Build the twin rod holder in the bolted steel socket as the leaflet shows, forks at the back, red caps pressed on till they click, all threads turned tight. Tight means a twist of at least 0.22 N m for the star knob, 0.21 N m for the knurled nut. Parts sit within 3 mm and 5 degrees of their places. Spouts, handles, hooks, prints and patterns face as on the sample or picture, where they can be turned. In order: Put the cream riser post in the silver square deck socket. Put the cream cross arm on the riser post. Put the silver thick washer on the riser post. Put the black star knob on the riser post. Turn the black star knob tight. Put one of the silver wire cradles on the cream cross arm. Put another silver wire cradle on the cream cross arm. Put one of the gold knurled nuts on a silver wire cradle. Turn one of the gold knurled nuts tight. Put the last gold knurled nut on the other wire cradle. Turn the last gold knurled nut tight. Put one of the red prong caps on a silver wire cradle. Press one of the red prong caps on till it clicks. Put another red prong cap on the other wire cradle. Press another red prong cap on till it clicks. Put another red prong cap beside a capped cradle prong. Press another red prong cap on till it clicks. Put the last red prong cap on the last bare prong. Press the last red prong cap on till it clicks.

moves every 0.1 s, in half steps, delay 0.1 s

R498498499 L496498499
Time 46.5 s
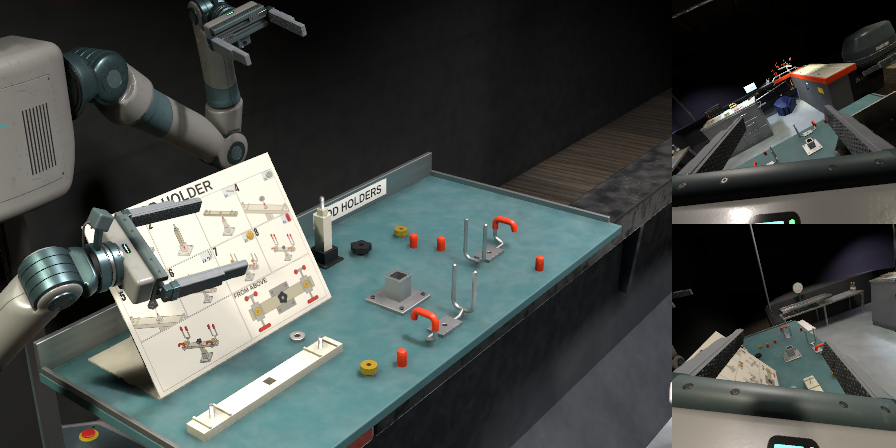C524 R452646569577507563555543428128e336696541 L466608712560511421422527444128e425684778

R496496499 L496494499
R496488499e502490499 L496486499e500490500
R496476499e501478502 L498474499e500478500
R498460501e501462502 L498460499e499464498
R498448501e502450499 L496448501e499452498
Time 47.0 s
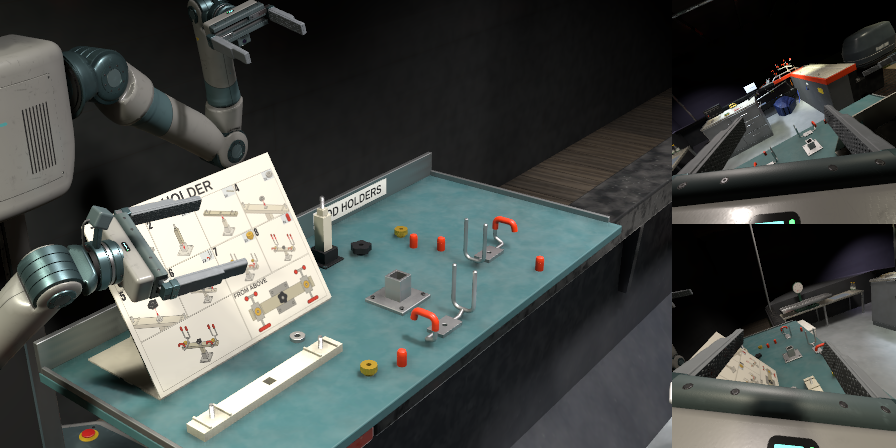C524 R451644569577507563555543428128e337695541 L466607712560511421422527444128e425683778

R498436501e503440497 L496436501e503438503
R496428499e505436494 L496428501e506430506
R496430499e505436496 L496430499e506432505
R496434499e504440499 L496434499e502436501
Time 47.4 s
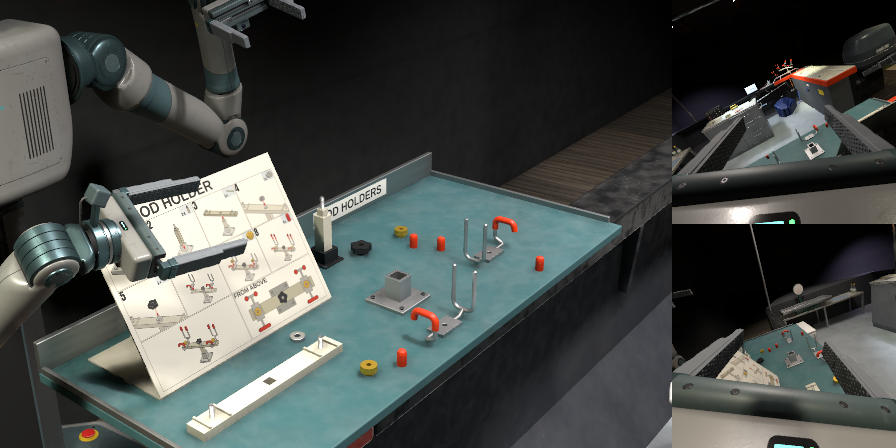C524 R452636569577507563555543428128e337686540 L466598713560511421422527444128e425674778

R498438499e502440499 L496438499e500442500
R498438499e502440499 L498438499e500442500
R498438499e502440499 L498438499e500442500
R496440499e501442502 L498440499e499444498
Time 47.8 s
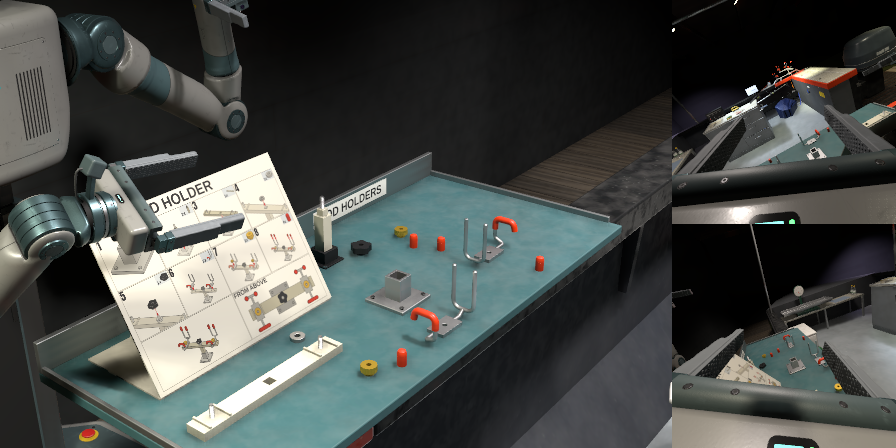C524 R452626569577507563555543428128e337677540 L466588713560511421422527444128e426664779

R496440499e501442502 L496440499e499444498
R496440501e501442502 L496440499e499442498
R498440501e502440499 L496438499e500442500
R498440501e502440499 L496438499e500442500
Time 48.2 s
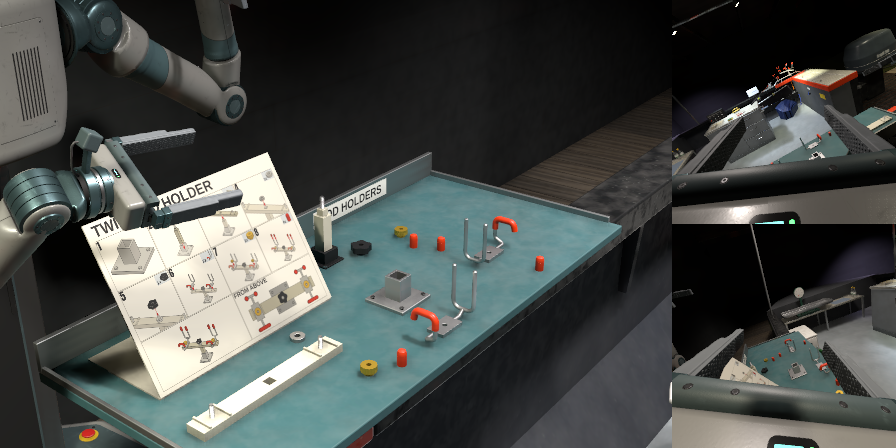C524 R451616569577507563555543428128e337668540 L466579712560511421422527444128e426655779

R498440499e500442500 L496440499e499444498
R496438499e500442500 L496440499e499442498
R496440499e501442502 L496440499e499442498
R496440499e501442502 L496438499e500442500
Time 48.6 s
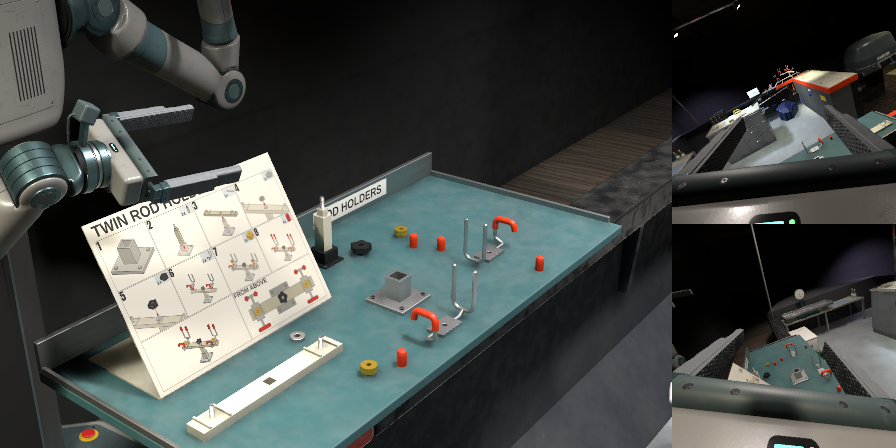C524 R452607569577507563555543428128e337658540 L466570712560511421422527444128e426646779

R496440499e502442501 L496438499e500442500
R496440499e501442502 L496440499e499444498
R496448499e499444502 L496448501e496452493
R498458499e497452505 L496458501e493462492
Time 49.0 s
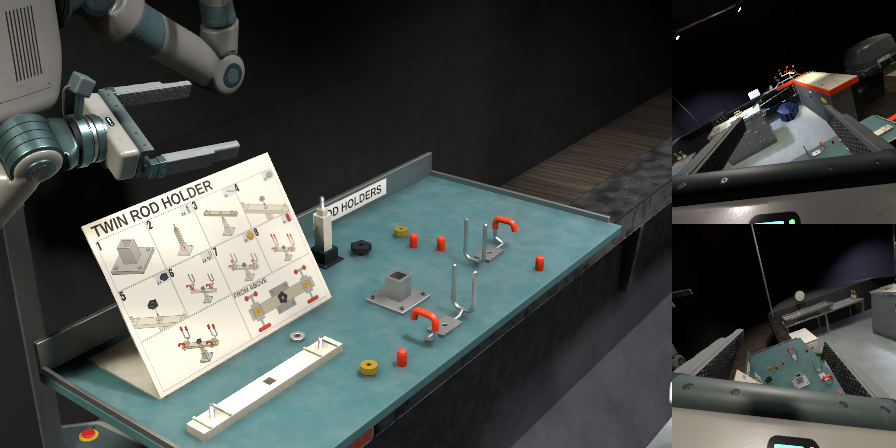C524 R452598569577507563555543428128e337649540 L466561712560511421422527444128e426637779

R498472499e497468505 L496472499e494476494
hold
hold
hold
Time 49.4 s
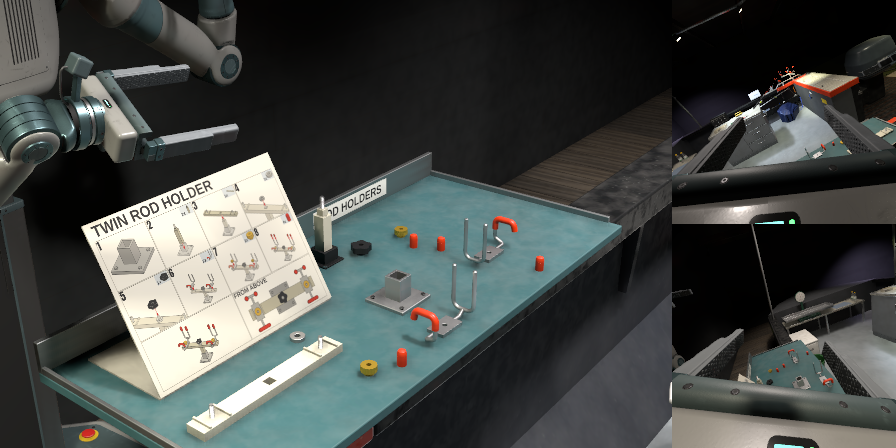C524 R452593569577507563555543428128e336643541 L466556713560511421422527444128e425632778

hold
R496496501e492492486
Re474476464
Re459458441
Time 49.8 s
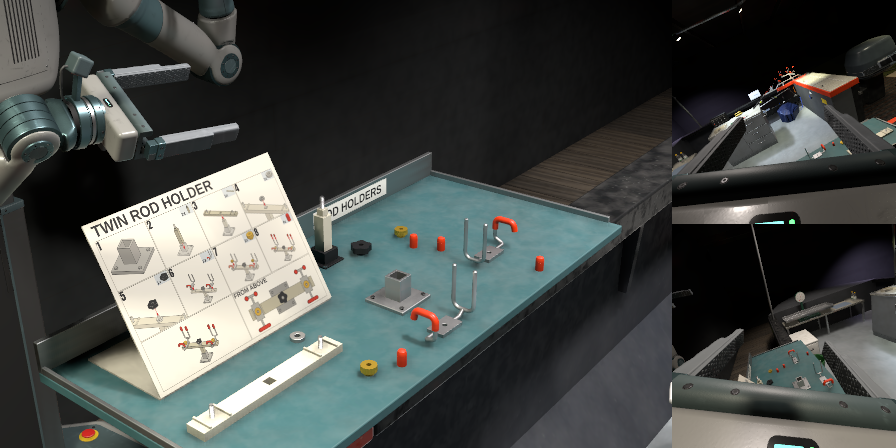C524 R452593570577507563555543428128e336643541 L466556712560511421422527444128e425632778

Re452444431
R495498497e451438429
Re454434430
Re457430436
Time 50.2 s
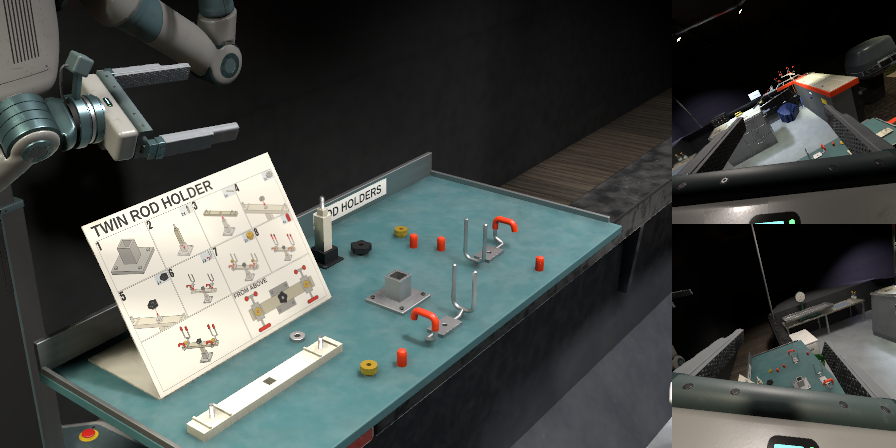C524 R452593570577507563555543428128e330636531 L466556712560511421422527444128e425632778

Re461428439
Re467428445
R495500497e477444459
hold
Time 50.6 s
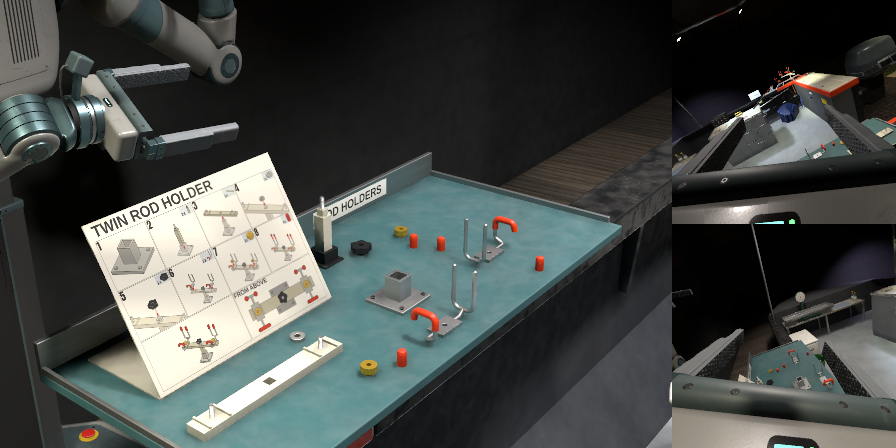C524 R452593570577507563555543428128e323625521 L466556712560511421422527444128e425632778

hold
R498498499
hold
hold
B501501501
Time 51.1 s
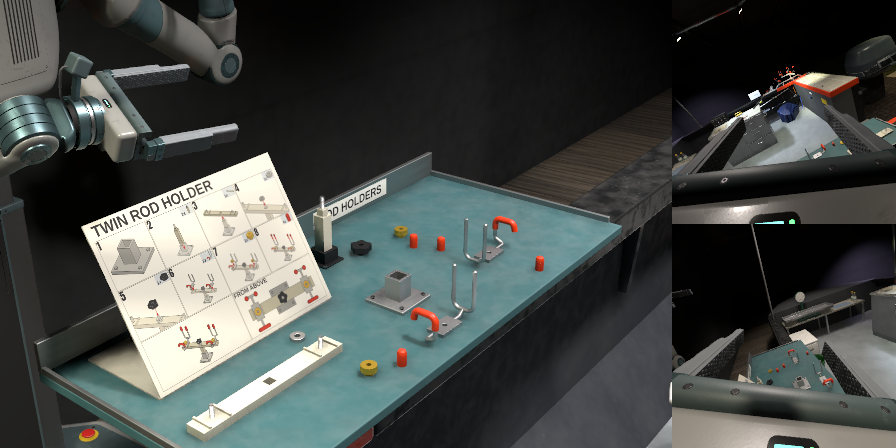C524 R452593569577507563555543428128e321621518 L466556712560511421422527444128e425632778

B507507506
L498498501 B516517515
B526527523
B533536530
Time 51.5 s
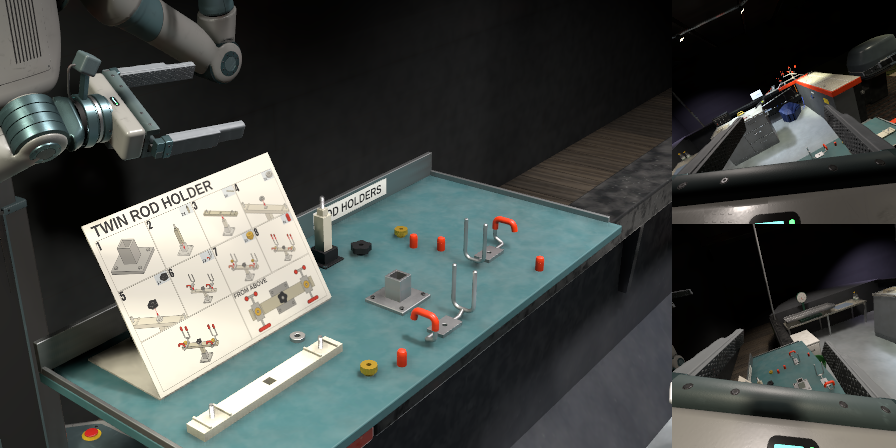C524 R455592572576506565557542429128e328621519 L467554715562511422423528442128e427632780

B539542535
B543546539
B544547540
B542546539
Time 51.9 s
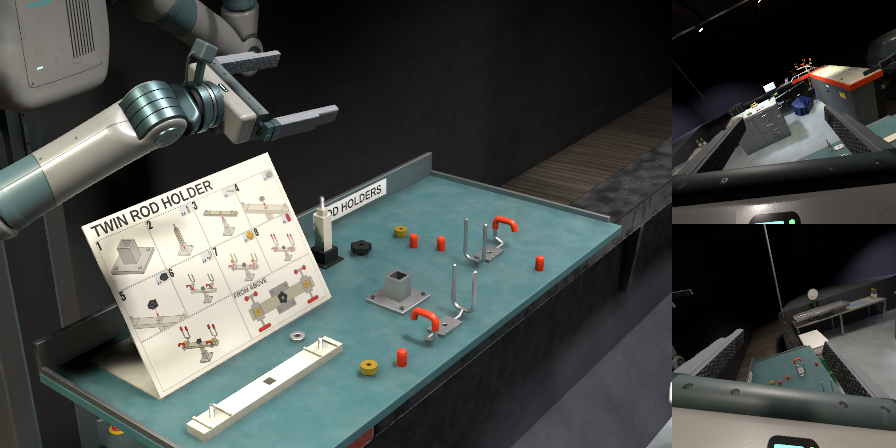C524 R489593591569507572563543435128e366621525 L487556735569511429429527435128e438632795

B538542536
B533536531
B526529525
B518520517
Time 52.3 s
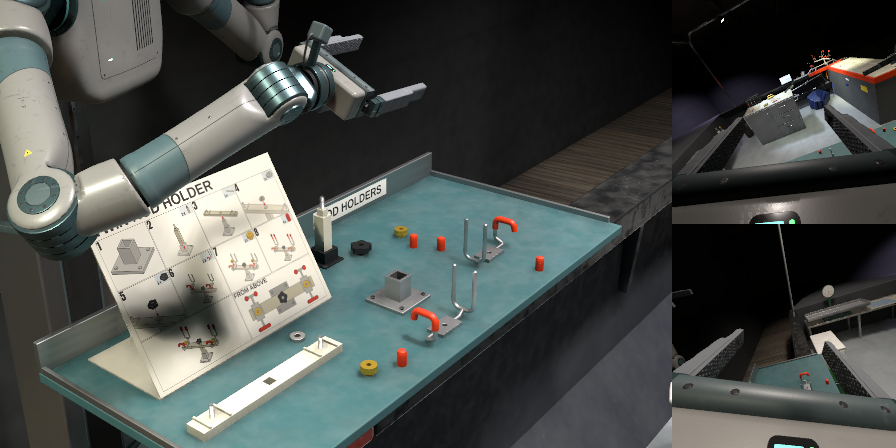C524 R520593615561507579569543442128e404621536 L503556758576511436436527428128e447632812

B509509508
hold
hold
hold
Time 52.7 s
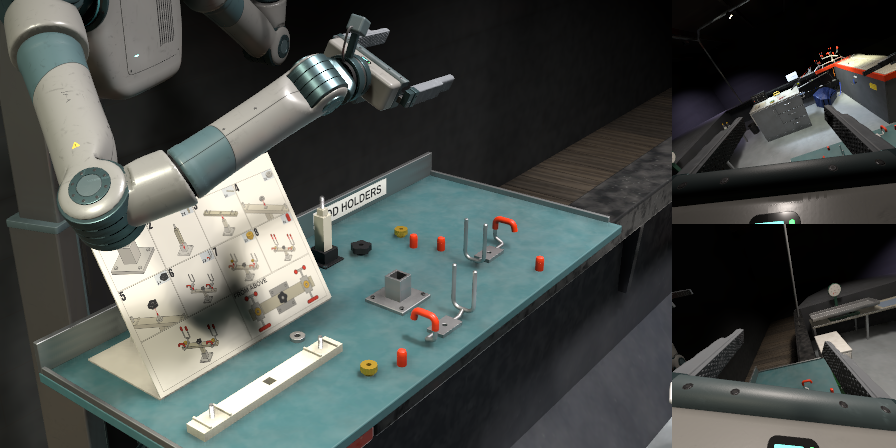C524 R529593623559507581571543444128e414621540 L507556765578511439438527426128e450631818

hold
hold
hold
hold
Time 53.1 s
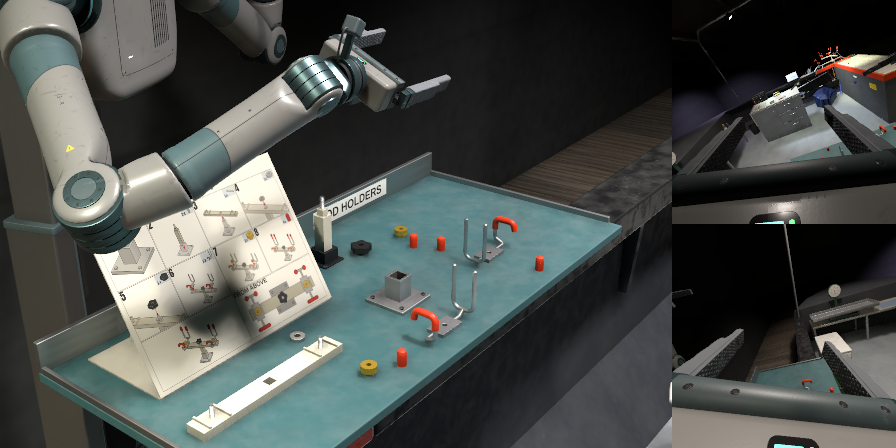C524 R528593622559507581571543444128e415621540 L506555764578511439438527426128e450632817

hold
hold
hold
hold
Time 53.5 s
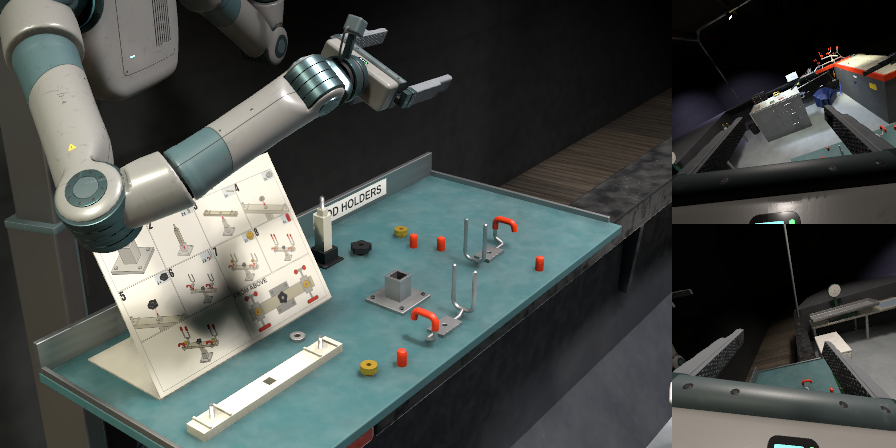C524 R528593622559507581571543444128e415621540 L506555764578511439438527426128e450632817

hold
R481514485494500500460 L500524488504508502460
R463536469490500502460 L501554474508516504460
R440568448480500505460 L500596452516528509460
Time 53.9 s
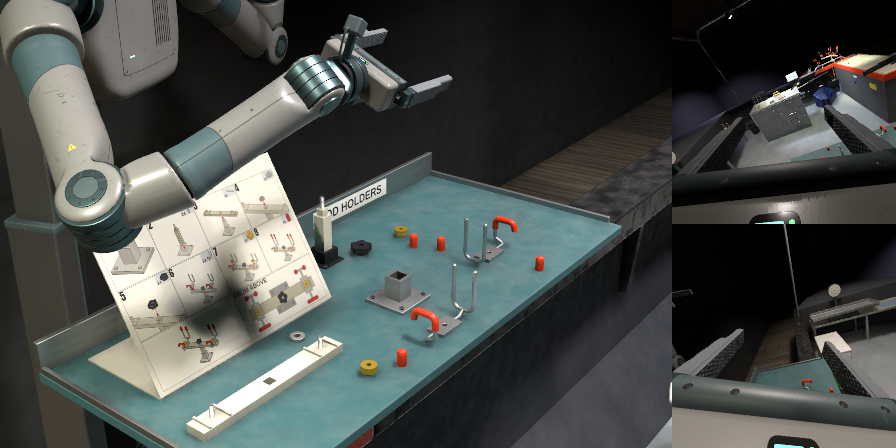C524 R528593622559507581571542444127e414621540 L506556764578511438438527426128e450632817

R425596435474500505466 L497626432520538511500
R417618427468500507500 L493644414527548513500
R415630423466500507500 L488652406529552515500
R413634423462498510500 L484652401531556517460
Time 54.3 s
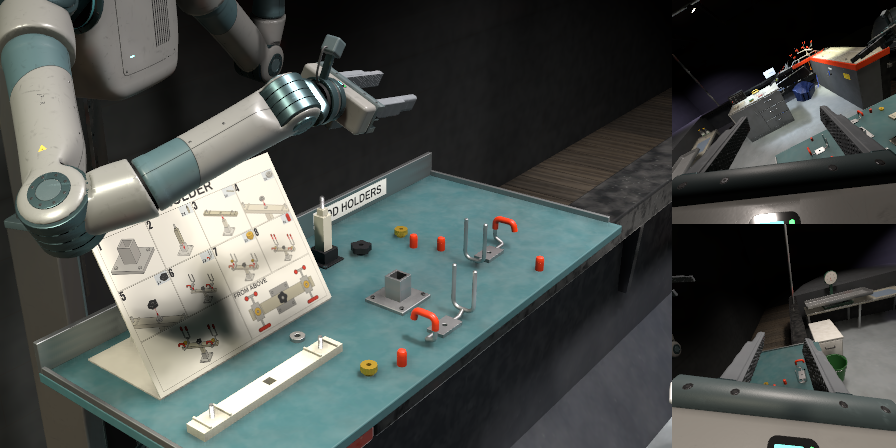C524 R518606613559518579570537439062e402620535 L507573755565521427425530441099e446642810

R413636423460496512500 L480652399531556517466
R413638423458496512500 L476650397533558517500
R413640423458494512500 L472648395533558517500
R413638423458494512500 L470644395535558515500e508486512
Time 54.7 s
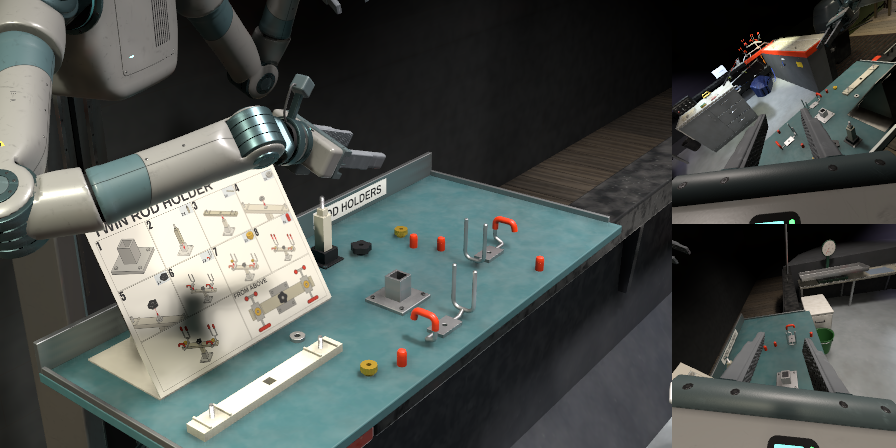C524 R505627602557537574569528433062e386616530 L505597740539538416409530472054e443648804

R413638423458494512500 L468644395535558515500e521472523
R413638423459492514500 L468644397537554515500e539470518
R411638424459492514500 L466644399539552512500e562478496
R413638421459492516500 L468640401538550510500e577490473
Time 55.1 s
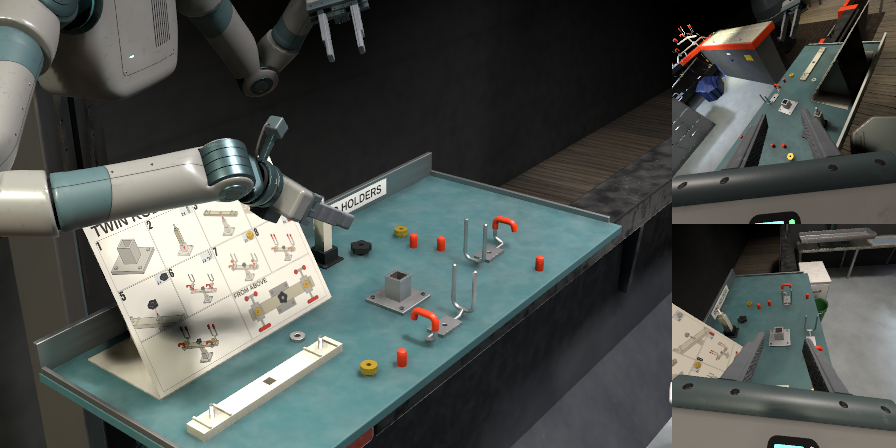C524 R492649590552555565570517430062e374612527 L500620723508556417403524507054e446646806

R413638423461490516500 L468640401538548508500e586500450
R413638423463490516500 L470638403538544506500e585512430
R413638425465490513500 L470638403540542504500e581522413
R419630429469490513500 L470634403538538500500e572530397
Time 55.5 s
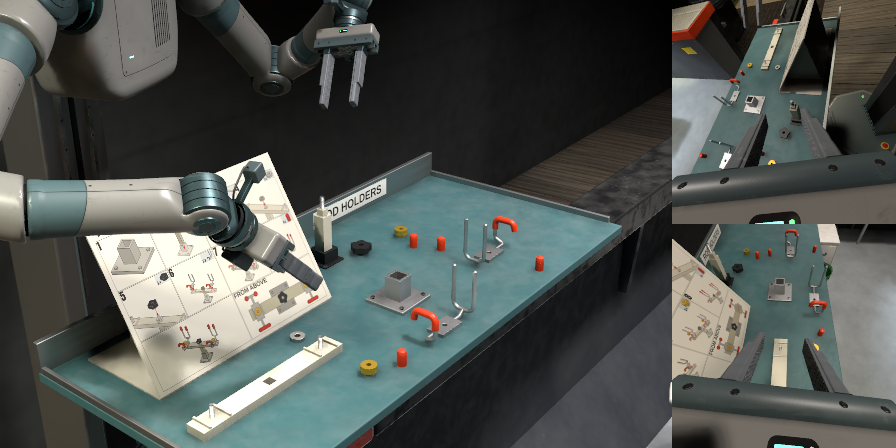C524 R479671578544572554572507431062e367608526 L496642707484571431408514537054e457645800

R425620437470490511500 L470632403536536497500e562532393
R442600448476492511500 L470628409534530495500e561514415
R457580466482494509500 L473618417530526495500e566492441
R475550481 L479600435524520493500e561478466
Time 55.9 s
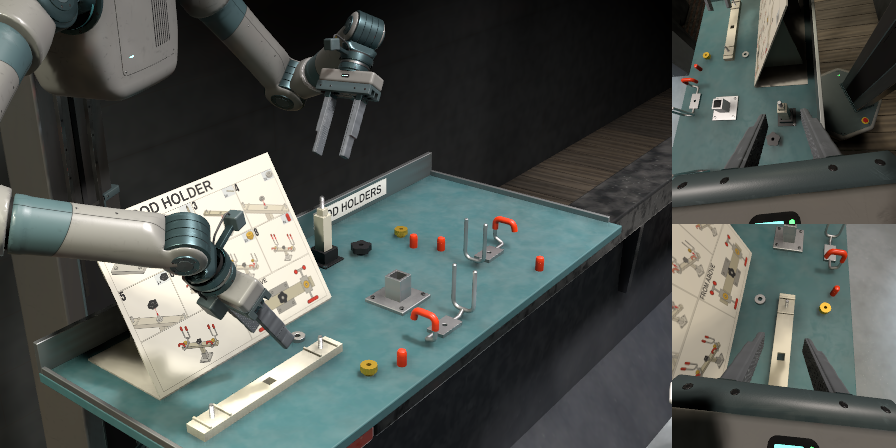C524 R468691567537582544575501434062e363608526 L491663691471582451418505556054e468650785

R486526493 L484580455516514495500e549476480
L491550476508508496500e532484491
Le516490497
hold
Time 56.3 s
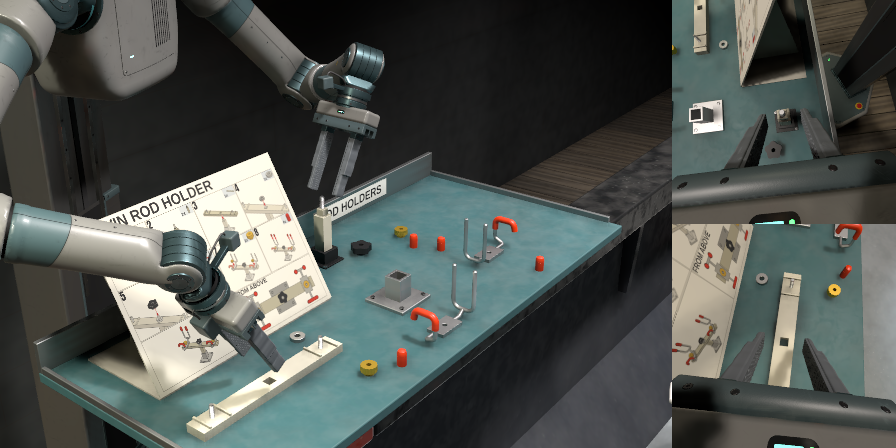C524 R465697564534585541576500435062e363610527 L488677682469588464424500565054e476647780

hold
L500500502
hold
hold
hold
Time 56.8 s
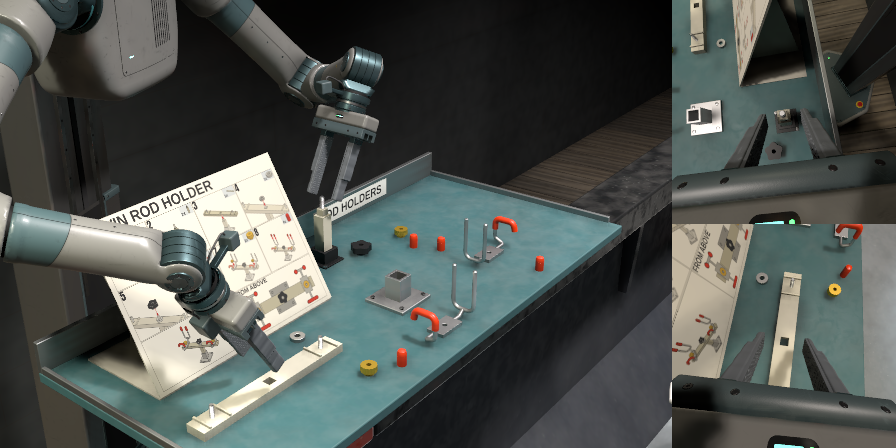C524 R465697564534585541576500435062e363610527 L488679682470588464424500565054e477646780

R498496504
R498494504 L498496504
hold
hold
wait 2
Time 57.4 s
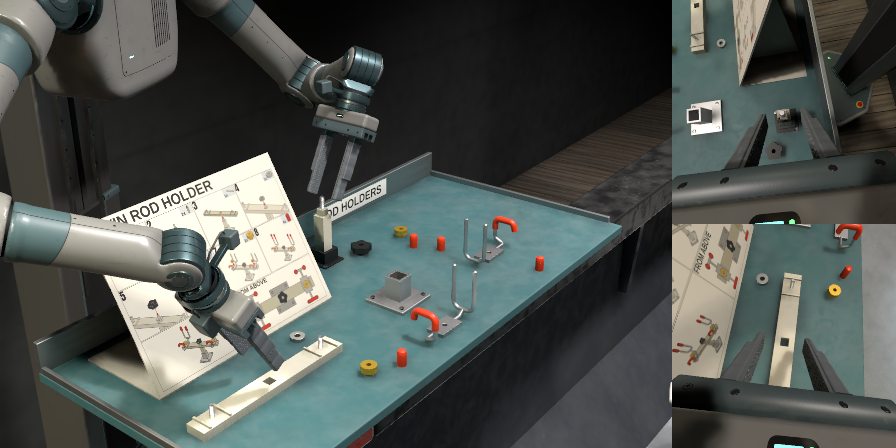C524 R464697565534585541576500435062e362609527 L488678682470588464424500565054e477646780

L496520496
L492544490502500500500
L487574484
L485590483
L485590485
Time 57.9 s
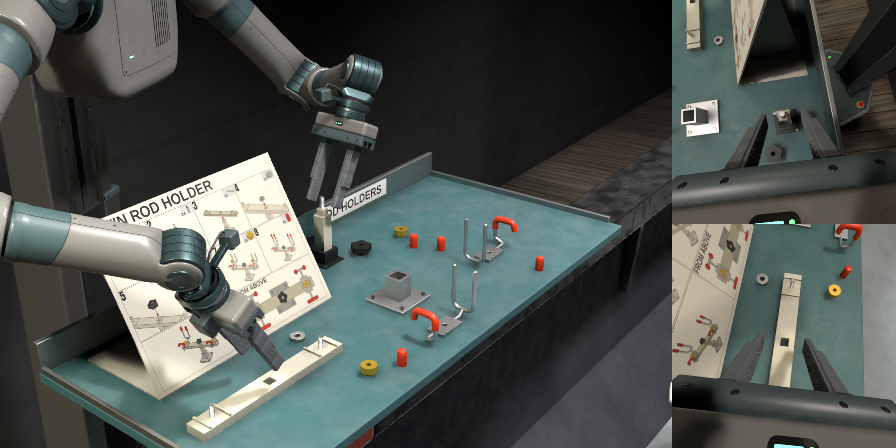C524 R464697565534585541576500435062e362609527 L487684681469588465424500565054e475648779

L485578487
L490550492
L494528498
hold
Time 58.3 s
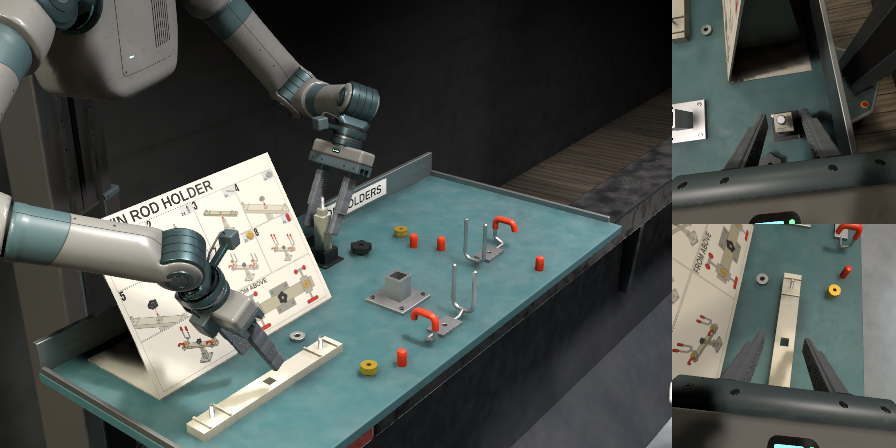C524 R464697565534585541576500435062e362609527 L485696678469588465424499565054e471652778

L498502502500500498460
L498500502500500500460
L498498502500500500466
hold
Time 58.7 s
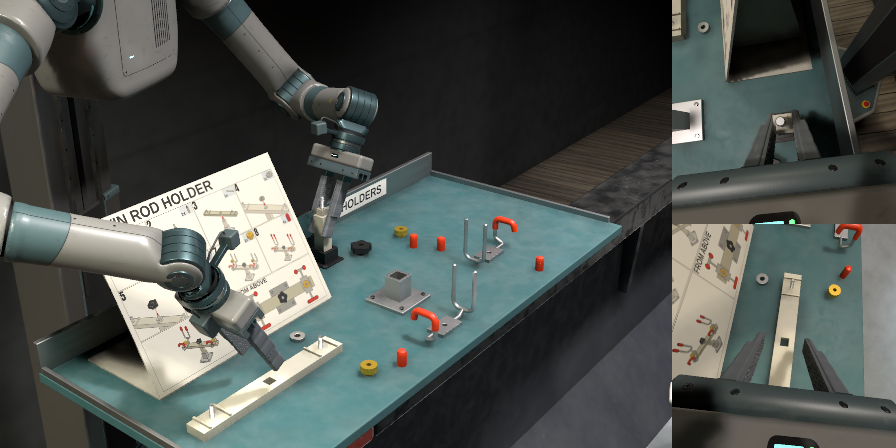C524 R464697565534585541576500435062e362609527 L485698678470589465424500565024e470652778

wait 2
L498474502
L500452502e512494496
L502430500498496500500e520490493
L508422492498490500500e520492489
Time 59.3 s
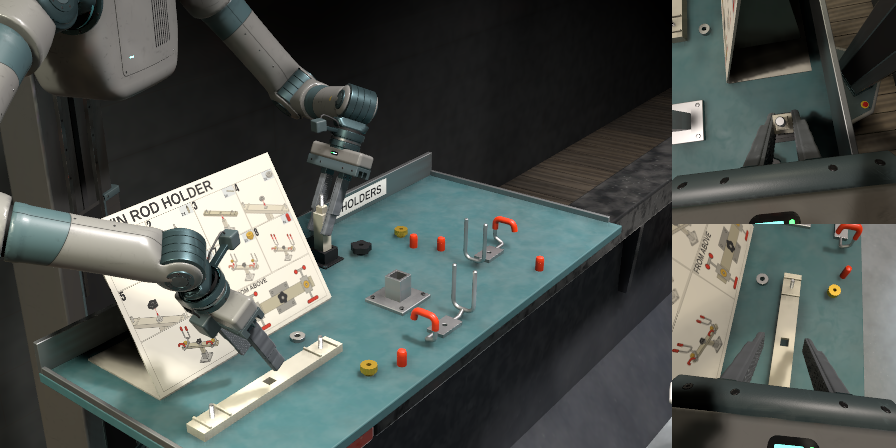C524 R465697565534585541576500435062e362609527 L485695678470589465424499565025e471652778

L527430467500468500500
L552442440500442500500
L575456413500416500500
L590466398498398500500e490542406
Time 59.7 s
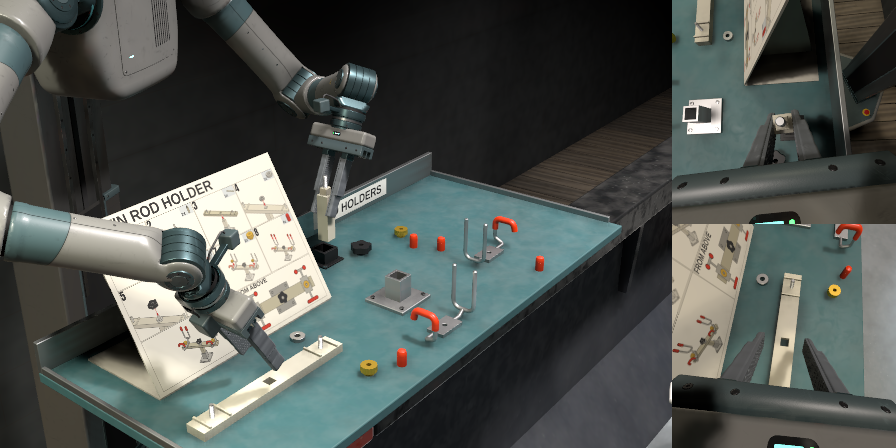C524 R464697565534585541576500435062e362609527 L488685674475589461416500554025e473651774

L596474394498386500500e479548387
L598480396498382500500e473550369
L598484398498380500500e482538363
L598488400500382498500e511512371
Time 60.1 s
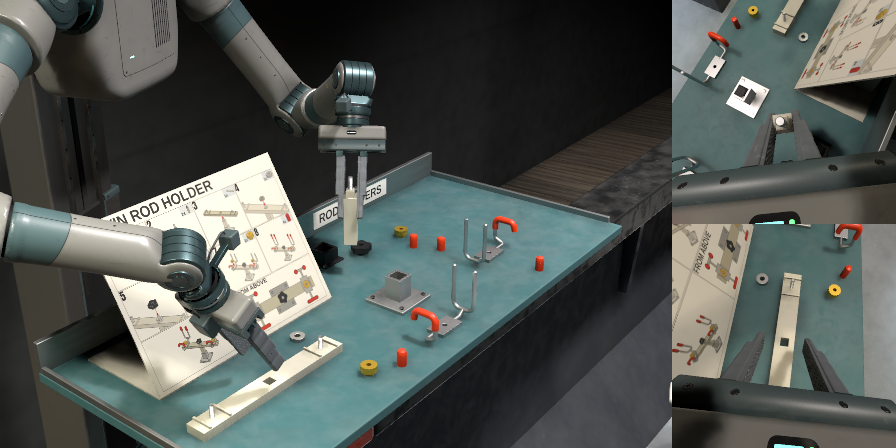C524 R465697565534585541576500435062e362609527 L503680658499589454400499501025e472658759

L596494402500386498500e541486382
L592500408500396498500e560466391
L575514429498418498500e555466420
L552526452498442498500e540472448
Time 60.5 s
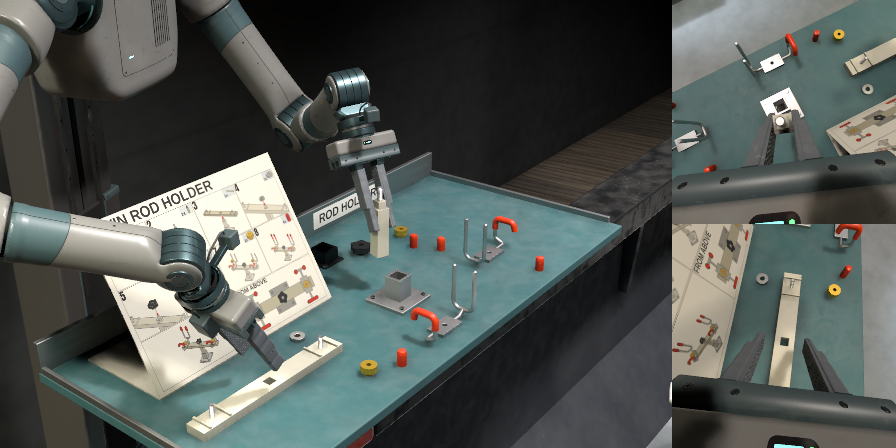C524 R464697564534585541576500435062e362609527 L518680642525589462418499443025e475658739

L527524477498466498500e523482475
L512514492
hold
hold
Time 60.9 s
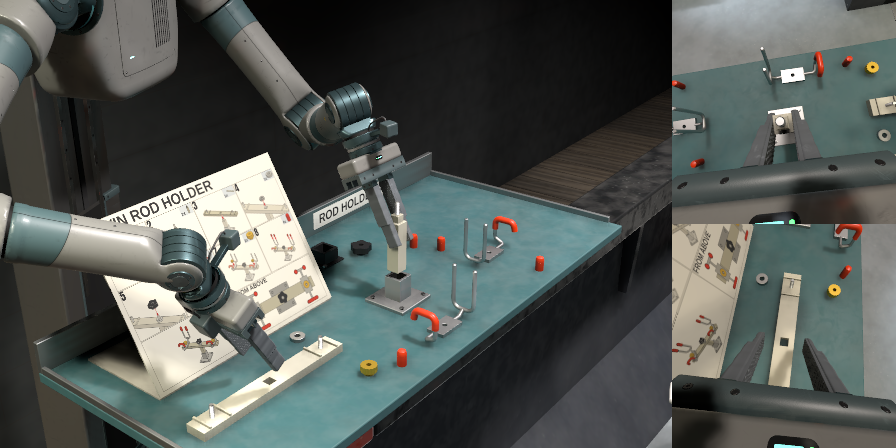C524 R465697565534585541576500435062e362609527 L524684636535589469435499424025e480655733

hold
hold
L500500500
L500504500502502500500e512492498
L500508498e516488499
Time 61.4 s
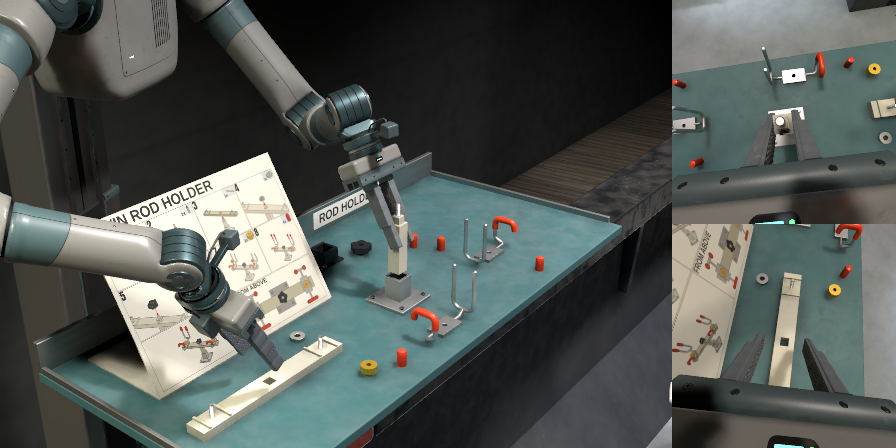C524 R464697565534585541576500435062e362609527 L525684636535588469436499423025e480655733

L500510500e516488501
L500512500e510492504
L500514502e508494504
L498514504e506496504
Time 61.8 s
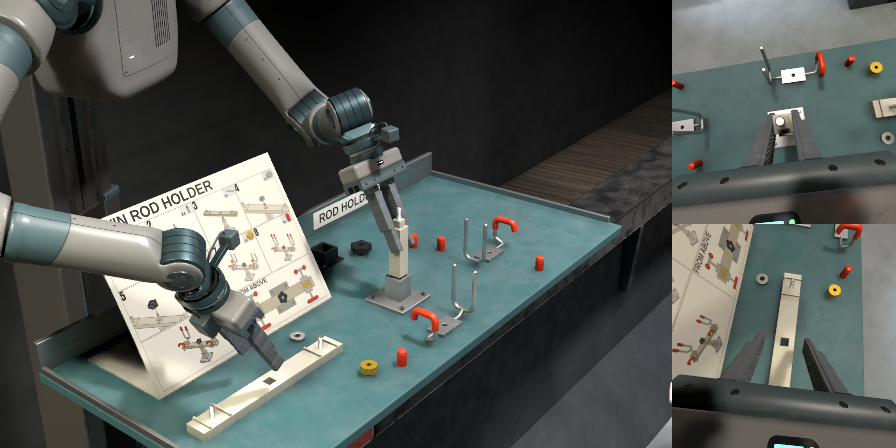C524 R465697565534585541576500435062e362609527 L525686635535589470435500424025e482653734

L500514504e504496506
L498512502e504496504
L498512502e506496504
L498512502e506496502
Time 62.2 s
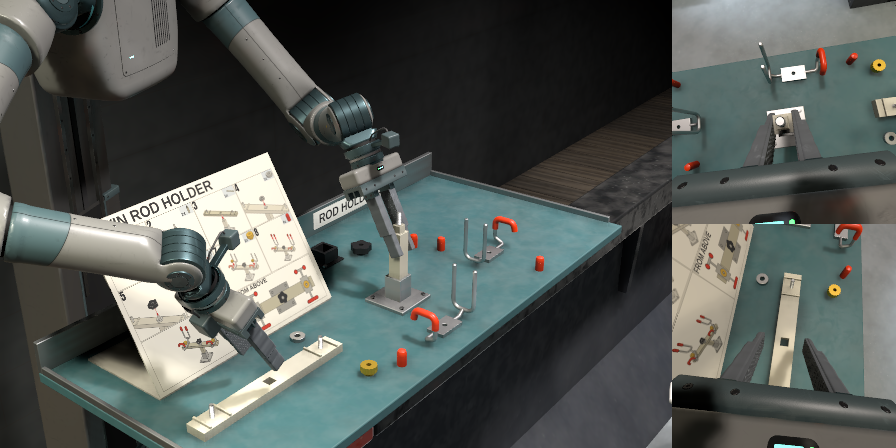C524 R464697565534585541576500435062e362609527 L525688635535589470435500424025e483653735

L500512502e506496504
L500512504e506496504
L500514504e504496504
L498514502e504496504
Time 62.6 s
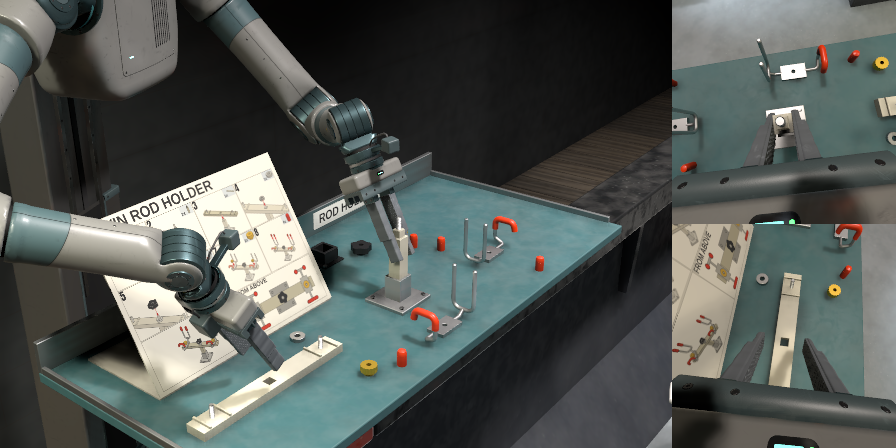C524 R464697565534585541576500435062e362609527 L525691635535589470435500424025e483652736

L498514502e504496502
L498512502e506496502
L500512504e504498502
L500514504e502500500
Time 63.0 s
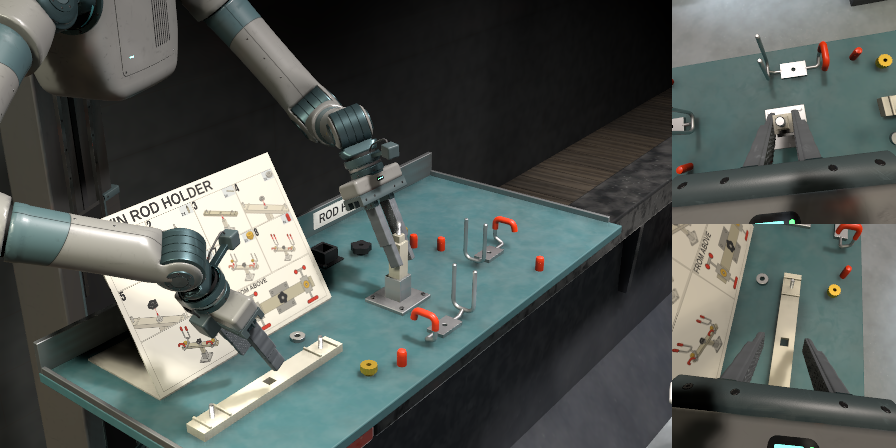C524 R464697565534585541576500435062e362609527 L525693635535589470435500424025e484652737

L500514502e498502500
L498514502e496502498
L498512502
L498510502
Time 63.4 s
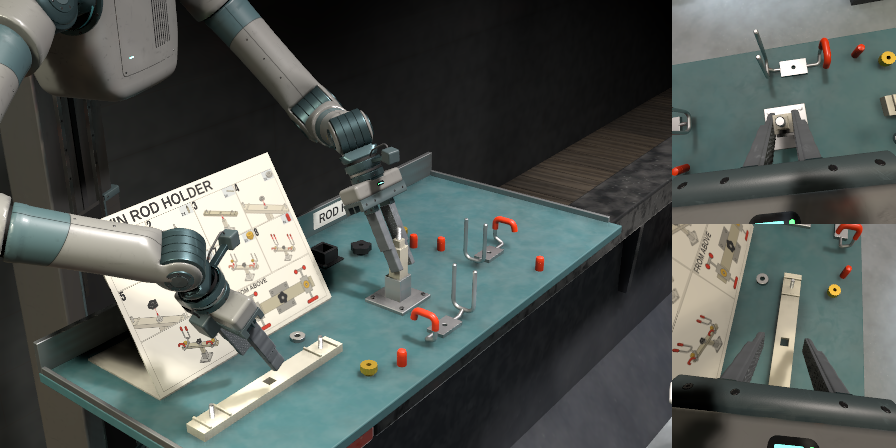C524 R464697565534585541576500435062e362609527 L525696635535589470435500424025e484652737

hold
hold
hold
L500502502500500500519
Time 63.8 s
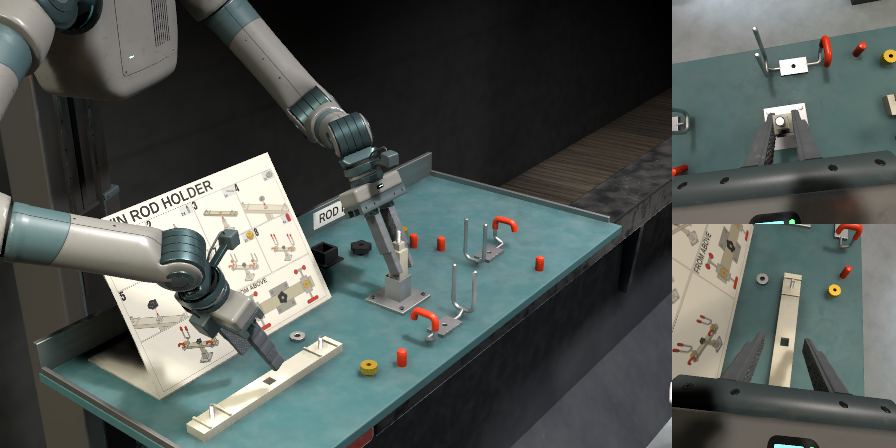C524 R464697565534585541576500435062e362609527 L525697635535589470435500424025e483652737

hold
hold
hold
hold
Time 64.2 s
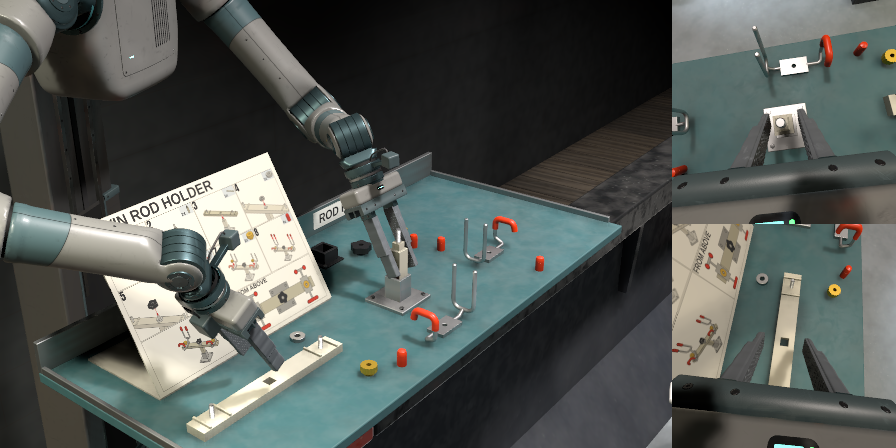C524 R465697565534585541576500435062e362609527 L525697635535589470435500424044e483652737

hold
hold
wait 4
R506526506 L498474502
R512554510 L498448502500500500524
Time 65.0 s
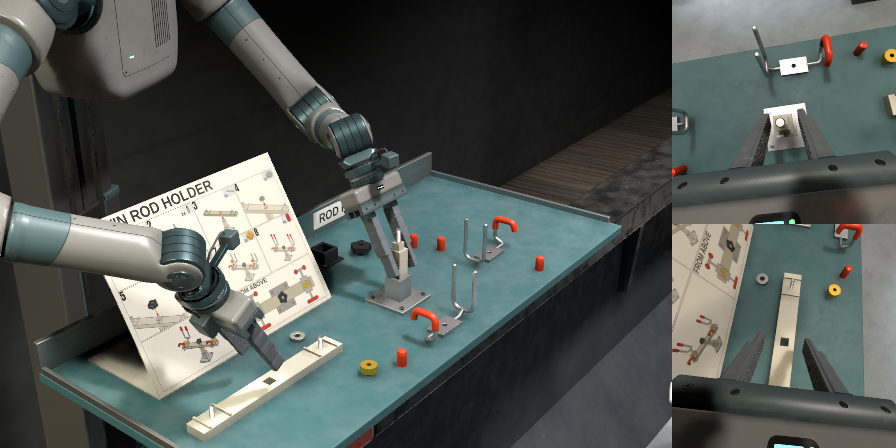C524 R464697565534585541576500435062e362609527 L525697635535589470435500424044e483652737

R517576515 L500422504
R517578517 L498406508500498498500e544462496
R511556514 L497384528498494498500e559448516
R504532510498500498460 L494368556498492496500e576428543
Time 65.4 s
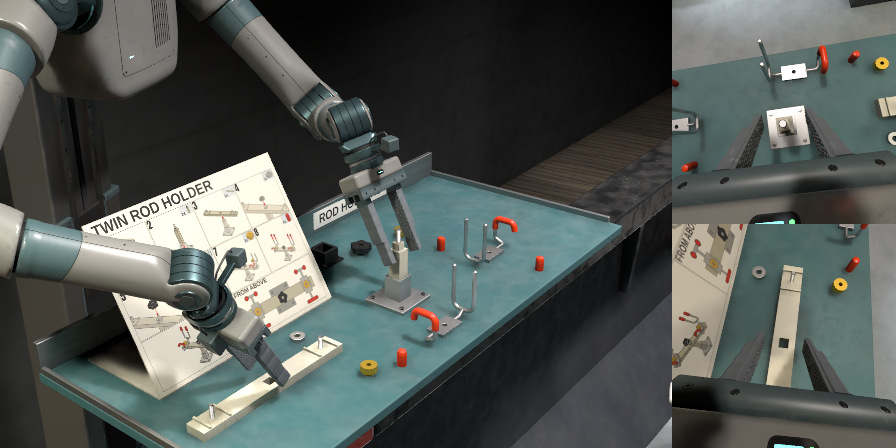C524 R467706566534585541576501435062e366616530 L525688635535589470435500424068e486650737

R500510506498500500460 L498376598496488496500e563432580
R498502504498500500460 L503396634496488494500e541444612
R498500502498500500490 L515428662496486494500e514458642
R498500502498500500490 L529454675496486494500
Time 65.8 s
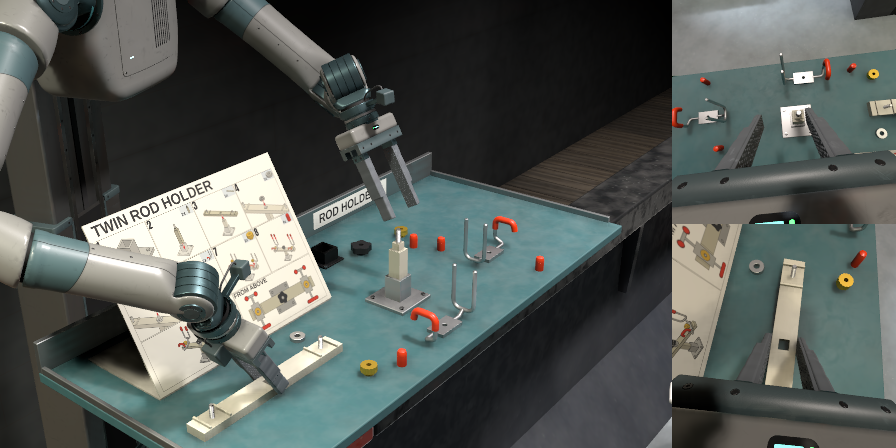C524 R468710567534585541576500435040e367619531 L525669646539587470439500420068e496640747

R498500502498500500490 L543478678496484494500
L557492678496484494500
L571502673498484494500
L583510667498486494500
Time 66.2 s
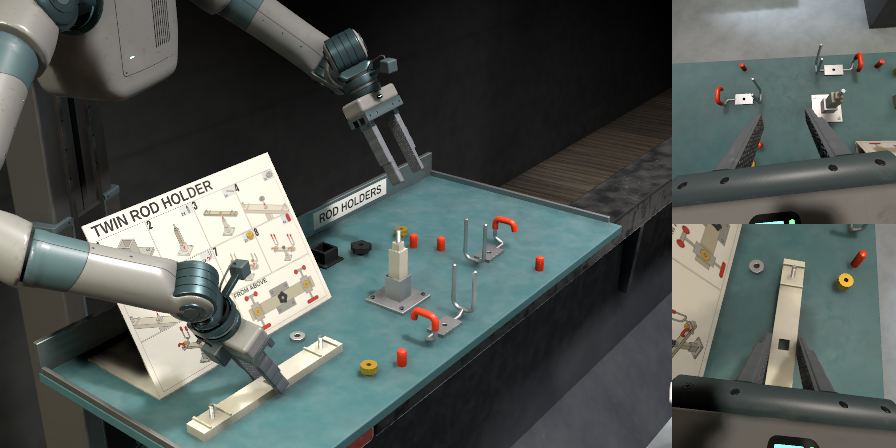C524 R468710567534585541576500435040e367619531 L531664673544585471446500416068e493635773

L592516654498486494500
L594522638498488494500
L582524609498490494500
L565524579498492494500
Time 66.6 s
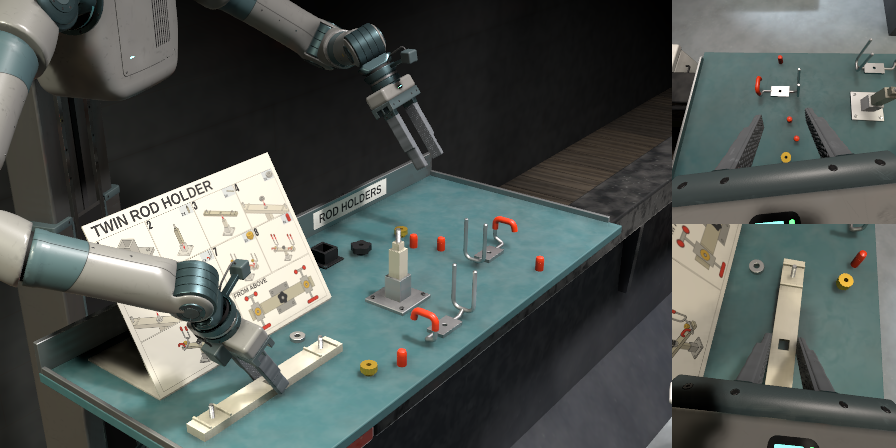C524 R468710567535585540576500435040e367619531 L544666697549583473452500412068e486627795

L540520546
L521510523
hold
hold
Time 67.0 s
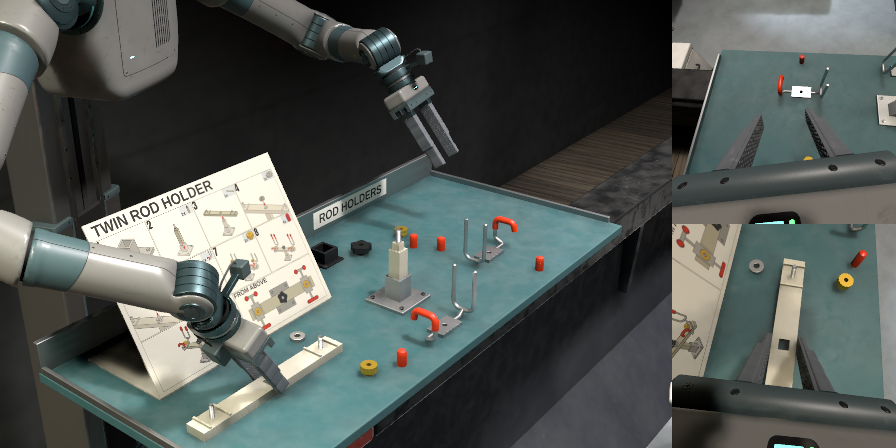C524 R468710567534585540576500435040e367619531 L553670707551582474455500411068e483624801

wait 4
L498498500
hold
hold
R502478508
R511456516
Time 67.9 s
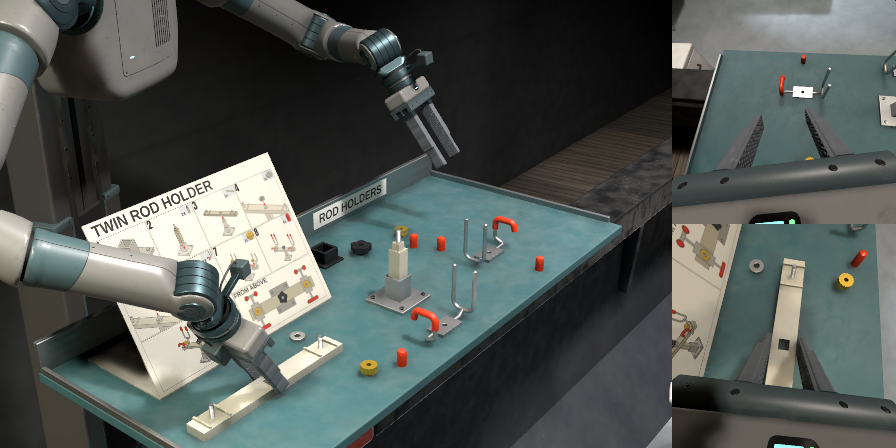C524 R468710567534585540576500435040e367619531 L553670707552582474455500411068e483624801

R529424535
R550402556 L496498502
R563386578
R572382593
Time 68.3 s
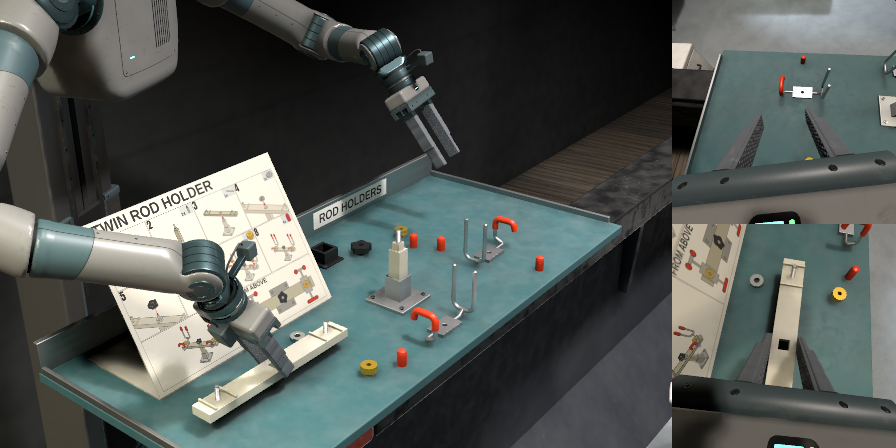C524 R471703571534585540576500435040e369617530 L553670707552582474455500411068e483624801

R574382603
R574386609
R577392613
R579398617
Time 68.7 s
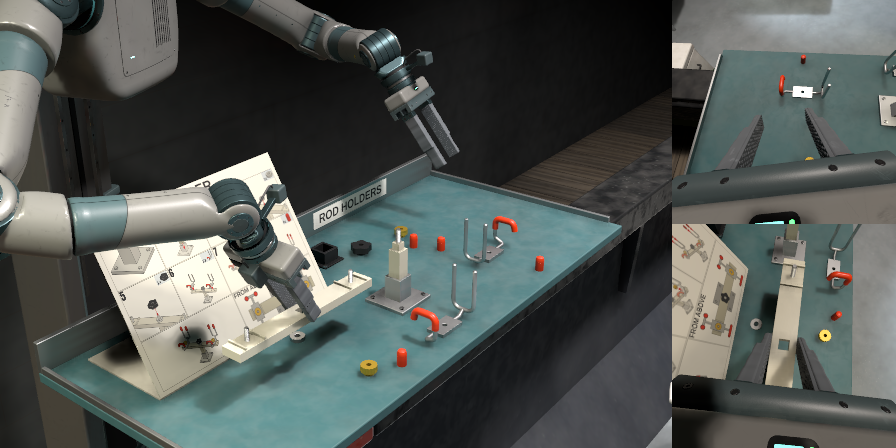C524 R482685585534586539576500435040e380619531 L553670707552582474455500410068e483624801

R583406621
R587416623
R593428626e644522558
R595440628
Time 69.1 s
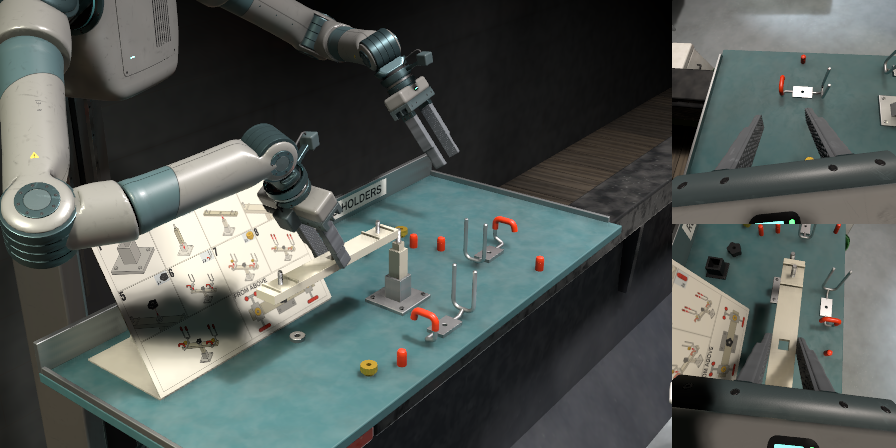C524 R495671604534586539576500435040e399624536 L553670707552582474455500410068e483624801

R599458630
R601472630
R597498620
R588518605
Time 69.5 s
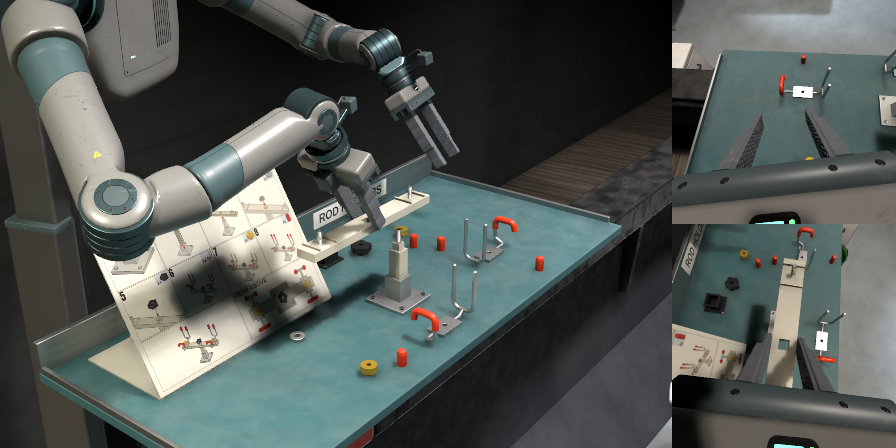C524 R511664623534585540576500435040e421627548 L553670707552582474455500410068e483624801

R563538576
R538546545
R515536519
R502520506502500498500
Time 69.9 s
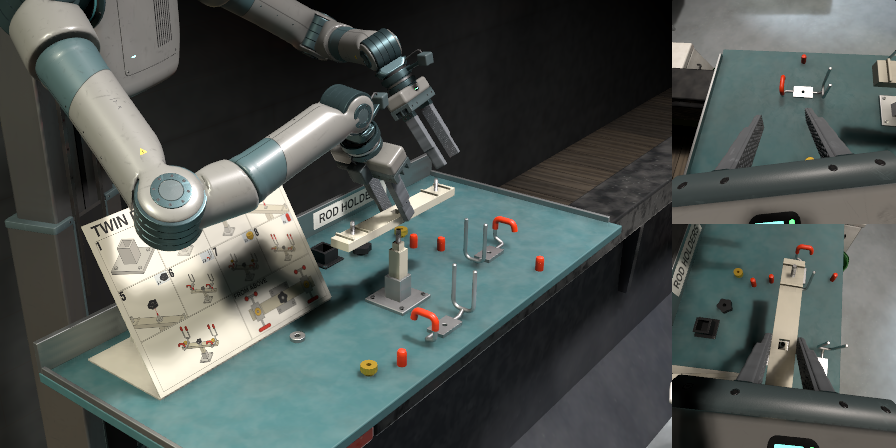C524 R523669638534585540576500435040e434630560 L553670708551582474455500410068e483624802

R498506500
hold
hold
R496496498
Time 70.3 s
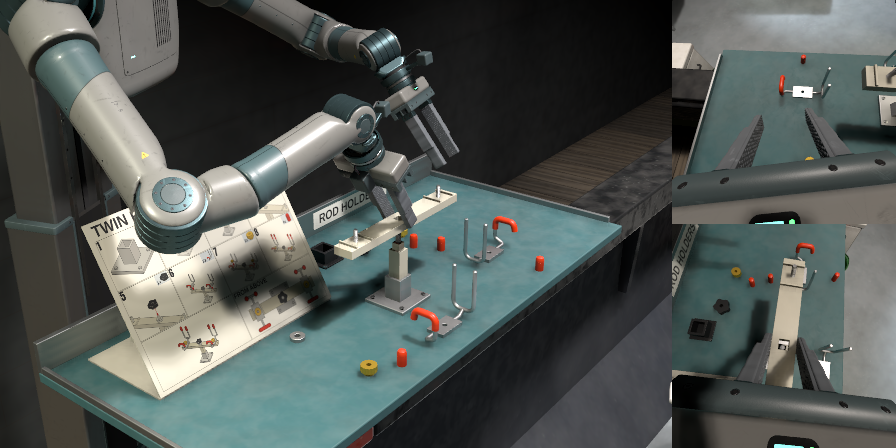C524 R524672639534585540576500435040e434632561 L553670707552582474455500411068e483624802

hold
hold
R494494496
R494494494
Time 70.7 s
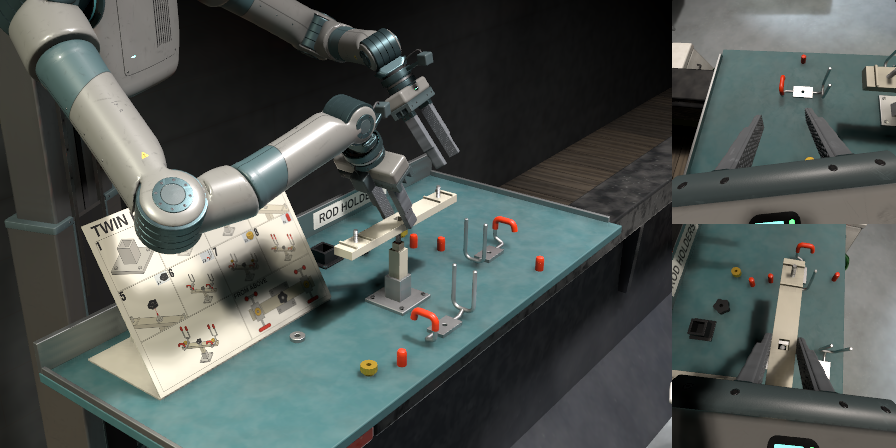C524 R524672639534585540576500435040e434632561 L553670708551582474455500411068e483624802

hold
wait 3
R496496498
R496498500
R496502500
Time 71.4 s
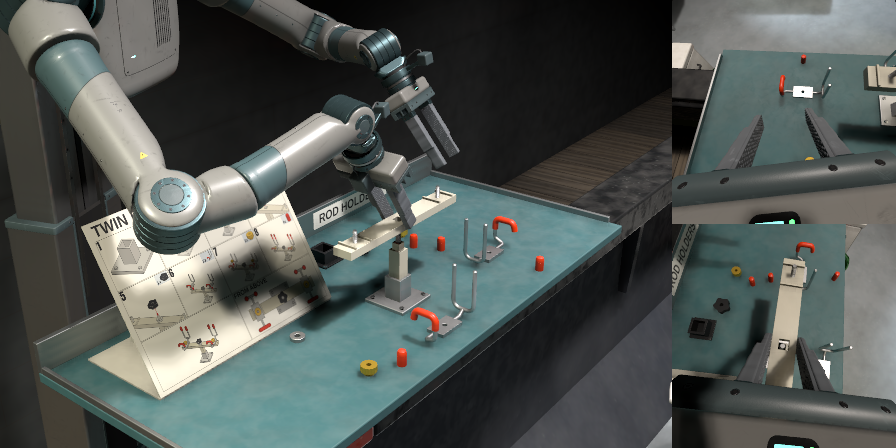C524 R523672638534585540576500435040e433632561 L553670708551582474455500411068e483624802

R496506500
R496510498
R496510498
R496510498
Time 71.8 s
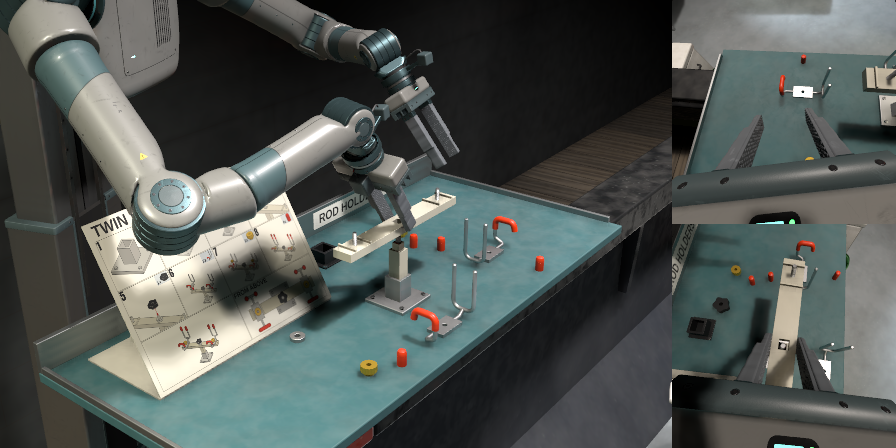C524 R523674638534585540576500435040e433632561 L553670708552582474455500411068e483624802

R496510498
R496512500
R496512500
R496512500
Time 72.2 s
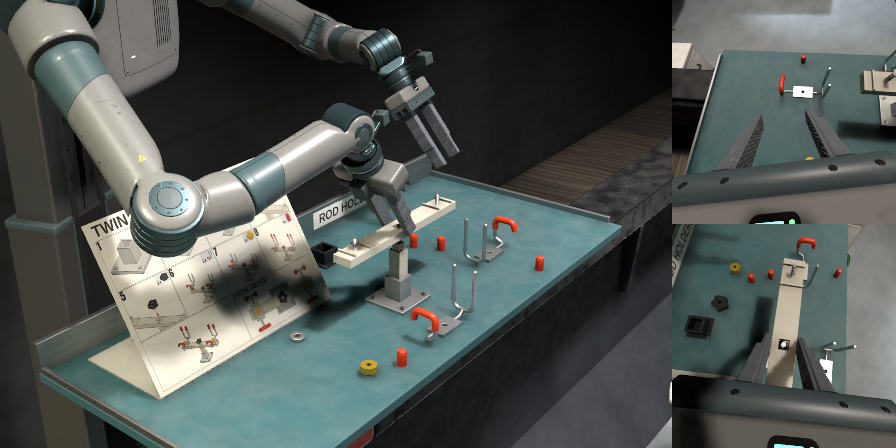C524 R523676638534585540576500435040e432633561 L553670708552582474455500411068e483624802

R496510498
R496510498
R498510498
R498510498
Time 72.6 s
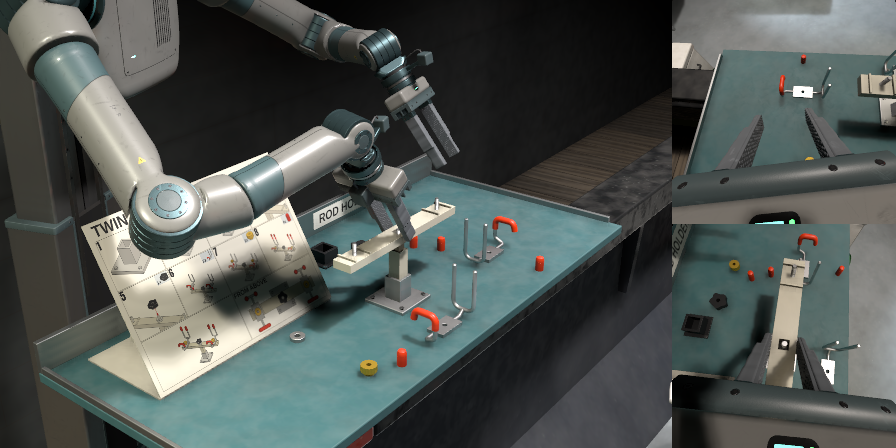C524 R523679638534585540576500435040e432634562 L553670708551582474455500411068e483624802

R498510500
R496510498
R496510498
R496512498
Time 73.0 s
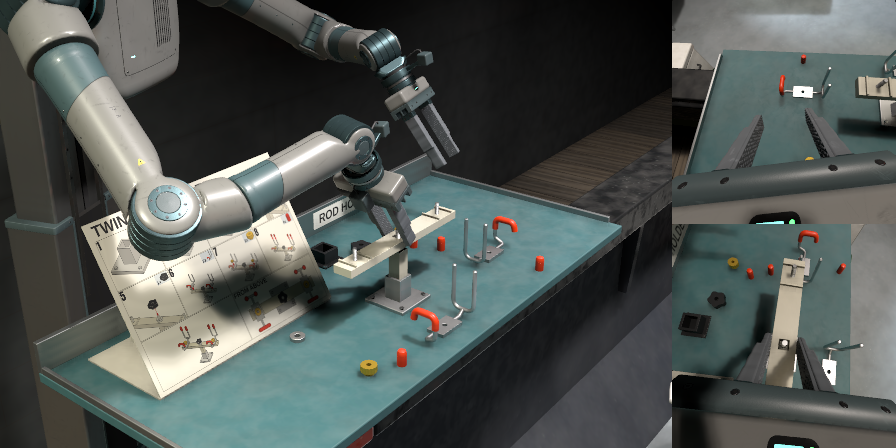C524 R523681638534585540576500435040e431635562 L553670708551582474455500411068e483624802

R496512498
R496510500
hold
R496502498
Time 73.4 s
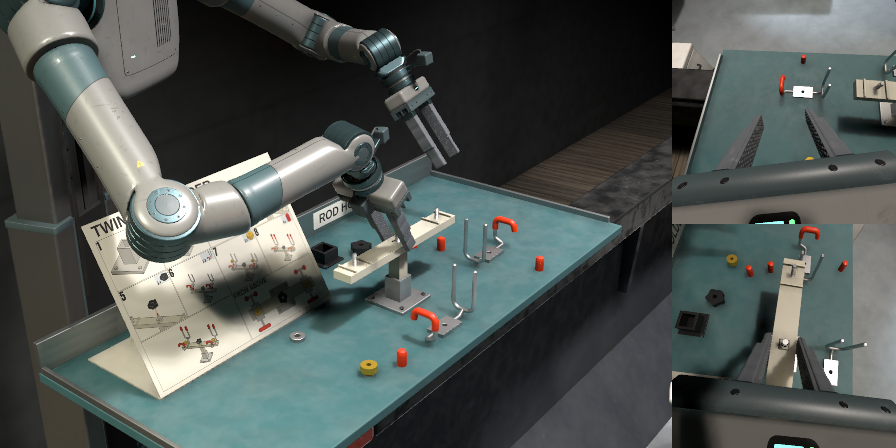C524 R523683638534585541576500435040e430636563 L553670708552582474455500411068e483624802

hold
hold
R498496498
hold
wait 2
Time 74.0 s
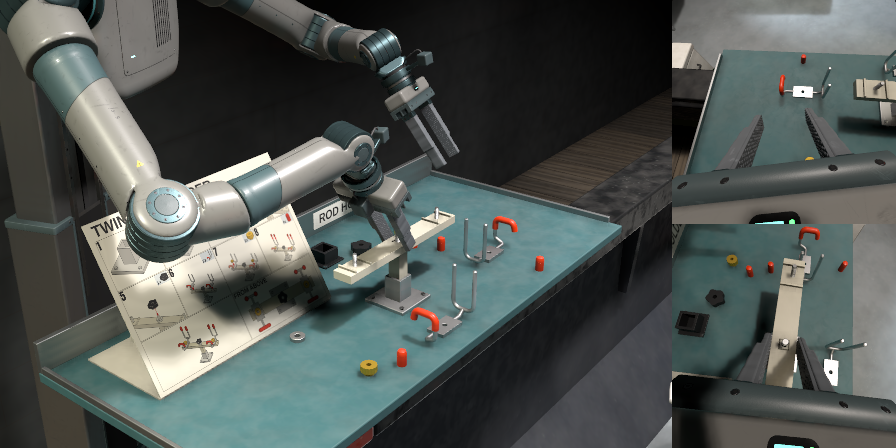C524 R523683638534585541576500435040e430636563 L553670708551582474455500411068e483624801

hold
R496494498
hold
hold
R498498500500500500518
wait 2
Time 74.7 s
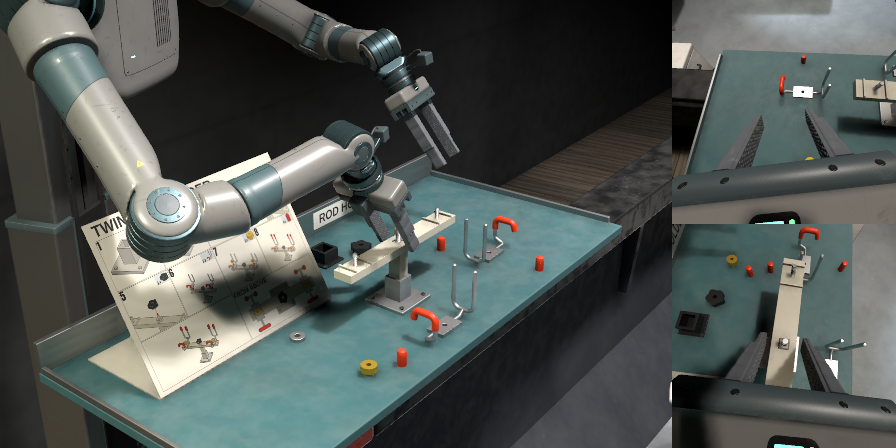C524 R523683638534585540576500435058e430636563 L553670708552582474455500411068e483624802

hold
hold
hold
hold
hold
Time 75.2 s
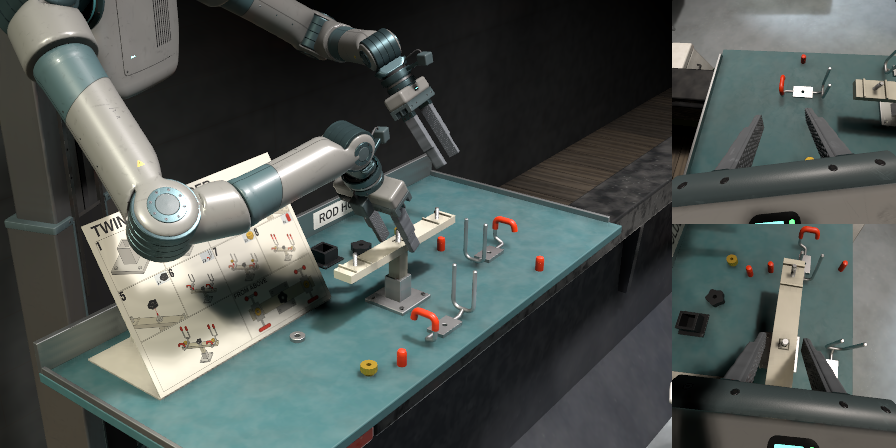C524 R523683638534585540576500435058e431636563 L553670708551582474455500411068e483624802

hold
hold
R498498500
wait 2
R498478500
R494456498500504500494
R478430493496522504500
R451420484492546508500
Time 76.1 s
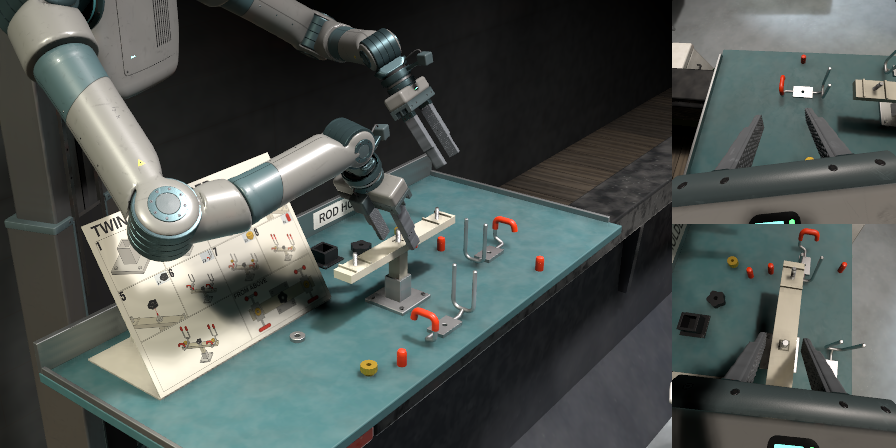C524 R523681638534585540576500435052e431635563 L553670708552582474455500411068e483624802

R415436473491574514500
R382464461489594518500
R364500449491606522500
R361528440491612526500e460536508
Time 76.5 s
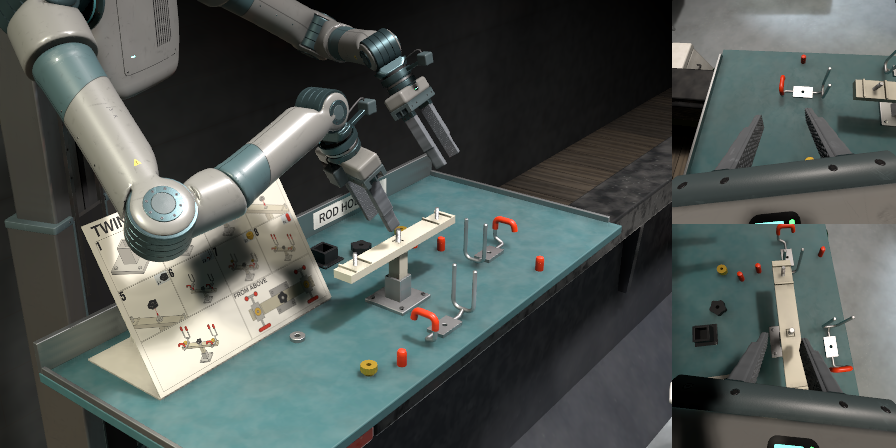C524 R513671635539589525552501415052e429636561 L553670708551582474455500411068e483624802

R365550431495612528500e469508485
R371566423497612528500e476480461
R380582411501608528500e472462441
R392594400503600526500e452472440
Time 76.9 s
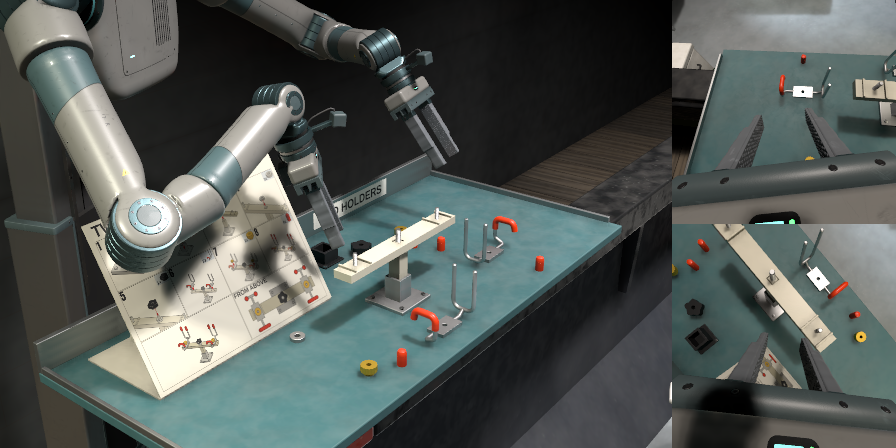C524 R493677626533594500496502400052e423639560 L553670708552582474455500411068e483624801

R414600395505574520500e430484443
R438600400502546512500
R463590419
R482576443
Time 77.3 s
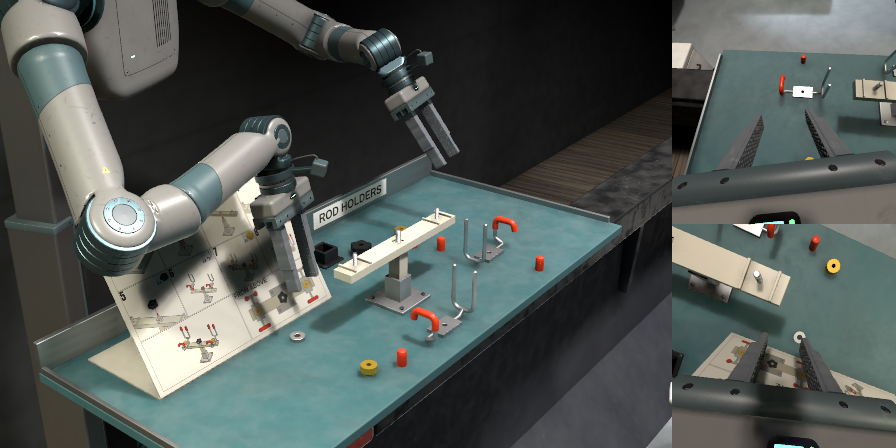C524 R479692611520597490453501412052e413636551 L553670707551582474455500411068e483624801

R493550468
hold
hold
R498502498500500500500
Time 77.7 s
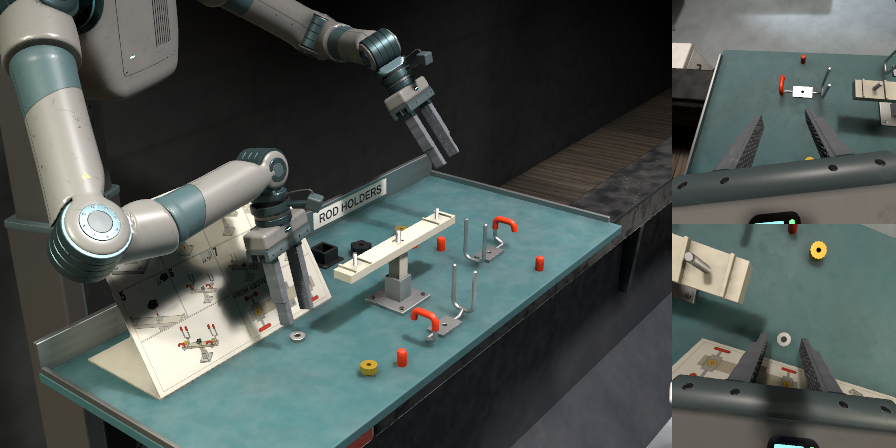C524 R477702604518598489450500414052e407636548 L553670707552582474455500411068e483624801

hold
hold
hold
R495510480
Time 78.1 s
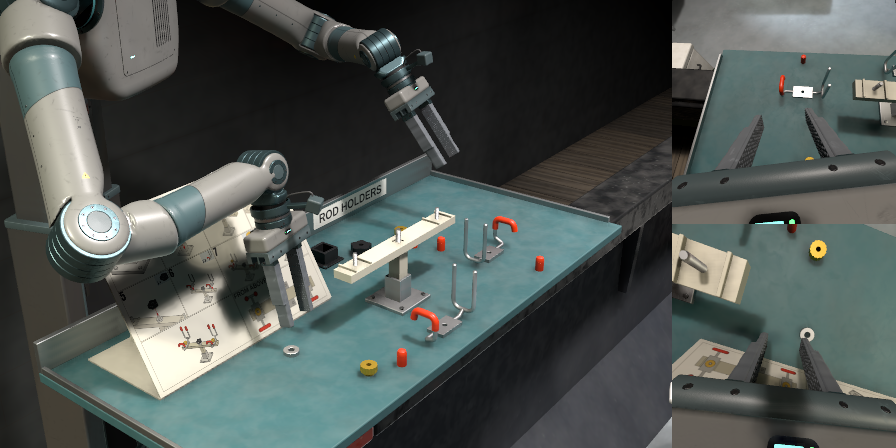C524 R477702603518598489450500414052e407636548 L553670707552582474455500411068e483624801

R492524462
R494546460
R499558472
R499550486
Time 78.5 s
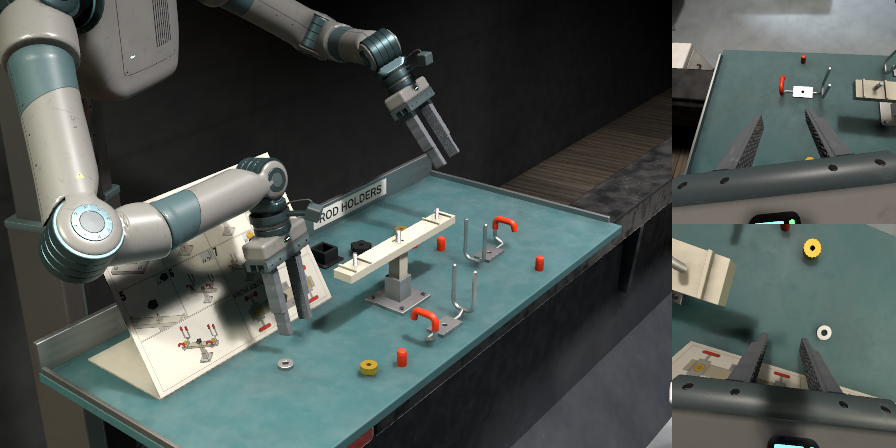C524 R476705600518598489450500414052e404636547 L553670707552582474455500411068e483624801

R500530494500500500500
hold
R498502500500500500460
R498500500500500500460
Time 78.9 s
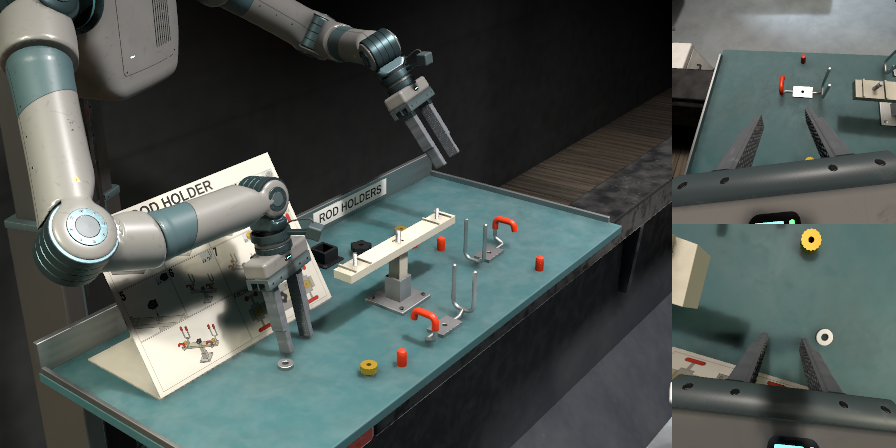C524 R477712598518598489450500414052e402637547 L553670707552582474455500411068e483624801

R498498500500500500460
R498498500500500500477
hold
hold
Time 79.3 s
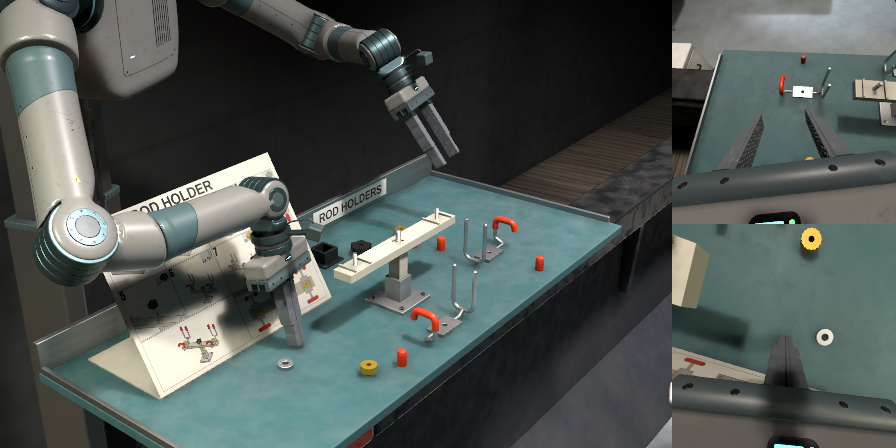C524 R476712598518598489450500414000e402637547 L553670707552582474455500411068e483624801

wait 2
R498498500500500500540
R498498500500500500540
R498498500500500500540
R498498500500500500519
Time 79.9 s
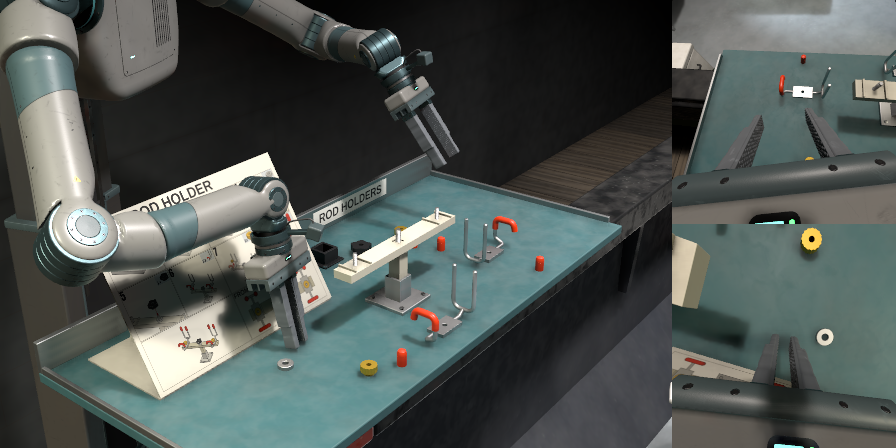C524 R476712598518598490450500414033e402637547 L553670707552582474455500411068e483624801

hold
hold
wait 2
R496476500 L478500491498492508500
R494454502 L453506480495482518500
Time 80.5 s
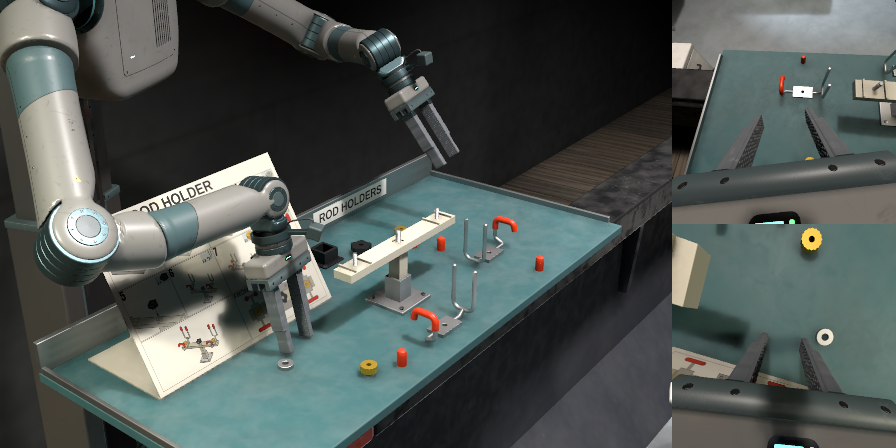C524 R476712598518598490450500414052e403637547 L553670707551582474455500410068e483624801

R494438500 L418526463491464532500
R492440502 L392550452490448544500
R494456500 L374570443492434554500
L366580441494424558500
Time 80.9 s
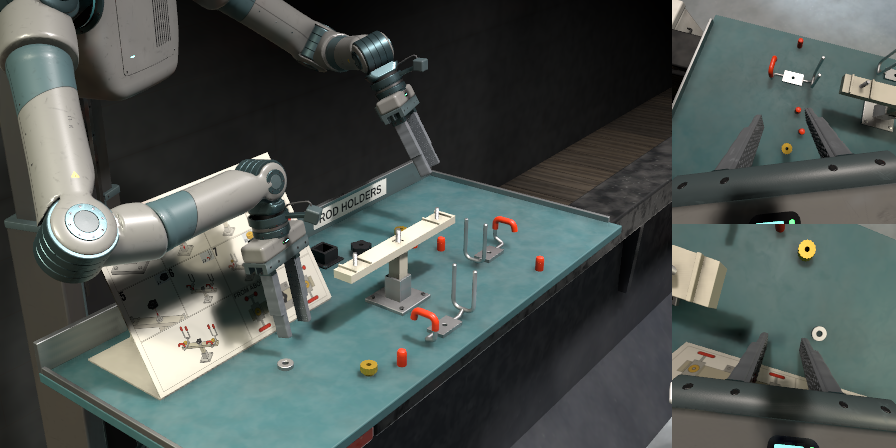C524 R476703598518598489450500414052e403635546 L541675702541589479474489404068e483629796

L364586443500418560500e499576388
L364588445504418558500e514546403
L374584449508424550500e529516423
L390580456510432542500e533502437
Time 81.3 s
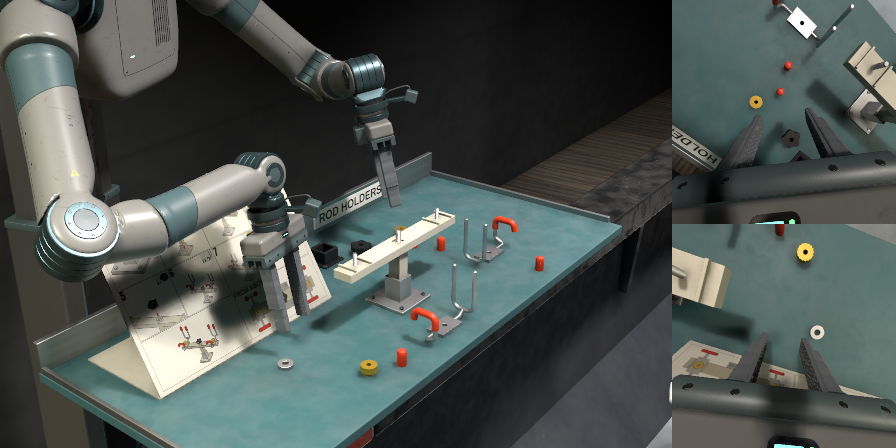C524 R476701598518598490450500414052e404634545 L521689693518598491520488403068e483642779

L415570467509446532500e520506449
L439558478509460524500e506514460
L463536487505476514500
L480518495
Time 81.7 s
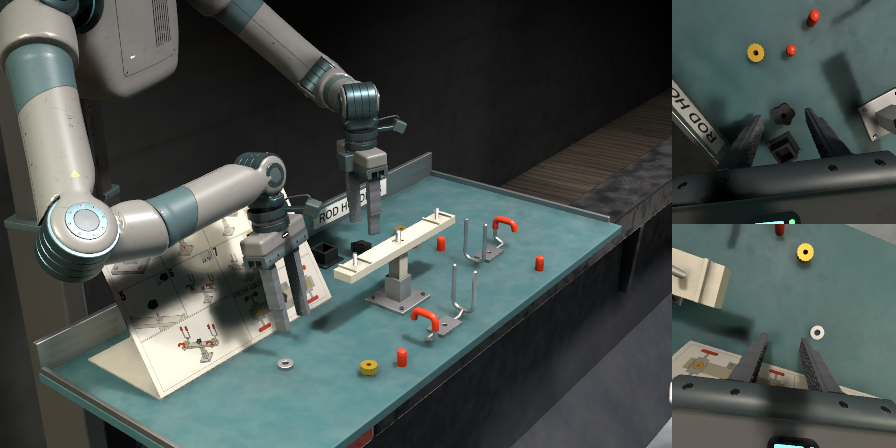C524 R476701598518598490450500414052e404634545 L508700688502600499549498413068e486643771

hold
hold
hold
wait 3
R500498502
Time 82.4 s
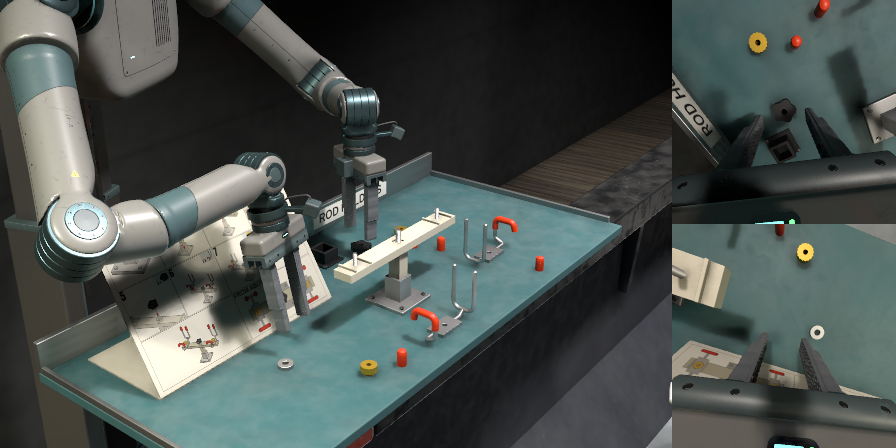C524 R476701598518598490450500414052e404634545 L506701687500600500551500414068e486644769

hold
hold
R495494482496512492500e490494492
R490488460491526486500
R483488437487540481500
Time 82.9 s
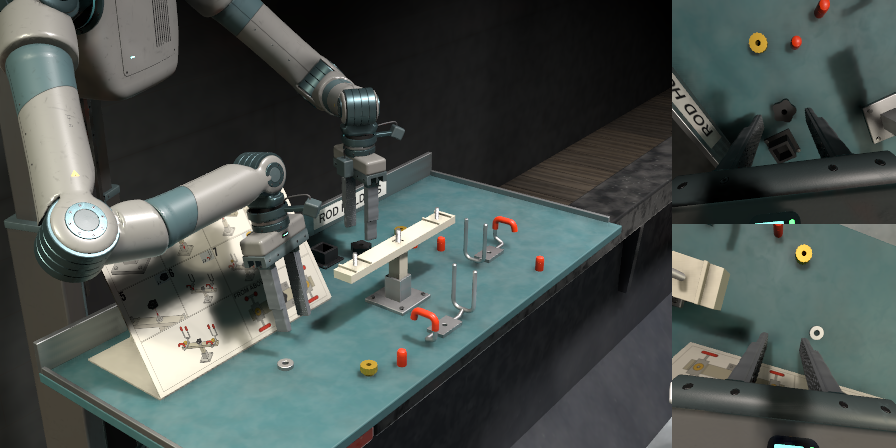C524 R476701597519597488448500415052e404634545 L506701687500600500551500414068e485644769

R481492425483548477500
R481498429481546479500
R484504441483540483500
R488504460488526488500
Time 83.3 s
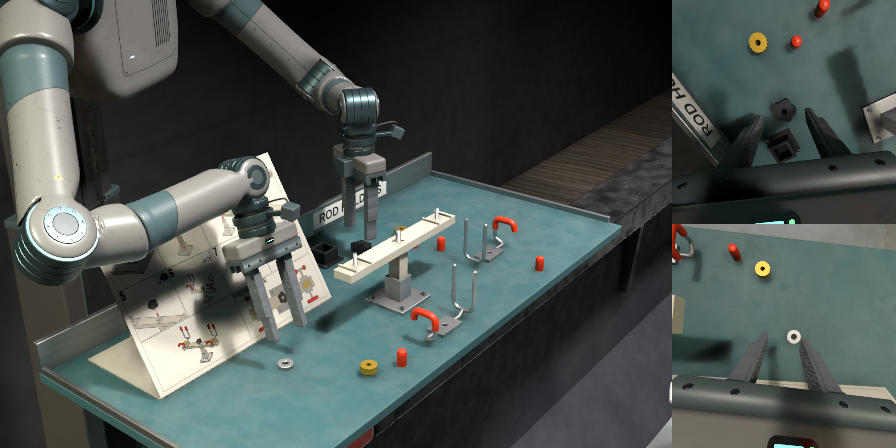C524 R473700586525593475429500430052e397634543 L506701687500600500551500414068e485644769

hold
hold
hold
hold
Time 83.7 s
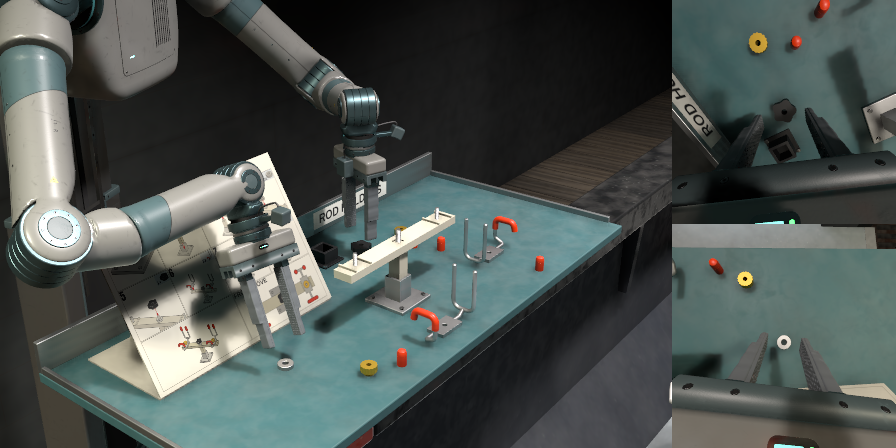C524 R472701582526591469423500436052e394636544 L506701687500600500551500414068e485644769

hold
R500520496
R502540492
R504558488
R506558490
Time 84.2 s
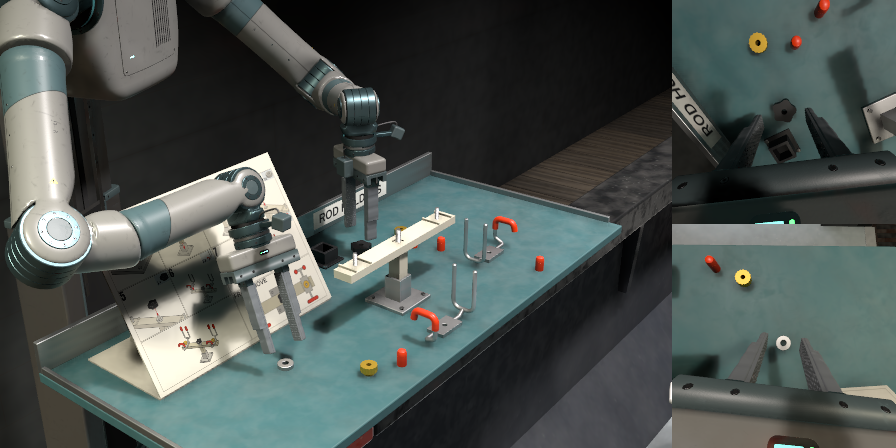C524 R473704582526591469423500436052e394636544 L506701687500600500551500414068e485644769

R504542494
hold
hold
R500500500500500500460
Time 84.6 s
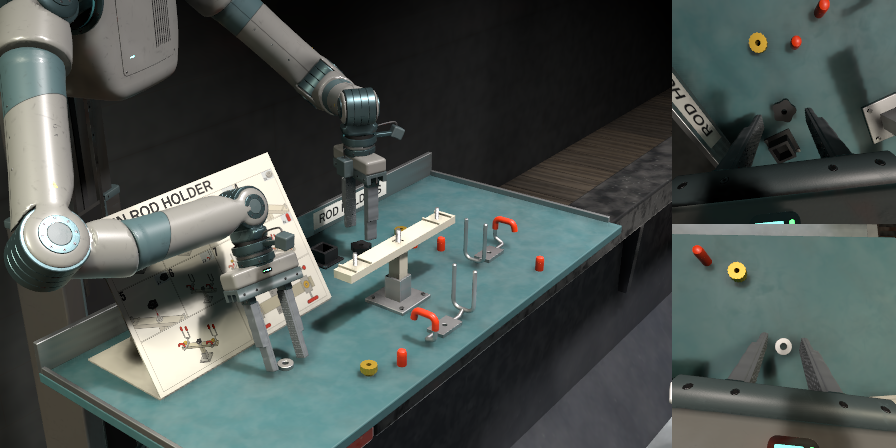C524 R473711581526591469423500436052e393638546 L506701687500600500551500414068e485644769

R498500500500500500460
R498498500500500500462
hold
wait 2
R502474506
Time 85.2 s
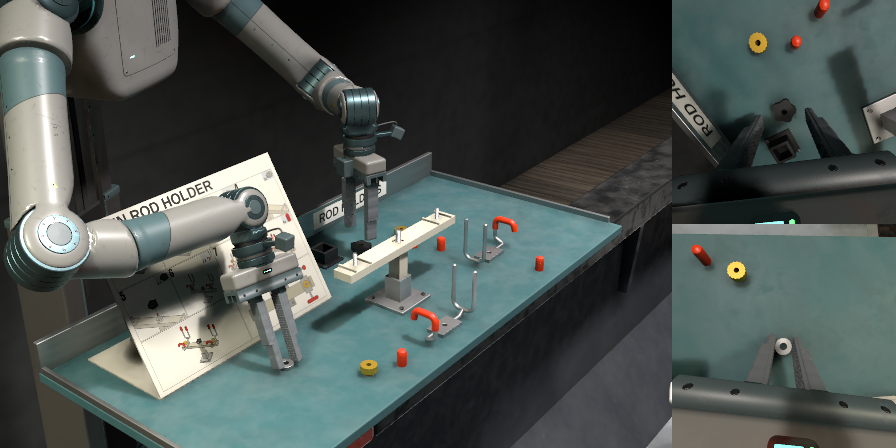C524 R473711580526591469423500436026e393638546 L506701687500600500551500414068e485644769

R509446514500498500500e524486493
R523412533500490500500e546480494
R540390552500482500500e568478499
R557376572500472500500e588478508
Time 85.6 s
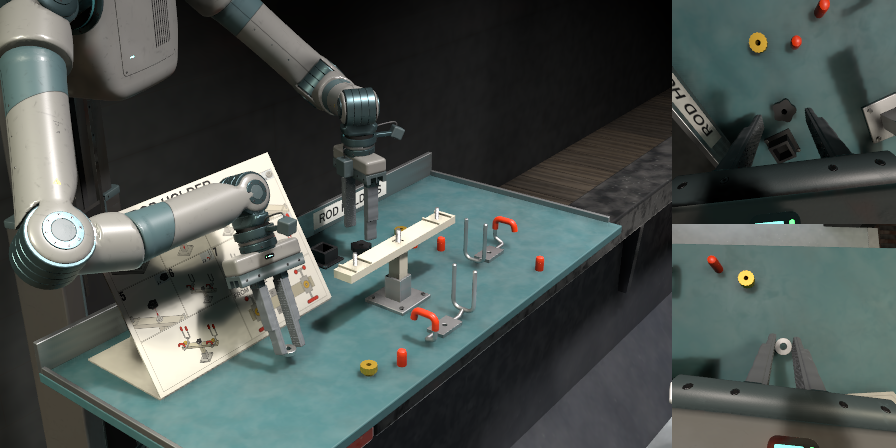C524 R475703583527591470425500434026e395637545 L506701687500600500551500414068e485644769

R569372583500466500500e610462510
R580374589500462500500e627446511
R588380595500458500500e639426512
R594388598500456500500e641420518
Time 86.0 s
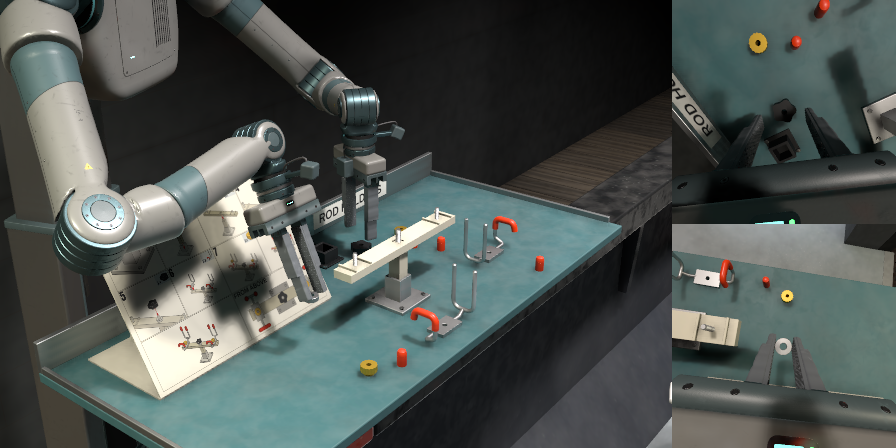C524 R486684595532591475438500422026e410632546 L506701687500600500551500414068e486644769

R598396602500456500500e635426533
R602410608500456500500e628440549
R605422614500458500500
R609442620500458500500
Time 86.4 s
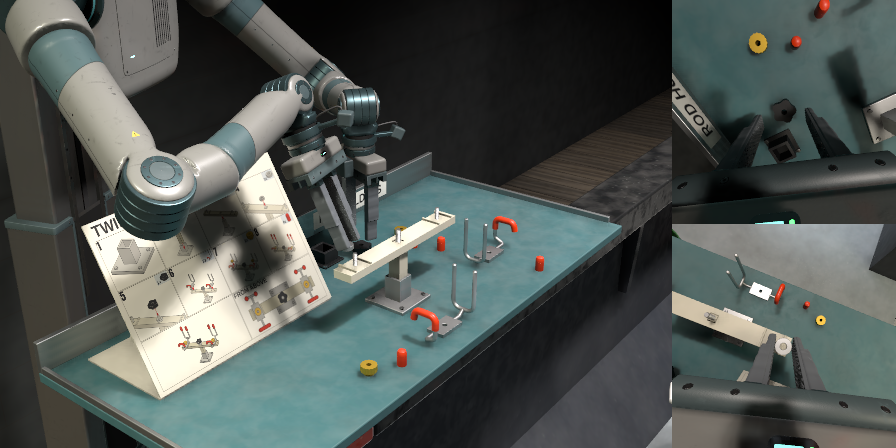C524 R502669611537591483458500409026e431621550 L506701687500600500551500414068e485644769

R609462624502462500500
R599498616502466500500
R582530603502474498500
R557552572
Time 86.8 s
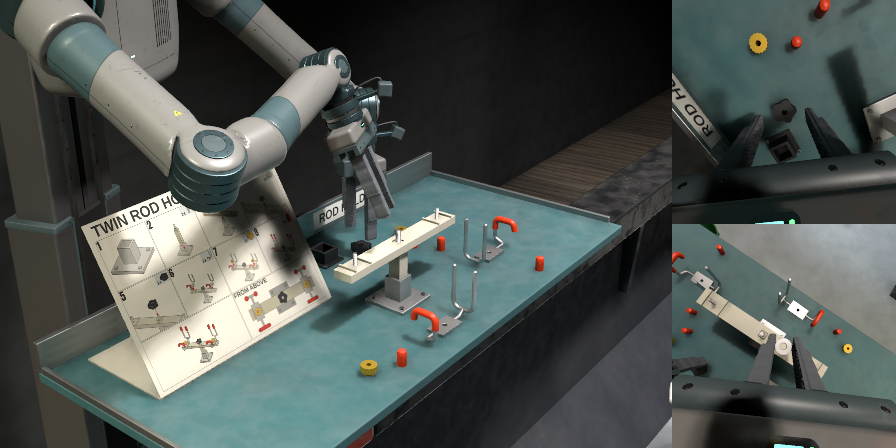C524 R519664630538592491477500403026e448616563 L506701687500600500551500414068e485644769

R532560543
R511546518500496498500
hold
hold
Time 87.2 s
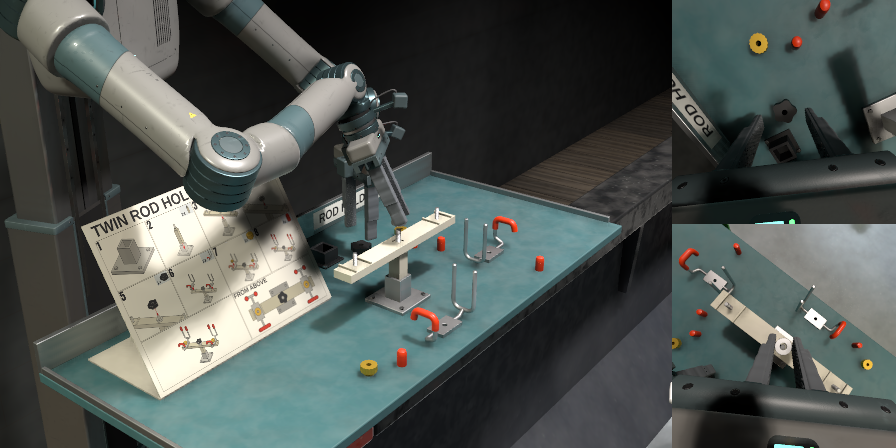C524 R525672637540591493482500402026e452619571 L506701687500600499551500414068e485644769

hold
R498500498
hold
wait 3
R496498498
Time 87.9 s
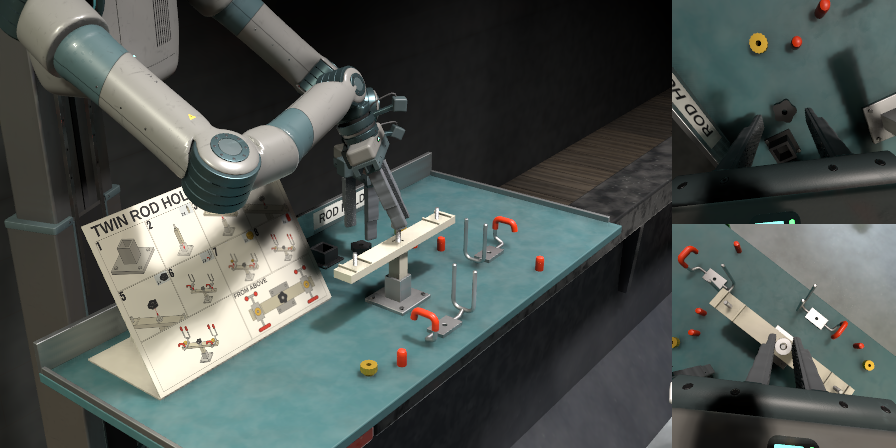C524 R525673637540591493482500402026e452620571 L506701687500600499551500414068e485644769

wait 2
R498498498
R496500498502500500500
R496504498
R496508500
R496512500
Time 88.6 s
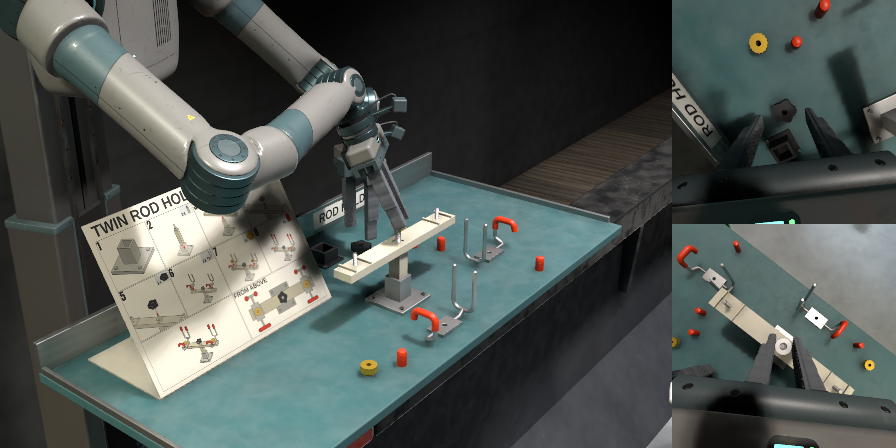C524 R524673637540592493482501402026e452620570 L506701687500600499551500414068e485644769

R498514500
R498514500
R498514500
R496514500
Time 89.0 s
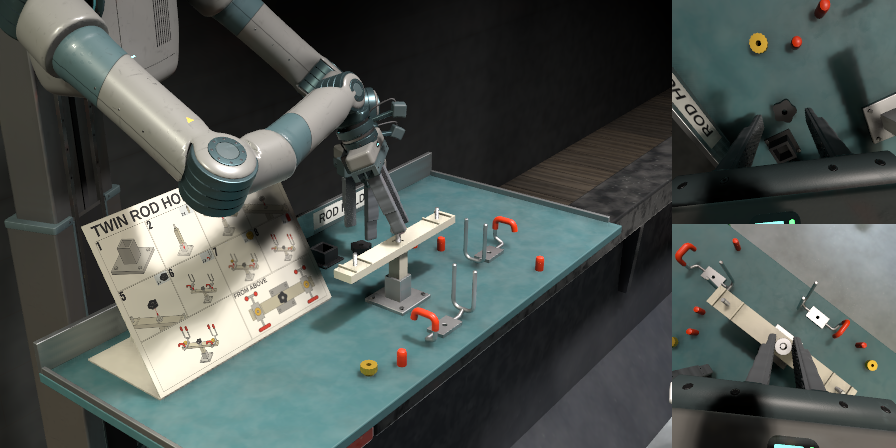C524 R524676637540592494482501402026e451622570 L506701687500600499551500414068e485644769

R496514500
R496514500
R498514498
R498514498
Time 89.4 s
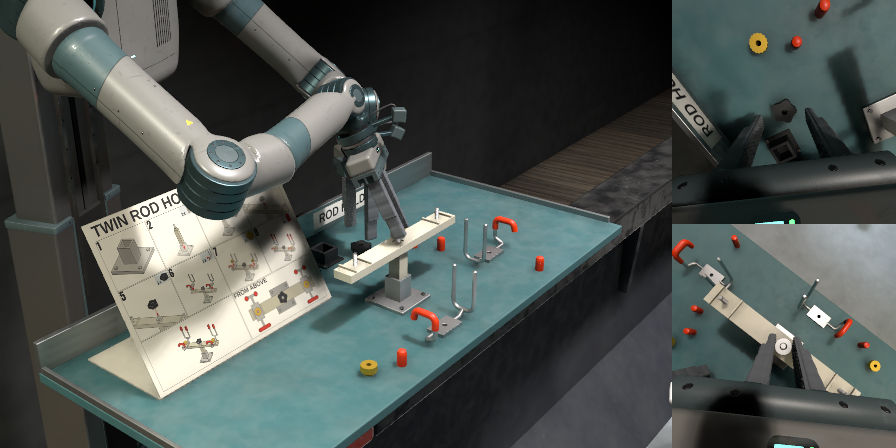C524 R524678637540592494482501402026e450623571 L506701687500600499551500414068e485644769

R498512498
hold
hold
R496502500
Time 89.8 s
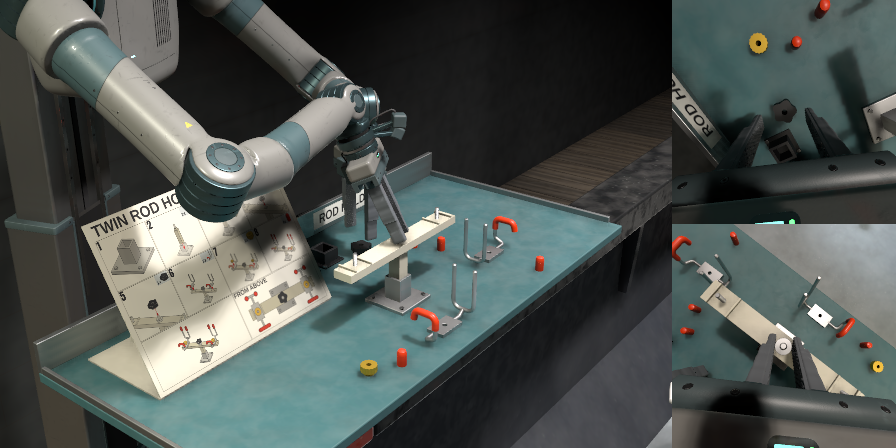C524 R524680637540592494482501402026e450624571 L506701687500600499551500414068e485644769

hold
hold
R498498500
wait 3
R498498498500500500518
hold
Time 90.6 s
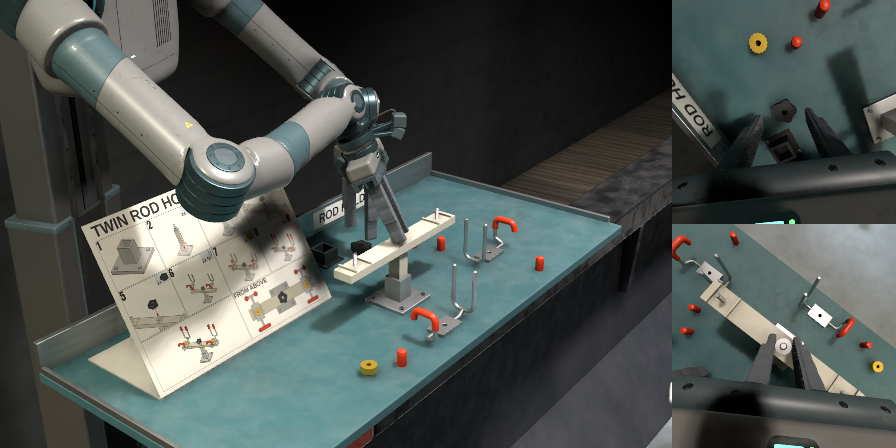C524 R524680637540592494482501402027e450624571 L506701687500600499551500414068e485644769

hold
hold
R498498500
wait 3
R496474492500498496514 L500522500502498500500
R491450480500494494500 L500544500
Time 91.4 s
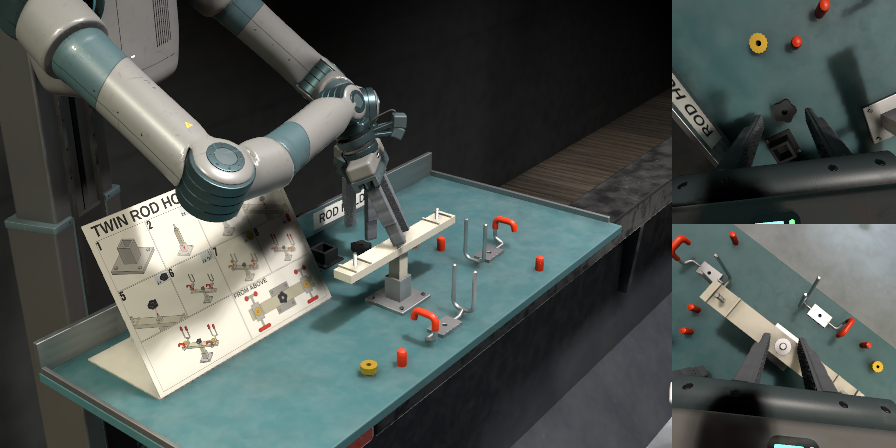C524 R524680637540592494482501402045e450624571 L506701687500600499551500414068e485644769

R482432443500488488500 L500560500
R468432405497482486500 L498560500
R459446372497478482500 L498544500
R452462356497476480500
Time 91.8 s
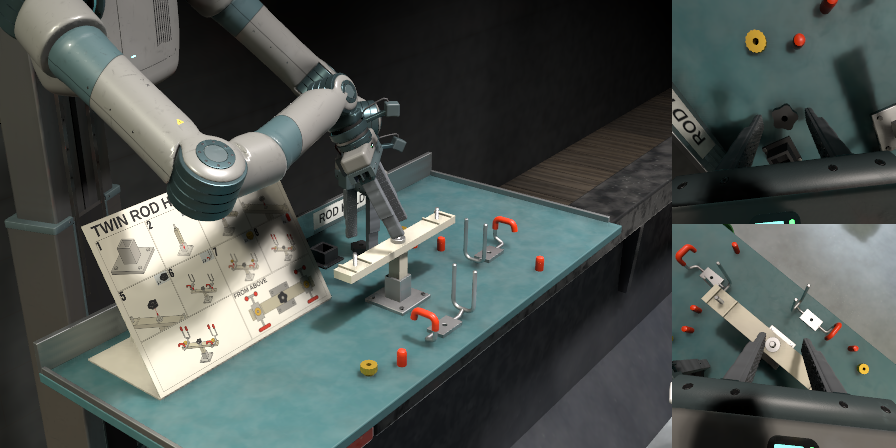C524 R523672630544589495487501401059e446620563 L507709688500600500552501415068e483646769

R452480354499476480500e363460369
R456494364499478482500e361464388
R464508391499482486500e385470417
R473516421500488490500 L500500500500500500460
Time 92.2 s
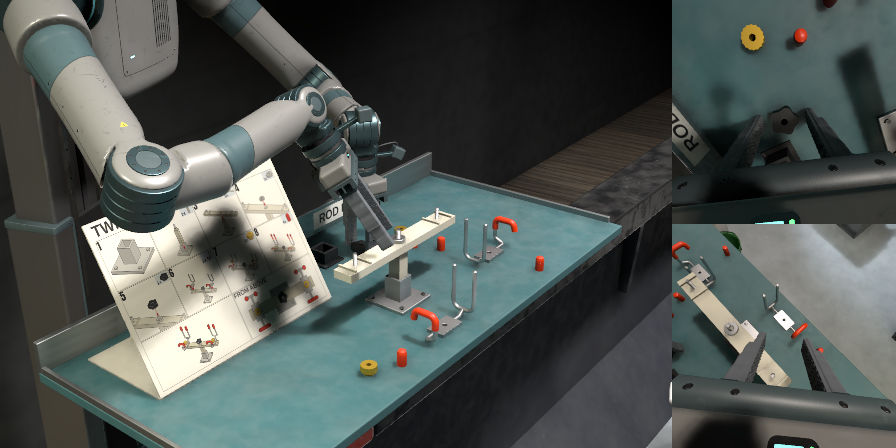C524 R516668608554584500500501400059e426614542 L507712687500600500552500415068e482647769

R484514455 L500500502500500500460
R491510478500496496500 L500498502500500500460
L500498502500500500490
L498498502500500500490
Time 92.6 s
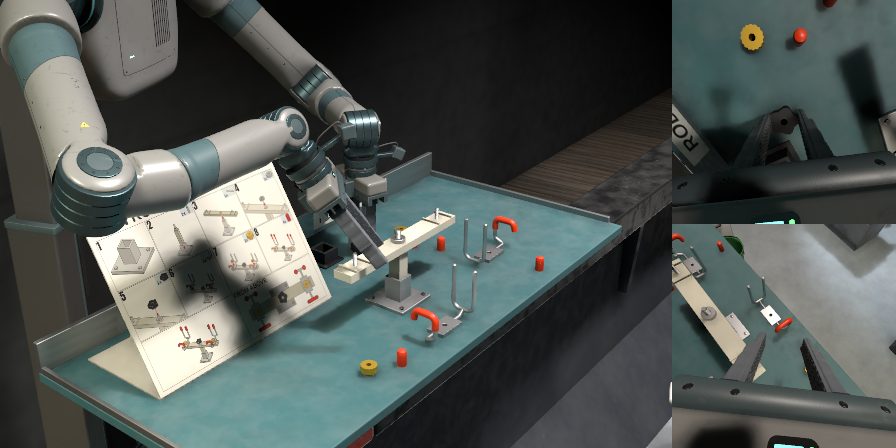C524 R513670598557582504505500400059e415612535 L507712687500600500552501415042e482647769

R498498500 L498498500500500500490
hold
hold
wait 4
R500498504
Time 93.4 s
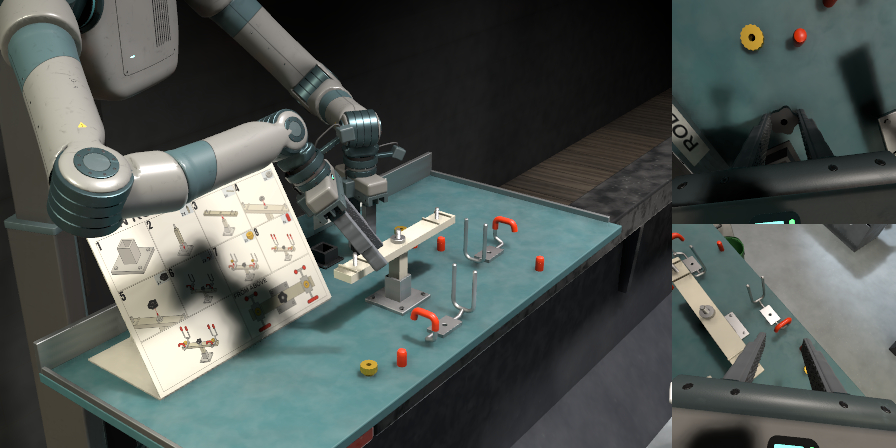C524 R513671598558582504506500400059e414612535 L507712687500600501552501415042e483647768

hold
hold
hold
hold
L500474496500498500500
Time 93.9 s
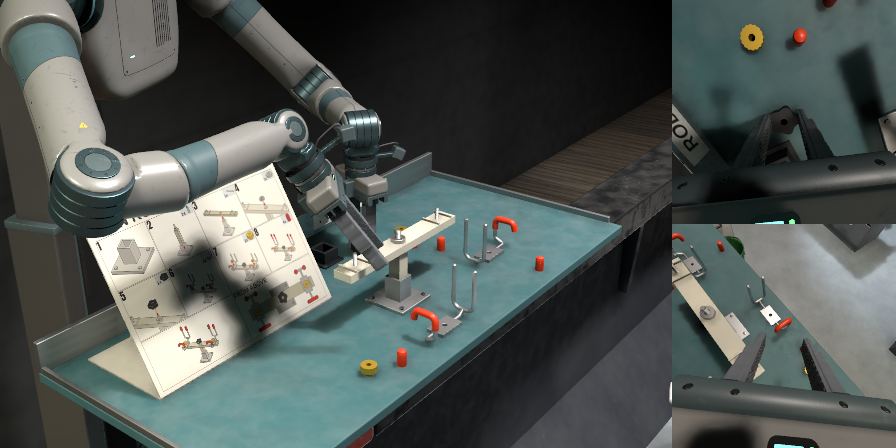C524 R513671598558582504506500400059e414612535 L507712687500600501552501415042e483647768

L503450486500494500500
L512418457500484500500e548472460
R498498502 L521398429500474500500e579448435
L528386403500466500500e602424410
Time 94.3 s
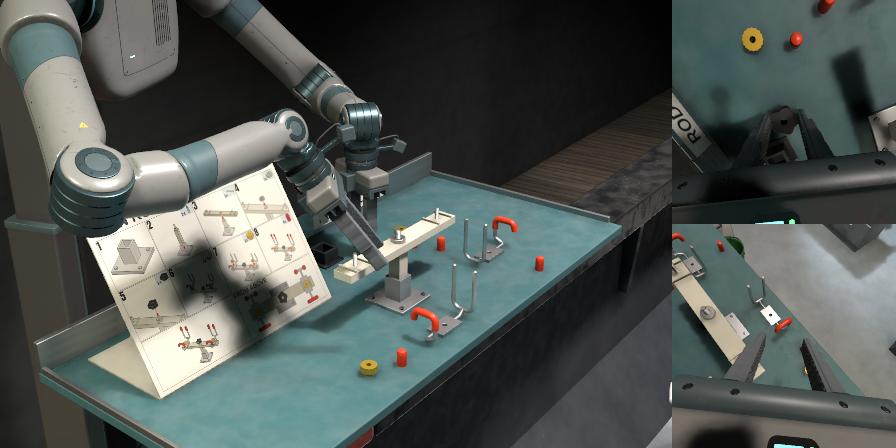C524 R513670598558582504506500400059e414612535 L507706685500600500555500416042e485646767

L534382389500460500500e612406395
L535382378500456500500e607396384
L537384374500452500500e589404372
L539388372500452500500e565420363
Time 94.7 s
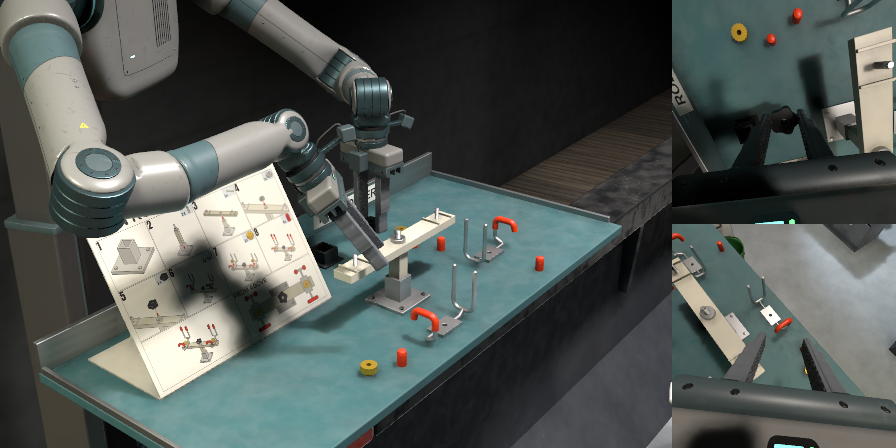C524 R513671598558582504506500400059e414612535 L512689669500600501570500429042e501633752

L539396370500454500500e552418362
L537416374500460500500e537428366
L533442385500466498500e523440379
L525482417500476498500
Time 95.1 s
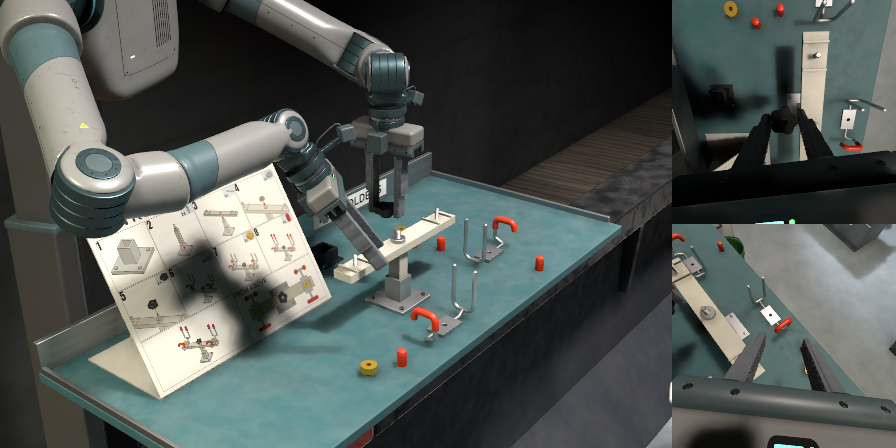C524 R513670598558582504506500400059e414612535 L519673649499600501586501448042e510620731

L516514449498484498500
L507524478
hold
hold
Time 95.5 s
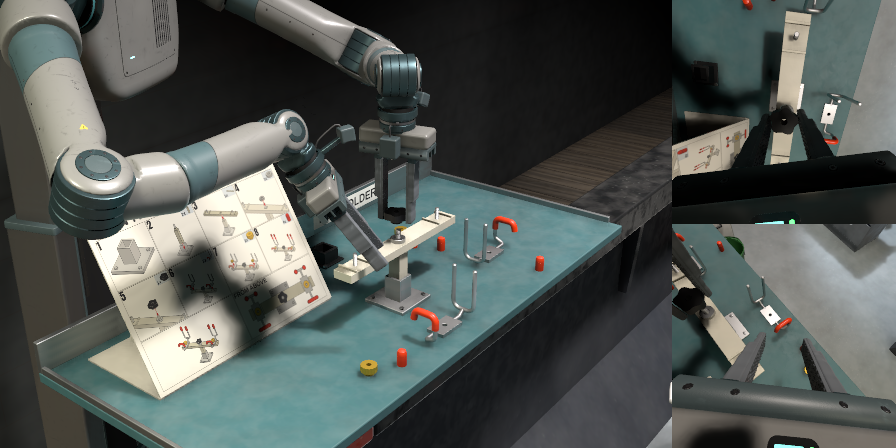C524 R513671598558582504506500400059e414612535 L522672638500600501591501458042e511617721

hold
L498500502
hold
hold
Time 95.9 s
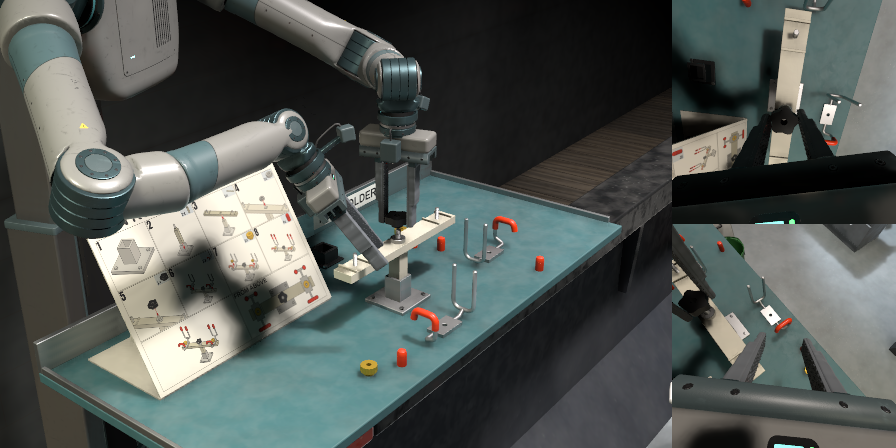C524 R513671598558582504506500400059e414612535 L522673637500600501591500458042e511618720

hold
hold
L498498504
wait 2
L500498504500498500500
L502502502
L502506502502498502500
L500512500
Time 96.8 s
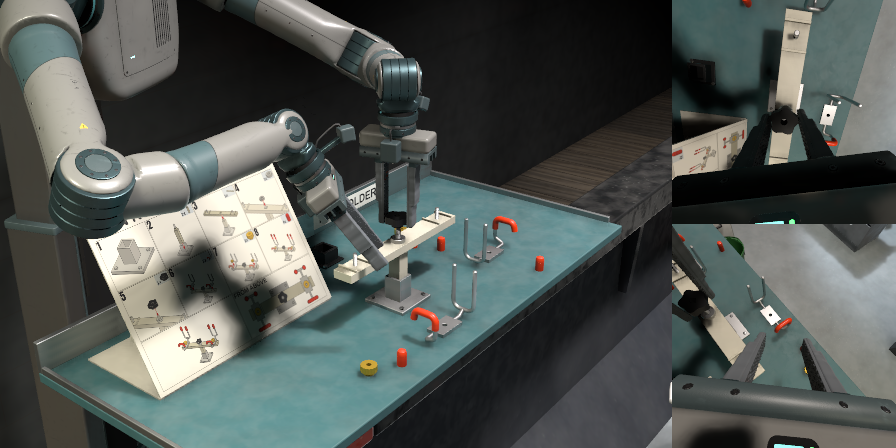C524 R513671598558582504506500400059e414612535 L522674638500600501591500459042e511618721

L498514502
L498514502
L498514504
L498514504
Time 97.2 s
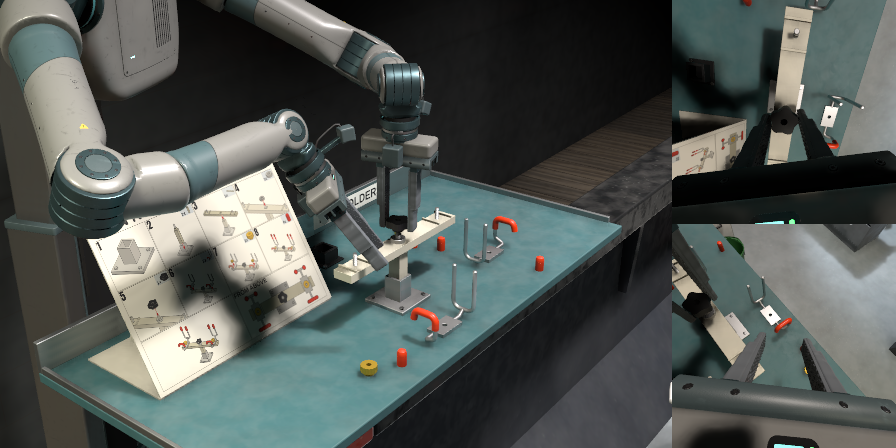C524 R513671598558582504506500400059e414612535 L523676637499600502591502459042e510619720

L498514504
hold
hold
L498502504500500500500
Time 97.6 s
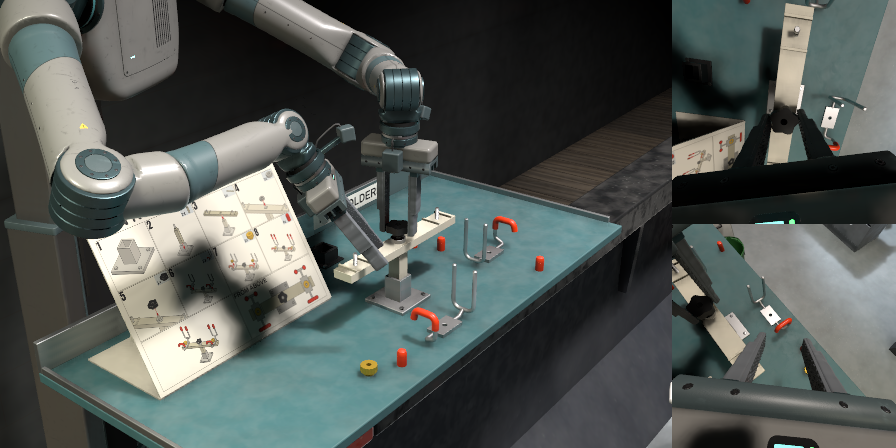C524 R513671598558582504506500400059e414612535 L523678637499600501591501459043e510619720

hold
hold
L498502504500544500500
L498504504500588502500
L498504504500626502500
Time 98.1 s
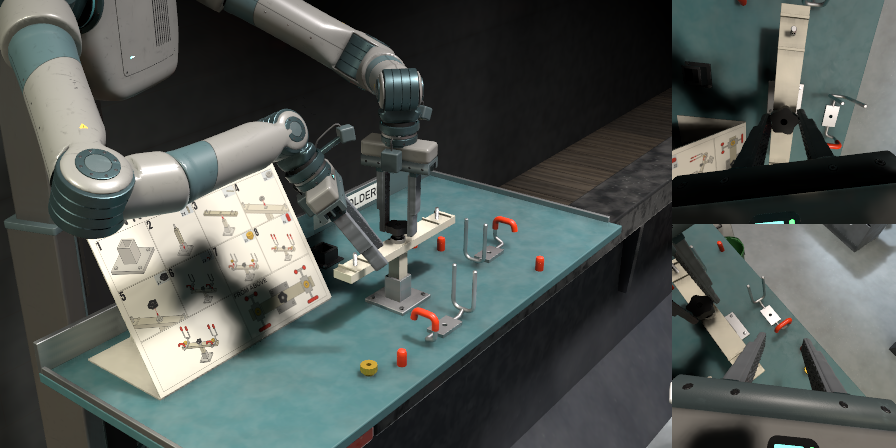C524 R513671598558582504506500400059e414612535 L523678637500600501587501451042e510619720

L498504504500640502500
L498504504500646502500
L498504504500648502500
L498504504500650504500
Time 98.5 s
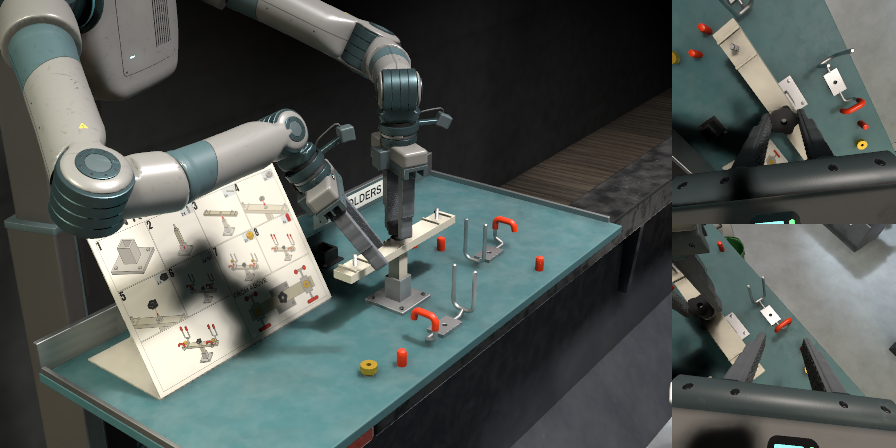C524 R513671598558581504506500400059e414612535 L523678637500600501532501405042e513614721

L498504504500650504500
L498504504500650504500
L498504504500648502500
L498504504500648502500
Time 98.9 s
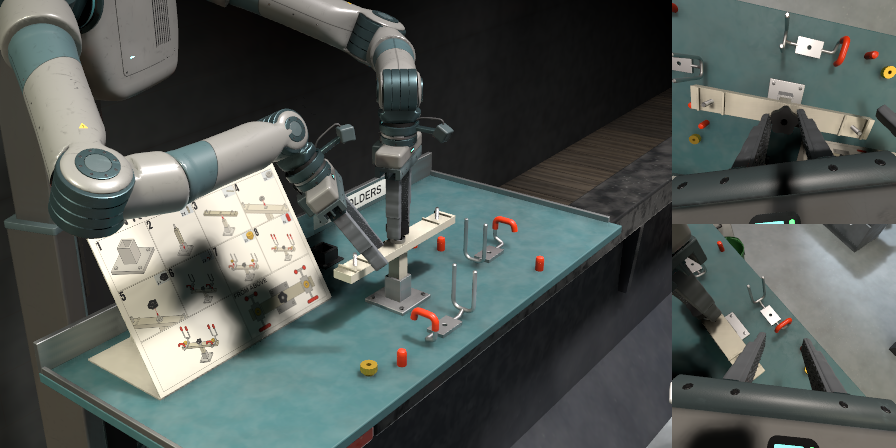C524 R513671598558582504506500400059e414612535 L523678637500600501455501411042e515608721

L498504504500650502500
L498504504500650502500
L498504506500650504500
L498504506500650504500
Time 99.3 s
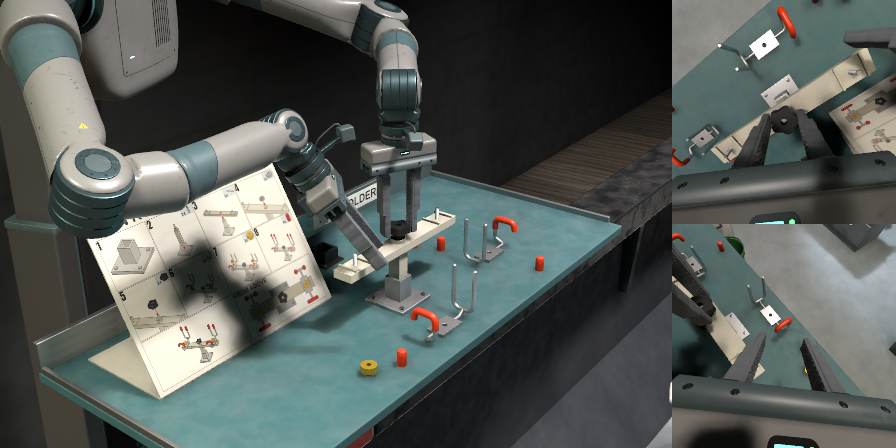C524 R513671598558581504506500400059e414612535 L523678637500600501405501469042e517603721

L498504506500650504500
L498502504500650502500
L498502504500650502500
L498502504500648502500
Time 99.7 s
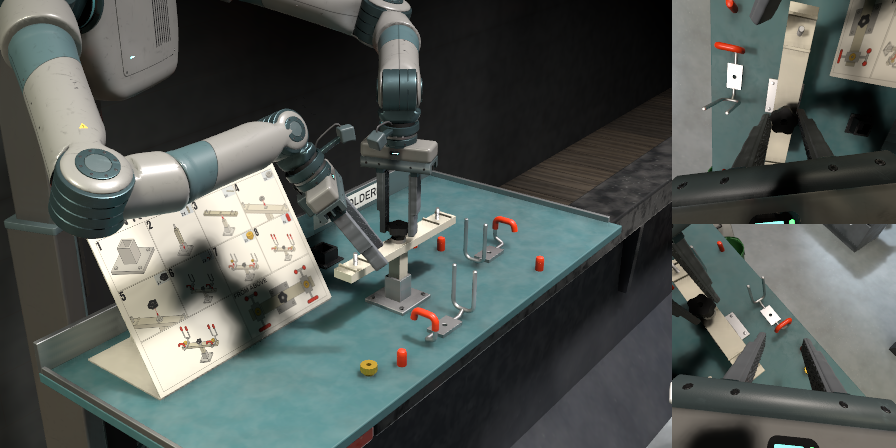C524 R513671598558581504506500400059e414612535 L523678637500600501411500546042e519599721

L498502504500648504500
L498502504502650504500
L496502506502650502500
L496502506502650502500
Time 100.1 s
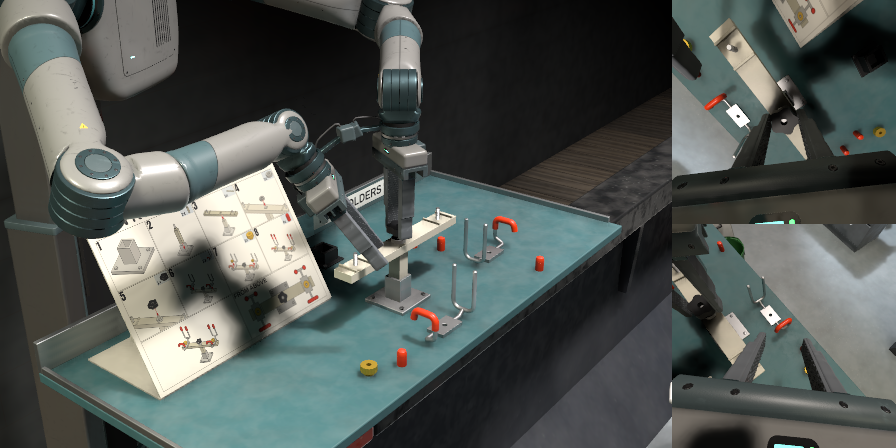C524 R513671598558582504506500400059e414612535 L523678637500600501471499596042e520595720

L498502506500650502500
L498502506502650502500
L498502506502650502500
L498502504502650502500
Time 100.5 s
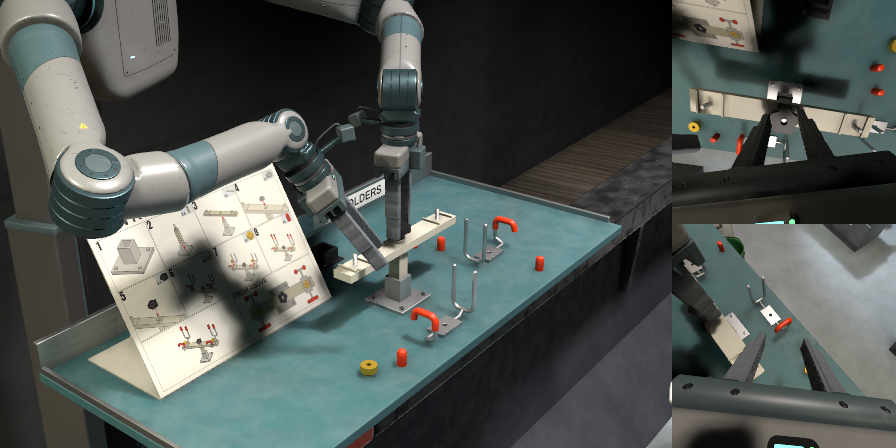C524 R513670598558581504506500400059e414612535 L523678637499600500548500588042e520592720

L500502504502642502500
L498502504500606500500
L498502504500562500500
hold
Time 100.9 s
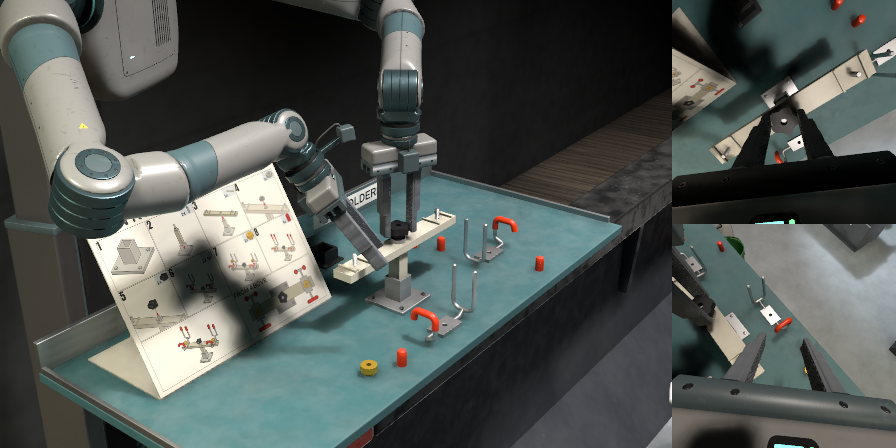C524 R513671598558582504506500400059e414612535 L523678637499600501593500537042e521589719

hold
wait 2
L498498502500500500500
hold
hold
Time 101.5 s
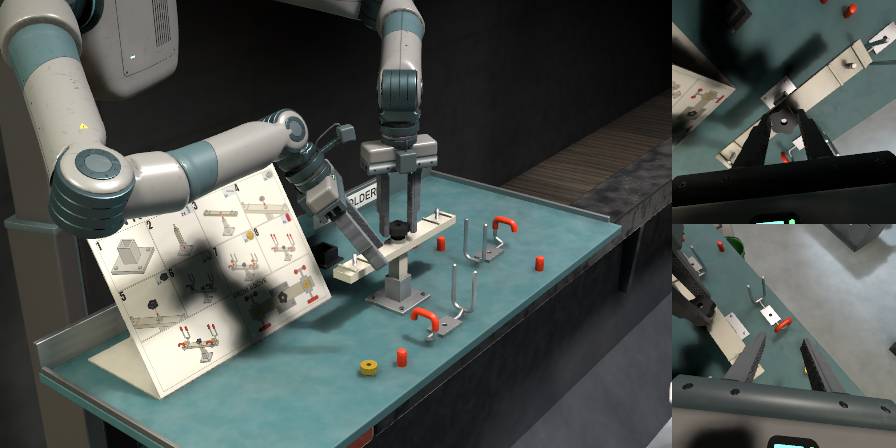C524 R513671598558582504506500400059e414612535 L523678637500600501595500531042e521589719

hold
L498498502500500500512
hold
hold
hold
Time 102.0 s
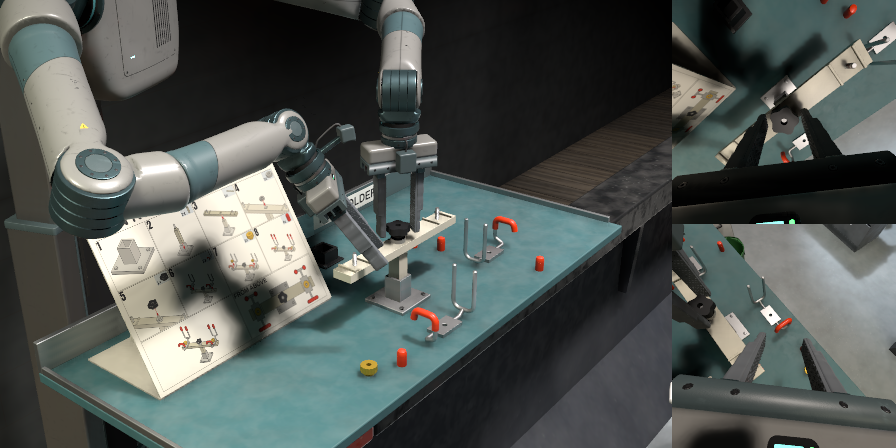C524 R513671598558582504506500400059e414612535 L523678637499600501595500531054e521589719

L500498504500498500500
L500500504500466500500
L500502504500422500500
L498502504500384498500
L498500504502362498500
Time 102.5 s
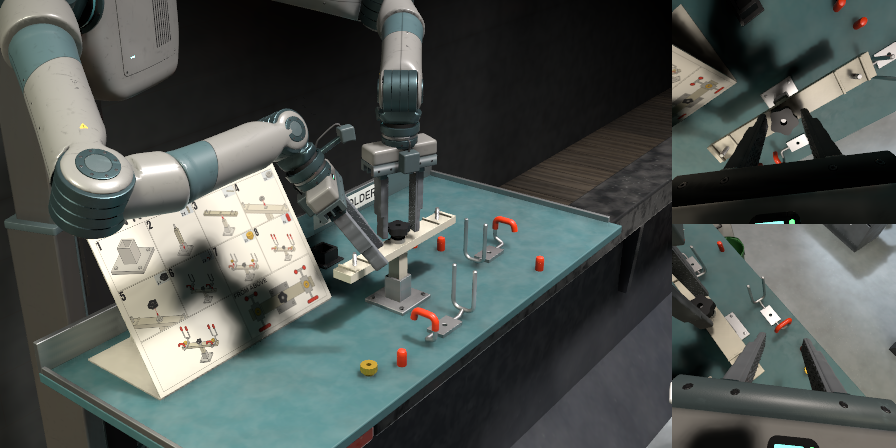C524 R513671598558582504506500400059e414612535 L523679637499600501586500551054e521589719

L498498502502354498500
L498500502500352498500
L498500502500352498500
L498498502500352498500
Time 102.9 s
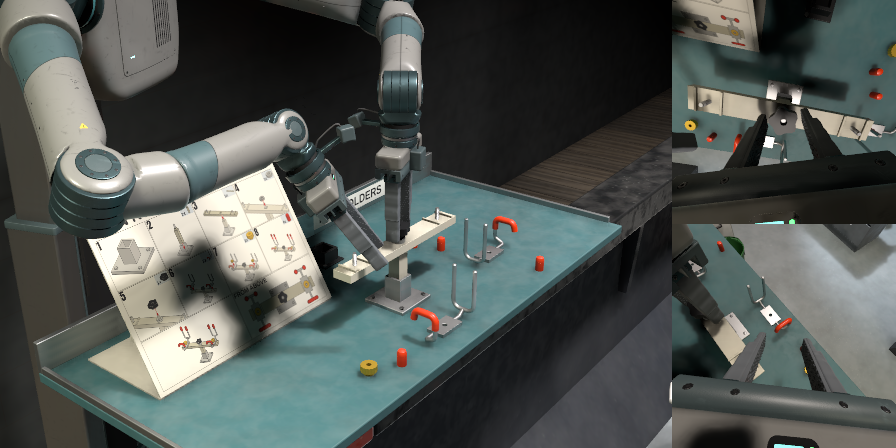C524 R513671598558582504506500400059e414612535 L523679637499600501526499597054e520592719

L498498502500350498500
L498498502500350498500
L498500504502350498500
L500498502500352498500
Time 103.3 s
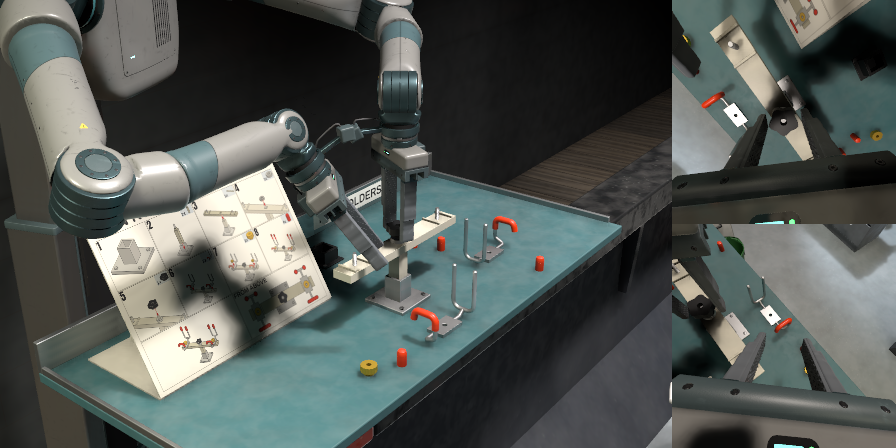C524 R513671598558582504506500400059e414612535 L523679637499600501449498586054e519595720

L498498502500352498500
L498498502500352498500
L498498504500350498500
L498498504502350498500
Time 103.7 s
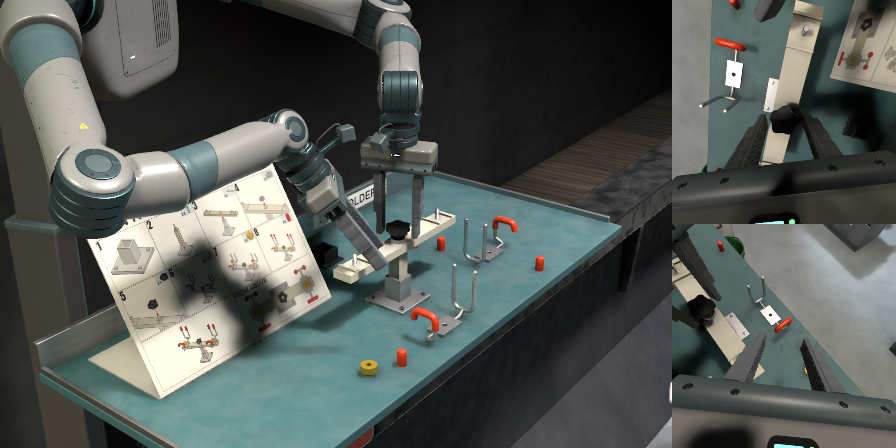C524 R513671598558582504506500400059e414612535 L523679637499600501403499524054e518599721

L498500504502350498500
L500498502502352498500
L498498502500352498500
L498498502500352498500
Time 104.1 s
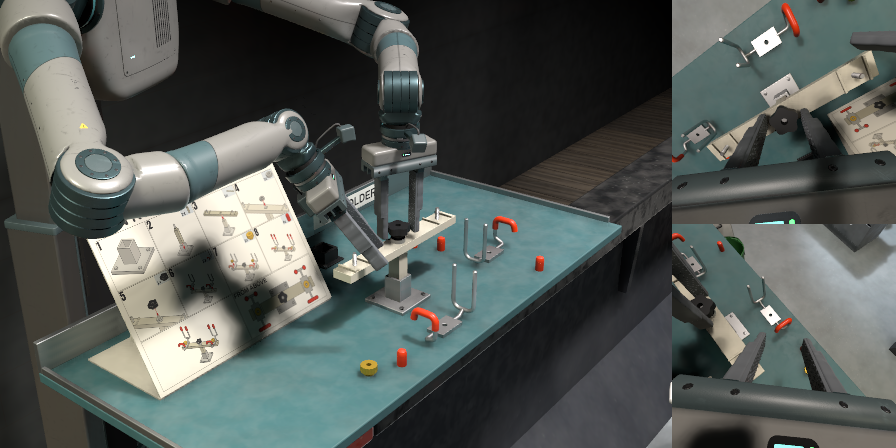C524 R513671598558582504506500400059e414612535 L523679637499600502415500447054e517603721

L498498502500350498500
L498498502502354498500
L498498502502386498500
hold
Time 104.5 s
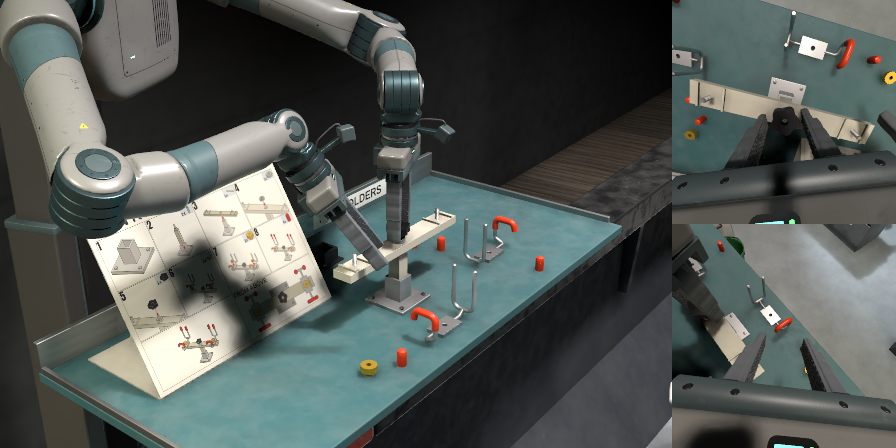C524 R513671598558582504506500400059e414612535 L523679637499600501478501402054e515608722

L498498502500468498500
L500498502500488500460
L500498502500496500460
L500498504500500500460
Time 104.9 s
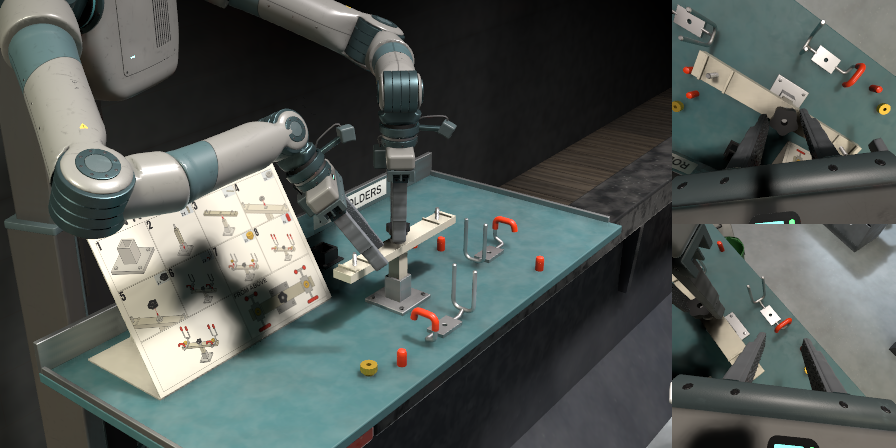C524 R513671598558582504506500400059e414612535 L523679637499600501500501400042e514610721

L498498504500500500490
L498498504500504500490
L498498504500538500490
L498498504500582500500
L498498504498622502500
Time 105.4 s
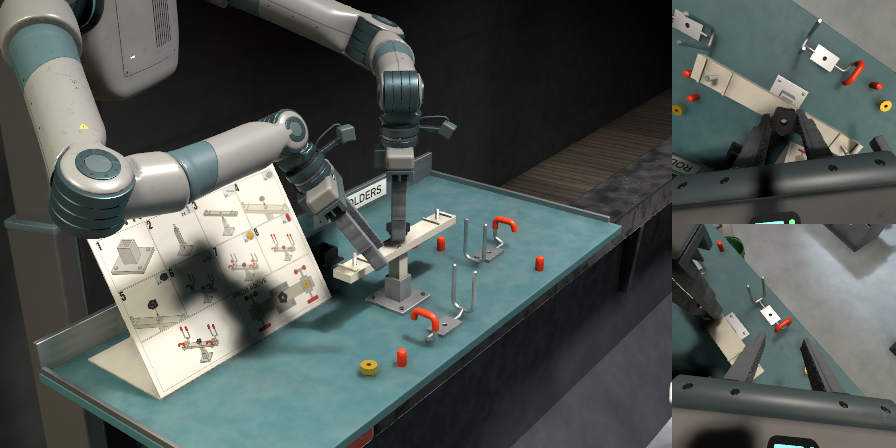C524 R513671598558582504506500400059e414612535 L523679637499600501491501400042e515610721

L498498504498640502500
L498498504498626502500
L498498502500598502500
L498498502500574502500
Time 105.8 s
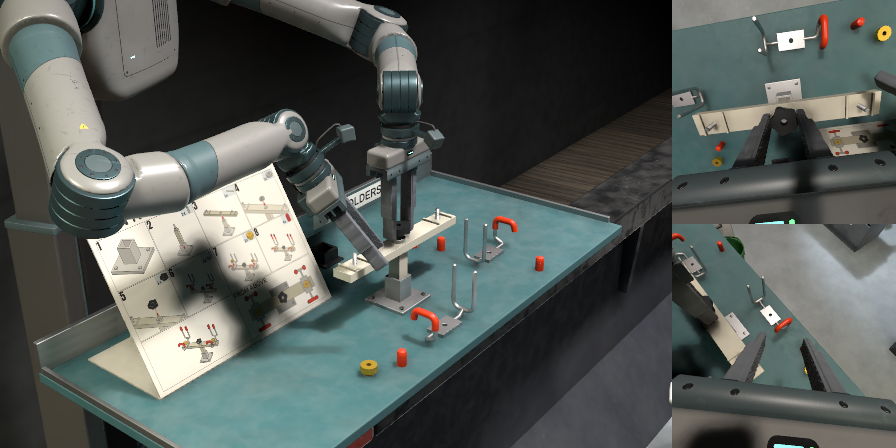C524 R513671598558582504506500400059e414612535 L523679637500600501430501428042e516606721

L498498502500560502500
L498498504500554502500
L498498504500554502500
L498498504500576502500
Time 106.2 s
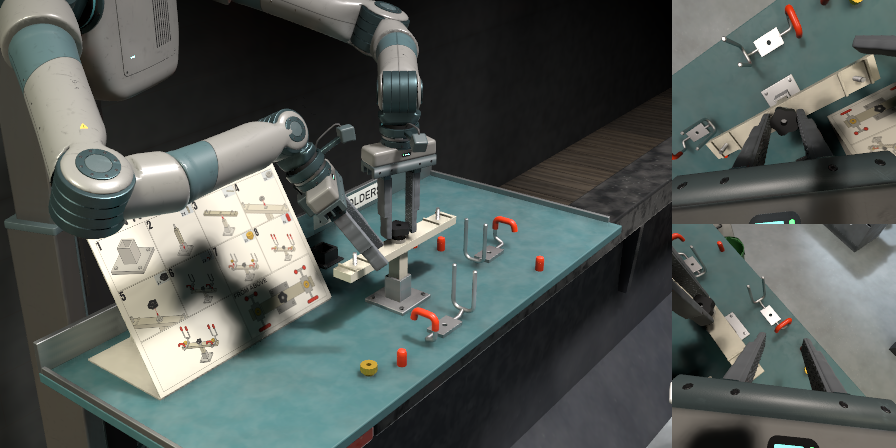C524 R513671598558582504506500400059e414612535 L523679637500600501410501456042e517603721

L498498504500606502500
L496498504500632504500
L496498504500646504500
L496498504500650504500
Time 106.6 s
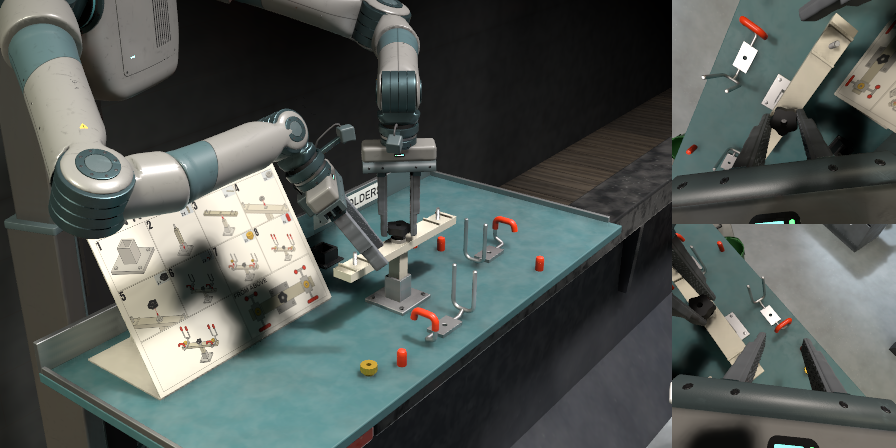C524 R513671598558582504506500400059e414612535 L523679637501600501400500510042e518600721

L496498504500652504500
L498500504500654504500
L498500504502654504500
L498500504502654504500
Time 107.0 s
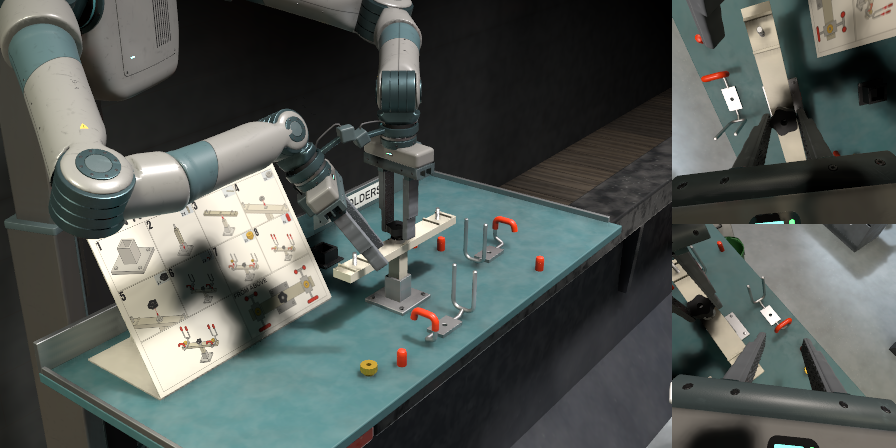C524 R513671598558582504506500400059e414612535 L523679637500600500439500579041e519597721

L498500504502654502500
L498500504502656502500
L498500504502656502500
L498500504502656502500
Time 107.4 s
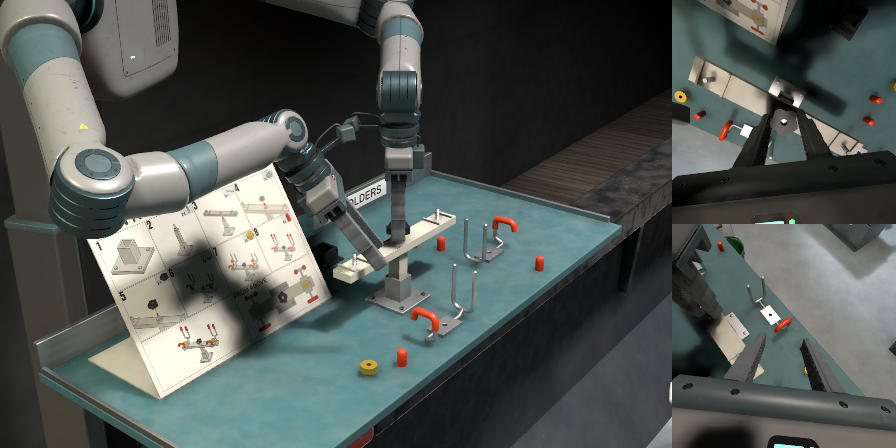C524 R513671598558582504506500400059e414612535 L523679637500600500517500599041e520593720

L500500504500654502500
L500500504500654502500
L498500504500652502500
L498500504500618502500
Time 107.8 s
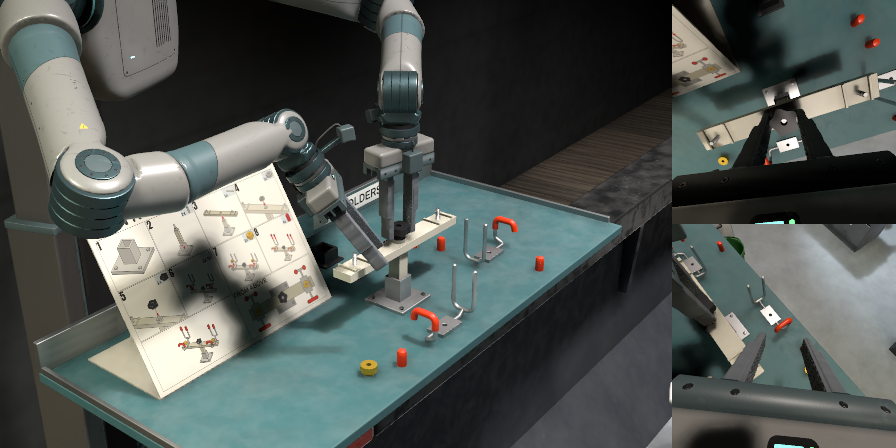C524 R513671598558582504506500400059e414612535 L523679637499600501584500554041e520590719

L498500502500572500500
hold
L498498504500512500500
hold
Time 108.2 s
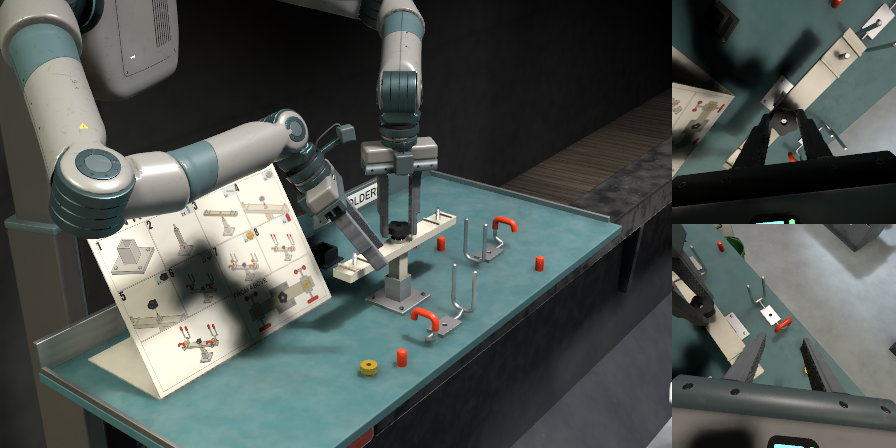C524 R513671598558582504506500400059e414612535 L523679637500600501599500516041e521588719

hold
hold
L498498502500500500513
hold
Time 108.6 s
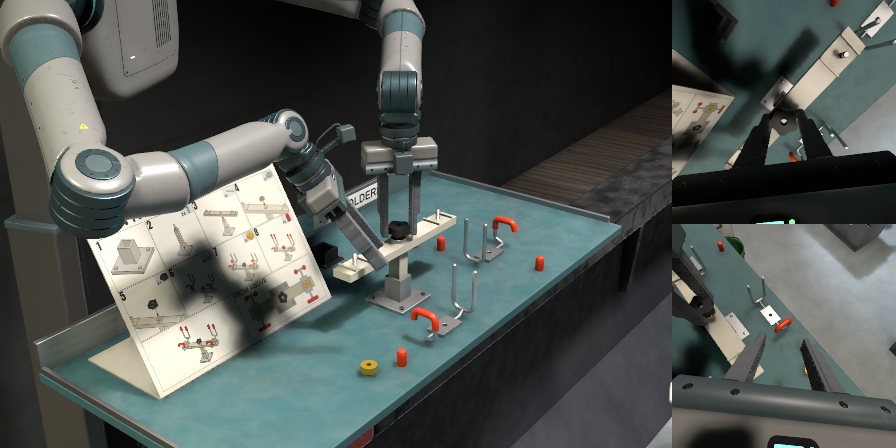C524 R513671598558582504506500400059e414612535 L523679637500600501599500515045e521588719

L498498502500498500500
L498498502500464500500
L498498502500420500500
L498498502502382500500
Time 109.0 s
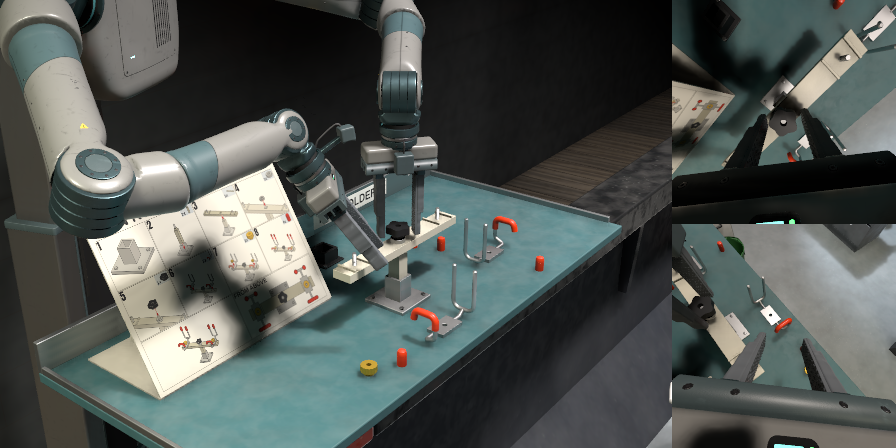C524 R513671598558582504506500400059e414612535 L523679637500600501597500523054e521589719

L498498502502362498500
L498498502502356498500
L498498502500352498500
L498498502500352498500
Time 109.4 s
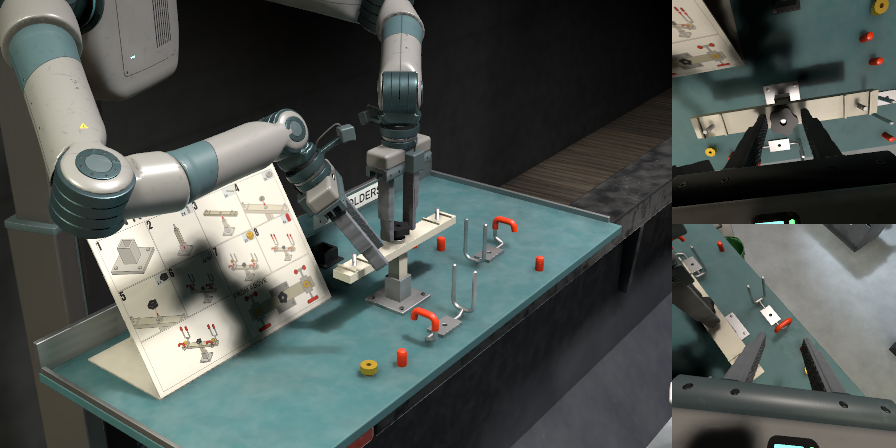C524 R513671598558582504506500400059e414612535 L523679637499600502558499581054e520591719

L498500504500350498500
L500498504500352498500
L500498504500350498500
L498498502500352498500
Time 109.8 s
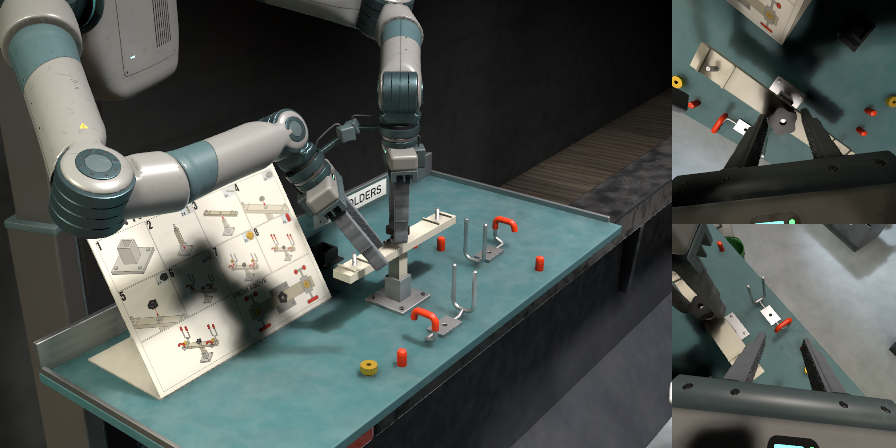C524 R513671598558582504506500400059e414612535 L523679637499600501482499598054e520594720

L498500502502350498500
L498498502502352498500
L498498502500350498500
L498498502500352498500
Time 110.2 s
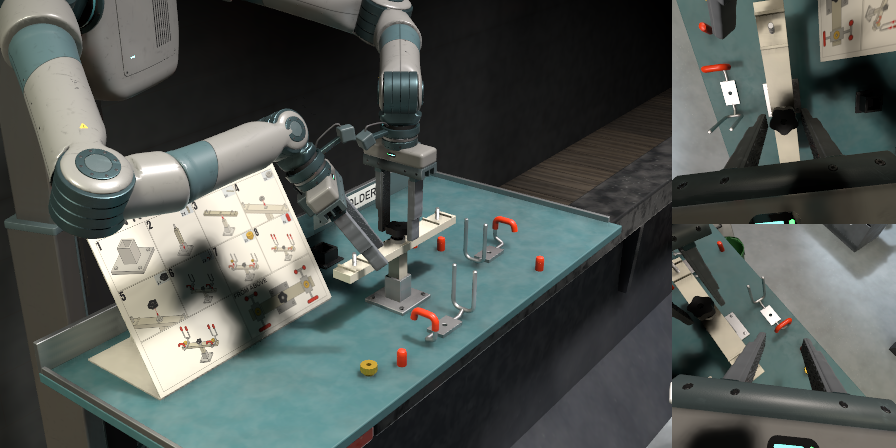C524 R513671598558582504506500400059e414612535 L523679637499600502417498556054e519597720

L498498502500350498500
L498498502500352498500
L498500504502350498500
L500498502502352498500
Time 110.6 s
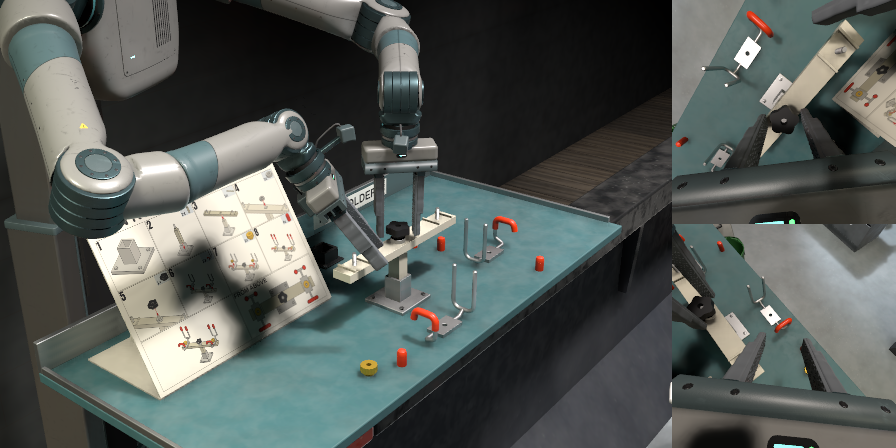C524 R513671598558582504506500400059e414612535 L523679637499600501402499480054e518601721

L498498502502350498500
L498498502500352498500
L498498502500354496500
L498500504500386498500
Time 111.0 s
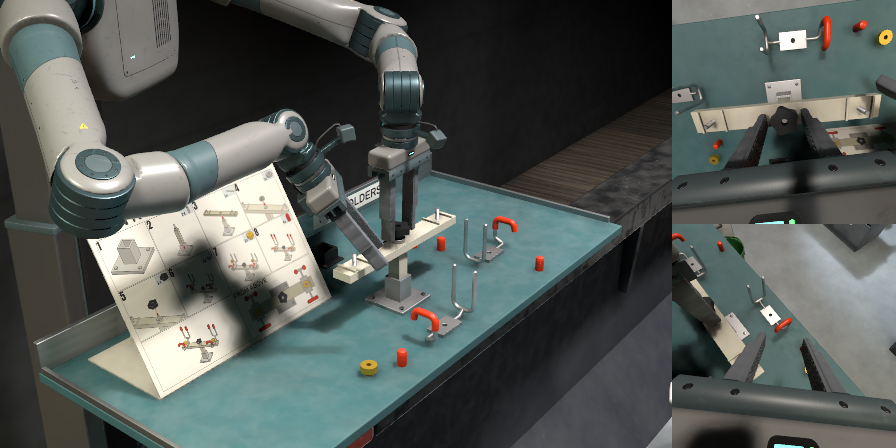C524 R513671598558582504506500400059e414612535 L523679637499600501446500416054e516606721

hold
L498498502500468500500
L498498502500490500460
L498498502500496500460
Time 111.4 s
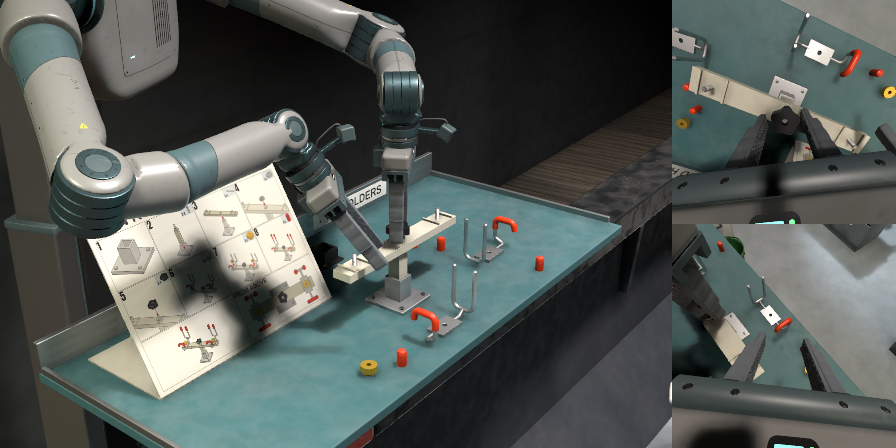C524 R513671598558582504506500400059e414612535 L523679637499600501483501401053e515609722

L498498504502500500490
L498498504500500500490
L498498504500504500490
L498498504500536500500
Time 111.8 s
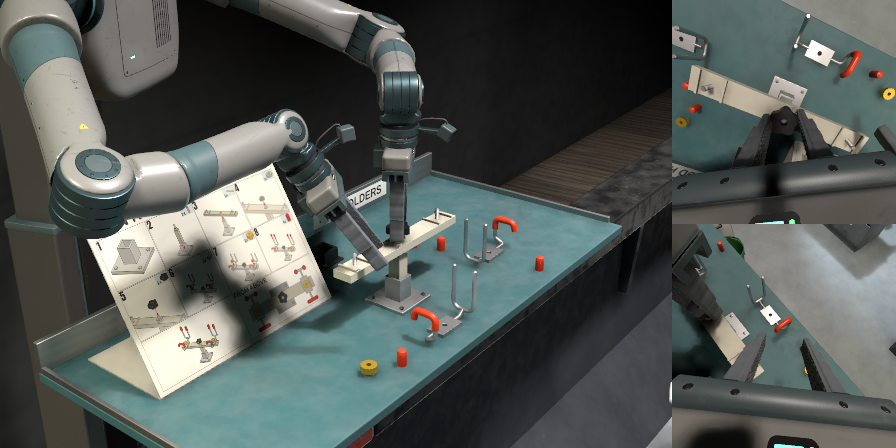C524 R513671598558582504506500400059e414612535 L523679637499600501484501401042e515609721

L498498504500580500500
L498498502500618500500
L498498504500638502500
L498498504500644502500
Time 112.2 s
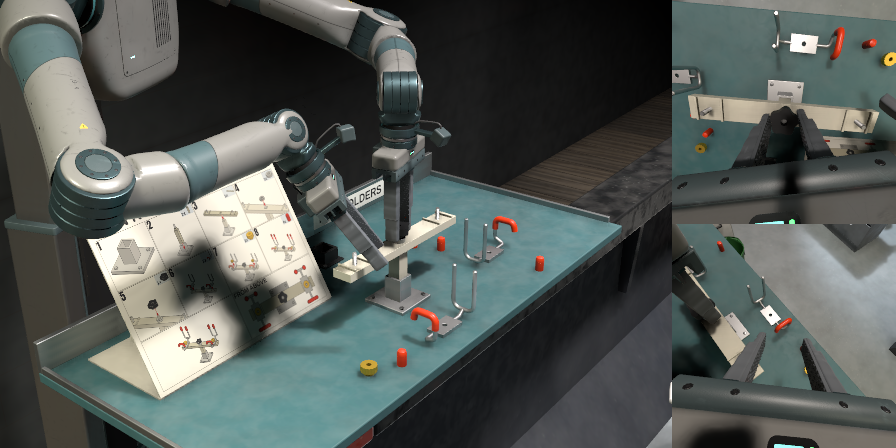C524 R513671598558582504506500400059e414612535 L523679637500600501446501416042e516607722

L498498504500646502500
L498498504500648502500
L498498504500648502500
L498498504500650504500
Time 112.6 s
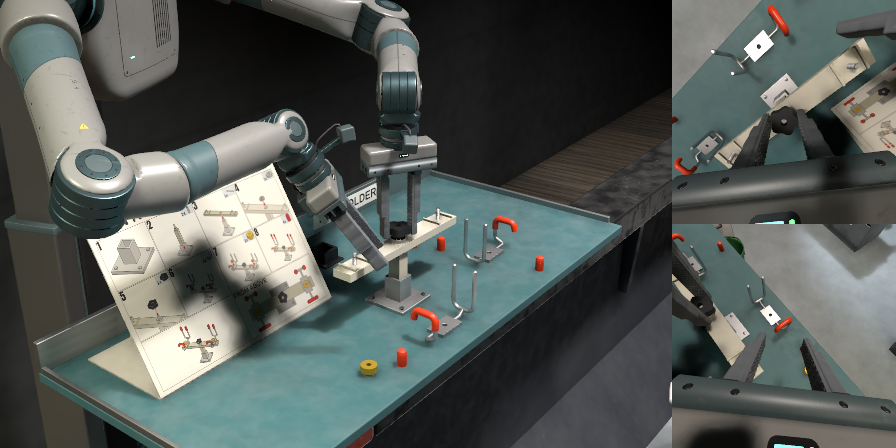C524 R513671598558582504506500400059e414612535 L523679637500600501402501479042e517602721

L498498504500650504500
L498498504500650504500
L498498504500648504500
L498498504500648504500
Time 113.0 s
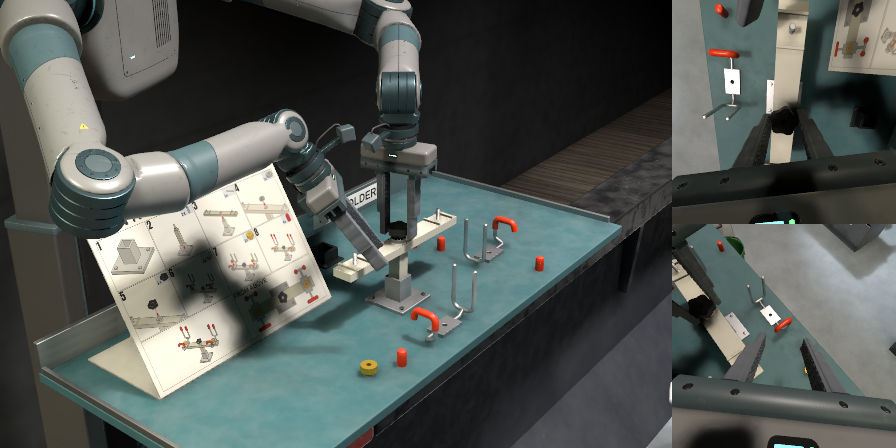C524 R513671598558582504506500400059e414612535 L523679637501600501417500555042e519598721

L496498504500648504500
L496498504502650504500
L496498504502650504500
L498498504502650502500
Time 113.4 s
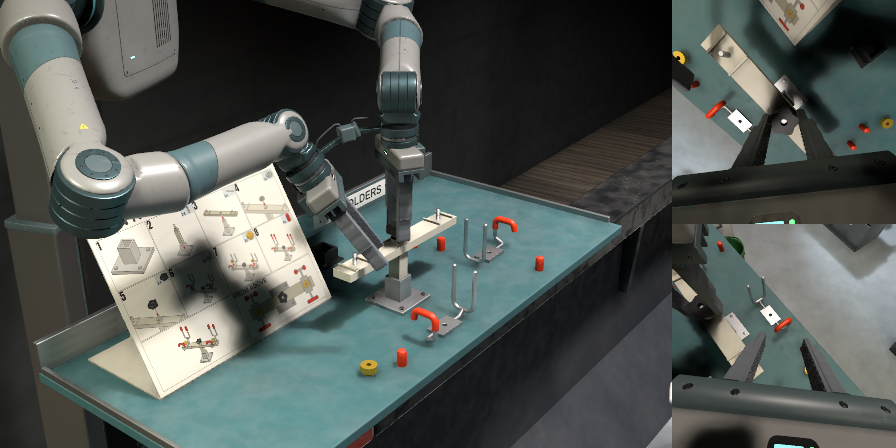C524 R513671598558582504506500400059e414612535 L523679637500600500481500598042e520594721

L498498504502648502500
L498498504502648502500
L500498504500648502500
L500498504500650502500
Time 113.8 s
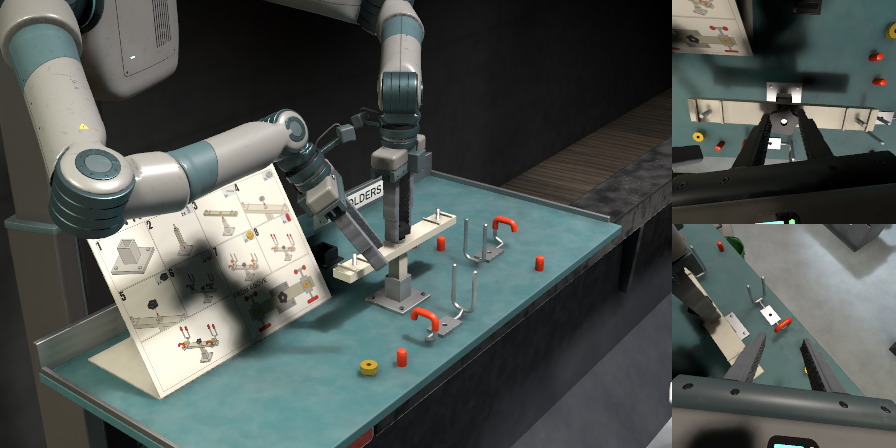C524 R513671598558582504506500400059e414612535 L523679637499600501557500582042e520591720

L498498504500648502500
L498498504500614500500
L498498502500570500500
hold
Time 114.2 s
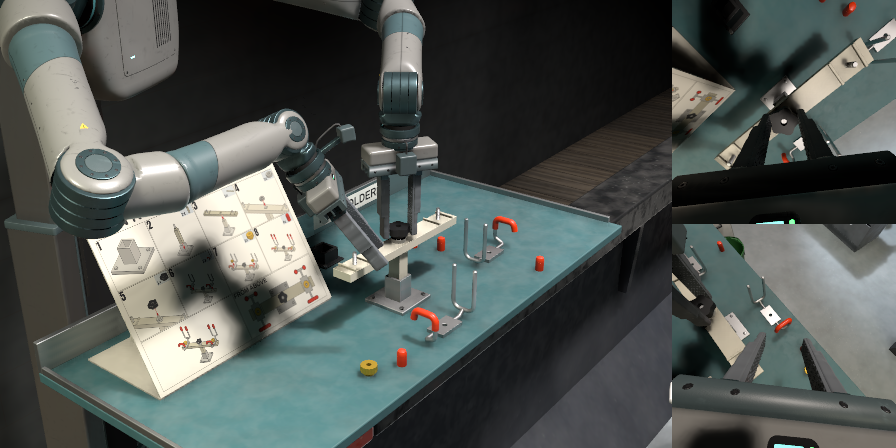C524 R513671598558582504506500400059e414612535 L523679637499600501597500524042e521589719

hold
hold
hold
L498498504500500500512
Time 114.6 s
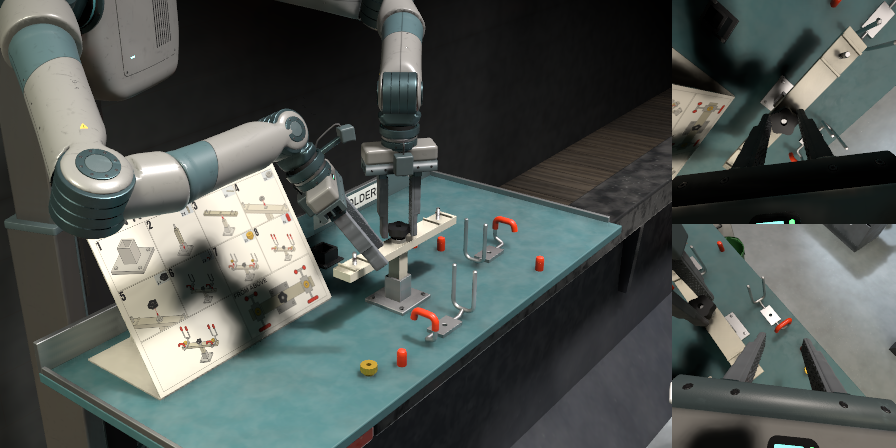C524 R513671598558582504506500400059e414612535 L523679637500600501599500516042e521588719

hold
hold
hold
L498498502500498500500
L498498502500464500500
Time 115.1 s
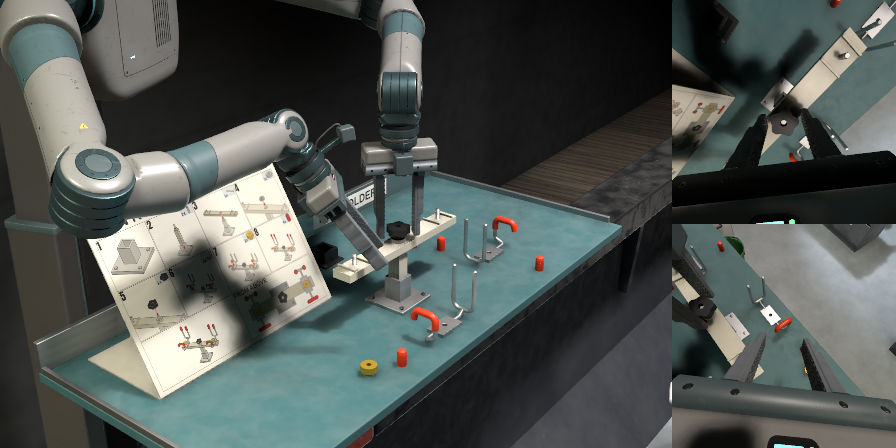C524 R513671598558582504506500400059e414612535 L523679637500600501599500516054e521588719

L498498502500420500500
L498498502500382498500
L500498502500362498500
L500498502500354498500
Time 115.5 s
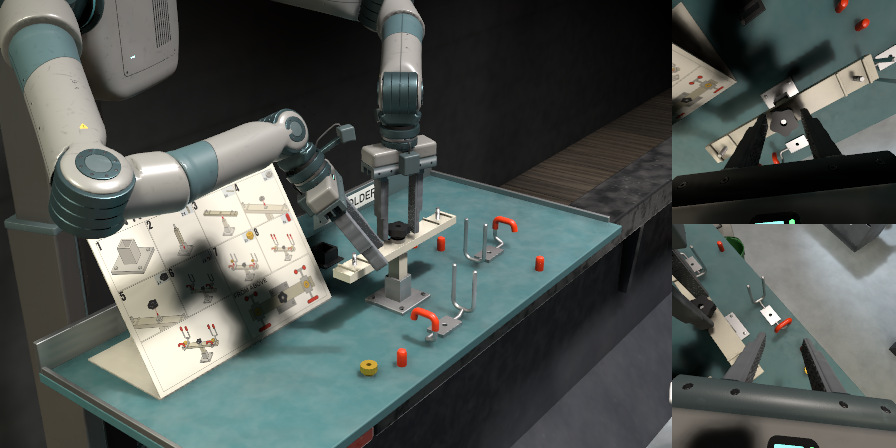C524 R513671598558582504506500400059e414612535 L523679637499600501584500554054e521590719

L498498502500350498500
L498498502500350498500
L498498502502350498500
L498498502502350498500
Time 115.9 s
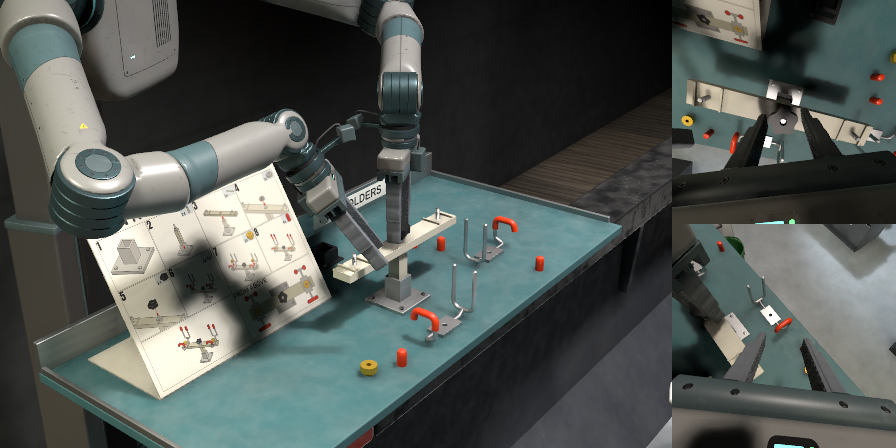C524 R513671598558582504506500400059e414612535 L523679637499600501521499598054e520592720

L498498502500348498500
L498498502500348498500
L498498504500350498500
L498498504500350498500
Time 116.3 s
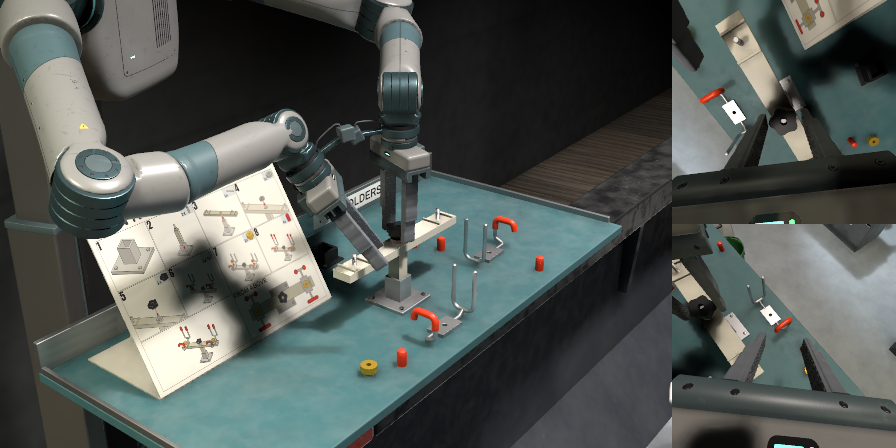C524 R513671598558582504506500400059e414612535 L523679637499600501443498582054e519596720

L498498502500350498500
L498500502500350498500
L500498502502350498500
L498498502502348498500
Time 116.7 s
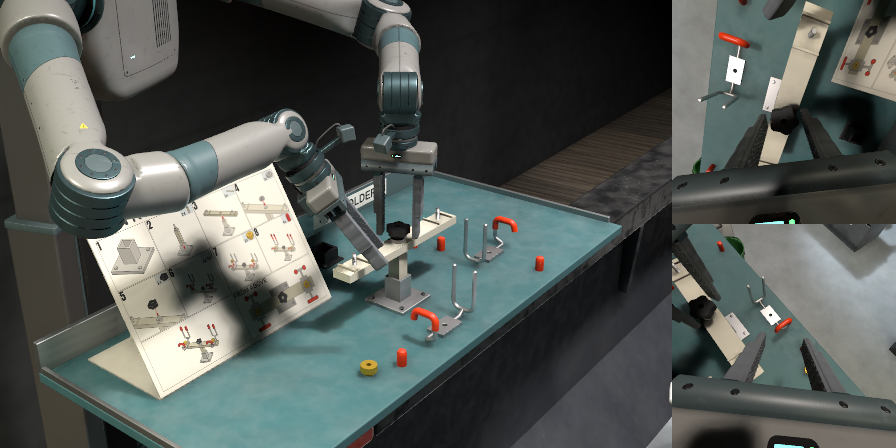C524 R513671598558582504506500400059e414612535 L523679637499600501401499516054e518599721

L498498504502348498500
L498498502500350498500
L498500504500350498500
L500498502500350498500
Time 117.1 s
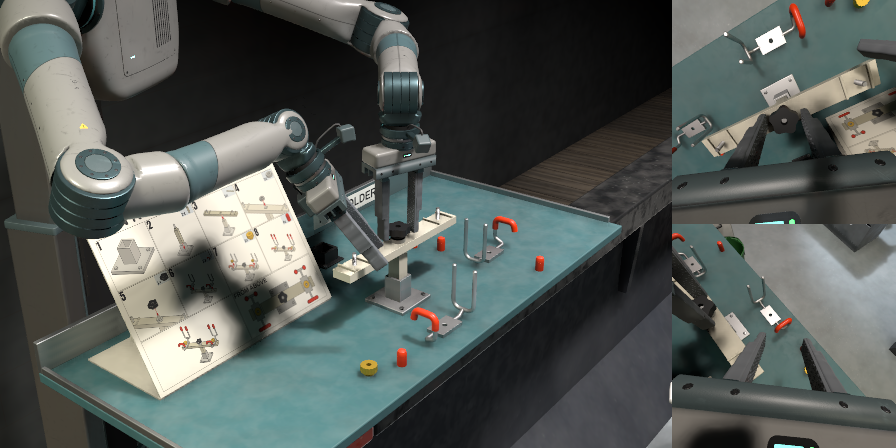C524 R513671598558582504506500400059e414612535 L523679637499600501420500440054e517604721

L498498502502350498500
L498498502502350498500
L498498502502350498500
L498498502502348498500
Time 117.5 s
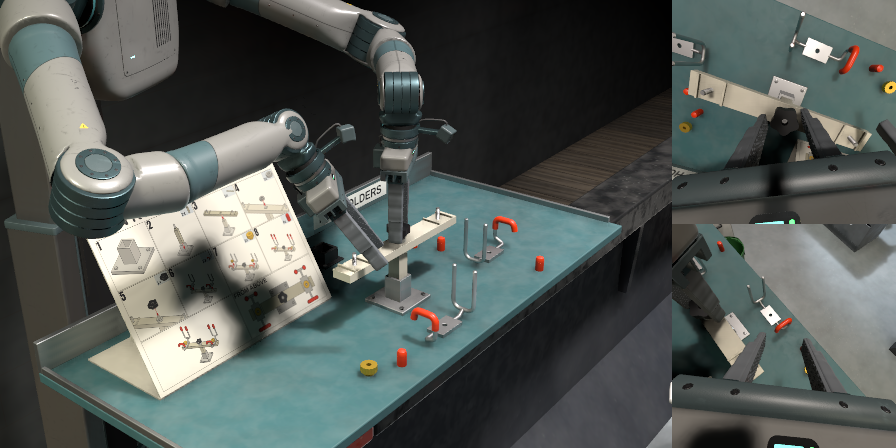C524 R513671598558582504506500400059e414612535 L523679637499600501488501401054e515609721

L498498502502348498500
L498500504502350498500
L500498504502352496500
L500500504502386498500
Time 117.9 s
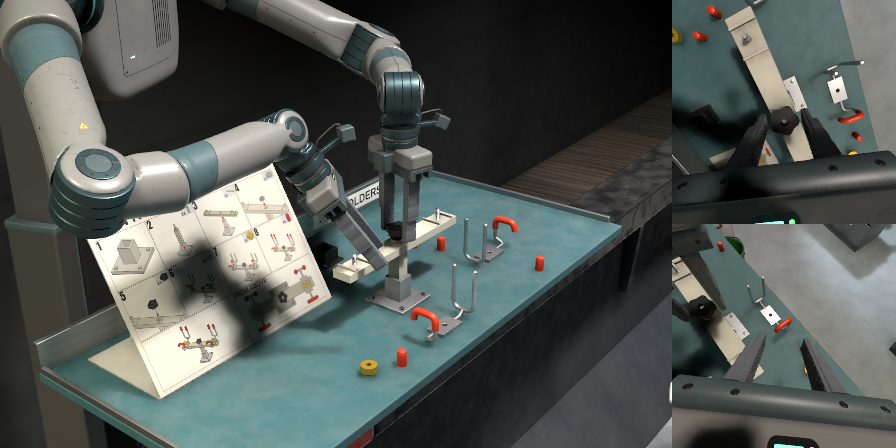C524 R513671598558582504506500400059e414612535 L523679637499600501564502423054e512614721

L498498502500430498500
hold
L498498502500490498460
L498498502500496500460
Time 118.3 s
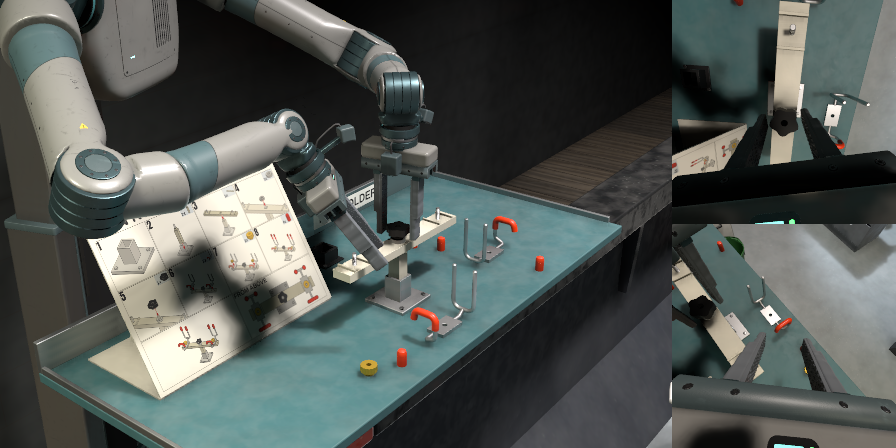C524 R513671598558582504506500400059e414612535 L523679637499600501589501454054e510618721

L498498502500500500460
L498498502500500500490
L498498502500500500490
L498498502500500500490
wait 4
L498498502500544500500
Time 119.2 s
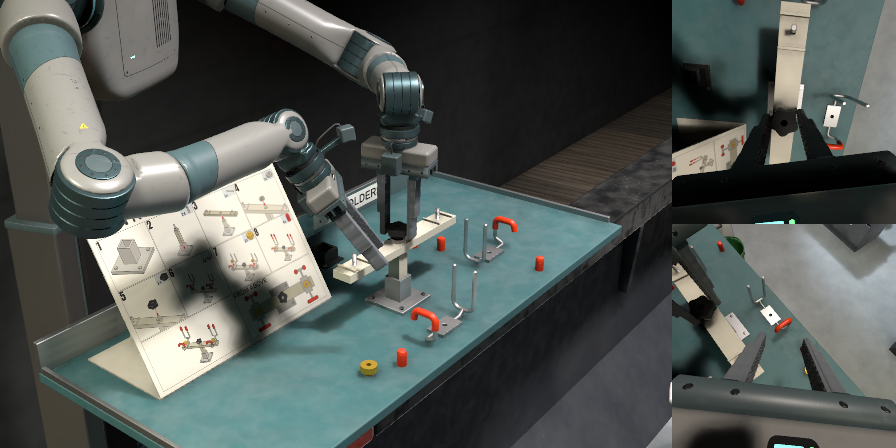C524 R513671598558582504506500400059e414612535 L523679637499600501589501455041e510618720

L498498502498588500500
L498498502498624502500
L498498504498640502500
L498498504498644502500
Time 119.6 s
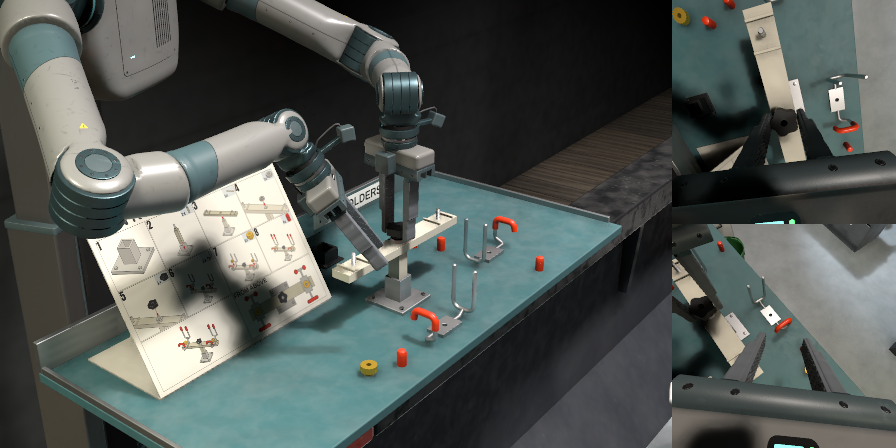C524 R513671598558582504506500400059e414612535 L523679637500600501562501421041e512615721

L498498504500646502500
L498498504500646502500
L496498504500648502500
L496498504500648504500
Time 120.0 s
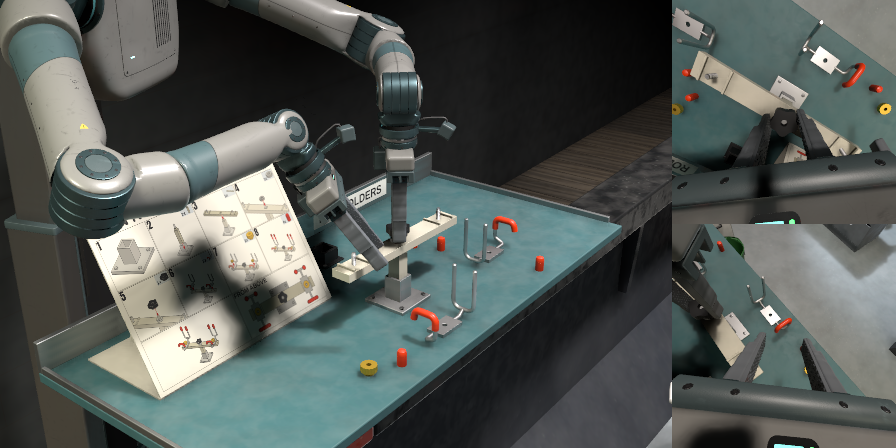C524 R513671598558582504506500400059e414612535 L523679637500600501488501401041e515610721

L496498504500648504500
L496498504500646504500
L498498504500646502500
L498498504500646502500
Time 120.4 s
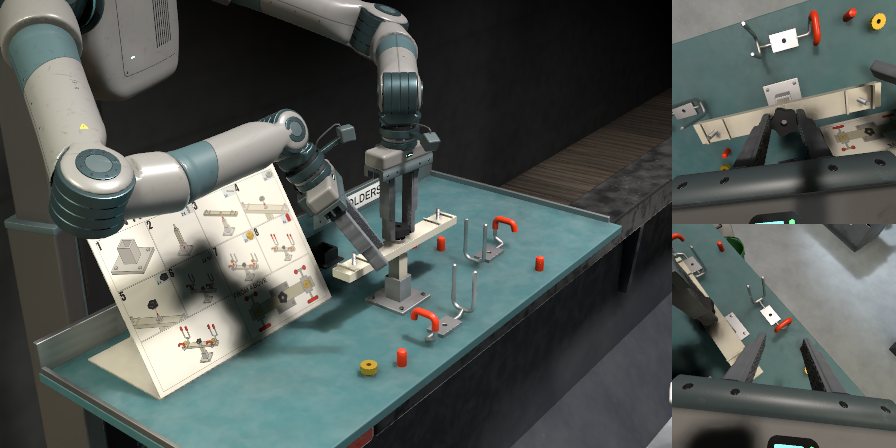C524 R513671598558582504506500400059e414612535 L523680637500600501421500439041e517605721

L498498504500648502500
L498498504500648502500
L498498504500648502500
L498498506500648502500
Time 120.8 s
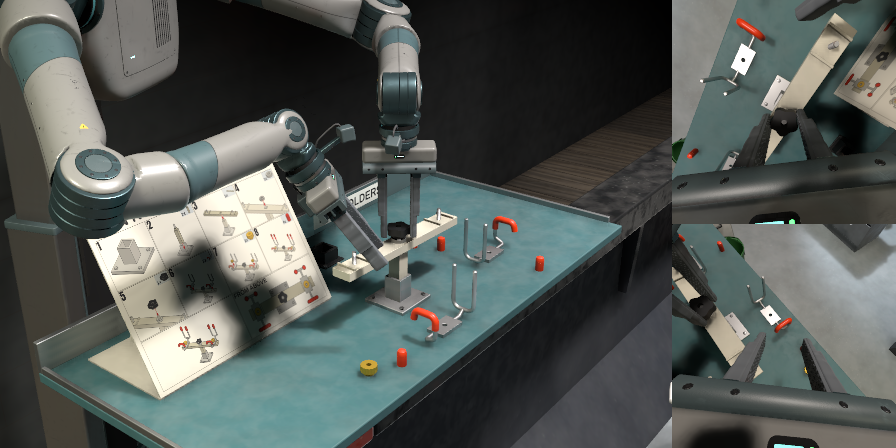C524 R513671598558582504506500400059e414612535 L523680637500600501401500513041e518600721

L498498506500648504500
L498498506502646504500
L498498504502642502500
L496498504502614502500
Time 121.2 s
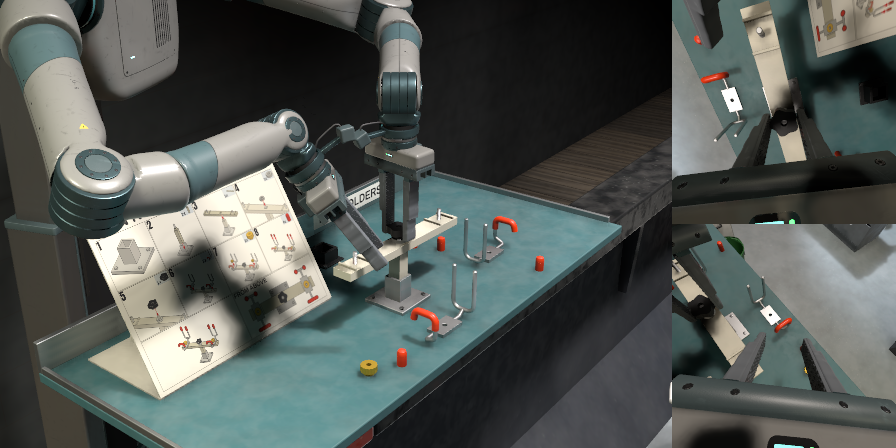C524 R513671598558582504506500400059e414612535 L523680637500600500439500579041e519596721

L496498504502582502500
L498498506502556502500
L498498506502544502500
L498498506502540502500
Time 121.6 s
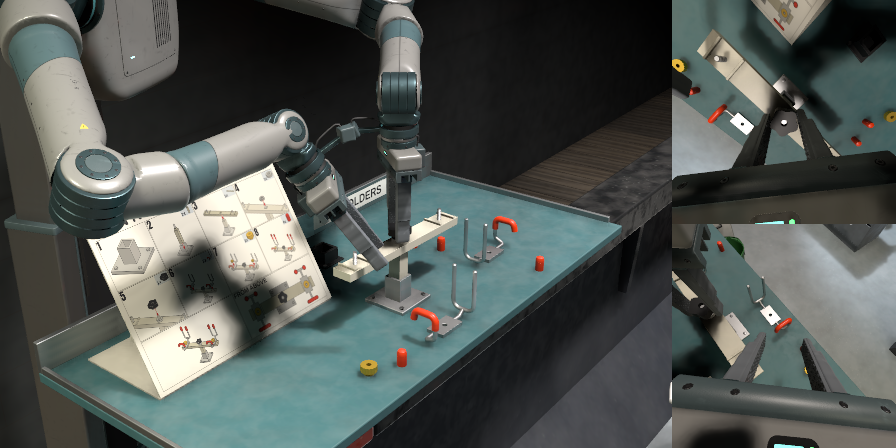C524 R513671598558582504506500400059e414612535 L523680637500600500481500598041e520594721

L498498506504538502500
L498498504504538502500
L498498504504536502500
L498498506502536500500
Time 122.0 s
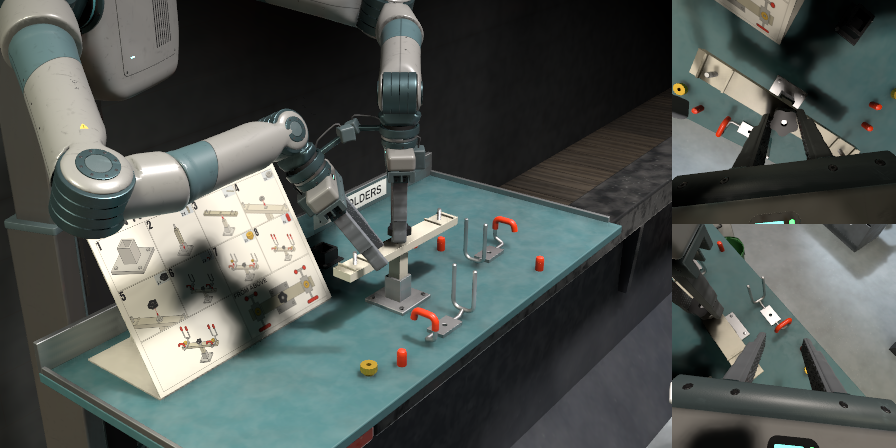C524 R513671598558582504506500400059e414612535 L523680637500600500502500600041e520593720

L498498506502536500500
L498498506502538500500
L498498504502538502500
L498498504502538502500
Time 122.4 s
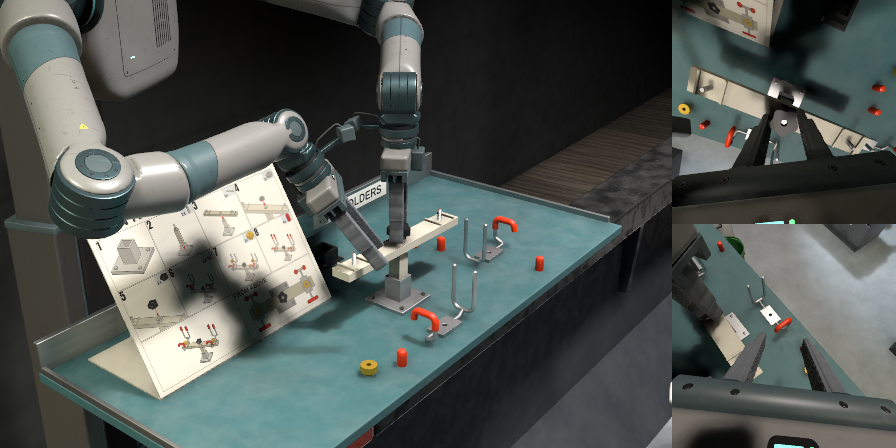C524 R513671598558582504506500400059e414612535 L523680637500600500521500598041e520593720

L500498504502538500500
L500498504502538500500
L500498504502536500500
L500498504502532500500
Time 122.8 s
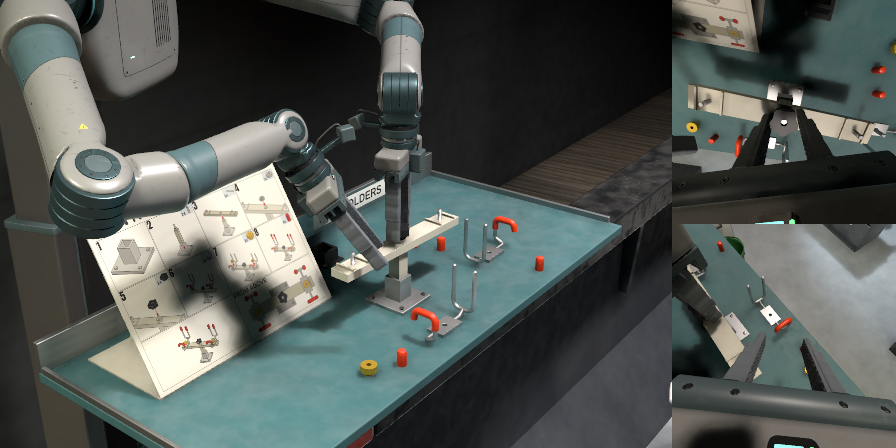C524 R513671598558582504506500400059e414612535 L522680637499600501540500592041e520592720

L498498502500498500500
hold
hold
hold
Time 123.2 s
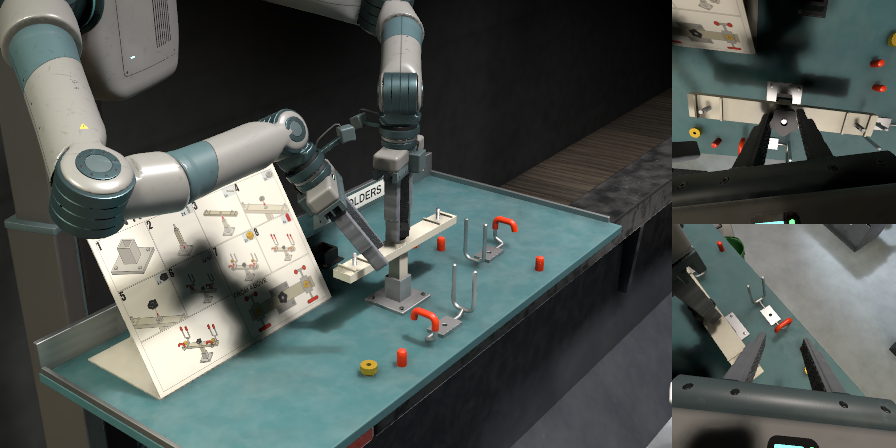C524 R513671598558582504506500400059e414612535 L523680637499600501542500591041e520592720

hold
L498498502500500500517
hold
hold
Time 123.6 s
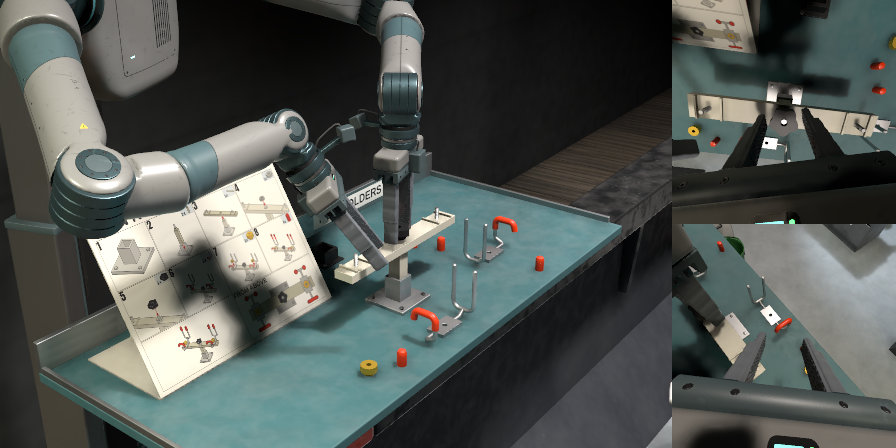C524 R513671598558582504506500400059e414612535 L522680637499600501541500591058e520592720

hold
L500476504500496500500
L500456506500488500500
L508442512502462498500
L519440521504434494500
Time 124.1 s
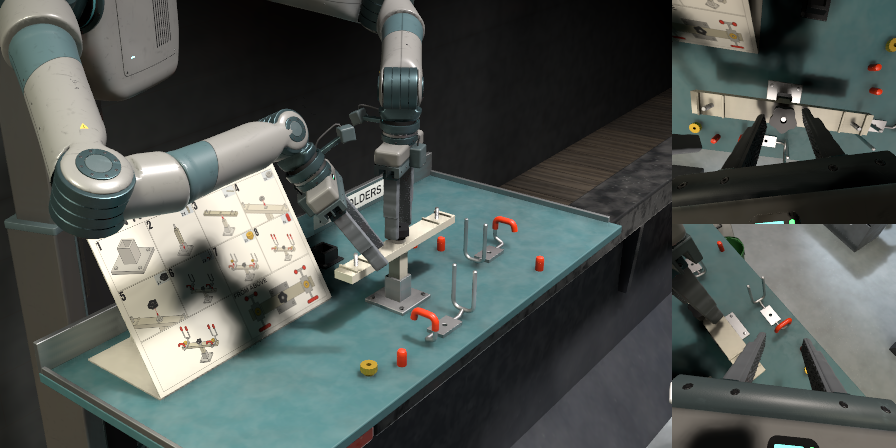C524 R513671598558582504506500400059e414612535 L523676637499600501538499592058e520590720

L533450533504410492500
L544462542506396490500
L548476548504388490500
L550482550504386488500
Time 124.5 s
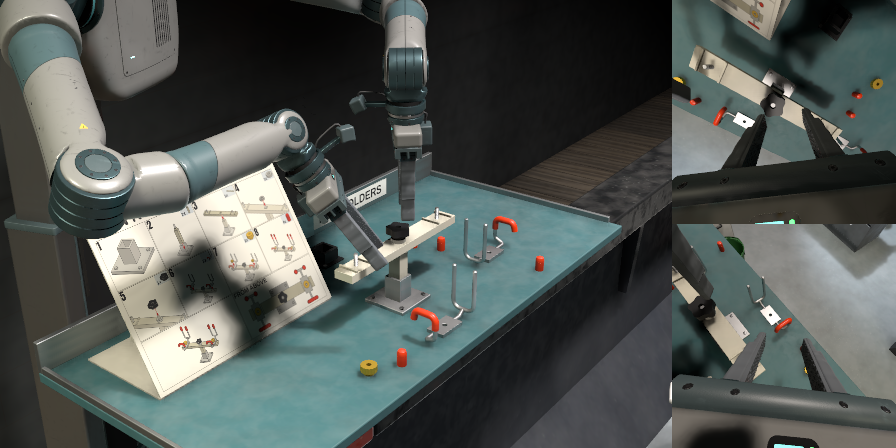C524 R513671598558581504506500400059e414612535 L528669642502600504493496600058e522586723

L550490550504384488500
R502498504500498500500 L550494550501384486500
R525496513500484502500 L548498548501384484500
R551498526498466506500 L548498546499386482500
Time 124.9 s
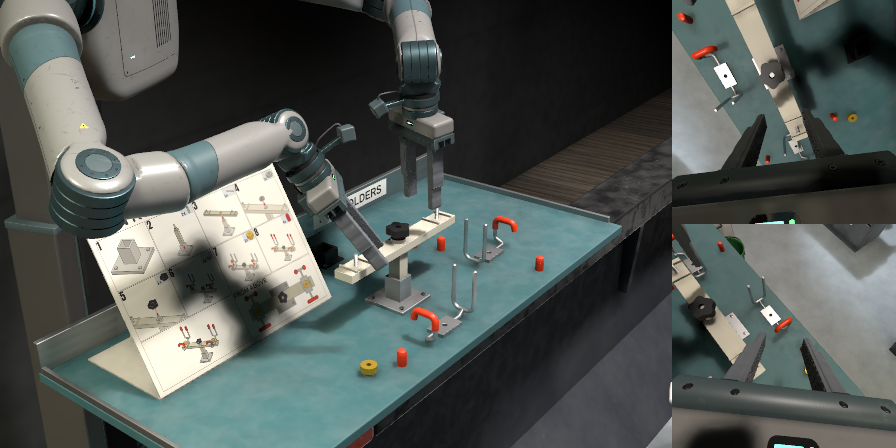C524 R513671598558582504506500400059e414612535 L536668649505600508436497577058e522586727

R578510541496444510500e575462519 L544500544499392484500
R598524548494428512500e601450532 L542502540497400484500
R606532550494418512500e616448545 L540504538497404484500
R608536548494418510500 L538504539497404482500
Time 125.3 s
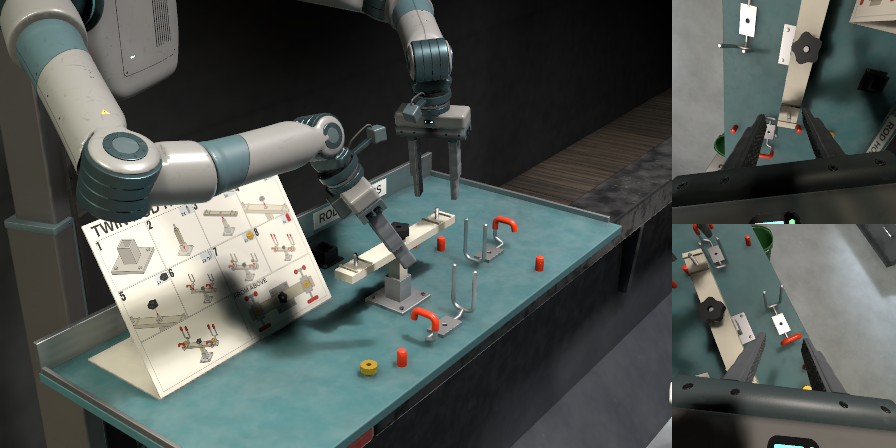C524 R525673604550585518535500406059e423608537 L543668655508599511405505529058e522587731

R600538544494422508500 L538504541497400480500
R582538537496436506500 L540502540495396478500
R559536530496452504500 L542504540493392476500
R533524519 L544506542493388474500
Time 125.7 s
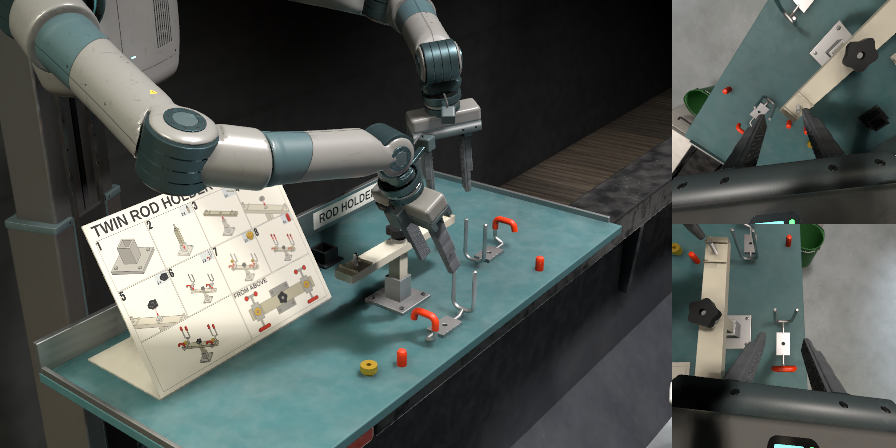C524 R540680610534588533569501427059e441603547 L549669661511598515404515476058e522589733

R514512509498486500500 L544508544493388474500
R502504504 L544510544491388472500
L544510542491388470500
L544512542489388468500
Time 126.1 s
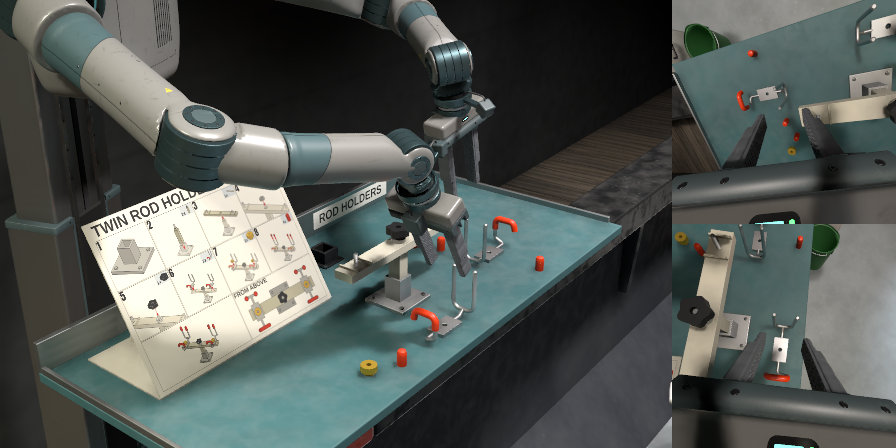C524 R543682612531588535575500434059e446604553 L557670668515597519437524426058e522591736

L544514542487388469500
L546516544487388467500
L546518546487388467500
L546524546485390467500
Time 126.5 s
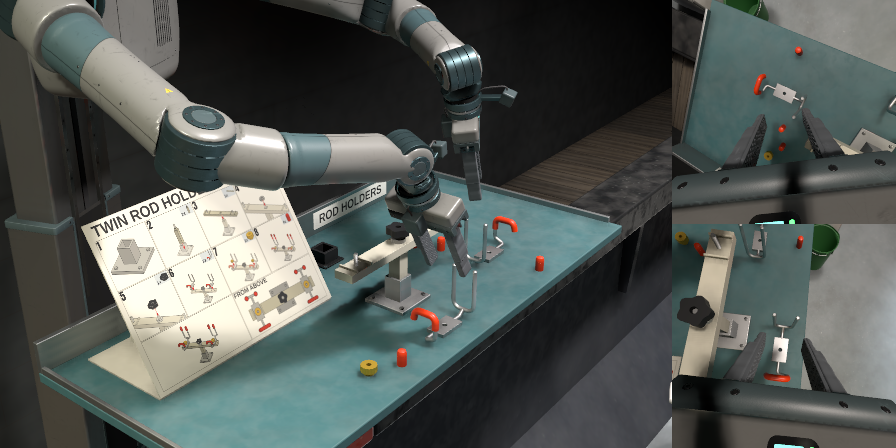C524 R543683612531588535575500434059e446604553 L564673674518596522495524403058e521595738

L546528546485392465500
L542536542485398465500
L535540535485406467500
L525538525487422473500
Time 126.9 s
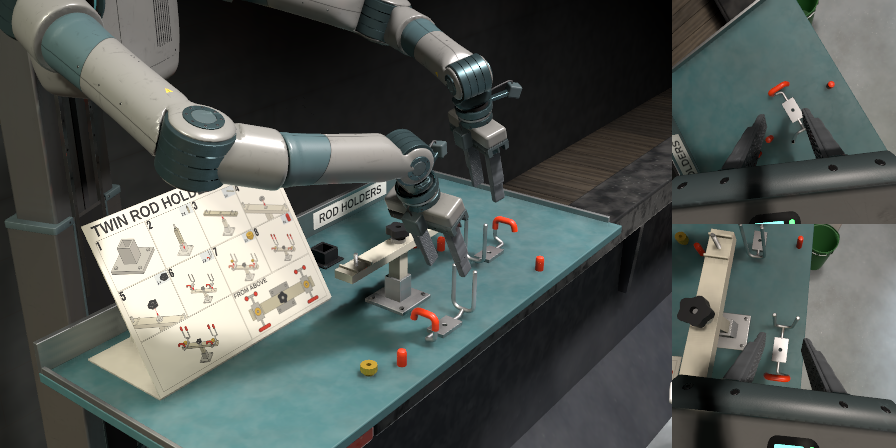C524 R543683612531588535575500434059e446604553 L571678681522594526552512416058e519600739

L515532515489442478500
L504522508493464486500
hold
hold
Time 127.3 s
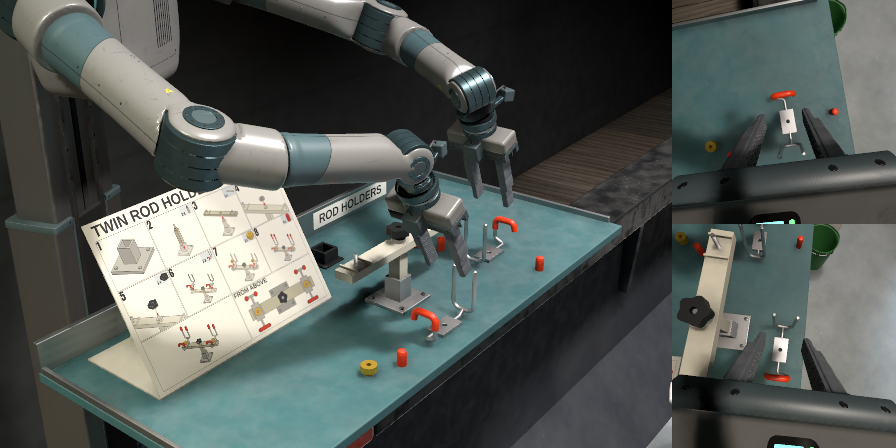C524 R543683612531588535575500434059e446604553 L574683684523593528577500436058e518605739

hold
L498498500
hold
hold
hold
L498496500
L498496498
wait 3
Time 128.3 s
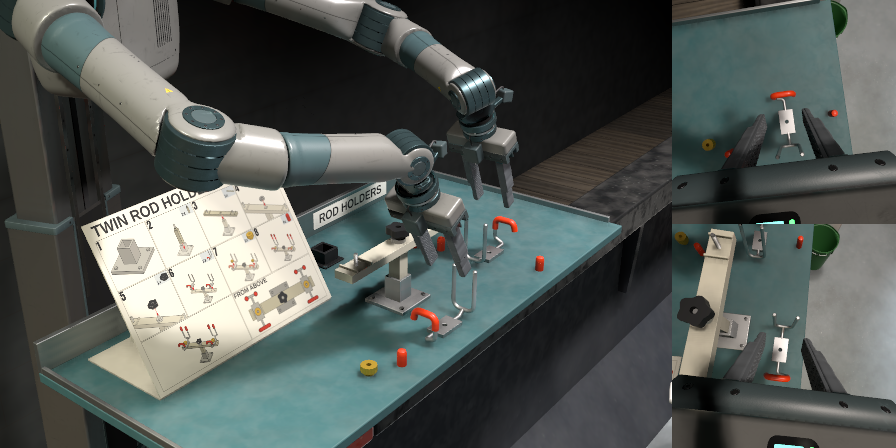C524 R543683612531588535575500434059e446604553 L574683683524593528578500437058e517606738

R496520500500498500500
R496542502
R494570502
R496586502500498498500
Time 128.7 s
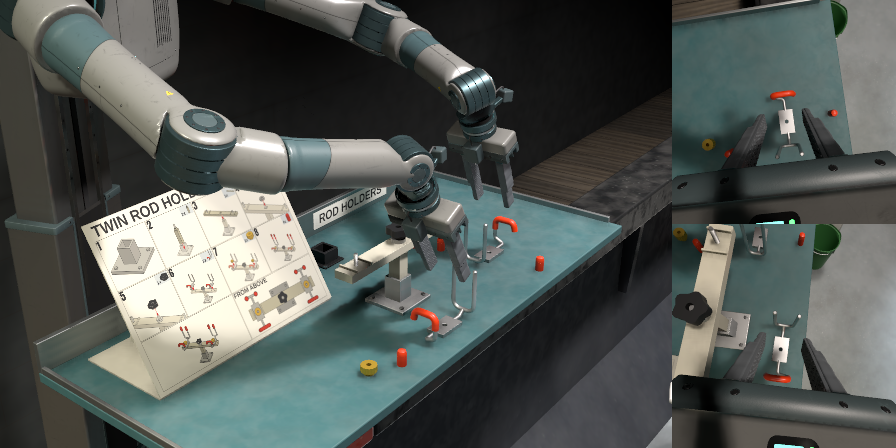C524 R543686612530588536575500434059e446605553 L574683683524593528578500437058e517606738

R496602500
R498606500
R496598500
R496580502
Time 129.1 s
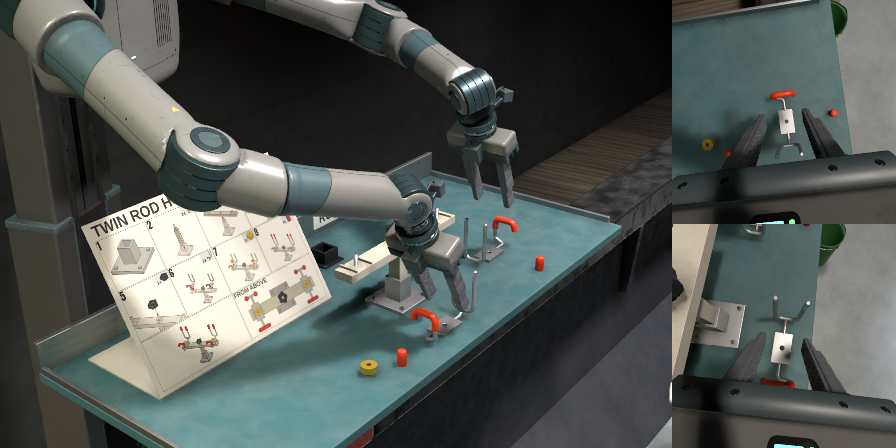C524 R543702612531588536576500435059e446613558 L574683683524593528578500437058e517606738

R498550500
hold
hold
R498500500500500500460
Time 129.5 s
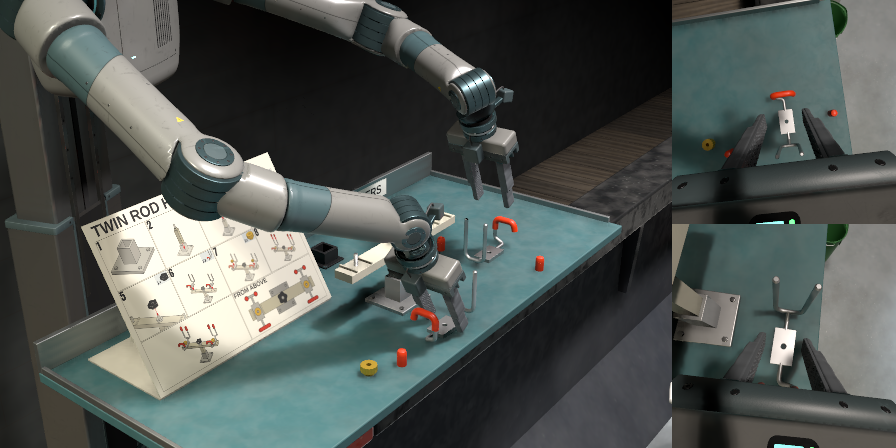C524 R543710612531588536576500435059e446619562 L574683683524593528578500437058e517606738

R496500500500500500460
R496498502500500500460
R496498502500500500490
R496498502500500500490
R498498500500500500490
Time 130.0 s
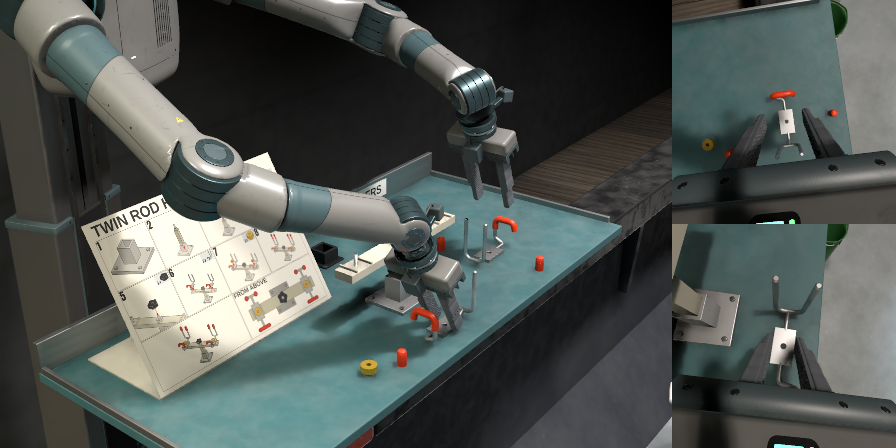C524 R543710612531588536576500435036e446619562 L574683683524593528578500437058e517606738

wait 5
R492472502500492500500
R484442505500480500500
R472402501500454500500
R458374496500426500500
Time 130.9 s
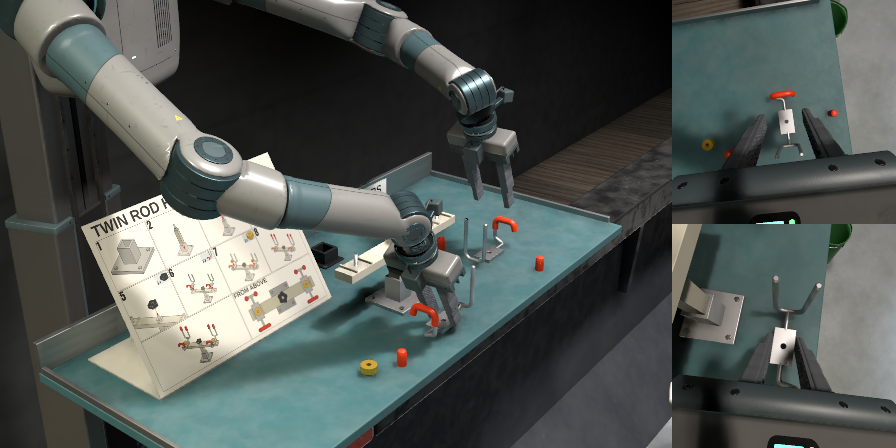C524 R542706612529588537579500439036e446618561 L574683683523593528578500437058e517606738

R450358490500404500500
R444354490500390502500
R434360493502386502500
R422368495502384502500
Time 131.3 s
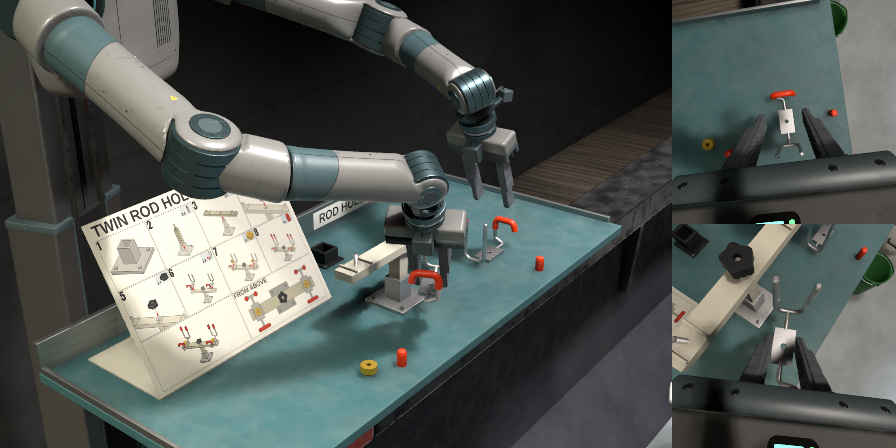C524 R535686610508589546599499483036e448608557 L574683683524593528578500437058e517606738

R398388504502382502500
R378410511502384502500
R363444520500388502500
R361476524500400504500
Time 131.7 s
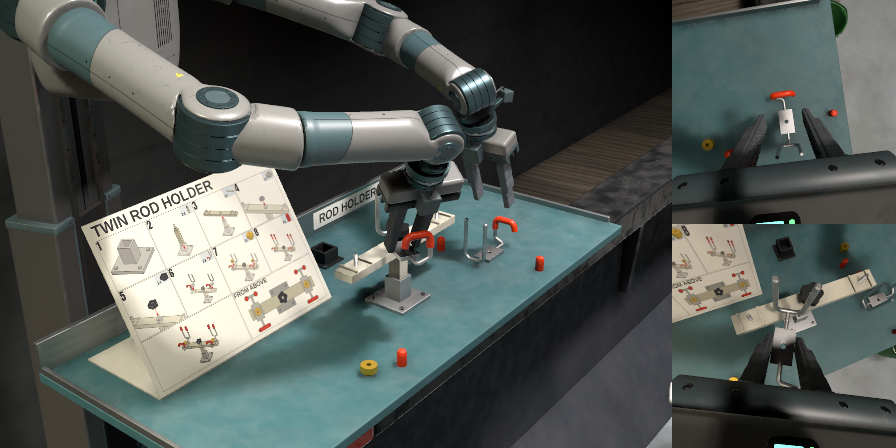C524 R520670611480588542590499543036e452598556 L574683683524593528578500437058e517606738

R385508525500424504500
R421526519500452504500e500510506
R454526512500474502500
hold
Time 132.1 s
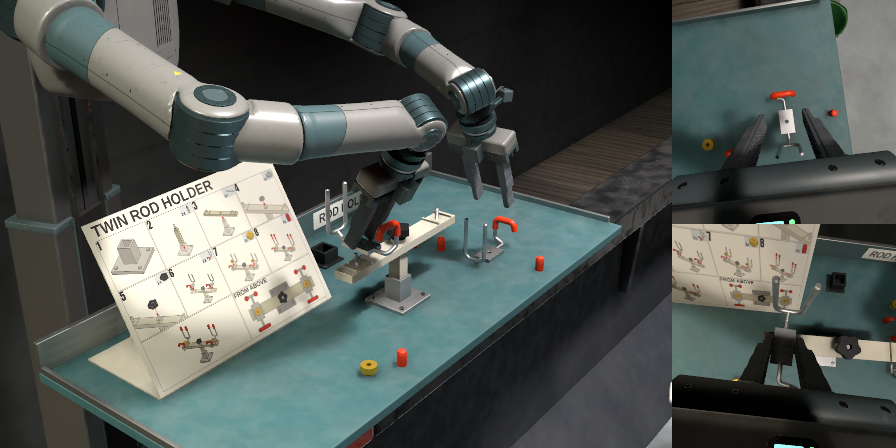C524 R503671614465588531566501575036e451598555 L574683683524593528578500437058e517606738

hold
hold
hold
hold
hold
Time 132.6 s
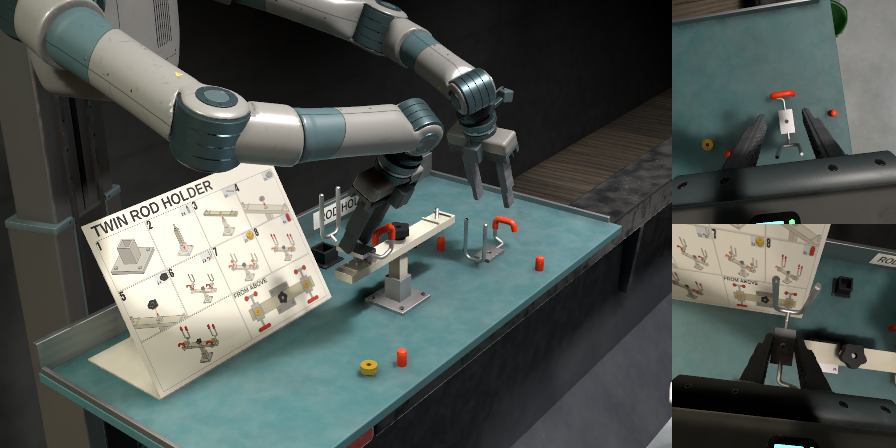C524 R502673614463588530564501577036e451598555 L574683683524593528578500437058e517606738

hold
hold
R496498498
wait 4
R498498502502500500500
R496500502504498500500
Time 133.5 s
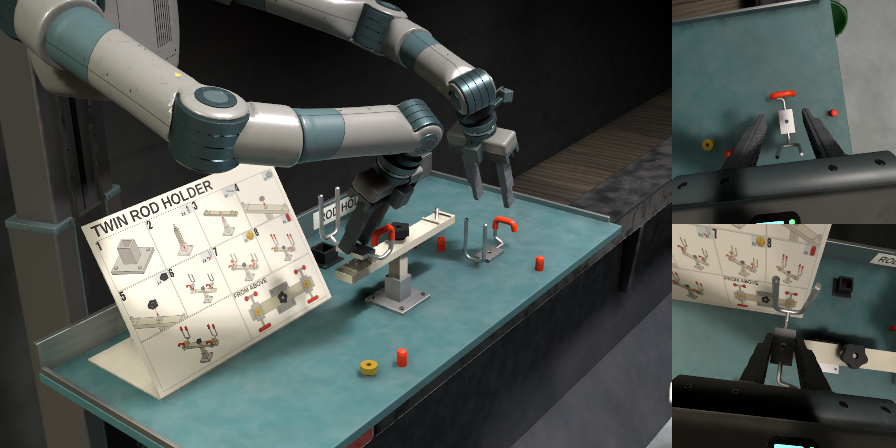C524 R501673614463588530564501577036e451598555 L574683683524593528578500437058e517606738

R496502502
R496508502
R498510502
R498512502
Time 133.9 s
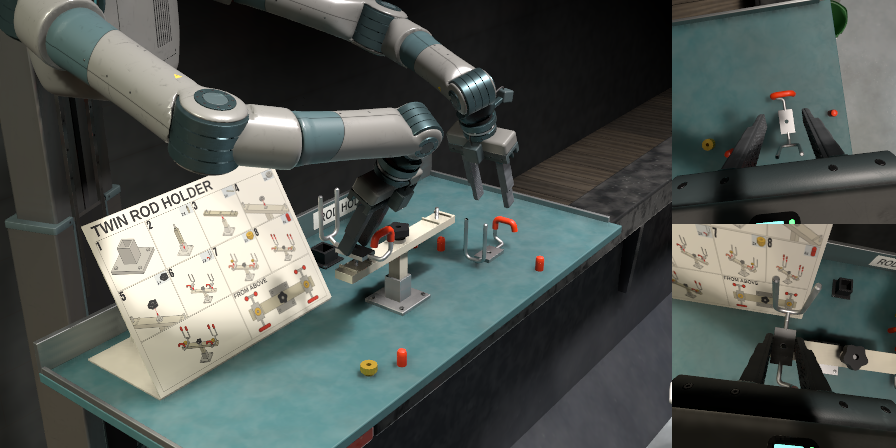C524 R501674614463588531563499577036e451599555 L574683683524593528578500437058e517606738

R498512502
R498512500
R498514500
R498514500
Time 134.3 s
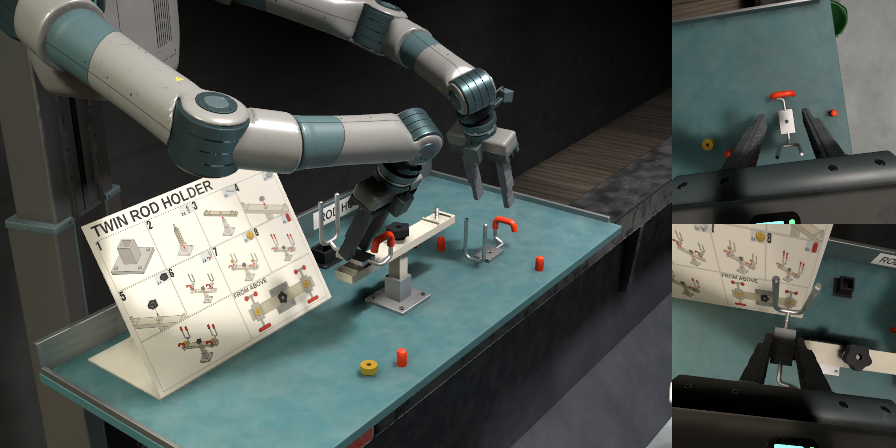C524 R501676614463588531563499577036e451600556 L574683683524593528578500437058e517606738

R496514502
R496512502
R498512502
R498512500
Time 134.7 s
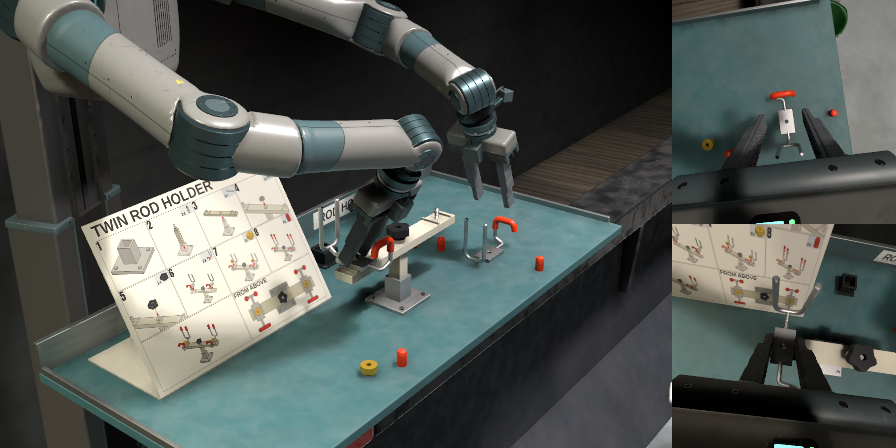C524 R501679614463588531563499577036e451601556 L574683683524593528578500437058e517606738

hold
hold
hold
R498502500500500500518
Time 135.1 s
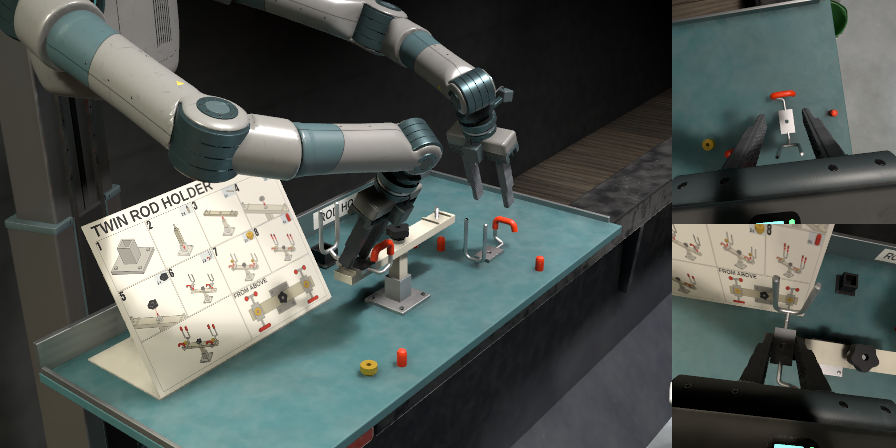C524 R501680614463588531563499577036e451602557 L574683683524593528578500437058e517606738

hold
hold
hold
hold
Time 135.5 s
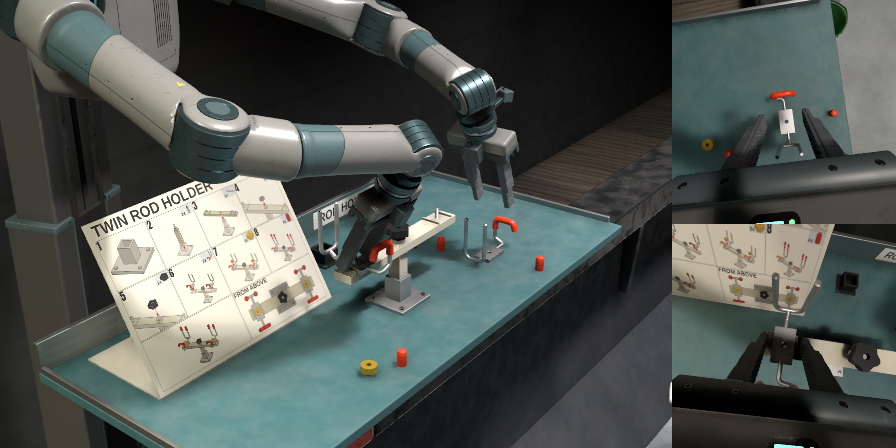C524 R501680614463587531563499577054e451603557 L574683683523593528578500437058e517606738

hold
hold
R496474502 L496520500
R490450500 L494544498502502500500
R468426491 L494570498
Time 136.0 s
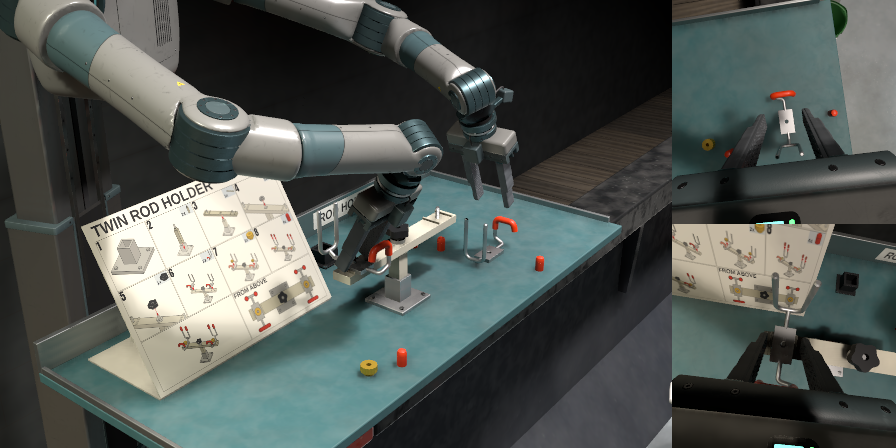C524 R501680614463587531563499577054e451602557 L574683683524593528578500437058e517606738

R443418472498500498500 L494586500
R441430428492500490500 L496598500
R455454388483500483500 L496604500
R492498358477500475500 L498596500
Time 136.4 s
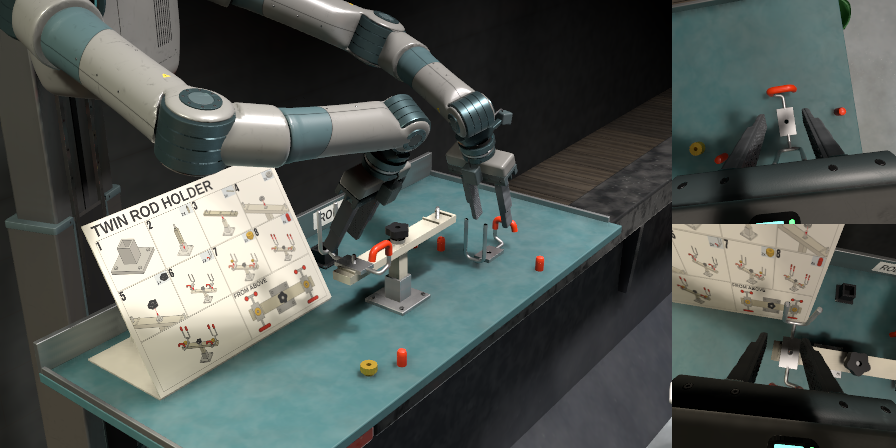C524 R495669611465589530563499577054e445596549 L574696683523593529577501436058e515612735

R528538349473500471500 L498580502
R554582362471500467500 L500552502
R565614383471502465500
R561634413471502467500
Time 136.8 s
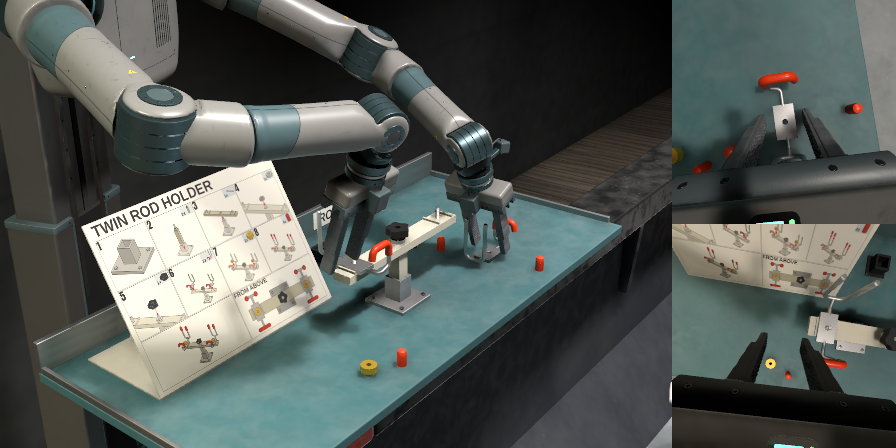C524 R497672589478596518563500577054e436593540 L573709683523593529577501436058e512618730

R550642438473500469500e499552518
R533628463477500475500
R521604479483500479500 L496496500500500500460
R510568492489500486500 L496498500500500500460
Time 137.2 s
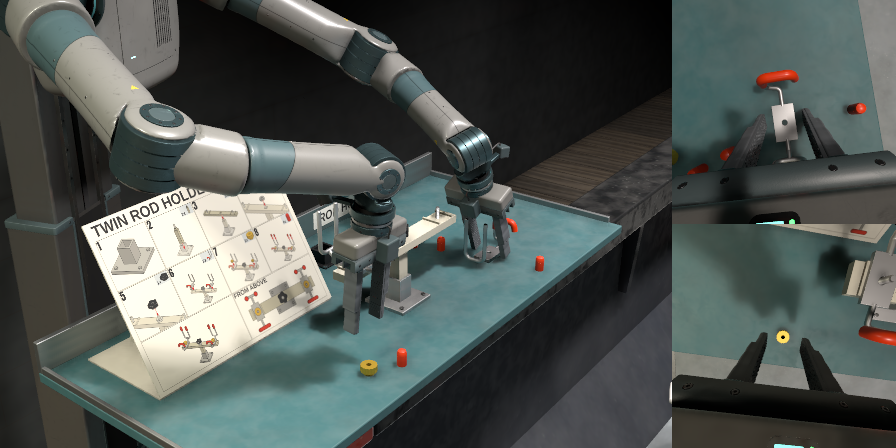C524 R506693577494600505564500577054e434600541 L574711683524593529577500436058e511619729

R504536498 L498498500500500500460
L498498502500500500490
R500502502498500498500 L498498502500500500490
R498500502 L498498502500500500490
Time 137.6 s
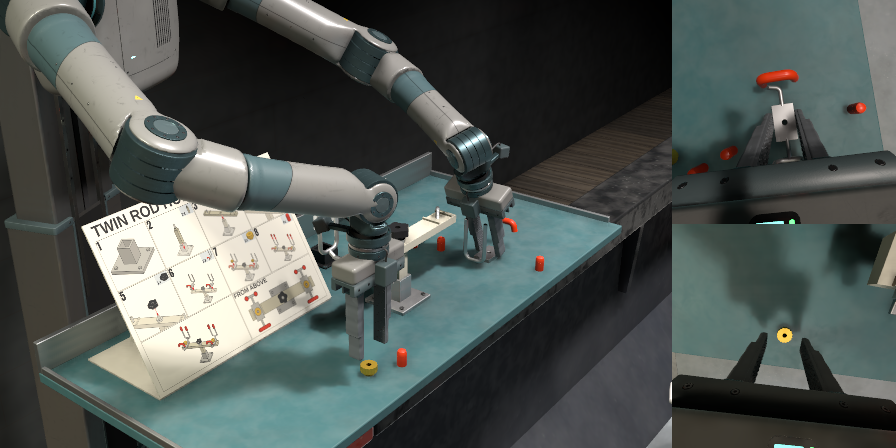C524 R507701575499600500564500577054e434604542 L573711683524593529577500436035e511619729

hold
hold
hold
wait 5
L498468504500506500500
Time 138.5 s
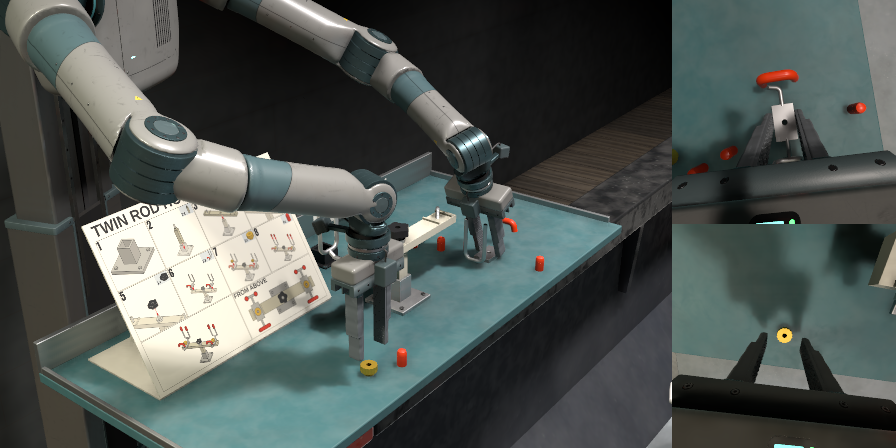C524 R507701575500600500564500577054e434604542 L573711683524593529577500436035e511619729

L496434504500518500500
L490398504500544500500e527446579
L478380507500570500500e530432609
L456380510500594502500e523428631
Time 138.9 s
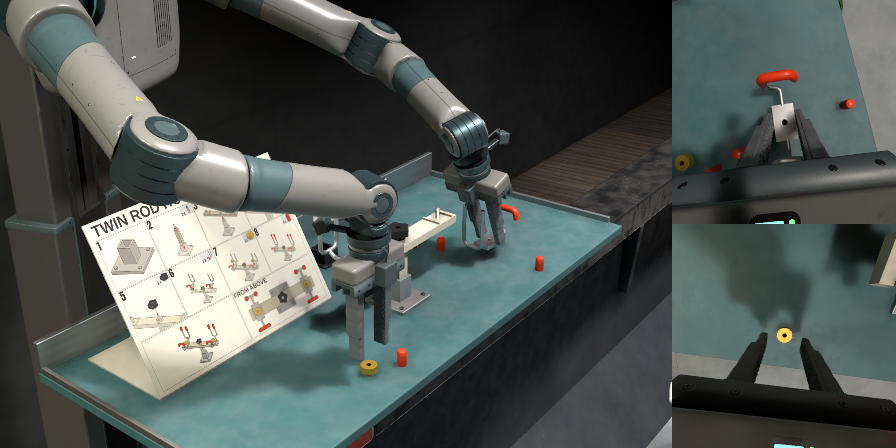C524 R507702575500600500564500577054e434604542 L573701683528593526568500427035e513615735

L436390511500608502500e514430638
L422400495502614502500e505434622
L415408473502618502500e504436596
L414414443502618502500e506440558
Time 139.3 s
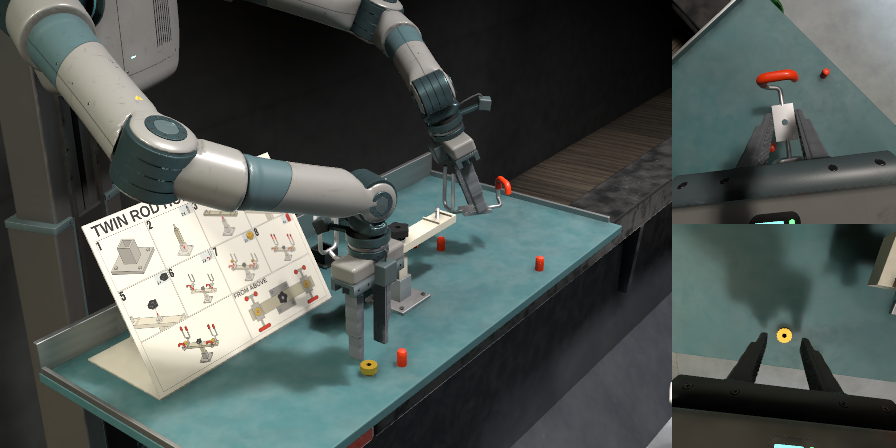C524 R507701576500600500564500577054e434604542 L564685683537593507519500402035e516604756

L415420419502618502500e509444532
L416432401502614500500e512454502
L418442391502606500500e515462479
L432466405500580500500e515476465
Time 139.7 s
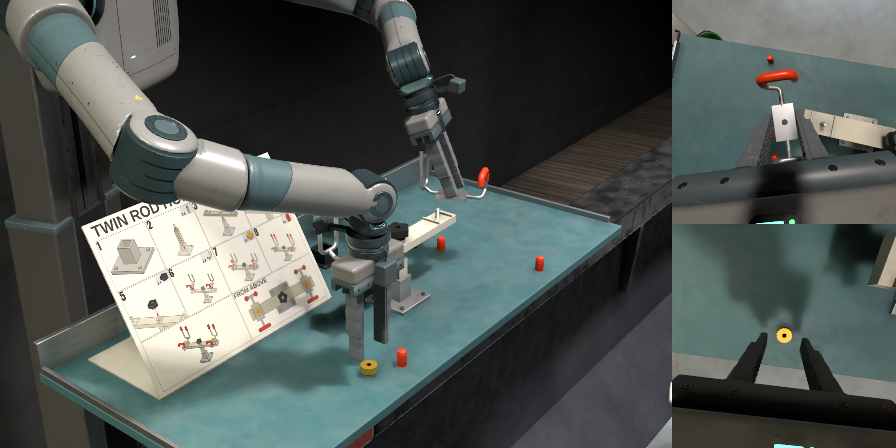C524 R507701575500600500564500577054e434604543 L552673671535593486458502409035e517595764

L449490426
L468506455
hold
hold
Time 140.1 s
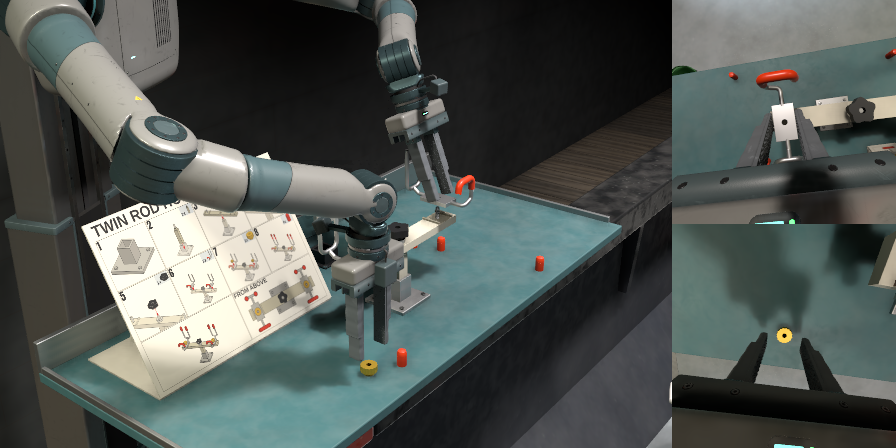C524 R507702575500600500564500577054e434604543 L544671660529593477435502424035e519593760

hold
hold
L498498500500502498500
L500500498
L502504498500504496500
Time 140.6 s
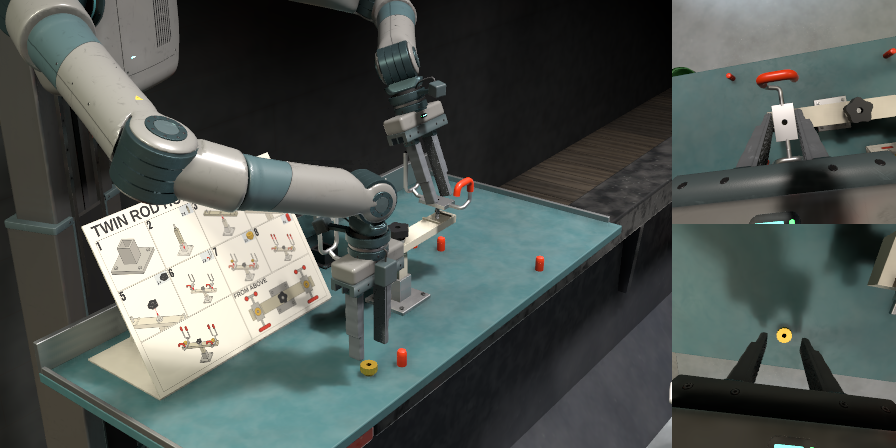C524 R507701576500600500564500577054e434604542 L544672660529593477434502425035e519593759

L502508500
L500512500
L498514502
L498514502
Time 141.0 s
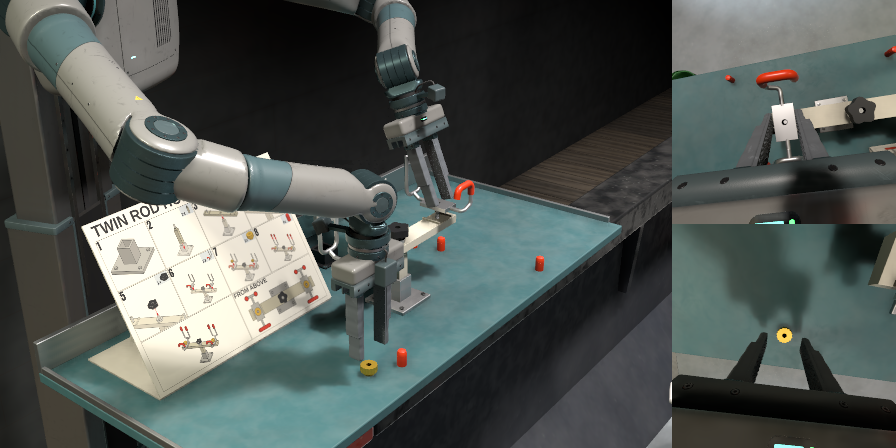C524 R507701575500600500564500577054e434604543 L544674659530592476433503426035e519594759

L498512502
L498512500
L498512500
L498512502
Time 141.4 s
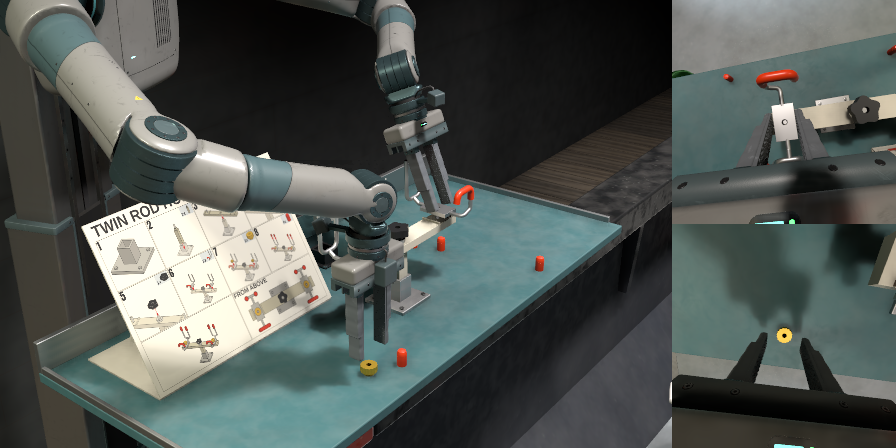C524 R507701575500600500564500577054e434604543 L544676659530592477433503426035e519596758

L498512502
L498514502
L498514502
hold
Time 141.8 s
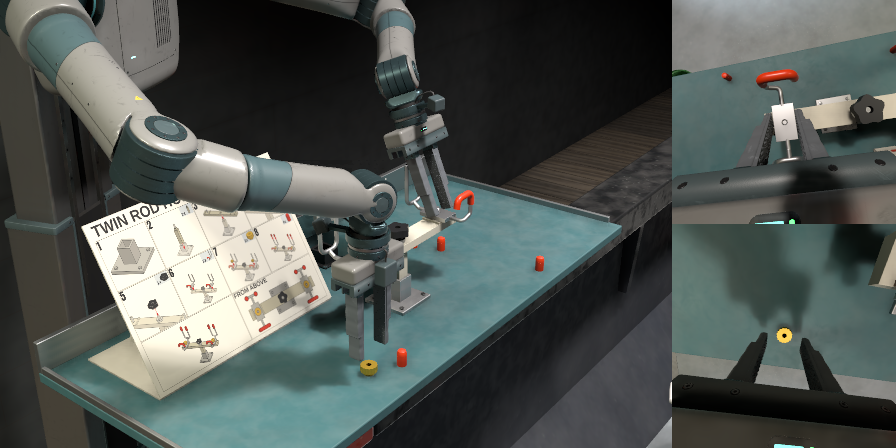C524 R507701575500600500564500577054e434604543 L544678659530592477433503425035e518597758

L498504500
hold
hold
hold
L498498500500500500518
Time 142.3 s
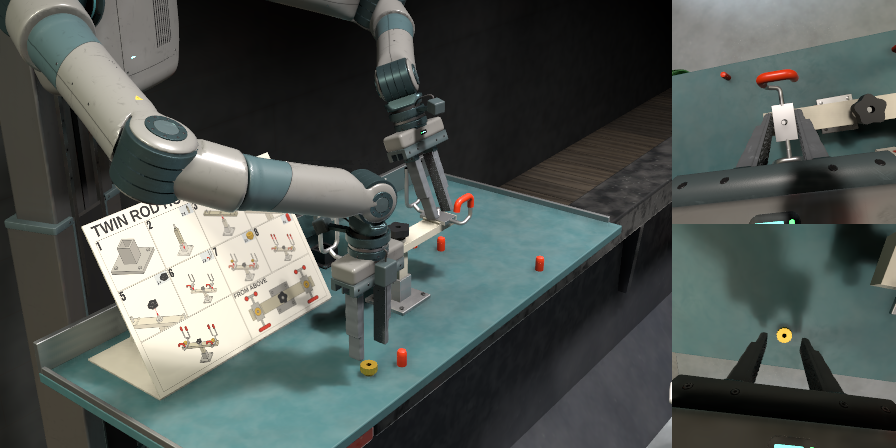C524 R507701575500600500564500577054e434604543 L544680659530592476433503425035e518598758

hold
hold
hold
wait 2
R496520502 L498474502
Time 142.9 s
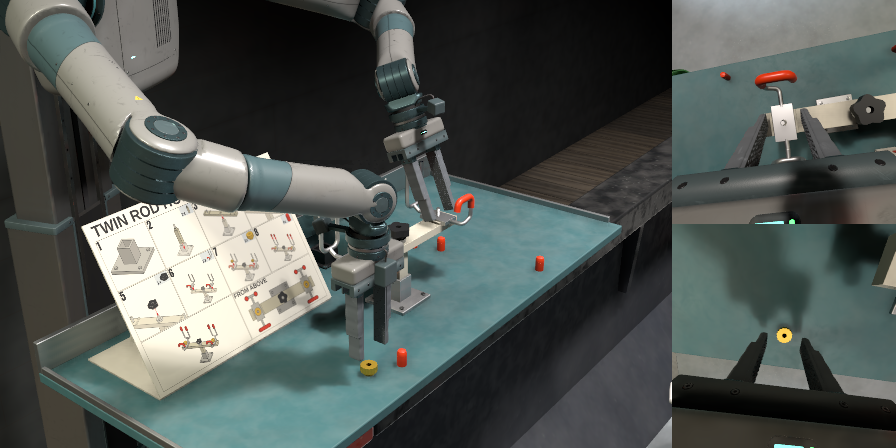C524 R507701575500600500564500577054e434604543 L544680659530592476433503426053e518598758

R496542504 L502452508500498502500
R496560504 L519430533502492506500
R498558504 L535426565502486512500
R498542500500500498500 L548436606505478518500e495444570
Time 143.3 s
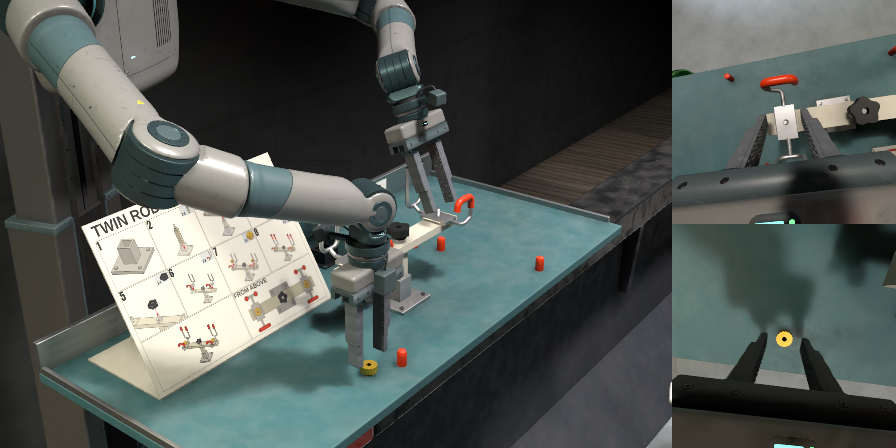C524 R507707576500600500564500577054e434607544 L545674660530593477434502425053e519595759

R498522500500500498460 L548452638505472522500e485450587
R498508500500500498460 L531476661507468526500e476462597
R498500502500500500460 L503502670507466526500e466480601
L464534658509464526500
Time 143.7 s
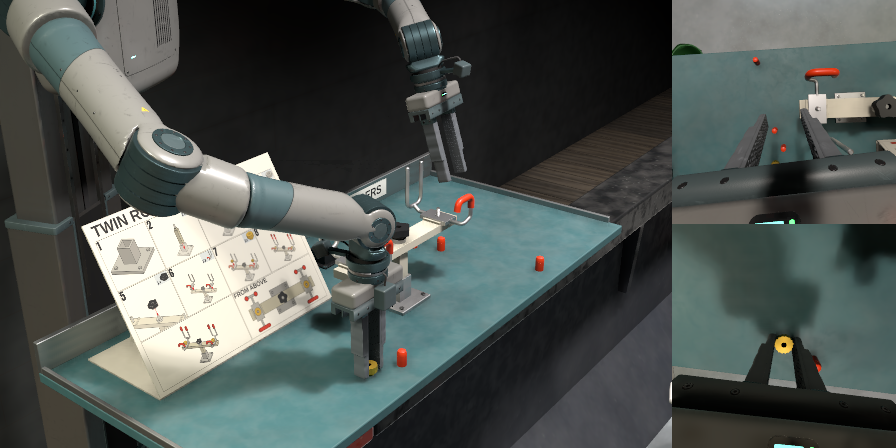C524 R507712576500600500564500577027e435610545 L552666679523596483445498417053e517587772

R498500502500500500500 L429564637511464526500
L402594604513464525500
L391614576513464523500
L398626548513466521500
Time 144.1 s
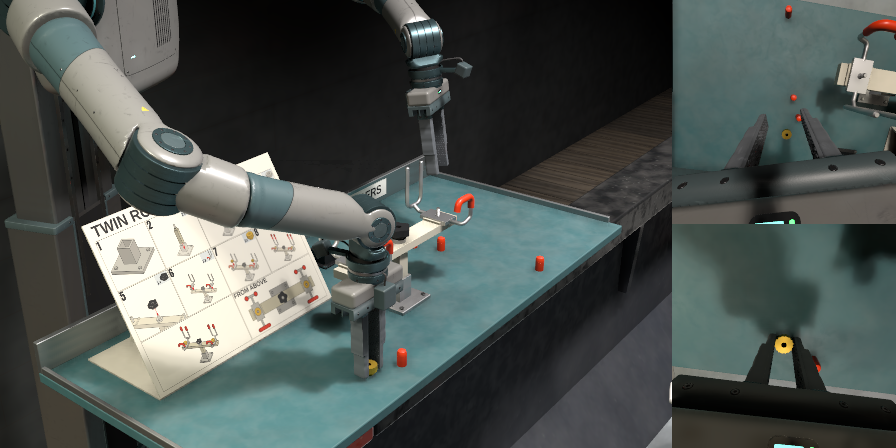C524 R507712576500600500564500577027e435610546 L545674701512599491462496408053e510589786

L415628529513470517500e491562482
L439616515511478514500e497556472
L462594506506484508500
L480560501
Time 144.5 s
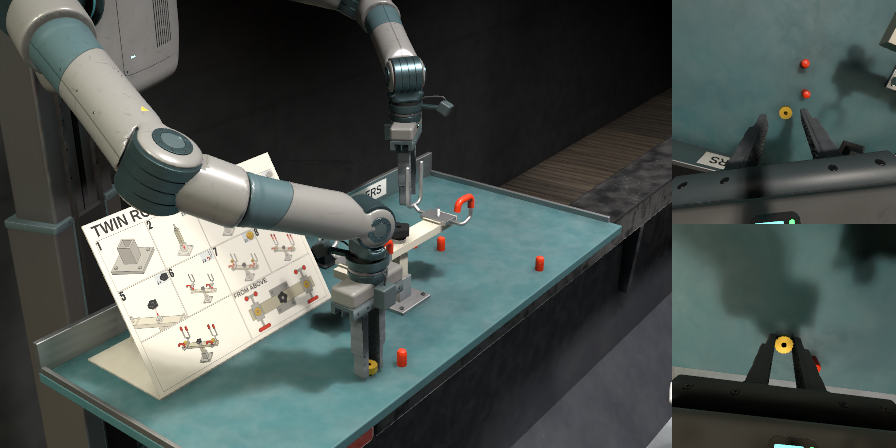C524 R507712576500600500564500577027e435610546 L531694708502600499478499402053e508598786

L490532500502496502500
hold
hold
L498498500500500500500
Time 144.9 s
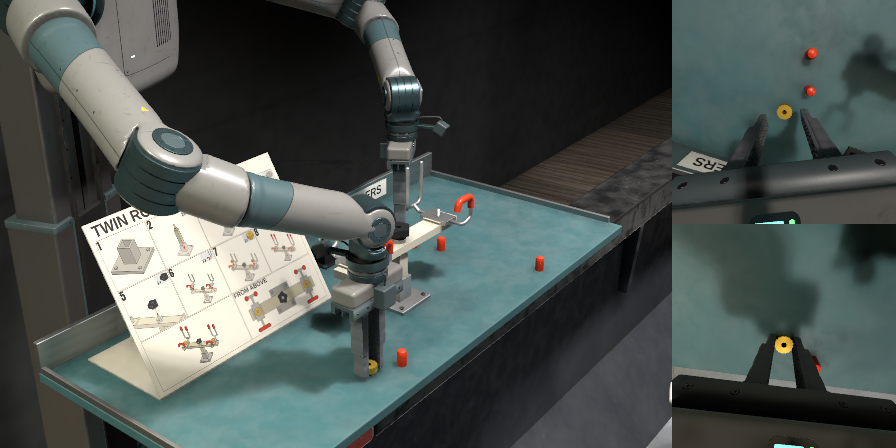C524 R507712576500600500564500577027e435610546 L529702708500600500482500402053e508602784

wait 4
L500496498
hold
hold
R498468500
R496432502
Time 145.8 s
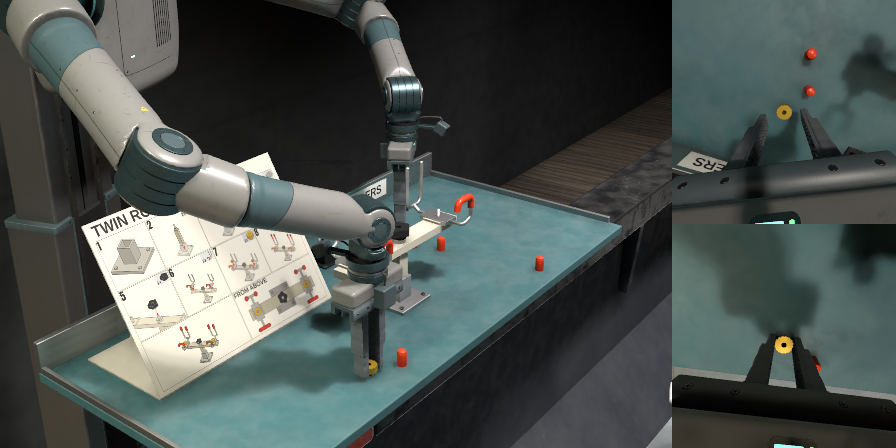C524 R507712576500600500564500577027e435610546 L529701707500600500482500402053e508602783

R490384508
R481352519500496500500 L496498500
R470344539500474500500
R460354558500448502500
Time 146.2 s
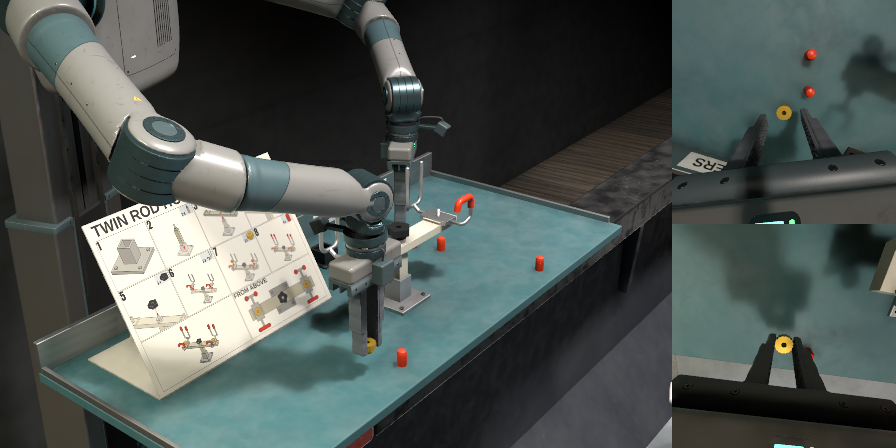C524 R506699577501600500564500577027e433603541 L529701707500600500482500402053e508602783

R459384582500418502500
R464416598500398502500
R474448611500386502500
R489466619500382502500
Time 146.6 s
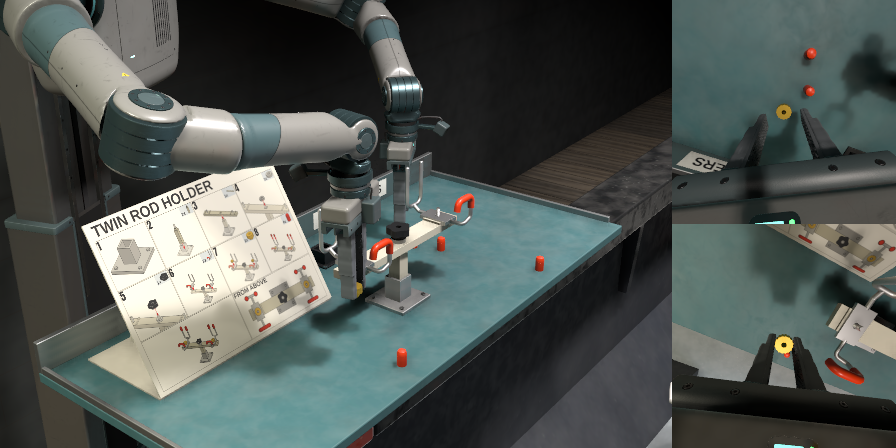C524 R501679587501600500534500594027e433593538 L529701707500600500482500402053e508602783

R503470618500386502500
R515470614500394500500
R516480591500420500500
R513496566500446500500
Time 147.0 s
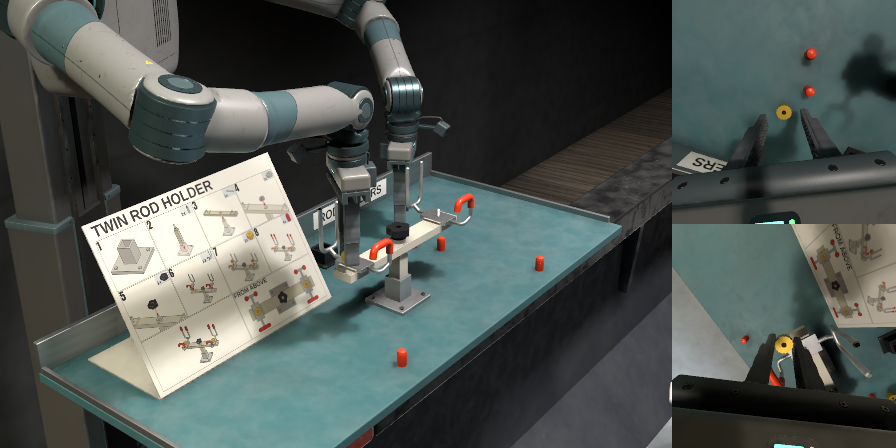C524 R500674605500600500473500596027e443590544 L529701707500600500482500402053e508602783

R505504536
hold
hold
hold
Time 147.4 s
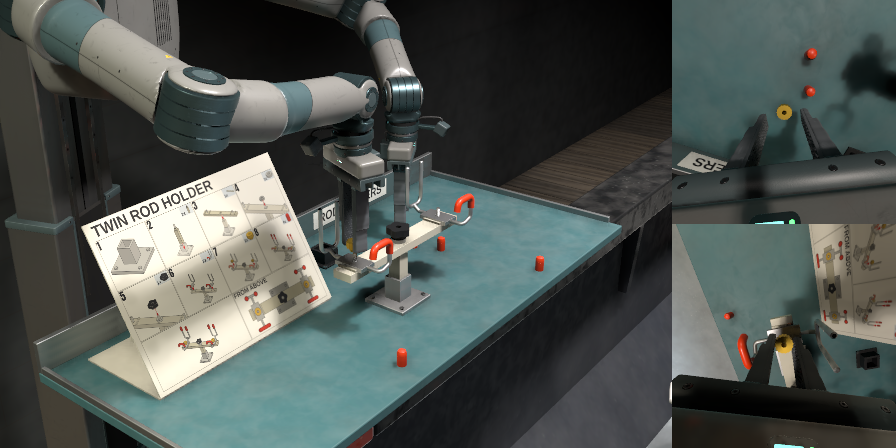C524 R502674614500600500451500587027e448590549 L529702708500600500482500402053e508602783

hold
hold
R498500500
R496502500502498498500
R494506500
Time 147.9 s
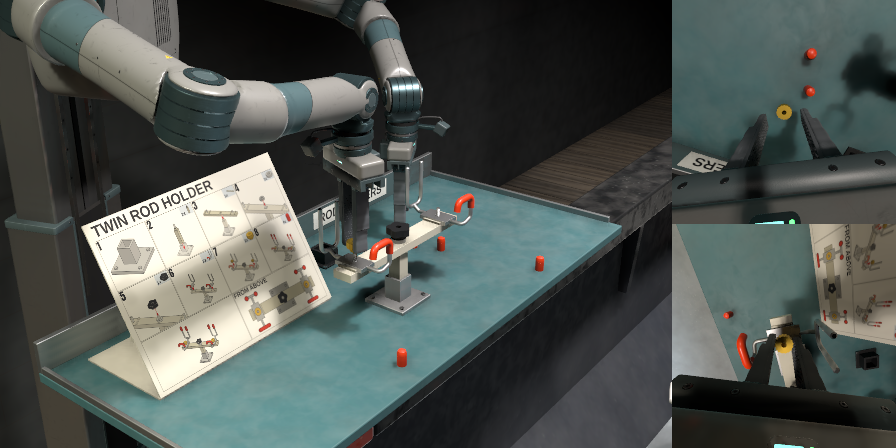C524 R502674614500600500451500587027e448590549 L529701707500600500482500402053e508602783

R494510498
R496512498
R498514500
R498514500
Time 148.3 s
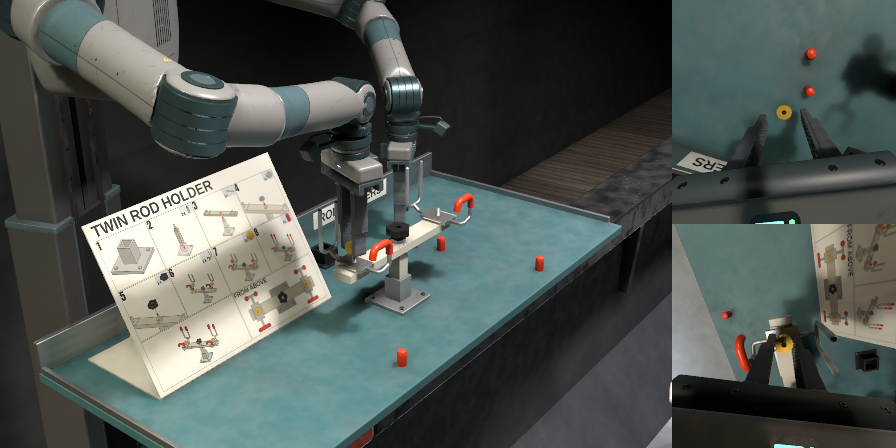C524 R502675614501600501450500587027e448591549 L529701707500600500482500402053e508602783

R498514500
R496514498
R496512498
hold
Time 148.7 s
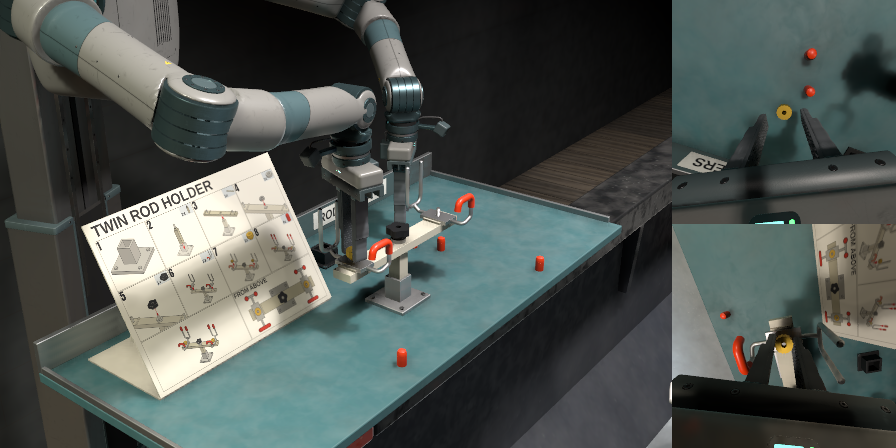C524 R502678614501600501450500587027e447592549 L529702707500600500482500402053e508602783

R498502500
hold
hold
R498502500502544500500
R498502500502590500500
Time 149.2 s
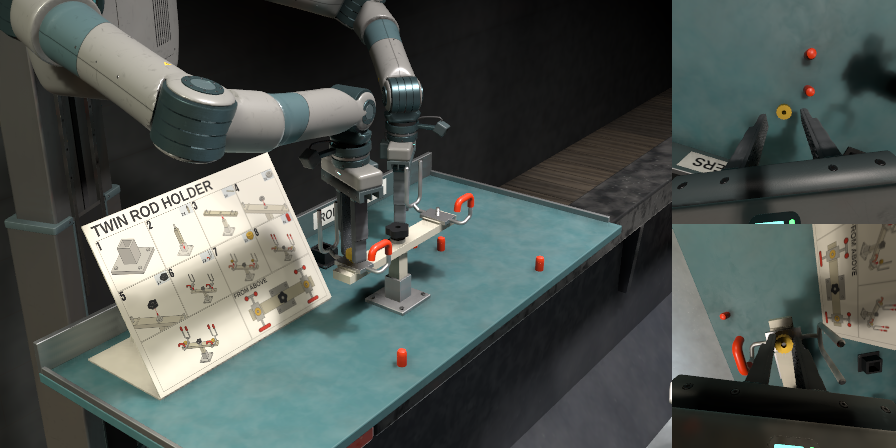C524 R502678614501600501450500587027e447593549 L529701707500600500482500402053e508602783

R498502500502626500500
R498502502502642502500
R498502502502648502500e494528504
R498502502502650502500
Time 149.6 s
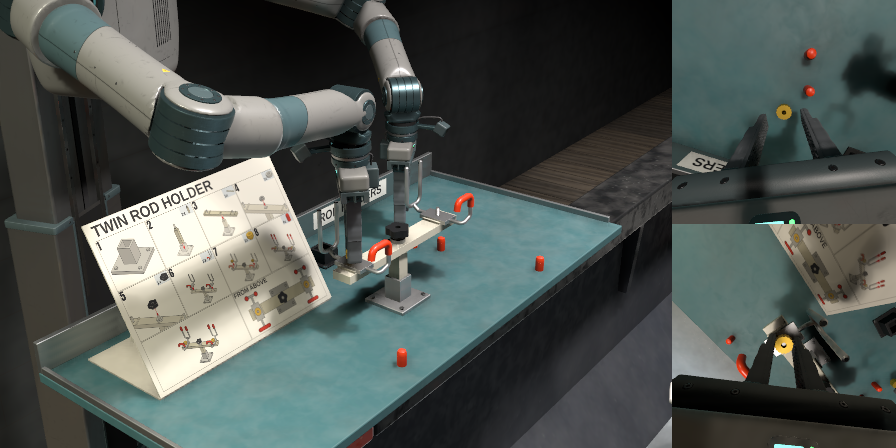C524 R502678614501600501501499600027e446596549 L529701707500600500482500402053e508602783

R498502500502650500500
R498502500502650500500
R498502500502650500500
R498502500502650500500
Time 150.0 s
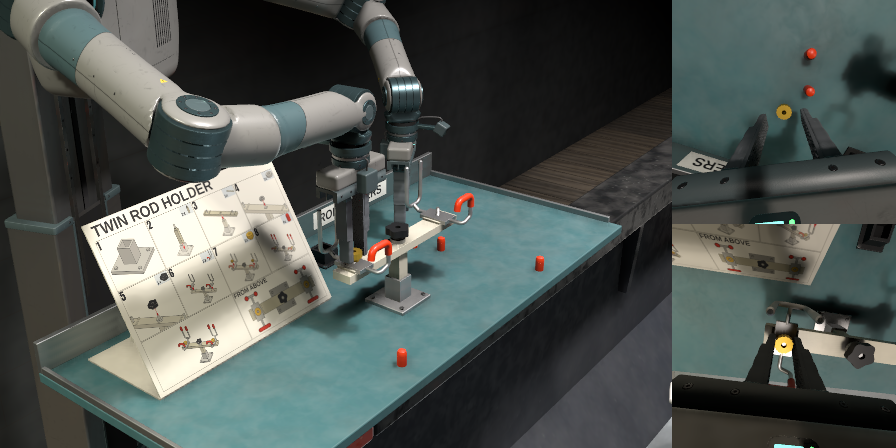C524 R502678614501600501572499569027e445600550 L529701707500600500482500402053e508602783

R498502500502650500500
R498502500502650500500
R498500500502650500500
R498500502502650500500
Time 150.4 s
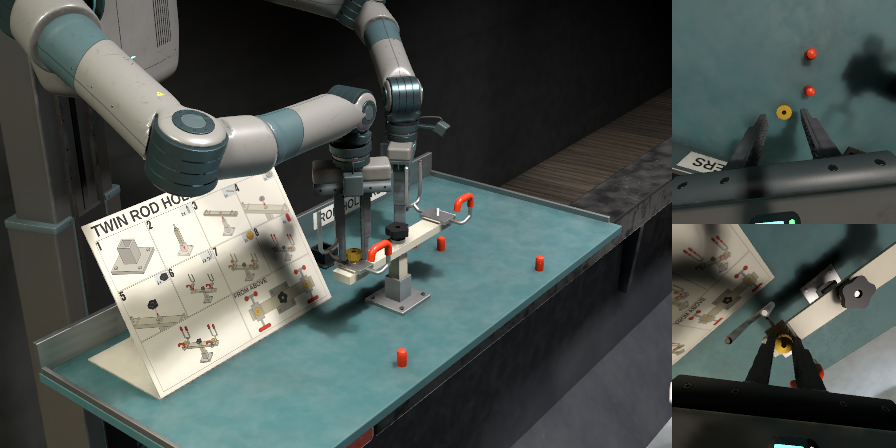C524 R502678614501600501600499497027e443606551 L529701707500600500482500402053e508602783

R498500502502650500500
R498500500502650500500
R498500500502650500500
R498502500502650500500
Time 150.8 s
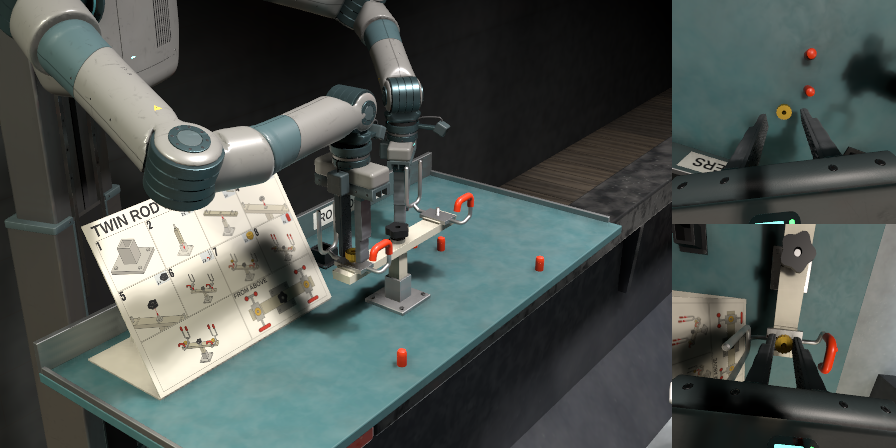C524 R502678614501600501567500426027e442612552 L529701707500600500482500402053e508602783

R498502500502650500500
R498502500502650500500
R498502500502650500500
R498500502502650502500
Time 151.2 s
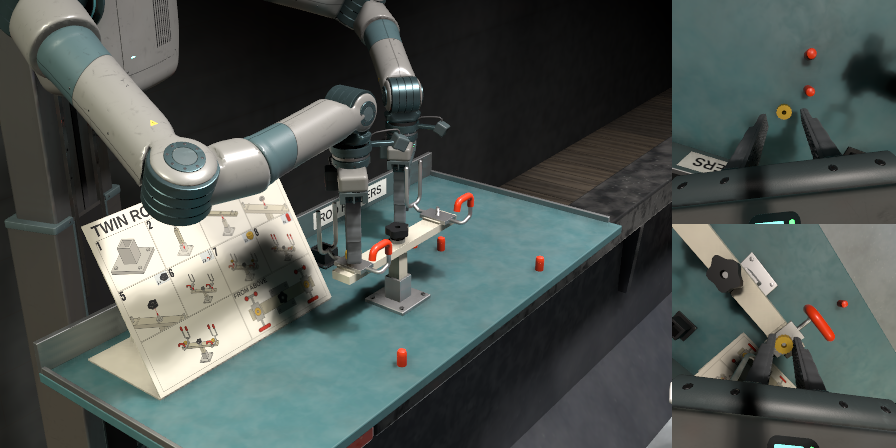C524 R502679614501600501494501400027e439618555 L529701707500600500482500402053e508602783

R498500502502650502500
R498502502502648502500
R498502502502648500500
R498502502502648500500
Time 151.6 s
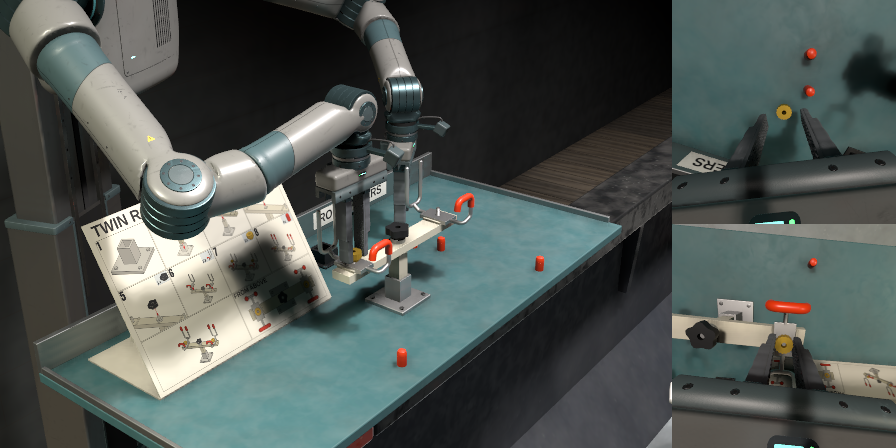C524 R502678614501600501424501435027e437625558 L529701707500600500482500402053e508602783

R498502502502650500500
R498502502502642500500
R498502502502606500500
R498502502502562500500
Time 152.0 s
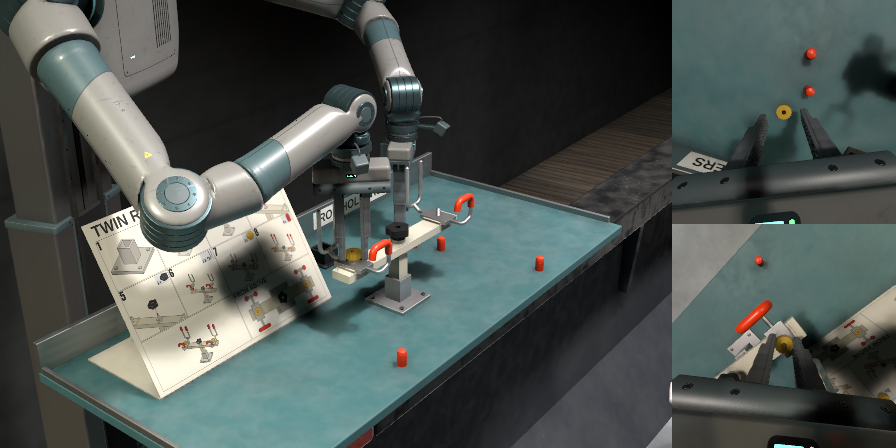C524 R502679614501600501400501508027e435633564 L529701707500600500482500402053e508602783

hold
R498502502500510500500
hold
hold
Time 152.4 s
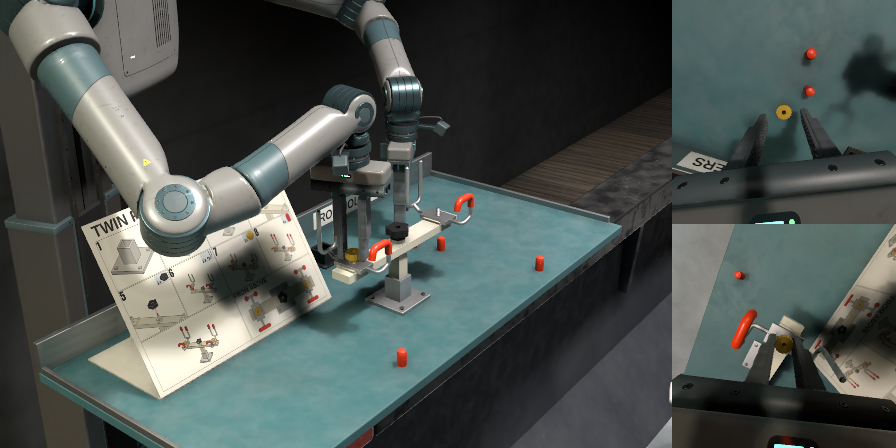C524 R502679614501600501406501534027e434636566 L529701707500600500482500402053e508602783

hold
R498498500
hold
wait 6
R498498500500500500510
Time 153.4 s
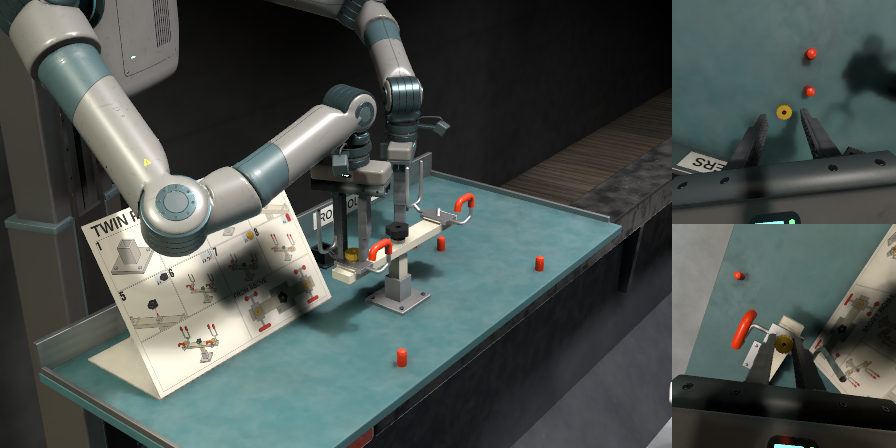C524 R502678614501600501406501535027e434636566 L529701707500600500482500402053e508602783

hold
hold
R498500500500470498500e509466474
R498500500500426498500e520428447
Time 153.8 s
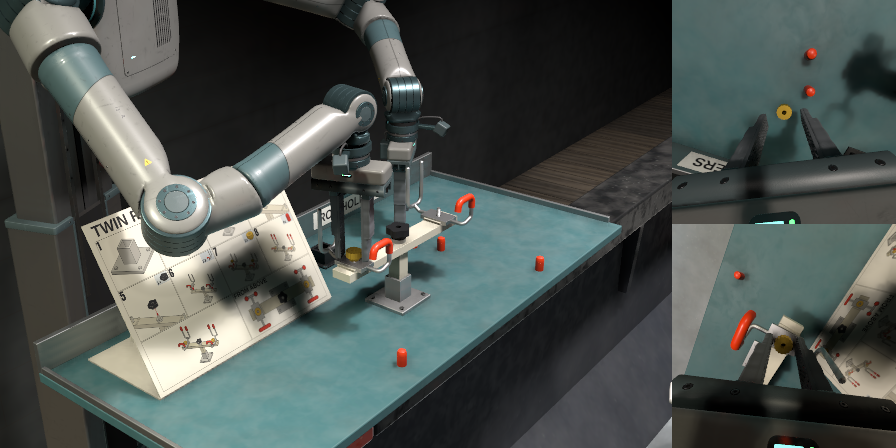C524 R502679614501600501406500534037e435636566 L529701707500600500482500402053e508602783

R498502498500384498500
R498500498500360500500
R496500498500350500500
R496498498500348498500
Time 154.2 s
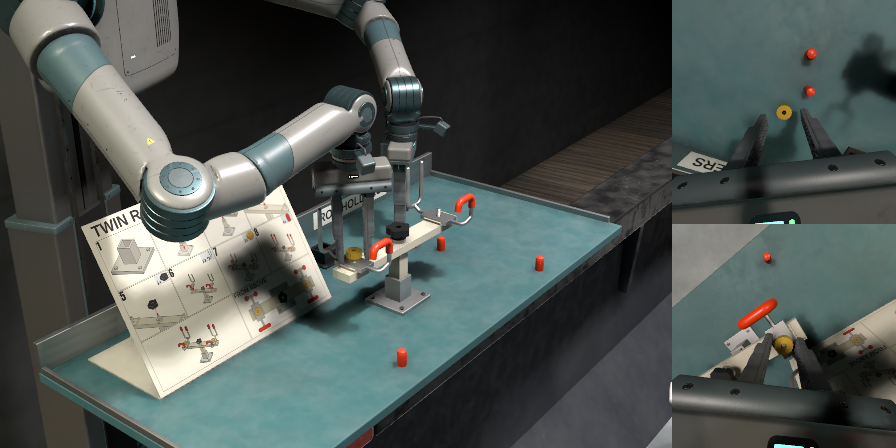C524 R502679614501600501403501477037e437626559 L529702707500600500482500402053e508602783

R496498500500346498500
R498498500500346498500
R498498498498344498500
R498498498498344498500
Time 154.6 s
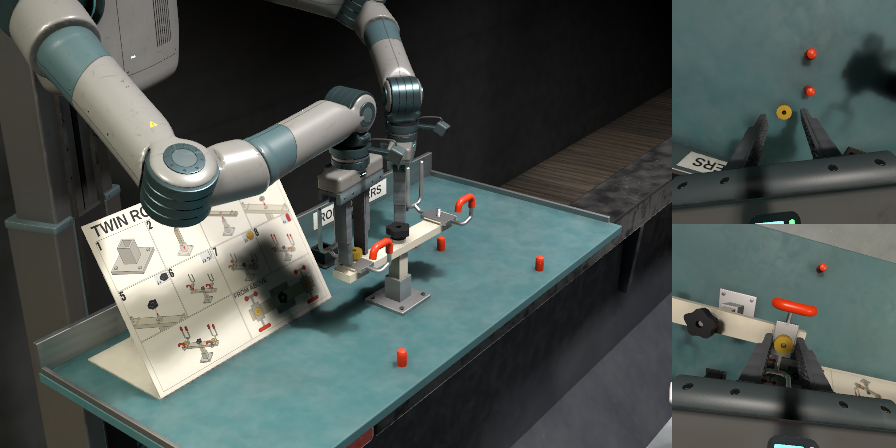C524 R502679614501600501451502413037e439618555 L529701707500600500482500402053e508602783

R498498498498344498500
R498498500498346498500
R498498500500346498500
R498498498500346498500
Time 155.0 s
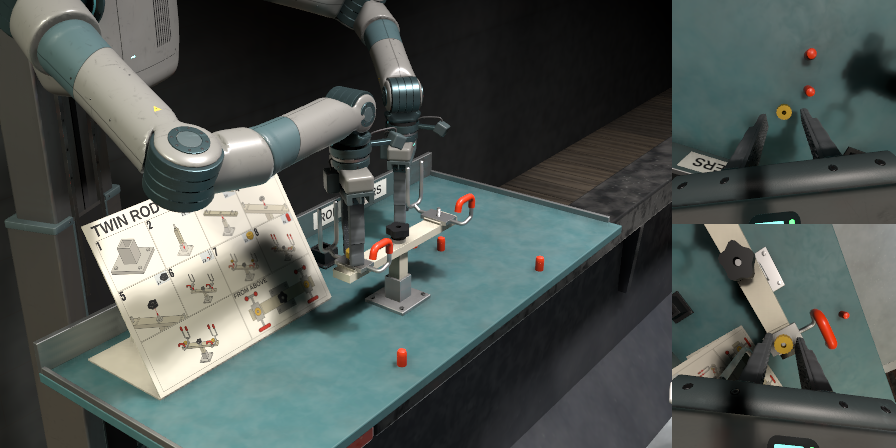C524 R502679614501600501532500405037e441611552 L529701707500600500482500402053e508602783

R498498498500344500500
R498498498498344498500
R498498500498344498500
R496498500498346498500
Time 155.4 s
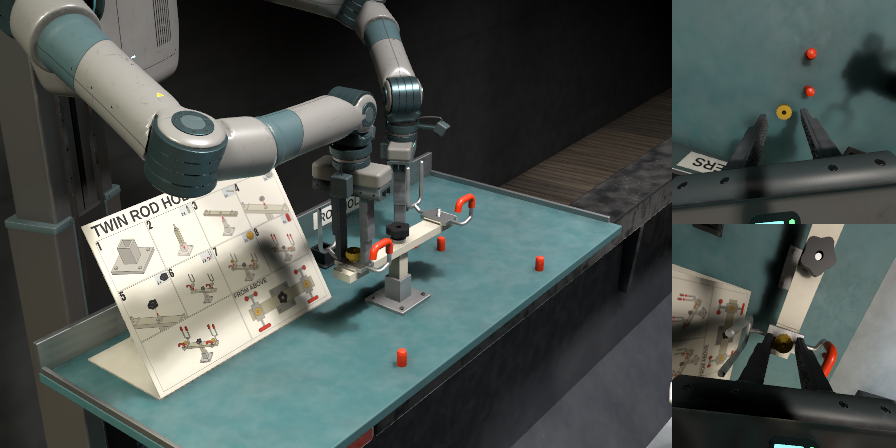C524 R502679614501600501592499460037e443605550 L529701707500600500482500402053e508602783

R498496500498346498500
R498498500498346498500
R498498498498344498500e516460497
R496498500498344498500
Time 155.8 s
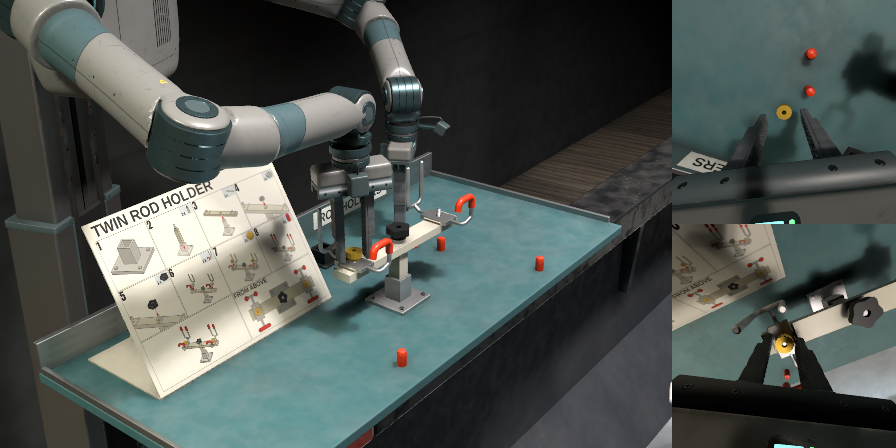C524 R502679614502600501592498540037e445600550 L529701707500600500482500402053e508602783

R498496498498374500500
R496498500498418500500
R498498500
R498498500500486500463
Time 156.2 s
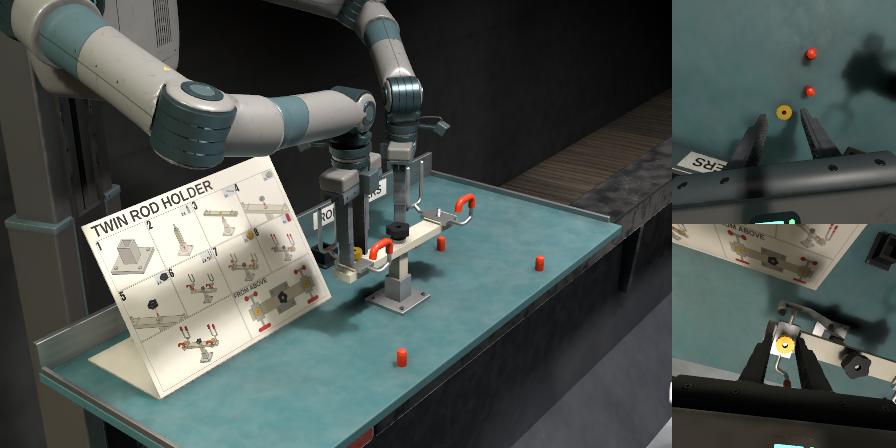C524 R502679614501600501550498587037e447595549 L529701707500600500482500402053e508602784

hold
hold
R496498498
hold
R496498498500528500500
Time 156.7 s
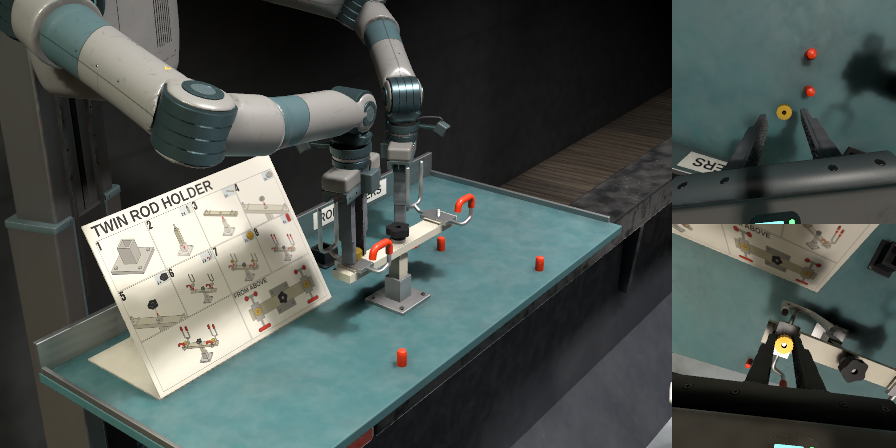C524 R502679614501600501547498588027e447594549 L529701707500600500482500402053e508602784

R496498498502574500500
R496498498502616502500
R496498498502640502500
R498498498502650502500
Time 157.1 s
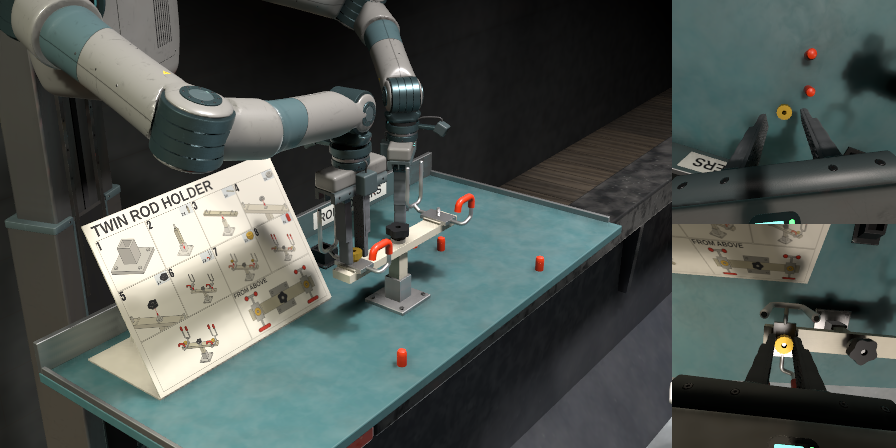C524 R502679614501600501576498565027e446596549 L529702708500600500482500402053e508602784

R498498500502654502500
R496498500502654502500
R496498500502656502500
R496500500502656500500
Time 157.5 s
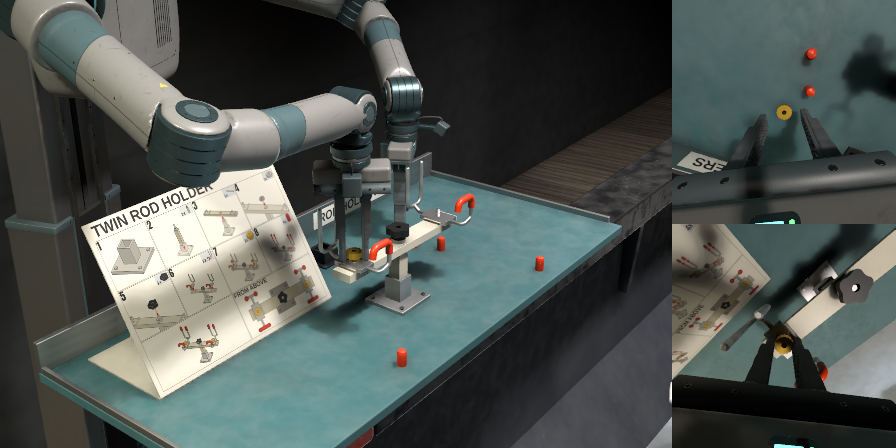C524 R502679614501600501599499489027e445601550 L529701707500600500482500402053e508602784

R496498500502656502500
R496500498502654502500
R496500498502654502500
R498500498502656502500
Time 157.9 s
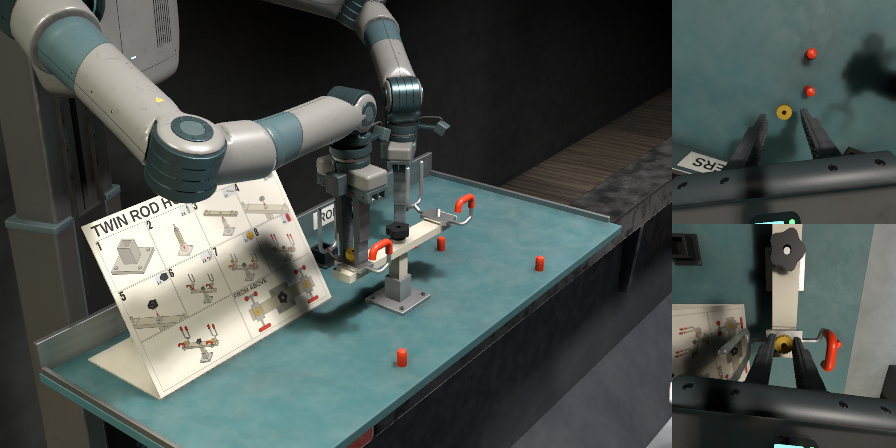C524 R502679614501600501558500419027e443607551 L529701707500600500482500402053e508602784

R498500500502656502500
R498498500502656502500
R496498500502656500500
R496498500502656500500
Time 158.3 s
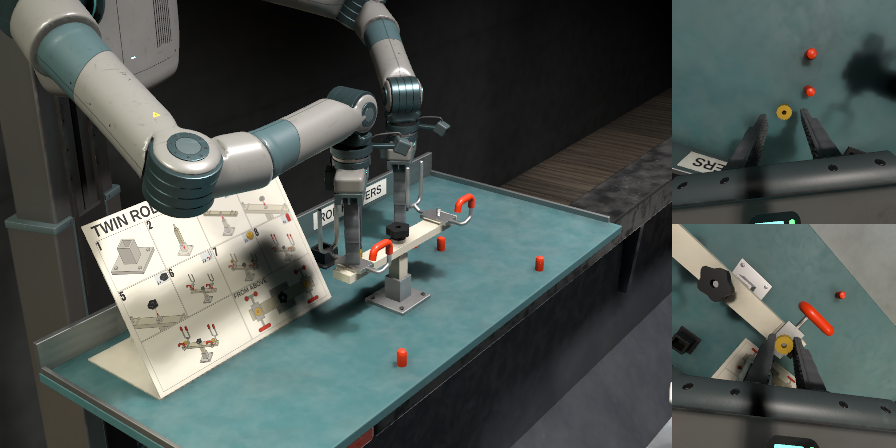C524 R502679614501600501479501402027e441614553 L529701707500600500482500402053e508602784

R496498500502656500500
R498498500502654500500e489540520
R498498500502654500500
R498498498502654502500
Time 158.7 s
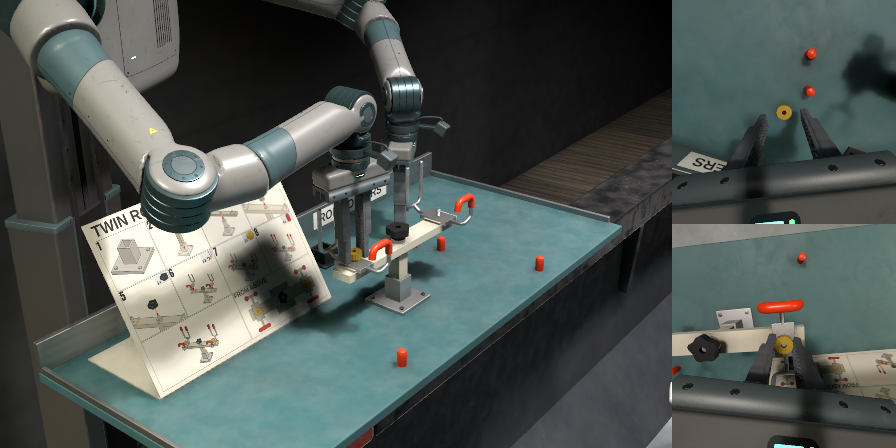C524 R502679614501600501414501450027e439621556 L529701707500600500482500402053e508602784

R498500498502656500500
R496500498502628500500
R496500500502582500500
hold
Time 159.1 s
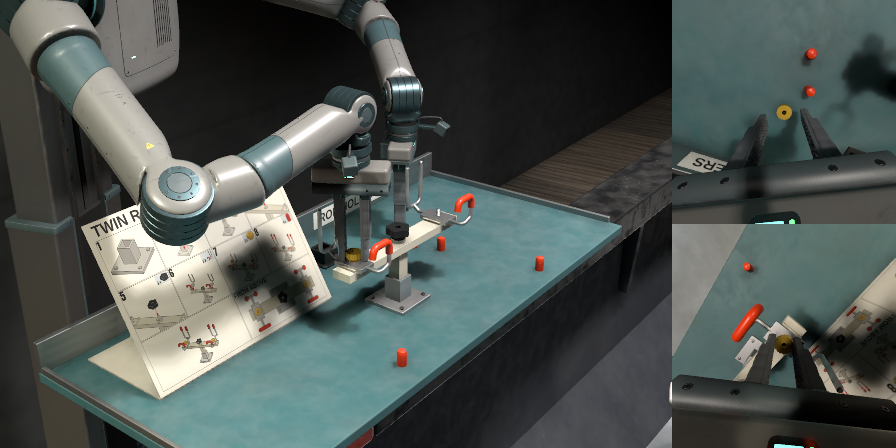C524 R502679614502600501403501524027e437628560 L529702707500600500482500402053e508602784

hold
hold
hold
R496498498500500502510
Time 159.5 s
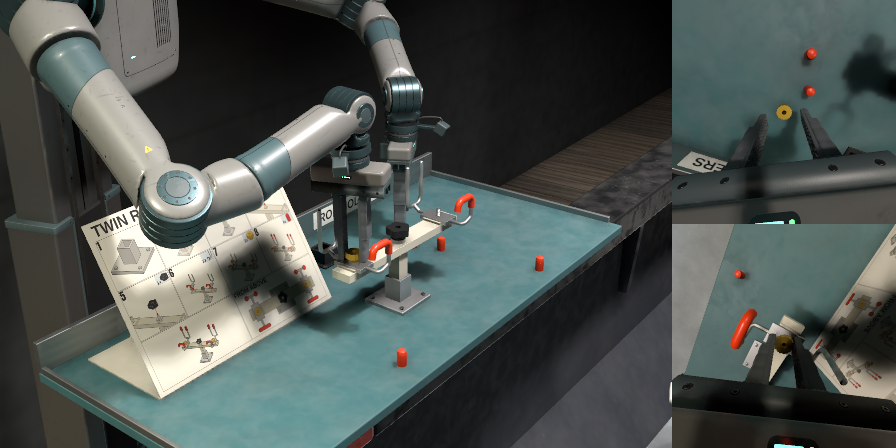C524 R502679614502600501406501534027e436629561 L529701707500600500482500402053e508602783

hold
R498498500
R498498500500472500500
R498498500500426498500
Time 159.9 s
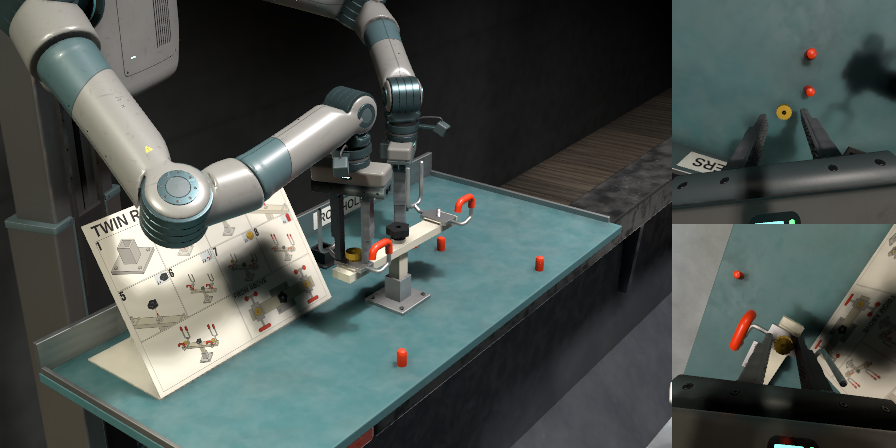C524 R502679614501600501406500534037e436629561 L529702707500600500482500402053e508602783

R498498498498384498500
R498498498498360498500
R498498498498350498500
R498498500500348498500
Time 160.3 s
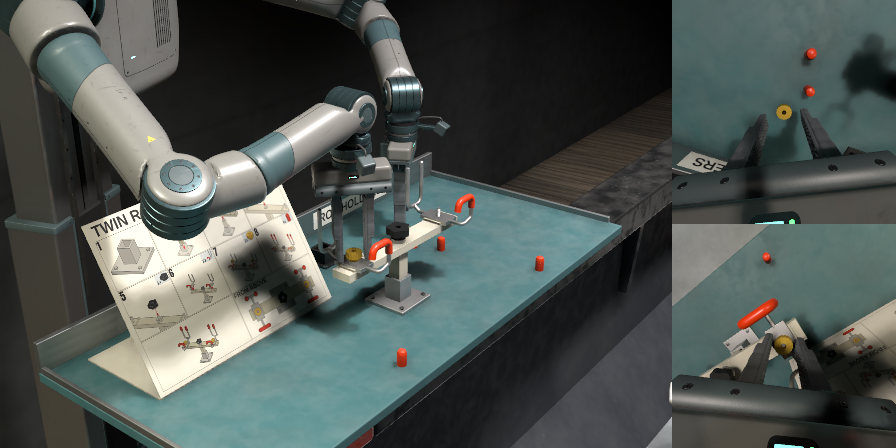C524 R502679614501600501403501477037e438625558 L529701707500600500482500402053e508602783

R498498500500346498500
R498498498500346498500
R498498498498346498500
R496498500498344498500
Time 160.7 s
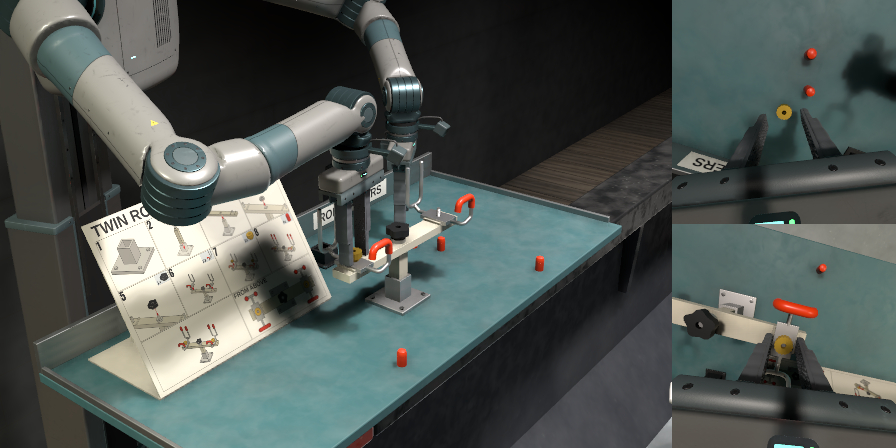C524 R502679614501600501451502413037e440617554 L529701707500600500482500402053e508602783

R496498500498344498500
R496498500500344498500
R498498500500346498500
R498498498498346498500
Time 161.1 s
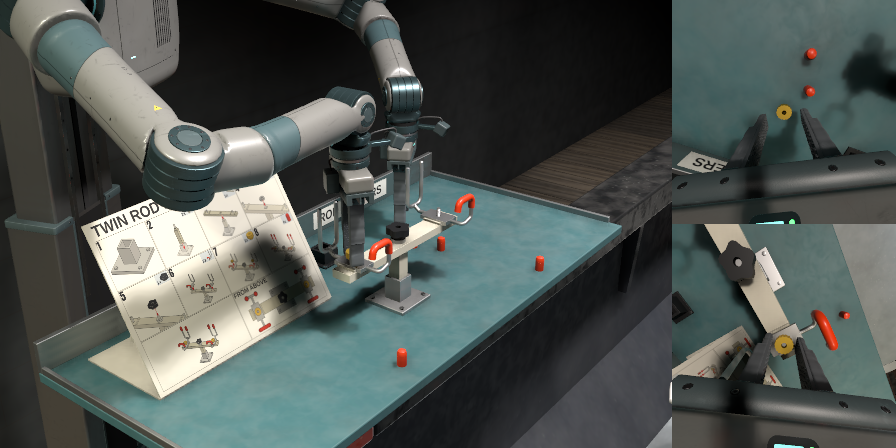C524 R502679614501600501532501405037e442611552 L529701707500600500482500402053e508602784

R498498498498346498500
R498498498498344498500
R498496498498344500500
R498498500498344500500
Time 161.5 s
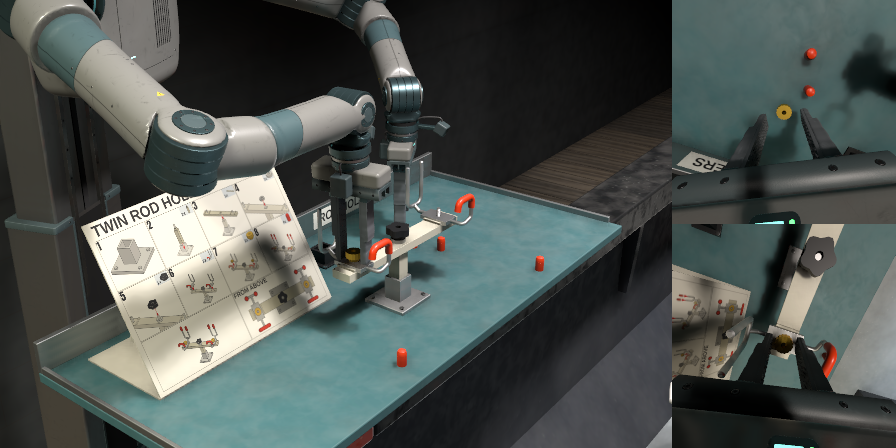C524 R502679614502600501591499460037e443605550 L529701707500600500482500402053e508602784

R498498500498346498500
R498498500498346498500
R496498500498346498500
R496498498498344498500
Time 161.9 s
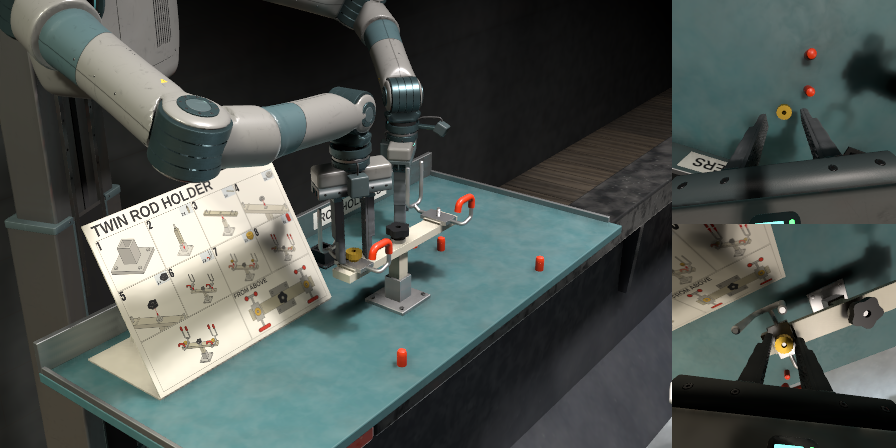C524 R502679614502600501592498540037e445600550 L529701707500600500482500402053e508602784

R498498498498374500500
R498498500500418500500
hold
R498498500500486500463
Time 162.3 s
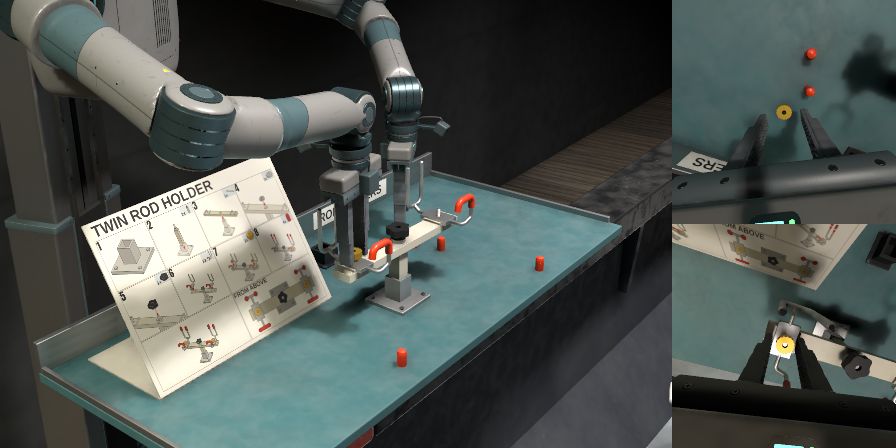C524 R502679614501600501550498587037e447595549 L529701707500600500482500402053e508602784

hold
hold
hold
hold
hold
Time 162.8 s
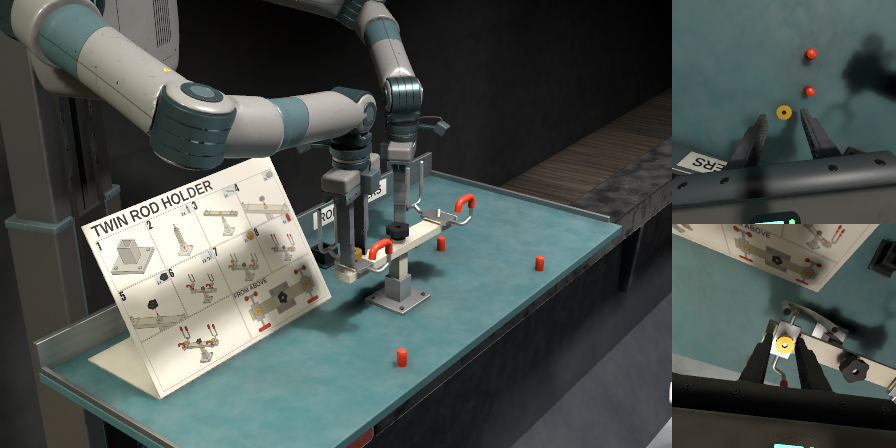C524 R502679614501600501547498588028e447595549 L529701707500600500482500402053e508602784

hold
R496498498500528500500e502500502
R496498498500572500500
R496498498502616502500
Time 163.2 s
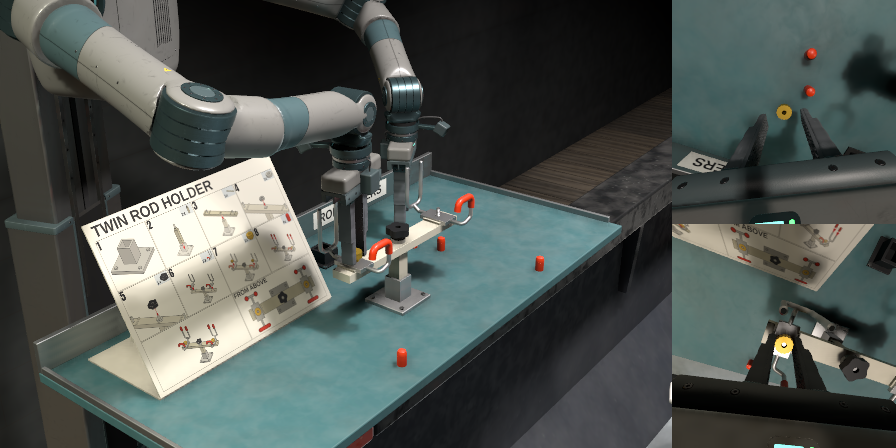C524 R502679614501600501552498585028e447595549 L529702707500600500482500402053e508602784

R496498498502640502500
R496498500502650502500
R496498500502654502500
R496498500502654502500
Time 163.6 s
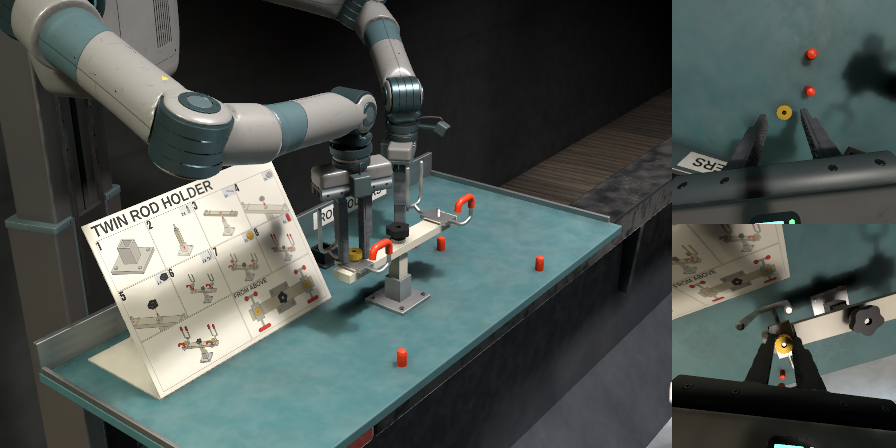C524 R502679614501600501596499530028e446599550 L529702708500600500482500402053e508602784

R498498500502656500500
R498500500502656500500
R498500500502656500500
R498500500502656502500
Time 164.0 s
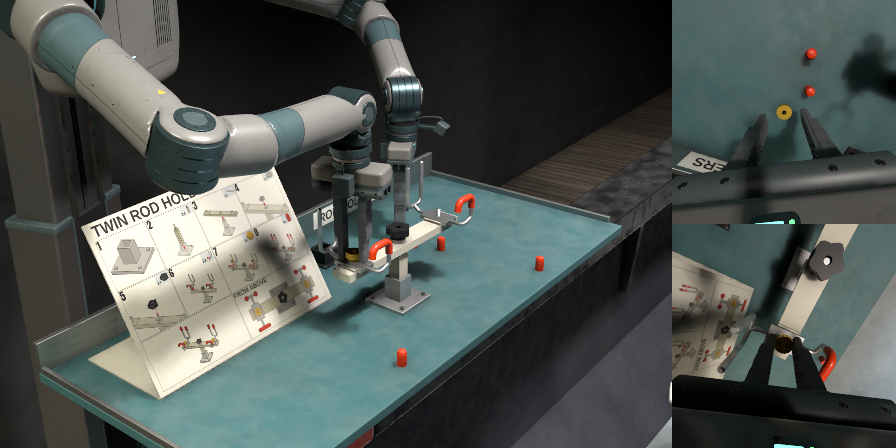C524 R502679614501600501586499449028e444604550 L529701707500600500482500402053e508602784

R498500500502654502500
R498500500504654502500
R496500500502654500500
R496500500502656500500e488536512
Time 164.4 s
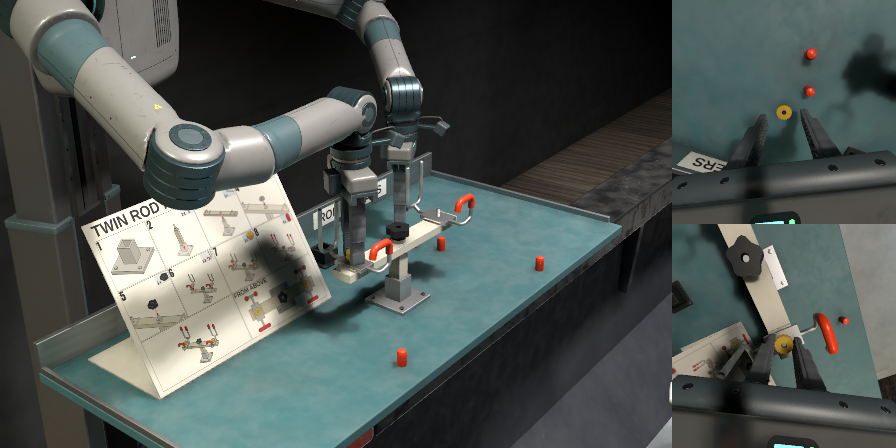C524 R502679614501600501521501402028e442610552 L529701707500600500482500402053e508602783

R496500500502656500500
R498498500504656502500
R498498500504656502500
R498498500504656502500
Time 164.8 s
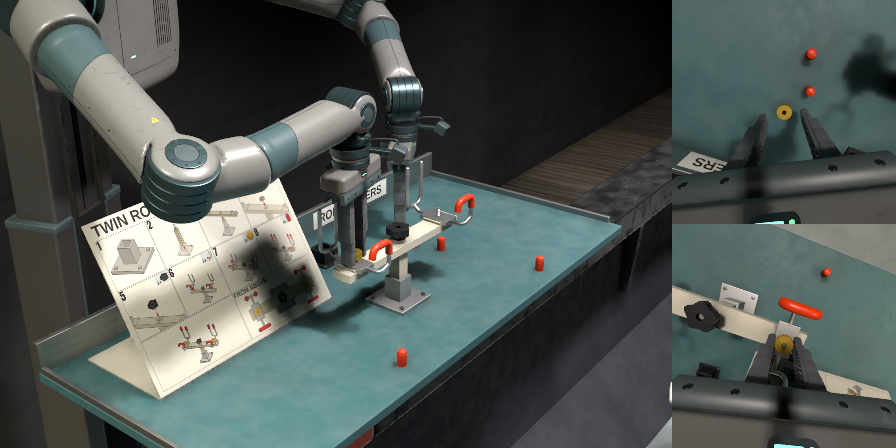C524 R502679614501600501441501419028e440616554 L529702707500600500482500402053e508602783

R498498500502656500500
R498498500502654500500
R496498500502654500500
R496498500502626502500
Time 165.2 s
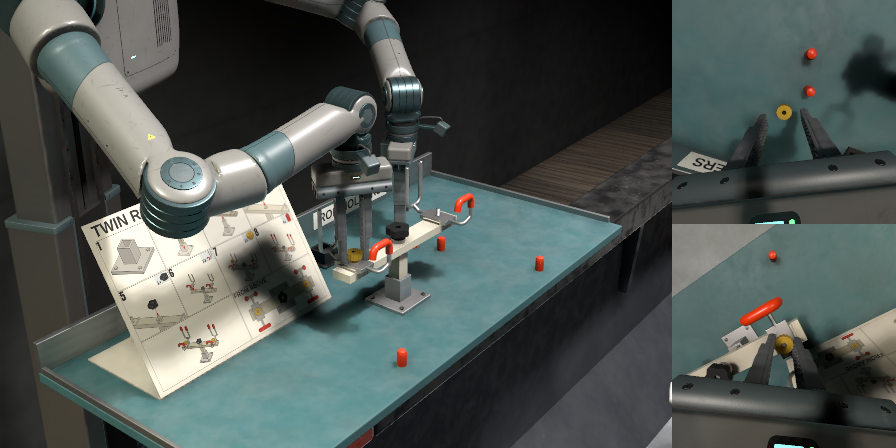C524 R502679614501600501401501489028e438624557 L529702707500600500482500402053e508602783

R496500498500582500500
hold
R496500498500516500500
hold
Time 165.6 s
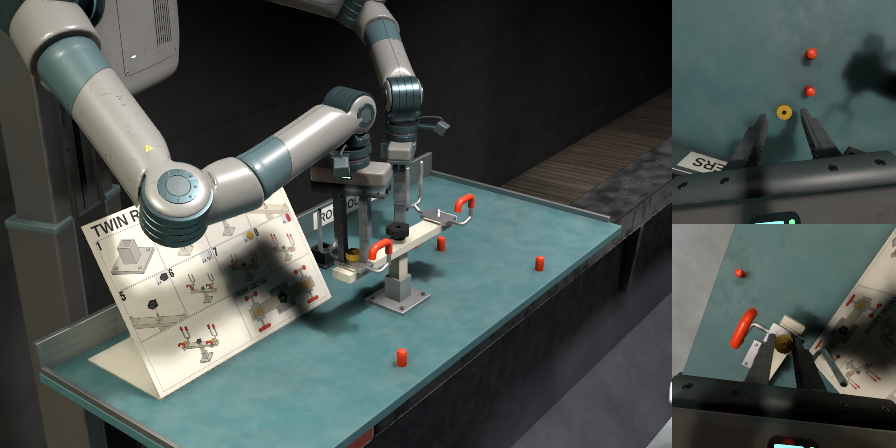C524 R502679614502600501406501533028e436629560 L529701708500600500482500402053e508602784

hold
hold
R496498498500500502510
hold
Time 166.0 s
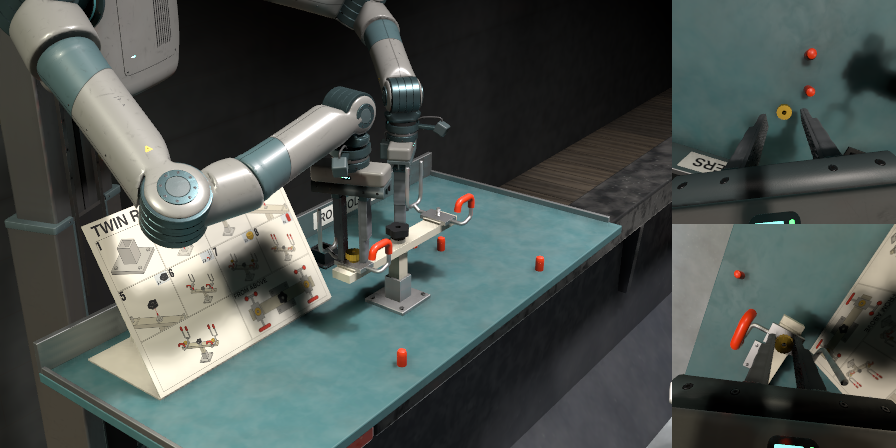C524 R502679614502600501406501535029e436629560 L529702707500600500482500402053e508602783

hold
R500498500500470500500
R500498500500426498500
R498498500498384498500
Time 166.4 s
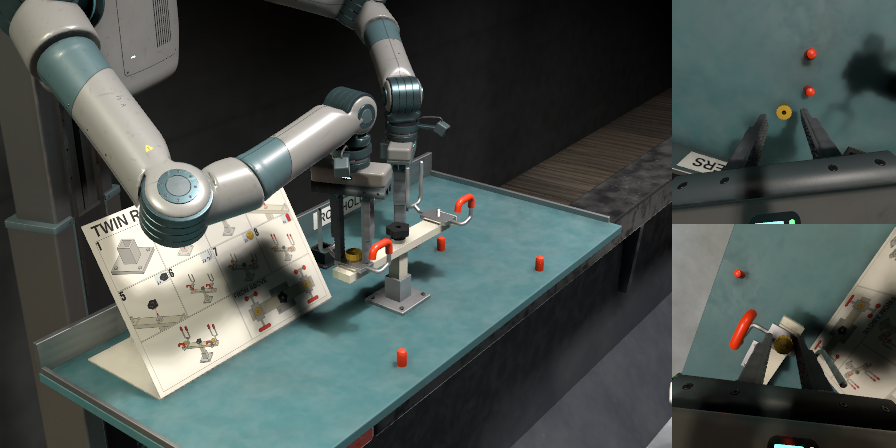C524 R502679614501600501404500529038e436629560 L529701707500600500482500402053e508602783

R498498498498362498500
R496498498498352498500
R498498498500348498500
R498498500500346498500
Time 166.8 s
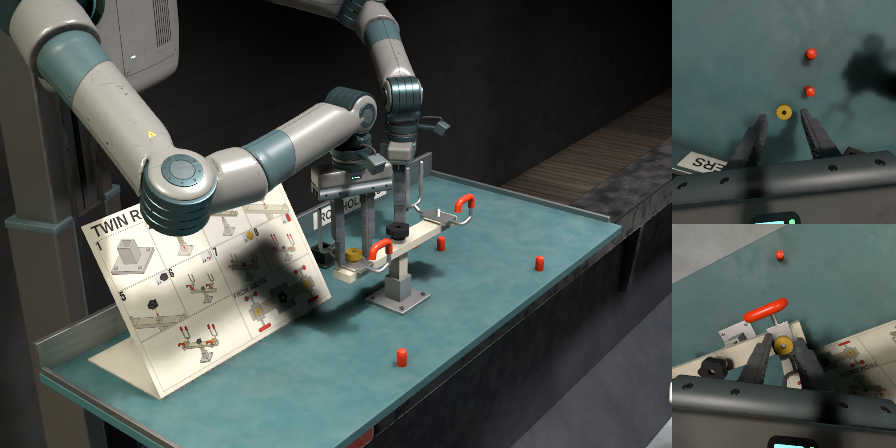C524 R502680614501600501409501458038e438622557 L529701707500600500482500402053e508602783

R498498500500346498500
R498498498498346498500
R496498500498346498500
R498498500498346498500
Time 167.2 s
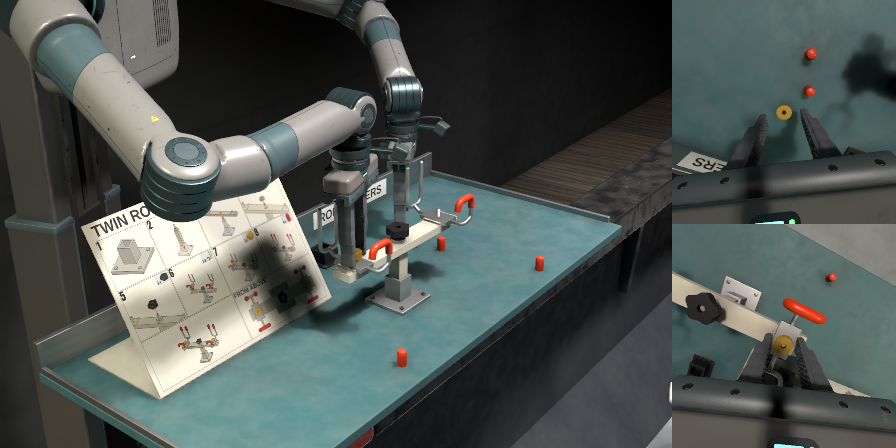C524 R502680614501600501469501405038e440615554 L529701707500600500482500402053e508602783

R498498500498346498500
R498498500500346500500
R498498498500346500500
R496498498498346500500
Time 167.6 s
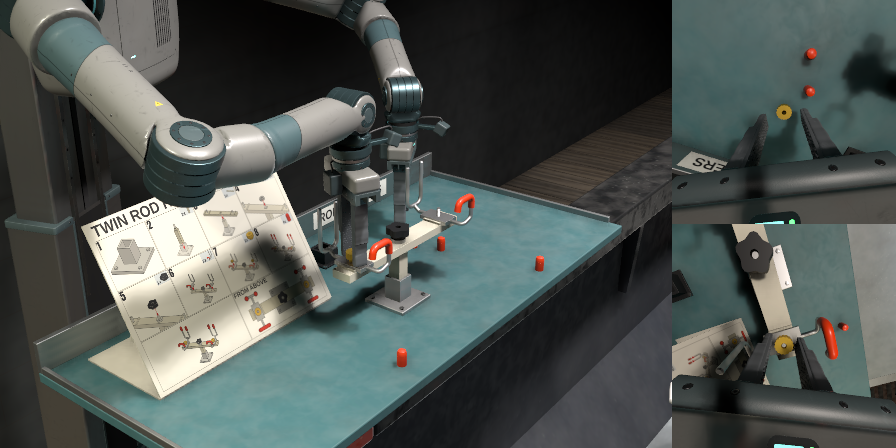C524 R502680614501600501549500413038e442609552 L529701707500600500482500402053e508602783

R496498498498346498500
R498496498498346498500
R498498500500346498500
R498498498500346498500
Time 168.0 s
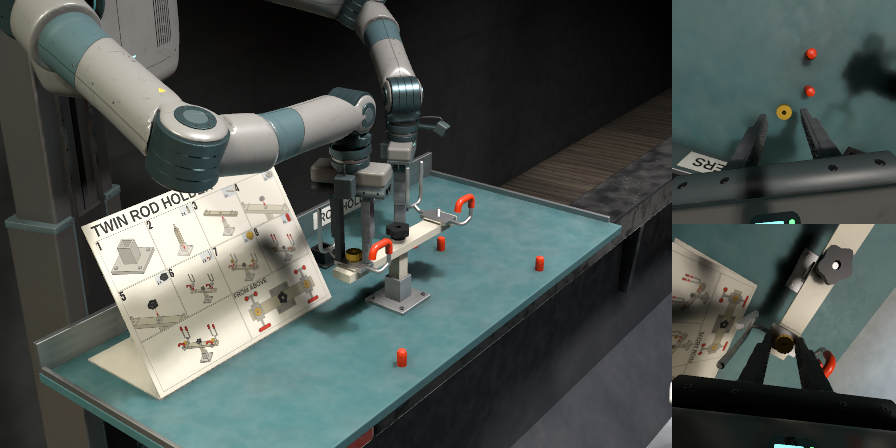C524 R502679614501600501597499477038e444603550 L529701707500600500482500402053e508602783

R498498500498346498500
R498496500498346498500
R498498500498346498500
R498498500498346498500e516464501
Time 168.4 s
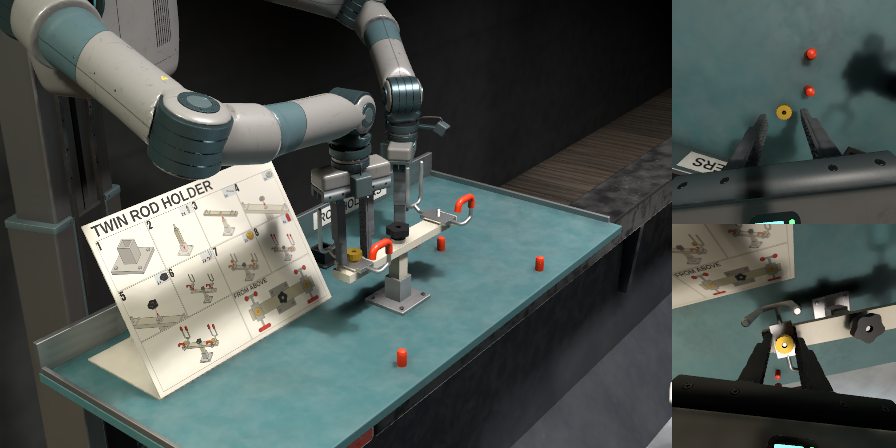C524 R502679614502600501583498556038e446598549 L529701707500600500482500402053e508602783

R496498500498346500500
R498498498498374500500
R498498498498420500500
hold
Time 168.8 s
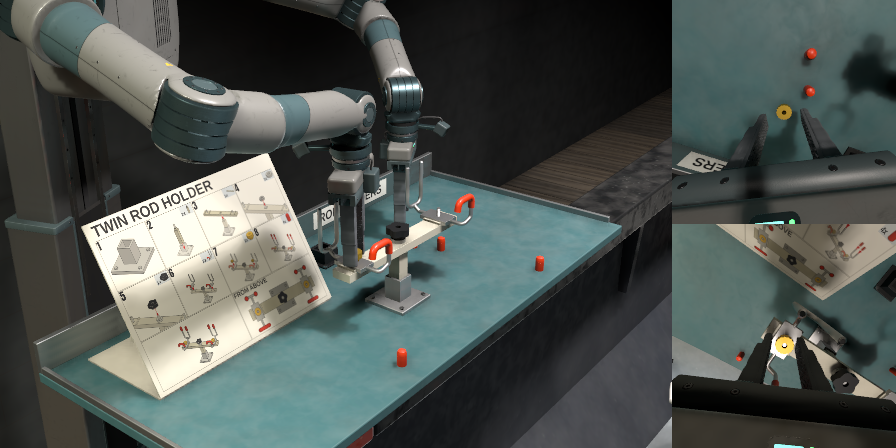C524 R502679614501600501521499598038e448593549 L529701707500600500482500402053e508602784

R496498500500486500462
hold
hold
hold
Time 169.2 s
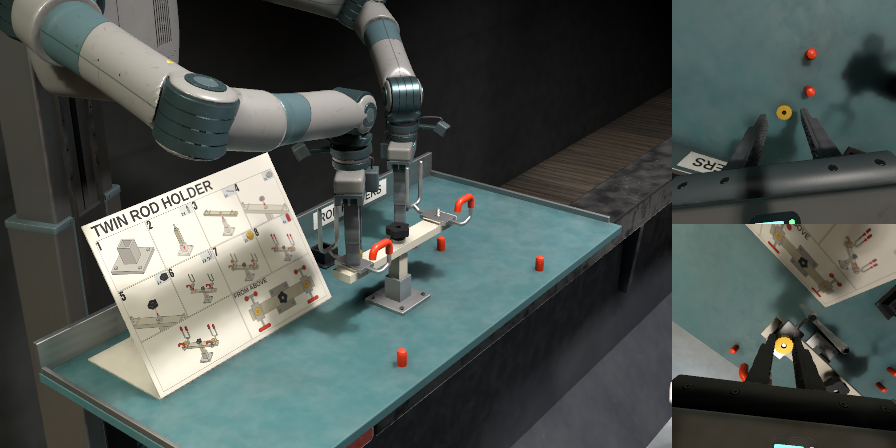C524 R502679614501600501510499599027e448592549 L529702707500600500482500402053e508602784

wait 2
R498498498502546500500
R498498498502592500500
R498498498502630500500
R496498500502646502500
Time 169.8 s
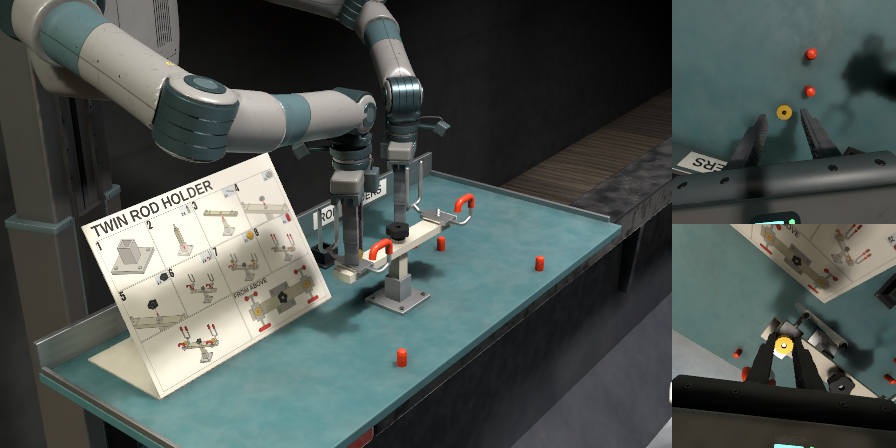C524 R502679614501600501528499596027e448593549 L529702708500600500482500402053e508602784

R496498500502650502500
R496498500504652500500
R496498500504654500500
R496498500504654500500
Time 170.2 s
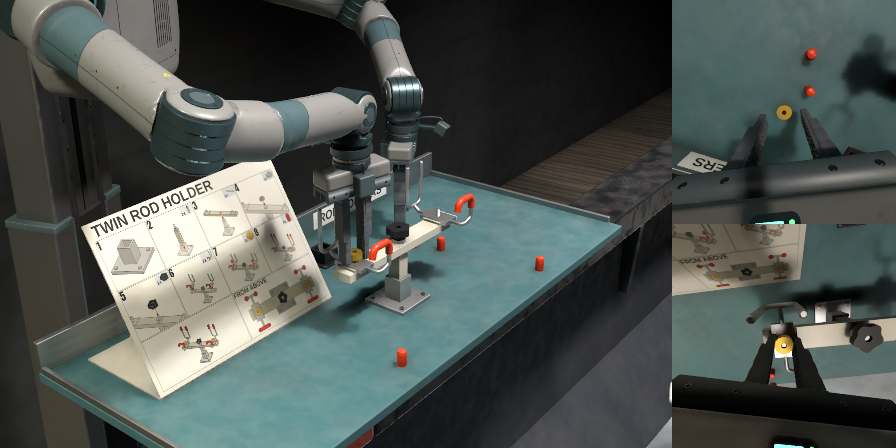C524 R502680614501600501587499548027e446598550 L529702707500600500482500402053e508602784

R498498498502654500500
R498498498502654500500
R498498498502654502500e490530506
R496498498502654500500
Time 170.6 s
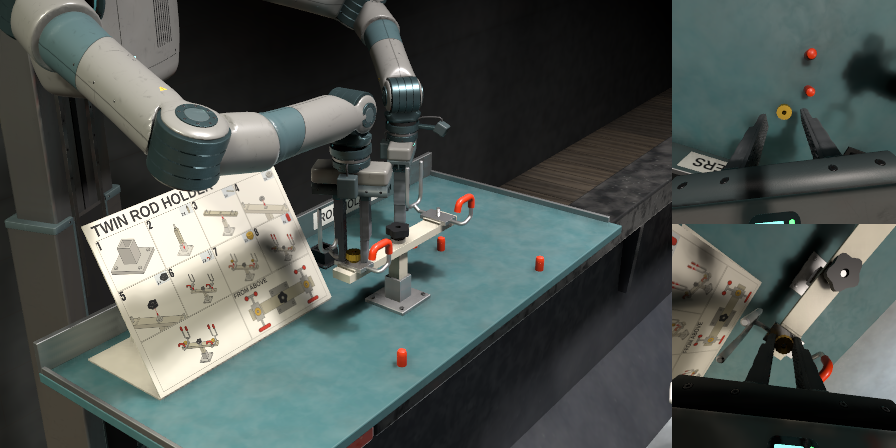C524 R502680614501600501595499469027e444604550 L529701707500600500482500402053e508602784

R496498500502654500500
R496498500502654500500
R496498500504654502500
R496498500504654502500
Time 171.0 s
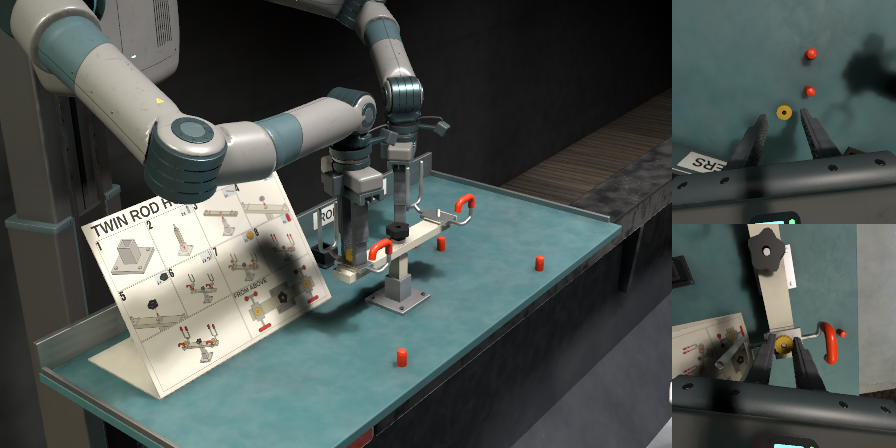C524 R502680614501600501541500409027e442609552 L529702707500600500482500402053e508602784

R496498500504654502500
R496498500502648502500
R496498500502618500500
R498498498502584500500
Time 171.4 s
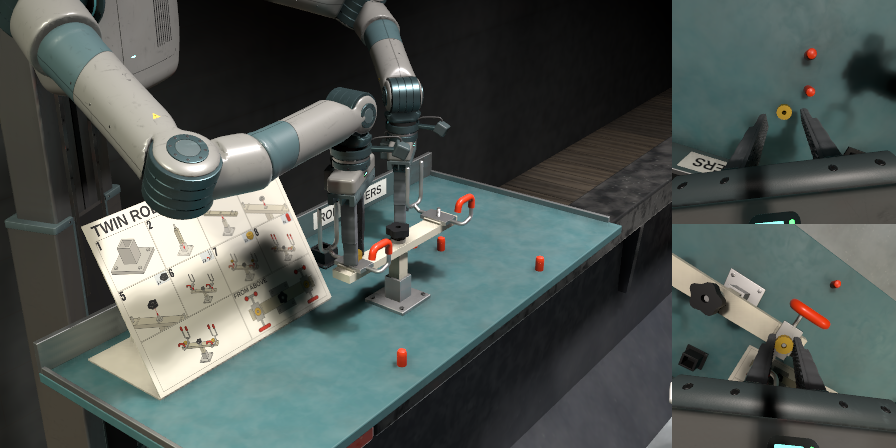C524 R502680614501600501462501408027e440615554 L529702707500600500482500402053e508602783

R498498498502556500500
R498498498502542500500
R496498500502538500500
R496498500502536500500
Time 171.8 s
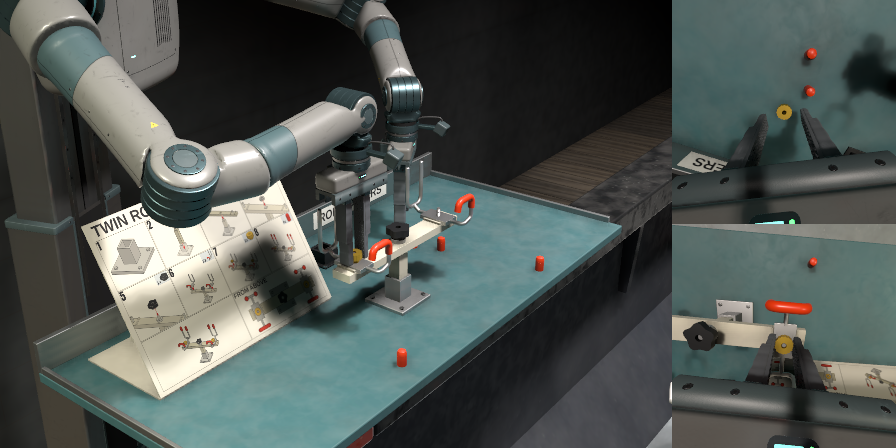C524 R502680614501600501429501430027e439619555 L529701707500600500482500402053e508602783

R496498500502536500500
R498498500502536500500
R498498500502536500500
R498498500502536500500
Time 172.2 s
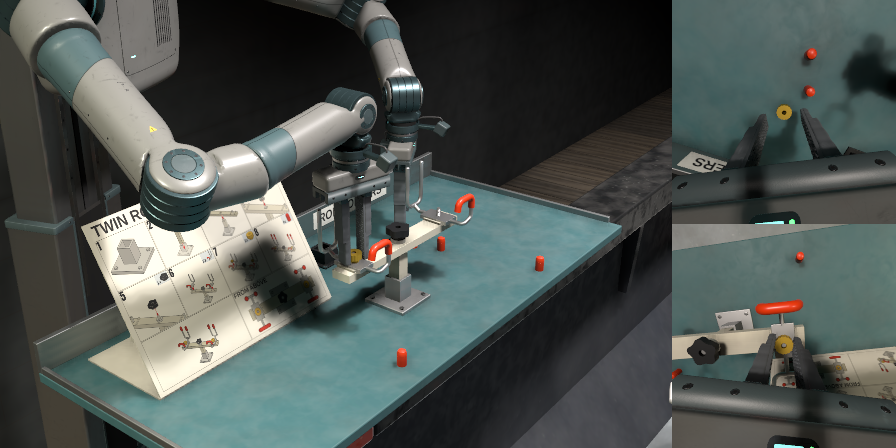C524 R502680614501600501416501445027e439620556 L529702707500600500482500402053e508602783

R498498500500534500500
R498498500500536500500
R498498498500536500500
R498498498500536500500
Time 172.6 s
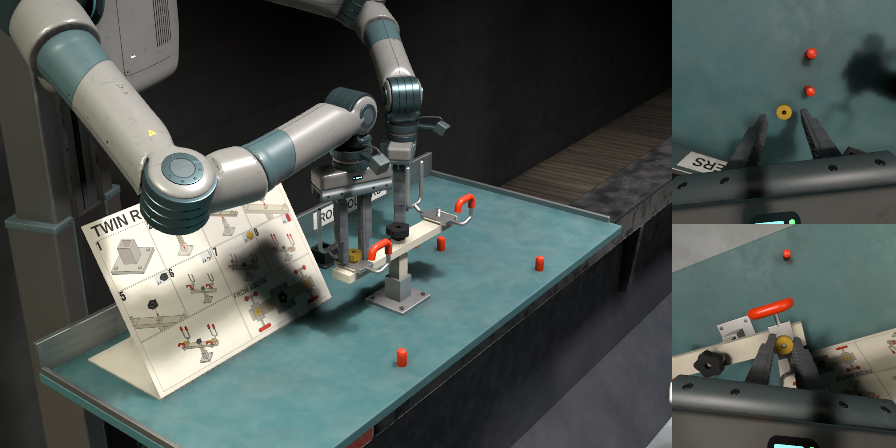C524 R502680614501600501408501462027e438622557 L529701707500600500482500402053e508602783

R498498498500530500500
R498498498500522498500
R498498500500498500500
hold
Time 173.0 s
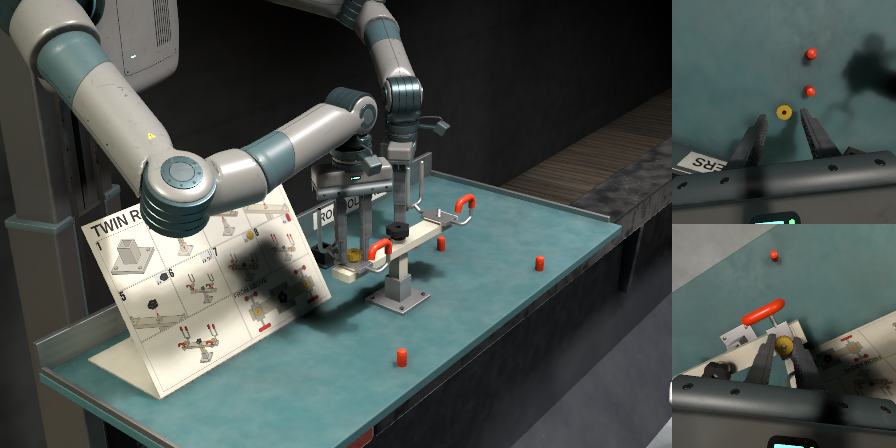C524 R502680614501600501403501477027e438623557 L529701707500600500482500402053e508602783

hold
hold
hold
R496498500500498500517
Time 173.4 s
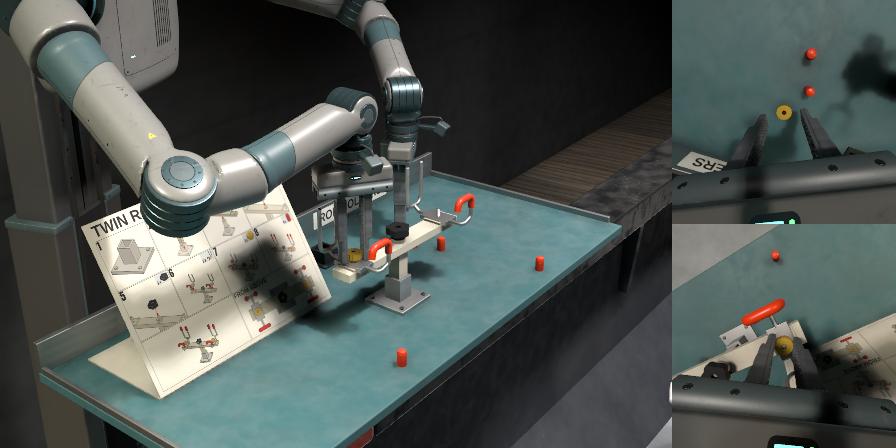C524 R502680614501600501403501474027e438623557 L529702707500600500482500402053e508602783

hold
hold
hold
hold
hold
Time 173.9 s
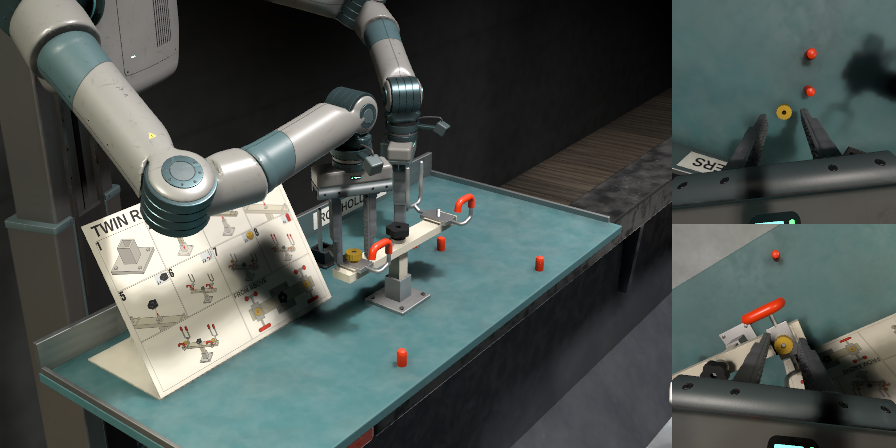C524 R502680614501600501404501473044e438623557 L529701707500600500482500402053e508602783

hold
R496480496502494498500 L498520498
R490462490502484496496 L498542498
R479454471506460488500 L498558498
R468460449505434480500 L498558498
R465470429507412472500 L496542498
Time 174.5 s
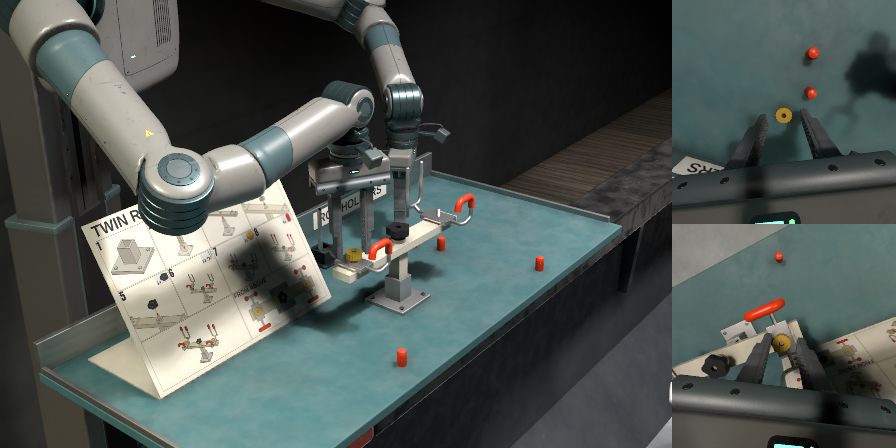C524 R501676613503600502406503466040e437621555 L529706707500600500482500402053e507605782

R469480421505398468500 L496522498500500498460
R479492417501394464500 L496508498500500498460
R493502418496392460500 L498500500500500498460
R509516422492392456500
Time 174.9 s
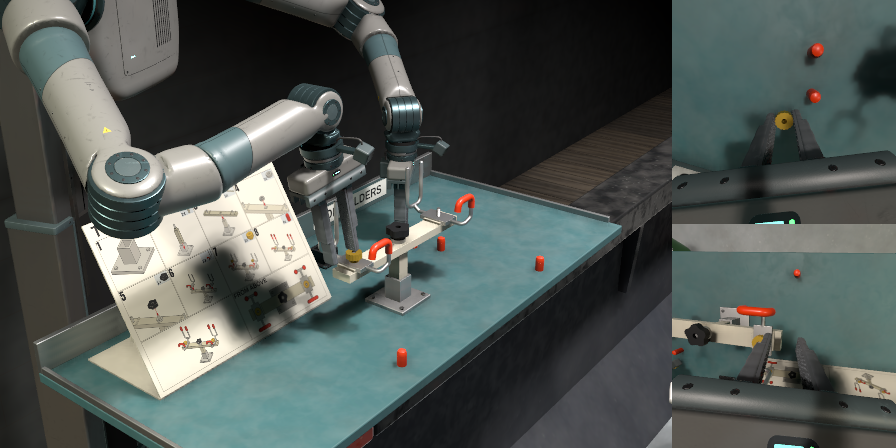C524 R497672601516598509435518426040e422615540 L529712707500600500482500402028e507608781

R523526427488394454500
R537538434482396453500
R548546444478398449500e451490480
R558558454474400447500
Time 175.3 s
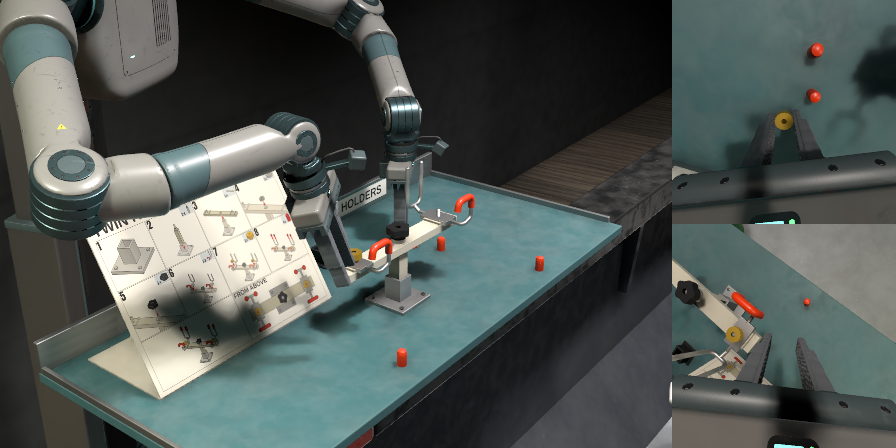C524 R499676590531593518491522403040e407611532 L529712707500600500482500402028e507608781

R566568461474406447500
R575582467478432461500
R579592475487460475500
R569590483494482488500
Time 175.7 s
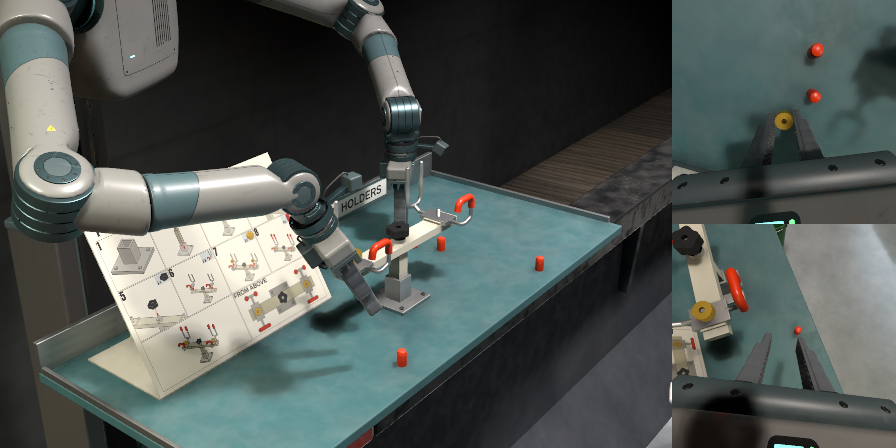C524 R509686583544586526543505410040e403612531 L529712707500600500482500402028e507608781

R554576494
R532548499
R516524501
hold
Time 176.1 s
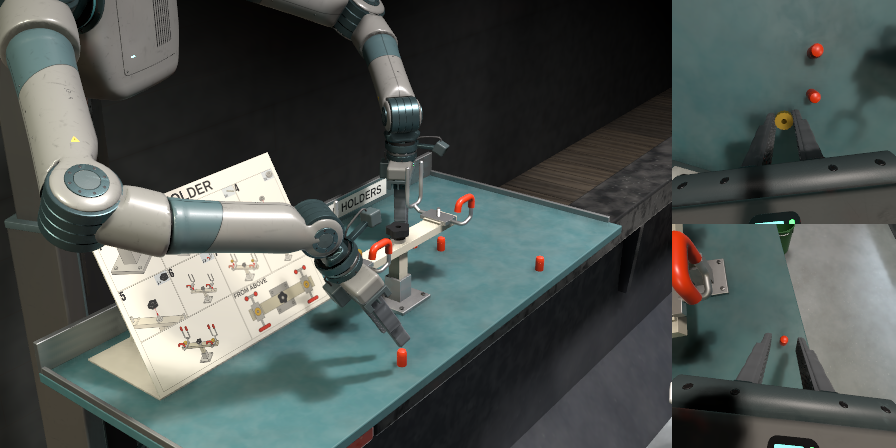C524 R519699581546585527550501413040e410618537 L529712707500600500482500402028e507608781

hold
hold
hold
hold
L508478502
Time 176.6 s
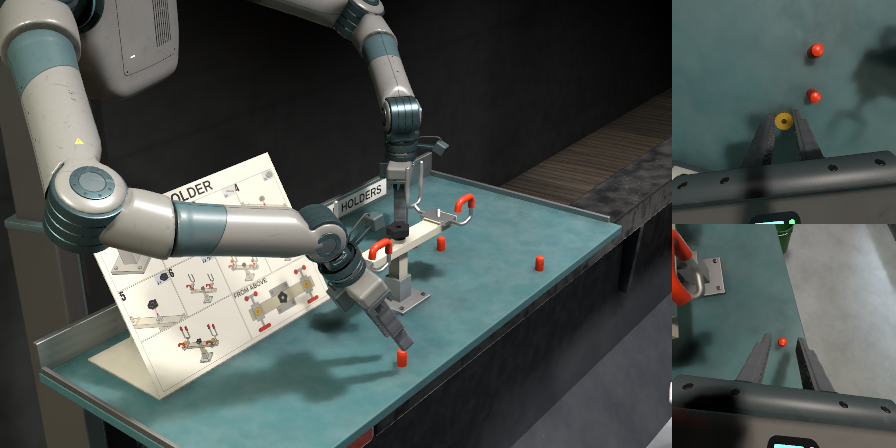C524 R520700581546585527550501413040e410619537 L529712707500600500482500402028e507608781

L520454501500498500500
L554430496500492500500
L584416487500478500500
L601406468500450502500e534460457
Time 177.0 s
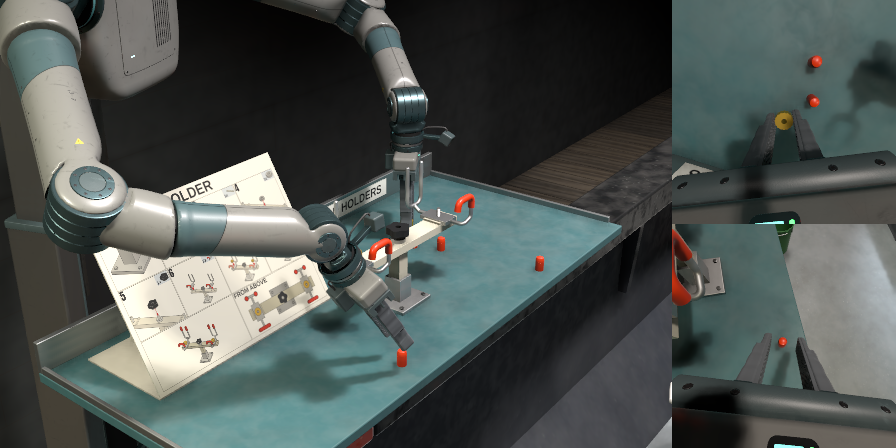C524 R520700581546585527550500413040e411619537 L533705707500600500484500401028e507605781

L598400448500418500500e540464438
L581398431500396500500e539468430
L561398417500386498500
L538404408500382498500
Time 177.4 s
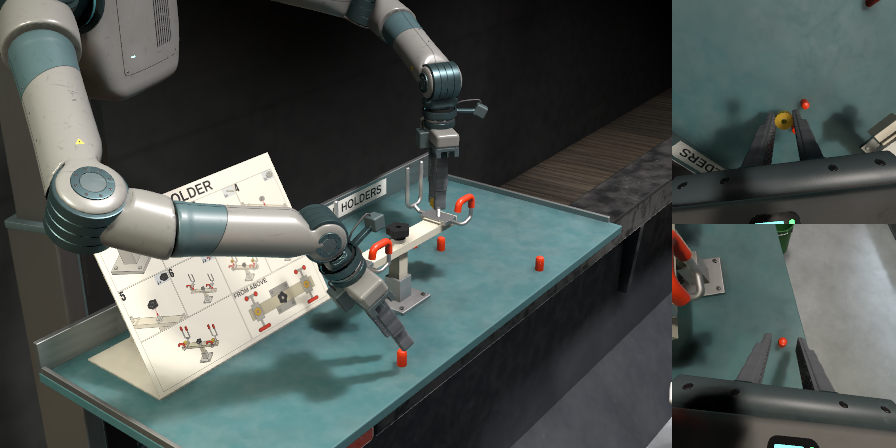C524 R520700581546585527550501413040e411619537 L548691699499600500526500403028e513599774

L522408399500380500500
L503416388500380500500
L487424378500384500500
L467438369502404500500
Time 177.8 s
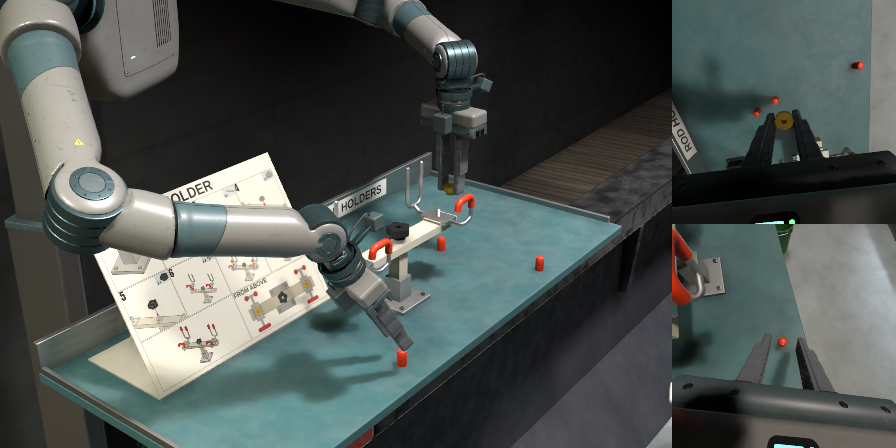C524 R520700581546585527550501413040e410619537 L552677683500600500578500438028e517596762

L453456370500430500500
L452486394500460500500
L461510428
L474518461
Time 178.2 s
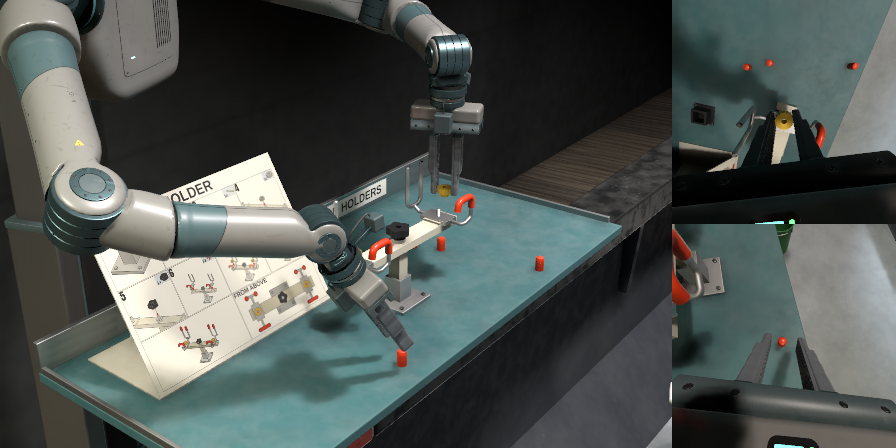C524 R520700581546585527550501413040e410619537 L546671664500600501596500471028e520596746

hold
hold
hold
hold
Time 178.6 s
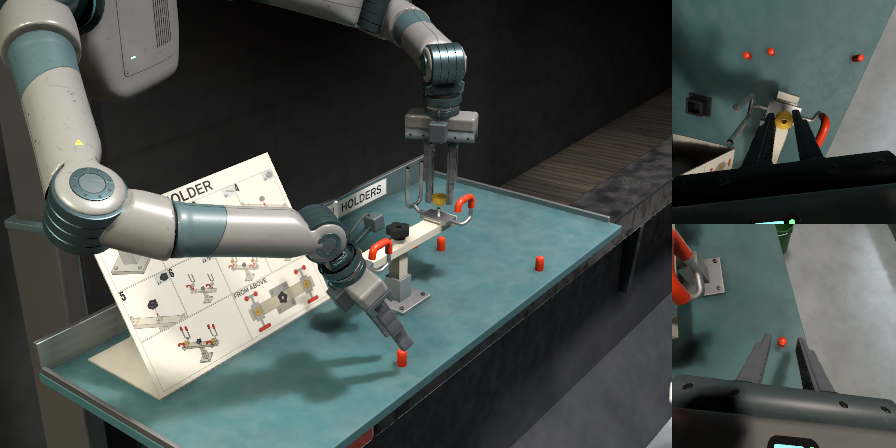C524 R520700581546585527550501413040e410619537 L544673661500600500596500472028e520598742

hold
hold
R498498502
L498498504
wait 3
L498498502500498500500
L500502504e502494494
L500506504e500498496
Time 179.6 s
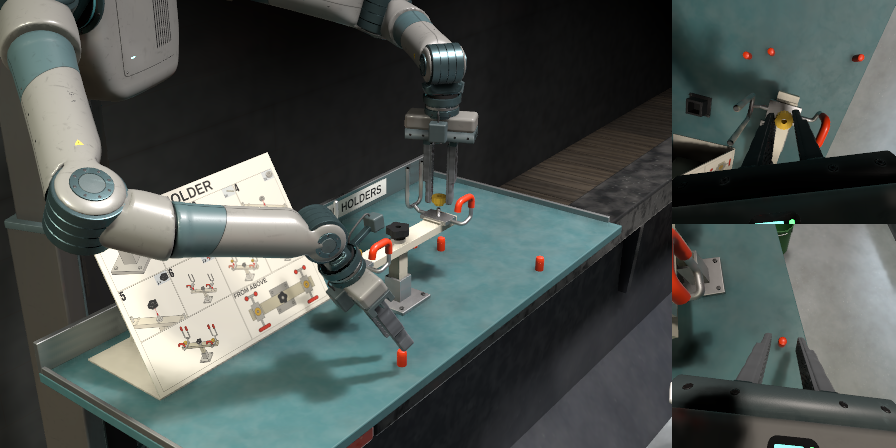C524 R520700581546585527550501413040e410619537 L544673661500600500596500472028e520598742

L500508504500498498500
L498512504
L498514504
L498514502
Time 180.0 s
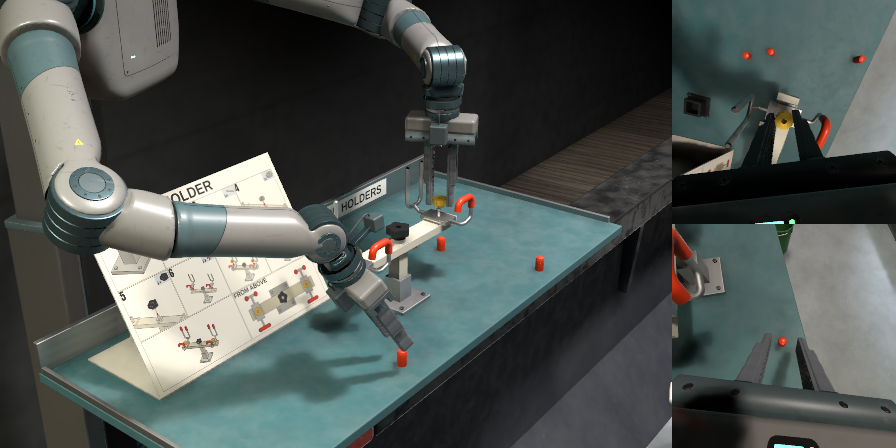C524 R520700581546585527550501413040e410619537 L544675661500600500596500474028e520598742

L498516502
L496518500
L496520500
L498498500
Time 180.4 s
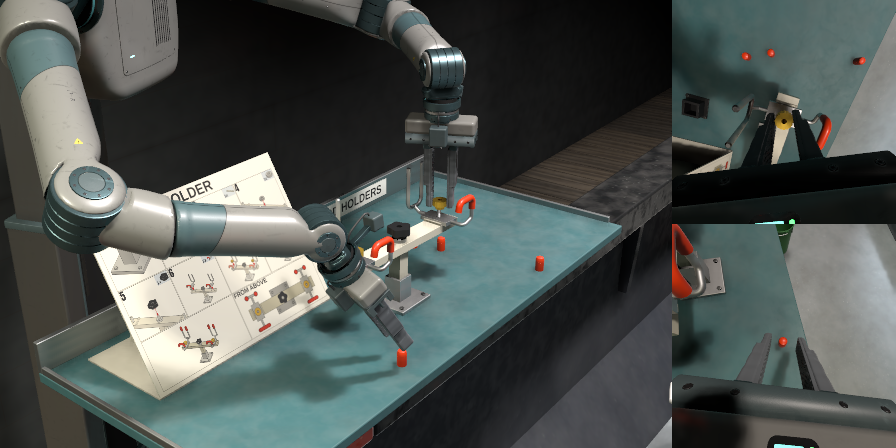C524 R520700581546585527550500413040e411619537 L544676661501600500597499474028e520599742

hold
hold
hold
hold
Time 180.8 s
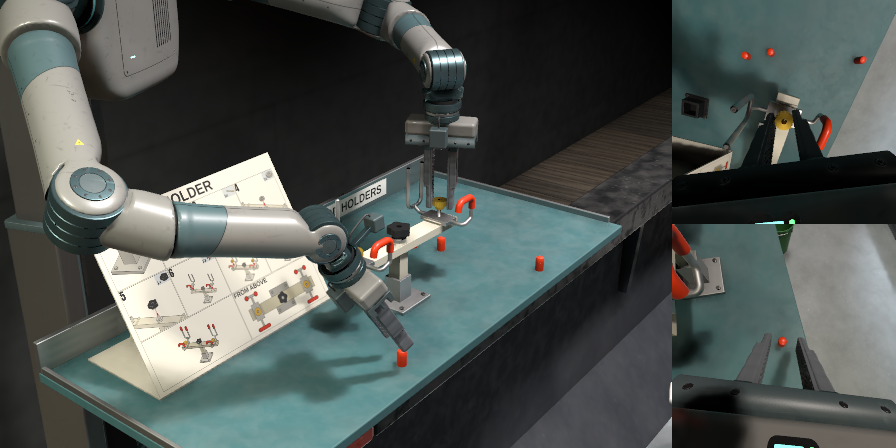C524 R520700581546585527550501413040e410619537 L544676661500600500596500474028e520599742

hold
L498492502
L498488502
L498484500
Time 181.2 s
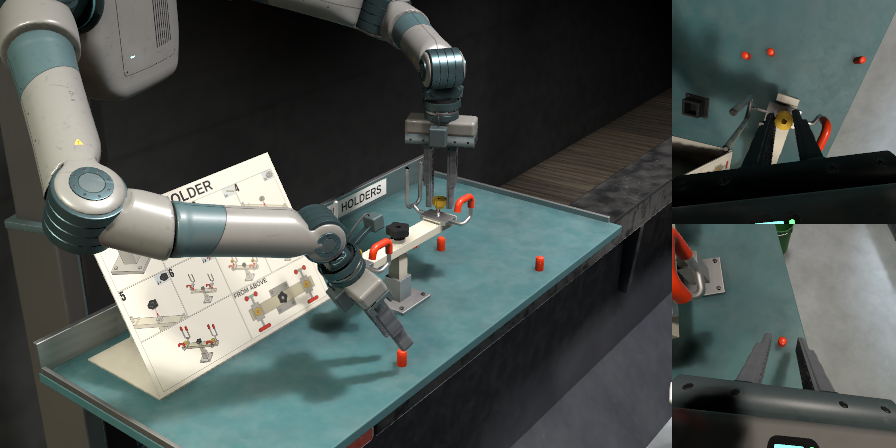C524 R520700581546585527550501413040e410619537 L544676661500600500596500474028e520599742

L496482502
L496486502
hold
hold
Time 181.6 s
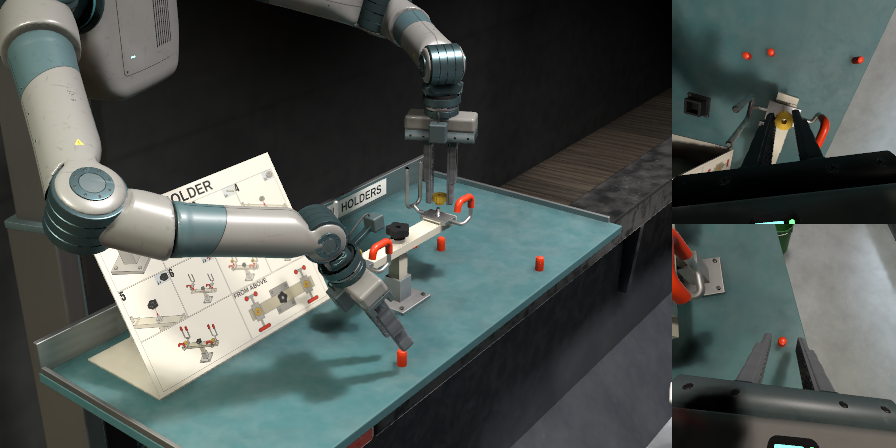C524 R520700581546585527550501413040e410619537 L544673661501600500597500474028e520598743

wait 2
L498502502498500502500
L498506502
L498510502
L498512502
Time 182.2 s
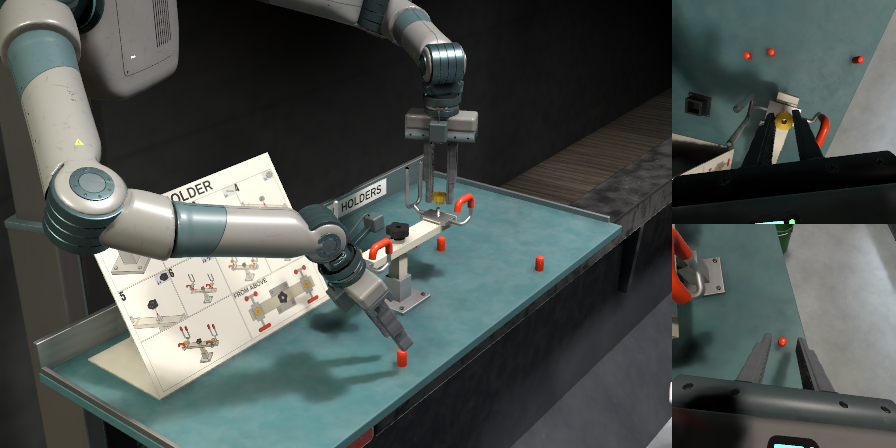C524 R520700581546585527550501413040e410619537 L544674661500600500596500474028e520598743

L498512502
L498514502
L498514502
L498514502
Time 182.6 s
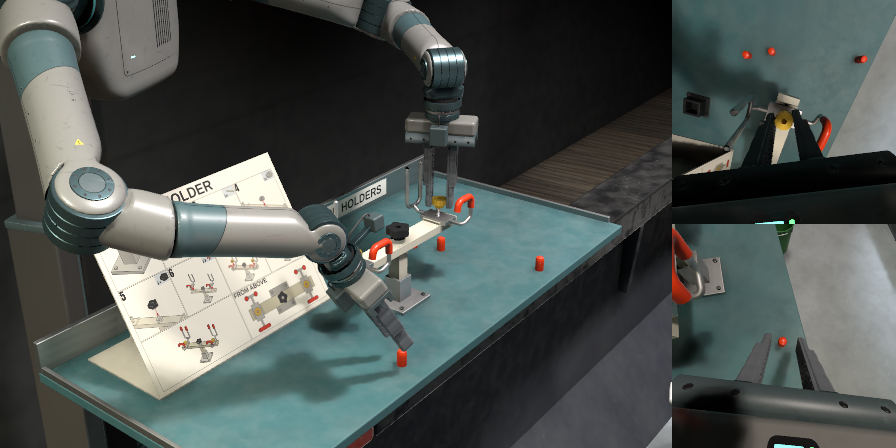C524 R520700581546585527550501413040e410619537 L544676661499600500597500474028e520599743

L496516502
hold
hold
hold
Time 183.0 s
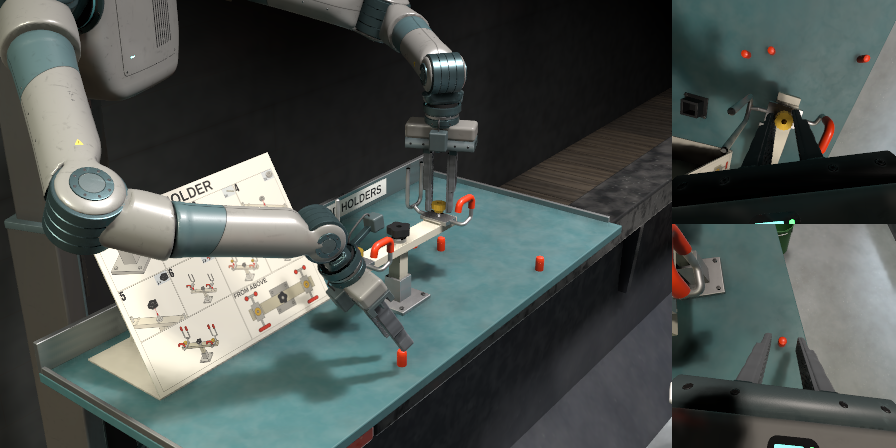C524 R520700581546585527550501413040e410619537 L544678661499600500597501474028e519600743

hold
hold
L500498502500544500500
L500498502500588500500
L500498502500626500500
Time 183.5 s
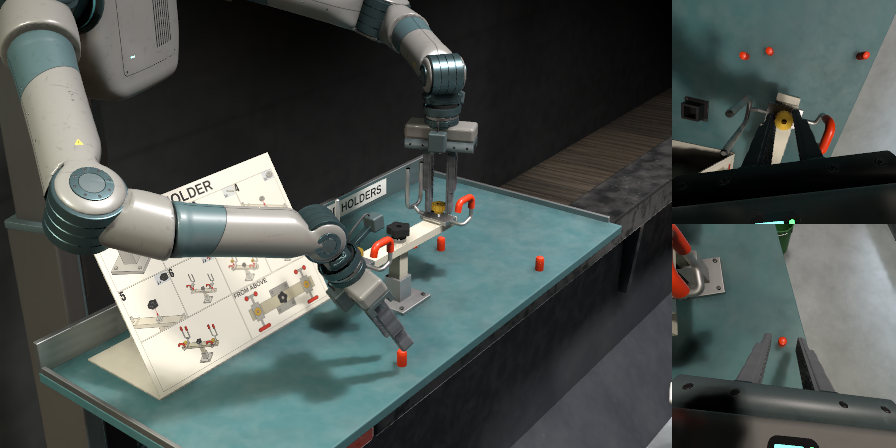C524 R520700581546585527550501413040e410619537 L544678661499600500594501465028e519600743

L498498502498640498500
L498496502498646498500
L498496504498648498500
L498496504500648500500
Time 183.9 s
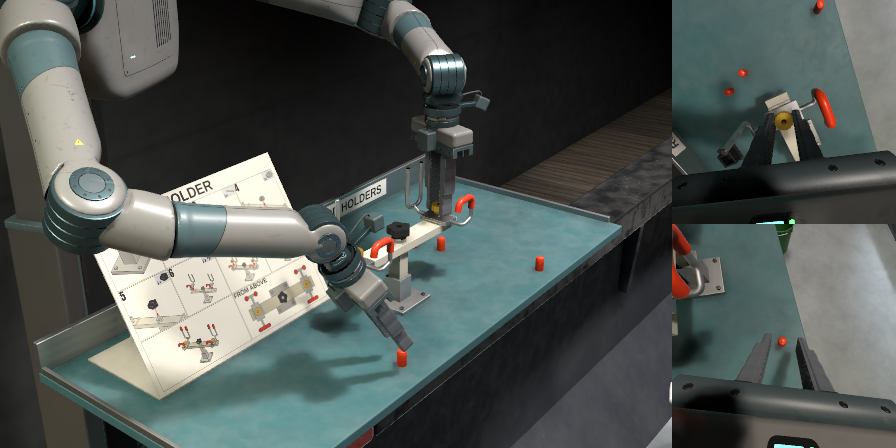C524 R520700581546585527550501413040e410619537 L544678661499600500545500411028e520598742

L498498504500648500500
L500498502500648500500e506478490
L500498502498650498500
L500498502498650498500
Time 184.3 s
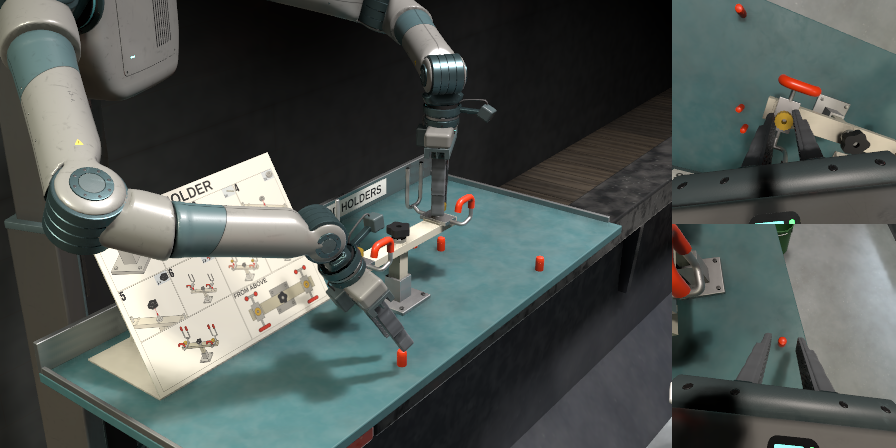C524 R520700581546585527550501413040e410619537 L544678661499600500468500405028e521595742

L500498504498650498500
L498498504500648500500
L498498504500648500500
L500498504500648500500
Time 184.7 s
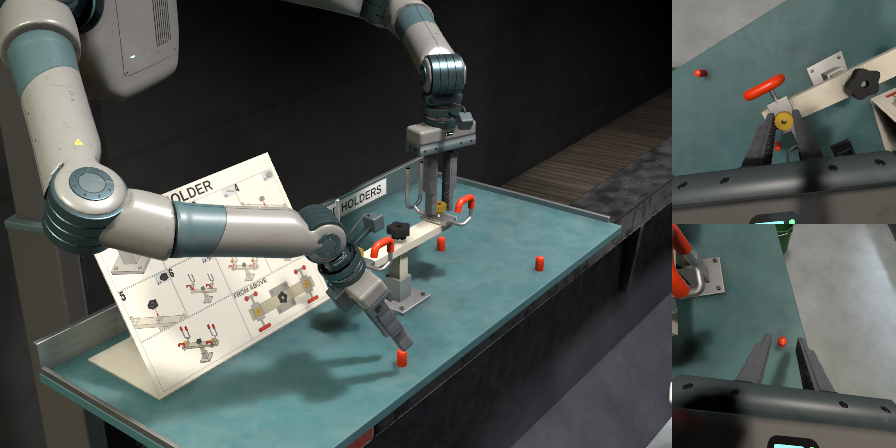C524 R520700581546585527550501413040e410619537 L544679661499600499410499457028e521592742

L500498504498648498500
L500498504498648498500
L500498504500648498500
L500498504500648498500
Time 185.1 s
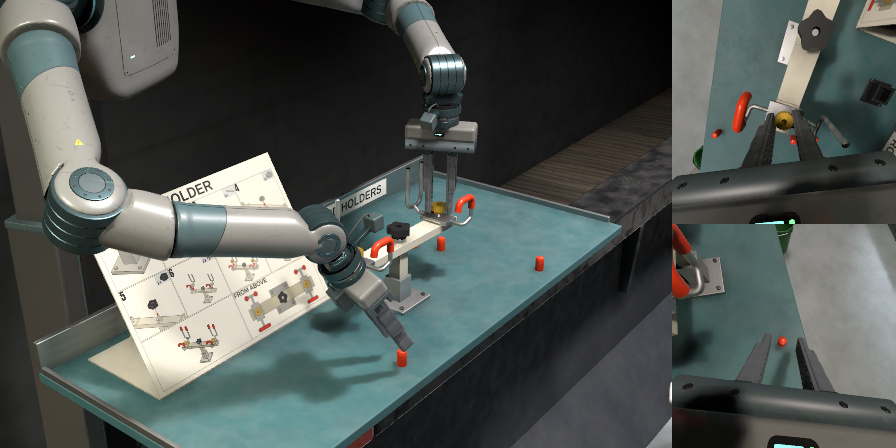C524 R520700581546585527550501413040e410619537 L544679661499600499406500534028e522590742

L500498504500650498500
L500498504500650500500e504484488
L500498504500650500500
L500496504500648498500
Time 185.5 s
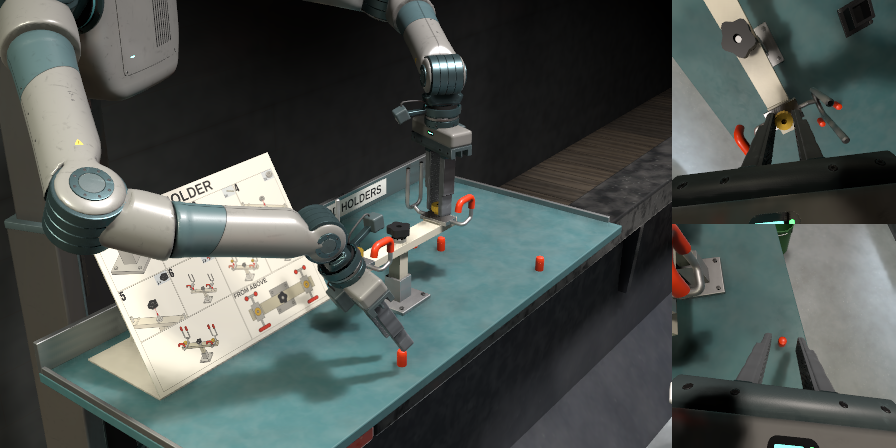C524 R520700581546585527550501413040e410619537 L544679661499600499459500591028e522588741

L500498504500648498500
L500498504498648498500
L500498504500648498500
L500498504500648498500
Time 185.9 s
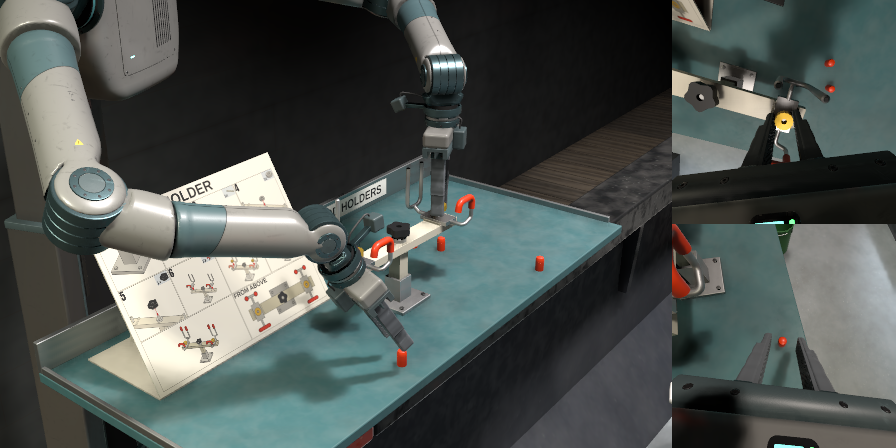C524 R520700581546585527550501413040e410619537 L544679661499600499537501593028e523586741

L500498502500642498500
L498498502500604500500
L498498502500562500500
hold
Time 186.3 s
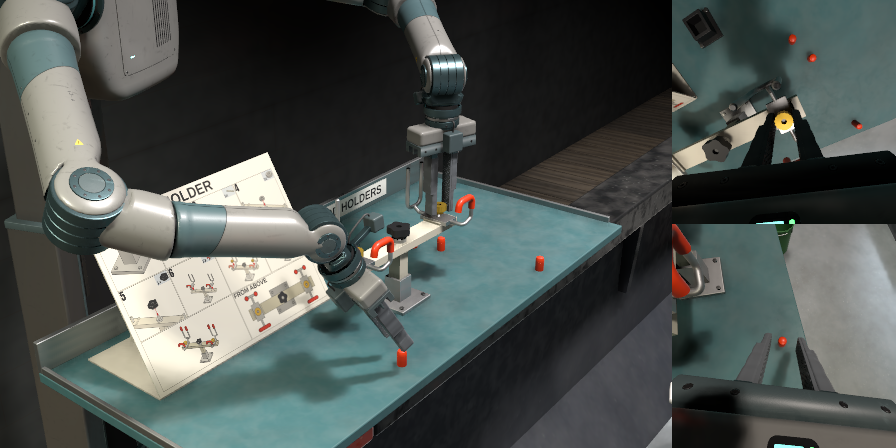C524 R520700581546585527550501413040e410619537 L544679661499600500587501548028e523585740

hold
hold
hold
L500498504500500500510
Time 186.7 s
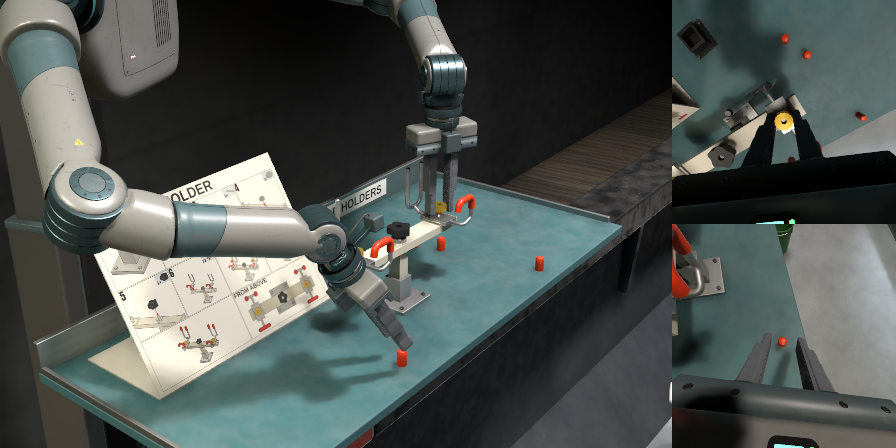C524 R520700581546585527550501413040e410619537 L544679661499600500591501542028e523585740

hold
hold
L498498502
L498498502500492498500
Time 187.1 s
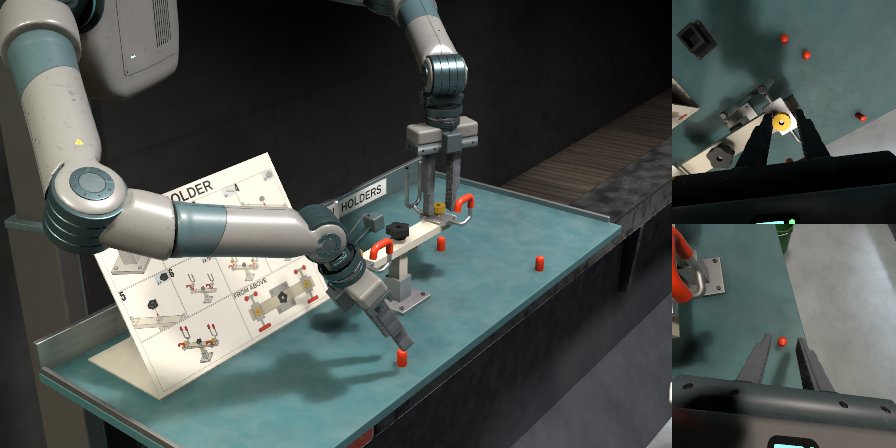C524 R520700581546585527550501413040e410619537 L544679661499600500591501542038e523585740

L496498500500454500500
L498498502500408500500
L498498502500372500500e500506494
L498498502500354500500
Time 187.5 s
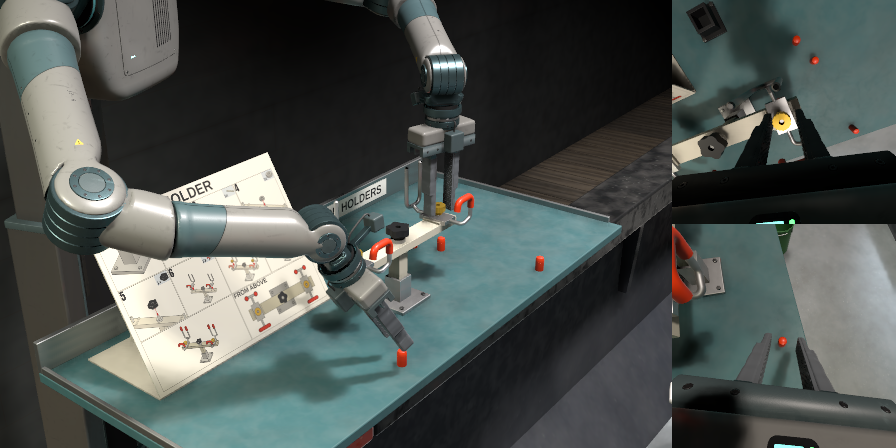C524 R520700581546585527550501413040e410619537 L544679661499600500576501565038e523585740

L498498502500348500500
L498498502500346500500
L498498502500346502500
L498498502502346502500
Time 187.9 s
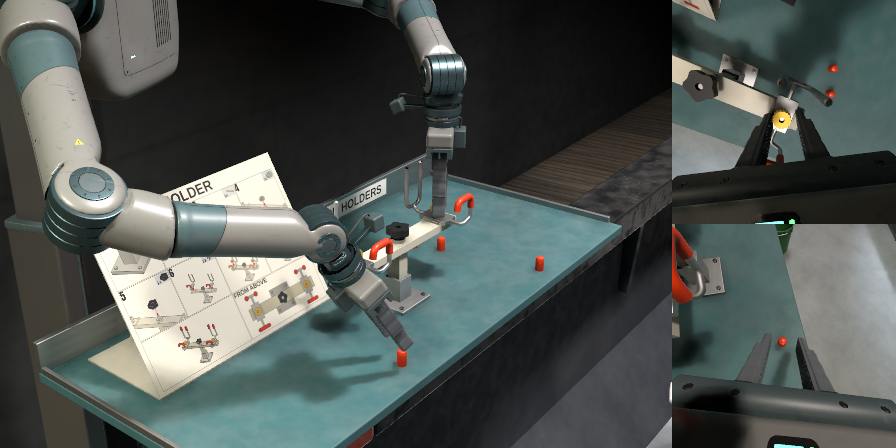C524 R520700581546585527550501413040e410619537 L544679661500600499506501600038e523586741

L498498502502344502500
L498498502502344500500
L498498502502344500500
L498498502500344500500e498510498
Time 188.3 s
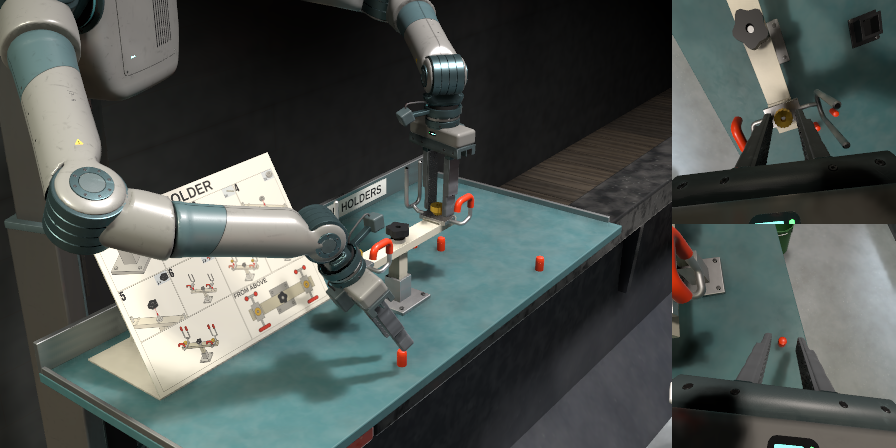C524 R520700581546585527550501413040e410619537 L544679661499600500430499571038e522589741

L498498502500344500500
L498498502500344500500
L498498502500346500500
L498498502502346500500
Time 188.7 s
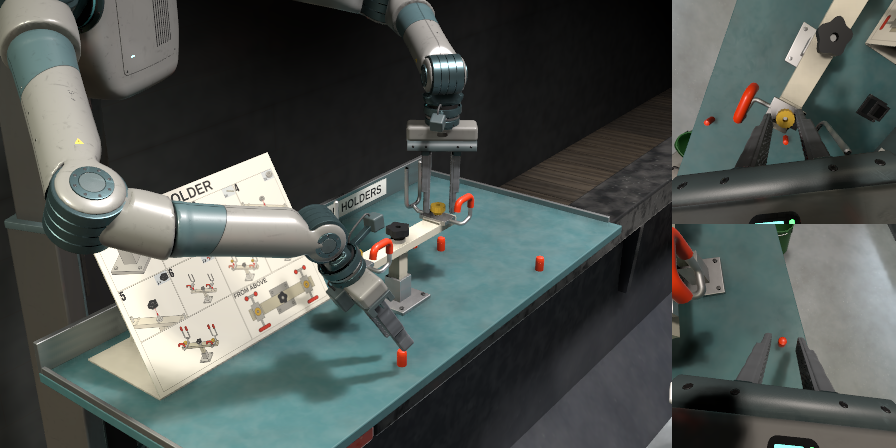C524 R520700581546585527550501413040e410619537 L544679661499600500400499496038e522590741

L498498502502346500500
L498498502502344500500
L498498502500344500500
L498498502500344500500
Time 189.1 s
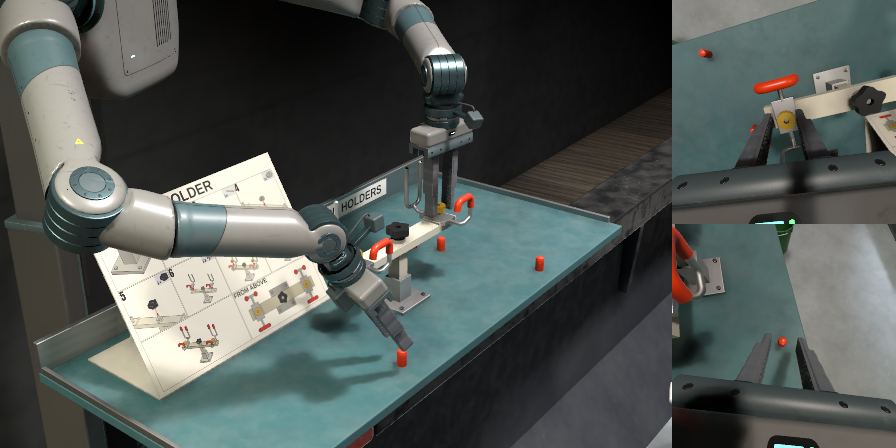C524 R520700581546585527550501413040e410619537 L544679661499600500435499424038e521593742

L498498502500344500500e496516500
L498498502502352500500
L498498502502392500500
L498498502500436500500
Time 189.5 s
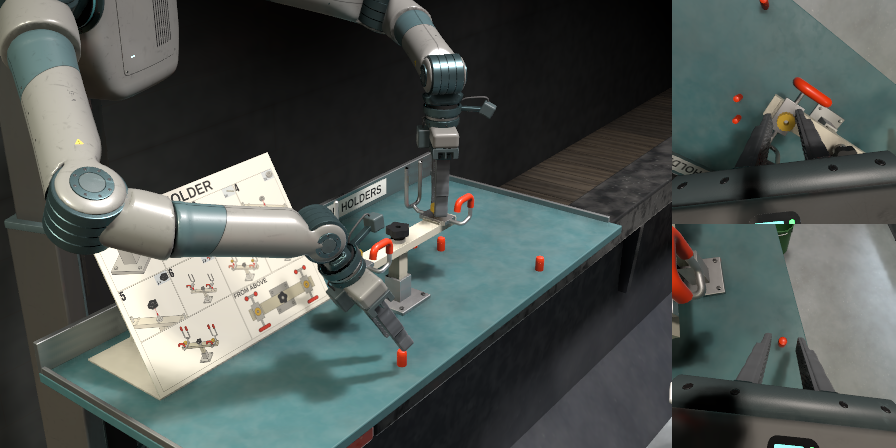C524 R520700581546585527550501413040e410619537 L544679661499600500511500401038e521595742

hold
L498498502500490500462
L498498502500498500500
hold
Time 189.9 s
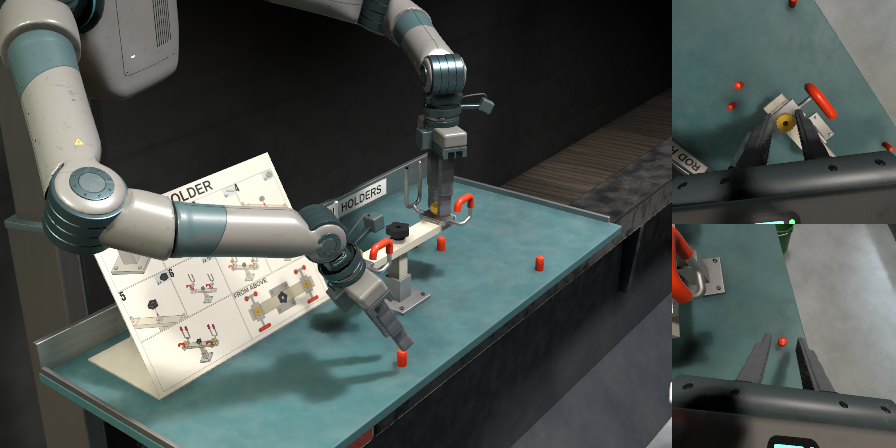C524 R520700581546585527550501413040e410619537 L544679661499600500530500405027e520596743

hold
L498498502500504500500
L498498502500516500500
L498498502500530500500
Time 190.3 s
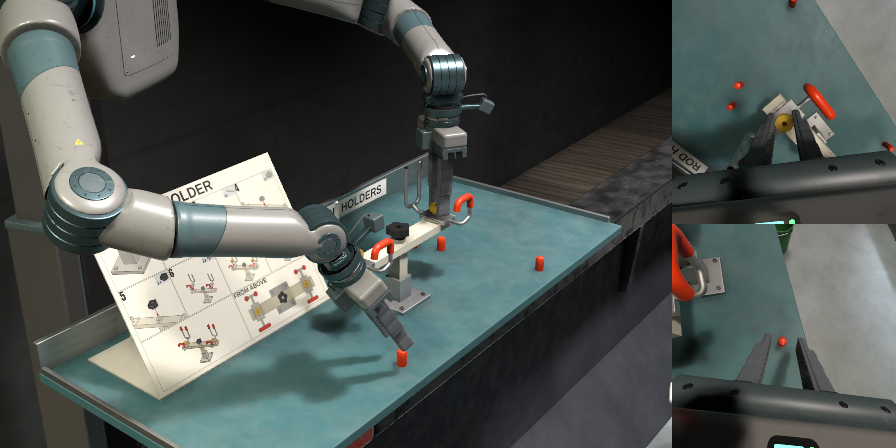C524 R520700581546585527550501413040e410619537 L544679661499600500529500404027e520596742

L498498502500542500500
L498498502498548500500
L498498502498552500500
L498498502498552500500
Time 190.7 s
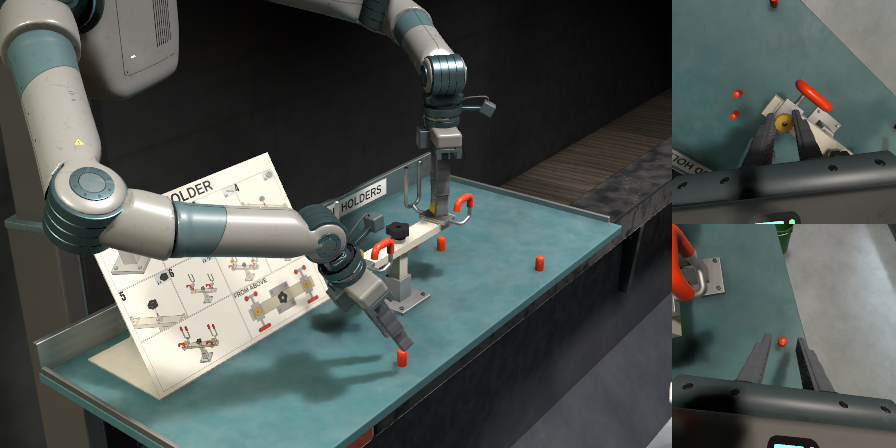C524 R520700581546585527550501413040e410619537 L544679661499600500508500400027e521596742

L498498502500552500500
L498498502500550500500
L498498502500550500500
L498498504498552500500
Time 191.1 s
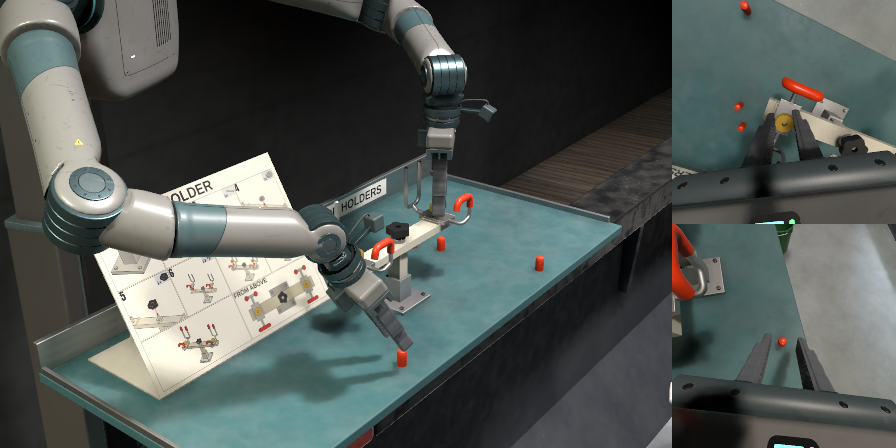C524 R520700581546585527550501413040e410619537 L544679661499600500480500402027e521595742

L498498504498552500500
L500498504498556500500
L500498504498582498500
L500498504498612498500
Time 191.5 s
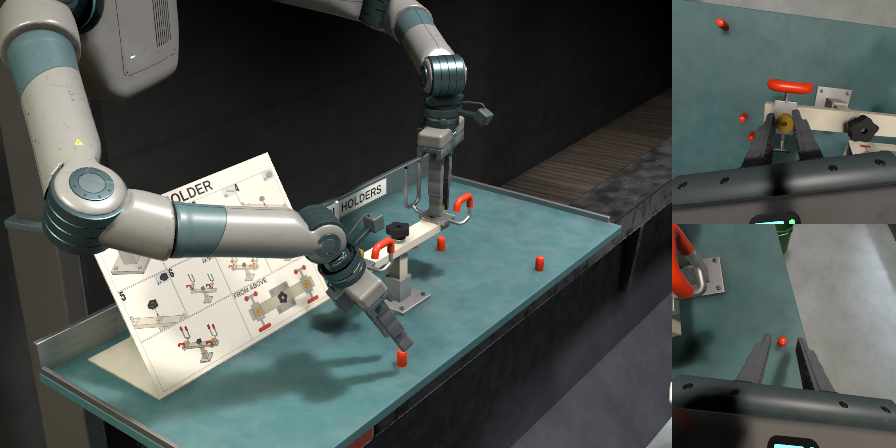C524 R520700580546585527550501413040e410619537 L544679661499600500453499412027e521594742

L500496506500636498500
L500496506500648498500
L500496506500654498500e506478490
L502496508500656498500
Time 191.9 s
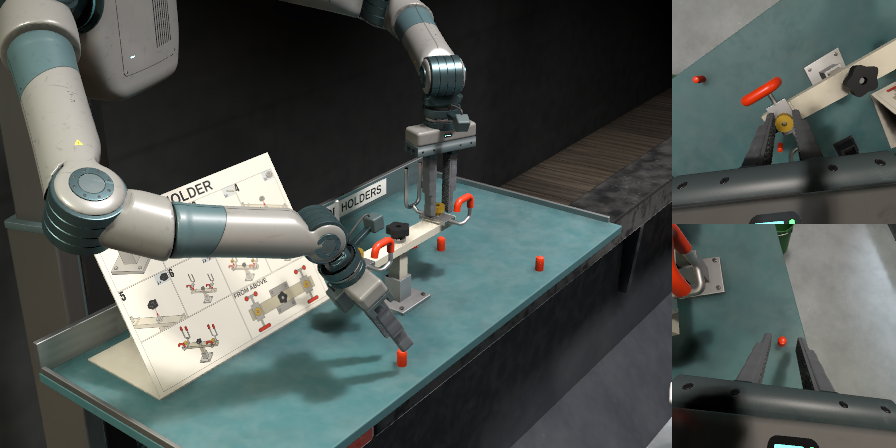C524 R520700580546585527550501413040e410619537 L543679660499600499407499463027e521592742

L502496508500656498500
L502496508500654498500
L502494508500654498500
L502494508500656498500
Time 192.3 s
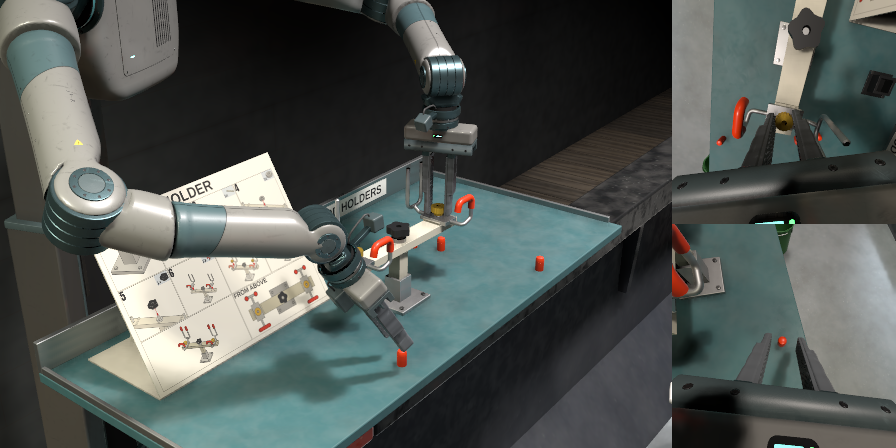C524 R520700580546585527550501413040e410619537 L543679661499600499410499544027e522590741

L502494506500656498500
L504494506500656498500
L504494506500656498500
L504494506500654498500
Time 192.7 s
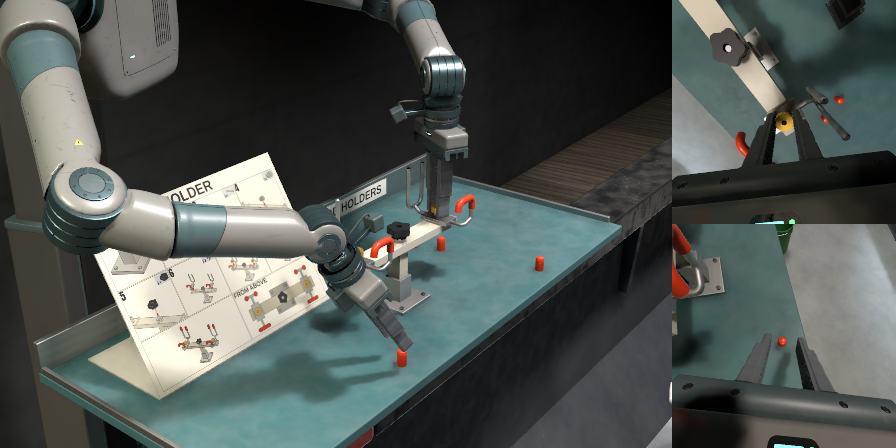C524 R520700581546585527550501413040e410619537 L543679661499600499472500596027e522588741

L502494506500654498500
L502496506500654498500
L502496506500656498500
L502496506500648498500
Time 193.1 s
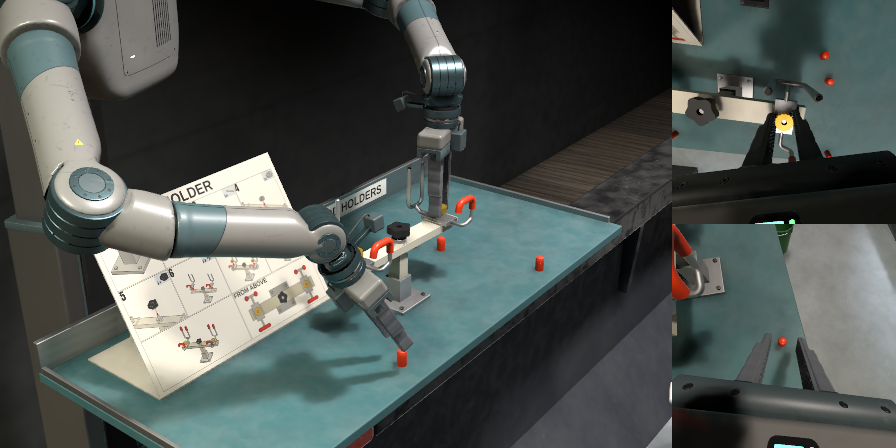C524 R520700581546585527550501413040e410619537 L543679661499600499552501586027e523587740

L502496504500610498500e502488492
L500496504500564498500
hold
L500496504
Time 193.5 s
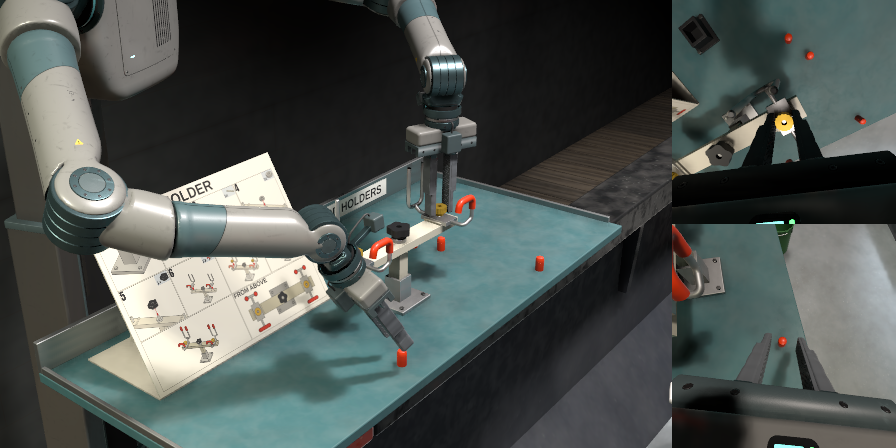C524 R520700581546585527550501413040e410619537 L544679661499600499590501544027e523585740

hold
hold
L500496504500500500510
hold
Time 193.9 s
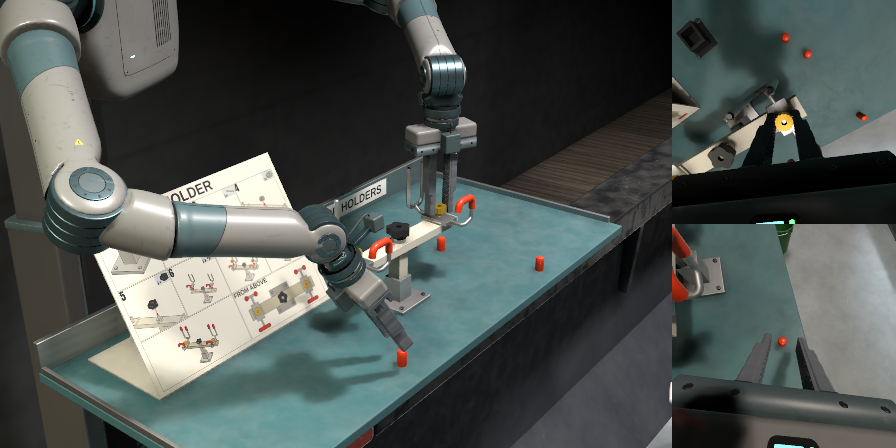C524 R520700581546585527550501413040e410619537 L544679661499600499591501542029e523585740

hold
hold
L498498502502492500500
L498498502502454500500
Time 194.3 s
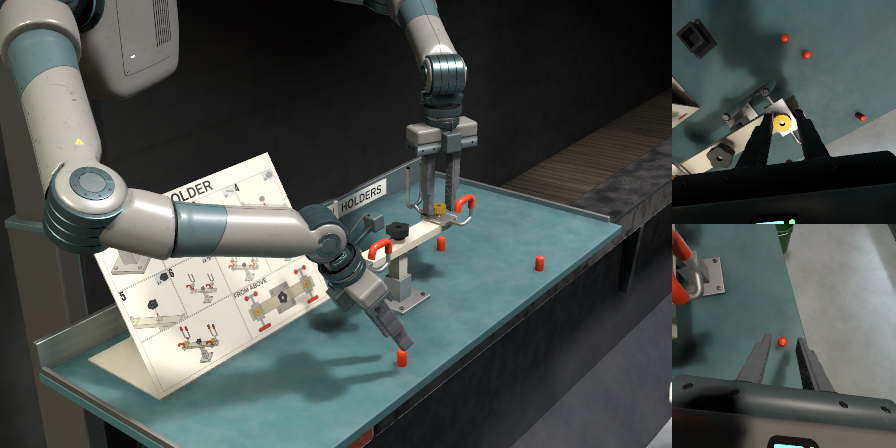C524 R520700581546585527550501413040e410619537 L544679661499600499591501542037e523584740

L498498502502410500500
L498500502500372500500
L498500502500354500500
L498498502500348500500
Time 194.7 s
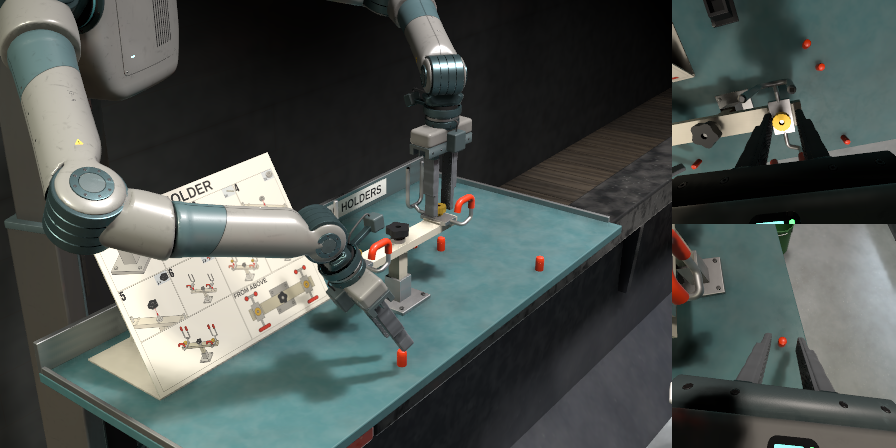C524 R520700581546585527550501413040e410619537 L544679661499600500562501578037e523585740

L498496500500346500500
L498498502502346500500e498508496
L498498502502344500500
L498498502500344500500
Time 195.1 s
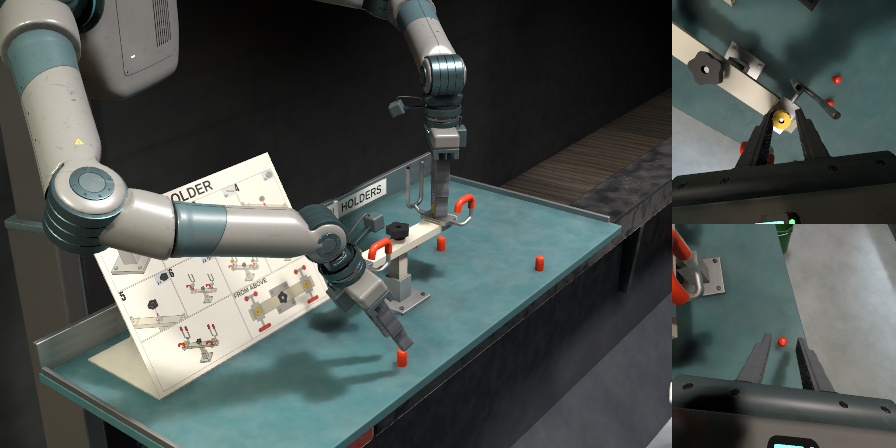C524 R520700581546585527550501413040e410619537 L544679661499600500485500599037e523587741

L498498502500344500500
L498498502500344500500
L498498502500344502500
L498498502500344500500
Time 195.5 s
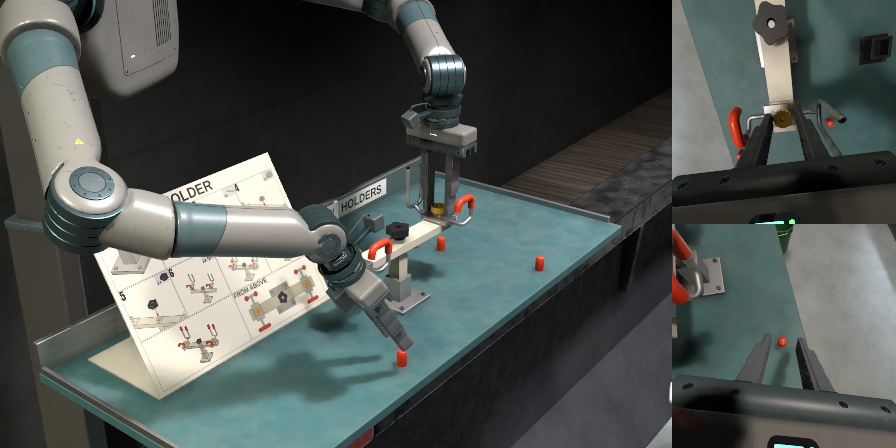C524 R520700581546585527550501413040e410619537 L544679661499600500417500555037e522589741

L498498502500346500500
L498500502500346500500e498512498
L498498502500346500500
L498498502502344500500
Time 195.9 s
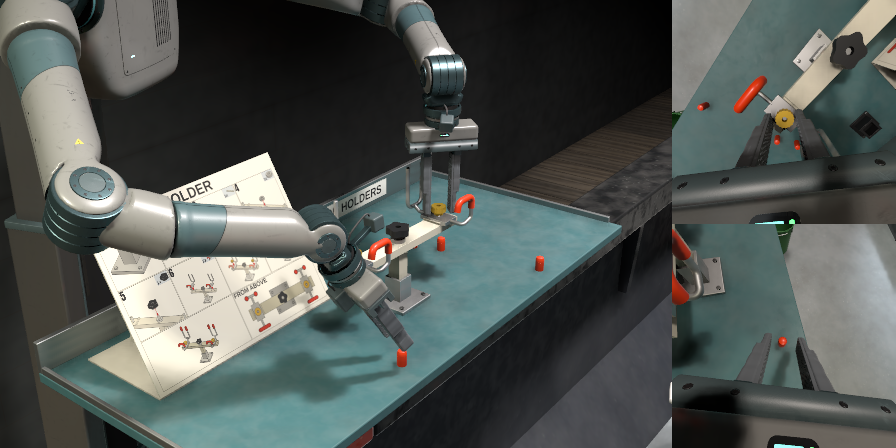C524 R520700581546585527550501413040e410619537 L544679661499600500403499476037e522591742

L498498502502344502500
L498498502500344500500
L498498502500344500500
L498498502500344500500
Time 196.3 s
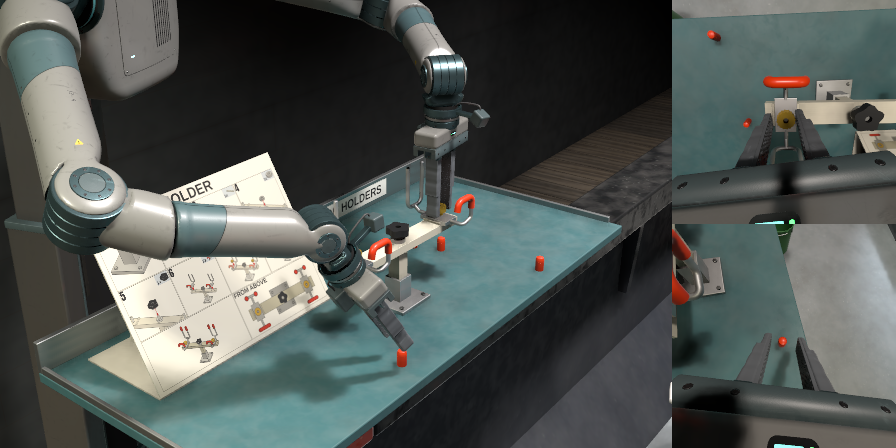C524 R520700581546585527550501413040e410619537 L544679661499600500453499412037e521593742

L498498502500352500500
L498500502500392500500
L498498502502436500500
hold
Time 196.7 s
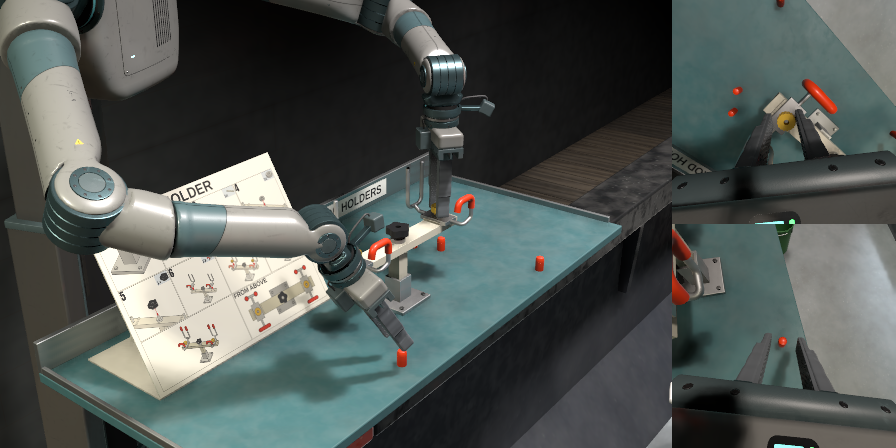C524 R520700581546585527550501413040e410619537 L544679661499600499523499403037e520596743

L498498500500492500463
L498498502500498500500
hold
hold
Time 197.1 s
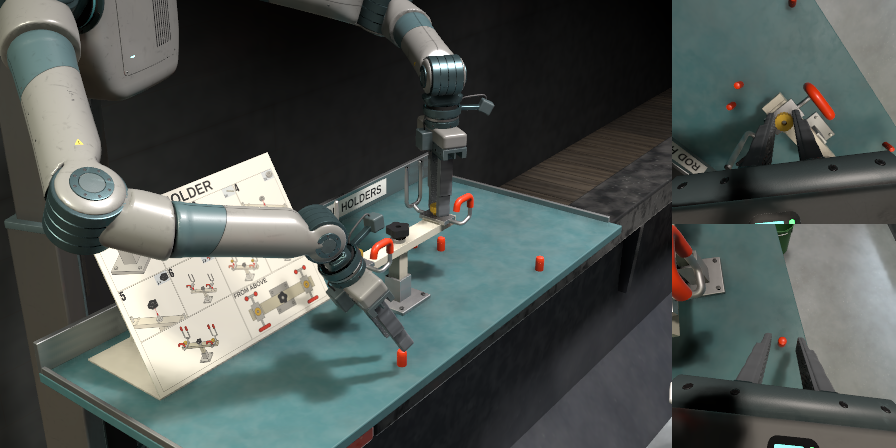C524 R520700581546585527550501413040e410619537 L544679661499600500530500405027e520597742

L500498502500508500500
L500498502498546500500
L500498502498592500500
L498498502498628500500e506480494
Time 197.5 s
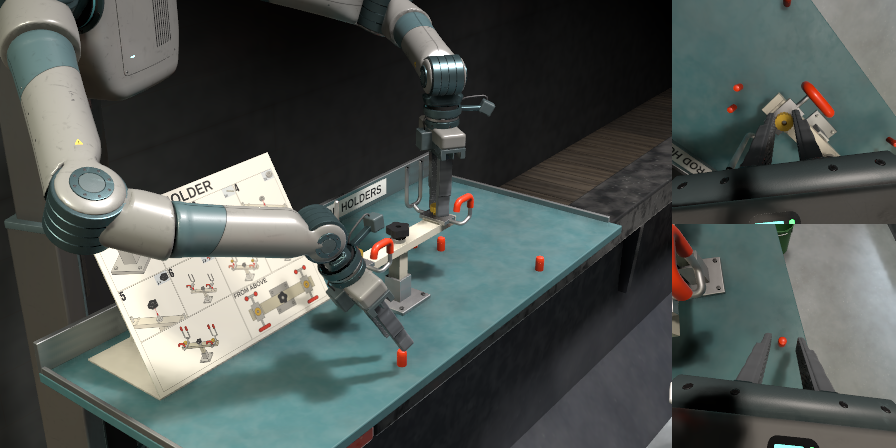C524 R520700581546585527550501413040e410619537 L544679661499600500519500402027e520597742

L498498504498640498500
L498498504498620498500
L498498504498594500500
L500498506500570500500
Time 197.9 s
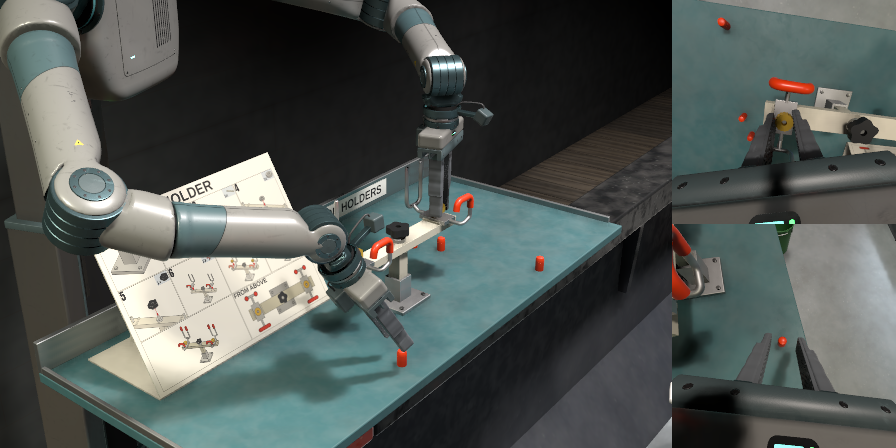C524 R520700580546585527550501413040e410619537 L544679661499600499453499412027e521594742

L500498506500558500500
L500496506500554500500
L500496506500556500500
L500496506500582500500
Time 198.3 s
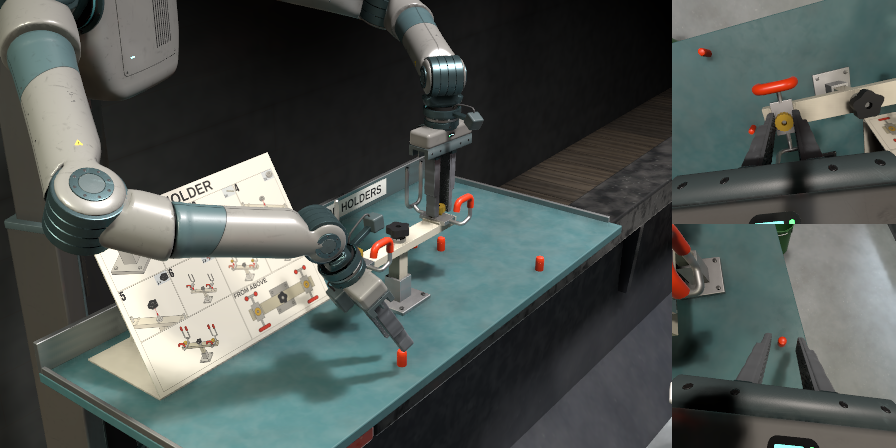C524 R520700580546585527550501413040e410619537 L544679661499600499427499432027e521593742

L500496506500612500500
L500496506500636498500
L500496508500648498500
L500496508500652498500
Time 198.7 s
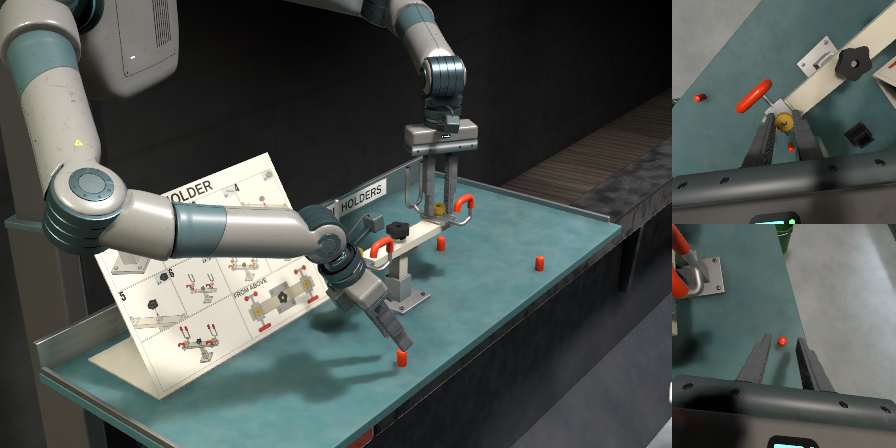C524 R520700580546585527550501413040e410619537 L543679660499600499401499484027e522592741

L502496508500654500500
L502496508500656500500
L502496508500656498500e504482492
L502496508500656498500e504480492
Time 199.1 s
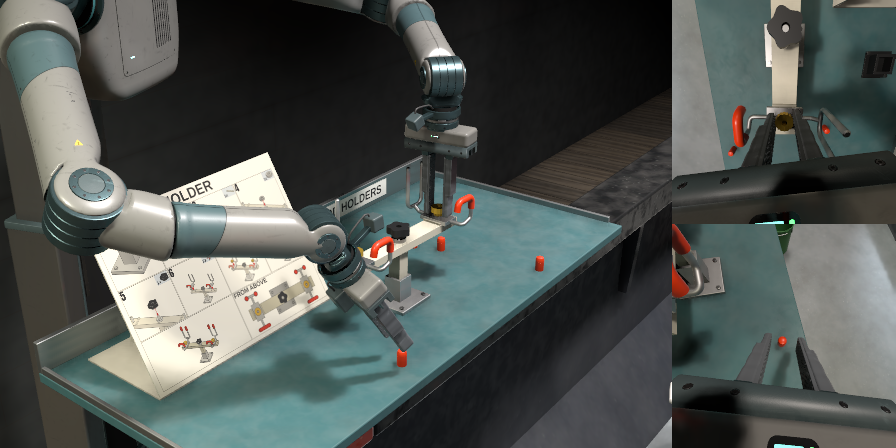C524 R520700580546585527550501413040e410619537 L543679660499600499421499562027e522590741

L504494508500654498500
L504494506500654498500
L504494506500656498500
L504494506500656498500
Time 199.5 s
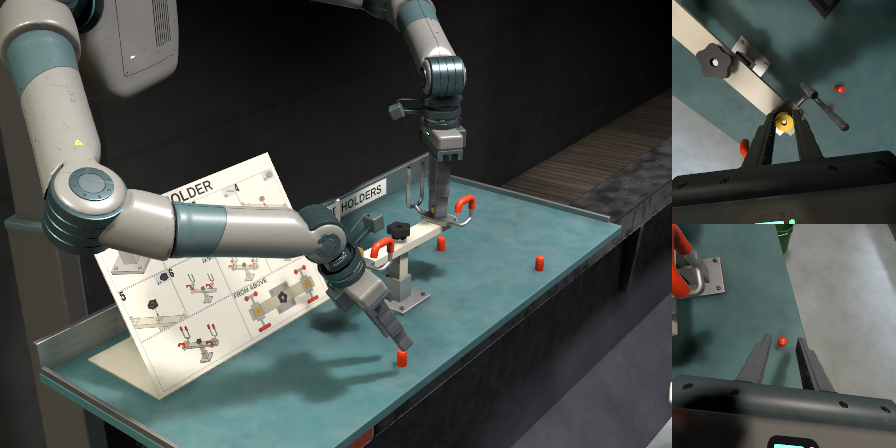C524 R520700581546585527550501413040e410619537 L543679661498600499492501600027e523587741

L502496506498656498500
L502496506498654498500
L502496506498648498500
L502496504500610498500
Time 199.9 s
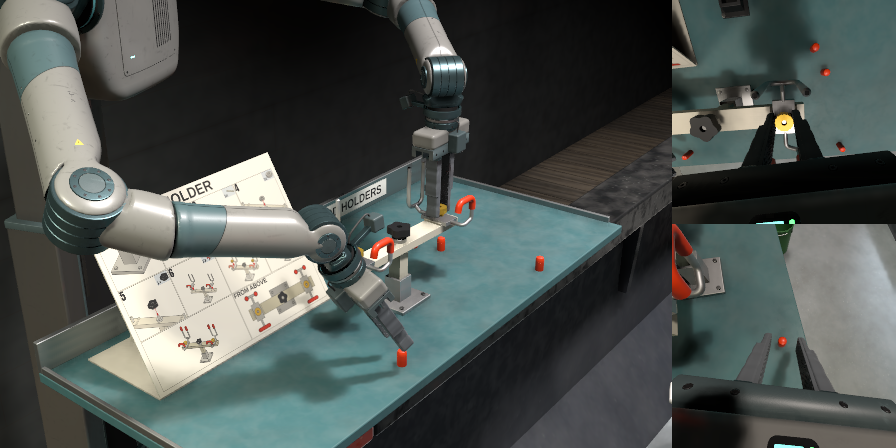C524 R520700581546585527550501413040e410619537 L543679661498600499568502573027e523586740

hold
L500496504500528498500
L500496504
hold
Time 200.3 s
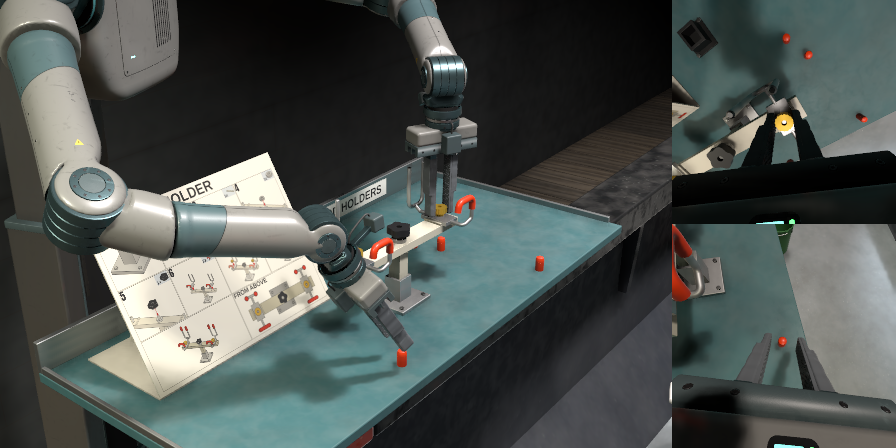C524 R520700581546585527550501413040e410619537 L544679661499600500591501542027e523585740

hold
L500496504500498500510
hold
hold
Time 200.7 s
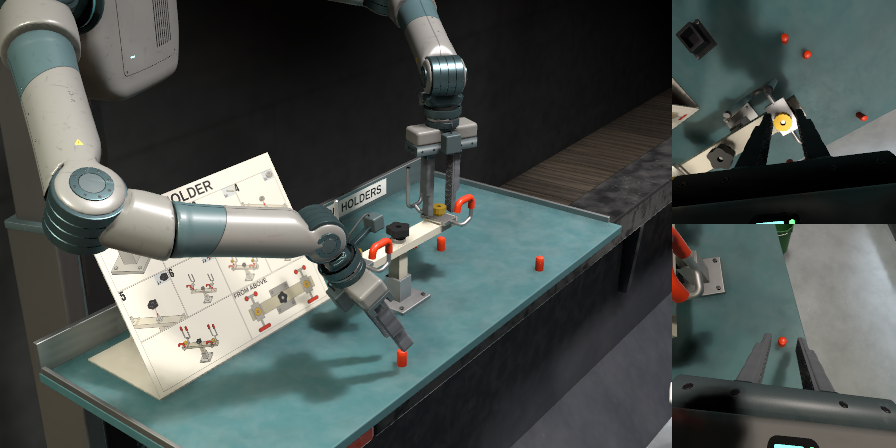C524 R520700581546585527550501413040e410619537 L544679661499600500591501542037e523585740

hold
L498498500500492498500
L498498500500456500500
L498498502500414500500
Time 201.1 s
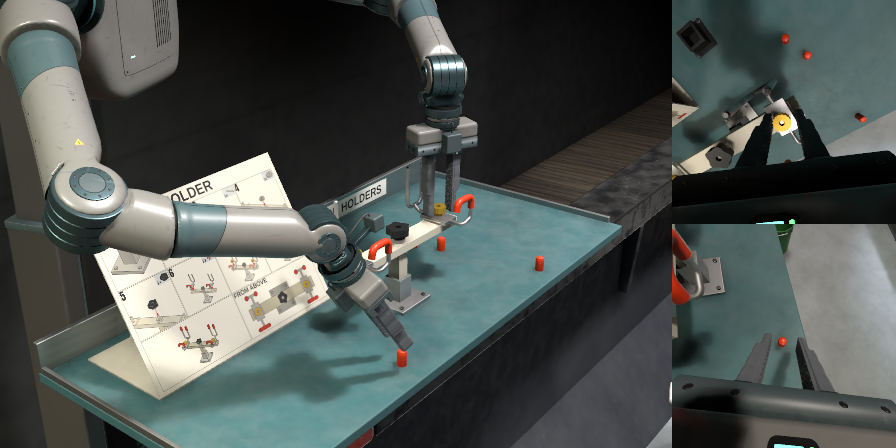C524 R520700581546585527550501413040e410619537 L544679661499600500590501544037e523585740

L498498502500380500500e500504494
L498498502502362500500
L498498502502356500500
L498498502500354500500
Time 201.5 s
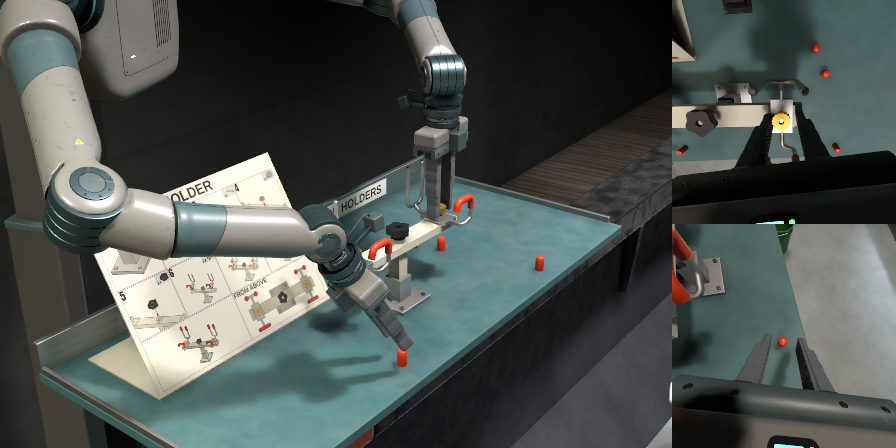C524 R520700581546585527550501413040e410619537 L544679661499600500548501588037e523585740

L498498502500352500500
L498498502500352500500
L498498502500352502500
L498500502500352502500
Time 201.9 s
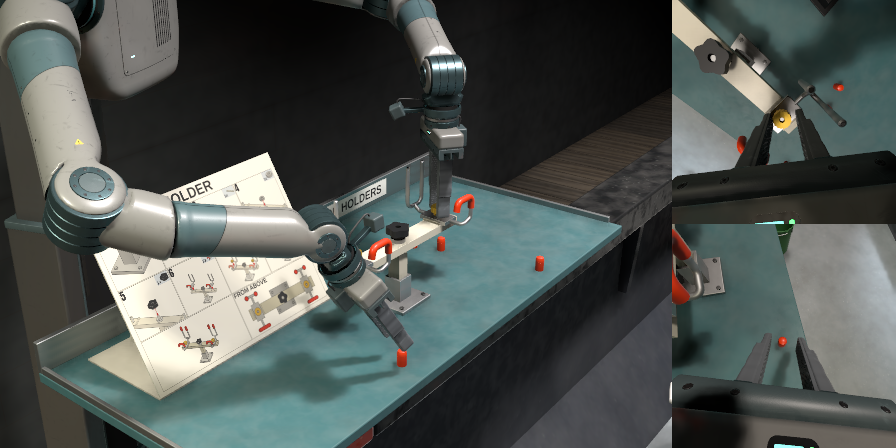C524 R520700581546585527550501413040e410619537 L544679661500600500472500596037e523587741

L498498502500354500500
L498498502502354500500e498510496
L498498502502354500500
L498498502500352500500
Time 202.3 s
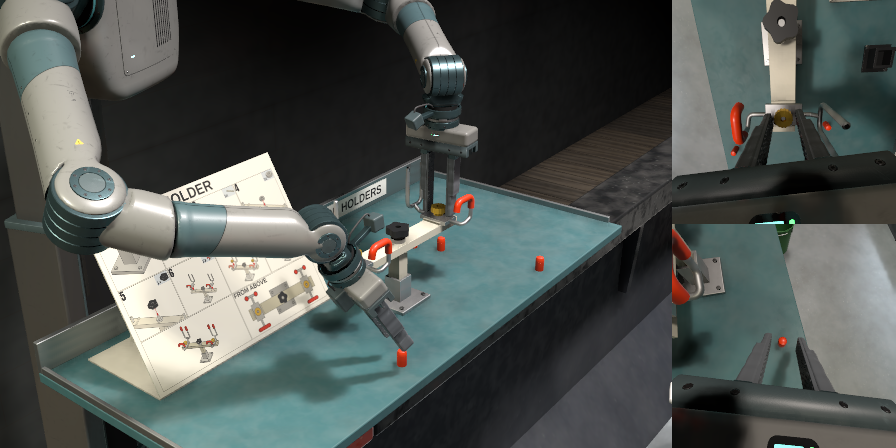C524 R520700581546585527550501413040e410619537 L544679661499600500412499548037e522589741

L498498502500352500500
L498498502500352500500
L498498502500352500500
L498498502500352500500
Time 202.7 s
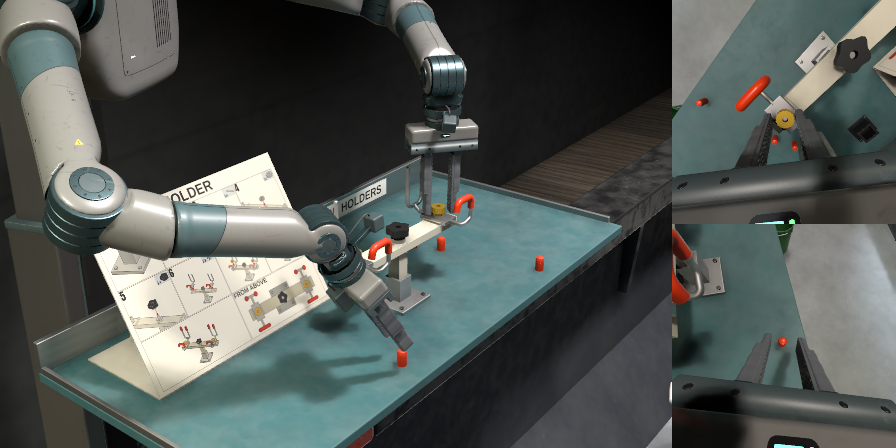C524 R520700581546585527550501413040e410619537 L544679661499600500404499471037e522591741

L498498502500352500500e498512496
L498498502500352500500
L498498502502354502500
L498498502502354502500
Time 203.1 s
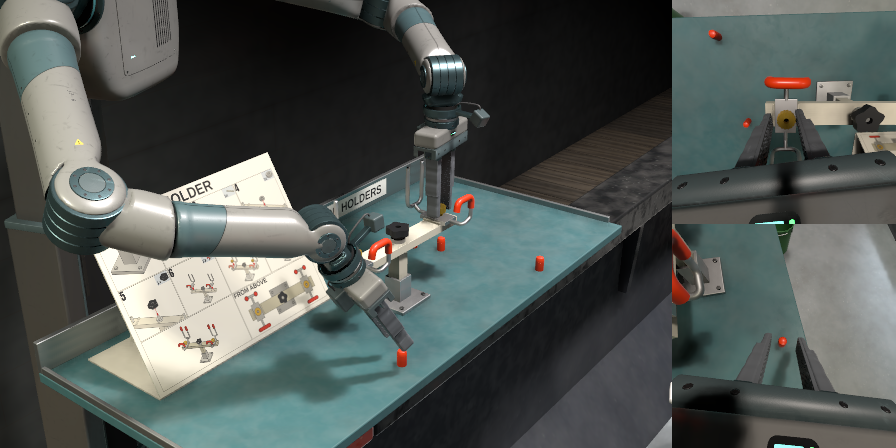C524 R520700581546585527550501413040e410619537 L544679661500600499454499411037e521593742

L498498502502352502500
L498498502500352500500
L498500502500352500500
L498498502502360500500
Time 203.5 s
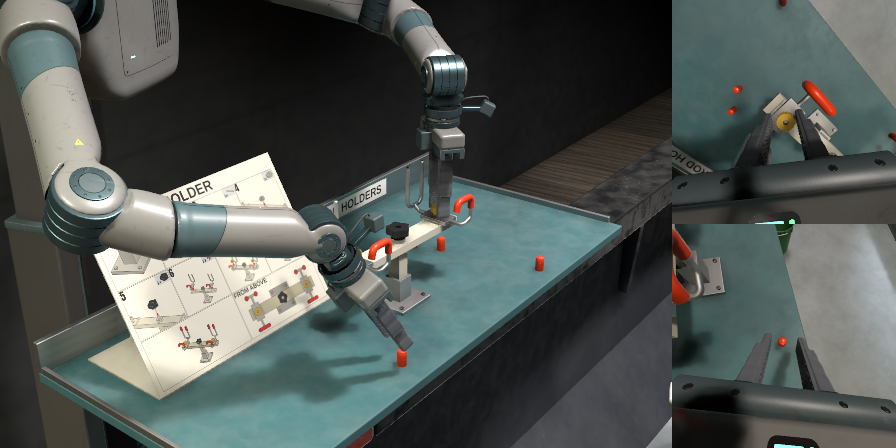C524 R520700581546585527550501413040e410619537 L544679661499600500530500405037e521596742

L498498502502396500500
hold
hold
L498498502500492500463
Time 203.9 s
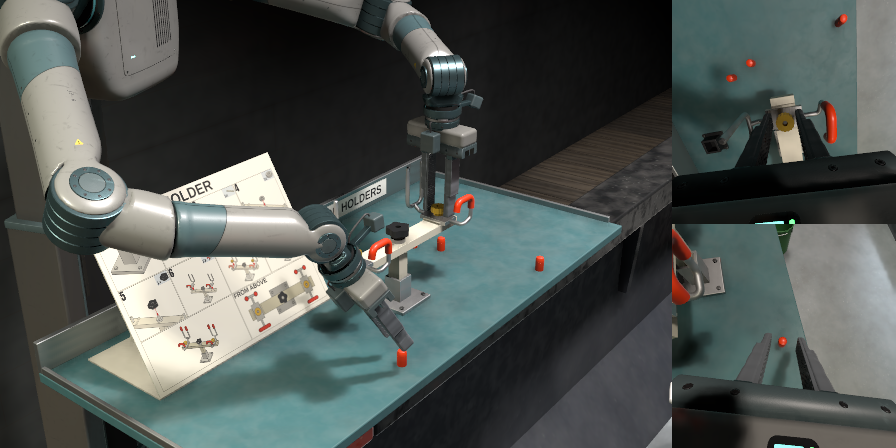C524 R520700581546585527550501413040e410619537 L544679661499600500575501433037e520599742

hold
L498498502
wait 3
L498498502498546500500
L498498502498592500500
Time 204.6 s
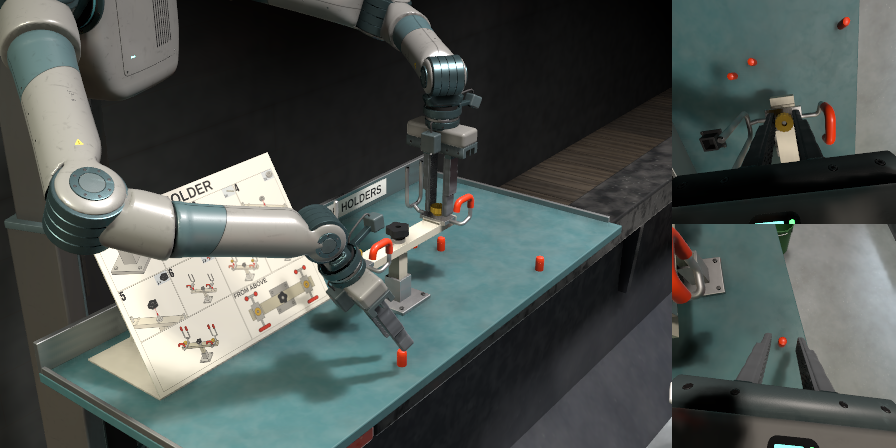C524 R520700581546585527550501413040e410619537 L544679661499600500576501435028e520599742

L498498502498630498500e506480496
L498498502498644498500
L498498502498650498500
L498498502498652498500
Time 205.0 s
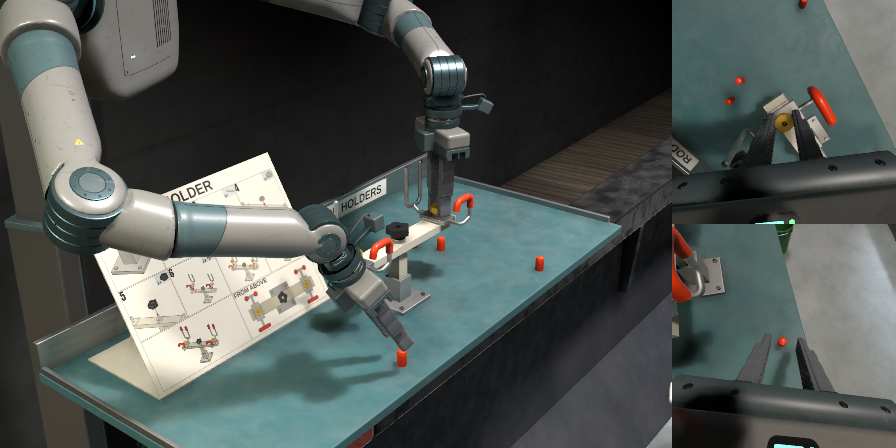C524 R520700581546585527550501413040e410619537 L544679661499600500530500405028e520596742

L498498502498654500500
L500498502498654500500
L500498504498654500500
L500496506498654500500
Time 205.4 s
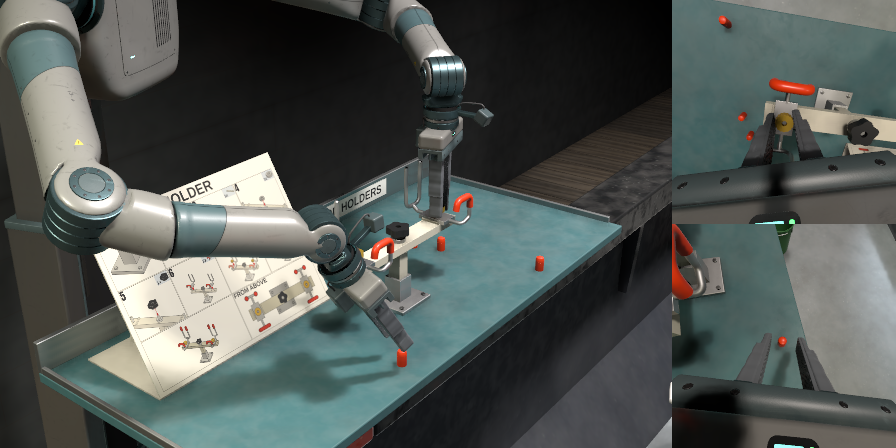C524 R520700580546585527550501413040e410619537 L544679661499600500451499413028e521594741

L500496506498654500500
L500496506498654498500e506480492
L500496508500654498500
L502494508500652498500
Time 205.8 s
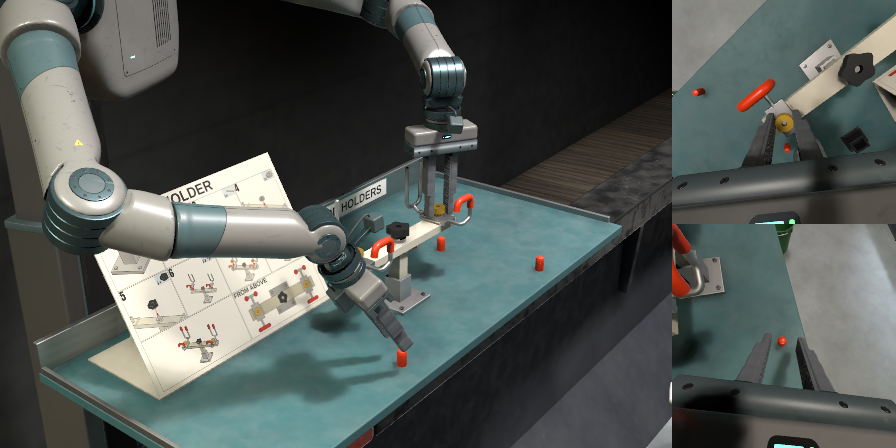C524 R520700580546585527550501413040e410619537 L543680660499600499403499477028e522592741

L502494508500652498500
L504494508500652498500
L504494508500654498500
L504494508500648498500
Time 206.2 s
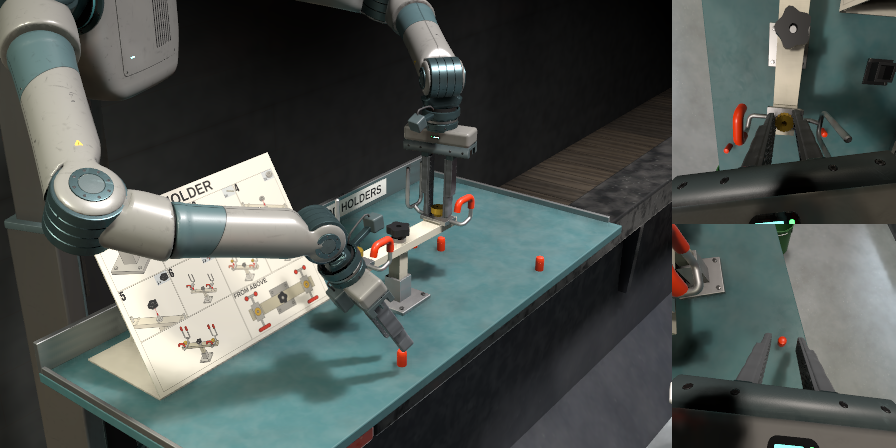C524 R520700580546585527550501413040e410619537 L543680660499600499417500555028e522589741

L504494508500618498500
L506494508500584498500
L506494508500556498500
L506494506500542498500
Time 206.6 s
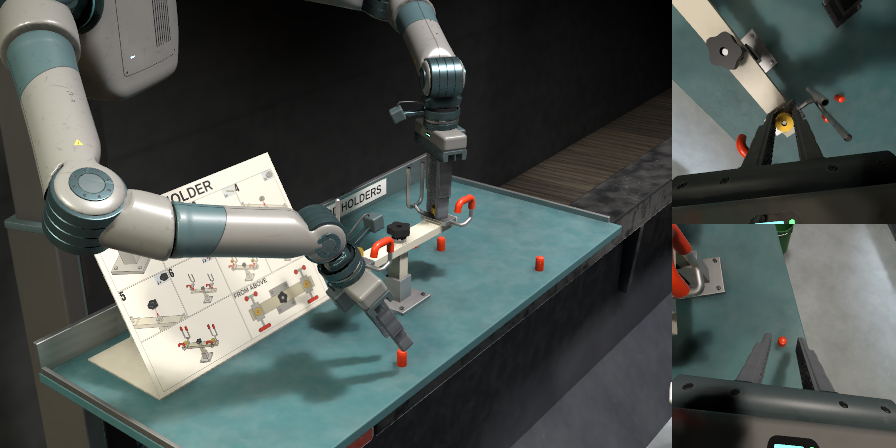C524 R520700581546585527550501413040e410619537 L543680661498600499471500596028e522588741

L506494506500538498500
L506494506500536498500
L504494506500536498500
L504494506500534498500
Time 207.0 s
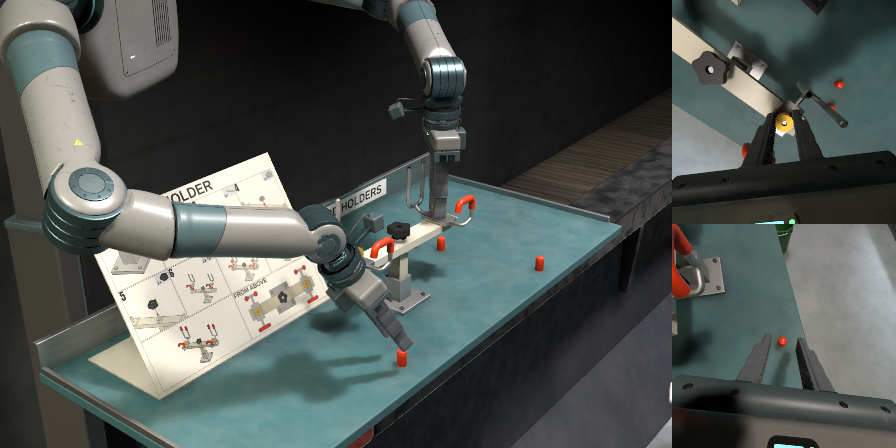C524 R520700581546585527550501413040e410619537 L543680661498600499493500600028e522587740

L504494506500534498500
L504494506500534498500
L504494506500534498500
L504496506500534498500
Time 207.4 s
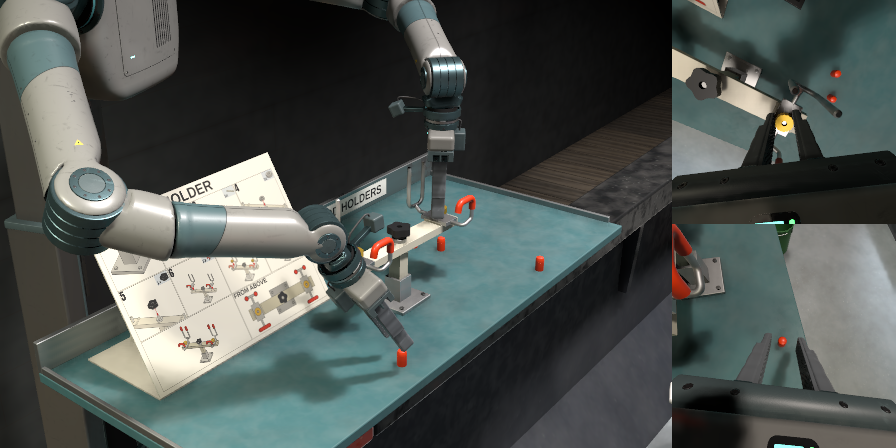C524 R520700581546585527550501413040e410619537 L543680661498600500512501599028e523587740

L504496506500534498500
L504496506500534498500
L504496506500534498500
L504496506500534498500
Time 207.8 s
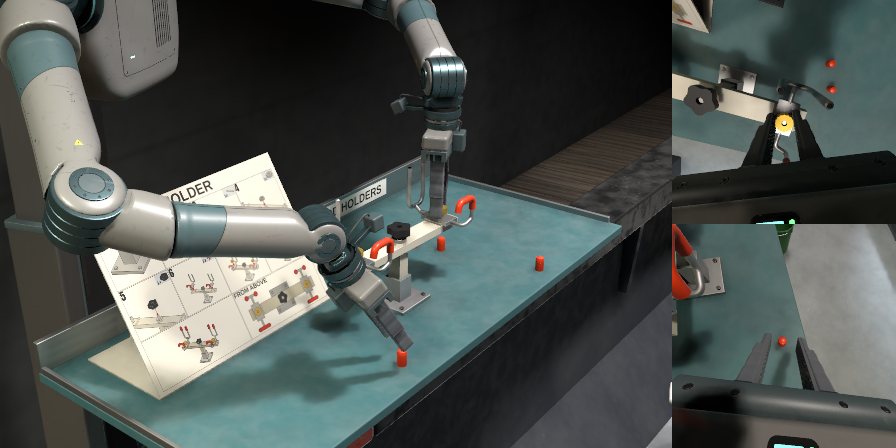C524 R520700581546585527550501413040e410619537 L543680661498600500531501595028e523587740

L504496506500534498500
L504496506500534498500
L504496504500534498500
L502496504500534498500
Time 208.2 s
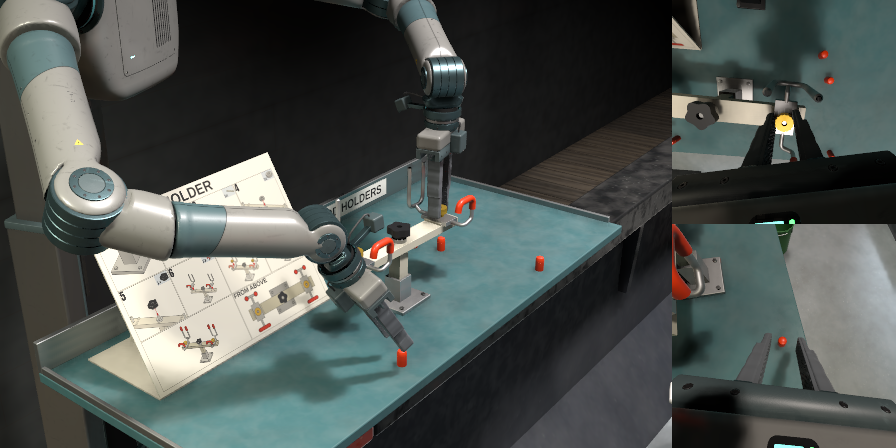C524 R520700581546585527550501413040e410619537 L543680661498600500548501588028e523587740

L502496504500536498500
L502496504500536498500
L502496504500536498500
L502496504500534498500e502490492
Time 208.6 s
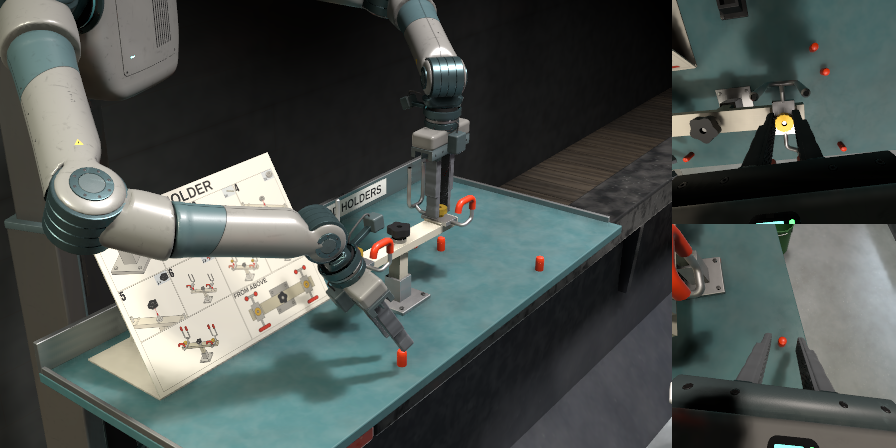C524 R520700581546585527550501413040e410619537 L543680661498600500564501577028e523586740

L502496504500534498500
L502496504500534498500
L502496504500534498500
L502496504500534498500
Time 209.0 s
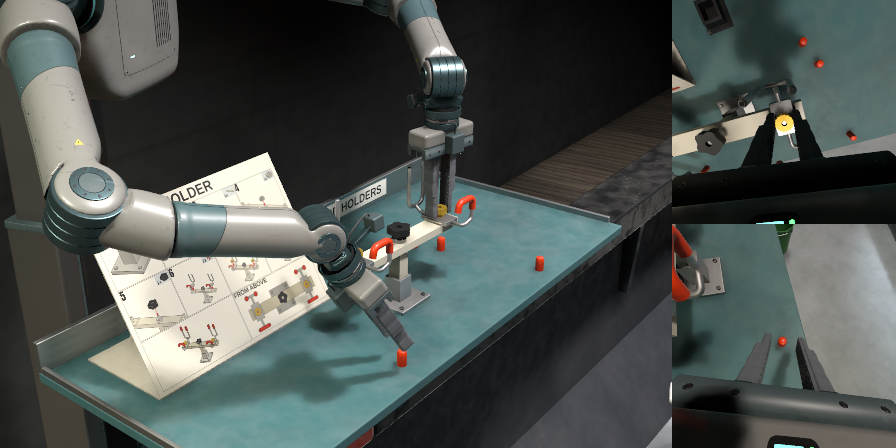C524 R520700581546585527550501413040e410619537 L543680661499600500577501563028e523585740

L502496504500534498500
L500496504500534498500
L500496504500524498500
hold
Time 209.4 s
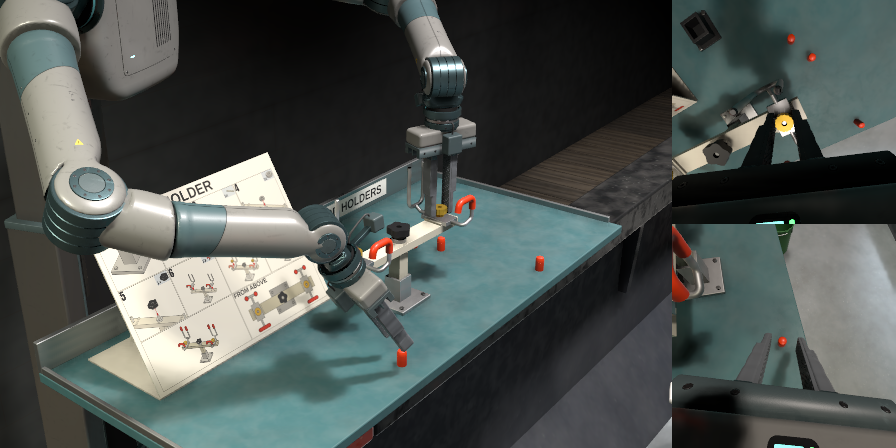C524 R520700581546585527550501413040e410619537 L544680661499600500588501548028e523584739

hold
L500496504500502500500
hold
hold
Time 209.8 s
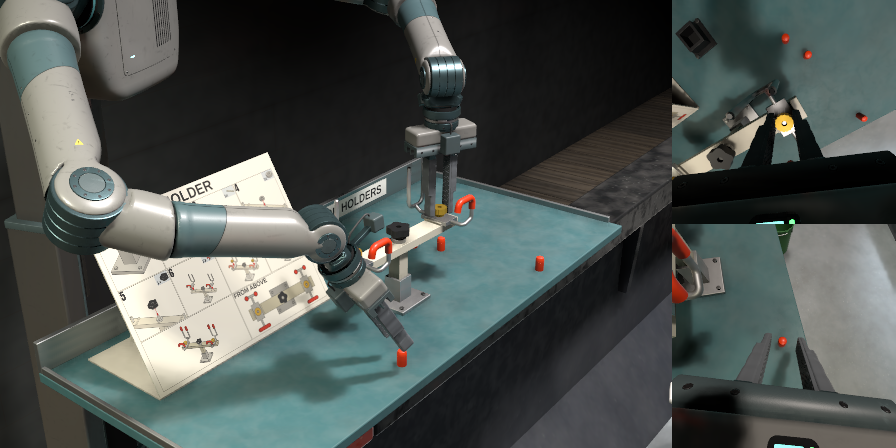C524 R520700581546585527550501413040e410619537 L544680661499600500591501542028e523584740

hold
L500496504500498500510
hold
hold
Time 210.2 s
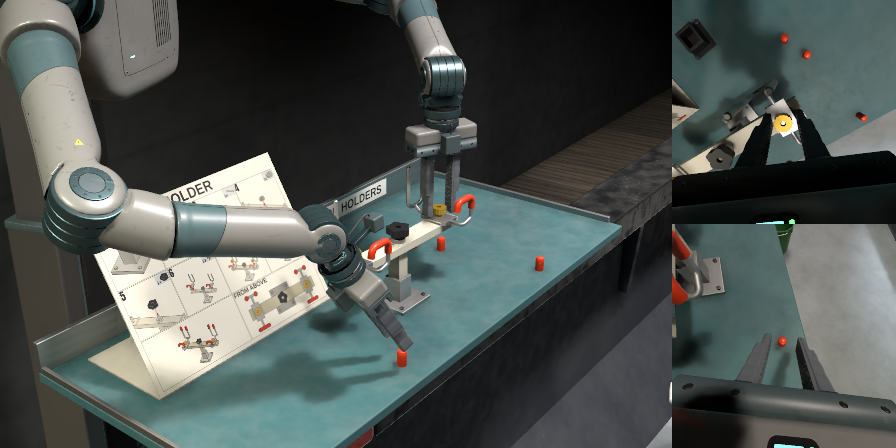C524 R520700581546585527550501413040e410619537 L544679661499600500591501542038e523584740

hold
L498498500500494500500
L498498500500460500500
L498498500500422500500
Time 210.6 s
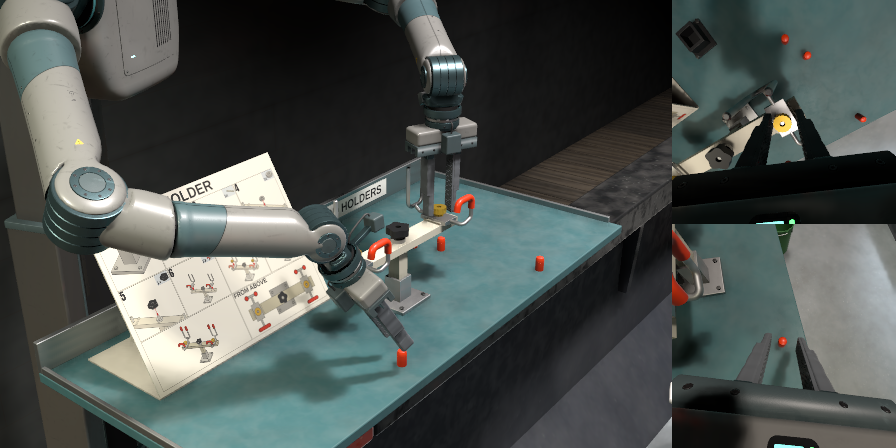C524 R520700581546585527550501413040e410619537 L544679661499600500590501544038e523584740

L498500502500392500500
L498500502500376500500
L498500502500370500500
L498498502500368500500
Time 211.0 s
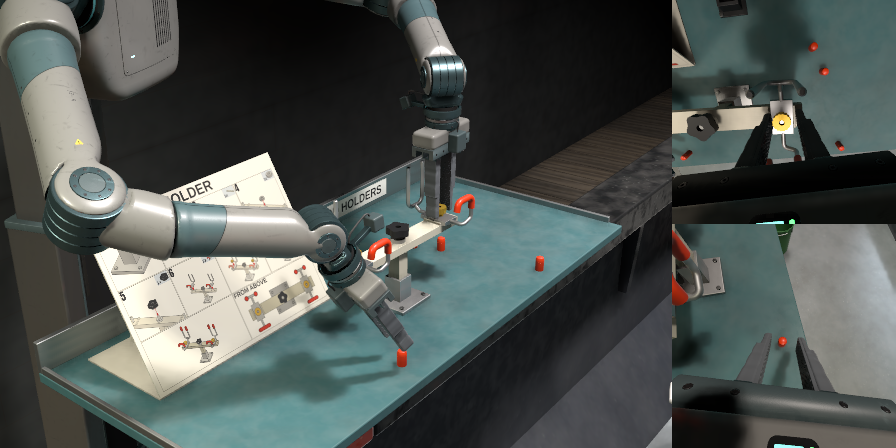C524 R520700581546585527550501413040e410619537 L544679661499600500554501584038e523585740

L498496502500368500500
L498496502500374500500
L498498502500408502500
L498500502500446502500
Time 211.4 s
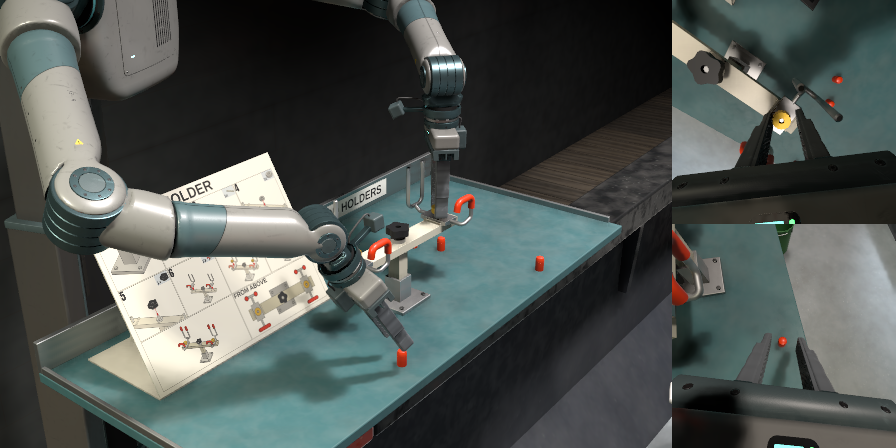C524 R520700581546585527550501413040e410619537 L544679661500600500488500599038e523587741

hold
L498498502500492500462
hold
hold
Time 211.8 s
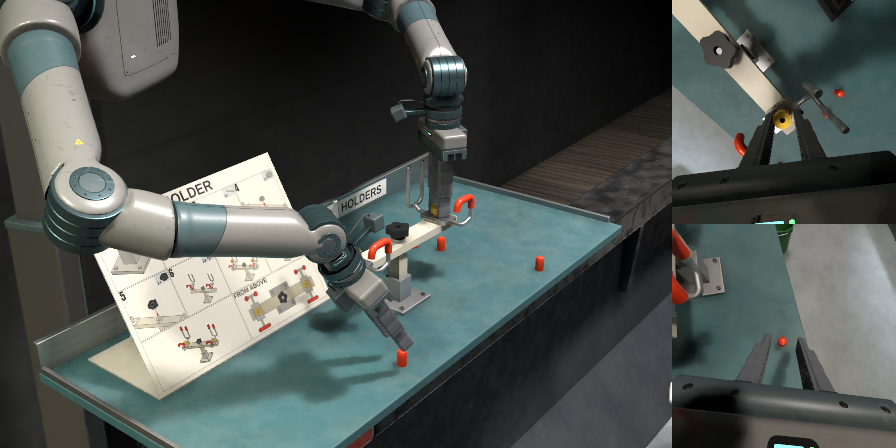C524 R520700581546585527550501413040e410619537 L544679661499600500472500596027e522588741

hold
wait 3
L500498502500510498500
L500498502500522498500
L500498502500530498500
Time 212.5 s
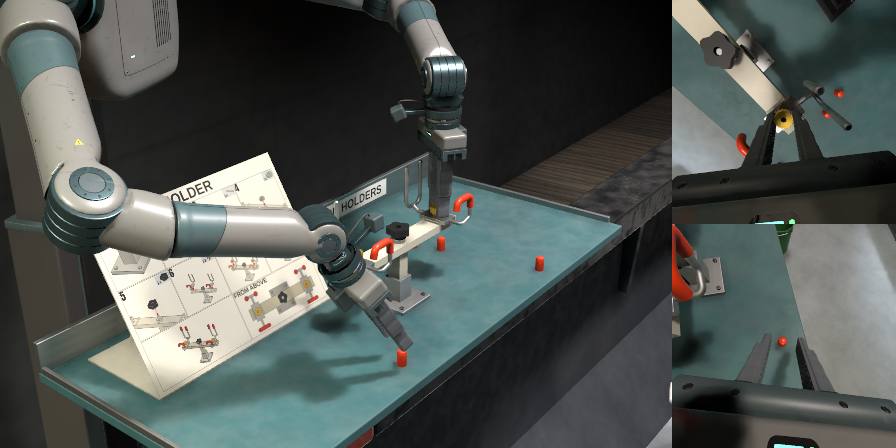C524 R520700581546585527550501413040e410619537 L544679661499600500473500596027e522588740

L498498502500534500500
L498498504498536500500
L498498504498536500500
L498498504498536500500
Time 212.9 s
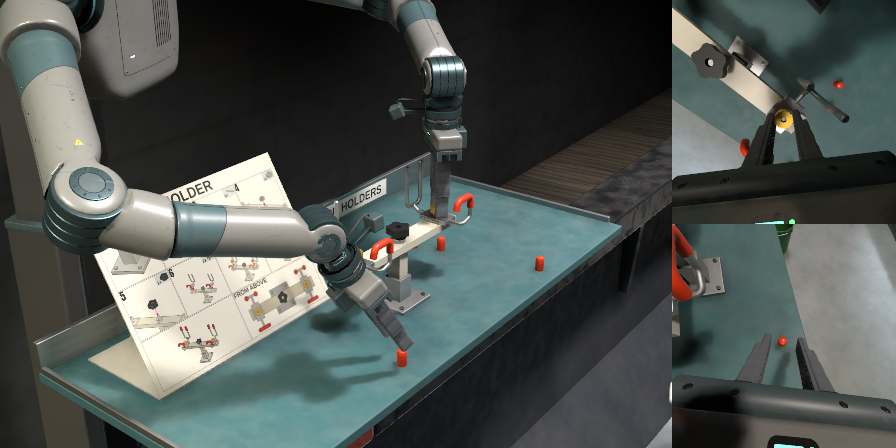C524 R520700581546585527550501413040e410619537 L544679661499600500489500599027e522588740

L498496504500536500500
L498496504500536500500e502492492
L498496504500536500500
L500498504500536500500
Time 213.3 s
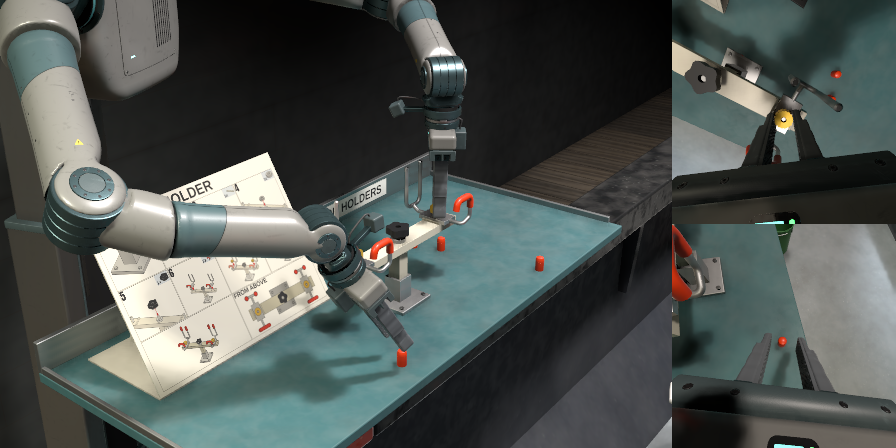C524 R520700581546585527550501413040e410619537 L544679661499600499509501600027e523587740

L500498504500536498500
L500496504500536498500
L500496504500536498500
L500496504500536500500
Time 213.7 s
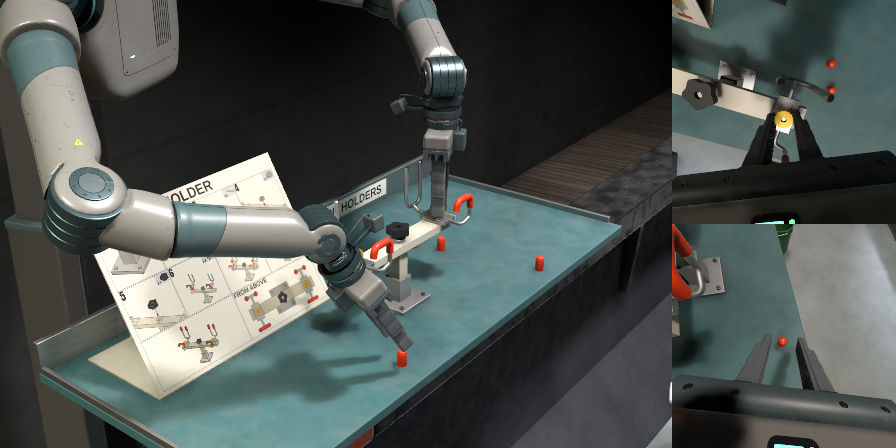C524 R520700581546585527550501413040e410619537 L544680661499600500528501596027e523586740

L500496506500536500500
L500496506500536500500
L500496506500536500500
L500496506500536500500
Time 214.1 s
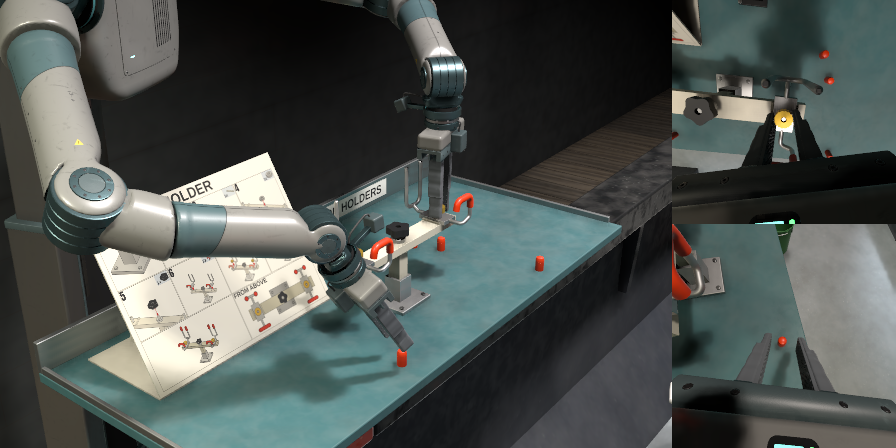C524 R520700580546585527550501413040e410619537 L544680661499600500546501589027e523586740

L500496506500536500500
L500496506500536498500
L500496506500536498500
L500496506500536498500
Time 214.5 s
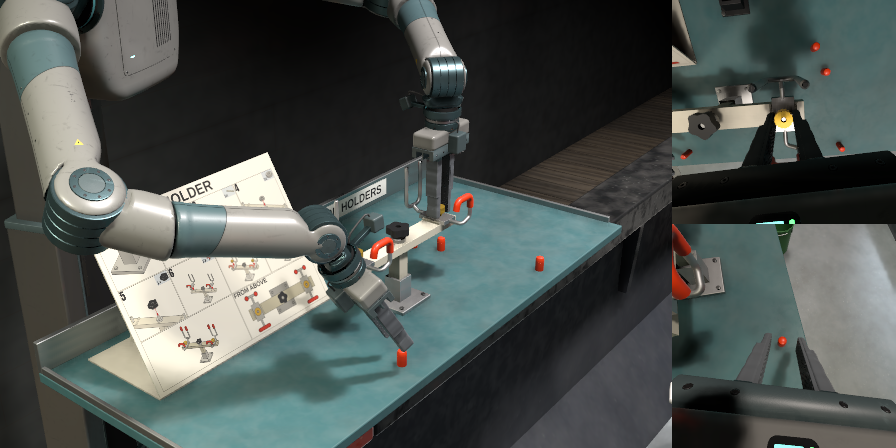C524 R520700580546585527550501413040e410619537 L544680661499600500562501578027e523586740

L500496506500536500500
L500496506500536500500
L500496506500536500500
L500496506500536500500
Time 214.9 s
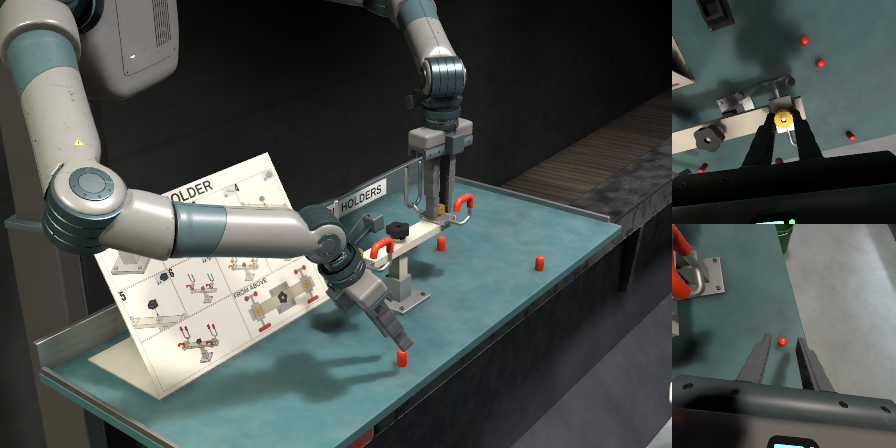C524 R520700580546585527550501413040e410619537 L543680661499600499576501565027e523585740

L500496506500536498500
L500496508500536498500
L502496508500534498500
L502496508500524500500
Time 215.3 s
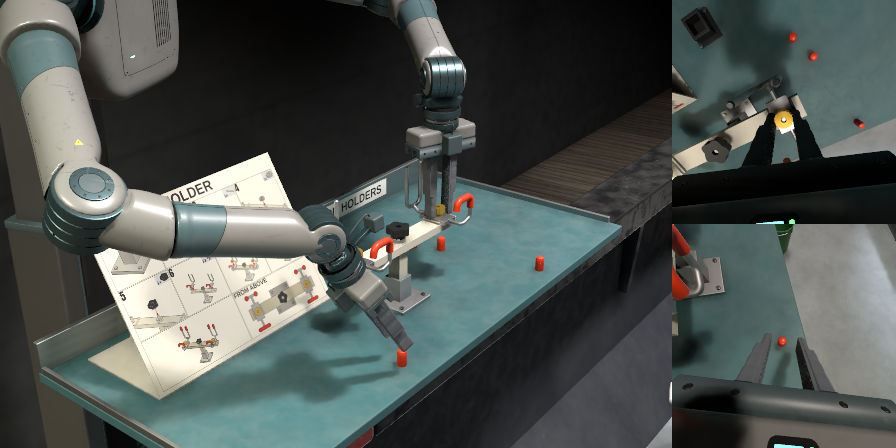C524 R520700580546585527550501413040e410619537 L543680661499600499587501549027e523585740

hold
hold
hold
hold
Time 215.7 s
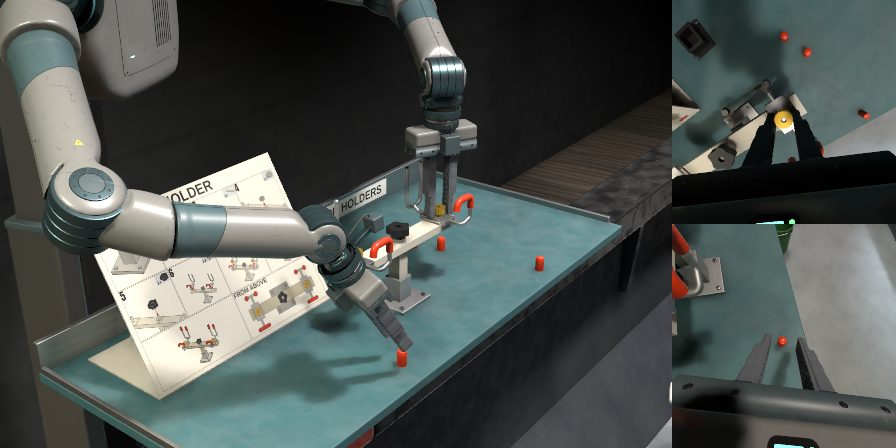C524 R520700580546585527550501413040e410619537 L544680661499600499592501540027e523585740

hold
L498498504500500500500
hold
hold
hold
L498498502
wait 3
L498498504500500500510
hold
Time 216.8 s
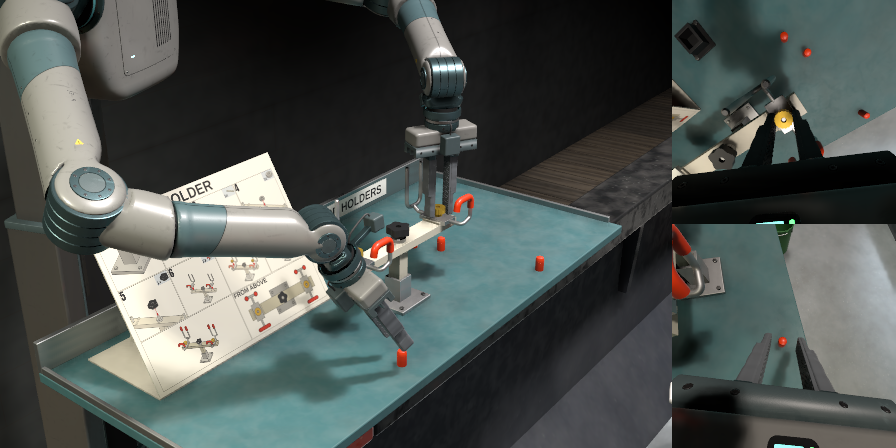C524 R520700581546585527550501413040e410619537 L543680661499600499592501539027e523585740

hold
L498498502
L498498502500490500500
L500496504502456500500
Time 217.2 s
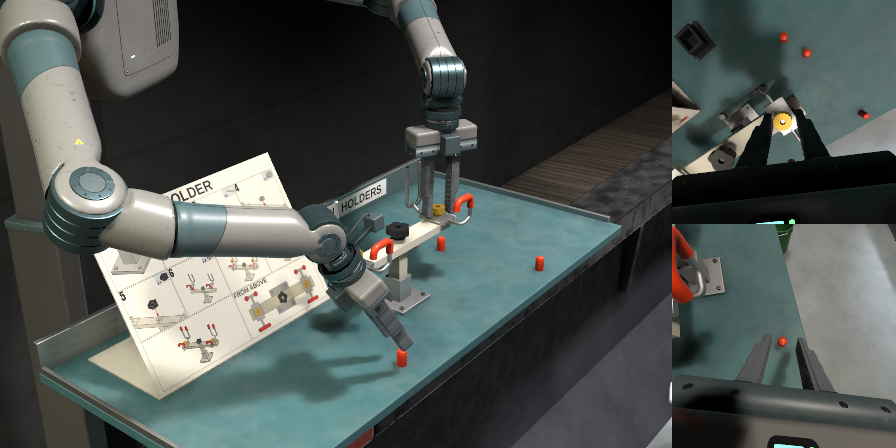C524 R520700581546585527550501413040e410619537 L544680661499600499592501539037e523585740

L500496506502416500500
L500496506502386500500
L500496504502372500500
L498496502500366500500
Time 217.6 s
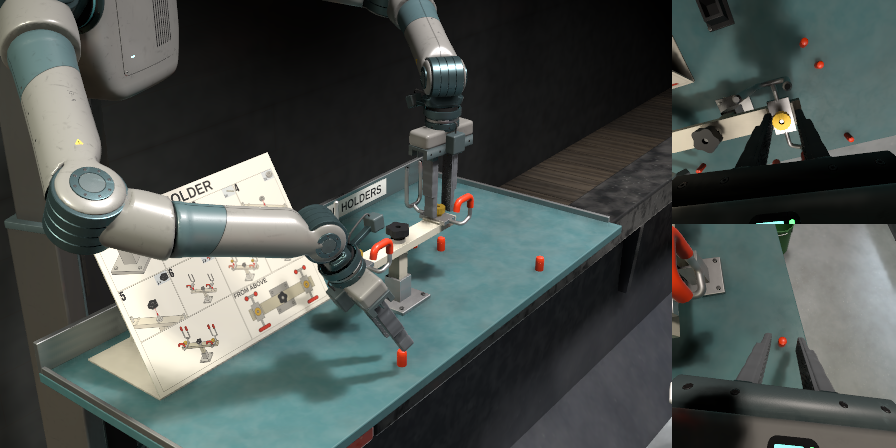C524 R520700581546585527550501413040e410619537 L544680661499600500568501574037e523586740

L498496502500364500500
L498498502500364500500
L498500502500374500500
L498500502500408500500
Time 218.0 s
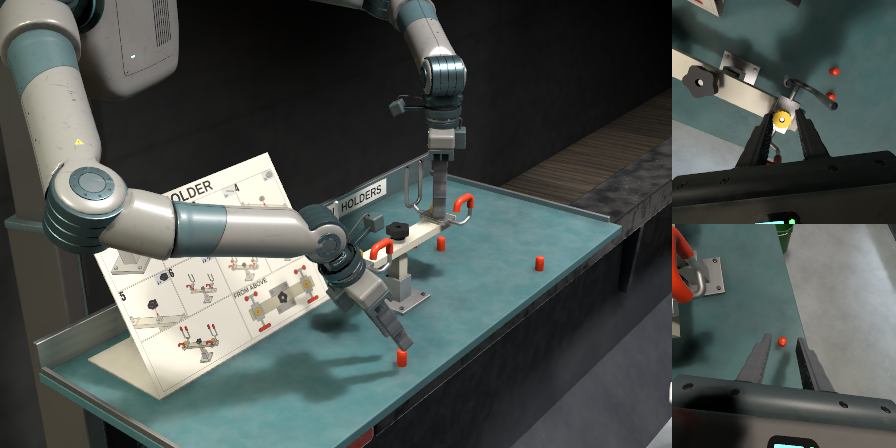C524 R520700581546585527550501413040e410619537 L544679661499600500502500600037e522587741

L498498502
hold
L498498502500494500463
L498498502
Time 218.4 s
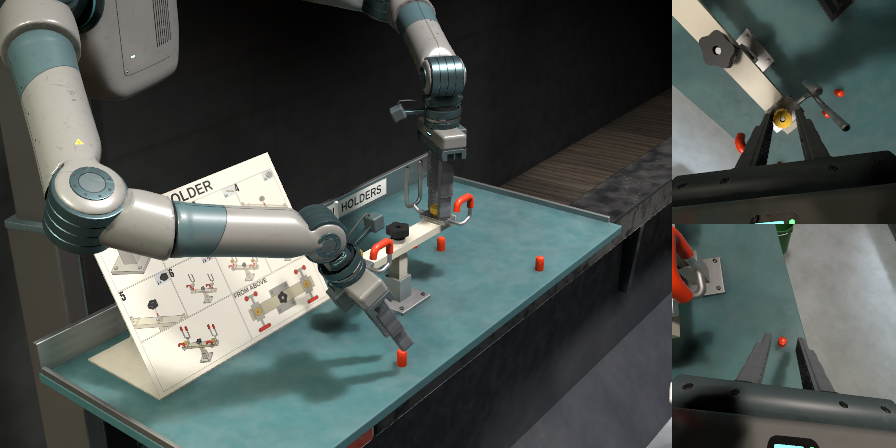C524 R520700581546585527550501413040e410619537 L544679661499600499471500596037e522589741

hold
L498498502500500500500
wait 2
L498498502500510500500
L498498502500522500500
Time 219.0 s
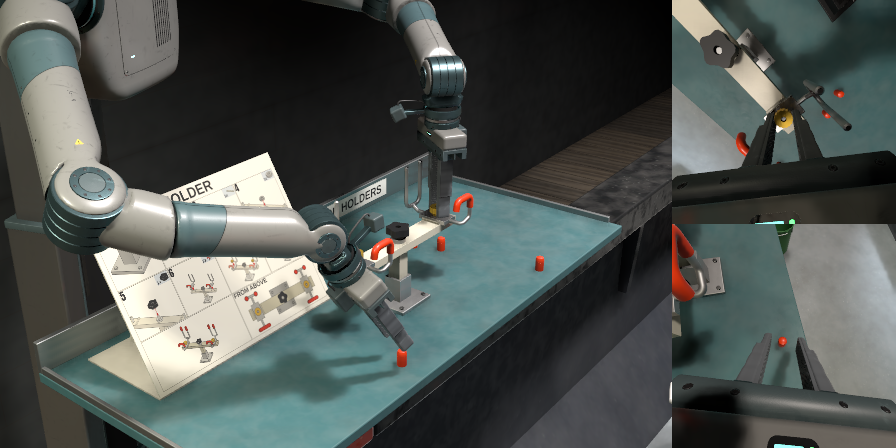C524 R520700581546585527550501413040e410619537 L544679661499600500471500596027e522589741

L498498502500530500500
L498498502500534500500
L498498502500536500500
L498498502500536500500
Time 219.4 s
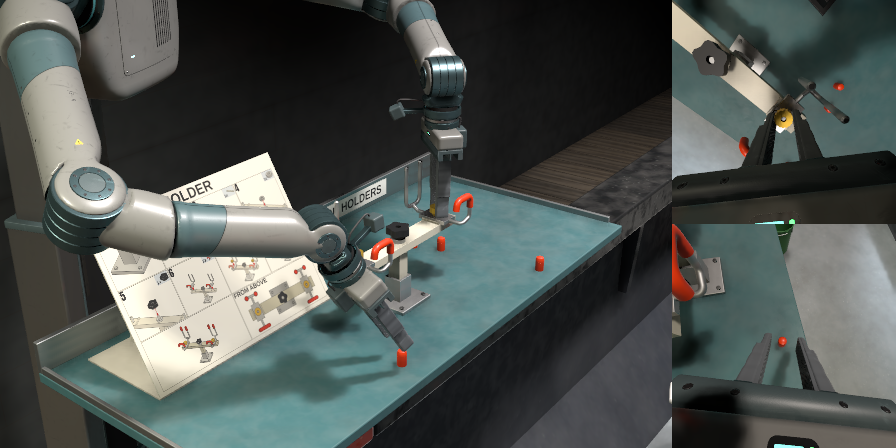C524 R520700581546585527550501413040e410619537 L544679661499600500486500599027e522588741

L498498504500536500500
L498498504500536500500
L498498504500536500500
L500498504500536500500e502492492
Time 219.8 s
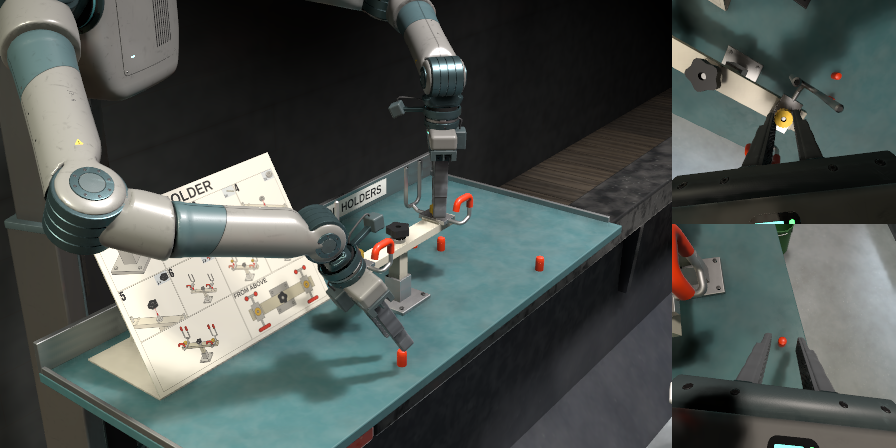C524 R520700581546585527550501413040e410619537 L544680661499600500505501600027e522588741

L500498504500536500500
L500498504500536500500
L500498504500536500500
L500496504500536498500
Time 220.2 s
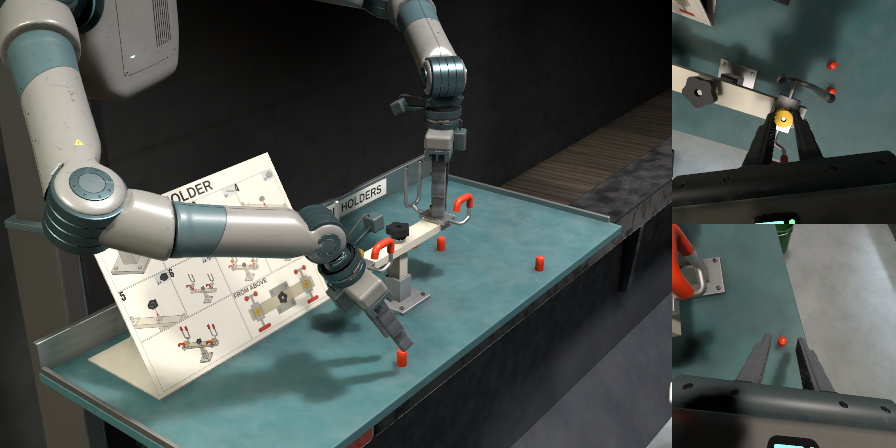C524 R520700581546585527550501413040e410619537 L544680661499600500525501597027e523587740

L500496504500536498500
L500496504500536498500
L500498504500536500500
L500496506500536500500
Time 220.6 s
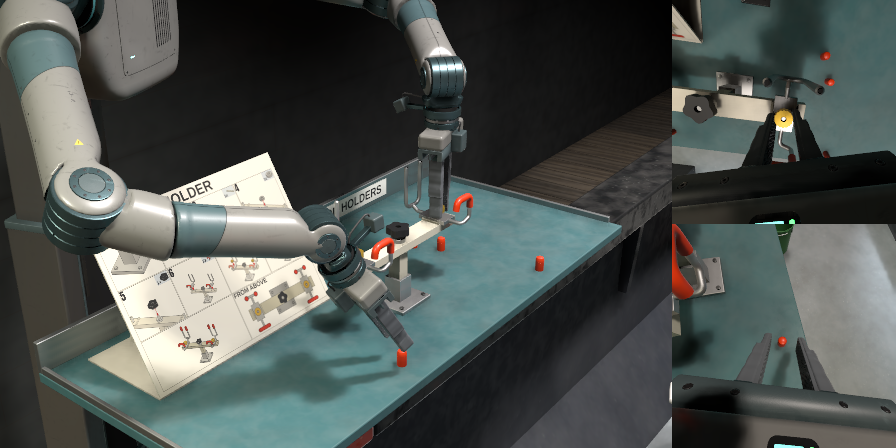C524 R520700580546585527550501413040e410619537 L544680661499600500543501590027e523586740

L500496506500536500500
L500496506500536500500
L500496506500536500500
L500496506500536500500
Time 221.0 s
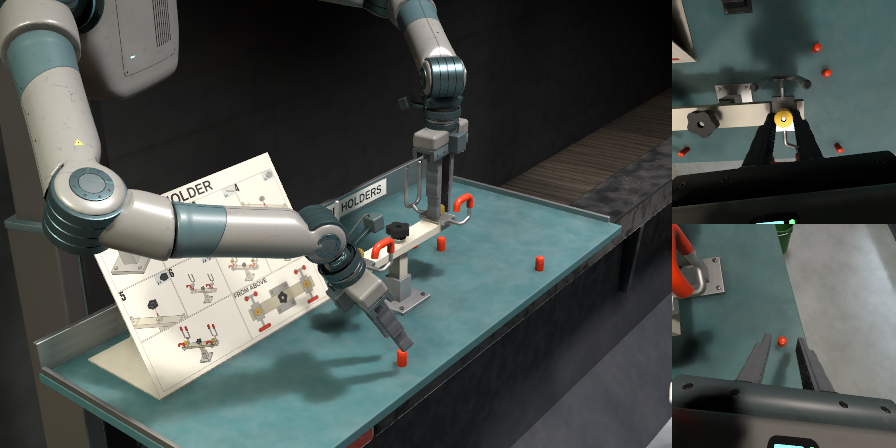C524 R520700580546585527550501413040e410619537 L544680661499600499560501580027e523586740

L500496506500536500500
L500496506500536500500
L500496506500536500500
L500496506500536498500
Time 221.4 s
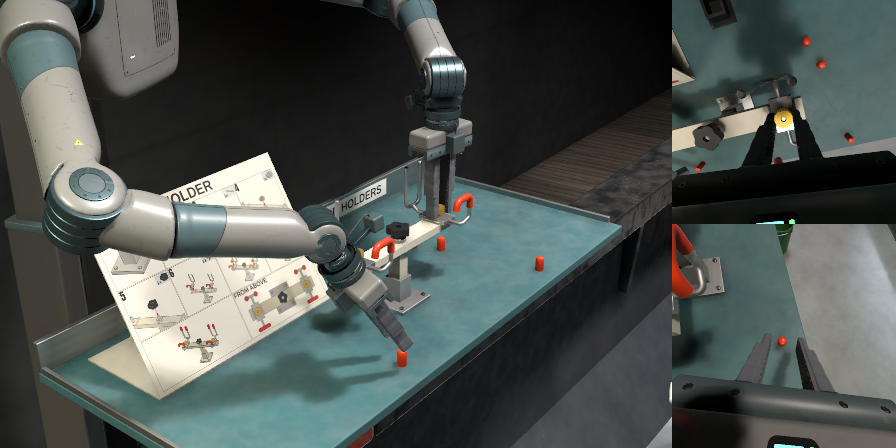C524 R520700580546585527550501413040e410619537 L544680661499600499574501567027e523586740

L502496506500536498500
L502496508500536498500
L502496508500536500500
L502496508500534500500
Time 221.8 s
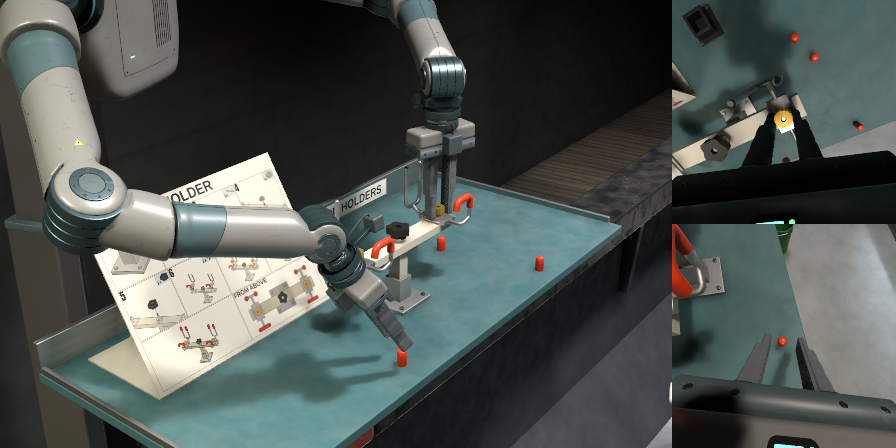C524 R520700580546585527550501413040e410619537 L543680661499600499586501551027e523586740

L502496508502526500500
hold
hold
hold
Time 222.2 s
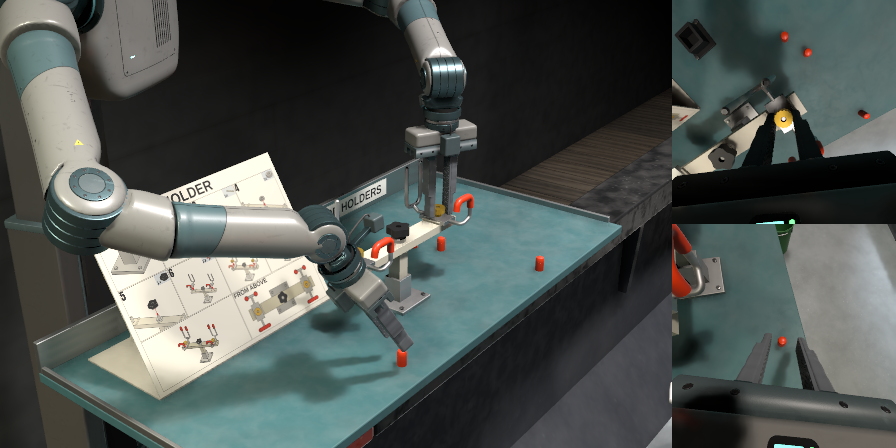C524 R520700580546585527550501413040e410619537 L543680660499600499592501539027e523586740

hold
hold
L498498504500500500500
hold
hold
hold
L498498502
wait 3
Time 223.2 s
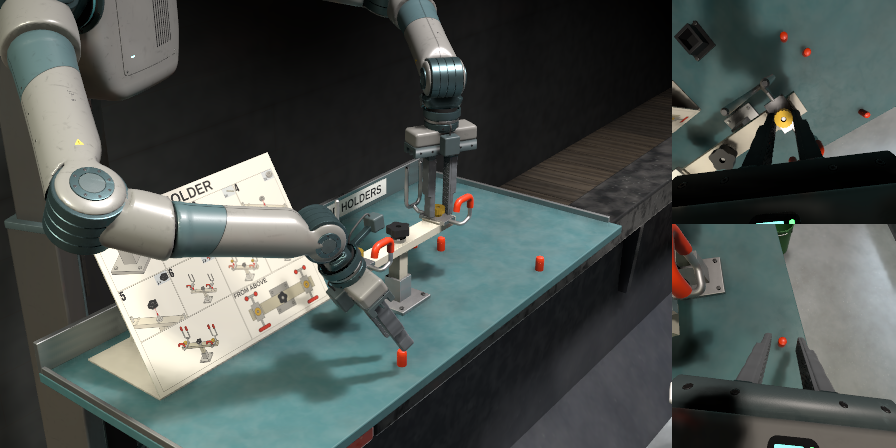C524 R520700581546585527550501413040e410619537 L543680660499600499592501539027e523586740

L498498504500500500510
hold
hold
hold
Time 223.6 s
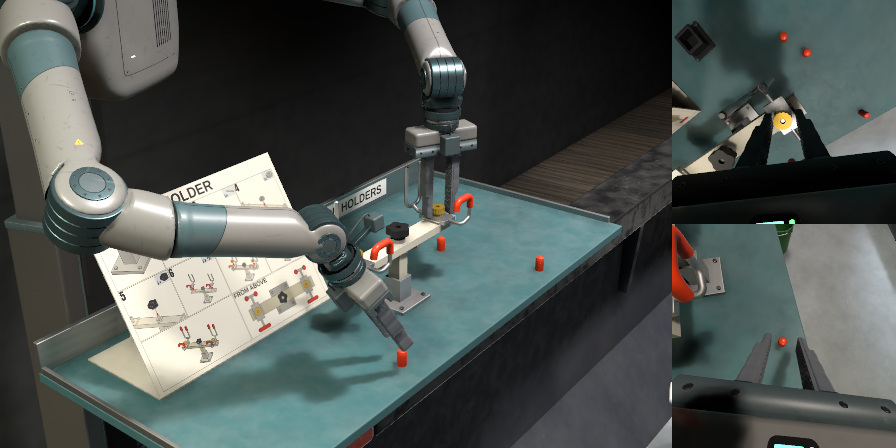C524 R520700581546585527550501413040e410619537 L543680661499600499592501539037e523586740

L498498502500490500500
L500496504500454500500
L502496506502416500500
L502496506502386500500
L500496504502372500500
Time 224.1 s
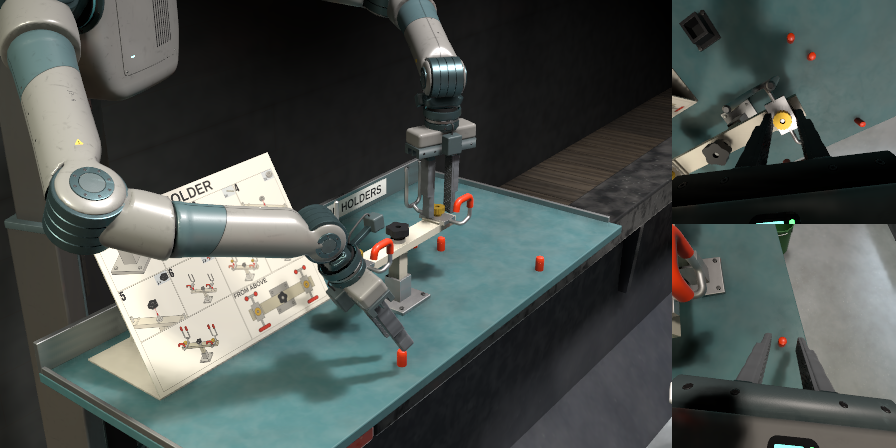C524 R520700581546585527550501413040e410619537 L544680661499600500584501555037e523586740

L498496504500366500500
L498498502500364500500
L498498504500364500500
L498498502500374500500
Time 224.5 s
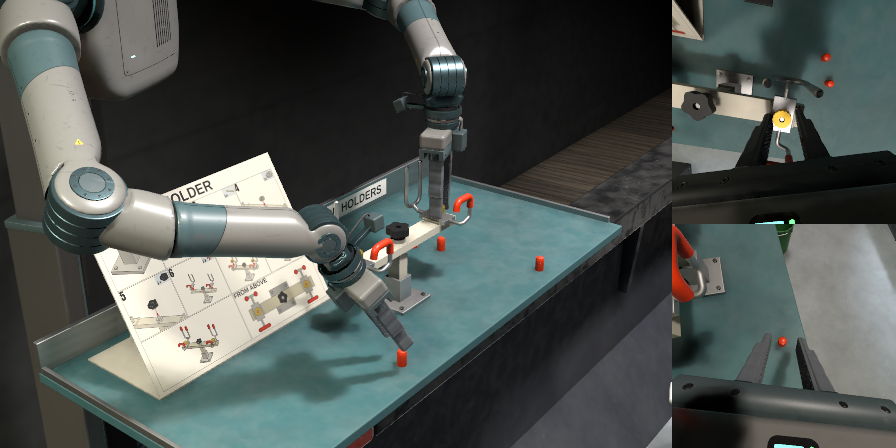C524 R520700581546585527550501413040e410619537 L544679661499600500529501596037e522587741

L498498502500408500500
hold
hold
L498498502500492500463
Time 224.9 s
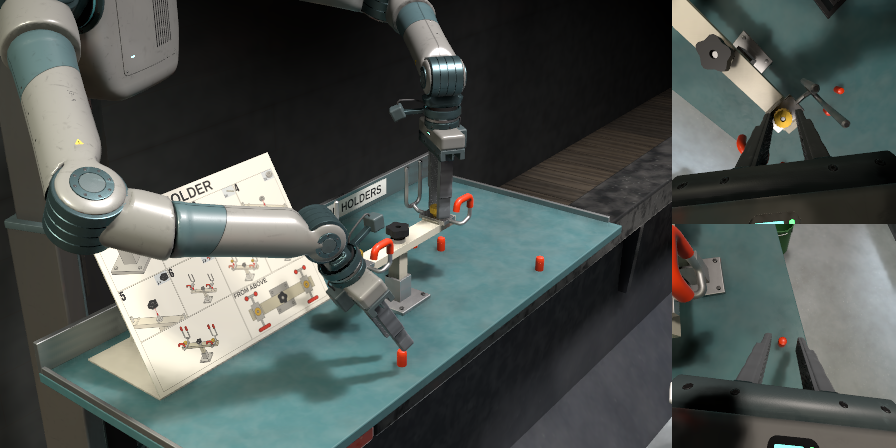C524 R520700581546585527550501413040e410619537 L544679661499600499474500597037e522589741

hold
hold
hold
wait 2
L498498502500512500500
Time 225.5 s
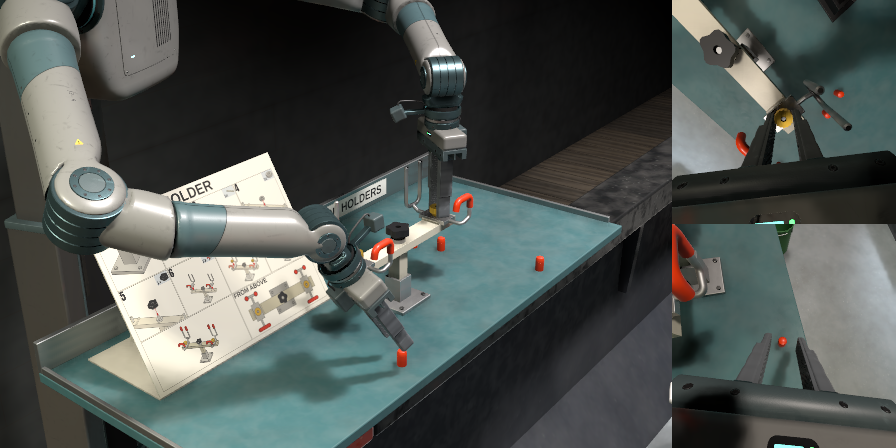C524 R520700581546585527550501413040e410619537 L544680661499600500471500596027e522589741

L498498502500522500500
L498498502500532500500
L498498502500534500500
L498498502500536500500
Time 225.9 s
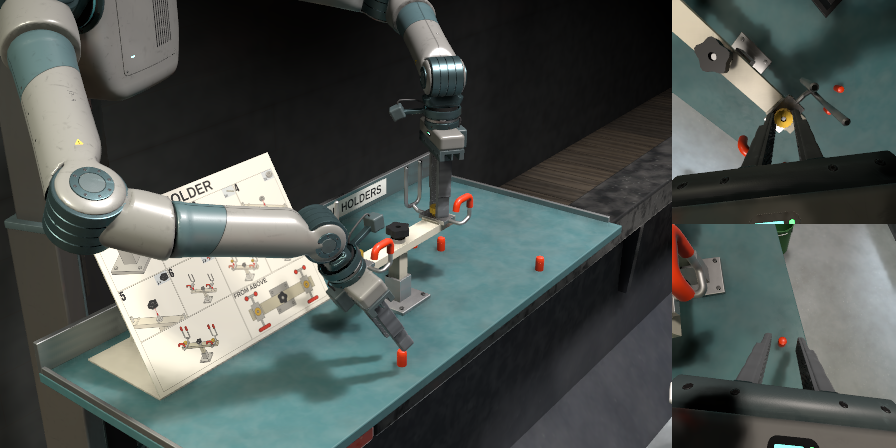C524 R520700581546585527550501413040e410619537 L544680661499600500482500598027e522589741

L498498502500536500500
L498498502500536500500
L498498504500536500500
L498498504500536500500
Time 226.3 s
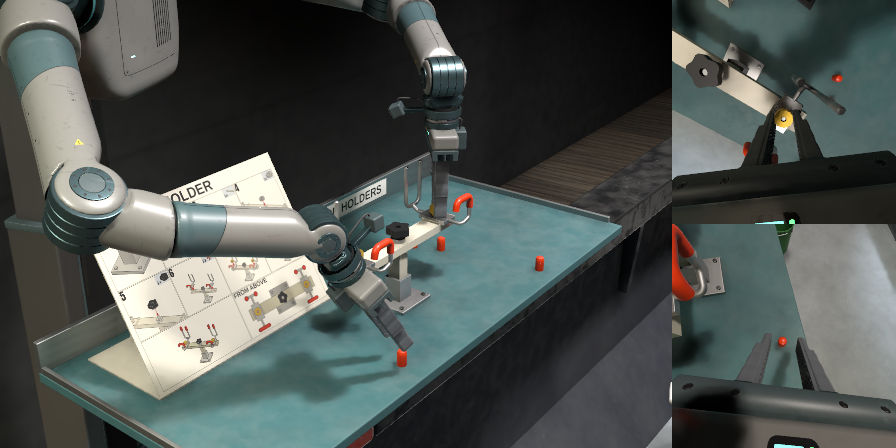C524 R520700581546585527550501413040e410619537 L544680661499600500501500600027e522589741

L498498504500536500500
L500498504500536500500
L500498504500536500500e502492492
L500498504500536500500
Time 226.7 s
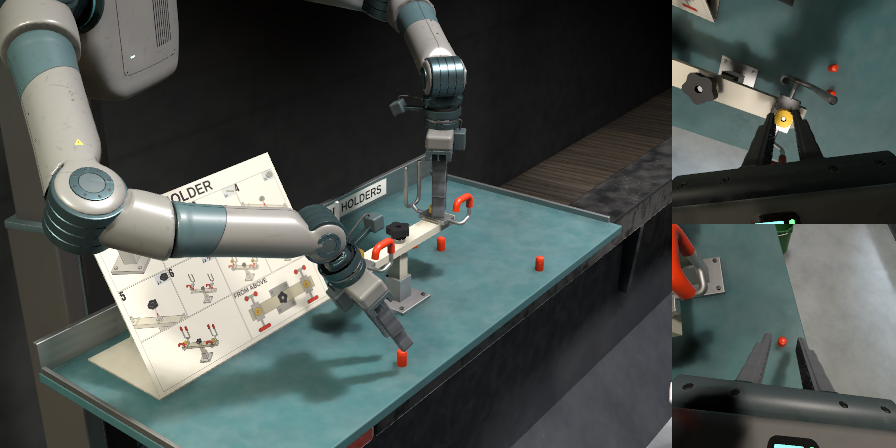C524 R520700581546585527550501413040e410619537 L544680661499600500520501598027e522588741

L500498504500536500500
L500498504500536498500
L500496504500536498500
L500496504500536498500
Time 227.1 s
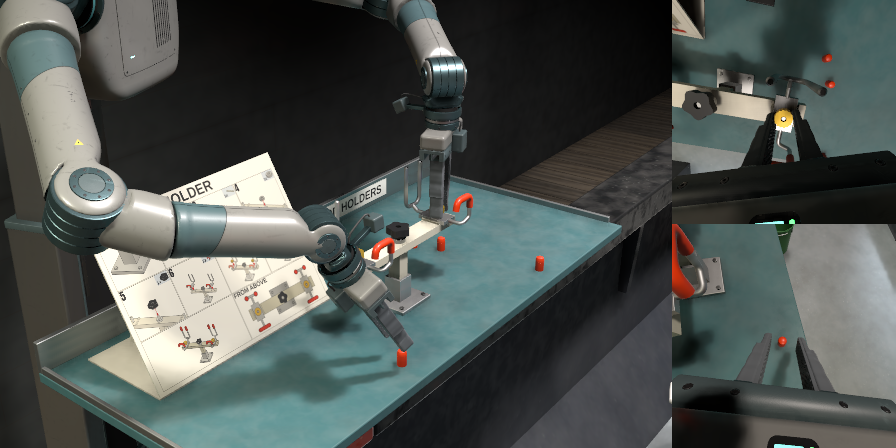C524 R520700580546585527550501413040e410619537 L544680661499600500539501592027e523587740

L500496506500536500500
L500496506500536500500
L500496506500536500500
L500496506500536500500
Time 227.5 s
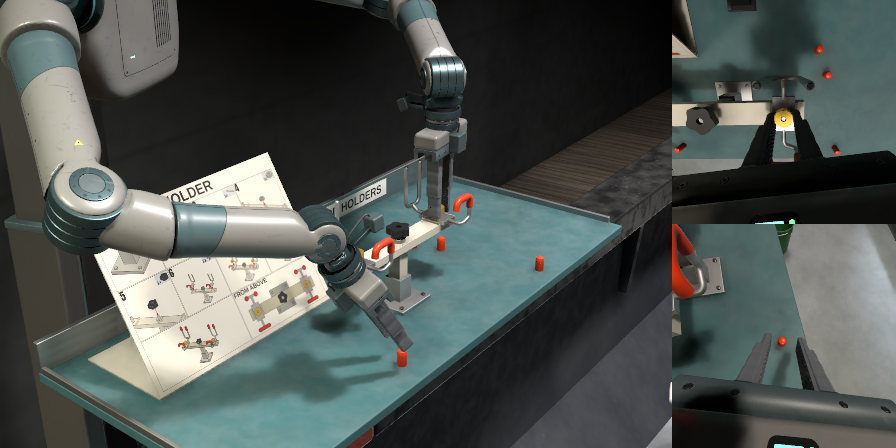C524 R520700580546585527550501413040e410619537 L544680661499600499556501583027e523587740

L500496506500536500500
L500496506500536500500
L500496506500536500500
L500496506500536500500
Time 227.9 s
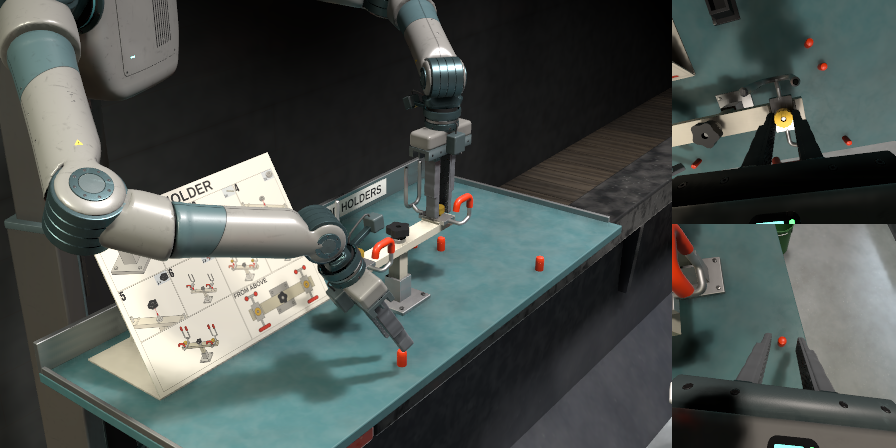C524 R520700580546585527550501413040e410619537 L544680661499600499571501570027e523586740

L500496506500536500500
L502496508500536500500
L502496508500536498500
L502496508500536498500
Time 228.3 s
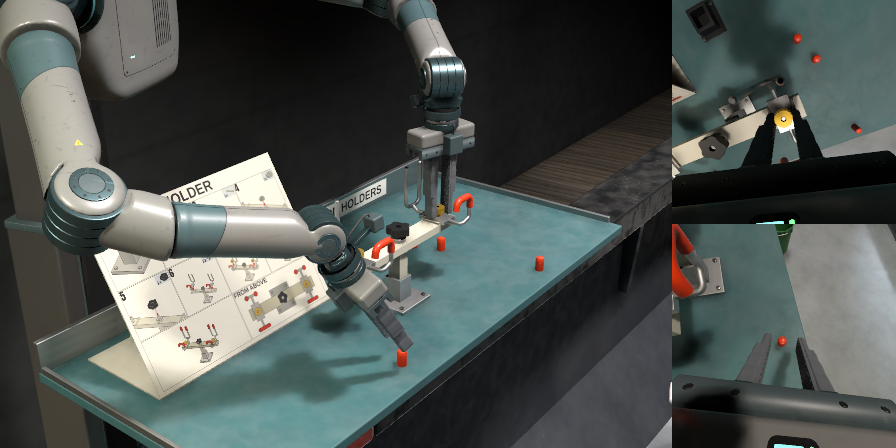C524 R520700580546585527550501413040e410619537 L543680661499600499583501555027e523586740

L502496508500534498500
L502496508500526500500
hold
hold
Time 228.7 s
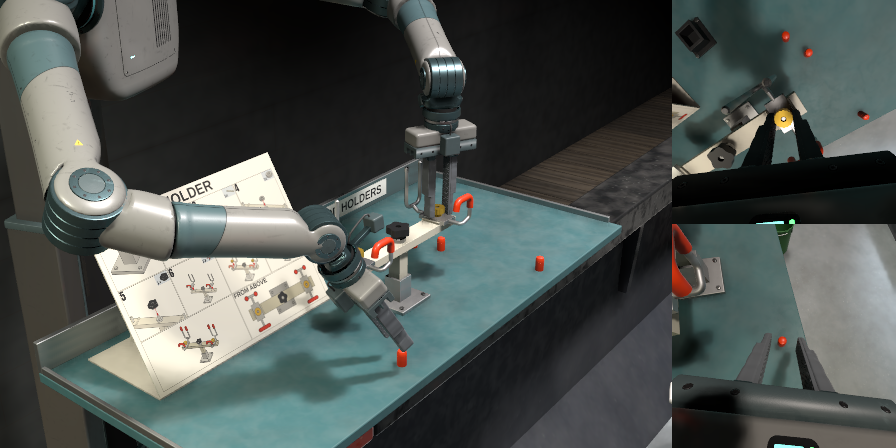C524 R520700580546585527550501413040e410619537 L543680660499600499592501540027e523586740

hold
hold
hold
L498498504500500500500
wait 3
L498498502
hold
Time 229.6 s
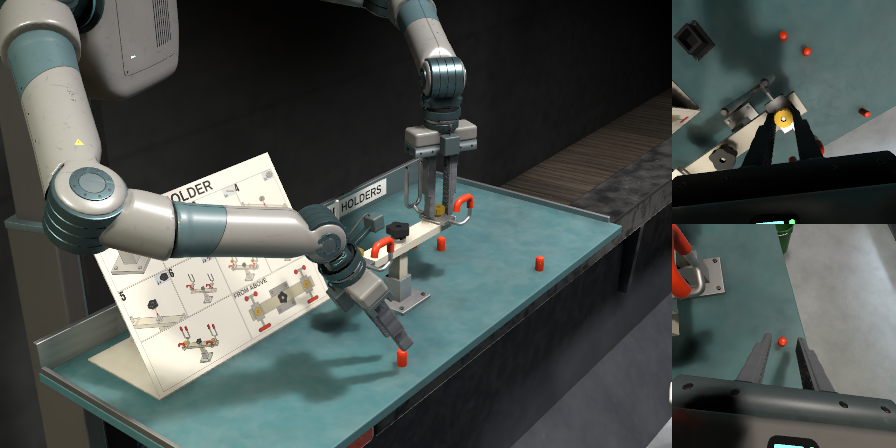C524 R520700581546585527550501413040e410619537 L543680660499600499592501538027e523586740

hold
hold
L498498504500500500510
hold
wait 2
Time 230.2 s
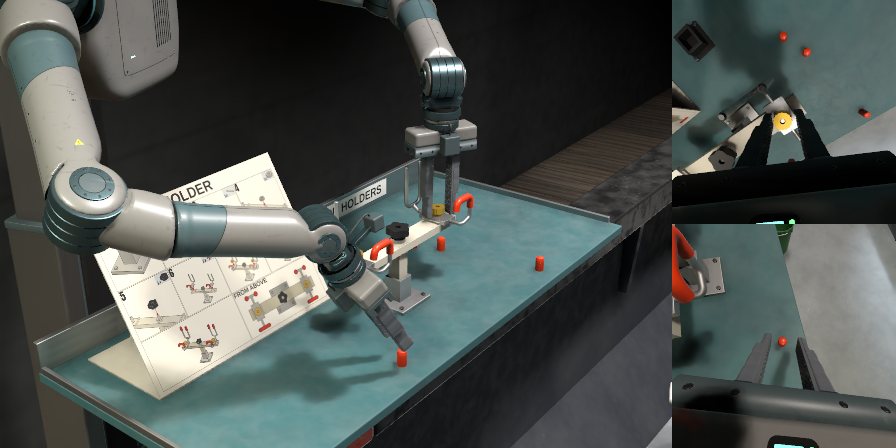C524 R520700581546585527550501413040e410619537 L543680661499600499592501538037e523586740

L498498502500490500500
L500496504502454500500
L502496506502416500500
L500496506502386500500
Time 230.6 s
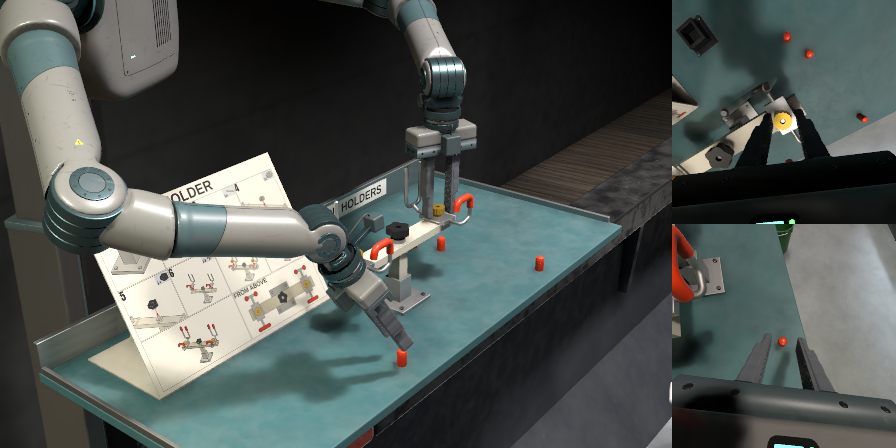C524 R520700581546585527550501413040e410619537 L544680661499600499587501549037e523586740

L500496506502372500500
L498498504500366500500
L498498504500364500500
L498498502500364500500
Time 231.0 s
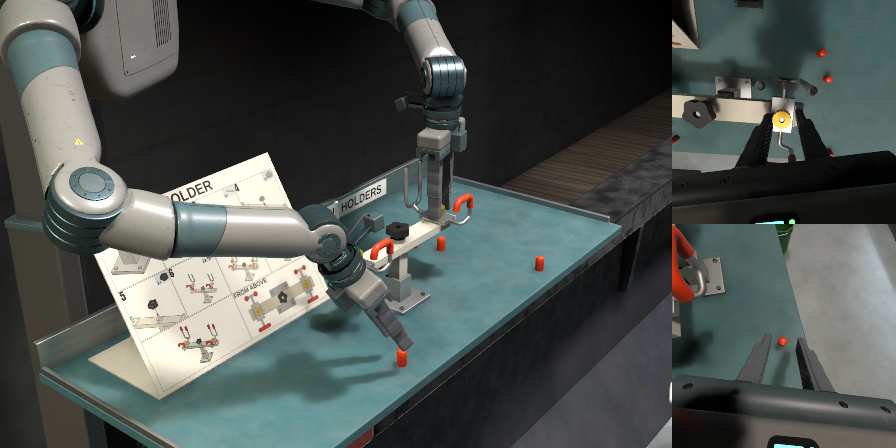C524 R520700581546585527550501413040e410619537 L544680661499600500538501592037e523587740

L498498502500372500500
L498498502500408502500
hold
L498498502500478500500
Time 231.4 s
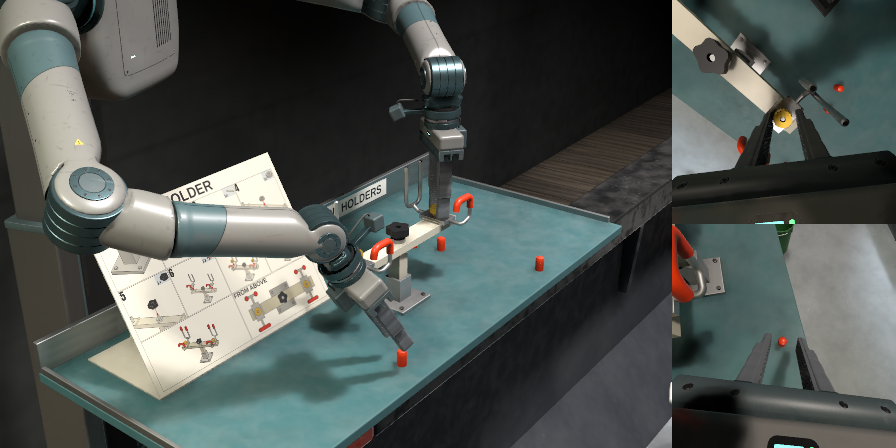C524 R520700581546585527550501413040e410619537 L544680661499600500477500597037e522589741

L498498502500492500463
hold
L498498502500500500500
hold
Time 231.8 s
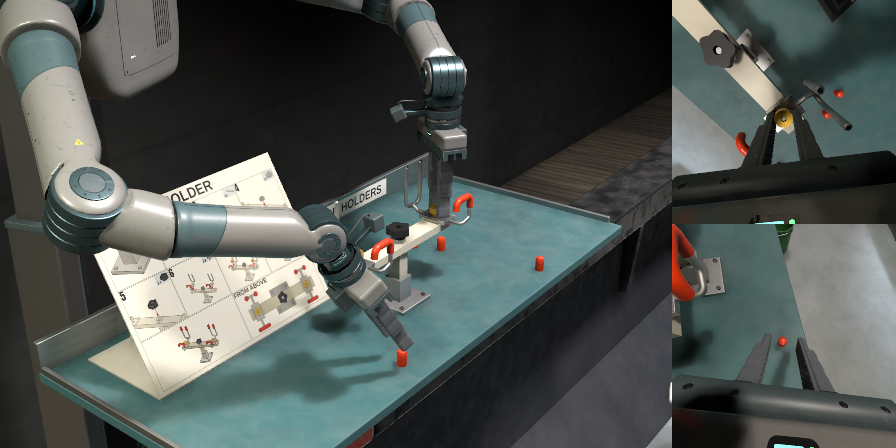C524 R520700581546585527550501413040e410619537 L544680661499600500471500596028e522590741

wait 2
L498498502500512500500
L498498502500522500500
L498498500500532500500
L498498500500536500500
L498498500500538500500
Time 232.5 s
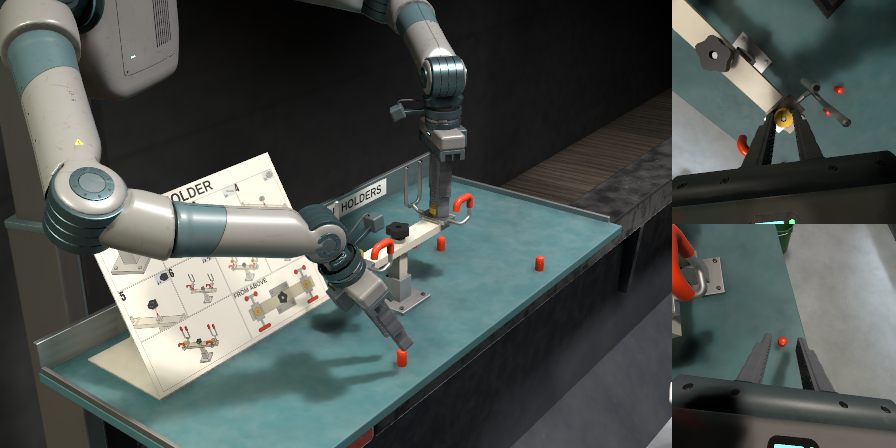C524 R520700581546585527550501413040e410619537 L544680661499600500480500598028e522589741

L498498500500538500500
L498498500500536500500
L498498500500536500500e502492490
L498498502498536500500
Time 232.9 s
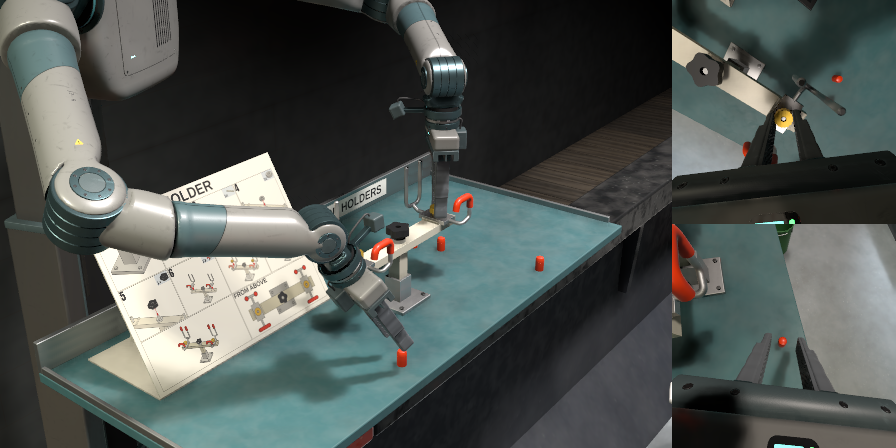C524 R520700581546585527550501413040e410619537 L544680661499600500500500600028e522589740

L498498502498538500500
L498498502498538500500
L498498500500538498500
L498498500500538498500
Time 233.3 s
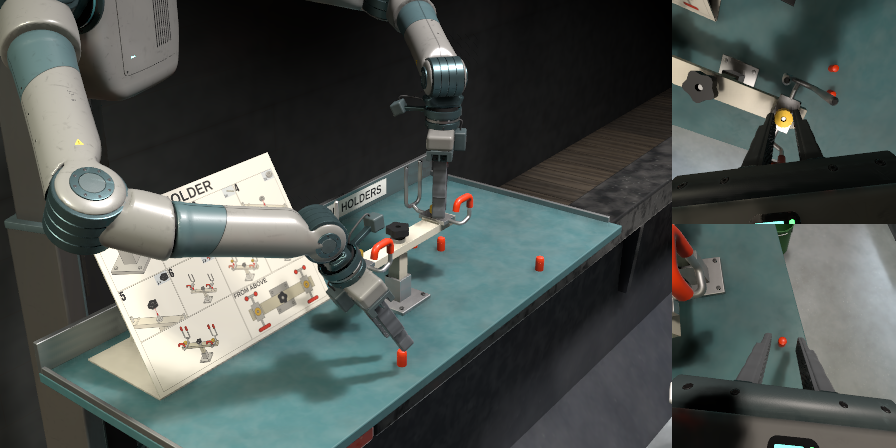C524 R520700581546585527550501413040e410619537 L544680661499600500519501598028e522588740

L498498502500538498500
L498498502500538500500
L498498502500538500500
L498498502500536500500
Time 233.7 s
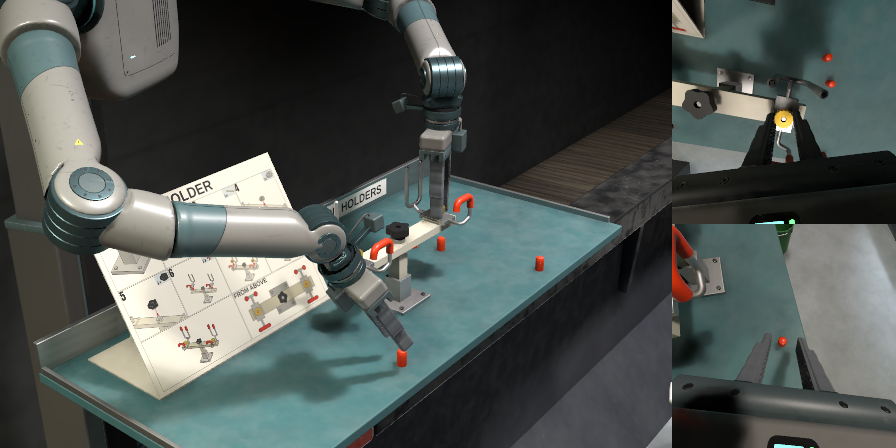C524 R520700581546585527550501413040e410619537 L544680661500600500539501592027e523587740

L498498502500538500500
L496498502500538500500
L496498502500538500500
L496498502500532500500
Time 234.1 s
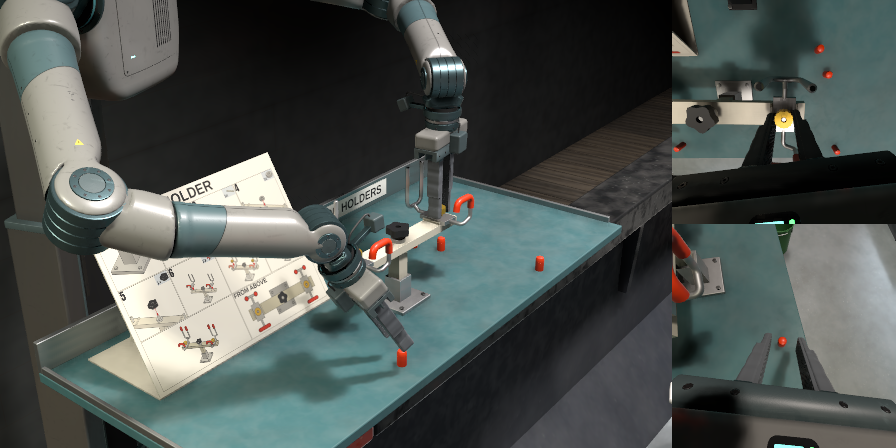C524 R520700581546585527550501413040e410619537 L544680660499600500556501583027e523587740

L498498502500524500500
L498498502500518500500
L498498502500516500500
L498498502500514500500
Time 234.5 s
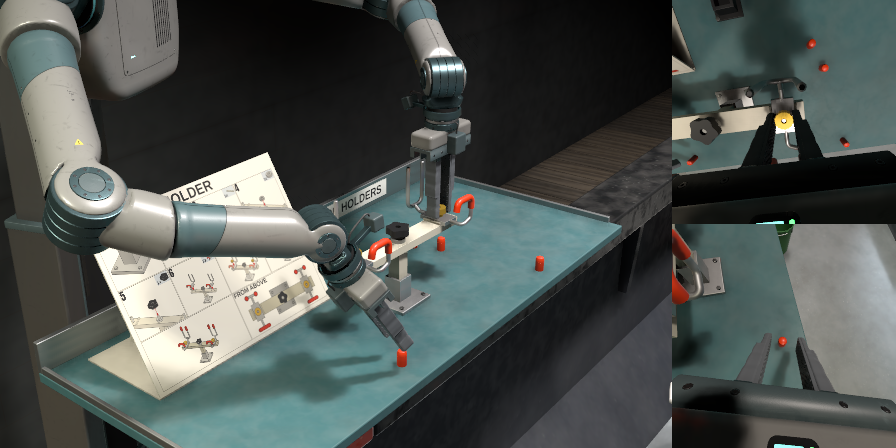C524 R520700581546585527550501413040e410619537 L544680660499600500567501574028e523587739

L498498502500516500500
L498498502500520500500
L496498502498528500500
L496498502498534500500
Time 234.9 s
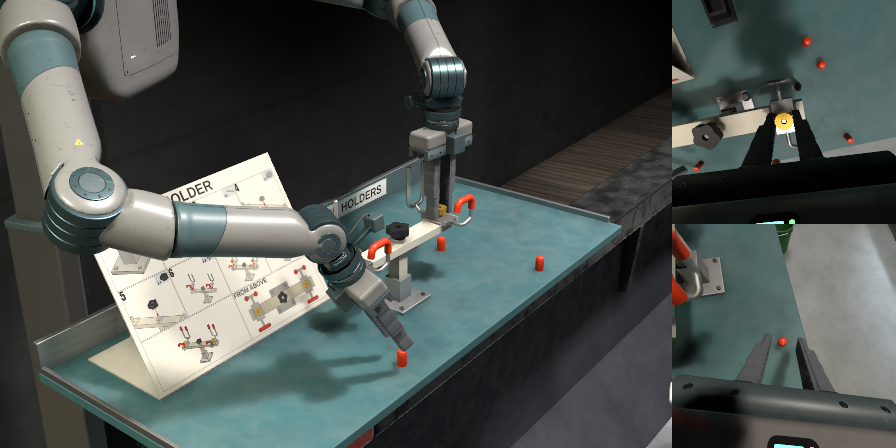C524 R520700581546585527550501413040e410619537 L544680660499600500573501569028e523587739

L496498502498538500500
L496498500500538500500
L496498500500536500500
L496498500500526500500
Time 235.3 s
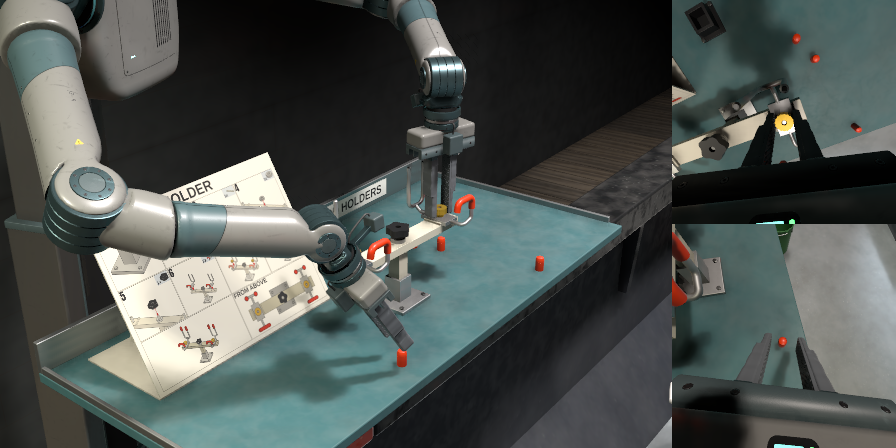C524 R520700581546585527550501413040e410619537 L543680661499600500584501554028e523586740

hold
hold
hold
hold
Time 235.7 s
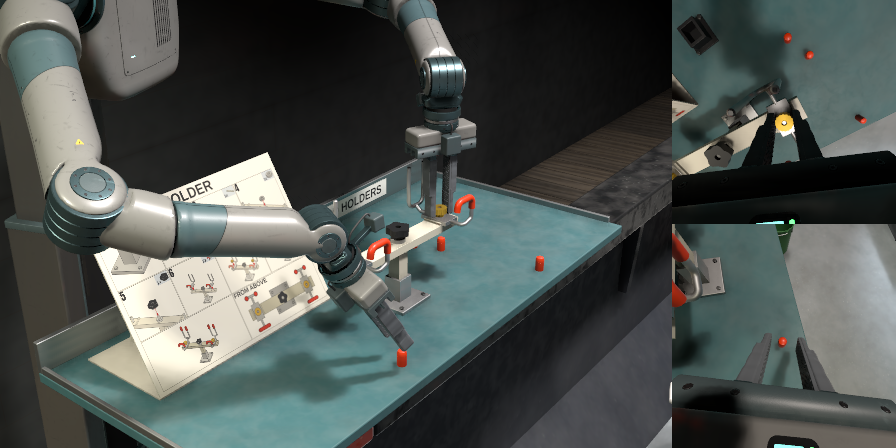C524 R520700581546585527550501413040e410619537 L544680661499600500589500545027e523586739

L494498500
L492498502
L490498504498496500500
L488498504498492500500
L490500504
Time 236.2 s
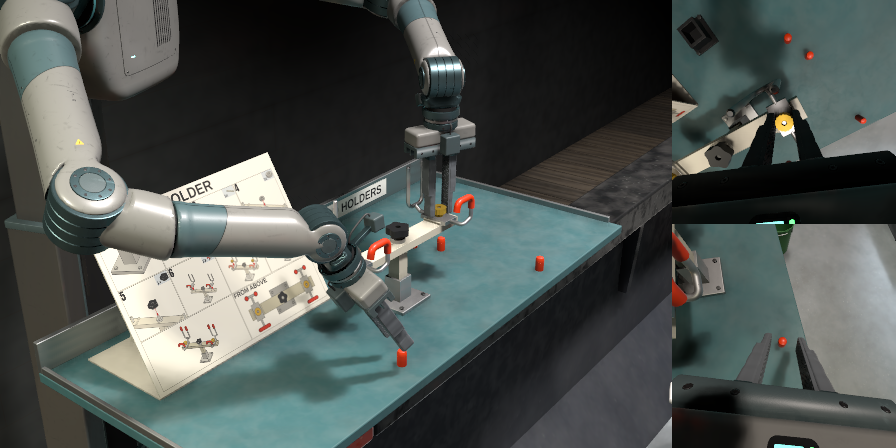C524 R520700581546585527550501413040e410619537 L543679661500600500589500546027e523586740

L492500502498494502510
hold
hold
hold
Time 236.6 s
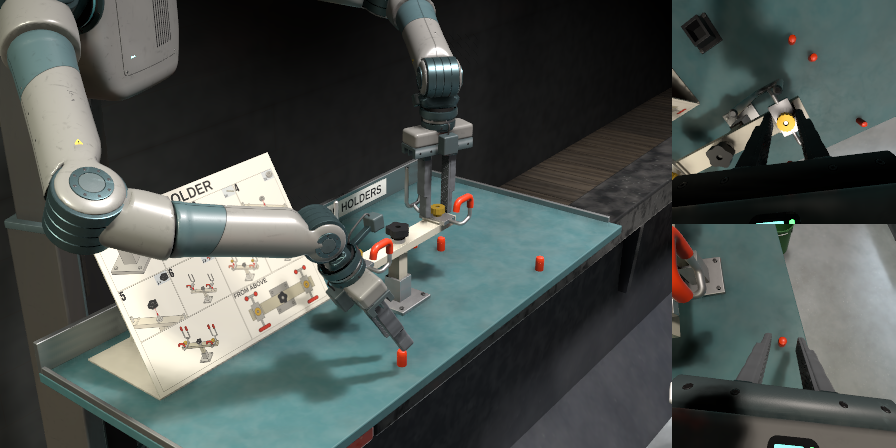C524 R520700581546585527550501413040e410619537 L542680661499600500588501548037e523586740

L498498502500494500500
L500498500500462498500
L500498500500424498500
L500498498500392500500
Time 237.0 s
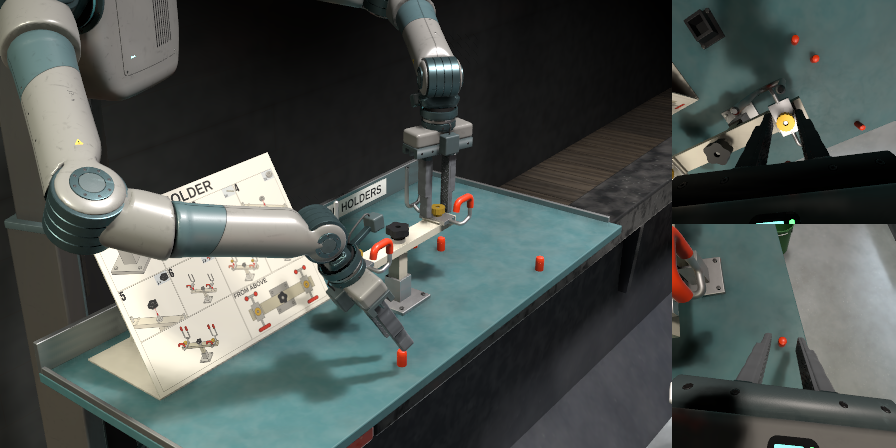C524 R520700581546585527550501413040e410619537 L542680661499600499583501556037e523586741

L500498500500384500500
L500498502500410500500
L498498502
hold
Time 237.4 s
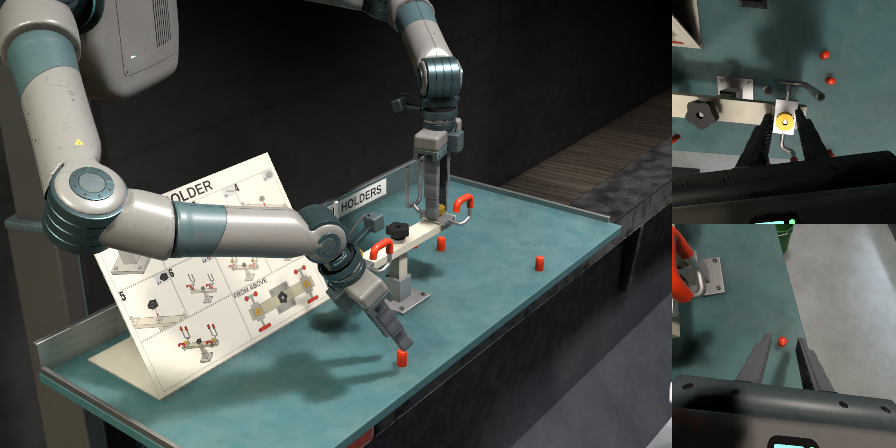C524 R520700581546585527550501413040e410619537 L543680661500600499541501591037e522588741

hold
L498498502500498500500
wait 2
L500498502
L502498504500500500463
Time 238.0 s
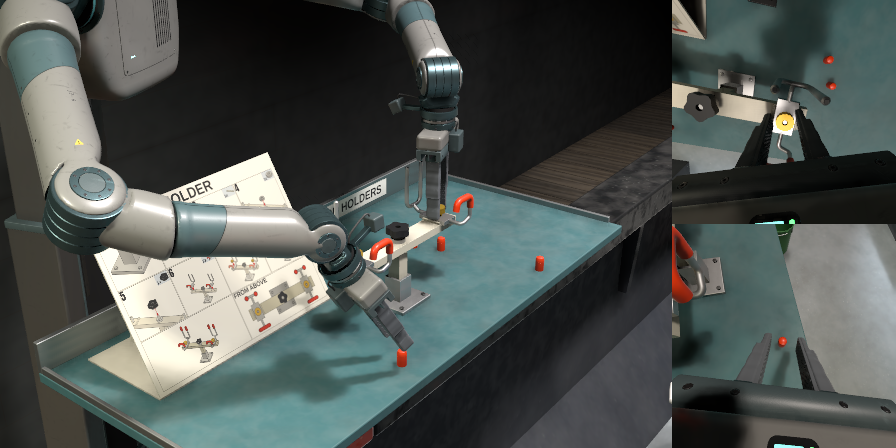C524 R520700581546585527550501413040e410619537 L543680661500600500536500593037e522588741

hold
hold
hold
L500498502500502500500
L500498502500510500500
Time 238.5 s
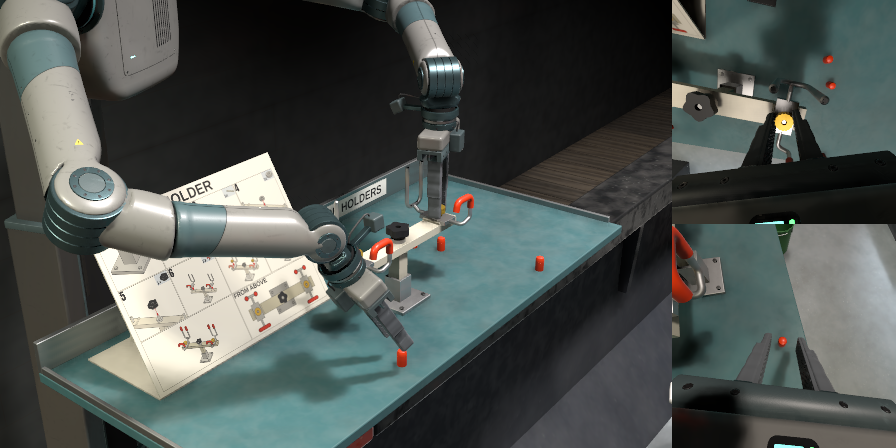C524 R520700581546585527550501413040e410619537 L543680661500600500536501593028e522588741

L500498502500522500500
L498498504500530500500
L498498504500536500500
L498498504500538500500
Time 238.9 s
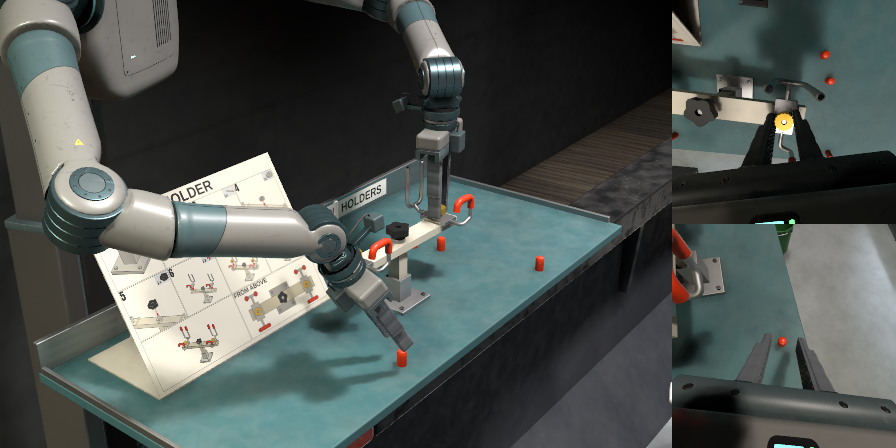C524 R520700581546585527550501413040e410619537 L543680661500600500546501589028e522588740

L498498504500538500500e502492492
L498496502500538498500
L498496502500538498500
L498498504500490500500
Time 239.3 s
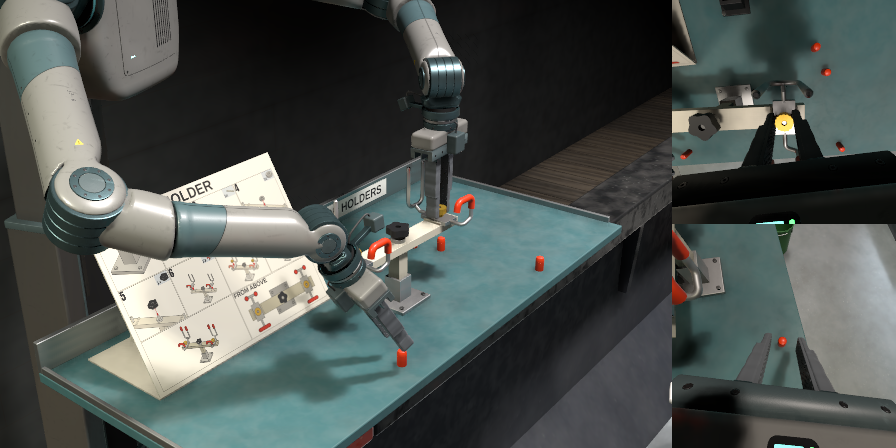C524 R520700581546585527550501413040e410619537 L543680661500600499562501579028e523587740

hold
hold
hold
hold
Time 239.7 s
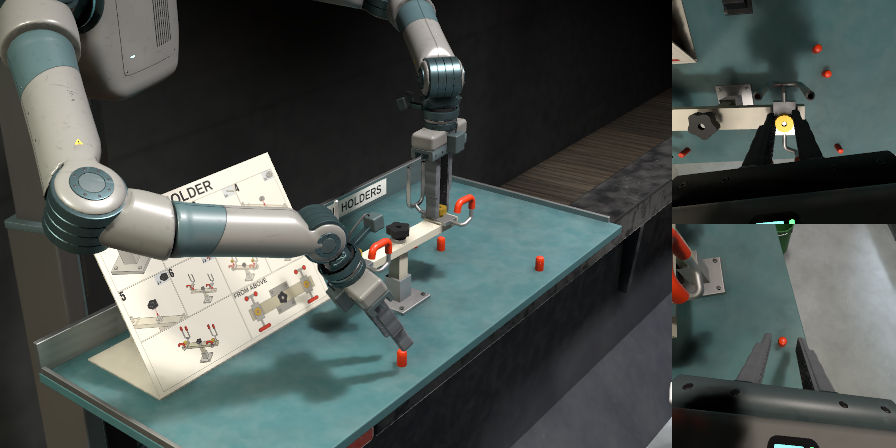C524 R520700581546585527550501413040e410619537 L543680661499600500557501582027e523587740

L496498504500494500500
L494498506500492500500
hold
hold
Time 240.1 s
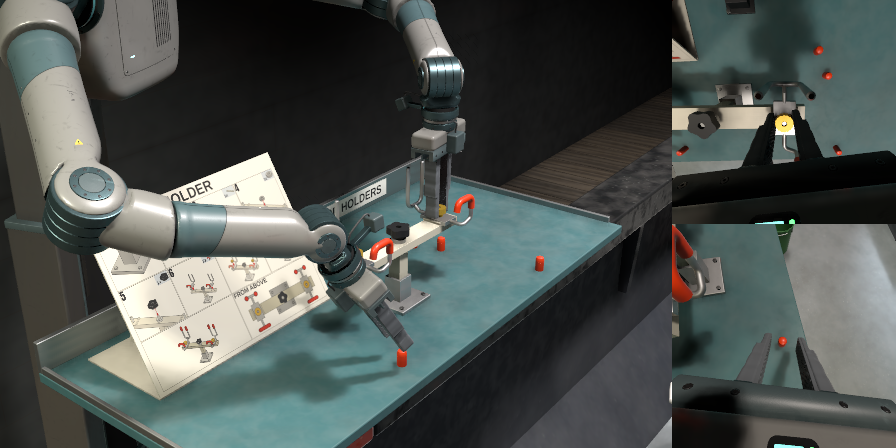C524 R520700581546585527550501413040e410619537 L543680661499600500555501583027e523587741

hold
L498498502500498500517
hold
L498498502
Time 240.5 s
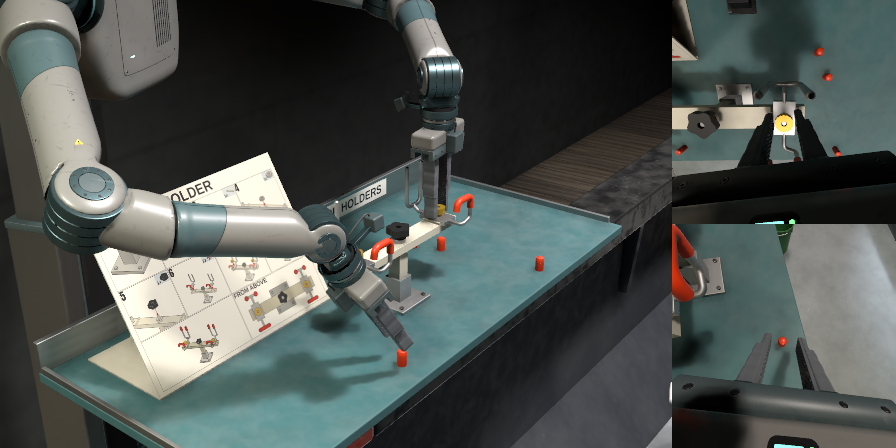C524 R520700581546585527550501413040e410619537 L542680661499600499554501584044e523587741

hold
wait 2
R502520506 L498478504498494500500
R508540512498500500500 L500462510498484498496
R513558514 L505452526494460496500
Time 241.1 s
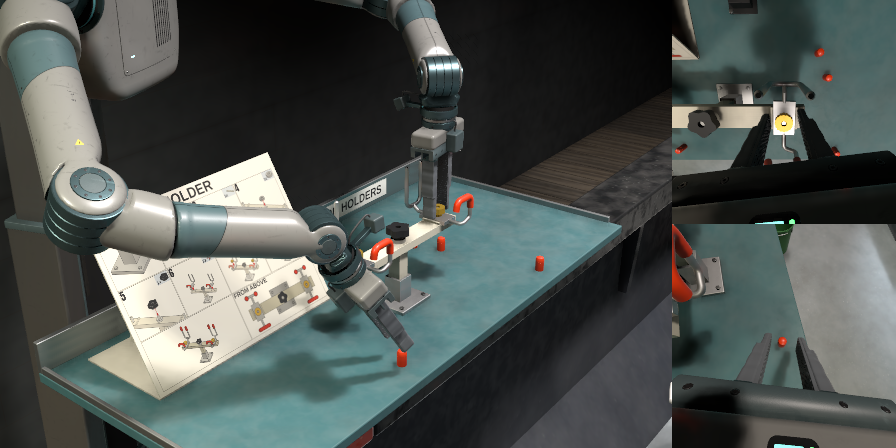C524 R520701581546585527550501413040e411619537 L542679661499600499553501585044e523587741

R513556514 L508458544490434492500
R508540510 L510470560484410493500
R504522506498500500460 L509480568480398493500
L507490570476392497500
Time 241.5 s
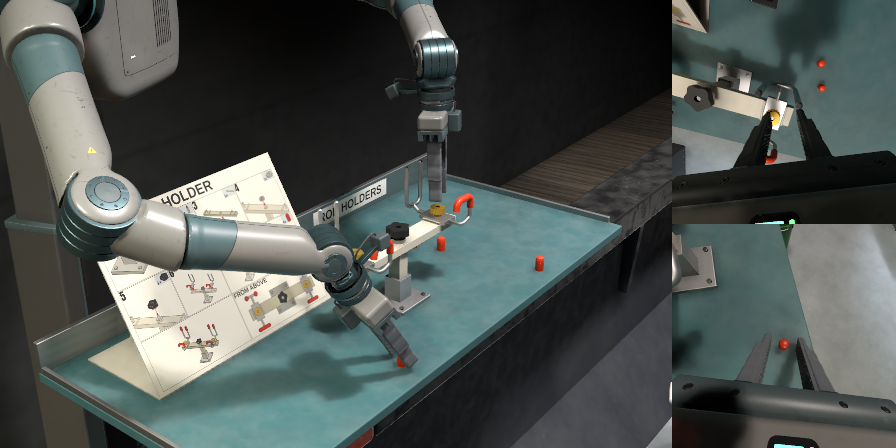C524 R522709582546585527550500413040e413624541 L544673668504600494521505598040e522584750

R498502502500500500500 L507498568474390499500
R498500502 L507508564472388501500
L504518560470390503500
L504524554468390505500
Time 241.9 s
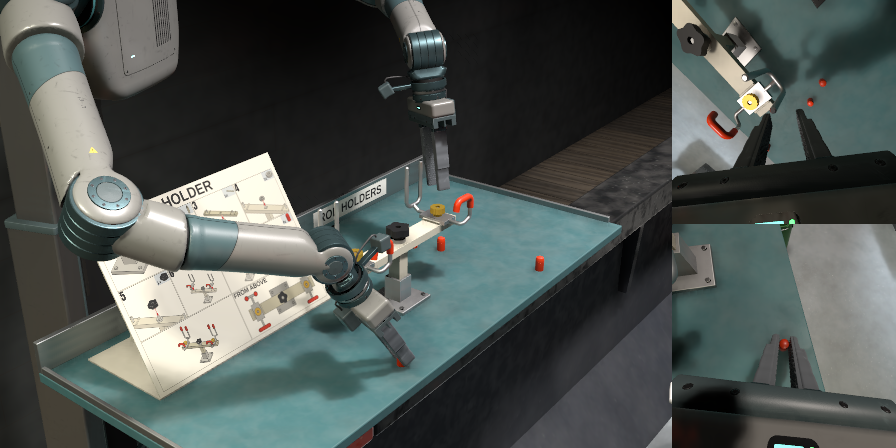C524 R522710583546585526550500413016e414624542 L545673678512598485463518591040e518587767

L502532552466390507500
L502538546462392512500
L502544540461392514500
L503550534461394516500
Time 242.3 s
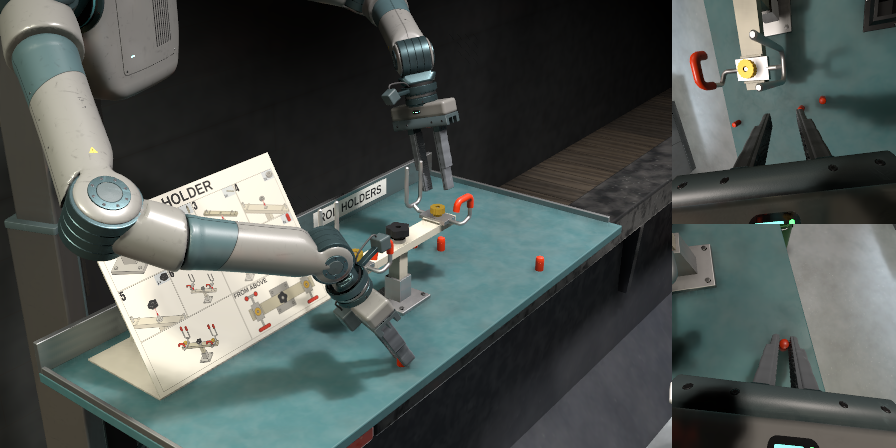C524 R522710583546585526550500413016e414624542 L546678686519595476419529551040e512593780

L503554528459396518500
L503560522457396520500
L503564516455398520500e451564536
L502566512455404522500
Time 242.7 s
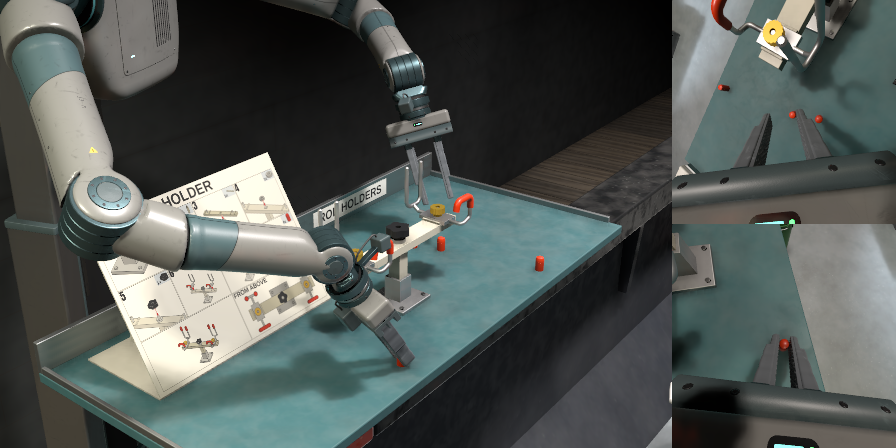C524 R522710583546585526550500413016e414624542 L547687690526591468403525493040e504603789

L502564508455412522500
L502556504461426520500
L500546502469440515500
L500530502478462511500
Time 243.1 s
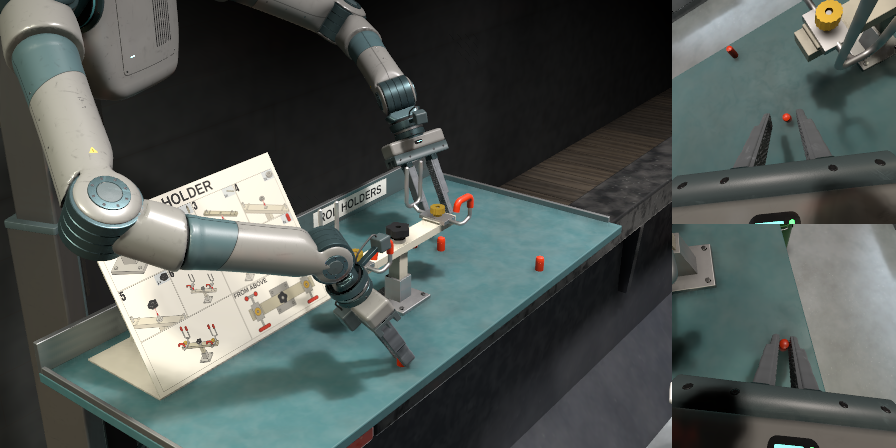C524 R522710583546585526550500413016e414624542 L547697691532586461416507446040e497613793

L498516500
hold
hold
hold
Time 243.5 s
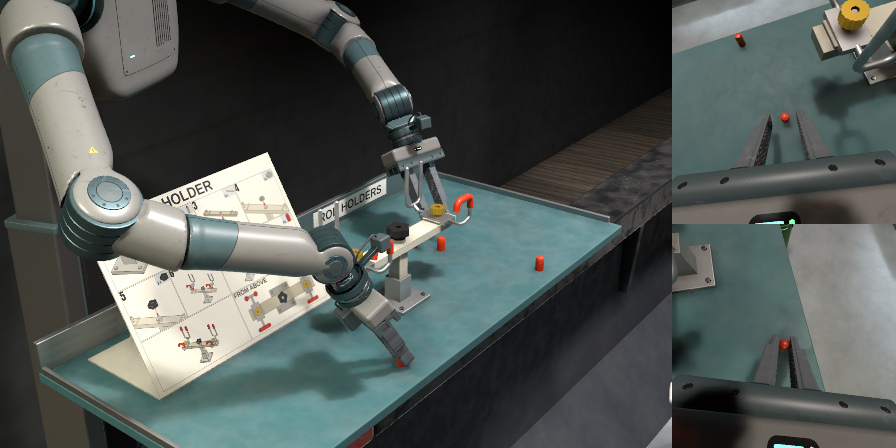C524 R522710583546585526550500413016e414624542 L547700691534585459423500436040e493618794

hold
hold
hold
L498498498
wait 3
R492476502
R482452503
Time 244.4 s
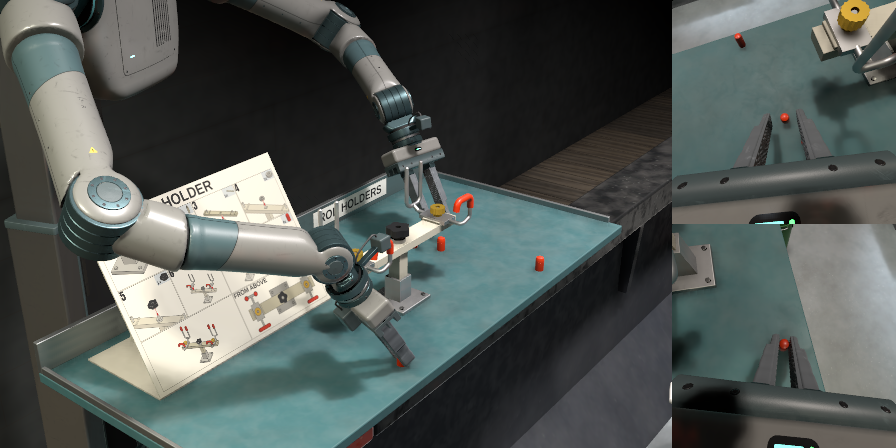C524 R522710583546585526550500413016e414624542 L547700691534585459423500436040e493618794

R460416508
R435392515 L498496500
R419372529
R416362543
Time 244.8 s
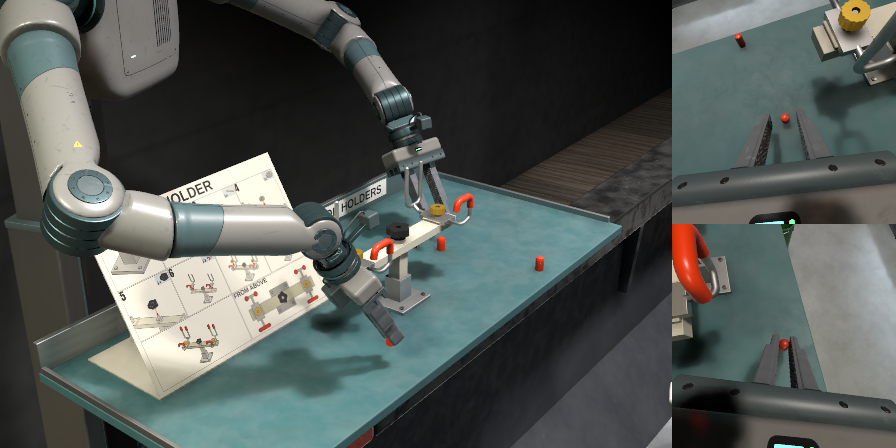C524 R516698584546585526550500413016e409620538 L548700691534585459423500436040e493618794

R420356559e462444459
R429356573e485448471
R440358589498498502500
R448362602
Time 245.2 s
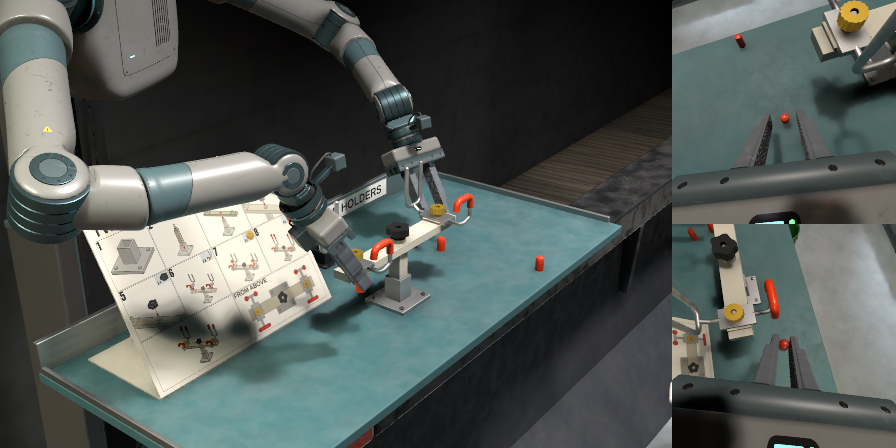C524 R504676593546585526549499413016e402612531 L547700691534585459423500436040e493618794

R459372618
R467384629
R478406637
R485432635498500500500e612508552
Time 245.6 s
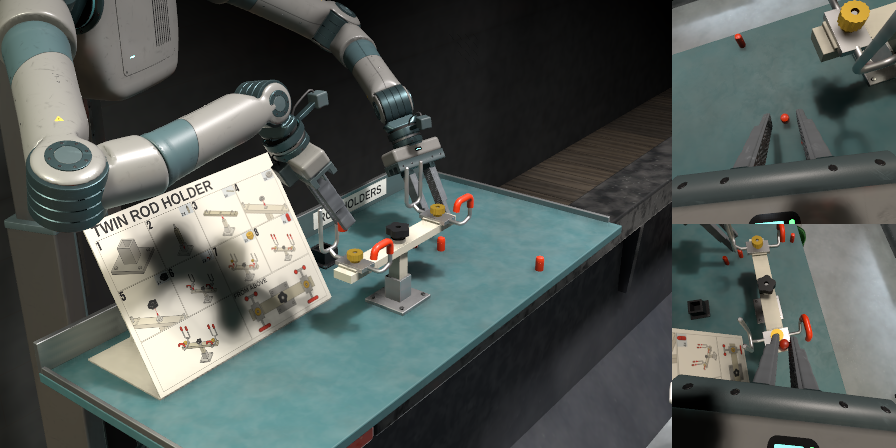C524 R498657610546585525550499413016e408608531 L548700691534585459423500436040e493618794

R490470610e592518552
R495500578
R496512544
R495510520502500500500
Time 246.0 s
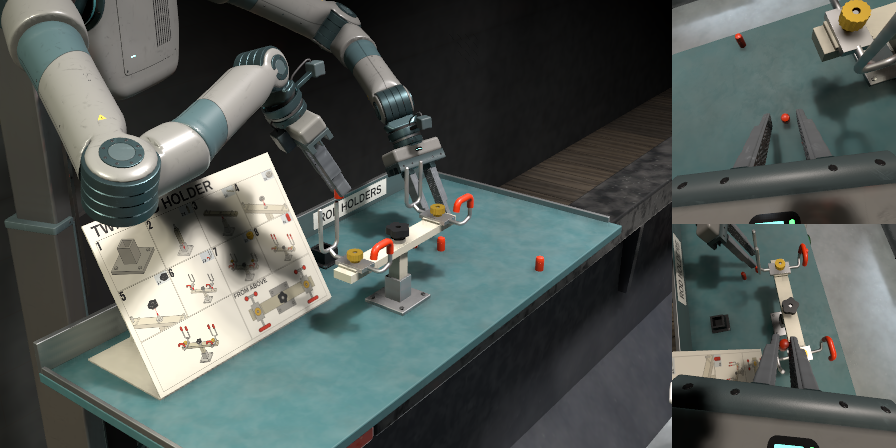C524 R497652627545586524550498413016e423610538 L548700691534585459423500436040e493618794

hold
hold
R498500500
hold
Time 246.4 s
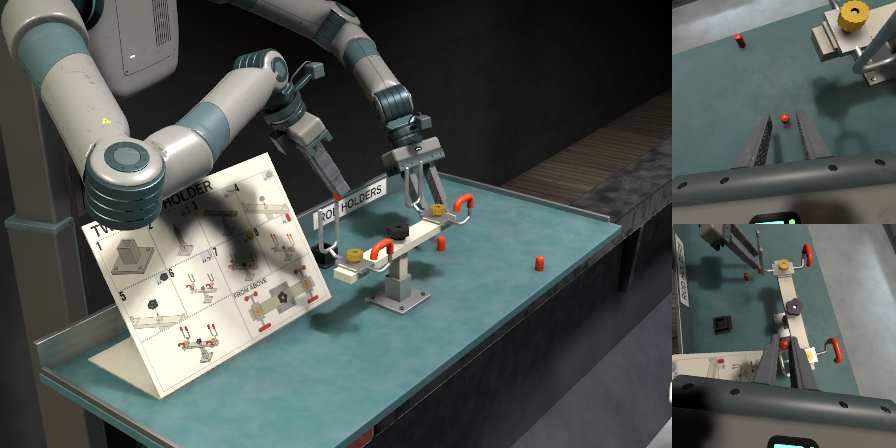C524 R497653628545586525550499413016e424612540 L548700691534585459423500436040e493618794

hold
R498498500
hold
R494502498502502500500
R494504498
R494510498
R496512498500502498500
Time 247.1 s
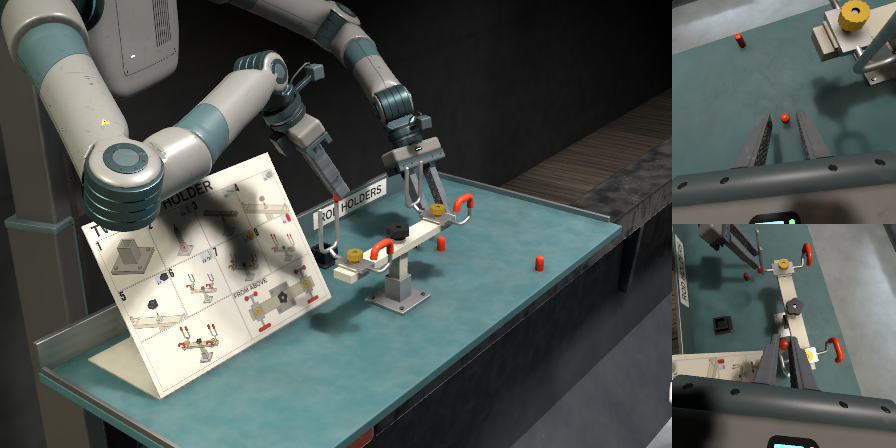C524 R497654628545585525549499413016e423613540 L548700691534585459423500436040e493618794

R498514500
R498518500
R500522500
R500524500
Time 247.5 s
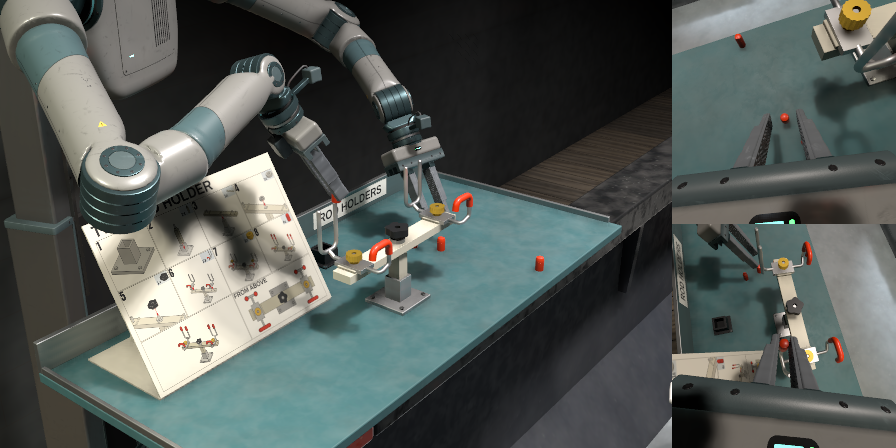C524 R496655628547585525549499413016e423614540 L547700691534585459423500436040e493618794

R500528500
R500498500
hold
hold
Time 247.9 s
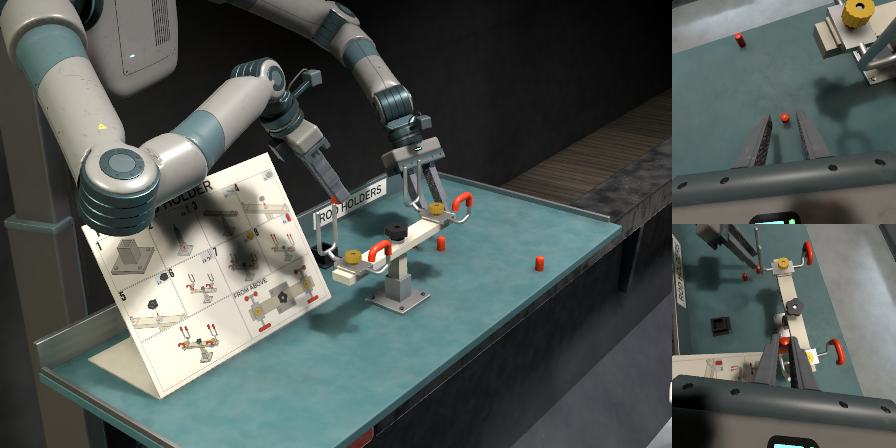C524 R497656629547585525549499413016e422615540 L548700691534585459423499436040e493618794

R496492498
hold
hold
R498494500
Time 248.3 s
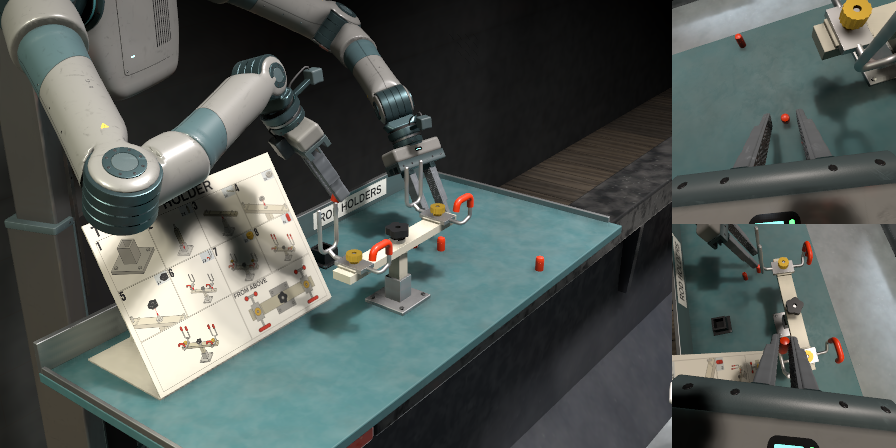C524 R496655628546585525549499413016e423614540 L548700691534585459423500436040e493618794

R498490500
R498486500
R498484500
hold
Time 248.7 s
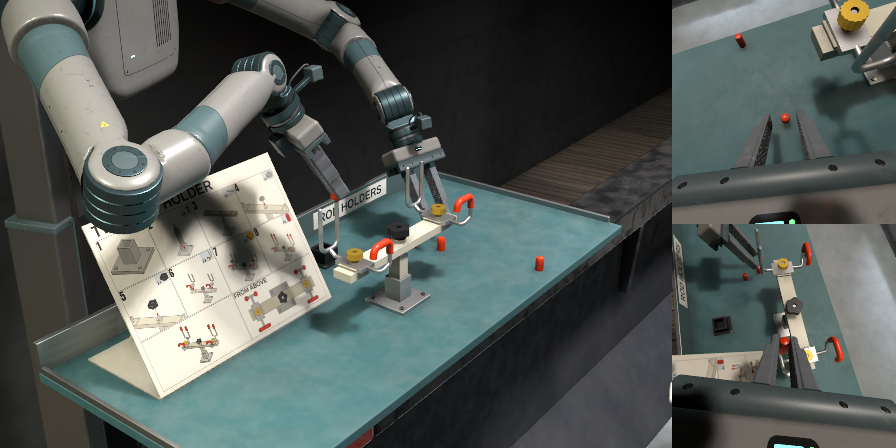C524 R497654628546585525549499413016e423613540 L548700691534585459423500436040e493618794

hold
hold
hold
R490502496506500492500
R484504493511500484500
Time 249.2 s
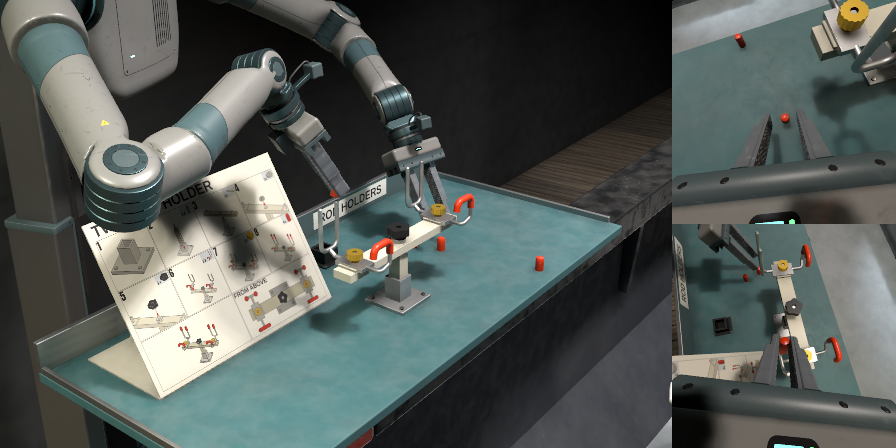C524 R497653628546585525549499413016e423613540 L548700691534585459423500436040e493618794

R480510491515502477500
R480512493513500477500
R486510495509500484500
R492506498506500490500
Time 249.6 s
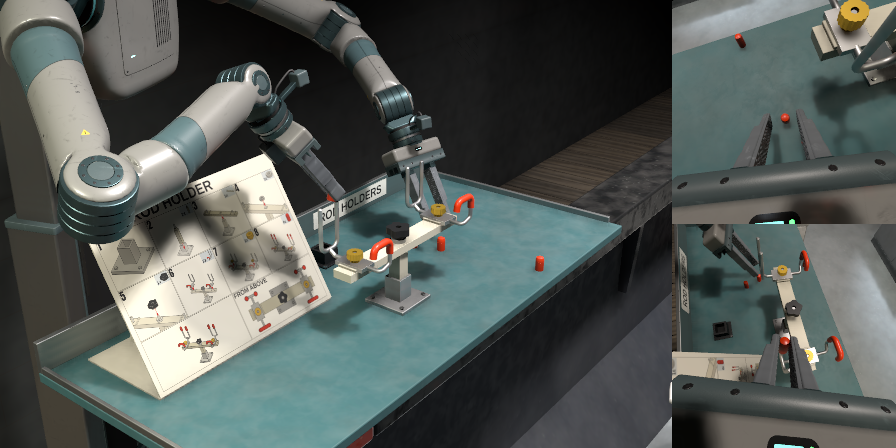C524 R494654627554579529548500412016e413616537 L548700691534585459423500436040e493618794

hold
hold
hold
hold
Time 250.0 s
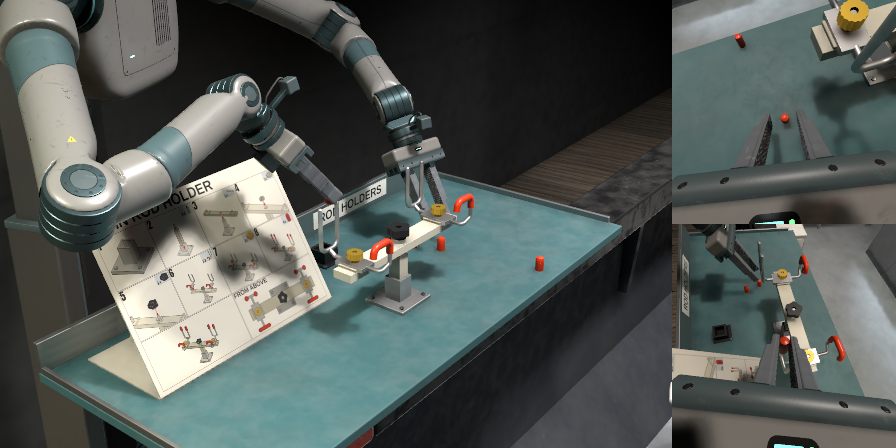C524 R494655627557576531548500412016e409618536 L548700691534585459423500436040e493618794

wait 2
R498500500
R500504500500502500500
R500508500
R500512502
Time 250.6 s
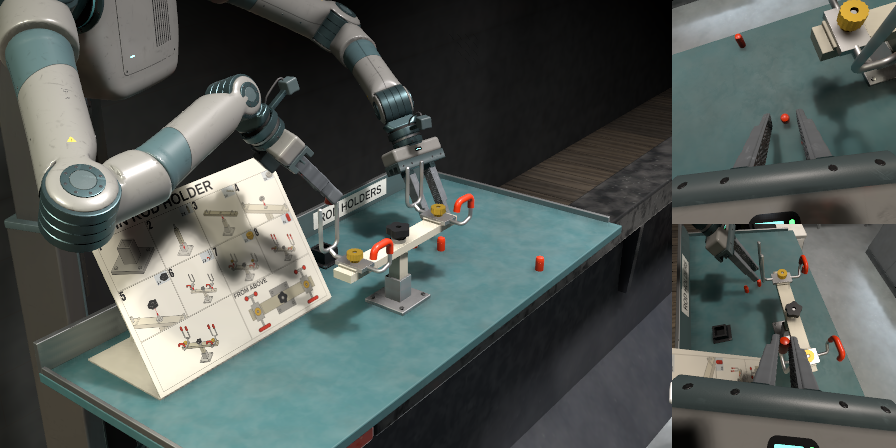C524 R494655627557576531548500412016e409618536 L548700691534585459423500436040e493618794

R498514500
R498516500
R500516500
R500516502
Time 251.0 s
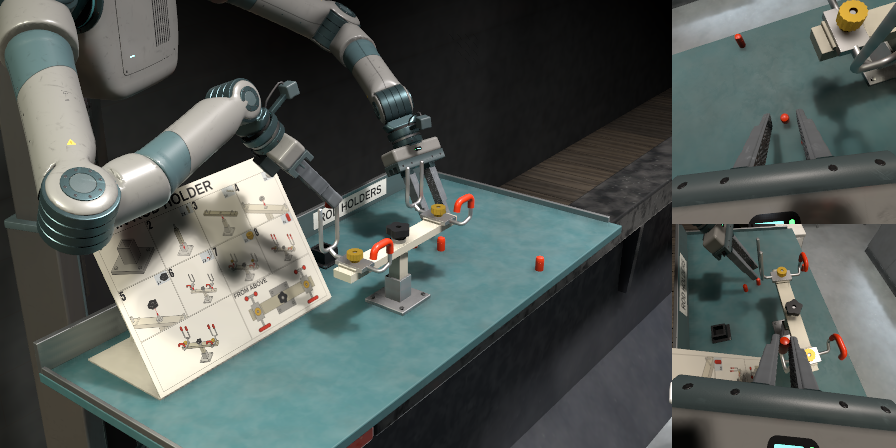C524 R494657627557576531547500412016e408619537 L547700691534585459423500436040e493618794

R502516502498500500500
R502516502
R502518502
R502522502
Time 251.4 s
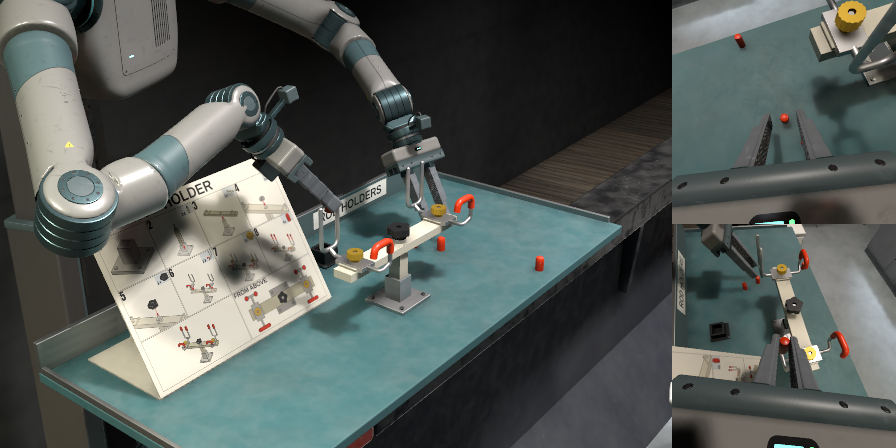C524 R494659627558576531547499412016e408620537 L547700691534585459423500436040e493618794

R502498500500500500500
R502496502500500502500
hold
hold
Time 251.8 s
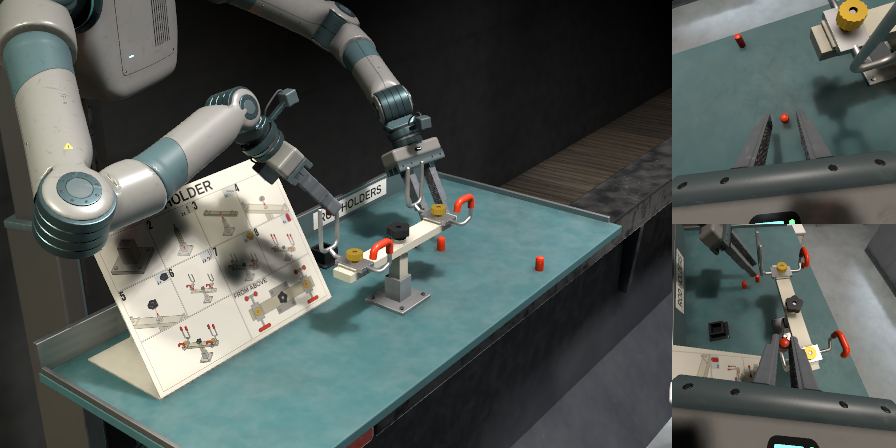C524 R494660627558576530547499412016e407621537 L548700691534585459423500436040e493618794

hold
hold
R498490502
R500482502
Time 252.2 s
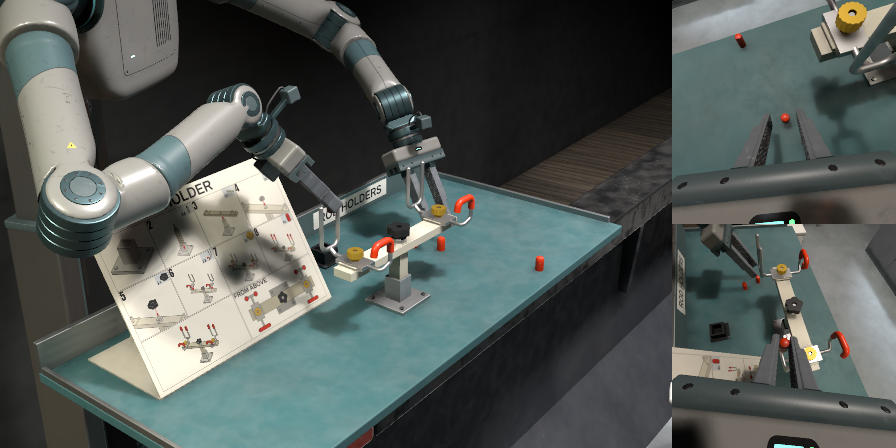C524 R494659627557576531547500412016e408621537 L548700691534585459423500436040e493618794

R500474502
R500474500
R498480500
hold
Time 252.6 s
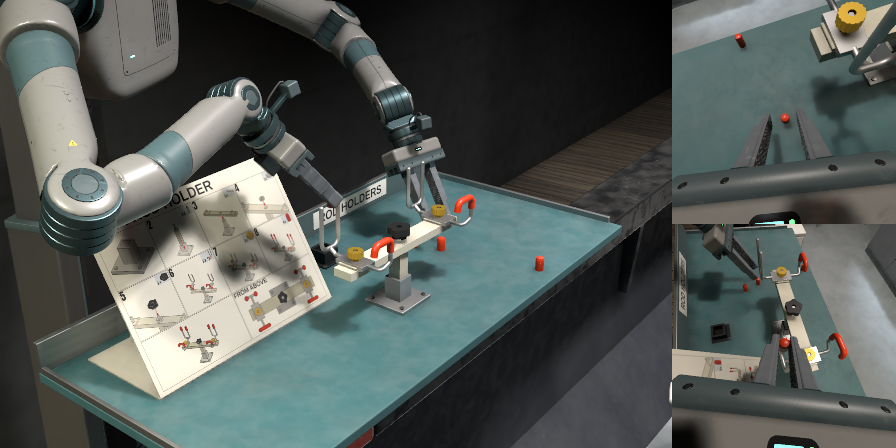C524 R494656627557576531547500412016e409619537 L548700691534585459423500436040e493618794

R498494500
hold
hold
R504500504502500498500
R508502506504500496500
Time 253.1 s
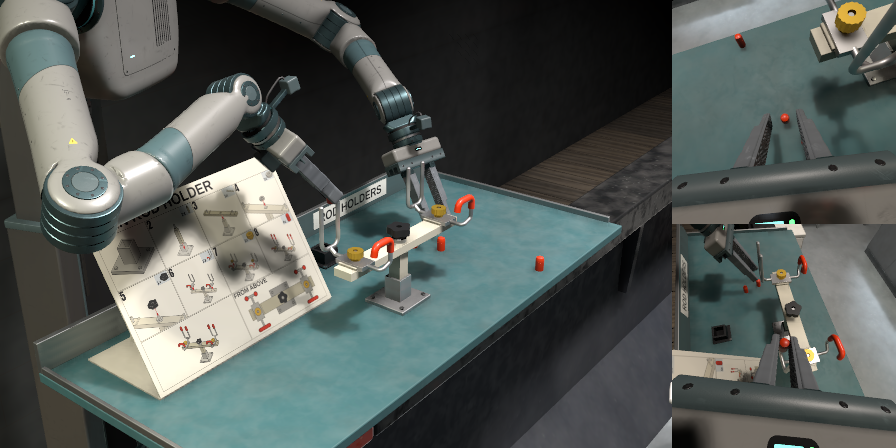C524 R494655627557576531547500412016e409619537 L548700691534585459423500436040e493618794

R508502506
R508502506502500496500
hold
hold
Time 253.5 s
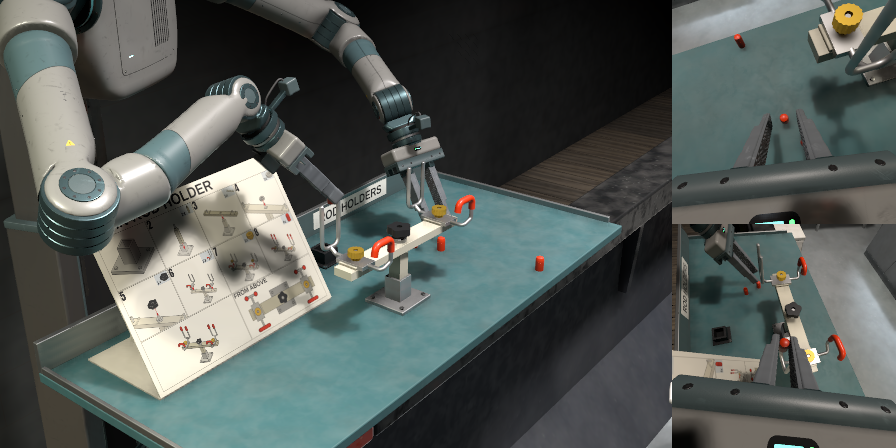C524 R494655627558575532547500412016e409619537 L547699691534585459423500436040e493618794

hold
R514502509502500496500
R519502513502502496500
R521502513
hold
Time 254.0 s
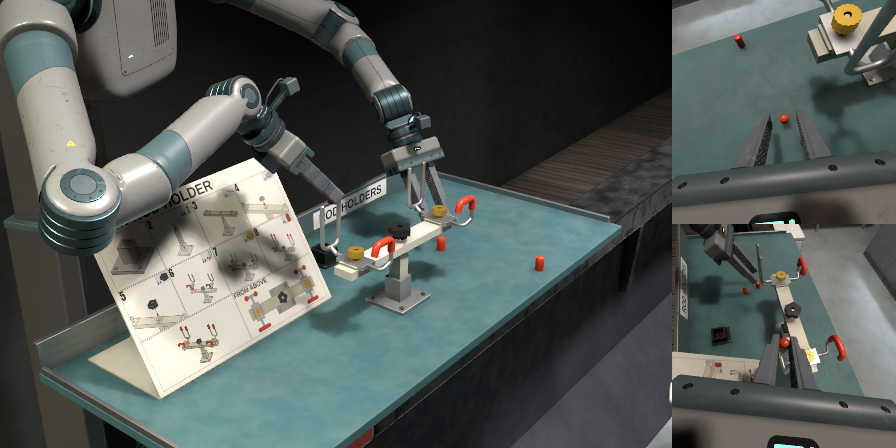C524 R495655627559575531547500412016e409620537 L547699690534585459423500436040e493618794

hold
hold
hold
hold
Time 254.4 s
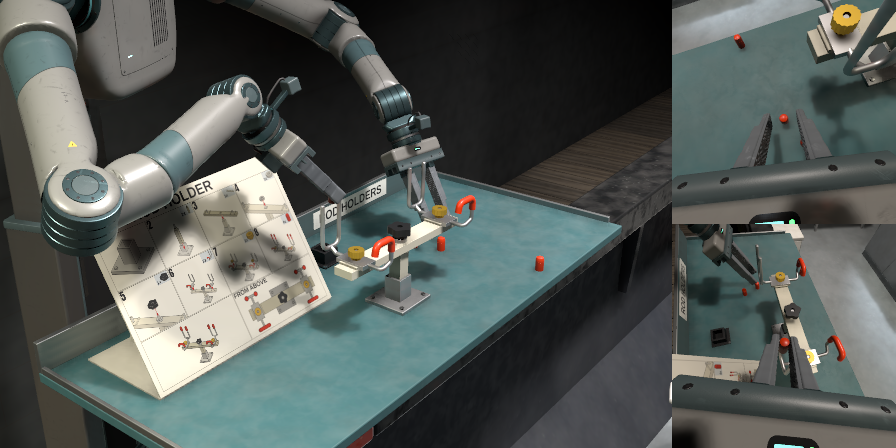C524 R495655628559575531547500411016e410620538 L547699690534585459423500436040e494618793

R516500511496500508500
R516498511491500518500
R519498513487500527500
R519500513487500525500
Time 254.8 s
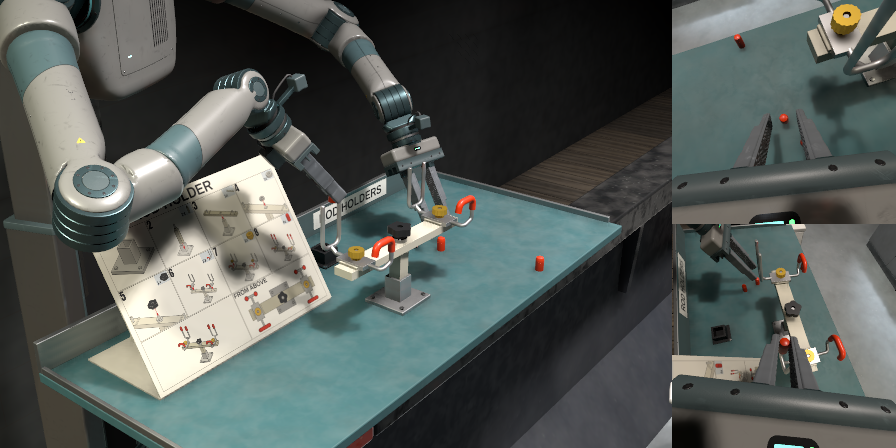C524 R496655628554580528547500411016e414619539 L547699690534585459423500436040e494618794

R519500513491500516500
R516500511496500506500
hold
hold
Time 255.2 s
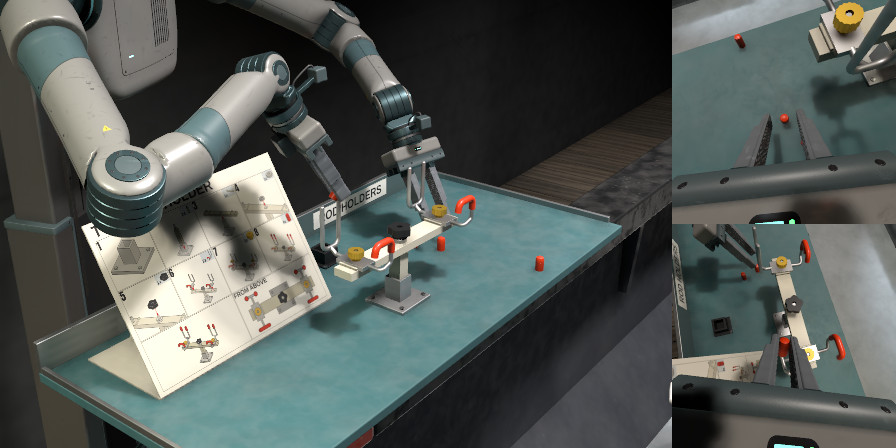C524 R498655629545586524547500411017e424616542 L547700691534585459423500436040e494618794

R502502506
hold
R500504504
R490506498504500496500e480500489
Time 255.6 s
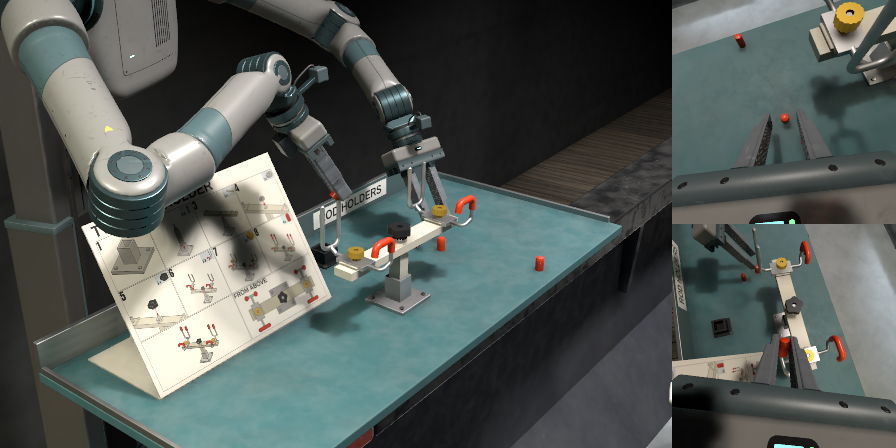C524 R498655629545586524546500411016e425616542 L547700691534585459423500436040e493618794

R480508493506498494500
R478508493
hold
hold
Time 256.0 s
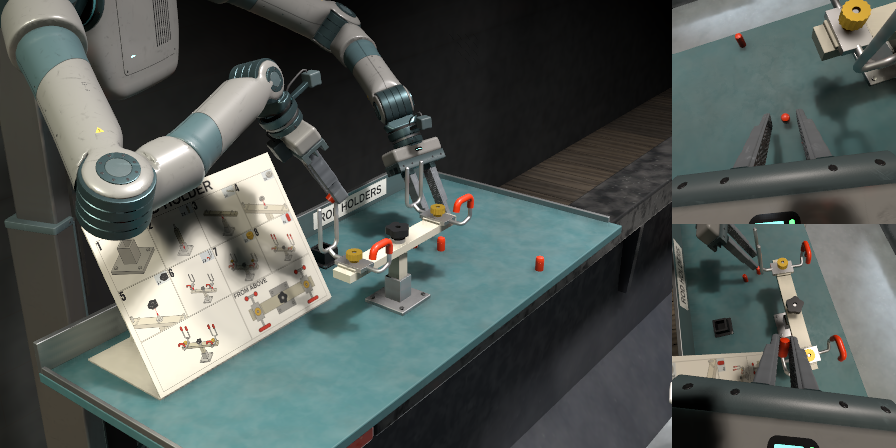C524 R496656628547584526547501412016e420616540 L548700691534585459423500436040e493618794

hold
hold
R498498500
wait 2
R498498498
hold
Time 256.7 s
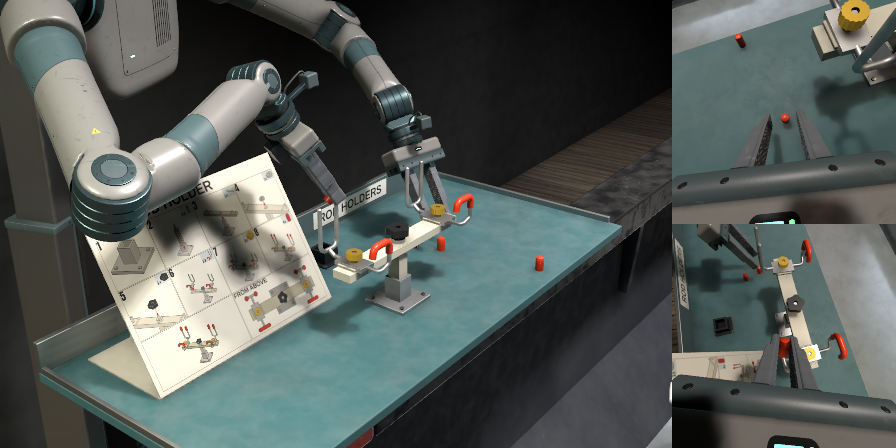C524 R495656628547584527547501412016e419616539 L548700691534585459423500436040e493618794

R498500498
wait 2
R490496496500500498500
R484494495
R484494495
hold
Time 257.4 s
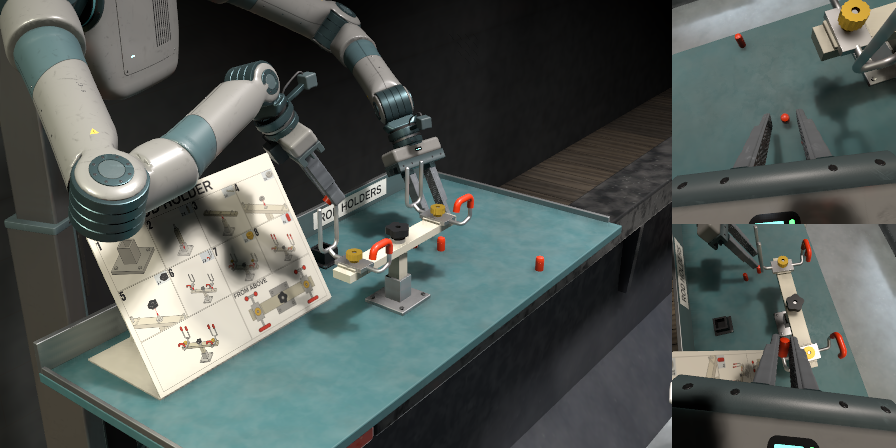C524 R494656627548584526547501412016e418616539 L548700691534585459423500436040e493618794

hold
hold
hold
R498476498
R500458492502500498500
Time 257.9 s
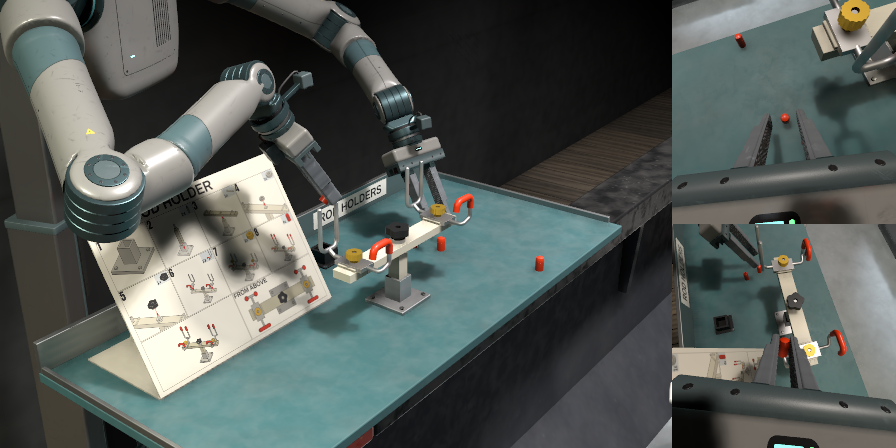C524 R493656627548584527547501412016e417616538 L548700691534585459423500436040e493618794

R513458465504498494500
R525482437508494490500
R530528411511490486500
R524570399513486479500
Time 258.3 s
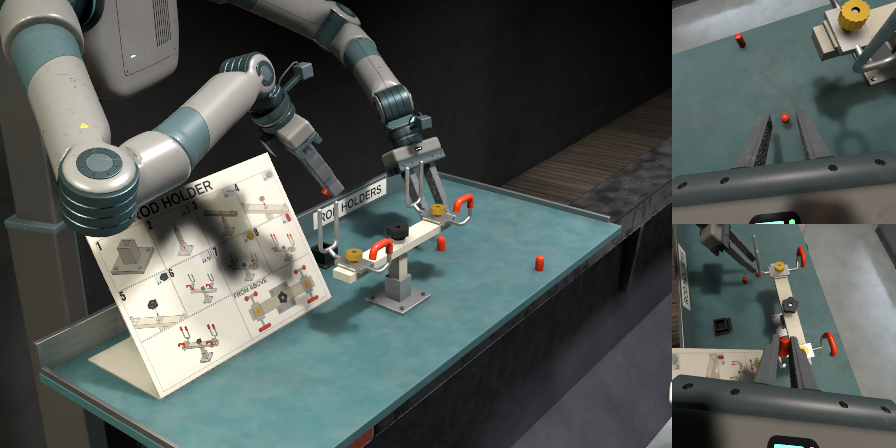C524 R495651623549582528548501412016e415612535 L548700691534585459423500436040e493618794

R506610406517482475500e360506464
R489630416517480471500e365508473
R475636429519480471500e387506483
R469632435517482473500e417500487
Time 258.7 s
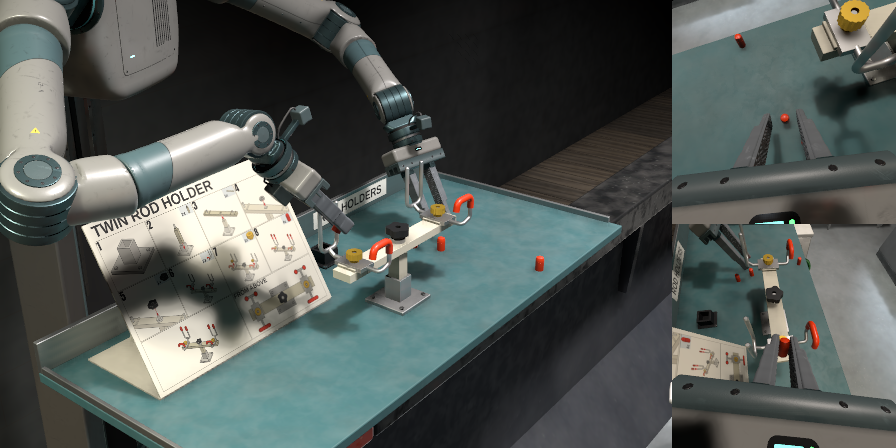C524 R498664609555574540556503417016e395612529 L548700691534585459423500436040e493618794

R474614441515484475500
R482592445511488480500
R488572450509492484500e480512505
R492562452508494488500e473538517
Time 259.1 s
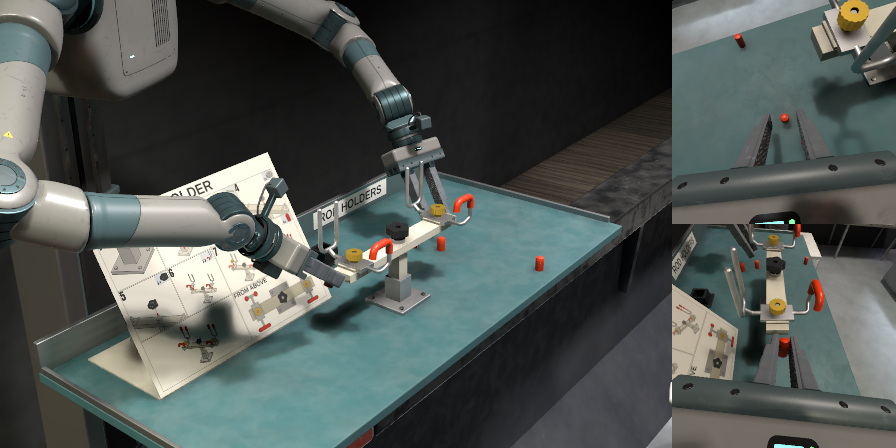C524 R494683600559562552565503424016e384612527 L547700691534585459423500436040e493618794

R492560456506492490500e461566532
R492566450508490488500
R494574442509488486500
R494576446509490486500
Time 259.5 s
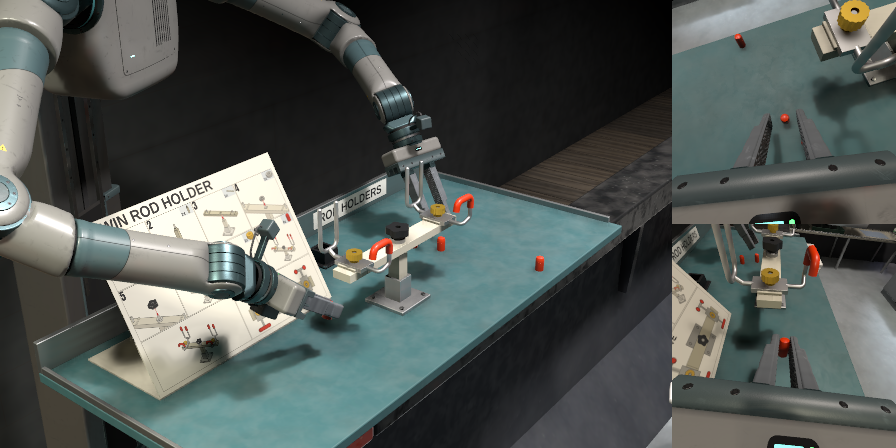C524 R493694592560557557568502427016e379619531 L548700691534585459423500436040e493618794

R497570464508494488500
R497554482
hold
hold
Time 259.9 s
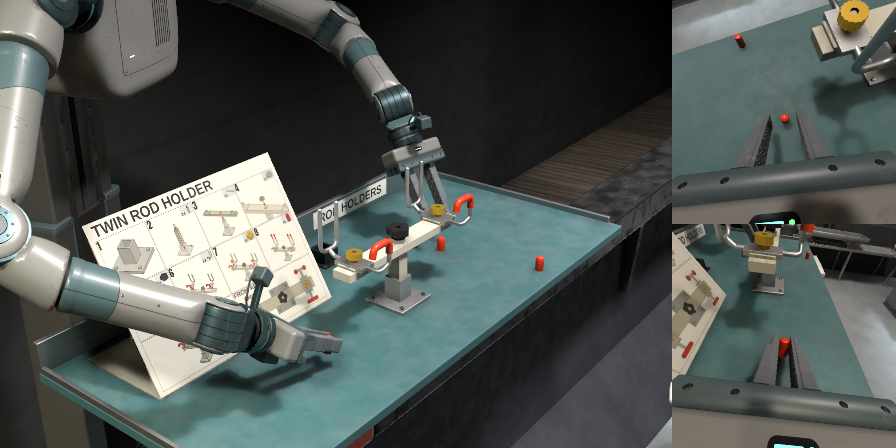C524 R492705585561550562571501430016e376632539 L548700691534585459423500436040e493618794

hold
hold
hold
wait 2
R498498502
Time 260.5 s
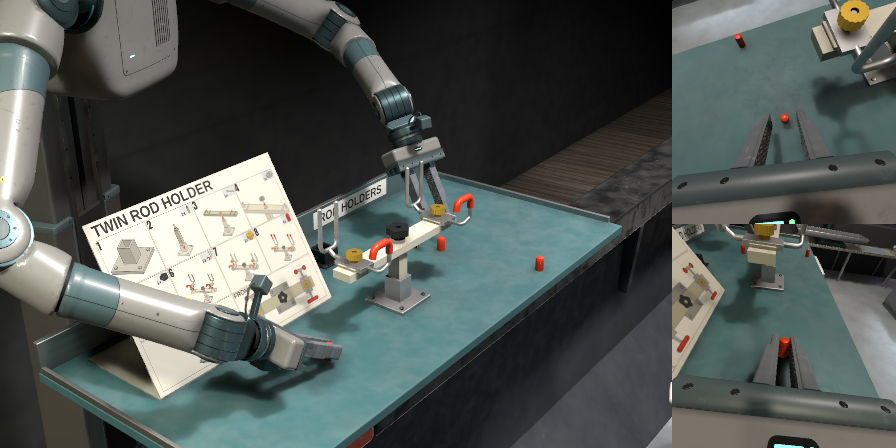C524 R492707585561550562571500430016e376634540 L548700691534585459423500436040e493618794

hold
R500498502
hold
R500498502
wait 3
R498504500
R496508500
R496512500
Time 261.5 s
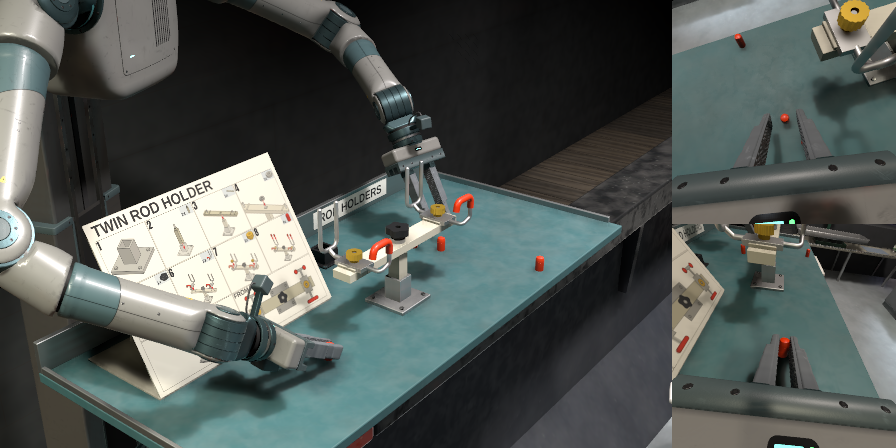C524 R493707585561550562571500430016e376634540 L548700691534585459423500436040e493618794

R498514500
R498512502
R498508502
hold
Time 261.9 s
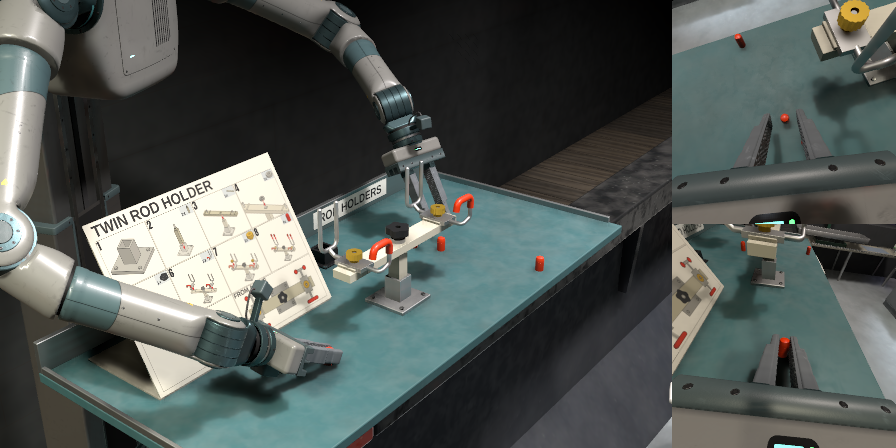C524 R492709585561550562571500430016e376635541 L548700691534585459423500436040e493618794

R498498500
hold
hold
hold
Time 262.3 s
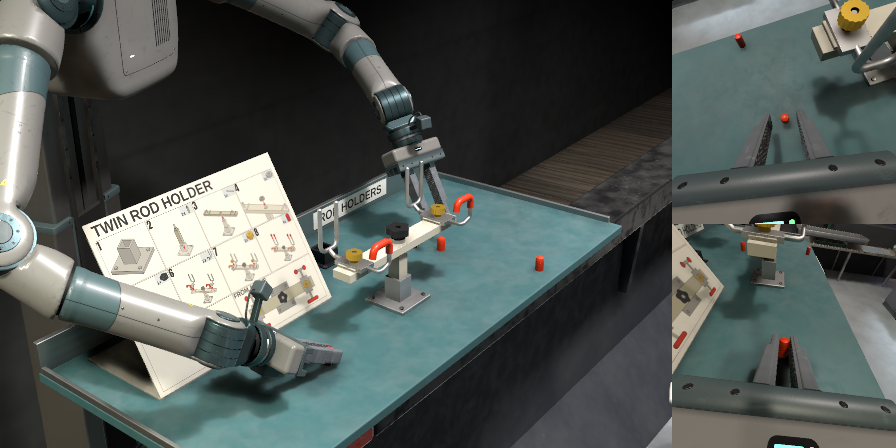C524 R492709585561550562571500430016e376635541 L548700691534585459423500436040e493618794

hold
hold
R498498502500500500524
hold
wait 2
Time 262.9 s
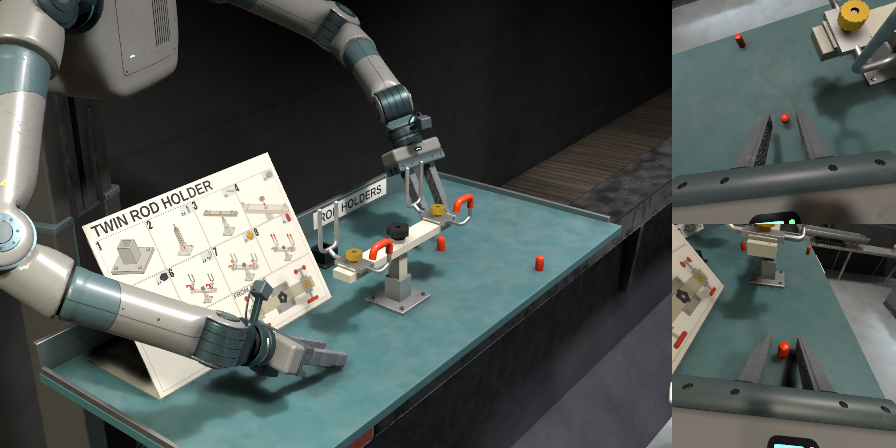C524 R492709585561550562571500430040e376635541 L548700691534585459423500436040e493618794

hold
hold
R498480498490506510500
R496466494485512519500
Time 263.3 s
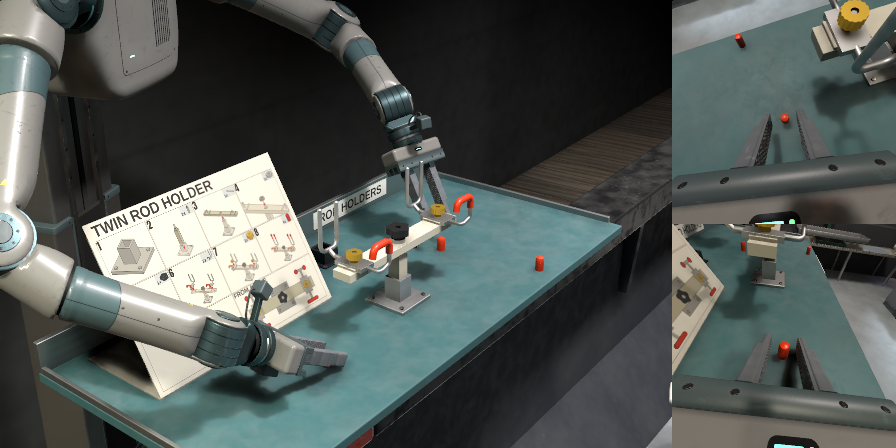C524 R492709585561550562571500430040e376635541 L548700691534585459423500436040e493618794

R494460490479516523500
R490468490481518523500
R488476492481518523500
R488480494483516523500
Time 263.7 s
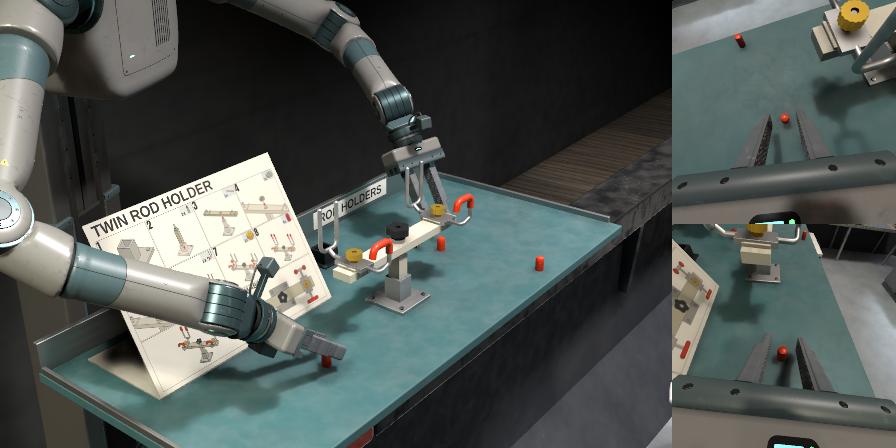C524 R492705584559561552566501425040e379622533 L548700691534585459423500436040e493618794

R490480494483516523500e521460481
R490482492483516523500e508490496
R490482492481518525500e502512506
R486480489477522531500e510514508
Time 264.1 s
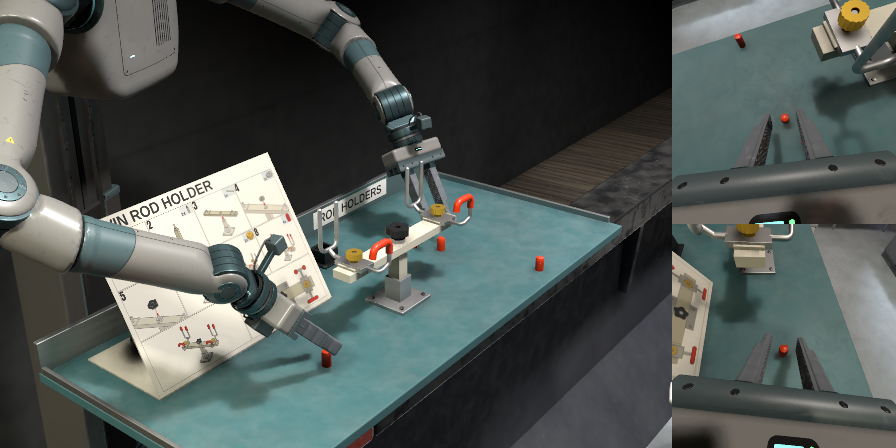C524 R490702584555573542560501420040e383614528 L548700691534585459423500436040e493618794

R488480488477520529500e516512507
hold
R496492492
hold
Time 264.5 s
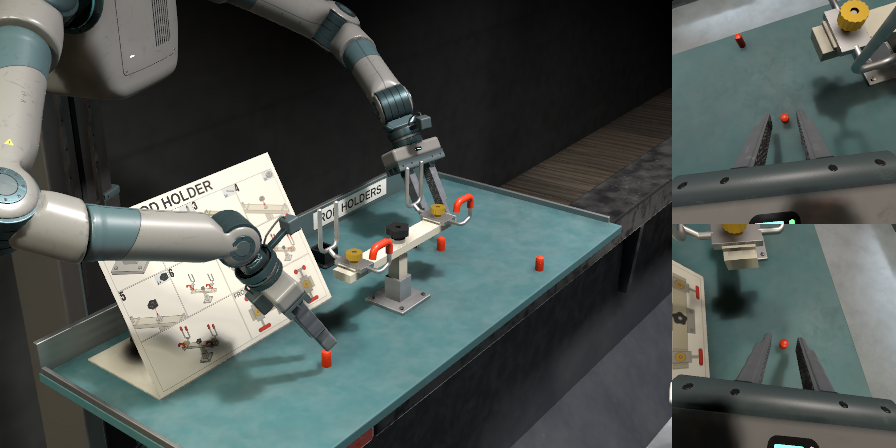C524 R488700582547584528551500414040e384615529 L548700691534585459423500436040e493618794

hold
hold
hold
R502522506
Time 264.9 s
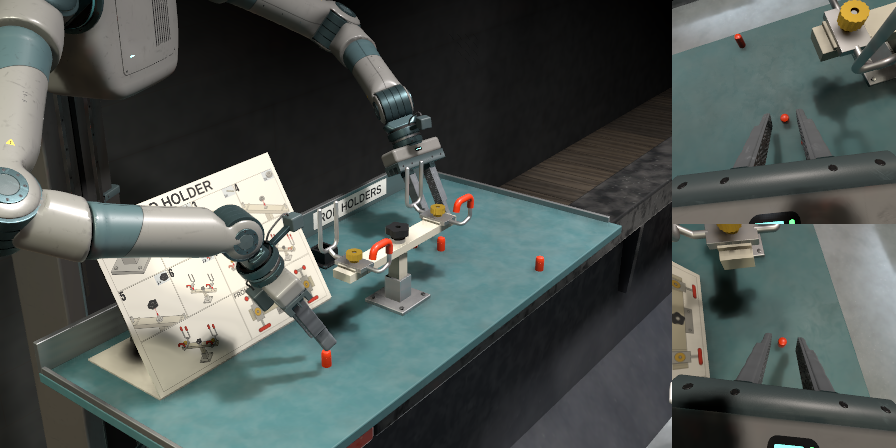C524 R488700581546585526550500414040e384615529 L548700691534585459423500436040e493618794

R506544510
R511560514
R512560512
R508542508
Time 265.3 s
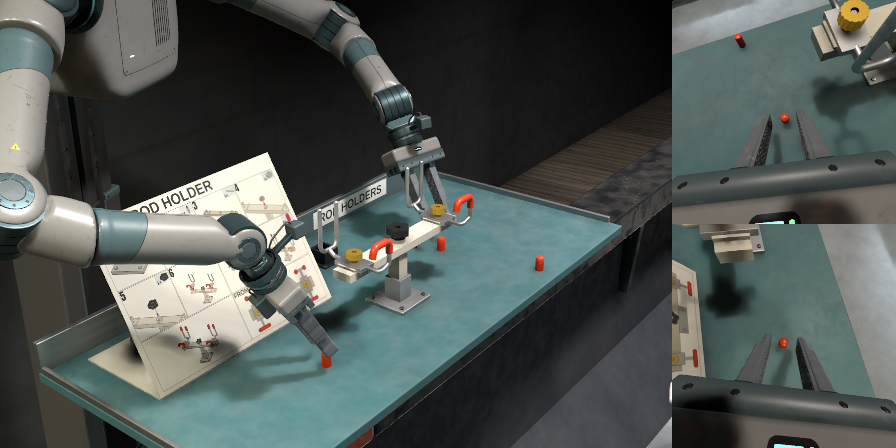C524 R489705582545585527550500414040e386619531 L548700691534585459423500436040e493618794

hold
hold
R498500502500500500460
hold
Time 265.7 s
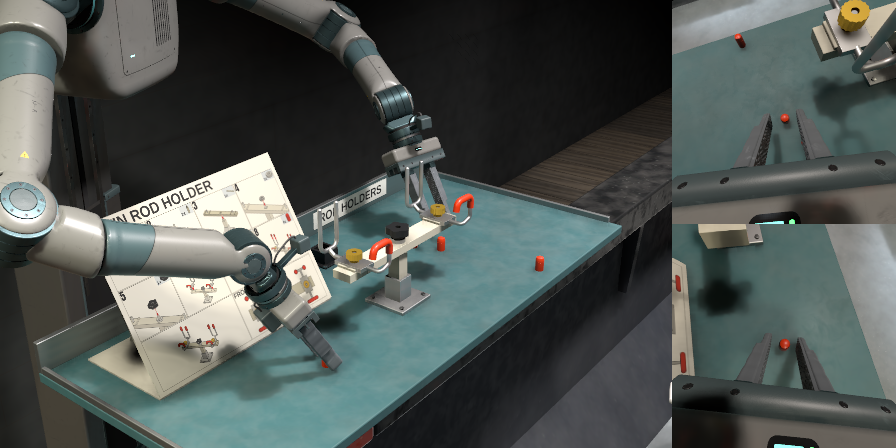C524 R491710583546585526550500414040e387622533 L548700691534585459423500436040e493618794

hold
hold
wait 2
R502466504
R504432512
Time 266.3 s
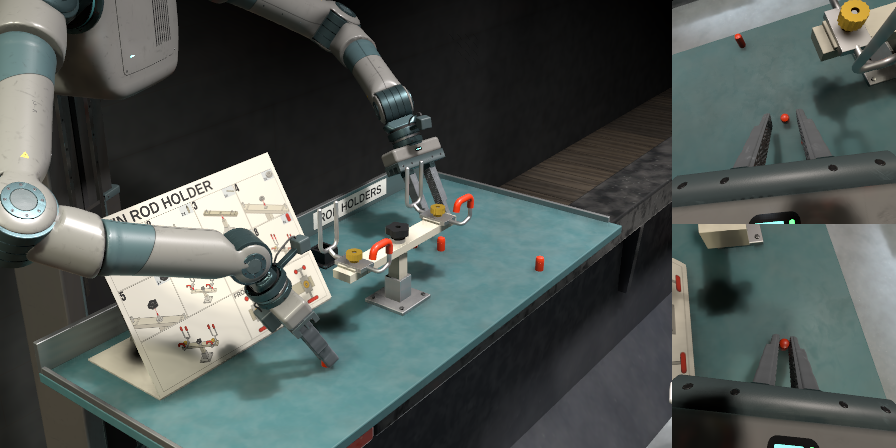C524 R491710583545585527550500414016e387622533 L548700691534585459423500436040e493618794

R513390529e513468483
R518364551500502500500e527464485
R527350573e546470490
R530346589502502500500e562478499
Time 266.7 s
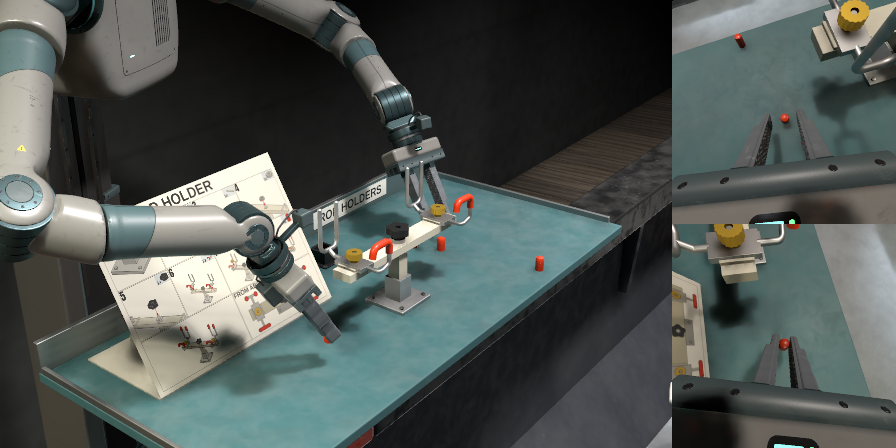C524 R492697587546585526550500413016e388618531 L548700691534585459423500436040e493618794

R528350603502502500500e578486509
R525356611
R521360619
R515366623500502500500
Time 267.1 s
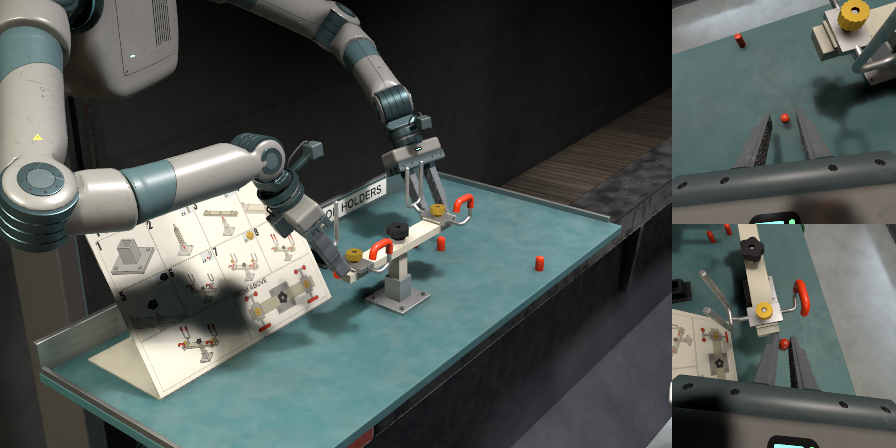C524 R497674601546585526549500413016e399615531 L548700691534585459423500436040e493618794

R503378624
R491398618
R482438593
R478478561e545508526
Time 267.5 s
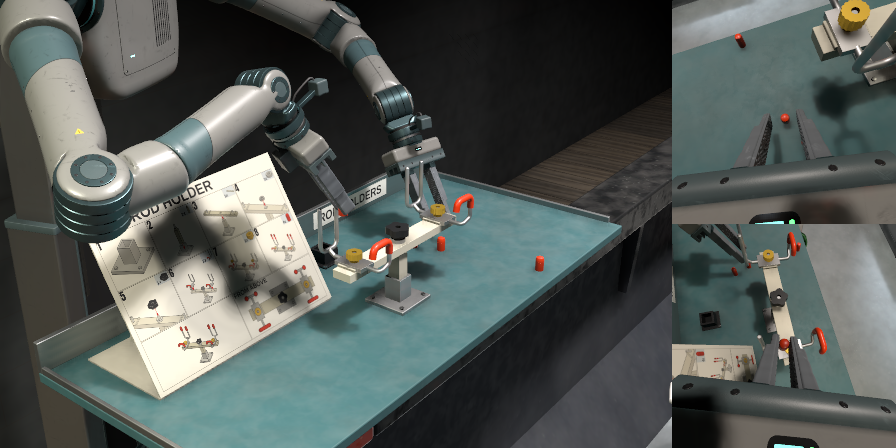C524 R499655620546585526548500412016e416615537 L548700691534585459423500436040e493618794

R481502531e517508513
hold
hold
hold
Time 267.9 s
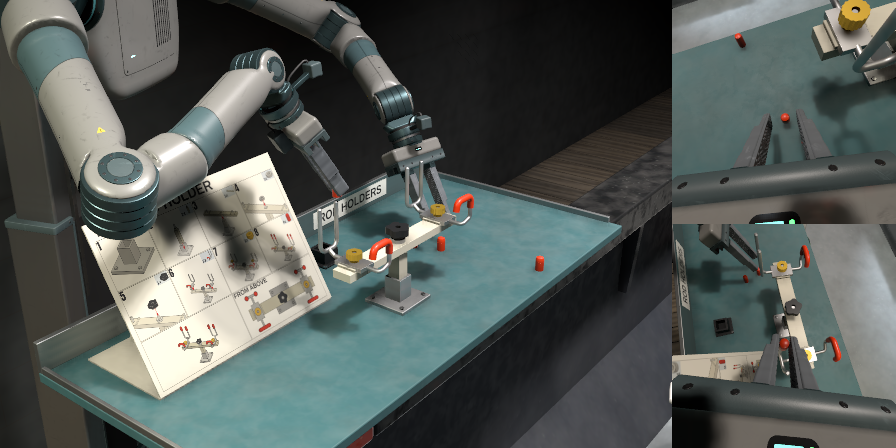C524 R496652628546585526548500412016e422616541 L548700691534585459423500436040e493618794

R498500502
hold
hold
R496502498502500502500
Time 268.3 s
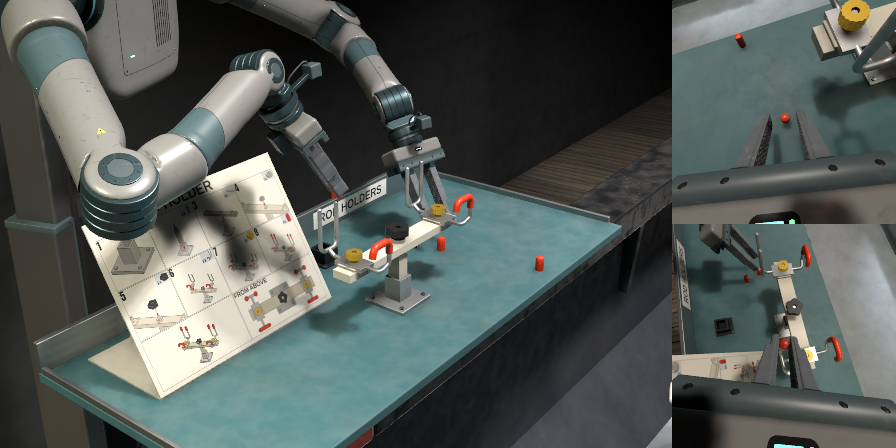C524 R496652628546585526548500412016e422616541 L548700691534585459423500436040e493618794

R494506496
R494510496
R496512498
R496514500
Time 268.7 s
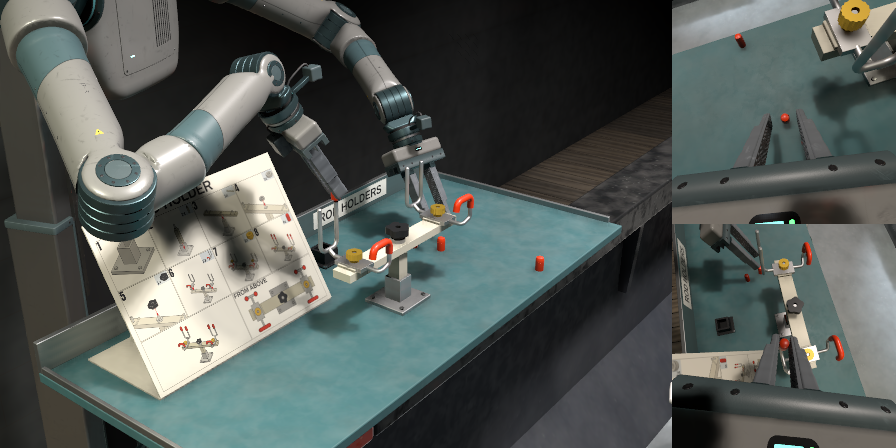C524 R496654628545585527548502412016e421616541 L548700691534585459423500436040e493618794

R498514500
R498514500
R498512500
hold
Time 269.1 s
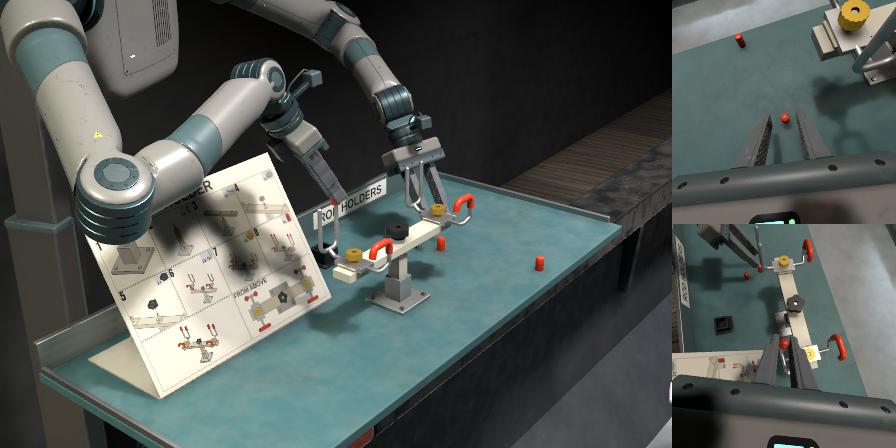C524 R496656628545585527548502412016e420618541 L548700691534585459423500436040e493618794

hold
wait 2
R496500498
R496504498500498500500
R496508498
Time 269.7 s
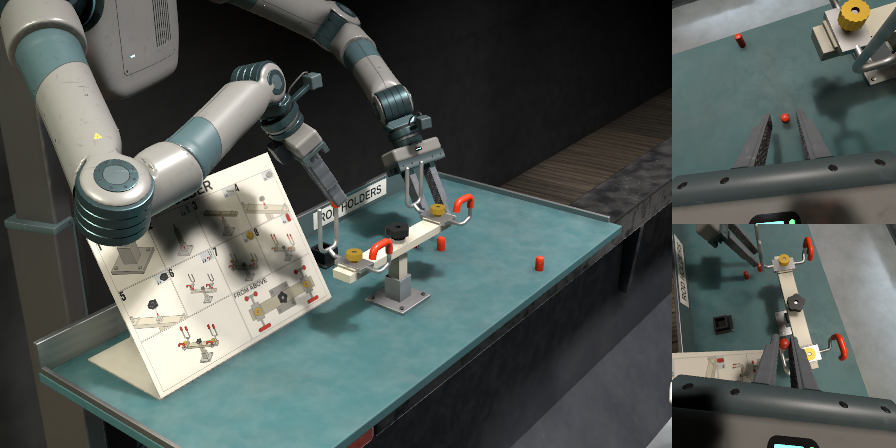C524 R496657628545585526548502412016e419618541 L548700691534585459423500436040e493618794

R496512498
R496514498
R496514498
R498514498
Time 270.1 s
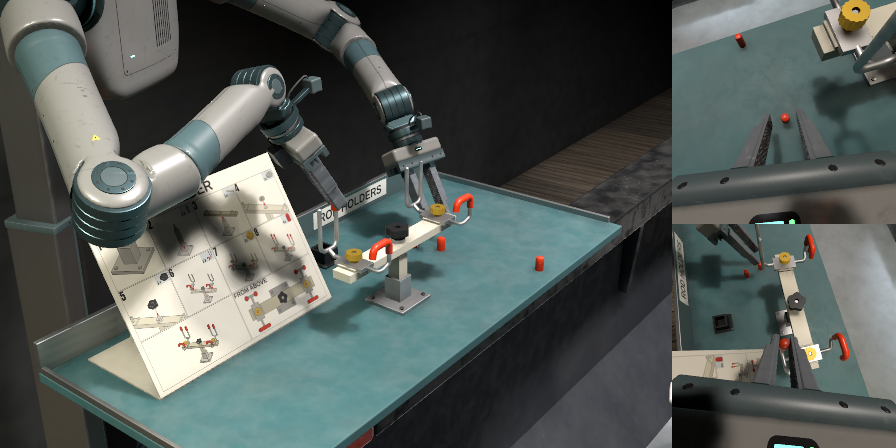C524 R495659628545585527549502413016e418619541 L548700691534585459423500436040e493618794

R498516498
R498520500
R500520500
hold
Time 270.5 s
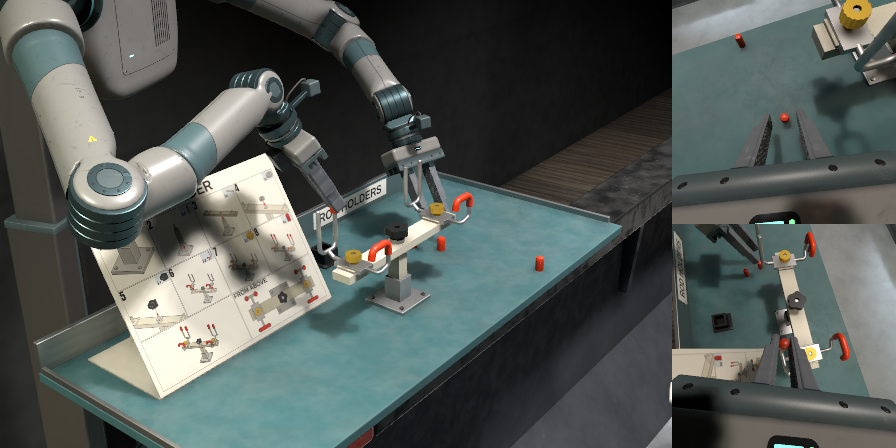C524 R495659627546585527549501413016e417620541 L547699691534585459423500436040e493618794

R502500500
hold
hold
hold
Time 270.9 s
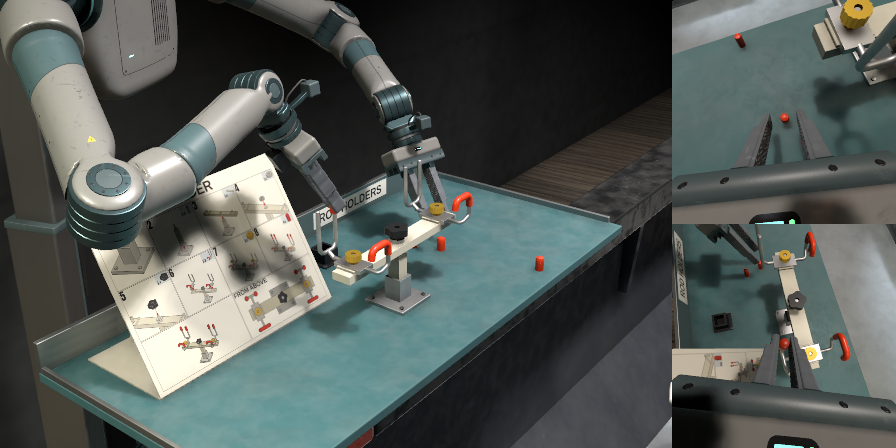C524 R495660627546585527549502413016e417620541 L547700691534585459423500436040e493618794

hold
hold
R498504502
R498508502
R498512502
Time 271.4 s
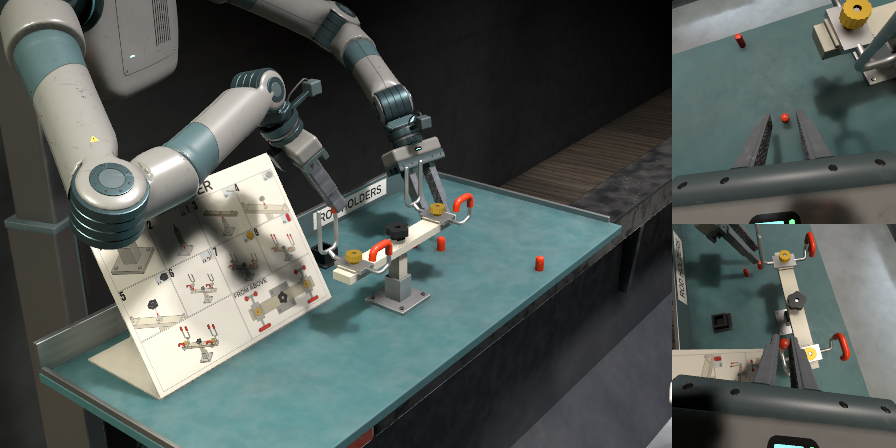C524 R495659627545585527549502413016e418620541 L548700691534585459423500436040e493618794

R498518500
R498522500
R500526500
hold
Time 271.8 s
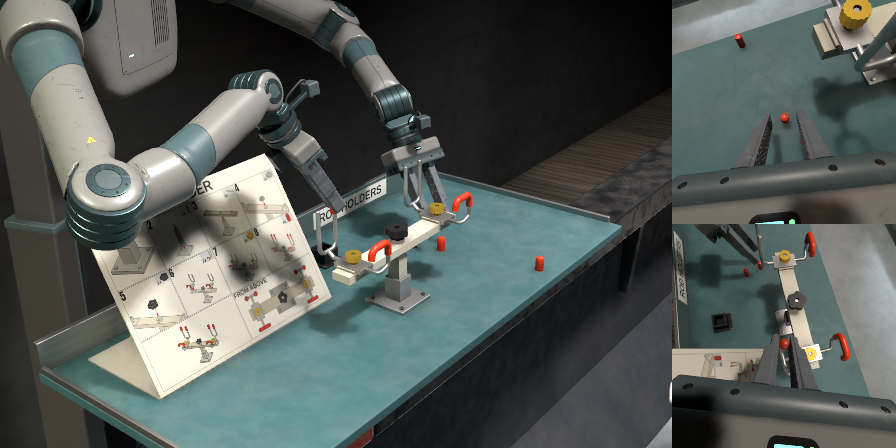C524 R495660627546584527549501413016e417620541 L547699691534585459423500436040e493618794

hold
R500500500500500500500
R502500500500500502500
hold
R500500500
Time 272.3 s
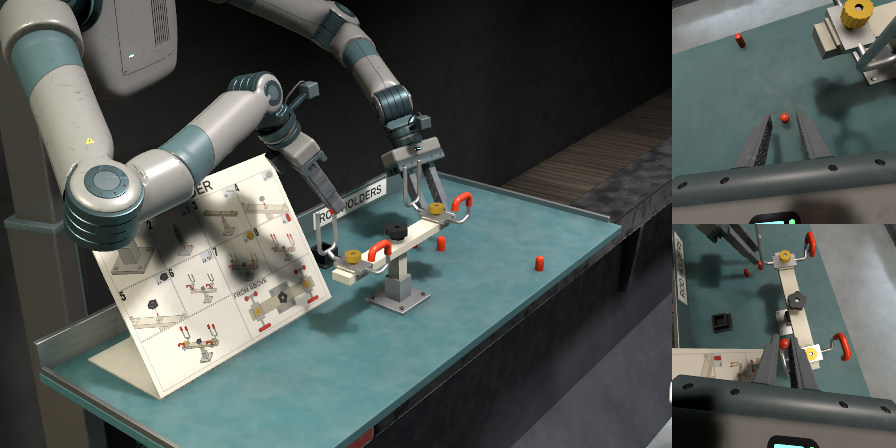C524 R495660628546584528549502413016e416620541 L547700691534585459423500436040e493618794

hold
hold
R498498500
hold
hold
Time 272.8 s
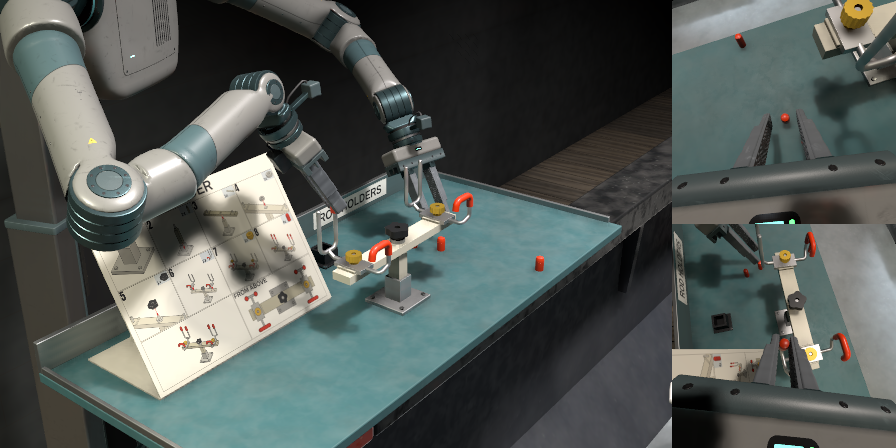C524 R495660627546585528549502413016e417620541 L548700691534585459423500436040e493618794

hold
hold
R496498500500500500516
hold
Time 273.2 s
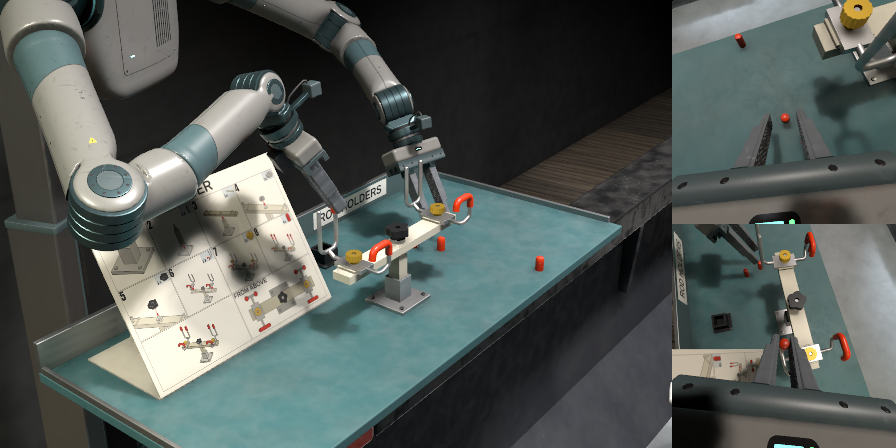C524 R495660627546585528549502413016e417620541 L548700691534585459423500436040e493618794

hold
hold
R498494500
R498478500498500502500
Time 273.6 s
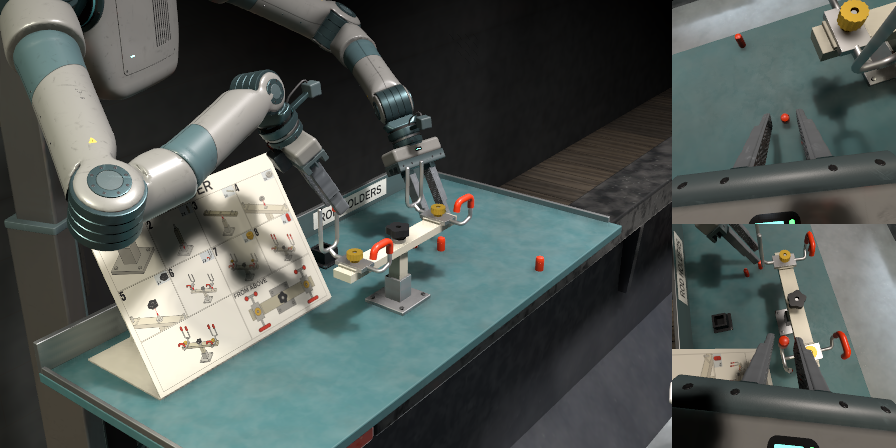C524 R495660627545585528549502413032e417620541 L548700691534585459423500436040e493618794

R498460502494500508500
R496456502481500531500
R496462500470500551500
R496472500461500564500
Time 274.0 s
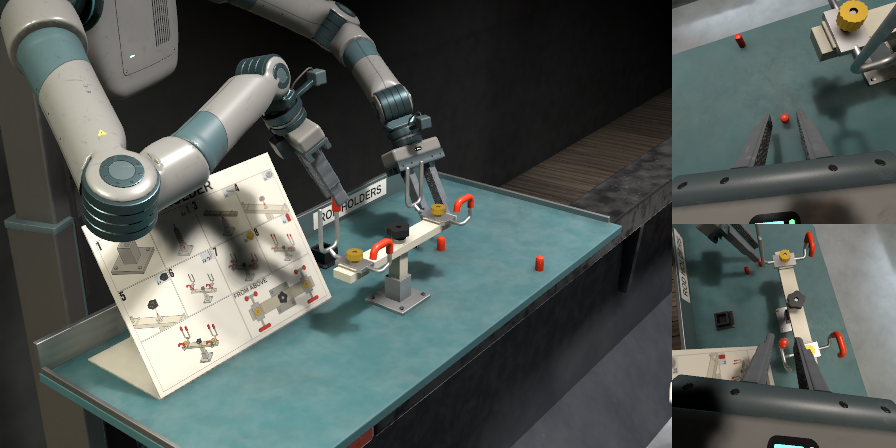C524 R495655627539589524549502413032e422617542 L547700691534585459423500436040e493618794

R496478502461500564500e655410578
R494486502466500555500e627410567
R494492500474500543468e594418552
R494498496483500527500e555446532
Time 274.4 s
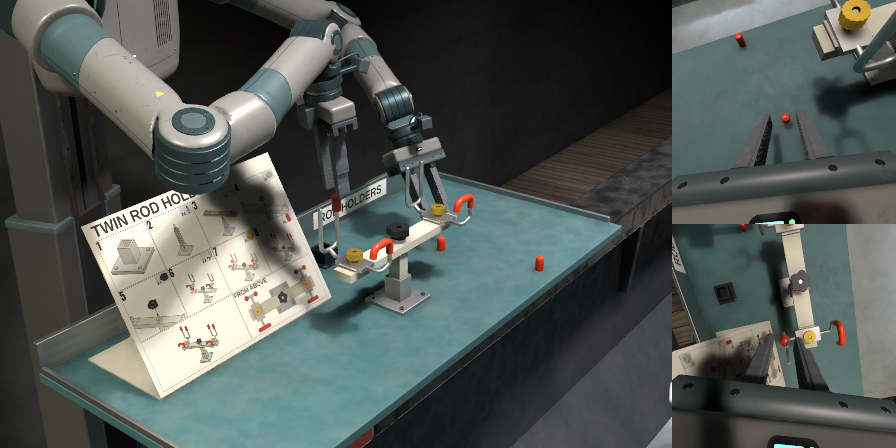C524 R495653628507600505549501413032e445605552 L548700691533585459423499436040e493618794

hold
R496500496
hold
hold
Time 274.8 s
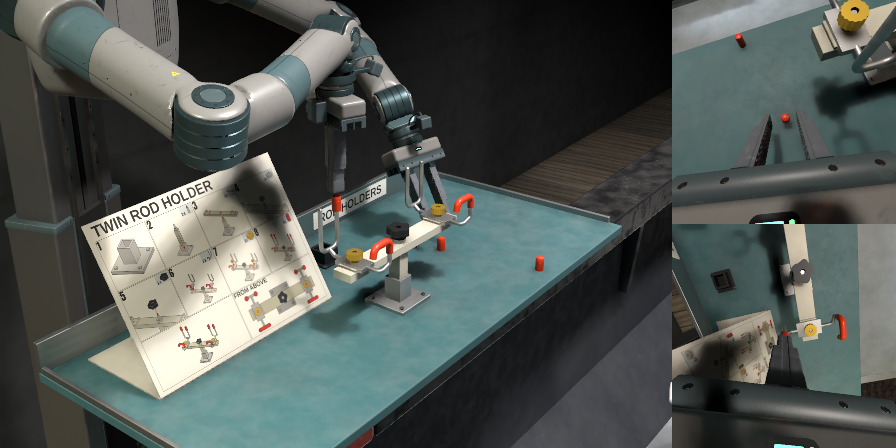C524 R495653627499600499549500413000e452598556 L548700691534585459423500436040e493618794

hold
hold
hold
R496500498
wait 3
R498502498500500498500
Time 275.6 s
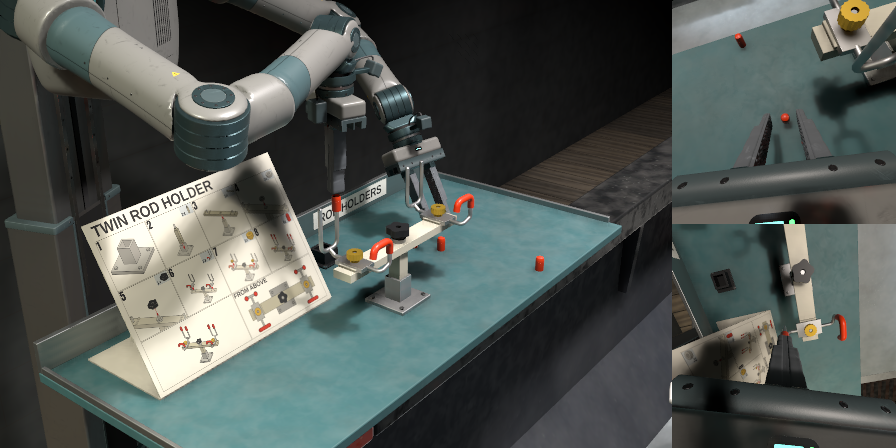C524 R495653628499600499549500413000e452598556 L548700691534585459423500436040e493618794

R498504496
R496510496502500498500
R496512496502500498500
R496516498
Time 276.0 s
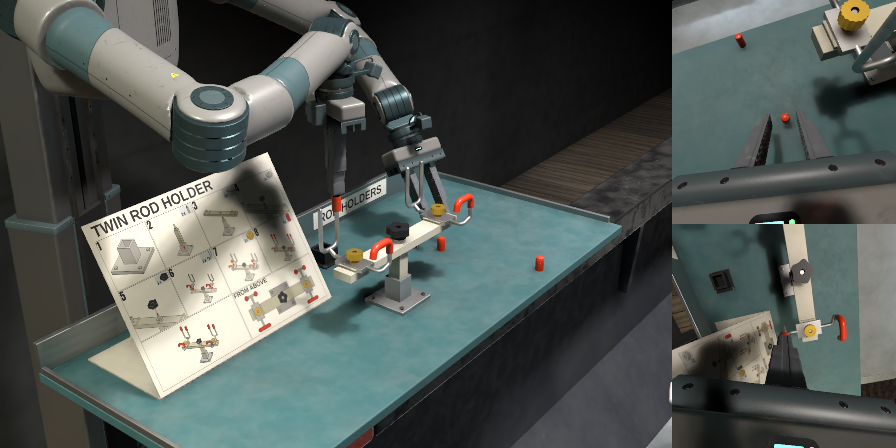C524 R495654627500600500549500413000e452598556 L548700691534585459423500436040e493618794

R498516498
R498520500
R500526500
R502530500
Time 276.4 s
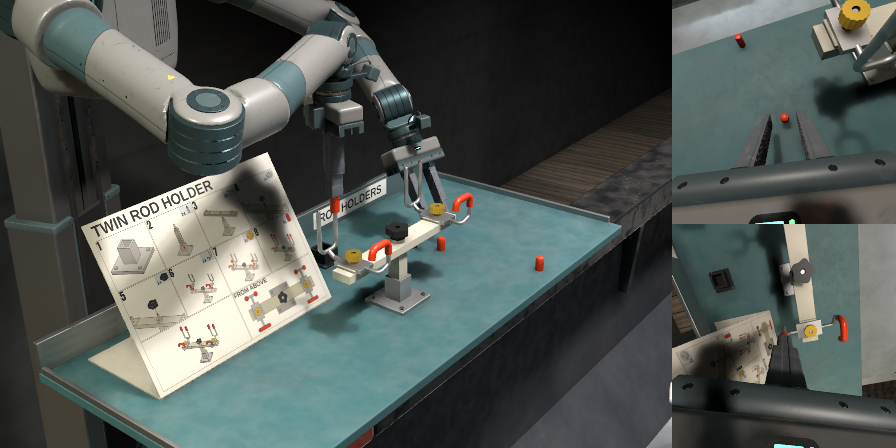C524 R494655627500600500549500413000e451599555 L547699691534585459423500436040e493618794

R504534500
R504534500
R506534500
hold
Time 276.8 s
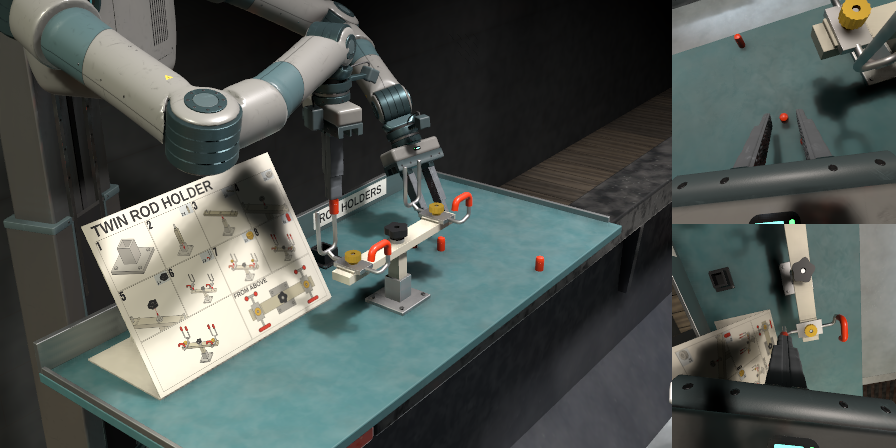C524 R494655627500600500549500413000e451600555 L547699691534585459423500436040e494618793

R506532502
R506520502
R506506502
R506488502
R506474502e508470496
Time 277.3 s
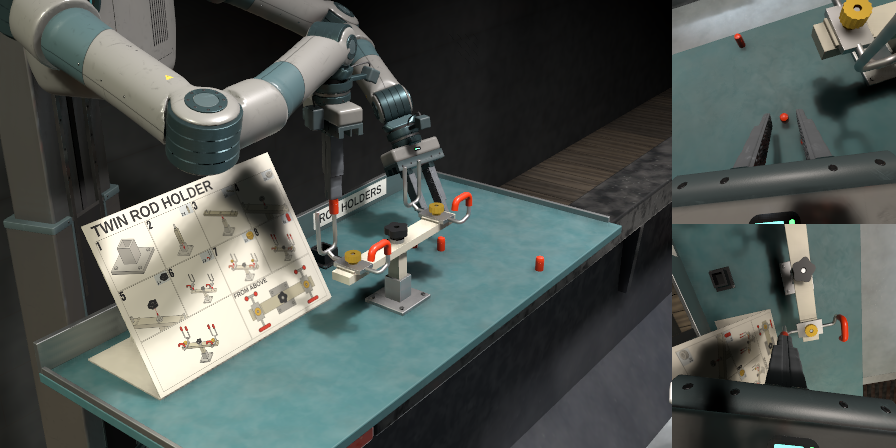C524 R494655627499600500549500413000e451600555 L547700691534585459423500436040e494618793

R500474502
R496476500
hold
hold
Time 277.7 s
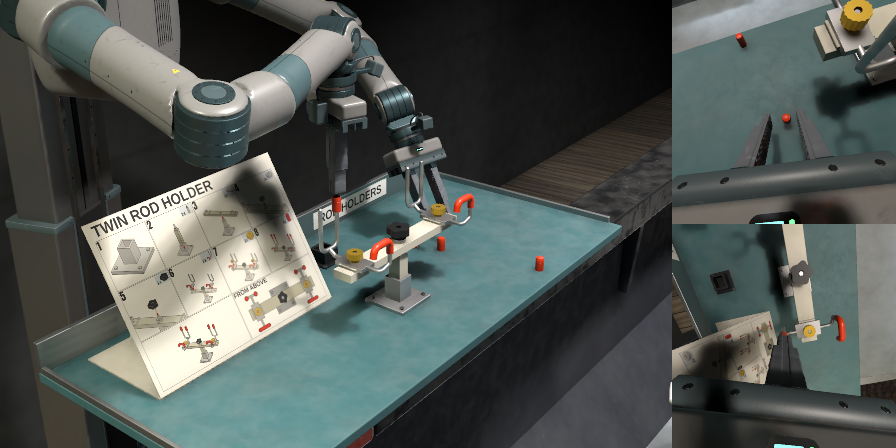C524 R495653627500600500549500413000e452596555 L548700691533585459423499436040e493618794

hold
hold
hold
hold
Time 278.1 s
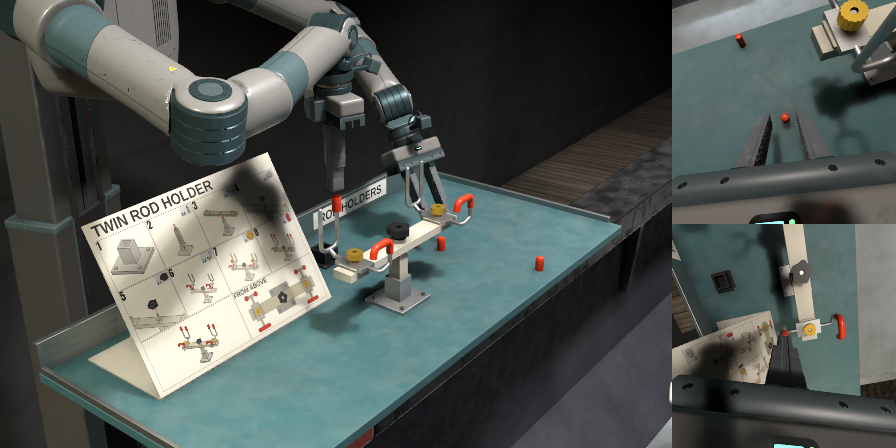C524 R495652627500600500549500413000e452596555 L548700691534585459423500436040e493618794

R505488484500508490540 L502520494
R518478461501516478500 L506542488
R543480424506532458500 L507558484
R564488393513544437500 L507558484
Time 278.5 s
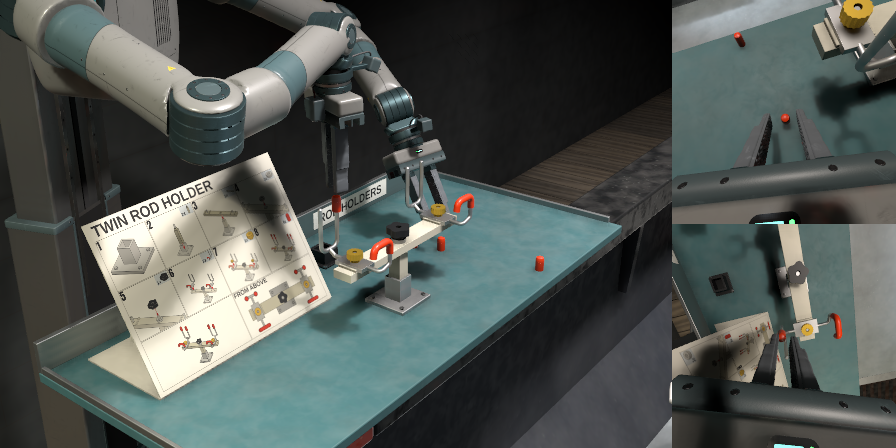C524 R496651625504600500546498411033e450595553 L548702690533585459423499436040e493619793

R573500375519554427500 L504542488
R573506373523552425500
R560512391521544437500
R545516418518532451500 L500500500500500498460
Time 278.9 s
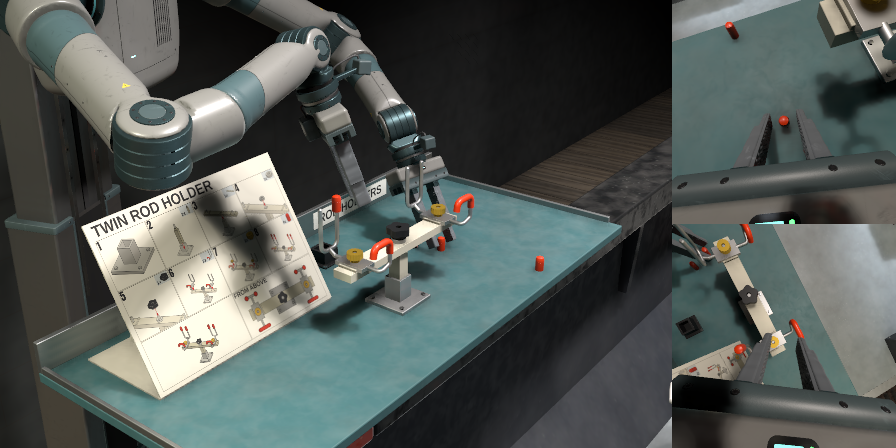C524 R507650608537593503520495402040e432599539 L549710688533585459423499436040e493623789

R526514451511518470500
hold
hold
R500500498500502496500
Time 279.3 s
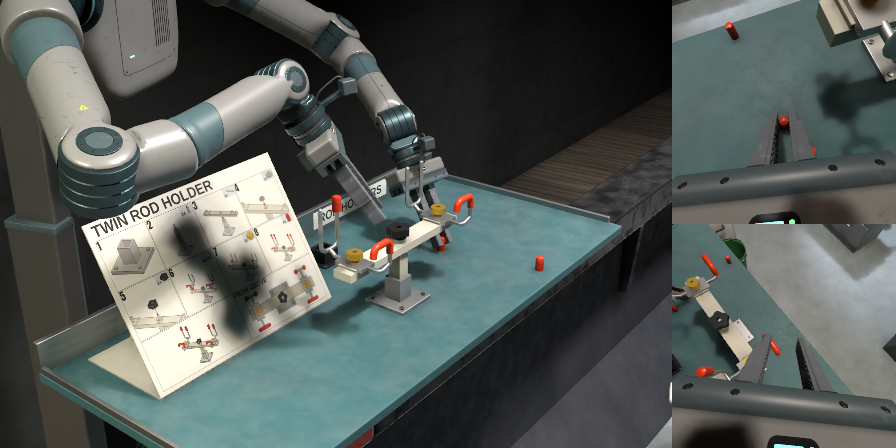C524 R512652598556583503506500400040e418605533 L550710688534585459423500436016e493624789

hold
hold
hold
hold
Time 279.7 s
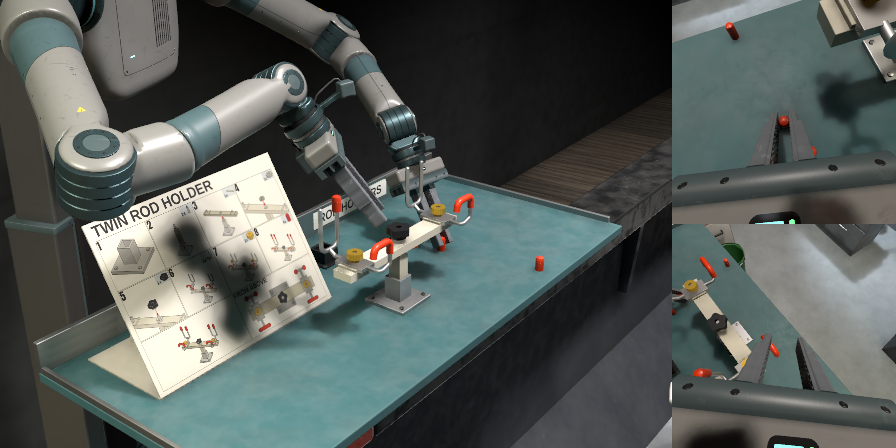C524 R513652598558582503505500400040e417605533 L550710688534585459423500436016e493624789

L494470502502498500500
L488438506502496500500
L472396511500490500500e505458534
L451370516500486500500
L432354511500482500500
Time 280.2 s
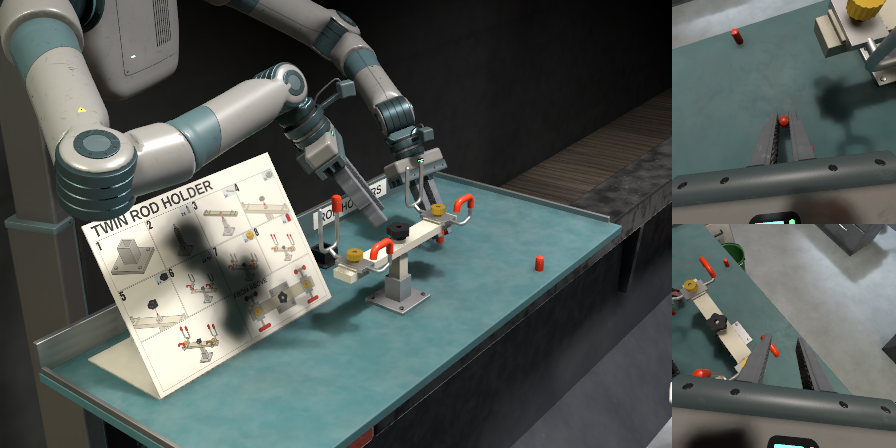C524 R513653598557582503505500400040e417606533 L548703689535585460424500435016e493621791

R498498500 L420350499502478500500
L417350477502476500500
L420352459502476500500e536486458
L431358435502476500500e557494420
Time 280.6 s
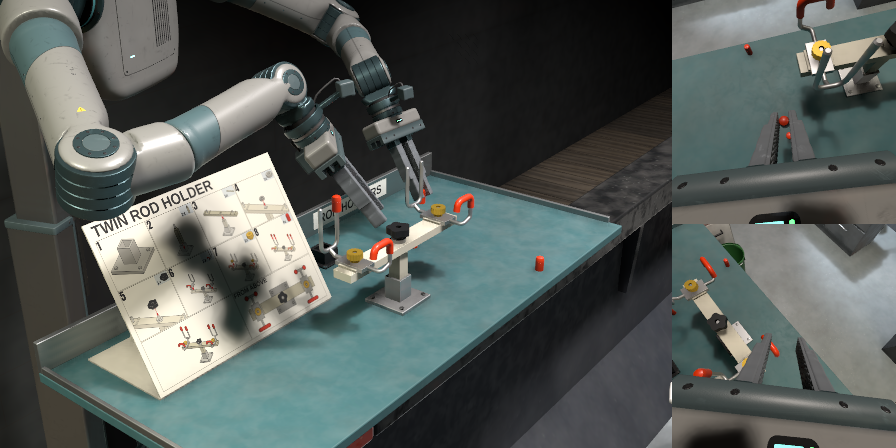C524 R513652598558582503505500400040e417606533 L538680690539585464432501427016e493615796

L448364414502476500500e573498385
L470378399502478502500e580498359
L490398394502482502500
L504436410500486500500
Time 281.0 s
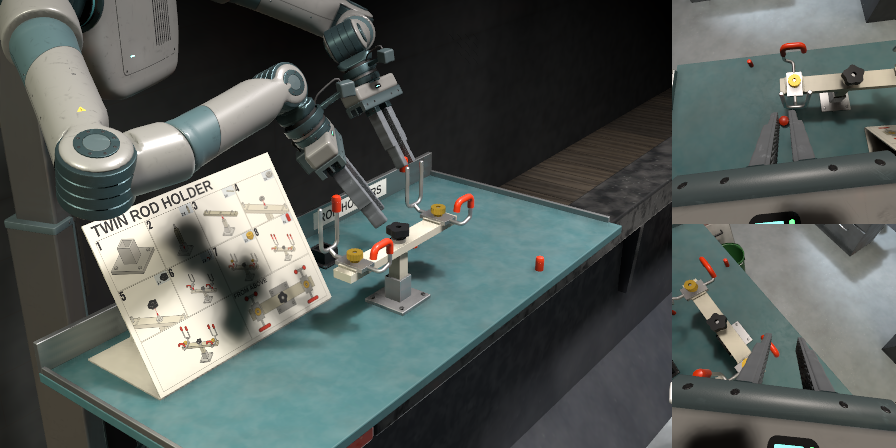C524 R513653598557582503505500400040e417606533 L529659678543585470442501419016e503614782

L509472436
L507494464
hold
hold
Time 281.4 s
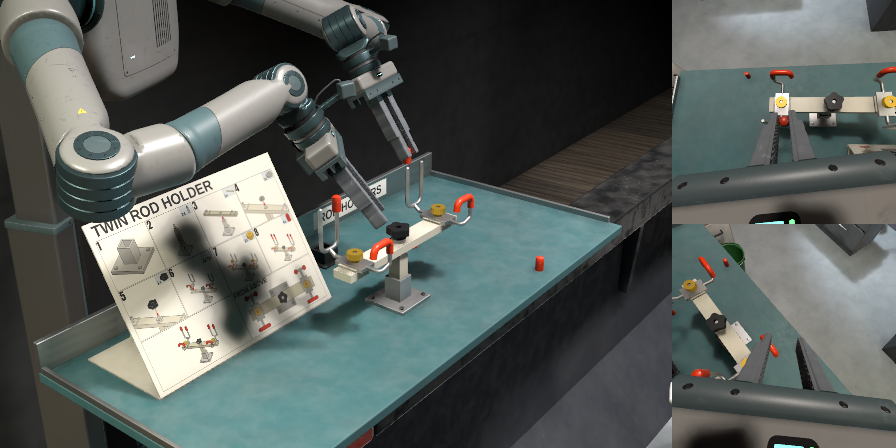C524 R513653597557582503505500400040e417606533 L530652666545585473447501415016e509615766

hold
hold
hold
L500502502
L500506502498498498500
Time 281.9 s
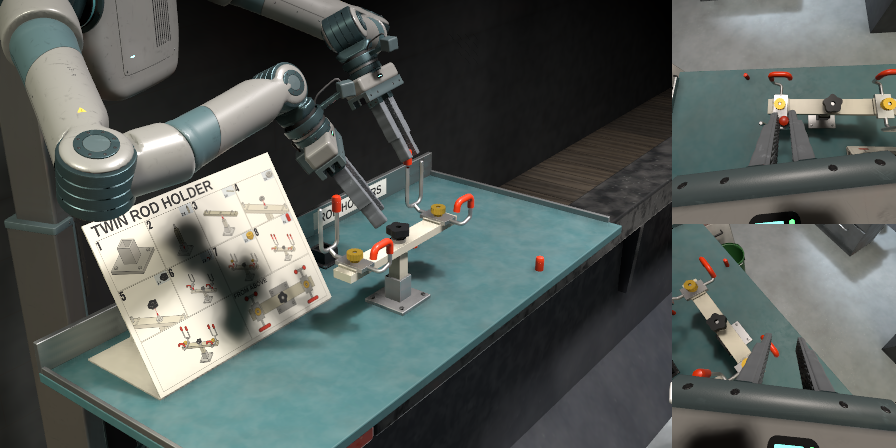C524 R513653598557582503505500400040e417606533 L530652665545585473447501415016e509615766

L500510504
L498514502
L498514502
L498514502
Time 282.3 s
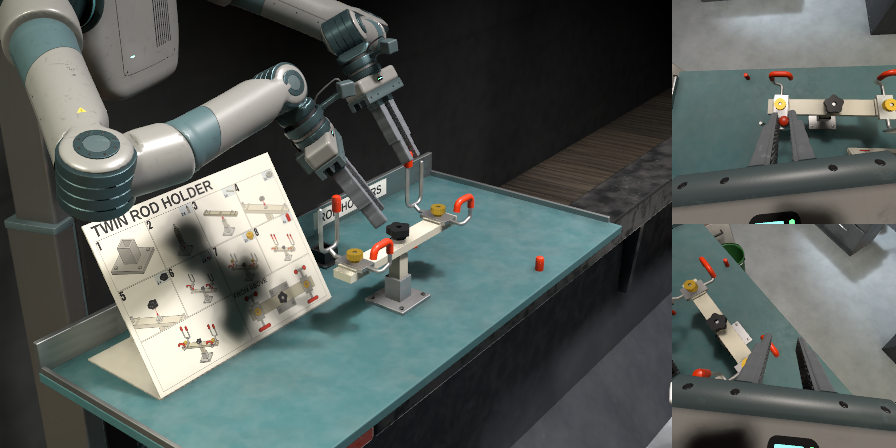C524 R513652598557582503505500400040e417606533 L531654665546585472447501415016e509616766

L498516500
L498516500
L498514500
L498514502
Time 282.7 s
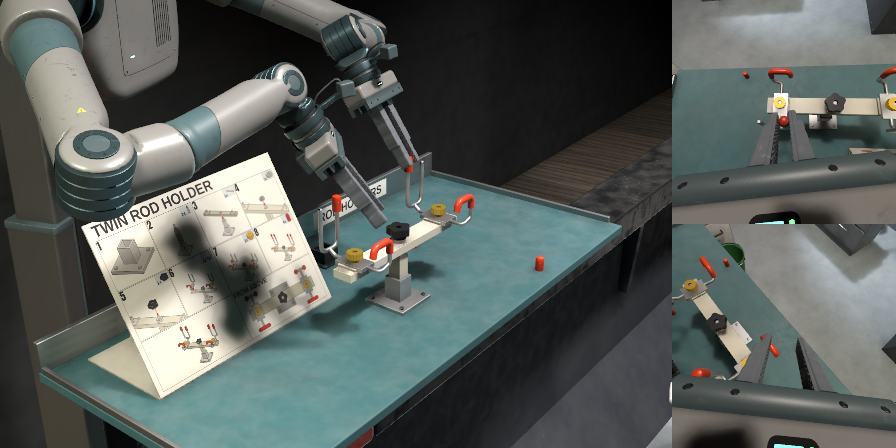C524 R513653598557582503505500400040e417606533 L531656665546584473447501415016e508617767

L498514502
L498512502
hold
hold
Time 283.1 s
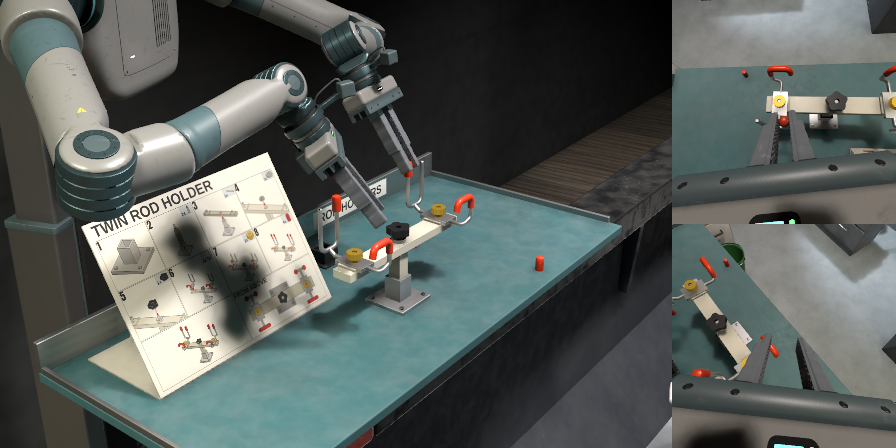C524 R513652598557582503505500400040e417606533 L531659666546584472447501415016e507618767

hold
L498498500
hold
hold
hold
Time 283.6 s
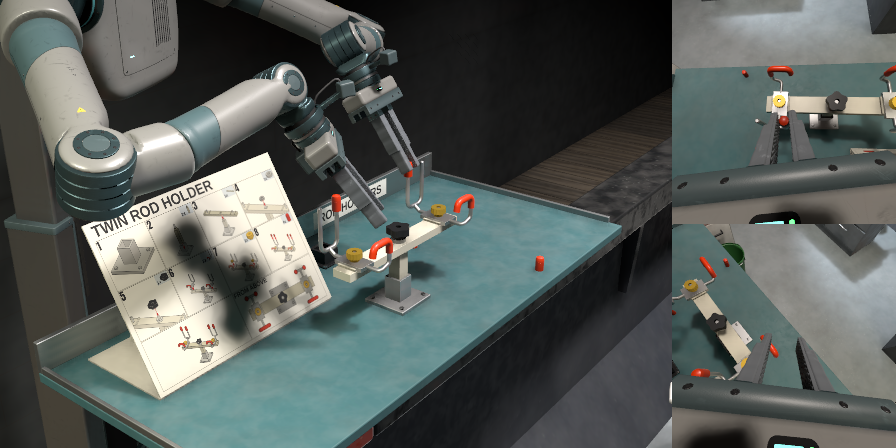C524 R513653598557582503505500400040e417606533 L531659666546584472447501415016e507618767

hold
hold
L498500502500500500516
hold
hold
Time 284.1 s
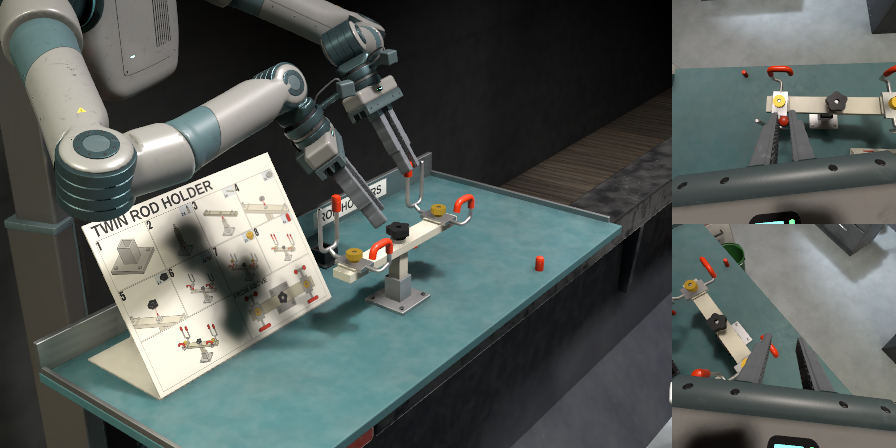C524 R513652598557582503505500400040e417606533 L530659666546584472447501415020e507618767

hold
L498488500
L498466500502500502500
L496454502509500514500
L492458504521500535500
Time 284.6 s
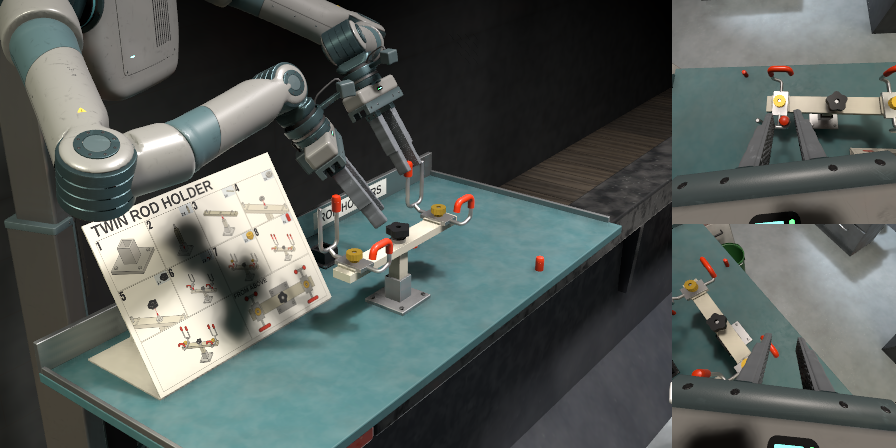C524 R513652598557582503505500400040e417606533 L531658666546585473447501415032e507618767

L490470504532500555500
L490482502539500564500e551428416
L490488502537500563500e547422424
L488494502530502553500e540422438
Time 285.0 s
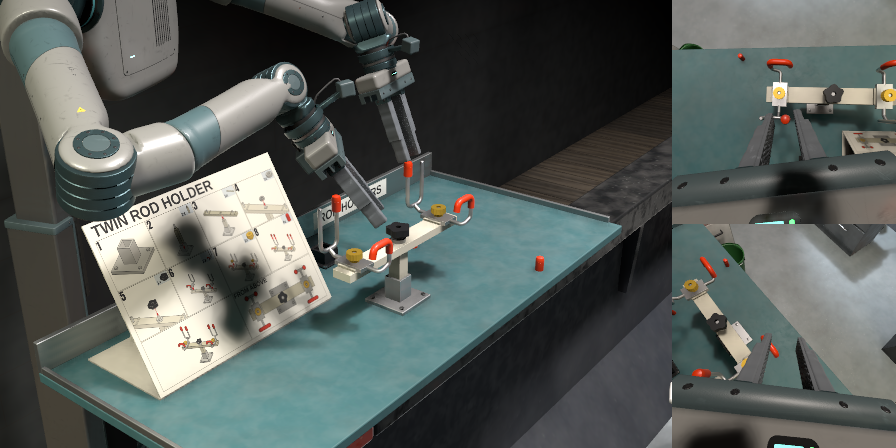C524 R513652598558582503505500400040e417606533 L530653666525596485447501415032e513610758

L490498504522500537468e528438455
L492500504513500521500
hold
hold
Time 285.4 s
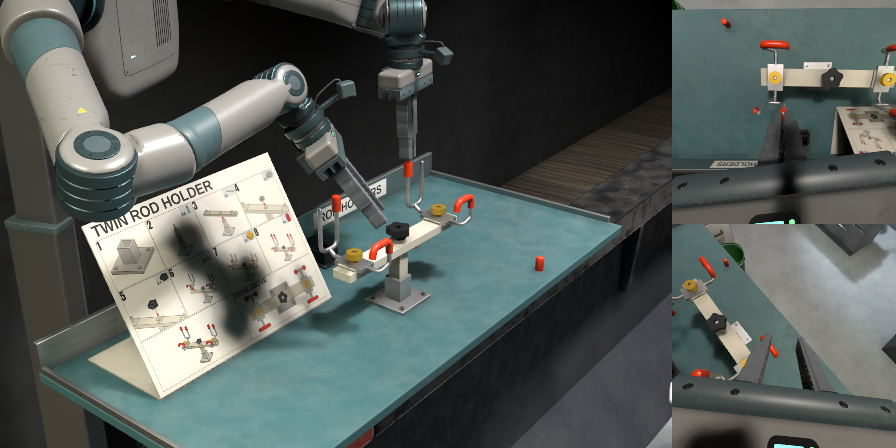C524 R513653597557582503505500400040e417605533 L529652666502600499447500415000e519600750

hold
hold
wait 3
L498500504
hold
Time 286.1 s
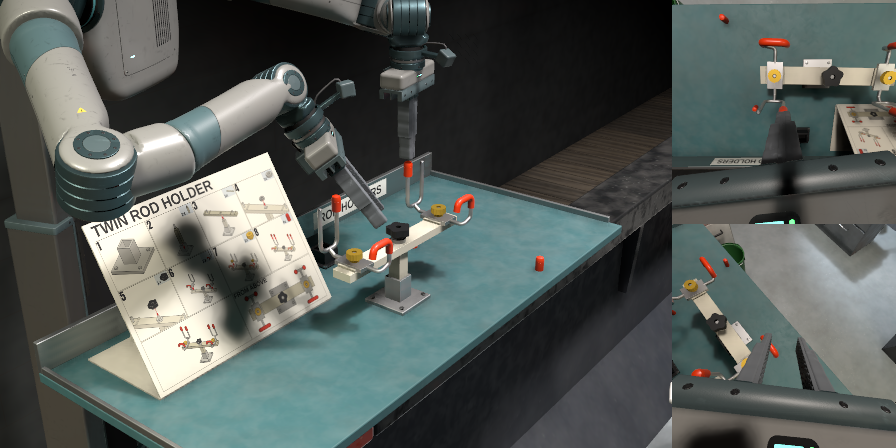C524 R513653597557582503505500400040e417605533 L529653666500600500447500415000e519599750

hold
hold
L498498502
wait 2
L498502502
L498506500
L498512500
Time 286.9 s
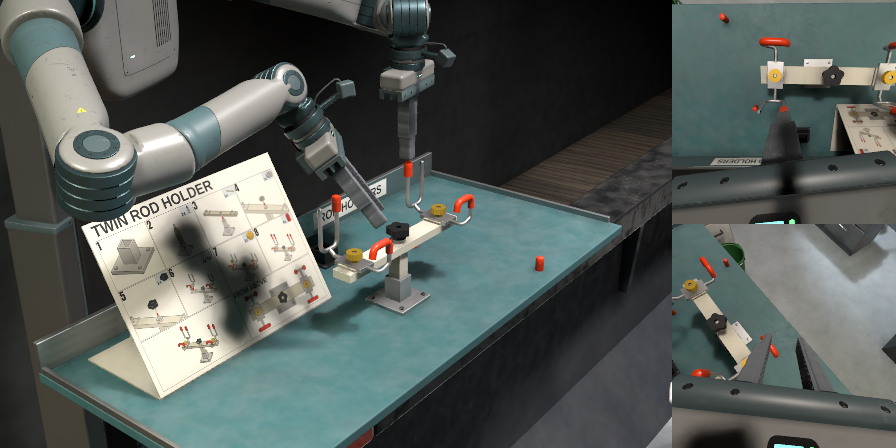C524 R513653598557582503505500400040e417605533 L529653667500600500447500415000e519599750

L498514500
L498516502
L498516502
L498520502
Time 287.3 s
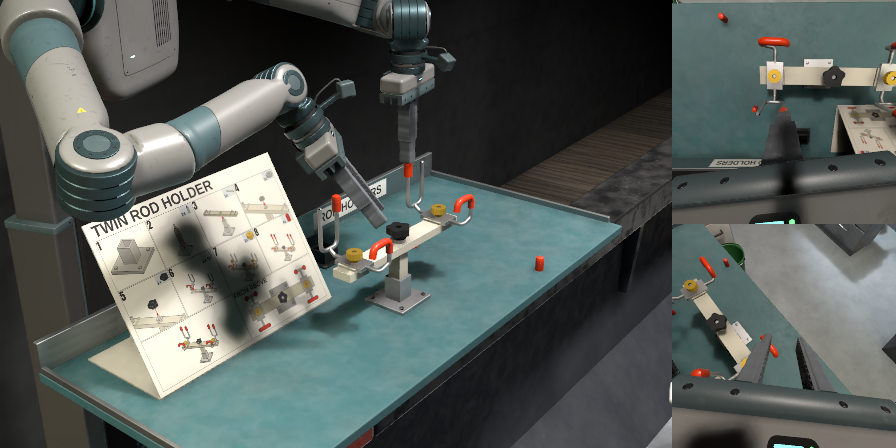C524 R513652598557582503505500400040e417605533 L529655666500600500447500415000e519600750

L498526500500500502500
L498530498
L496534498
L496534496
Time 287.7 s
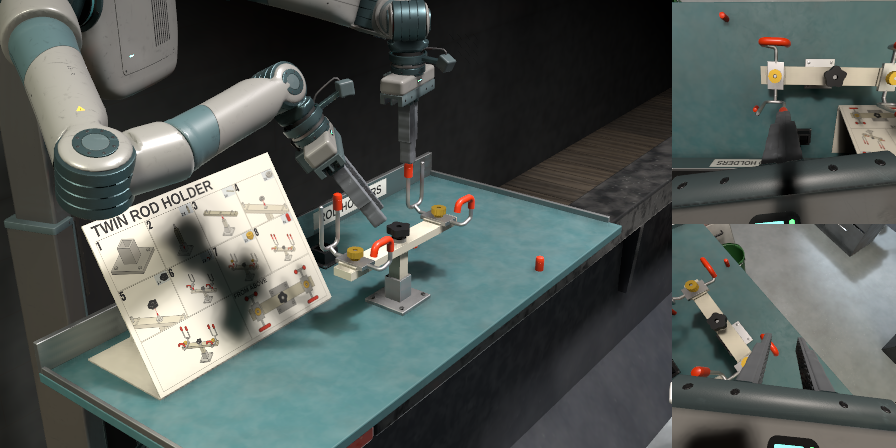C524 R512652598558582503505500400040e417605533 L529655667500600500447501415000e518600750

L496534496
hold
L496532496
L496520496
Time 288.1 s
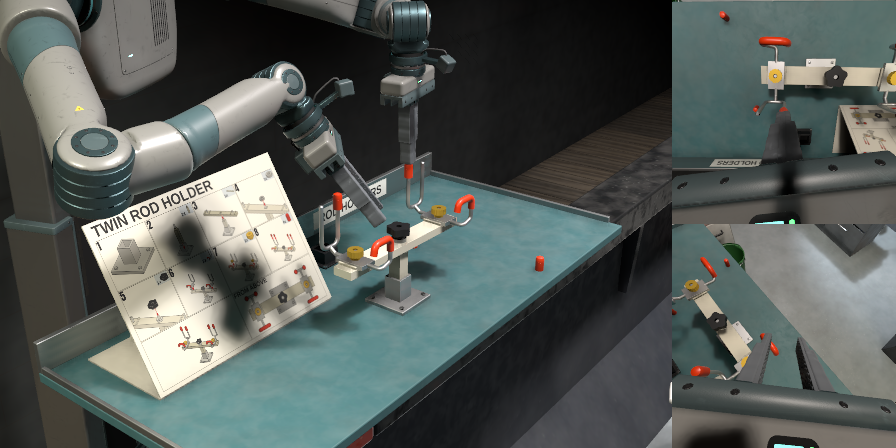C524 R512652598558582503505500400040e417606533 L529656667501600501447501415000e518601750

L496506494
L496488494
L496474494e508474500
L496472498
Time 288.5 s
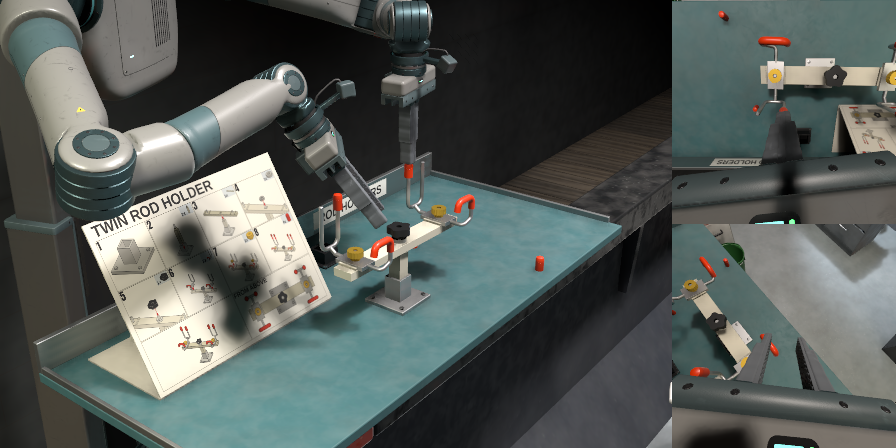C524 R513653598557582503505500400040e417606533 L529655667500600501447501415000e519600749

hold
hold
hold
hold
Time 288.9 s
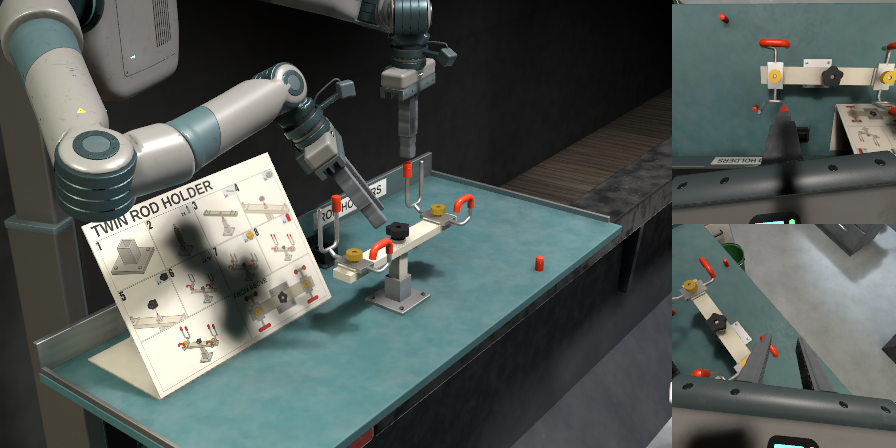C524 R513652597558582503505500400040e417605533 L529652666500600500447500415000e520597750

hold
R501498528 L505486514498498496540
R502498558 L513474531498496492500
R504508602500498500500 L533470567493492482500
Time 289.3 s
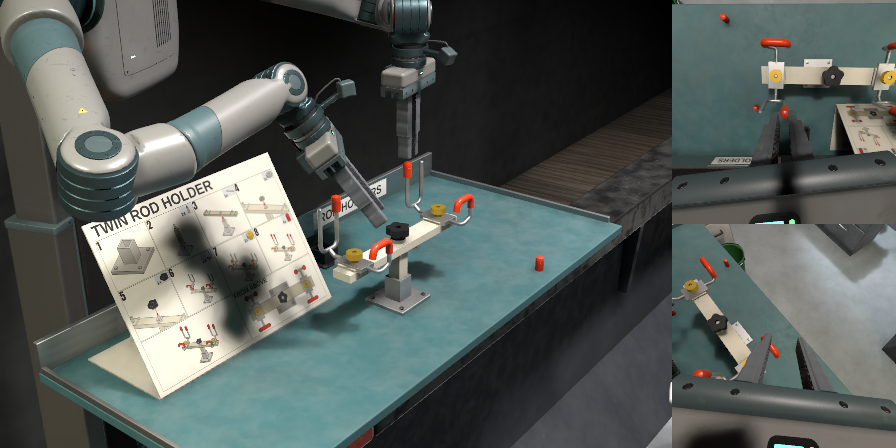C524 R513652599557582503505500400040e417606534 L529651667500600500447500415030e520597750

R505522634 L550476602491490474500
R504536654500496502500e598556592 L565486627487486467500
R504546660498496502500e598558602 L572492641484486463500
R506552660498496502500e592558608 L574498645482484461500
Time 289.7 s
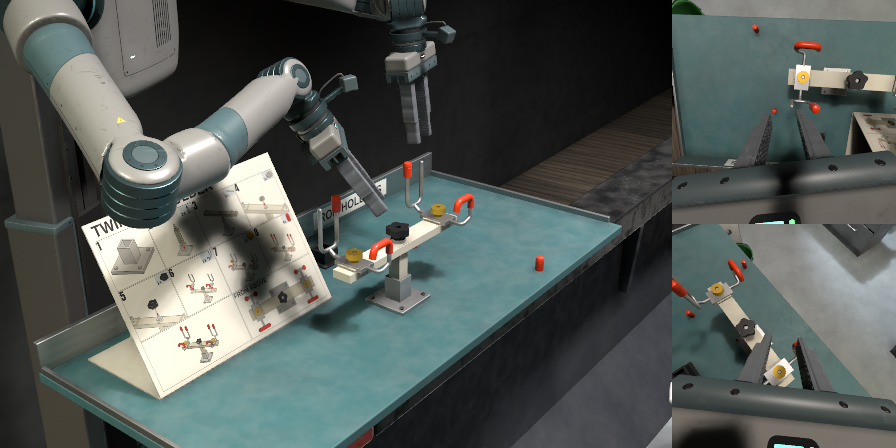C524 R514656618557582504507500400040e429612543 L537648682514599495453502412040e517594765

R504558658500494502500 L576500647482484459500
R506564656500494502500 L574502645480484459500
R506568652500494502500 L572504645480484461500
R510572650500494502500 L568508635482486463500
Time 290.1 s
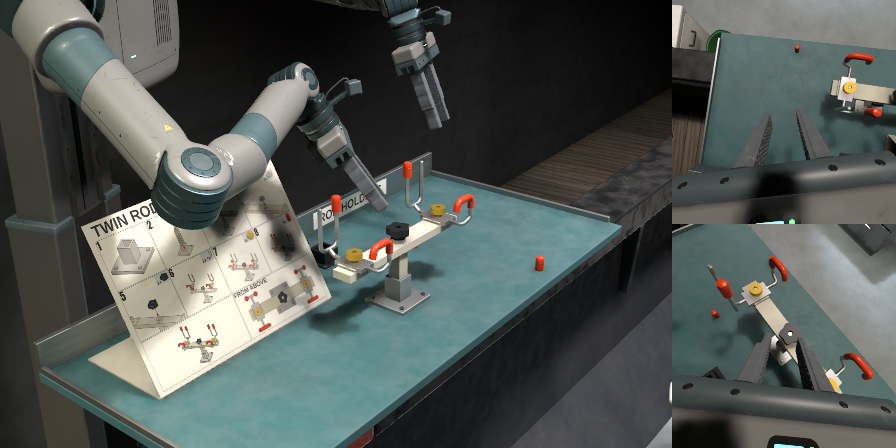C524 R515666643555583505509500400040e442622561 L549649705535593487461502408040e506593792

R512576648500494502500e547550626 L561512624485488467500e411478614
R518578645500494502500e543544626 L548518598487492475500
R524582641500494502500 L535520571491494480500
R534584637500494502500 L520516541
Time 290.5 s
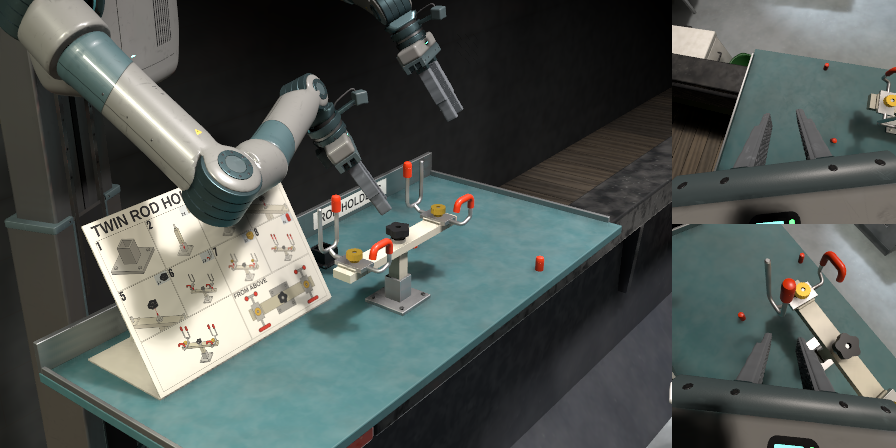C524 R518678666554584506512499401040e451630580 L559651723551584483467500406040e491591811

R543586630502494502500 L509508520498498494500
R553584616502494502500
R560576598502494500500e530498607
R559564568e535480581
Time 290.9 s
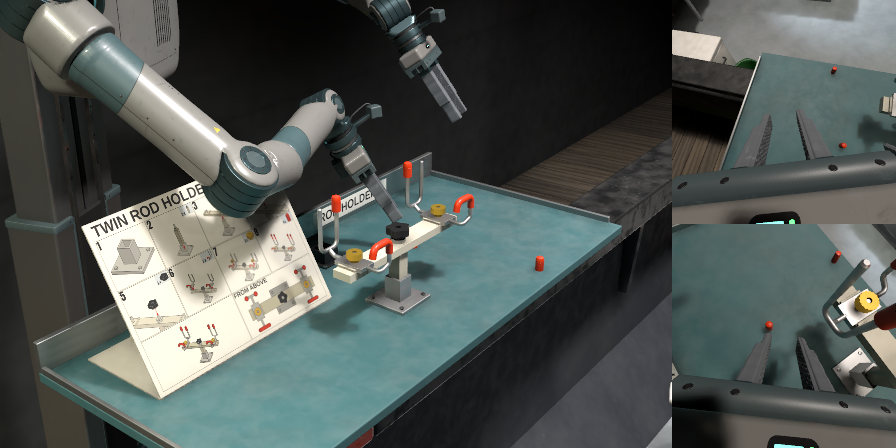C524 R525691686552585508515500401040e455636601 L561653727554582482468500405040e487590815

R552550542e530476557
R535532519
hold
hold
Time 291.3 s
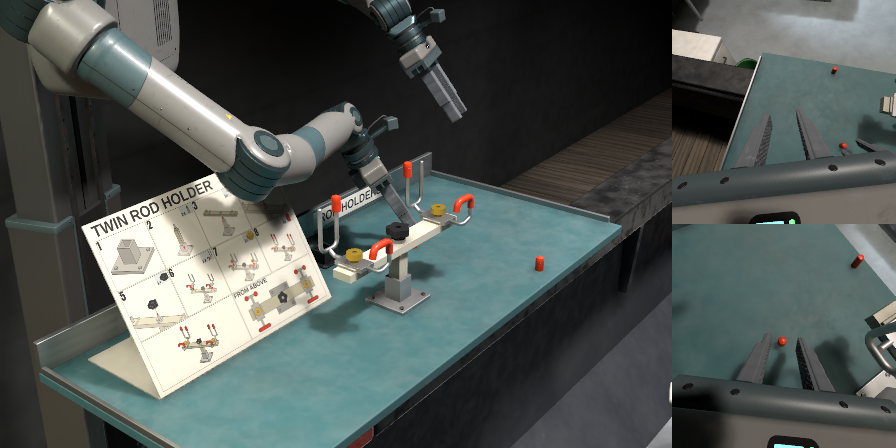C524 R533699694552585509517500401040e460633612 L561653727554582482468500405040e487590815

hold
hold
hold
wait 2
L496498496
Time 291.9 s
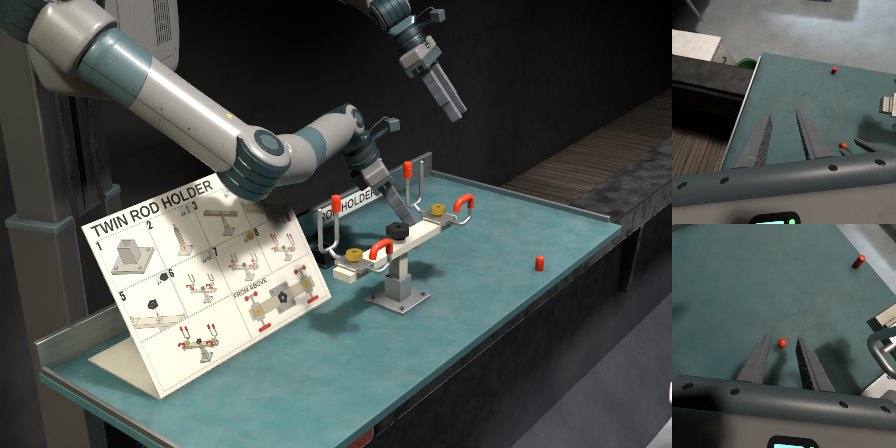C524 R533700694552585509517500401040e460633612 L561653727554582482468500405040e487590815

R498496498
L496496496
L496496496
R498498498
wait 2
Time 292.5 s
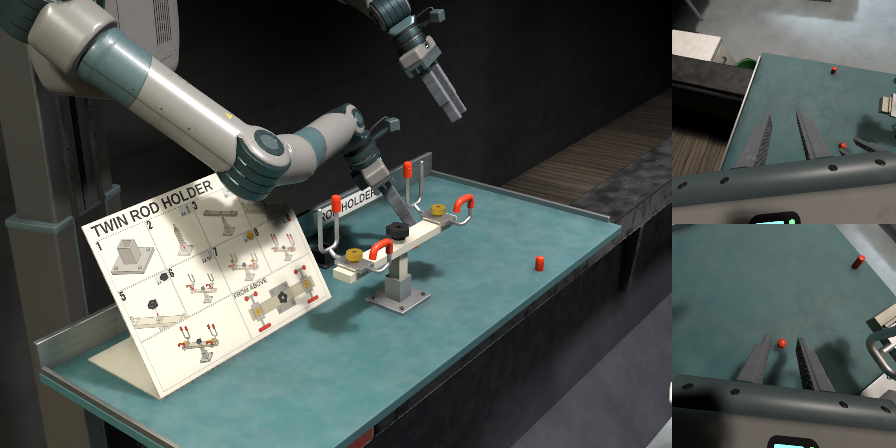C524 R533700694552585509517500401040e460633612 L561653727554582482468500405040e487590815

R500520502
R504542504498500500500
R508558504
R512556504
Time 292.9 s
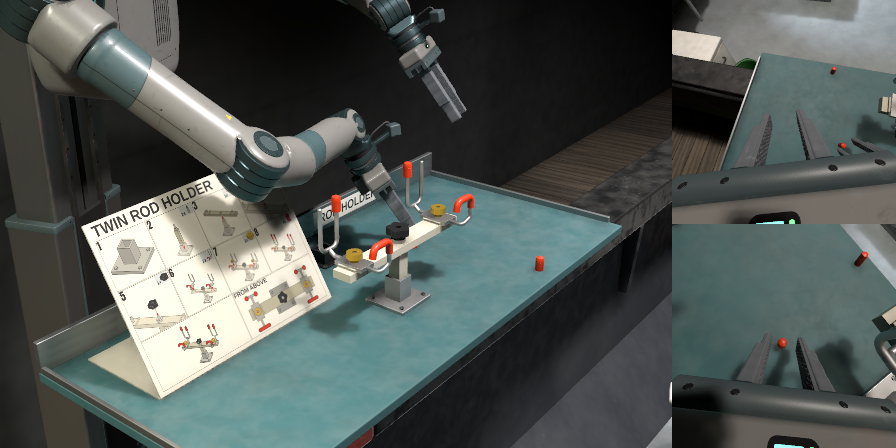C524 R534704694552585509517500401040e459634613 L561653727554582482468500405040e487590815

R508540502
R504522500
hold
R498500498500500500460
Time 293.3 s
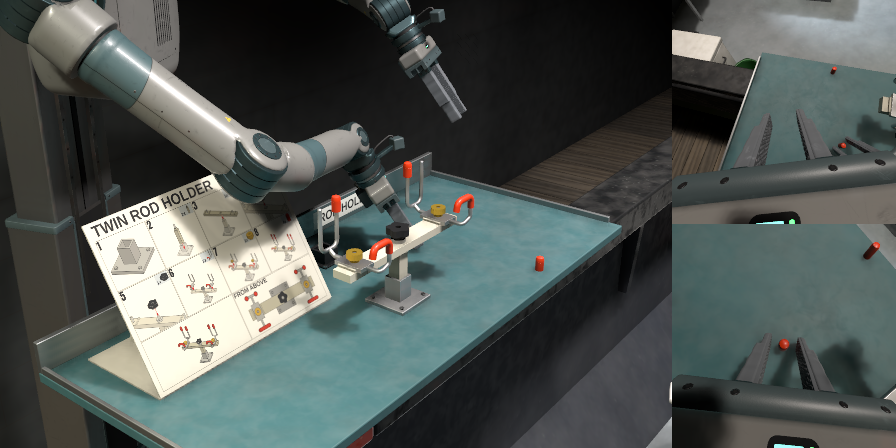C524 R536710694552585508517499401040e458636616 L561653727554582482468500405040e487590815

hold
hold
hold
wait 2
R496474496
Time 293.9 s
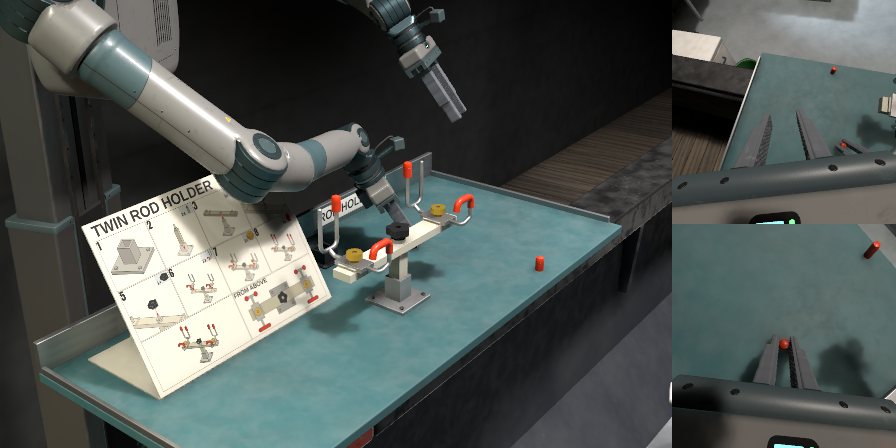C524 R536710694552585508517499401016e458636617 L561653727554582482468500405040e487590815

R492448492
R481410487
R467384483
R463362483
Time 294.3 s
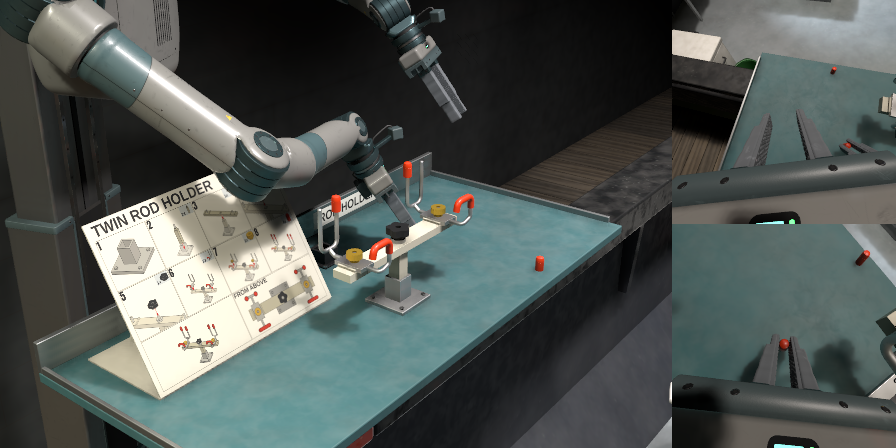C524 R534702693552585508517499401016e459634614 L561653727554582482468500405040e487590815

R463348481500498500500e532442451
R475342479500486500500
R487340471500474502500
R502344458500460502500
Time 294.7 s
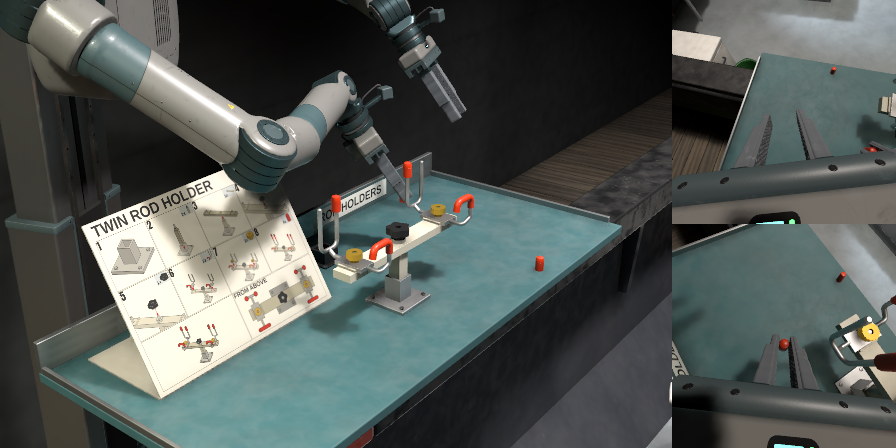C524 R530679691552585510520500402016e463627605 L561653727554582482468500405040e487590815

R518352445500454502500
R531372435500458500500
R541396428500468500500
R538436438502480500500
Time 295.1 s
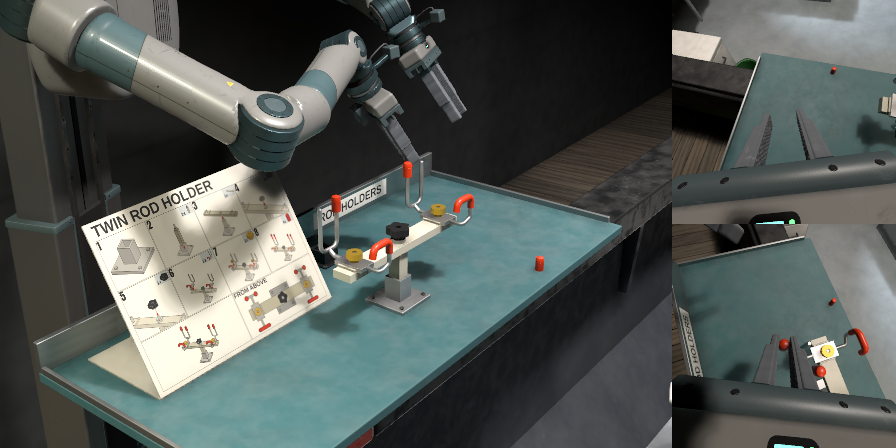C524 R533658682548585521541499409016e467612592 L561653727554582482468500405040e487590815

R530474453
hold
R508502488
hold
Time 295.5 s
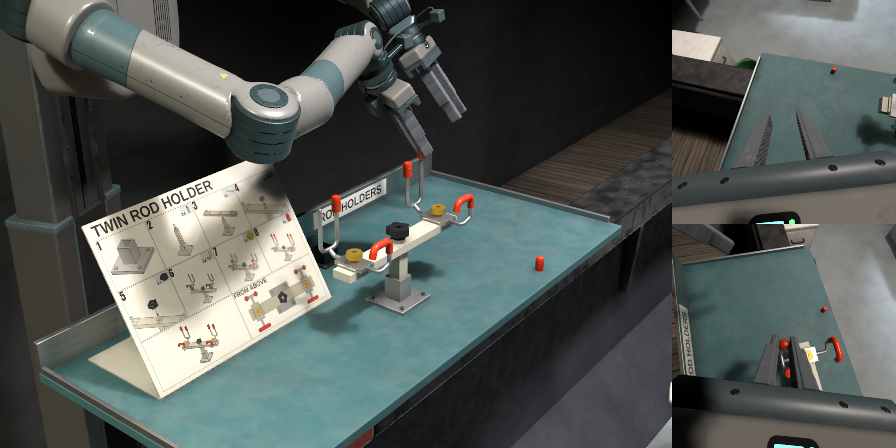C524 R538653675547585525547500412016e467606584 L561653727554582482468500405040e487590815

R498500496
hold
hold
hold
hold
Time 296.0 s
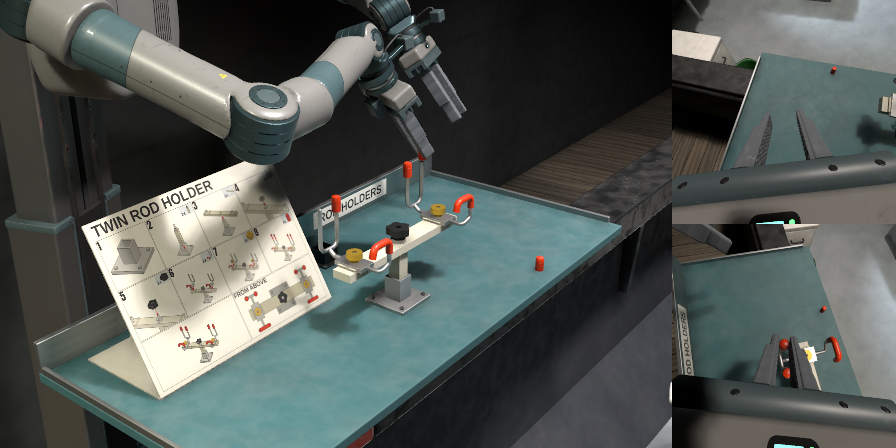C524 R538653675547585525547500412016e467606583 L561653727554582482468500405040e487590815

R496498502
R494498504
R494502504
R494508502
R496512500
R498514498
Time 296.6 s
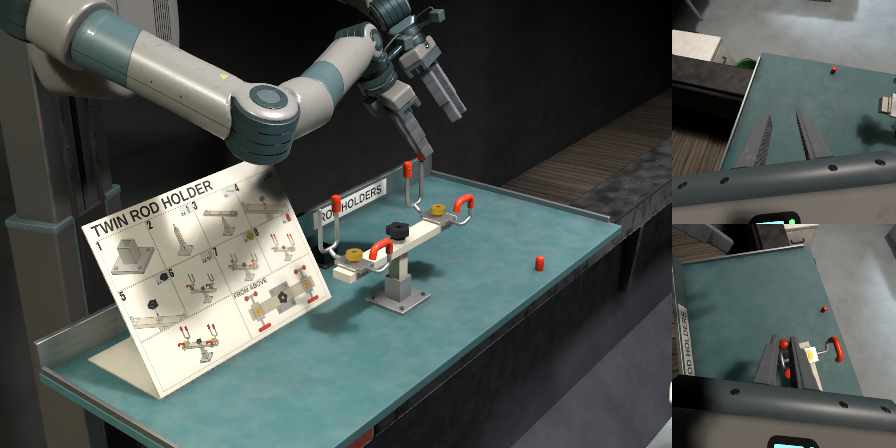C524 R537654676547585525547500412016e467607584 L561653727554582482468500405040e487590815

R498512498
R498514498
R496514500
R496514500
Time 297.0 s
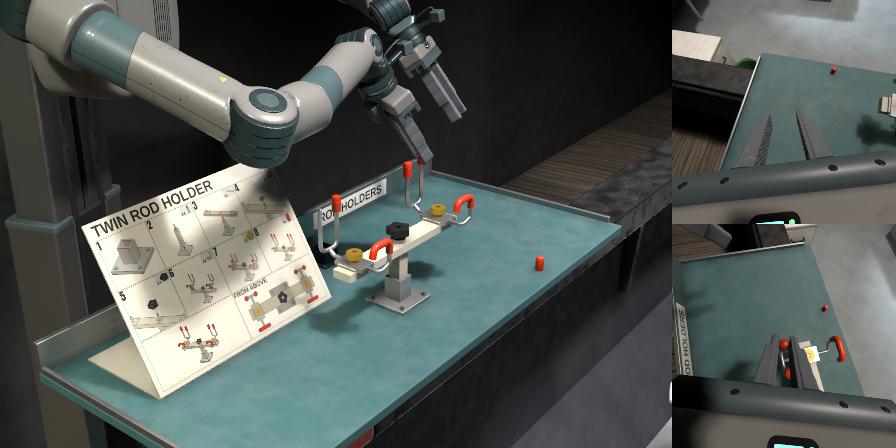C524 R537656676547585525547500412016e466608584 L561653727554582482468500405040e487590815

R496514500
R496514498
hold
hold
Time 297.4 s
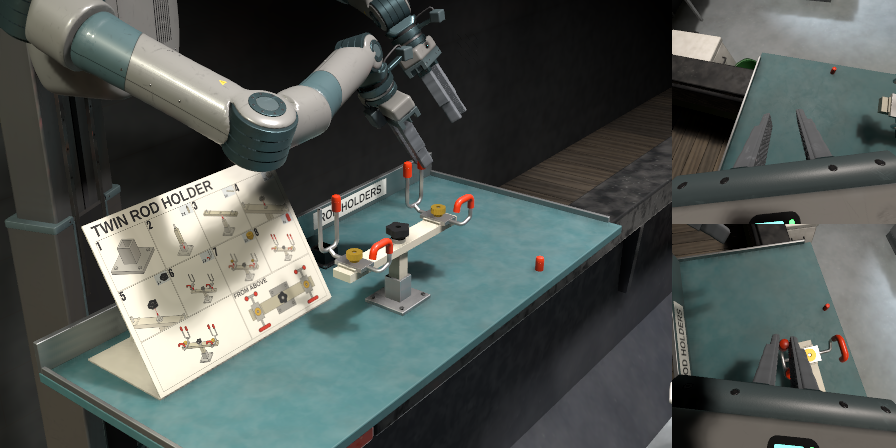C524 R537659676547585525547500412016e466610584 L561653727554582482468500405040e487590815

R498502498
hold
R498502498498502500500
hold
hold
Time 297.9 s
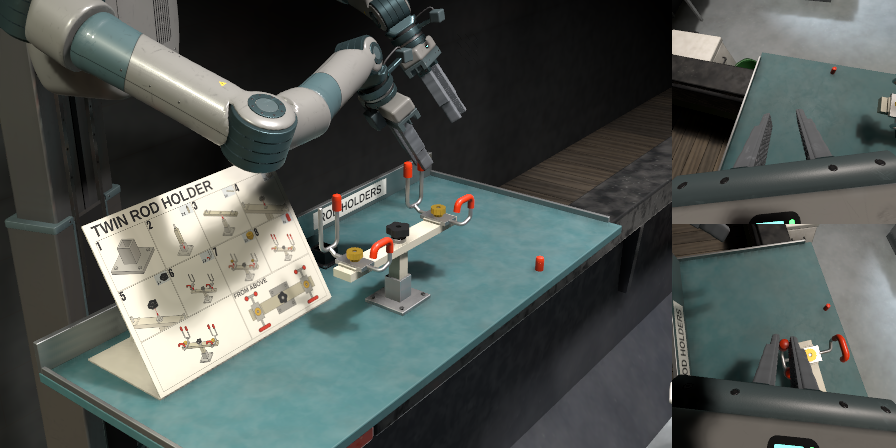C524 R537659676547585525547500412016e465610584 L561653727554582482468500405040e487590815

R496500496
R498498498500500500500
hold
R498498498
hold
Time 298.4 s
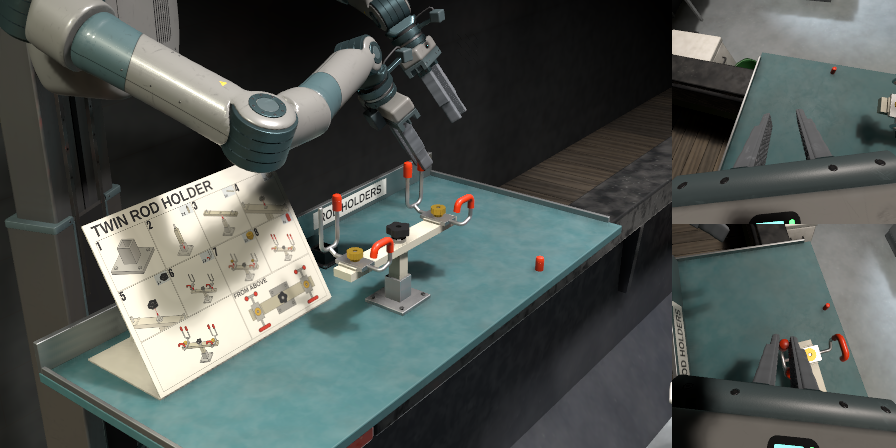C524 R537659676547585524546500411016e466610585 L561653727554582482468500405040e487590815

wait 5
R498498498500500500516
hold
hold
hold
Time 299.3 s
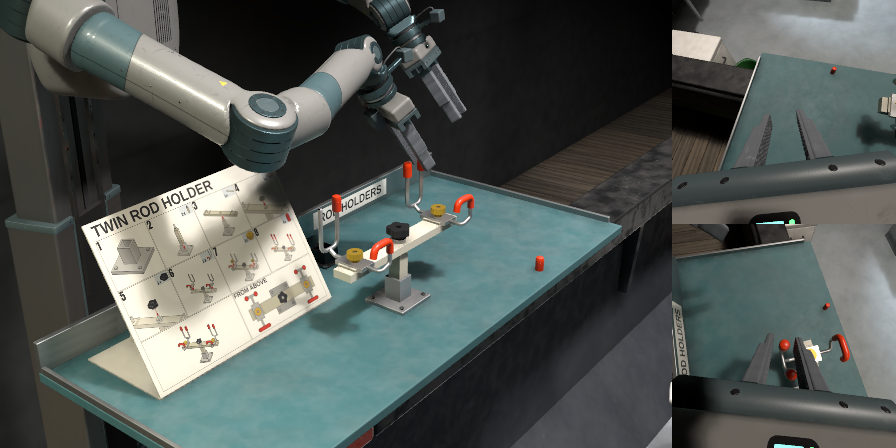C524 R537659676547585524546500411032e466610585 L561653727554582482468500405040e487590815

R496488500
R496468498498500502500
R494456496493500514500
R492458494481500537500
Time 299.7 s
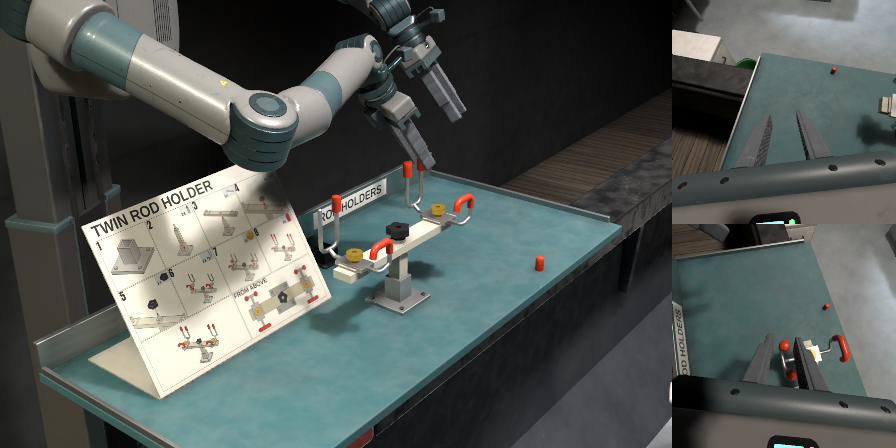C524 R537658676547585524546500411032e466609585 L561653727554582482468500405040e487590815

R490468492470500555500
R492476494467500565500
R492482496469500563500
R490492496474500553500
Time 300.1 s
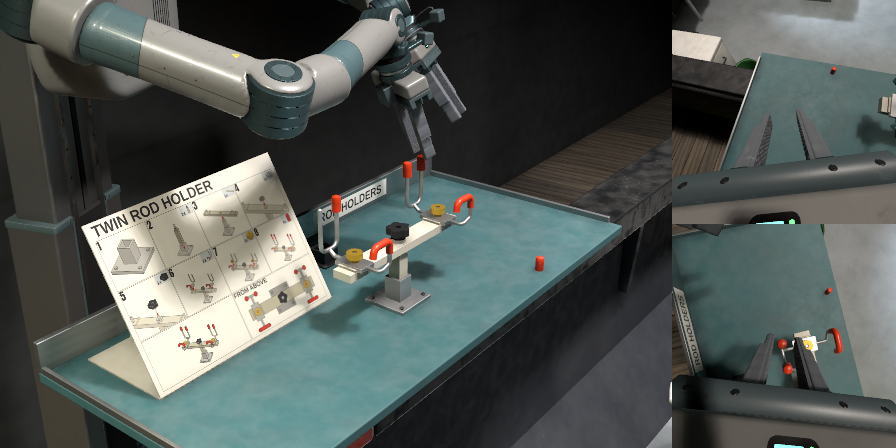C524 R537653675526596513546499411032e474598595 L561653727554582482468500405040e487590815

R490498496480500539468
R490500496
hold
hold
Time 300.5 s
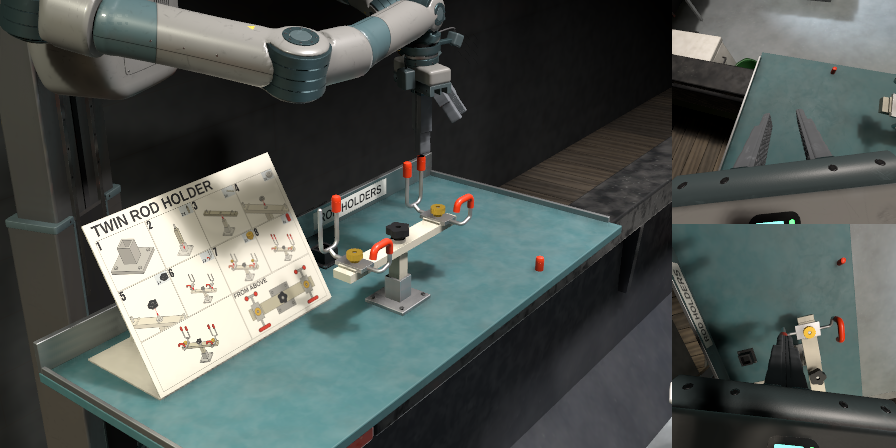C524 R536653675501600501546500411000e479590609 L561653727554582482468500405040e487590815

hold
R498498498500500500500
hold
hold
hold
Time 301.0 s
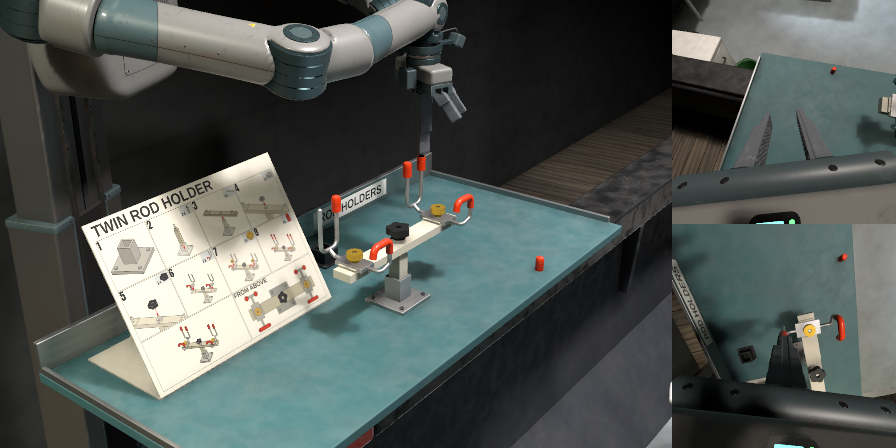C524 R536653675500600500547500412000e480590611 L561653727554582482468500405040e487590815

R496502500
R496506500
R494512502
R496514500
R496516500
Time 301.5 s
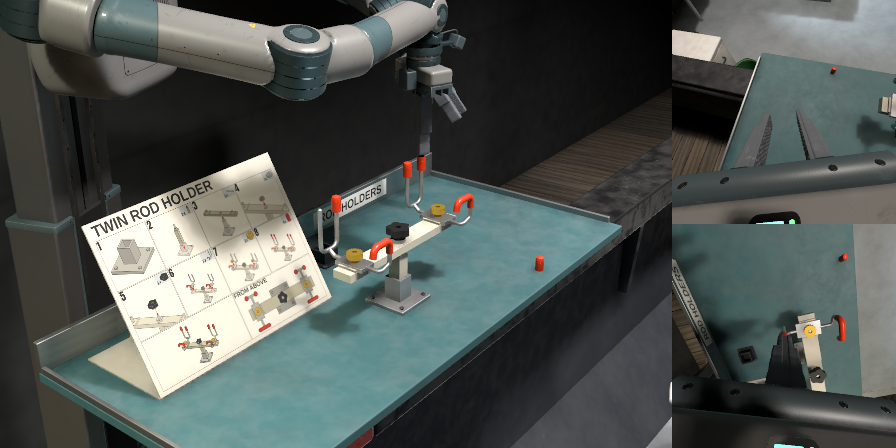C524 R536654675500600500547500411000e480591611 L561653727554582482468500405040e487590815

R496516498
R496520496
R496524494
R496528492
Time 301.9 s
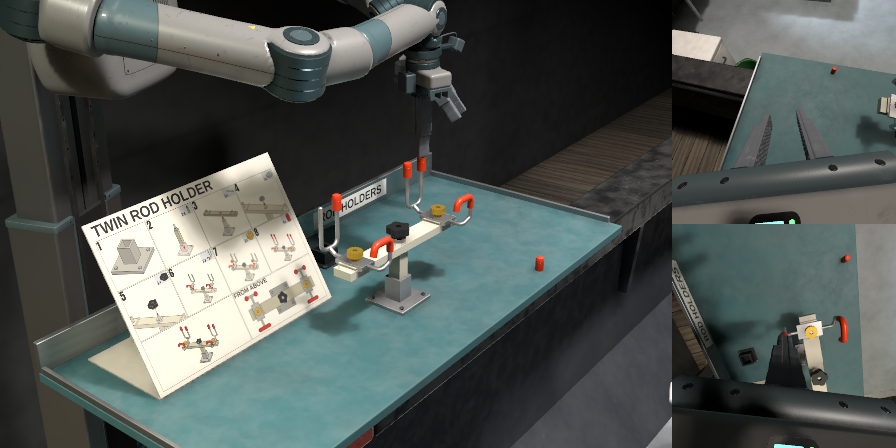C524 R536655676500600500547500412000e479591611 L561652727554582482468500405040e487590815

R496532490
R496532490
R496532488498502502500
hold
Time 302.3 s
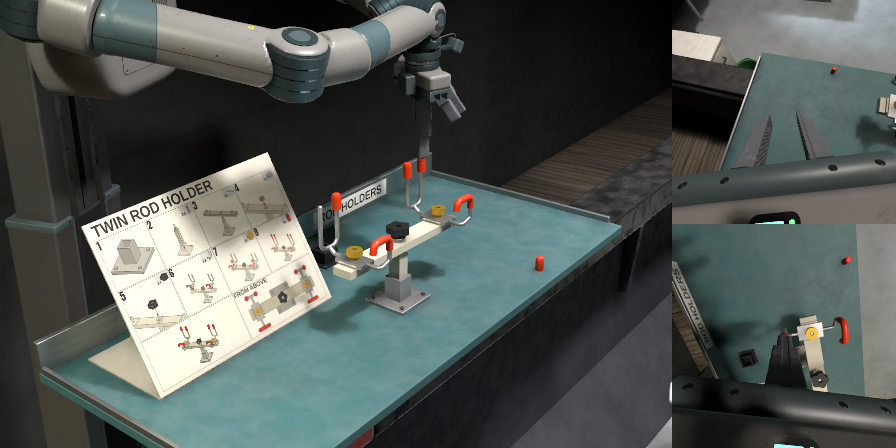C524 R536656677501600501547500412000e479592611 L560652727554582482468500405040e488590815

R495528486
R495516486
R495502484 L500498498
R495486486
R495472486
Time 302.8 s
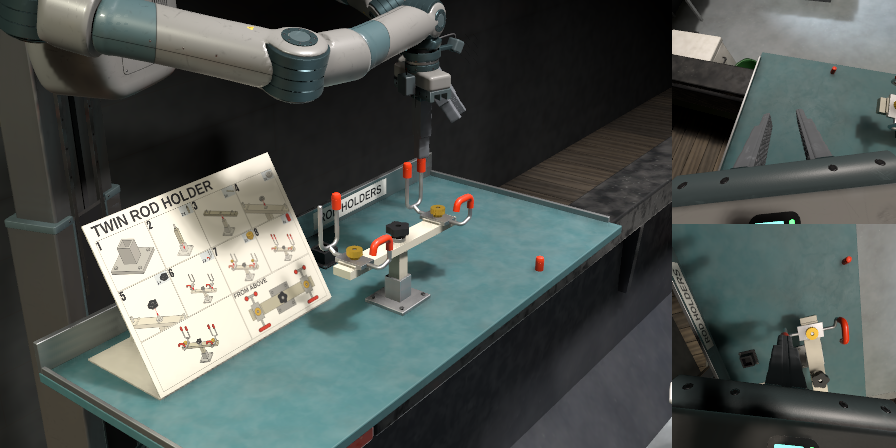C524 R536656677501600501547501412000e479592611 L561653727554582482468500405040e488590815

R496470490
hold
hold
hold
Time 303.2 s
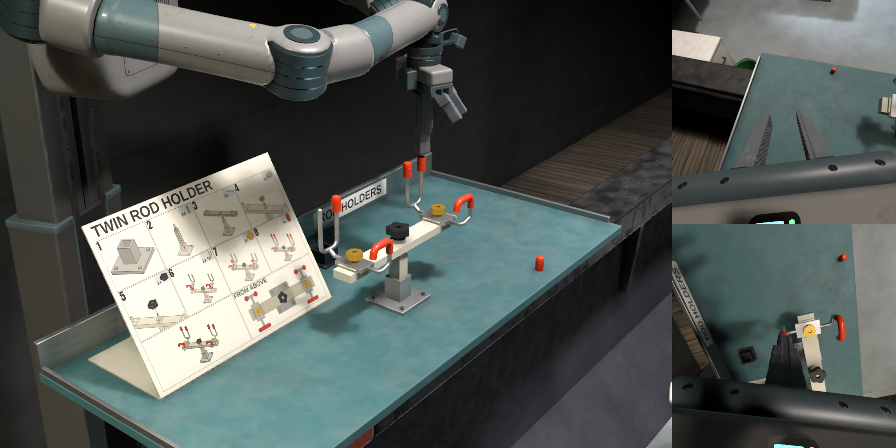C524 R536653674500600500546500411000e480590610 L561653726554582482468500405040e488590815

hold
hold
R491486480500502496500 L511506472500502500500
R482474457500506494500 L526518445500504500500
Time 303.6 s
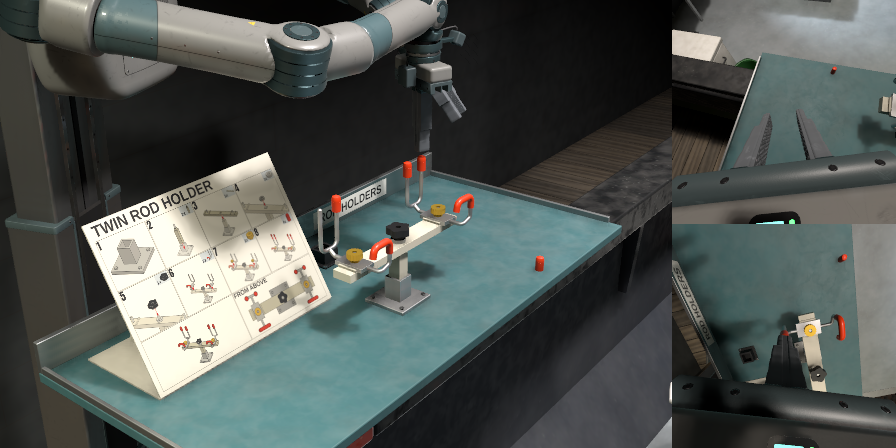C524 R536652675500600500546500411000e480589611 L561653727554582482468500405040e487590815

R471470415499512486500 L544542408500506502500
R461478379499518482500 L559564381502510502500
R452486352501522476500e445518338 L567584365502512502500
R447492340501526474500e427528331 L570592361502512502500
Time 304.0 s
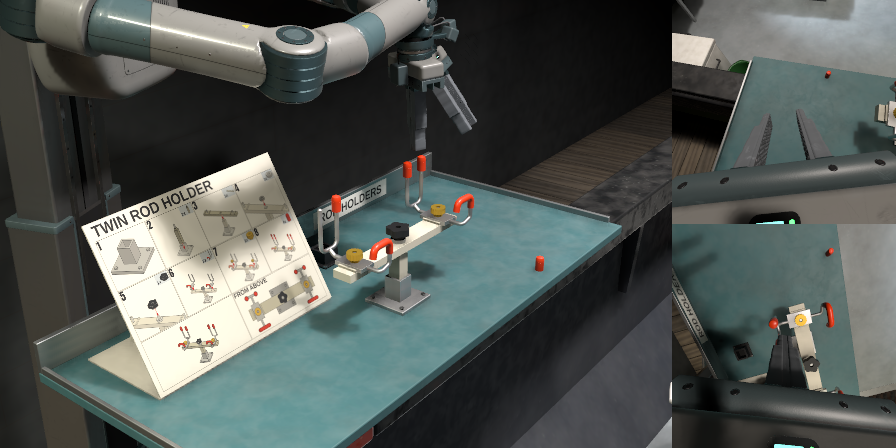C524 R533648665506600499542497409000e477589598 L567658716553583480466499406040e495596806

R443496336503528470500e413528331 L570598363502514502500
R443498336503530470500 L569602365502514502500
R443498336503530468500 L569604365502514500500
R445500336505530468500 L567606367500514500500e542554342
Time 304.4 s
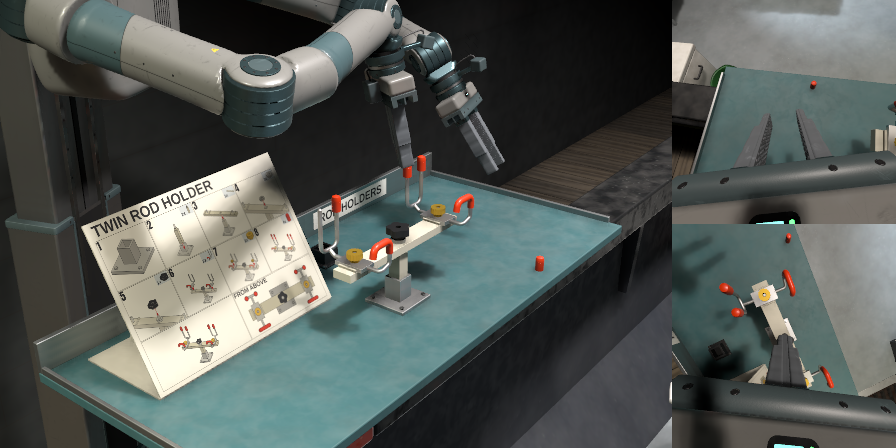C524 R526648640521598499527493404000e465593571 L578673695550584478459500409040e505607785

R445502334507528468500 L563604373500512500500
R445504334509528468500 L559598384500512500500
R443504334509528468500 L546586406
R443506336509526470500 L533570433502506500500
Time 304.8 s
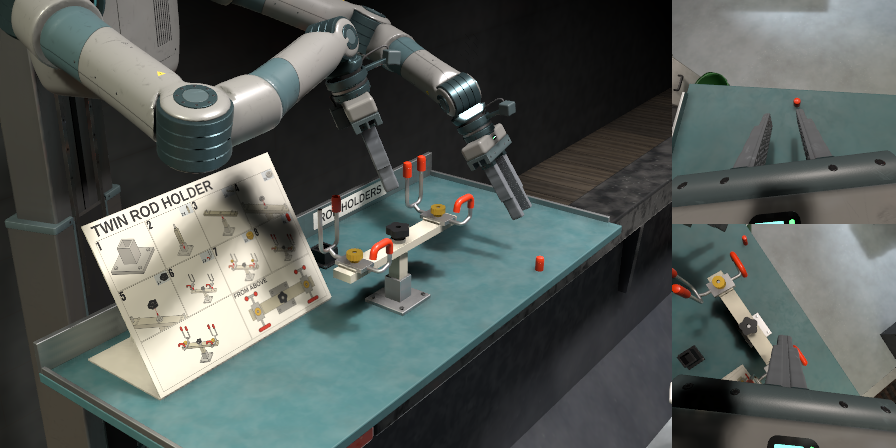C524 R518648615538592497510493401000e444597547 L589690675547585475453500412040e510615762

R446508344509524472500 L519546463
R450512358507520476500e339502420 L507524484500502498500
R459516386507516480500e368500445
R469520415503512486500e400498462
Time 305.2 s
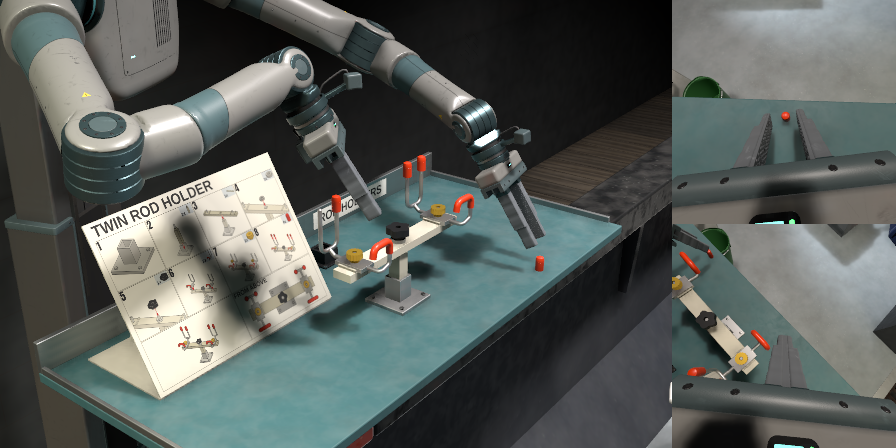C524 R510650590552586496496497400000e417599531 L593699666546585474450500413040e511618749

R482516451502506490500 L500500502
hold
hold
R498500498
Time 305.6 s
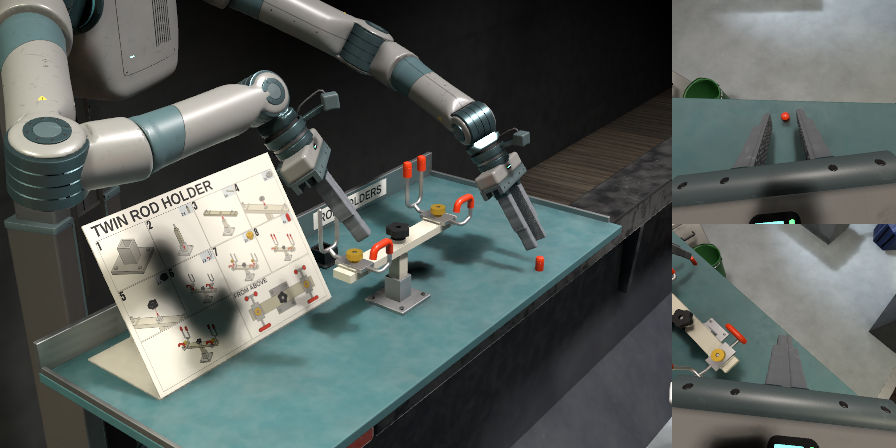C524 R506652579557582495491500400000e404599526 L593699666546585474450500413040e511619748

hold
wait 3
R498498504 L498498504
hold
R498498506
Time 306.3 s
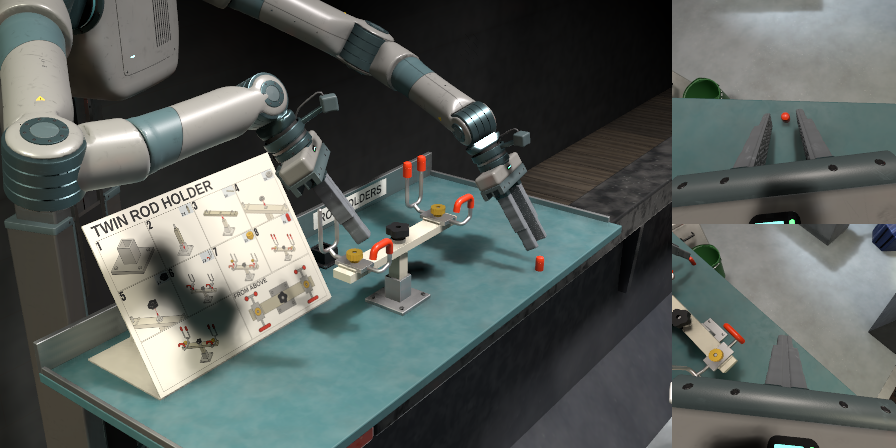C524 R506653578557582494491500400000e403599526 L593699666546585474450500413040e511619748

hold
hold
hold
L506520496500500502500
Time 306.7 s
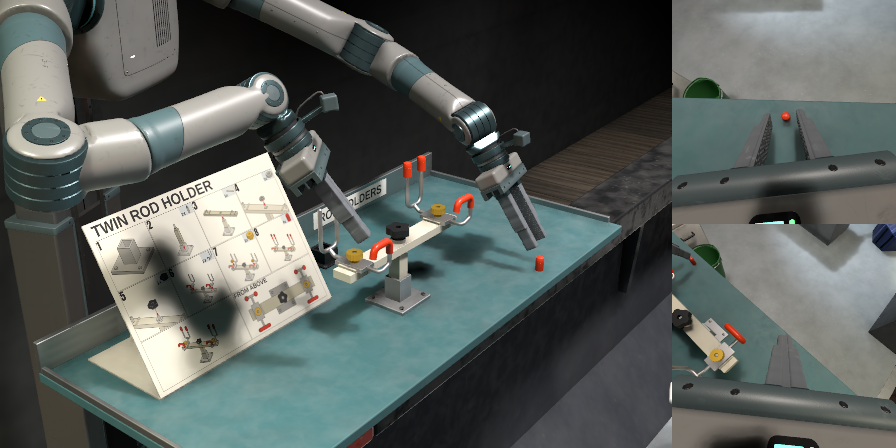C524 R506653579557582494491500400000e404599526 L593700666546585474450500413040e511619749

L512540490
L516558487
L514560487
L510542494
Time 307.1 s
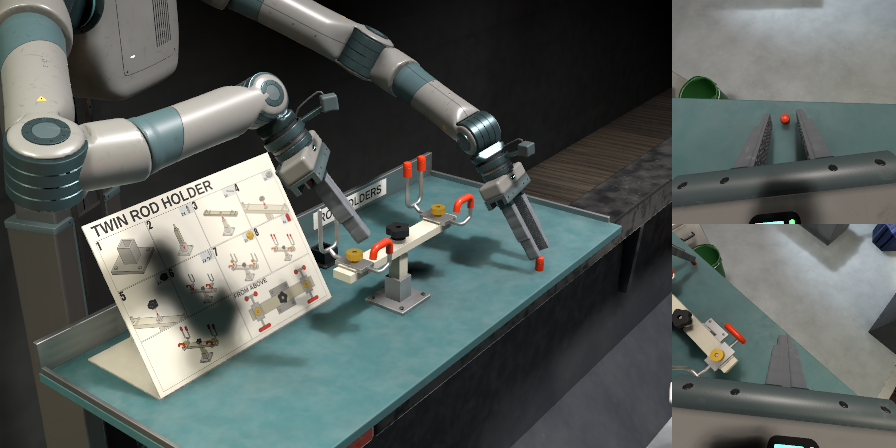C524 R506653579557582494491500400000e404599526 L595706665545585474450500413040e510620744

L504522500
hold
L498502504500500500460
hold
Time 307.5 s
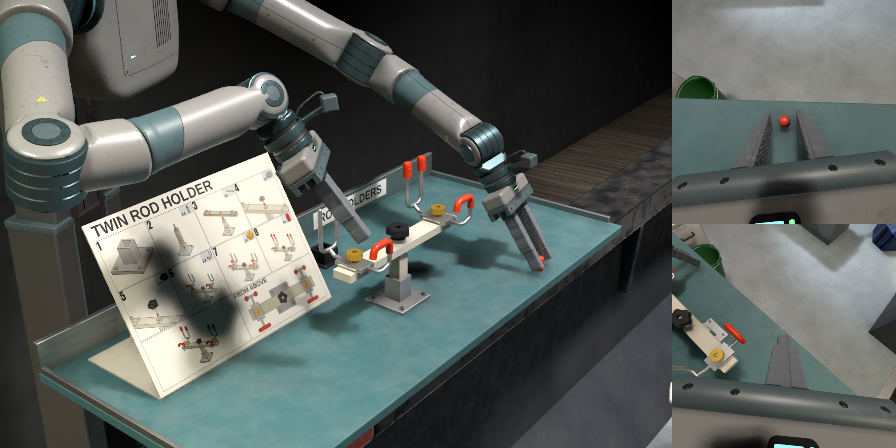C524 R506653579557582495491500400000e404599526 L597710664546585474450500413040e509622739

hold
hold
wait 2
L496468500500504500500
L494436496500510500500
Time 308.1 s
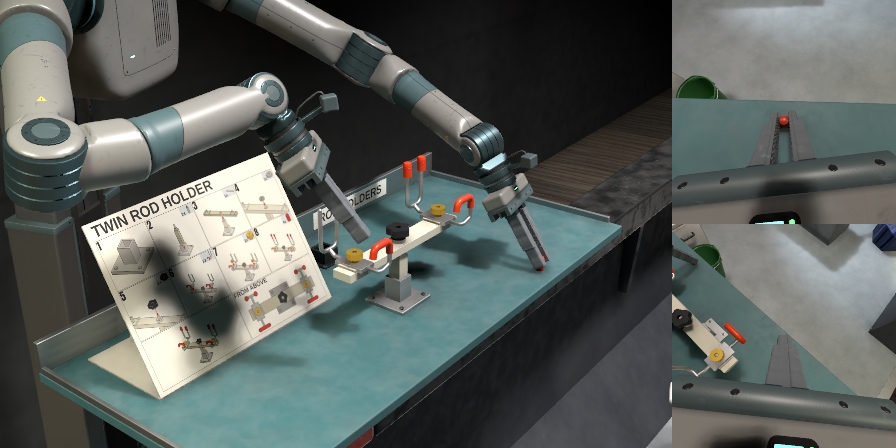C524 R506653579557582495491500400000e404599526 L597710664545585474450500413016e509623739

L486390491500524500500
L471362479500536500500
L451350466500546500500
L428354449500552500500
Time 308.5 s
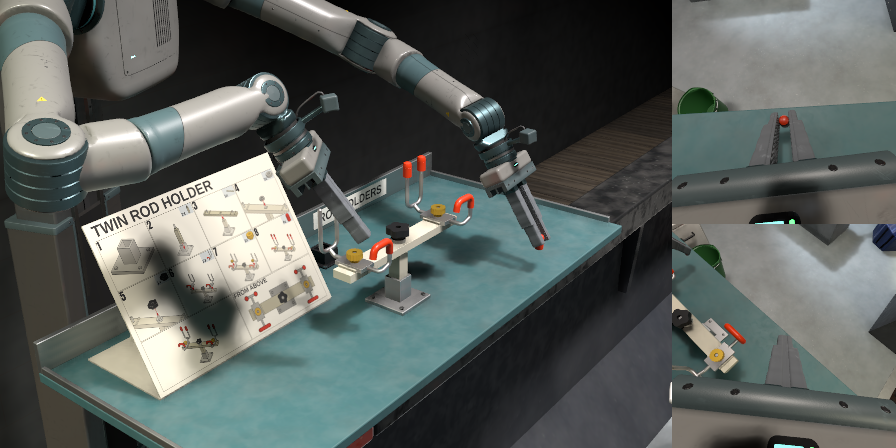C524 R506653579557582495491500400000e404599526 L594695662542585469440500420016e512617746

L403368436500556502500e523438533
L385382425500560502500e521444519
L369398421500562502500
L359412418500564502500
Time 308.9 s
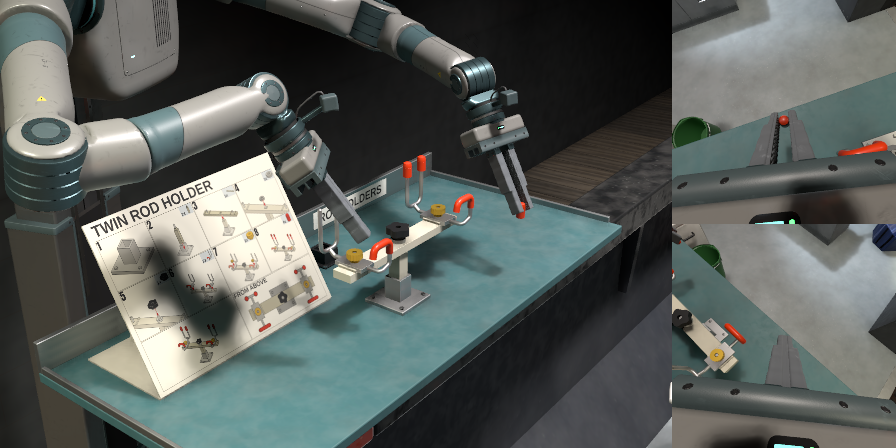C524 R506653579557582495491500400000e404599526 L580675652531585458419501441016e516607753

L349424420500564502500
L345432420500566502500
L339440424500566502500
L335446427500566502500
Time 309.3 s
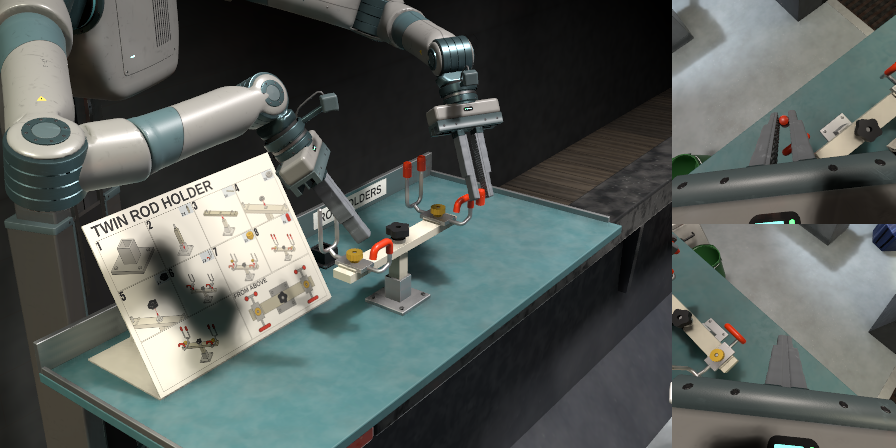C524 R506653579557582495491500400000e404599526 L558663640515585450404500471016e517602754

L331450433500564502500
L329454437500562502500
L327460441500558502500
L328464447500556502500e508488442
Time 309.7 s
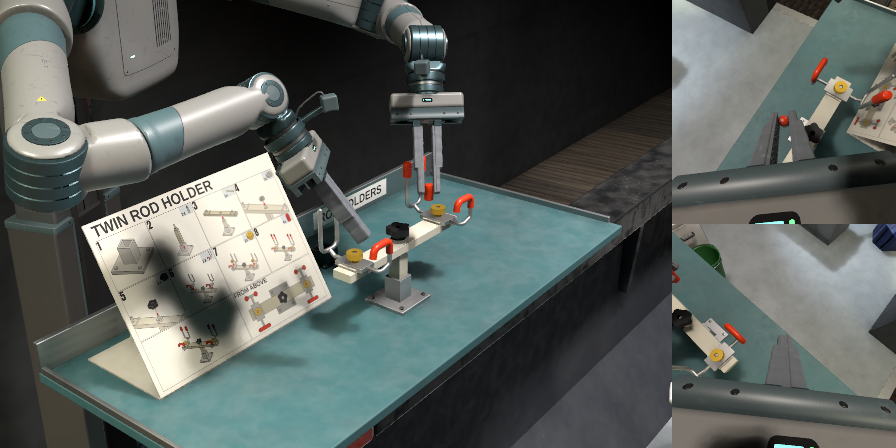C524 R506653579557582495491500400000e404599526 L533655629498586448400500504016e519600749

L326470453500552502500
L326474459500546502500
L333484467500532500500
L347492472
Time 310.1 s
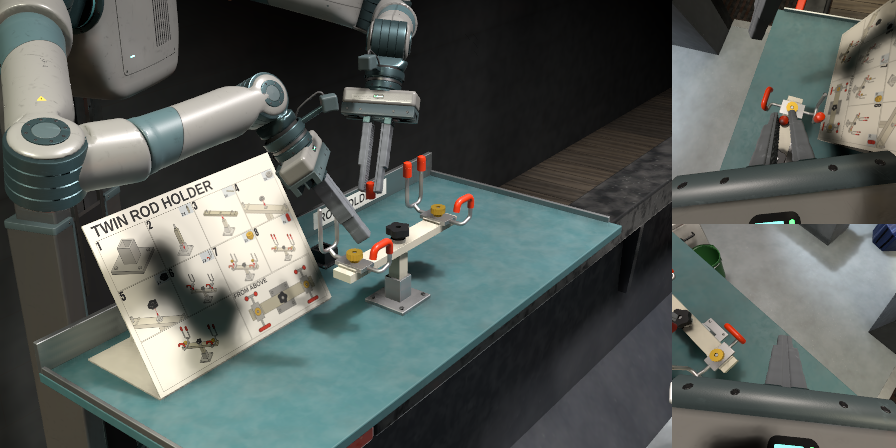C524 R506653579557582495491500400000e404599526 L506651621484586451405500531016e520599740

L381508483
L418520489
L454520498
L478512501500500502500
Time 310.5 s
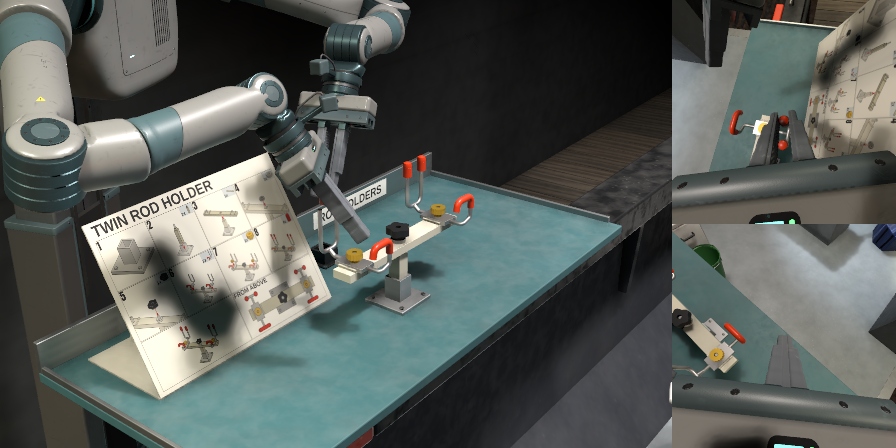C524 R506653579557582495491500400000e404599526 L488652618482586452407500536016e519601733

hold
hold
hold
hold
L502496500
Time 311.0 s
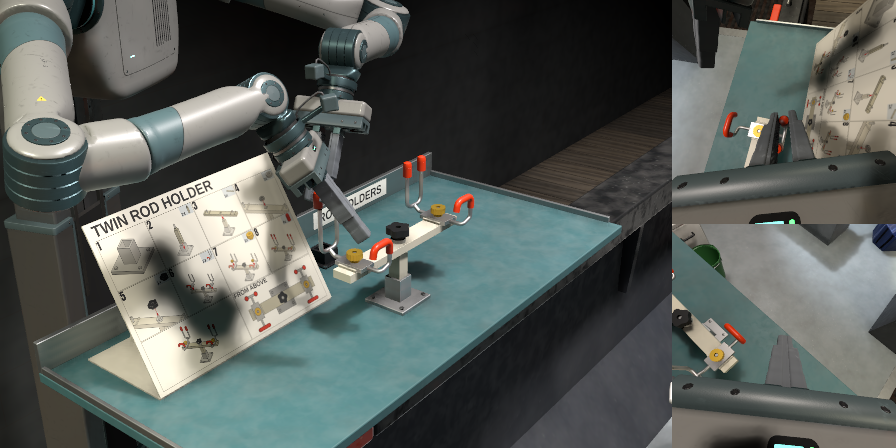C524 R506653579557582495491500400000e404599526 L486654618481586452407499536016e518603732

L504496498498500502500
L504498496
L502502498
L500506500
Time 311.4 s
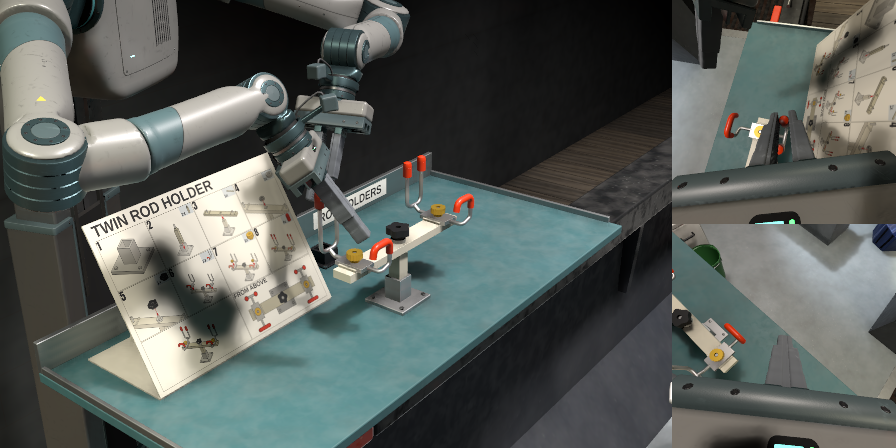C524 R506653579557582495491500400000e404599526 L487654617480585452407499536016e518603732

L500510502
L498514504
L498516504
R500498502 L500516504
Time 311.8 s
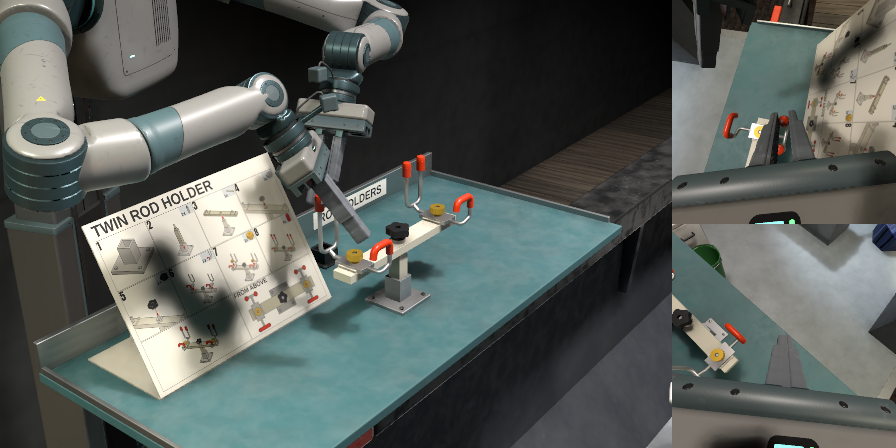C524 R506653579557582495491500400000e404599526 L487655617480585451407499536016e518604732

L502514500500498500500
L502512498500496500500
L502514498
L502514500
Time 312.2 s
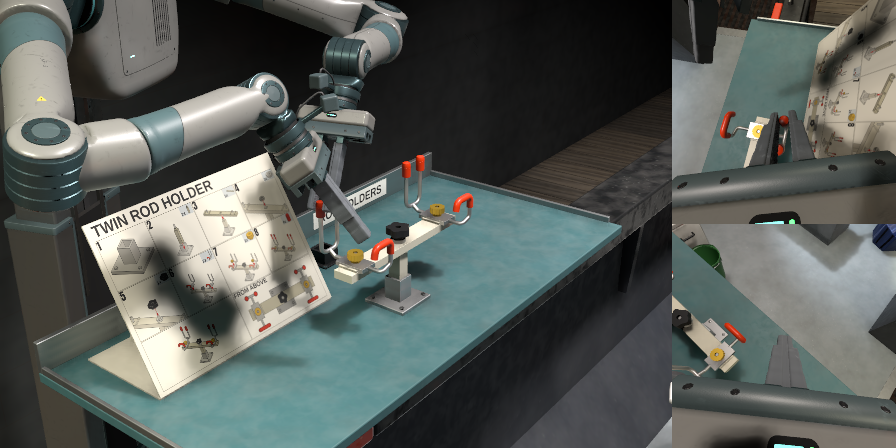C524 R506653579557582495491500400000e404599526 L487658616481585451406498535016e517605732

L500512502
hold
hold
L500498502
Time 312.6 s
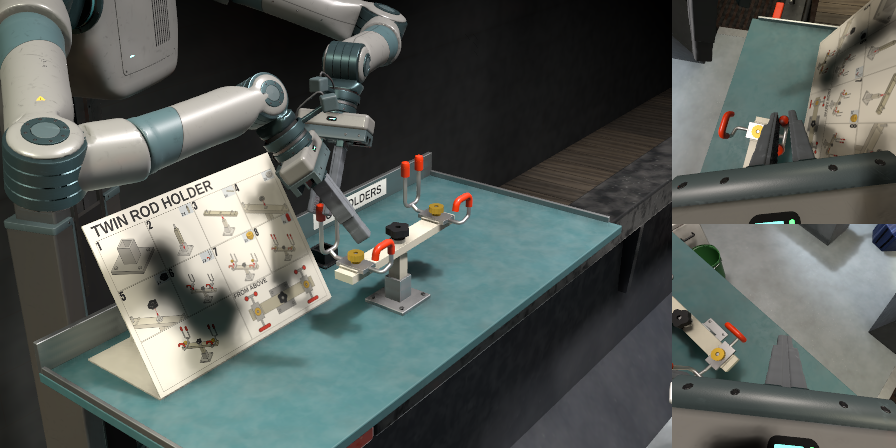C524 R506653579557582495491500400000e404599526 L488659616481585451406499534016e517606732

hold
hold
hold
hold
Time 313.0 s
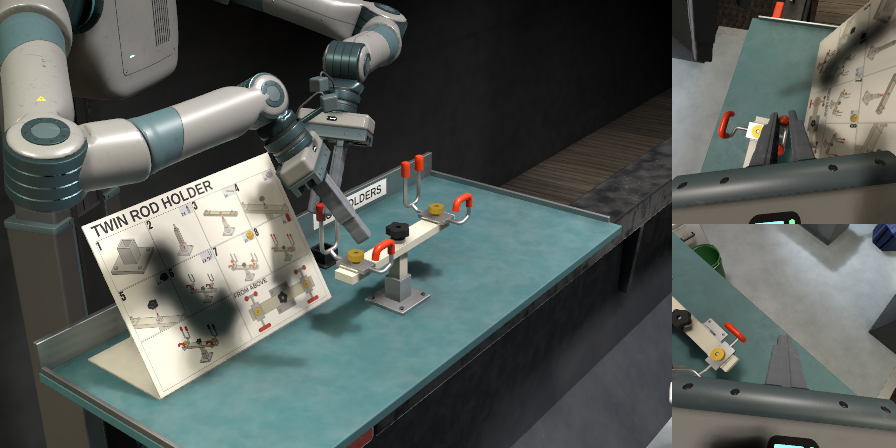C524 R506653579557582495491500400000e404599526 L488659616481585451406498534016e517606732

hold
L500500504500500500516
hold
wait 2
L498488504
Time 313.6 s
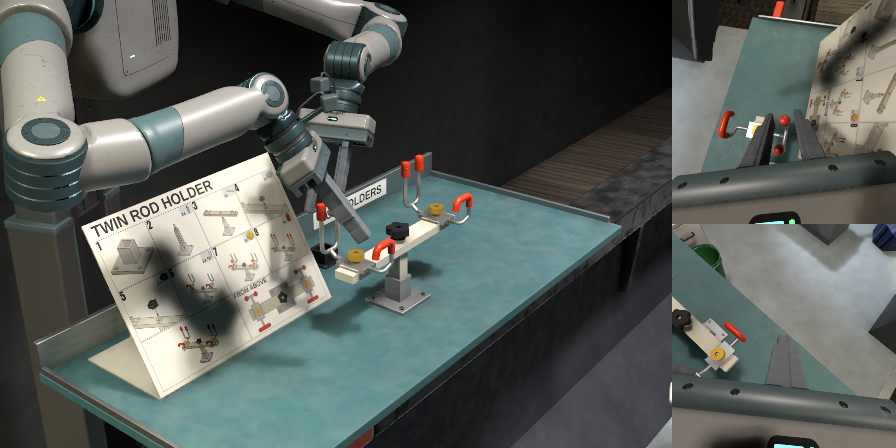C524 R506653579557582495491500400000e404599526 L488659616481585451406498534032e517606732

L496468504502500498500
L498454504512500496500
L498456506535500487500
L500468508557500478500
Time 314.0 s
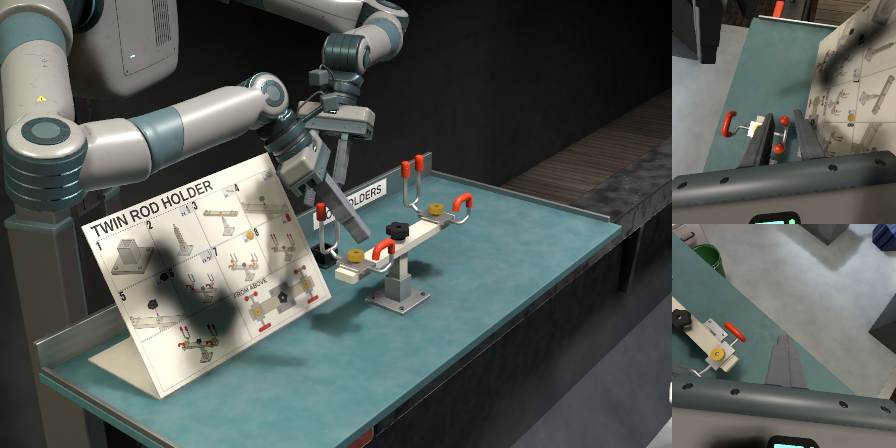C524 R506653579557582494491500400000e404599526 L488655617482587454406498534032e518604731

L500482508569500473500
L500490508567500471500
L500496510555500476500
L500500512541500482468
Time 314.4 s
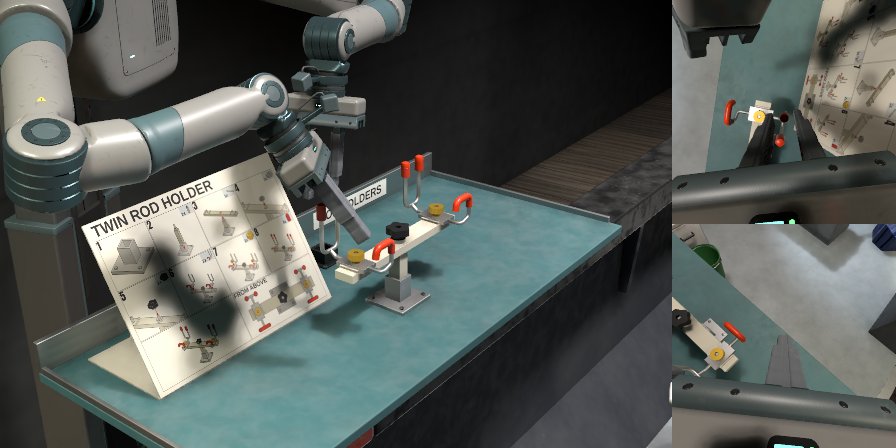C524 R506653578557582495491500400000e404599526 L488653617494599486406499534032e519590711

L502500512526498489500
L500500508
hold
L498500502
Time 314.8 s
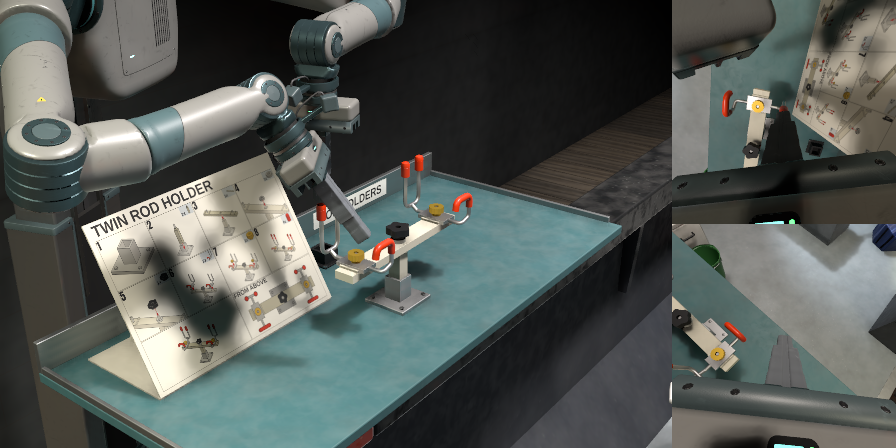C524 R506653579557582495491500400000e404599526 L488653618500600500406500533000e516584699

hold
hold
hold
hold
hold
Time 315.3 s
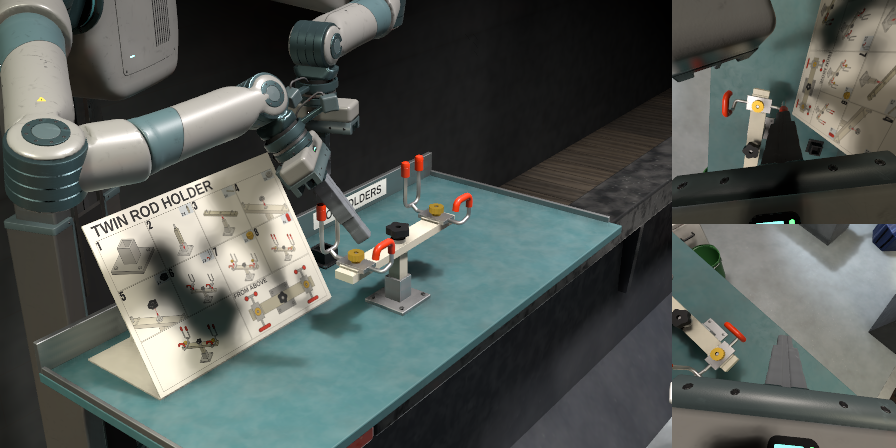C524 R506653579557582495491500400000e404599526 L488653618500600500406500533000e516584698

hold
L498498504
L498500504
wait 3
L498502502498502500500
L498506502
L498510502
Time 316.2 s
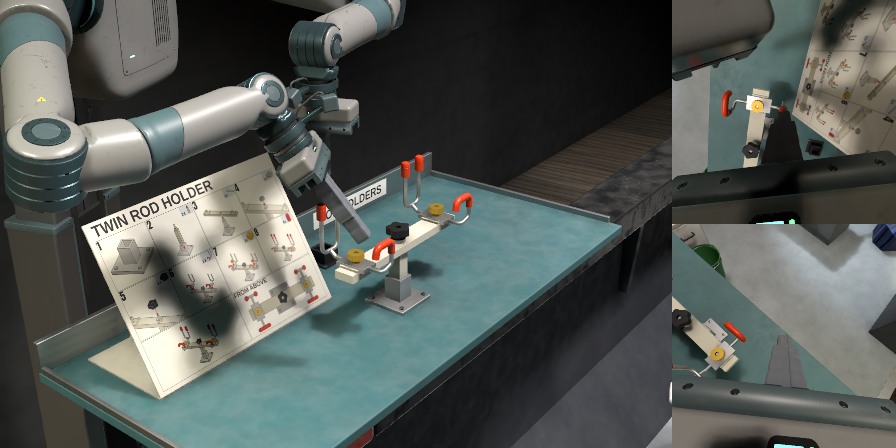C524 R506653579557582495491500400000e404599526 L488653618500600500406500533000e516584698

L498514502
L498516502
L500516502
L500522502500500500500
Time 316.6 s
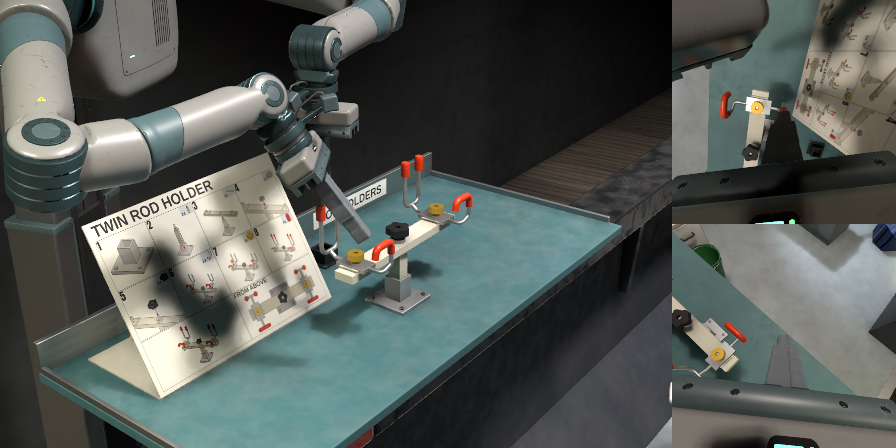C524 R506653579557582495491500400000e404599526 L488655618500600500406500534000e516585699

L502526504
L504528504
L506532504
hold
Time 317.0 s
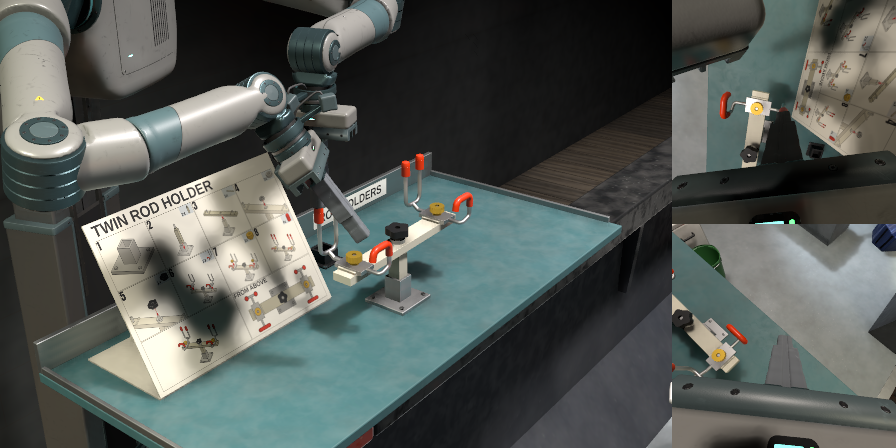C524 R506652579557582494491500400000e404599526 L487656618500600499406500534000e515586699

L508534506
hold
L508530506
L510518506
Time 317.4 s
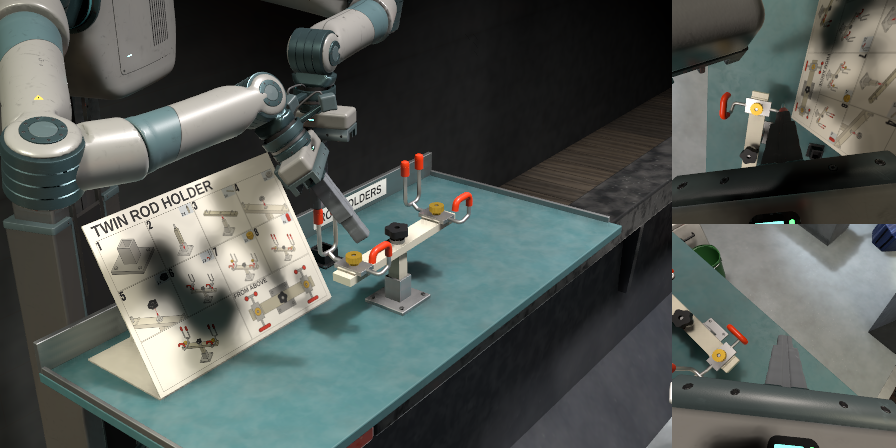C524 R505653579557582494491500400000e404599526 L487656618499600499406500534000e515586699

L510504506
L510488506
L508474504
L506472504
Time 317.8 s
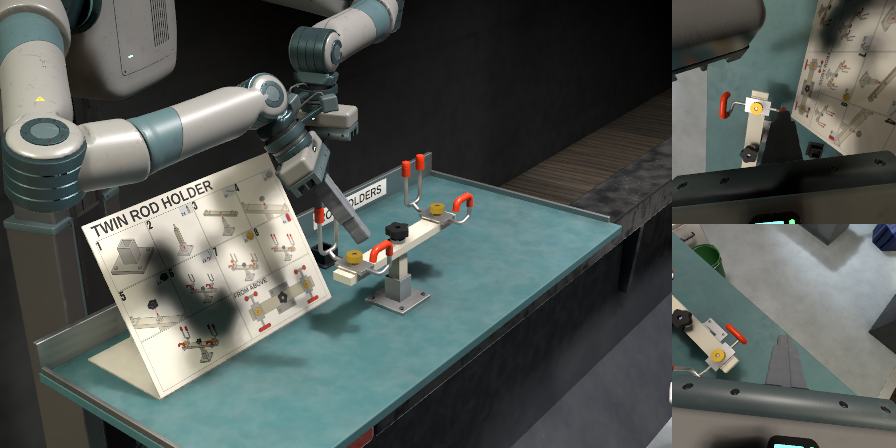C524 R506653579557582495491500400000e404599526 L488655618499600500406499534000e515586699

hold
hold
hold
hold
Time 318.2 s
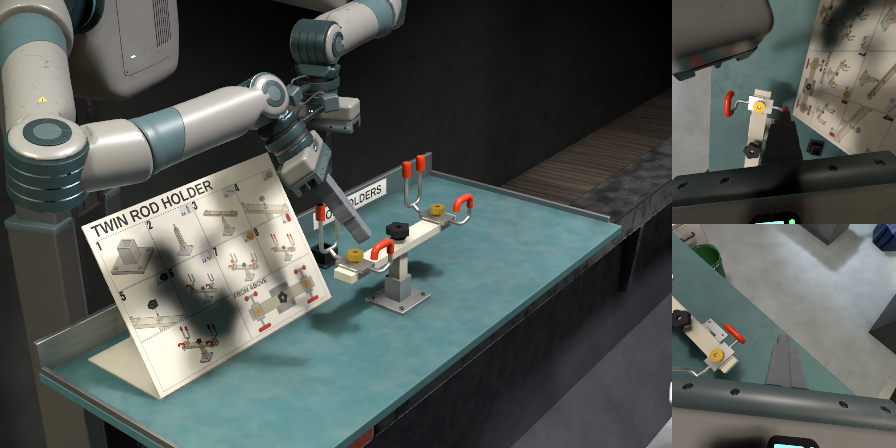C524 R506653579557582495491500400000e404599526 L488652618500600500406500534000e516584699

hold
hold
hold
R489490478500506500500 L507490524498492498500
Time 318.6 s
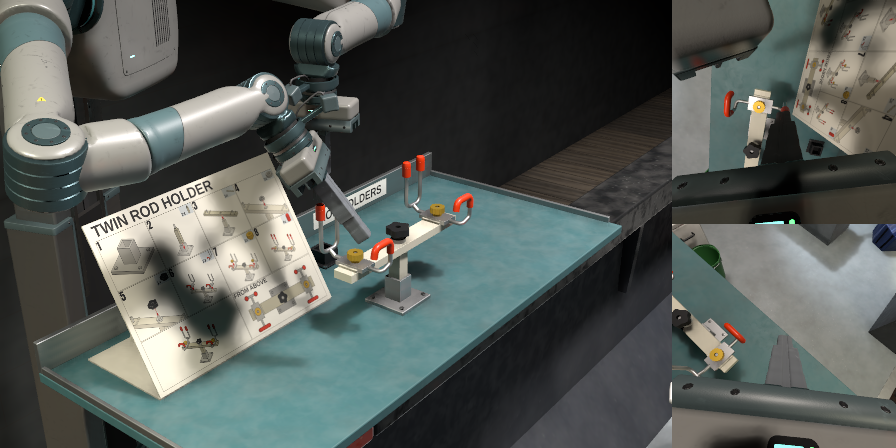C524 R506653579557582495491500400000e404599526 L488652618500600500406500534000e516583699

R480484451500510500540 L516482549498484494540
R467484417500518500540 L536486591494468488540
R462490401500522500540 L549498626489454484540
R462500405500522500540 L562512652485440481540
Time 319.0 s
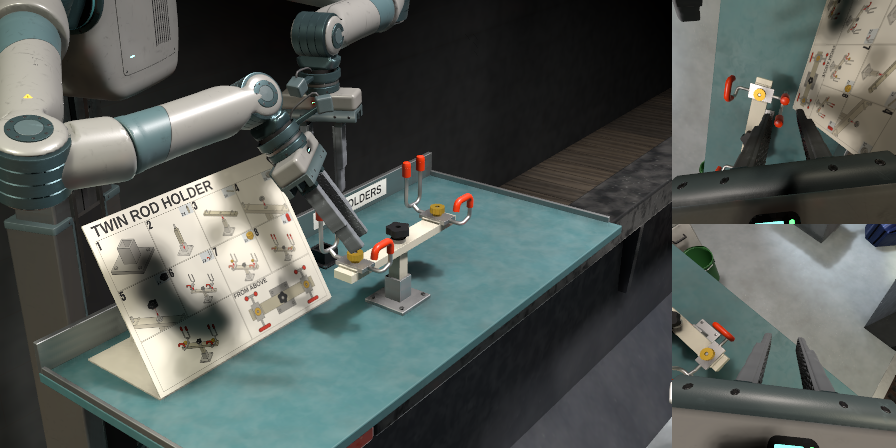C524 R503651570557582491485500401051e400597524 L492651626504600498403504524051e518582704

R471508423500518500540 L569520665481432479540
R480508453500510500540 L571524669479428479540
R489506476500506500537 L569528669475426479537
L569528669471424479500
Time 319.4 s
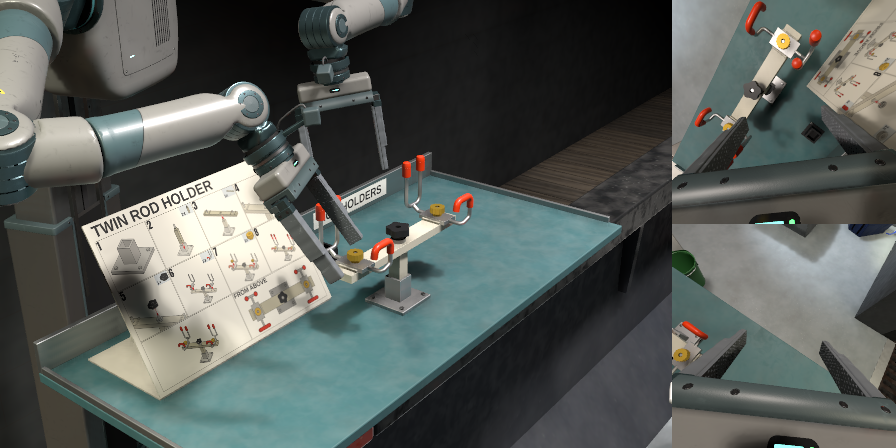C524 R499652559556582487477500403128e390594522 L503654651517598491402516488128e523585731

L567530669467424481500e460542708
L569530669465424481500e445534712
L569532669463426483500
L569534667461430484500
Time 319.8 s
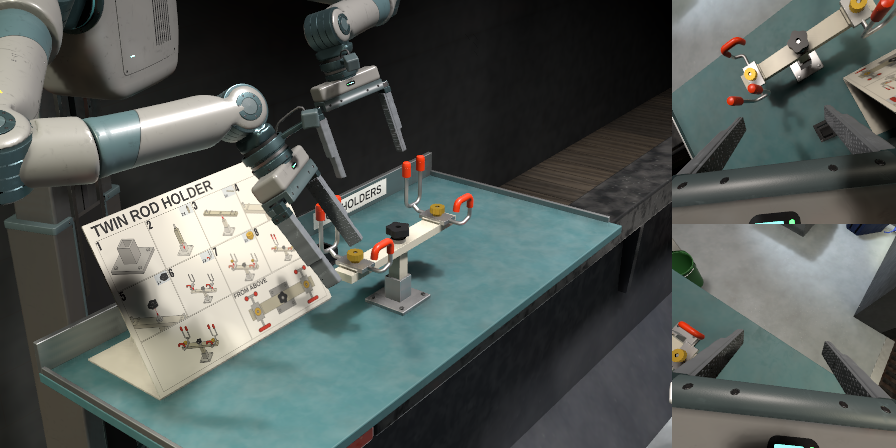C524 R499652558556582486476500403128e389594522 L514659676532593484418519447128e518591764

L567536667459434486500
L565536660461440488500e380504691
L558538650464446489500e383488663
L547536622470458491500
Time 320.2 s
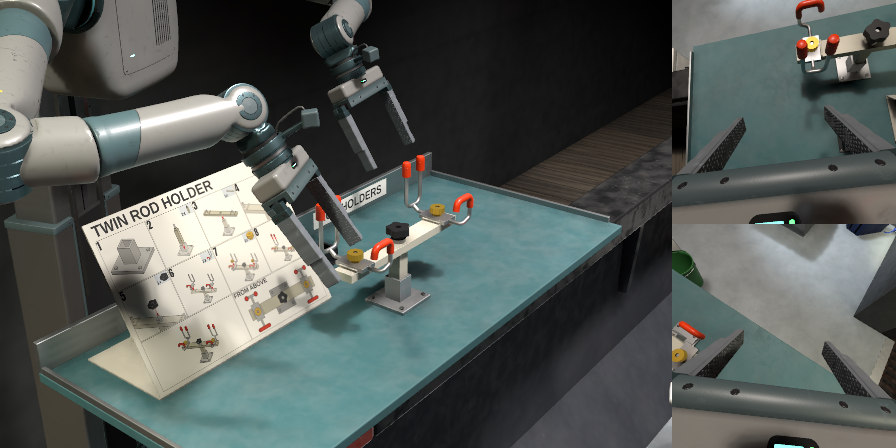C524 R499652558556582486476500403128e389594522 L524665701545587479443509418128e502595797

L534534593478470493500
L520524555486482495500
hold
L502506510
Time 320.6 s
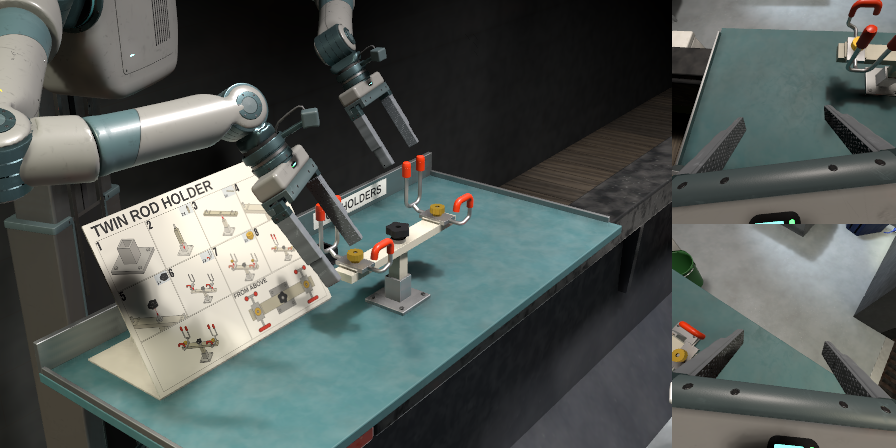C524 R499652558556582486476500403128e389594522 L530670716551582476457500410128e488593813

hold
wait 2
L498498500
hold
L498498498
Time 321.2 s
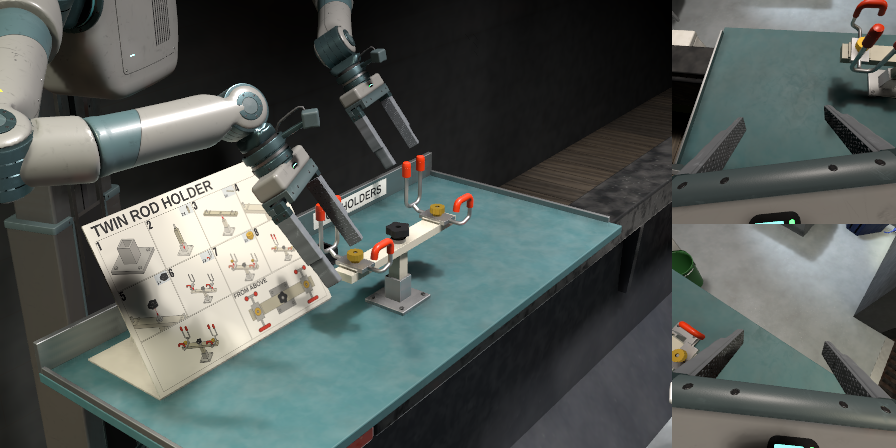C524 R499652558556582486476500403128e389594522 L530670716552582476458500409128e487593814

L498498496
L498498496
hold
hold
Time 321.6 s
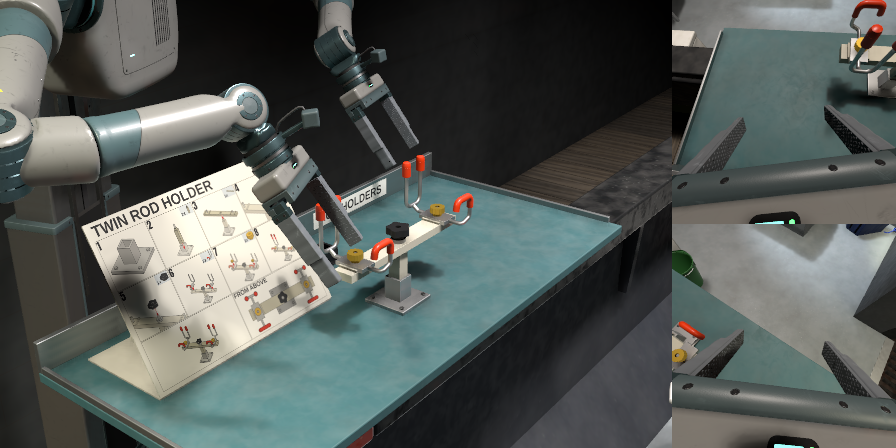C524 R499652558556582486476500403128e389594522 L530670716552582476458500409128e488593814

hold
hold
hold
hold
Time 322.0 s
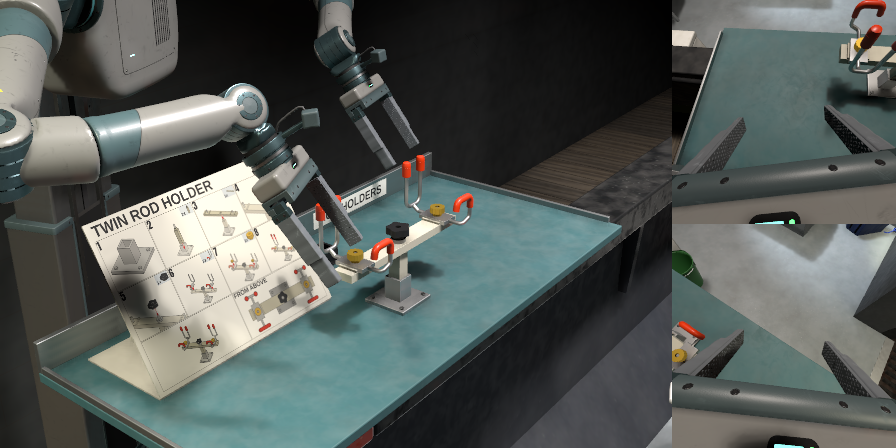C524 R499652558556582486476500403128e389594522 L530670716552582476458500409128e488593814

hold
hold
hold
hold
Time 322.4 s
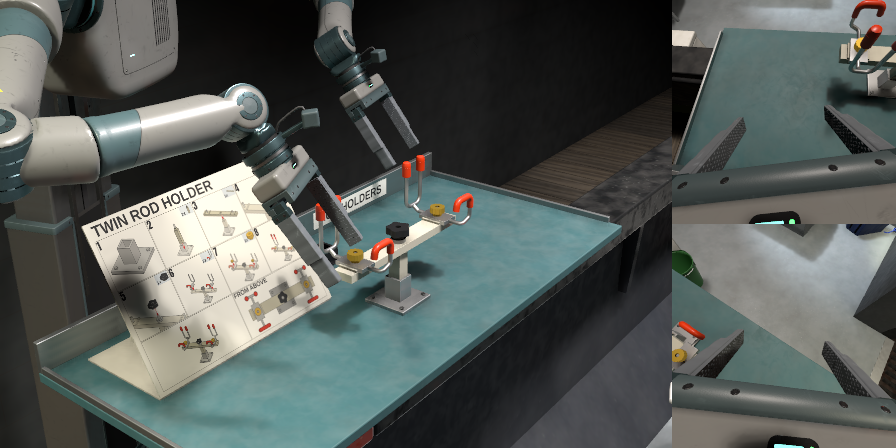C524 R499652558556582486476500403128e389594522 L530670716552582476458500409128e488593814

done
